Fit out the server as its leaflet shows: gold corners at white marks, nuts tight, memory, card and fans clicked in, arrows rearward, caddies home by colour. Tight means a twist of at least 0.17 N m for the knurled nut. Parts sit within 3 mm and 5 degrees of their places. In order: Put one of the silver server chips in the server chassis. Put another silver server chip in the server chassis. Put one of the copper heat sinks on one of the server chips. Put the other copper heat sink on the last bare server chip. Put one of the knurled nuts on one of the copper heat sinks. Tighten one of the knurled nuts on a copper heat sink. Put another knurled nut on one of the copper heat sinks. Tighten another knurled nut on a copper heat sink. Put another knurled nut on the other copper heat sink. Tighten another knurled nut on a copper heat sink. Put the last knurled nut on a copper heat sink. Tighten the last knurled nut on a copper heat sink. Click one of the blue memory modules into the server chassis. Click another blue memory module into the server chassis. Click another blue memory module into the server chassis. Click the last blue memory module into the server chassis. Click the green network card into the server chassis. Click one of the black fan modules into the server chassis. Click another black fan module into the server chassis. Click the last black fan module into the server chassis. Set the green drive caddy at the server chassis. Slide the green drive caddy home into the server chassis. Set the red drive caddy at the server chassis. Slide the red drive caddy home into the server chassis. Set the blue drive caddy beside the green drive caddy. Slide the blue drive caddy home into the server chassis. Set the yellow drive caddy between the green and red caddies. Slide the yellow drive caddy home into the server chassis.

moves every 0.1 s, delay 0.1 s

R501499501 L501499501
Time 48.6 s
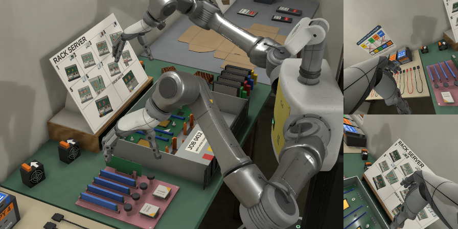C535 R467713652500600500400500503104t509490633i525612635m507613635r489613631e534699718 L476699500500600500600500497104t509510633i525388635m507387635r489387631e555700451

R501498500 L501498501
R501496500e499497499 L501495500e498497501
R502492500e499493499 L502491500e498493501
R502487501e499490499 L502487501e498489501
R501484501e498487499 L501484501e497487501
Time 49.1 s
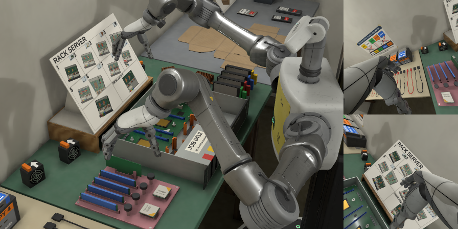C535 R467709652500600500400500503104t509490633i525612635m507613635r489613631e534696718 L476695500500600500600500497104t509510633i525388635m506387635r489387631e555697451

R501481501e498483499 L501481500e497483501
R501478500e499480499 L501478500e497480501
R502475500e499478498 L502475501e496479502
R502476500e499479498 L502476501e496480502
R501479501e499482499 L501479500e497482501
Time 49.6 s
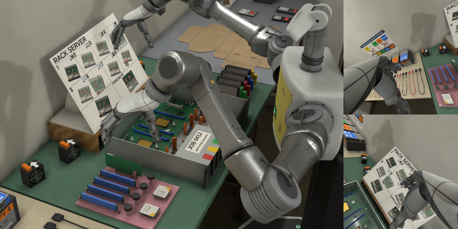C535 R467698652500600500400500503104t509490633i525612635m507613635r489613631e534684718 L476684500500600500600500497104t509510633i525388635m507387635r489387631e554686451

R500479501e498482499 L501479500e497482501
R501479501e499480499 L501479501e497481501
R502479500e499481499 L501479501e497481501
R502480500e499482499 L502479500e498481501
R501482501e499483499 L502481500e498483501
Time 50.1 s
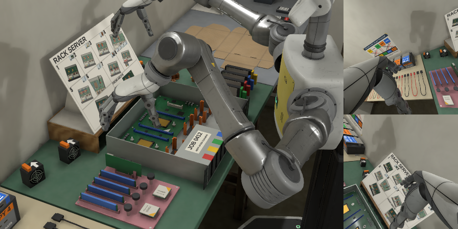C535 R467687652500600500400500503104t509490633i525612635m507613635r489613631e534673718 L476673500500600500600500497104t509510633i525388635m507387635r489387631e554675451

R501481501e499483499 L501481500e497484501
R501481501e498483499 L501481501e497483501
R501479500e498481499 L502479501e497481501
R502479500e499480499 L502478501e498480501
R502480500e499481499 L501479500e498481501
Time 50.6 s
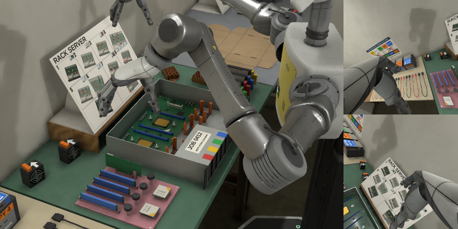C535 R467676652500600500400500503104t509490633i525612635m507613635r489613631e534662718 L476662500500600500600500497104t509510633i525388635m507387635r489387631e554664451

R501480501e499482499 L501480500e497482501
R501480501e498482499 L501480501e497482501
R501479501e498481499 L502479501e497481501
R501477500e499479499 L502477501e497479501
R502476500e499479499 L502476500e497479501
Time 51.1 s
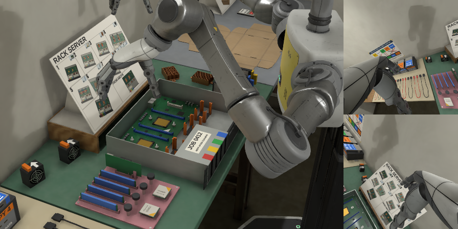C535 R466665652500600500400500503104t509490633i525612635m507613635r489613631e534651718 L476651500500600500600500497104t509510633i525388635m507387635r489387631e554653451

R502477501e499479499 L502477500e497479501
R501478501e499479499 L501478501e497479501
R501478501e499480499 L501478501e497479501
R501478501e499480499 L501478501e497480501
R502478500e499480499 L502477500e497480501
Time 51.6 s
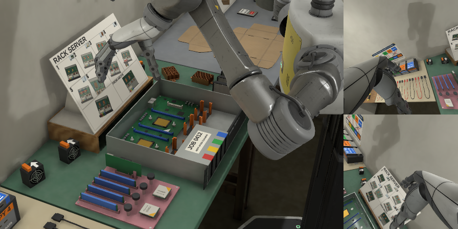C535 R466652652500600500400500503104t509490633i525612635m507613635r489613631e534639718 L475638500500600500600500497104t509510633i525388635m507387635r489387631e554641451

R502479500e499480499 L502478500e497480501
R502479500e499480499 L502478501e497480501
R501478501e498480499 L501478501e497480502
R501477501e498480498 L501478501e497480502
R501480501e498482499 L502480501e497483501
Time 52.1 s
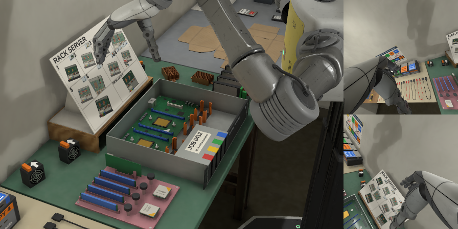C535 R466641652500600500400500503104t509490633i525612635m507613635r489613631e534627718 L475627500500600500600500497104t509510633i525388635m507387635r489387631e554629451

R502480501e498482499 L502480500e497482501
R502481500e499481499 L501480500e498481500
R502483500e499482500 L502483500e499482500
R502487501e499486500 L502487501e499486500
R501490501e499492499 L501490501e498491500
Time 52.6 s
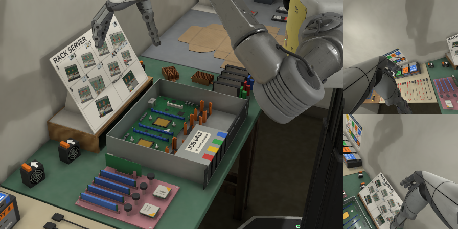C535 R467632652500600500400500503104t509490633i525612635m507613635r489613631e535617719 L476618500500600500600500497104t509510633i525388635m507387635r489387631e555619451

R501494501e498496498 L501494501
hold
hold
hold
hold
R509499497
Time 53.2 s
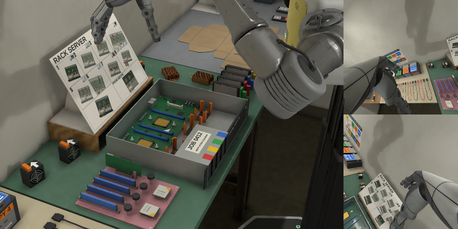C535 R466631652500600500400500503104t509490633i525612635m507613635r489613631e534616719 L475617500500600500600500497104t509510633i525388635m506387635r489387631e555618451

R517499493
R524499490
R528499489
R529498488
R528498489
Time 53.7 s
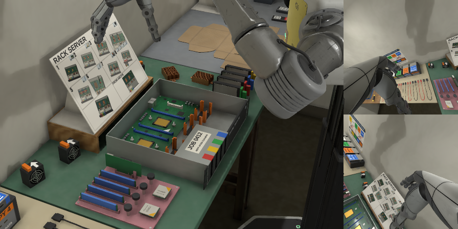C535 R477631647500600500400500503104t509490633i525612635m507613635r489613631e536615720 L476617500500600500600500497104t509510633i525388635m506387635r489387631e555618451

R522499491
R516499494e500496499
R509499497e501494499
hold
hold
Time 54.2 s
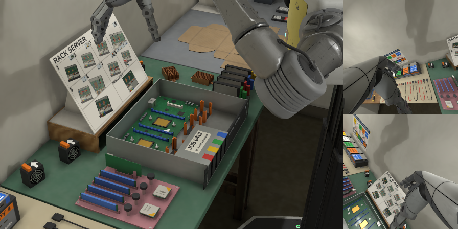C535 R485631644500600500400500503104t509490633i525612635m507613635r489613631e537612720 L475617500500600500600500497104t509510633i525388635m507387635r489387631e555618451

hold
hold
hold
R503499501
hold
hold
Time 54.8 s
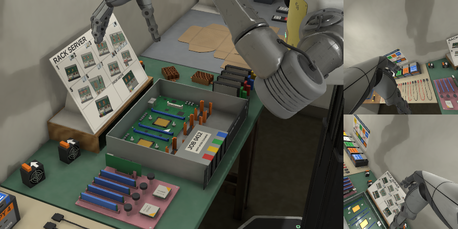C535 R486631644500600500400500503104t509490633i525612635m507613635r489613631e537612720 L475617500500600500600500497104t509510633i525388635m507387635r489387631e555617451

R502499501
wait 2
R502500499499500500500
R503502495496499499500
R505505490492498497500
R507507484487497495500e500510503
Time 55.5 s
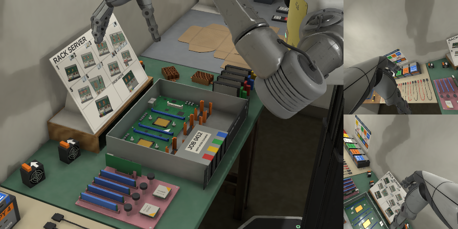C535 R487632641503600494400503502104t509490633i525612635m507613635r489613631e537614720 L476617500500600500600500497104t509510633i525388635m506387635r489387631e555617451

R510507478482497493500e502511505
R513506474477498490500e502516506
R515502470472498488500e502520506
R518496466467500485500e503525508
R522490464462502480500e504528508
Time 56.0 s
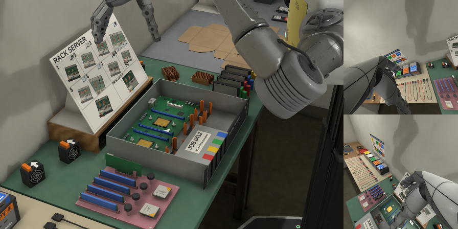C535 R495634623522585452403522493104t509490633i525612635m506613635r489613631e538622723 L475617500500600500600500497104t509510633i525388635m506387635r489387631e555618451

R528483463458503474500e505534509
R532473466454505466500e505541508
R529463475452507458500e507546507
R519454488451508452500e511548508
R504451504451509445500e515549508
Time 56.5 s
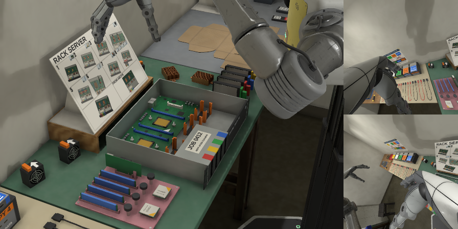C535 R509614606542496409432564466104t509490633i525612635m506613635r489613631e542642728 L476617500500600500600500497104t509510633i525388635m506387635r489387631e555618451

R488455521451510438500e518552505
R472467536452509432500e522556504
R459487548453507428500e526555503
R449512556454506425500e531555502
R445541559455505423500e535554500
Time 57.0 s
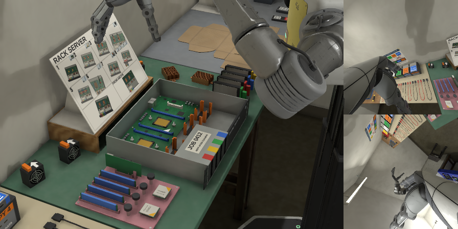C535 R488599628459422452509548413104t509490633i525612635m506613635r489613631e556667732 L476617500500600500600500497104t509510633i525388635m507387635r489387631e555618451

R451569555456504422500
R466593547458504422500
R485609538460505423500e546541497
R503615530465507428500e545536495
R512608530477510437500e537523497
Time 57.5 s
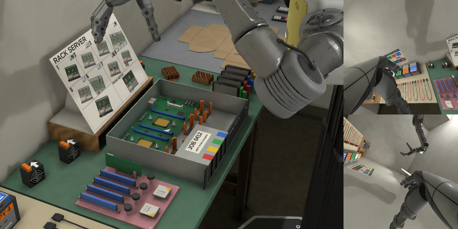C535 R470653653403521488501454411104t509490633i525612635m506613635r489613631e580689732 L476617500500600500600500497104t509510633i525388635m507387635r489387631e555618451

R513591536490512447500e525510500
R517576538499511455500e517501503
R524565535502507460500e513497504
R533555530502504463500e511497504
R539545524503502467500e509497504
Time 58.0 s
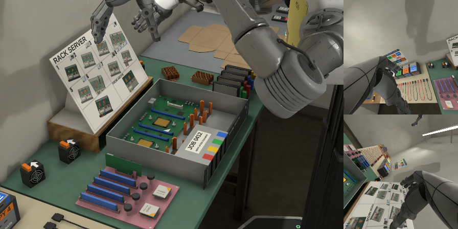C535 R483697672449586497452469418104t509490633i525612635m506613635r489613631e592691733 L475617501500600500600500497104t509510633i525388635m507387635r489387631e555618451

R540535519503500471500e507496504
R539527515502499475500e506496503
R535520512501498478500e504497502
R530514509501497482500e502497502
R524509507501497486500e501497502
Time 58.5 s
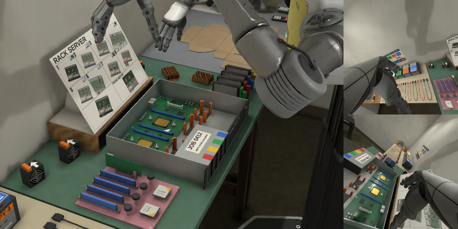C535 R504713680490600500446494416104t509490633i525612635m506613635r489613631e597690734 L476617500500600500600500497104t509510633i525388635m507387635r489387631e555618451

R518505504500498490500e500498502
R511502503500499494500e499498501 L502499500
hold
hold
hold
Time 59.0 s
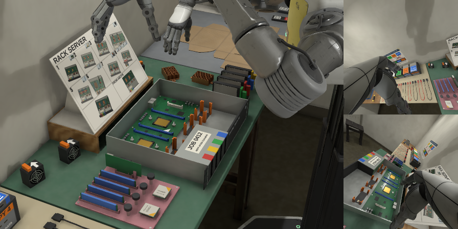C535 R510714681500600500447500415104t509490633i525612635m506613635r489613631e598689735 L476617501500600500600500497104t509510633i525388635m507387635r489387631e555617451

hold
hold
R501499499
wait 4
L501503500499502500500
L501510501499504498500e497508500
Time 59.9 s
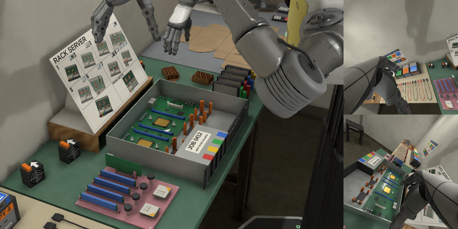C535 R510714681500600500447500415104t509490633i525612635m506613635r489613631e598689735 L476617501500600500600500496104t509510633i525388635m507387635r489387631e555618451

L502518501498507497500e495514500
L502526501497511496500e496517499
L503533500496514494500e497521498
L504540500496517493500e497526498
L506546500497519493500e500530497
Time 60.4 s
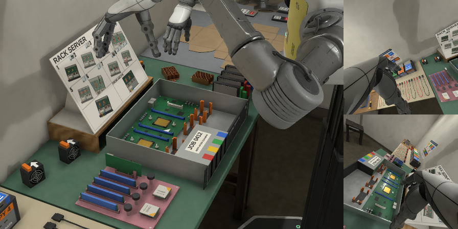C535 R510714681500600500447500415104t509490633i525612635m506613635r489613631e598689735 L477633501509599493596490473104t509510633i525388635m507387635r489387631e554628450

L509550499498521493500e503534496
Re498499500 L512553498499523494500e505537496
L516557497500524494500e510539496
L520558496501524495500e514540496
L523557495502524496500e519542496
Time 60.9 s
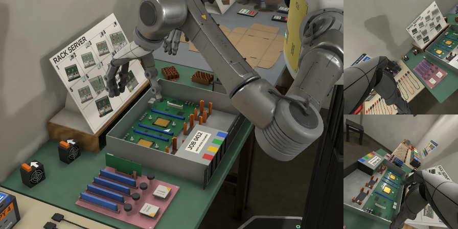C535 R510714681500600500447500415104t509490633i525612635m506613635r489613631e598689735 L482660500514598486577480439104t509510633i525388635m506387635r489387631e560647447

L526557494503523497500e521542498
L528554493504522498500e526539498
L530551492505521500500e530535498
L532547492506519501500e533532499
R501499500 L532542492506517501500e534528500
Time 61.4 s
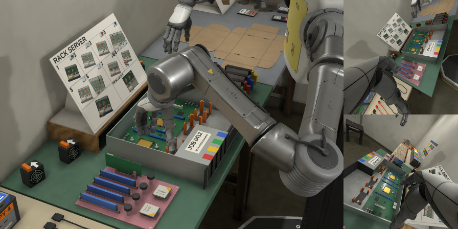C535 R510714681500600500447500415104t509490633i525612635m506613635r489613631e598689735 L497691496511599489544485412104t509510633i525388635m507387635r489387631e577668445

L532537492505515502500e533523501
L530533492505513503500
L528528493505511503500
L525521494504509502500
L521516495502506502500
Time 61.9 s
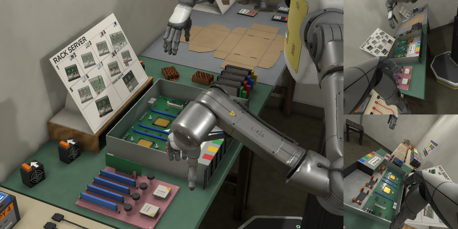C535 R510714681500600500447500415104t509490633i525612635m506613635r489613631e598689735 L513709492503600497521497402104t509510633i525388635m507387635r489387631e596679446

L516512496502505502500
L511508498
L506504499501501500500
L502501500500501500500
L501499500
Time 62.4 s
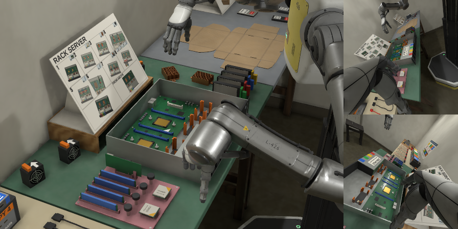C535 R510714681500600500447500415104t509490633i525612635m506613635r489613631e598689735 L519715491500600500515500401104t509510633i525388635m507387635r489387631e602681447

hold
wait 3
L502499500
hold
L502499501
hold
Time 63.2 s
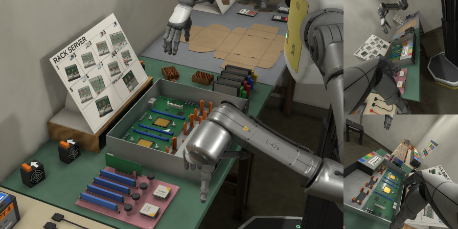C535 R510714681500600500447500415104t509490633i525612635m506613635r489613631e598689735 L519714491500600500514500401104t509510633i525388635m506387635r489387631e602681447

L501499500
hold
B501499494
B503497482
B505494466
B507491452
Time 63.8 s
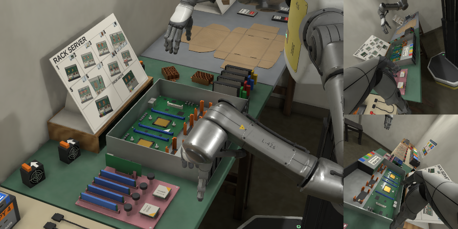C535 R512714686500600500444500417104t509490633i525612635m506613635r489613631e604689738 L514714495500600500510500401104t509510633i525388635m507387635r489387631e592681449

B508489441
B509487435
B509487433
B509488435
B508489441
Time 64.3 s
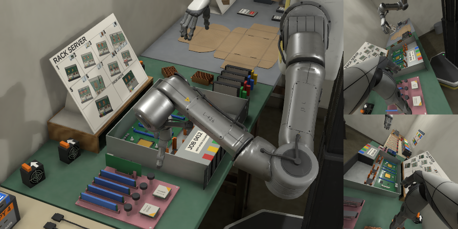C535 R533714716500600500426500432104t509490633i525612635m506613635r489613631e635689745 L490714531500600500487500401104t509510633i525388635m506387635r489387631e555680467

B506491452
B504494466
B503497482
hold
hold
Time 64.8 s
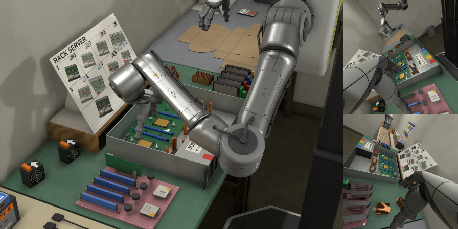C535 R548714731500600499418500443104t509490633i525612635m506613635r489613631e650689745 L481714552500600500474500403104t509510633i525388635m506387635r489387631e540680478

hold
L501499500
hold
hold
hold
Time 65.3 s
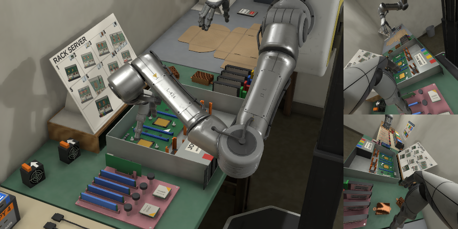C535 R548714730500600500418500443104t509490633i525612635m506613635r489613631e650689745 L481714552500600500474500403104t509510633i525388635m507387635r489387631e540680478

hold
hold
Li498500500m499509500r500503500
Li496500500m499532493r499526500
Li493500500m499556471r499558482
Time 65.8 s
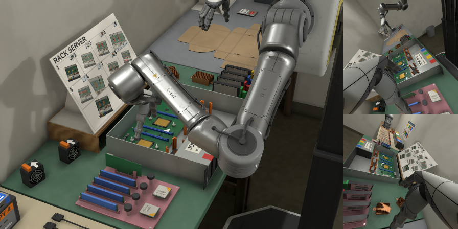C535 R547714730500600500418500443104t509490633i525612635m506613635r489613631e650689745 L481714552500600500474500403099t509510633i523388635m506401634r488395632e540680478

Li494500500m501550453r500562454
Lm503529456r501537447
Lr501511465
Lm500502491r501502487
Lr501500493
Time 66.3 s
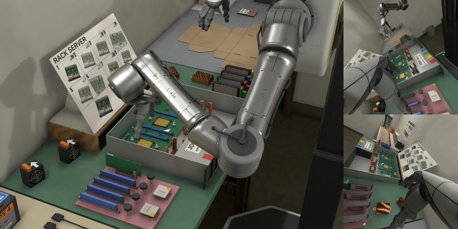C535 R547714730500600500418500443104t509490633i525612635m506613635r489613631e650689745 L481714552500600500474500403073t509510633i517388634m507453582r489457577e540680478

hold
hold
L502508495500501500500t500496500i499507501
L502518491500502500500t501493501i499510501
L502529486500502500500t502490501i500512501
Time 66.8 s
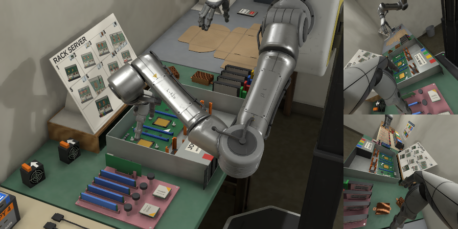C535 R547714730500600500418500443104t509490633i525612635m506613635r489613631e650689745 L481717550500600500473500404068t509507633i516393635m507453581r489456571e541682478

L503536482500503500500t502490500i500510500
L503540480500504501500t502490500i500510497
L503543479500504501500t502490496i500510493
L503544479499504500500t502490493i500506495
L503544479499504500500t502494495i500504495
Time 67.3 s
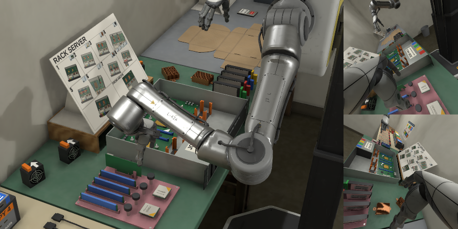C535 R547714730500600500418500443104t509490633i525612635m506613635r489613631e650689745 L482738540500600501467501406042t512490632i516411630m507453581r489456571e548688479

L503544478499504501500t501496495i500504496
L503543479499504501500t500495498i500503499m500500499
L503539481500504501500t501486498i501512499m500500497r500500498
L503534484500504501500t500500499i500500499m500500499r499500500
L502526488t499498501i500503499r500500499
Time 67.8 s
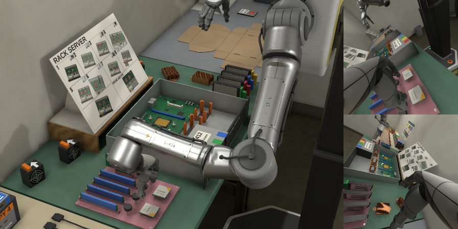C535 R547714730500600500418500443104t509490633i525612635m506613635r489613631e650689745 L483762529500600501460501409025t515478626i517421627m507453579r489456570e550694483

L501518492t500491498i501509496m500500498r500500498
L501509496t500502499i500498500m500500501r500500501
L502502499499500500500t499506498i499493500
Lr500500502
hold
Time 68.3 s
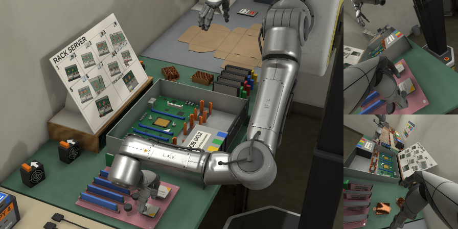C535 R547714730500600500418500443104t509490633i525612635m506613635r489613631e650689745 L484769526500600500459500409030t514482625i516417625m507453580r489457571e550696484

L500500500
L500505500
L501511501500500501500
L501513501
L500511500t500498498i500502498
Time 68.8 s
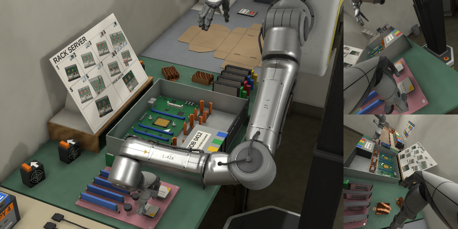C535 R547714730500600500418500443104t509490633i525612635m506613635r489613631e650689745 L484774526500600500459500409033t514483624i516416625m507453580r489457571e550698485

L500507500t501495498i501505498
L501504500
L502502500i501504500
Lt500498500i500505500
Li500505500
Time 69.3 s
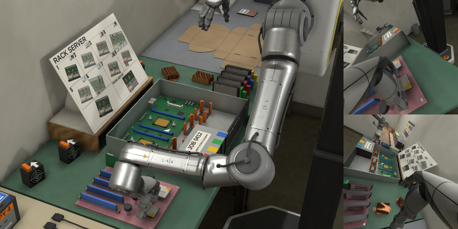C535 R547714730500600500418500443104t509490633i525612635m506613635r489613631e650689745 L483776526499600500459500409025t515479622i517421623m507453580r489457571e550699486

Lt500498500i500505500
Lt501496500i501505500
Lt500499500i500501500
Lt500496499i501504498m500500499r500500499
Lt500495499m500500497r500500497
L500498500t501494499i501505499m500500496
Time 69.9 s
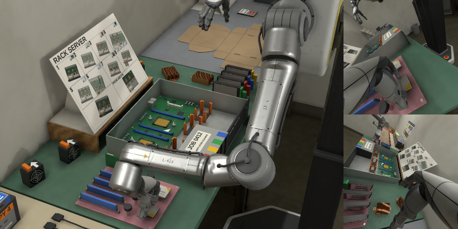C535 R547714730500600500418500443104t509490633i525612635m506613635r489613631e650689745 L484776526499600500459500409022t515477622i518426623m507453578r489456569e550699486

L500495500t500494499r500500497
L501490500i500506499m500500497r500500497
L502485499t501493499i501508498m500500497r500500497
L501482499t501492498i501509497m500500497r500499497
L500481500t501491498m500500497
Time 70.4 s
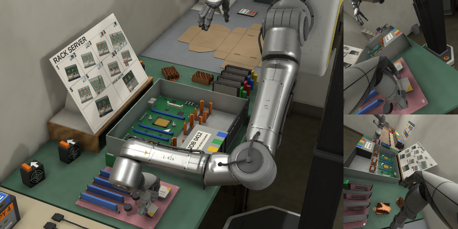C535 R547714730500600500418500443104t509490633i525612635m506613635r489613631e650689745 L483770526499600500459499409021t515477622i517426624m507453573r489456565e550696484

L501488500t501490498i502510496m500500497r500499498
Lt501489498i502511496m500499497r500499498
L501499500
Lt501489498m500499498r500499498
L501498501t501489497r500499498
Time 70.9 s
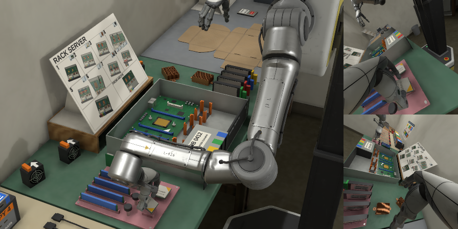C535 R547714730500600500418500443104t509490633i525612635m506613635r489613631e650689745 L483767526499600500459500409022t515477623i518426624m507452569r489454562e550695483

L500491506
L499483514e497501502
L498482528499500499500
L497486542499500498500
L496489550499500497500
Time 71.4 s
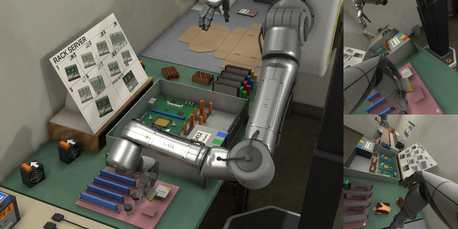C535 R548714730500600500418500443104t509490633i525612635m506613635r489613631e650689745 L482761538501600499459499409022t515477623i518426624m507451568r489454561e547696486

L496491553
L496492554500500498500
L496493554500500498500
L496493553500500498500
L496492553500499498500
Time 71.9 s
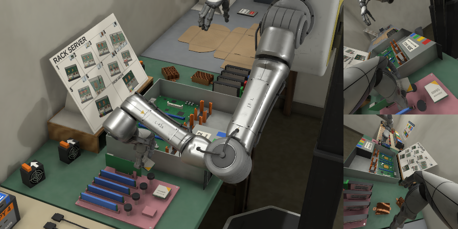C535 R547714730500600500418500443104t509490633i525612635m506613635r489613631e650689745 L479757568506600497458499409022t515477623i518426624m507451568r489454561e534703499

L495492553500499498500e477514535
L495493553500500498500e477514538
L496494554500500498500
L496497553500500499500
L496509548500500499500
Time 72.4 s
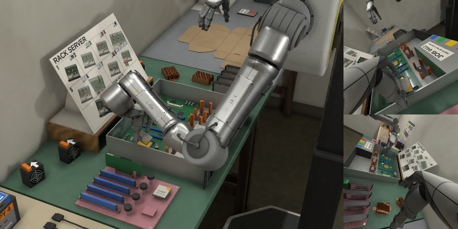C535 R547714730500600500418500443104t509490633i525612635m506613635r489613631e650689745 L476754598510599495459500409022t515477623i518426624m507451568r489454561e521710519

L497522542500500499500
L499533528
L500539513
L501534503
L501524499
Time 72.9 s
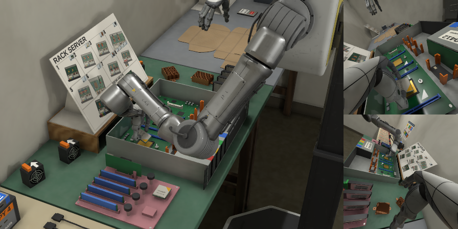C535 R547714731500600500418500443104t509490633i525612635m506613635r489613631e650689745 L475771612512599495459500409022t515477623i518426624m507451568r489454561e519714533

L501513498
hold
hold
hold
hold
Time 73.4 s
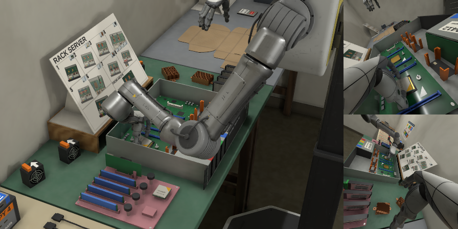C535 R548714731500600500418500443104t509490633i525612635m506613635r489613631e650689745 L475774612511599495459500409022t515477622i518426624m507451568r489454561e520715534

L500499498
hold
L500499498
hold
hold
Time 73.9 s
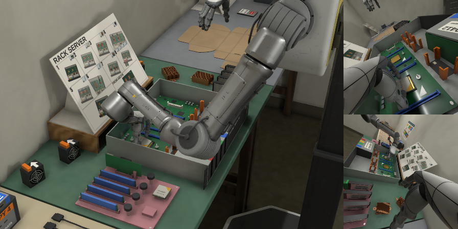C535 R548714730500600500418500443104t509490633i525612635m506613635r489613631e650689745 L475774611511599495459500409022t515477622i518426624m507451568r489454561e519715534

hold
L500500499498499497500
L500501500497499494500
L500501500497500493500
L501500500497500493500
L501500500497499493500
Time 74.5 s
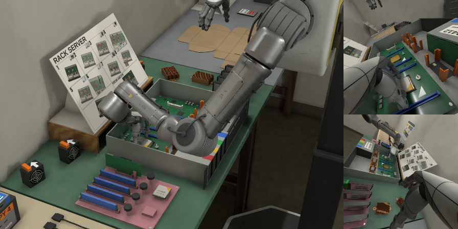C535 R547714730500600500418500443104t509490633i525612635m506613635r489613631e650689745 L475775611520598491460500409022t515477622i518426624m507451568r489454561e516714537

L501501500497499493500
L500501500497499493500
L501501500497500493500
L501502500498500496500
L501503499
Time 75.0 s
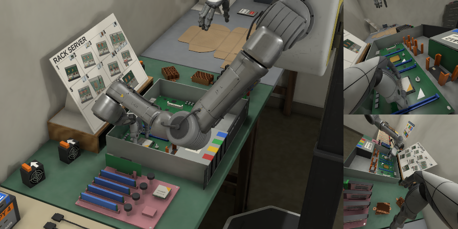C535 R547714730500600500418500443104t509490633i525612635m506613635r489613631e650689745 L476776611532594486461500408022t515477622i518426624m507451568r489454561e512712543

L501502499
hold
hold
hold
Lt501494499i500506498
Lt500499500i500500501
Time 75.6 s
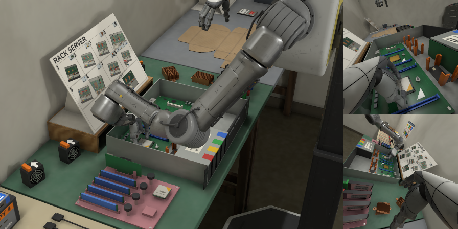C535 R548714730500600500418500443104t509490633i525612635m506613635r489613631e650689745 L476777611533593486461500408022t515477622i518426624m507451568r489454561e512712543

Lt500501500i500499500
hold
Lt500502500i500498500
Lt500502500i500498500
Lt499505501i499495500m500500501r500500501
Lt499507504i499491502m500501505r500502505
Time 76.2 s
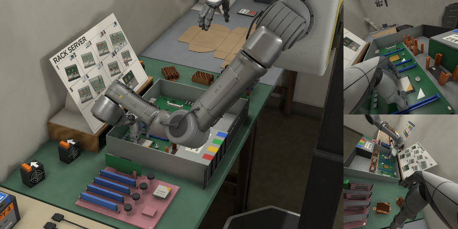C535 R548714730500600500418500443104t509490633i525612635m506613635r489613631e650689745 L476777611533593486461500408028t514481623i517421624m507452569r489454561e512712543

Lt499504502i499493501m500500506r500503507
L500499499m500500507r500502507
L500497499t500499499m500500506r500501505
L501494499m500501505r500500503
L501490499r500500502
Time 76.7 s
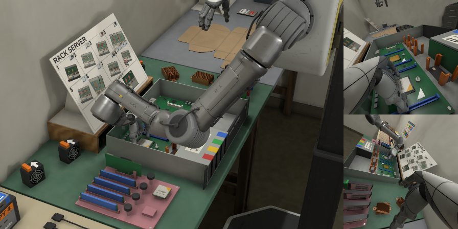C535 R547714730500600500418500443104t509490633i525612635m506613635r489613631e650689745 L476776612532594486461500408033t514483624i517416625m507452579r489457570e512712543

L500487499
L500489499
hold
L501498499
hold
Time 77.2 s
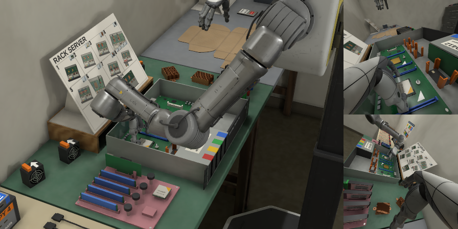C535 R548714730500600500418500443104t509490633i525612635m506613635r489613631e650689745 L476772611533594486461500408033t514483624i517416625m507453580r489457571e512712541

hold
L501489498
L501478496
L503473491
L504474486500499500500
L505480484500494501500
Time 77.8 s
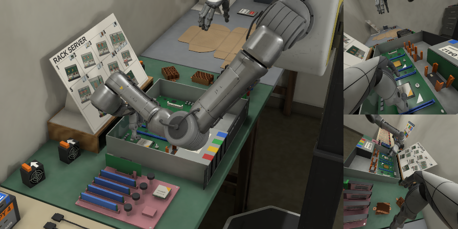C535 R547714731500600500418500443104t509490633i525612635m506613635r489613631e650689745 L477763609532594486461500408033t514483624i517416625m507453580r489457571e512710535

L504486483499488502500
L505490482498484503500e521506476
L506492480498483504500
L507494479499483504500
L507495477499483504500
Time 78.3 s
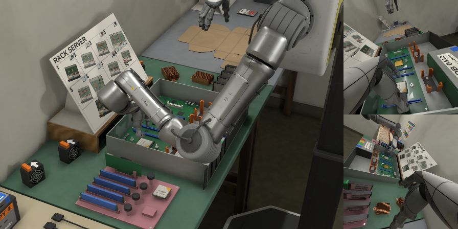C535 R548714730500600500418500443104t509490633i525612635m506613635r489613631e650689745 L479756600529595491486495401033t514483624i517416625m507453580r489457571e524712520

L508497475499482504500
L508498474498482504500
L508498473498483504500
L508498473499483504500
L508498473499483504500
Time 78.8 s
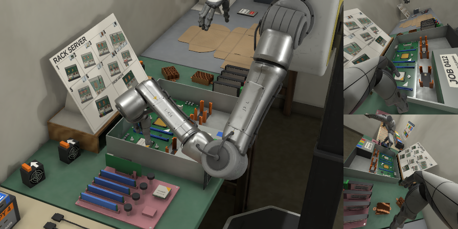C535 R548714730500600500418500443104t509490633i525612635m506613635r489613631e650689745 L482755586523597498520493402033t514483624i517416625m507453580r489457571e542714506

L509498474498483504500
L509498474498483504500
L508498474498483504500e537505492
L508498474498483505500
L508498474498483505500
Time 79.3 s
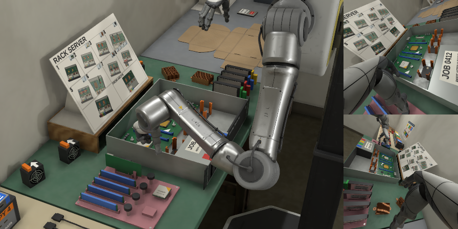C535 R547714730500600500418500443104t509490633i525612635m506613635r489613631e650689745 L487753571514599502554493416033t514483624i517416625m507453580r489457571e563715499

L508498475498483504500
L508499475498482504500
L508500477498483504500
L508502478498483504500
L506504480497483505500
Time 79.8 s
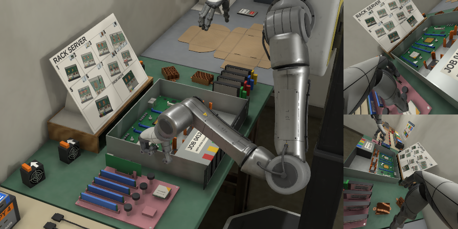C535 R548714730500600500418500443104t509490633i525612635m506613635r489613631e650689745 L490753559507600502577496436033t514483624i517416625m507453580r489457571e583717501

L506506483497483504500
L506509485498486504500
L505513485499490503500
L504521486499495501500
L504529488
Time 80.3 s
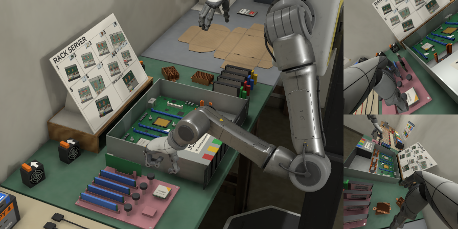C535 R548714731500600500418500443104t509490633i525612635m506613635r489613631e649689745 L493758550500600501591500458033t514483624i517416625m507453580r489457571e596720508

L503528493
L501521497
L500511499
L501503500
hold
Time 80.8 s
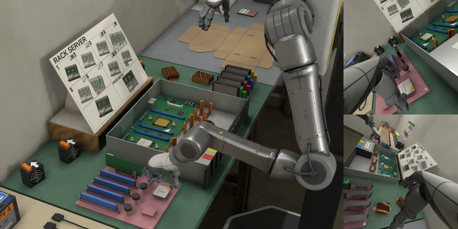C535 R547714730500600500418500443104t509490633i525612635m506613635r489613631e649689745 L493769547501600500591499458033t514483624i517416625m507453580r489457571e598720510

hold
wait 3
L500500500
hold
hold
hold
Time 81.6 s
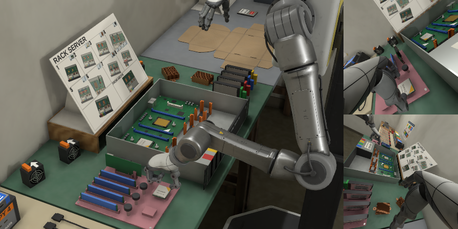C535 R548714730500600500418500443104t509490633i525612635m506613635r489613631e649689745 L493769548501600500591499458033t514483624i517416625m507453580r489457571e598720510

L501506499500500501500
L501512500500499501500
L501514500
L501512499t501499498i500502498
L501508499t501496498i500505498
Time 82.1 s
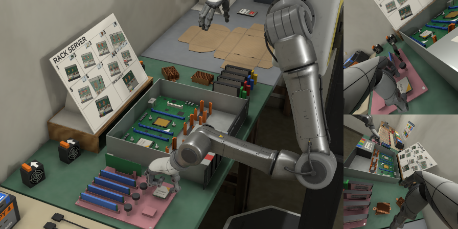C535 R548714730500600500418500443104t509490633i525612635m506613635r489613631e649689745 L493775548500600500591500459032t514483624i517416625m507453580r489457571e599721512

L501505499e501503505
Li500505500
Lt500498500i500505500
Lt500498500i500505500
L500500499i501505500
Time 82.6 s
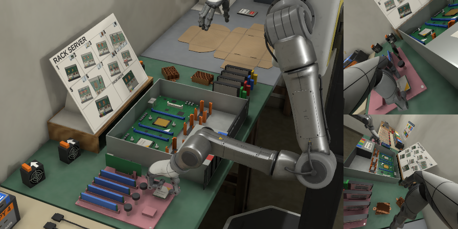C535 R548714730500600500418500443104t509490633i525612635m506613635r489613631e649689745 L493776548500600500591500459024t515478622i517424624m507453580r489457571e600722514

Lt501497500i501505500
Lt500498500i500501500
Lt500495499i500504498m500500499r500500498
Lt500495499m500500497r500500497
L501499499t501494499i501505499m500500496r500500497
L501496499r500500497
L500491500i501506499m500500497r500499497
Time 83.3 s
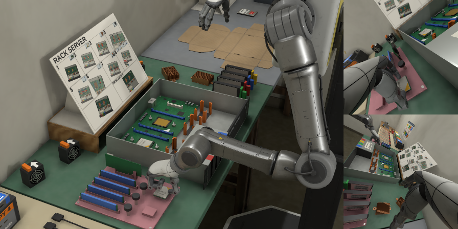C535 R548714730500600500418500443104t509490633i525612635m506613635r489613631e649689745 L493776548500600500591500459022t515477622i517426624m507453576r489457568e600722513

L500486500t501493499i501507498m500500497
L501482499t501492498i501508497m500500497r500499498
L501481499t501491498i501509497m500500497r500499498
L501488499t501490498i502510496m500499497r500499497
hold
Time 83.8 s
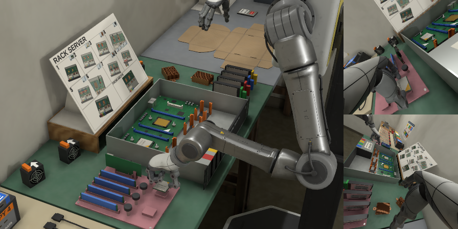C535 R548714730500600500418500443104t509490633i525612635m506613635r489613631e649689745 L493768548500600500591500459022t515477622i517426624m507453572r489455564e599721511

L500499499t501489498i502511496m500499498r500499498
hold
L500498499
L501489500t501489497i501511496m500500498r500499498
L501479502
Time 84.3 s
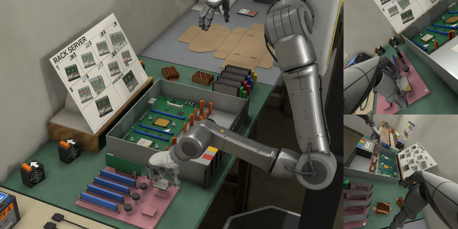C535 R547714730500600500418500443104t509490633i525612635m506613635r489613631e649689745 L493767548500600500591500459022t515477623i518426624m507451569r489454562e599721510

L500473509500501500500
L500472516500502500500
L500479520501508499500
L500487524501515498500
L500494528501518498500
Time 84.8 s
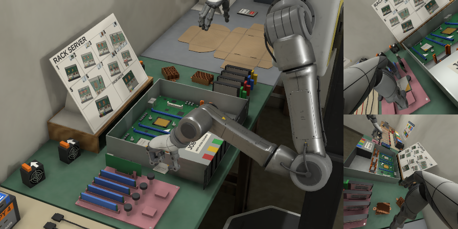C535 R548714731500600500418500443104t509490633i525612635m506613635r489613631e649689745 L493754556500600500587500451022t515477622i518426624m507452568r489453560e591720507

L500498532501519498500
L500501537501519498500e470502500
L501503539501518498500e469504505
L501504540501518498500e467504505
L500503540502519498500e464503507
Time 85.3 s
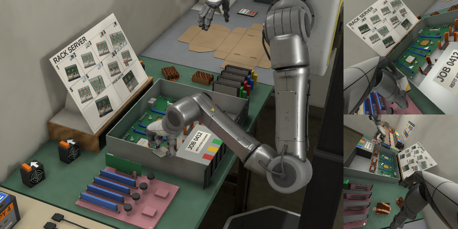C535 R547714730500600500418500443104t509490633i525612635m506613635r489613631e649689745 L493754575504600500566497425022t515477622i518426624m507452567r489453560e574721506

L500503539502519498500
L500504540501519498500
L500503540501518498500
L500503540502518498500
L500503540502519498500
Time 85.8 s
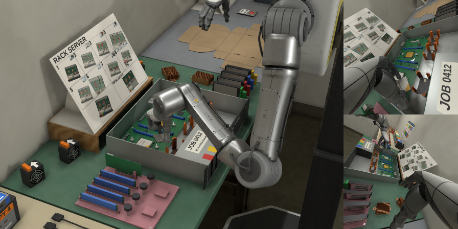C535 R547714730500600500418500443104t509490633i525612635m506613635r489613631e650689745 L493757597507600499535496406022t515477622i518426624m507452567r489453560e553722514

L500503539502518499500
L500503539502518499500e467502528
L501503540501518498500
L500503541501518498500
L500503539501518498500
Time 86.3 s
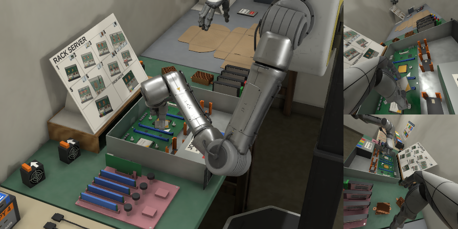C535 R548714730500600500418500443104t509490633i525612635m506613635r489613631e650689745 L493759620509600497501497400022t515477622i518426624m507452567r489453560e534722529

L500504537502518498500
L500504534502518498500
L501506529501518499500
L501509524501516499500
L500515521501510499500
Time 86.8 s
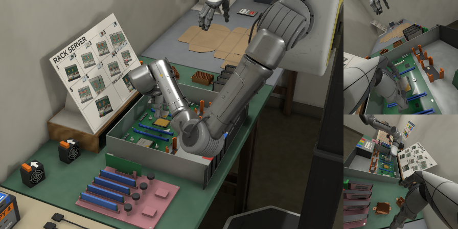C535 R547714731500600500418500443104t509490633i525612635m506613635r489613631e650689745 L493763639511599495466499406022t515477622i518426624m507452567r489453560e519718546

L500521518
L501523510
L500519502
L501511498
hold
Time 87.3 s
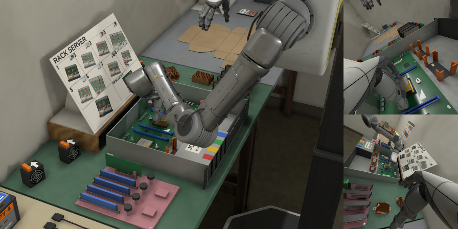C535 R548714731500600500418500443104t509490633i525612635m506613635r489613631e650689745 L492773645512599494461500408022t515477622i518426624m507452567r489453560e520719552

hold
L500499499
hold
L501501498501499500500
L501503497
L501504497501499500500e505503502
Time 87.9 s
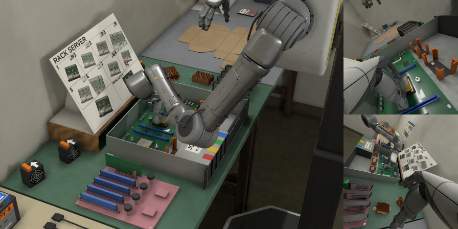C535 R548714731500600500418500443104t509490633i525612635m506613635r489613631e650689745 L493774645512599496462500408022t515477622i518426624m507452567r489453560e521720552

L501504499
L501504499
L500503499
hold
hold
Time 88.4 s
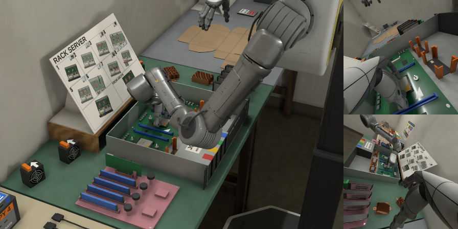C535 R548714731500600500418500443104t509490633i525612635m506613635r489613631e650689745 L493777645512599496462501407022t515477622i518426624m507452567r489453560e522721552

Lt502492499i501509497
Lt500497500i500503499
Lt500501500i500499500
L500500499
Lt500502500i500498500
hold
Lt500504500i500497500
Lt499506503i499492500m500501505r500502505
Li499492501m500501506r500503507
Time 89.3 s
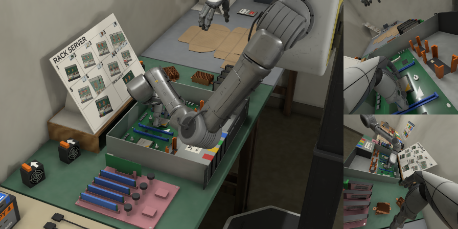C535 R548714731500600500418500443104t509490633i525612635m506613635r489613631e650689745 L493777645512599496462501407027t515480623i518423624m507452568r489453560e522721552

Lm500500506r500503507
L501498499t500499499m500500507r500501506
L501495499m500500506
L500492499r500500503
L500486499m500500502
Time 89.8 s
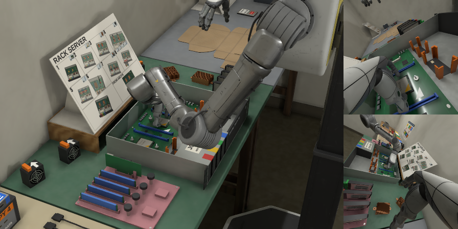C535 R548714731500600500418500443104t509490633i525612635m506613635r489613631e650689745 L493776645512599496462501407032t514483624i517416625m507453579r489456570e522720552

L501481499
L501481498
L500484498
L500490499
hold
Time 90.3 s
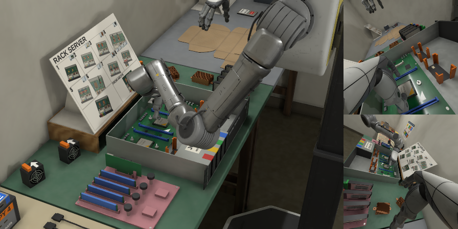C535 R548714731500600500418500443104t509490633i525612635m506613635r489613631e650689745 L493767645511599496462501407033t514483624i517416625m507453580r489456571e520719551

hold
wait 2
Rr500498500
Rr499479500
Ri501500500r499445485
Rr500438458
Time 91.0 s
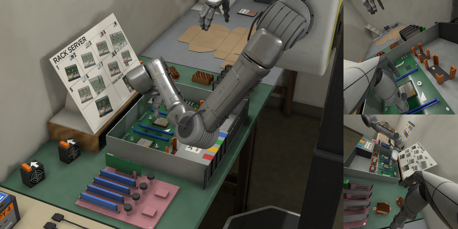C535 R548714731500600500418500443104t509490633i525612635m506613635r488585630e650689745 L493767645512599496462501407033t514483624i517416625m507453580r489456571e520719551

Rr501458444
Rr502486459
hold
Rr501500495
R500500498t501504501i500498501m500498500r500500498 L500498497
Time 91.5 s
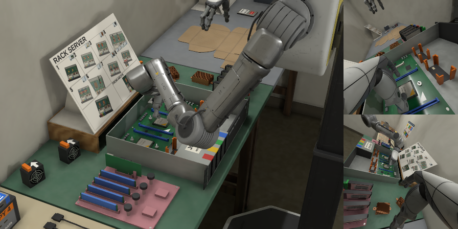C535 R548714731500600500418500443104t509490633i526612635m506613635r490543573e650689745 L493767645512599496462501407033t514483624i517416625m507453580r489456571e520719551

R498508498500497500500t501507501i500494501m500495500 L498496488500499501500
R495516498500493500500t501509500i500491500m500492500 L495493478
R491525497500490500500t502510500i500492499m500490500 L491488466500498501500
R488533497501488500500t502510500m500489500 L488485457500497501500
R487539497501486500500t501504500i500495499m500495500 L487485452500497501500
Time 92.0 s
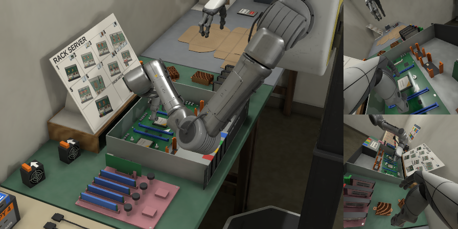C535 R543728730501600500429500430078t511505634i526600635m506599635r489543571e645693744 L488761629509600497466500406033t514483624i517416625m507453580r489456571e520717538

R487542498500484501500t501504500i500495500m500495500 L486483450501498501500e504491463
R487542498500484501500t500504500i500497500m500498500 L486483450501498501500
R489541498501485500500t501515500i500494501m500492500r500501498 L486483450500497501500
R491541498501488500500t500500499i500498500m500498500r500501500e477515491 L486483449499497501500
R493541498501491501500t499496500 L487483449500497501500
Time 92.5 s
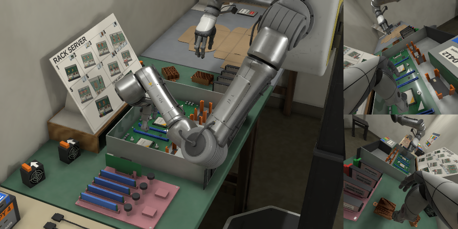C535 R537750730501600500449500414062t513514634i525593636m506593635r489544570e632700741 L481753604507600498470500405033t514483624i517416625m507453580r489456571e524710517

R495538498r500499501 L487483450500497501500
R498534499501499500500i500501500 L486483450500497501500
R500526499 L486483450500497501500e507482472
R501518499 L487483450500498501500e508483474
R501509500 L487483450500498501500
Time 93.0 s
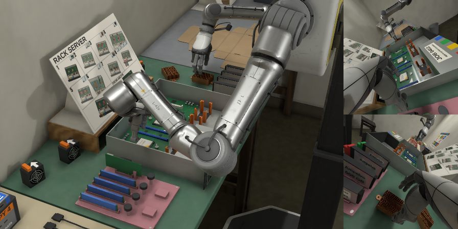C535 R535767729501600500453500412071t511507634i526595635m506594635r489543571e628706736 L473744577504600500476501403033t514483624i517416625m507453580r489456571e529700499

L486483450500497501500
L486483451499497502500
L487484451499497502500
L488485454500497501500
L489486459500498501500
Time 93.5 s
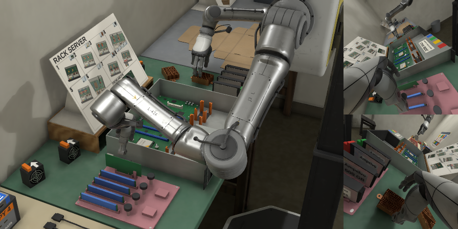C535 R535768729500600500453501412071t511507634i526595635m506594635r489543571e628706736 L466735550501600500481500402033t514483624i517416625m507453580r489456571e534688486

L492488468500498501500
L495491478
L498495489
L500498497499500500500
hold
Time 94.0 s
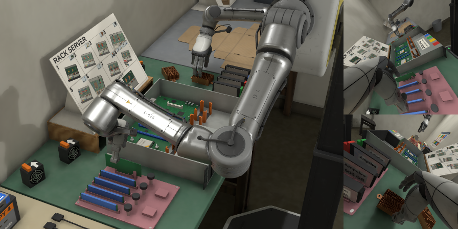C535 R535768729500600500453501412071t511507634i526595635m506594635r489543571e628706736 L463731540500600500483500401033t514483624i517416625m507453580r489456571e535684483

hold
hold
hold
L502499501
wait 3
R502508500
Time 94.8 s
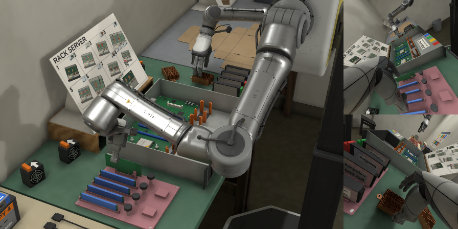C535 R535768729500600500453501412071t511507634i526595635m506594635r489543571e628706736 L463731540500600500483500401033t514483624i517416625m507453580r489456571e535684483

R503516500499500501500
R503517500
R502515501t500501500i500498500m500498500
R501511500t501504500i500495500m500495500
R501505500i500495500
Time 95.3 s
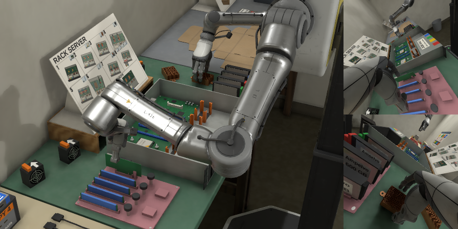C535 R536776729500600499453499412068t512508634i526592635m506592635r489543571e627709734 L463731540500600500483500401033t514483624i517416625m507453580r489456571e535684483

R501501500t501504500i500495500m500495500
R501500500t501504500i500495500m500495500
Rt501504500i500495500m500495500
Rt501504500i500495500m501495500
Rt501504500i500499500m501500500
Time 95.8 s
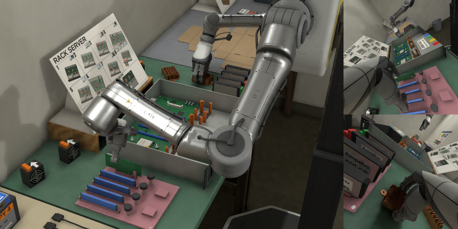C535 R536776729500600500453499412055t512513634i526585635m507585636r489543571e627709734 L463731540500600500483500401033t514483624i517416625m507453580r489456571e535684483

Rt501515498i499493499m500493498r500501499
Rt502532494i499485498m499485496r500500497
Rt504544487i498478495m499479493r500500497
R501497500t504542487r500500497
R501495500t504544486i498476495m499477493r500500497
R501491500t504544486r500500497
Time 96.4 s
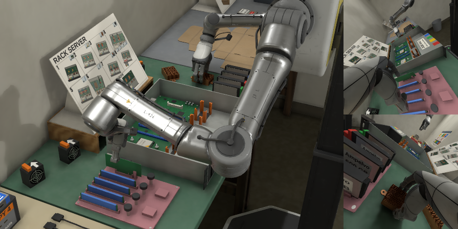C535 R536776729500600500453500412051t513517634i526584635m507584635r489544567e628709734 L463731540500600500483500401033t514483624i517416625m507453580r489456571e535684483

R501487500t504544486r500500497
R501483500t504544486r500501497
R501482500t504544486r500501497
R501487500t504544486r500501497
Rt504544486r500501498
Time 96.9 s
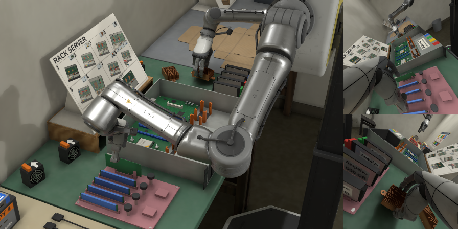C535 R536769729500600500453500412051t513516634i526584635m506584635r489545562e629706736 L463731540500600500483500401033t514483624i517416625m507453580r489456571e535684483

Rt504544486
Rt504544486r500502499
R501497499t504544486
R501488499t504544486
R500478498t504544486
R496468492t504544486
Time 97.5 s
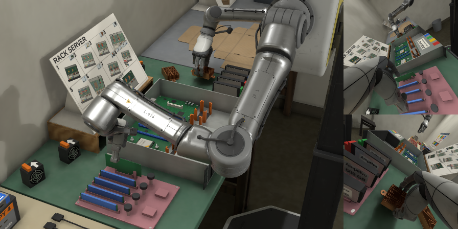C535 R536766729500600500453500412051t513516634i526584635m506584635r489547560e630705737 L463731540500600500483500401033t514483624i517416625m507453580r489456571e535684483

R492463483t504544486
R486469472t504544486
R481478462500499499500t504544486
R477486456t504544486e473512489
R477493455500499500500t504544486
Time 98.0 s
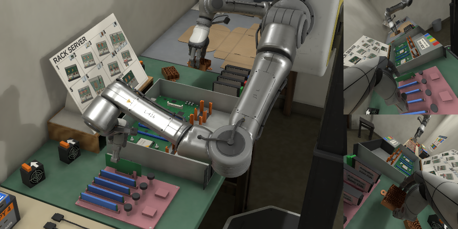C535 R528751715500600500453500412051t513516634i526584635m506584635r489547560e622706736 L463731540500600500483500401033t514483624i517416625m507453580r489456571e535684483

R477495455499499501500t504544486
R477495456499499501500t504544486
R478495455t504544486
R478495455500499500500t504544486
R477495455t504544486e467510477
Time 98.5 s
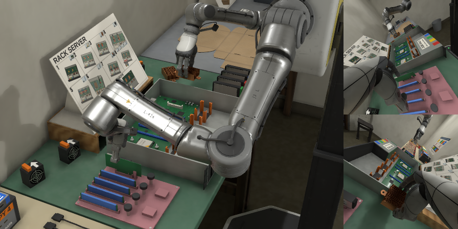C535 R515749690501600500455500411051t513516634i526584635m506584635r489547560e606712727 L463731540500600500483500401033t514483624i517416625m507453580r489456571e535684483

R477495455499499500500t504544486e467510475
R478495455499499501500t504544486
R478496455500499501500t504544486
R478496455500499500500t504544486
R478498456t504544486
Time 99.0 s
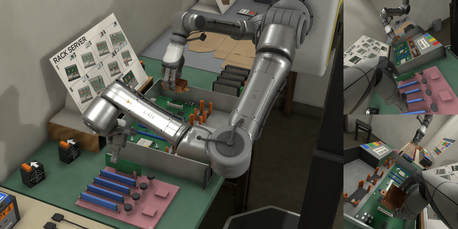C535 R502748664501600500457500410051t513516634i526584635m506584635r489547560e588716714 L463732540500600500483500401033t514483624i517416625m507453580r489456571e535684483

R479508459500499501500t504544486
R481519463t504544486
R488529475499499501500t504544486
R495533488t504544486e498507481
R499529496t504544486
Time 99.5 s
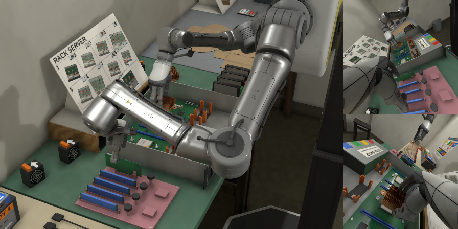C535 R491758645502600500458501409051t513516634i526584635m506584635r489547560e579718701 L463732540500600500483500401033t514483624i517416625m507453580r489456571e535684483

R501521500t504544486
R502511502t503544486
R502502501t503544486
Rt503544486
Rt503544486
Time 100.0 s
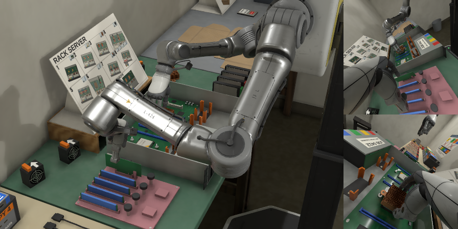C535 R491766645501600499458500409051t513516634i526584635m506584635r489547560e580719699 L463732540500600500483500401033t514483624i517416625m507453580r489456571e535684483

Rt503544486
Rt503544486
R502498501t503544486
R502498502t503544486
Rt503544486
Rt503544486
Rt503544486
Rt503544486
R502499500501500500500t503544486
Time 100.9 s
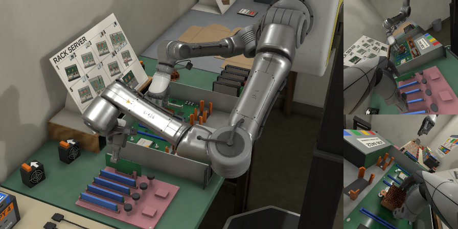C535 R491767645501600499458500409051t513516634i526584635m506584635r489547560e580719699 L463732540500600500483500401033t514483624i517416625m507453580r489456571e535684483

R502501499t503544486
R502503499t503544486
R502505499t503544486
R502506500t503544486
R502507501t503544486
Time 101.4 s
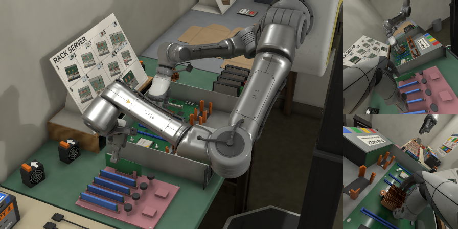C535 R492770645501600500458501409051t513516634i526584635m506584635r489547560e581720698 L463732540500600500483500401033t514483624i517416625m507453580r489456571e535684483

R502505501t503544486
Rt503544486
R501498500t503544486
Rt503544486
Rt503544486m500478494
R501499501t501524495i499488498m500488497
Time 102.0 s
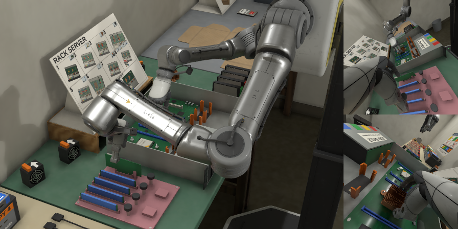C535 R492771645501600500458501409051t513516634i526584635m507584635r489547560e581720698 L463732540500600500483500401033t514483624i517416625m507453580r489456571e535684483

Rt500499500i499500500m499500500
Ri500501500m499500500
Rm500501500
Rt500501500i500501500
Rt500501500i500501500m500501500
Rt499496500i500505500m500505500
Rt499493499i500508500m500509500r500498505
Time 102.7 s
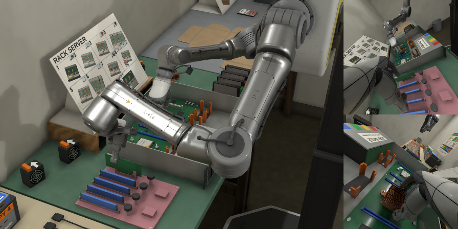C535 R492771645501600500458501409057t512513634i526587635m507587635r489547560e581720698 L463732540500600500483500401033t514483624i517416625m507453580r489456571e535684483

Rt499495500i500506500r500497507
Rt500499500i500502500m500503500r500497507
R501497500t500502500i500499500m500499500r500499506
R501493500m500497500
R501488500
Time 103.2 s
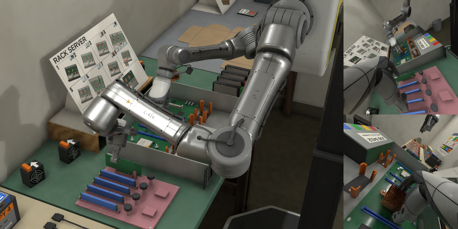C535 R492771645501600500458501409068t512509634i526592636m507594635r489543570e581720698 L463732540500600500483500401033t514483624i517416625m507453580r489456571e535684483

R502483500r500500501
R502485501
hold
R501498500
hold
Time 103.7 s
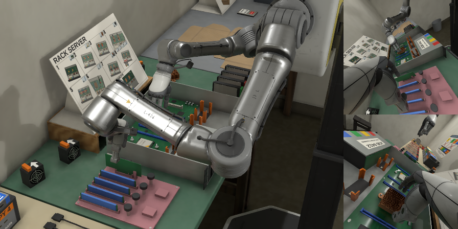C535 R492765645501600500458501409066t512510634i526592636m507592635r489543571e580719699 L463732540500600500483500401033t514483624i517416625m507453580r489456571e535684483

hold
R501488502t500497500i500502500m500503500
R502477505
R503472517500503500500i500502500
R504472530500507500500
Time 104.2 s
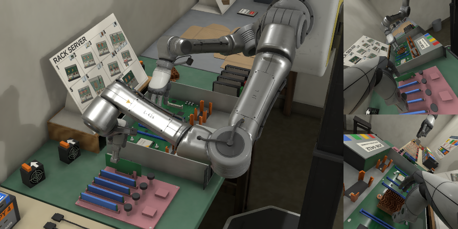C535 R492759646501600500458501409070t512508634i526594636m507594635r489543571e580717703 L463732540500600500483500401033t514483624i517416625m507453580r489456571e535684483

R505480541500510500500 L502498501
R506490550500513500500e518500518
R505496554500514500500
R506499553500514500500
R506499554500514500500
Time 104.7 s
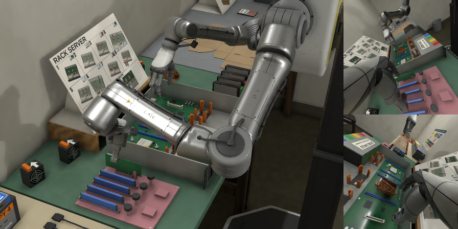C535 R494751671501600500439500421071t511507634i526594636m507594635r489543571e591717714 L463731540500600500483500401033t514483624i517416625m507453580r489456571e535684483

R506499554501513500500
R506499554501513500500
R506500553500513500500
R505499553500513500500e513496511
R506499554501513500500
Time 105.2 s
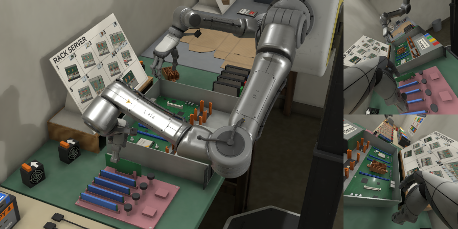C535 R496751701501600499421500439071t511507634i526594636m507594635r489543571e601714723 L463731540500600500483500401033t514483624i517416625m507453580r489456571e535684483

R506500554501513500500
R506501553501514501500
R506505552501515501500
R505512549501515501500
R505523538501510500500
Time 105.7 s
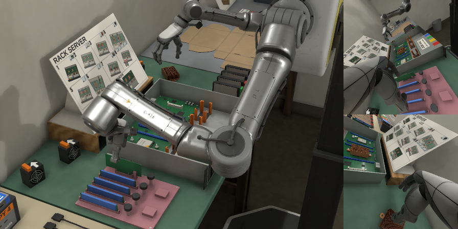C535 R499754732500600500406500465071t511507634i526594636m507594635r489543571e607712728 L463731540500600500483500401033t514483624i517416625m507453580r489456571e535684483

R504532525
R502530512
R501523504
R501512500
hold
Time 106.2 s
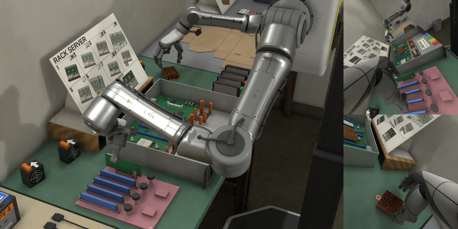C535 R499767740501600500405501468071t511507634i526594636m507594635r489543571e606713726 L463731540500600500483500401033t514483624i517416625m507453580r489456571e535684483

hold
hold
hold
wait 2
R501499499
hold
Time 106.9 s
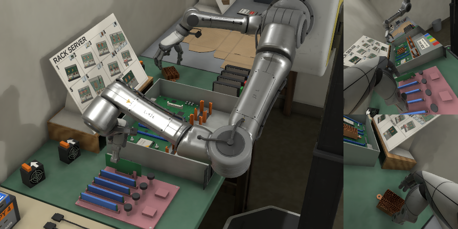C535 R499767739500600501405500468071t511507634i526594636m507594635r489543571e606713726 L463731540500600500483500401033t514483624i517416625m507453580r489456571e535684483

hold
hold
R502508500499501501500
R504516500
R504518501
R502515501t500503500i500499500m500498500
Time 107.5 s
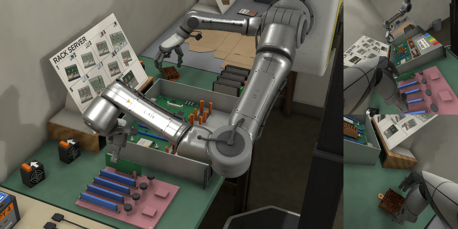C535 R500772739500600500405500469071t511507634i526594636m507594635r489543571e606714725 L463731540500600500483500401033t514483624i517416625m507453580r489456571e535684483

R501511500t501506500i500495500m500495500
R501505500m500495500
Rt501505500i500495500m500495500
R502500500t501504500i500495500m500495500
Rt501504500i500495500m500495500
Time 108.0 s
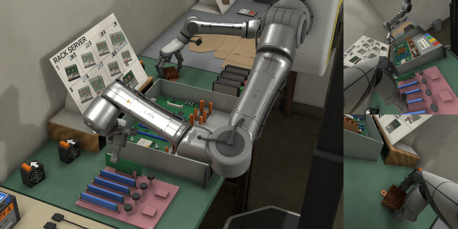C535 R500776739500600500405500469059t512513634i526589636m507588635r489543571e606715724 L463731540500600500483500401033t514483624i517416625m507453580r489456571e535684483

Rt500499500i500495500m500495500
Rt500507500m500496499
Rt502524496i499489498m500489497r500500498
Rt504541490i498482497m499483495r500500497
Rt504544487i498480496m499480494r500500497
R501497500t505545486i498477495m499478493r500500497
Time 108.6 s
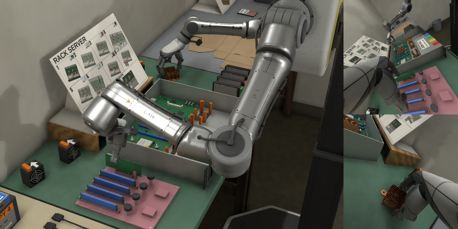C535 R500776739500600500405500468052t513517634i526584635m507585635r489544568e606715724 L463731540500600500483500401033t514483624i517416625m507453580r489456571e535684483

R500495500t504545486r500500497
R500491501t504544486r500500497
R501486501t504545485r500501497
R502483500t504545485r500501497
R501481500t504544485r500501497e499499502
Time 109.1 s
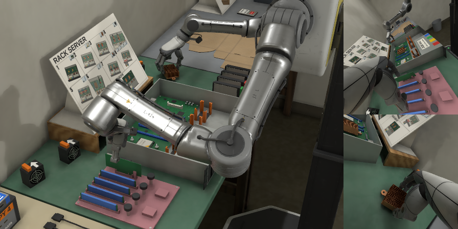C535 R500772739499600500405499469051t513517634i526584635m507585635r489544563e607714725 L463731540500600500483500401033t514483624i517416625m507453580r489456571e535684482

R501487501t504544485
R501495500t504544486r500501498
Rt504544486m500477493
Rt504544486r500501499
R501496500t504544485
R502487499t504544485
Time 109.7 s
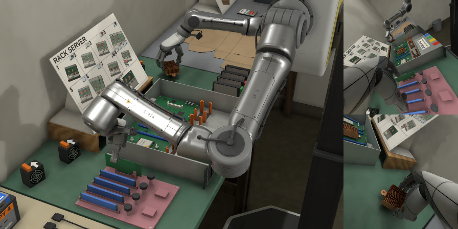C535 R500769739500600500405500468051t513517634i527584635m508585635r489546560e607714725 L463731540500600500483500401033t514483624i517416625m507453580r489456571e535684482

R503477496t504544485
R507471486500498500500t504544485m498477493
R512469475499495500500t504544486
R517474465499493500500t504544486
R519482457500491499500t504544485
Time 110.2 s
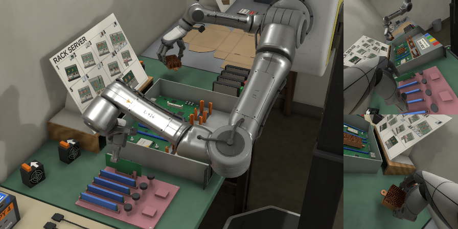C535 R503756731499600500407499464051t513517634i526584635m507585635r489546560e613714727 L463731540500600500483500401033t514483624i517416625m507453580r489456571e535684482

R516489451500490499500t504544485
R509491448499490500500t504544485
R501493448499490500500t504544485
R494494448499490499500t504544485e482508485
R488495449499490499500t504544485
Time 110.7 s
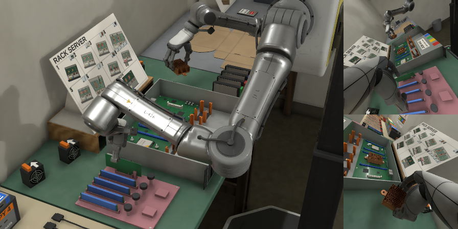C535 R508751704500600500415500448051t513517634i526584635m507585635r489546560e612718721 L463731540500600500483500401033t514483624i517416625m507453580r489456571e535684483

R485495450499491500500t504544485
R484495450499491500500t504544485
R484496451500491500500t504544485
R484495451500491501500t504544485
R484495450499491501500t504544485
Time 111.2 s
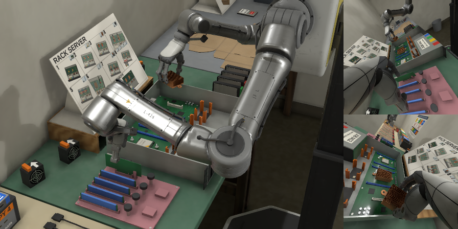C535 R499750677501600500425501434051t513517634i526584635m507585635r489546560e597720712 L463731540500600500483500401033t514483624i517416625m507453580r489456571e535684483

R484495451499491500500t504544485e468500476
R484495452499491500500t504544485
R484495451500491501500t504544485
R484495451500491501500t504544485
R484495451499491500500t504544485e463485489
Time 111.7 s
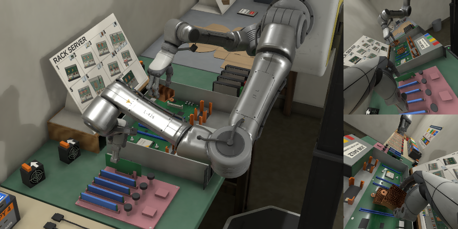C535 R489748649501600500438500422051t513517634i526584635m507585635r489546560e580719699 L463731540500600500483500401033t514483624i517416625m507453580r489456571e535684483

R484495451499491500500t504544485e458474501
R484495453499491501500t504544485e457470500
R484498453499491501500t504544485e462476486
R485507455499491501500t504544485
R487517459499492501500t504544485
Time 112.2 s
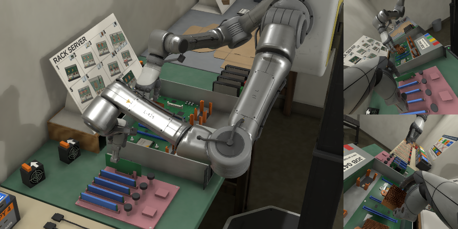C535 R479749620501600500454501411051t513517634i526584635m507585635r489546560e559707693 L463731540500600500483500401033t514483624i517416625m507453580r489456571e535684482

R491527471499495501500t504544485
R496533484t504544485
R500530495t504544485
R502521500t504544485
R502510502t504544485
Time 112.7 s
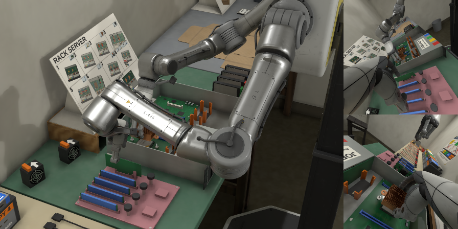C535 R476764610501600500458500409051t513517634i526584635m507585635r489546560e557708682 L463731540500600500483500401033t514483624i517416625m507453580r489456571e535684482

Rt503544485
Rt503544485
R501498501t503544485
Rt503544485
R502500501500501500500t503544485
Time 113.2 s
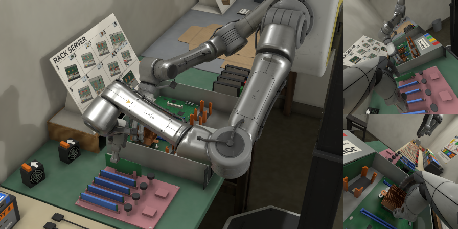C535 R476766611501600499458500409051t513517634i526584635m507585635r489546560e557708682 L463731540500600500483500401033t514483624i517416625m507453580r489456571e535684482

R502502501t503544485
R502505500t503544485
R502507500t503544485
R502508501t503544485
R501507500500500500500t503544485
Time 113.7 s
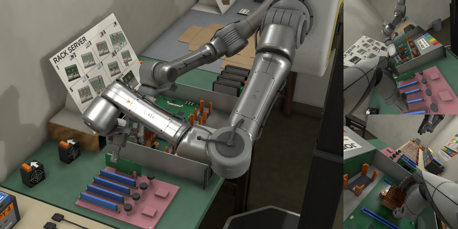C535 R476770611501600499457500410051t513517634i526584635m507585635r489546560e558709681 L463731540500600500483500401033t514483624i517416625m507453580r489456571e535684482

R501503500t503544485
Rt503544485
Rt503544485
Rt503544485
Rt503544485
Rt503544485
R502499501t503544485
Rt503544486
Rt503544486
Rt503544486
Rt503544485
Rt503544485
R502500501t501524495i499488498m500488497
Rt500500501i500499500m500499500
Rt500499500i500501500m500501500
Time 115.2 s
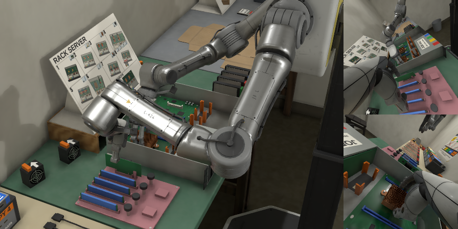C535 R476772611501600499457500410053t513516634i526585635m507585635r489546560e558709680 L463731540500600500483500401033t514483624i517416625m507453580r489456571e535684483

hold
Rt500500499i500501500m500501500
R501499501i500501500
Rt499496500i500504500m500504500r500500501
Rt499493500i499509500m500508500r500498505
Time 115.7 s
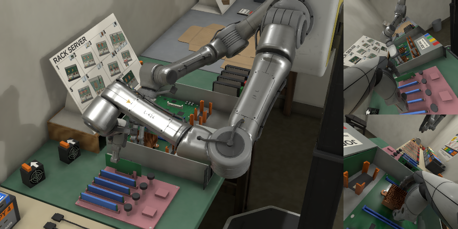C535 R476772611501600499457500410061t512512634i526589635m507589635r489546561e558709680 L463731540500600500483500401033t514483624i517416625m507453580r489456571e535684483

Rt499495500i499507500m500508500r500497507
Rt500498500i500502500m500503500r500498507
R501496500t500501500i500498500m500499500r500500505
R501492500i500497500m500497500r500500503
R502487501m500497500r500500502
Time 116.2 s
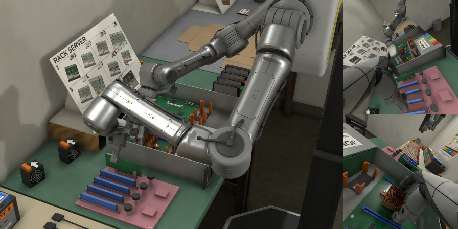C535 R476770611501600499457500410067t512509634i526593635m507593635r489544570e558709681 L463731540500600500483500401033t514483624i517416625m507453580r489456571e535684483

R502484500
R501486500r500500501
R501493501
hold
hold
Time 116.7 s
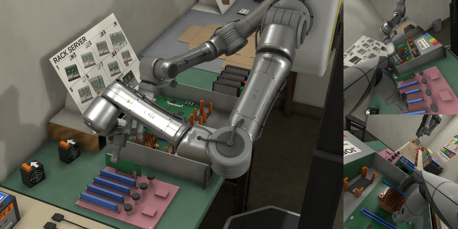C535 R476765611501600499457500410066t512510634i526592635m507592635r489543571e558708682 L463731540500600500483500401033t514483624i517416625m507453580r489456571e535684483

hold
Lt499502503i500496504m500500505
Lt498510508i502487509m499495524
Lt496519510i505479510m498471547
Lt496522505i505479504m498444546
Li506490501m499447527
Lt499507499i505495499m503464506
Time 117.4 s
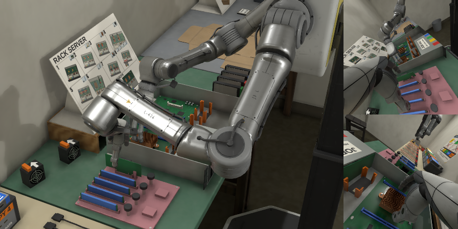C535 R476766611501600499457500410066t512510634i526592635m507592635r489543571e558708682 L463731540500600500483500401087t510504634i521391635m504412633r489456571e535684483

Lt499504500m502484501
Lm502493500
hold
R502498501 L502499501t501495501i500504501m500502500
R507496508500501500500 L504503503500501500500t501492501i500508501m500505500
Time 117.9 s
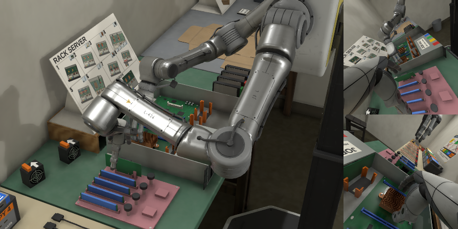C535 R476765611501600499457500410066t512510634i526592635m507592635r489543571e558708683 L463731540500600500483500401104t509509633i526389635m507388635r489456571e535684482

R513493518500502500500 L507506505500502500500t502490501i500510501m500508500
R519490528500503500500 L508508507500502500500t502490500i500510500m500510500
R524488535500503500500 L509510508500502500500t502490500i500510500m500511500
R527487539500503499500 L511512510500503501500t502490500i500510500m500511500
R528487540500504499500 L512514511500504501500t502489500i500510500m500510500
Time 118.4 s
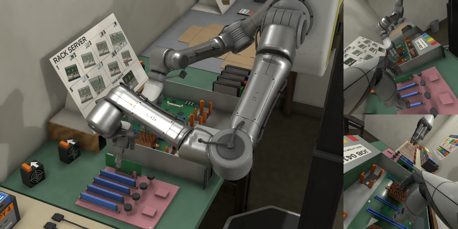C535 R488759629501600499452500412066t512510634i526592635m507592635r489543571e569712698 L467738544500600500478500402068t512491634i526408636m507405636r489456571e537687484

R528487541500504500500 L513516511500504500500t502489500i500510500m500510500
R528486542501504499500 L513517512500504500500t502490500i500510500m500511500
R529486542500504499500 L514518513500505500500t501491500i500511500m500511500
R529486542500504499500 L514518513500505500500t501491501i500506500m500511500
R529486542500504499500 L515519513500505500500t500498500i500506500m500505500
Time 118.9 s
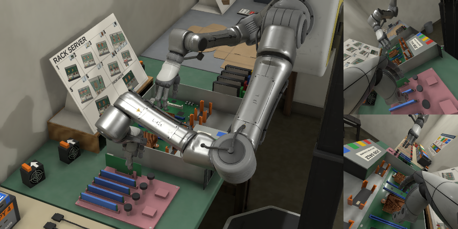C535 R502753650500600500446500416066t512510634i526592635m507592635r489543571e587713717 L473747550500600500470500405039t514477634i526422636m507420636r489456571e539693486

R528486542500504499500 L515518513500505501500t500498500m500505500
R528487542500504499500 L514518513500505501500t500498499i500503499m500502499e503514509
R529487541500504499500 L513517512500505500500t501493499i500503499m500504499r500500499
R529486542501504499500 L512515511500504500500t500498500i500501500m500501500r500500501
R528486542500504499500e536484524 L510514509500504500500t500498500i500502500m500501500r501500500
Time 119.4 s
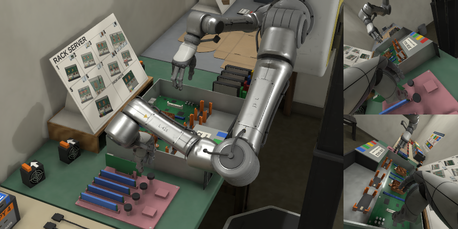C535 R517745672500600500439500421066t512510634i526592635m507592635r489543571e607707734 L480758557500600500462500408029t515471634i526427635m507426635r489456571e541699490

R528486542500504499500 L509512507500503500500t500502500i500499500r500500501
R528487542500504500500 L507509506500502501500t500501500
R529487542500504500500 L506508505
R529486542500504499500 L505507504
R526487539500504499500 L504503502
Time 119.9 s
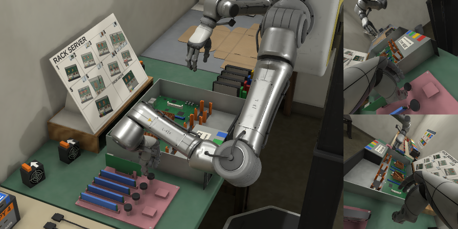C535 R532738695500600500433500426066t512510634i526592635m507592635r489543571e628694746 L483763560500600500458500409031t515473634i526426635m507426635r489456572e542701492

R523489534500504499500 L502500501
R518491526
R512493518501502500500
R506496510
hold
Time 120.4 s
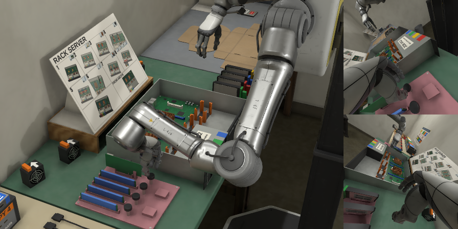C535 R540734708500600500430500429066t512510634i526592635m507592635r489543571e640684751 L484764560499600500458500409031t515473634i526426635m507426635r489456572e542702492

hold
hold
hold
hold
R501500498
hold
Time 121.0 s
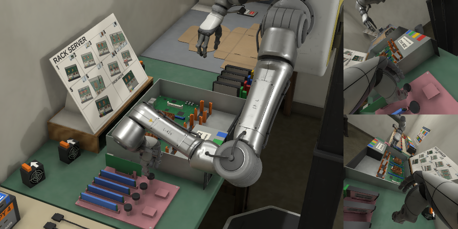C535 R540734708500600500430501429066t512510634i526592635m507592635r489543571e640684751 L484764560499600500458500409031t515473634i526426635m507426635r489456572e542702492

hold
hold
L501506499
L501512499500500499500
L501513500
L501511500t500499500i500501500m500501500
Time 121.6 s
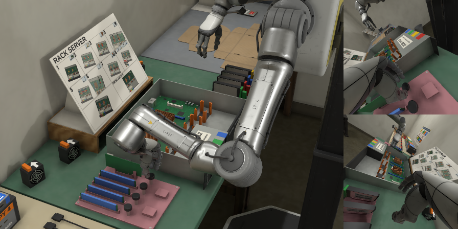C535 R540734708500600500430501429066t512510634i526592635m507592635r489543571e640684751 L484767560501600500458500409031t515473634i526426635m507426635r489456572e542703494

L501508499t501496500i500504500m500504500
L501505499
Li500504500m500504500
Lt500497500i500504500m500504500
Li500504500m500504500
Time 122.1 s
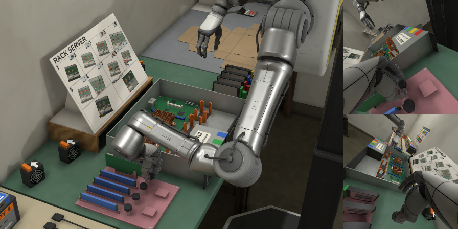C535 R540734708500600500430501429066t512510634i526592635m507592635r489543571e640684751 L484771560500600500458500409022t515469634i526430635m507431635r489456572e542704494

Lt500497500i500504500m500504500
R501499500 L501498500t500501500i499500500m501500500
L501496500t501492498i499503499m500503499r500500498
L501492500t502483495i499506498m500506497r500500497
L501488500t502479493i499509497m499509496r500500497
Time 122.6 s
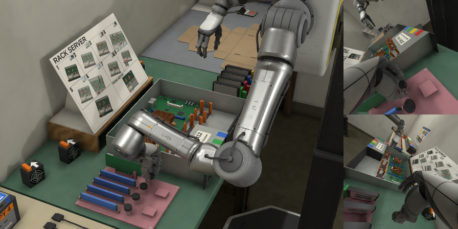C535 R540734708500600500430501429066t512510634i526592635m507592635r489543571e640684751 L484770560500600500458500409019t516468634i525433635m507433635r489456571e542703494

L500484499t502481494i499510497r500500497
L500483499t501481494i499511497m499510496r500500497
L501489500t501481494r500500497
Lt501481494r500500497
Lt501481494r500499497
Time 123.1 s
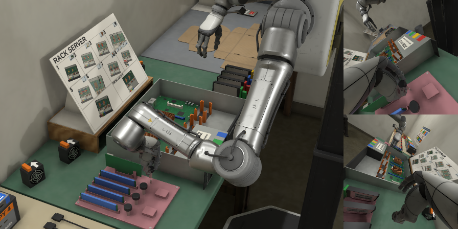C535 R540734708500600500430501429066t512510634i526592635m507592635r489543571e640684751 L484763560500600500459500409016t516466634i526434635m506434635r489456565e542701492

Lt501481494r500499497
L501497500t501481494r500499497
L501488500t501481493
L501477501t501481493r500499498
L503466506t501481494e495492496
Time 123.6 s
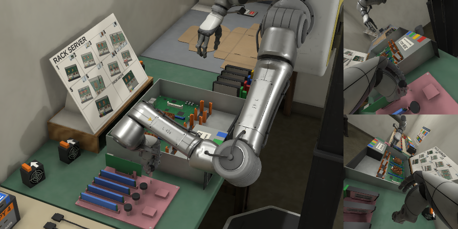C535 R540734708500600500430501429066t512510634i526592635m507592635r489543571e640684751 L484760560500600500458500409016t516466633i526434635m506434635r489455561e541699490

L505460514500499500500t501481494r500498499e493494498
L508468528500494500500t501481494
L511481541500488499500t501481494
L513495549501486499500t501481494
L514504551501486500500t501481494e504529527
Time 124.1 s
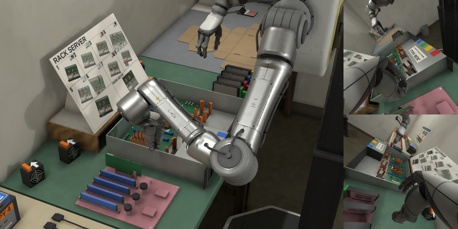C535 R540734708500600500430501429066t512510634i526592635m507592635r489543571e640684751 L487745575501600499470500405016t516466634i526434635m506434635r489453560e539702494

L514508551501487500500t501481494e506532532
L514509551502487500500t501481494e507531535
L514510551502487500500t501481494e509530538
L514510551501487501500t501481494e510530541
L514509552501487501500t501481494e512529544
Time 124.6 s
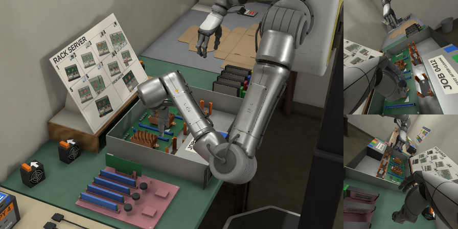C535 R540734708500600500430501429066t512510634i526592635m507592635r489543571e640684751 L495751606502600501497501400016t516466634i526434635m506434635r489453560e543719514

L515509552501487500500t501481494e514527546
L515510551501486500500t501481494i497510496e517525548
L514511549501486501500t501481494e520522549
L513513545501488501500t501481493i498510496e520517545
L511515538501491501500t501481494e518512538
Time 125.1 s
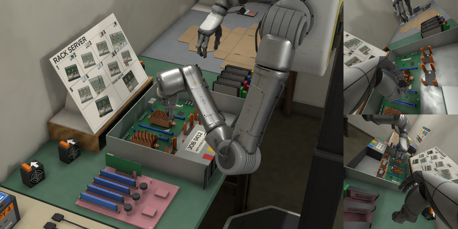C535 R540734708500600500430501429066t512510634i526592635m507592635r489543571e640684751 L501756631502600503520502402016t516466634i525434635m506434635r489453560e552731539

L507518523500495501500t501481494
L503518508t501481494
L501512500t501481494
Lt501481494
L501500499t501481494
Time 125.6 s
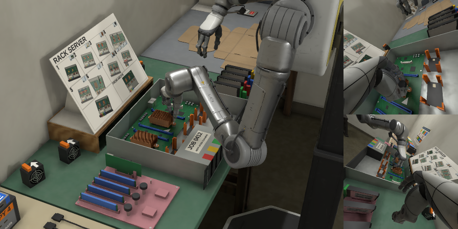C535 R540734708500600500430501429066t512510634i526592635m507592635r489543571e640684751 L503763639501600503526502404016t516466634i526434635m506434635r489453560e556733544

Lt501481494
Lt501481494
L501501499500500501500t500481494
L501502499500500502500t500481494
L501503499t500481494
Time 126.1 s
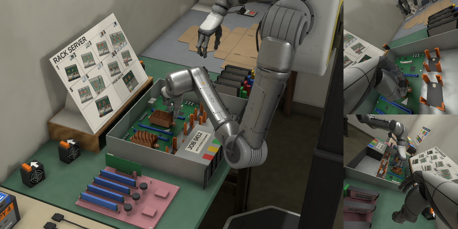C535 R540734708500600500430500429066t512510634i526592635m507592635r489543571e640684751 L503764640500600502526502404016t516466634i526434635m506434635r489453560e556733544

L501504499t500481494
L500504499t500481494
L500504499t500481494
Lt500481494
L501500499500500500500t500480494m500508497
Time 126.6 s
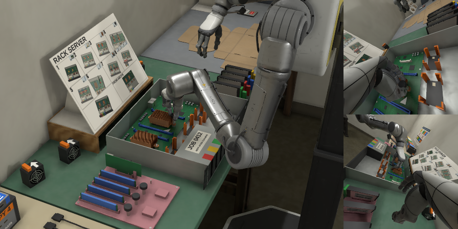C535 R540734708500600500430500429066t512510634i526592635m507592635r489543571e640684751 L503766640500600502526502404016t516467634i526434635m506434635r489453560e557733544

Lt500480494
Lt500480494
Lt500485496i499507498m500506498
L501500500499500500500t500495498i500502499m500502499
L501501500498504500500t500501500i500499500m500500499
L501501500499523500500t500499500i499500500m500500499
L501500500500544500500t500499500i500501500m500501500e434477484
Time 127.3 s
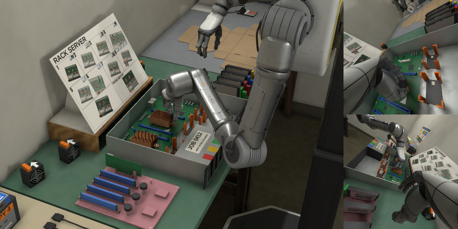C535 R540734708500600500430500429066t512510634i526592635m507592635r489543571e640684751 L504766640499600500511500401020t515469634i525433635m506433634r489453560e550731543

L499499499500553500500t500496499i500499500m501500500r500504511
L498499499500555499500t501490498i500501500m500502500r500503509e428467505
L498499499500555499500t501487497i499503499m500504499r500501503
L500498500500555499500t501487497i499504499m500505498
L500498500500555499500t501490497r500500497e456471540
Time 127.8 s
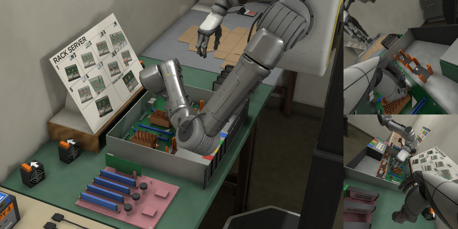C535 R540734708500600500430501429066t512510634i526592635m507592635r489543571e640684751 L503767640498600500415498447018t516468634i525434635m507433635r489456566e514715546

L500498501500555498500t501493498i500502499m500503499r500500498
L500498501499555499500t500498500i500501500m500501500r500500501
L500498501499547500500t500500501i500499500m500499500e474474542
L501498500500509499500t500501500e485485509
L501498499500468499500i500499500m500498500
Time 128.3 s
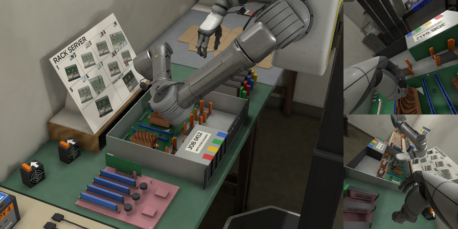C535 R540734709500600500430500429066t512510634i526592635m507592635r489543571e640684751 L503767640499600500400499508021t515469635i526432635m507432635r489456566e500703563

L500498497500449500500t500501499
L500499497501445500500t500501500i500499500m500498500
L500500498501445500500t500501500
L500500499501444500500i500498500m500498500r500500501e544529462
L501499500502444500500t500499500r500501502
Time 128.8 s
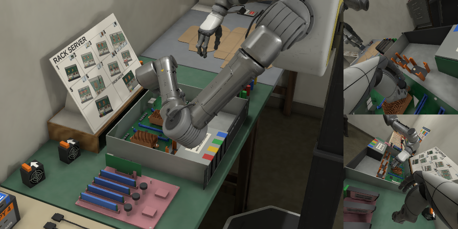C535 R540734708500600500430500429066t512510634i526592635m507592635r489543571e640684751 L503766640500600499448499414025t515471634i525430635m507429635r489456567e516715541

L501499500502445501500t500498500i500501500m500501500r500501505e564535483
L501499499501445501500t500496500i500501500m500501500
L501499499501452501500t501485496i499506498m500506498r500499500
L501499499501491502500t503474491i498511496m499511495r500500497
L501500500500532502500t503471489i498512496m499512495r500500497e455480493
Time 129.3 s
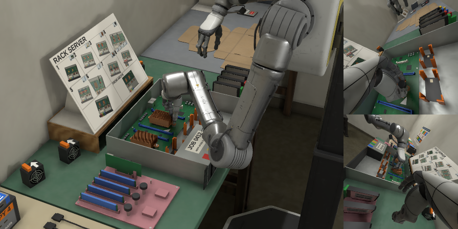C535 R541734708500600500430500429066t512510634i526592635m507592635r489543571e640684751 L504766640501600500510500400017t516467634i525434634m507432634r489456569e542728537

L498499500500551501500t502479492i499507498m500509496r500500497
L498499500500555500500t502477492m500510497r500500497e430462511
L498499501500556500500t502478492m500509497r500500497
L499498502500555499500t501479493r500499497e450468537
L499498502500555499500t501481494i499505499m500508497r500499497
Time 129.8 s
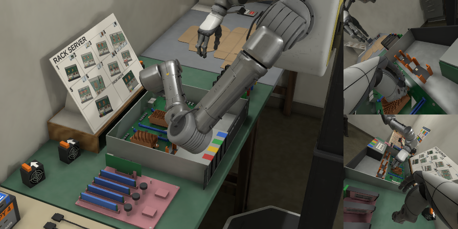C535 R540734708500600500430501429066t512510634i526592635m507592635r489543571e640684751 L504767639499600500421499438016t516466633i525435634m507432634r489456565e509710544

L500498502500555499500t501487496i500503499m500506498r500500498
L500498502500556500500t500495499i500501500m500502500r500501501
L501498502500548500500t500499500i500499500m499500500r500501502
L501498502499509500500t500500499m500499500
L502499502499468500500t500500499i500499500
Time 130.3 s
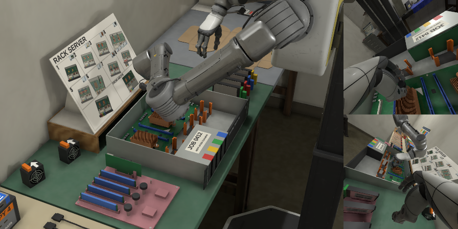C535 R540734708500600500430500429066t512510634i526592635m507592635r489543571e640684751 L503766640499600500400499508020t515468634i526432635m506432635r489456565e498700563

L501499499501449500500m500498500
L500499497501445500500t500499500m500499500
L501500498501445500500i499500499e535527456
L501500499501445500500
L501500499501445500500t500498500e553532469
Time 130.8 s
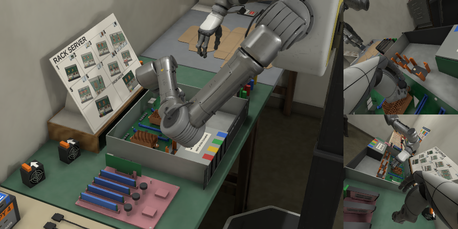C535 R540734708500600500430500429066t512510634i526592635m507592635r489543571e640684751 L503766640500600499440499420022t515470634i525432634m507430635r489456565e514713540

L501499500502445501500t500501501i501495502m500500501r500500507
L501499500501445502500t500494499i501498501m500502500r500500506e573539496
L501499499501452502500t502477493i499507498m499510496r500499502
L501500499501491502500t504462484i498517494m499517492r500500497
L502500501500533502500t504465484r500500497e452477493
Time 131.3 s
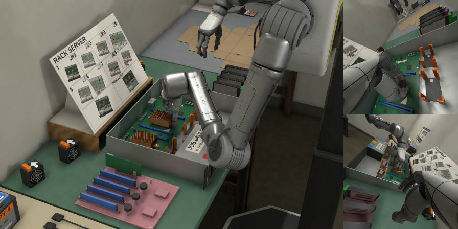C535 R541734708500600500430500429066t512510634i526592635m507592635r489543571e640684751 L503766640499600500502500400016t516466633i525434634m506434634r489456568e540727536

L500499501500551501500t503469487i499512496m500514494r500500497
L500499501500555499500t503471488i498509497m500511495r500500497e431461513
L501499501500556499500t502475490i498508498m500510496r500500497
L501499501500556500500t501479493i499506499m500508498r500499497
L501499501500556500500t501483494i499504499m500506498r500499497e462473546
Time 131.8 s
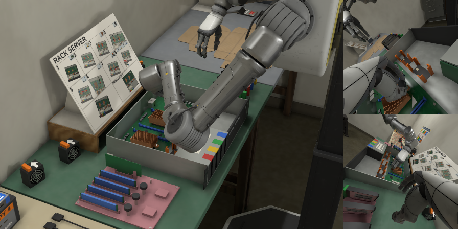C535 R540734708500600500430501429066t512510634i526592635m507592635r489543571e640684751 L503766640499600500422499438016t516466633i525433634m507434634r489456564e507708544

L501499501500556499500t500488497i499503500m500504499
L502499501499555499500t500496499i500501500m500502499r500501501
L502499501499548500500t500499500i500500499m500500499r500501502
L501499500499510500500t500500499m500499500
L501499500500469500500i500499500m500499500
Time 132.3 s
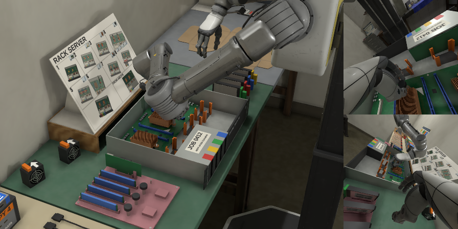C535 R540734708500600500430500429066t512510634i526592635m507592635r489543571e640684751 L503766640499600500400499508020t515468634i525432634m507433634r489456564e497699563

L501499498500449500500t500500499i500499500m500498500
L500499497501446500500
L501500498501445500500t500499500
L501500499501445500500i500501500e542529460
L501499499501445500500t500502501i500497501m500497501r500500507
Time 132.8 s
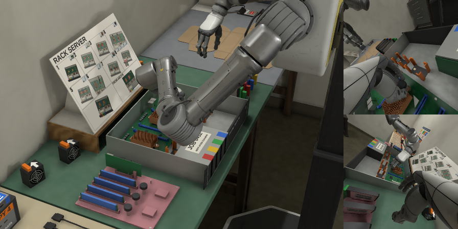C535 R540734708500600500430500429066t512510634i526592635m507592635r489543571e640684751 L503766640500600499440499420023t515470633i525431634m507431634r489456564e512711539

L501499499501445501500t500497500i500498501m500499501e562537480
L502500500501445502500t501483495i499505499m500507498r500500503
L502500499501453502500t503468488i498514496m499515494r500500497
L502499500501492502500t505462482i498517494m499517492r500500497
L501499501501533502500t503470488i499512496m500513495r500500497e453477495
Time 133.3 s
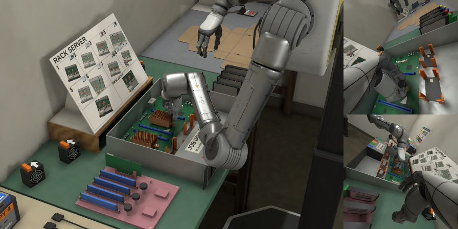C535 R540734708500600500430500429066t512510634i526592635m507592635r489543571e640684751 L503766639500600500510500401016t516465633i525433634m506434633r489456567e537725535

L501499501500552501500t503470488i499512496m500513495r500500497
L501499501500555500500t502472489i498511497m500512496e432459515
L501499501500556499500t502476491i498508497m500509496r500499497
L501499500500556499500t501481493i499506498m500507497r500499497e453469540
L501499501500556500500t501485496i499504499m500505498r500499497
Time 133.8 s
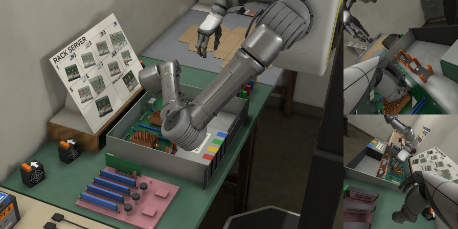C535 R540734708500600500430501429066t512510634i526592635m507592635r489543571e640684751 L503767640499600500422499438016t516466633i525433634m507434634r489456563e505706543

L502499501500556500500t500490498i499502500m500504499
L502499500499556499500t500496499i500501500m500501500r500500501
L501499500499548499500t500499500i500499500m500499500
L501499500499510500500t500499500
L502499500499469500500t500500499i500499500m500499500
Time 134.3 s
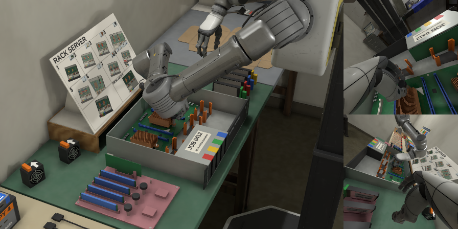C535 R540734708500600500430500429066t512510634i526592635m507592635r489543571e640684751 L503766640499600501400499508020t516468634i525431635m507433634r489455563e496698563

L501499498500450500500t500500499m500499500
L500499497501445500500i500499500m500498500
L501500497501445500500i500500499
L501500499501445500500e540528458
L501500500502445500500i500501500
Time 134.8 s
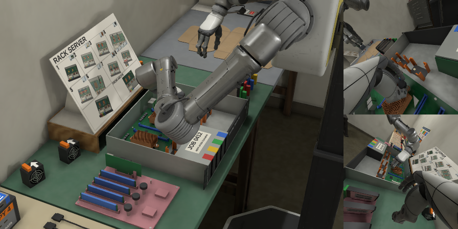C535 R540734708500600500430500429066t512510634i526592635m507592635r489543571e640684751 L503766640500600499440499420022t515469633i525431634m507431634r489455563e510709539

L501499500502449501500e556536479
L502499499501469501500i500496501r500501508
L501499499501489501500t500501501i500497501m500498501r500501509
Lr500501506
Lm500498501r500500502
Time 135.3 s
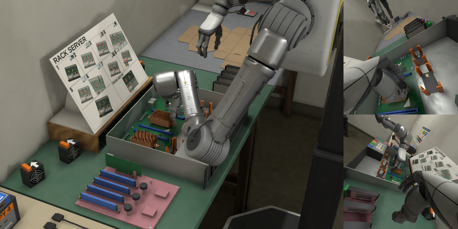C535 R540734708500600500430500429066t512510634i526592635m507592635r489543571e640684751 L503766640501600501485501401026t515471634i525428635m507429635r489457571e526719533

L501500499
L502499499500500501500
L501499499500488501500t501496500i500503500m500503500
L501500499500466500500t500495499i500501500m500502499
L501500499500475500500t502483495i499507498m500507497r500500498
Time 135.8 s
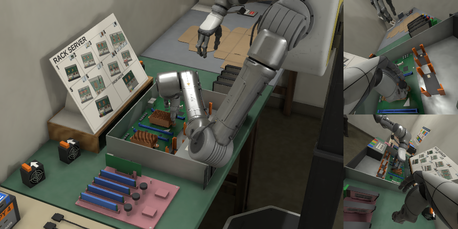C535 R540734708500600500430501429066t512510634i526592635m507592635r489543571e640684751 L503766640500600500509500400023t515469634i525430635m507430635r489457571e535724534

L502499500500514501500t503473490i498511496m499511495r500500497
L500499501500544501500t503474491m499511496r500500497e436465498
L499499500500554500500t503473490i499507498m500510496r500500497
L499498501500556499500t502474490r500500497e437458523
L500498501500556499500t502476491m500509497r500500497
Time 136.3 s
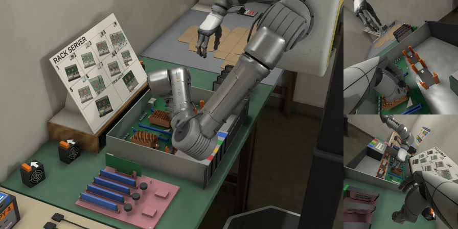C535 R540734708500600501430501429066t512510634i526592635m507592635r489543571e640684751 L503767639499600500444499417016t516466633i525434634m507433634r489456567e511709537

L500498502500556499500t501479492i499506498m500508497r500500497
L501498502500555499500t501481494i499505499r500499497
L501498502500555499500t500490497i500503499m500504498r500500499
L501498502499556500500t500499500i500501500m499500500r500500502
L502498502499531500500t500500499i500499500m500499500
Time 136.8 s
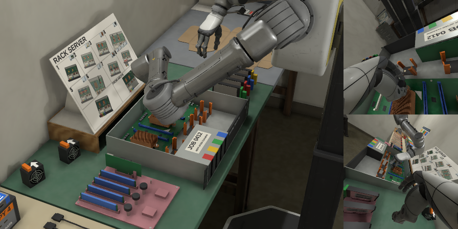C535 R540734708500600500430501429066t512510634i526592635m507592635r489543571e640684751 L503767639499600501400499506018t516467634i525433634m506432634r489456564e495696562

L502498501499486499500t500501500
L501499499500456500500i499500500m500499500
L500499497501446500500m500499500
L501499497501445500500i500500499
L501500498501445500500i500500499e534526454
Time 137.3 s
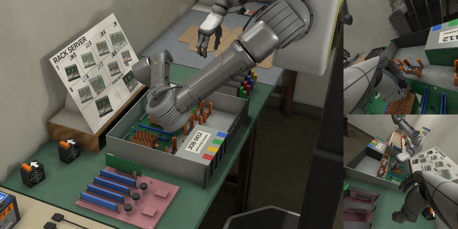C535 R540734708500600500430500429066t512510634i526592635m507592635r489543571e640684751 L503766640499600499418499443022t515469634i525431634m507431634r489456566e501702545

L501500500501445500500
L501499500502445500500t500498499e554537470
L502499499502445501500t500501500i501498501m500501501r500500506
L503500499501445501500i501499501e577546499
L502499499501470501500i501500501m500501501r500500504
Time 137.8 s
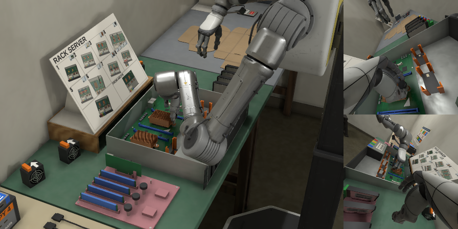C535 R540734708500600500430500429066t512510634i526592635m507592635r489543571e640684751 L503766640501600500508500400023t515470634i526430635m507431635r489456570e532723533

L501499500501514502500i500497501m500499500
L499501500500544502500t501484496i499505499m500507497r500500499e436462498
L497500498500554500500t503470490i498512496m499513494r500500497e429455510
L498499499500555499500t504462484i498517494m499516493r500500497
L500497500500555499500t503468487i498511496r500500497
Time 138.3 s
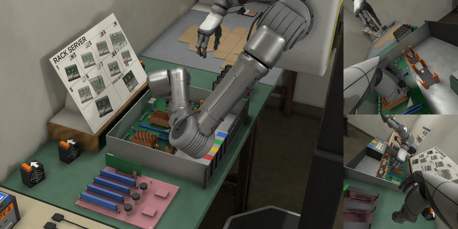C535 R539734708500600500430501429066t512510634i526592635m507592635r489543571e640684751 L503767639499600500444499417016t516465633i525434634m506433634r489456569e509707536

L501497501500555499500t502472489m500515494r500500497e461471547
L501497502500555499500t502476491i499509497m500514495r500500497
L501497501500556499500t501487496i500505499m500507498r500500499
L501498501499556500500t500499500i501500500m499500500r500500502
L502497501499531500500t500500499i500499500m499500500
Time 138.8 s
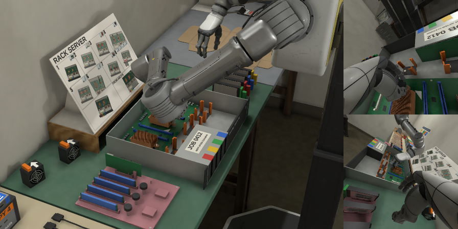C535 R540734708500600500430501429066t512510634i526592635m507592635r489543571e640684751 L503767639499600501400499506017t516466634i526433634m506433635r489456566e494695562

L502498501499486499500t500500499m500499499
L502499499500456500500t500500499i499500499
L501499497500447500500t500499500i499500500m500498500
L501499497501445499500m500499500
L501500499501445500500
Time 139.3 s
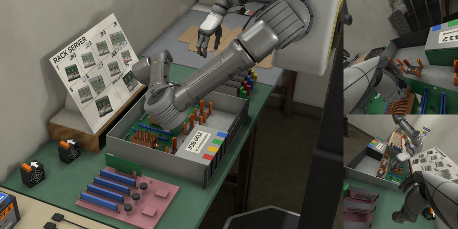C535 R540734708500600500430500429066t512510634i526592635m507592635r489543571e640684751 L503766640500600499418499443022t515469634i525431634m506431634r489456568e500701545

L501500499501445500500t500498500e541529459
L502499500502445500500t500497499
L502499500502445501500t500501500i501500501m501501501r500500504e566545481
L503500500501445501500t500493499i500501500m501501500r500500503
L502499499t502478494i499508498m500508497r500500499
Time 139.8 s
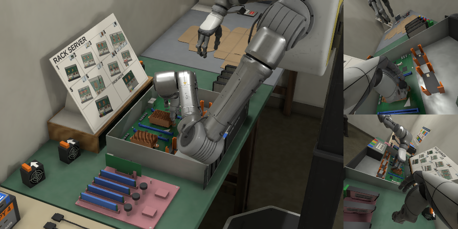C535 R540734708500600500430500429066t512510634i526592635m507592635r489543571e640684751 L503766640501600500508500400022t515469634i526431635m507432635r489456571e530721532

L501499500501514502500t504466487i498514495m499513494
L500500501500545502500t503469488r500500497e437460500
Re499504498 L499499500500554501500t503472489i499509497m500512495r500500497
L499499501500555500500t502475491i499507498m500510496r500500497e438456527
L499499501500555499500t501479493i499505498m500508497r500500497
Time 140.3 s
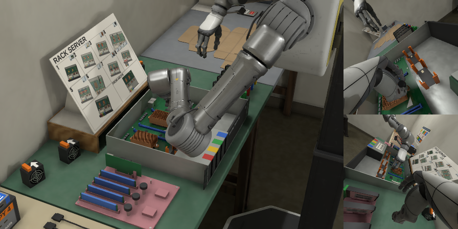C535 R540734708500600500430501429066t512510634i526592635m507592635r489543571e640685750 L503767639498600500436499423016t516466634i526434634m507433634r489456565e506705536

L500499501500556499500t501483495i499504499m500506498r500499497
L500499501500556499500t500486496i499503499m500505498r500499497
L501499502499556499500t500493498i500502499m500503499r500500499
L501499502499556500500t500499500i500501500m500501500r500501502
L502498501499531500500t500501500i500500501m499500500
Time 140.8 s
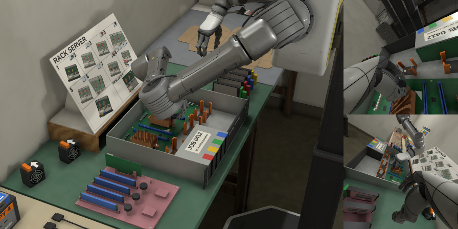C535 R540734708500600500430501429066t512510634i526592635m507592635r489543571e640685750 L503767640499600501400499506018t516467634i526433634m507432634r489456563e492692562

L502499501499486500500i499500500m500499500
L501500499500456500500i499500500
L500499497501447499500t500500499i500500499m500498500
L501499497501445499500i500499499m500499500
L501500498501445500500e530524452
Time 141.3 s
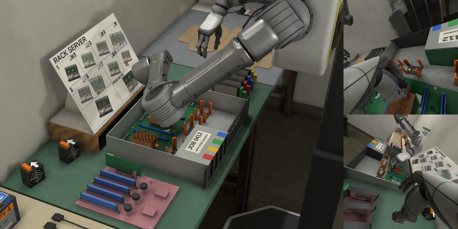C535 R540734708500600500430500429066t512510634i526592635m507592635r489543571e640685750 L503766640500600499418499442022t515469633i526432634m507431634r489456565e498698545

L501499499501445500500
L502499500501445501500e551538467
L502500500501446501500t499503501i500499502m500501501r500500507
L502500499502446501500i500500502e577552496
L501499499t500501501i500497501m500499501r500500505
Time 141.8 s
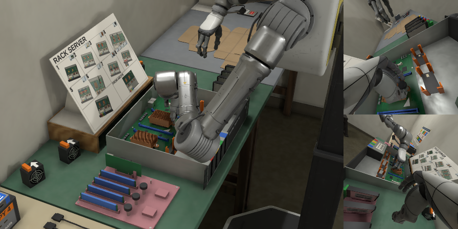C535 R540734708500600500430500429066t512510634i526592635m507592635r489543571e640685750 L503766640501600500508500400025t515472634i526430636m507431635r489457570e527719531

L501500499500513502500t502483496i499507498m500507497r500500499
L500501500500545502500t504468489i498514495m499515494r500500497
L497500499500554501500t504464486i498517494m499516493r500500497e428448513
L497499500500555499500t503469488i499508497m499513494r500500497
L498499501500555499500t503473490m500512495r500500497e452463541
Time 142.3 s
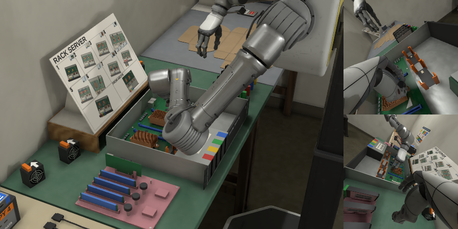C535 R540734707500600501430501429066t512510634i526592635m507592635r489543571e640685750 L504767639499600500444499417015t516466633i525436634m506433634r489456568e504702536

L498499502500555499500t502478492i499506498m500511496r500500497
L499498502500555499500t501482494i499504499m500509497r500500497
L500499503500556500500t501491498i500502500m500505499r500500499
L501499503499556500500t500499500i500501500m500501500r500500502
L501498503499531500500t500501500i500500499m499500500
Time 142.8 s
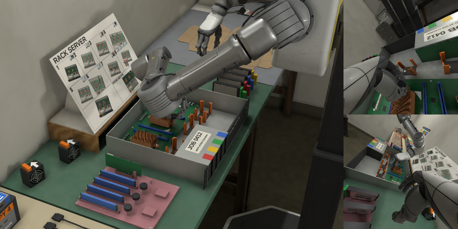C535 R540734708500600501430501429066t512510634i526592635m507592635r489543571e640685750 L503766639499600501400499506018t516467634i526435634m507432635r489456565e491691562

L502499503499486500500m499500499
L502499500500456500500i499500499m500499499
L500499498501447499500t500500499m500498500
L500500497501445499500
L501500498501445500500
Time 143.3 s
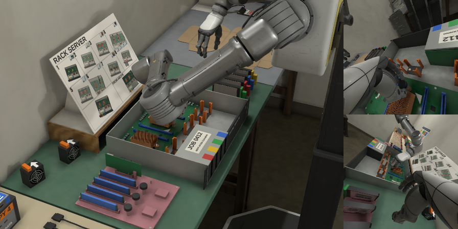C535 R540734708500600500430500429066t512510634i526592635m507592635r489543571e640685750 L503766640500600499418499442022t515469633i525432634m506430635r489456567e496696545

L501500499501446501500
L502500500501445501500e550539465
L502499499502457501500
L502499498502479501500t500501501i500496502r500500505
Lt500497500i500498501m501501500r500500504
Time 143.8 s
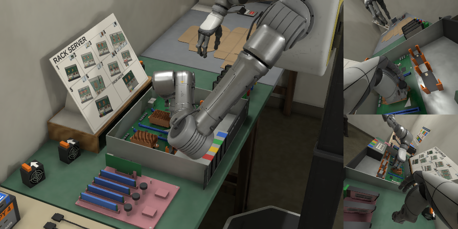C535 R540734708500600500430500429066t512510634i526592635m507592635r489543571e640685750 L504766640500600500485500401024t515470634i525430635m506430635r489457569e516711530

Lt500492499i500501500m501503499r500499499
L500500500t500501500i500498500m500498500r500500501
Lt500502501m500497501
L501499500500497500500i500499501m500500501
L501500500500477500500t500495499i500502500m500502500
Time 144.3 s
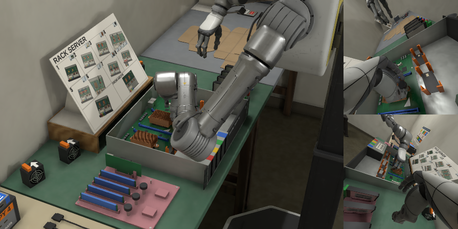C535 R540734708500600500430500429066t512510634i526592635m507592635r489543571e640685750 L503766640500600500487500401026t515471634i525429635m507429635r489457571e517712530

L501500499500464500500t502478493i499511497m500510496r500500498
L502499498501493501500t504465486i498517494m499516493r500500497
L502499500501533501500t504467487m499513494r500500497e454469500
L501499501500551500500t503471489i498512496m499512495r500500497
L500499500499554500500t502476492i499508498m500508497r500500497e434448524
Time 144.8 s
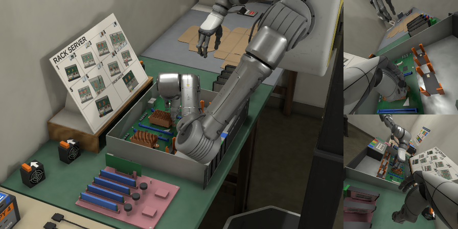C535 R540734708500600500430501429066t512510634i526592635m507592635r489543571e640685750 L503767640499600500472500404016t516466634i525434634m506435633r489457568e511707531

L500498500499555500500t502477492i499507498m500507497r500500497
L501498500500555499500t501482494i499506498m501505498r500500497e461468547
L501499501500555499500t500487496i499504499m501504499r500499497
L501499501499556499500t500492498i500502500m500502500
L501498500499556499500t500497499i500501500m499501500r500500501
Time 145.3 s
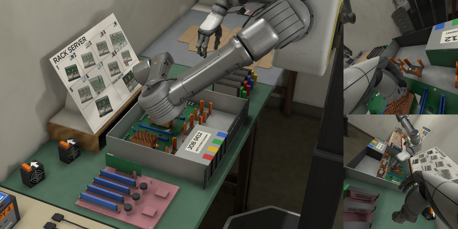C535 R540734708500600500430501429066t512510634i526592635m507592635r489543571e640685750 L503766640499600501401499486018t516467634i525433635m506433635r489456563e491691555

L502498500499548500500t500499500i500500499m499500500r500501502
L502499500499509500500t500500499i500500499
L502499500499468500500t500500499i500499500m500499500
L501499497500449500500
L500499496500445500500t500501500i500499500m500498499
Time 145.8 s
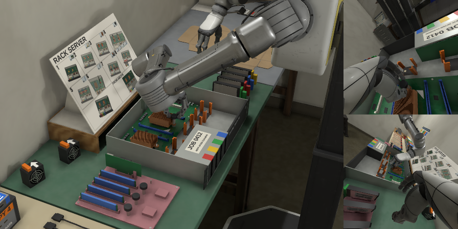C535 R540734708500600500430500429066t512510634i526592635m507592635r489543571e640685750 L503766640499600500404499470021t515469633i526431635m506432635r489457565e492691554

L501500498501445499500t500499500
L501500499501445500500m500499500
L501500499501445500500
L502499500502445501500t500500501i500499501m501498502r500500507e556545468
L502499500502445501500t500501501m501498501
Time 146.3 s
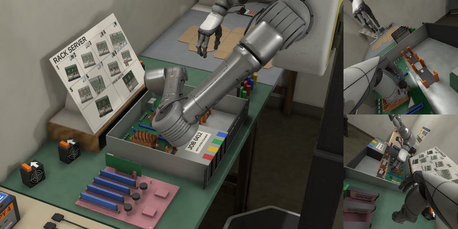C535 R540734708500600500430500429066t512510634i526592635m507592635r489543571e640685750 L503766640501600499477499403024t515470634i526430635m506430635r489457567e510706531

L502499499502452501500t501490498i499503499m501503499r500500504
L502500499501491502500t502477493i498510497m500510496r500499498
L502501500500532502500t503468487i498514495m499514494r500500497e455468501
L498500500500551501500t502475490i499508497m499511495r500500497e430447512
L497499500500555500500t502474491i500506499m500511496r500500497e434446526
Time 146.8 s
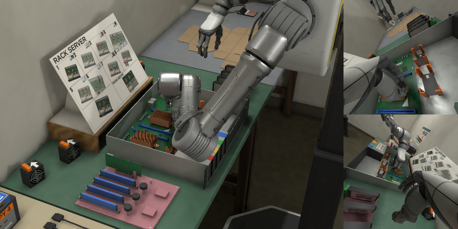C535 R540734708500600500430501429066t512510634i526592635m507592635r489543571e640685750 L504767639499600500473500404015t516466633i525436633m506433634r489457568e509705531

L497499501500556500500t502476491r500500497
L498499502500556500500t502477491m500510496r500500497e462467549
L499499502500555499500t502480493i499505498m499509497r500499497
L499499503499556499500t501487496i499503499m499506498r500500498
L500499503499556500500t500495499i500501500m500502500r500500501
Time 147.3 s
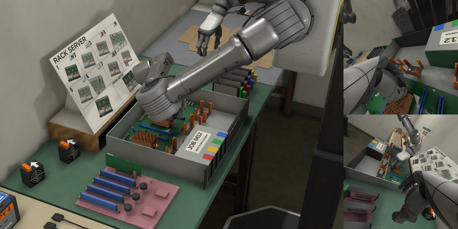C535 R540734708500600501430501429066t512510634i526592635m507592635r489543571e640685750 L503767639499600501403500475016t516466633i525435634m507432634r489456563e490688555

L501498503500548500500t500501500i500500501m501500500
L502499503499510500500i500499500m501500500r500500502
L502499502499468500500m500499500
L501499499500449500500t500500499i499500499
L500499497501446500500
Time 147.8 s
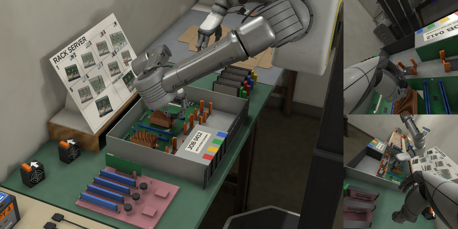C535 R540734708500600500430500429066t512510634i526592635m507592635r489543571e640685750 L503766640499600500405499470022t515469634i526432635m507430635r489456566e490689554

L501500497501445500500
L501500499501445500500t500499500
L501500499502446500500
L502499499502446501500t499503501i500497501m500501501r500500506e554545466
L502499499501446501500t500495499i500501500m499503499
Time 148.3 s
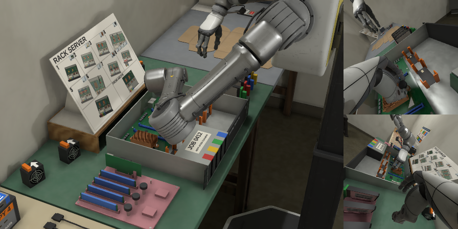C535 R540734708500600500430500429066t512510634i526592635m507592635r489543571e640685750 L503766640501600499477499403023t515470634i525432635m507430635r489456567e508704531

L502500499501452501500t502478494i499509498m499510496r500500502
L501500499501490502500t504463485i498518494m499517492r500500497
L501500500501533502500t504464484m499516493
L500500501500552501500t503468487r500500497e431445514
L500500500500554500500t502472489i497511496m500512495r500500497
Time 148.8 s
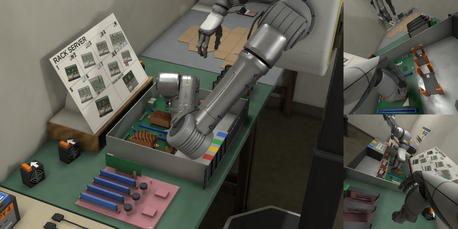C535 R540734708500600500430501429066t512510634i526592635m507592635r489543571e640685750 L504766639500600500463500407015t516466633i526435634m505434634r489456567e506702531

L500500500500555500500t502478492i498508497m501509496r500500497e450454542
L500500500500556500500t501484495i498505499m501506498r500499497
L500499501500556500500t500489497i499504499m500505499r500499497
L501499501499556500500t500493498i499502499m500503499r500500498
L501500501499556500500t500497499i500501499m500501499r500501501
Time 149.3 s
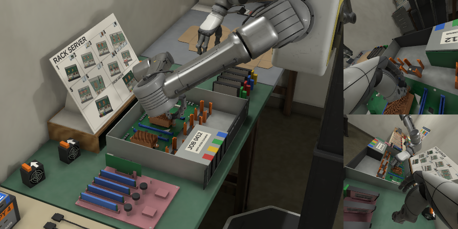C535 R540734708500600500430501429066t512510634i526592635m507592635r489543571e640685750 L503766639499600501403499475017t516467633i525434635m506433635r489455562e488685555

L501499501499548499500t500499500i501500500m500500499
L501499501499510499500t500500499m500499500r500500502
L501499500499469500500t500500499i500499500
L501499498500450500500m500498501
L501499497500446500500t500501500i499499499m500498500
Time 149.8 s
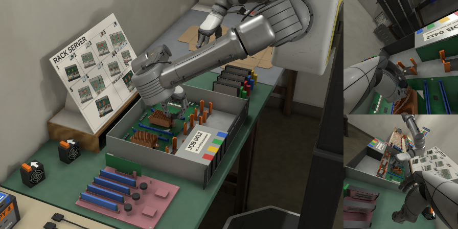C535 R540734708500600500430500429066t512510634i526592635m507592635r489543571e640685750 L503766640499600500408499461021t515469633i526432635m506432635r489456565e488686555

L501500497501445500500
L501500499501445500500
L502500499502446500500t499502501i500497501m500499501r500501507
L502500499502446501500t500495500i499500501m500502500r500500506e553549464
L502500499501446501500t501481495i499507498m500508497r500500502
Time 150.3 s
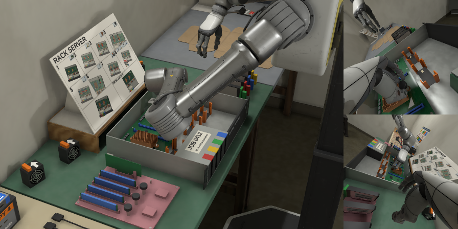C535 R540734708500600500430500429066t512510634i526592635m507592635r489543571e640685750 L503766640501600499477500403024t515471634i526429635m506430635r490457570e505701531

L501499499501452502500t504466487i498516495m500515493r500500497
L502500500501490502500t504463484i498516494m499515493r500500497
L502500501501533502500t503471488i498513496m499513495r500500497
L501499501500552501500t502473490i498511497r500500497e431441517
L500499500500555500500t502475490i499509497m501510496r500500497
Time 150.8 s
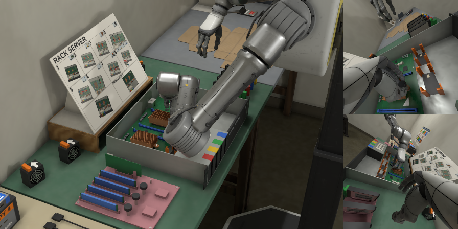C535 R540734708500600500430501429066t512510634i526592635m507592635r489543571e640685750 L503766640499600500472500404016t516466633i525434634m506435633r490456566e503699531

L500500500500555500500t501479493i499507498m501507497r500499497e451451544
L501499500499555500500t501484495i499505499m500505498r500499497
L501499500499556500500t500488496i499504499m500504498
L501499500499556499500t500491498i499503499m500503499
L501499500499556499500t500497500i500501500m500501500r500500501
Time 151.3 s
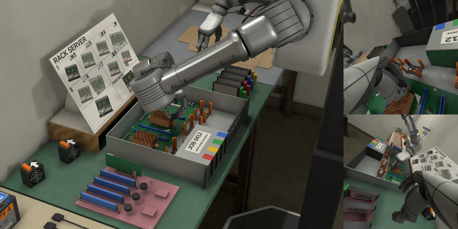C535 R540734708500600500430501429066t512510634i526592635m507592635r489543571e640685750 L503766640499600501403499475017t516467633i525433634m507433634r490456562e486682556

L501499500499549500500t500499500i501500500m501500500
L502499500499510500500t500500499m500499500
L502500500499469500500i500499500
L500500497500450500500t500500499m500499500
L500499496501446500500i499499500m500498500e507507448
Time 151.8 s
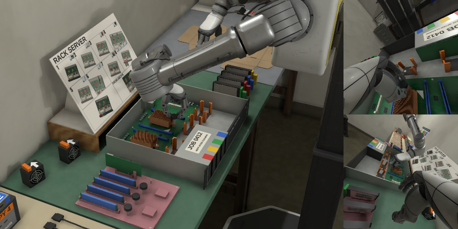C535 R540734708500600500430500429066t512510634i526592635m507592635r489543571e640685750 L503766640499600500404499471021t515469633i526431635m507432634r489456563e487684556

L501499497501445500500
L501500499501445500500
L502500500502445500500e536537454
L503499500502449500500
L502499499502469501500
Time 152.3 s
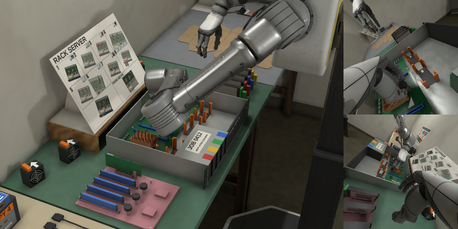C535 R540734708500600500430500429066t512510634i526592635m507592635r489543571e640685750 L503766640501600499475499403023t515470633i525431635m507431634r489456563e501697531

L501500499501489502500i500501500
Lt500499500
hold
hold
Lt500498500
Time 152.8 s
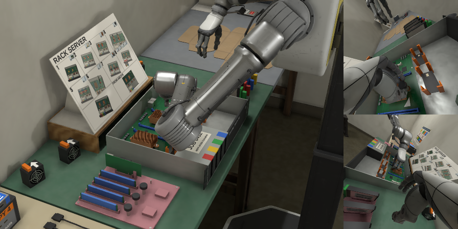C535 R540734708500600500430500429066t512510634i526592635m507592635r489543571e640685750 L503766640500600500485500401023t515470633i525432635m507431634r489456563e505701529

L501499498
hold
hold
hold
L501500499501477500500t500502501i500500501m500501501r500501509
L501500499501461500500t500493499i500502500m500502500r500501508
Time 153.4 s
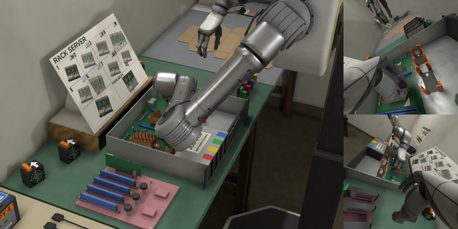C535 R540734708500600500430501429066t512510634i526592635m507592635r489543571e640685750 L503766640499600500489500401022t515469633i525432635m507431634r489456563e510706528

L502499498500492500500t502477493i499510497m500509497r500500503
L502499500500533501500t504464485i497518493m499516493r500500497
L498500500500551501500t503471489i498513495m499516493e433438521
L497499500500554500500t502475491i499508498m499513495r500500497
L497498500500554500500t501479493i499506498m500510496r500500497e452448547
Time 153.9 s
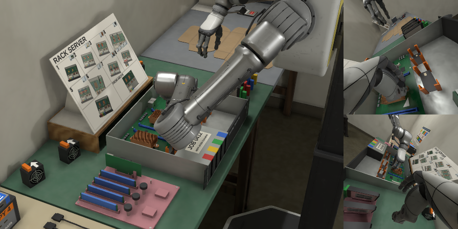C535 R540734708500600500430501429066t512510634i526592635m507592635r489543571e640685750 L504767639499600500462500408015t516466633i525437634m506432634r490457567e494690535

L497498501500555500500t501483494i499505498m500508497r500500497
L498498502499555499500t501489497i499503499m500506498r500499497
L499498502499555499500t500493498i499502500m500504499
L500498503499556499500t500497499i500501500m500501499r500500501
L501498503499548500500t500499500i500500499m500500499
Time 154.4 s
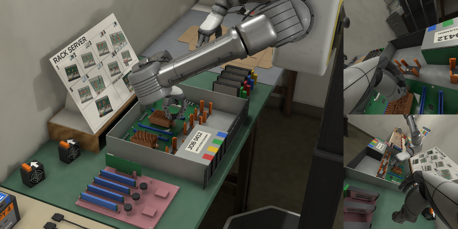C535 R540734708500600500430501429066t512510634i526592635m507592635r489543571e640685750 L503767639499600501401499486017t516466633i525435635m507431635r490456563e485679563

L502498502499509500500t500499500i500500499m500499500
L502498502500468500500t500500499i500499500e500503474
L501499499500449500500t500499499m500499500
L500499497501446500500t500500499i499500500m500498500
L500500498501445500500m500499500
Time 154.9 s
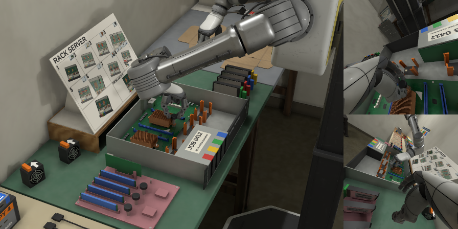C535 R540734708500600500430500429066t512510634i526592635m507592635r489543571e640685750 L503767640499600499408499461021t515469633i526433635m507430635r490456564e486681551

L500500499501445500500
L502499500502446500500
L503499500503446501500t500502501i500498500r500500507e552556457
L502499499502445501500t499502501m500499500
L501499498502452501500t501486497i499506499m500507498r500500504
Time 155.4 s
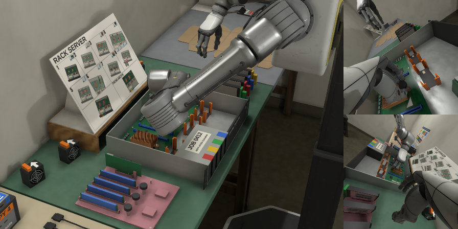C535 R540734708500600500430500429066t512510634i526592635m507592635r489543571e640685750 L504766640501600499486499401025t515471634i525431635m507429635r490457568e507702529

L501500499501490502500t503470489i498515495m500514494r500499497
L501501500500532502500t505461482i497520493m499519492r500500497
L498501500500550501500t503467485i498514495m499516493r500500497
L497500500500553500500t503469487i499511496m499514494r500500497e439434537
L497500500500552500500t502473489i499509497m500512495
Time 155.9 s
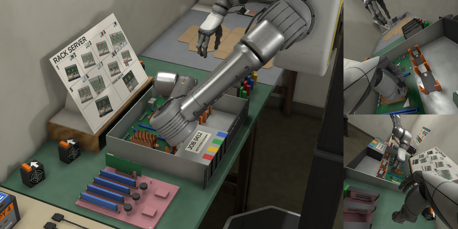C535 R540734708500600500430501429066t512510634i526592635m507592635r489543571e640685750 L504766639500600500463500407014t516465633i525436634m506432634r490456567e492686536

L497500501500552500500t502478492i499508497m500510496r500500497
L498499502500554500500t501484495i499505499m501508498r500499497
L499499502499556500500t501488497i499504499m500506499
L500500502499556500500t500495498i499502499m500503499r500500501
L501500502499553500500t500499500i500500499m499500500r500501502
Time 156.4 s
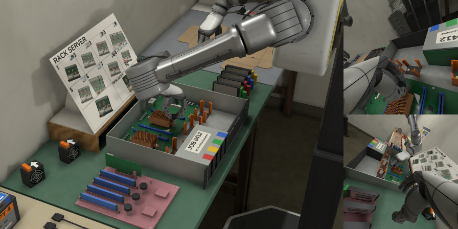C535 R540734708500600500430501429066t512510634i526592635m507592635r489543571e640685750 L503766639499600501402499481016t516466633i526436634m507431635r490455562e483676563

L502499502499518499500t500500499
L502499502499474500500i500499500m500499500e500502482
L501500500500452500500t500499499
L500500498501447500500t500499500i499500500
L500500497501445500500e505503450
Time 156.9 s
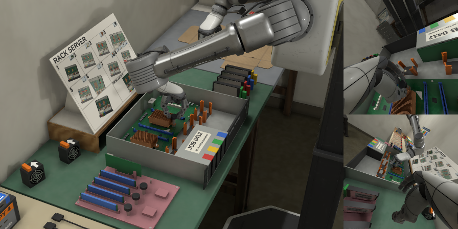C535 R540734708500600500430500429066t512510634i526592635m507592635r489543571e640685750 L503767640499600500406499465021t516468633i526433634m506430634r490456564e484677554

L501500498501445500500m500501500e517519447
L502499500502447500500i499502500e535543446
L502499500502447500500t500501501i500498501m501499501r500501506
L502500499502447501500r500501507
L501500499501447502500t501484496i499506499m500507498r500500504
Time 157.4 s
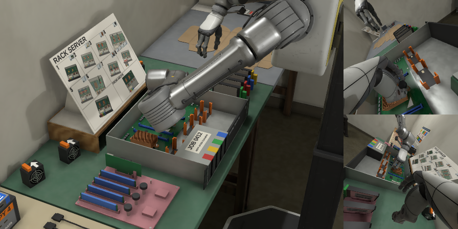C535 R540734708500600500430500429066t512510634i526592635m507592635r489543571e640685750 L503766640501600499481499402023t515470634i525431635m507430635r490457568e504699529

L500500498501478502500t503469488i498514495m499514494r500499498
L501500499501522502500t504466486i498516494m499516493r500500497
L500501501500547502500t503472489i498513495m499514494r500500497e439442519
L499500500500552500500t502475491i499510497m500511496r500500497e437433535
L499500499500552500500t502479493i499507498m500508497r500500497
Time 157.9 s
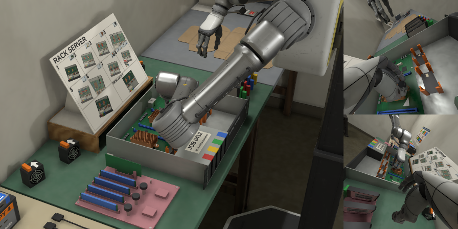C535 R540734708500600500430501429066t512510634i526592635m507592635r489543571e640685750 L504767639499600500469500405016t516466633i525435634m506434634r490457567e493688535

L499500500499552500500t501483495i499506499m500507498r500500497e466458553
L499499500499553500500t500489497i499503499m500504498r500499497
L500499500499555499500t500492498i499503499m500504499r500499497
L501500501499556499500t500496499i500502499m500502499r500500499
L501499501499556500500t500499500i500501500m500501500r500501502
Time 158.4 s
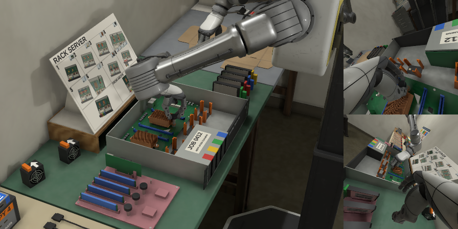C535 R540734708500600500430501429066t512510634i526592635m507592635r489543571e640685750 L503766639499600501403499475017t516466634i525433635m506432635r490456562e483676562

L501499501499531500500t500500499i500499500m500500499
L502500500499487500500t500500499m500499500e499499494
L502500498499457500500t500500499
L500499496500447499500t500501500i500499500m500498500
L500500497501445500500
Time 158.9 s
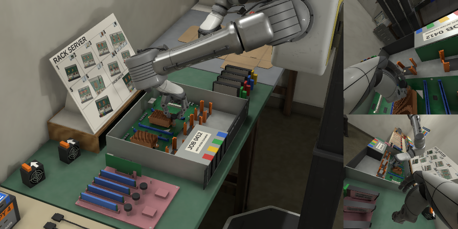C535 R540734708500600500430500429066t512510634i526592635m507592635r489543571e640685750 L503767640499600500404499471021t515469633i526432635m506431635r490457564e483676556

L501500498501446500500m500499500e511511450
L502499499502448500500e527533448
L503499499502449500500
L503500499502448500500t500500501i500501500m500501501r500500507e558566459
L502500499501446501500i499500500m500499500
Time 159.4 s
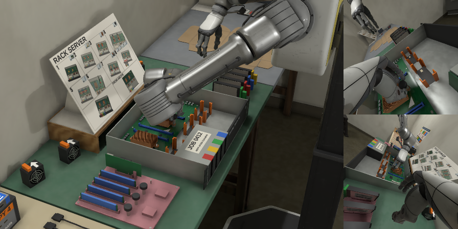C535 R540734708500600500430500429066t512510634i526592635m507592635r489543571e640685750 L503766640501600499473499404024t515470633i526430635m506430635r490457565e500695531

L501500498501462502500t501487497i499506498m500505498r500500503
L501500499501504502500t503472491i498513496m500512495r500499498
L500502500500539502500t503468487i498515495m500515494r500500497
L498501500500552501500t502474490i499509497m500513495r500500497
L497500499500553500500t502476491i499506498m499511496r500500497e442432544
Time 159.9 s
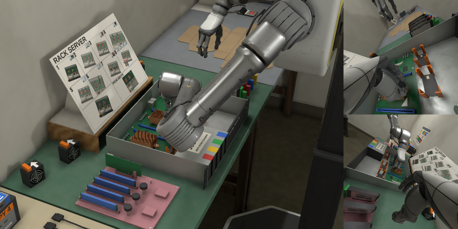C535 R540734708500600500430501429066t512510634i526592635m507592635r489543571e640685750 L504766639499600500476500403015t516466633i525438633m507433634r490456568e494689533

L496500500500550500500t502478492i499505499m499510497r500500497
L497500501499550500500t501483495i499504499m500508498r500500497
L498500502499553500500t501486496i499504499m500507498r500499497
L499500502499555499500t501490497i499503499m500505498r500500498
L500500502499556499500t500496499i500501500m500502500r500500501
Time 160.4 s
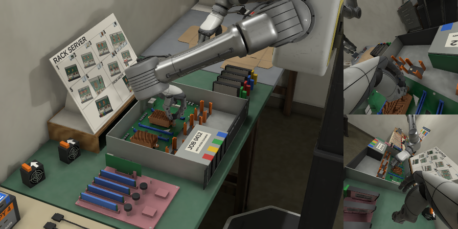C535 R540734708500600500430501429066t512510634i526592635m507592635r489543571e640685750 L503766639499600501406499465016t516466633i526436634m507431635r490456563e482675559

L501499503499548500500t500499500i500499500m499500500
L502499503499510500500t500500499m499500500r500500502
L502500502499469500500i500499500m500499500e499501476
L501500498500450500500t500500499
L500499497501446500500i499501499
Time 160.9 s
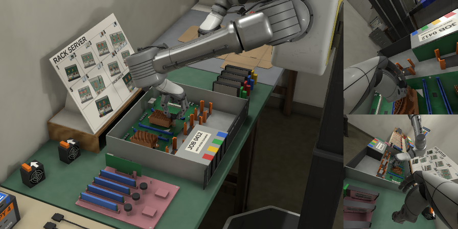C535 R540734708500600500430500429066t512510634i526592635m507592635r489543571e640685750 L503766640499600500402499480021t516469633i526432635m506430635r490456565e482675559

L500500497501446500500t500499500
L501500499501448500500e517521449
L502499499502449500500e533543447
L502499499502451501500
L502499498502465501500
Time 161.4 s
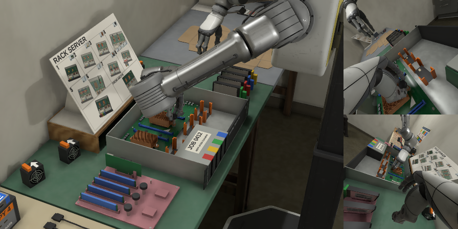C535 R540734708500600500430500429066t512510634i526592635m507592635r489543571e640685750 L503766640501600499463499407022t515469633i525432634m507430635r490456565e495690533

L501500498502484501500
hold
hold
Lt500498500
hold
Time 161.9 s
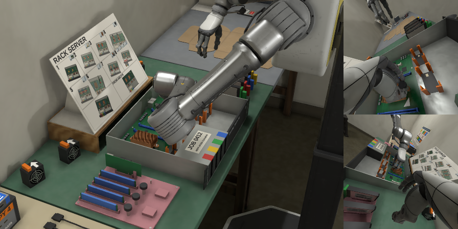C535 R540734708500600500430500429066t512510634i526592635m507592635r489543571e640685750 L503766640500600501485501401021t515469633i525433634m507430635r490456565e500696529

L501500499500494501500t500502501i500495502m500502501r500500507
L501500500500473500500t500492498i499500500m500504498r500500506
L501500500500467500500t502476492i499509497m500511495r500500501
L502499499500501501500t504463485i498517494m499516492r500500497
L502499500500538501500t503468487m499515494
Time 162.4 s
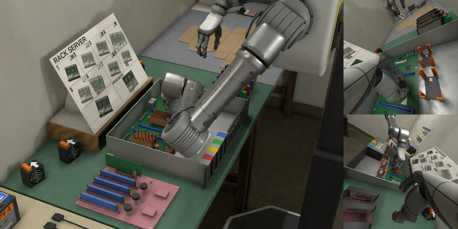C535 R540734708500600500430500429066t512510634i526592635m507592635r489543571e640685750 L504767639501600500513500401017t516466633i525433634m507433634r490456569e509704528

L501499501500551500500t503471488i498513496r500500497
L500499500500552500500t502473490i498510497m500511496r500500497e443432544
L499499499500551500500t502477492i499508498m500508497r500500497
L499499500499550500500t501483495i499506499m501506498r500499497
L500499500499552499500t500488496i499505499m501505498r500499497
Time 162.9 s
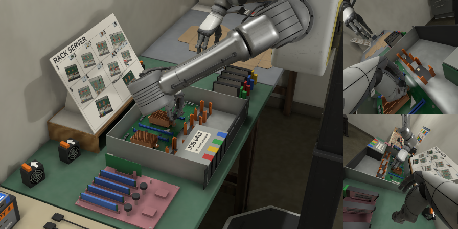C535 R540734708500600500430501429066t512510634i526592635m507592635r489543571e640685750 L503767639498600501428499430016t516465633i525433635m506433634r490456564e483674549

L501498500499555499500t500491498i499503499m501503499
L502499500499556499500t500497499i500502499m500502499r500501501
L502498500499551500500t500499500i500501500m499500500r500501502
L502498498498514500500t500500499i500501500m499499500e501499519
L502499498498471500500i500500499m500498500
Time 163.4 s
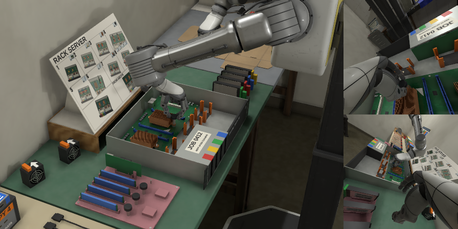C535 R540734708500600500430500429066t512510634i526592635m507592635r489543571e640685750 L503767640500600502401499514019t516467634i525431635m506433634r490456564e482674569

L501499497500451500500t500500499i500499499m500498500e499502456
L500499496501446500500t500500499i500498500m500498500
L500500497501447500500t500499500i500499500
L501500499501449499500e513516452
L502499500502450499500i500501500e529538448
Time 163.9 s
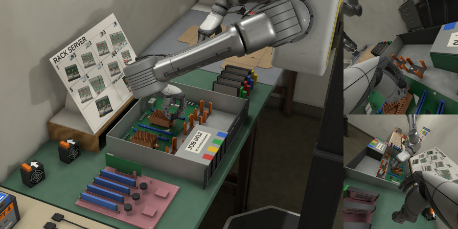C535 R540734708500600500430500429066t512510634i526592635m507592635r489543571e640685750 L503767639499600499429498430022t516468633i525429635m505430634r490456564e485676545

L503498500502450500500t500501500
L503499499502449501500t500501500r500500501
L502500499502446502500
L500499499502457502500t500502501i500501501m501501501r500500507
L500499499501478502500i500503501m501503501
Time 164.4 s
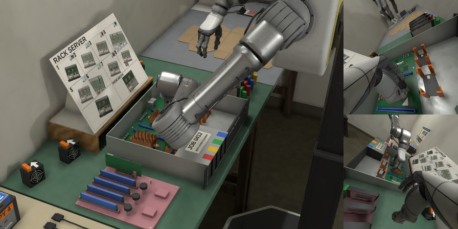C535 R540734708500600500430500429066t512510634i526592635m507592635r489543571e640685750 L504766640501600500516500401023t515470633i525430635m506430634r490456565e513708527

Li500504501m501498501
Li500506500
Li500507500
Lt501494499i500503499m500503499
Lt502481495i498509496m500510497r500500498
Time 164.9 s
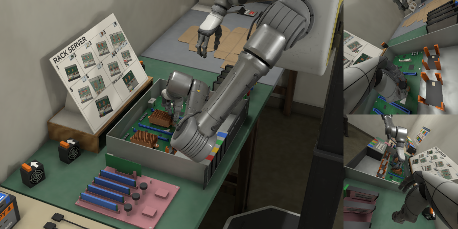C535 R540734708500600500430500429066t512510634i526592635m507592635r489543571e640685750 L503766640500600500526500404024t515472634i526435637m507428636r490456571e516710528

Lt503468488i497516493m499517493r500500497
Lt504466486i496520492m499516493r500500497
Lt502473490i497516494m499511495r500500497
L500499499500508500500t502474490m500511495r500500497
L500499499500522500500t502474489r500500497
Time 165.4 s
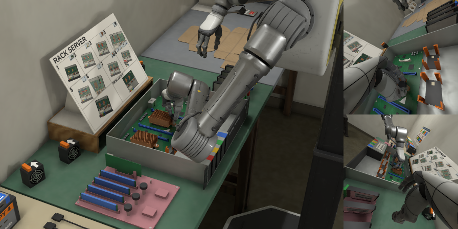C535 R540734708500600500430500429066t512510634i526592635m507592635r489543571e640685750 L504766640500600500525500403016t516466633i526435636m506434634r490456567e514708527

L500499499500531500500t502472489i497517493m500512495r500500497
L500499499500534500500t503468486i496518492m500514493r500499497
L500499499500534499500t503464484i496520491m500516492r500499497
L499499500500532499500t504463482i496520491m500517492
L499499500500530500500t504463482r499499498e466458531
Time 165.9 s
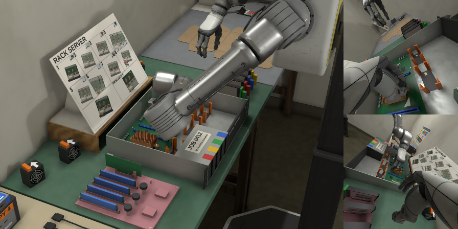C535 R540734708500600500430501429066t512510634i526592635m507592635r489543571e640685750 L504767639499600500468500405014t516466633i527437635m506434634r490455562e491685535

L500499500500529500500t503463483
L500498500499523499500t503464483r499498499
Lt503464483
L501499500500504500500t503463482
L501499500t503463482m500517491
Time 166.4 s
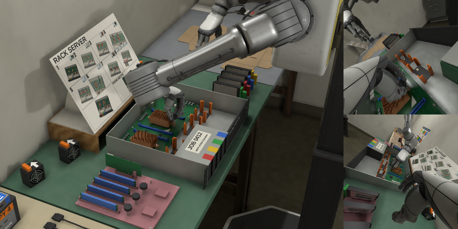C535 R540734708500600500430500429066t512510634i526592635m507592635r489543571e640685750 L503767639500600500437500422014t516466633i528437635m506434634r488453560e484675544

Lt503463482
L501499500500509500500t503463482
L500499500499523500500t503463482
L501499500499525500500t503464483i493521491
L502498500500514500500t503464483
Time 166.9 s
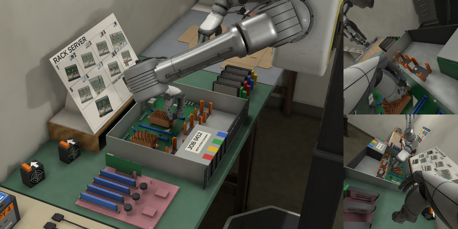C535 R540734708500600500430501429066t512510634i526592635m507592635r489543571e640685750 L503767640500600500423500437014t516465633i529435635m506434634r488453560e482673551

Lt503464483i494523490m500516492
Lt503464483
Lt503464483
L501499500500508500500t503464483
L501499500500522500500t503464483
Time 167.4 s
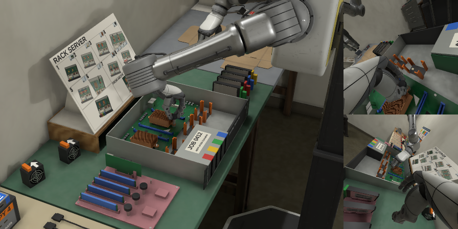C535 R540734708500600500430501429066t512510634i526592635m507592635r489543571e640685750 L503767639500600501418500443015t516465633i524434636m506434634r488453560e482673553

L502498500500525500500t502464483
L501498500500514500500t502464483
Lt502464483
Lt502464483
Lt502464483
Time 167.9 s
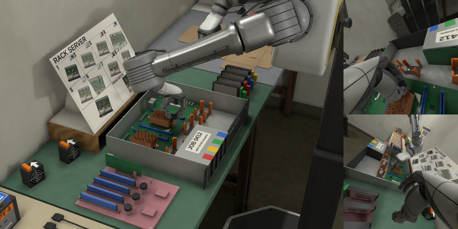C535 R540734708500600500430501429066t512510634i526592635m507592635r489543571e640685750 L503767639500600501407500464015t516465633i524434636m506435634r488453560e482673558

L502498500500510501500t501464483
L502498500500524501500t501464483
L501498500500525500500t501464483
L501498500500514500500t501464483
Lt501464483
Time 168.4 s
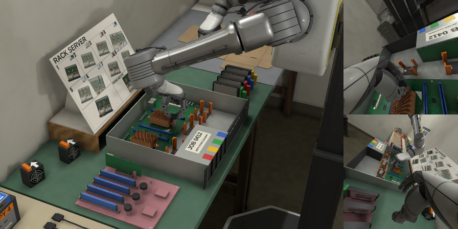C535 R540734708500600500430501429066t512510634i526592635m507592635r489543571e640685750 L503767640500600501401500488015t516465633i524433636m506435634r488453560e482673564

L502498499500503500500t501464483
Lt500464483
Lt500464483
L502498499500510501500t500464483
L502498499500523501500t500464483e501497526
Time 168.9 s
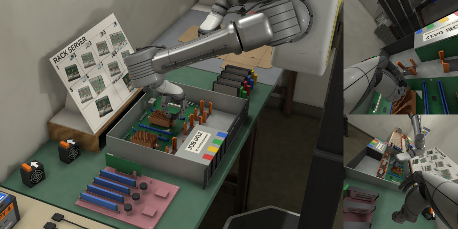C535 R540734708500600500430500429066t512510634i526592635m507592635r489543571e640685750 L503767640500600500400500491015t516466633i524433636m506435634r488453560e482673566

L502499499500525500500t500464483
L501498498500514500500t500464483m499514492
L501498497500505500500t499464483i498526489
Lt499464483
L501498497t499464483
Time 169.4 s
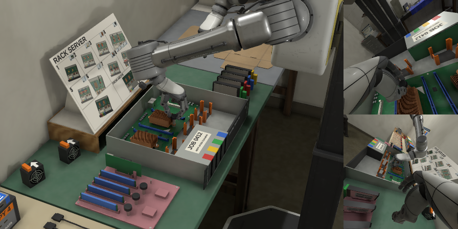C535 R540734708500600500430500429066t512510634i526592635m507592635r489543571e640685750 L503767640500600501401500516015t516466633i524432636m506437634r488453560e483673573

Lt499481494i499513496m500507497
Lt500501500i499500500m501500500
Li499499500m500499500
Li499499500
Lt500500499i499500500m500498500
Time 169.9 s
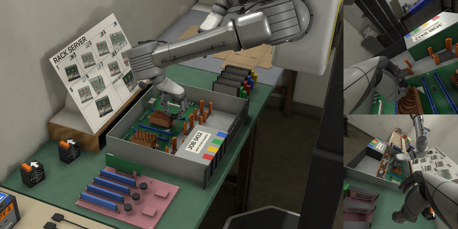C535 R540734708500600500430500429066t512510634i526592635m507592635r489543571e640685750 L503766640500600501401500517019t516468633i525431636m506436634r488453560e482673573

Li499499500
Lt500502500i499497500m500496500
Lt500502500
hold
Li501499499m501498500r500501503
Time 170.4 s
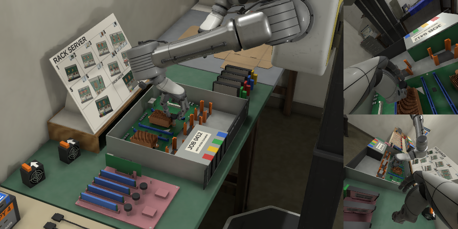C535 R540734708500600500430500429066t512510634i526592635m507592635r489543571e640685750 L503766640500600501401500517025t515471633i523428636m505431634r488453560e482673572

L501500499500488500500t500500501r501503507
L501500499500467500500i502500500m501498501r501503507e497500472
L500499498500452500500r500502506
L499499497501447500500i501501500r500500504
L500500497501447501500m500499500r500500503
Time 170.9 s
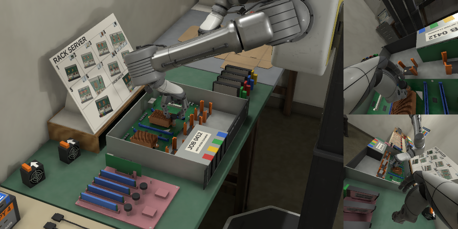C535 R540734708500600500430500429066t512510634i526592635m507592635r489543571e640685750 L503767640499600499406499465026t515471634i526428636m507429635r489457569e482673556

L501499498501450500500e510511452
L502498500502451499500e525535447
L503499500503451500500
L503499499502450501500
L502499499502448501500
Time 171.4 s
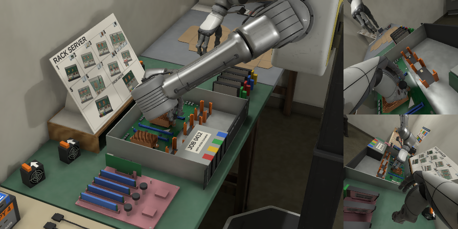C535 R540734708500600500430500429066t512510634i526592635m507592635r489543571e640685750 L504766640501600498482499402026t515471634i526428635m507428635r489456571e497692532

L500499499502453502500t500498500i500503500m500502500
L499500498501472502500t501496500i500505500m500505500
Li500505500
Lt501497500i500505500m500499500
L500500499t500499500i500501500m500501500
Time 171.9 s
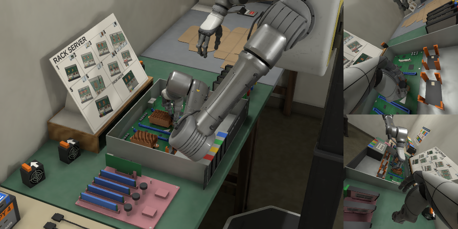C535 R540734708500600500430500429066t512510634i526592635m507592635r489543571e640685750 L503766640500600500526500403020t515468634i526433636m507432635r489456571e515709528

Lt502482495i498508497m500509497r500500499
Lt504467487i497516494m499517493r500500497
Lt504466485i497518493m499516492
L501499499501504500500t503470488i497516494m499514494r500500497
L501499500500517500500t503470488i497517494r500500497
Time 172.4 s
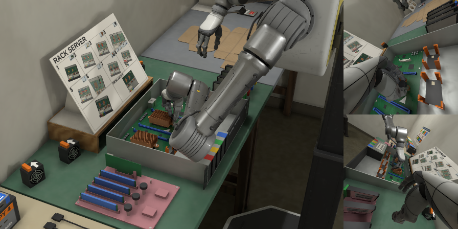C535 R540734708500600500430500429066t512510634i526592635m507592635r489543571e640685750 L503766639500600500525500403015t516466634i526434635m506434635r489456568e514708527

L501499500500529500500t503470488m500514494r500500497
L501499500500534500500t504466485i498519493m500515493r500499497
L500499500500531500500t504462482i497521492m501517492r500499497
L501499500500518499500t504460480i496522490r500499497
Lt504460480i495523490r500499497
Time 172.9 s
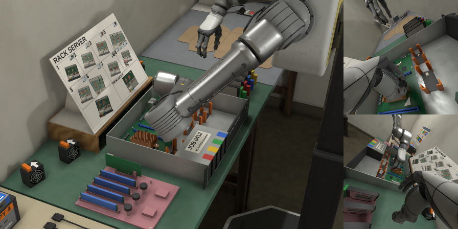C535 R540734708501600500430501429066t512510634i526592635m507592635r489543571e640685750 L503767640499600500477500403014t516465634i527434636m506437634r489455563e495690532

Lt504461481
Lt504461481r500499499
L503499500500504500500t504461481r500499499
L504499500500510500500t504461480
L504499500500514500500t504461480
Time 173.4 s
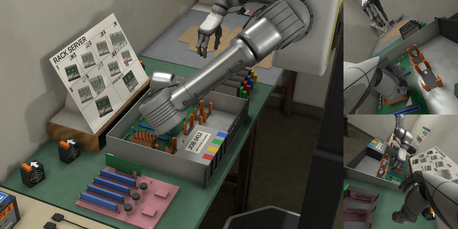C535 R540734708500600500430501429066t512510634i526592635m507592635r489543571e640685750 L503767640499600500472500404014t516465634i527433636m506437634r489454560e493687533

Lt504461480
L504498499t504461481
Lt504461480i495525489m499513493
Lt504461481
Lt502473490i496517494m500509496
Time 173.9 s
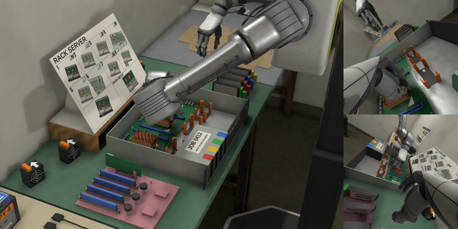C535 R540734708500600500430501429066t512510634i526592635m507592635r489543571e640685750 L502767640499600500463500407013t516465633i528433636m506438634r489454560e490684535

Lt500494498i498504499m501501499
Lt500501500i499499500m501499500
Li499499500m501498500
Lt500500499i499499500
L503499498500501500500i499499500m500499500
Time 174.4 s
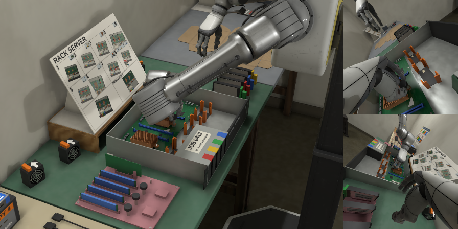C535 R540734708500600500430500429066t512510634i526592635m507592635r489543571e640685750 L503766640499600500463500407019t515468634i527431636m506435635r489454560e490683535

Lt500502500i500496500m500497500
Lt499504500i500495499m500493499r500502504
L502500499i499497500m501492500r500501506
Li499499500r500501506
L501498499t500500501m500499501r500501506
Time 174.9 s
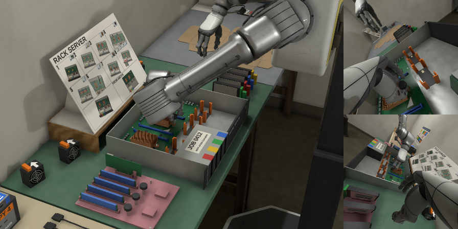C535 R540734708500600500430500429066t512510634i526592635m507592635r489543571e640685750 L503766640499600500462500408030t515472633i526427636m507426635r489455566e490683536

L500494499r500501505
L500490499r500501504
L501487500
L501486500
hold
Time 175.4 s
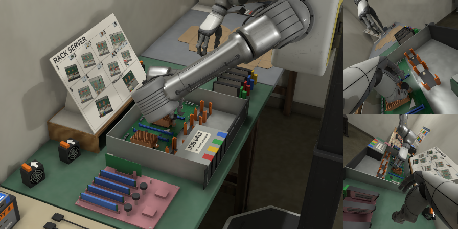C535 R540734708500600500430500429066t512510634i526592635m507592635r489543571e640685750 L503761640499600500462500408029t515472635i526427636m507427635r489457571e489681535

hold
L501499499
hold
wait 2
Le506510498
Le516525494
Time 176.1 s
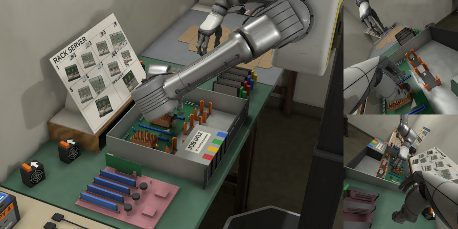C535 R540734708500600500430500429066t512510634i526592635m507592635r489543571e640685750 L503761640499600500462500408029t515472635i526427636m507427635r489457571e490682534

Le523533493
Le526536495
Le528537498
Le530536501
Le532536504
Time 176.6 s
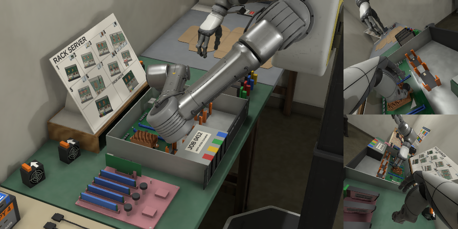C535 R540734708500600500430500429066t512510634i526592635m507592635r489543571e640685750 L503761640500600501462501408028t515472635i526427636m507427635r489457571e505701531

Le529531506
L501500499
hold
hold
hold
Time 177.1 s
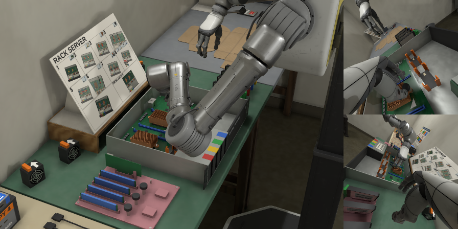C535 R540734708500600500430500429066t512510634i526592635m507592635r489543571e640685750 L503761640500600501462500408028t515472635i526427636m507427635r489457571e512709532

L498493491t500501500i499499500m500499500
L496487481500499500500e499493485
L493487468500496500500m500499500e505491472
L489491457500492500500
L487494450500491499500
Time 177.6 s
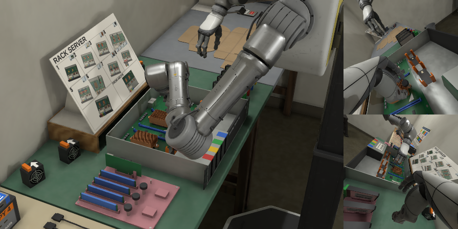C535 R540734708500600500430500429066t512510634i526592635m507592635r489543571e640685750 L500756627499600500468500405030t515472635i525426636m507426635r489457571e515705520

L486496448500492499500
L485497447500492500500
L486497447500492500500
L486497447499492500500
L486497447499492500500e516473465
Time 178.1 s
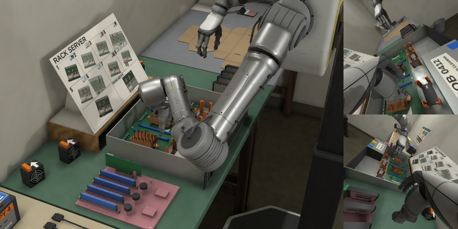C535 R540734708500600500430500429066t512510634i526592635m507592635r489543571e640685750 L493754601500600501482501402030t515473635i525426636m507426635r489457571e523691496

L486497448500492500500
L486497448500492500500
L486497447499492500500
L486498447499492499500
L487499448499492499500
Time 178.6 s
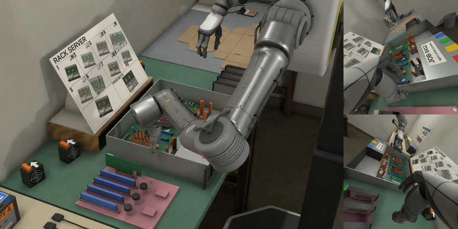C535 R540734708500600500430500429066t512510634i526592635m507592635r489543571e640685750 L484753569500600500499501400030t515473635i525426636m507426635r489457571e532673479

L487502450499492500500
L489512456500493500500
L491522465500495500500
L495524480
L499520493
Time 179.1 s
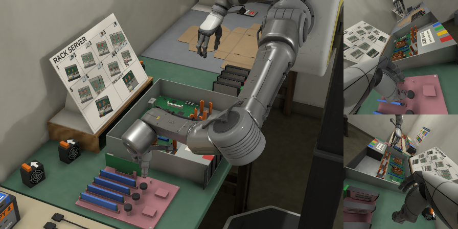C535 R540734708500600500430501429066t512510634i526592635m507592635r489543571e640685750 L478761548500600501509501400030t515473635i525426636m507426635r489457571e537668474

L501511499
hold
hold
hold
hold
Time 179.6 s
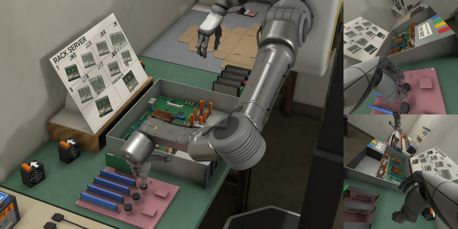C535 R540734708500600500430501429066t512510634i526592635m507592635r489543571e640685750 L478764548500600500509500400030t515473635i525426636m507426635r489457571e537671475

hold
hold
L500499501
hold
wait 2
L502505500
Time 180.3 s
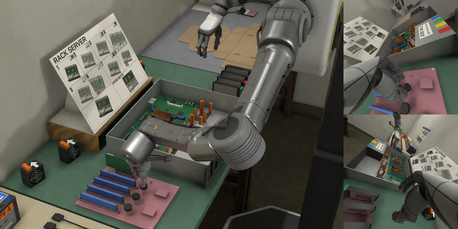C535 R540734708500600500430501429066t512510634i526592635m507592635r489543571e640685750 L478764548500600500509500400030t515473635i525426636m507426635r489457571e537671475

L502511501
L502513501
L502511500t501497500i500503500m500502500
L501508500499500501500t501494500i500506500m500505500
L501505499t501494500i500506500m500505500
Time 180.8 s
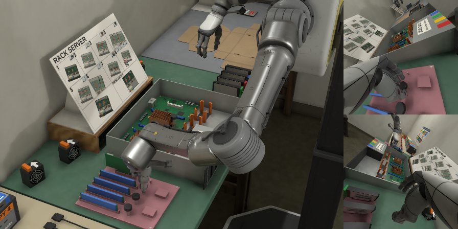C535 R540734708500600500430501429066t512510634i526592635m507592635r489543571e640685750 L478770548500600500509500400025t515470635i525429636m507428635r489457571e537675477

Lt501495500i500506500m500505500
Lt500500499i500506500m500505500
Lt500499500i500502500m500501500
Lt501490497i500504498m500503498r500500499
L501498500t502480495i499507497m500506497r500500497
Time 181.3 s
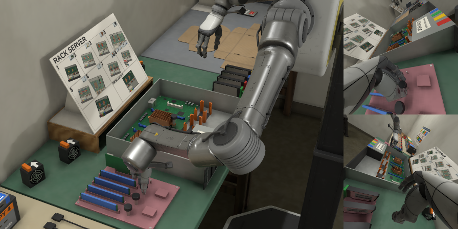C535 R540734708500600500430501429066t512510634i526592635m507592635r489543571e640685750 L478771548500600499509499400019t515468635i526433636m507433635r489457571e537676477

L501495500t503476492i498511496m500509496
L501491500t502478493r500500497
L501488500t502479493i498512496m499510496r500500497
L501485500t502479493r500500497
L501484500t502479493r500500497
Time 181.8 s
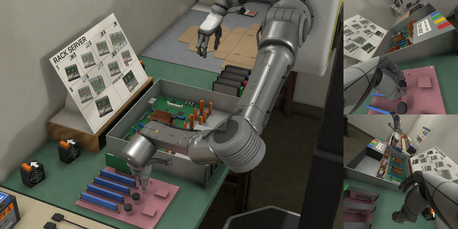C535 R540734708500600500430501429066t512510634i526592635m507592635r489543571e640685750 L478766548500600499509499400016t516465634i526433636m506433635r489457566e537672476

L501489500t502479493r500499497
Lt502479493r500499497
Lt502479493r500499497
Lt502479493r500499498
L501497500t502479493
L501488500t502479493r500498499
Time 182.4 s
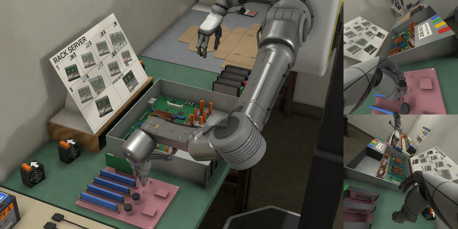C535 R540734708500600500430501429066t512510634i526592635m507592635r489543571e640685750 L478763548500600499509499400016t516465634i526433636m506433635r489455561e537670475

L501478501t502479493
L501467506t502479493
L502461513t502479493
L502466527501499499500t502479493
L502477540501497499500t502479493m500509496
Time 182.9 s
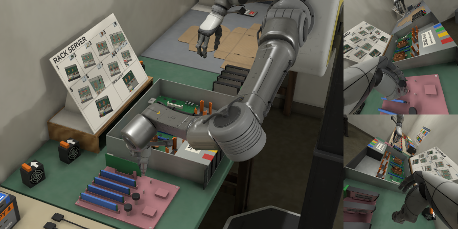C535 R540734708500600500430501429066t512510634i526592635m507592635r489543571e640685750 L479748552500600499509499400016t516466634i526433636m506433635r489453560e535660473

L501490548501497500500t502479493
L502500551501498500500t502479493
L502505552501497500500t502479492
L502506551t502479492e489548530
L503506551501498501500t502479493
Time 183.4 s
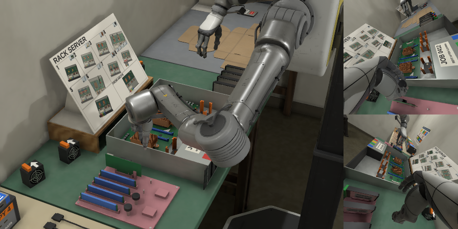C535 R540734708500600501430501429066t512510634i526592635m507592635r489543571e640685750 L479746579501600500515500401016t516465634i526433636m506433635r489453560e528681485

L503506551501497501500t501479493
L502506551501497500500t501479493
L502506551501497500500t501479493
L503506551t501479493
L503506551500498501500t501479493
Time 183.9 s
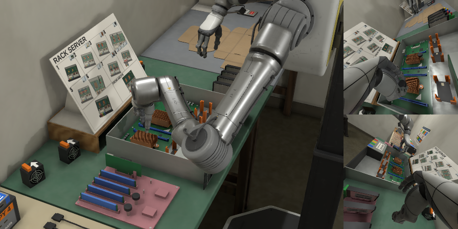C535 R540734708500600500430501429066t512510634i526592635m507592635r489543571e640685750 L479750608501600501520501402016t516465634i526433636m506433635r489453560e521701507

L502506550500497501500t501479493i498512496
L503506550501497500500t501479493
L503507550501497500500t501479493
L502508549501497501500t501479493
L502510545501498501500t501479493
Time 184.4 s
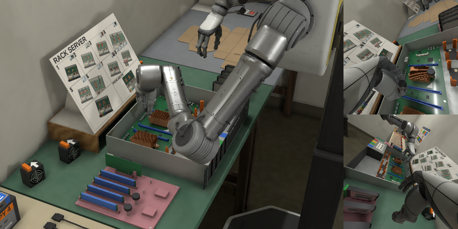C535 R540734708500600500430501429066t512510634i526592635m507592635r489543571e640685750 L480754636502600501525501403016t516465634i526433636m506433635r489453560e517713533

L502512538t501479493
L502515522501499500500t501479493
L501517507t501479493
L501511499t501479493
Lt501479493
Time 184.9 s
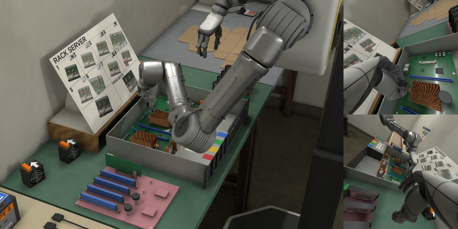C535 R540734708500600500430500429066t512510634i526592635m507592635r489543571e640685750 L481762651502600502526501404016t516465634i526433636m506433635r489453560e518716544

Lt501479493
L500500499500500501500t501479493
Lt501479493
Lt501479493
L500499498t501479493
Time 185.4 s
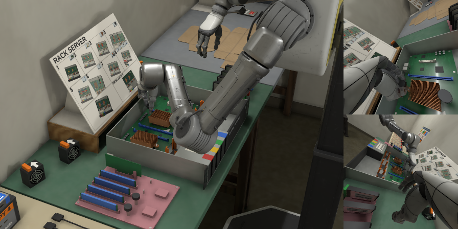C535 R540734708500600500430500429066t512510634i526592635m507592635r489543571e640685750 L480762650501600502526501404016t516465634i526433636m506433635r489453560e518717544

Lt501479493
L500499497t501479493
L500499497t501479493
Lt501479493
Lt501479493
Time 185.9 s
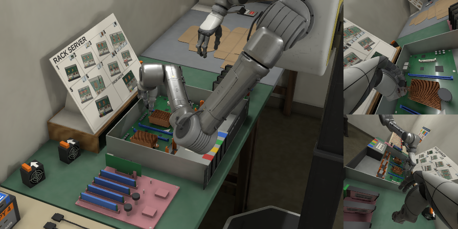C535 R540734708500600500430500429066t512510634i526592635m507592635r489543571e640685750 L480762650501600502526501404016t516465634i526433636m506433635r489453560e518716543

Lt501479493i498513496
Lt501479493
L501500499t501479493
L502502499501500500500t501479493
L502504499t501479493
L501505499t501479493
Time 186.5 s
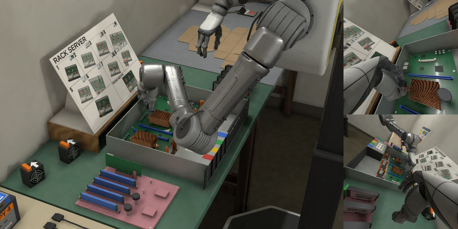C535 R540734708500600500430500429066t512510634i526592635m507592635r489543571e640685750 L481763650501600502526502404016t516466634i526434636m506433635r489453560e519717543

L501505499t501479493
L501505499t501479493
L500503499t501479493
Lt501479493
Lt501479493
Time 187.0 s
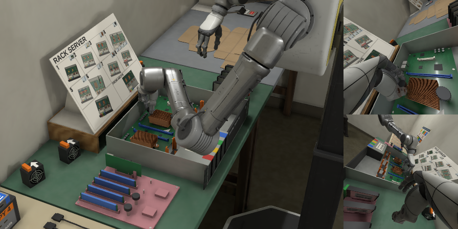C535 R540734708500600500430500429066t512510634i526592635m507592635r489543571e640685750 L481766650501600502526502404016t516466634i526434636m506433635r489453560e519717543

Lt501479493
Lt501479493
Lt501479493
Lt501479493
L501500499t501479493
Lt501479493i497513495
Lt501479493
Lt501479493
Lt501479493
Lt501479493
Lt501484495i498509497m500506498
L501500500499500500500t500495499i499503499m500502499
L501500501498504501500t500501500i500499500m500499500
L501500501498523501500e472480502
L501501500499543500500
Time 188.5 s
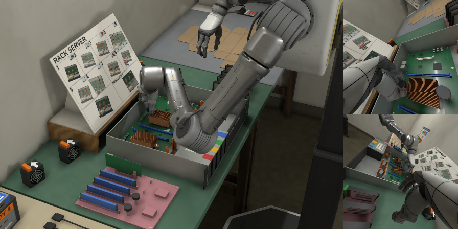C535 R540734708500600500430500429066t512510634i526592635m507592635r489543571e640685750 L481766650500600500511500401020t515468634i526433635m506432635r489453560e514714544

L500500499500553499500e448454516
L499498499501555499500
L502498499501555499500
L504498498500555499500m500501500
L506498496499556498500i502503500
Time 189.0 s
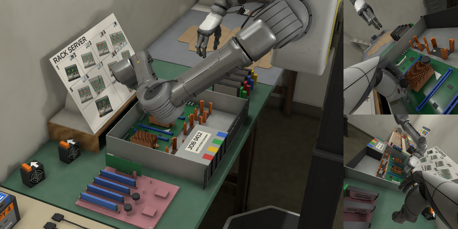C535 R540734708500600500430501429066t512510634i526592635m507592635r489543571e640685750 L480767651499600501422500438021t515469634i525431636m506432635r489453560e493694560

L503498498499556499500t500500499i501500500m500498500
L501498500499556499500t500501499i501497499m500496500
L500498500499548500500i500497500
L501498500499509500500t500501500
L502499499498468500500i499499500
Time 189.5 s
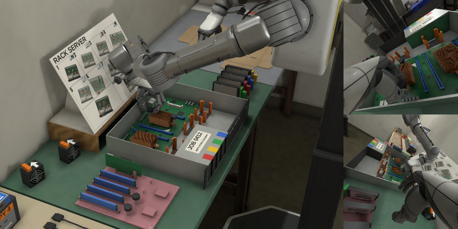C535 R540734709500600500430500429066t512510634i526592635m507592635r489543571e640685750 L481766651500600501400500508025t515470634i526429636m506429635r489453560e492687583

L501500496499449500500i500499500r500502505
L500499496500445500500e503517444
L500499498501444500500i500499500e508517443
L501499500501444500500r500501503
L501499500501445500500r500501504
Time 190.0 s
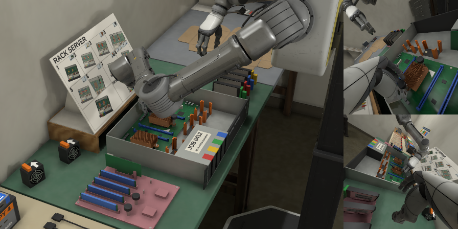C535 R540734708500600500430500429066t512510634i526592635m507592635r489543571e640685750 L480766650500600498440499420026t515471634i526428635m506429635r489455566e495696554

L502499499502445501500t500499500i500502500m500501500r500501506e534534462
L502499499502445501500t501496500i500504500m500503500
L502499499502452501500t501491498i499505499m500504499r500500501
L501499500502491501500t500500501i500501500m501500500r500500501
L501500500501532501500t500498500i500501500m500501500e467470505
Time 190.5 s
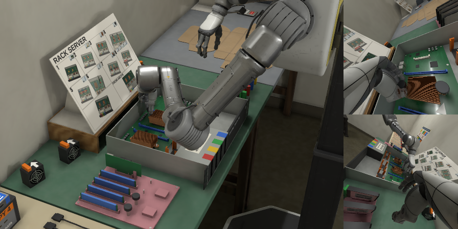C535 R540734708500600500430500429066t512510634i526592635m507592635r489543571e640685750 L481766650501600500510500400020t516468634i525432635m507431635r489456571e510711543

L499500500500551501500t501488497i500505499m500506498r500500498
L498499499500554500500t502478493i499510497m499510496r500500497e459460532
L499498500501555499500t502481494i499507498m500508497r500500497
L500497501501555499500t500492498i499502500m500504499r500500497
L500497501500555499500t500492498r500500497
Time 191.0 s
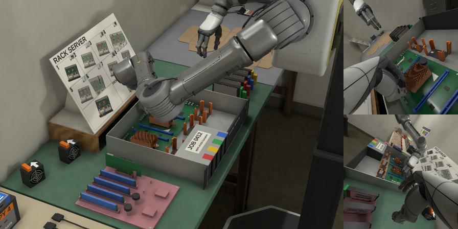C535 R540734708500600500430501429066t512510634i526592635m507592635r489543571e640685750 L481767650499600500422500438017t516467634i526434635m507432635r489456568e492692560

L501497502500556499500t500494499m500503499
L501498502500556500500t500498499i500501499m500501499r500500501
L501497502499548500500t500499500m500500499r500500502
L502497502499509500500t500500499i500500499
L502498500499468500500i500500499m500499500e497506473
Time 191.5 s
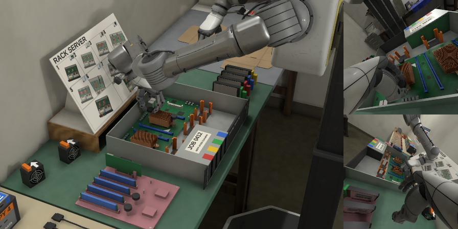C535 R540734709500600500430500429066t512510634i526592635m507592635r489543571e640685750 L481766651500600501400500508021t515469634i526432635m507432634r489456568e491686583

L501499497499449500500t500500499i499500500m500498501
L500499496500445500500i500499501
L501500497501444500500t500499500i500499500
L501500499501445500500m500499500
L501499500501445501500
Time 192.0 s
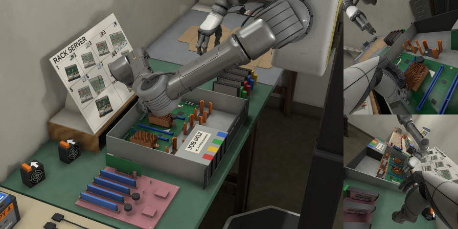C535 R540734708500600500430500429066t512510634i526592635m507592635r489543571e640685750 L480766650500600498440499420023t515469634i526431635m507430635r489456568e494694554

L502499500501444501500t500500501i500500501m500501500r500500503
L503499500502445500500t500501500i500498500m499500500e544543474
L502499499503453501500t501486497i499505499m499507498r500500501
L502499499502491501500t503471490i498513496m499513495r500500497
L501499500501532501500t504466486i498516495m500516493
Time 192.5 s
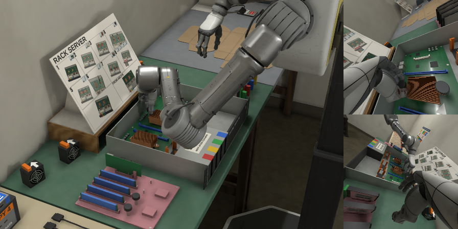C535 R540734708500600500430500429066t512510634i526592635m507592635r489543571e640685750 L481766650501600500510500400017t516466633i525433634m506432634r489456569e508708542

L500500501500551501500t503471488i498512496m500514494r500500497e452452520
L499499500500554500500t502475490i499510497m500512495r500500497
L500498501501555499500t502479493i499508498m500510497r500500497
L500498502501555499500t501484495i499506498m500508497r500499497
L501499502500556499500t500488497i499504499m500506498r500499497
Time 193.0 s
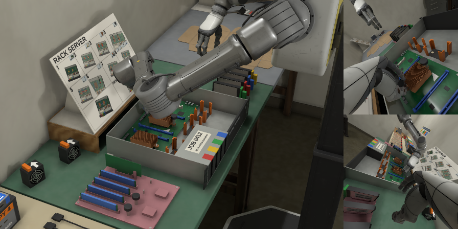C535 R540734708500600500430501429066t512510634i526592635m507592635r489543571e640685750 L481766650500600500422500438016t516465634i526434635m507432635r489456564e490689560

L502499502499556500500t500492498i499502499m500504499r500500498
L502499502499555500500t500497499i500501500m500501500r500501501
L502498501499548500500t500499500i501500500m500499500
L502498501499509500500t500500499i500499500r500500502
L502499500499468500500m500499500e497506474
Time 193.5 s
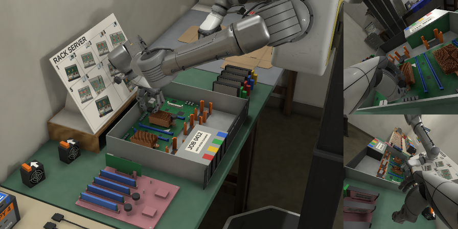C535 R540734709500600500430500429066t512510634i526592635m507592635r489543571e640685750 L480766651500600500400500508020t516468634i527432635m506432635r489456564e490684583

L502500497500449500500t500500499i499499500m500498500
L501499497500446500500t500501500i500498500m500497500
L501499498501445500500i500499500m500498500
L501500499501444500500
L502500499501445500500r500500501
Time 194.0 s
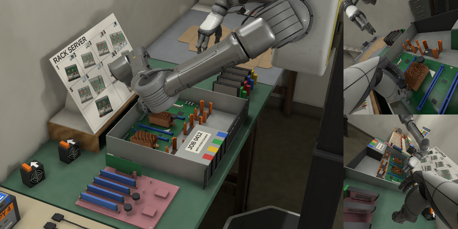C535 R540734708500600500430500429066t512510634i526592635m507592635r489543571e640685750 L480766650500600498440499420024t515470634i526430635m507429635r489456565e492691554

L502500499502445500500t500500501m500501501r500500507
L503499499502445501500i499499500m500500501
L503498499502453501500t501490498i499504499m500504498r500500503
L502499500502491501500t502476492i498511497m500511495r500500497
L501500500501532502500t503468487i498516495m499515493e468467509
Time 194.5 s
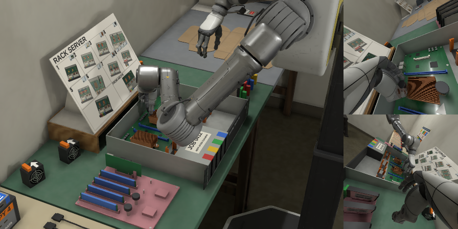C535 R540734708500600500430500429066t512510634i526592635m507592635r489543571e640685750 L481766650501600500510499400017t516466633i525434634m507431634r489456570e505705541

L498500501500551501500t502476491i499510497m500512495r500500497
L498500501500555500500t502477492i499508498r500500497e462458538
L498499501501555500500t502478492i499507498m500510496r500500497
L499498502501556499500t502480493i498506498m499509497r500500497
L500499502500556499500t501484495i499505499m499508498r500499497
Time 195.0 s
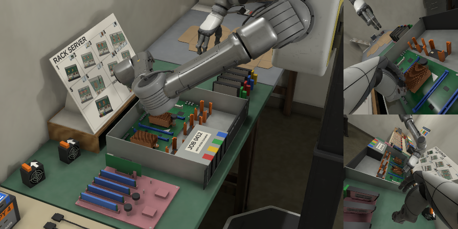C535 R540734708500600500430501429066t512510634i526592635m507592635r489543571e640685750 L481766649500600501415500447016t516465633i525435634m507431634r489456564e489687560

L501499503500555499500t501489497i499503499m500505498
L502499503499556500500t500496499i500502499m500502499r500500501
L502499503499548500500t500500499i500500499m500500499r500501502
L503498503499509500500t500500499
L503499502499468500500t500500499i500499500m500499500e496504474
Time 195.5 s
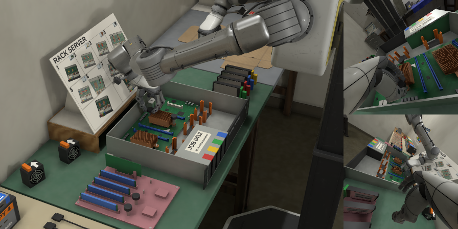C535 R540734708500600500430500429066t512510634i526592635m507592635r489543571e640685750 L481766651500600500400500507020t516468633i526432634m507431634r489456565e490683583

L501499498500450500500t500499500
L501499496500446500500
L501499497500445500500m500501500
L501500499501445500500m500501500
L501500499501446501500
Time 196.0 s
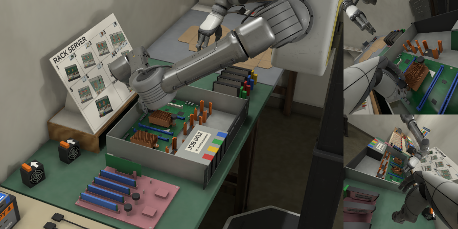C535 R540734708500600500430500429066t512510634i526592635m507592635r489543571e640685750 L480766650500600498440499420021t515469634i526432634m507431634r489456565e490688555

L502500499502450501500t500498500
L503499500503468501500i499501500
L503499500502488500500
hold
L500500500501500501500t501497499
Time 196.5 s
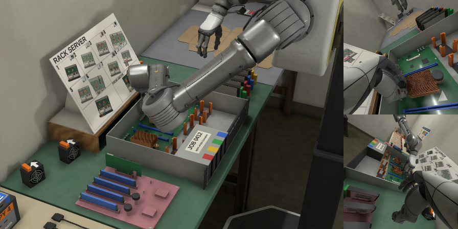C535 R540734708500600500430500429066t512510634i526592635m507592635r489543571e640685750 L481766650501600500485500401021t515469634i525433634m507431634r489456565e496695543

hold
L501499499
L501499499500498500500t500500501i500498501m500499501r500500507
L501500500500480500500t500497500i500499501m500500501
L501500500500463500500t501484496i499506499m500506498r500500503
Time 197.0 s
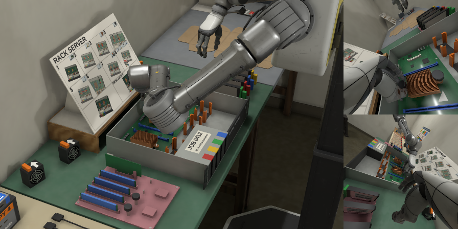C535 R540734708500600500430500429066t512510634i526592635m507592635r489543571e640685750 L480766650501600500498500400023t515469634i525431635m507430635r489457570e499699542

L502499499500489500500t503471490i498513496m499512495r500500497
L503499500500529501500t503474490i499511496
L500500501500549501500t502479493i499510497r500500497e455448524
L499499500500552500500t501483495i499507498m501507498r500500497
L500498500500553499500t501485496i499505499m501505499r500500497
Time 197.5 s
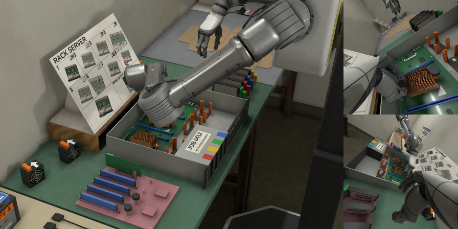C535 R540734708500600500430501429066t512510634i526592635m507592635r489543571e640685750 L481767650499600499457499410016t516466634i525434635m506433634r489457566e490688549

L500498501500555499500t500488497i499504499m500504499r500499497
L501498501500556499500t500491498i499503499m500503499r500499497
L501498501500556499500t500494498i500502499m500502499
L502498501499555499500t500497499i500501500m500501500r500501500
L502498501499552500500t500500499i500501500m500501500r500501502
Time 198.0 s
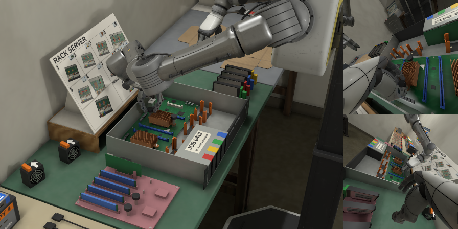C535 R540734708500600500430501429066t512510634i526592635m507592635r489543571e640685750 L480767650500600501400500491018t516467634i526433635m507432635r489456562e488682579

L502498501499518500500t500501500i500499500m500499500e504495526
L502498500499475500500
L501499497499452500500i500499500m500498500
L500499495500446500500t500501500i500498500m500497500e496508445
L500499497501445500500m500498500e499506443
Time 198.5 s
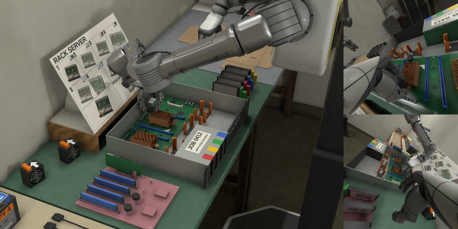C535 R540734708500600500430500429066t512510634i526592635m507592635r489543571e640685750 L480766650499600499411499455023t515470634i526431635m507430635r489457564e487683568

L501500498501445500500m500499500
L502500499501446500500r500500502e514520449
L502499499502447500500t500499500m500499501r500500507e527535455
L503499499502447500500t501497500i500502500m500502500
L503499499502448501500t500493498i499503499r500500504e550556480
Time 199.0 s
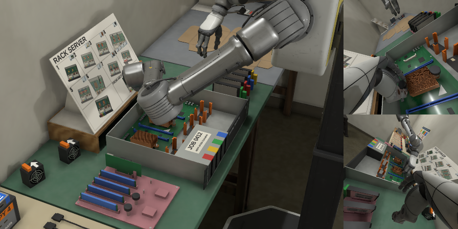C535 R540734708500600500430500429066t512510634i526592635m507592635r489543571e640685750 L481766650502600499501498400023t515469634i526431635m507430635r489457571e497696543

L502499500502478502500t502481495i498509498m500508497r500499498
L501500500501522502500t503471490i498513496m500512495r500500497
L499500500500546501500t502473490m499512494r500500497
L497500500500550500500t502474490m499512495r500500497e461453533
L497499500500551500500t502478493i499506499m500509497r500500497
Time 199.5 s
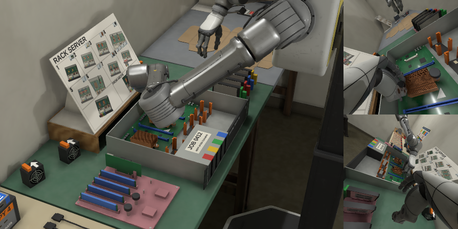C535 R540734708500600500430501429066t512510634i526592635m507592635r489543571e640685750 L481767650500600499462499408015t516465633i525436634m506432634r489456567e490688548

L498498501501554499500t502481494i499506498m500508497r500500497
L499498503501556499500t501484495i499505498m500507497r500499497
L500499503500556499500t501489497i499503499m500506498r500499497
L501499503499556500500t500494498i499501499m500503499r500500499
L502498503499556500500t500499500i500501500m500501500r500501502
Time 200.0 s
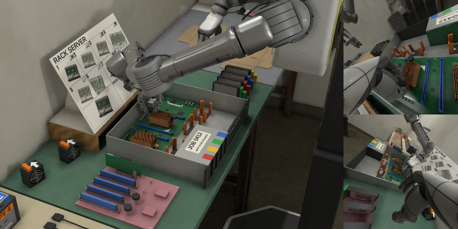C535 R540734708500600501430501429066t512510634i526592635m507592635r489543571e640685750 L480766649500600501401500486017t516466634i525434634m507431635r489456563e487682577

L502498503499530500500t500501500i500500501m499500500
L503498503499486500500i500500501m500499500e498499494
L502499499500456500500i499501500
L501499496500447500500t500500499i499501499m500498500
L501499496500445500500i500499499e498507443
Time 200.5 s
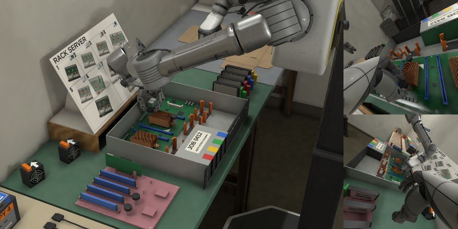C535 R540734708500600500430500429066t512510634i526592635m507592635r489543571e640685750 L480766650499600499413499452023t515469634i525432635m507429635r489456565e487683570

L501500498501444500500i500499499e501506445
L501500499502446500500m500501500e509513449
L502499499502449500500e522529454
L503499499502449500500t499503501i500498501r500500506
L503500499502448501500t500498500i500499500e546554474
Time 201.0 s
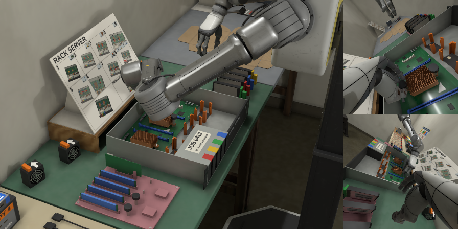C535 R540734708500600500430500429066t512510634i526592635m507592635r489543571e640685750 L481766650501600499493499400025t515471634i525430635m507430635r489457568e494693544

L502499500502463501500t502481495i499508498m500508497r500500503
L502500499501504501500t504465486i498517494m499516493r500500497
L501501500500539501500t504462482i498518493m499517492
L498500500500550501500t503467485i498511496m500516493r500500497e457448529
L497499500501551500500t503468487m500515494r500500497
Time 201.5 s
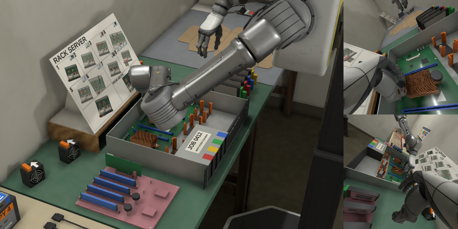C535 R540734708500600500430501429066t512510634i526592635m507592635r489543571e640685750 L481767650500600499469499405014t516465633i526436633m506432633r489457567e491689546

L498499501501553500500t503472489m500513495r500500497
L499499502500555500500t502476491i498508498m500512496r500499497
L500499503500556499500t501481494i499506499m500509497r500499497
L501499503500556499500t501488497i499504499m500506498r500500499
L501499503499556500500t500496499i500501499m500502499r500501501
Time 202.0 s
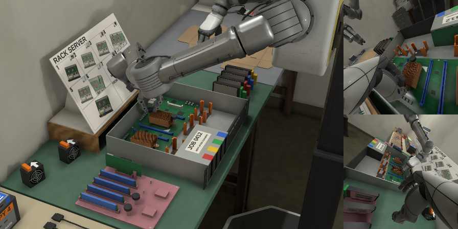C535 R540734708500600501430501429066t512510634i526592635m507592635r489543571e640685750 L480766649500600501403500477016t516465633i525435634m507431634r489456562e487682574

L502499503499545500500t500500499i500500499m500500499r500501502
L503499503499505500500i500500499e502497514
L503499502499466500500t500500499i499500500m499500500
L501499498499448500500t500499500i499501500m500498501
L501499496500445500500i499500500e496508442
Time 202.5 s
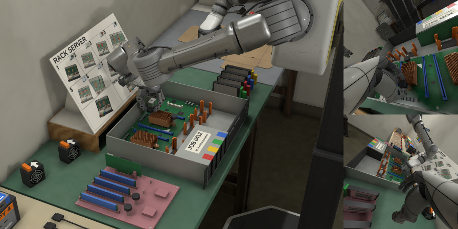C535 R540734708500600500430500429066t512510634i526592635m507592635r489543571e640685750 L481766651500600499405500468022t515469633i525432634m506430634r489457564e487682573

L501499497501445500500m500499500e499505443
L501500498501446500500m500501499
L502500498501448500500t501497499i500501499m500501500e516522452
L503500499502450501500t500501501i501496501m500499501r500500507e528538458
L503500500502449501500
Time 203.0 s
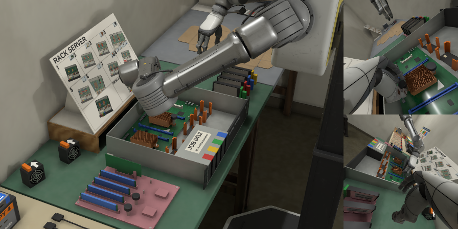C535 R540734708500600500430500429066t512510634i526592635m507592635r489543571e640685750 L481766650501600498476498403023t515469634i525431634m506430635r490457566e492691546

L502499499502451501500t501487497i500503500m500504499r500499504
L501499499502486502500t503470489i498514496m500512495r500499498
L502500500501527502500t504463484i497518494m499516493r500500497e474470509
L499500500500547501500t503469487i498510496m499514493r500500497e457449524
L497500500500550500500t503471488i499509497m500514494r500500497
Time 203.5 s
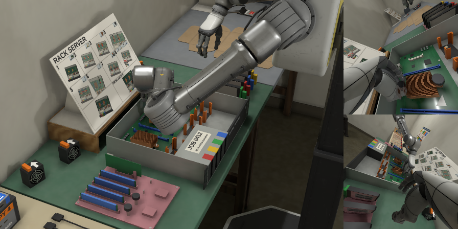C535 R540734708500600500430501429066t512510634i526592635m507592635r489543571e640685750 L481767650500600499477500403015t516465633i524436633m505432634r490456568e492690545

L497499501500552500500t502474490i499508498m501512495r500500497
L498498502500554500500t502477491i499508498m500511496r500500497
L499498503500555499500t502480493i499506498m499509497r500499497
L500499503500556499500t501484495i499504499m500507498
L501499503500556500500t500492498i499502499m500504499r500500499
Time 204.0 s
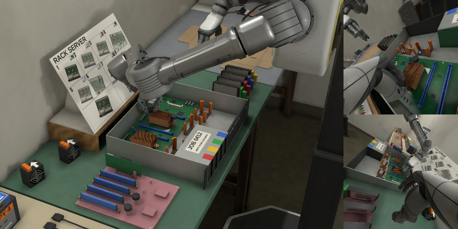C535 R540734708500600501430501429066t512510634i526592635m507592635r489543571e640685750 L480766649500600500406500466016t516465633i525435634m506431635r489455563e486682571

L502499503500556500500t500501500i500501500m501500500r500501502
L503498503499528500500i500500499
L503499503499483500500i500499500m500499500e498500491
L502499500499455500500t500499500
L501499496500446500500i499500500m500498500
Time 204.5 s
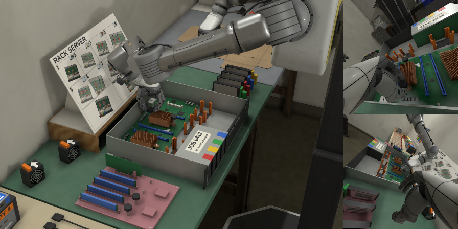C535 R540734709500600500430500429066t512510634i526592635m507592635r489543571e640685750 L481766651500600499402500478022t515469634i526432634m507430635r490456565e487681576

L501499496501445500500t500499499m500500499e497506442
L501500497501445500500t501498499
L501500498501447500500t501498499m500501500
L502500499501449500500e520527455
L503499499502459500500t500498499
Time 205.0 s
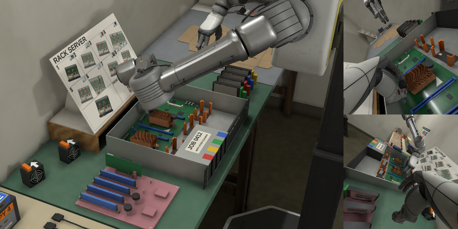C535 R540734708500600500430500429066t512510634i526592635m507592635r489543571e640685750 L480766650501600498467498406022t515469633i525431634m507430634r490456565e489687548

L502499499503479501500
Lt501497499i500501500
L501500500
hold
L501500500500490500500t499503501i501499501m500501501r500500507
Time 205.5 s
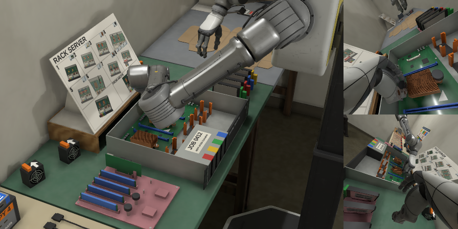C535 R540734708500600500430500429066t512510634i526592635m507592635r489543571e640685750 L481766650500600500487500401022t515469633i525432634m507430634r490456565e494692543

L501500500499470500500t500497500m500501500r500500506
L502499499500470501500t502480495i499508498m499509497r500500502
L502499498501505501500t504464486i498516494m499515493r500500497
L501500500500538501500t504465485m499515493e462456516
L499500500500548500500t503469487i498513495m500516493r500500497
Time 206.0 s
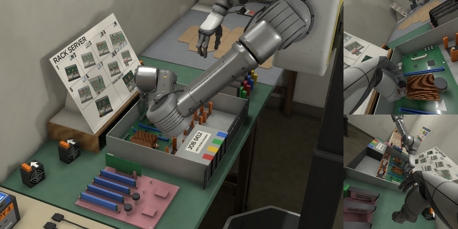C535 R540733708500600501430501429066t512510634i526592635m507592635r489543571e640685750 L481766650500600500488500401015t516466633i526436634m506433634r490457567e494693543

L499499500500548499500t502474490i498510497m500512495r500500497
L499499500500550500500t501478493i498508498m500510497r500500497
L500499501500553500500t501483495i498506499m500508498r500499497
L500499502500556499500t500488497i499504499m500506498r500499497
L501499502499556499500t500492498i499503499m500504499
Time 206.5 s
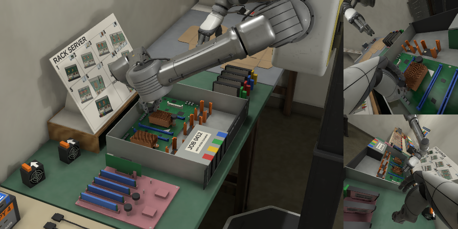C535 R540734708500600501430501429066t512510634i526592635m507592635r489543571e640685750 L481766650499600501411500454017t516466634i526435635m507433635r490456563e486681567

L501499502499556500500t500496499i500501499m500502499r500501501
L502499502499550500500t500499500i500499500m500500499r500501502
L502499501499513500500t500500499m500499500e504497522
L502499500499471500500
L501499497499451500500t500500499i500500499m500498500
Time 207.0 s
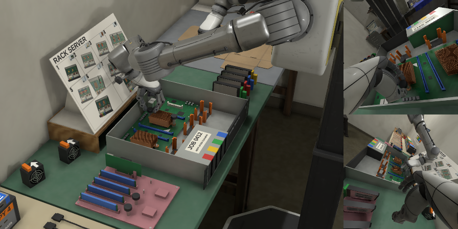C535 R540734708500600500430500429066t512510634i526592635m507592635r489543571e640685750 L481766651500600500402500482021t515469633i526432635m507432635r490456564e487680580

L500499496500446500500t500501500i500499500m500497500e494505445
L500499497501444500500i500498500m500498500
L501499498501445500500
L502499498501448500500e508512452
L502499499502451500500t500501501i500498501m500499501r500500505e522530457
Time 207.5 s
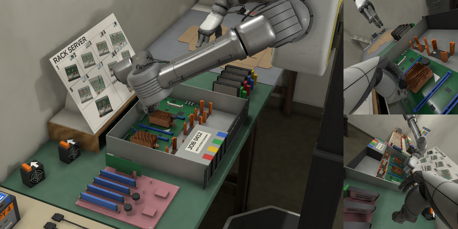C535 R540734708500600500430500429066t512510634i526592635m507592635r489543571e640685750 L480766650500600498455498411024t515470633i526431635m507430634r490456564e487683551

L503499499502451500500t500498501i500501501m500502501r500500508
L503500499502450501500t500496500i499501500m500501500r500500506e548558476
L501500499t502480494i498510497m499509496r500499500
L501500499501513502500t504468488i498516495m499515494r500500497
L500500500500542501500t502475491i499511496m500512495r500500497
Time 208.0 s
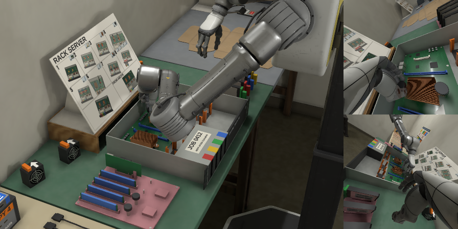C535 R540733708500600500430500429066t512510634i526592635m507592635r489543571e640685750 L482766650501600500503500400016t516466633i525436634m506432634r490456569e498697542

L498500500500549500500t501481494i499505499m500509497r500500497e460448531
L497499500500548500500t501483495i499502500m500507498r500500497
L498499500500551500500t501485495i499503499m500506498r500500497
L499499501501555499500t501489497i499502499m500505499r500500497
L499499502500556499500t500492498i500501499m500504499r500499497
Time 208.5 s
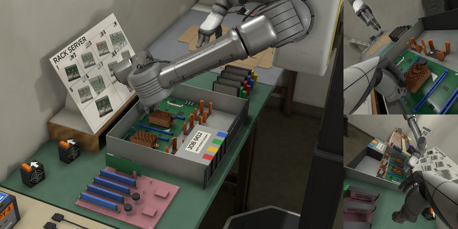C535 R540734708500600500430501429066t512510634i526592635m507592635r489543571e640685750 L481766649499600500420500440017t516466634i525435634m507432635r490456564e486681562

L500499503500556500500t500495499i500501500m500503499
L501499503499556500500t500498500i500501500m500501500r500500501e510491567
L502498502499545500500t500500499i500501500m500500499r500501502
L502498501499505500500t500500499i499501500m500499500
L502499499499465500500i499501499m500498500
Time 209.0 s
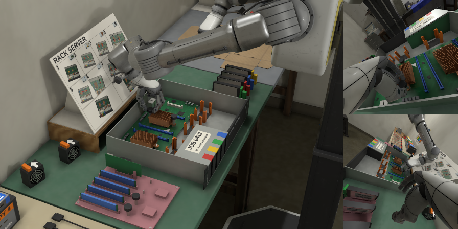C535 R540734709500600500430500429066t512510634i526592635m507592635r489543571e640685750 L481766651500600501400500506021t515469634i526432635m507432634r490456564e488679584

L501499496499449500500t500499500i499501499m500498500e493507450
L500499496500446500500t500499500i500500499m500498500e494504445
L500499498501445500500m500499500e498503444
L500500499501445500500
L502500499501449500500e510513454
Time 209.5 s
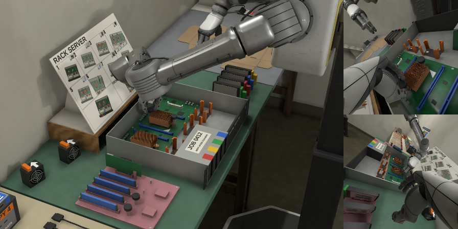C535 R540734708500600500430500429066t512510634i526592635m507592635r489543571e640685750 L480766650500600498442498419023t515469634i526432634m507429634r490456564e485681556

L503500499502452500500t500501501i500497501m500499501r500500507e523532458
L503499499502451501500m500502501
L503499499502450501500t501488497i499503499m500504498r500500504
L502499499502479501500t503471490i498514496m499513495r500499498
L501501499501520502500t504464485i497518494m499515493r500500497
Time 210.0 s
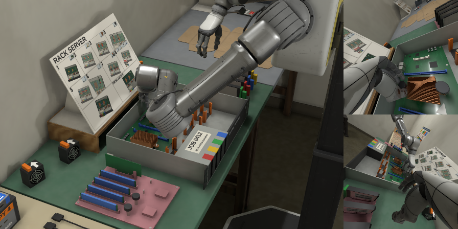C535 R540734708500600500430500429066t512510634i526592635m507592635r489543571e640685750 L481766650502600500514500401017t516466633i525434634m507431634r490456570e500699541

L500501501500542502500t503470488i498512496r500500497e460450522
L498500500500546500500t503472489i499509497m500512495r500500497
L498500500500547500500t502474490i499508497m500510496r500500497e477469540
L498499501500551500500t501478492i499506498m500508497r500500497
L499499501500555499500t501482495i499505499m500507498r500499497
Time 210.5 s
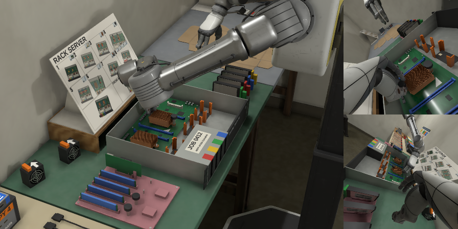C535 R540734708500600500430501429066t512510634i526592635m507592635r489543571e640685750 L481766650499600500435499424016t516465633i525434634m507432634r490456565e485680556

L500499502500556499500t501485496i499505499m500506498r500499497
L501499503500556500500t501490497i499503499m500504498
L502499502499556500500t500497499i500501499m500502499r500501501e510494567
L503499502499545500500t500500499i500500499m500501500r500501502
L503499502499505500500t500500499m500499500
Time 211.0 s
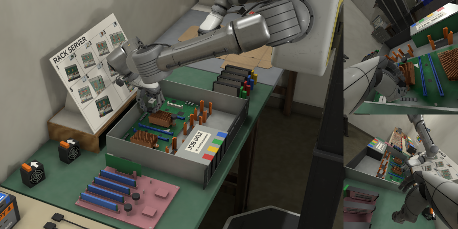C535 R540734708500600500430501429066t512510634i526592635m507592635r489543571e640685750 L480766650500600501401500512019t516467634i526433634m507431634r490456563e488678585

L502499500499466500500t500500499i499500500e494503472
L501499497500449500500t500499500i499500500m500498500
L500499496500445500500
L501499497501445500500m500501500e498504444
L501500499501446500500m500501500
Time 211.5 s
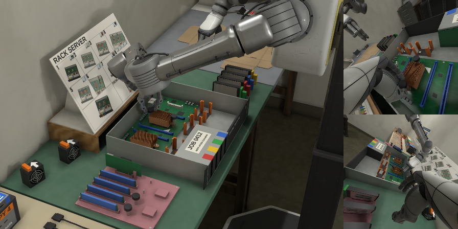C535 R540734708500600500430500429066t512510634i526592635m507592635r489543571e640685750 L480766650499600498426499432022t515469634i525431634m507430634r490456564e485680561

L502500499501450500500e508510455
L503500499502453500500t500501500i501496501m500499501r500500505e520529459
L503499499502454501500t500499500i500497501r500500507
L503499499502452501500t501483496i499505499m499506498r500500504e546559476
Lt503469489i498514496m499514494r500499498
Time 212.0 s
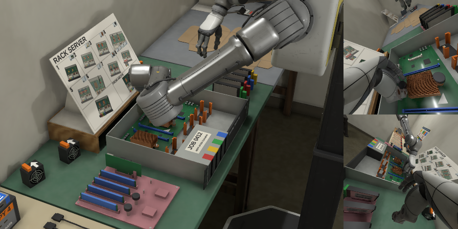C535 R540734708500600500430500429066t512510634i526592635m507592635r489543571e640685750 L481766650502600499509499400022t515468634i525430635m507431635r490456570e498697541

L502501500501512502500t504462483i498517494m499516492r500500497
L501501501500540502500t503470487i499512496m500514494r500500497
L499500501500546500500t503472489i499510497m500513495r500500497
L499500500500545500500t502475491i499508498m500511496e475464538
L500500501500548500500t502479493i498507498m500509497r500499497
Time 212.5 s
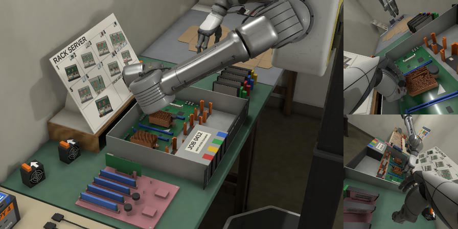C535 R540734708500600500430501429066t512510634i526592635m507592635r489543571e640685750 L481766650500600500455499411016t516465633i526434634m506432634r490456565e485680551

L500499501500553500500t501483495i499505499m500507498r500499497
L501499502500556499500t500487496i499504499m500506498
L501500502500557499500t500490497i500503499m500504498
L502500502500556499500t500496499i500501499m500502499e510497567
L503499502499553500500t500501500i499500500m500501500r500500501
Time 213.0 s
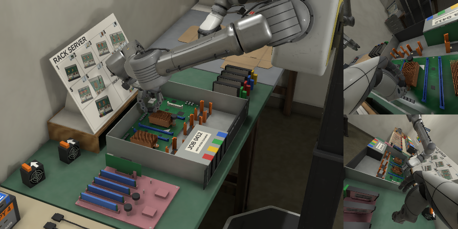C535 R540734708500600500430501429066t512510634i526592635m507592635r489543571e640685750 L480766650500600501400500501018t516466634i526433634m507432634r490455562e486678579

L503499501499519500500i499500500m500499500
L502499500499475500500i500499500e496502481
L501499497499452500500t500499500m500498500
L501499496500446500500t500500499i500499500m500498500e492502445
L501500497501445500500t500499499m500499500
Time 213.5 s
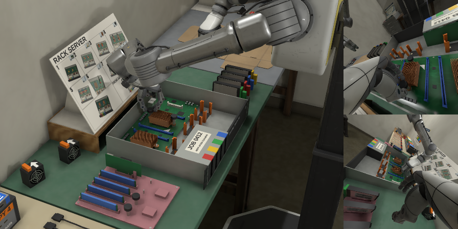C535 R540734708500600500430500429066t512510634i526592635m507592635r489543571e640685750 L480766651500600499411499455023t515469634i525431634m507430634r490455563e485678569

L501500498501445500500
L501499499501449500500i500501500
L503499499501454500500e514521459
L503499499502463500500
L502499499502480501500i500501500
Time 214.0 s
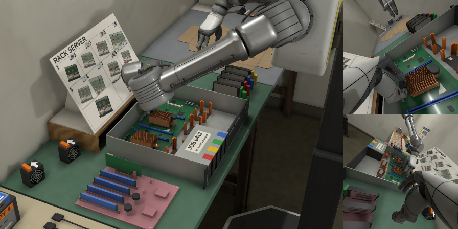C535 R540734708500600500430500429066t512510634i526592635m507592635r489543571e640685750 L481766650501600499480499402023t515470633i525431634m507430634r490455563e489685546

hold
L501501500501500501500t500498500
hold
hold
Lt501497500
L501499499500492500500t500501501i500500501m500501501r500502509
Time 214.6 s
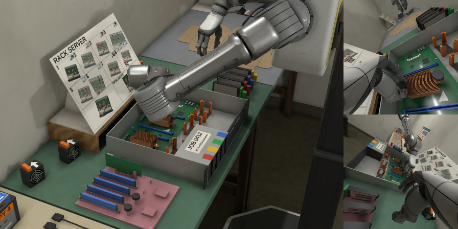C535 R540734708500600500430500429066t512510634i526592635m507592635r489543571e640685750 L481766650500600500485500401023t515470634i525432634m507430634r490455563e490687544

L502500499500473500500t500498500i500499501m500499501
L501500499500467500500t501487497i499504499m500505499r500500505
L501499499500497501500t503474491i499510496m500510495r500499497
L501500500501532501500t502474490i499511496m500511495r500500497
L498499500501545501500t501481494i499506498m500509497r500500497e459443529
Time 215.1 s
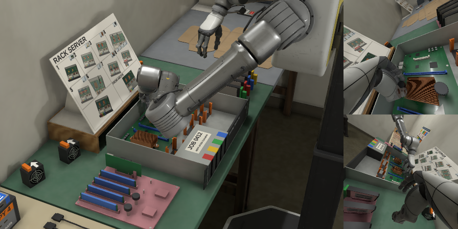C535 R540733708500600501430501429066t512510634i526592635m507592635r489543571e640685750 L482767650500600500493500400016t516466633i525436633m507432634r490456568e492689543

L497498500500544500500t501481494r500500497
L497498501499546500500t501481494i499506499m499509497
L498498501500551500500t501483495i499505499m499508497r500500497
L499498502500554499500t501485496m499507498r500499497
L500498503500555499500t501487496i499503499m500506498
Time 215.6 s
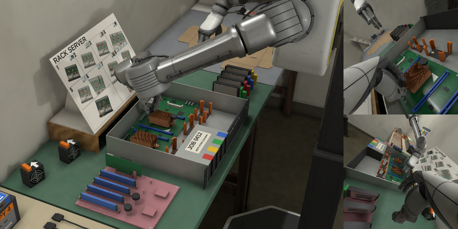C535 R540734708500600500430501429066t512510634i526592635m507592635r489543571e640685750 L481767649499600500423499436016t516466633i525435634m506431635r490456564e484678565

L500498503500556499500t500493498i500502499m500503499r500500499
L501498503499556500500t500499500i500501500m500501500r500501502e512495567
L502498503499534500500t500501500i500501500m500500499
L502498503499491500500i500499500m500499500
L502499500499458500500t500500499
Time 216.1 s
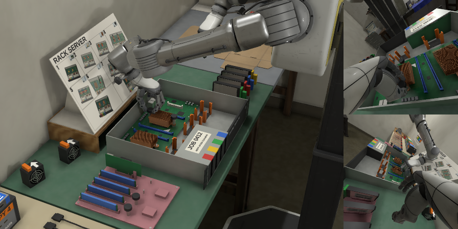C535 R540734708500600500430500429066t512510634i526592635m507592635r489543571e640685750 L481766651500600500400500509020t515468634i526433635m507431634r490456564e487677584

L500499497500447500500i499500499m500498500e491502447
L500499496501445500500m500499500
L500499497501444500500
L500499499501446500500
L502499499502452500500e507509458
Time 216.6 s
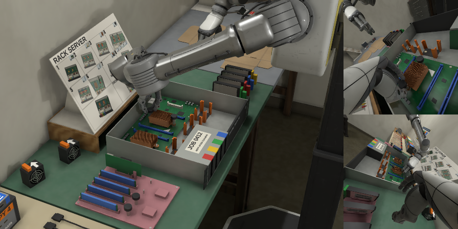C535 R540734708500600500430500429066t512510634i526592635m507592635r489543571e640685750 L480767650500600498446498416022t515469633i525431634m507429635r490456564e484677556

L503499499502455500500t500502501i500497501m500500501r500500507e520530461
L503499499502455500500m500499501
L502499499502454501500t501486497i499504499m500506498r500500504
L501499499502477502500t503470489i498515495m500514494r500499497
L501500500501515502500t505461482i498519493m499518491r500500497
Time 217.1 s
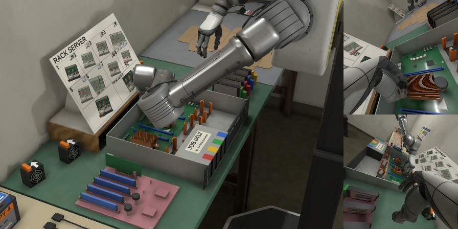C535 R540734708500600500430500429066t512510634i526592635m507592635r489543571e640685750 L481766650502600499516499401019t516467633i525432634m507431634r490456570e497696541

L500500501500539501500t503469487i499513496m499515493r500500497e461447523
L498499500500543500500t503471488i499510497m499514494r500500497
L498499501500541500500t502474490i498508498m500513495
L498499501500544500500t501478492i498507498m500510497r500500497
L499498502500549500500t501483494i499505498m500508497r500499497
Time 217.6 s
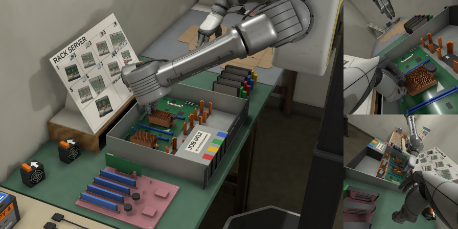C535 R540734708500600500430501429066t512510634i526592635m507592635r489543571e640685750 L481767649499600499442499418016t516465633i525435634m506432634r490456565e483675556

L500498502500553499500t501489497i499503499m500506498
L500499503500555499500t500491498i499502500m500504499r499499497
L501498503500555499500t500495499i500501500m500502499r500500499
L502498502499555500500t500499500i500501500m500501500r500501501e513497565
L502499503499531500500t500500499i500500499m500500499
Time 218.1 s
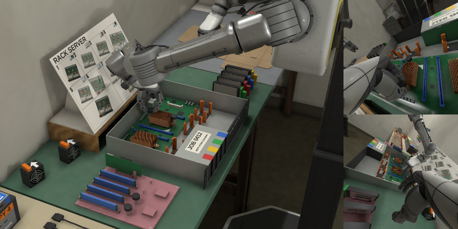C535 R540734708500600501430501429066t512510634i526592635m507592635r489543571e640685750 L480766650500600501400500495018t516466634i526434635m506431635r489455561e486677584

L502498502499487500500m500499500
L502499499499457500500t500500499i499500499r500500501e492502459
L501499496500447500500m500498500
L500499496501445500500t500499500i500499500m500499500e493500444
L500499498501446500500e495496449
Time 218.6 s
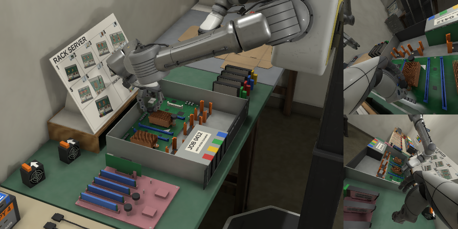C535 R540734708500600500430500429066t512510634i526592635m507592635r489543571e640685750 L480766651500600499413499451023t515469633i525432634m506430634r489456563e483676566

L501499499501450500500
L502499499501454500500e505507461
L503499499502458500500t500502501i500496501m500499501r500501505e517528462
L503499499502458500500m500503501r500501508
L503500499502455501500t501489498i499502500m500504499r500500506
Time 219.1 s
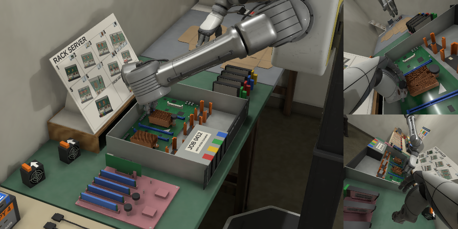C535 R540734708500600500430500429066t512510634i526592635m507592635r489543571e640685750 L481766650501600498483498402026t515471634i526429635m507429635r489457566e489685545

L501500499502470502500t503472491i498513497m500512495r500499500
L501500499501507502500t505460482i498520493m499517491r500500497
L501500501501535501500t503467485i499514495m499516492r500500497
L499499501501541500500t503471488i499510496m500515493r500500497e462442532
L497499500500540500500t502474490i498506498m500513495r500500497
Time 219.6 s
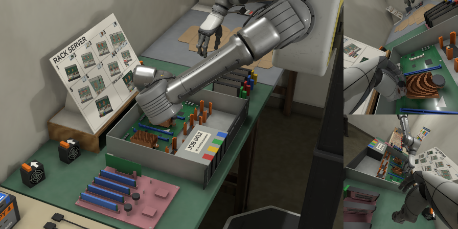C535 R540734708500600500430501429066t512510634i526592635m507592635r489543571e640685750 L481767650500600500483500401015t516465633i526436633m506432634r489456567e485679547

L498498501499541501500t502478492i498504499m500510497r500500497
L499498502500546500500t501482494i499504499m499508497r500499497
L499498502500552499500t500486496i499503500m500507498r500499497
L500498503500554499500t500488497i499502500m500506498r500499497
L501499503500555499500t500492498i499501500m500504499r500500499
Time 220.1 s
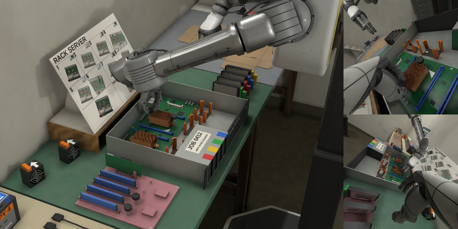C535 R540734708500600501430501429066t512510634i526592635m507592635r489543571e640685750 L481766649499600500414500448017t516465633i525434634m506431635r489455562e483676570

L502499503499556500500t500497499i500501499m500501499r500500501e513499566
L502498503499545500500t500500499i500500499m500500499
L503498503499505500500m500499500
L503499500499466500500t500499500i500500499e493501471
L501499497500449500500t500499500i500501500m500498501
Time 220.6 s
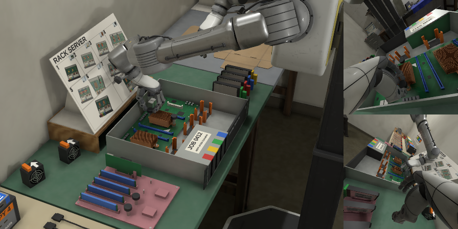C535 R540734709500600500430500429066t512510634i526592635m507592635r489543571e640685750 L481766651500600500401500489021t515469634i526432634m506430635r489455563e485676581

L500499496500445500500t500499500i500499500m500499500
L500499496500446500500e494496448
L501499498501448500500t500498499e495490455
L501499499502453500500
L502500499502459500500i500501500e508513464
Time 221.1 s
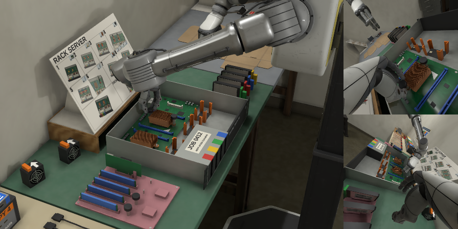C535 R540734708500600500430500429066t512510634i526592635m507592635r489543571e640685750 L480766650500600498447498415022t515469633i526431634m506429635r489455563e482672555

L504500499502462500500t500502501i500496502m500501501r500501509e521538463
L504500499502459500500t500501500i500496501m500499500e534556466
L502499499501457501500t501483496i499505499m500507498r500501504
L501499498501482502500t504467488i498515495m500514494r500500497
L501500500501519502500t505460482i497519494m499518492r500500497
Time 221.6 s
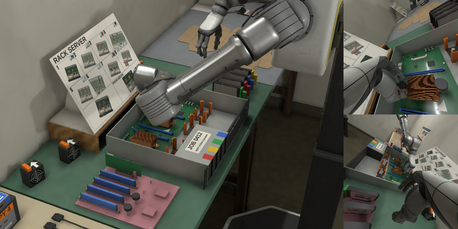C535 R540733708500600500430500429066t512510634i526592635m507592635r489543571e640685750 L481766650501600500515499401017t516466633i525434634m507431634r489457569e495693541

L500501501501538501500t504466485i498513496r500500497
L498500501500540500500t503468486i499510496m500516493r500500497e464440539
L497500500500538501500t503471488i499508497m501513494
L497500501500539501500t502476491i499506498m500511496r500499497e495495533
L499499502499547500500t501482494i499504499m499509497r500499497
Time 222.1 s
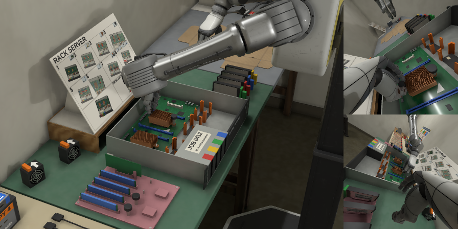C535 R540734708500600500430501429066t512510634i526592635m507592635r489543571e640685750 L481766649499600500453499412016t516465633i525435634m507431634r489456565e482672556

L500499502500554499500t501486496i499503500m499507498r500499497
L500500503500556499500t501488497i500502500m500506498
L501499503500556499500t500493498i500501500m500504499
L502499503499556500500t500499500m500501500r500500501e514499566
L503499503499539500500t500500499i500500499m500500499
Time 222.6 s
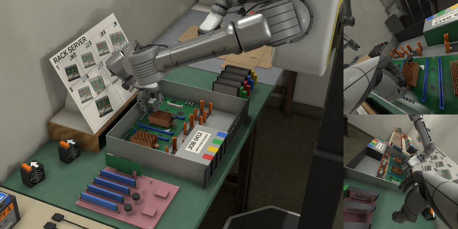C535 R540734708500600501430501429066t512510634i526592635m507592635r489543571e640685750 L480766650500600501400500491018t516466633i526433635m506431635r489455562e486676583

L503499502499496500500m500499500
L502499499499461500500t500499499i499500499m500498500e492502465
L500499496500447500500t500499500i499500500m500498501
L500499496500445500500t500499500m500499500e492499445
L501500497500446500500i500499500e495495449
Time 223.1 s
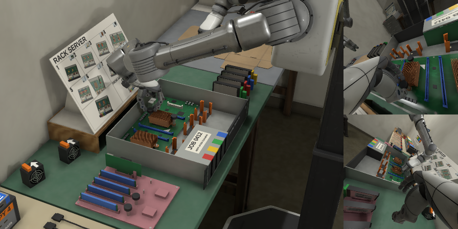C535 R540734708500600500430500429066t512510634i526592635m507592635r489543571e640685750 L480766651500600499411499455023t515469634i525431634m506430635r489455563e483675567

L501500498501449500500
L502500498502455500500e501499462
L502499499502460500500e511519464
L503498499502468500500i500501500
L503499499502484501500i500502500
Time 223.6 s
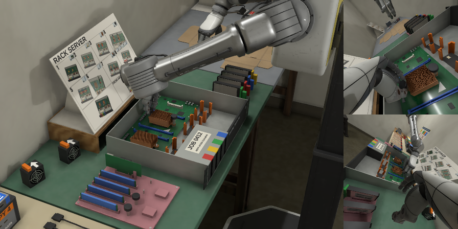C535 R540734708500600500430500429066t512510634i526592635m507592635r489543571e640685750 L481766650501600499477499403023t515470634i525431634m506430635r489455563e486680547

Lt500498499i500502500
hold
Lt500498499
Lt501497499
L501499499500498500500t500502501i501497502m501500501r500501509
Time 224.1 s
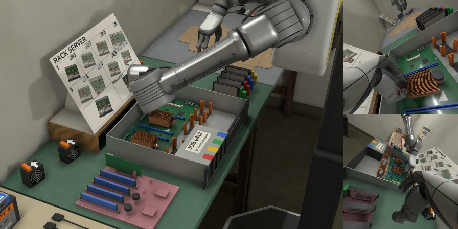C535 R540734708500600500430500429066t512510634i526592635m507592635r489543571e640685750 L481766650500600500485500401022t515470633i525433634m506430635r489455563e487681546

L501500499500483500500i500496501m501499500
L501500500500465500500t501488497i499504499m500506498r500501505
Lt503470490i498514495m499514494r500500498
L502499499501511501500t505460482i498520493m499519492
L501499500501537501500t504464484i498515494r500500497
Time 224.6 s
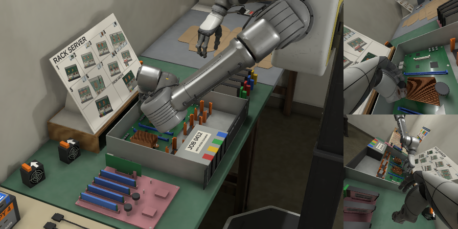C535 R540734708500600500430500429066t512510634i526592635m507592635r489543571e640685750 L481767650501600500513500401016t516466633i525435634m506433634r489456569e493690542

L500499500500540500500t503467486i498514495m499516493r500500497e461438537
L499498500499537500500t503470488i498511496m499514494r500500497e476457537
L498498500499538500500t502475491i498509497m499511496r500500497
L499498501500545500500t501481494i498507498m500508497r500499497e503510536
L500498501500552499500t501486496i499505499m500506498r500499497
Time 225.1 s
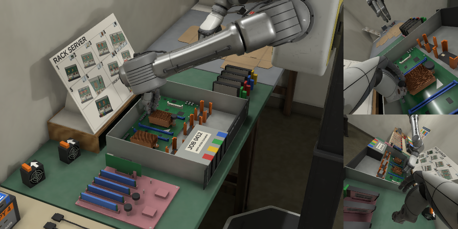C535 R540734708500600500430500429066t512510634i526592635m507592635r489543571e640685750 L481766650499600499442499419016t516466633i525434634m506433634r490456564e482674559

L500498501500555499500t500489497i499503499m501504498
L501499502500556499500t500494498i500502499m500503499
L502498502499556500500t500498500i500501500m500501500r500500501e512498566
L502498502499545500500t500501500i500501500m499501500
L502498501499505500500i499500500m500499500
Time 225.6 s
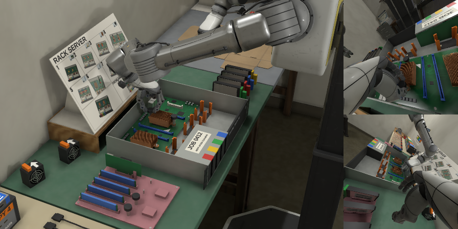C535 R540734708500600500430501429066t512510634i526592635m507592635r489543571e640685750 L481766650500600501401500512020t515468634i526433635m506433635r489455563e487676587

L501499499499465500500i499500500e493502471
L500499496499448500500t500499500m500498500
L500499496500445500500t500500499i500499499e491500446
L501499498501446500500e494497448
L501499499501448500500
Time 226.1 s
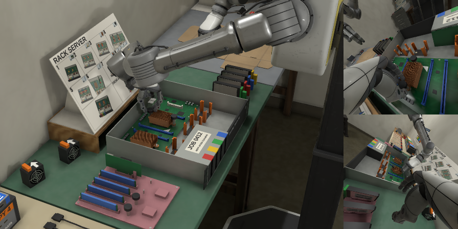C535 R540734708500600500430501429066t512510634i526592635m507592635r489543571e640685750 L480767650499600499419499441022t515469633i525431635m506431634r489455563e483675563

L501499499501453500500
L502499499502458500500t499503501i500496501m501498501r500501509e509516463
L503499499502460500500t500496500i500499501m501501500r500501508
L503499498502457500500t501489498i500503500m500504499r500500502e536556466
L502499499502456501500t501484496i499507498m500508497r500500497
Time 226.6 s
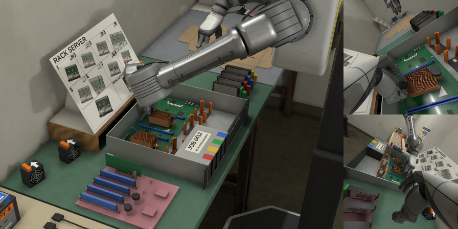C535 R540734708500600500430500429066t512510634i526592635m507592635r489543571e640685750 L481766650501600498490498401024t515470634i525429635m507431635r490456570e490687543

L501499499502469502500t502479493i499509497m499509496r500500497
L501499500501487502500t503468486i498513495m499515493r500500497
L501500501500503501500t504464483i498516494m499517491r500500497
L501499501500519500500t504464483i498517494m500518492r500500497
L501499501501530500500t504463483m500518492r500499497
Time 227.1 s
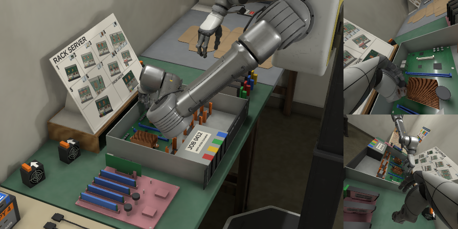C535 R540734708500600500430500429066t512510634i526592635m507592635r489543571e640685750 L481766650500600499519499402016t516465633i525434634m506434634r490456565e496694541

L502499501501534500500t504464483
L502499500500534500500t504463482r500499498
L501499500499532500500t504462482r499499498e478462532
L501499500499530500500t504463482
L501499500500529499500t504463482r500498499
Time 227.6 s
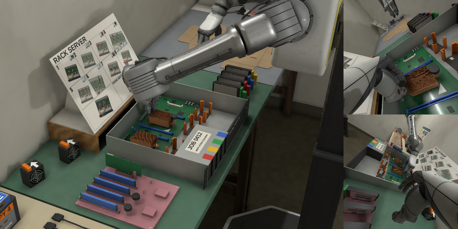C535 R540734708500600500430501429066t512510634i526592635m507592635r489543571e640685750 L480766650499600500460500409015t516465633i526434634m507434634r489455561e482673554

L502499501500524499500t504463482
L502499501500513499500t504463483
Lt504463482
Lt504463482
Lt504463482
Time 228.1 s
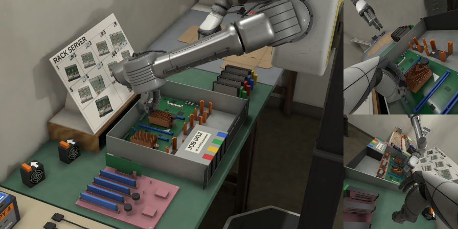C535 R540734708500600500430501429066t512510634i526592635m507592635r489543571e640685750 L480766650500600501437501423015t516465633i526434634m507434634r489453560e482674558

L502499500500506500500t504463482
L502499500500520500500t504463482
L502499501500525500500t504463482m498519490
L502499501500516500500t504463482
Lt504463483
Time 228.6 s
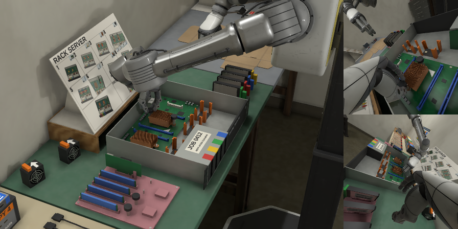C535 R540734708500600500430501429066t512510634i526592635m507592635r489543571e640685750 L480766650500600501420501440015t516465633i526434634m505435634r489453560e483675564

Lt504463483
Lt504463483m502516492
L502499501500506500500t503463483e500498511
L502499501500519500500t503463482
L502499500500525500500t503463482
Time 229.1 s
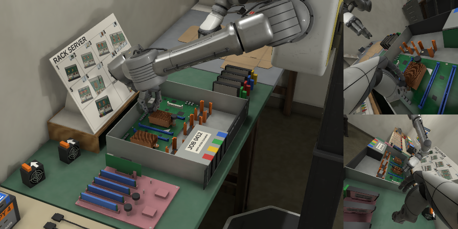C535 R540734708500600500430501429066t512510634i526592635m507592635r489543571e640685750 L480766650500600501415500448015t516465633i526434634m506434634r489453560e483675569

L503499501500516500500t503463483m499518491
Lt503463483
Lt503463483
L502499500t503463482
L502499500499506500500t503463482
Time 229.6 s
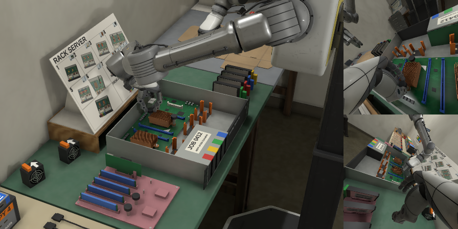C535 R540734708500600500430501429066t512510634i526592635m507592635r489543571e640685750 L480766650500600501406500465015t516465633i526434634m506435634r489453560e484675573

L502499501499519500500t503463483
L502499501500525500500t503463483
L502499501500516500500t503463483
L503499500500506500500t503463483
Lt503464483
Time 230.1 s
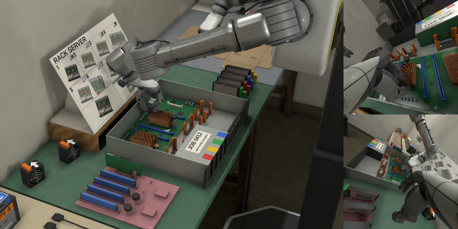C535 R540734708500600500430500429066t512510634i526592635m507592635r489543571e640685750 L480766650500600500401500490015t516465633i526434634m505435634r489453560e485676581

Lt503463483
L503499500500506500500t502463483
L503499500500520500500t502463483e506497526
L503499500500526500500t502463483
L503499501500516500500t502463483
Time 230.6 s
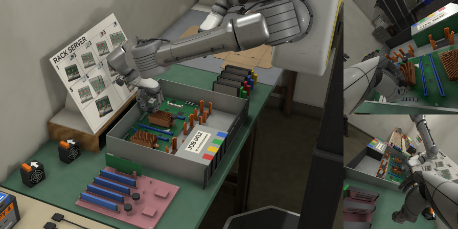C535 R540734708500600500430501429066t512510634i526592635m507592635r489543571e640685750 L480766650500600501400500508015t516465633i525434634m505435634r489453560e487675587

Lt502464483
L503499500500502500500t502464483
Lt502464483i497517494
Lt500477492i498511497m501511495
Lt500496499i500502499m500502499
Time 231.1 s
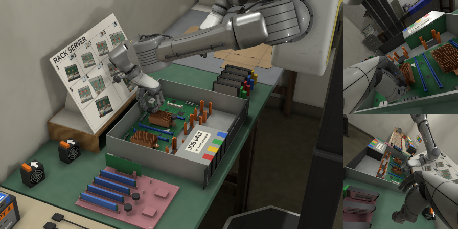C535 R540734708500600500430501429066t512510634i526592635m507592635r489543571e640685750 L480766650500600500401500516015t516465633i525433634m505435634r489453560e487675589

Lt500501500i501500500m500499500
L502499500i500499500
Lt500499500i500499500m500499500
Lt500499500i500499500m500499500
Lt500501499i500498499m500497500
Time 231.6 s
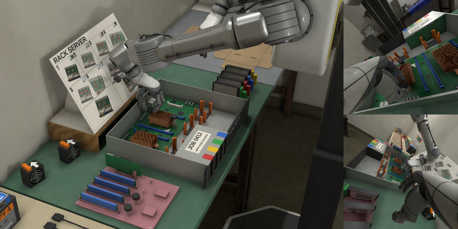C535 R540734708500600500430500429066t512510634i526592635m507592635r489543571e640685750 L481766651500600500401500517020t515469634i526431635m505433634r489453560e487675589

hold
L501499498500492500500t500500499i500499500
L501499498500471500500
L501500498500454500500i500502500e489502456
L500499497501448500500
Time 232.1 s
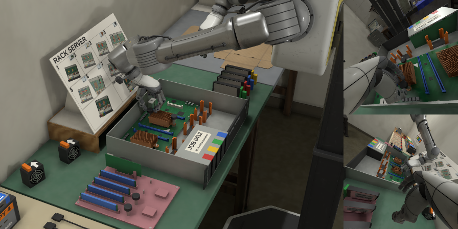C535 R540734708500600500430500429066t512510634i526592635m507592635r489543571e640685750 L481766651500600499402500478024t515470633i526430634m505431634r489453560e484675578

L500498497501447500500
L500499498501448500500t500498500e495494452
L500499499501451500500t500501501i500496502m501499501r500502503
L501499499502457500500t500497500i499500501m501501500r500504510e500496466
L503499499502461500500t500489498i499505499m501505498r500502507e510518465
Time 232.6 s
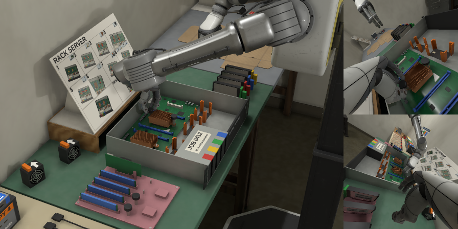C535 R540734708500600500430500429066t512510634i526592635m507592635r489543571e640685750 L480766650500600498452498412024t515470633i526429635m506430635r489454562e482672554

L504499499502462500500t500501501i500499500m501498500r500501506
L504499500502459501500t499503501r500500503
L503499500502459501500t500496500i500501500m500500501
L501499499502473501500t502478493i499511497m499511497r500500499
L500500499501490502500t504464485i498519494m499518493r500500497
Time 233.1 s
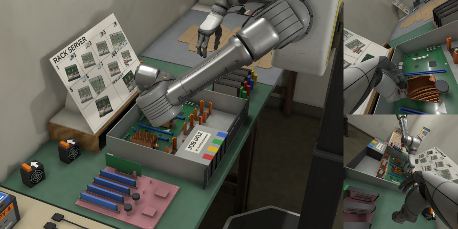C535 R540734708500600500430500429066t512510634i526592635m507592635r489543571e640685750 L481766650502600500522499402021t515468634i525431635m507431635r489456571e497695540

Lt505461481i498517493m499519490r500500497
L499499500500502501500t504465484i497515494m499518491r500500497
L500499500500514500500t504462482i497515494m499520491r500500497
L500499500500528500500t504462481r500500497
L499500500501534500500t504462481r500499497
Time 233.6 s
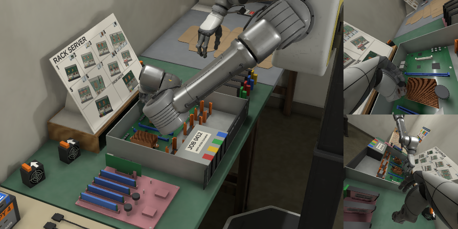C535 R540734708500600500430501429066t512510634i526592635m507592635r489543571e640685750 L481766650500600500505500400014t516465633i525436634m506433634r489456565e491688542

L499499501501532500500t504462481r500499497e468448529
L498499501500520500500t504462481r500499497
Lt504462481
Lt504462482i497516494r500499498
Lt504462482
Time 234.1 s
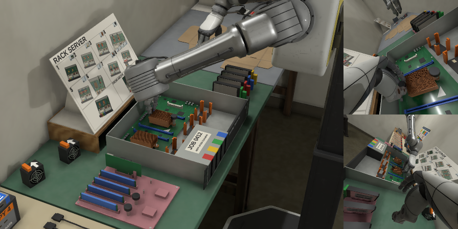C535 R540734708500600500430500429066t512510634i526592635m507592635r489543571e640685750 L481766650500600500476500403015t516465633i526436634m506433635r489455561e483674549

L499499501500504500500t504462481r500498499
L499500501500516501500t504462481
L499500502500526501500t503462481m500519490e493486526
L500499502500520500500t503462482
Lt503462482i497518493
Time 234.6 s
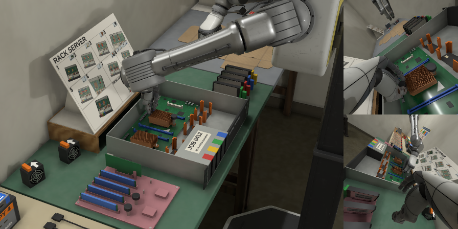C535 R540734708500600500430501429066t512510634i526592635m507592635r489543571e640685750 L481766650500600500454500411015t516465633i525435635m505434634r489453560e481670556

Lt503462482
Lt503462482
L501499502500504501500t503462482
L500499501500516501500t503462482
L500499501500527500500t503462482
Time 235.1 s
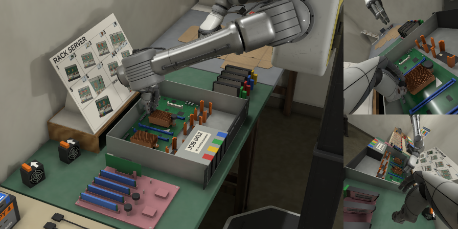C535 R540734708500600500430501429066t512510634i526592635m507592635r489543571e640685750 L481766650500600500448500415015t516465633i525434635m505434634r489453560e481671557

L501499502500521500500t502463482
Lt502463482i497519492
Lt502463482m501518491
L501499502500502500500t502463482
Lt502463482
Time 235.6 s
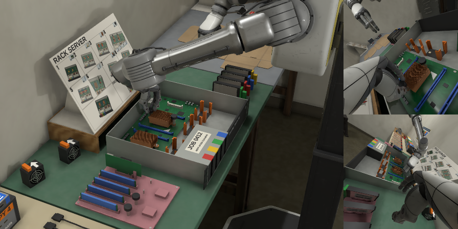C535 R540734708500600500430501429066t512510634i526592635m507592635r489543571e640685750 L481766650500600500431500428015t516465633i524434635m505434635r489453560e482673561

Lt502463482
L502499501500504500500t502462482
L502499501500516500500t501462482
L502499501500527500500t501463482e503503530
L502499502500521500500t501463482
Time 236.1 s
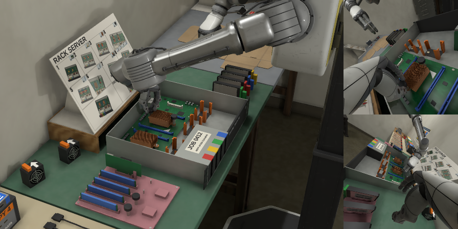C535 R540734708500600500430501429066t512510634i526592635m507592635r489543571e640685750 L480766650500600501421501438015t516465633i524433635m506434635r489453560e482673566

Lt501463482
Lt501462482m500517491
L503499500t501462482
Lt501462482
L503499501500505500500t501463482
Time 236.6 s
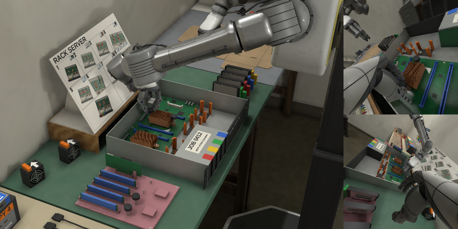C535 R540734708500600500430501429066t512510634i526592635m507592635r489543571e640685750 L480766650500600501415501448016t516465633i524433635m506434635r489453560e482673568

L503499501500517500500t501463482
L503499500500527500500t500463482i498521492
L503499500499520500500t500463482
Lt500463482i497522491m500515492
L503499498500503501500t500463482
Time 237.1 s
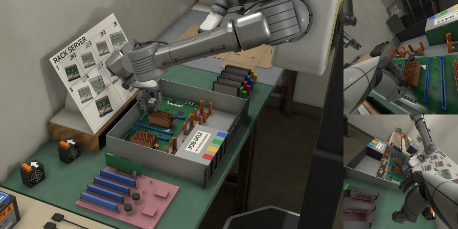C535 R540734708500600500430500429066t512510634i526592635m507592635r489543571e640685750 L480766651501600500404501472015t516465633i526433635m506436634r489453560e484674576

Lt500463482
L503499497500503500500t500463482m499514492
L503499497499509500500t500463482
L503499498499514500500t500463482
L503499499500511500500t500463482
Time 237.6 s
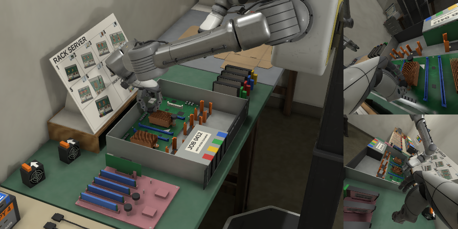C535 R540734708500600500430500429066t512510634i526592635m507592635r489543571e640685750 L480766651500600500402501479014t516465633i524432635m505437634r489453560e484675579

Lt499463482
Lt499463482
Lt499463482
L503499498500504500500t499463482
L503499498500516501500t499463482e504498520
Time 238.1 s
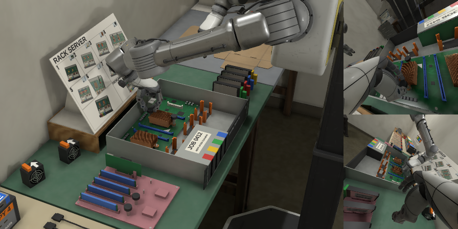C535 R540734708500600500430500429066t512510634i526592635m507592635r489543571e640685750 L480766651501600501401501485014t516465633i524432635m504438634r489453560e485675581

L503499498500527501500t498463483i498523491
L503499497499520500500t498463482i498524490m501510494
L502499496499508500500t498464482m501507495
L502499495t498463482m501505497
Lt498463482
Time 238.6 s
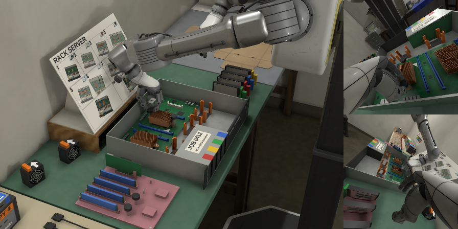C535 R540734708500600500430500429066t512510634i526592635m507592635r489543571e640685750 L480766652500600500401500511012t516465633i524432635m506442632r489453560e487674588

L502499495500503500500t497464483
L502499495500509500500t497464483
L502499495500514500500t497464483m500504498
L502499494500511500500t497463483i498525490
L501499494t498461482i497528489m500506498
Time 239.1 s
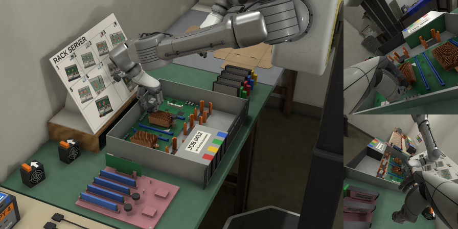C535 R540734708500600500430500429066t512510634i526592635m507592635r489543571e640685750 L481766652501600501403500523011t516464633i524432635m506443632r489453560e488674591

Lt498461481
Lt498460481m500504499
Lt499469487i489519492m500503499
Lt498489497i495506498m500501500
Lt500500499i500499500m500499500
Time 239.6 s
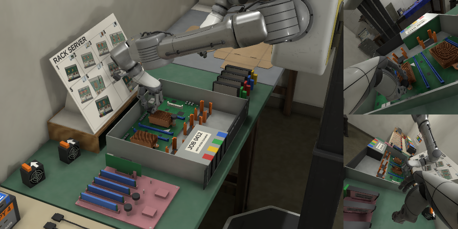C535 R540734708500600500430500429066t512510634i526592635m507592635r489543571e640685750 L481766652501600501403500525010t516465634i532434635m506445632r489453560e488674592

Lt500500499
Li501499500m500498500
Lt500499500i500499500
Lt500501500i500497499m500495500
Lt499505500i498494500m501486502r500502503
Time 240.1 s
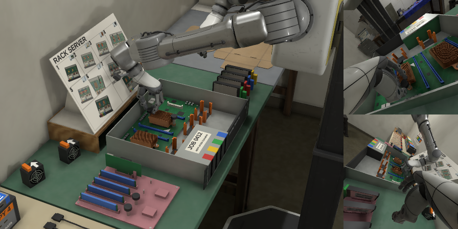C535 R540734708500600500430500429066t512510634i526592635m507592635r489543571e640685750 L481766652501600501403500525014t516468633i533432635m506444631r489453560e488674592

Lt499506500i496495500m501482503r500503507
Lt499504501i495497501m502483503r500503507
L501498498t500500501i496500500m501493502r500501506
L501495499i497500500m500501501r500500504
L501491499i498500500r500500503
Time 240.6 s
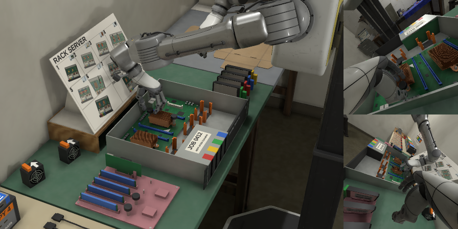C535 R540734708500600500430500429066t512510634i526592635m507592635r489543571e640685750 L481766650501600500403500525030t515472634i527427635m507424635r489456569e487674591

L501487499t500499500
L501485499i499500500
L501490498r500500501e497493502
L501497498500500500500
hold
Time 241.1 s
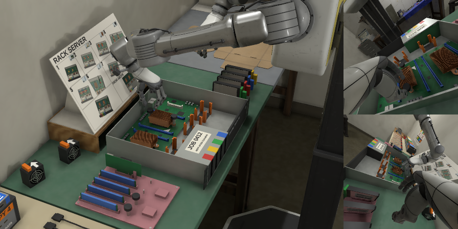C535 R540734708500600500430500429066t512510634i526592635m507592635r489543571e640685750 L481761650500600500403500525028t515472634i526427635m507427635r489456571e485670589

hold
L500497489500496500500t500501500i500499500m500499500
L499496477500491500500
L498495466500487500500
L497495460500484500500
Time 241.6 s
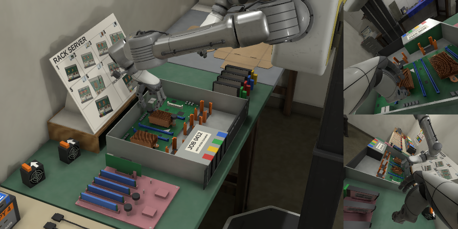C535 R540734708500600500430500429066t512510634i526592635m507592635r489543571e640685750 L480760642500600500401500514030t515472634i526426635m507426635r489456571e482669577

L497494457500483500500e491491448
L498494456500482499500e494490448
L498494457501482499500e498491448
L497494457501482499500e502491448
L497494456500482499500e504489451
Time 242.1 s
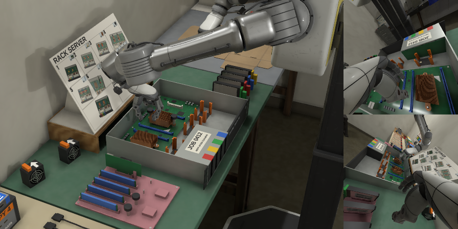C535 R540734708500600500430500429066t512510634i526592635m507592635r489543571e640685750 L479757619500600500402500480030t515473634i526426635m507426635r489456571e479663547

L497494456500483499500
L497494456500483500500
L498494457500483500500
L498494458500482500500
L497495457500482499500
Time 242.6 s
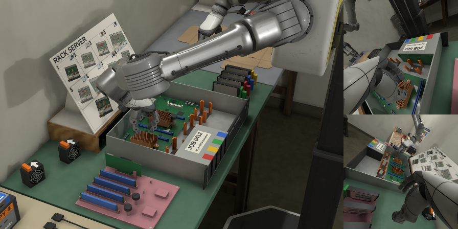C535 R540734708500600500430500429066t512510634i526592635m507592635r489543571e640685750 L477754596499600500414499448030t515473634i526426635m507426635r489456571e486656520

L497495457500483499500e517485463
L498494457500483500500e518483465
L498494458500483500500e519482467
L498494458500482500500e521483468
L498494458500482500500e520483473
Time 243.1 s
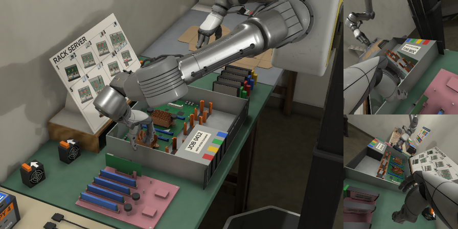C535 R540734708500600500430501429066t512510634i526592635m507592635r489543571e640685750 L475751572500600500436500423030t515473634i526426635m507426635r489456571e497646500

L498494458500483500500
L498495458500483500500
L498496459500483500500
L498497462500483500500
L498500465500483500500
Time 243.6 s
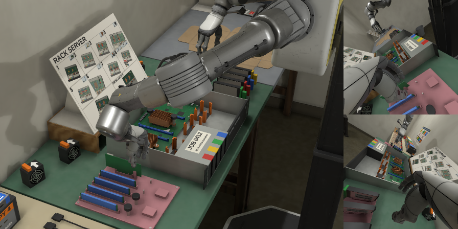C535 R540734708500600500430501429066t512510634i526592635m507592635r489543571e640685750 L474749548500600500468500405030t515473634i526426635m507426635r489456571e509637487

L498506470500485500500
L499512475500488500500
L500521480500493500500
L500528485e496518503
L500526492e493517506
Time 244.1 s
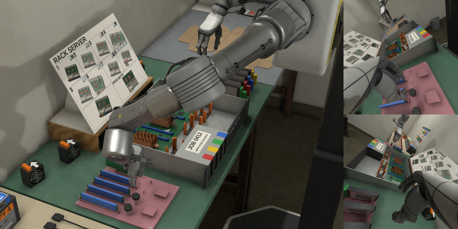C535 R540734708500600500430501429066t512510634i526592635m507592635r489543571e640685750 L473758537500600500483501401030t515473634i526426635m507426635r489456571e512640485

L501520498e495516505
L502510500
L502502500
hold
L501499501
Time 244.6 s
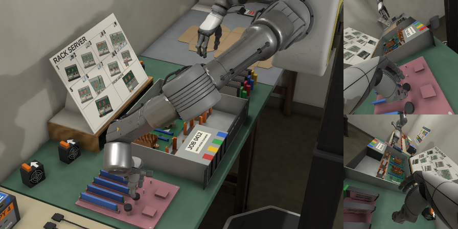C535 R540734708500600500430501429066t512510634i526592635m507592635r489543571e640685750 L473764536500600500483500402030t515473634i526426635m507426635r489456571e511645486

hold
hold
L501499501
hold
L501498501
hold
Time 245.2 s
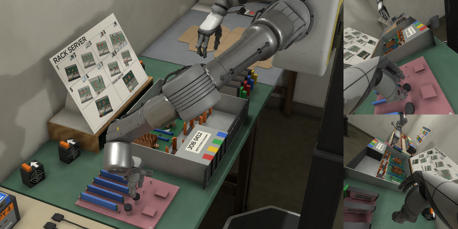C535 R540734708500600500430501429066t512510634i526592635m507592635r489543571e640685750 L473764536500600500483500402030t515473634i526426635m507426635r489456571e511645486

hold
hold
L501506500500499501500
L502513500
L502514500
L501512500t500498500i500501500m500501500
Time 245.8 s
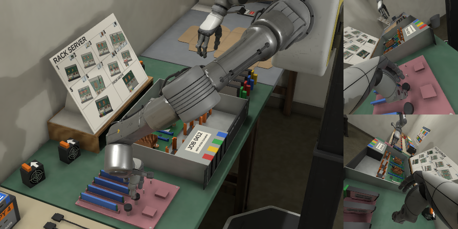C535 R540734708500600500430501429066t512510634i526592635m507592635r489543571e640685750 L473768536500600500484500401030t515473634i526426635m507426635r489456571e511648486

L501508501t501495500i500504500m500505500
L501504500t501495500i500504500
Lt501495500i500504500m500505500
L502500500t501496500i500504500m500505500
Lt500501500i500505500m500505500
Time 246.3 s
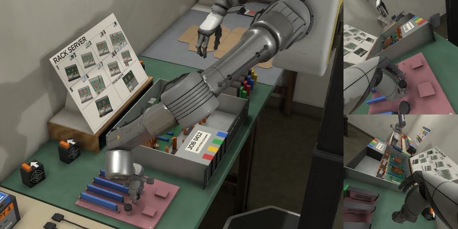C535 R540734708500600500430501429066t512510634i526592635m507592635r489543571e640685750 L473771537500600500484500401021t515468635i526431635m507431635r489456571e510650487

L501499500t500496499i500501500m500501500
L501498500t501486496i499503499m500503498r500500498
L501496500t502478493i499506497m500506496r500500497
L501491500t502478492i498510496m499510495r500500497
L501487500t502480493i498511496r500500497
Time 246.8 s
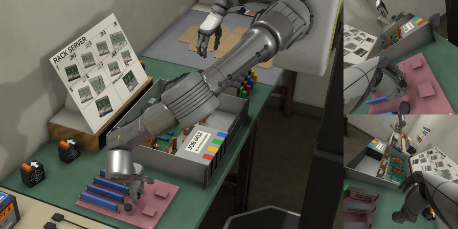C535 R540734708500600500430501429066t512510634i526592635m507592635r489543571e640685750 L473770537500600500484500401017t516465634i526431635m507433635r489456569e511649486

L501484500t502480494r500500497
L501484501t501481494r500500497
L501489500t501481494r500500497
Lt501480494r500499497
Lt501480494r500499497
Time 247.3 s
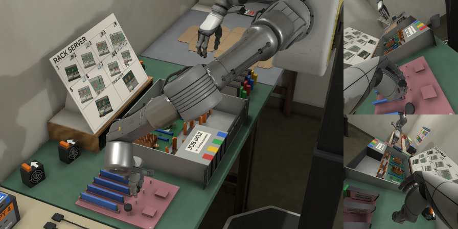C535 R540734708500600500430501429066t512510634i526592635m507592635r489543571e640685750 L473763537499600500483500401017t516465634i525431635m506433635r489456564e512645485

Lt501480494r500499497
Lt501480493r500499498
Lt501480493m500509497
Lt501480493r500498499
Lt501480493
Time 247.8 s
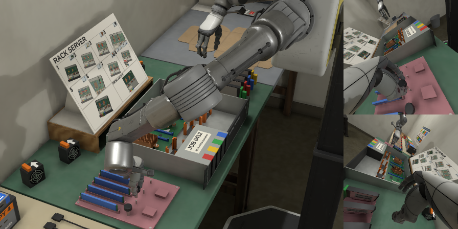C535 R540734708500600500430501429066t512510634i526592635m507592635r489543571e640685750 L473763536499600500484500401017t516465634i525431635m506433635r489454561e512645485

Lt501480493
Lt501480493
Lt500480493
Lt500480493
Lt500480493
Lt500480493e504505497
Lt500481493e510510493
Lt500481493e514515491
Lt500481493e515516491
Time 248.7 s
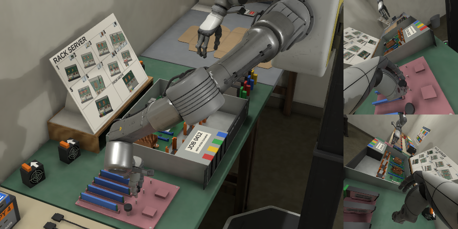C535 R540734708500600500430501429066t512510634i526592635m507592635r489543571e640685750 L473763537500600500484500401017t516465634i525431635m506433635r489453560e516648482

L502499500t500480493e514516492
Lt500481493e514517493
L501499501t500481493e514519494
Lt499481493e516520494
Lt499481493
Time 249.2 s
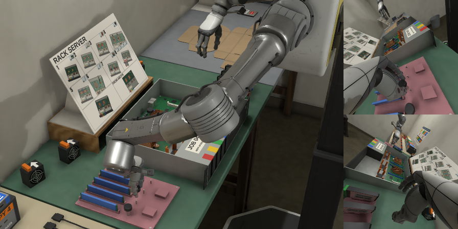C535 R540734708500600500430501429066t512510634i526592635m507592635r489543571e640685750 L473763537500600500483500401017t516465634i525431635m506433635r489453560e524658478

Lt499481493e504506499
Lt499481494
Lt499481494
Lt499481494
L501496500t499480493
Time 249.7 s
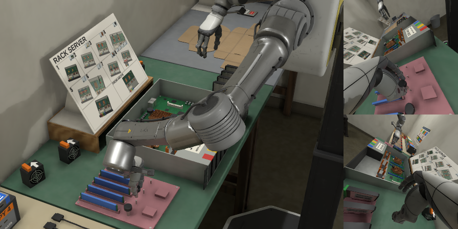C535 R540734708500600500430501429066t512510634i526592635m507592635r489543571e640685750 L473763537500600500484500401017t516465634i525432635m506434635r489453560e525659478

L502487501t499480493
L502476504t499480493
L504467514500498500500t499480493
L506465526500496499500t499480493
L509473538500493499500t498480493
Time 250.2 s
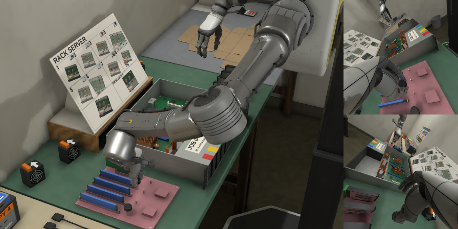C535 R540734708500600500430501429066t512510634i526592635m507592635r489543571e640685750 L474752541500600500486500401017t516465634i525432635m506434635r489453560e525649476

L512485547501491499500t498480493
L512493551502490500500t498480493
L512498553502490500500t498480493
L513500554502490500500t498481493
L513499554502490500500t498481493
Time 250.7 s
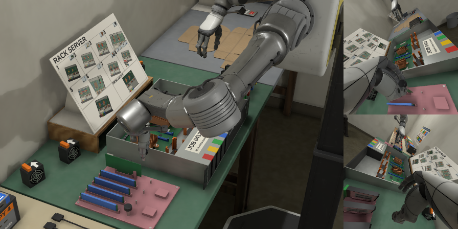C535 R540734708500600500430501429066t512510634i526592635m507592635r489543571e640685750 L480747570501600501505501400017t516465634i525432635m506434635r489453560e521655480

L513499554502490500500t498481493
L513501554502490500500t498481494
L512507552502489500500t498481494
L511514548501489500500t498481494
L509525536501493500500t497481493
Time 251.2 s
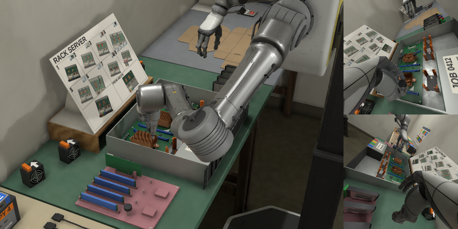C535 R540734708500600500430501429066t512510634i526592635m507592635r489543571e640685750 L485748596503600504522503403017t516465634i525432635m506434635r489453560e521685492

L507533523501497501500t497480493
L504531511t497481493
L502524502t497481494
L501513499t497481494
L501504499t497481494
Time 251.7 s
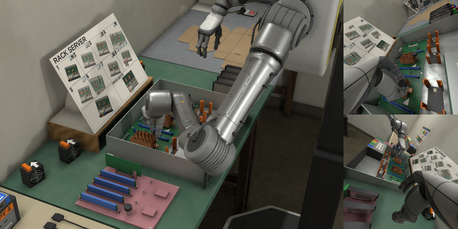C535 R540734708500600500430501429066t512510634i526592635m507592635r489543571e640685750 L487763605502600504527504404017t516465634i525432635m506434635r489453560e525697499

Lt497481493
Lt497481493
Lt497481493
Lt497481494
Lt496481494
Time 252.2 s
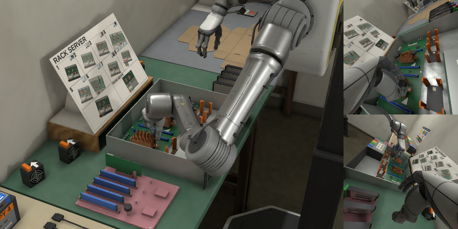C535 R540734708500600500430501429066t512510634i526592635m507592635r489543571e640685750 L487763605502600504527504404017t516465634i525432635m506434635r489453560e525697499

L500499499t496481494
Lt496481493
Lt496481493
L501500499t496481493
Lt496481494
L501500499t496481494
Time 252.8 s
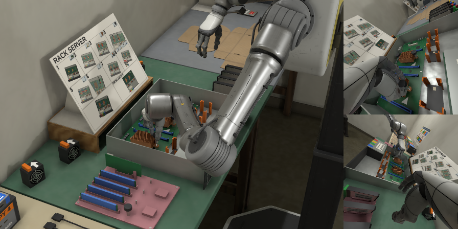C535 R540734708500600500430501429066t512510634i526592635m507592635r489543571e640685750 L487763605502600504527504404017t516465634i525432635m506434635r489453560e525697499

L501502499501500501500t496481494
L501504500t496481493
L501504500t496481493
L501505499t496481493
L501505499t495481494
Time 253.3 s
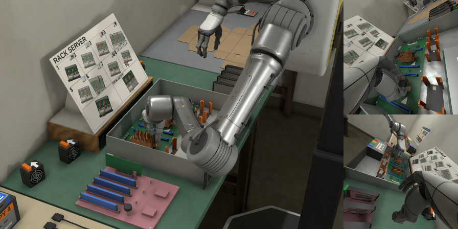C535 R540734708500600500430501429066t512510634i526592635m507592635r489543571e640685750 L487765605501600505527505404017t516465634i525432635m506434635r489453560e526698499

L501503499t495481494
Lt495481494
L501500499t495481494
Lt495481494
Lt495482494
L502500500498500500500t497491498i499505499m500504499
L502500502495501501500t500501500i500501500m500501500
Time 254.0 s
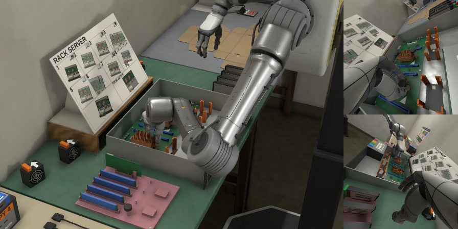C535 R540734708500600500430501429066t512510634i526592635m507592635r489543571e640685750 L487766605501600505527504404017t516465634i525431635m506434635r489453560e526699500

L502501503495515501500t500499500i500501500m500501500
L503501502498537501500i500500499m500501500e446457511
L501500499499551500500i500499500m500501500e436446520
L498499498500554499500i500500501
L499499499500554498500i500501501
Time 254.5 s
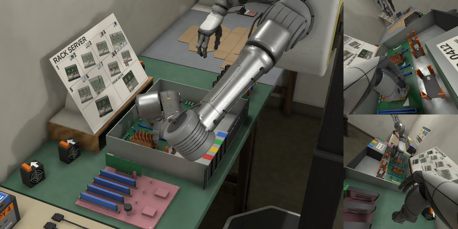C535 R540734708500600501430501429066t512510634i526592635m507592635r489543571e640685750 L488767605498600499470499405019t515468635i525431635m506433635r489453560e503681508

L501498500500555498500t501496499i500503500
L502498500499556498500m501500500
L502498499499556499500t501496499i500504499m501501500
L501499500499555499500t500499499i500500499m500498499
L501499501499555499500t500500499i500498499m500498499
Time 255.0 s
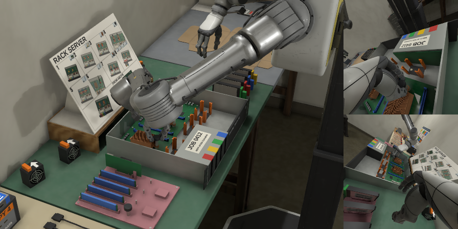C535 R540734708500600500430501429066t512510634i526592635m507592635r489543571e640685750 L488767605499600501403499477019t516468634i526433635m506432636r489453560e489679532

L501498501499527500500i499497499m500497499
L501498501499482500500t500499499m500499500
L502499499499454500500i500499500e511500466
L501500497500446500500
L500500497501445500500
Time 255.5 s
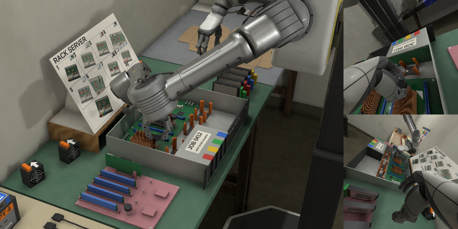C535 R540734708500600500430500429066t512510634i526592635m507592635r489543571e640685750 L488766606499600499405499469023t515469633i525430634m506430635r489453560e491679526

L501499498501445500500
L501499499501445501500
L501500500501446501500t500500501
L502499501502447501500t499503501i500500501m501499500r500504511
L503499501502448501500t500496499i500501500m500502499
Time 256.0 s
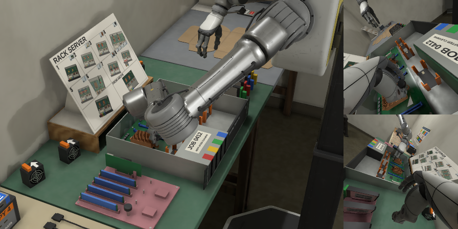C535 R540734708500600500430500429066t512510634i526592635m507592635r489543571e640685750 L488767606501600498488498401023t515469634i526430635m506430635r489455563e508684504

L502499500502469502500t502478493i499509497m500511496r500502506
L501499500502511502500t504464485i498516494m499518493r500499497
L500500501501541501500t504466485i498515495m499518492r500500497e448454519
L498500500500549500500t503467486i498512497m500516493r500500497
L498499500500550500500t503471488i498509497m500514494r500500497e459473537
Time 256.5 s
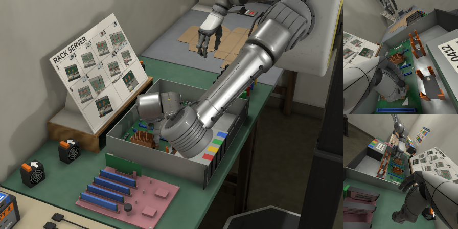C535 R540734708500600501430501429066t512510634i526592635m507592635r489543571e640685750 L488767605500600499475499403015t516465633i526435633m506433634r489456567e501678508

L499498501500553499500t502475490i498508497m500513495
L500499501500555499500t501480493i498507498m500511496r500499497
L501499502500556499500t500485495i499504499m500508497r500499497
L501498502499556499500t500491497i499502499m500505498r500500499
L502499502499555500500t500497500i500501500m500501500r500501501
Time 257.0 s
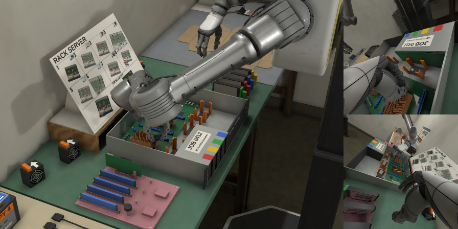C535 R540734708500600501430501429066t512510634i526592635m507592635r489543571e640685750 L487767605500600501405500470017t516465633i525434634m506432635r489455562e488676531

L502499502499541500500t500499500i501500500m499500500r500501502
L502498501499500500500t500499500i500499500m500499500e497499507
L502499500499463500500t500499499e506499475
L502500498500448500500t500500499i499499500m500498500
L501499497500445500500
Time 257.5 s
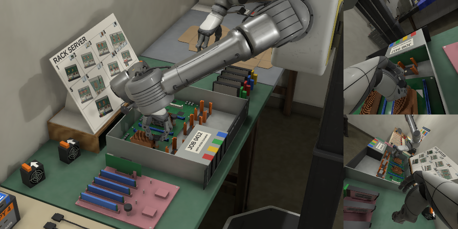C535 R540734708500600500430500429066t512510634i526592635m507592635r489543571e640685750 L488767606499600500403499476021t515469634i525432634m506431635r489456564e489676528

L501499498501445500500
L501500499501445501500
L501500500501447501500e531511460
L502499500502450501500t500501501i500497501m501501501r500500508e542528463
L503499500502450501500t499503501m501499501
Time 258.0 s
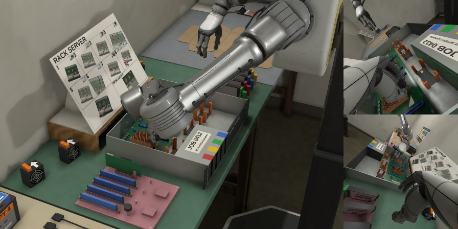C535 R540734708500600500430500429066t512510634i526592635m507592635r489543571e640685750 L487767606500600498469498405022t516468633i525430635m506430635r489456564e504681506

L503499500502453501500t501487497i499505499m500506498r500500504
L501499500502487501500t503470489i498516495m499514494r500499497
L501500500501527502500t504464485i498519494m499517492r500500497e466469511
L498500501500546501500t503470488i499512496m500516493r500500497e446452524
L498499500500550500500t502472489i499510497m500514494r500500497
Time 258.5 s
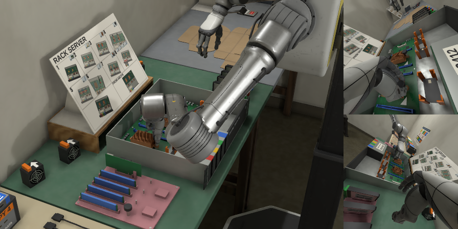C535 R540734708500600500430501429066t512510634i526592635m507592635r489543571e640685750 L488767605500600499477499403015t516465633i525435634m506432634r489456568e504680506

L498499500500551500500t502475491i499508498m500512495
L499499501500554499500t501480493i499506498m500510496r500500497
L500499502500556499500t501485495i499504498m500508497r500499497
L501499502500556499500t500490497i499502499m500506498
L501499502499555499500t500495499i499501500m500503499r499500500
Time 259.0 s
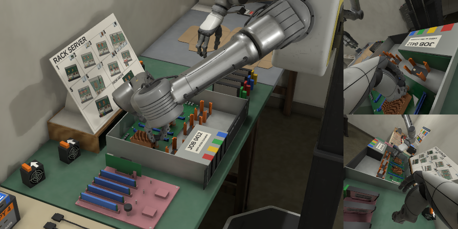C535 R540734708500600501430501429066t512510634i526592635m507592635r489543571e640685750 L488767605499600501409500458016t516465633i526434634m507431635r489455563e489675528

L502499502499555500500t500499500i500501500m500501500r500501502
L502499502499527500500t500499500i501500500m500499500
L502499502498482500500t500499500i500499500e502500492
L502499500499454500500t500500499m500499500
L502499498500446500500t500500499i499500500m500498500
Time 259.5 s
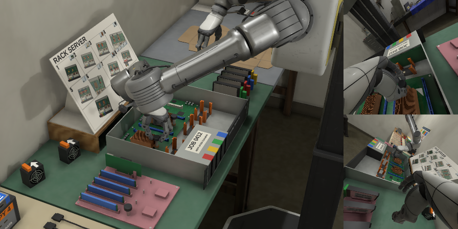C535 R540734708500600500430500429066t512510634i526592635m507592635r489543571e640685750 L487766606500600499401499489021t515468634i526432635m507430635r489456565e488676532

L501500497501445500500i500499500m500499500e518498454
L501500498501445501500
L501500499501446501500
L502499500502449500500e537520460
L502499501502450501500t500500501i500499500m500503500r500500507
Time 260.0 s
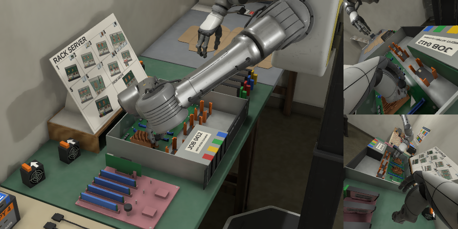C535 R540734708500600500430500429066t512510634i526592635m507592635r489543571e640685750 L488767605500600498458498409023t516468633i526431635m508428635r489456565e501678508

L500499501501449502500t500497500i499501500m499503499e561554473
L499499501502464502500t502481494i498509497m498510496r500500502
L500500500502503502500t504466486i497517495m499515493r500500497
L500500500501537501500t503468486i498515495m499515493
L499500500500549500500t503470488r500500497e442450530
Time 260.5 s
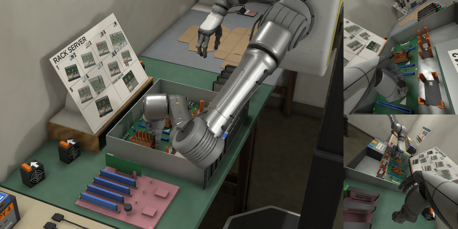C535 R540733708500600501430501429066t512510634i526592635m507592635r489543571e640685750 L488767605500600500498500400016t516466633i525434634m506433634r489456568e507683504

L498500500499551500500t502472489i499511496m500512495r500500497
L499499500500553500500t502476491i499510497m500511496r500500497
L500499501500554499500t501480493i498508497m500508497r500499497
L501499501500556499500t500484495i498507498m500507498r500499497
L501499501499556499500t500489497i499504499m500505499r500500498
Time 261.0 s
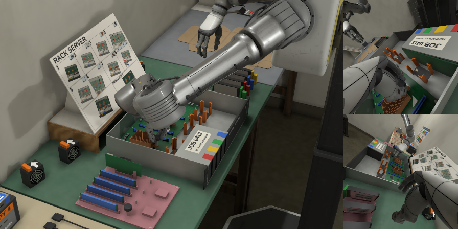C535 R540734708500600500430501429066t512510634i526592635m507592635r489543571e640685750 L488767605499600500416500446016t516465633i525434634m506432634r489456563e490675525

L501499502499556500500t500496499i500502500m500502500r500501501
L502499502499548500500t500499500i501500500m500500499r500501502e487500545
L502499501499509500500t500500499
L502499501499468500500i500499500m500499500
L502500498499450500500t500500499m500498500
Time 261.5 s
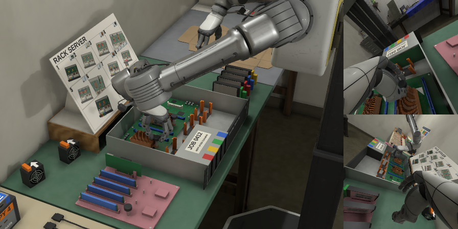C535 R540734708500600500430500429066t512510634i526592635m507592635r489543571e640685750 L487766606500600500400500499020t516468633i526432635m506432634r489457564e487675534

L501500497500446500500i500499500e516498456
L501500498501445500500i500499499
L501500499501445501500
L502500499501446501500t500499500e530510457
L502499500502450501500i499499501m500499501r500500507e543530460
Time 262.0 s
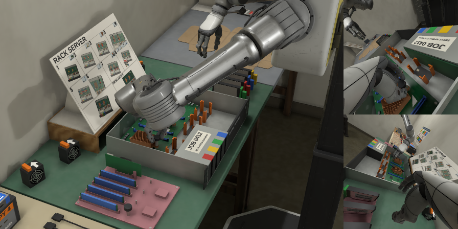C535 R540734708500600500430500429066t512510634i526592635m507592635r489543571e640685750 L487767605500600498449498414022t516468633i526431634m506430634r489457564e498676511

L502498500503468501500t500494499i499502500m500502500r500500505
L502499499502488501500t501487497i499506499m500505499r500499500
Lt499503502i500498501m500498501r500500502
Lt499505502i500496501
L501500501500498500500t499500501i500499501m500500501
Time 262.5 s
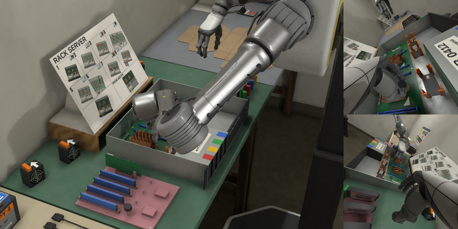C535 R540734708500600500430501429066t512510634i526592635m507592635r489543571e640685750 L488766605500600500485500401022t516468634i525430635m507430635r489457569e507683504

L502500500500480500500t501483495i499508498m500508497r500499499e525524492
L502499500500463501500t503471490i498515496m500514495r500500497
L503499499501486501500t503474490r500500497
L503499500501527501500t502479493i499510497m500508498r500500497e464468511
L502499501500548500500t501484495i499508498m500507498r500500497
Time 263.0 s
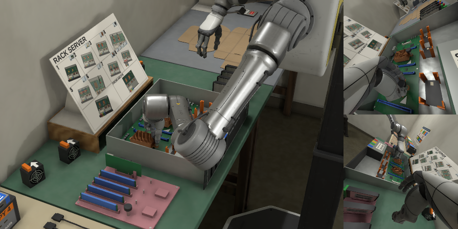C535 R540733707500600501430501429066t512510634i526592635m507592635r489543571e640685750 L488767605500600500505500400016t516465634i525432635m507433634r489457568e511686503

L501499500499550500500t501487496i499506498m500505498r500500497e449460534
L501498499499551500500t500490497i499504499m500502499r500500497
L502498499499554499500t500493498i500503499m500501499r500499497
L502498500499555498500t500495499i500502499m500501500
L502498500499555498500t500496499m500501500r500499499
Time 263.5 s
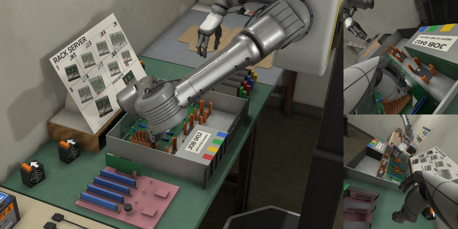C535 R540734708500600500430501429066t512510634i526592635m507592635r489543571e640685750 L487767606498600500420499440018t516467634i526432635m507433634r489456563e491676523

L502498499499556499500t500497499i500501500
L502499499499555500500t500499500i500500501m500500499r500501501
L501498500498527500500t500499500i500499501m500499500r500501501
L501498500498482500500t500500499i500498500e502499492
L501500498499454500500t500500499m500498500
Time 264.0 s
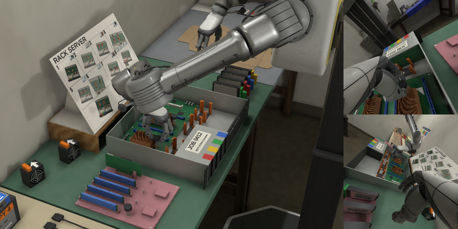C535 R540734708500600500430500429066t512510634i526592635m507592635r489543571e640685750 L488766606500600500400500507021t515469634i526431636m507432634r489456563e487676536

L501500497500446500500t500501500i500498500m500498500
L501500497501445500500i500498500e518498454
L500499498501445501500
L500499499501446501500
L501499500502448500500r500500501e537521460
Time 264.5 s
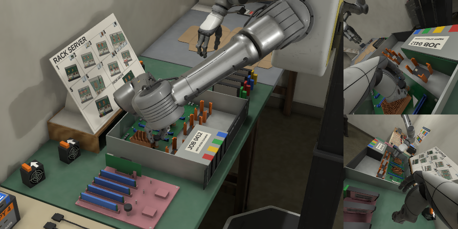C535 R540734708500600500430500429066t512510634i526592635m507592635r489543571e640685750 L487767605500600498441498419024t515470634i526429635m507430634r489456563e497675513

L502499500502449501500t501497500i500503500m500501501r500500508
L503499500501449501500t501493499m500501500r500500507e561553473
L502498500502464502500t500498500i500502500m500501501r500500506
L501500500502504502500t501492498i499503499m500503499r500500501
L500501501501538501500t501486496i499506498m500507497r500500497
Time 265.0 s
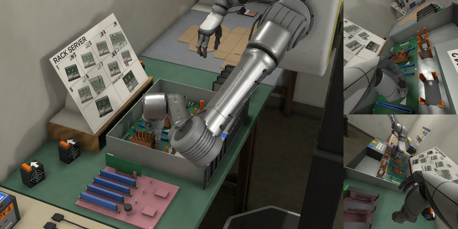C535 R540733708500600500430500429066t512510634i526592635m507592635r489543571e640685750 L489767606501600500513499401021t516468634i526432635m507430635r490456571e514690502

L496500499500549501500t501487496e442450529
L496499499500550500500t501487496i500503499m500505498r500500497e456469536
L498498500500552500500t501487496r500500497
L499497501500554499500t501486496i499505498m499508497r500500497
L499497502500555499500t501486496m499509497r500500497
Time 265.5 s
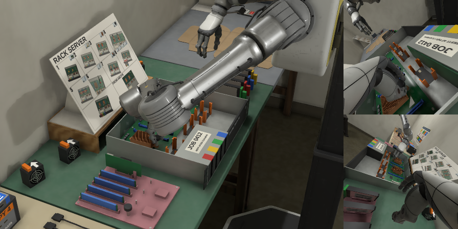C535 R540734708500600500430501429066t512510634i526592635m507592635r489543571e640685750 L488767605499600500428499430017t516465633i525434634m507431635r490456566e493675520

L500498503499556499500t500489497i499504499m500507498
L501498503499556500500t500496499i500501500m500502499r500500501e482500554
L501498503499548500500t500501500i500499500m500499500
L502498503499509500500m500499500
L503498502499468500500i500499500m500499500
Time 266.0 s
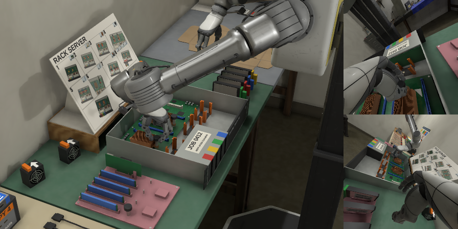C535 R540734708500600500430501429066t512510634i526592635m507592635r489543571e640685750 L487767606500600501401500513020t516468634i526433634m507430635r490456565e486675538

L502499499500449500500t500499500i500500499e512501461
L500499497500446500500t500498499i500500499
L500499497501445500500i500499500
L500500499501444501500t501497499i500500501
L501500499501446501500e530510458
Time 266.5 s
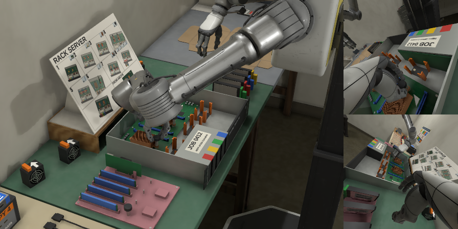C535 R540734708500600500430501429066t512510634i526592635m507592635r489543571e640685750 L487767605500600498432498427022t516468633i526431634m507429635r490456566e495675515

L502499500502448501500t500502501i500496501m500501500r500500506e545531460
L501499501502447501500t500497500i499500500e560551466
L498499501502450502500t502481495i499508498m498510497r500500502
L500500500501486502500t504467487i498517495m499515494r500500497
L501500500501529502500t504467486i498515495m499515493
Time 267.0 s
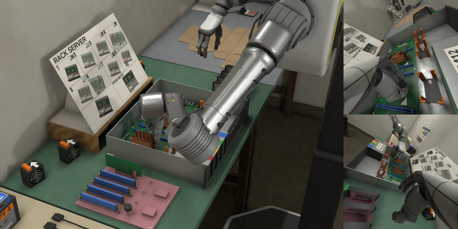C535 R540734708500600500430500429066t512510634i526592635m507592635r489543571e640685750 L488767605502600499515499401017t516466634i525434634m506432635r490456570e516692502

L499500500501549501500t503472489i498513496m500514494r500500497e442449526
L498499500500552500500t502476491i498509497m500511496r500500497
L499498501500554500500t501482494i499507498m500508497r500500497
L500498501500555499500t500487496i499505498m500506498r500500497
L500499501500555499500t500491498i499503499m500504499r500499497
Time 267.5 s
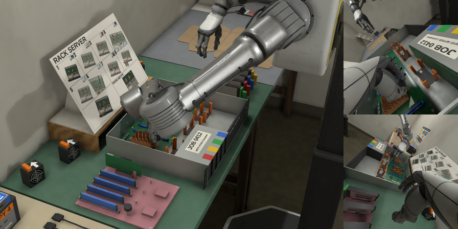C535 R540734708500600500430501429066t512510634i526592635m507592635r489543571e640685750 L488767605499600500432499427016t516465633i526434635m506432635r490456565e493675519

L501499502500556499500t500494498i499502499m500503499
L501498502499556500500t500497499i500501500m500501499r500500501
L502499502499553500500t500499500i501500500m500500499r500501502
L502499502499519500500t500499500m500499500
L502498501499475500500t500499500i500499500e504499484
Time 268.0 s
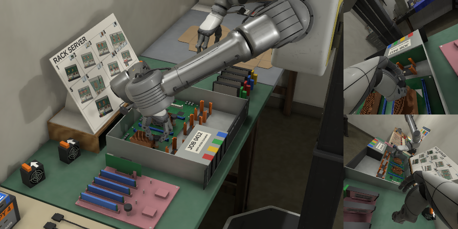C535 R540734708500600500430501429066t512510634i526592635m507592635r489543571e640685750 L488767606500600501401500514020t516468634i527433635m506431634r490456564e486677538

L502499498499451500500t500499500m500498501
L501499497500446500500t500500499i499498500m500498500
L500500497501445500500m500499500e519498454
L500500498501445501500
L501500499501446501500
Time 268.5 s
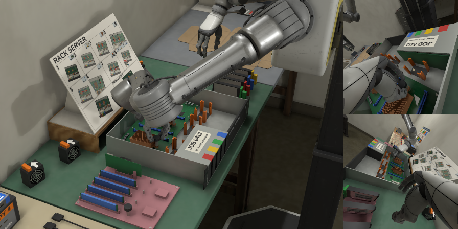C535 R540734708500600500430500429066t512510634i526592635m507592635r489543571e640685750 L487767605500600498437498422023t515469633i526430635m506429635r490457564e495675516

L502499500502447501500t500502501i500499501m501499501r500500505e540524460
L503499500502448501500t500498501m501503501r500500507e556546464
L503499500502449501500t500494499i499503499m500503499r500500505
L501499499501476502500t502479494i498511497m499510496r500499499
L501500500501519502500t502479493i499511497m499509496r500500497
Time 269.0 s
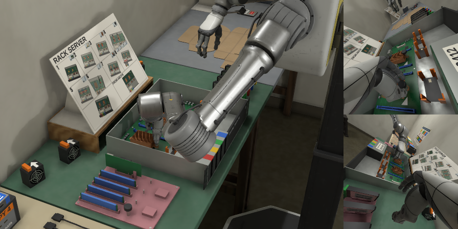C535 R540734708500600500430500429066t512510634i526592635m507592635r489543571e640685750 L488766605502600499515499401020t516467634i525432635m507431635r490457571e517692501

L499501501500545501500t501485495i499506498m500508496r500500497e445451522
L498500500500550500500t501485495m500507497r500500497
L498499500500551500500t501486496i499503499m500506498r500500497
L499499501500554500500t501483495i499506499m500508498r500500497
L500499501500556499500t501481494i499508498m500510497r500499497
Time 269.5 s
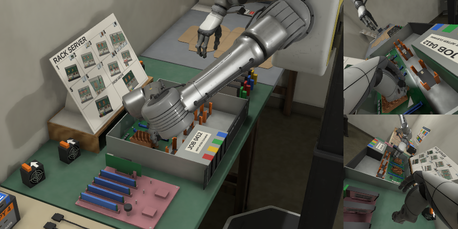C535 R540734708500600500430501429066t512510634i526592635m507592635r489543571e640685750 L488767605499600499438499422017t516465633i525433634m506431634r490456565e494675517

L501499502500556499500t501482494m500509496r500499497
L501499502499555499500t500490497i499504499m500505498r500500499
L502499502499555500500t500499500i499500500m500501500r500501502
L502499502499535500500t500501500i500499500m500499500
L502499502498492500500i500499500
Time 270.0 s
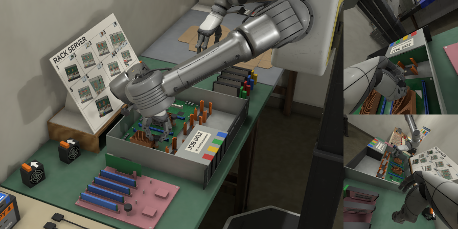C535 R540734708500600500430501429066t512510634i526592635m507592635r489543571e640685750 L487766605500600501400500510019t516467634i525433635m507431635r490456564e486676539

L502499500499459500500t500500499i500499500m500498500e508500471
L501499497500447500500
L501500496500445500500
L501500498501444500500
L501500499501445501500
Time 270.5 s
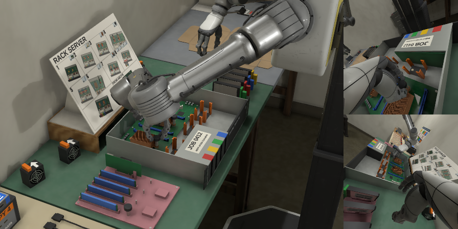C535 R540734708500600500430500429066t512510634i526592635m507592635r489543571e640685750 L487767605500600498423499436022t515469633i525431635m507429635r490456565e494676518

L502500500501448501500t500499500e533514460
L502499500502456501500
L502498499502476501500i500501499
L502499500502492501500
hold
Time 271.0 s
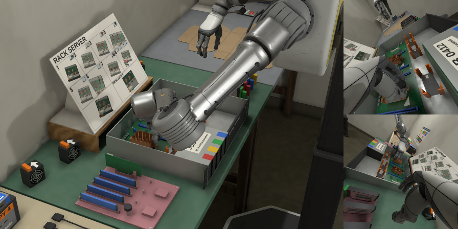C535 R540734708500600500430500429066t512510634i526592635m507592635r489543571e640685750 L488766605501600499485499401022t516468633i525432635m507429635r490456565e506682505

hold
hold
L501500500500479500500t500502501i500497501r500500505e528528491
L501500500500462500500t499503501i500500501m500502500r500500507
L502499499500488501500t501487497i499503499m500506498r500500504
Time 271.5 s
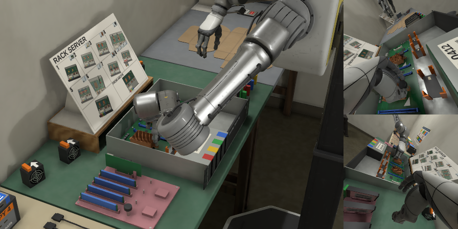C535 R540734708500600500430501429066t512510634i526592635m507592635r489543571e640685750 L488767606501600499506499400024t515470634i525430635m507429635r490457568e517692501

L502500499500528502500t503470490i498513496m499513495r500499498
L498501499500547501500t504463484i498516494m499517492r500500497e442448525
L497500500500549499500t503468487i499511497m500515494r500500497
L497499501500551499500t503471489r500500497
L498498501500554499500t503474490i498509497m500513495
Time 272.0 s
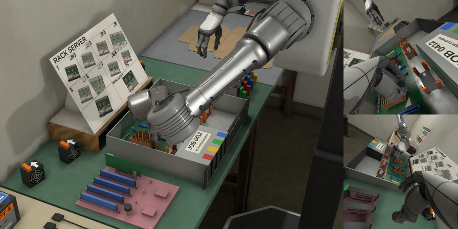C535 R540734708500600500430501429066t512510634i526592635m507592635r489543571e640685750 L488767605499600499451499413015t516465633i525435634m507432634r490456567e496675514

L499499502500555499500t502478492i499506498m499511496r500500497
L500499502500556499500t501485495i499503499m499508497r500499497
L501499503499555500500t500493498i500502500m500504499r500500499
L501499503499555500500t500499500i500501500m501500500r500500502
L502499503499527500500t500499500i500500499
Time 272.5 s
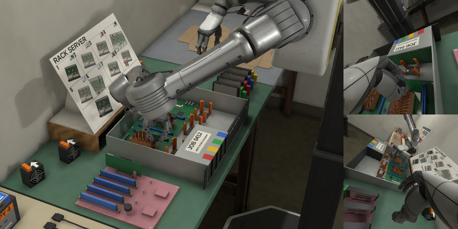C535 R540734708500600501430501429066t512510634i526592635m507592635r489543571e640685750 L487767605500600501400500498017t516466634i525435634m507431635r490456563e486676538

L502499502499482500500t500500499i500499500m500499500e501499492
L502499500499454500500
L501499499500446500500t500500499i499500500m500498500
L501499498501445500500i499499500
L500499498501445501500i499499499m500500499e520496455
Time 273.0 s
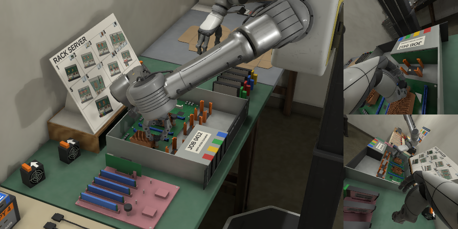C535 R540734708500600500430500429066t512510634i526592635m507592635r489543571e640685750 L488767606500600499414499450022t515469633i526432635m508429635r490456565e492676522

L500500499501446501500m500501500
L502499500502447501500e540524458
L503499500502447501500t500500501i500496501m499501501r500501506e557547461
L503499500502446501500t500496500i500498501m499502500
L501499499502470502500t502480494i499507498m499509496r500500502
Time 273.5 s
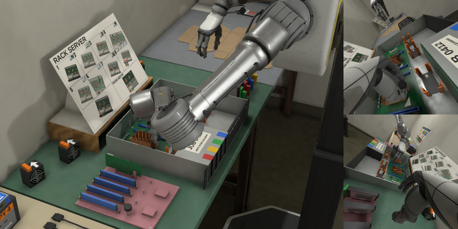C535 R540734708500600500430500429066t512510634i526592635m507592635r489543571e640685750 L488767606501600498498498400024t515470634i525429635m507430635r490457569e515691502

L501500499501514502500t504465486i498517495m499516493r500500497
L500501500501544501500t504465484i498516494m499518491e446453521
L498500500500551500500t503466485i499513496m500518492r500500497
L498499500500552500500t503469487i499511496m500516493r500500497
L499499501500554499500t502472489i499510497m500515494r500500497
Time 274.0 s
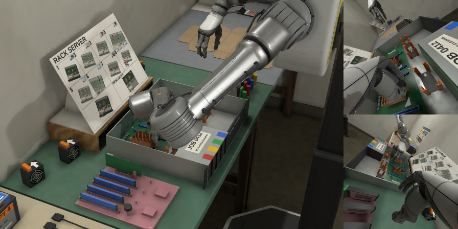C535 R540734708500600500430501429066t512510634i526592635m507592635r489543571e640685750 L488767605499600500446499416016t516465633i526434634m507432634r490457566e497676512

L500499501500555499500t501477491i498509497m499512495r500499497
L501499501499556499500t501481493i498506498m499510496r500499497
L501499502499556499500t500489497i499503499m500506498r500500499
L502499502499556499500t500499500i500501500m501501500r500501502
L502499502499535500500t500501500i501500500m501500500
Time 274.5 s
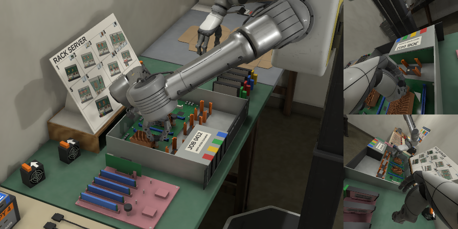C535 R540734708500600501430501429066t512510634i526592635m507592635r489543571e640685750 L487767605500600501400500494017t516466633i525433634m506431635r490456563e486676537

L502499501499491500500m500499500
L502499500499458500500i500499500e509500470
L502499498500447500500t500500499m500498500
L501500497500445500500m500499500
L501500497500444500500t500498499
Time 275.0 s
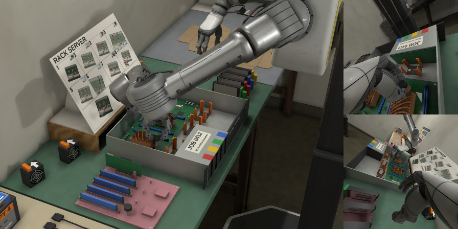C535 R540734708500600500430500429066t512510634i526592635m507592635r489543571e640685750 L487767606499600499412499453022t515469633i526431634m507430635r490457565e492676523

L501499499501445501500
L502499500502447501500t499503501i500497501m500499500r500500507e532513460
L503499500502448501500t500494499i499502500m500504499r500500505e547534463
L503500500502448501500t502479494i498509497m499510496r500499501
L502499499502461501500t504465486i497517494m499517493r500500497
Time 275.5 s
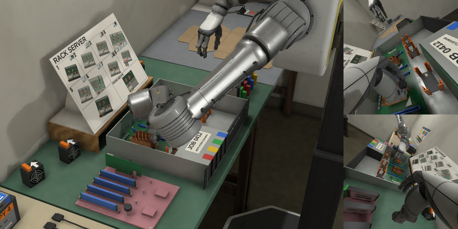C535 R540734708500600500430500429066t512510634i526592635m507592635r489543571e640685750 L488767606501600498493498400020t516468633i525431635m507432634r490457570e513688502

L502499500502501501500t504464484i498516494m499515493r500500497
L502500501501537501500t503466485i498517494m500516493r500500497e454459516
L501500501500549501500t503469487i498516495m500515494r500500497
L501499500499550500500t502473489i498513496m500512495r500500497
L501499500499553499500t501478492i499510497m499510496r500499497
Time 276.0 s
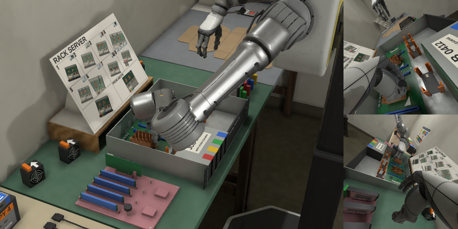C535 R540734708500600500430501429066t512510634i526592635m507592635r489543571e640685750 L487767605499600500462499408016t516465633i525433634m507433634r490457565e498676511

L502499500500555499500t501483494i499508497m500508497
L502499500500556499500t500487496i499506498m500506498r500499498
L502499500499556499500t500491498i499504499m500504499
L502499500498555499500t500497499i500501500m500502499r500500501
L502499500498548499500t500499500i501500500m500500499
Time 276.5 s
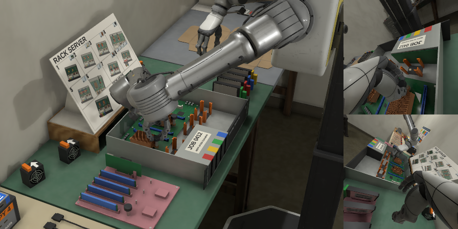C535 R540734708500600500430501429066t512510634i526592635m507592635r489543571e640685750 L487767606499600501401499486018t516466633i525432635m507433634r490455561e487676535

L502499500498509500500t500500499i500499500m500499500
L502499499499468500500e506500478
L502499497500450500500t500500499i500499500m500499500
L501499497500445500500i500499500m500499500
L501500498501445500500t500499500
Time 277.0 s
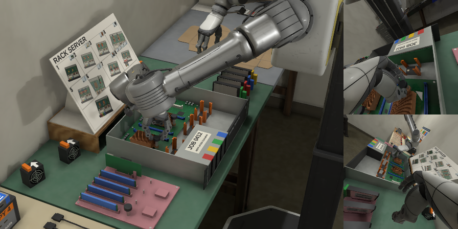C535 R540734708500600500430500429066t512510634i526592635m507592635r489543571e640685750 L488766606499600499408499461022t515469633i526431635m507432634r490455563e490676525

L501500498501445501500i500501500
L502500499501447501500t500499500
L502500500502449500500t500502501i500499501m500498501r500501507e540525462
L503499500502450501500i500498501r500501509
L503499500501450501500t501490498i499504499m500504499r500500506e564557478
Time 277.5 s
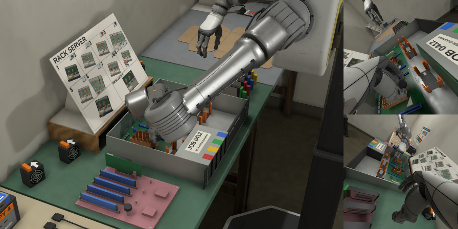C535 R540734708500600500430500429066t512510634i526592635m507592635r489543571e640685750 L487767606501600498484498401024t515470634i526430635m507430635r490456567e509685504

L502499500501479502500t503473491i498514496m500513495r500499499
L501501499501521502500t504463484i497519493m499518492r500500497
L499501500501545501500t503470487i498513495m499516493r500500497
L498500500500549500500t503472489i499510496m499514494r500500497e447457533
L498499500500550500500t502477492i499507498m500512496r500500497
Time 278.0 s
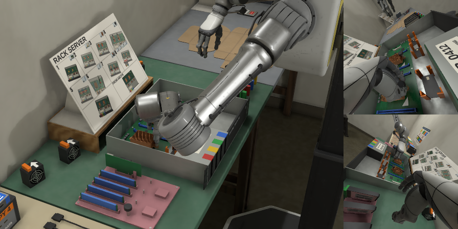C535 R540734708500600500430501429066t512510634i526592635m507592635r489543571e640685750 L488767605500600499472499404015t516465633i525435634m506432634r490456567e500677509

L499498501500553499500t501481493i499507498m500510496r500500497
L499499502500555499500t501485495i499505499m500509497r500499497
L500499502499556499500t501489497i499504499m500507498r500499497
L501499502499556500500t500494499i499502500m500504499r500500499
L502499502499556500500t500499500i500501500m500501500r500501502
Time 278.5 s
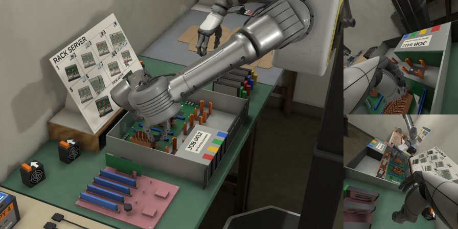C535 R540734708500600501430501429066t512510634i526592635m507592635r489543571e640685750 L487767605499600501401500483017t516466633i525434635m506431635r490455562e488676532

L502499502499535500500t500499500i500500499m500499500
L502499502498492500500t500499500i500499500e500500501
L502499501499459500500t500500499i500499499
L502500499500447500500m500498500
L501500498501445500500t500500499i500499500m500499500e517499455
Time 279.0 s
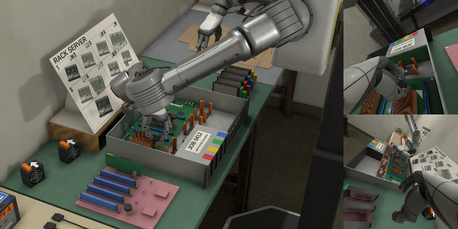C535 R540734708500600500430500429066t512510634i526592635m507592635r489543571e640685750 L487766606499600499404499473021t515468634i526432634m506430635r490456565e489676528

L501499498501445500500t500499499
L501500498501445500500
L502500500501447501500e537520458
L503499500502456501500e543533465
L503499499502476501500i499501500
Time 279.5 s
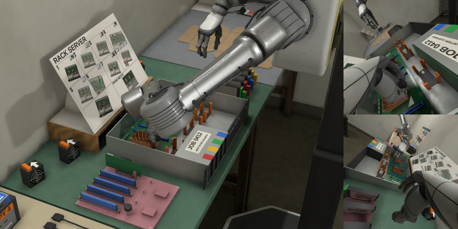C535 R540734708500600500430500429066t512510634i526592635m507592635r489543571e640685750 L487767606501600498472498404022t516469633i526431635m506429635r490456565e505681506

hold
L500500501501499501500
Lt500499501
hold
L502499499500492500500t499504501m501502500r500501507
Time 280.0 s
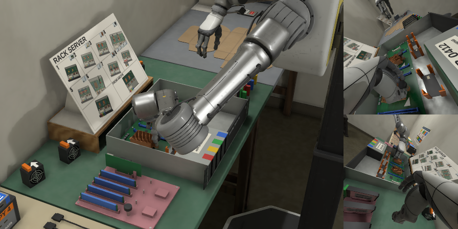C535 R540734708500600500430501429066t512510634i526592635m507592635r489543571e640685750 L487766606500600500485500401023t515469633i525431635m506429635r490456565e507683504

L502500500500472500500t500491498i500504499m500505498r500500506e536534490
L502500499500468501500t502475491i499512496m500513495r500499501
L502500499500502501500t504463485i498517494m499516493r500500497
L501500500500538501500t503469488i498515495r500500497
L499500500500551500500t503472489m499514494r500500497e441450530
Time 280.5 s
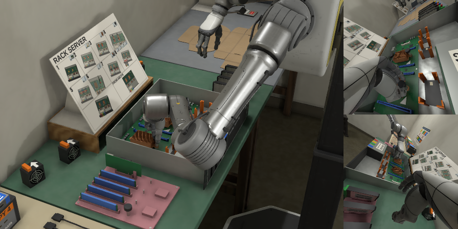C535 R540733707500600501430501429066t512510634i526592635m507592635r489543571e640685750 L488767606500600499498499400016t516466633i526435634m506434634r490456568e508684504

L499499499499552499500t502476491i498510497m500511496r500500497
L500499500500554499500t501481494i498508498m500508498r500500497
L500499500500555499500t500486496i498506498m501506498r500499497
L501499500500555499500t500490497i498505498m500505498r500499497
L501499501499556499500t500494498i499503499m500503499r500500499
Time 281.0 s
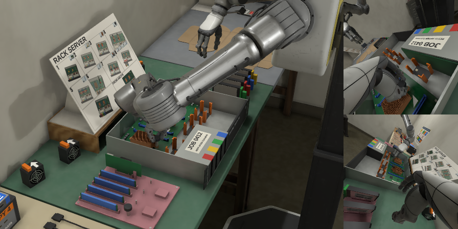C535 R540734708500600500430501429066t512510634i526592635m507592635r489543571e640685750 L488767605499600501415500448017t516466633i526434635m507433635r490456563e491676525

L501499501498556500500t500498500i500501500m500501500r500501501
L501499501499545500500t500499500i501500500m500499500r500501502
L501499500499505500500t500499500i500499500e497499509
L502499500499465500500t500500499i500499500m500499500
L502499498500448500500i500499500m500499500
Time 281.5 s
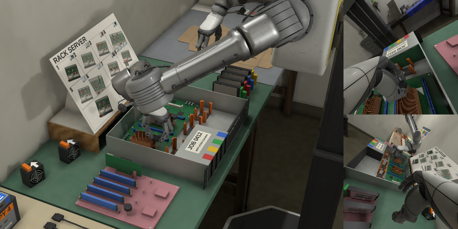C535 R540734708500600500430500429066t512510634i526592635m507592635r489543571e640685750 L488767606499600500400499498020t515468634i526432635m506432635r490456564e487676534

L501499497500446500500t500501499i500498500m500498500e516499456
L501499497501445500500
L500500499501445500500i500499500
L501500499501446500500i500499500m500499500r500500502
L502499500502447501500t500502501i499500500m500500501r500500508e544528461
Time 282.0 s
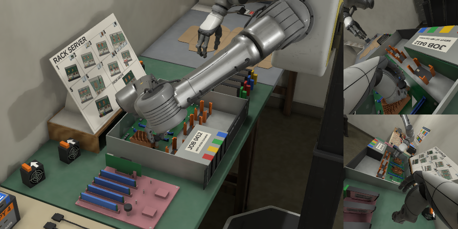C535 R540734708500600500430500429066t512510634i526592635m507592635r489543571e640685750 L487767605500600498450498413023t515470633i526430635m506430635r490456564e499677510

L503499501502448501500t500499502i499502501m500502501e560551467
L503499499502453502500t500498501
L501499499501488502500t500499500i500499500m500501500
L500500500501530501500t500497500i500501500
L498501500500548501500m501501500e442449526
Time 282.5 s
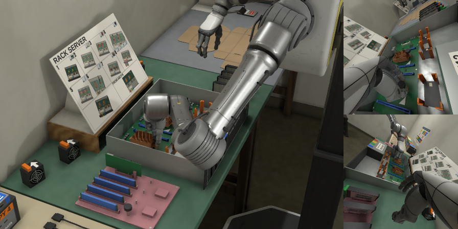C535 R541733708500600500430500429066t512510634i526592635m507592635r489543571e640685750 L489767606500600499494499400023t515470634i526431636m506431636r490456572e509685504

L497500498500550500500t500495499i500503499m500503499r500500499
L501498499500552499500t501490497i499505498m500504499r500500497
L502498499500554499500t501490497i499506498
L503498499499555499500t500493498i499507498m500503499r500500497
L502498499499556499500t500494499i499506499r500500497
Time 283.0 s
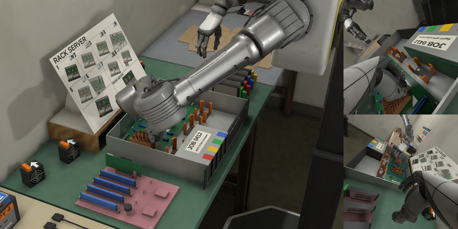C535 R540734708500600500430501429066t512510634i526592635m507592635r489543571e640685750 L487767606499600501419499441018t516466634i525432635m506433635r490456569e491675523

L502498500499556499500t500497499i500502499m500501499r500500499
L502498500498554499500t500499500i500499500m500499500r500500502
L501498499498523499500t500499500i500498500
L501498499499479500500t500500499i500498500m500499500e502498488
L502499498499453500500t500500499i500498500m500499500
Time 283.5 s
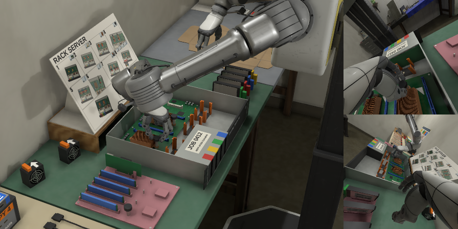C535 R540734708500600500430500429066t512510634i526592635m507592635r489543571e640685750 L488766606500600500400500505021t515468634i526431635m506432635r490456569e487676536

L501499497500446500500t500501499i500498500m500498500
L501500498501445500500
L500500499501445501500
L500500499501446501500m500498500
L502499500502448501500t500499501m500499500e536519460
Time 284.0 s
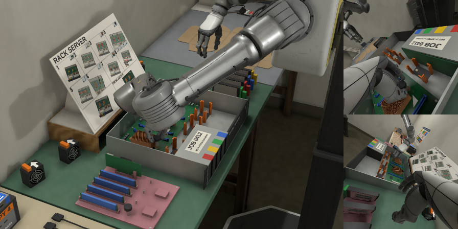C535 R540734708500600500430500429066t512510634i526592635m507592635r489543571e640685750 L487767605500600498443498418024t515470633i526429635m506430635r490456569e497676512

L503499500502450501500i500503500m500502501r500500502e550539465
L503499500502449501500t500500501i500501500m500500501
L502499500502468502500t501489497i499506498m500505498r499500500
L502500500501509502500t502476492i498512496m500511495r500500497
L500501501500540501500t502479493i499510497e448454519
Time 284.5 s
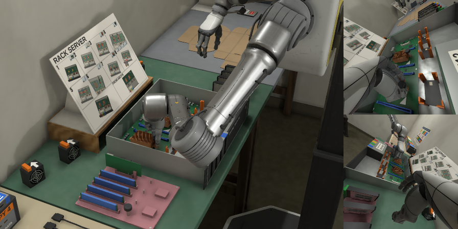C535 R540733708500600500430500429066t512510634i526592635m507592635r489543571e640685750 L488766605501600500511499401018t516467634i525433634m506431635r489456570e513688502

L498500500500549500500t502478492i499508498m500511496r500500497
L498499500500550500500t502477492r500500497
L499499500500553499500t502479493r500500497e469489541
L500498501500555499500t501481494i499507498m499510497r500500497
L500499502500555499500t501483495i499506498m500508497r500499497
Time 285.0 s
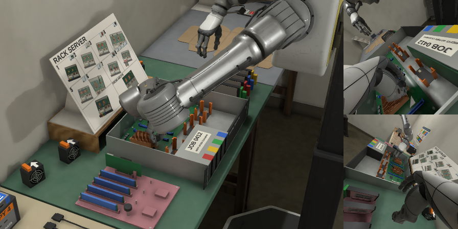C535 R540734708500600500430501429066t512510634i526592635m507592635r489543571e640685750 L488767605499600500427499432016t516466633i525435634m507432635r489456565e492675520

L500499502499556499500t500489497i499504499m500505498r500500498
L501499502499556499500t500497499i500501500m500502499r500500501e482500554
L502499502499545500500t500500499i500499500m500500499
L502499502499505500500t500500499m500499500r500500502
L502499501499466500500t500500499
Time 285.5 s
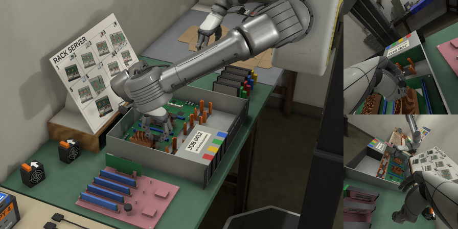C535 R540734708500600500430500429066t512510634i526592635m507592635r489543571e640685750 L488767606500600500400500507020t516468633i526432635m507432634r489456565e486675538

L501499498500448500500t500500501i499500499m500498500
L501499497500445500500t500500501e516498455
L501499498501445500500t500499500m500499500
L501500499501445501500
L501500499501446501500e531511457
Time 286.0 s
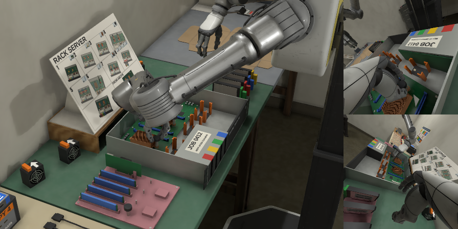C535 R540734708500600500430500429066t512510634i526592635m507592635r489543571e640685750 L487767605500600498442498419022t515469634i525431634m507430635r489456565e495675515

L502499500502448501500t500500501i500496502m500500501r500501506e547534460
L502499500502449501500i500496501m500499500e561552467
L502499500502453501500t501485496i500505499m500506498r500500503
L502499500501488502500t503468488i499516495m499515494r500499498
L502500501501529502500t504465485i498517495m499516494r500500497
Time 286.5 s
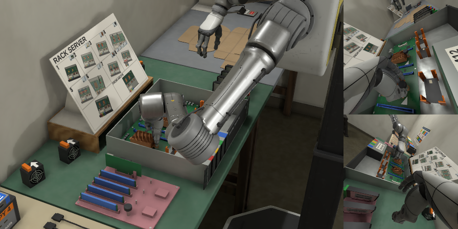C535 R540734708500600500430500429066t512510634i526592635m507592635r489543571e640685750 L488767605502600499515499401018t516466634i525432634m506431634r489457570e516692502

L499500501501549501500t503471488i498512496r500500497e441449526
L499499500500552500500t502474490i498508497m501511495r500500497
L500499501500554500500t501480493i499507498m501509497r500500497
L500499501500555499500t501484495i499506499m500507498r500500497
L501499501500556499500t500488496i499504499m500506498r500499497
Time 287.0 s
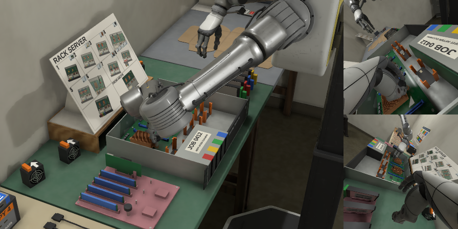C535 R540734708500600500430501429066t512510634i526592635m507592635r489543571e640685750 L487767605499600500432499427016t516465633i526433634m507432634r489457565e493675519

L502499502499556499500t500491497i499503499m500505498
L502499502499556499500t500496499i500501499m500502499r500500501
L502499501499553500500t500499500i501500500m500499500r500501502
L502499501499519500500t500499500i500499500e494499521
L502499500499475500500t500499500m500499500
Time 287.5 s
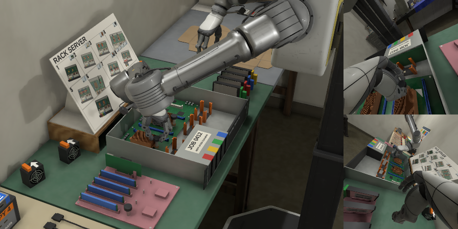C535 R540734708500600500430501429066t512510634i526592635m507592635r489543571e640685750 L487767606500600501401500513020t516468634i526432635m506431634r489456564e486676538

L502499498499451500500t500499499i499500500m500498500
L502499497500446500500t500500499i500499500
L501499498501446500500i500498500e518498455
L501500499501445500500i500499500
L501500500501446501500i500501500e527506458
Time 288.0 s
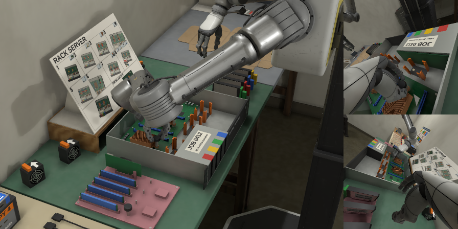C535 R540734708500600500430500429066t512510634i526592635m507592635r489543571e640685750 L487767605500600498429499430023t516468633i526430635m506429635r489457565e495676516

L502499500501448501500m500501500e540524460
L503498500502464501500
L503499499503485501500
L501500500
Lt500499500
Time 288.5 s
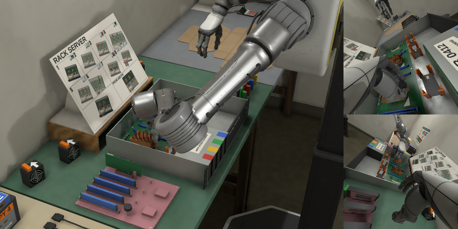C535 R540734708500600500430500429066t512510634i526592635m507592635r489543571e640685750 L488766605501600500485500401022t515469633i526431635m506430635r489457565e507683504

L501500500500500501500
L501499500
L501499500500494500500t500502501i500500501m500501501r500500507
L502500500500474500500t500492499i499502500m500503500r500500506
L502500500500466501500t502476492i498510497m500510496r500499502
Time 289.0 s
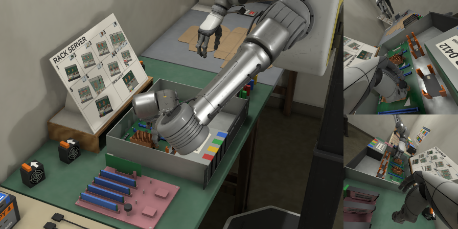C535 R540734708500600500430501429066t512510634i526592635m507592635r489543571e640685750 L487766606500600499494499400023t515470634i526431635m506431635r489457569e513688502

L502499499500499501500t504463484i498517493m500516492r500500497
L501499500500535501500t503471488i498513495m500512494r500500497e453458516
L500499501500549500500t502476491i498511496m500512495r500500497e443451528
L500498500500551499500t501480493i498509498m499509497r500500497
L500498500500553499500t501483494i499508498m499507498r500500497
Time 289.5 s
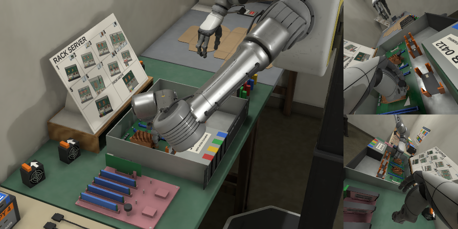C535 R540734708500600500430501429066t512510634i526592635m507592635r489543571e640685750 L488767605499600499463499407016t516465633i525433634m507433634r489456566e498676511

L501498501500555499500t501486496i500507498m500506498r500499497
L501498501500556499500t500489497i500506499m501505499r500499497
L502498501499556499500t500492498i499504499m501503499
L503498500498556499500t500496499i499502499m500501499r500501501
L502498500499551500500t500499500i499500500m499499500r500501502
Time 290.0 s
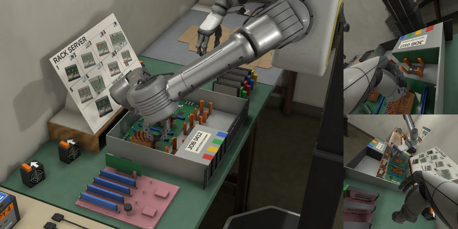C535 R540734708501600500430501429066t512510634i526592635m507592635r489543571e640685750 L487767606499600501401500483017t516466634i525432635m506433635r489455562e487676534

L502498500499515500500t500499500i500499500e495499517
L502498499499471500500t500500499m500499500
L501499498499450500500i500499500m500498500
L501500497500446500500t500499499m500498500e516499456
L501500498501445500500
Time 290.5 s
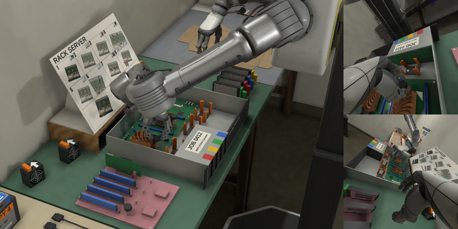C535 R540734708500600500430500429066t512510634i526592635m507592635r489543571e640685750 L488767606499600499412499453022t515469633i525430635m505431634r489456564e490676525

L501499498501445500500
L501499499502447501500
L501499500502449501500t500501500m500499500r500500502e539523461
L502499500502449501500
L503499500502449501500t500502501m501499501r500500504e565558476
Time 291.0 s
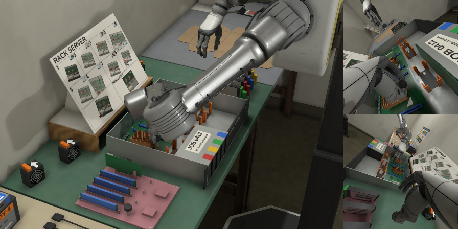C535 R540734708500600500430500429066t512510634i526592635m507592635r489543571e640685750 L487767605501600498482498402023t515469633i525430635m505430635r489456565e508684504

L502499500502462502500t500502501i500504500m501502501r500500506
L501499499501482502500i500505500m501504501
L500500500500495502500t500501500i500505500m501505500
Lt500499500i500501500m500501499
Lt501487497i499505498m500505497r500500499
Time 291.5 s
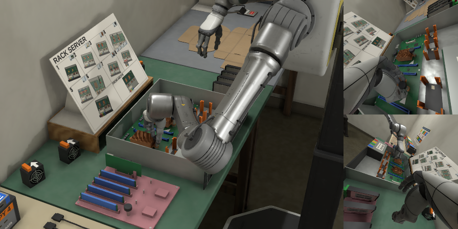C535 R540734708500600500430500429066t512510634i526592635m507592635r489543571e640685750 L488766606500600500526500404022t515471634i525434636m507433636r489456571e523697501

Lt503473491i498512495m499511494r500500497
Lt504465485i497518492m499516492
Lt503467486r500500497
L501498500500509500500t503467486i497519493m500516493r500500497
L501498500500523500500t503467486r500500497
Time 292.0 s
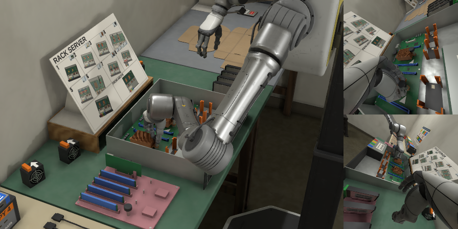C535 R540734708500600500430501429066t512510634i526592635m507592635r489543571e640685750 L488767606500600500524500403016t516466633i525434635m506434634r489456568e521695501

L501499500500532500500t503466485i498519492r500500497
L501499499500534499500t504462482i497521491m499517491r500499497
L501498499500533499500t504462482r500499497
L501498499500532499500t504462482r500499497
L501498500500531499500t504462482i499523490
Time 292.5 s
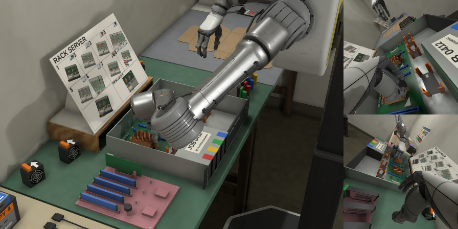C535 R540734708500600500430501429066t512510634i526592635m507592635r489543571e640685750 L487767605499600500468500405016t516466633i523433635m506435634r489455563e499676509

L502498499499530499500t503463482i499525490m500516492r500499498
L503498499500522500500t503463483
L504498499500510500500t503464483i495523490r499498499
Lt503464483
Lt503464482
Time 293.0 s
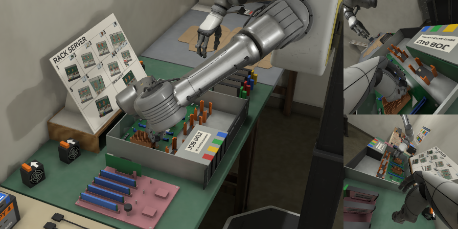C535 R540734708500600500430501429066t512510634i526592635m507592635r489543571e640685750 L487767606500600500437500422014t516465633i527433635m506437634r489453560e494674516

Lt503464482i495523490
L503498499500510500500t503464482
L503498499500524500500t503464483
L503498499499524500500t503464483i495524490
L503498499499513500500t502464483
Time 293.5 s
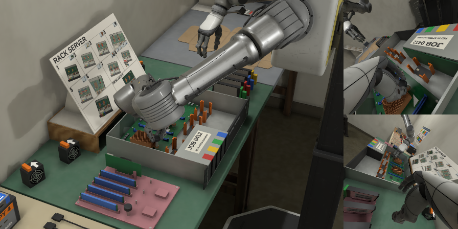C535 R540734708500600500430501429066t512510634i526592635m507592635r489543571e640685750 L487767606500600501423500437014t516465633i527433635m506437634r488453560e492675521

Lt502464483m500514493
Lt502463483
Lt502463483
L504498498499506500500t502463483i495525489
L504498498499512500500t502463482
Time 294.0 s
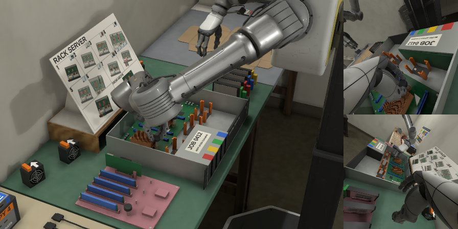C535 R540734708500600500430501429066t512510634i526592635m507592635r489543571e640685750 L487767606500600500418500442014t516465633i526433636m505438634r488453560e491675523

L504498498500512500500t502463482
Lt502463482
L503498497t502463483m501511494
Lt502463483
Lt501464484i498525490
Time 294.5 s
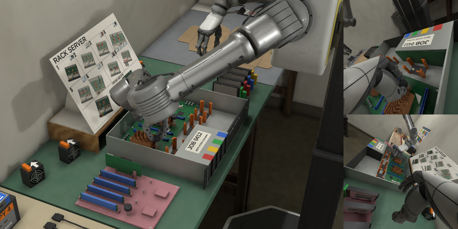C535 R540734708500600500430501429066t512510634i526592635m507592635r489543571e640685750 L487767606500600501412500453014t516465633i524432636m506439634r488453560e490675525

Lt500482494i499512496m500505497
Lt500500499i499500500m499500500
Lt500501500i498499500
Li499499500m500499500
Lt500499500i499499500
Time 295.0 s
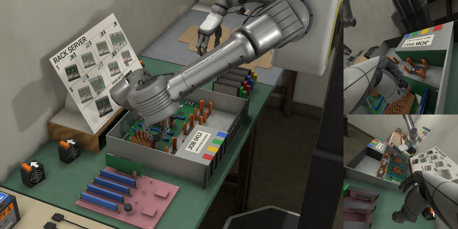C535 R540734708500600500430500429066t512510634i526592635m507592635r489543571e640685750 L488766606500600501412500453019t515469634i525432636m505437634r488453560e490675525

Lt500499499i499498500m500499499
L501500498499500500500t500501499i500496500m500496499
Li500497500
Lm500497500
Lm500499500
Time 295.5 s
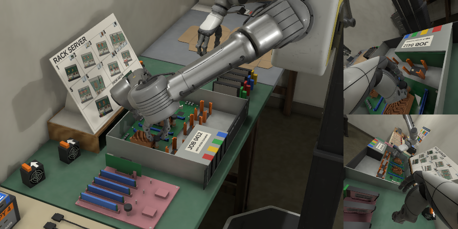C535 R540734708500600500430501429066t512510634i526592635m507592635r489543571e640685750 L488766606500600500411500453024t515471633i524428636m505433634r488453560e490675525

Lt500499500i501502499m501497501r501504511
Lt500494499i501505498m501500500r501503509
L500500499500488500500t500501501i501500500m501496501r500502509
L501500499500470500500t499501501i501499501m501499501r500500503
L501499499500459501500t500495500i500501500m500502500r500500499
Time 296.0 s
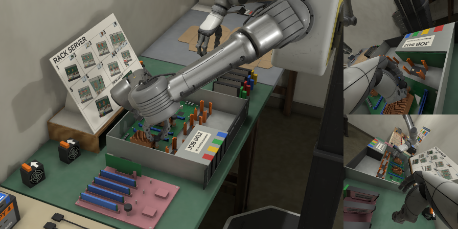C535 R540734708500600500430500429066t512510634i526592635m507592635r489543571e640685750 L487767606500600499419500442024t515470633i525430635m506430635r489456570e492675520

L501499498501456501500t501487497i499506498m500506498r500500497
L501499499501455501500t500501500i500498500m500498500r500500501
L502499500501455501500t499504501
L502499501502456501500t499505501m500497501
L502499501502456501500e557553478
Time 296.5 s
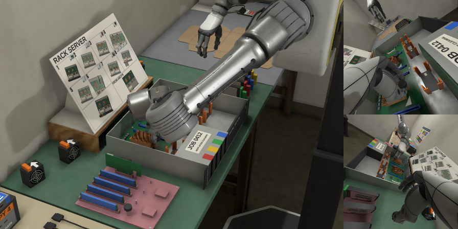C535 R540734708500600500430500429066t512510634i526592635m507592635r489543571e640685750 L488767605501600498488498401025t515470634i525428635m507429635r489457571e508683504

L501498500502466501500t500498500i500501500m500501500
L501499498501484502500t501495500i500504500m500505500
hold
Lt501496500i500504500m500505500
Lt500501500i500504500m500499500
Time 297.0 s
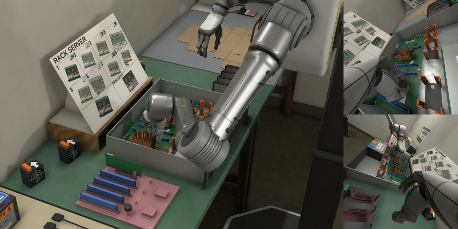C535 R540734708500600500430500429066t512510634i526592635m507592635r489543571e640685750 L488766605500600500526499403020t516468634i525431635m507431636r489456571e520695501

Li500505500m500499500
Lt501489497i499504499m500506498r500500499
Lt503474492i498511496m499514495r500500497
L500499500500503500500t503474491i498511495
L501499500500516500500t503473490i498513495m499513494r500500497
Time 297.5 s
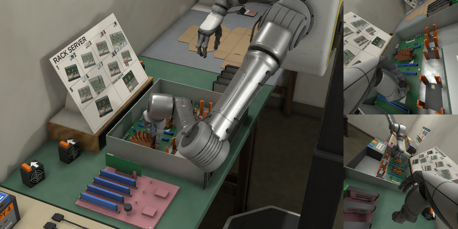C535 R540734708500600500430501429066t512510634i526592635m507592635r489543571e640685750 L488766606500600500525500403016t516466634i525434635m506433635r489456569e520694501

L501499500500528500500t503471488i498513495m500514494r500500497
L500499500500533499500t503467486i498516494m500515493r500500497
L500499500501531499500t504464483i497518493m500517492r500500497
L500498501501519500500t504461481i496520492m500519490r500499497
L502498500500507500500t504461480m501517491r500499497
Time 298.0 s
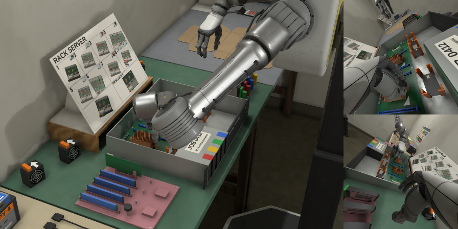C535 R540734708500600500430501429066t512510634i526592635m507592635r489543571e640685750 L487767605500600500478500402014t516465634i526433635m505436635r489456565e501676506

Lt504462481i497522491r500499497
L502498501t504462481r500499498
L503498501500504499500t503462481
L503499501499517499500t503462481r500498499
L503499501499527500500t503462481
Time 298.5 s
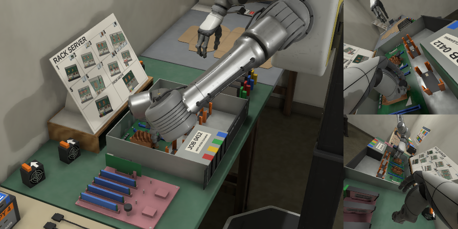C535 R540734708500600500430501429066t512510634i526592635m507592635r489543571e640685750 L487767605500600500471500404014t516464633i527433635m507435635r489454561e498673510

L504498500500520500500t503462481
Lt503462481i495523490m499514492
Lt503462481m499513493
Lt503462481
L506499499499502500500t503462481i495524490
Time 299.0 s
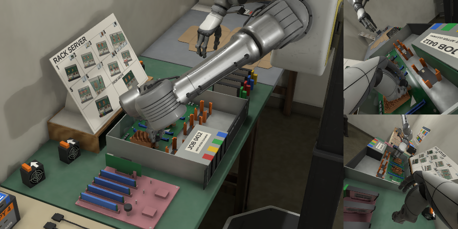C535 R540734708500600500430501429066t512510634i526592635m507592635r489543571e640685750 L486767606499600500451500413013t516464633i527432635m507437634r489453560e494671513

L506499499499509499500t503462481
L505498498500513499500t503462481
L505498499500509500500t503462481
Lt503462481
Lt503462481
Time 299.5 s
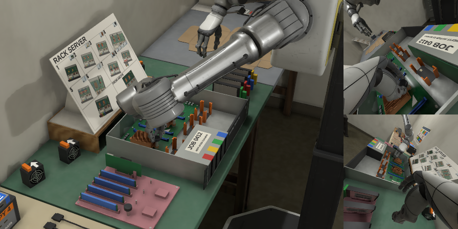C535 R540734708500600500430501429066t512510634i526592635m507592635r489543571e640685750 L486767606499600500441500420013t516464633i524431635m507438634r489453560e493671516

Lt503462481
Lt501472489i499518494m500509496
Lt500492498i500505499m500503499
Lt500501500i499500500m500499500
Li499499500
Lm500499500
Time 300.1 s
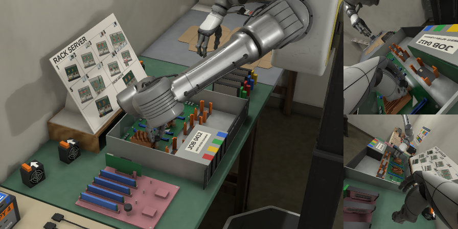C535 R540734708500600500430501429066t512510634i526592635m507592635r489543571e640685750 L487766606499600500440500420019t515468634i524430636m506436635r489453560e493671516

L503500498500501499500t500499499i500498499m500499499
L503500498t500501499i500496500m500497499
Lt499504499i500495500m501492500r500502503
Li501497501m501490501r500501505
Lt500502500i501500500r500501506
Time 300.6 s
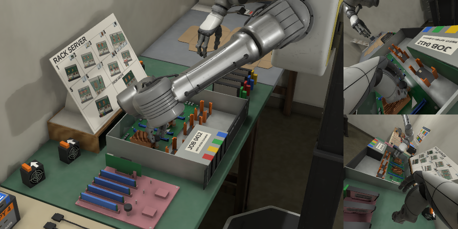C535 R540734708500600500430501429066t512510634i526592635m507592635r489543571e640685750 L488766606500600500439500420028t515472633i524425636m507428635r489455563e493671516

L500499499t500500501i501502500m500498501r500501506
L500495499m500501500r500501505
L501491500m500502500r500502504
L501487500
L501486500
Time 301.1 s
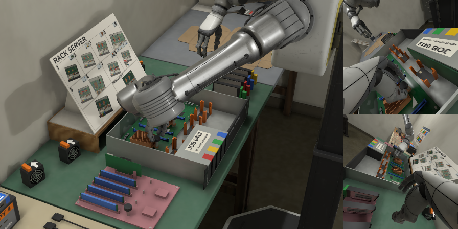C535 R540734708500600500430501429066t512510634i526592635m507592635r489543571e640685750 L488763606500600500439500420028t515472634i525427636m507427635r489457571e493669515

L501491499
hold
L501499500
L501499500
L501497499t500501500i500499500m500498500
L500489497
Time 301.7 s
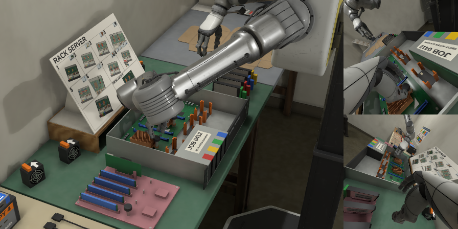C535 R540734708500600500430501429066t512510634i526592635m507592635r489543571e640685750 L488761605500600500440500420028t515472634i525427636m507427635r489457571e492668514

L499482492i500499500
L496480479500497500500
L492484466500494500500
L490491457500492500500
L489498453500492500500e515480473
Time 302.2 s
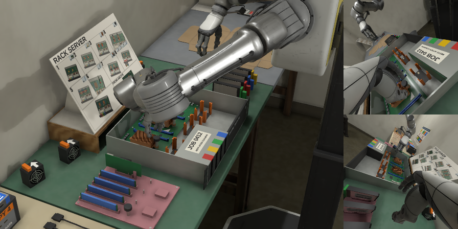C535 R540734708500600500430500429066t512510634i526592635m507592635r489543571e640685750 L484753592500600500446500416030t515472634i525426636m507425635r489457571e497659502

L488501452500492500500
L488502452499492500500
L489502453499492500500
L489502452500492500500
L489502452500492500500
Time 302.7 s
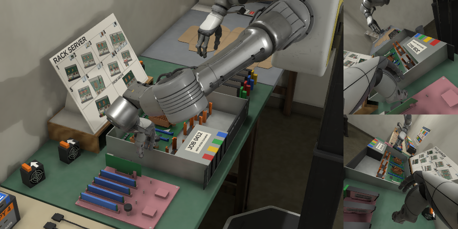C535 R540734708500600500430500429066t512510634i526592635m507592635r489543571e640685750 L478754566500600500460500409030t515472634i525426636m507425635r489457571e507650490

L489503452499492500500
L489503453499492500500e510489490
L488502453500492500500
L488502453500491500500
L490505454500491500500
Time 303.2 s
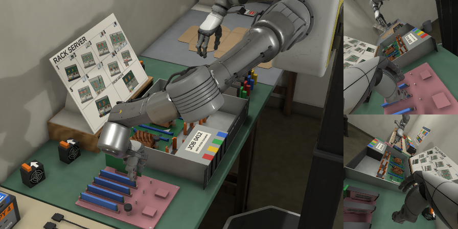C535 R540734708500600500430501429066t512510634i526592635m507592635r489543571e640685750 L471755539500600500475500403030t515472634i525426636m507425635r489457571e514644483

L491509459499493500500
L492513467499495500500
L496516480
L499515492
L501508498
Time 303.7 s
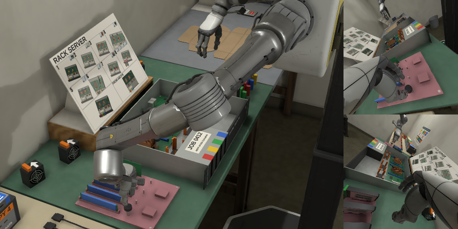C535 R540734708500600500430501429066t512510634i526592635m507592635r489543571e640685750 L467763524500600500483500402030t515472634i525426636m507425635r489457571e516650482

L501501500
hold
hold
L501499500500499500500
hold
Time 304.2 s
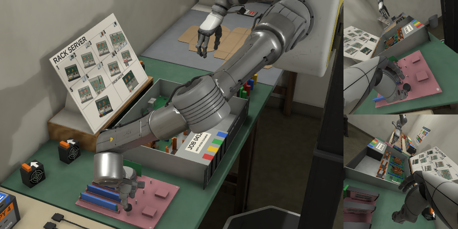C535 R540734708500600500430501429066t512510634i526592635m507592635r489543571e640685750 L467764524500600500483500401030t515472634i525426636m507425635r489457571e516650482

L501503501
L501509502
L501513502
L501513501i500501500
L501510500t501496500i500504500m500504500e496508505
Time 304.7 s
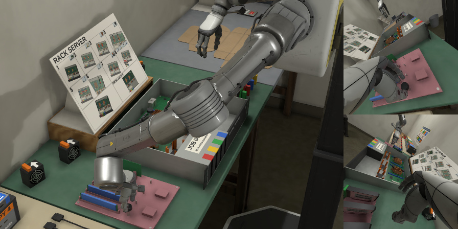C535 R540734708500600500430501429066t512510634i526592635m507592635r489543571e640685750 L467769525500600500483500401030t515472634i525426636m507425635r489457571e516655483

L501506500t501495500i500505500m500505500
L501502500i500506500m500505500
Lt501496500i500506500m500505500
Lt500501500i500501500m500505500
Lm500505500
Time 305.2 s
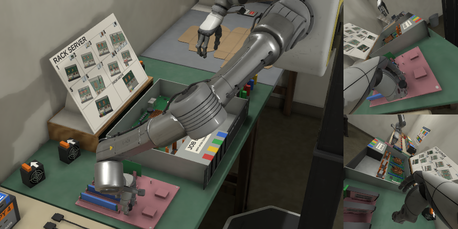C535 R540734708500600500430501429066t512510634i526592635m507592635r489543571e640685750 L467771525500600500483500401020t515469635i526432636m507433635r489457571e515656484

L501498500t500497499i500503499m500500499
L501497500t501488497i499507498m499503498r500500499
L501493500t502482495i499510497m499505497r500500497
L501489500t502483496m500506498
L501485500t501485496r500500497
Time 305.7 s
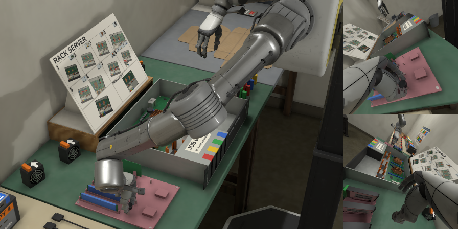C535 R540734708500600500430501429066t512510634i526592635m507592635r489543571e640685750 L467768525500600500483500401017t516467634i526433636m506435634r489457569e515654483

L501483501t501485496i498510497r500500497
L501486501t501485495r500500497
L501493500t501484495r500500497
Lt501484495i498511497m499506498r500499497
Lt501484495r500499497
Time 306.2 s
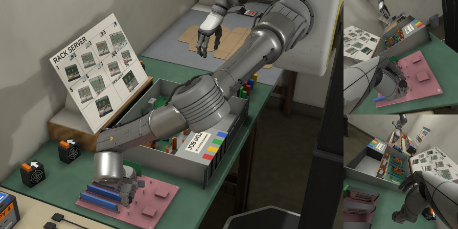C535 R540734708500600500430501429066t512510634i526592635m507592635r489543571e640685750 L467763525500600500483500401017t516467634i526433636m507435635r489456564e516650482

Lt501483495i498512496
Lt501483495r500499498
Lt501482495i497512496e508510496
L501499501t501482494i497512496m500506497r500499499e514516493
Lt501481494r500498499e513518494
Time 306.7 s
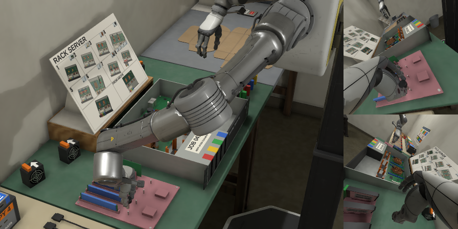C535 R540734708500600500430501429066t512510634i526592635m507592635r489543571e640685750 L467763525500600500483500401016t516467634i526433636m506435635r489455561e519653481

Lt502480493i498513495e515518494
Lt502479493e515520495
Lt501479493i497514495e515521496
Lt501480493e513520498
Lt501480493
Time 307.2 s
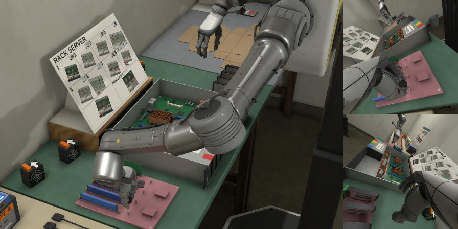C535 R540734708500600500430501429066t512510634i526592635m507592635r489543571e640685750 L467763525500600500483500401016t516467634i526433636m506435634r489453560e527664478

Lt501480493
Lt501480493
Lt501480493
Lt501480493
L502495502t501480493
L502487506t501480493
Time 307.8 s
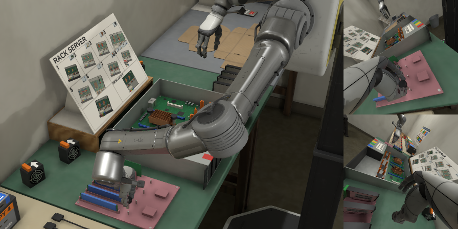C535 R540734708500600500430501429066t512510634i526592635m507592635r489543571e640685750 L467763525500600500483500401016t516466634i526433636m506435634r489453560e528664478

L501481514500499500500t501480493
L500480528500496500500t501480493
L500483540501493500500t501480494
L500486547501493499500t500480494
L499488550501493499500t500480494m500506498
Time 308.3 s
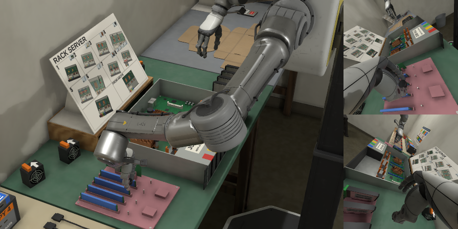C535 R540734708500600500430501429066t512510634i526592635m507592635r489543571e640685750 L467753545501600500493500400016t516467634i526433636m506435634r489453560e525660478

L499490551501493500500t500480493
L500490552502493500500t500480493
L500490552502493500500t500480493
L500490551501493500500t500480493
L500491551501493500500t500480493
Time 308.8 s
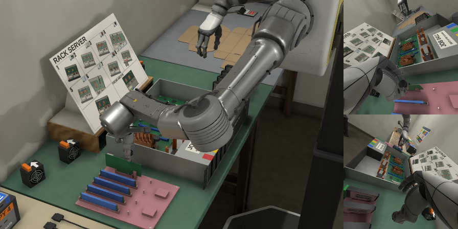C535 R540734708500600501430501429066t512510634i526592635m507592635r489543571e640685750 L466749570502600501505501400016t516466634i526433636m506435635r489453560e518666485

L500491551501493500500t500480493
L500490551501493500500t500480493
L500491551501493500500t500480493
L500492551502492500500t500480494
L499498549501492500500t500480494
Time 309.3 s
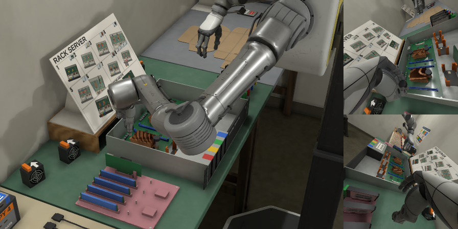C535 R540734708500600500430501429066t512510634i526592635m507592635r489543571e640685750 L465745598503600503519502402016t516466634i526433636m506435635r489453560e510679498

L500509546501493500500t500480494i498515495
L500522538501494500500t500480493
L500533524t499480493
L501536510t499480493
L502530501t499480493
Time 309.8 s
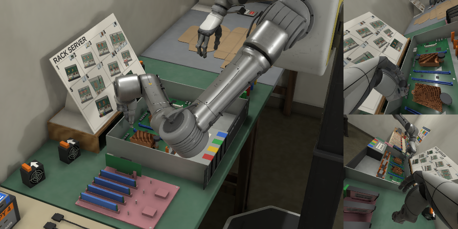C535 R540734708500600500430501429066t512510634i526592635m507592635r489543571e640685750 L464757616504600504527503404016t516467634i526433636m507435635r489453560e509695513

L501520498t499480493
L501509498t499480494
Lt499480494
Lt499480494
Lt499480493m500505498
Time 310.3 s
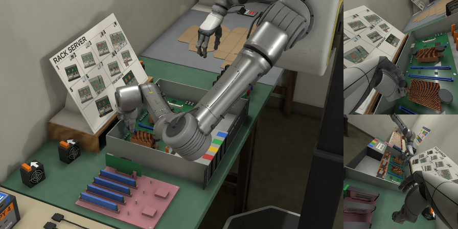C535 R540734708500600500430501429066t512510634i526592635m507592635r489543571e640685750 L464763616504600504527503404016t516467634i526434636m507435635r489453560e511697514

L501500499t499480493
L501502500499500501500t499480493
L501504500t499480493
L500504499t499480493
L500504499t499480493
L501504500t499480493
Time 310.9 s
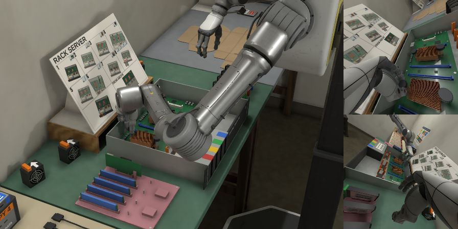C535 R540734708500600500430501429066t512510634i526592635m507592635r489543571e640685750 L464765616503600503527502404016t516467634i526434636m507435635r489453560e511698515

L502504500t499480494
Lt499480494
Lt499480493
Lt499479493
Lt499480493
Lt499480493
Lt499480493
L501500500499500501500t499487497i498509497m500503499
L502500500498500502500t500498500i500502500m500501500
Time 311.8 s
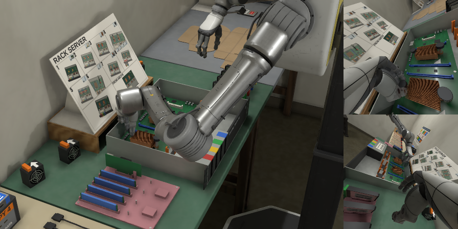C535 R540734708500600500430501429066t512510634i526592635m507592635r489543571e640685750 L464766616502600503527502404016t516467634i526434636m507435635r489453560e511699516

L503501501497509503500t500501500i500499500m500499500
L503501500498529502500
L502502499499546501500m500499500e458463519
L499499498499552500500
L500498499500554499500
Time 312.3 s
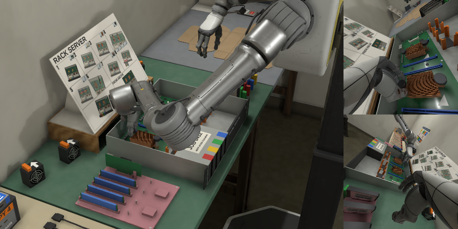C535 R540734708500600500430501429066t512510634i526592635m507592635r489543571e640685750 L464767616498600499469499405021t515469634i526430636m507433635r489453560e497687523

L503498500500555498500
L505498498499556498500t500499500
L506499495498556499500
L502499497499555500500t500501500i501499500m500497500
L500499499498555500500t500502500i500497500m500496500
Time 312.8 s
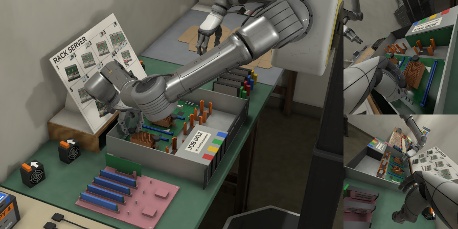C535 R540734708500600500430501429066t512510634i526592635m507592635r489543571e640685750 L465766616499600502405499469020t515469634i527432636m507433635r489453560e487683549

L500499501498542500500
L500499501498500500500i500498500e498498509
L501499499498462500500i500498500m500499500r500502505e503502476
L501499496500447500500i499499500m500499500r500503507
L500499496501445500500m500499500r500503507
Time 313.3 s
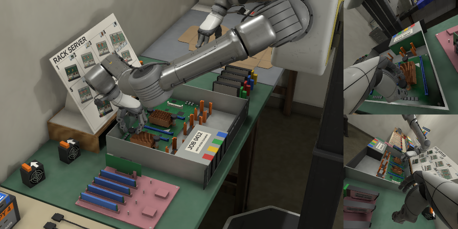C535 R540734708500600500430500429066t512510634i526592635m507592635r489543571e640685750 L465766617499600499403499477026t515471634i527428636m507429635r489455563e488683547

L500499498501444500500r500501506e516506448
L500499499501444500500
L500500499501445500500
L501500499502447501500t500498500i500503500m500502500r500500501e527515459
L502499500502447501500t500496499i500503499e541534467
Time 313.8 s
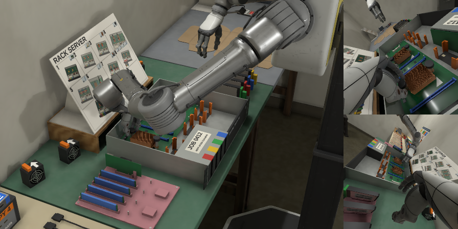C535 R540734708500600500430500429066t512510634i526592635m507592635r489543571e640685750 L464767616500600498470498405026t515471634i526429636m507429635r489456570e499688521

L502498500502455501500t501483496i499508498m500507498r500500499
L502499500502491501500t503472490i498514496m500513495r500500497
L501500500501530501500t503473490i498513496e473475512
L499500500500549501500t502477492i498510497r500500497
L499499501501554500500t501481493i499509497m499509496r500500497
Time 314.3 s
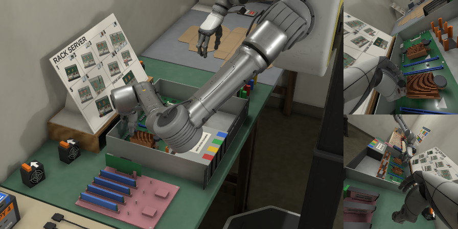C535 R540734708500600500430501429066t512510634i526592635m507592635r489543571e640685750 L465767616499600499484499401016t516465633i526433635m507432635r489456568e498688522

L500498501501555499500t501484495i499507498m499507497r500500497
L501498501500555499500t501487496i499506498m500505498r500499497
L501498501499555500500t500489498i499505499m500504499r500499497
L501498501499555500500t500492498i499503499m500503499
L502499501499555500500t500497499i500501499m500502499r500501500
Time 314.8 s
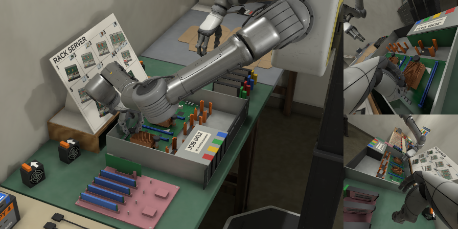C535 R540734708500600500430501429066t512510634i526592635m507592635r489543571e640685750 L465767616499600501407500464018t516466634i526433635m506432635r489455563e488684548

L502499501498550500500t500500499i500500499m500500499r500501502
L501498501498514500500i500499500m500499500e497496520
L501498500499471500500t500500499
L501499497499449500500i500499500m500498500
L501500496500445500500t500501500
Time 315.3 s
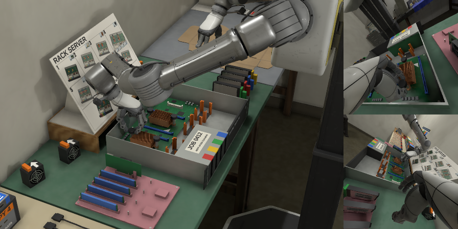C535 R540734708500600500430500429066t512510634i526592635m507592635r489543571e640685750 L465766617499600500401499483022t515469633i526431635m506431635r489456565e487684549

L501500498501445500500m500499500e515506449
L501499499501445500500
L500499499501445501500t500499500
L501500499501446501500t500501501i499499501m500499501r500500507
L502499500502448501500t500498501i499502501m500502501e537528465
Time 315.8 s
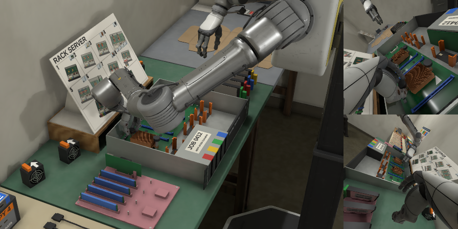C535 R540734708500600500430500429066t512510634i526592635m507592635r489543571e640685750 L464767616500600497474498403024t515469634i526430635m506429635r489457566e497686523

L503499500503449501500t501489498i499505499m500505499r500500504e548545476
L502499500502479501500t500499500i500502500m500501500r500500501
L502499500501521501500t501492498i500504499m500503499
L499500500500545501500t501482494i499509497m500509496r500500497e464469522
L498499500501553501500t502477492i498511496m500511495
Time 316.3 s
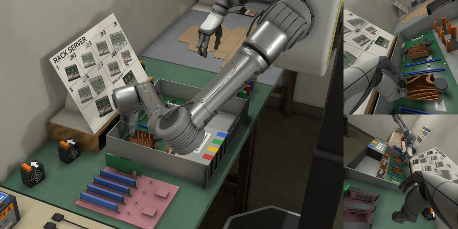C535 R540734708500600500430501429066t512510634i526592635m507592635r489543571e640685750 L465767616500600499481499402018t516466634i526433635m506432635r489457570e500689521

L499498501501556500500t501482494i499508497m500509496r500500497
L500498501500556499500t501485495i499507498m500508497r500500497
L500498501499555499500t501486496m500507497r500500497
L501498502499555500500t500488497i499505499m500506498r500500497
L501498501499556500500t500494499i499503499m500503499r500499500
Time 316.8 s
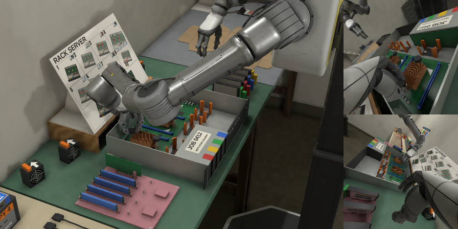C535 R540734708500600500430501429066t512510634i526592635m507592635r489543571e640685750 L465767616499600501410500457017t516466634i526433635m507431635r489457565e488684546

L502498501499555500500t500499500i500501500m500501500r500500502e491491554
L502498501499527500500t500500499i500499500m500499500
L501498501499482500500
L501499499499454500500t500500499i500499499
L501499497500446500500t500501500m500499500
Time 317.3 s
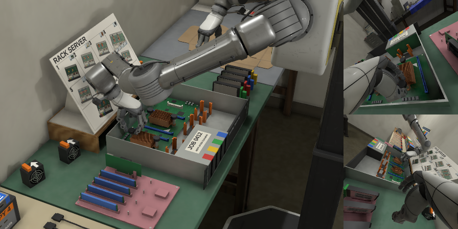C535 R540734708500600500430500429066t512510634i526592635m507592635r489543571e640685750 L465766617499600500401499489021t516468633i526431635m507431635r489457567e487683550

L501499497500445500500e514507448
L501499498501444500500
L501500499501445500500t500499500
L501500499501446501500t500500501i500499501m500499500r500500502
L501500500502448501500t500498501i499500501m500502500r500500504e532521463
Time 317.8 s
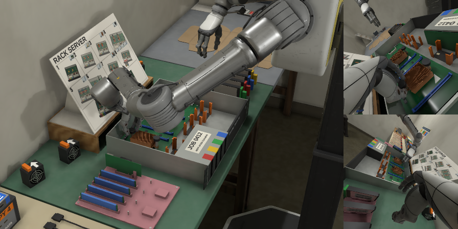C535 R540734708500600500430500429066t512510634i526592635m507592635r489543571e640685750 L465767616500600498459498409023t515469634i526431634m507430635r489457567e497687524

L502499500503448501500t500494499i499501500m500503499e545539473
L502499500502468501500t502479493i498510497m499511496r500500499
L503499500501509502500t503470488i498514495m499514494r500500497
L501500500500540502500t502477492i499510497m499511496r500500497
L500499500500552500500t501480493i499508498m500509497r500500497e463473532
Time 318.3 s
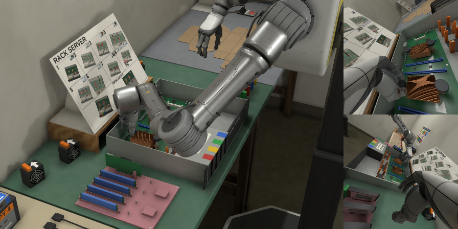C535 R540734708500600500430501429066t512510634i526592635m507592635r489543571e640685750 L465767616499600499496499400016t516465633i525433634m506433634r489457568e501689520

L500498500500555499500t501482494i499507498m500508497r500500497
L501498501500556499500t501485496i499506499m500507498r500500497
L501498501500555499500t500488496i499505498m500506498r500499497
L501498501499555499500t500490497i499504499m500505499r500499497
L502499500499556500500t500494498i499502499m500503499r500500499
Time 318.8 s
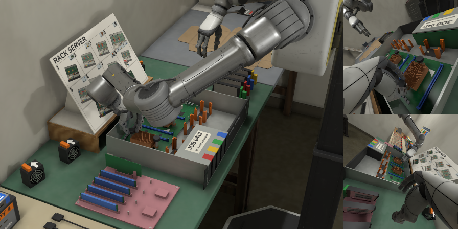C535 R540734708500600500430501429066t512510634i526592635m507592635r489543571e640685750 L465767616499600501412500452017t516466634i526432635m507433635r489456563e489684545

L502498500499555500500t500499500i500501500m500501500r500501501
L501498500498538500500t500499500i501500500m500499500r500501502e494493538
L501499500498496500500t500499500i500499500
L502499499499460501500t500500499i500499500m500499500
L502500497500447500500t500501500i499499500m500498500
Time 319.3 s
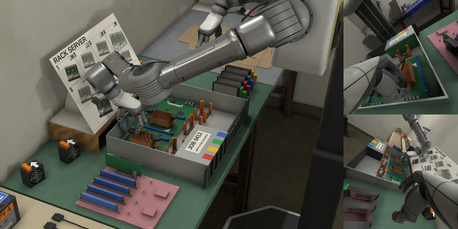C535 R540734708500600500430500429066t512510634i526592635m507592635r489543571e640685750 L465766617500600500400500495020t516468634i526431635m507432635r489457564e487683551

L501500496500445500500t500501500i500498500e513506450
L500499498500445500500i500499500e516505449
L500499499501445500500
L501500499501446500500m500499500r500500503
L502499499502454501500t500501500i500499500r500500505
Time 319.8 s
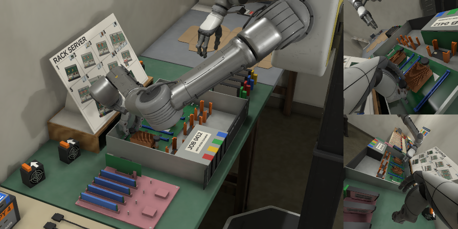C535 R540734708500600500430500429066t512510634i526592635m507592635r489543571e640685750 L464767616500600498454498411024t515470634i526429635m507430635r489457564e496687525

L502499499503474501500m500498500r500500505
L502499500502492501500r500500504
hold
L501500500
L501500499500493500500t500498500i500501500m500502500e507508498
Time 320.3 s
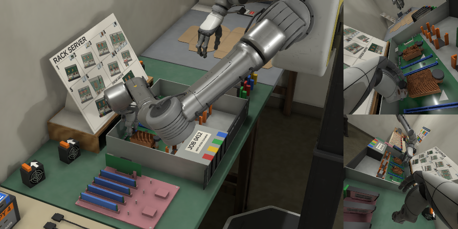C535 R540734708500600500430501429066t512510634i526592635m507592635r489543571e640685750 L465766616500600500485500401026t515470634i526428635m507428635r489457571e500688520

L502500499500472500500i500499500m500501500e528529490
L502499499501467500500t501487497i499505499m500505498r500500499
L502499499501500501500t503473491i498512497m499511496r500500497
L500501499500536501500t504463484i498518494m499516493r500500497e469472516
L498500501499551500500t503471488i498512496m499513495r500500497
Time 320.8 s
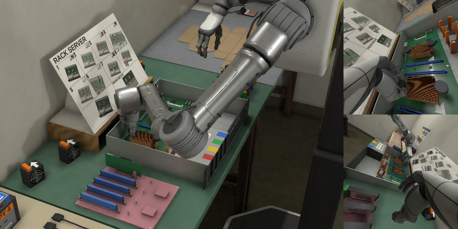C535 R541733707500600501430501429066t512510634i526592635m507592635r489543571e640685750 L465767615500600500500500400016t516464633i525433634m506431634r489457569e502691519

L499498502500554500500t502475490m500513495r500500497
L500498502500555500500t502477491i498510497m500511496r500500497
L500498502500556499500t501479493i499509498m500510497r500500497
L501498502499556499500t501483494i499507498m500508497r500499497
L501498502499555500500t500489497i499504499m500505499r500500498
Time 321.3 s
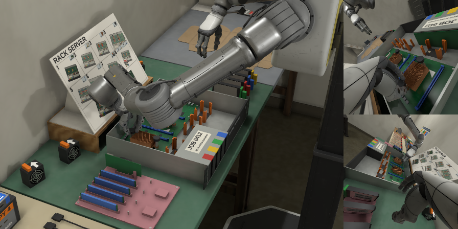C535 R540734708500600500430501429066t512510634i526592635m507592635r489543571e640685750 L465767616499600501414500448016t516465633i525433635m506432634r489457564e489685543

L502499502499556500500t500496499i500501499m500501499r500500501
L502498502499545500500t500499500i500499500m500499500
L502498501499505500500t500500499r500500502e497497512
L502499501499465500500i500499500m500499500
L501499498499449500500t500499500i500499500m500498500
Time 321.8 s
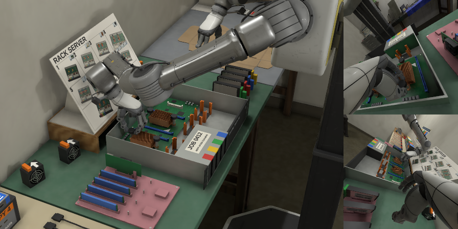C535 R540734708500600500430500429066t512510634i526592635m507592635r489543571e640685750 L465766617499600500400499498020t516468634i526431635m506431634r489456565e487683553

L501499497500445500500t500499500m500499500
L501499497501444500500m500501500e515506447
L501499498502445500500t500498499m500501500
L501500499502446500500i500501500
L502500499502447500500t500501500i500499501m501499501r500500506e528514459
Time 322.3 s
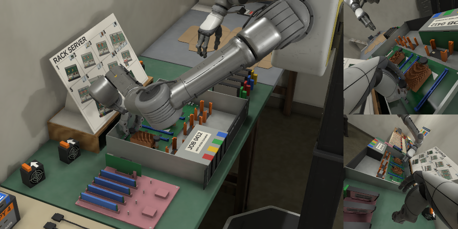C535 R540734708500600500430500429066t512510634i526592635m507592635r489543571e640685750 L464767616500600498459498409021t516468633i526430635m506431634r489456565e496686526

L502499500502447501500t500497499i500501500m501500500e541533468
L502499501502453501500t501482495i499508498m500507498r500500502
L502499500502491501500t503469488i498515495m499514494r500500497
L502499500501532501500t504466486i498515495m499514494e472475513
L500499501500551501500t503470488r500500497
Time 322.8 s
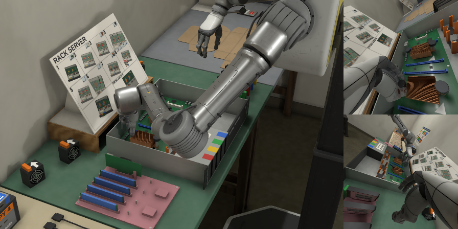C535 R540733708500600500430501429066t512510634i526592635m507592635r489543571e640685750 L465767616500600499502499400016t516464633i526433635m506432634r489457568e503691519

L500498501500555500500t502474490i498512496m500512495r500500497
L501498501500556500500t502478492i498510497m500510496r500500497
L501498501500556499500t501482494i498508498m500508497r500499497
L502498501500555499500t500486496i499506498m500506498r500499497
L502498501499555500500t500491498i499504499m500504499
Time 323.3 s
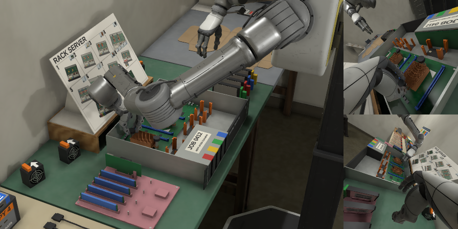C535 R540734708500600500430501429066t512510634i526592635m507592635r489543571e640685750 L464767616499600501416500447016t516465633i526432635m506432634r489456563e489685543

L502498501498556500500t500496499i500501499m500501499r500501501
L502498501498548500500t500499500i500499500m500500499r500501502
L502498500499510500500t500500499m500499500e497498515
L502499500499468500500i500499500m500499500
L502500497500449500500t500500499i500499500m500498500
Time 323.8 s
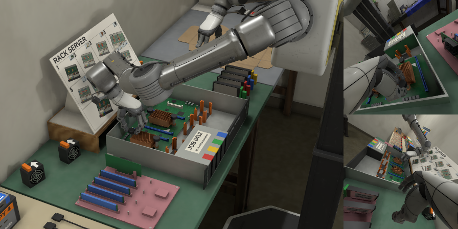C535 R540734708500600500430500429066t512510634i526592635m507592635r489543571e640685750 L465766617499600500400499490021t516468634i526431635m506431634r489457564e487683553

L501499496501446499500e511507452
L501499497501445499500e514505449
L501499499501444500500
L501500499501445501500t500498500
L501500499501445501500t500502501m501499501r500500507e529515458
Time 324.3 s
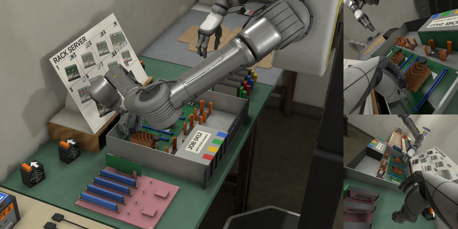C535 R540734708500600500430500429066t512510634i526592635m507592635r489543571e640685750 L465767616500600498449498414022t516468633i526430635m506430634r489457564e496686526

L502499500502445501500e542534467
L503499501503453501500t501487497i499506499m500505499r500500504
L502499500502492501500t503470489i498514496m499513495r500499498
L501500500501532501500t505462482i497518493m499517492r500500497e472475513
L498500501500550501500t503468486i498513495m499515493r500500497
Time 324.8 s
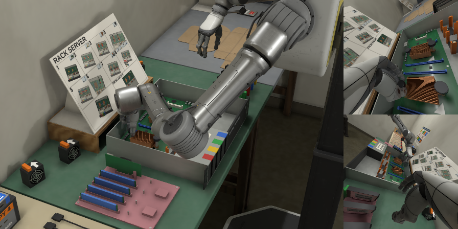C535 R540733708500600500430500429066t512510634i526592635m507592635r489543571e640685750 L465767616500600499502499400016t516464633i526434634m506431634r489456568e503692519

L498498501500555500500t502472489i498512496m500515494r500500497
L499497502501556500500t502475491i498511497m500513495r500500497
L500498502500556500500t501479492i498509497m500511496r500499497
L501498502499555500500t500484494i498506498m500508497r500499497
L501498502499555499500t500490497i499504499m500505498r500500498
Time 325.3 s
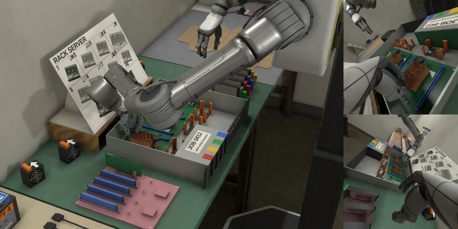C535 R540734708500600500430501429066t512510634i526592635m507592635r489543571e640685750 L465767615499600501415499447016t516464633i526434634m506431634r489456564e489685542

L501498502499556500500t500496499i500501499m500502499r500501501
L502498502499548500500t500499500i501500500m500499500r500501502
L502498502499509500500t500499500i500499500e498497515
L502498502499468500500t500499500m500499500
L502499499499449500500t500499499i499500500
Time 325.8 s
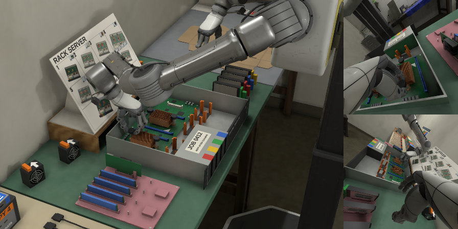C535 R540734708500600500430500429066t512510634i526592635m507592635r489543571e640685750 L465766616499600500400499500020t516467634i527432635m507430634r489457564e487683553

L501499497500446500500t500500499i500499500m500498500
L501499497501445500500m500499500e515507448
L501500498502445500500m500501500
L501500498501445501500
L501500499501445501500t500502501i499500501m500500501r500500507
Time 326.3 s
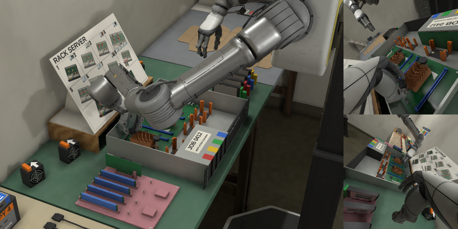C535 R540734708500600500430500429066t512510634i526592635m507592635r489543571e640685750 L464767616500600498449498414023t516468633i526430635m507429634r489457564e496687526

L503499500502447501500i499502501m500502501e539531467
L503499501503453501500t501487497i498506498m500506498r500500504e547544480
L502499500502488501500t503470489i498515495m499514494r500499498
L501500499501530502500t504465486i498516494m499515493r500500497
L499500500500550501500t503472489i498513496m500513495r500500497e462469526
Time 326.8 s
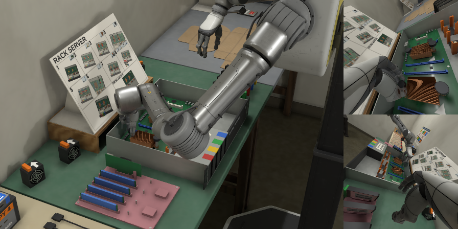C535 R540733708500600500430500429066t512510634i526592635m507592635r489543571e640685750 L465767616500600499504499400016t516466633i525434634m506433634r489456569e503692519

L499499501500554500500t502475491i498511496m500511496r500500497
L500499501500555500500t501481493i498509497m500508497r500500497
L501499501500556500500t501485495i499507498m500506498r500500497
L501499501499556499500t500490497i499504499m500504499r500499497
L501499501499556499500t500493498i499503499m500503499r500500498
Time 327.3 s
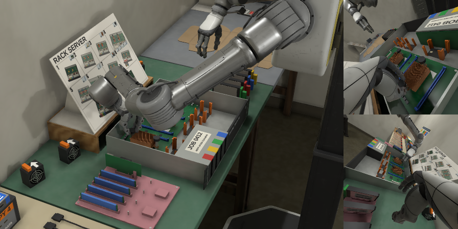C535 R540734708500600500430501429066t512510634i526592635m507592635r489543571e640685750 L465767616499600501417499445016t516465633i526433635m507432635r489456564e490685542

L501499501499556500500t500497499i500501499m500501499r500500501
L502499501498551500500t500499500i500501500m500500499
L502498501498514500500t500500499i499500500e497496518
L502499500499471500500t500500499i500499500m500499500
L501500498500450500500t500500499
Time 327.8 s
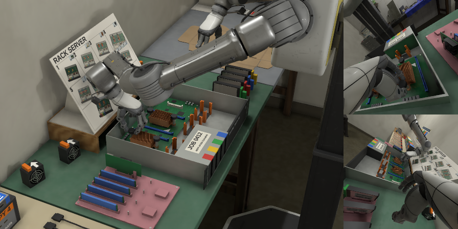C535 R540734708500600500430500429066t512510634i526592635m507592635r489543571e640685750 L465766617500600500400499502020t516468633i526431635m507432634r489456565e487684553

L501499497500445500500t500501500i500499499m500498500
L501499497500445500500i500499500m500499500e515506449
L501499498501445500500
L501500499502445501500t500499500
L501500499502448501500t500500501m500499500r500501503
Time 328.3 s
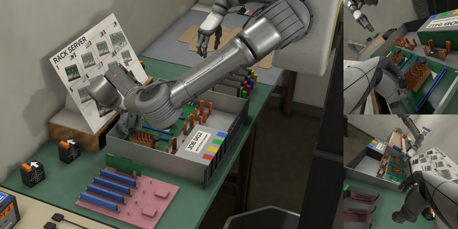C535 R540734708500600500430500429066t512510634i526592635m507592635r489543571e640685750 L464766616500600498447498415023t515469633i526430635m507430634r489456565e496687527

L502499499502466500500t500501501i500499500m500499501r500501504
Lr500500503
L501500500501498501500m500499501r500500502
Lr500500502
Lr500500502
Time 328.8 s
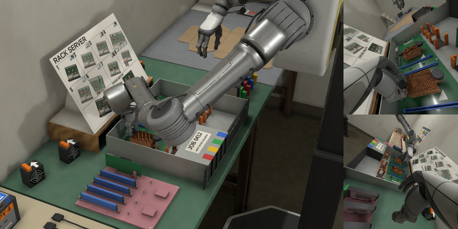C535 R540734708500600500430501429066t512510634i526592635m507592635r489543571e640685750 L465766616500600500485500401025t515470634i526429635m507429635r489457569e501689520

hold
L501499499500498501500t500499500m500501500r500500501
L501500500500481500500t500497500i500503500m500503500r500500501e519520493
L501499500500463500500t501491498i499503500m500504499r500499500e539539490
L502499499500486501500t500501500i500500501m500502500r500500501
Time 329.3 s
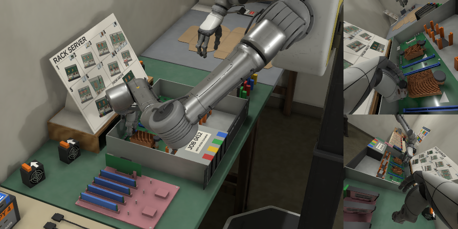C535 R540734708500600500430501429066t512510634i526592635m507592635r489543571e640685750 L465767616501600499505499400022t515469634i526430635m507431635r489457571e509697517

L502500499500526501500t500497499i500499500
L500501500500549500500t501490498i499504499m500505498r500500498e460468526
L499499500500554499500t502482495i499508498m500509497r500500497
L501498501500556499500t502481494i499510497m500509496r500500497
L504498500500556499500t501482494m500507497r500500497
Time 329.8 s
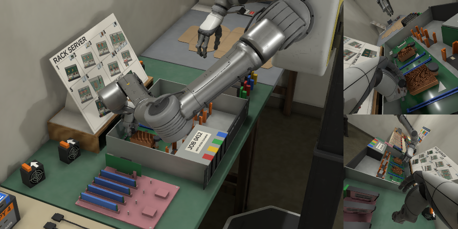C535 R539734708501600500430501429066t512510634i526592635m507592635r489543571e640685750 L464767616498600500448499414016t516465633i524430635m507435634r489457569e494687531

L506498498499556499500t501486496i501509498m500501500r500500497
L506498496498556499500t500490497i500507498m500498501
L505499496498556499500t500495498i499503499m500499500r500500501
L503499496498553500500t500499500i499500500m500500499r500500502
L502499495498518500500i499499500e496495520
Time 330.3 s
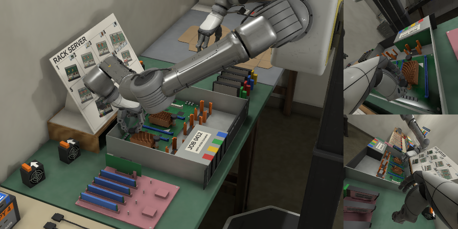C535 R540734708500600500430500429066t512510634i526592635m507592635r489543571e640685750 L465767617500600502400500502016t516466634i524430635m506438633r490457567e487684557

L501499495498474500500t500499500i499499500m500499500
L500499495499450500500t500498499i500498500
L500500496500445499500t500498499i500498500m500499500
L501500497501445499500i500499500e515508450
L501500498501444500500t501497499i500501500
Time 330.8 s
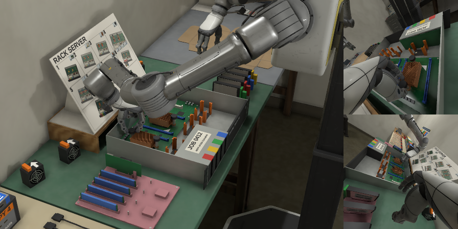C535 R540734708500600500430500429066t512510634i526592635m507592635r489543571e640685750 L465766616500600499422499438022t515469634i524427635m507434633r489457568e491686538

L501500498501444501500m500502499
L501500498501444501500t500499500i502500500m500497502r500500503
L502500499502446500500t500501500i502503500e537527466
L503499500503449500500t500493498i501504499m500501500e548545478
L502498500502479501500t502480494i499509497m500508496r500499498
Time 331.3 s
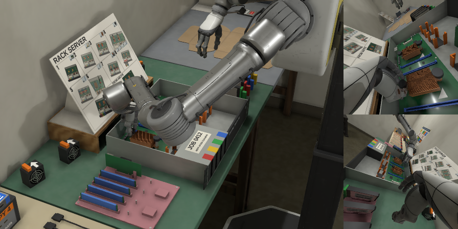C535 R540734708500600500430500429066t512510634i526592635m507592635r489543571e640685750 L465767616501600499502499400022t515469634i526430635m507431635r489457571e508697517

L501499500501522501500t503471489i498512495m499513494r500500497
L499500501500547501500t502474491i498511497r500500497
L499499501500554500500t502475491i499510497r500500497
L500498501501556499500t502476491r500500497
L500498501501556499500t501479492i499509497m501510496r500500497
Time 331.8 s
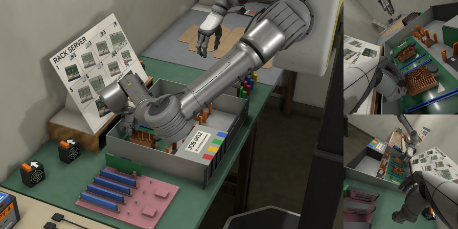C535 R540734708500600500430501429066t512510634i526592635m507592635r489543571e640685750 L465767616499600499450499414016t516465633i526433634m506432634r489456566e494687530

L501498502500555500500t501482494i498507498m501509497r500499497
L502498502499555500500t500485495i499506498m500508497
L502498501498556500500t500493498i499503499m499504498r500501500
L502498501498554500500t500499500i501500500m499500500r500501502
L502498501499522500500t500500499
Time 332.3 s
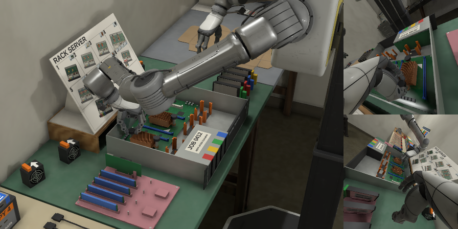C535 R540734708500600500430501429066t512510634i526592635m507592635r489543571e640685750 L464767616499600501400499500018t516466633i526432634m506432635r489456564e487683557

L502498501499477500500t500500499i500499500m500499500
L502499498499452500500e506505465
L501500497500446500500t500499500i499500500
L501500498501445500500
L501499499502444500500
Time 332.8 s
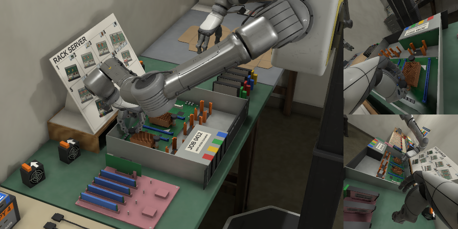C535 R540734708500600500430500429066t512510634i526592635m507592635r489543571e640685750 L465766616499600499420498440022t515468633i526431635m506431635r489456565e491686539

L501499499502444500500e522507450
L502500498501444500500t500501501i500499501m501499501r500500505
L502500499501446501500t500499500i500499500m501500500r500500506
L502500500502448501500t501486496i499507498m500506497r500500503e540534474
L503499501503475501500t503473491i498514496m500513495r500499497
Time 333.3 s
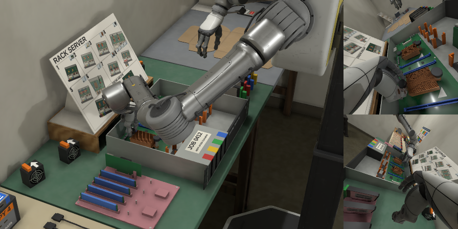C535 R540734708500600500430500429066t512510634i526592635m507592635r489543571e640685750 L464766616500600498501498400022t516468634i526430635m507430635r489456570e506694517

L503499501502517501500t503471489i498514496m500513495r500500497
L501500501500544501500t503473490m500511496r500500497
L501499501500553500500t502476491i498512496m499509496r500500497
L502498500500555499500t501480493i498509497m499507497
L502498500500556499500t501484495i499508498m500505498r500499497
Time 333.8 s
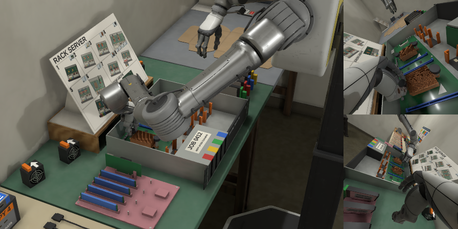C535 R540734708500600500430501429066t512510634i526592635m507592635r489543571e640685750 L464767616499600499454499411016t516465633i526432635m506434634r489456565e493684529

L502498500500556499500t500487496i499506498m501504499r500499497
L502499500499555499500t500490497i499505498m501503499r500499497
L503499500499555500500t500495498i499503499m500502499r500500499
L503498500499556500500t500499500i500501500m499501500r500501502
L502498499498531500500t500499500i500499500m499500500
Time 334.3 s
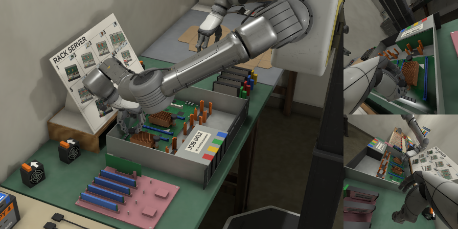C535 R540734708500600500430501429066t512510634i526592635m507592635r489543571e640685750 L465767616500600502400500496019t516467634i525431635m506433634r489455562e486682556

L501499499498486500500t500499500i500499500m500499500e500499497
L501500498499456500500t500500499i500499500m500498500
L501500497500446500500i500498500
L501500497500444500500m500498500
L501499498501444500500i500499500m500499500e516505447
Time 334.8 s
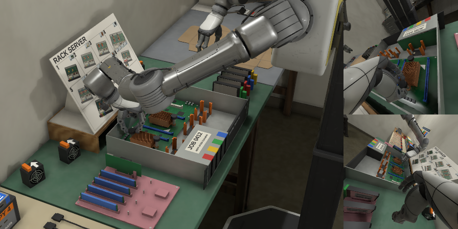C535 R540734708500600500430500429066t512510634i526592635m507592635r489543571e640685750 L465767616499600499413499451022t515469633i525429635m506432634r489456564e490684540

L501499498501446501500i500501500
L501499498501446501500
L502500500502447501500t499503501m501501501r500501508e532521462
L503500501503448501500t500498500i500501500m501501500r500501507e545540472
L502499500503464501500t502481495i499509498m500508497r500500503
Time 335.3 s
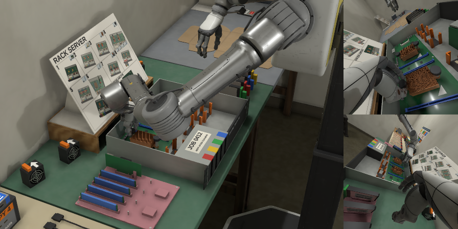C535 R540734708500600500430500429066t512510634i526592635m507592635r489543571e640685750 L465767616500600498495498400023t515470634i525429635m506431635r490457568e505693518

L501499500502504501500t504465486i498517495m499515493r500500497
L500500500500538501500t504466485i498516494m499517492
L500499501500551501500t503471488i498513495m500514494r500500497e464473531
L500498501500555500500t502475490i498512496m500513495r500500497
L501498501500555499500t501478492i498510497m500511496r500500497
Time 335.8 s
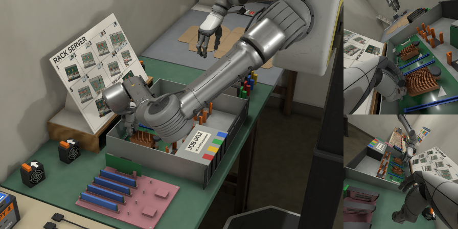C535 R540734708500600500430501429066t512510634i526592635m507592635r489543571e640685750 L465767616499600499459499409016t516465633i526433634m507433634r490457566e494685527

L501498501500555499500t501482494i498508498m500509497r500499497
L501498501500556499500t500486496i499506499m500507498r500499497
L502498501499556500500t500492498i499504499m500504499r500500499
L502498501498555501500t500498499i500501499m500501499r500501501
L502499501498541500500t500499500i500500499m500500499r500501502
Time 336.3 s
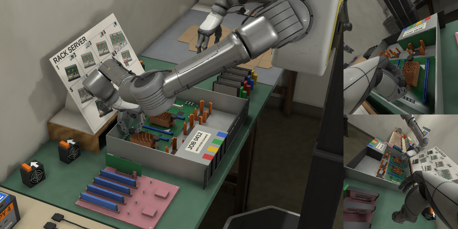C535 R540734708500600500430501429066t512510634i526592635m507592635r489543571e640685750 L465767616499600502400499500018t516467634i526432635m507432635r490456563e486683554

L502499500499500500500t500499500i500499500m500499500e498498507
L502499499499463500500t500499499i500499500m500499500e502502475
L501499498500448500500t500499499i500499500m500498500
L501499497500445500500t500500499i500499500m500498500
L501499497501444500500i500499500
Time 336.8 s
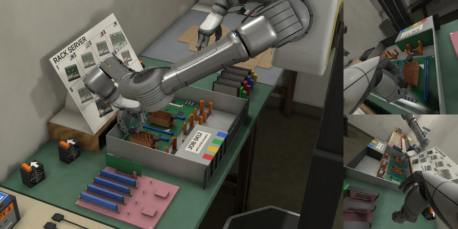C535 R540734708500600500430500429066t512510634i526592635m507592635r489543571e640685750 L465766616499600499415499448022t515469633i526430635m507430634r490457564e489684541

L501500498501445500500e519506450
L501500499501446500500t500499500i500501500
L501500500502452500500t500501500r500500502
L502499500503472501500i500501500
L502499500502490501500
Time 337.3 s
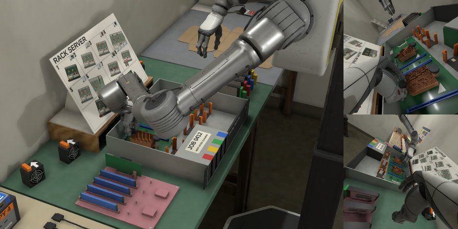C535 R540734708500600500430500429066t512510634i526592635m507592635r489543571e640685750 L465766616501600499481499402023t515469633i526431635m507430635r490457565e499687520

Li500499500
Lm500499500r500500502
hold
Lt500500501
L502499499
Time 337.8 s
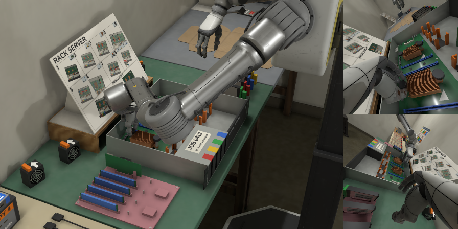C535 R540734708500600500430501429066t512510634i526592635m507592635r489543571e640685750 L465766616500600500485500401024t515470633i526430635m507429635r489457568e499687520

hold
Li500499500r500500501
Lr500500502
hold
Li500498501m500499501r500500503
L502499500500486500500t500497500i500502501m500502501e514515495
L502500500500465500500t500495499i499501500m500501500r500500501e535537489
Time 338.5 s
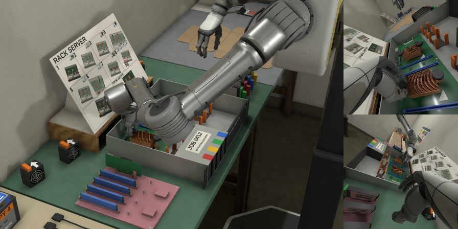C535 R540734708500600500430501429066t512510634i526592635m507592635r489543571e640685750 L465766616500600500493500400025t515470634i526428636m507429635r489457571e502690518

L502500499500475500500t502481494i499508497m500508496r500499498
L502499499500514501500t503469488i498513495m499513494r500500497
L499500500500542501500t503472489r500500497
L498499501500552500500t503472489i499509497m499513495r500500497e464474534
L498498501500555500500t503472489m500513495r500500497
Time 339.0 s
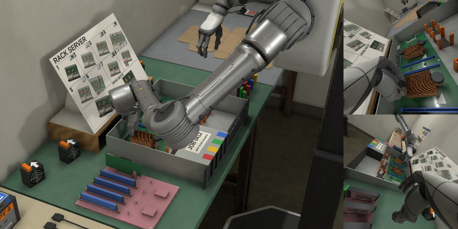C535 R540734708500600501430501429066t512510634i526592635m507592635r489543571e640685750 L465767615499600499475499403016t516465633i525434633m506431634r489457568e497686524

L499497502500556499500t502473489r500500497
L500497502500556499500t502476491i498507498m500512496r500500497
L501498503500555499500t501479492i498506498m500510496r500499497
L501498503499555500500t501488496i499503499m500506498r500500499
L502498503499555500500t500499500i501501500m500501500r500500502e490492556
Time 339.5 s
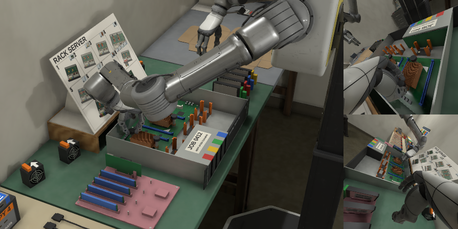C535 R540734708500600501430501429066t512510634i526592635m507592635r489543571e640685750 L465767615499600501404500473016t516465633i525434634m507431634r489456563e487683550

L502498503499534500500t500500499i501500500m500499500
L502498502499491500500t500499500i500499500
L502499500499458500500t500499500m500499500
L502499498500447500500t500499500i499500499
L501499497501445500500i500500499e512506450
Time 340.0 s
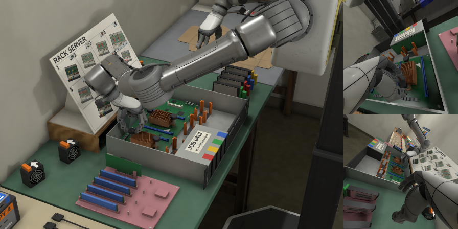C535 R540734708500600500430500429066t512510634i526592635m507592635r489543571e640685750 L465766617499600500404499473022t515469634i526432634m507430634r489456566e488684546

L501499498501445500500t501497499
L501500498501445500500t501496499m500501500
L501500498502446500500
L502499499502447501500t500501500i500494502m500501501r500500506e530518461
L503499500502448501500t501490498i499500501m500503499r500500505e542536471
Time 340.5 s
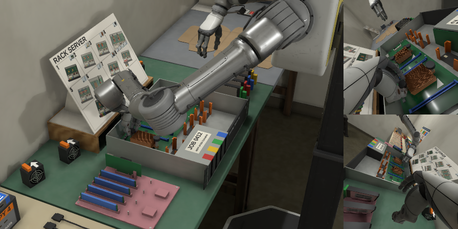C535 R540734708500600500430500429066t512510634i526592635m507592635r489543571e640685750 L465766616500600498474498404021t516468634i526431633m507431635r489456566e500688521

L502499500502461501500t502475491i498509498m499511495r500500501
L502499500502500501500t505461482i497518494m499517491r500500497
L501500501501536501500t504466484i498514495m499516492
L500499501500551501500t503468486m500516493r500500497
L500498502500554500500t503470487i499511496m500515494r500500497
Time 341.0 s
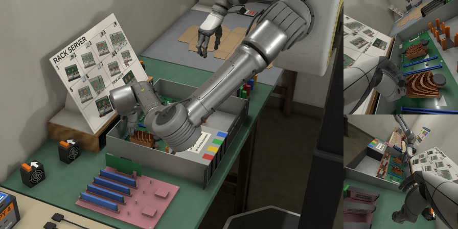C535 R540734708500600500430501429066t512510634i526592635m507592635r489543571e640685750 L465767615499600499480499402015t516464633i525432634m506432634r489456567e497686522

L501498502500555499500t502473489i499510497m500513495r500500497
L502498502500556499500t501476491i499508498m500511496r500499497
L502498502500556500500t501480493i499506499m500509497r500499497
L503498501499556500500t500487496i499504499m500506498
L503498501498556500500t500496499i500501499m500502499r500501501
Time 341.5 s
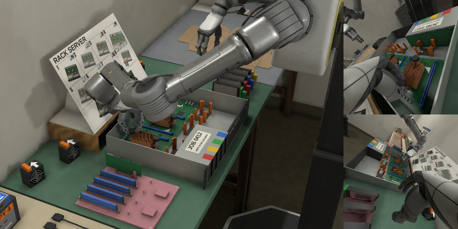C535 R540734708500600500430501429066t512510634i526592635m507592635r489543571e640685750 L464766616499600501406499467017t516465633i526432634m507432635r489455562e487683549

L503498501498545500500t500499500i500500499m500500499r500501502
L502499501499504500500t500499500i500499500m500499500
L502499500499465500500t500499499i500499500m500499500e503503478
L502499497500449500500t500499499i500499500m500498500
L501500496501445499500
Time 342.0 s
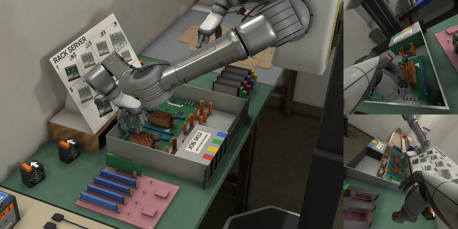C535 R540734708500600500430500429066t512510634i526592635m507592635r489543571e640685750 L465766617499600500402499478021t515469634i526431634m507431634r489456564e488683547

L501500497501445499500i499500500
L501499498501445500500t501496499i500501500e518505449
L501499499501446501500i500502500
L502500499501447501500t500502501i500497502m500499502r500500507e526512459
L503500500502448501500i500496501m500498501e539532468
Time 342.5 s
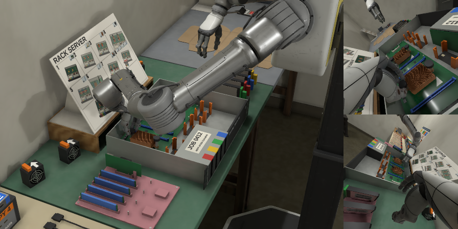C535 R540734708500600500430500429066t512510634i526592635m507592635r489543571e640685750 L464766616500600498469498405021t516468633i526431634m507430634r489456564e498687522

L503499500503453501500t501486497i499504499m500505498r500500504
L502499499502488501500t503469489i498515496m499515494r500499498
L501500500501528501500t505462483i498519494m499518492r500500497e475477511
L498500501500548501500t503467486i498513496r500500497
L498499501500554501500t503470488i499510497m500515494r500500497
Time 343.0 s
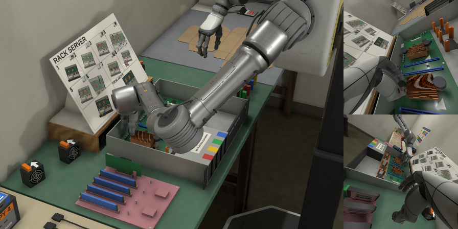C535 R540734708500600501430501429066t512510634i526592635m507592635r489543571e640685750 L465767616500600499487499401015t516464633i525435634m506431634r490456568e499688521

L499498502500556500500t502475490i499508497m500512495r500500497
L500498502500556499500t501479493i499506498m500510497r500500497
L500499502500556499500t501485495i499503499m499508498r500499497
L501499503499556500500t500490497i499501500m500506499
L502499503499556500500t500496499i500501500m500503499r500500501
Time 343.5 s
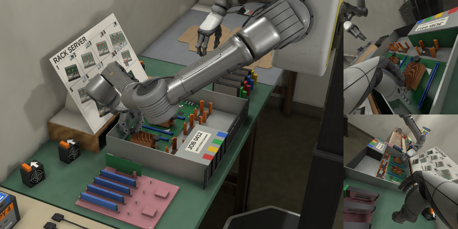C535 R540734708500600501430501429066t512510634i526592635m507592635r489543571e640685750 L465766615499600501408500461017t516465634i525434634m507431635r489455563e488683547

L502499503499553500500t500499500i500501500m500500499r500501502
L502499502499518500500t500499500i500500499
L502499502499474500500t500499500i500499500m500499500e502501486
L502499499499451500500t500499499m500498500
L501499498500446500500t500500499i500499500m500497500
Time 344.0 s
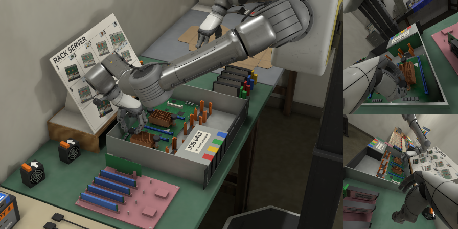C535 R540734708500600500430500429066t512510634i526592635m507592635r489543571e640685750 L465766617499600500401499484021t515468634i526431634m507430634r490456564e487683549

L501500497501445500500m500499500
L501499497501445500500m500501500e518505447
L501499498501445500500t500498499i500501500
L501500499501447501500t500501500i500497501m500499501r500500505
L503500500502448501500i500501501m500502501r500500507e536527464
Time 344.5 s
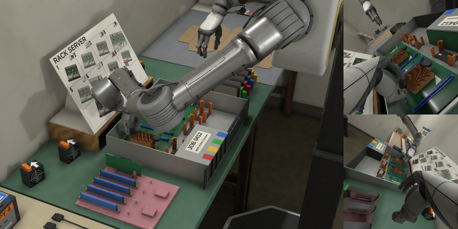C535 R540734708500600500430500429066t512510634i526592635m507592635r489543571e640685750 L465766616500600498463498407022t515469633i526431634m507430634r490456565e497686523

L503499500503449501500t500492498i499502499m500503499r500500505e548545475
L502499499502475502500t502475492i498511496m499511495r500500499
L501500499501517502500t505461484i497518494m499517492r500500497
L499501500500544501500t504465485i498515495r500500497
L499500501500553500500t503467485r500500497
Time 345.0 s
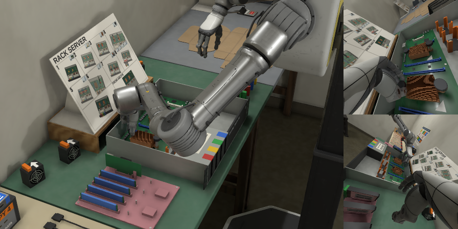C535 R540733708500600500430501429066t512510634i526592635m507592635r489543571e640685750 L465766616500600499492499400015t516465633i525434634m506432634r490456568e500689520

L500499501500555500500t503471488i498513496m500513495r500500497
L500499502500555500500t502476491i498510497m500511496r500500497
L501499502500556499500t501480493i498508498m500508497r500499497
L501499502499556499500t500486496i499505499m500506498r500499497
L502499502499556500500t500493498i500503499m500503499r500500499
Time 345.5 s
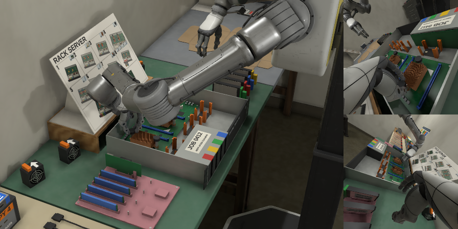C535 R540734708500600501430501429066t512510634i526592635m507592635r489543571e640685750 L465766616499600501410500455016t516465633i525433635m506432634r490456563e488684546

L502499502499556500500t500499500i500501500m500501500r500501502
L502499502498531500500t500499500i500499500m500499500
L502499501498486500500t500500499
L502500499499456500500t500499499i500500499e505504467
L502500497500447500500t500499499i500500499m500498500
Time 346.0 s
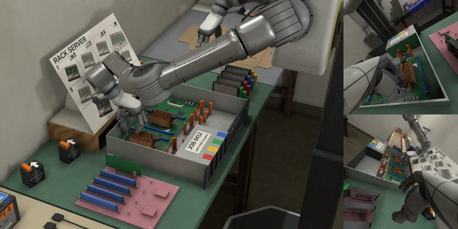C535 R540734708500600500430500429066t512510634i526592635m507592635r489543571e640685750 L465766617500600500400499490021t515468634i526431635m506431635r490456565e487683551

L501499497501445500500t500499500i500499500
L501499497501445500500t500499499m500499500
L501500498501445501500t500498499e520505450
L501500498501446501500i500501500
L502499499502457500500
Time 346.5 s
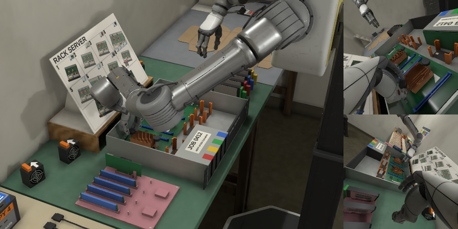C535 R540734708500600500430500429066t512510634i526592635m507592635r489543571e640685750 L465766616500600498457498410022t516469633i526430635m506430635r490456565e496686524

L503499500503479500500
L502499500502494501500t500499500
hold
hold
hold
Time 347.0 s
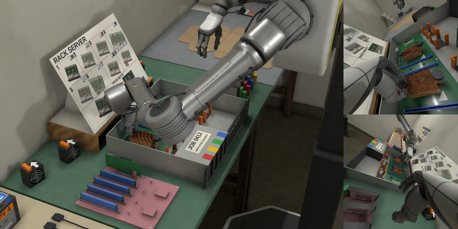C535 R540734708500600500430501429066t512510634i526592635m507592635r489543571e640685750 L465766616500600500486500401022t515469633i526432635m506430635r490456565e500688519

L501500500500479500500t499503501i500500501m501502501r500500507e523525493
L501500500500461500500t500497500i499500500m500501500r500500506
L502500498500488501500t502481495i498508498m500508497r500500502
L501500499500528501500t504465487i498517494m499516493r500500497e474477511
L498500500500548501500t503467486i498516494m499517492
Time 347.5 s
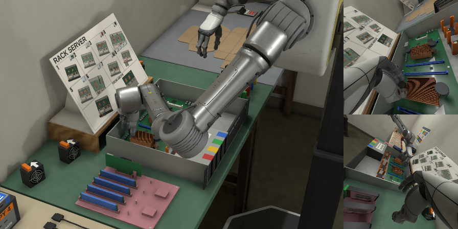C535 R541733708500600501430500429066t512510634i526592635m507592635r489543571e640685750 L466767616500600499505499400017t516466633i525434634m507431635r490457569e503692518

L498499501500554500500t503471488i498513495m499515493r500500497
L499498501500555499500t502474491i498511497m500513495r500500497
L500498501500555499500t501479492i499509497m500511496r500500497
L500498502500556500500t501483494i499508497m500508497r500499497
L501498502499556500500t500488497i499505499m500506498
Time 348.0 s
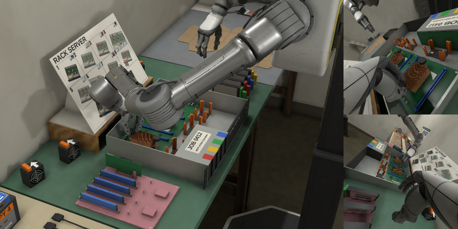C535 R540734708500600500430501429066t512510634i526592635m507592635r489543571e640685750 L465767615499600501418500443016t516466633i525435635m506432635r490457564e489685541

L501498502499556500500t500495499i499502500m500502499r500501500
L501498502498553500500t500499500i500501500m501500500r500501502
L502498501498518500500t500500499i500500499m500499500e496496524
L502499500499474500500t500499499i500501499m500498500
L501499497500452500500t500500499i500501499m500498500
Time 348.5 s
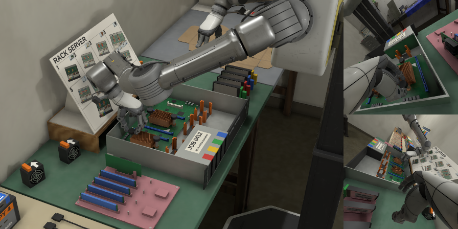C535 R540734709500600500430500429066t512510634i526592635m507592635r489543571e640685750 L465766617499600500400499503020t515469634i526432635m506432634r490457565e487683554

L500499496500446499500t500500499i500499500m500497500e511506453
L500499497501445500500t500499500i500498500m500499500e513505450
L501499499501445500500m500499500
L501499499501446500500
L501500499501447501500t500501500r500500502
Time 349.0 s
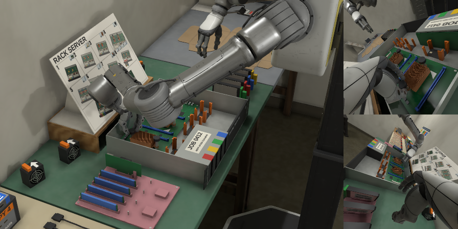C535 R540734708500600500430500429066t512510634i526592635m507592635r489543571e640685750 L465766616500600498445498417023t515469633i525430635m506430634r490457565e495686527

L502500500502447501500e537528464
L503499500503447501500r500500502e550546475
L502498499502462502500t500499501i500500501m500501501r500500505
L501498500501483502500t500497501i500502501m500503501
Li500503501m500504501
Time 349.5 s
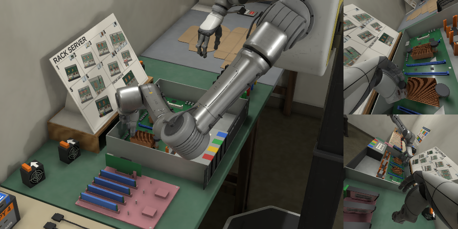C535 R540734708500600500430500429066t512510634i526592635m507592635r489543571e640685750 L465766616501600500525500403024t515470634i526430635m506430635r490457569e512700516

Lt501495500i500505500m500505500
Lt500500499i500506500m500506500
Li500507500m500501500
Lt501487497i499506498m500505497r500500499
L501500498t503470490i498512494m500512493r500500497
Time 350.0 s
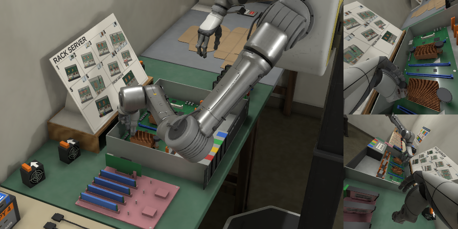C535 R540734708500600500430501429066t512510634i526592635m507592635r489543571e640685750 L465766617500600500527500404019t515470634i526436637m506434636r490457571e512701516

Lt505459482i496518491m499518490
Lt504467487i497515494m499515493r500500497
L501499500500504500500t503470488r500500497
L501499500500517500500t504467486i497517493m500516492r500500497
L501499500500529500500t504466486r500500497
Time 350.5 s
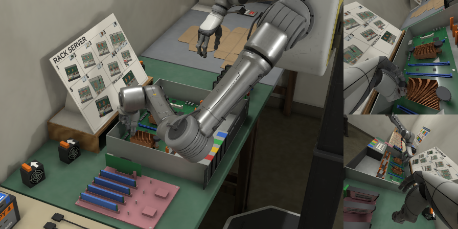C535 R540734708500600500430501429066t512510634i526592635m507592635r489543571e640685750 L465766616500600500521500402015t516466634i526435635m506435635r490457566e509697516

L500500500500534500500t504465485i497519493m500517492r500499497
L500499500500534500500t505461482i496521492m500519491r500499497
L501499500500533499500t505459480i496521491m499520490r500499497
L501499500500531499500t505459480
L501499500500529499500t505459480i496522490r499499499
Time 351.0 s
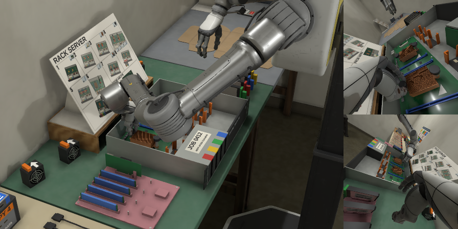C535 R540734708500600500430501429066t512510634i526592635m507592635r489543571e640685750 L465766616499600500461500408014t516466634i526436635m503436635r490456562e496686525

L500498502500526500500t504461481i495519491r499498499
L499498503500515500500t504461481i495519491
Lt504462481i496520491m506519489
L500498503t503462481m506520489
Lt503462482
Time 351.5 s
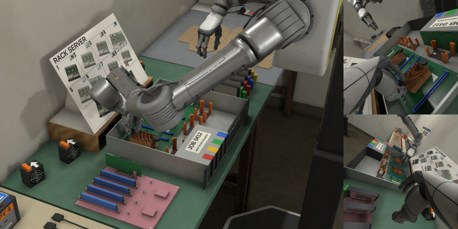C535 R540734708500600500430501429066t512510634i526592635m507592635r489543571e640685750 L465766616500600500437500422013t516464633i528437635m506434635r489454560e493685531

L501499502500505500500t503461481
L500499503500518500500t503461481
L501498503500525500500t503461481i493519491
L501498504500517500500t503462481i493519491m506520489
Lt502463482m506521488
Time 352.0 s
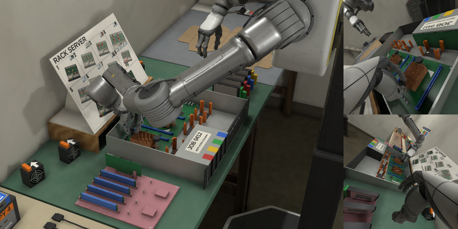C535 R540734708500600501430501429066t512510634i526592635m507592635r489543571e640685750 L465766615500600500420500440010t516463633i526437635m499436635r489454560e490685538

Lt502464482i496522490
Lt501464482
L502499504500504500500t501464482m504522488
L503499503500510500500t501463481i490515492m503523487
L503498503500514500500t501463481
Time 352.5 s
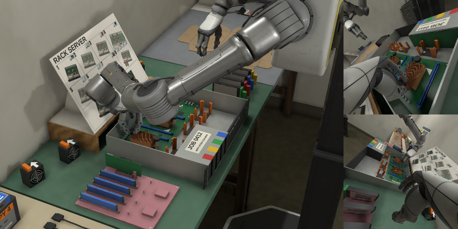C535 R540734708500600500430501429066t512510634i526592635m507592635r489543571e640685750 L465766615500600500417500444008t516463633i531443633m503435635r489454560e490685540

L503498504500510500500t501463482m503522488
L502499505t501464482m504524487
Lt500464482m505525486
Lt500464482
L500498506t499475490i499512495m503520490
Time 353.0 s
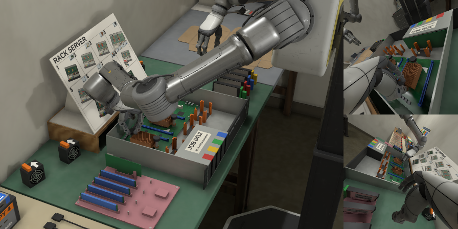C535 R540734707500600501430501429066t512510634i526592635m507592635r489543571e640685750 L465766614500600500411500454011t516464633i524439634m503432636r489454560e489684542

Lt500493498i500502500m499506498
Lt500499500i500498501m497501500
Lm499500500
Lt500499499i499498500m499500499
Lt500499499i499497500m499500499
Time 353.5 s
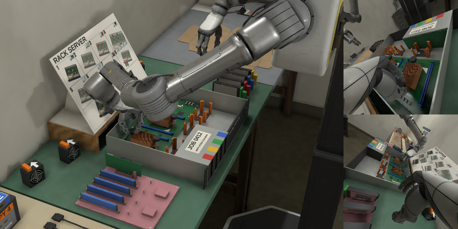C535 R540734708500600501430501429066t512510634i526592635m507592635r489543571e640685750 L465766615500600500411500454015t516466634i525438635m501431636r489454560e489684542

Lt500503499i500494500m498497499r500501501
Lt499505500i500491501m501495500r500502505
Lt499504500i500492500m504496500r500501506
Li500494500m504499500r501501506
Lt500500501i501499500m504501500r501501505
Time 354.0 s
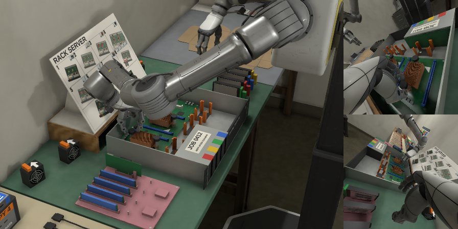C535 R540734708500600500430500429066t512510634i526592635m507592635r489543571e640685750 L465766617500600500411500454029t515471633i525427635m503427635r489455566e489684543

Lm503501500r500501504
L501500499500494500500r500501503
L501500499500477500500
L501499499500463501500r500500501
L501499498500457501500
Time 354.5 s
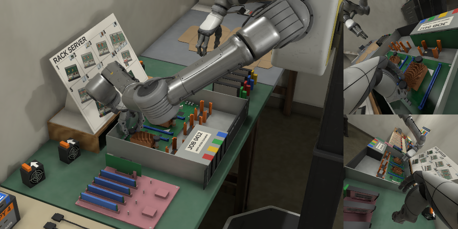C535 R540734708500600500430500429066t512510634i526592635m507592635r489543571e640685750 L465766616500600499430499429027t515471634i526428635m506428635r489457571e492686534

L501499498501455500500
L501500498501455500500
L501500499501456501500
L502499501502456501500
L503499501502461501500
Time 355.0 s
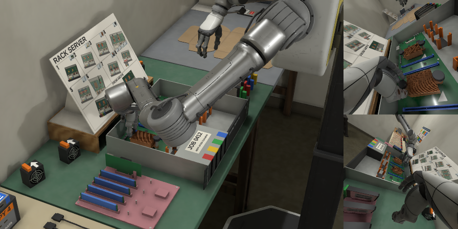C535 R540734708500600500430500429066t512510634i526592635m507592635r489543571e640685750 L465766616501600499507499400027t515471634i526428635m506428635r489457571e504692517

L502499500501478502500
L501500500501493502500
hold
Lt500497500i500502500m501502500
Lt501495500i500504500m501505500
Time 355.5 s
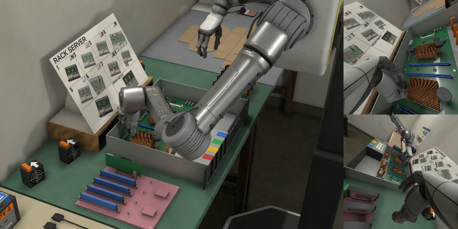C535 R540734708500600500430501429066t512510634i526592635m507592635r489543571e640685750 L465766616500600500526500404026t515470634i526428635m507428635r489457571e510698516

Lt501495500i500504500m500505500
Lt500501500i500504500m500505500
Li500504501m500505500
Li500504500m500500499
Li500506500
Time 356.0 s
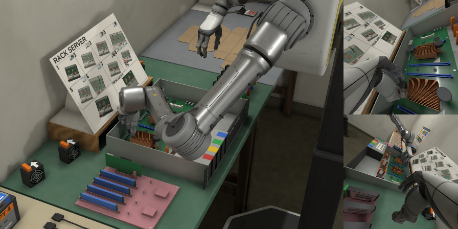C535 R540734708500600500430501429066t512510634i526592635m507592635r489543571e640685750 L465766616499600500526500404021t515471635i526434636m507433636r489457571e510698516

Lt501494499i499503499m500503499
Lt502478493i498510496m499512496r500500498
Lt504467487i497516493m499517493r500500497
L501499499500504500500t503469488r500500497
L501499499500517500500t503470489r500500497
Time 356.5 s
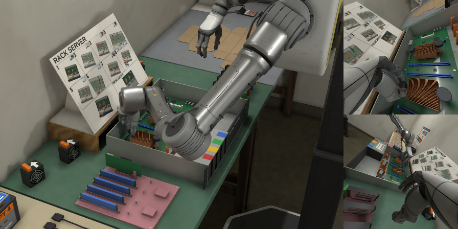C535 R540734708500600500430501429066t512510634i526592635m507592635r489543571e640685750 L465766616499600500524500403016t516467634i527436635m507435635r489456569e510697516

L501499499500529500500t503470488i496516494r500500497
L500499499499534500500t504466486i495518493m499518492r500500497e468470517
L501499500500531499500t504462482i495520491m499519490r500499497
L502498500500518499500t504460481i495523490m500519490r500499497
Lt504460481r500499497
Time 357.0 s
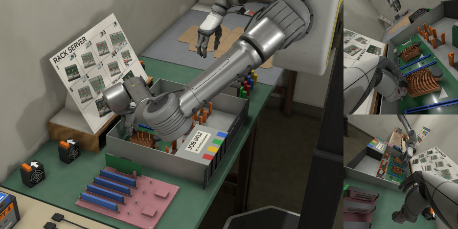C535 R540734708500600500430501429066t512510634i526592635m507592635r489543571e640685750 L465766616499600500476500403015t516466634i523434636m506437635r489456564e497685521

Lt504461481i498525489r500499497
Lt504459481i500524490
L500499498500506500500t504459481r500499499
L500499498500519500500t504459480i500523490r500499499
L502499499500526500500t504459481i496521491m495521489
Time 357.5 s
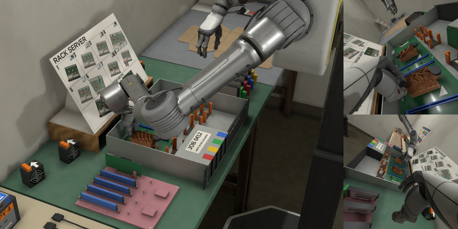C535 R540734708500600500430501429066t512510634i526592635m507592635r489543571e640685750 L465766616499600500465500407015t516467634i528437635m511435635r489454561e496685524

L502498499500518500500t504459481i494519492
Lt504459480i493517492
Lt504460481i496520491
Lt504460481
Lt504460481
Lt504460481
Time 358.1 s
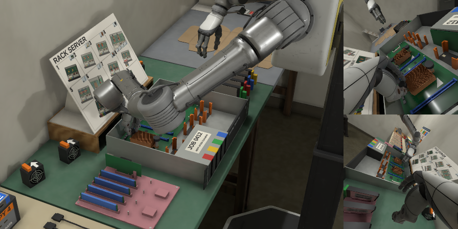C535 R540734708500600500430501429066t512510634i526592635m507592635r489543571e640685750 L465766616500600501451500413015t516467634i526436635m508435635r489454560e494684527

Lt504460481
L500498499t504460481
Lt504460481
Lt504460481m498521488
Lt504460481
Lt503460481m500520489
L499498501500511500500t503461482i496521491m505516492
L500498501500525500500t503462481m503518490
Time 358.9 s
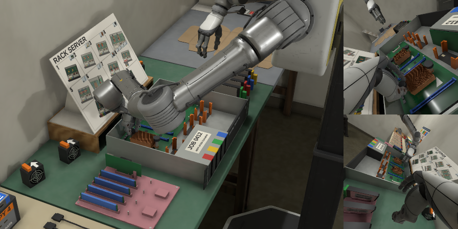C535 R540734708500600500430501429066t512510634i526592635m507592635r489543571e640685750 L465766616500600500442500419014t516466634i527435636m504436635r489454560e493684529

L501498500500523500500t502461482m499520489
Lt502462482
L503498499499503500500t502463482i494523490
Lt502463482
Lt502462482
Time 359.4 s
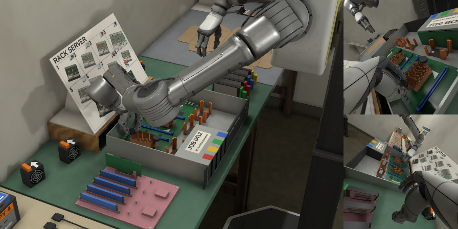C535 R540734708500600500430501429066t512510634i526592635m507592635r489543571e640685750 L464766617499600501430500428014t516465633i529434636m508437635r489454560e491684534

L504498498499506500500t502462482
L504498498499513500500t502463482i493524490
L504498498500513500500t502462482
Lt502462482
Lt502462482i493525489
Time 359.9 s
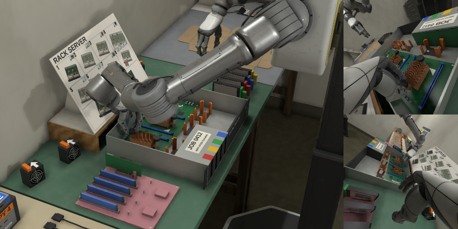C535 R540734708500600500430501429066t512510634i526592635m507592635r489543571e640685750 L464766617499600501422500438013t516466634i528434636m508438635r489454560e490684538

L504498496499501499500t502462482
Lt502462482i496527488m497517489
Lt501466486m498515491
Lt500484495i501513496m500507497
L503498497t500500499i499500500m502498501
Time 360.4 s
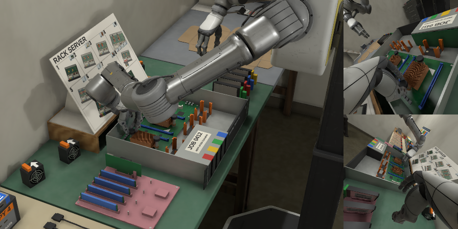C535 R540734708500600500430500429066t512510634i526592635m507592635r489543571e640685750 L464766617500600501421500438014t516466634i523432636m506441633r489454560e490684538

Lt500500499i498499500m501497502
Lt500500499i499499500m501497501
Lm501497500
Lt500501500i499499499m501497500
Lt499504500i499495499m502492500r500501502
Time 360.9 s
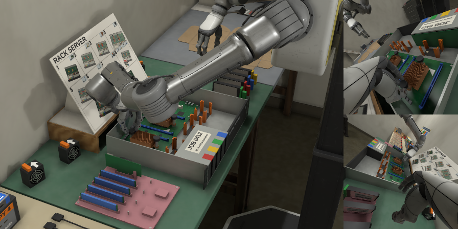C535 R540734708500600500430500429066t512510634i526592635m507592635r489543571e640685750 L464766617500600501421500438020t515469633i521430636m507436635r489454560e490683538

Lt499505501i501494499m502488500r500501505
Lt499503501i503497500m501489500r500501506
Lt500500501i503501500m500496501r500501506
L501497500i502503500m499501500r500501505
L501493500i502502500m499503500r500501504
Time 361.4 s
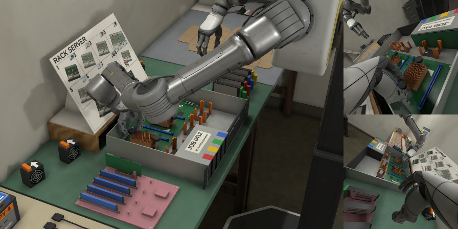C535 R540734708500600500430501429066t512510634i526592635m507592635r489543571e640685750 L465766616500600500421500439030t515472634i524426636m508426635r489456568e490683538

L501488499t500499500r500501503
L501485499
L500489499
L501495499
hold
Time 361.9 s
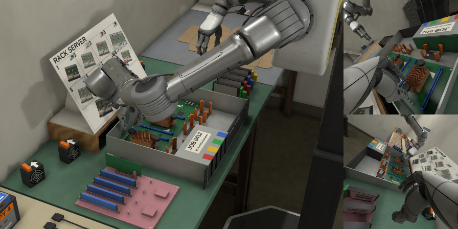C535 R540734708500600500430501429066t512510634i526592635m507592635r489543571e640685750 L465761616500600500421500439028t515472634i525427636m507427635r489457571e489681536

hold
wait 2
L501494499
L501489499e496492499
L500487499
L500489499
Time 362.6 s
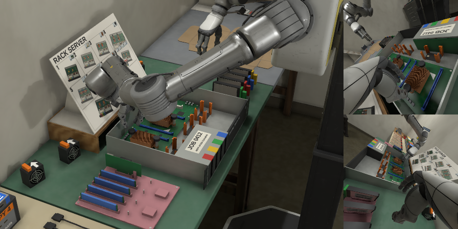C535 R540734708500600500430501429066t512510634i526592635m507592635r489543571e640685750 L465758616500600500421500439028t515472634i525427636m507427635r489457571e488678535

L501493500
hold
hold
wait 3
L501500499
hold
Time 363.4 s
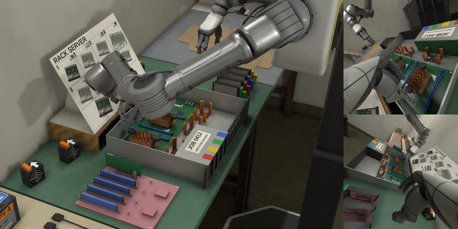C535 R540734708500600500430501429066t512510634i526592635m507592635r489543571e640685750 L465756616500600500421500439028t515472634i525427636m507427635r489457571e488678534

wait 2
Lt500501500i500498500m500501500
L501499499t498509501i499489502m499508496
Lt496522502i496475502m498520476
Lt495531500i493468499m499522459
Lt496529497i493474496m502512458
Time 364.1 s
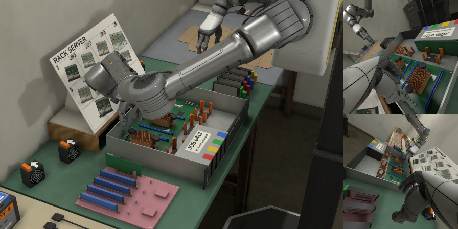C535 R540734708500600500430501429066t512510634i526592635m507592635r489543571e640685750 L465756616500600500421500439045t512487636i523408638m504444618r489457571e488678534

Li495486497m502505472
Lm500501488
Lm500501495
hold
hold
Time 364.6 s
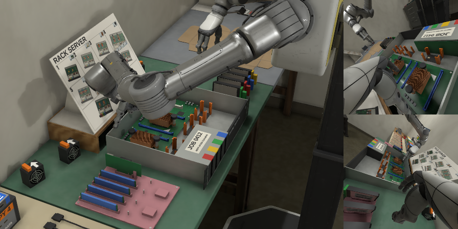C535 R540734708500600500430501429066t512510634i526592635m507592635r489543571e640685750 L465756616500600500421500439074t509510633i517388634m507453581r489457571e488678534

L501499498t500498501i499503501
L500496495t501494501i500508501
L500493491t502491501i500511501
L499492488t501490500i500511500
L498492486500499500500t501493500i500509500
L498494482501495500500i500510500
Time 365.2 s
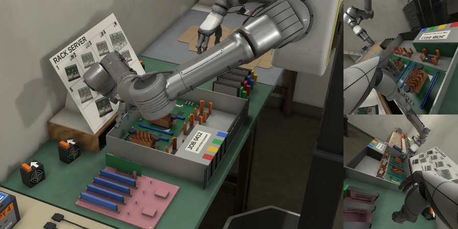C535 R540734708500600500430500429066t512510634i526592635m507592635r489543571e640685750 L464753611500600500421500438054t511498635i516403635m507453581r489457571e488676530

L497496476501492499500t501498499i500510500
L497497473501492499500t501494500i500511500
L496497473501492499500t502491500i500510500
L496499471501492499500t502490500i500511500
L496499471501492499500t502490500i500511500
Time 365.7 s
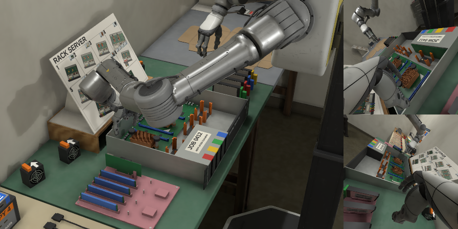C535 R540734708500600500430500429066t512510634i526592635m507592635r489543571e640685750 L462752597501600502432502427037t512489634i516420636m507453581r489457571e493673517

L497499471501493500500t502490500i500511500
L497499471501493500500t501491500i500508500e508492481
L496499471501493499500t501492500i500506500e507491483
L496500471500493499500t501491500i500505500
L496501471501492499500t502490500
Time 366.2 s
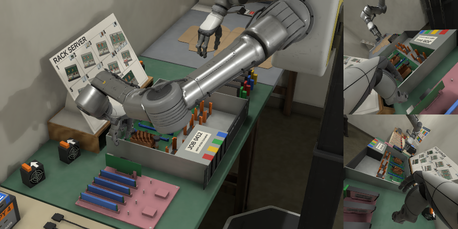C535 R540734708500600500430501429066t512510634i526592635m507592635r489543571e640685750 L460752582502600504443504418017t514475634i517432636m507453581r489457571e499668505

L497502471501492499500
L497503472501492500500t501491498i502511497m500500498r500500499
L496504473501492500500t500501500i500500499m500501500r500500501
L497508476500494499500t500499500i499497500
L498512480500496499500t500497499i500501499m500500501r500499500
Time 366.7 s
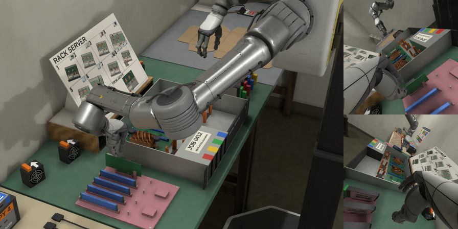C535 R540734708500600500430501429066t512510634i526592635m507592635r489543571e640685750 L457754567502600506455506411007t516468634i517436635m507453580r489457572e504667497

L498514484500497500500t501484495i502515495m500500497r500500497
L499515487500498500500t502475491i504524490
L500514491500498500500t501481493i503517492m500500496r500500497
L501512495t498508504i496488504m500500502r500500502
L501511498t498509503i495486504e498505506
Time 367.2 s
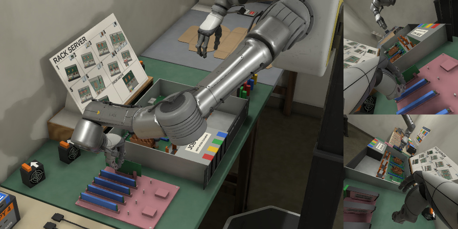C535 R540734708500600500430501429066t512510634i526592635m507592635r489543571e640685750 L456763561503600506459507409000t517457632i521445633m507453577r489456569e506671497

L501510499
L500505500i498495501
L501501500i499499500
hold
hold
hold
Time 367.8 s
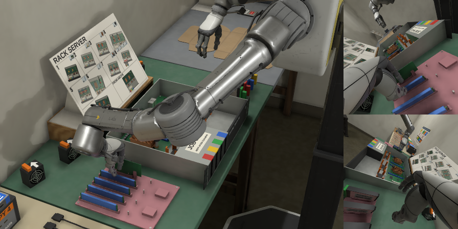C535 R540734708500600500430501429066t512510634i526592635m507592635r489543571e640685750 L456765560503600506459507409006t516465634i517433636m507453580r489457571e506672499

hold
hold
L501499501
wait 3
L501504500
L502510501501501500500
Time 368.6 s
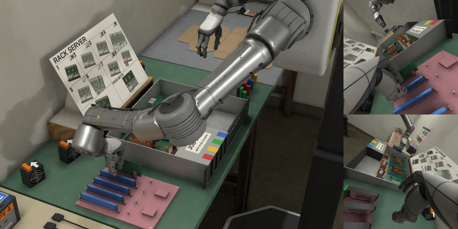C535 R540734708500600500430501429066t512510634i526592635m507592635r489543571e640685750 L456766561503600506459507409006t516465634i517433636m507453580r489457571e506673499

L502511501
L501509500i500501500
L501507500t500496500i500504500
L501505500i500504500
Li500505500
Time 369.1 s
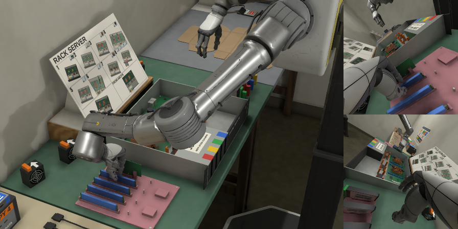C535 R540734708500600500430501429066t512510634i526592635m507592635r489543571e640685750 L456772561503600507458508410002t516463634i517436636m507453580r489457571e506677502

Lt501497500i501505500
Li501505500
Lt501497501i501505500
L501497500t501494498i501508497
L501495500t502478491i504523489m500500497r500500497
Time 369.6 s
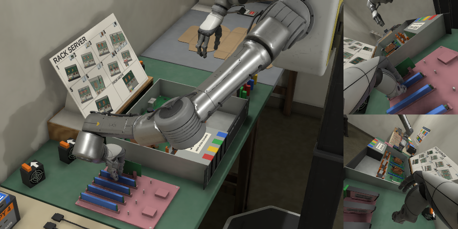C535 R540734708500600500430501429066t512510634i526592635m507592635r489543571e640685750 L456771561503600507458507410000t517461635i518441636m507453580r489457571e506677501

L501492500t505464481i508535478
L501488500t505461478i508538476m500500496r500500497
L501484500t505461478i508538476m500500497r500500497
L502483500t505461479m500500497r500500497
L501489499t505462479m500500497r500500497
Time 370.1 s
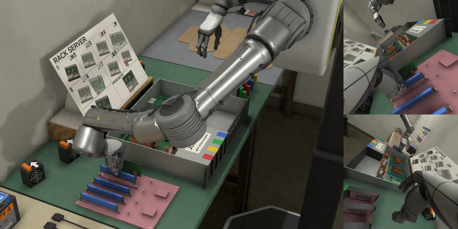C535 R540734708500600500430501429066t512510634i526592635m507592635r489543571e640685750 L457765561503600507458507409000t517458633i518443635m507453575r489456566e506673498

L501496500t505462479i508539475m500500497r500499497
Lt505462478m500500497r500499497
Lt505462478m500500497r500499497
L501497500t505462479m500500497
L502488501t505462479m500499497r500499498
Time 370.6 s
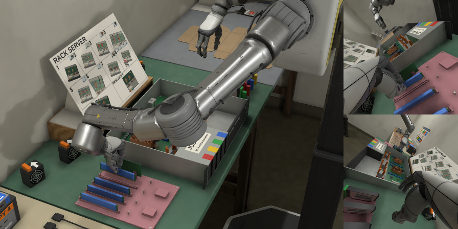C535 R540734708500600500430501429066t512510634i526592635m507592635r489543571e640685750 L456764561503600507458508410000t517458633i518443635m507453570r489455562e506672498

L503478503t505462479e497485495
L505469510t505462479m500499499r500498499
L509465519t505462479
L514472532t505462479
L518484542t505462479
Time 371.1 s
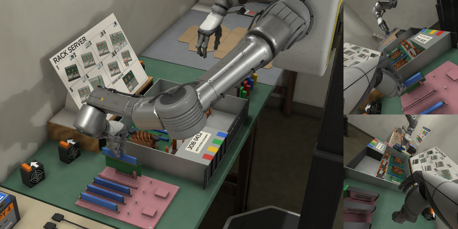C535 R540734708500600500430501429066t512510634i526592635m507592635r489543571e640685750 L460749570502600507458507409000t517458633i518443635m507452568r489453560e505663495

L520494546501499499500t505462479
L521499548t505462479e490509515
L521502548t505462479e488511519
L521502548t505462479
L522502548t505462479
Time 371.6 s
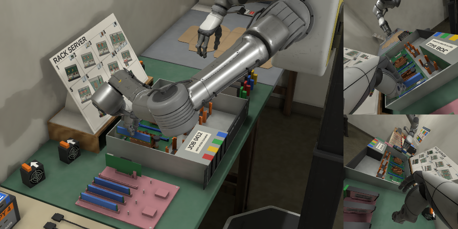C535 R540734708500600500430501429066t512510634i526592635m507592635r489543571e640685750 L471749596504600507459508409000t517458633i518443635m507452568r489453560e500668503

L522502547501499500500t505462479
L521502547t505462479
L520503548t505462479
L521508546501500500500t505462479e491520532
L519515543501499500500t505462479e494521533
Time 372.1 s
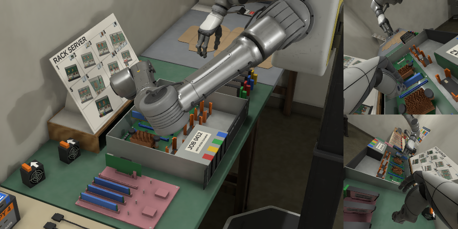C535 R540734708500600500430501429066t512510634i526592635m507592635r489543571e640685750 L483753625504600507460509409000t517458633i518443635m507452568r489453560e495678518

L515525532t505462479
L510530520t505462479
L505529508t505462479
L502522501t505462479
L501512498t505462479
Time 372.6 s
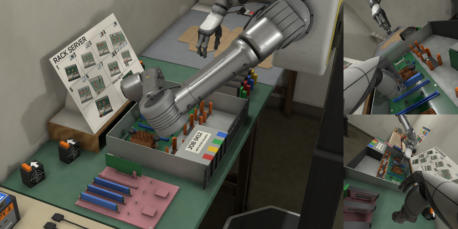C535 R540734708500600500430501429066t512510634i526592635m507592635r489543571e640685750 L486767633505600508460509409000t517458633i518443635m507452568r489453560e496689529

L500503498500500500500t505462479
Lt505462479
Lt505462479
Lt505462479
Lt505462479
Lt505462479
L501499498t505462479
Lt505462479
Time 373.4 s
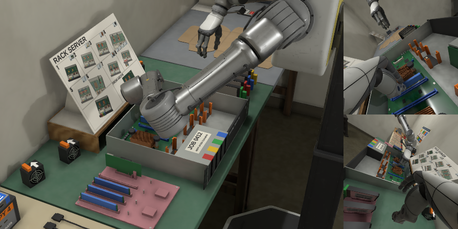C535 R540734708500600500430500429066t512510634i526592635m507592635r489543571e640685750 L486767633505600508460509409000t517458633i518443635m507452568r489453560e496689529

Lt505462479
Lt505462479
Lt505462479
L500500499t505462479
L500502499502500500500t505462479
L501502499502499500500t505462479
Lt505462479
L501500499t505462479
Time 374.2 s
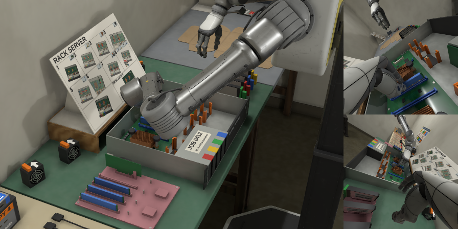C535 R540734708500600500430500429066t512510634i526592635m507592635r489543571e640685750 L486768633505599509461510408000t517458633i518443635m507452568r489453560e497690528

L501502500t505462479
L501504500t505462479
L500505499t505462479
L500506499t505462479
L499507499t505462479
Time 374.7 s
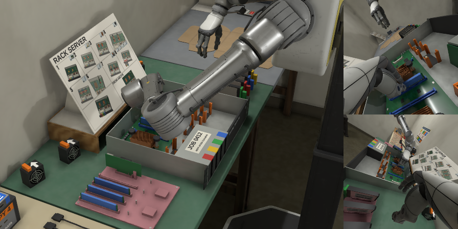C535 R540734708500600500430500429066t512510634i526592635m507592635r489543571e640685750 L486769633504599510461511408000t517458633i518442635m507452568r489453560e498691529

L500508499t505462479
L500510499t505462479
L500510499t505462479
Lt505463479
L500504499t505463479
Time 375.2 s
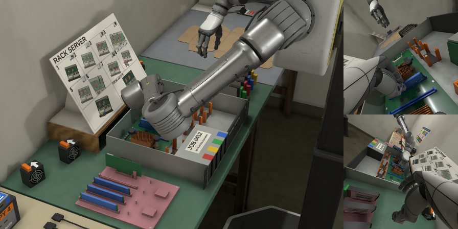C535 R540734708500600500430500429066t512510634i526592635m507592635r489543571e640685750 L486771633505599510461511408000t517458633i518442635m507452568r489453560e498692529

L500501499t505463480
L500499499t505463480
L500497499t505463479
Lt505463479
Lt505463479
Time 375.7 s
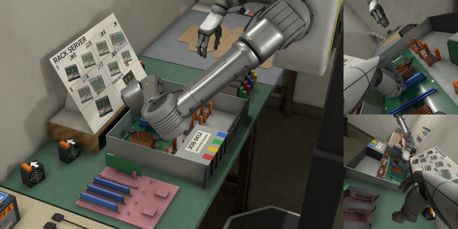C535 R540734708500600500430501429066t512510634i526592635m507592635r489543571e640685750 L486771633505599509461510408000t517458633i518442635m507452568r489453560e498691529

Lt505463479
Lt505463479
Lt505463479
Lt502480492i504522490
L500499499t500500501i500501500
Lt500501500i500499500
hold
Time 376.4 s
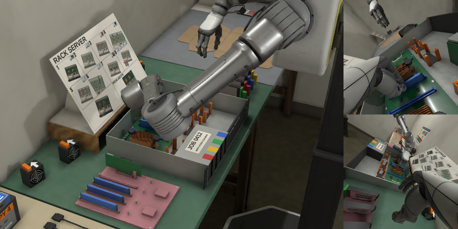C535 R540734708500600500430500429066t512510634i526592635m507592635r489543571e640685750 L486770633505599509461510408000t517460634i518440636m507452568r489453560e498691529

Lt500500499i500500499
Li500500499
Lt500503499i500497499
Li500496500
L501497499
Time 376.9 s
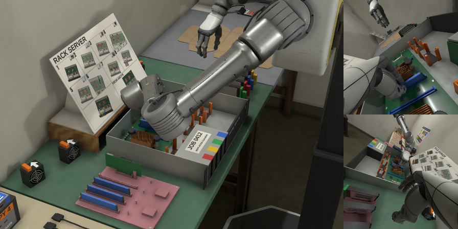C535 R540734708500600500430500429066t512510634i526592635m507592635r489543571e640685750 L486771633505599509461510408002t517462633i518437635m507452568r489453560e498691529

L502493499t500501501m500502503r500502504
L501489499i499499500m500503505r500503507
L501485499m500501508r500503507
L501487499t500500501m500500505r500501506
Lm500500503r500500504
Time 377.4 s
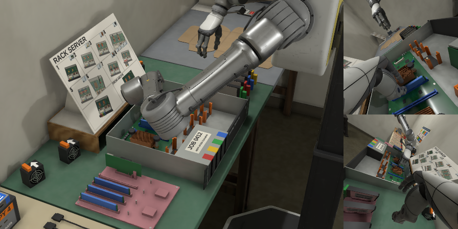C535 R540734708500600500430500429066t512510634i526592635m507592635r489543571e640685750 L486765632504599509461510408003t516463634i517435635m507454575r489457568e497689527

L500498500m500500502r500500503
Lm500500502
Lm500500502
L501493498t499504500i499496500m500500502
L500483497t499508500i499493500m500499502
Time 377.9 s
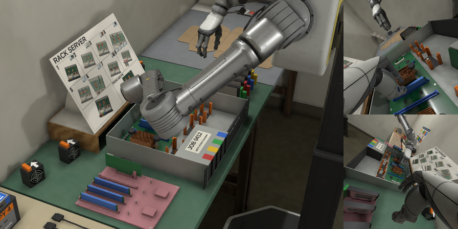C535 R540734708500600500430500429066t512510634i526592635m507592635r489543571e640685750 L486764632505599509461510408004t516464634i517434635m507454578r489457571e497688527

L497475490t499508500i500493500
L492472477499501501500i500495500
L487476465498501501500
L482486456497500501500
L480494451496500501500
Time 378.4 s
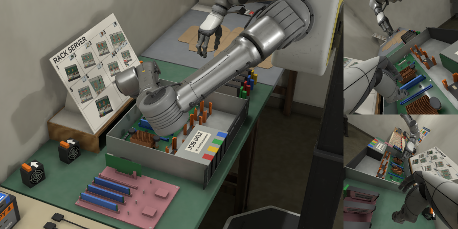C535 R540734708500600500430500429066t512510634i526592635m507592635r489543571e640685750 L480752618502600507461507408016t515472634i517427635m507453580r489457571e496677515

L480498450496501501500
L480500451496501501500e504480480
L480500451496500501500
L480499451496500501500
L480499450496501502500
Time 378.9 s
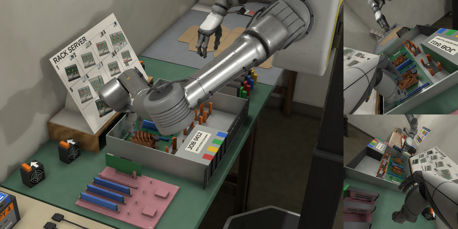C535 R540734708500600500430500429066t512510634i526592635m507592635r489543571e640685750 L467752588500600500460499409016t515472634i517427635m507453580r489457571e500667502

L480499451496501502500
L481500451496500501500
L480502452496500501500e504488491
L481506452495501502500
L483513457496501502500
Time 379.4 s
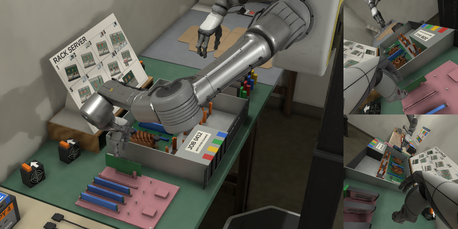C535 R540734708500600500430501429066t512510634i526592635m507592635r489543571e640685750 L457753564497600493459493409016t515472634i517427635m507453580r489457571e504660495

L487524467497500501500
L492528479
L497524491
L501516499
L502506501
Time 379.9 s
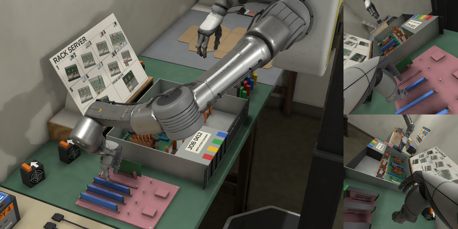C535 R540734708500600500430501429066t512510634i526592635m507592635r489543571e640685750 L453765553497600491459491409016t515472634i517427635m507453580r489457571e504667498

hold
L501499500
hold
L501502500
L501507501500501501500
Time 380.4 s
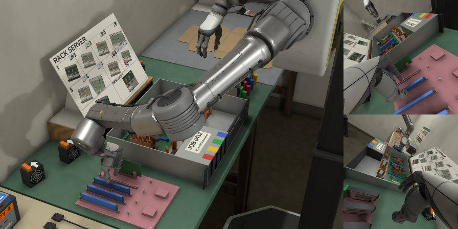C535 R540734708500600500430501429066t512510634i526592635m507592635r489543571e640685750 L453766553496600491459490409016t515472634i517427635m507453580r489457571e504668498

L501510501
L501510500
L501508500t501496500i500503500
L502505500t501494500i500504500
L501503499i500504500
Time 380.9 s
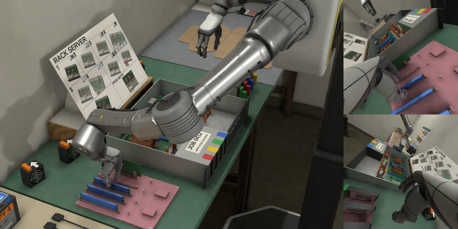C535 R540734708500600500430501429066t512510634i526592635m507592635r489543571e640685750 L453771554495599491458490410011t515469634i517429635m507453580r489457571e504671500

Lt501495500i500504500
L501499500t501496500i500504500
Lt501496500i500504500
Lt500496500i500505500
Lt501496500i501505500
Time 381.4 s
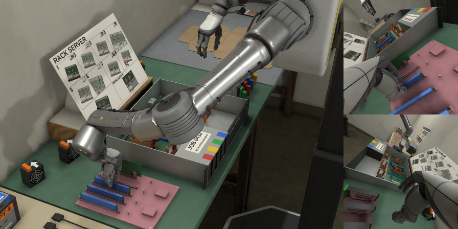C535 R540734708500600500430501429066t512510634i526592635m507592635r489543571e640685750 L453772554495599491458490410002t516463635i517435635m507453580r489457571e504672500

Lt500501500i501505500
Li501505500
Li500505500
Li500505500
Lt501493498i501505498
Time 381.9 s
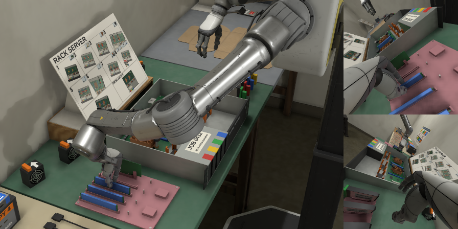C535 R540734708500600500430501429066t512510634i526592635m507592635r489543571e640685750 L453772554495599491458490410000t516464635i518443636m507453580r489457571e504672500

Lt503477492i504520491m500500498r500500498
L501498500t505463483i507532481m500500496r500500497
L501496500t506459478i509538475r500500497
L501493500t505460479m500500497r500500497
L502490500t505460479m500500497r500500497
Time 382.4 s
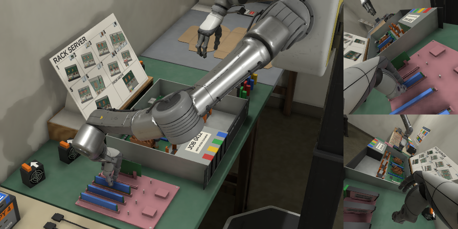C535 R540734708500600500430501429066t512510634i526592635m507592635r489543571e640685750 L453771554495599491458490410000t517460634i518444635m507453576r489456567e504671499

L502486500t505461479m500500497r500500497
L501483500t505461479m500500497r500499497
L501486500t505461479m500500497r500499497e498490498
L501492500t505461479m500500497r500499497
Lt505461479m500500497
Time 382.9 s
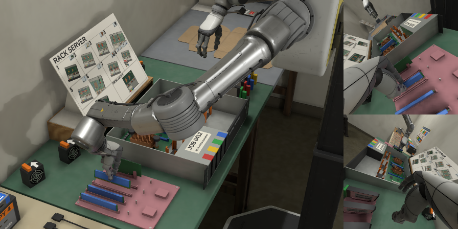C535 R540734708500600500430501429066t512510634i526592635m507592635r489543571e640685750 L453764554495599491458490410000t517459634i518444635m507453571r489455562e504666497

Lt505461479m500499498r500499498
Lt505461479m500499498
Lt505461479r500498499
Lt505461479m500499499
L501499501t505461479
Lt505461479
Lt505461479
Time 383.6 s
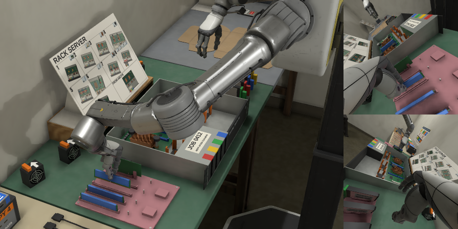C535 R540734708500600500430501429066t512510634i526592635m507592635r489543571e640685750 L453764554495599491458490410000t517459634i518444635m507451568r489453560e504666497

Lt505461479
Lt505461479
L501497500t505461479i509538474
L502488501t505461479
L503478503t505461479
L505468510t504461479
L509464519501500500500t504461479
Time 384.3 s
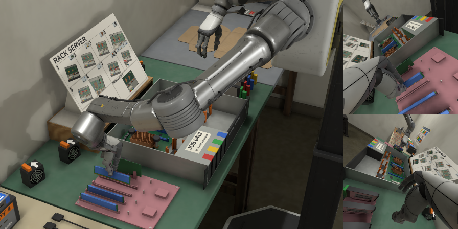C535 R540734708500600500430501429066t512510634i526592635m507592635r489543571e640685750 L454758555495599491458490410000t517459634i518444635m507451568r489453560e505661495

L515471531502499499500t504461479
L519482541503499498500t504461479e493496506
L521492547503500498500t504461479
L521499548503500499500t504461479
L521502547503500499500t504461479
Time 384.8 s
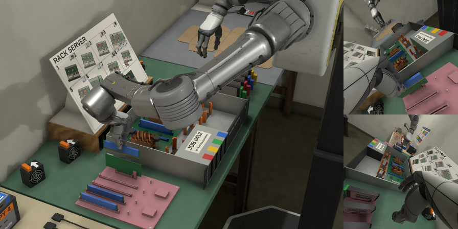C535 R540734708500600500430501429066t512510634i526592635m507592635r489543571e640685750 L462747576497600494459493409000t517459634i518444635m507451568r489453560e502660498

L522501547503500499500t504461479
L522501548503500499500t504461479
L522501548503500500500t504461479
L522501547503500500500t504461479
L521501547503500499500t504461479e490517526
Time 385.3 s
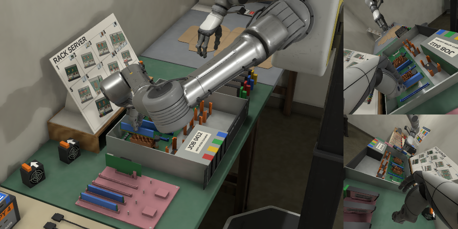C535 R540734708500600500430501429066t512510634i526592635m507592635r489543571e640685750 L474749602498600499459498409000t517459634i518444635m507451568r489453560e497670508

L522501547503500499500t504461479
L522501547503500500500t504461479
L522501548503500500500t504461479
L522501547503499499500t504461479
L522501547504499499500t504461479
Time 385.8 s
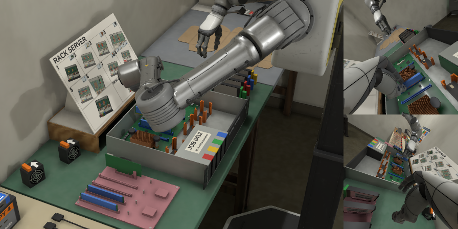C535 R540734708500600500430501429066t512510634i526592635m507592635r489543571e640685750 L485750629500600503459503409000t517459634i518444635m507451568r489453560e493681525

L521503547t504461479
L520507545503500500500t504461479
L520513543504500499500t504461479
L515524532t504461479
L510532520t504461479
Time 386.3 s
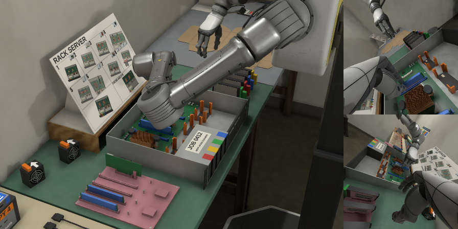C535 R540734708500600500430501429066t512510634i526592635m507592635r489543571e640685750 L496755655503600508459509409000t517459634i518444635m507451568r489453560e494693545

L505530508t504461479
L502522500t504461479
L500511498t504461479
Lt504461479
L500500498t504461479
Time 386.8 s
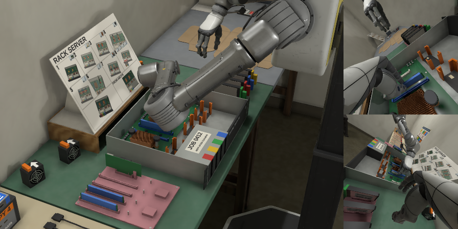C535 R540734708500600500430500429066t512510634i526592635m507592635r489543571e640685750 L497767659502600509459509409000t517459634i518444635m507451568r489453560e497698548

Lt504461479
Lt504461479
Lt504461479
L500499498t504461479
L500499497t504461479
Lt504461479
Lt503461479
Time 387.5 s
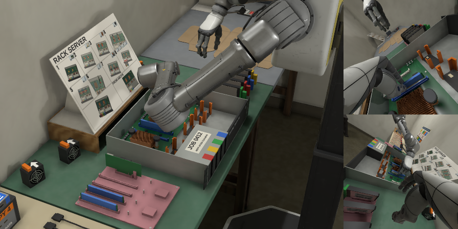C535 R540734708500600500430500429066t512510634i526592635m507592635r489543571e640685750 L497767658502600509459509409000t517460634i518444635m507451568r489453560e497698548

Lt503461479
Lt503461479
L501500499t503461479
L502502499499499501500t503461479
L502502499t503461479
Lt503461479
Lt503461479
Lt503461479
Lt503461479
Lt503461479
L500500498499500500500t503461479
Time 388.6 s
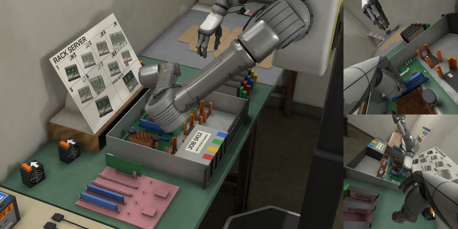C535 R540734708500600500430500429066t512510634i526592635m507592635r489543571e640685750 L497768658501600508460508409000t517460634i518444635m507451568r489453560e498699548

Lt503461479
L501499499t503461479
L501500499t503461479
L501502499t503461479
L501504499t503461479
L500505499t503461479
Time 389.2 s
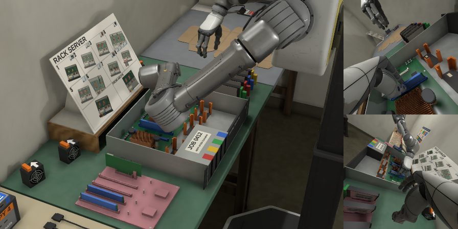C535 R540734708500600500430500429066t512510634i526592635m507592635r489543571e640685750 L498769658501600507460507409000t517459634i518444635m507451568r489453560e498699549

L500506499t503461479
L500507499t503461479i508538475
L500508499t503461479
L500510498t503461479
L500510498t503462479
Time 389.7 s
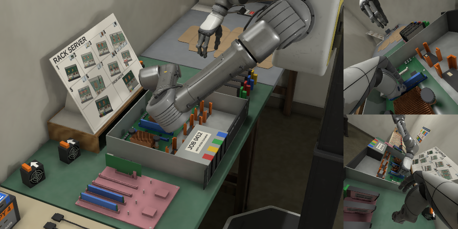C535 R540734708500600500430500429066t512510634i526592635m507592635r489543571e640685750 L497771658501600507460507409000t517459633i518443635m507451568r489453560e499700549

Lt503462479
L500505498t505461478
L500501498t505461479i508538475
L500499498t505461479
L501498499t505462479i508539475
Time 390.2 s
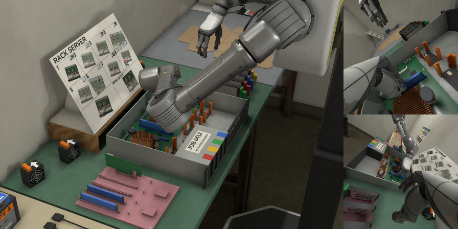C535 R540734708500600500430500429066t512510634i526592635m507592635r489543571e640685750 L497771658501600507460507409000t517459633i518443635m507451568r489453560e498700549

L501497499t505461479
Lt505461479
Lt505461479
Lt505461479
Lt505461479
L500498499t502479492i504521490
L500499499t500499500i500501500
Lt500500499i500499500
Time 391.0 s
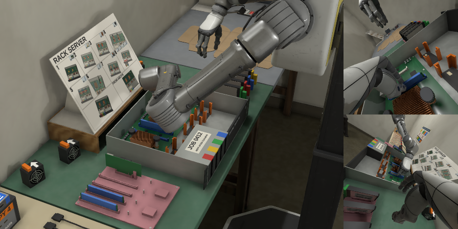C535 R540734708500600500430500429066t512510634i526592635m507592635r489543571e640685750 L498771658501600507460507409000t517460634i518443635m507451568r489453560e499700549

Lt500500499
L500500499t500500499i500500499
Li500499500
Lt500503500i500496500
Li500496500
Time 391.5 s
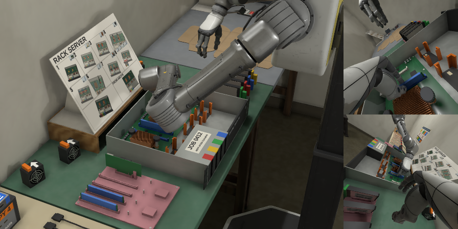C535 R540734708500600500430500429066t512510634i526592635m507592635r489543571e640685750 L497771658501600507460507409002t516463633i518439635m507451568r489453560e498700549

L501497498
L501493498m500500501r500501501
L501489499
L501486499i499499500m500500503r500502504
L500487499t500499501m500502507r500502506
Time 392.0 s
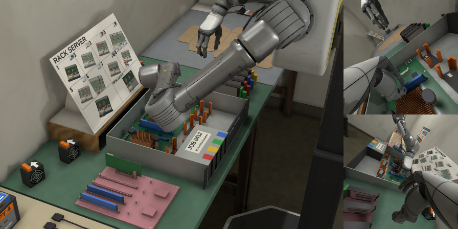C535 R540734708500600500430500429066t512510634i526592635m507592635r489543571e640685750 L497767658501600507460507409004t516464633i518436635m507451569r489454562e497698548

Li499499500m500501504r500502507
Lm499501506r500501506
Lm499500506
Lr500500502
L500494496t499504500i499496500r500500501
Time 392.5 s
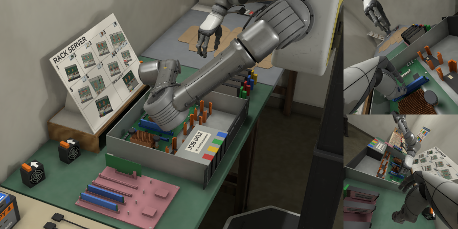C535 R540734708500600500430500429066t512510634i526592635m507592635r489543571e640685750 L497765658501600507460507409003t516463634i517435635m506453579r489456570e497698548

L499484493t499507500i500493500m500500501
L494479484t499508500i500492500
L488481470499501500500
L483486459498501500500i499497500
L481491454498500501500
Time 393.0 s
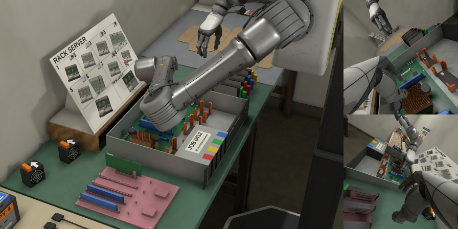C535 R540734708500600500430500429066t512510634i526592635m507592635r489543571e640685750 L492757646501600506460505409016t515472634i517427635m507453580r489456571e494690537

L480495451498500501500
L480497450497500500500
L479498451
L479498451498501500500
L479498451497501500500e502476474
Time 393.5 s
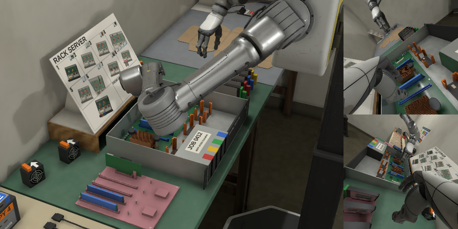C535 R540734708500600500430500429066t512510634i526592635m507592635r489543571e640685750 L480755616499600502459501409016t515472634i516427635m507453580r489456571e496679517

L479497451497500500500
L479497451497500501500
L480498451
L480497452498500500500
L480497451497500500500
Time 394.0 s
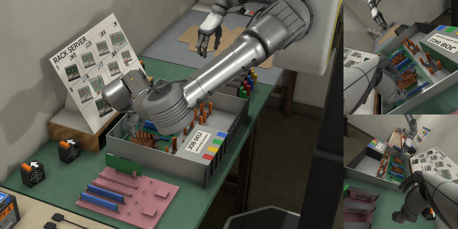C535 R540734708500600500430500429066t512510634i526592635m507592635r489543571e640685750 L469754592498600498459498409016t515472634i516427635m507453580r489456571e500668503

L480497452497500501500
L480498452497500501500
L480498451e504487490
L479497451497500500500
L480499452497500501500
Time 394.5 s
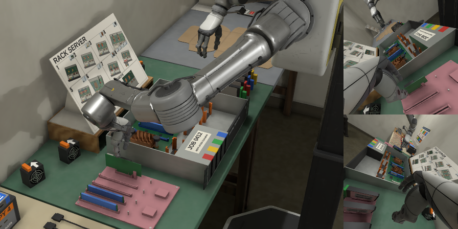C535 R540734708500600500430501429066t512510634i526592635m507592635r489543571e640685750 L458753565497600494459493409016t515472634i516427635m507453580r489456571e504660496

L480503453497501501500
L483511457
L487522467498500500500
L492527479
L497525492
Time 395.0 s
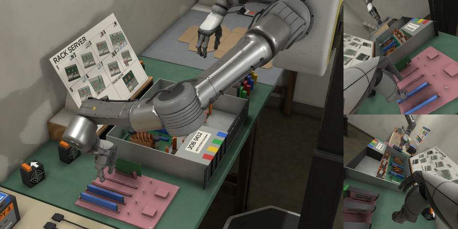C535 R540734708500600500430501429066t512510634i526592635m507592635r489543571e640685750 L449761545497600492459491409016t515472634i516427635m507453580r489456571e505664496

L500516499499500501500
L501506500
Le497498502
hold
hold
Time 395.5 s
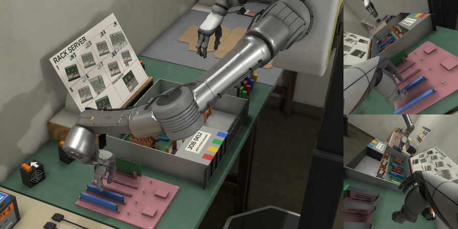C535 R540734708500600500430501429066t512510634i526592635m507592635r489543571e640685750 L449766544496599491459490410016t515472634i516427635m507453580r489456571e504666498

hold
hold
hold
L502499502
hold
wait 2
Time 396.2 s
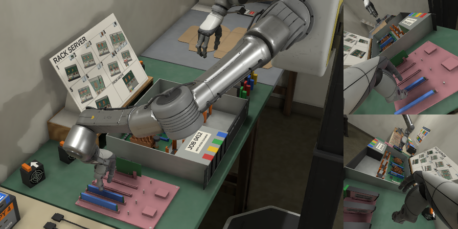C535 R540734708500600500430501429066t512510634i526592635m507592635r489543571e640685750 L449766545496599491459490410016t515472634i516427635m507453580r489456571e504666498

L502504500
L502509500
L502511500
L501509500t500497500i500501500
L501507500t501494500i500504500
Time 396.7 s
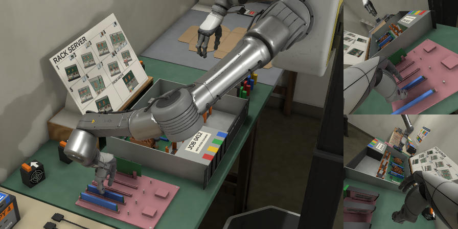C535 R540734708500600500430501429066t512510634i526592635m507592635r489543571e640685750 L449770545496599491459490410015t515471634i516427635m507453580r489456571e504670499

L501504500i500504500
L501501500t501495500i500505500
Lt500496500i500505500
Lt500496500i500505500
Lt501496500i501505500
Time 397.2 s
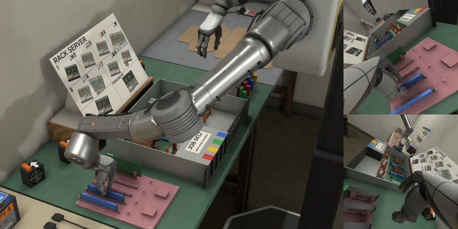C535 R540734708500600500430501429066t512510634i526592635m507592635r489543571e640685750 L449772545496599491459490410003t516463634i517435636m507453580r489456571e504671500

Lt501496500i501505500
Lt500501500i501505500
Li500505500
Li500505500
Lt500499500i500504500
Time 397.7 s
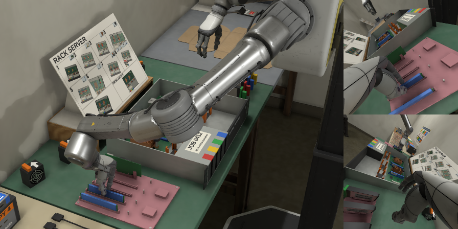C535 R540734708500600500430501429066t512510634i526592635m507592635r489543571e640685750 L449772545496599491459490410000t516464635i518441636m506453580r489456571e504671500

Lt501487497i502510496m500500499r500500499
Lt503471489i505525487m500500497r500500497
Lt505459479i508536476
L501497500t505459478i508538475m500500497r500500497
L502495500t505459478m500500497r500500497
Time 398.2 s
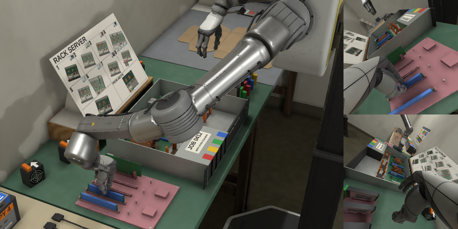C535 R540734708500600500430501429066t512510634i526592635m507592635r489543571e640685750 L449772545496599491459490410000t517460634i518444635m507453577r489456568e504671500

L502491500t505460478m500500497r500500497
L501487500t505460478m500500497r500500497
L501484501t505460479m500500497r500499497
L501483500t505461479m500500497r500499497
L501489500t505461479m500500497
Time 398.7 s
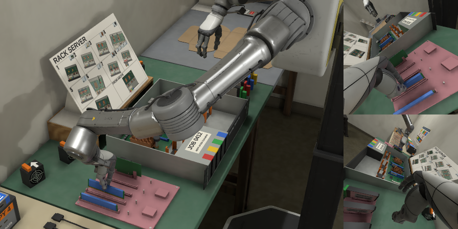C535 R540734708500600500430501429066t512510634i526592635m507592635r489543571e640685750 L449765545496599491459490410000t517460634i518444635m507453572r489456563e505666497

L501496500501500500500t505460479i508538475m500500497r500499498
Lt505460479m500499497
L501499500t505460479r500499499
L501497501t505460479r500499499
L502489502t505460479
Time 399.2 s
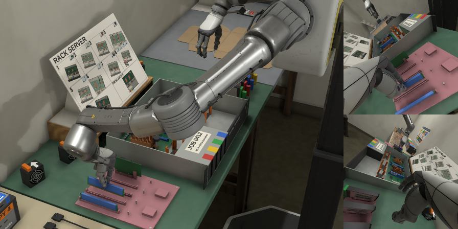C535 R540734708500600500430501429066t512510634i526592635m507592635r489543571e640685750 L449764545496600491459490409000t517460634i518444635m507452568r489454560e505666497

L503479504t505460478
L507473514t505460478
L512472525501500499500t505460479e498483497
L516478536502500498500t505460479e495489502
L518487543503499498500t505460478
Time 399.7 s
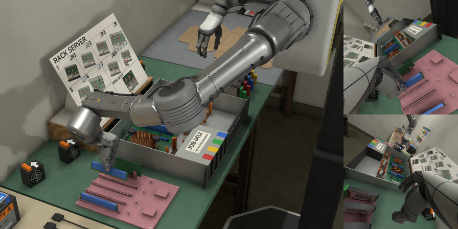C535 R540734708500600500430501429066t512510634i526592635m507592635r489543571e640685750 L453752555496600493459492409000t517460634i518444635m507452568r489454560e504658494

L521493546503499498500t505460478
L521495546504500499500t505460478
L521496546504500499500t505460478
L521496546503500499500t505460479
L520496545503499499500t505461479e490508515
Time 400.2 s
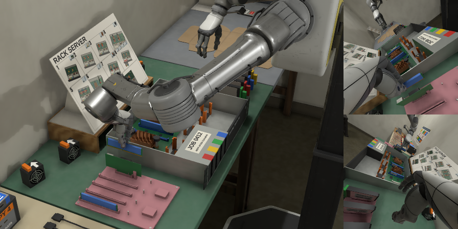C535 R540734708500600500430501429066t512510634i526592635m507592635r489543571e640685750 L464749581499600498459497409000t517459634i518444635m507452568r489454560e501662499

L521496546503499498500t505460478
L520495546503500499500t505460478
L521496546504500499500t505460478
L521497546504500499500t505460478
L520501545503499499500t505460478
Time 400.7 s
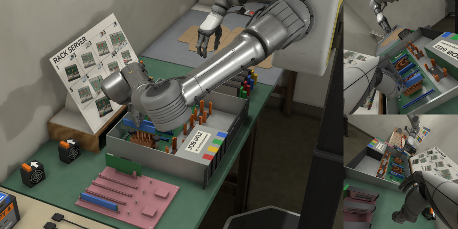C535 R540734708500600500430501429066t512510634i526592635m507592635r489543571e640685750 L475748607502600503460504408000t517459634i518444635m507452568r489454560e496669509

L519511542503499499500t505460478
L517521537503500499500t505460478
L512531524t505460478e500525523
L506536512t505460478e503522517
L502530503t505460478e505517510
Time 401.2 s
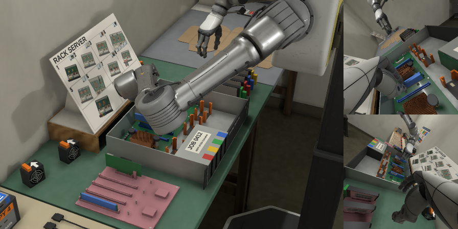C535 R540734708500600500430501429066t512510634i526592635m507592635r489543571e640685750 L482761624504600506460507408000t517459634i518444635m507452568r489454560e495682522

L501521499t505460478e504512506
L501511498t505460478e502506503
Lt505460478
Lt505460478
Lt505460478
Lt505460478
Lt505460478
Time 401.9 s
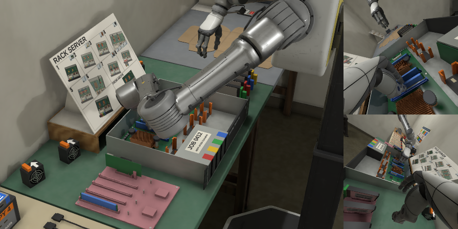C535 R540734708500600500430501429066t512510634i526592635m507592635r489543571e640685750 L482767624503600506460507408000t517459634i518444635m507452568r489454560e496685523

Lt505460478
L501500499t505460478
Lt505460478
L500499499t505460478
Lt505460478
Lt505460478
L501500499501499500500t505460478
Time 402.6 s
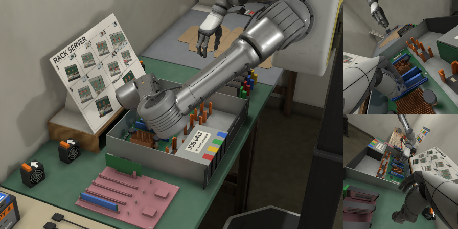C535 R540734708500600500430501429066t512510634i526592635m507592635r489543571e640685750 L482767624503600506460507408000t517459634i518444635m507452568r489454560e496685523

L501501499t505460478
L501501499500499501500t505460478
Lt505460478
L501501500t505460478
L501503500t505460478
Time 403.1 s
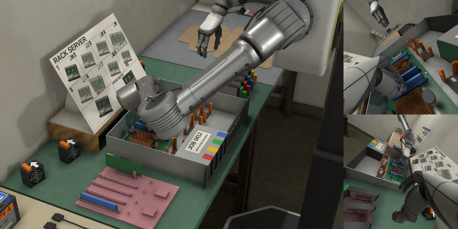C535 R540734708500600500430501429066t512510634i526592635m507592635r489543571e640685750 L482768624503600507462507408000t517459634i518444635m507452568r489454560e497686523

L501504499t505460478
L500504499t505460478
L499505500t505461478
L499506500t505461478
L499507499t505461479i508537476
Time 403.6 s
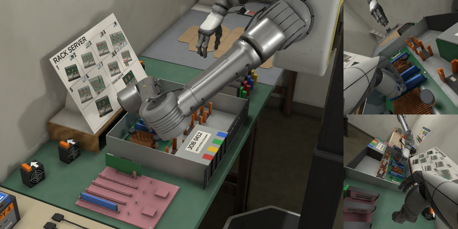C535 R540734708500600500430500429066t512510634i526592635m507592635r489543571e640685750 L482770624503600507462507408000t517459633i518444635m507452568r489454560e497687523

L499509499t505461479
L499510500t504461479
Lt505461478i508538475
L500503499t505461478
L500500498t505461478
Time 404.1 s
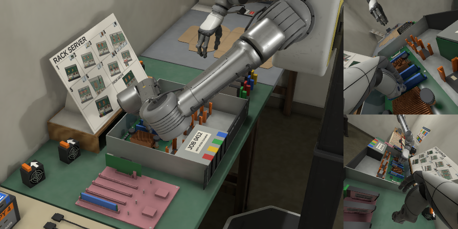C535 R540734708500600500430500429066t512510634i526592635m507592635r489543571e640685750 L482771624502600507462507408000t517459633i518443635m507452568r489454560e497688524

L500498499t505461479
L500497499t505461479
L500496499t505461479
Lt505461479
Lt505461479
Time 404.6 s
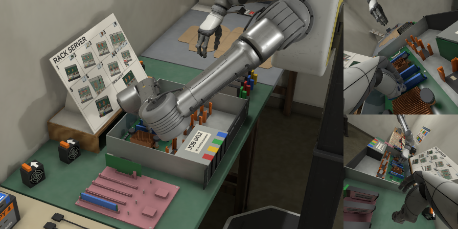C535 R540734708500600500430501429066t512510634i526592635m507592635r489543571e640685750 L482770624503600507462507408000t517459633i518443635m507452568r489454560e497687523

Lt505461478
Lt505461478
L500497499t502479492i504521490
L500498499t500500501i500501500
Lt500501500i500499500
L500499499
Lt500500499i500500499
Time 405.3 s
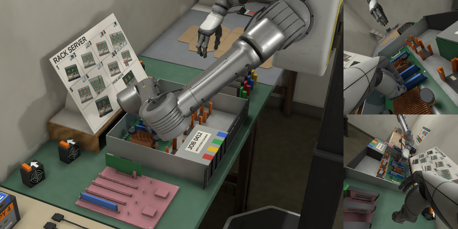C535 R540734708500600500430500429066t512510634i526592635m507592635r489543571e640685750 L482770624502600507462507408000t517462634i518441636m507452568r489454560e497687523

Li500500499
Lt500503499i500496499
Lt500504499
L501497500t500503500
L501493500t500501501i500498501m500500502r500501503
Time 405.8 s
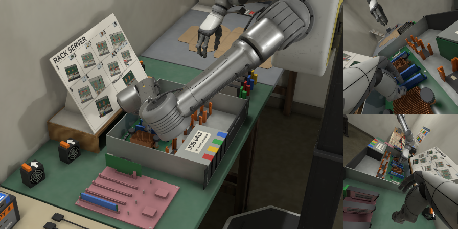C535 R540734708500600500430500429066t512510634i526592635m507592635r489543571e640685750 L482770624502600507462507408004t516465633i518437634m507452568r489454560e497687523

L501489499t500499501i499499501r500502504
L501485499i499499501m500501507r500501506
L501487499m500501504r500501506
Lm500503505r500501506
Lm500502504r500501504
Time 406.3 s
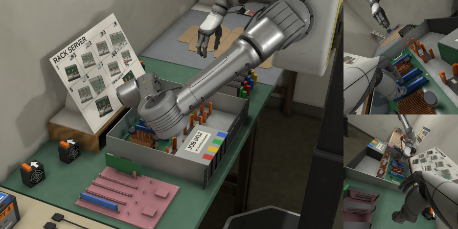C535 R540734708500600500430501429066t512510634i526592635m507592635r489543571e640685750 L482765624502600507462507408003t516464634i517436636m507454575r489456569e496684522

Lm500501504
Lr500500501
L501493499t499503500i499496499m500499502r500500501
L500483497t499507500i499493499
L496475489t498509500i499490500m500499502
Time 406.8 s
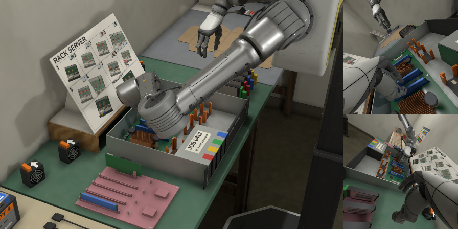C535 R540734708500600500430500429066t512510634i526592635m507592635r489543571e640685750 L482761623502600507462507408007t516467634i517433635m507454579r489456571e496683520

L492472478499500500500
L487477466497501501500
L483486457496501502500i500499500
L481494453495500501500e503477480
L481498452495500501500e504479482
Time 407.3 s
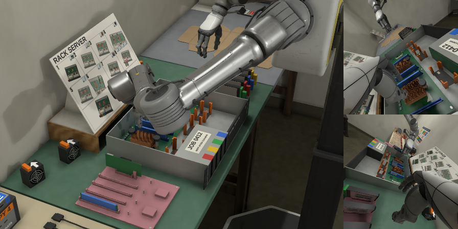C535 R540734708500600500430500429066t512510634i526592635m507592635r489543571e640685750 L473752602500600500461500408018t515473634i516426635m507453580r489456571e497670508

L480499452495501502500
L480500452495501502500
L480500452495501502500
L481500452495501501500
L481499452495500502500
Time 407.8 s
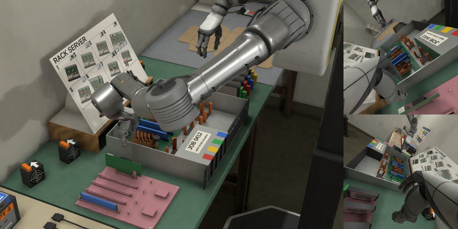C535 R540734708500600500430500429066t512510634i526592635m507592635r489543571e640685750 L462752577497600493460492409018t515473634i516426635m507453580r489456571e501662499

L481499453495500502500
L481500452495501502500e503489493
L480500453495501502500e502490495
L480501452495500502500e502494496
L481505453494500502500
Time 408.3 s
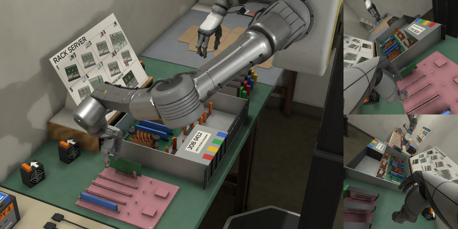C535 R540734708500600500430501429066t512510634i526592635m507592635r489543571e640685750 L451752551493599485460483410018t515473634i516426635m507453580r489456571e504656494

L484513459495501502500
L488524469497501501500
L492528481498500501500
L497525492
L501516499
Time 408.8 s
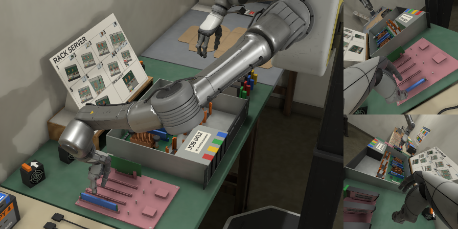C535 R540734708500600500430501429066t512510634i526592635m507592635r489543571e640685750 L445764536492598481459479411018t515473634i516426635m507453580r489456571e504663497

L502506500
hold
hold
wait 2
L501499501
L501499502
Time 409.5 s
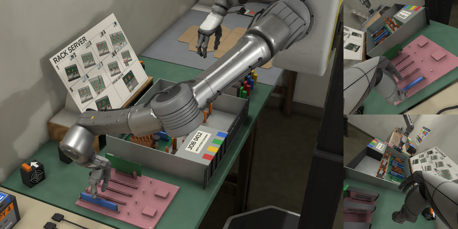C535 R540734708500600500430501429066t512510634i526592635m507592635r489543571e640685750 L445766536491598480459478411018t515473634i516426635m507453580r489456571e504664497

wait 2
L501498500
hold
L501499500
L501504500
L501509500
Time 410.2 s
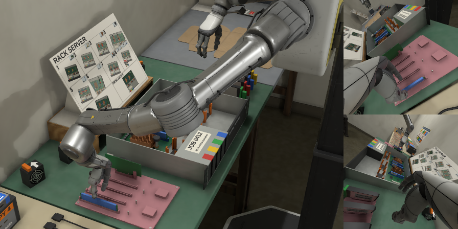C535 R540734708500600500430501429066t512510634i526592635m507592635r489543571e640685750 L445766536491598480459478411018t515473634i516426635m507453580r489456571e504665497

L502510500
L502509500t500498500i500501500
L501507500t501495500i500505500
L501504500
Lt501496500i500505500
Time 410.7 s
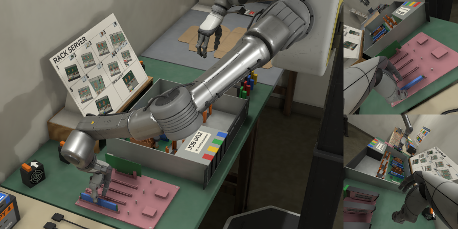C535 R540734708500600500430501429066t512510634i526592635m507592635r489543571e640685750 L445771536491598480459478411013t515470634i516428635m507453580r489456571e503668499

Lt500497500i500505500
Lt500497500i500505500
Lt500497500i500505500
Lt501497500i501505500
Lt501496500i501505500
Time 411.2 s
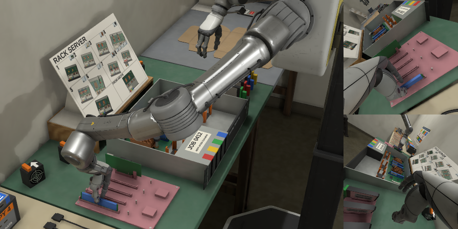C535 R540734708500600500430501429066t512510634i526592635m507592635r489543571e640685750 L445772536491598480459478411005t516465634i517436636m507453580r489456571e504668499

Li501505500
Lt500501500i501505500
Li501505500
Lt501490497i501509496m500500499r500500499
Lt503474491i504523489m500500497r500500497
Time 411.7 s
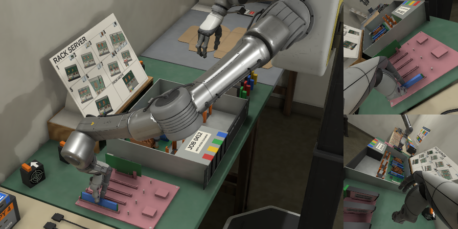C535 R540734708500600500430501429066t512510634i526592635m507592635r489543571e640685750 L445772536491598480459478411000t516465634i518443636m507453580r489456571e504668499

Lt505461482i507534479m500500496
Lt505459479i508537476r500500497
Lt505460479i508537475m500500497r500500497
L502497500t505461479m500500497r500500497
L502495500t505461479m500500497r500500497
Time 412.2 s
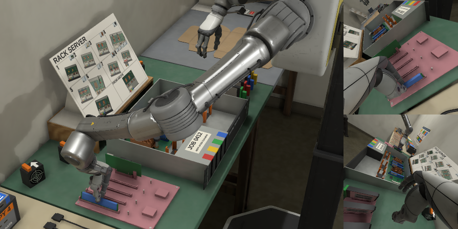C535 R540734708500600500430501429066t512510634i526592635m507592635r489543571e640685750 L445772536491598480460478411000t517461634i518445635m507453575r489456566e504668499

L501490500t504461479m500500497r500499497
L501486500t504461480m500500497r500499497e498490498
L501484501t504462480m500500497r500499497
L501484501t504461480m500500497r500499498
L501489500t504461480m500499498
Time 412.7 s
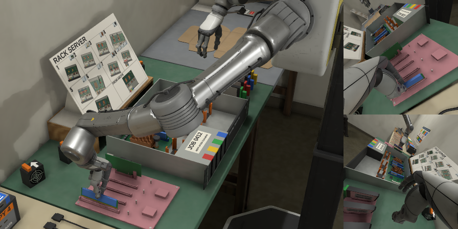C535 R540734708500600500430501429066t512510634i526592635m507592635r489543571e640685750 L445765536491598480459478411000t517460633i518445635m507453570r489455561e504663497

L501495500t504461480m500499498r500498499
Lt504461480m500499499
Lt504461480m500499499
L502498502t504461480
L505496509501500500500t504462480
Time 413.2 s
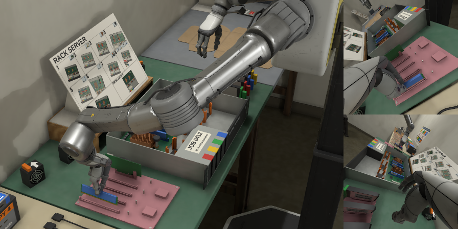C535 R540734708500600500430501429066t512510634i526592635m507592635r489543571e640685750 L445764536491598480459478411000t517460633i518445635m507451568r489453560e504663496

L509492519t504462480
L513488529502500500500t504461480
L517485538502499499500t504461480
L519483543502499499500t504461480e495494503
L520483545503500499500t504462480e494496505
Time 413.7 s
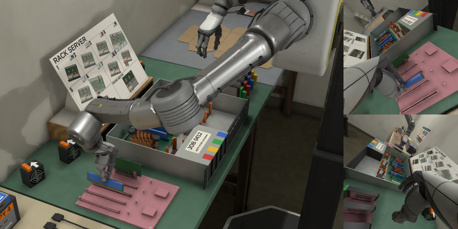C535 R540734708500600500430501429066t512510634i526592635m507592635r489543571e640685750 L451759551492598482460480410000t517460633i518445635m507451568r489453560e503660496

L520483546503500499500t504462480e494498506
L521483546503499499500t504461480e493500508
L521482546504499499500t504461480e492503510
L520483545504499498500t504461480e492504511
L520485546t504461480e490506514
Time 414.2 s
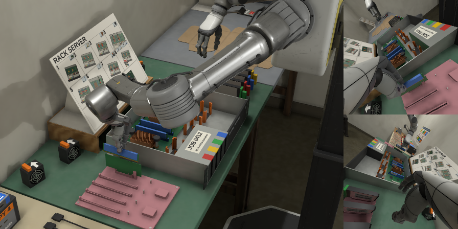C535 R540734708500600500430501429066t512510634i526592635m507592635r489543571e640685750 L463749579494599488461487409000t517460633i518445635m507451568r489453560e500659500

L520490546503500499500t504461480e490509516
L518506542503500499500t504461480
L515523534503499499500t504462480
L510535520t503461480
L504539508t503461480
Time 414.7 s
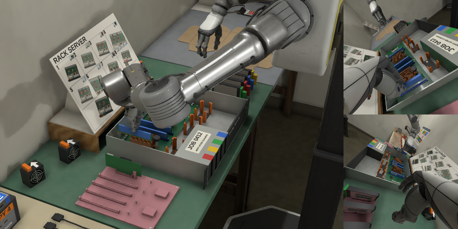C535 R540734708500600500430501429066t512510634i526592635m507592635r489543571e640685750 L471753599496600491461491408000t517460633i518445635m507451568r489453560e496670509

L502533501t503461480
L501523499t503461480
L501512499t503461480
Lt503461480
Lt503461480
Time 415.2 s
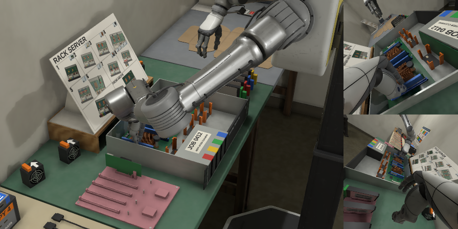C535 R540734708500600500430501429066t512510634i526592635m507592635r489543571e640685750 L471767600496600492462491408000t517460633i518445635m507451568r489453560e497677512

Lt503461480
Lt503461480
Lt503461480
L501499498t503461480
Lt503461480
Lt503461480
Lt503461480
Lt503461480
Lt503461480
Lt503461480
L501500500t503461480
L500502500t503461480
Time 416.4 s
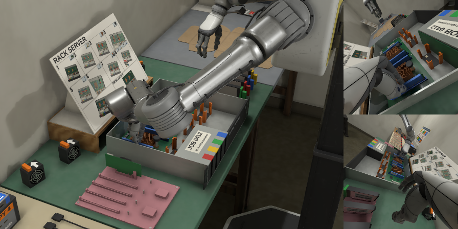C535 R540734708500600500430501429066t512510634i526592635m507592635r489543571e640685750 L471767600496600492462491408000t517460633i518445635m507451568r489453560e498677512

L500502500499499500500t503461480
Lt503461480
L501500500t503461480
L501502500t503461479
L501504499t503461479
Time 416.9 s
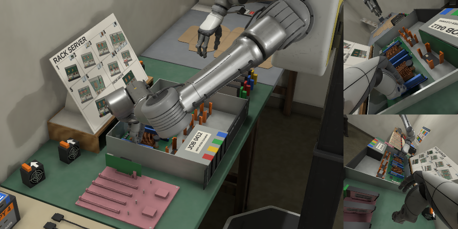C535 R540734708500600500430501429066t512510634i526592635m507592635r489543571e640685750 L471768600496600491462490408000t517460633i518445635m507451568r489453560e498677513

L501505499t503461480
L500506500t502461480
L500507500t502461480
L500508499t502461479
L500509499t502461479
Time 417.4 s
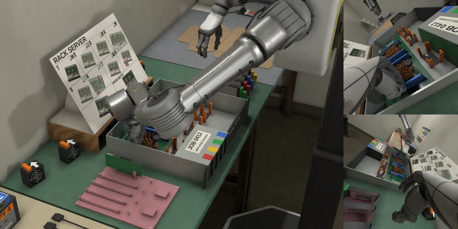C535 R540734708500600500430500429066t512510634i526592635m507592635r489543571e640685750 L471770600496600491462490408000t517460633i518445635m507451568r489453560e498679514

L500510498t502462479
Lt505462479i508538475
L500507497t505463480
L500504497500500500500t505463480
L500501497t505463480
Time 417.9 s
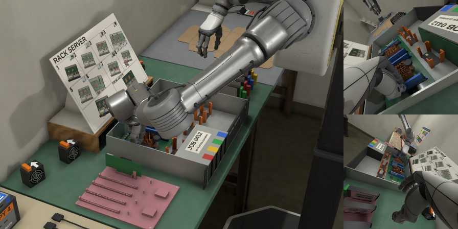C535 R540734708500600500430500429066t512510634i526592635m507592635r489543571e640685750 L471770600496600491462490408000t517458633i518443635m507451568r489453560e498679514

L500500497t505463480
L500499498t504463480
Lt504463481
Lt504463480
Lt504463480
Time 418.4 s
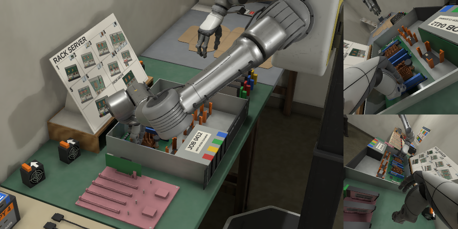C535 R540734708500600500430501429066t512510634i526592635m507592635r489543571e640685750 L471770600496600491462490408000t517458633i518443635m507451568r489453560e498679513

L500500498t504463480
L500497498t504463480
L500492498t504463480
L501490499t505463480
Lt505463480
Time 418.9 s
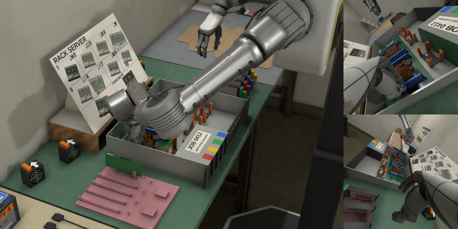C535 R540734708500600500430501429066t512510634i526592635m507592635r489543571e640685750 L471768600496600491462490408000t517459633i518443635m507451568r489453560e498677512

Lt505462480
L501499500t505462480
Lt505462480
Lt505462479
L501498500t505462479
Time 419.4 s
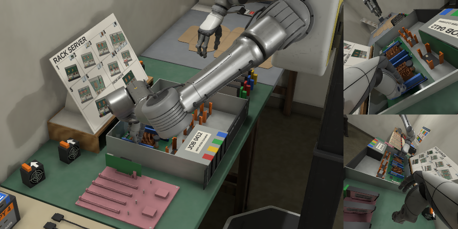C535 R540734708500600500430501429066t512510634i526592635m507592635r489543571e640685750 L471767600496600491462490408000t517459633i518443635m507451568r489453560e498677512

L501493500499500501500t505462479
L501487501497500501500t505462479
L502485501497500501500t505462479
L502486501497500502500t505462479
L501491501t505462479
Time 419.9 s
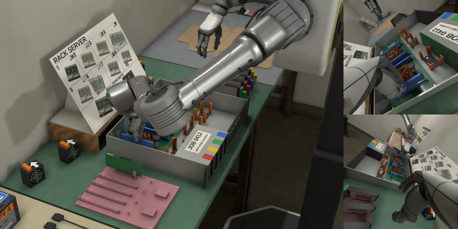C535 R540734708500600500430501429066t512510634i526592635m507592635r489543571e640685750 L471761600493599487463485408000t517459633i518443635m507451568r489453560e496674512

L501497500t505462479
Lt505462479
Lt505462479
Lt505462479
L501498499t505462479
L501489498t505462479
L499479496t505462479
L494473485501500499500t505462479
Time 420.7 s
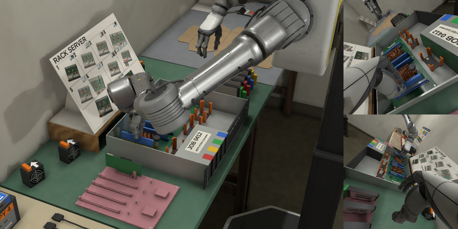C535 R540734708500600500430501429066t512510634i526592635m507592635r489543571e640685750 L471758600493599487463485408000t517459633i518443635m507451568r489453560e496671510

L490473473503500498500t505462479
L485483461504500498500t505462479e506475479
L481495454505500497500t505462479e509484481
L479503451505500497500t505462479e511492483
L480506450505500497500t505462479e510497487
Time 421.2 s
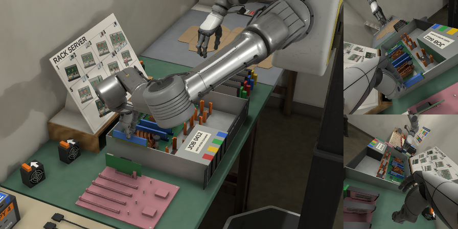C535 R540734708500600500430500429066t512510634i526592635m507592635r489543571e640685750 L463750582497600493462493408000t517459633i518443635m507451568r489453560e501660499

L481506451505500497500t505462479e509500490
L481506452505500498500t505462479e507502493
L481507452504500498500t505462479
L480507452504500497500t505462479
L481508452505501497500t505462479
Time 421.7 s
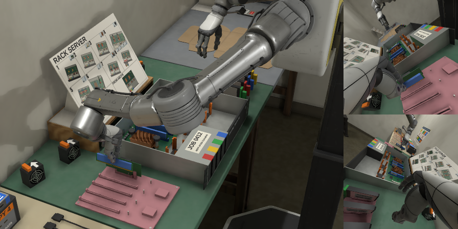C535 R540734708500600500430501429066t512510634i526592635m507592635r489543571e640685750 L453754555501600503462504408000t517459633i518443635m507451568r489453560e505662495

L481511454505501497500t505462479
L484517460503500498500t505462479
L488523470501500499500t505462479
L494523484t505462479i508538475
L500519496t505462479
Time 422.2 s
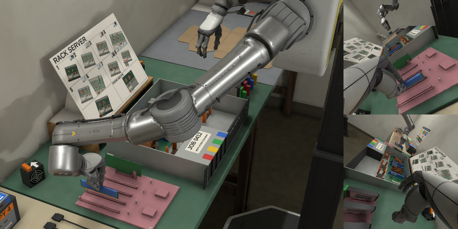C535 R540734708500600501430501429066t512510634i526592635m507592635r489543571e640685750 L444763534505599512462513408000t517459633i518443635m507451568r489453560e502674504

L502510500t505462479
Lt505462479
Lt505462479
Lt505462479
Lt505462479
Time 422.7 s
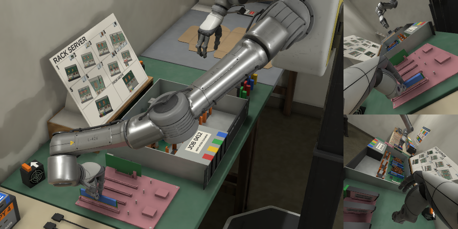C535 R540734708500600500430501429066t512510634i526592635m507592635r489543571e640685750 L444767534505599511462512408000t517459633i518443635m507451568r489453560e502675505

Lt505462479
L501499501t505462479
L501498502t505462479
Lt505462479
Lt505462479
Lt505462479
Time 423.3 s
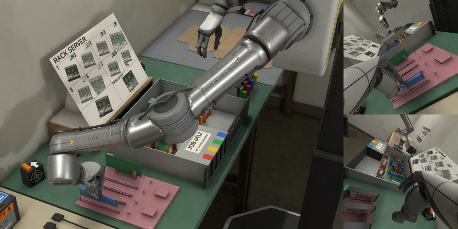C535 R540734708500600500430501429066t512510634i526592635m507592635r489543571e640685750 L444767534505599510462512408000t517459633i518443635m507451568r489453560e502675505

Lt505462479
L502501499t505462479
L502505499501500500500t505462479i508538476
L502506499t505462479e495504509
L501505499t505462479
L501505500t505462479
L501505501t505462479
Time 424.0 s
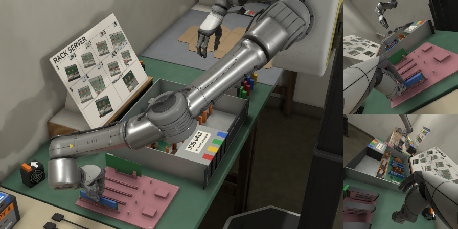C535 R540734708500600500430501429066t512510634i526592635m507592635r489543571e640685750 L444770534505599511462513409000t517459633i518443635m507451568r489453560e501677508

L501503501t505462479
Lt505462479
L502499500t505462479
Lt505462479
Lt505462479
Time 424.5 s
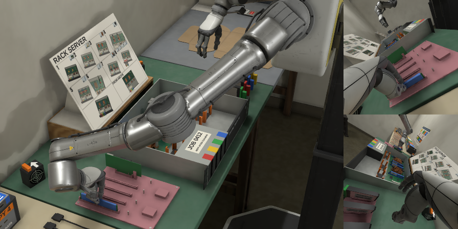C535 R540734708500600500430501429066t512510634i526592635m507592635r489543571e640685750 L444772534505599511462513409000t517459633i518443635m507451568r489453560e500678509

Lt502479491i504521490
Lt500499500i500501500
Lt500501500i500499500
hold
Lt500500499i500500499
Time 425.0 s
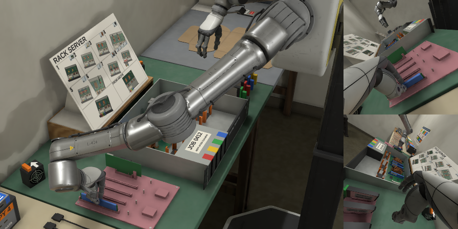C535 R540734708500600500430501429066t512510634i526592635m507592635r489543571e640685750 L444771534505599511462512409000t517461633i518441636m507451568r489453560e500678509

Li500499500
Lt500504500i500495500m500500501
Lt499509501i499489500m500499504r500502505
Lm500502507
Lt499504501i499494500m500502508r500501506
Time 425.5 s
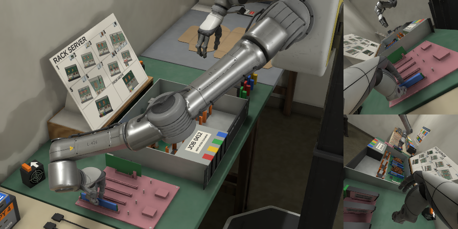C535 R540734708500600500430501429066t512510634i526592635m507592635r489543571e640685750 L444772534505599511462512409009t516467634i517433635m507451570r489454563e500678509

Li499499500m500501506r500501506
Lt500499500m500500502
L501496500m500500502r500501503
L501492500m500500502r500501502
L501487500m500500502
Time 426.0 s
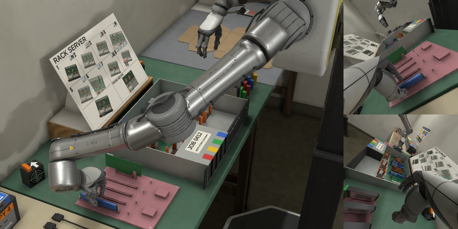C535 R540734708500600500430501429066t512510634i526592635m507592635r489543571e640685750 L444771534505599511461512409011t515469634i516430635m507453578r489456570e501677508

L502483500m500500502
L502486500
L502493500
hold
hold
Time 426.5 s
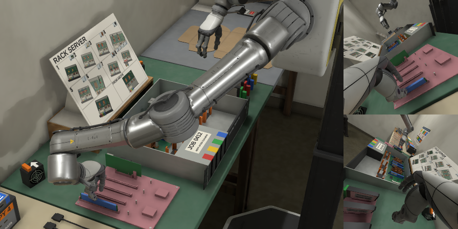C535 R540734708500600500430501429066t512510634i526592635m507592635r489543571e640685750 L444765534505599511462512408011t515469634i516430635m507453580r489457571e502674504

L502498503493500503500t500502500i500498500
L503497505486501506500t499505500i500495500
L505496506485502507500
L504497506485502508500e500482491
L503500506487501507500e499485495
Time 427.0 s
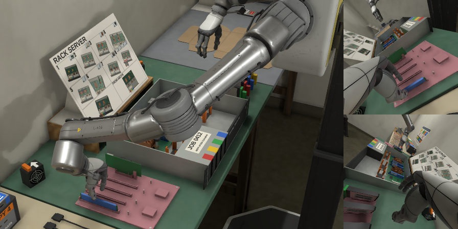C535 R540734708500600500430501429066t512510634i526592635m507592635r489543571e640685750 L445765535497600492460492409018t515473634i516426635m507453580r489457571e504666498

L503501506491501505500
L502500504495501503500
hold
L502499500
hold
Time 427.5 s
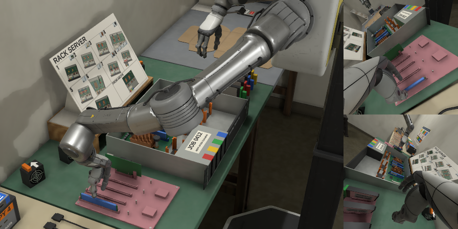C535 R540734708500600500430501429066t512510634i526592635m507592635r489543571e640685750 L445765536491598480459478411018t515474634i516425635m507453580r489457571e504664497

hold
hold
L501499499
hold
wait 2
L501505499502500499500
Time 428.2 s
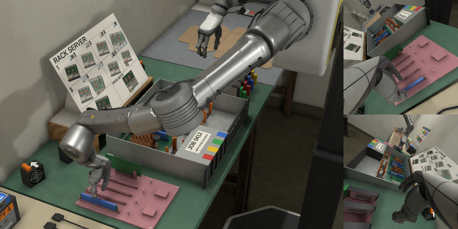C535 R540734708500600500430501429066t512510634i526592635m507592635r489543571e640685750 L445765536491598480459478411018t515474634i516425635m507453580r489457571e504664497

L501511499503500498500
L501512500
L501509500501500500500t500498500i500502500
L502507500t501495500i500505500
L502504500
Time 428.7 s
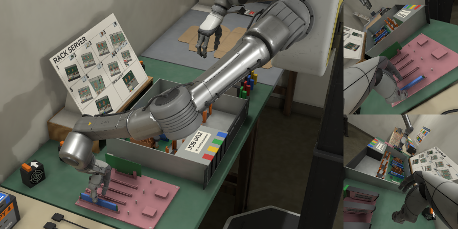C535 R540734708500600500430501429066t512510634i526592635m507592635r489543571e640685750 L445771536493598484459482411017t515473634i516426635m507453580r489457571e503669499

Lt501496500i500505500
Lt500497500i500505500
Lt500497500i500505500
Lt501497500i501505500
Lt501496500i501505500
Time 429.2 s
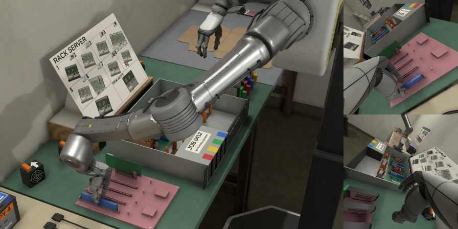C535 R540734708500600500430501429066t512510634i526592635m507592635r489543571e640685750 L445772536492598483459482411007t516467634i517434636m507453580r489457571e503669500

Li501505500
Lt500496500i500505500
Lt500501500i500505500
Li501505500
Lt501490497i502509496m500500499r500500499
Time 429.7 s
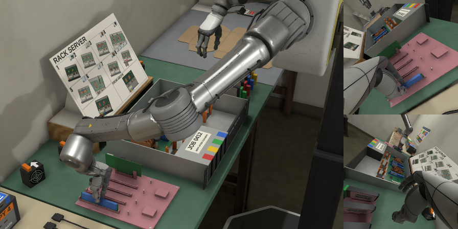C535 R540734708500600500430501429066t512510634i526592635m507592635r489543571e640685750 L445772536492598483459482411001t516464634i518442636m507453580r489457571e503669500

Lt503473491i505523489m500500497r500500497
Lt505460481i507535478m500500496
L501499500t505459479i508538475r500500497
Lt505460479i509538475m500500497r500500497
L502497500t505461479m500500497r500500497
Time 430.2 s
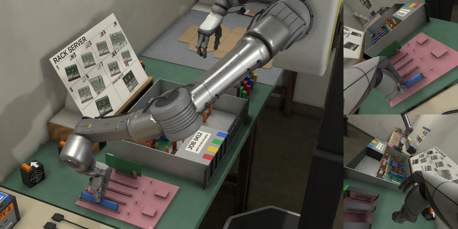C535 R540734708500600500430501429066t512510634i526592635m507592635r489543571e640685750 L445772536492598483459482411000t517460634i518444635m507453576r489457568e503669500

L502495500t505461479m500500497r500500497
L501491500t505461480m500500497r500499497
L501487500t505462480m500500497r500499497
L501484500t505462480m500500497r500499497
L501484500t505462480m500500497
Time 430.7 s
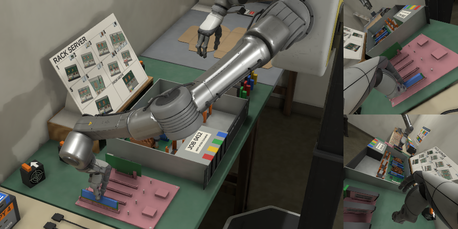C535 R540734708500600500430501429066t512510634i526592635m507592635r489543571e640685750 L445768536492598483459482411000t517460634i518444635m507453571r489456563e504666497

L501489500t505462480m500499497r500499498
L501495500t505462480
Lt504462480m500499499r499498499
Lt504462480
L501498502t504462480
L505495510t504462480
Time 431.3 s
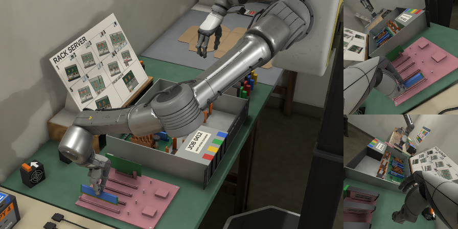C535 R540734708500600500430501429066t512510634i526592635m507592635r489543571e640685750 L445764536492598483459482411000t517460634i518444635m507452568r489453560e504664497

L509492520501500499500t504462480
L513488530t504461480e497493501
L516485538502499499500t504461480e496491501
L518483543t504462480
L520482546502500499500t504462479
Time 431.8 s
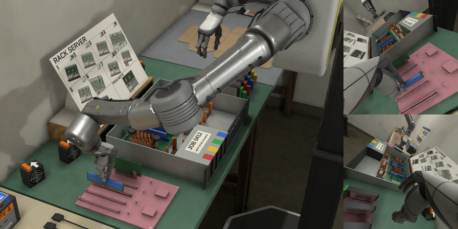C535 R540734708500600500430501429066t512510634i526592635m507592635r489543571e640685750 L451759551494599485460484410000t517460634i518444635m507452568r488453560e503660496

L520482547502500499500t504462480
L520482547503500499500t504462480
L520482547503500499500t504462480
L520483546502500499500t504462480e490502513
L520485546502500498500t504462480e489503515
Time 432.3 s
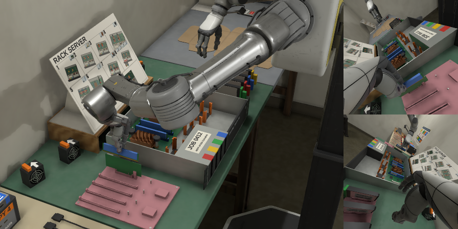C535 R540734708500600500430501429066t512510634i526592635m507592635r489543571e640685750 L461750577495599488459487409000t517460634i518444635m507452568r488453560e500660500

L520489546503500498500t504462480e489507517
L518506542t504462480
L515523535502500500500t504462480
L509535521t503462480
L504540507t503462479
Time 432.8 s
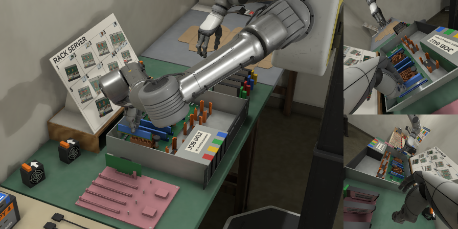C535 R540734708500600500430501429066t512510634i526592635m507592635r489543571e640685750 L470753599498600491459491409000t517460634i518444635m507452568r488453560e495670511

L502534500t503462479
L501523499t503462480
L501512499t503462480
Lt503462480
Lt503462479
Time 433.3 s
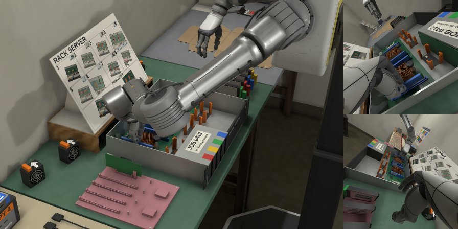C535 R540734708500600500430501429066t512510634i526592635m507592635r489543571e640685750 L471767600497600492459491409000t517460633i518444635m507452568r488453560e497677514

L501499499t503462479
Lt503462480
Lt503462480
Lt503462480
L502500499t503462479
L502502499500499500500t503462479
L502502499t503462479
Lt503462479
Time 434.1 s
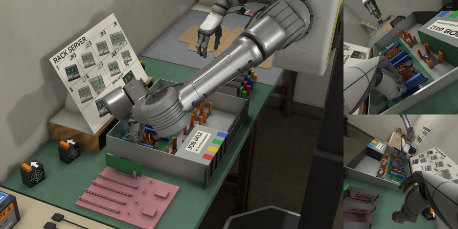C535 R540734708500600500430501429066t512510634i526592635m507592635r489543571e640685750 L471768600497600492460491409000t517460633i518444635m507452568r488453560e497677513

Lt503462480
L501499499t502462480
Lt502462480
Lt502462480
Lt502462480
L501499500499500500500t502462480
L501499500499501500500t502462480
Lt502462480
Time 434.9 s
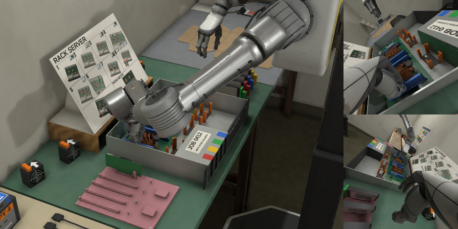C535 R540734708500600500430501429066t512510634i526592635m507592635r489543571e640685750 L471768600497600491459491409000t517460633i518444635m507452568r488453560e497677514

Lt502462480i509539474
L501501499t502462480
L501504499t502462480
L501505499t502462480
L501505499t502462479
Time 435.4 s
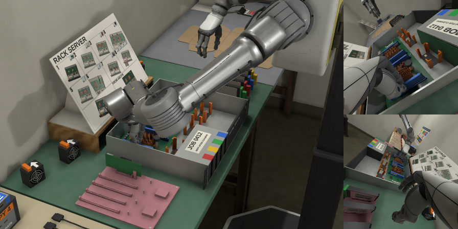C535 R540734708500600500430501429066t512510634i526592635m507592635r489543571e640685750 L471769600497600491459491409000t517460633i518444635m507452568r488453560e497678514

L501506499t502462479
L501507499t502462480
L501508498t501462480
L501510498t501462480i508538475
Lt501462480
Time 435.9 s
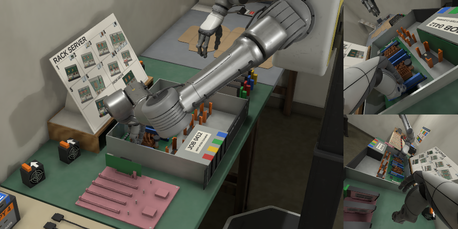C535 R540734708500600500430500429066t512510634i526592635m507592635r489543571e640685750 L471771600497600491459490409000t517460633i518444635m507452568r488453560e497679515

Lt505461479
L501503498t505461479i508538475
L501500498t505461479
L501498499t505462479
L501497499t505462480
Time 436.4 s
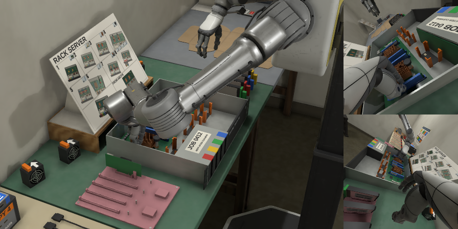C535 R540734708500600500430501429066t512510634i526592635m507592635r489543571e640685750 L471771600497600491459491409000t517459633i518444635m507452568r488453560e497679515

L501497499500500500500t505462480
Lt505462480
Lt505462480
Lt505462480
Lt503470487i506531483
L500498498497500502500t501489497i502511496
L500499497494500503500t500500499i500499500
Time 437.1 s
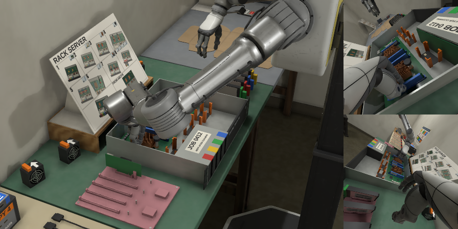C535 R540734708500600500430501429066t512510634i526592635m507592635r489543571e640685750 L471771600497600490460490409000t517460634i518443635m507452568r488453560e497679515

L500500498495500502500t500501500
Li500500499
hold
Lt500501499i500499499
Lt499503499i499496500
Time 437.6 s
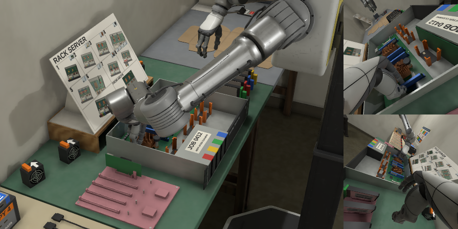C535 R540734708500600500430501429066t512510634i526592635m507592635r489543571e640685750 L471771599495599485460484410000t516462634i518441635m507452568r488453560e496678515

hold
Li499495501
Lt500499500
L501500500i499495501
hold
Li499495501
hold
Li499494501
L501499501
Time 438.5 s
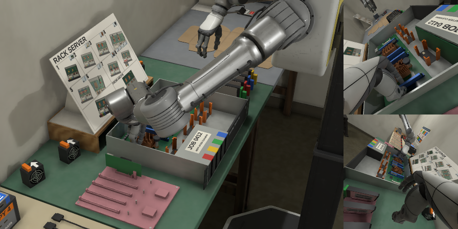C535 R540734708500600500430501429066t512510634i526592635m507592635r489543571e640685750 L471770599495599485460484410002t516464633i518440635m507452568r488453560e496678515

L501496501
L501492501i499494501e496494501
L501487500i499496501
L501485500i500499500m500500501
L501489500t500500501i500501500m500500502r500502505
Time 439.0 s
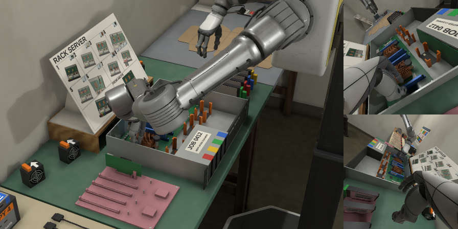C535 R540734708500600500430501429066t512510634i526592635m507592635r489543571e640685750 L470766599495599485460484410005t516464633i517434636m507452568r488453560e495675514

Lm500501507r500501505
Lm500501505r501501506
Lm499501508r501501506
L500498499t500503500i500498500m499500506
L500489498t499506500i499495500r500501504
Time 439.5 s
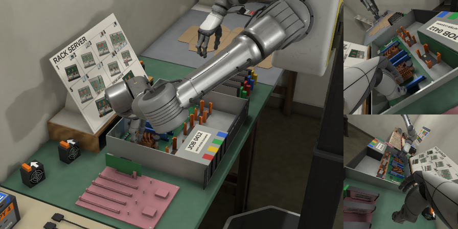C535 R540734708500600500430501429066t512510634i526592635m507592635r489543571e640685750 L470765599495599485460484410004t516464634i517434636m507453578r489456569e495674514

L500480496m500500502
L497473486501500500500
L493471474502500499500
L488480462504501498500i500499500
L485491455506501498500
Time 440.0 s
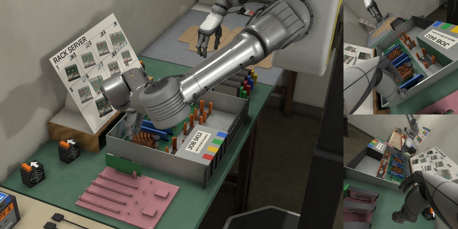C535 R540734708500600500430500429066t512510634i526592635m507592635r489543571e640685750 L467752589495599488459487410012t515469634i516430636m507453580r489456571e498664504

L485500455506500498500
L487506460504500498500
L492511474
L497513488
L500509496500500500500
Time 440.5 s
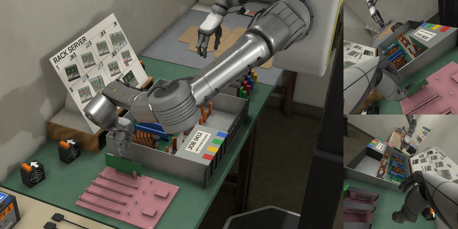C535 R540734708500600500430501429066t512510634i526592635m507592635r489543571e640685750 L461756572498600495459495409012t515469634i517430635m507453580r489456571e502663498

hold
L501499500
hold
L501500500
L501505501499500501500
L502511501498501501500e496504507
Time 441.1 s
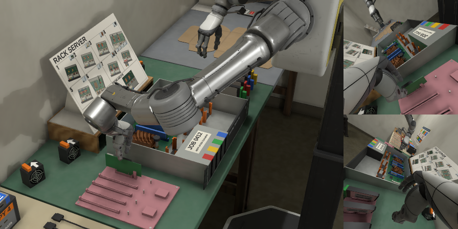C535 R540734708500600500430501429066t512510634i526592635m507592635r489543571e640685750 L461758572497600495459494409012t515469634i517430636m507453580r489456571e502664498

L502512501
L501510501t500499500i500502500
L502508500t501496500i500505500
L502504499i500505500
L501501499t501496500i501506500
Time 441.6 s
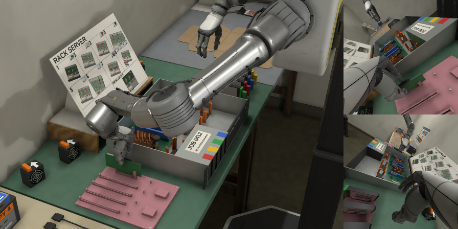C535 R540734708500600500430501429066t512510634i526592635m507592635r489543571e640685750 L462764572497600494458493410007t516466634i517434636m507453580r489456571e502667500

L501500500t501497500i501505500
Lt501497500i501506500
Lt500497500i500506500
Lt500494498i501508497
Lt502478491i504522489m500500497r500500497
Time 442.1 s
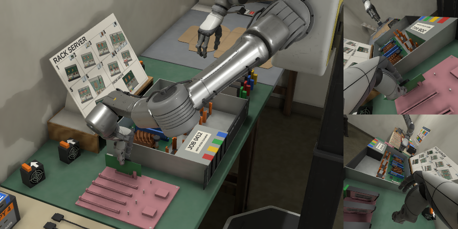C535 R540734708500600500430501429066t512510634i526592635m507592635r489543571e640685750 L462764572497600494458493410002t516464634i517440636m507453580r489456571e502667501

L501498499t504463482i507535479
L501495499t505460479i508538476m500500496r500500497
L501489500t505461480m500500497r500500497
L501484500t505462480m500500497r500500497
L501481499t505462480m500500497r500500497
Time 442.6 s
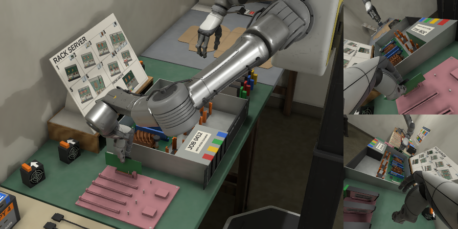C535 R540734708500600500430501429066t512510634i526592635m507592635r489543571e640685750 L462760572497600494458493410000t517461633i518440635m507453575r489456566e502665499

L501481500t504462480m500500497r500499497
L500488500t504462480m500500497r500499497
Lt504462480m500500497r500499497
L501499500t504462480i508539476m500500497r500499497
Lt504462480m500499497
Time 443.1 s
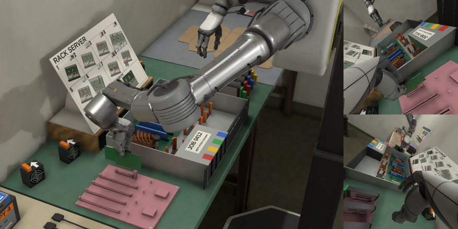C535 R540734708500600500430501429066t512510634i526592635m507592635r489543571e640685750 L462755572497600494458493410000t517461633i518440635m507453570r489455561e502662498

L501497500t504462480r500499499
L501489500t504462480
L502479502t504462480
L505469508t504462480
L509465516t504462480
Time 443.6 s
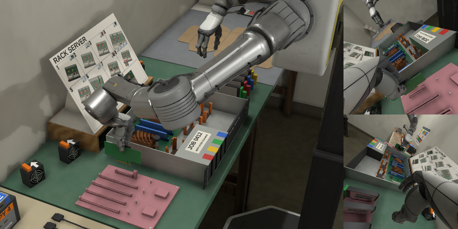C535 R540734708500600500430501429066t512510634i526592635m507592635r489543571e640685750 L462747574497600494458493410000t517461633i518440635m507452568r489454560e502657496

L513472528t504462480
L517483539501500500500t504462480e489499512
L519494544t504462480
L521502545t504462481
L521505546501500500500t504462481
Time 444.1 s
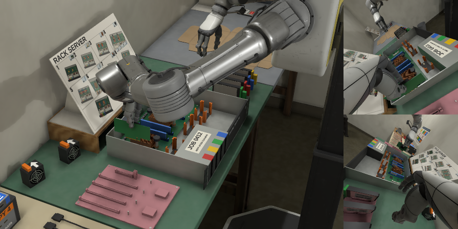C535 R540734708500600500430501429066t512510634i526592635m507592635r489543571e640685750 L471740594497600494458493410000t517461633i518440635m507452568r489454560e497658503

L521505545502500500500t504462480
L522506545t504463481
L521506545t504463481
L520505545t504463481
L521505545501500500500t504463481
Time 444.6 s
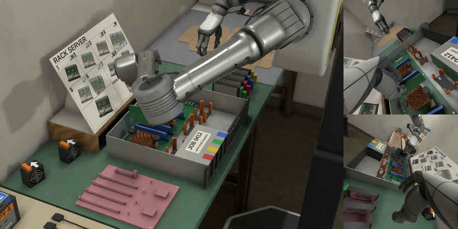C535 R540734708500600500430501429066t512510634i526592635m507592635r489543571e640685750 L483744622497600495458494410000t517461633i518440635m507452568r489454560e491671518

L521505545502500500500t504463481
L521506545t504463481
L520506544t504463481
L520505544502500501500t504463481
L521506544t504463481
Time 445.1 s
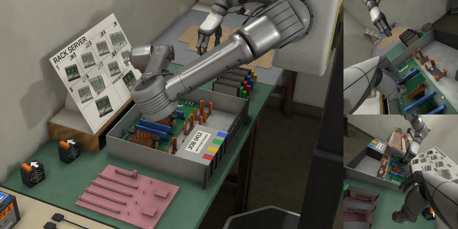C535 R540734708500600500430501429066t512510634i526592635m507592635r489543571e640685750 L492747645497600496458496409000t517461633i518440635m507452568r489454560e489682539

L521506544t504463481
L520506544t504463481e502513543
L520507543t504463481
L518510539t504463481
L515514532502500501500t504463481
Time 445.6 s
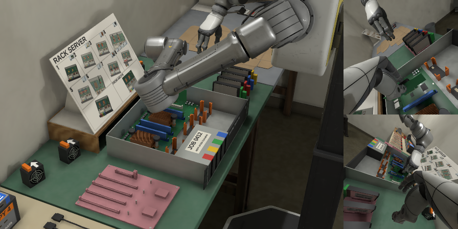C535 R540734708500600500430501429066t512510634i526592635m507592635r489543571e640685750 L503752669497600497458496410000t517461633i518440635m507452568r489454560e491690562

L509516518t504463481
L503516505t504463481
L500510498t504463481
Lt504463481
Lt504463481
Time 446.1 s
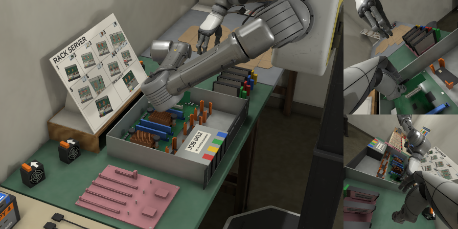C535 R540734708500600500430501429066t512510634i526592635m507592635r489543571e640685750 L505758675497600498458497409000t517461633i518440635m507452568r489454560e494694567

Lt504463481
Lt504463481
L500499499t504463481
L500500498t504463481
L500502498500500499500t504463481
L501503497t504463481
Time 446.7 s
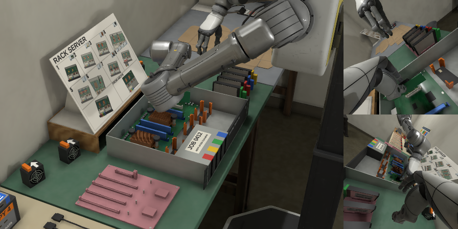C535 R540734708500600500430500429066t512510634i526592635m507592635r489543571e640685750 L505759675497600498458497409000t517461633i518440635m507452568r489454560e494695567

L501501498t504463481
Lt504463481
Lt504463481
Lt504463481
Lt504463481
Lt504463481
L500498498t504463481
Lt504463481
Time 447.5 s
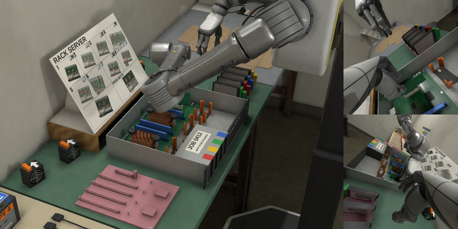C535 R540734708500600500430500429066t512510634i526592635m507592635r489543571e640685750 L505759674498600498458497409000t517461633i518440635m507452568r489454560e494695567

Lt504463481
Lt504463481
Lt504463481
Lt504463481
L501500499501499499500t504463481
L502500499t504463481
Lt504463481
Lt504463481
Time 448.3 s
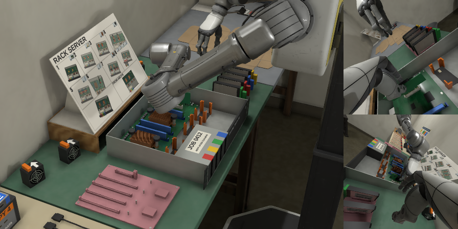C535 R540734708500600500430500429066t512510634i526592635m507592635r489543571e640685750 L505760674498600499459498409000t517461633i518440635m507452568r489454560e494695566

L501502499t504463481
L500505499t504463481
L500506498t504463481
L501505498t504463481
L501506498t504463481
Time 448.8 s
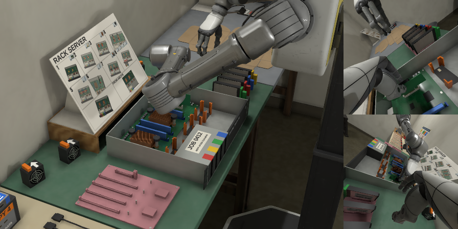C535 R540734708500600500430500429066t512510634i526592635m507592635r489543571e640685750 L505762674499600499458498409000t517461633i518440635m507452568r489454560e495696567

L500506499t504463481
L500508498t503463481
L500510498t503463481i508539475
L500510497t503464481
Lt505463480i508539476
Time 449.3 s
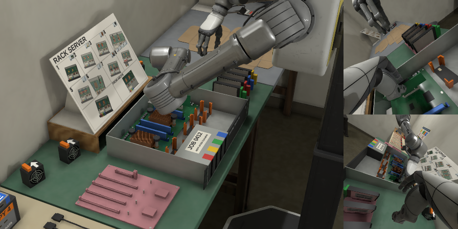C535 R540734708500600500430500429066t512510634i526592635m507592635r489543571e640685750 L505763675498600499458499409000t517461633i518440635m507452568r489454560e496697567

L501505497t505463480
L501502497t505462480
L501499498t505463481
L501498498t505462480
L501498499t505462480
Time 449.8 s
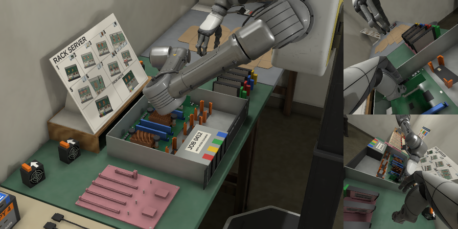C535 R540734708500600500430500429066t512510634i526592635m507592635r489543571e640685750 L505763674499600499458498409000t517461633i518440635m507452568r489454560e495697567

L501498499t505462480
Lt505462480
Lt505462480
Lt505462480
L501500499t505462480
L501502499t505462480
L501505499t505462480
L501507499t505462480
L501509499t505462480
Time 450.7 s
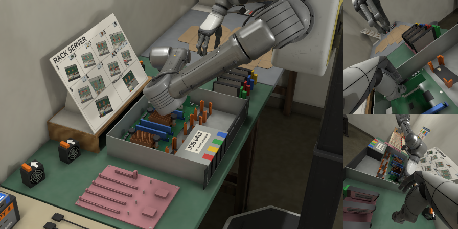C535 R540734708500600500430500429066t512510634i526592635m507592635r489543571e640685750 L505763674498600499459499409000t517461633i518441635m507452568r489454560e496697567

L501511499t505462480
L501512499t505462480
L501511499t505462480
L501507498t505462480
L501502498t505462480
L501500499t505462480
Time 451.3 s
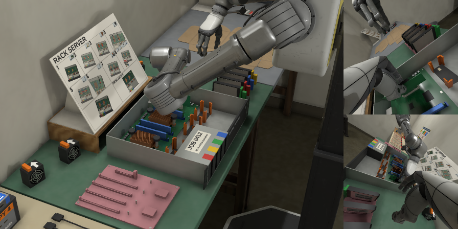C535 R540734708500600500430500429066t512510634i526592635m507592635r489543571e640685750 L505763674498600499459499409000t517461633i518441635m507452568r489454560e495697567

L501498499t505462480
Lt505462480
L501498499t505462480
Lt505462480
Lt505462480
Lt505462480
L501500499t505462480
L501503499t505462480
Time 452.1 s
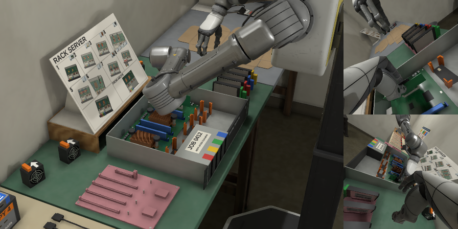C535 R540734708500600500430500429066t512510634i526592635m507592635r489543571e640685750 L505763674499600499459499409000t517461633i518441635m507452568r489454560e495697567

L501506499t505462480
L501508499t505462480
L501511499t505462480
L501513499t505462480
L501513498t505462480
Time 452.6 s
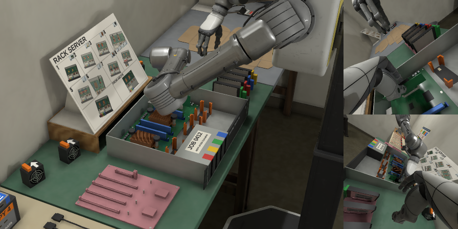C535 R540734708500600500430500429066t512510634i526592635m507592635r489543571e640685750 L505763674498600500459499409000t517462633i518441635m507452568r489454560e496697567

Lt505462481
L501510498t505462481
L501506498t505462481
L501503498t505462481
L501500498t505462480
L501499499t505462480
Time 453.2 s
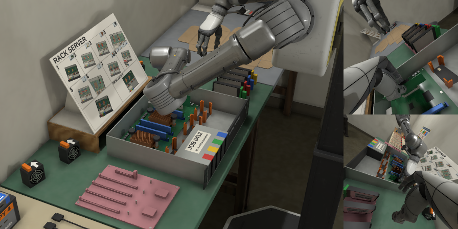C535 R540734708500600500430500429066t512510634i526592635m507592635r489543571e640685750 L505763674498600499459499409000t517462633i518441635m507452568r489454560e495697567

L501498499t505462480
Lt505462480
L501498499t505462480
Lt505462480
Lt505462480
Lt503470487i506530484
L501499499t501489497i502511496
Lt500501500i500499500
hold
L500500498i500499500
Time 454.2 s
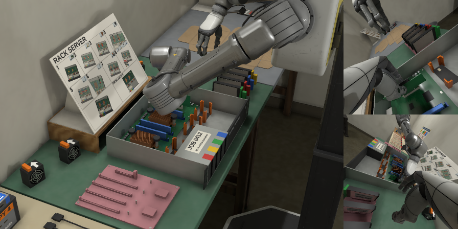C535 R540734708500600500430500429066t512510634i526592635m507592635r489543571e640685750 L505763674498600499458498409003t516464633i518439635m507452568r489454560e496697567

Lt500500499
Lt500502499i500498499
Lt499505500i499493499m500500502r500501503
L501499499i498492500m500503505r500501506
L501495499t500502502i499495501m500501507r500501506
L501491499t500500501m500500504r500501506
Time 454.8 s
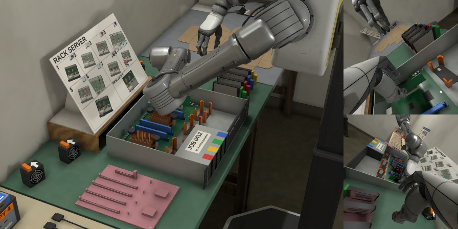C535 R540734708500600500430500429066t512510634i526592635m507592635r489543571e640685750 L505763674498600499458498409010t516469633i517431635m507454572r489455565e495697567

L500487498m500500502r500501505
L500485499m500500502
L501490499r500501502
Lm500500502
Lm500500502
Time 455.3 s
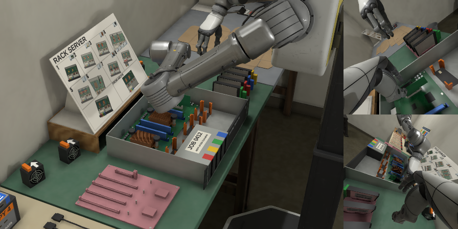C535 R540734708500600500430500429066t512510634i526592635m507592635r489543571e640685750 L505757674498600499459498409010t515468634i517431636m507454577r489457571e494695566

Lm500500502
R499500499t500503500i500498500m500498500 L500497498m500500502
R491502502t501505500i500495500m500495500 L499490494m500500502
R482504506501501501500t500502500i500499500m500499500 L496484487
R471508511502502502500t501512500i500495500m500495499r500500499 L491483473500499500500m500499502
R462510514503503503500t500501500i500499500m500498500r499500500 L488485461500498499500
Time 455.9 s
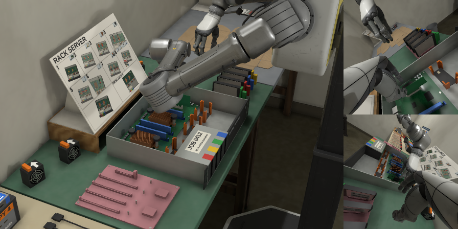C535 R532736711499600501429500430057t513515634i526588635m507588635r489543571e634688750 L503752668498600499459498409010t515468634i517431636m507454580r489457571e492692559

R457511515504503503500t500507500i500496500m500496500r500500499 L486489454500498499500
R455512516505503503500t499496500i500500499m500501500r500500501 L485491450500497499500
R455513517505503504500i500501500m500501500 L485492449500497500500
R455512518504503504500i500501500 L485493450499497500500
R455512518504503504500 L485492450499498499500
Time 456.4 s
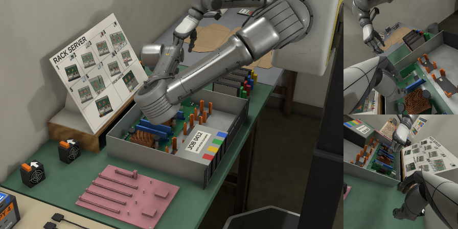C535 R510743720495600507425501434055t513516634i526587635m507587635r489543572e614693746 L496747645498600500464499407010t515468634i517431636m507453581r489457571e491684533

R455513518504504504500 L485493450500498499500
R455513518505504504500 L484493450500497499500
R455512517505503504500 L484493449499497499500
R454512517505503505500 L485492450500497500500
R455513518505503505500 L485492450500498500500
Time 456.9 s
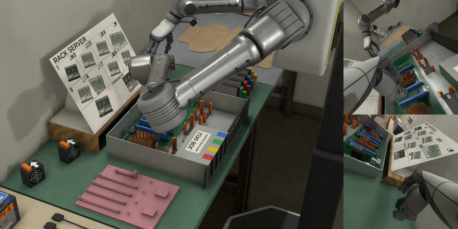C535 R484750730490599514421501438055t513515634i526587635m507587635r489543572e592695739 L487743618499600500468499405010t515468634i517431636m507453581r489457571e497671509

R459512517505504504500 L485492450499498499500
R464511515504504504500 L485492450499497499500e511466472
R473510511503502503500 L485493451500497499500
R482508508502501502500 L485492451500497500500
R492504505 L485492452500497500500
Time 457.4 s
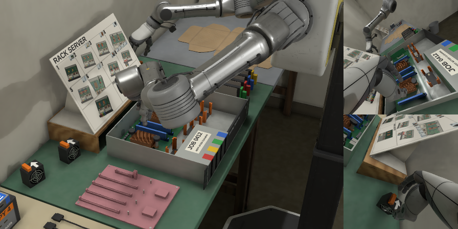C535 R464757738486597520419500442055t513515634i526587635m507587635r489543572e574693731 L478739590499600500473500404010t515468634i517431636m507453581r489457571e505653492

L485492451499498499500
L485492451499498499500
R502499500 L485492452499497500500
L485492452500497500500
L485492452500497499500
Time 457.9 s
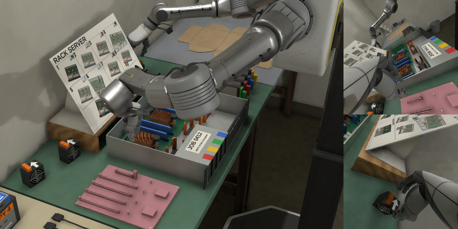C535 R462758739485597521418500442056t513515634i526587635m507587635r489543572e574693730 L469735563499600500478500402010t515468634i517431636m507453581r489457571e514640483

L487492455
L488493460499498500500
L491495469499498500500
L494496479
L498497490
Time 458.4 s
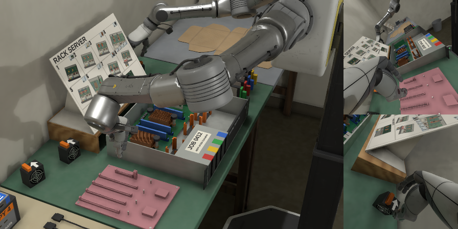C535 R462758739485597521418500442056t513515634i526587635m507587635r489543572e574693730 L463732542500600501482501402010t515468634i517431636m507453581r489457571e519635480

hold
L502499500
hold
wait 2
L502499501
R502499501 L502499502
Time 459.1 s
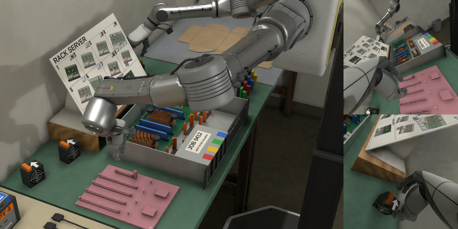C535 R462758739485597521418500442056t513515634i526587635m507587635r489543572e574693730 L462732540500600500482500402010t515468634i517431636m507453581r489457571e519635480

hold
hold
hold
R503507501
R504515501500501501500
R504517501
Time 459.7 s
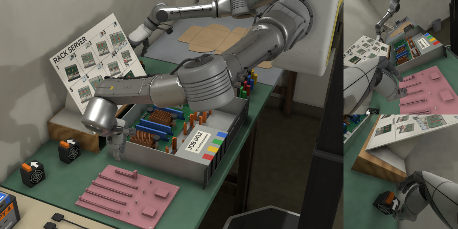C535 R463760739485597521418500442055t513515634i526587635m507587635r489543572e574694729 L462732540500600500482500402010t515468634i517431636m507453581r489457571e519635480

R503514500t500502500i500498500m500498500
R502510500t501505500i500495500m500495500
R502505500t501505500
R502502500501500500500t501504500i500495500m500495500
Rt501504500i500495500m500495500
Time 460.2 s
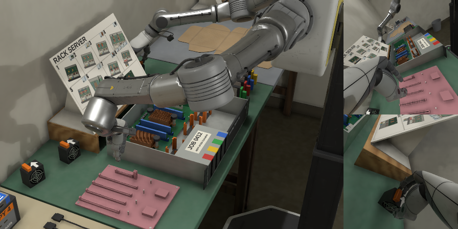C535 R463767739485596522418500443045t514520634i526581635m507581635r489543572e573696727 L462732540500600500482500402010t515468634i517431636m507453581r489457571e519635480

R501499500500500500500i500495500m500495500
Rt501503500i500495500m500495500
Rt501503500i500495500m500495500
Rt500499500i499500500m500499500
Rt501516497i499494499m500494498r500500498
Rt503532491i498486496m499487495r500500497
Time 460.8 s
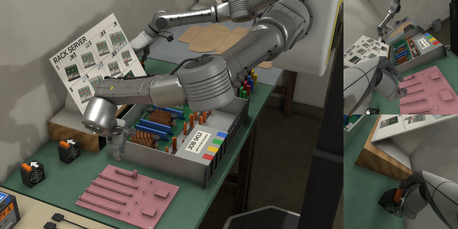C535 R463767739485596522418500443037t514523634i525576635m507576635r489543571e573696727 L462732540500600500482500402010t515468634i517431636m507453581r489457571e519635480

R502497501t505543484i498479494m499480492r500500497
R502495500t504540484i498479493r500500497
R502491500t504541484i498477493m499478491r500500497
R502487500t504541484r500500497
R502483500t504541484r500500497
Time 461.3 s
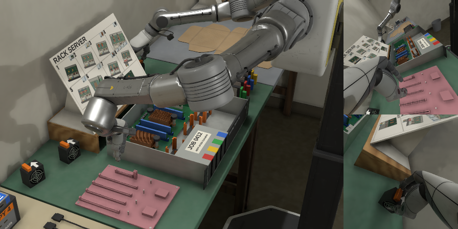C535 R463763739485596522418500443033t514525634i526575635m507575635r489543566e574695729 L462732540500600500482500402010t515468634i517431636m507453581r489457571e519635480

R501483500t504542483r500501497
R501489500t504542483r500501497
Rt504542483r500501497
Rt504542483r500501498
Rt504542483
R502496500t504542483r500502499
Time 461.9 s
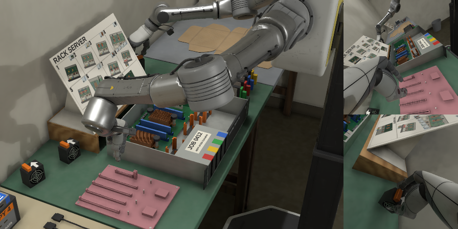C535 R463759739485596522418500443033t514525634i526575635m507575635r489545561e575694730 L462732540500600500482500402010t515468634i517431636m507453581r489457571e519635480

R505489499t504542483
R510482496500501500500t504542483
R520480490500504500500t504542483
R530481484500509500500t504542483
R538486479499512500500t504542483
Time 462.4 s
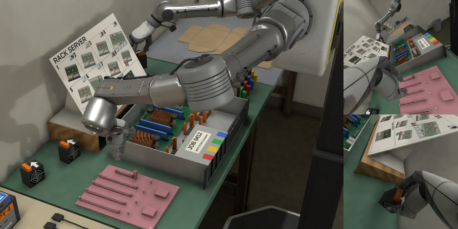C535 R469752736486596523415500447033t514525634i526575635m507575635r489547560e586697735 L462732540500600500482500402010t515468634i517431636m507453581r489457571e519635480

R542489477499514500500t504542483
R544492476500514500500t504542483
R544493475500513500500t504542483
R543494475499513499500t504542483
R543493474499513499500t504542483
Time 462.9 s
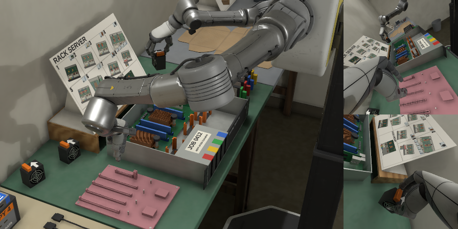C535 R492747723491596525405499470033t514525634i526575635m507575635r489547560e608709731 L462732540500600500482500402010t515468634i517431636m507453581r489457571e519635480

R541493471500514499500t504542483e526523477
R539494468500514499500t504542483
R534493463500514499500t504542483
R529493459500514499500t504542483
R524493457500514499500t504542483
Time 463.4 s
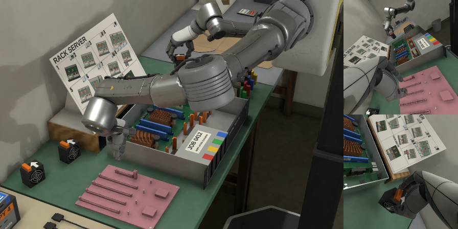C535 R513743706498597525400499496033t514525634i526575635m507575635r489547560e619721717 L462732540500600500482500402010t515468634i517431636m507453581r489457571e519635480

R520494454500513499500t504542483
R518494452500513499500t504542483
R518494452500513499500t504542483
R517493452500513499500t504542483
R517494452500514499500t504542483
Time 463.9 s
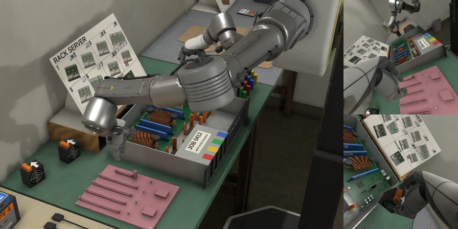C535 R524739681504597525402499521033t514525634i526575635m507575635r489547560e616731694 L462732540500600500482500402010t515468634i517431636m507453581r489457571e519635480

R516499455500515499500t503542483
R515505458500515499500t503542483e492507458
R512516467500509499500t503542483
R508525478500503499500t503542483
R505525489t503542483
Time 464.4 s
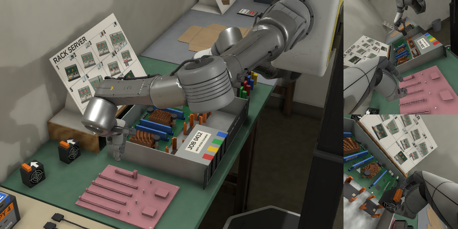C535 R531745659510597523409500542033t514525634i526575635m507575635r489547560e616735676 L462732540500600500482500402010t515468634i517431636m507453581r489457571e519635480

R503519496t503542483
R501510500t503542483
R501503500t503542483
Rt503542483
Rt503542483
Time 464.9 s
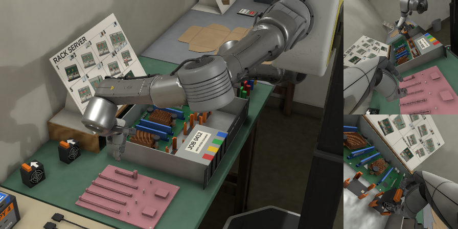C535 R532751658511597523409500542033t514525634i526575635m507575635r489547560e619735676 L462732540500600500482500402010t515468634i517431636m507453581r489457571e519635480

Rt503542483
R501500501t503542483
R501502501t503542483
R501502500501500501500t503542483
R502502500t503542483
R502505500t503542483
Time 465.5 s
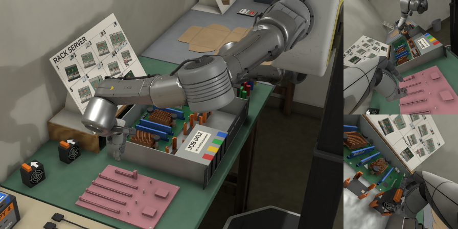C535 R532752658510597524409499542033t514525634i526575635m507575635r489547560e620735676 L462732540500600500482500402010t515468634i517431636m507453581r489457571e519635480

R501507501t503542483
R501509501t503542483
R501511500t503542483e501500504
R501515500t503542483
R501516501t503542483
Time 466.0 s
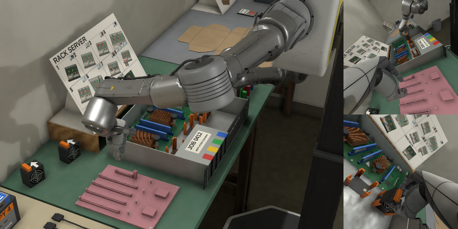C535 R532758658510597524409499542033t514525634i526575635m507575635r489547560e622735678 L462732540500600500482500402010t515468634i517431636m507453581r489457571e519635480

R501514501t503542483
R502511500t503542483
R502508500t503542483
R501506501t503542483
R501505501t503542483
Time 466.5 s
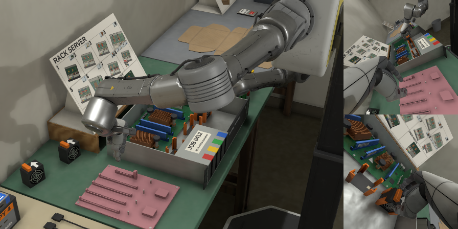C535 R532764658510597524409499542033t514525634i526574635m507575635r489547560e624735678 L462732540500600500482500402010t515468634i517431636m507453581r489457571e519635480

R501505500t503542483
R502507500t503542483
R502509501t503542483m499479492
R501509501t502542483
Rt505542483
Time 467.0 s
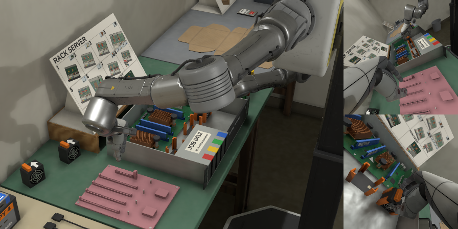C535 R532765658510597524409499542033t514525634i526574635m507575635r489547560e624735678 L462732540500600500482500402010t515468634i517431636m507453581r489457571e518636480

R502504501t505542483
R502500501t505542483
R502498501t505542483m499479491
R502496500t505542483
Rt505542483
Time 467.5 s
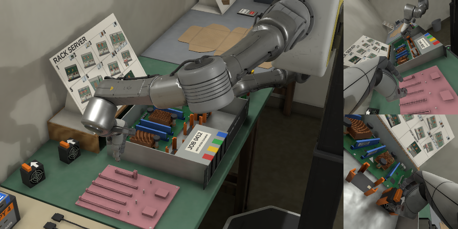C535 R532765658510597524409499542033t514525634i526575635m507575635r489547560e624735678 L462732540500600500482500402010t515468634i517431636m507453581r489457571e519635480

Rt505542483
Rt505542483
Rt505542483
R501497500t503533489i498483495m499483494
R501498500t501512498i499494499m500494499
R501499500t500499500i500501500m500501500
hold
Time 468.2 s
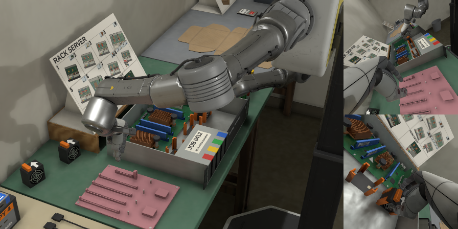C535 R532765658510597524409499542037t514523634i526576636m507576636r489547560e624735678 L462732540500600500482500402010t515468634i517431636m507453581r489457571e519635480

Ri500501500
Rt500500499m500500499
Rt500498500i500503500m500502500
Rt499494500i500506500m500507500r500499503
Ri500506500m500507500r500499506
Rt500498500i500503500m500504500r500499506
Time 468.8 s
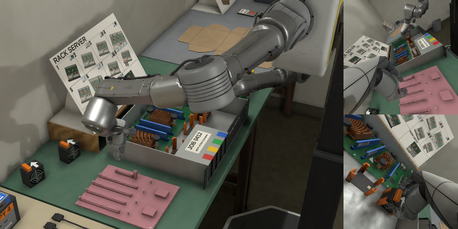C535 R532765658510597524409499542048t513518634i526582636m507583636r489546563e624735678 L462732540500600500482500402010t515468634i517431636m507453581r489457571e519635480

R502499501m499500500r500499506
R502496501m500499500r500498504e496500503
R501493501t500501500m500499500r500498504
R501488500
R501483500
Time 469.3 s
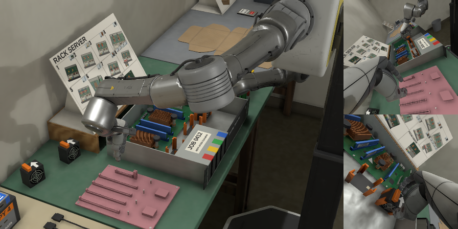C535 R532762658510597524409499542048t513518634i526583636m507583635r489543571e623735678 L462732540500600500482500402010t515468634i517431636m507453581r489457571e519635480

R501482500
R501485500
R501491501
hold
hold
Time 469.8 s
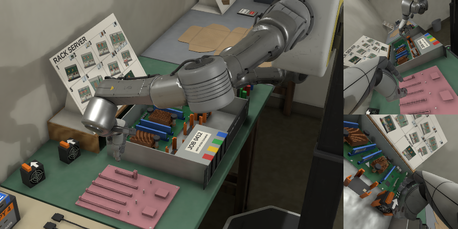C535 R532756658510597524409499542048t513519634i526583636m507583635r489543571e621735677 L462732540500600500482500402010t515468634i517431636m507453581r489457571e519635480

hold
Lt500501501i500498501
Lt498510502i500487502m499499512
Lt496524502i501474502m498486535
Lt494534499i504466499m498460549
Lt495531497i505473498m498442539
Li507483497m502451517
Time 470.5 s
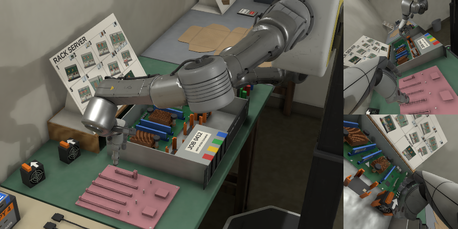C535 R532756658510597524409499542048t513519634i526583636m507583635r489543571e621735677 L462732540500600500482500402068t511497636i519399637m505427627r489457571e519635480

Lm502472502
Lm502490499
hold
R503498505499497500500 L498501505500497500500t501495501i501503501m500506501e495502503
R504494513498491499500 L491504512500493500500t501492501i501507501m500509501
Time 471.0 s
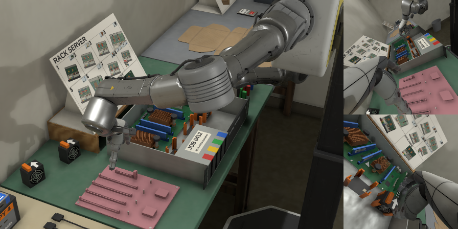C535 R532756658510597524409499542048t513519634i526583636m507583635r489543571e622735678 L462732540500600500483500401104t509510633i525387635m507388635r489457571e518635480

R505491520497487499500 L484506519500489500500t502489500i500510500m500512500
R505490524496485500500 L479509525500485500500t502490500i500510500m500511500
R506489525496483500500e510491542 L476511529500483501500t502491500i500509500m500511500
R506489525496483499500e509488543 L474512530500482501500t501491500i500509500m500510500
R506489524496484499500e510485541 L474512530500482501500t502490500i500510500m500505500
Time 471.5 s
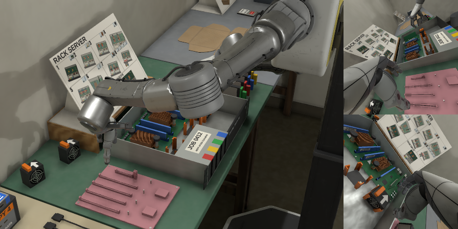C535 R534751669506598520401502515048t513519634i526583636m507583635r489543571e628731698 L451737552501600500508500400073t511494634i526403636m507406636r489457571e511645486

R505489524496484500500 L474512530500482501500t501496500i500509500m500505500
R506489525496483500500 L474512530500482502500t501497500i500504500m500504500
R506488525496483499500 L474511531500482502500t500499500i500499500m500501500
R506488525496484499500 L474511531500482502500t501490499i500503499m500504499r500500499
R505489525495484499500 L474512530500481502500t500499500i500502500m500501500r500499500
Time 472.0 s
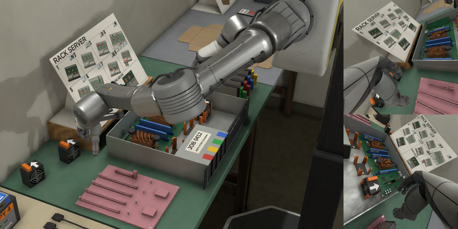C535 R536745683502599514402504480048t513519634i526583636m507583635r489543571e634718721 L434745570502600500544499410056t513485634i526412636m507413635r489457571e502655496

R505490525495484499500 L474512530500481502500t500497500i500502500m500503500
R506489526496484499500 L474513530500482502500t499503500m500499500r500500501
R506489526496483500500 L475512529500482502500
R505489525495483500500 L477511527500482501500
R505489525495484499500 L479510523500482501500
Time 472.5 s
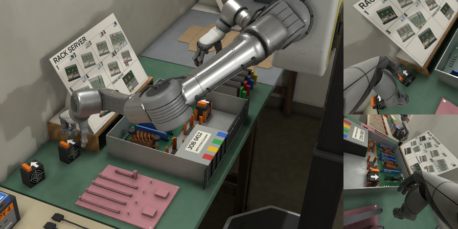C535 R538740695500600508412503453048t513519634i526583636m507583635r489543571e639697742 L421752585501600500569499428055t513484634i526414636m507414635r489456572e496672510

R505490525496484499500 L482510519500483502500
R505490524496485499500 L486509516499488502500
R504491520496487499500 L489509513499494502500
R503493514497491499500 L492506509500498501500
R502497507 L497503504
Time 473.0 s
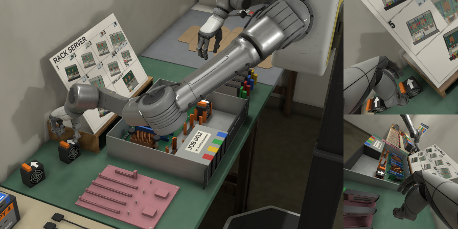C535 R540735707500600501429500430048t513519634i526583636m507583635r489543571e639677754 L412757594501600500583499444055t513485634i526414636m507413635r489456572e494681522

hold
hold
R501499499
hold
hold
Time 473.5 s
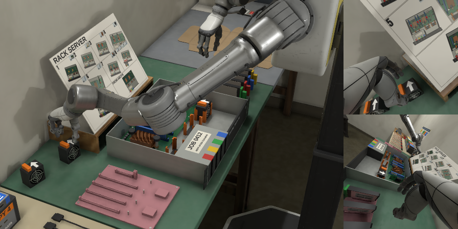C535 R540734708501600500430500429048t513519634i526583636m507583635r489543571e639677754 L411758595500600500583500444055t513485634i526414636m507413635r489456572e494682523

R500500499 L500499499
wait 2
L501499499
hold
L501501500
L502508500
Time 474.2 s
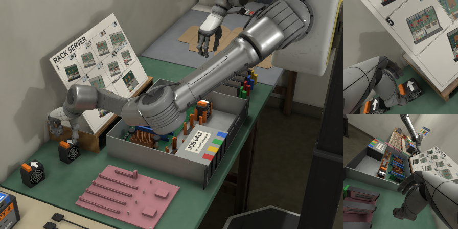C535 R540734708501600500430500429048t513519634i526583636m507583635r489543571e639677754 L411758595500600500583500444055t513485634i526414636m507413635r489456572e494682523

L503515501
L503517501500501501500e500508509
L502515500t500498500i500502500m500502500
L501510500t501495500i500505500m500505500
L501506500i500505500
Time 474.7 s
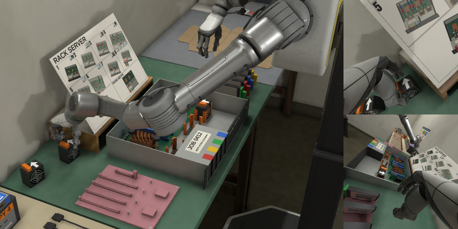C535 R540734708501600500430500429048t513519634i526583636m507583635r489543571e639677754 L411766595500600500583500444053t513484634i526415636m507415635r489456572e495686526

L501502500t501496500i500505500m500505500
Lt501497500i500506500m500505500
Lt500497500i500506500m500505500
Lt500497500i500506500m500505500
Lt500497500i500501499m500505500
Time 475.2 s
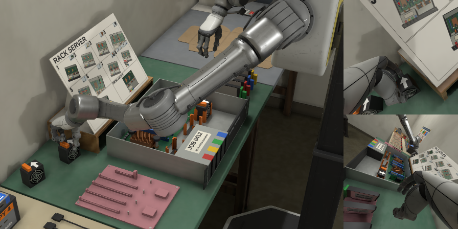C535 R540734708501600500430500429048t513519634i526583636m507583635r489543571e639677754 L411767596500600500583500444039t514478634i526424636m507423635r489456572e495686526

Lt500501500m500505500
Lt501485497i499509498m500506498r500500498
Lt503469491i498517496m500513494r500500497
L502497499t505456484i497522494m499519492r500500497
L501495499t505458484m499518492r500500497
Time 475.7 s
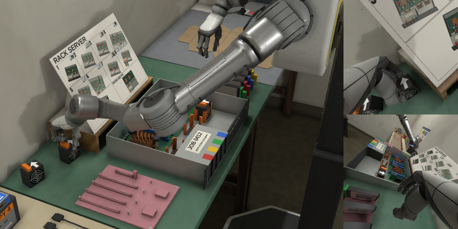C535 R540734708501600500430500429048t513519634i526583636m507583635r489543571e639677754 L411767595500600500583500444034t514477634i525426635m507426635r489456569e495686526

L501491499t505457484i498523493m499520492r500500497
R501499500 L501487500t505458484r500500497
L501484500t505458484r500500497
L501482500t505457483r500499497
L501488500t505457483r500499497
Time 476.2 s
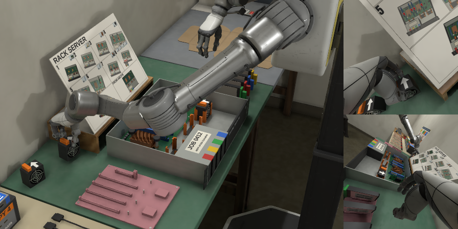C535 R540734708501600500430500429048t513519634i526583636m507583635r489543571e639677754 L411761595500600500583500444034t514476634i527427635m508426635r489456565e495683523

L501495500t505457483r500499497
Lt505457483
Lt505457483r500499498
L501497500t505457483
L502487500t505457483r499498499
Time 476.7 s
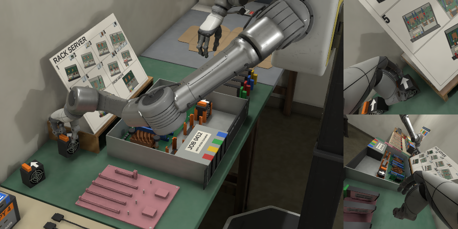C535 R540734708501600500430500429048t513519634i526583636m507583635r489543571e639677754 L411759595500600500583500444033t514476634i527427635m508426635r489455561e495682523

L501475500t505457483
L501463499t505457483i496522492
L502454500t505457483
L506449501t505457483e493471488
L512448504t505457483
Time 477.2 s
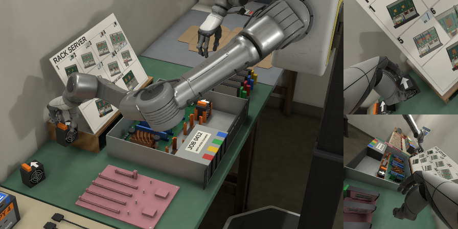C535 R540734708501600500430500429048t513519634i526583636m507583635r489543571e639677754 L412742595499600500583501444033t514476634i526427635m507426635r488453560e493672517

L526459508500499499500t505457483
L539473513500497499500t505457483
L548489516500497499500t505457483
L551500518501498499500t506457483
L552506519501498499500t506457483
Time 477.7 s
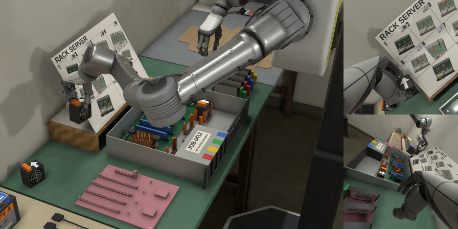C535 R540734708501600500430500429048t513519634i526583636m507583635r489543571e639677754 L430727602499600500585501447033t514476634i526427635m507426635r488453560e496670510

L553508518500497499500t506457483
L553509518t506457483
L553509518500498499500t506457483e505520508
L553509518500497498500t506457483m498519492e505522511
L552508518500498499500t506457483e506525514
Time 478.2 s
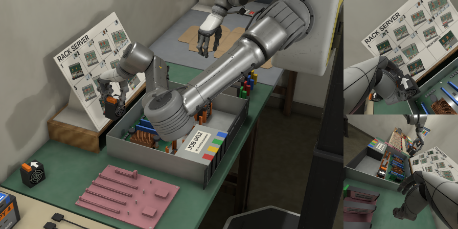C535 R540734708501600500430500429048t513519634i526583636m507583635r489543571e639677754 L460732613500600501588500452034t514476634i526427635m507426635r488453560e500681512

L552508518500498499500t506457483m499519492e507527516
L553508518501498499500t506457483i497523492e508528519
L552508518500497499500t506457483e508529522
L551508518500497499500t506457483
L552508518500498499500t506457483
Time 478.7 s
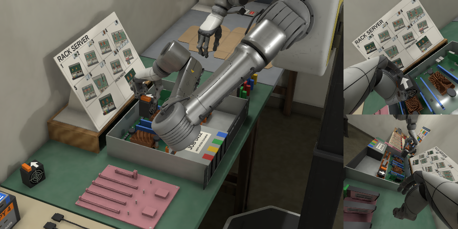C535 R540734708501600500430500429048t513519634i526583636m507583635r489543571e639677754 L485736622500600502590501456034t514476634i526427635m507426635r488453560e505697522

L552508517500498499500t506457483
L552509518500498500500t506457483e516530532
L550511517500498500500t506457483e517528533
L545516515500498499500t506457483e520526528
L536521512500498499500t506457483e520522520
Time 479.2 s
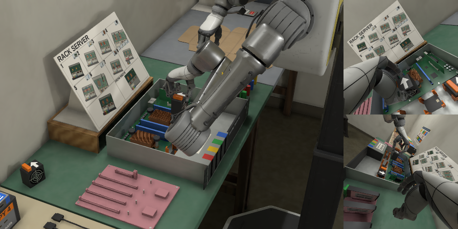C535 R540734708501600500430500429048t513519634i526583636m507583635r489543571e639677754 L515743633500600503592501460034t514476634i526427635m507426635r488453560e515714538

L521522506t506457483e514512508
R500499498 L508520501t506457483
L501511498t506457483
L500503498t506457483
Lt506457483
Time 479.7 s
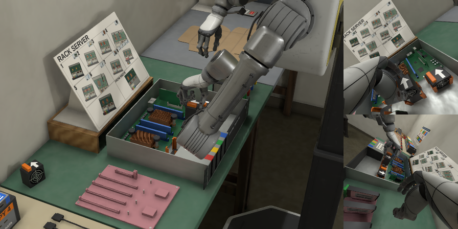C535 R540734708501600500430500429048t513519634i526583636m507583635r489543571e639677754 L520751635501600502592500461033t514476634i526427635m507426635r488453560e520717540

Lt506457483
Lt506457483
L501500498t506457483
L501501498500501500500t506457483
L501502498t506457483
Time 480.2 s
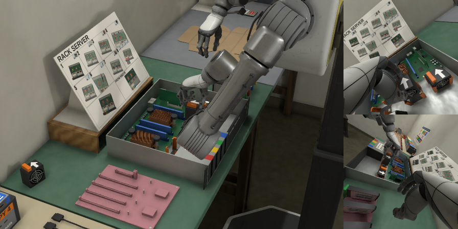C535 R540734708501600500430500429048t513519634i526583636m507583635r489543571e639677754 L521751635501600502592500461033t514476634i526427635m507426635r488453560e520717539

L500503498t506457483
L500505499t506457483
L501506499t506457483
L501508499t506457483
L501511498t506457483
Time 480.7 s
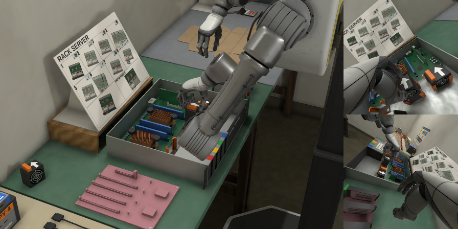C535 R540734708501600500430500429048t513519634i526583636m507583635r489543571e639677754 L521754635501600502592500460033t514476634i526427635m507426635r488453560e521718538

L500515498t506457483
L500517499t506457483e501500496
L501514499t506457483e500499498
L501510499t506457483e501500498
L500508499t506457483e501501498
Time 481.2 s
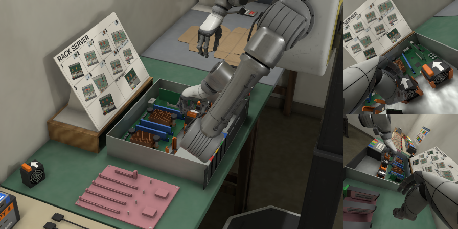C535 R540734708501600500430500429048t513519634i526583636m507583635r489543571e639677754 L521762635501600502592500460033t514476634i526427635m507426635r488453560e523718537

L501506499t506457483
L501505498t506457483
L501506499t506457483
L500507499t506457483m499518493
L500510499t506457483
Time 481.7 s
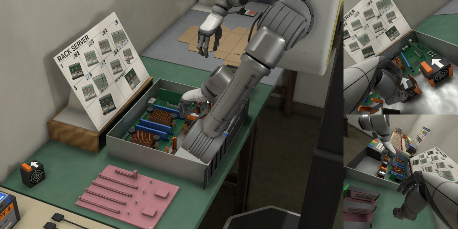C535 R540734708500600500430500429048t513519634i526583636m507583635r489543571e639677754 L521765635501600503592500460033t514476634i526427635m507426635r488453560e523718537

L501510499500500499500t506457483
L501508499t505457483i497522493m499519492
L501505499t505458483
L501501499t505457483
L501498499t505457483
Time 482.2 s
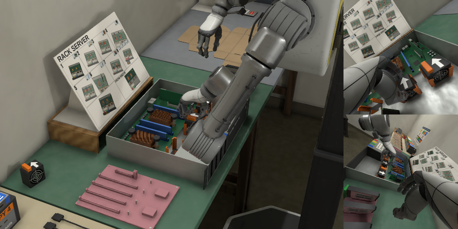C535 R540734708501600500430500429048t513519634i526583636m507583635r489543571e638677754 L521765634502600503592499460033t514476634i526427635m508426635r488453560e523719536

L501497499t505457483
L501497499t505458483
Lt505458483
Lt505458483
Lt505458483
Lt503467490i497517495m499515494
L501498499t501488498i499506499m499505499
L501499499t500501500i501500500m500499500
Li500499500
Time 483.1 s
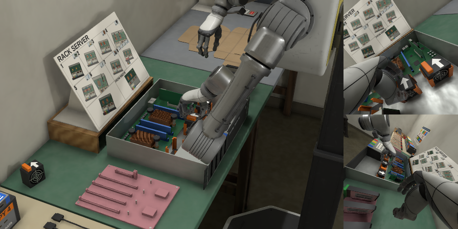C535 R540734708501600500430500429048t513519634i526583636m507583635r489543571e639677754 L521765635502600503592500460036t514478634i526426636m507425636r488453560e524719536

hold
Lt500500499i500499500m500500499
Lt500502500i500498500m500498500
Lt499505500i500494500m500494500r500502503
Li500493499m500492500r501503507
L500500499t500502500i500495499m499495500r501503507
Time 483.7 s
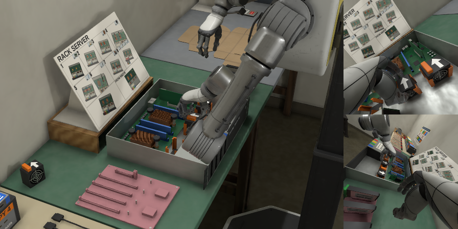C535 R540734708501600500430500429048t513519634i526583636m507583635r489543571e639677754 L521765635502600503592499460045t513482634i526420636m508420635r488454562e524719536

L500499499t500499500m499499500r500501506
L500496499i499500500r500500504
L500493499r500500503
L501488499e494497502
L501483499r500500501e492496503
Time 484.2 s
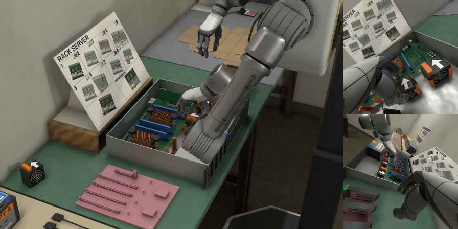C535 R540734708501600500430500429048t513519634i526583636m507583635r489543571e639677754 L521763635502600503592499460048t513482634i525417635m507417635r489456570e523718537

L500483499
L500485498
L501491498
hold
hold
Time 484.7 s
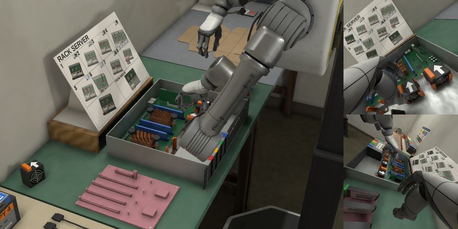C535 R540734708501600500430500429048t513519634i526583636m507583635r489543571e639677754 L521756635502600503592499460048t513482634i525417635m507417635r489456571e521717538

hold
hold
L500499499
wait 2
L494493495t500502500i500498500m500498500
L486488490t499505500i500494500m500494500
L474489484502494501500t499508500i500491500m500491500
L465493480503488501500t498510500i500490500m500490500e494490481
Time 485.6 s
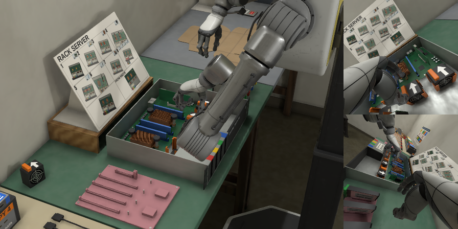C535 R540734708501600500430500429048t513519634i526583636m507583635r489543571e639677754 L514753631501600504593500463058t513486634i525412635m507411635r489456571e519715534

L459496477503486501500t498511500i500490500m500490500e493488479
L455498475503486501500e495487478
L455499474503487501500e496487478
L455499475503487501500t500501500e496487480
L454499475503487502500e496487483
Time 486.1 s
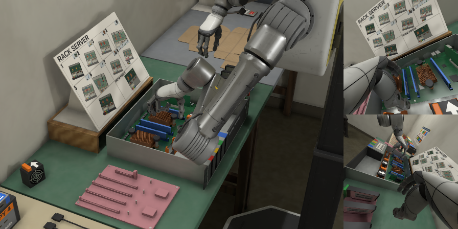C535 R540734708501600500430500429048t513519634i526583636m507583635r489543571e639677754 L492752619499600509599502486079t511497634i525402635m507402635r489456571e516708522

L454499475502487502500e496488486
L455499474502487501500e496489488
L455499475503487501500e496490490
L455499475503487502500e496491492
L455499475503487502500e496492495
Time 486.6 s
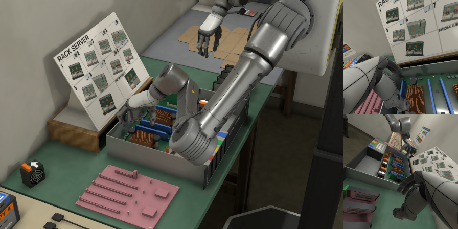C535 R540734708501600500430500429048t513519634i526583636m507583635r489543571e639677754 L466752606495599513599503511079t511497634i525402635m507402635r489456571e514701515

L455499475503488502500e495493497
L455499475502488502500e494494500
L455498475502487502500e492494503
L455498476503487501500e492495505
L456499476503487501500e491496507
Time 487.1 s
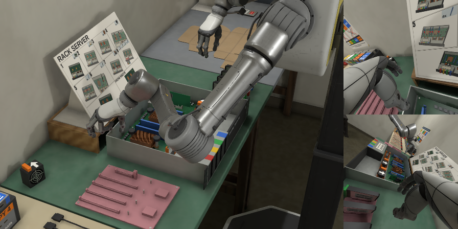C535 R540734708501600500430500429048t513519634i526583636m507583635r489543571e639677754 L441751593490598516594504534079t511497634i525402635m507402635r489456571e511697514

L456499476503487502500e490496509
L455499475502487502500e489496512
L455499475502487502500e488497515
L455499476502487502500e486497518
L456499476502487501500e485496521
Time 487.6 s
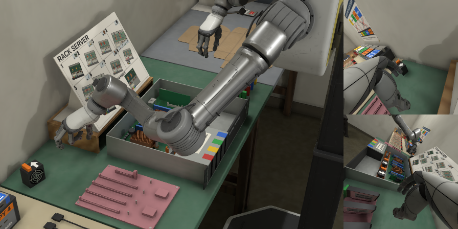C535 R540734708501600500430500429048t513519634i526583636m507583635r489543571e639677754 L415752579484597519583502556079t511497634i525402635m507402635r489456571e505695520

L456499477503487502500e484495524
L457500477503487502500e483494527
L460502479502487502500e482495531
L466504482501488502500
L478508489
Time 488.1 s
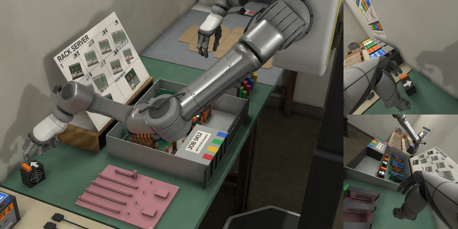C535 R540734708501600500430500429048t513519634i526583636m507583635r489543571e639677754 L389753566478596519565500576079t511497634i525402635m507402635r489456571e496692534

L489511494500498501500
L497508498
hold
hold
hold
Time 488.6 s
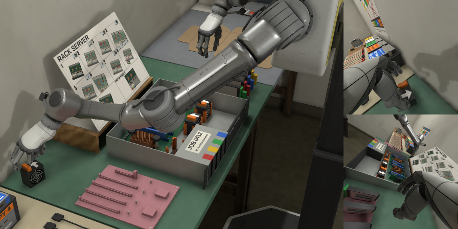C535 R540734708501600500430500429048t513519634i526583636m507583635r489543571e639677754 L386756564477595519563500577079t511497634i525402635m507402635r489456571e495692538

hold
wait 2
L502499500
hold
L501499500
hold
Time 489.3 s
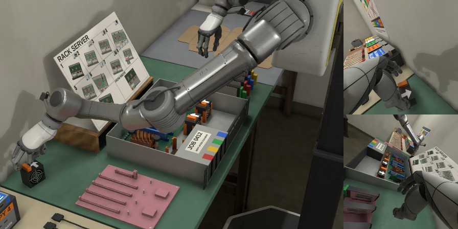C535 R540734708501600500430500429048t513519634i526583636m507583635r489543571e639677754 L386756564477595519564500577079t511497634i525402635m507402635r489456571e495692538

hold
L502504501
L502510501
L502512501
L502511500
L502510500
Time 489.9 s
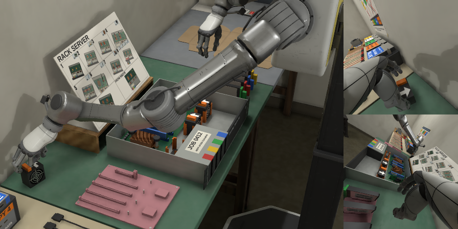C535 R540734708501600500430500429048t513519634i526583636m507583635r489543571e639677754 L386761565477596519564500577079t511497634i525402635m507402635r489456571e495694541

L501509500500500500500t500499500i500503500m500502500
L501507500t501496500i500506500m500505500
L501504499i500506500m500505500
Lt501496500i500506500m500505500
L501499500t501496500i500506500m500505500
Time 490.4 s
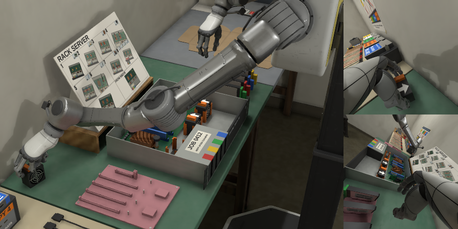C535 R540734708501600500430500429048t513519634i526583636m507583635r489543571e639677754 L386765565477596519564500577070t511493634i525408635m507406635r489456571e495695544

L502499500t501496500i500506500m500505500
Lt501496500i501500500m500505500
Lt501496500i500498500m500505500
Lt500499500i500501500m500501500
Lt501483499i499510500m500508499r500500499
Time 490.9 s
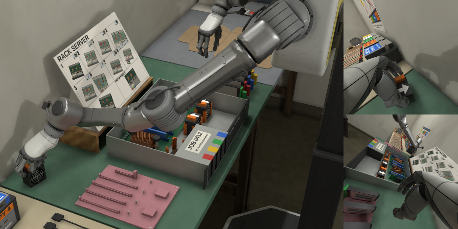C535 R540734708501600500430500429048t513519634i526583636m507583635r489543571e639677754 L386765565477596519564500577062t512490634i526411635m507412636r489456571e495695544

Lt502466494i499518498m500516496r500500497
L501497499t504455488i498522496m499522493
L501495499t504456488r500500497
L501491500t504455487i498524495m499524493r500500497
L501487500t504455487r500500497
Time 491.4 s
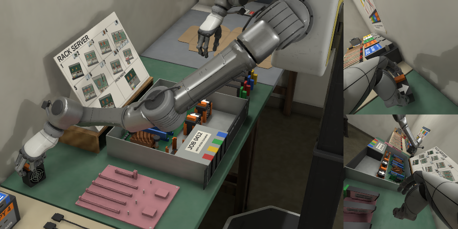C535 R540734708501600500430500429048t513519634i526583636m507583635r489543571e639677754 L386764565477596519564500577057t512487634i525414635m507413635r489456567e495694543

L501483500t504455487r500500497
L502482499t504455487r500499497
L502488499t504455487r500499497
Lt504455487r500499497
Lt504455487m499523493r500499498
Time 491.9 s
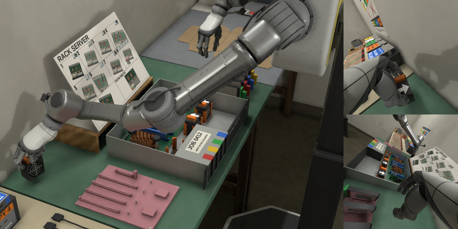C535 R540734708501600500430500429048t513519634i526583636m507583635r489543571e639677754 L386758565477596519564500577057t512487634i526414635m507413635r489455561e495693539

Lt504455487
Lt504455487r500499499
L501498500t504455487e501504510
Lt504455487e505511517
Lt504455487e507515521
Lt504455487e507515522
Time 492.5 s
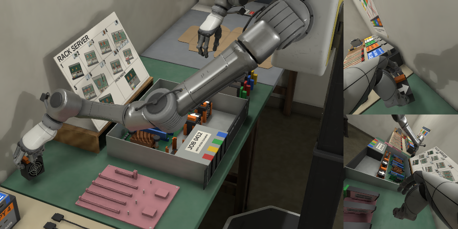C535 R540734708501600500430500429048t513519634i526583636m507583635r489543571e639677754 L386758565478596519564500577057t512487634i526414635m507413635r489454560e497697544

Lt504455487e506512523
Lt504455487e505510524
Lt504455487e504509525
Lt504455487e503507525
Lt504455487e502504524
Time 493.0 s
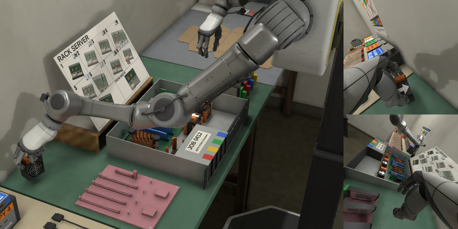C535 R540734708501600500430500429048t513519634i526583636m507583635r489543571e639677754 L386758565478596519564499577057t512487634i526414635m507413635r489454560e501703555

Lt504455487
Lt504455487
L501498499t504455487
Lt504455487
Lt504455487
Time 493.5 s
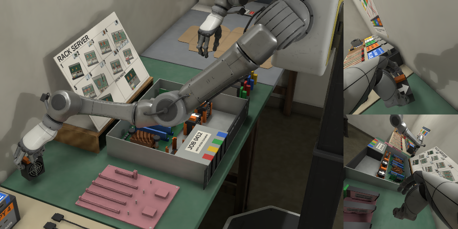C535 R540734708501600500430500429048t513519634i526583636m507583635r489543571e639677754 L386758565477596519564500577057t512487634i526414635m507413635r489454560e502704558

L503495500t504455487
L508487500t504455487
L518481501t504455487
L533480503500498500500t504455487
L545483504500496499500t504455487
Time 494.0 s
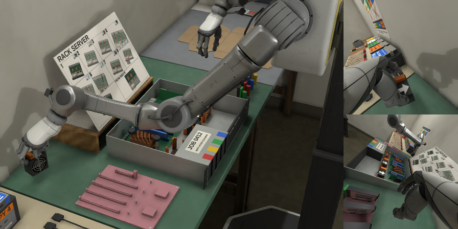C535 R540734708501600500430500429048t513519634i526583636m507583635r489543571e639677754 L394751566477595518563500578057t512487634i526414635m507413635r489454560e509711554

L551487505500496499500t504455487
L553490506500497499500t504455487
L554491506500497499500t504455487
L554491505500496499500t504455487
L554491506500496499500t504455487
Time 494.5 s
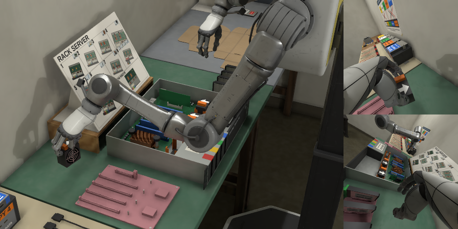C535 R540734708501600500430500429048t513519634i526583636m507583635r489543571e639677754 L423745569475595517557501582057t512487634i526414635m507413635r489454560e529725553

L554491507500497499500t504455487e534516501
L554491508501497499500t504455487e534514502
L553491510501496499500t503455487e533512506
L552491514500496499500t503455487e531510510
L552491517500497499500t503455487
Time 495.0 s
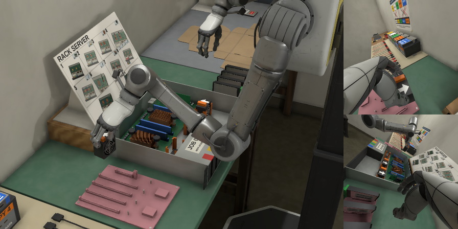C535 R540734708501600500430500429048t513519634i526583636m507583635r489543571e639677754 L452740575474595516551500586057t512487634i526414635m507413635r489454560e549732555

L551491519500497499500t503455487
L550492520500497499500t503455487
L550492521500496499500t503455487e529504516
L550491521500496499500t503455487e528502516
L550491521500497499500t503455487e528501516
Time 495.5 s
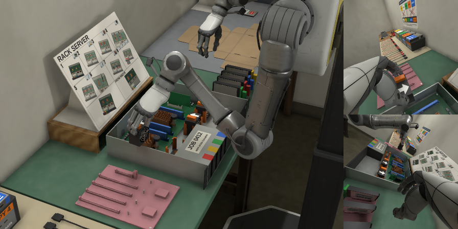C535 R540734708501600500430500429048t513519634i526583636m507583635r489543571e639677754 L479736586472595513545501589057t512487634i526414635m507413635r489454560e567735563

L550494522501497499500t503455487e529501513
L550501521501496499500t503455487
L544511518500496499500t503455487e535498507
L532525513t503455487m499523494e523499488
L519534508t503455487e510501476
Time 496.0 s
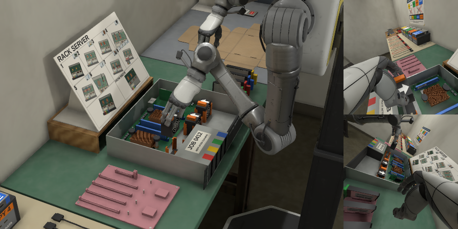C535 R540734708501600500430500429048t513519634i526583636m507583635r489543571e639677754 L503739597471595512540501592057t512487634i526414635m507413635r489454560e584735564

L508531502t503455487e506501481
L503521499t503455487e505500491
L501509499501500499500t503455487
Lt503455487
Lt503455487
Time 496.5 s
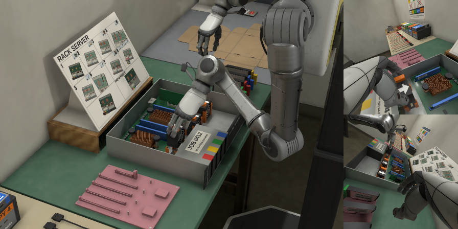C535 R540734708501600500430500429048t513519634i526583636m507583635r489543571e639677754 L505749597472595512540500592057t512487634i526414635m507413635r489454560e586735559

Lt503455487
Lt503455487
Lt503455487
L500500498t503455487
L500499497t503455487
Lt503455487
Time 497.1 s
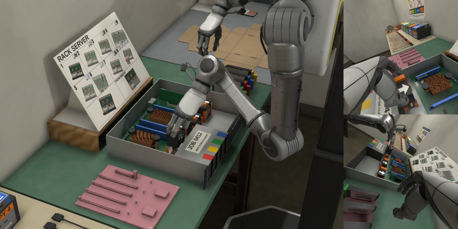C535 R540734708501600500430500429048t513519634i526583636m507583635r489543571e639677754 L504749597473595512540500592057t512487634i526414635m507413635r489454560e586735559

Lt503455487
Lt503455487
L500500499t503455487
L500501500t503455487
L501502500t503455487
L501503500t503455487
L500504500t503455487
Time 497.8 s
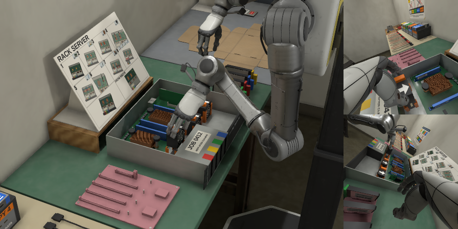C535 R540734708501600500430500429048t513519634i526583636m507583635r489543571e639677754 L504750597473595512540500592057t512487634i526414635m507413635r489454560e587735559

L500505500t503455487
L501507499t503455487
L501509499t503455487
L501510498501500501500t503455487
L501514498t503455487
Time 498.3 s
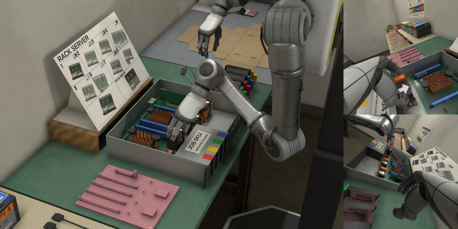C535 R540734708501600500430500429048t513519634i526583636m507583635r489543571e639677754 L504754598472595512540500592057t512487634i526414635m507413635r489454560e588735558

L501517499t503455487e501500494
L500515499t503455487
L500511499t503455487
L501508499t503455487
L501507499t503455487
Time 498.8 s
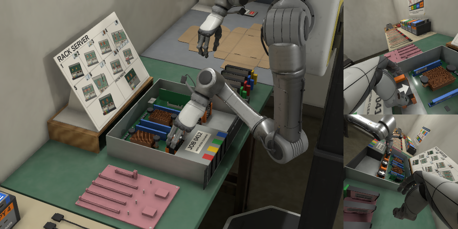C535 R540734708501600500430500429048t513519634i526583636m507583635r489543571e638677754 L504762598472595513540499592057t512487634i526414635m507413635r489454560e589735556

L500506499t503455487
L500505499t503455487
L501508499t503455487
L500510499t503455487
L500511499500501499500t504455487
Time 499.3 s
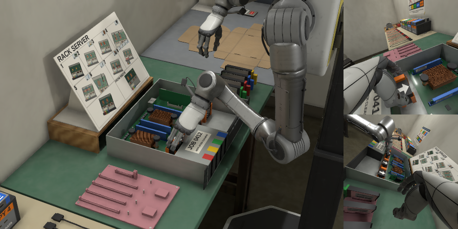C535 R540734708500600500430500429048t513519634i526583636m507583635r489543571e638677754 L504764598471595513540500592057t512487634i526414635m507413635r489454560e590735555

Lt504455487
L500506499t504455487
L500502499t504455487
L500500500t504454487
L501498500t504454487
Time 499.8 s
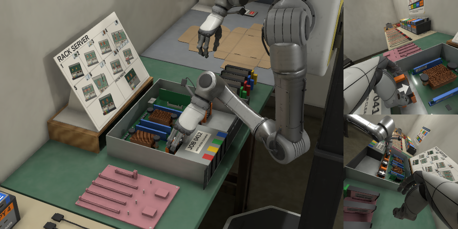C535 R540735708501600500430500429048t513519634i526583636m507583635r489543571e638678754 L504764598472595513540499592057t512487634i526414635m507413635r489454560e590735556

L501497499t504454487
Lt504455487m499523493
Lt504454487
Lt504454487
L501498499t503460491i498520497m500520495
L501499499t501483498i499509499m500508498
L501500499t500501500i501500500m499500500
Li500499500m500499500
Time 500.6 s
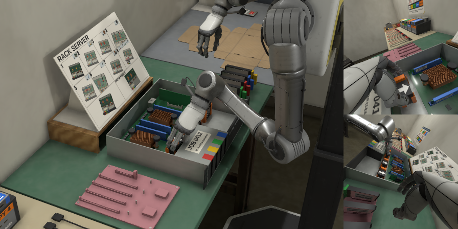C535 R540734708501600500430500429048t513519634i526583636m507583635r489543571e639677754 L504764598472595513540499592059t512488634i526413635m507413635r489454560e590735556

hold
Lt500500499i500499500m500499500
Lt500501500i500498500m500498500
L500500499t499505500i500495500m500495500r500501502
Lt499507500i500492500m500492500r500501506
Lt499503500i500494500m500494500r500503507
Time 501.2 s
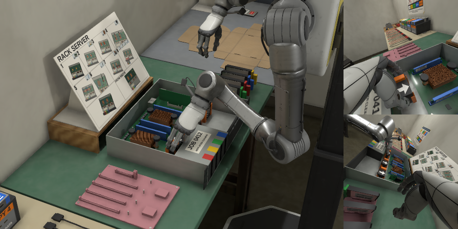C535 R540734708501600500430500429048t513519634i526583636m507583635r489543571e639677754 L504764598472595513540499591072t511494634i526406635m507406635r489455563e590735555

Li500498500m500498500r500502507
Lt500498500i500502500m500502500r500501505
hold
L501497499r500500502
L501493499t500499500
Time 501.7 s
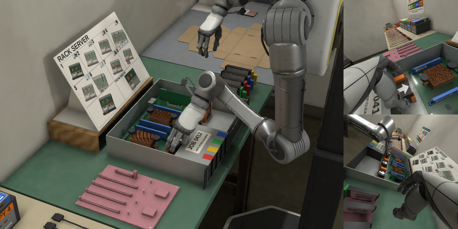C535 R540734708501600500430500429048t513519634i526583636m507583635r489543571e638677754 L504764598472595513540499591072t511494634i526405635m507405635r489457571e590735556

L500488499e495500502
L500484499e493500502
L500484499
L501485499
L501490499
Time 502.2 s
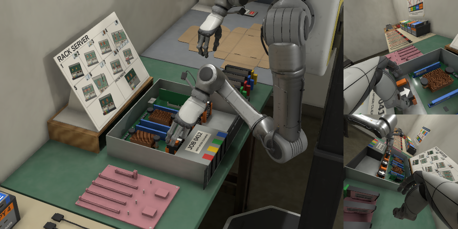C535 R540734708501600500430500429048t513519634i526583636m507583635r489543571e638677754 L504755598472595513540499591072t511493634i526406635m507405635r489457571e588735557

hold
L500499498
hold
hold
Rt500498501i499503501m500497499
Rt498491502i497512502m499483489
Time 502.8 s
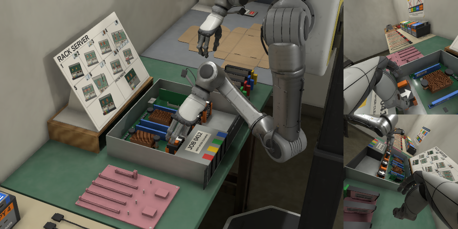C535 R540734708501600500430500429048t513519634i526583636m507582635r489543571e638677754 L504755598472595513540499591072t511493634i526406635m507405635r489457571e588735557

Rt497481501i495521500m498472473
Rt496476499i494523498m500471456
Rt497481497i493516497m502483463
Rm501494476
hold
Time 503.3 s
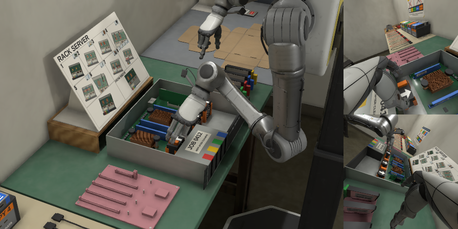C535 R540734708501600500430500429072t509491633i517611635m507547588r489543571e638677754 L504755598472595513540499591072t511493634i526406635m507405635r489457571e588735557

Rm500500495
Rt500503501 L500499499
R498499499500499500500t501507501i500496501 L499491497
R494500499500498500500t501510501i500493501 L497482494
R492501500500497500500t502510500i500491501 L494481491500502500500
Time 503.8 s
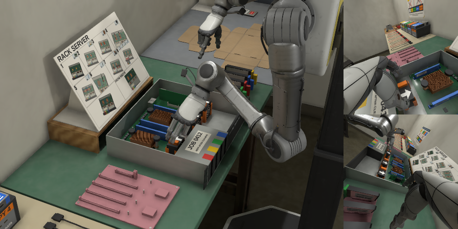C535 R539734708501600500430500428067t509495634i516609635m506547580r489543571e637678754 L504752597472595513540499591072t511493634i526406635m507405635r489457571e587735558

R492500500500497500500t502509500i500490500 L492486488499505500500e488501490
R492500499500497501500t502509500i500490500 L493490488499511499500e488501480
R492500499501497501500t502510500i500490500 L494493489498516499500e490500474
R490500500501497500500t502510500i500490500 L494494489498518499500e491498470
R487501500500496500500t502510500i500490500 L494495490498518500500e491496469
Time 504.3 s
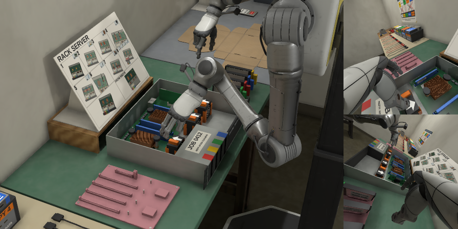C535 R534735709500600500435500424043t512511634i516592636m506547580r489543571e631679754 L500746592476596516557501582072t511493634i526406635m507405635r489457571e582735546

R485502500500495500500t502510500i500489500 L493495489498518500500e491495468
R484501501500495500500t501508500i500489500 L493496488499518499500e490494467
R484501501500495500500t501507500i500489500 L492495488499519499500
R485501501501495500500t501507500i500494500 L491495487498519499500
R486501500501495500500t501503500 L491495486498518500500
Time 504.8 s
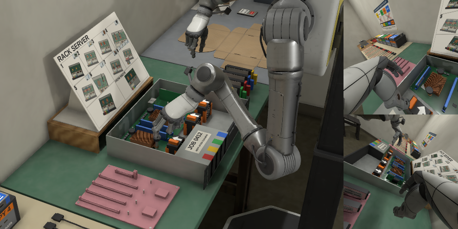C535 R526737710501600500442500418021t514524634i516576636m507547580r489543571e621681754 L496744587484597519582502557072t511493634i526406635m507405635r489457571e576731528

R486501500500495501500t500507499i501489498m500500499r500500499 L491496486499518500500
R486501501500495501500t500499500i500498500m501500500r500501500 L491496486499518499500e487482461
R486501501500496500500t500502500i499499500m500500501r500500501 L491496486499518499500e485479461
R486501501500496500500t500508498i500493498m500500499r500500499 L491496486499519499500
R486502501500495500500t500499500i500501500m499500500r500499500 L491496486498519500500
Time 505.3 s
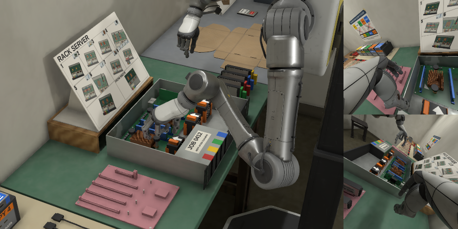C535 R518738710500600500450500414014t515529634i516571635m507547580r489543572e611682753 L491742580493598520597502525072t511493634i526406635m507405635r489457571e570721507

R489500501501496500500t500499501 L491495486498518500500
R493500500501497500500m500500501r500500501 L490495486499518499500
R494500500500498501500 L490495486499518499500
R494500500500498501500 L491496486499518500500
R494500501500498500500 L491496486499518500500
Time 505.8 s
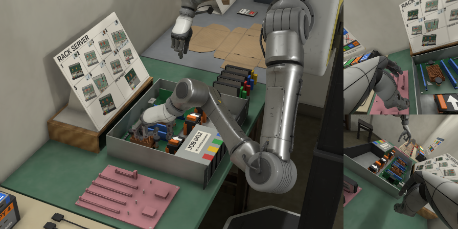C535 R512739711500600500455500411014t515529635i517571635m507547580r489543572e605682751 L486740572501599517599501489072t511493634i526406635m507405635r489457571e562705489

R494500500500498500500 L491496486499518500500
R497500500 L490496487499518500500
L490496487499518501500e482459476
R501499500 L492495486499518502500
L492495486499518502500
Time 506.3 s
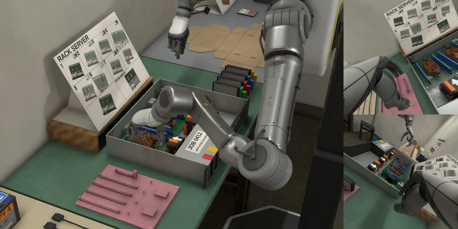C535 R510739711500600500457500409014t515529635i517572635m507547580r489543572e603682751 L481738565506599513589500455072t511493634i526406635m507405635r489457571e553684475

L491496487500519502500
L491497487500519502500
L491496487499518502500
L491495487499518502500
L492496487499518502500
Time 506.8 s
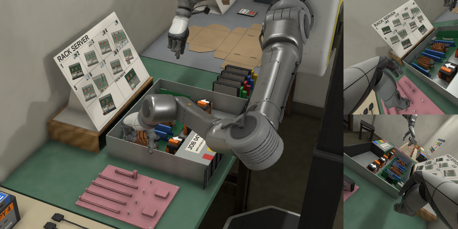C535 R510739711500600500457500410014t515529635i517572635m507547580r489543572e603682751 L476737558506599509568502427072t511493634i526406635m507405635r489457571e541658470

L492496487499518502500
L491495486499518502500
L490495486499518502500
Re498501499 L491495487499518501500e486489507
L493495487499519501500
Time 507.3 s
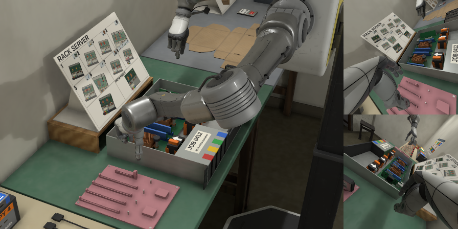C535 R510739711500600500457500410014t515529635i517572635m507547580r489543572e603682751 L470735551504600505539503408072t511493634i526406635m507405635r489457571e529638473

R502499500 L494495488499519501500
L493495488498519501500
L493495488498519501500
L493496488499518501500
L492496488499518501500
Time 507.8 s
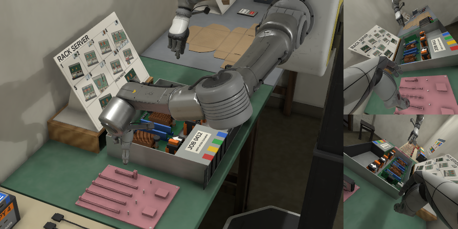C535 R510739711500600500457500410014t515529635i517572635m507547580r489543572e603683751 L465733544502600502504502400072t511493634i526406635m507405635r489457571e527644475

L493497489498518501500
L496498493499512501500
hold
hold
hold
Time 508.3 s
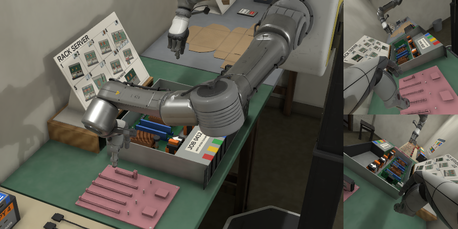C535 R510739711500600500457500410014t515529635i517572635m507547580r489543572e603682751 L462732540500600501483501401072t511493634i526406635m507405635r489457571e525648476

hold
L502499501
R502500501 L503499502
hold
R502499501
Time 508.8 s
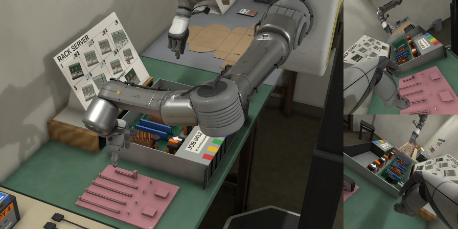C535 R510739711500600500457500410014t515529635i517572635m507547580r489543572e604683751 L463732540500600501483501401072t511493634i526406635m507405635r489457571e525648476

hold
hold
B498500500
B491500500
B478500500
B465501500
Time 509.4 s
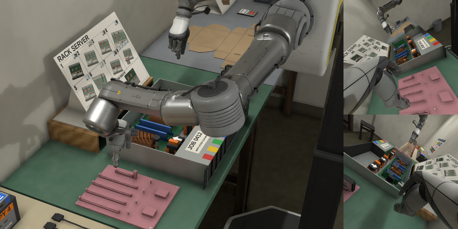C535 R511740711500600500457500410014t515529635i517572635m507547580r489543572e608682749 L464732539501600500483500401072t511493634i526406635m507405635r489457571e530648474

B454501501
B445501501
B440501501
B440501500
B442500500
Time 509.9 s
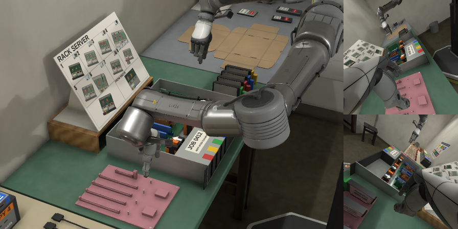C535 R538739697500600500458500409014t515529635i517572635m507547580r489543572e634682736 L492732526500600501484501401072t511493634i526406635m507405635r489457571e556648461

B448500501
B457501501
B468501500
B481500500
hold
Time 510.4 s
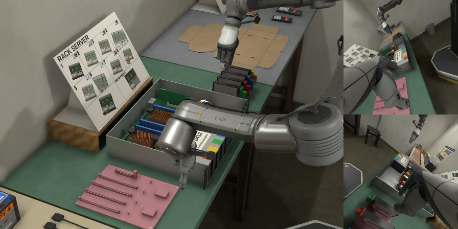C535 R559739687500600500458500409014t515529635i517572635m507547580r489543572e652683727 L513732515500600501484501401072t511493634i526406635m507405635r489457571e575649452

hold
hold
hold
hold
hold
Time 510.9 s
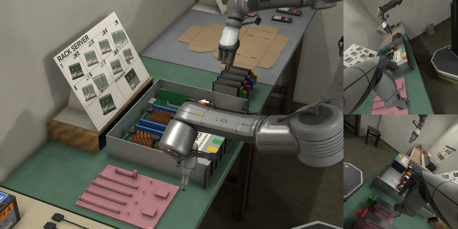C535 R559739687500600500458500409014t515529635i517572635m507547580r489543572e653682727 L512732516500600500484501401072t511493634i526406635m507405635r489457571e575648452

hold
hold
R500509500502499499500
R501519499504499498500
R501526499504500498500
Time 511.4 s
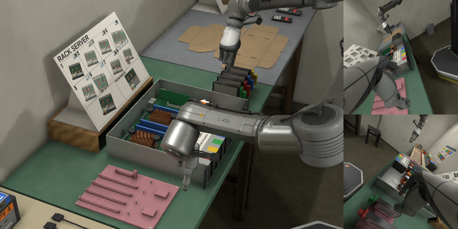C535 R559742687501600502459502409014t515529635i517572635m507547580r489543572e651684726 L513732516500600501484501401072t511493634i526406635m507405635r489457571e575648452

R501529499
R502526500
R502519500
R501510501
hold
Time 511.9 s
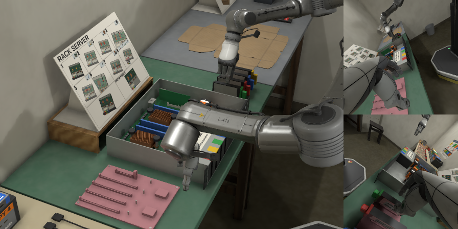C535 R559755687503600505458505409014t515529635i517572635m507547580r489543572e650689723 L513732516500600501484501401072t511493634i526406635m507405635r489457571e575648452

hold
hold
hold
R503506499
R504513498
R504515499
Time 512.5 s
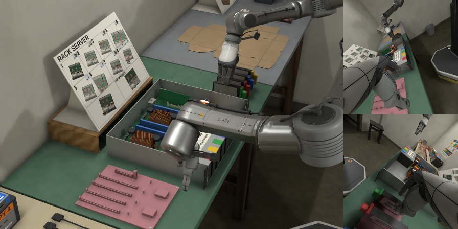C535 R560758686502600505458505409014t515529635i517572635m507547580r489543572e651691722 L513732516500600501484501401072t511493634i526406635m507405635r489457571e575648452

R503513500t501504500i500499500
R502509500t501507500i500495500
R501505501t501507500
R501502501t501506500i500495500
Rt501505500i500495500
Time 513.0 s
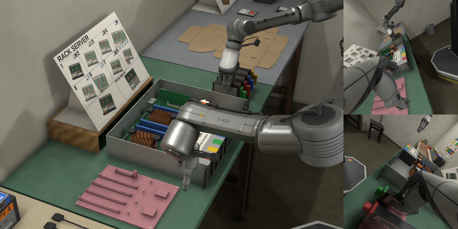C535 R560763686502600505458505409004t516536635i517567636m507547580r489543572e651692720 L513732516500600501484501401072t511493634i526406635m507405635r489457571e575648452

Rt500500499i500497500
Rt501516494i502485494m500500498r500500498
Rt504532486i506471486m500500496r500500497
Rt506543478i508462478r500500497
R501497500t506542478m500500497r500500497
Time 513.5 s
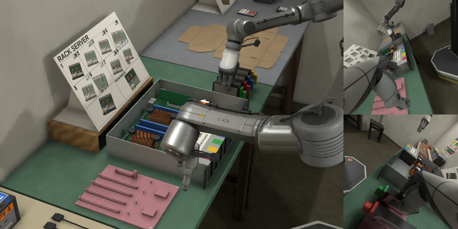C535 R560763686502600505458505409001t516538634i517564635m507547578r489543569e651693720 L513732516500600501484501401072t511493634i526406635m507405635r489457571e575648452

R501495500t505541478m500500497r500500497
R501492500t505540478m500500497r500500497
R502490500t505540478m500500497r500500497
R501487501t505540479i508462478m500500497r500501497
R501484501t505539479m500500497r500501497
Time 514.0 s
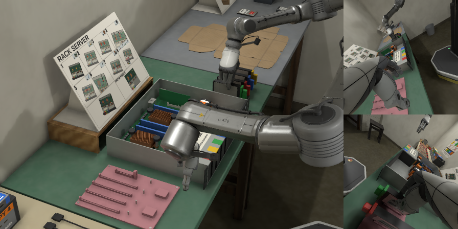C535 R560760686502600505458506409000t517539634i517564635m507547573r489543565e651691722 L513732516500600501484501401072t511493634i526406635m507405635r489457571e575648452

R501489500t505539479m500500497r500501497
R501496500t505539479m500500497r500501498
Rt505540479m500501497
Rt505539479r500502499
Rt505539479
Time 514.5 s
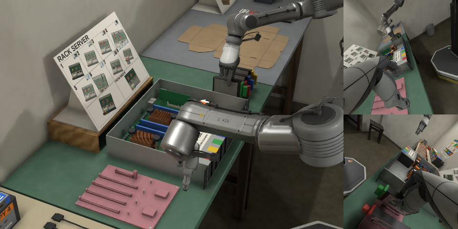C535 R560757686502600505458505409001t517539634i517564635m507548568r489545561e651690722 L513732516500600501484501401072t511493634i526406635m507405635r489457571e575648452

Rt505539479
R501493500t505539479
R501483500t505539479
R502472497t505539479
R502463492t505539479
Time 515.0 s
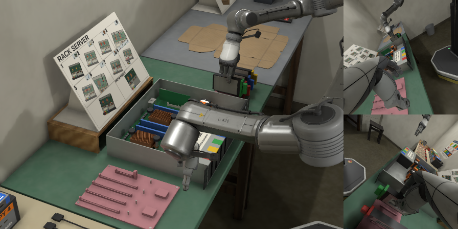C535 R560748685502600505458506409001t517539634i517564635m507548568r489547560e652687724 L513732516500600501484501401072t511493634i526406635m507405635r489457571e575648452

R502461482t505539479
R501465470t504539479
R501473460499500500500t504539479
R502483454t504539479
R502489450t504539479
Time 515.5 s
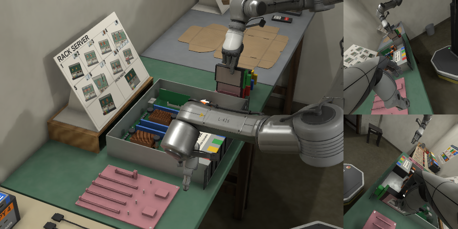C535 R560734668502600505458505409001t517539634i517564635m507548568r489547560e647685724 L513732516500600501484501401072t511493634i526406635m507405635r489457571e575648452

R502492449499499500500t504539479
R502493450t504539479
R502493450499500501500t504539479
R502492450t504539479
R503492450t504539479
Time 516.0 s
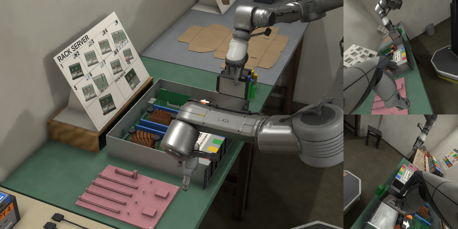C535 R561731640502600504459505409001t517539634i517564635m507548568r489547560e636693715 L513732516500600501484501401072t511493634i526406635m507405635r489457571e575648452

R503493450t504539479
R502493451498500501500t504539479
R502492450t504539479
R503492450t504539479
R503492450t504539479i508461478
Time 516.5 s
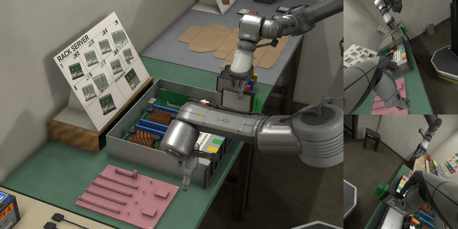C535 R561728612501600503458503409001t517539634i517564635m507548568r489547560e623700700 L513732516500600501484501401072t511493634i526406635m507405635r489457571e575648452

R502492450t504539479
R502497451t504539479
R503505452499500501500t504539479e485513461
R503517460t504539479e495517465
R502532471t504539479
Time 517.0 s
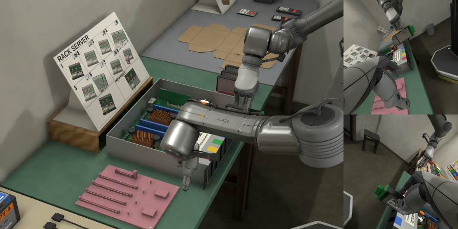C535 R562730586501600502459503409001t517539634i517564635m507548568r489547560e613706680 L513732515500600501484501401072t511493634i526406635m507405635r489457571e575648452

R502543484t504539479
R502549495t504539479i508461477 L502498501
R502548500t504539479
R502544502t504539479
R502536502t504539479
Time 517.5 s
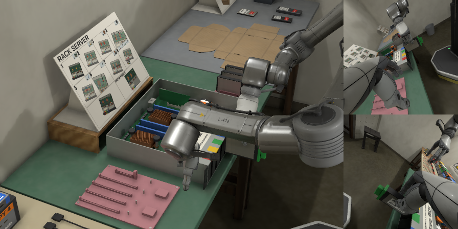C535 R562755581501600502459503409001t517539634i517564635m507548568r489547560e621714674 L513732516500600501484501401072t511493634i526406635m507405635r489457571e575648452

R502527502t504539479
R501516502t504539479
R501505502t504539479
Rt504539479
R502499501t504539479
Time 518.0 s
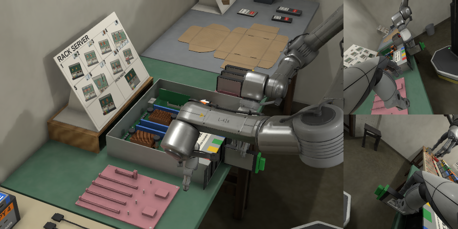C535 R562763581501600502459502409001t517539634i517564635m507548568r489547560e624717673 L513732516500600501484501401072t511493634i526406635m507405635r489457571e575648452

Rt504539479
R501499501t504539479
R499499501500500501500t504539479
R498500502t504539479
R499500502500500501500t504539479
R500499501t504539479
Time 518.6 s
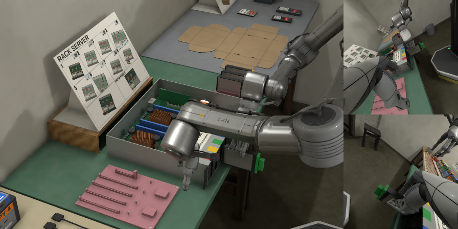C535 R561764582500600502459502409001t517539634i517564635m507548568r489547560e624717673 L513732515500600501484501401072t511493634i526406635m507405635r489457571e575648452

Rt504539479
R499498501t504539479
R496498503t504539479
R494498504t504539479
R494498504t504539479
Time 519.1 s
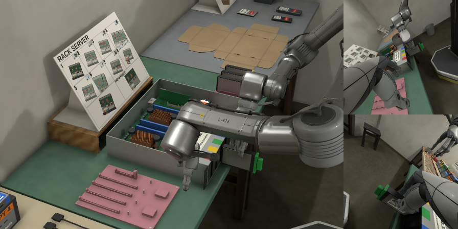C535 R560764582500600502459502409001t517539634i517564635m507548568r489547560e623716674 L513732515500600501484501401072t511493634i526406635m507405635r489457571e575648452

R496499503t504539479
R499499502t503539479
Rt503539480
Rt503539480
Rt503539480
R498498502t503539479
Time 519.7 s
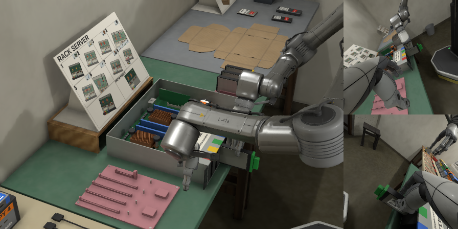C535 R558764583499600502459502409001t517539634i517564635m507548568r489547560e622715674 L513732515500600501484501401072t511493634i526406635m507405635r489457571e575648452

R492498505t503539479
R487498507t503539480
R485498507t503539480
R486498507t503539480
R487498507t503539480
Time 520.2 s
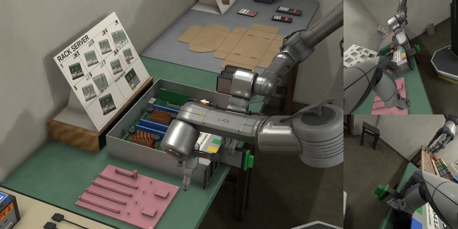C535 R551764586500600502459502409001t517539634i517564635m507548568r489547560e618712674 L513732516500600501484501401072t511493634i526406635m507405635r489457571e575648452

R490497506t503539480
Rt503539480
Rt503539480
Rt503539480
Rt503539480
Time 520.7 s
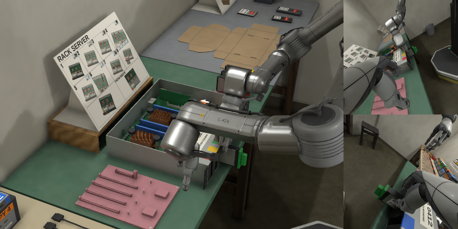C535 R548764588499600502459502409001t517539634i517564635m507548568r489547560e616711675 L513732515500600501484501401072t511493634i526406635m507405635r489457571e575648452

Rt503539480
Rt503539480
R501499500t501521492i504478491
Rt500501500i500499500
Rt500499500i499501500
hold
Rt500500499i500500499
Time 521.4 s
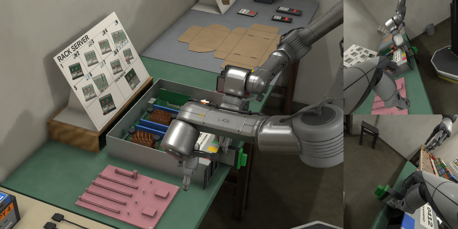C535 R548764588499600502458502409005t516537634i517567636m507548568r489547560e616711674 L513732516500600501484501401072t511493634i526406635m507405635r489457571e575648452

Ri500500499
Rt500496500i500504500m500500501
Rt498490500i499510500m500500502r500498505
Rm500499507r500497507
Rt499495500i500504500m500499505r500497507
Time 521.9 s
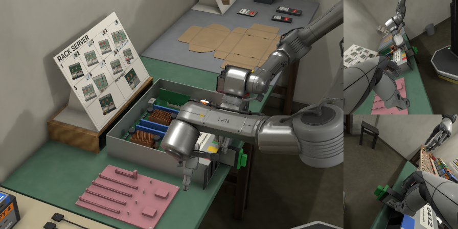C535 R548763588499600502459502409017t515528634i516575635m507548571r489544565e616711674 L513732515500600501484501401072t511493634i526406635m507405635r489457571e575648452

Ri500499500m500500507r500499506
Rm500500502
R506500499m500500502
R514501495499501500500m499500502r500500501
R522502490
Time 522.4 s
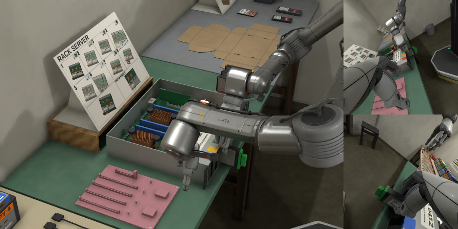C535 R550764587500600501458501409018t515527634i516575635m507547577r489543571e618712674 L513732516500600501484501401072t511493634i526406635m507405635r489457571e575648452

R528503487499500500500m500500502
R529503487t501503500i500498500m500500503
R527503488t501505500i500497500
R523503490499500500500i500496500
R518502492t501504500i500496500
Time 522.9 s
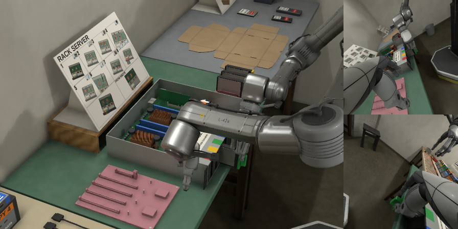C535 R565766580500600500458500409011t515532634i517572635m507547580r489543571e627719672 L513732515500600501484501401072t511493634i526406635m507405635r489457571e575648452

R514501495t501503500i500496500
R509501497t501503500i500496500
Rt500503500i500496500
R502499499t500503500i500496500
R501499500t500503500i500496500
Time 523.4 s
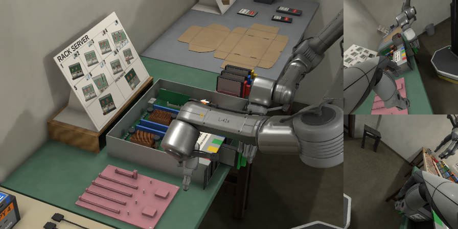C535 R568766578500600500458500409004t516536634i517566635m507547580r489543571e629720672 L513732515500600501484501401072t511493634i526406635m507405635r489457571e575648452

R499499502t500503500i500496500
R494499505t500503500i500496500
R487499507t501503500i501496500
R482499509t501503500i501495500
R479499511t500499500i500499500
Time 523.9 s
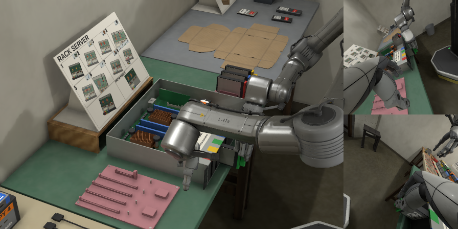C535 R562766581500600500458500409000t517540634i518561636m507547581r489543571e626718673 L513732515500600501484501401072t511493634i526406635m507405635r489457571e575648452

R479499511t501511496i502488495m500500498r500500499
R480499511t502520492i503480491m500500496r500500497
R483499509t503523491i504479490
R488499506t503524490i504481490m500500497r500500497
R491498504t501517494i502487495m500500497r500500497
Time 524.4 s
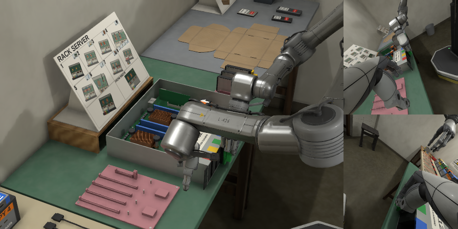C535 R552767586500600500458500409000t517543633i518554633m507547576r489543568e620714674 L513732516500600501484501401072t511493634i526406635m507405635r489457571e575648452

R493499504t500499501i499504502m500500504r500500503
R496499503t500501501i499501502
Rt500502501i500500501r500500504
R502498501t500501500
R507496498t502518493i504482492m500500498r500500499
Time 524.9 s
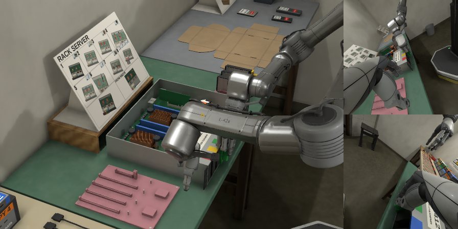C535 R551766586500600500458500409000t517543635i518557636m507547580r489543571e619713674 L513732515500600501484501401072t511493634i526406635m507405635r489457571e575648452

R508487498t504533484i507467482m500500496r500500497
R504476500t506541476i509460474r500500497
R498469507t505536480i508465479
R491470518t501517491i503484491m500500501r500500501
R487476523t498493499i499508499m500500503r500500503
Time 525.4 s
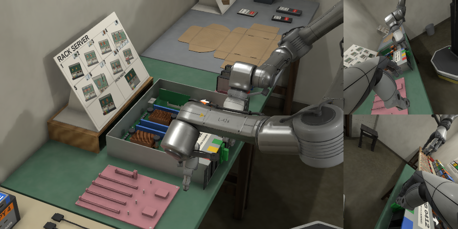C535 R550754589499600500458499409000t518545633i519555635m507547577r489543568e617709679 L513732515500600501484501401072t511493634i526406635m507405635r489457571e575648452

R488484520t497484501i497517501m500500504
R493490513i497516501
Ri498510501m500500501
R501498501
hold
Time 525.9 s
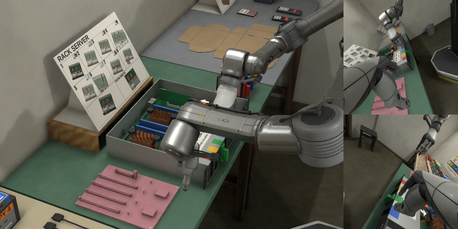C535 R546750595500600500458500409013t515530634i516571636m507547581r489543571e614705683 L513732515500600501484501401072t511493634i526406635m507405635r489457571e575648452

hold
R503500510
R505500521501500500500
R507501533
R509501541
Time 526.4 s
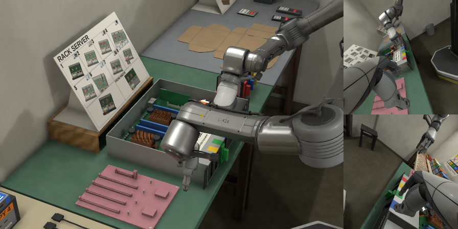C535 R547750603500600501458501409014t515529634i516571636m507547581r489543571e618704689 L513732515500600501484501401072t511493634i526406635m507405635r489457571e575648452

R510501546500499499500
R510501548501499499500
R510501549
R510501549
R510502549501500499500e521488525
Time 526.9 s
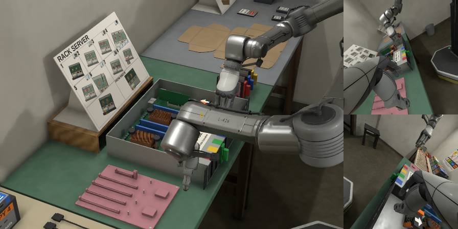C535 R552751630500600501459501409014t515529634i516571636m507547581r489543571e629698707 L513732515500600501484501401072t511493634i526406635m507405635r489457571e575648452

R510501549
R510501549501500499500
R510501550
R510501549
R510501549501500499500
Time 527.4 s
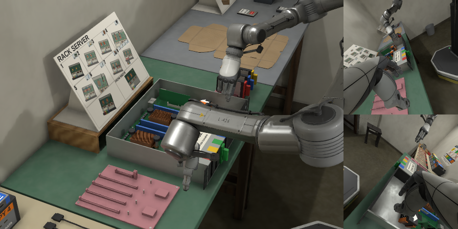C535 R557752657501600502459503409014t515529634i516571636m507547581r489543571e642690719 L513732516500600501484501401072t511493634i526406635m507405635r489457571e575648452

R510502549
R510501550
R510501549501500499500
R510501548
R510502545501500499500
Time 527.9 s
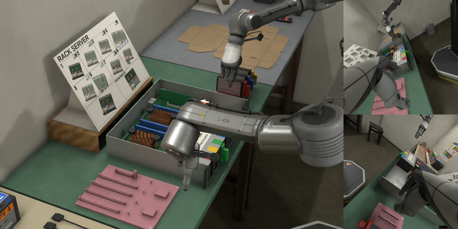C535 R562753684502600504459504409014t515529634i516571636m507547581r489543571e651681727 L513732516500600501484501401072t511493634i526406635m507405635r489457571e575648452

R508502540
R506503530501500500500
R505504521
R503502511
R502500503
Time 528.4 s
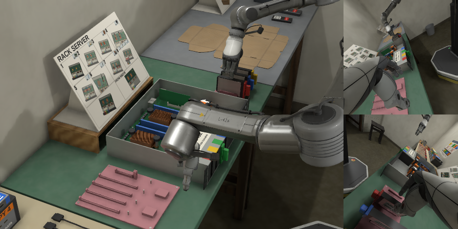C535 R564755698502600505459505409014t515529634i516571636m507547581r489543571e654679729 L513732516500600501484501401072t511493634i526406635m507405635r489457571e575648452

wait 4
R501499499
hold
hold
hold
R502508500
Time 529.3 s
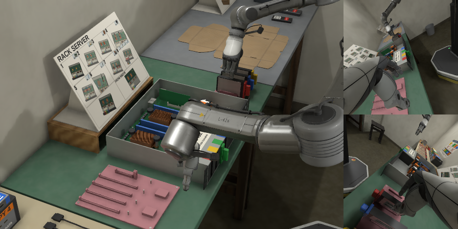C535 R564755698502600505459505409014t515529634i516571636m507547581r489543571e654679729 L513732516500600501484501401072t511493634i526406635m507405635r489457571e575648452

R504516499
R504517499
R502514500t501503500i500498500
R501510500t501507500i500495500
R501506500i500495500
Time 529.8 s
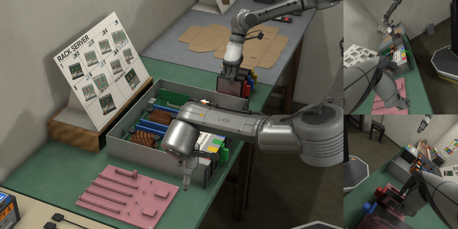C535 R565762698502600505459505409012t515531634i516570636m507547581r489543571e654683727 L513732516500600501484501401072t511493634i526406635m507405635r489457571e575648452

Rt501505500i501494500
Rt500501500i501494500
R502499500i501494500
Rt502516495i502486495m500500498r500500499
Rt504533486i505472486m500500496r500500497
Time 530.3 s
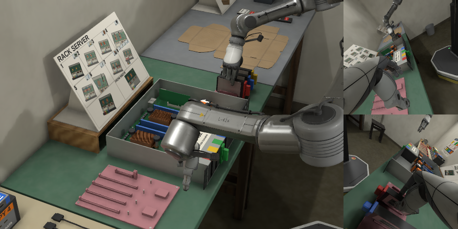C535 R565763698502600505459505409005t516534635i517564636m507547580r489543571e654683727 L513732516500600501484501401072t511493634i526406635m507405635r489457571e575648452

Rt506544477i508462477
R501497500t506542478m500500497r500500497
R501495500t506542478i508461477m500500497r500500497
R501492500t505541478m500500497r500500497
R501490500t505541478m500500497r500500497
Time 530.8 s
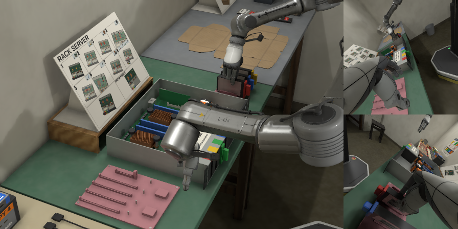C535 R565762698502600505459505409001t516538634i517563635m507548575r489543566e654683727 L513732516500600501484501401072t511493634i526406635m507405635r489457571e575648452

R501487501t505541478m500500497r500501497
R501485501t505541479m500500497r500501497
R501489500t505541479m500500497
Rt505541479m500500497r500501498
Rt505541479m500500497
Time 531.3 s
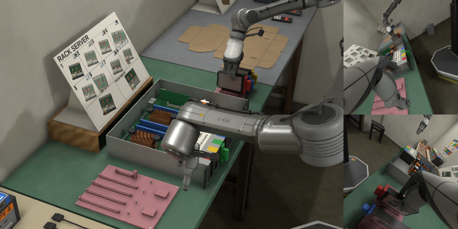C535 R565757698502600505459505409001t517538634i517563635m507548570r489544562e655680729 L513732516500600501484501401072t511493634i526406635m507405635r489457571e575648452

Rt505541479m500501498r500501499
R501497500t505541479r500502499
R502488500t505541479
R502477499t505541479
R500467494t505541479
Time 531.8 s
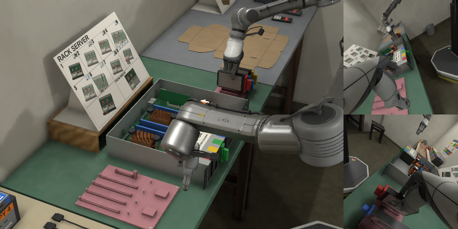C535 R565754697502600505459505409002t517538634i517563635m507549568r489547560e656678730 L513732516500600501484501401072t511493634i526406635m507405635r489457571e575648452

R499461487t505541479e496482507
R498464474t505541479e494485505
R497471462t505541479
R497483454t505540479
R496491450499500500500t505540479
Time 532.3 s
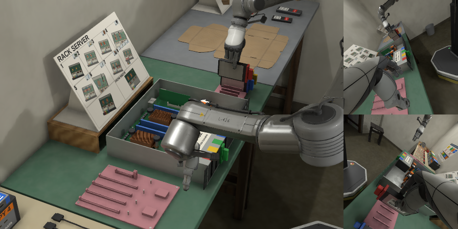C535 R564737684502600505459506409002t517538634i517563635m507549568r489547560e652673731 L513732516500600501484501401072t511493634i526406635m507405635r489457571e575648452

R496496449t505540479
R496497449t505541479
R496497449t505541479
R497496449t505540479
R497496449499500501500t505540479
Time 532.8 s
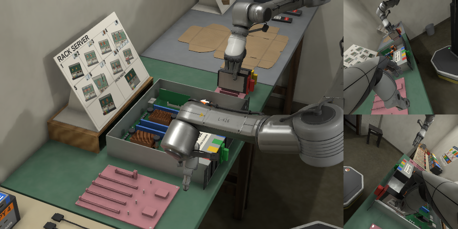C535 R561735656502600505459506409002t517538634i517563635m507549568r489547560e640682723 L513732516500600501484501401072t511493634i526406635m507405635r489457571e575648452

R497497449t505540479
R496497450t505540479
R496497450499500501500t505540479
R496496449t505540479
R497496449t505540479
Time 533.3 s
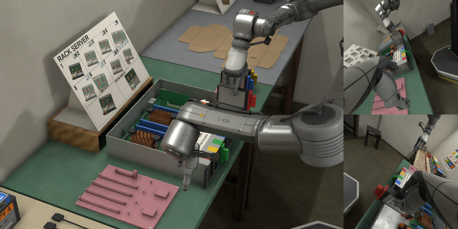C535 R558734627502600504459505409002t517538634i517563635m507549568r489547560e625691709 L513732516500600501484501401072t511493634i526406635m507405635r489457571e575648452

R497497449499500501500t505540479
R496496450t505540479
R496496450t505540479
R496497450t505540479
R497497450499500501500t505540479
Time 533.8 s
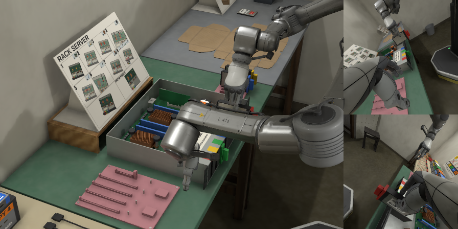C535 R555733599502600503458504409002t517538634i517563635m507549568r489547560e611697690 L513732515500600500484501401072t511493634i526406635m507405635r489457571e575648452

R497496450t505540479
R497498450t505540479
R497501450499500501500t505540479
R497511454t505540479
R497523461t505540479
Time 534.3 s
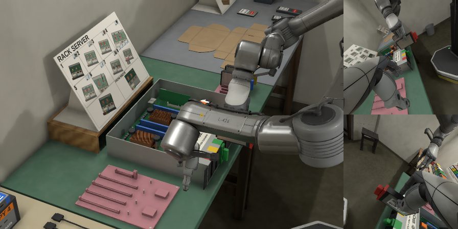C535 R553734571501600503458503409002t517538634i517563635m507549568r489547560e601700667 L513732515500600501484501401072t511493634i526406635m507405635r489457571e575648452

R499536474499500501500t505540479
R500544487t505540479
R501545497t505540479
R502541501t505540479
R502532502t505540479
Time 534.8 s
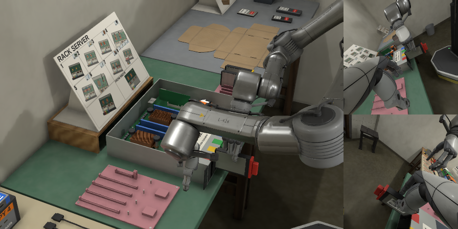C535 R552755560501600503459503409002t517538634i517563635m507549568r489547560e606708657 L513732516500600501484501401072t511493634i526406635m507405635r489457571e575648452

R502522502t505540479
R502511502t505540479
Rt505540479
R501499501t505540479i508460476
Rt505540479
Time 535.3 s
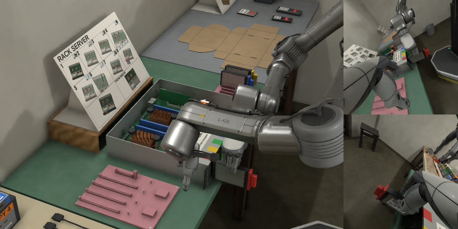C535 R552764561501600502459502409002t517538634i517563635m507549568r489547560e608710657 L513732515500600501484501401072t511493634i526406635m507405635r489457571e575648452

Rt505540479
R500498501499500501500t505540479
R498498502t505540479
R496498504t505540479
R495498505t505540479
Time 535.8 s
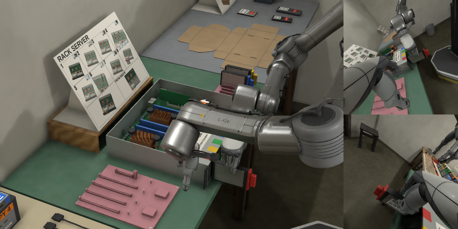C535 R551764561500600501459501409002t517538634i518563635m507549568r489547560e608710657 L513732515500600501484501401072t511493634i526406635m507405635r489457571e575648452

R494498504t505540479
R494499504t505540479
Rt505540479
R500498501t505540479
R501498500500500501500t505540479
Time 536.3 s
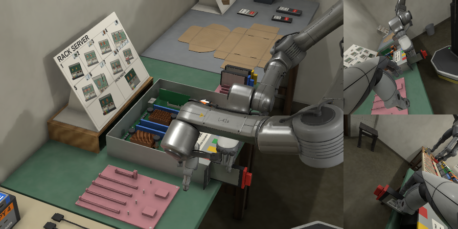C535 R548764563500600501458501409002t517538634i518563635m507549568r489547560e607708657 L513732516500600501484501401072t511493634i526406635m507405635r489457571e575648452

Rt505540479
Rt505540479
R501498501t505540479
R495498504t506540479
R489498506t506540479
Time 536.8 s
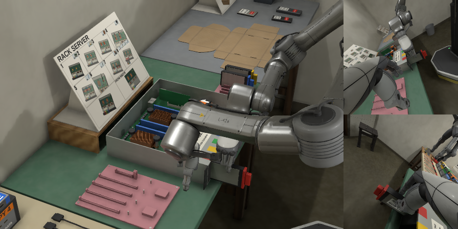C535 R547764563500600501458501409002t517538634i518563635m507549568r489547560e607708658 L513732515500600501484501401072t511493634i526406635m507405635r489457571e575648452

R486498507t506540479
R486498508t506540479
R487498508500501501500t506540479i508460476
R489498506t506540479
R494498503t506540479
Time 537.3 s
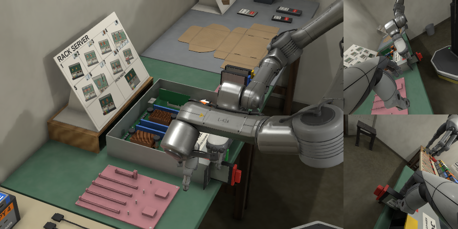C535 R539764567499600501458501409002t517538634i517563635m507549568r489547560e603705658 L513732516500600501484501401072t511493634i526406635m507405635r489457571e575648452

Rt506540479
Rt506540479
R502498501t506540479
Rt506540479
Rt506540479
Rt506540479
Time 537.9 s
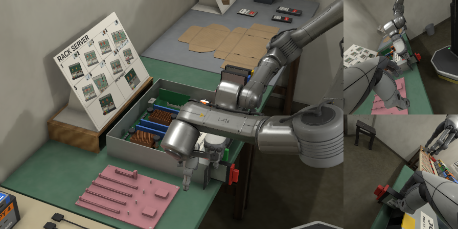C535 R538764567499600501458501409002t517538634i517563635m507549568r489547560e603705658 L513732515500600501484501401072t511493634i526406635m507405635r489457571e575648452

R502498501t506540479
Rt506540479
Rt506540479
Rt506540479
Rt506540479
Rt503522492i504478491
Rt500499500i500499500
Ri499501500
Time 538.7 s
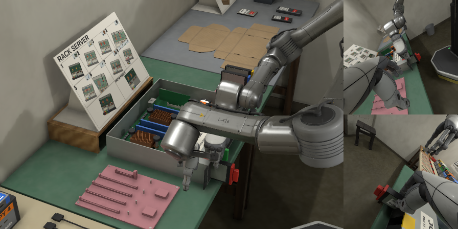C535 R538764567499600501458501409003t516537634i520564636m507549568r489547560e603705658 L513732516500600501484501401072t511493634i526406635m507405635r489457571e575648452

hold
Rt500500499i499500499
Ri499500499
Rt500496499i499504499m500500501
Rt499492500i499509499m500501504r500498505
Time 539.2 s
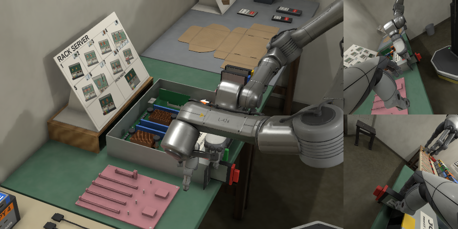C535 R538764567499600501458501409006t516535634i517566635m507549568r489547560e603705658 L513732515500600501484501401072t511493634i526406635m507405635r489457571e575648452

Rt498491501i499509500m500499507
Rt499495501i499505501m500499504r500499506
Ri500501501m500497505r500499506
Ri500499500m500498504r500499505
R506500498m500500506r500499504
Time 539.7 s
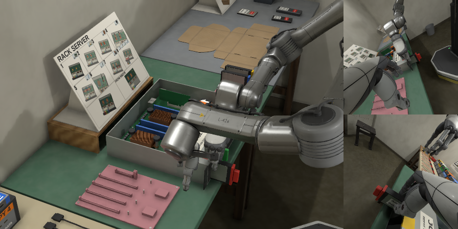C535 R538764567499600501458501409018t515527634i516575636m507546576r489544569e603705658 L513732515500600501484501401072t511493634i526406635m507405635r489457571e575648452

R514501495m500500502
R522501491m500501502
R529502488499499499500
R530502487t501504500i500497500
R527502488t501505500i500495500
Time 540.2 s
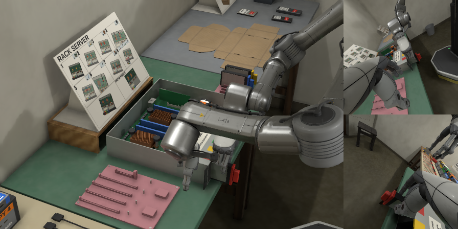C535 R548765563500600501458500409018t515527634i516575635m507547580r489544571e609710657 L513732515500600501484501401072t511493634i526406635m507405635r489457571e575648452

R523502490499500500500t501505500
R519502492t501504500i500495500
R514502495t500504500i500495500
R509500497t501504500i501495500
R505500499t501504500i501495500
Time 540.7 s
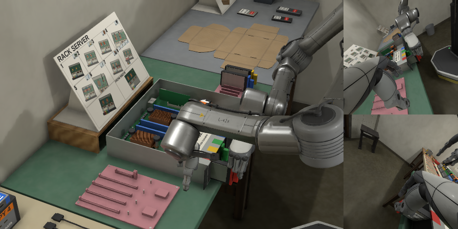C535 R558766558500600500458500409006t516534634i517567636m507547580r489544571e614714656 L513732515500600501484501401072t511493634i526406635m507405635r489457571e575648452

Rt501504500i501495500
Rt501504500i500495500
R499499501t501504500i500495500
R493499504t500504500i500495500
R486499507t501504500i501495500
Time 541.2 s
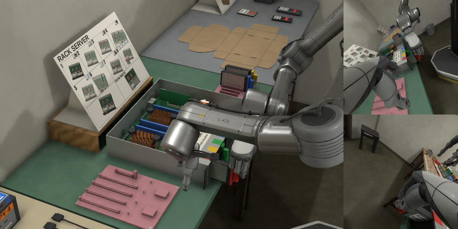C535 R558766558500600500458500409000t517540634i517559636m507547580r489544571e613714656 L513732516500600501484501401072t511493634i526406635m507405635r489457571e575648452

R482499510t501504500
R480499511
R479499511t501510497i502487496m500500499r500500499
R479498511t501513495i502485494m500500496r500500497
R483498509t502523490i504476489
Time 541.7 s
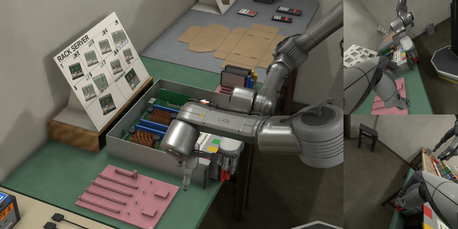C535 R547766563500600500458500409000t517543635i518555636m507547579r489544571e607709657 L513732516500600501484501401072t511493634i526406635m507405635r489457571e575648452

R488498506t502520492i504479491m500500497r500500497
R492499504t502520492i504480491m500500497r500500497
R494499504t502522491i504478490m500500497r500500497
R496499503t502522491i504479490m500500497r500500497
R498499502t504530486i506472485m500500497r500501497
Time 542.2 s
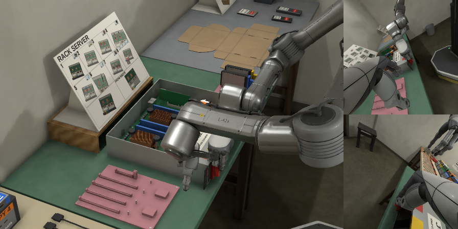C535 R541766566500600500458500409000t517544634i518554635m507547573r489544566e605707657 L513732515500600501484501401072t511493634i526406635m507405635r489457571e575648452

R502497500t505534483i507467482m500500497r500501497
R508495497t505539479i508463477m500500497r500501497
R509487497t506542476i509460474m500501497r500501498
R505476500t502521492i503481492m500501500r500501500
R497469508t502518493i503484493
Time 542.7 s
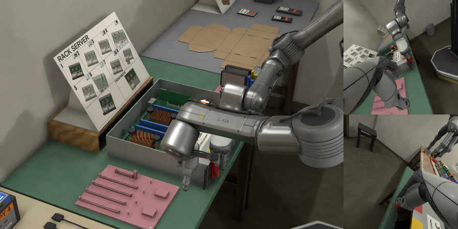C535 R543762565500600500458500409000t517544634i518553635m507548569r489545561e605706659 L513732516500600501484501401072t511493634i526406635m507405635r489457571e575648452

R490470518t500505497i500497498m500499505r500499504
R487476523t498491499i497515501m500498508r500499506
R489484520t498487500i498519501m500499509r500499506
R493490513i498515500r500499506
R498495505
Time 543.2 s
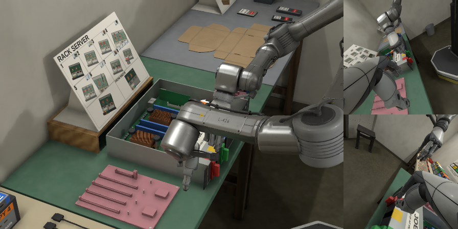C535 R537750574500600500458499409007t516534634i517568636m507546579r489544568e601700667 L513732516500600501484501401072t511493634i526406635m507405635r489457571e575648452

hold
Ri500501500
hold
R503500507
R505500517
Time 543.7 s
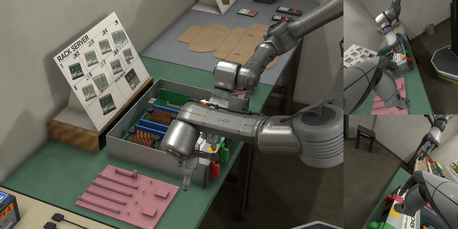C535 R537749575500600500458500409013t515530635i516571635m507547580r489544571e601700668 L513732515500600501484501401072t511493634i526406635m507405635r489457571e575648452

R508500530501500500500
R512500540
R514500547
R514501551500500499500
R514501553
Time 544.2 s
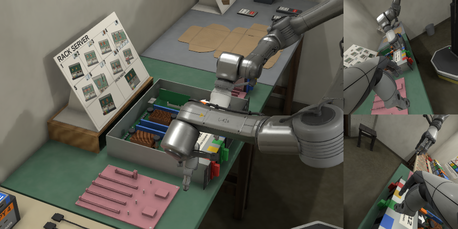C535 R542750595499600501458500409013t515530635i516572635m507547580r489544571e610699686 L513732516500600501484501401072t511493634i526406635m507405635r489457571e575648452

R514501552501500499500
R514501552
R514501553
R514501554501499499500
R514501553
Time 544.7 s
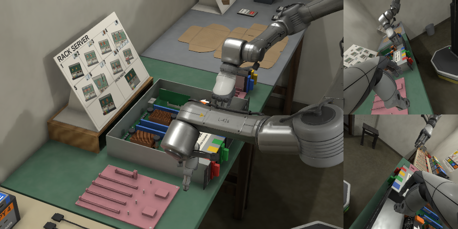C535 R549751624500600501458501409013t515530635i516572635m507547580r489544571e624693707 L513732515500600501484501401072t511493634i526406635m507405635r489457571e575648452

R514501553501500499500
R514501552
R514501553
R514501553501500499500
R514501552
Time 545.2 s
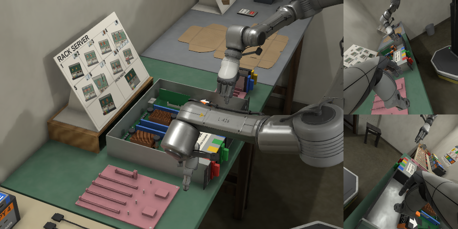C535 R557752656501600503459503409013t515530635i516572635m507547580r489544571e639684722 L513732516500600501484501401072t511493634i526406635m507405635r489457571e575648452

R514501553
R515501553501500499500
R514501553
R514501552
R514501552
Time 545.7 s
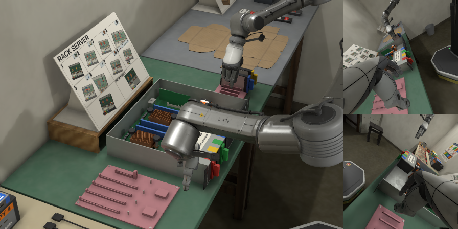C535 R563753682501600504459504409013t515530635i516572635m507547580r489544571e651675730 L513732516500600501484501401072t511493634i526406635m507405635r489457571e575648452

R514502551501500499500e511486508
R513502547
R511502539
R508503528
R505503517
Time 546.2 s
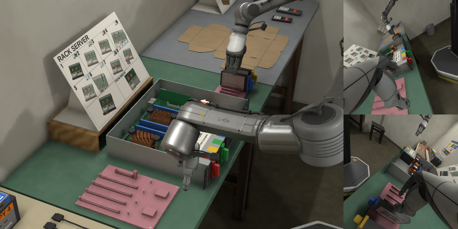C535 R569754707502600504459505409013t515530635i516572635m507547580r489544571e657670733 L513732516500600501484501401072t511493634i526406635m507405635r489457571e575648452

hold
R501499501501500500500
hold
hold
hold
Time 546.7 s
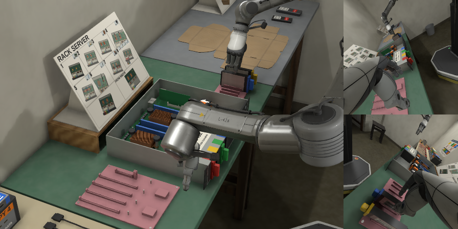C535 R570755710502600505459505409013t515530635i516572635m507547580r489544571e657670733 L513732516500600501484501401072t511493634i526406635m507405635r489457571e575648452

hold
R501500499
hold
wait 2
R502507499
R503515498
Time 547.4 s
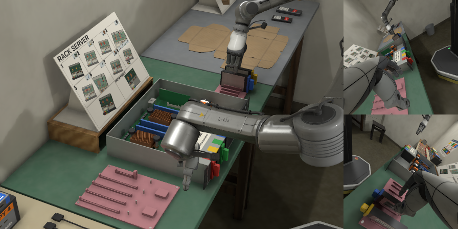C535 R570756709502600505459506409013t515530635i516572635m507547580r489544571e657671733 L513732516500600501484501401072t511493634i526406635m507405635r489457571e575648452

R503517499
R503515500t501503500i500499500
R502510500t501506500i500495500
R501505500t501506500
Rt501505500i500495500
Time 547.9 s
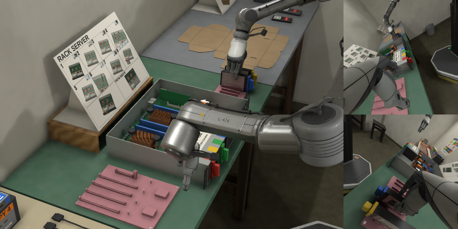C535 R570763709502600505459505409008t516534635i516569635m507547580r489544571e656675731 L513732516500600501484501401072t511493634i526406635m507405635r489457571e575648452

Rt501505500i501495500
Rt500500499i501495500
Rt501508498i501493498
Rt503524491i504478491m500500498r500500497
Rt505539481i507466481m500500496
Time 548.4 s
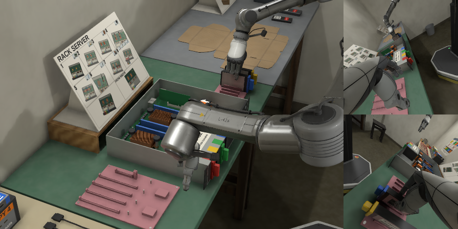C535 R570763709502600505459506409003t516536634i517564636m507547580r489544571e656675731 L513732516500600501484501401072t511493634i526406635m507405635r489457571e575648452

R501498499t506542478i508462478r500500497
R501495499t505541478i507461477m500500497r500500497
R501492500t505541479m500500497r500500497
R501490501t505540479m500500497r500500497
R501487500t505540479m500500497r500501497
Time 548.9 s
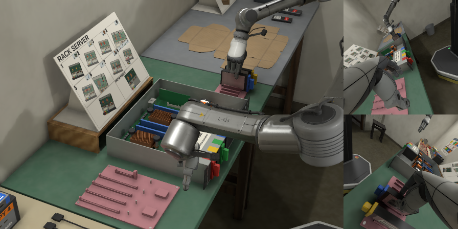C535 R570761709502600505459506409001t517538634i517564635m507547574r489544566e657674732 L513732516500600501484501401072t511493634i526406635m507405635r489457571e575648452

R501484500t506541478m500500497r500501497
R502489500t506541478m500500497r500501497
Rt506540478m500500497
Rt505540479m500501497r500501498
R501499500t505540479
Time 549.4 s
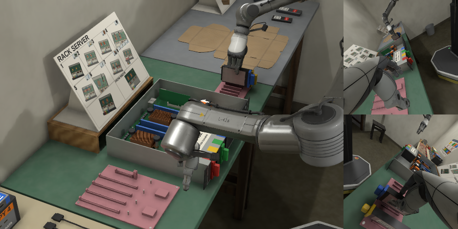C535 R571757709502600505459506409001t517539634i517564635m507547570r489545561e658672733 L513732516500600501484501401072t511493634i526406635m507405635r489457571e575648452

R501497500t505540479r500501499
R501488499t505540479
R501478497t505540479
R501470489t505540479e500483506
R500466478t505540479
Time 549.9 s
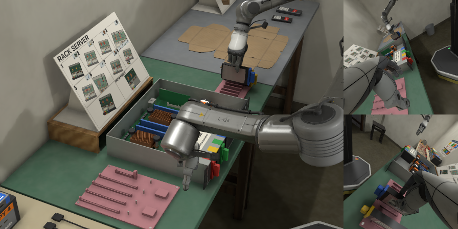C535 R570749707502600505459506409001t517539634i517564635m507548568r489546560e659667734 L513732516500600500484501401072t511493634i526406635m507405635r489457571e576648452

R499471465499500500500t505540479
R499480455t505540479
R499488451t505540479
R499492450t505540479
R499494449t505540479
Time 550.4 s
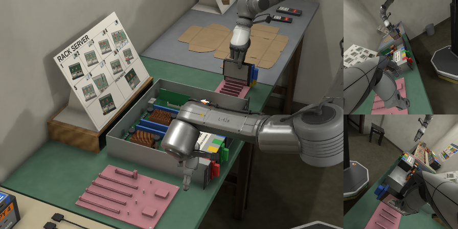C535 R570740686502600505459505409001t517539634i517564635m507548568r489546560e656666734 L513732516500600501484501401072t511493634i526406635m507405635r489457571e575648452

R499494450499500501500t505540479
R500494450t505540479
R500495450t506540479
R499494449499500501500t506540479
R499494449t506540479
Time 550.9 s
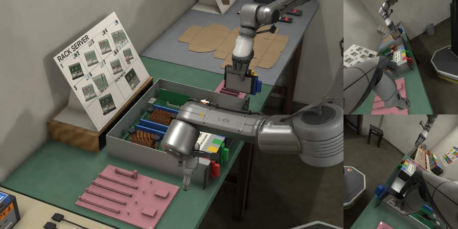C535 R568737658502600504458505409001t517539634i517564635m507548568r489546560e646676728 L513732516500600501484501401072t511493634i526406635m507405635r489457571e575648452

R499494450t506540479
R499494450498500501500t506540479
R500494450t506540479
R500494450t506540479
R500494450t506540479
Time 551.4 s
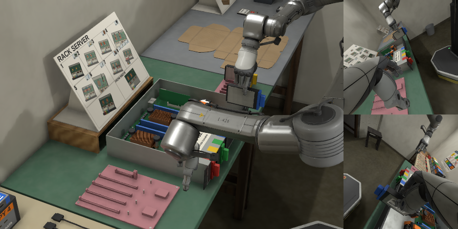C535 R567735630501600503458503409001t517539634i517564635m507548568r489546560e632687716 L513732516500600501484501401072t511493634i526406635m507405635r489457571e575648452

R500495450t506540479
R500495450t506540479
R499498450499500501500t506540479
R499509454t506540479
R500522461t506540479
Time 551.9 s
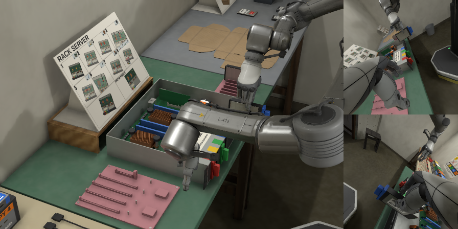C535 R566734602501600502458502409001t517539634i517564635m507548568r489546560e618698697 L513732515500600501484501401072t511493634i526406635m507405635r489457571e575648452

R501535474t506540479
R502544486499500501500t506540479
R502545496t506540479
R502540501t506540479
R502532502t506540479
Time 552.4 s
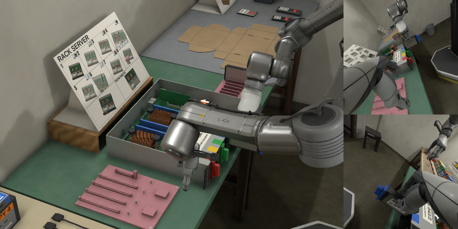C535 R566755591501600502458502409001t517539634i517564635m507548568r489546560e622708687 L513732516500600501484501401072t511493634i526406635m507405635r489457571e575648452

R502522502t506540479
R502511501t506540479
Rt506540479
Rt506540479
Rt506540479
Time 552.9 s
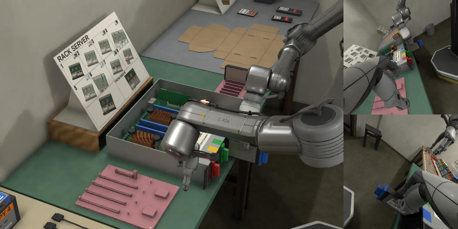C535 R566763591500600502458502409001t517539634i517564635m507548568r489546560e624711686 L513732515500600501484501401072t511493634i526406635m507405635r489457571e575648452

Rt506540479
Rt506540479
R501499502t506540479
R499500503500500501500t506540479
R499500503t506540479
Rt506540479
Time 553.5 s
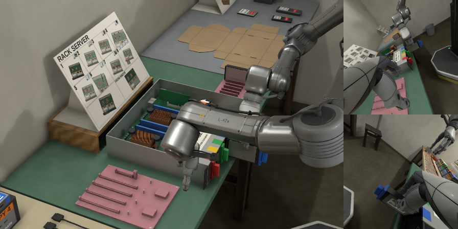C535 R566764592500600502458501409001t517539634i517564635m507548568r489546560e624710687 L513732515500600501484501401072t511493634i526406635m507405635r489457571e575648452

R499499501t506540479
R496499502t506540479
R495498503t506540479
R494498504t506540479
R495498504t506540479
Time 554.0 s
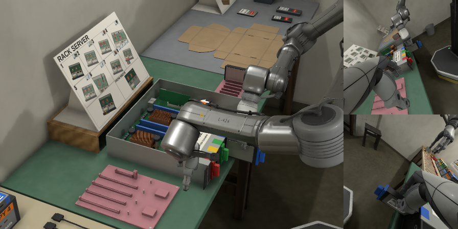C535 R563764593500600502458501409001t517539634i517564635m507548568r489546560e623709687 L513732515500600501484501401072t511493634i526406635m507405635r489457571e575648452

Rt506539479
Rt506539479
Rt506540479
Rt506539480
Rt506539480
Rt506539480
R498499502t506539480
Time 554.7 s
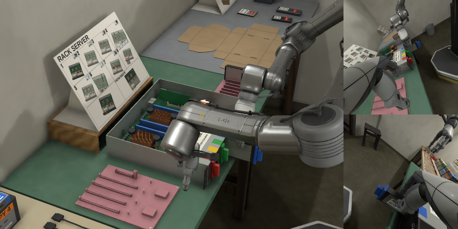C535 R562764594500600502458501409001t517539634i517564635m507548568r489546560e623709687 L513732515500600501484501401072t511493634i526406635m507405635r489457571e575648452

R492499505t506539480
R487498507t506539480
R485498508t506539480
R485498507t506539480
R487498507t506539480
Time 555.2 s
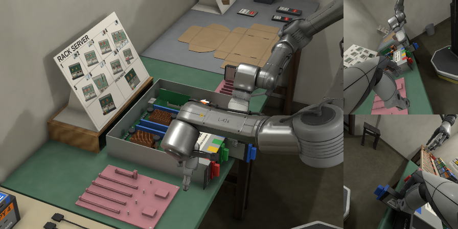C535 R555764597500600502458501409001t517539634i517564635m507548568r489546560e619706688 L513732516500600501484501401072t511493634i526406635m507405635r489457571e575648452

R491498505t506539480
Rt506539480
Rt506539480
Rt506539480
Rt506539480
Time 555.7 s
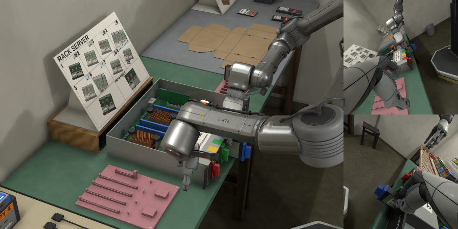C535 R552764598500600502458501409001t517539634i517564635m507548568r489546560e617705688 L513732516500600501484501401072t511493634i526406635m507405635r489457571e575648452

R501499501t503521492i504478491
Rt500501500i500499500
Rt500499500i499501500
hold
Rt500500499i499500499
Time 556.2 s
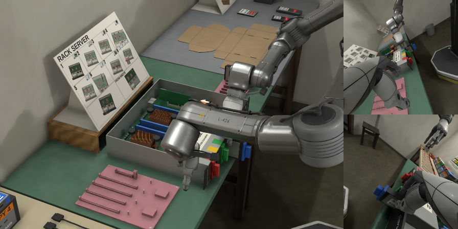C535 R552764598500600502458501409005t516536634i518566636m507548568r489546560e617705688 L513732516500600501484501401072t511493634i526406635m507405635r489457571e575648452

Rt500500499i499500499
Rt499496499i499504499m500500501r500500501
Rt498491500i499509500m500498504r500498505
Rt498491500i499509500m499499507r500499506
Rt499495501i500504501m499500505r500499506
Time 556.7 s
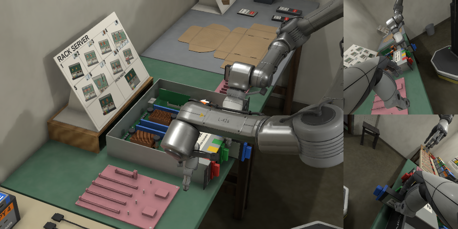C535 R552764598500600502458501409016t515528634i516574635m507547572r489545565e617705688 L513732516500600501484501401072t511493634i526406635m507405635r489457571e575648452

Rm500500504r500499506
hold
R506500498m500500502r500499503
R514501494m500500502
R522502490m500500502
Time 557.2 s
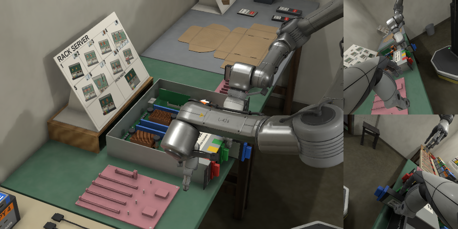C535 R555764597500600502458501409018t515527634i517575636m507547577r489543571e619706688 L513732516500600501484501401072t511493634i526406635m507405635r489457571e575648452

R528502488499500500500m500500502
R530503487t501505500i500495500m500501503
R527502488t501506500i500494500
R523502490t501506500i500493500
R519502492t500501499i500497499
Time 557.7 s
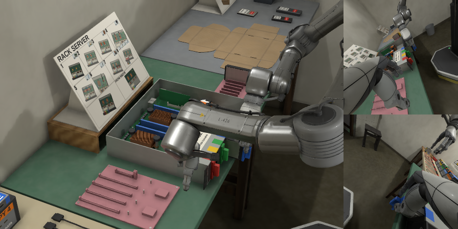C535 R570766590500600501458500409009t516533634i517568636m507547580r489543571e627713686 L513732515500600501484501401072t511493634i526406635m507405635r489457571e575648452

R513501494t501511497i502487496m500500499r500500499
R508501497t500501500i500497500m499500500r500500501
R505500499t500501501i500499501
Rt500499502i500501502r500500501
Rt500503500i500496500
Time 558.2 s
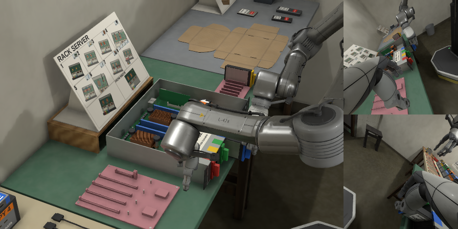C535 R573766589500600501458501409003t516536635i518563636m506547580r489543572e630715685 L513732516500600501484501401072t511493634i526406635m507405635r489457571e575648452

R499500501t501505500i500495500
R494499504t501506500i500495500
R487499507i501495500
R481499510t501505500
R479499511t500507498i501492497r500500499
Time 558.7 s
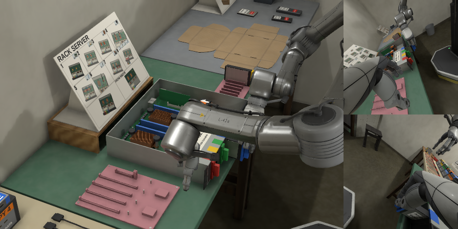C535 R567767591500600501458501409000t517543635i518557636m506547580r489543572e626712686 L513732515500600501484501401072t511493634i526406635m507405635r489457571e575648452

R479499511t502522491i504477490m501500497r500500497
R479499510t503525489i505475488r500500497
R482499509t502522490i504478490m500500497r500500497
R488498506t503526488i505475487m500500497r500500497
R492498504t503526488i505474487m500500497r500500497
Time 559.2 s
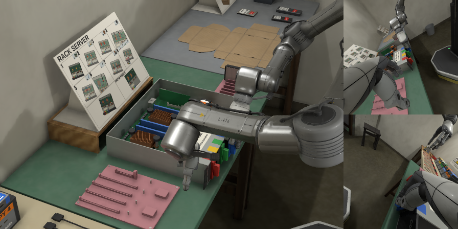C535 R557767596500600501458501409000t518544634i518554635m507547576r489543568e620707687 L513732516500600501484501401072t511493634i526406635m507405635r489457571e575648452

R494499504t504530486i506470484m500500497r500500497
R496499503t504534483i507467481m500500497r500500497
R498499502t505537479i508463477m500500497r500501497
R502498500t506540477i509460474m500500497r500501497
R507495498t506540477m500500497
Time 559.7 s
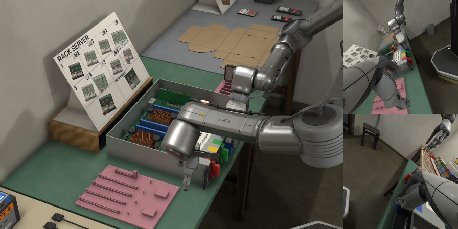C535 R555766596500600501458500409000t518545634i518554635m507548571r489544563e619707687 L513732515500600501484501401072t511493634i526406635m507405635r489457571e575648452

R508487497t505539477m500500497r500501498
R505476500t505539477m500501498
R498470508t505535481i508464478m500501500r500501500
R490470518t501516492i503484491m500499505r500499504
R487476522t498493500i499511501m500501508r500500507
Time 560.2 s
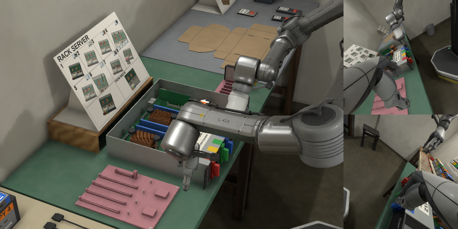C535 R555754599499600501458500409000t518545634i519554635m507548570r489545562e617702692 L513732515500600501484501401072t511493634i526406635m507405635r489457571e575648452

R489484520t497484501i497518501m500499510r500500508
R493490513t497485501i497516500m500500506r500499506
R498495506i498509500m500500502
Rm500500501r500499502
hold
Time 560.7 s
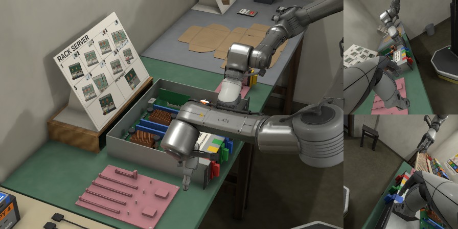C535 R551750605500600501458500409014t515530634i517572636m507548579r489543571e616697696 L513732515500600501484501401072t511493634i526406635m507405635r489457571e575648452

hold
R503500510
R506500522
R509501533
R510501541
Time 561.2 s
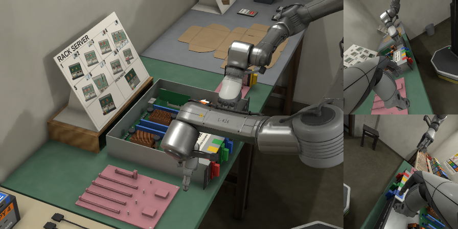C535 R553750614500600501458501409014t515530634i516572636m507547580r489543572e620695702 L513732515500600501484501401072t511493634i526406635m507405635r489457571e575648452

R511501546500500499500
R511501549
R511501549
R512502550501500499500
R512502550
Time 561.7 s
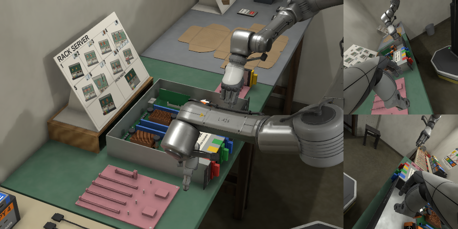C535 R558751640500600501458501409014t515530634i516572636m507547580r489543572e633686718 L513732516500600501484501401072t511493634i526406635m507405635r489457571e575648452

R512501550
R512501550
R512502549501500499500
R511502549
R511501550
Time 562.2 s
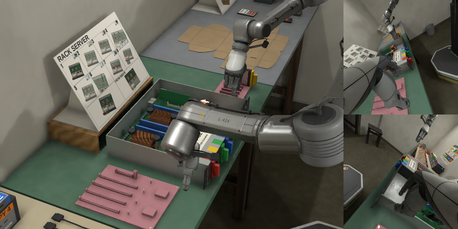C535 R564752668501600502458502409014t515530634i516572636m507547580r489543572e646675729 L513732516500600501484501401072t511493634i526406635m507405635r489457571e575648452

R512501550501500499500e515481511
R512501550
R511501550
R511502549501499500500
R512502549
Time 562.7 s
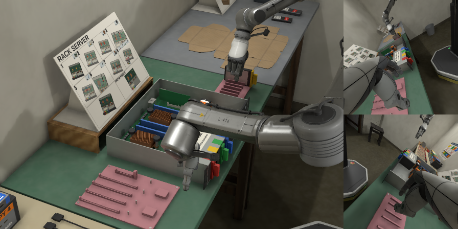C535 R570753695501600503459503409014t515530634i516572636m507547580r489543572e655668734 L513732516500600501484501401072t511493634i526406635m507405635r489457571e575648452

R512502549501500499500
R511501546
R509502541501500499500e501497501
R507503530e498499500
R505504520e496499500
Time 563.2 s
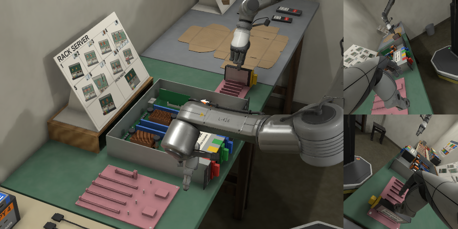C535 R574755718502600504459504409014t515530634i516572636m507547580r489543572e659665735 L513732516500600501484501401072t511493634i526406635m507405635r489457571e575648452

R504502509e497500500
R502500503e498502499
hold
hold
R502506498501501500500
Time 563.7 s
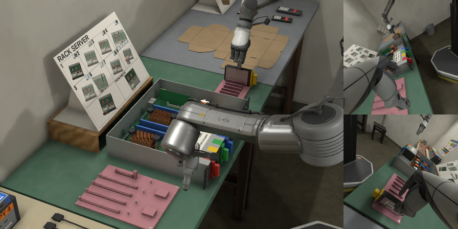C535 R575756721502600504459505409014t515530634i516572636m507547580r489543572e659665735 L513732516500600501484501401072t511493634i526406635m507405635r489457571e575648452

R502513498
R503515498
R503513499t500502500i500497499
R502509500t501505501i500494500
R501505500t501505500
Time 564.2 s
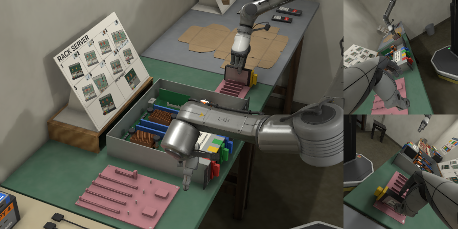C535 R576762720503600505458505409011t515531634i516569635m507547580r489543572e658669734 L513732516500600501484501401072t511493634i526406635m507405635r489457571e575648452

Rt501505500i500495500
R501500500t501505500i501494500
Ri501494500
Rt500507498i501493498
Rt503523491i504478490m500500497r500500497
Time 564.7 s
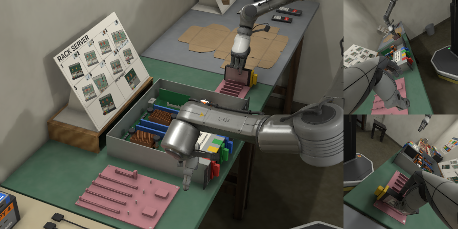C535 R576763720502600505458505409004t516535635i517564636m507547580r489543572e658670733 L513732516500600501484501401072t511493634i526406635m507405635r489457571e575648452

Rt505537482i507465481
R501497500t505541478i508461477m500500496r500500497
R501495500t505541479i508460477m500500497r500500497
R501492500t505540479m500500497r500500497
R501490500t505540479i508460476m500500497r500500497
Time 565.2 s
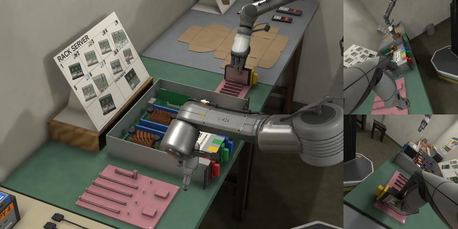C535 R576762720502600505458505409001t517538634i517563636m507548575r490544567e659669734 L513732516500600501484501401072t511493634i526406635m507405635r489457571e575648452

R501487500t505540479m500500497r500500497
R501484500t505540479m500500497r500501497
R501488500t505540479m500500497r500501497
Rt505540479m500500497
Rt505540479m500500497r500501498
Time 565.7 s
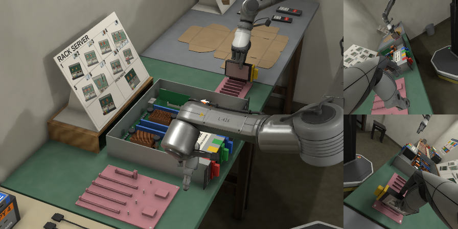C535 R576757720502600505458506409001t517538634i518563635m507548570r490545562e660666735 L513732516500600501484501401072t511493634i526406635m507405635r489457571e575648452

Rt505540479m500501498
R501497499t505540479r499501499
R501489497t505540479r499501499
R500479493t505540479
R499474481t505539479e502486504
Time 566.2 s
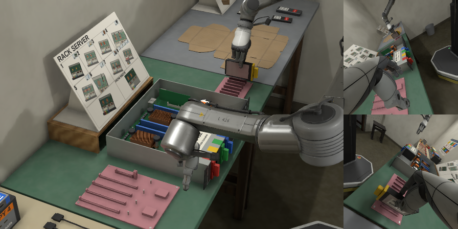C535 R575753719502600505458505409002t517538634i518563636m507549568r489546560e661664736 L513732516500600500484501401072t511493634i526406635m507405635r489457571e575648452

R497475468t505539479e499485504
R495480457t505539479
R495485452t505539479
R494489449t505539480
R495491449499500501500t505539480i508459476
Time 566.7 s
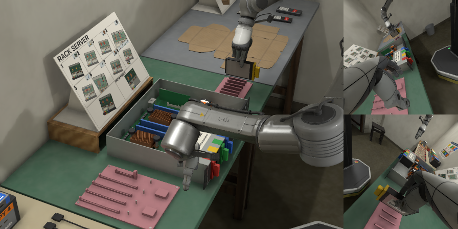C535 R572743696503600505458506409001t517538634i518564636m507549568r489546560e658660736 L513732516500600501484501401072t511493634i526406635m507405635r489457571e575648452

R495491449t505539480
R495491449t505539480
R494491449t505539480
R494492449499500501500t505539480
R495492449t505539480e477514490
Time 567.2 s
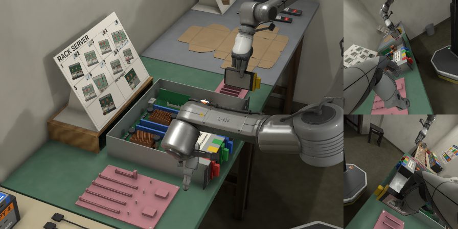C535 R569739668502600505458505409001t517538634i517564636m507549568r489546560e649667733 L513732516500600500484501401072t511493634i526406635m507405635r489457571e575648452

R495491449t505539480
R495491450499500501500t505539480
R495491450t505539480
R495491450t505539480
R495491449499500500500t505539480
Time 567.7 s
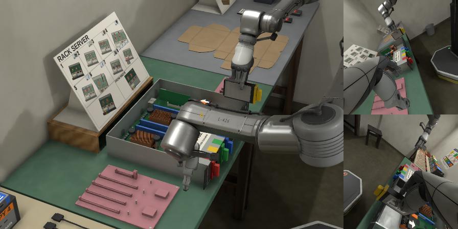C535 R565735640501600504458504409001t517538634i517564636m507549568r489546560e634677724 L513732516500600501484501401072t511493634i526406635m507405635r489457571e575648452

R495491449t505539480
R495491449499500501500t505539480
R495491450t505539480
R495491450499500501500t505539480
R495491450499500501500t505539480
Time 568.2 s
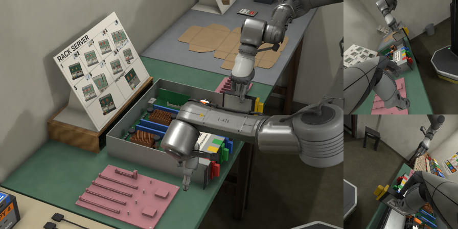C535 R561730608501600503458503409001t517538634i517564636m507549568r489546560e617686707 L513732516500600500484501401072t511493634i526406635m507405635r489457571e575648452

R495491450t505539480
R495491450499500501500t505539480
R495491450t505539480
R496497451499500501500t505539480
R496507453t505539480
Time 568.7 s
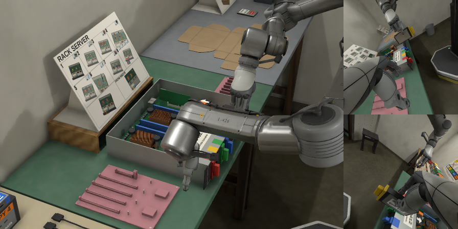C535 R558728583501600502458503409001t517538634i517564636m507549568r489546560e602690685 L513732515500600501484501401072t511493634i526406635m507405635r489457571e575648452

R496522463t505539480
R498537475t505539480
R500546489t505539480
R502549498t505539480
R502548502t505539480
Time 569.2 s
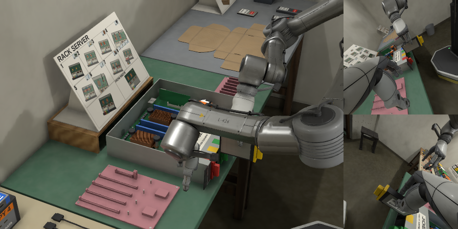C535 R556748571501600502458502409001t517538634i517564636m507549568r489546560e604700672 L513732515500600501484501401072t511493634i526406635m507405635r489457571e575648452

R502542502t505539480
R501533502t505539480
R501523502t505539480
R502511502t505539480
Rt505539480
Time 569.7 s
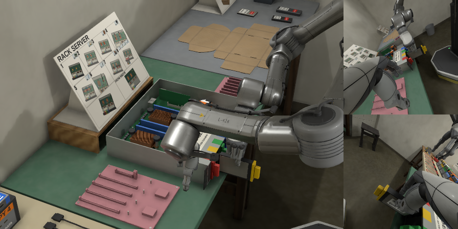C535 R556764571501600502458502409001t517538634i517564636m507549568r488546560e609707669 L513732515500600501484501401072t511493634i526406635m507405635r489457571e575648452

Rt505539480
R501499501t505539480
Rt505539480
R501498502499500501500t505539480
R501496503498500502500t505539480
Rt505539480i508459475
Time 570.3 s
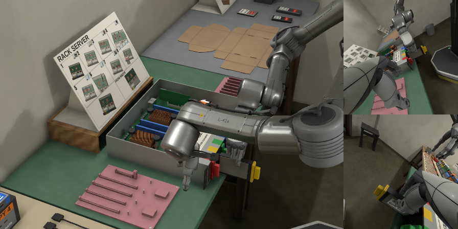C535 R556764571499600501457501409001t517538634i517564636m507549568r489546560e610707671 L513732515500600501484501401072t511493634i526406635m507405635r489457571e575648452

R500498501t505539480
R498499502t505539480
R495498503t505539480
R494498504t505539480
R494498504t505539480
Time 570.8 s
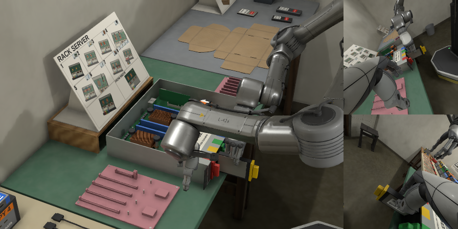C535 R554764572499600500458500409001t517538634i518563636m507549568r488546560e609706671 L513732515500600501484501401072t511493634i526406635m507405635r489457571e575648452

Rt505539480
R500498501t505539480
Rt505539480
Rt505538480
R500498500t505538480
R495498503t506539480
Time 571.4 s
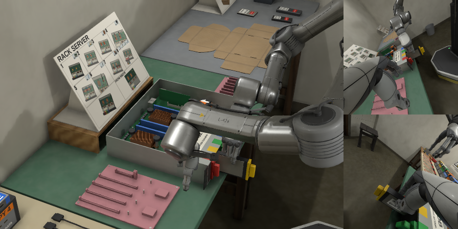C535 R553764573499600500458500409001t517538634i518563636m507549568r489546560e608706671 L513732515500600501484501401072t511493634i526406635m507405635r489457571e575648452

R489498506t506539480
R486498508t506538480
R485498507499501500500t506538480
R486498507t506538480
R489498506t506538480
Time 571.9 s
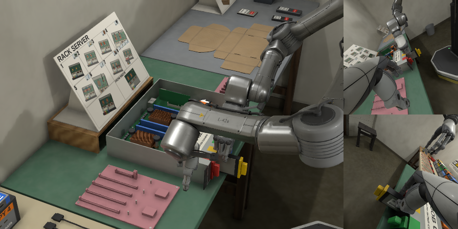C535 R545764576499600499457499410001t517538634i518563636m507549568r488546560e605702671 L513732516500600501484501401072t511493634i526406635m507405635r489457571e575648452

R494498504t506538480
Rt506538480
Rt506538480
Rt506538480
R501499501t504530487i506467484
Rt501511497i501488496
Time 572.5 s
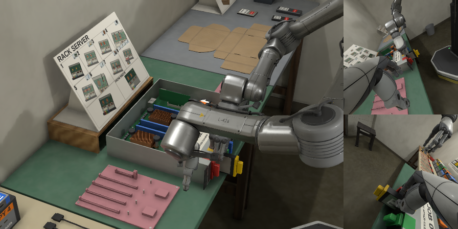C535 R543764577499600499457499410001t517538634i518563636m507549568r489546560e604701671 L513732515500600501484501401072t511493634i526406635m507405635r489457571e575648452

Rt500499500i500501500
hold
Ri501500500
Rt500500499i500500499
Rt500498499i500502499
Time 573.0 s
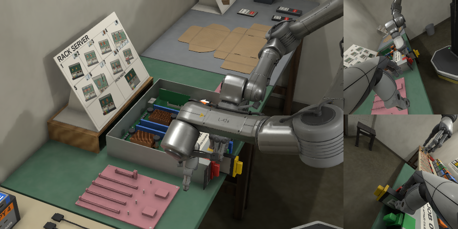C535 R543764577499600499457499410005t516536634i518566636m507549568r488546560e604701671 L513732515500600501484501401072t511493634i526406635m507405635r489457571e575648452

Rt499493499i499506499m500499503r500499503
Rt498490500i499510500r500499506
Rt499493501i499506500m500499508
R503499499r501499506
R510500496m499500506r501499505
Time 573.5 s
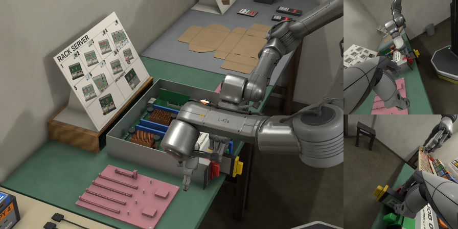C535 R543764577499600499457499410018t515526634i516575635m507547576r489545567e604701671 L513732516500600501484501401072t511493634i526406635m507405635r489457571e575648452

R518501492t500501500m500499504r500499504
R526502489500499500500m500500502
R530503487t500502500m500500502r500499502
R528503488t501504500i500496500
R525503489500499499500t501504500
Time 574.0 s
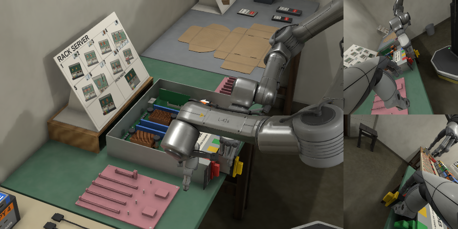C535 R554765572499600499458499409016t515528634i516575635m507547579r489543571e610708670 L513732515500600501484501401072t511493634i526406635m507405635r489457571e575648452

R521502490t501504500i500496500
R516502493t501503500i500496500
R511501496t501503500i500496500
R507500498t500503500i500496500
Rt500503500i500496500
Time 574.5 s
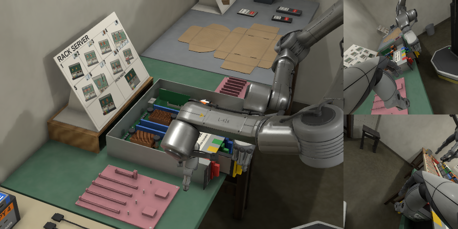C535 R563766568500600499458499409008t516534634i517568635m507547580r489543572e614711669 L513732515500600501484501401072t511493634i526406635m507405635r489457571e575648452

Rt500503500i500496500
R500499501t500503500i500495500
R497499503t501503500i501495500
R490499506t501503500i501495500
R484499509t501503500i501495500e488489502
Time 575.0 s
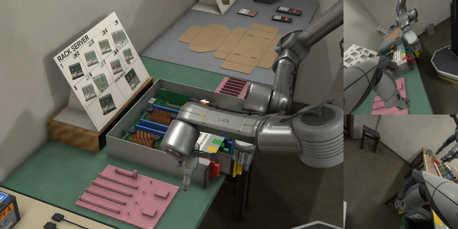C535 R562767569500600499458499409000t517538634i517561636m507547580r489543572e613710669 L513732515500600501484501401072t511493634i526406635m507405635r489457571e575648452

R481499510t500503500i500495500e486487502
R479499511t501506498i501493497r500500499
R479499511t502517494i503482492m500500497r500500497
R481499510t502519493i503482492
R485498507t502520492i503483492m500500496r500500497
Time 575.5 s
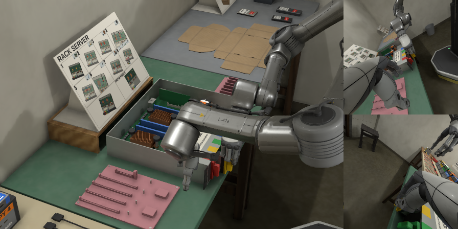C535 R550767574500600499458499409000t517542634i518553634m507547578r489543570e606704671 L513732516500600501484501401072t511493634i526406635m507405635r489457571e575648452

R490498505t503524490i504480490m500500497r500500497
R492498503t499498501i497503502m500500503r500500503
R494498502t501509497i500495498m500500504r500500503
R497499502t502525489i504480489m500500501r500501500
R500499501t505540479i507466478m500500496r500500497
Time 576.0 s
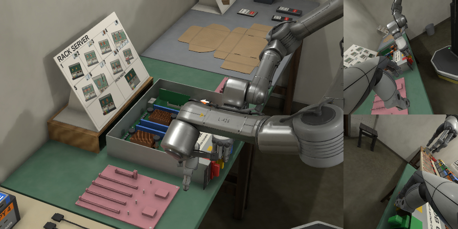C535 R545766576500600499458499409000t517540634i519553634m507547579r489543570e604702671 L513732515500600501484501401072t511493634i526406635m507405635r489457571e575648452

R505496498t505540478i507467477r500500497
R509491496t505540477i507467477m500500497r500500497
R507481498t505540477m500500497r500500497
R502472503t505539479i507467478m500500497
R494469513t503528487i505478487m500499500r500500501
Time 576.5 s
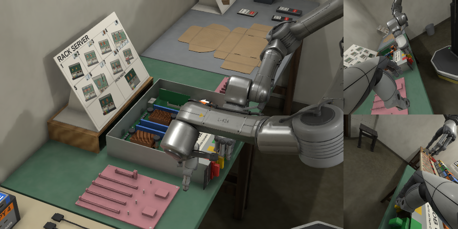C535 R547761575500600499458499409000t517542634i519551634m507547573r489543565e604700673 L513732515500600501484501401072t511493634i526406635m507405635r489457571e575648452

R488472522501500500500t500505497i500501498m500500505r500500504
R488480522t498489501i498518502m500500507r500500506
R491488518t498487501i498519502m500501506
R495493510i498515502
hold
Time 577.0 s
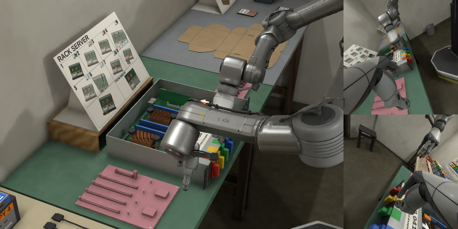C535 R541750585499600500458500409009t516533634i517569635m507547580r489543571e601693680 L513732516500600501484501401072t511493634i526406635m507405635r489457571e575648452

hold
hold
R504497507t500499500 Lt500501500i500498500m500499500
R505495515t500496500i500504500 Lt499504500i500495500m500495500
R506494521500501500500t499493500i500508500 Lt499508500i500492500m500492500
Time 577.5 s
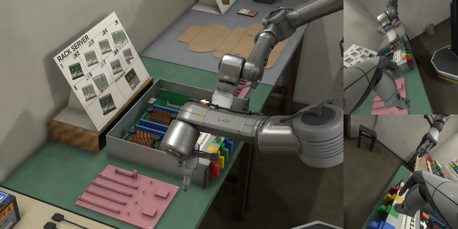C535 R542749587500600500458500409014t515529634i516572635m507547580r489543571e602692683 L513732515500600501484501401073t511494634i526404635m507405635r489457571e575648452

R508492524t499490500i500510500 Lt498510500i499490500m500490500
R509491527500501500500t498489500i499511500 Lt498511500i499490500m500489500
R510490530t498489500i499511500 Lt499509499m500490500
R510490532500501499500t498489500i500511500 Li500495499
R510490534t498489500i500511500
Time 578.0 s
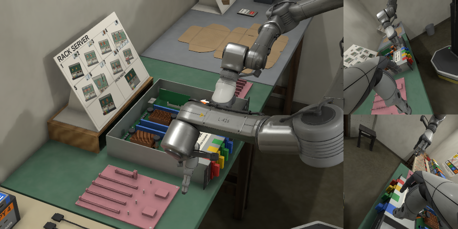C535 R546745601499600500457500410037t513514634i516588636m507547580r489543571e609689697 L513732516500600501484501401103t509509633i525390635m507389636r489457571e575648452

R510489534500501500500t498489500i500510500
R510489534t498490499i500510500
R510489534500501499500t498490499i500510500
R510489534500501499500t498490499i500510499
R510489534500501500500t499491499i501508498
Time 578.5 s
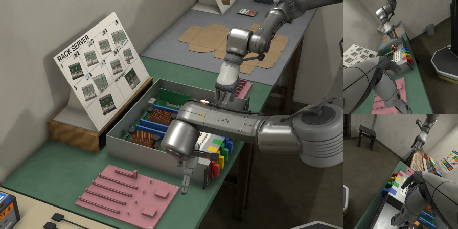C535 R551738622499600500455499411066t510495634i516607635m507547580r489543571e619682711 L513732516500600501484501401104t509510633i525388635m507387636r489457571e575648452

R510489534500501500500
R510489535500501499500
R510489535500501499500t500499500i500501500
R510489534e517477520
R511489534500501499500
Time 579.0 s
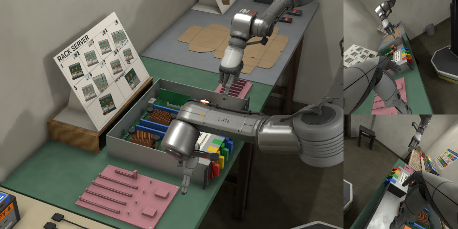C535 R556733641499600500453499412074t509490633i517612634m507547580r489543571e630672724 L513732516500600501484501401104t509510633i525388635m507387636r489457571e575648452

R511489534
R511490534500501500500
R509490532500501500500
R509491530
R508492526500501499500
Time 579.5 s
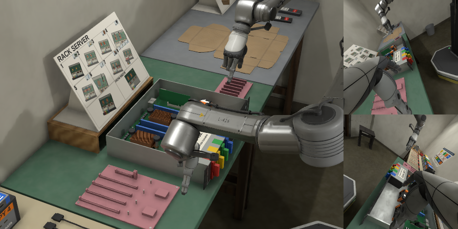C535 R561727659499600499451499413074t509490633i517612634m507547580r489543571e641661732 L513732516500600501484501401104t509510633i525388635m507387636r489457571e575648452

R507493522
R506494518
R505495514
R503497509
hold
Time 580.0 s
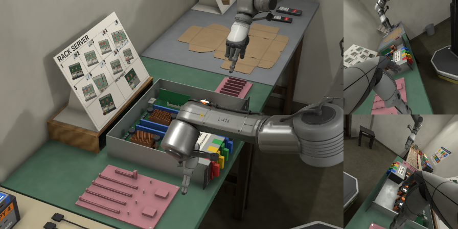C535 R563725667500600499451499413074t509490633i517612634m507547580r489543571e647657735 L513732516500600501484501401104t509510633i525388635m507387636r489457571e575648452

hold
hold
R502499500
hold
hold
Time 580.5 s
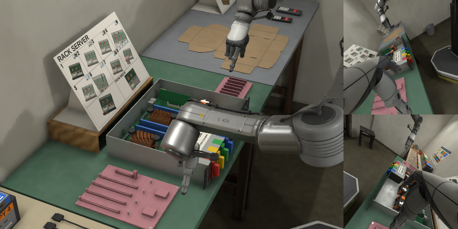C535 R563724667500600499451500413074t509490633i517612634m507547580r489543571e647656735 L513732516500600501484501401104t509510633i525388635m507387636r489457571e575648452

hold
hold
hold
hold
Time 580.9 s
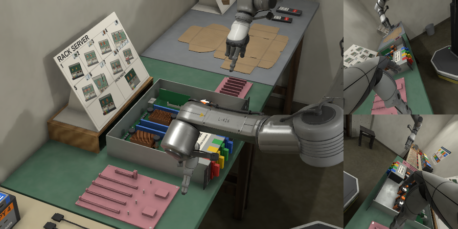C535 R563724667500600499451500413074t509490633i517612634m507547580r489543571e647656735 L513732516500600501484501401104t509510633i525388635m507387636r489457571e575648452

hold
hold
hold
hold
hold
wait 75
done
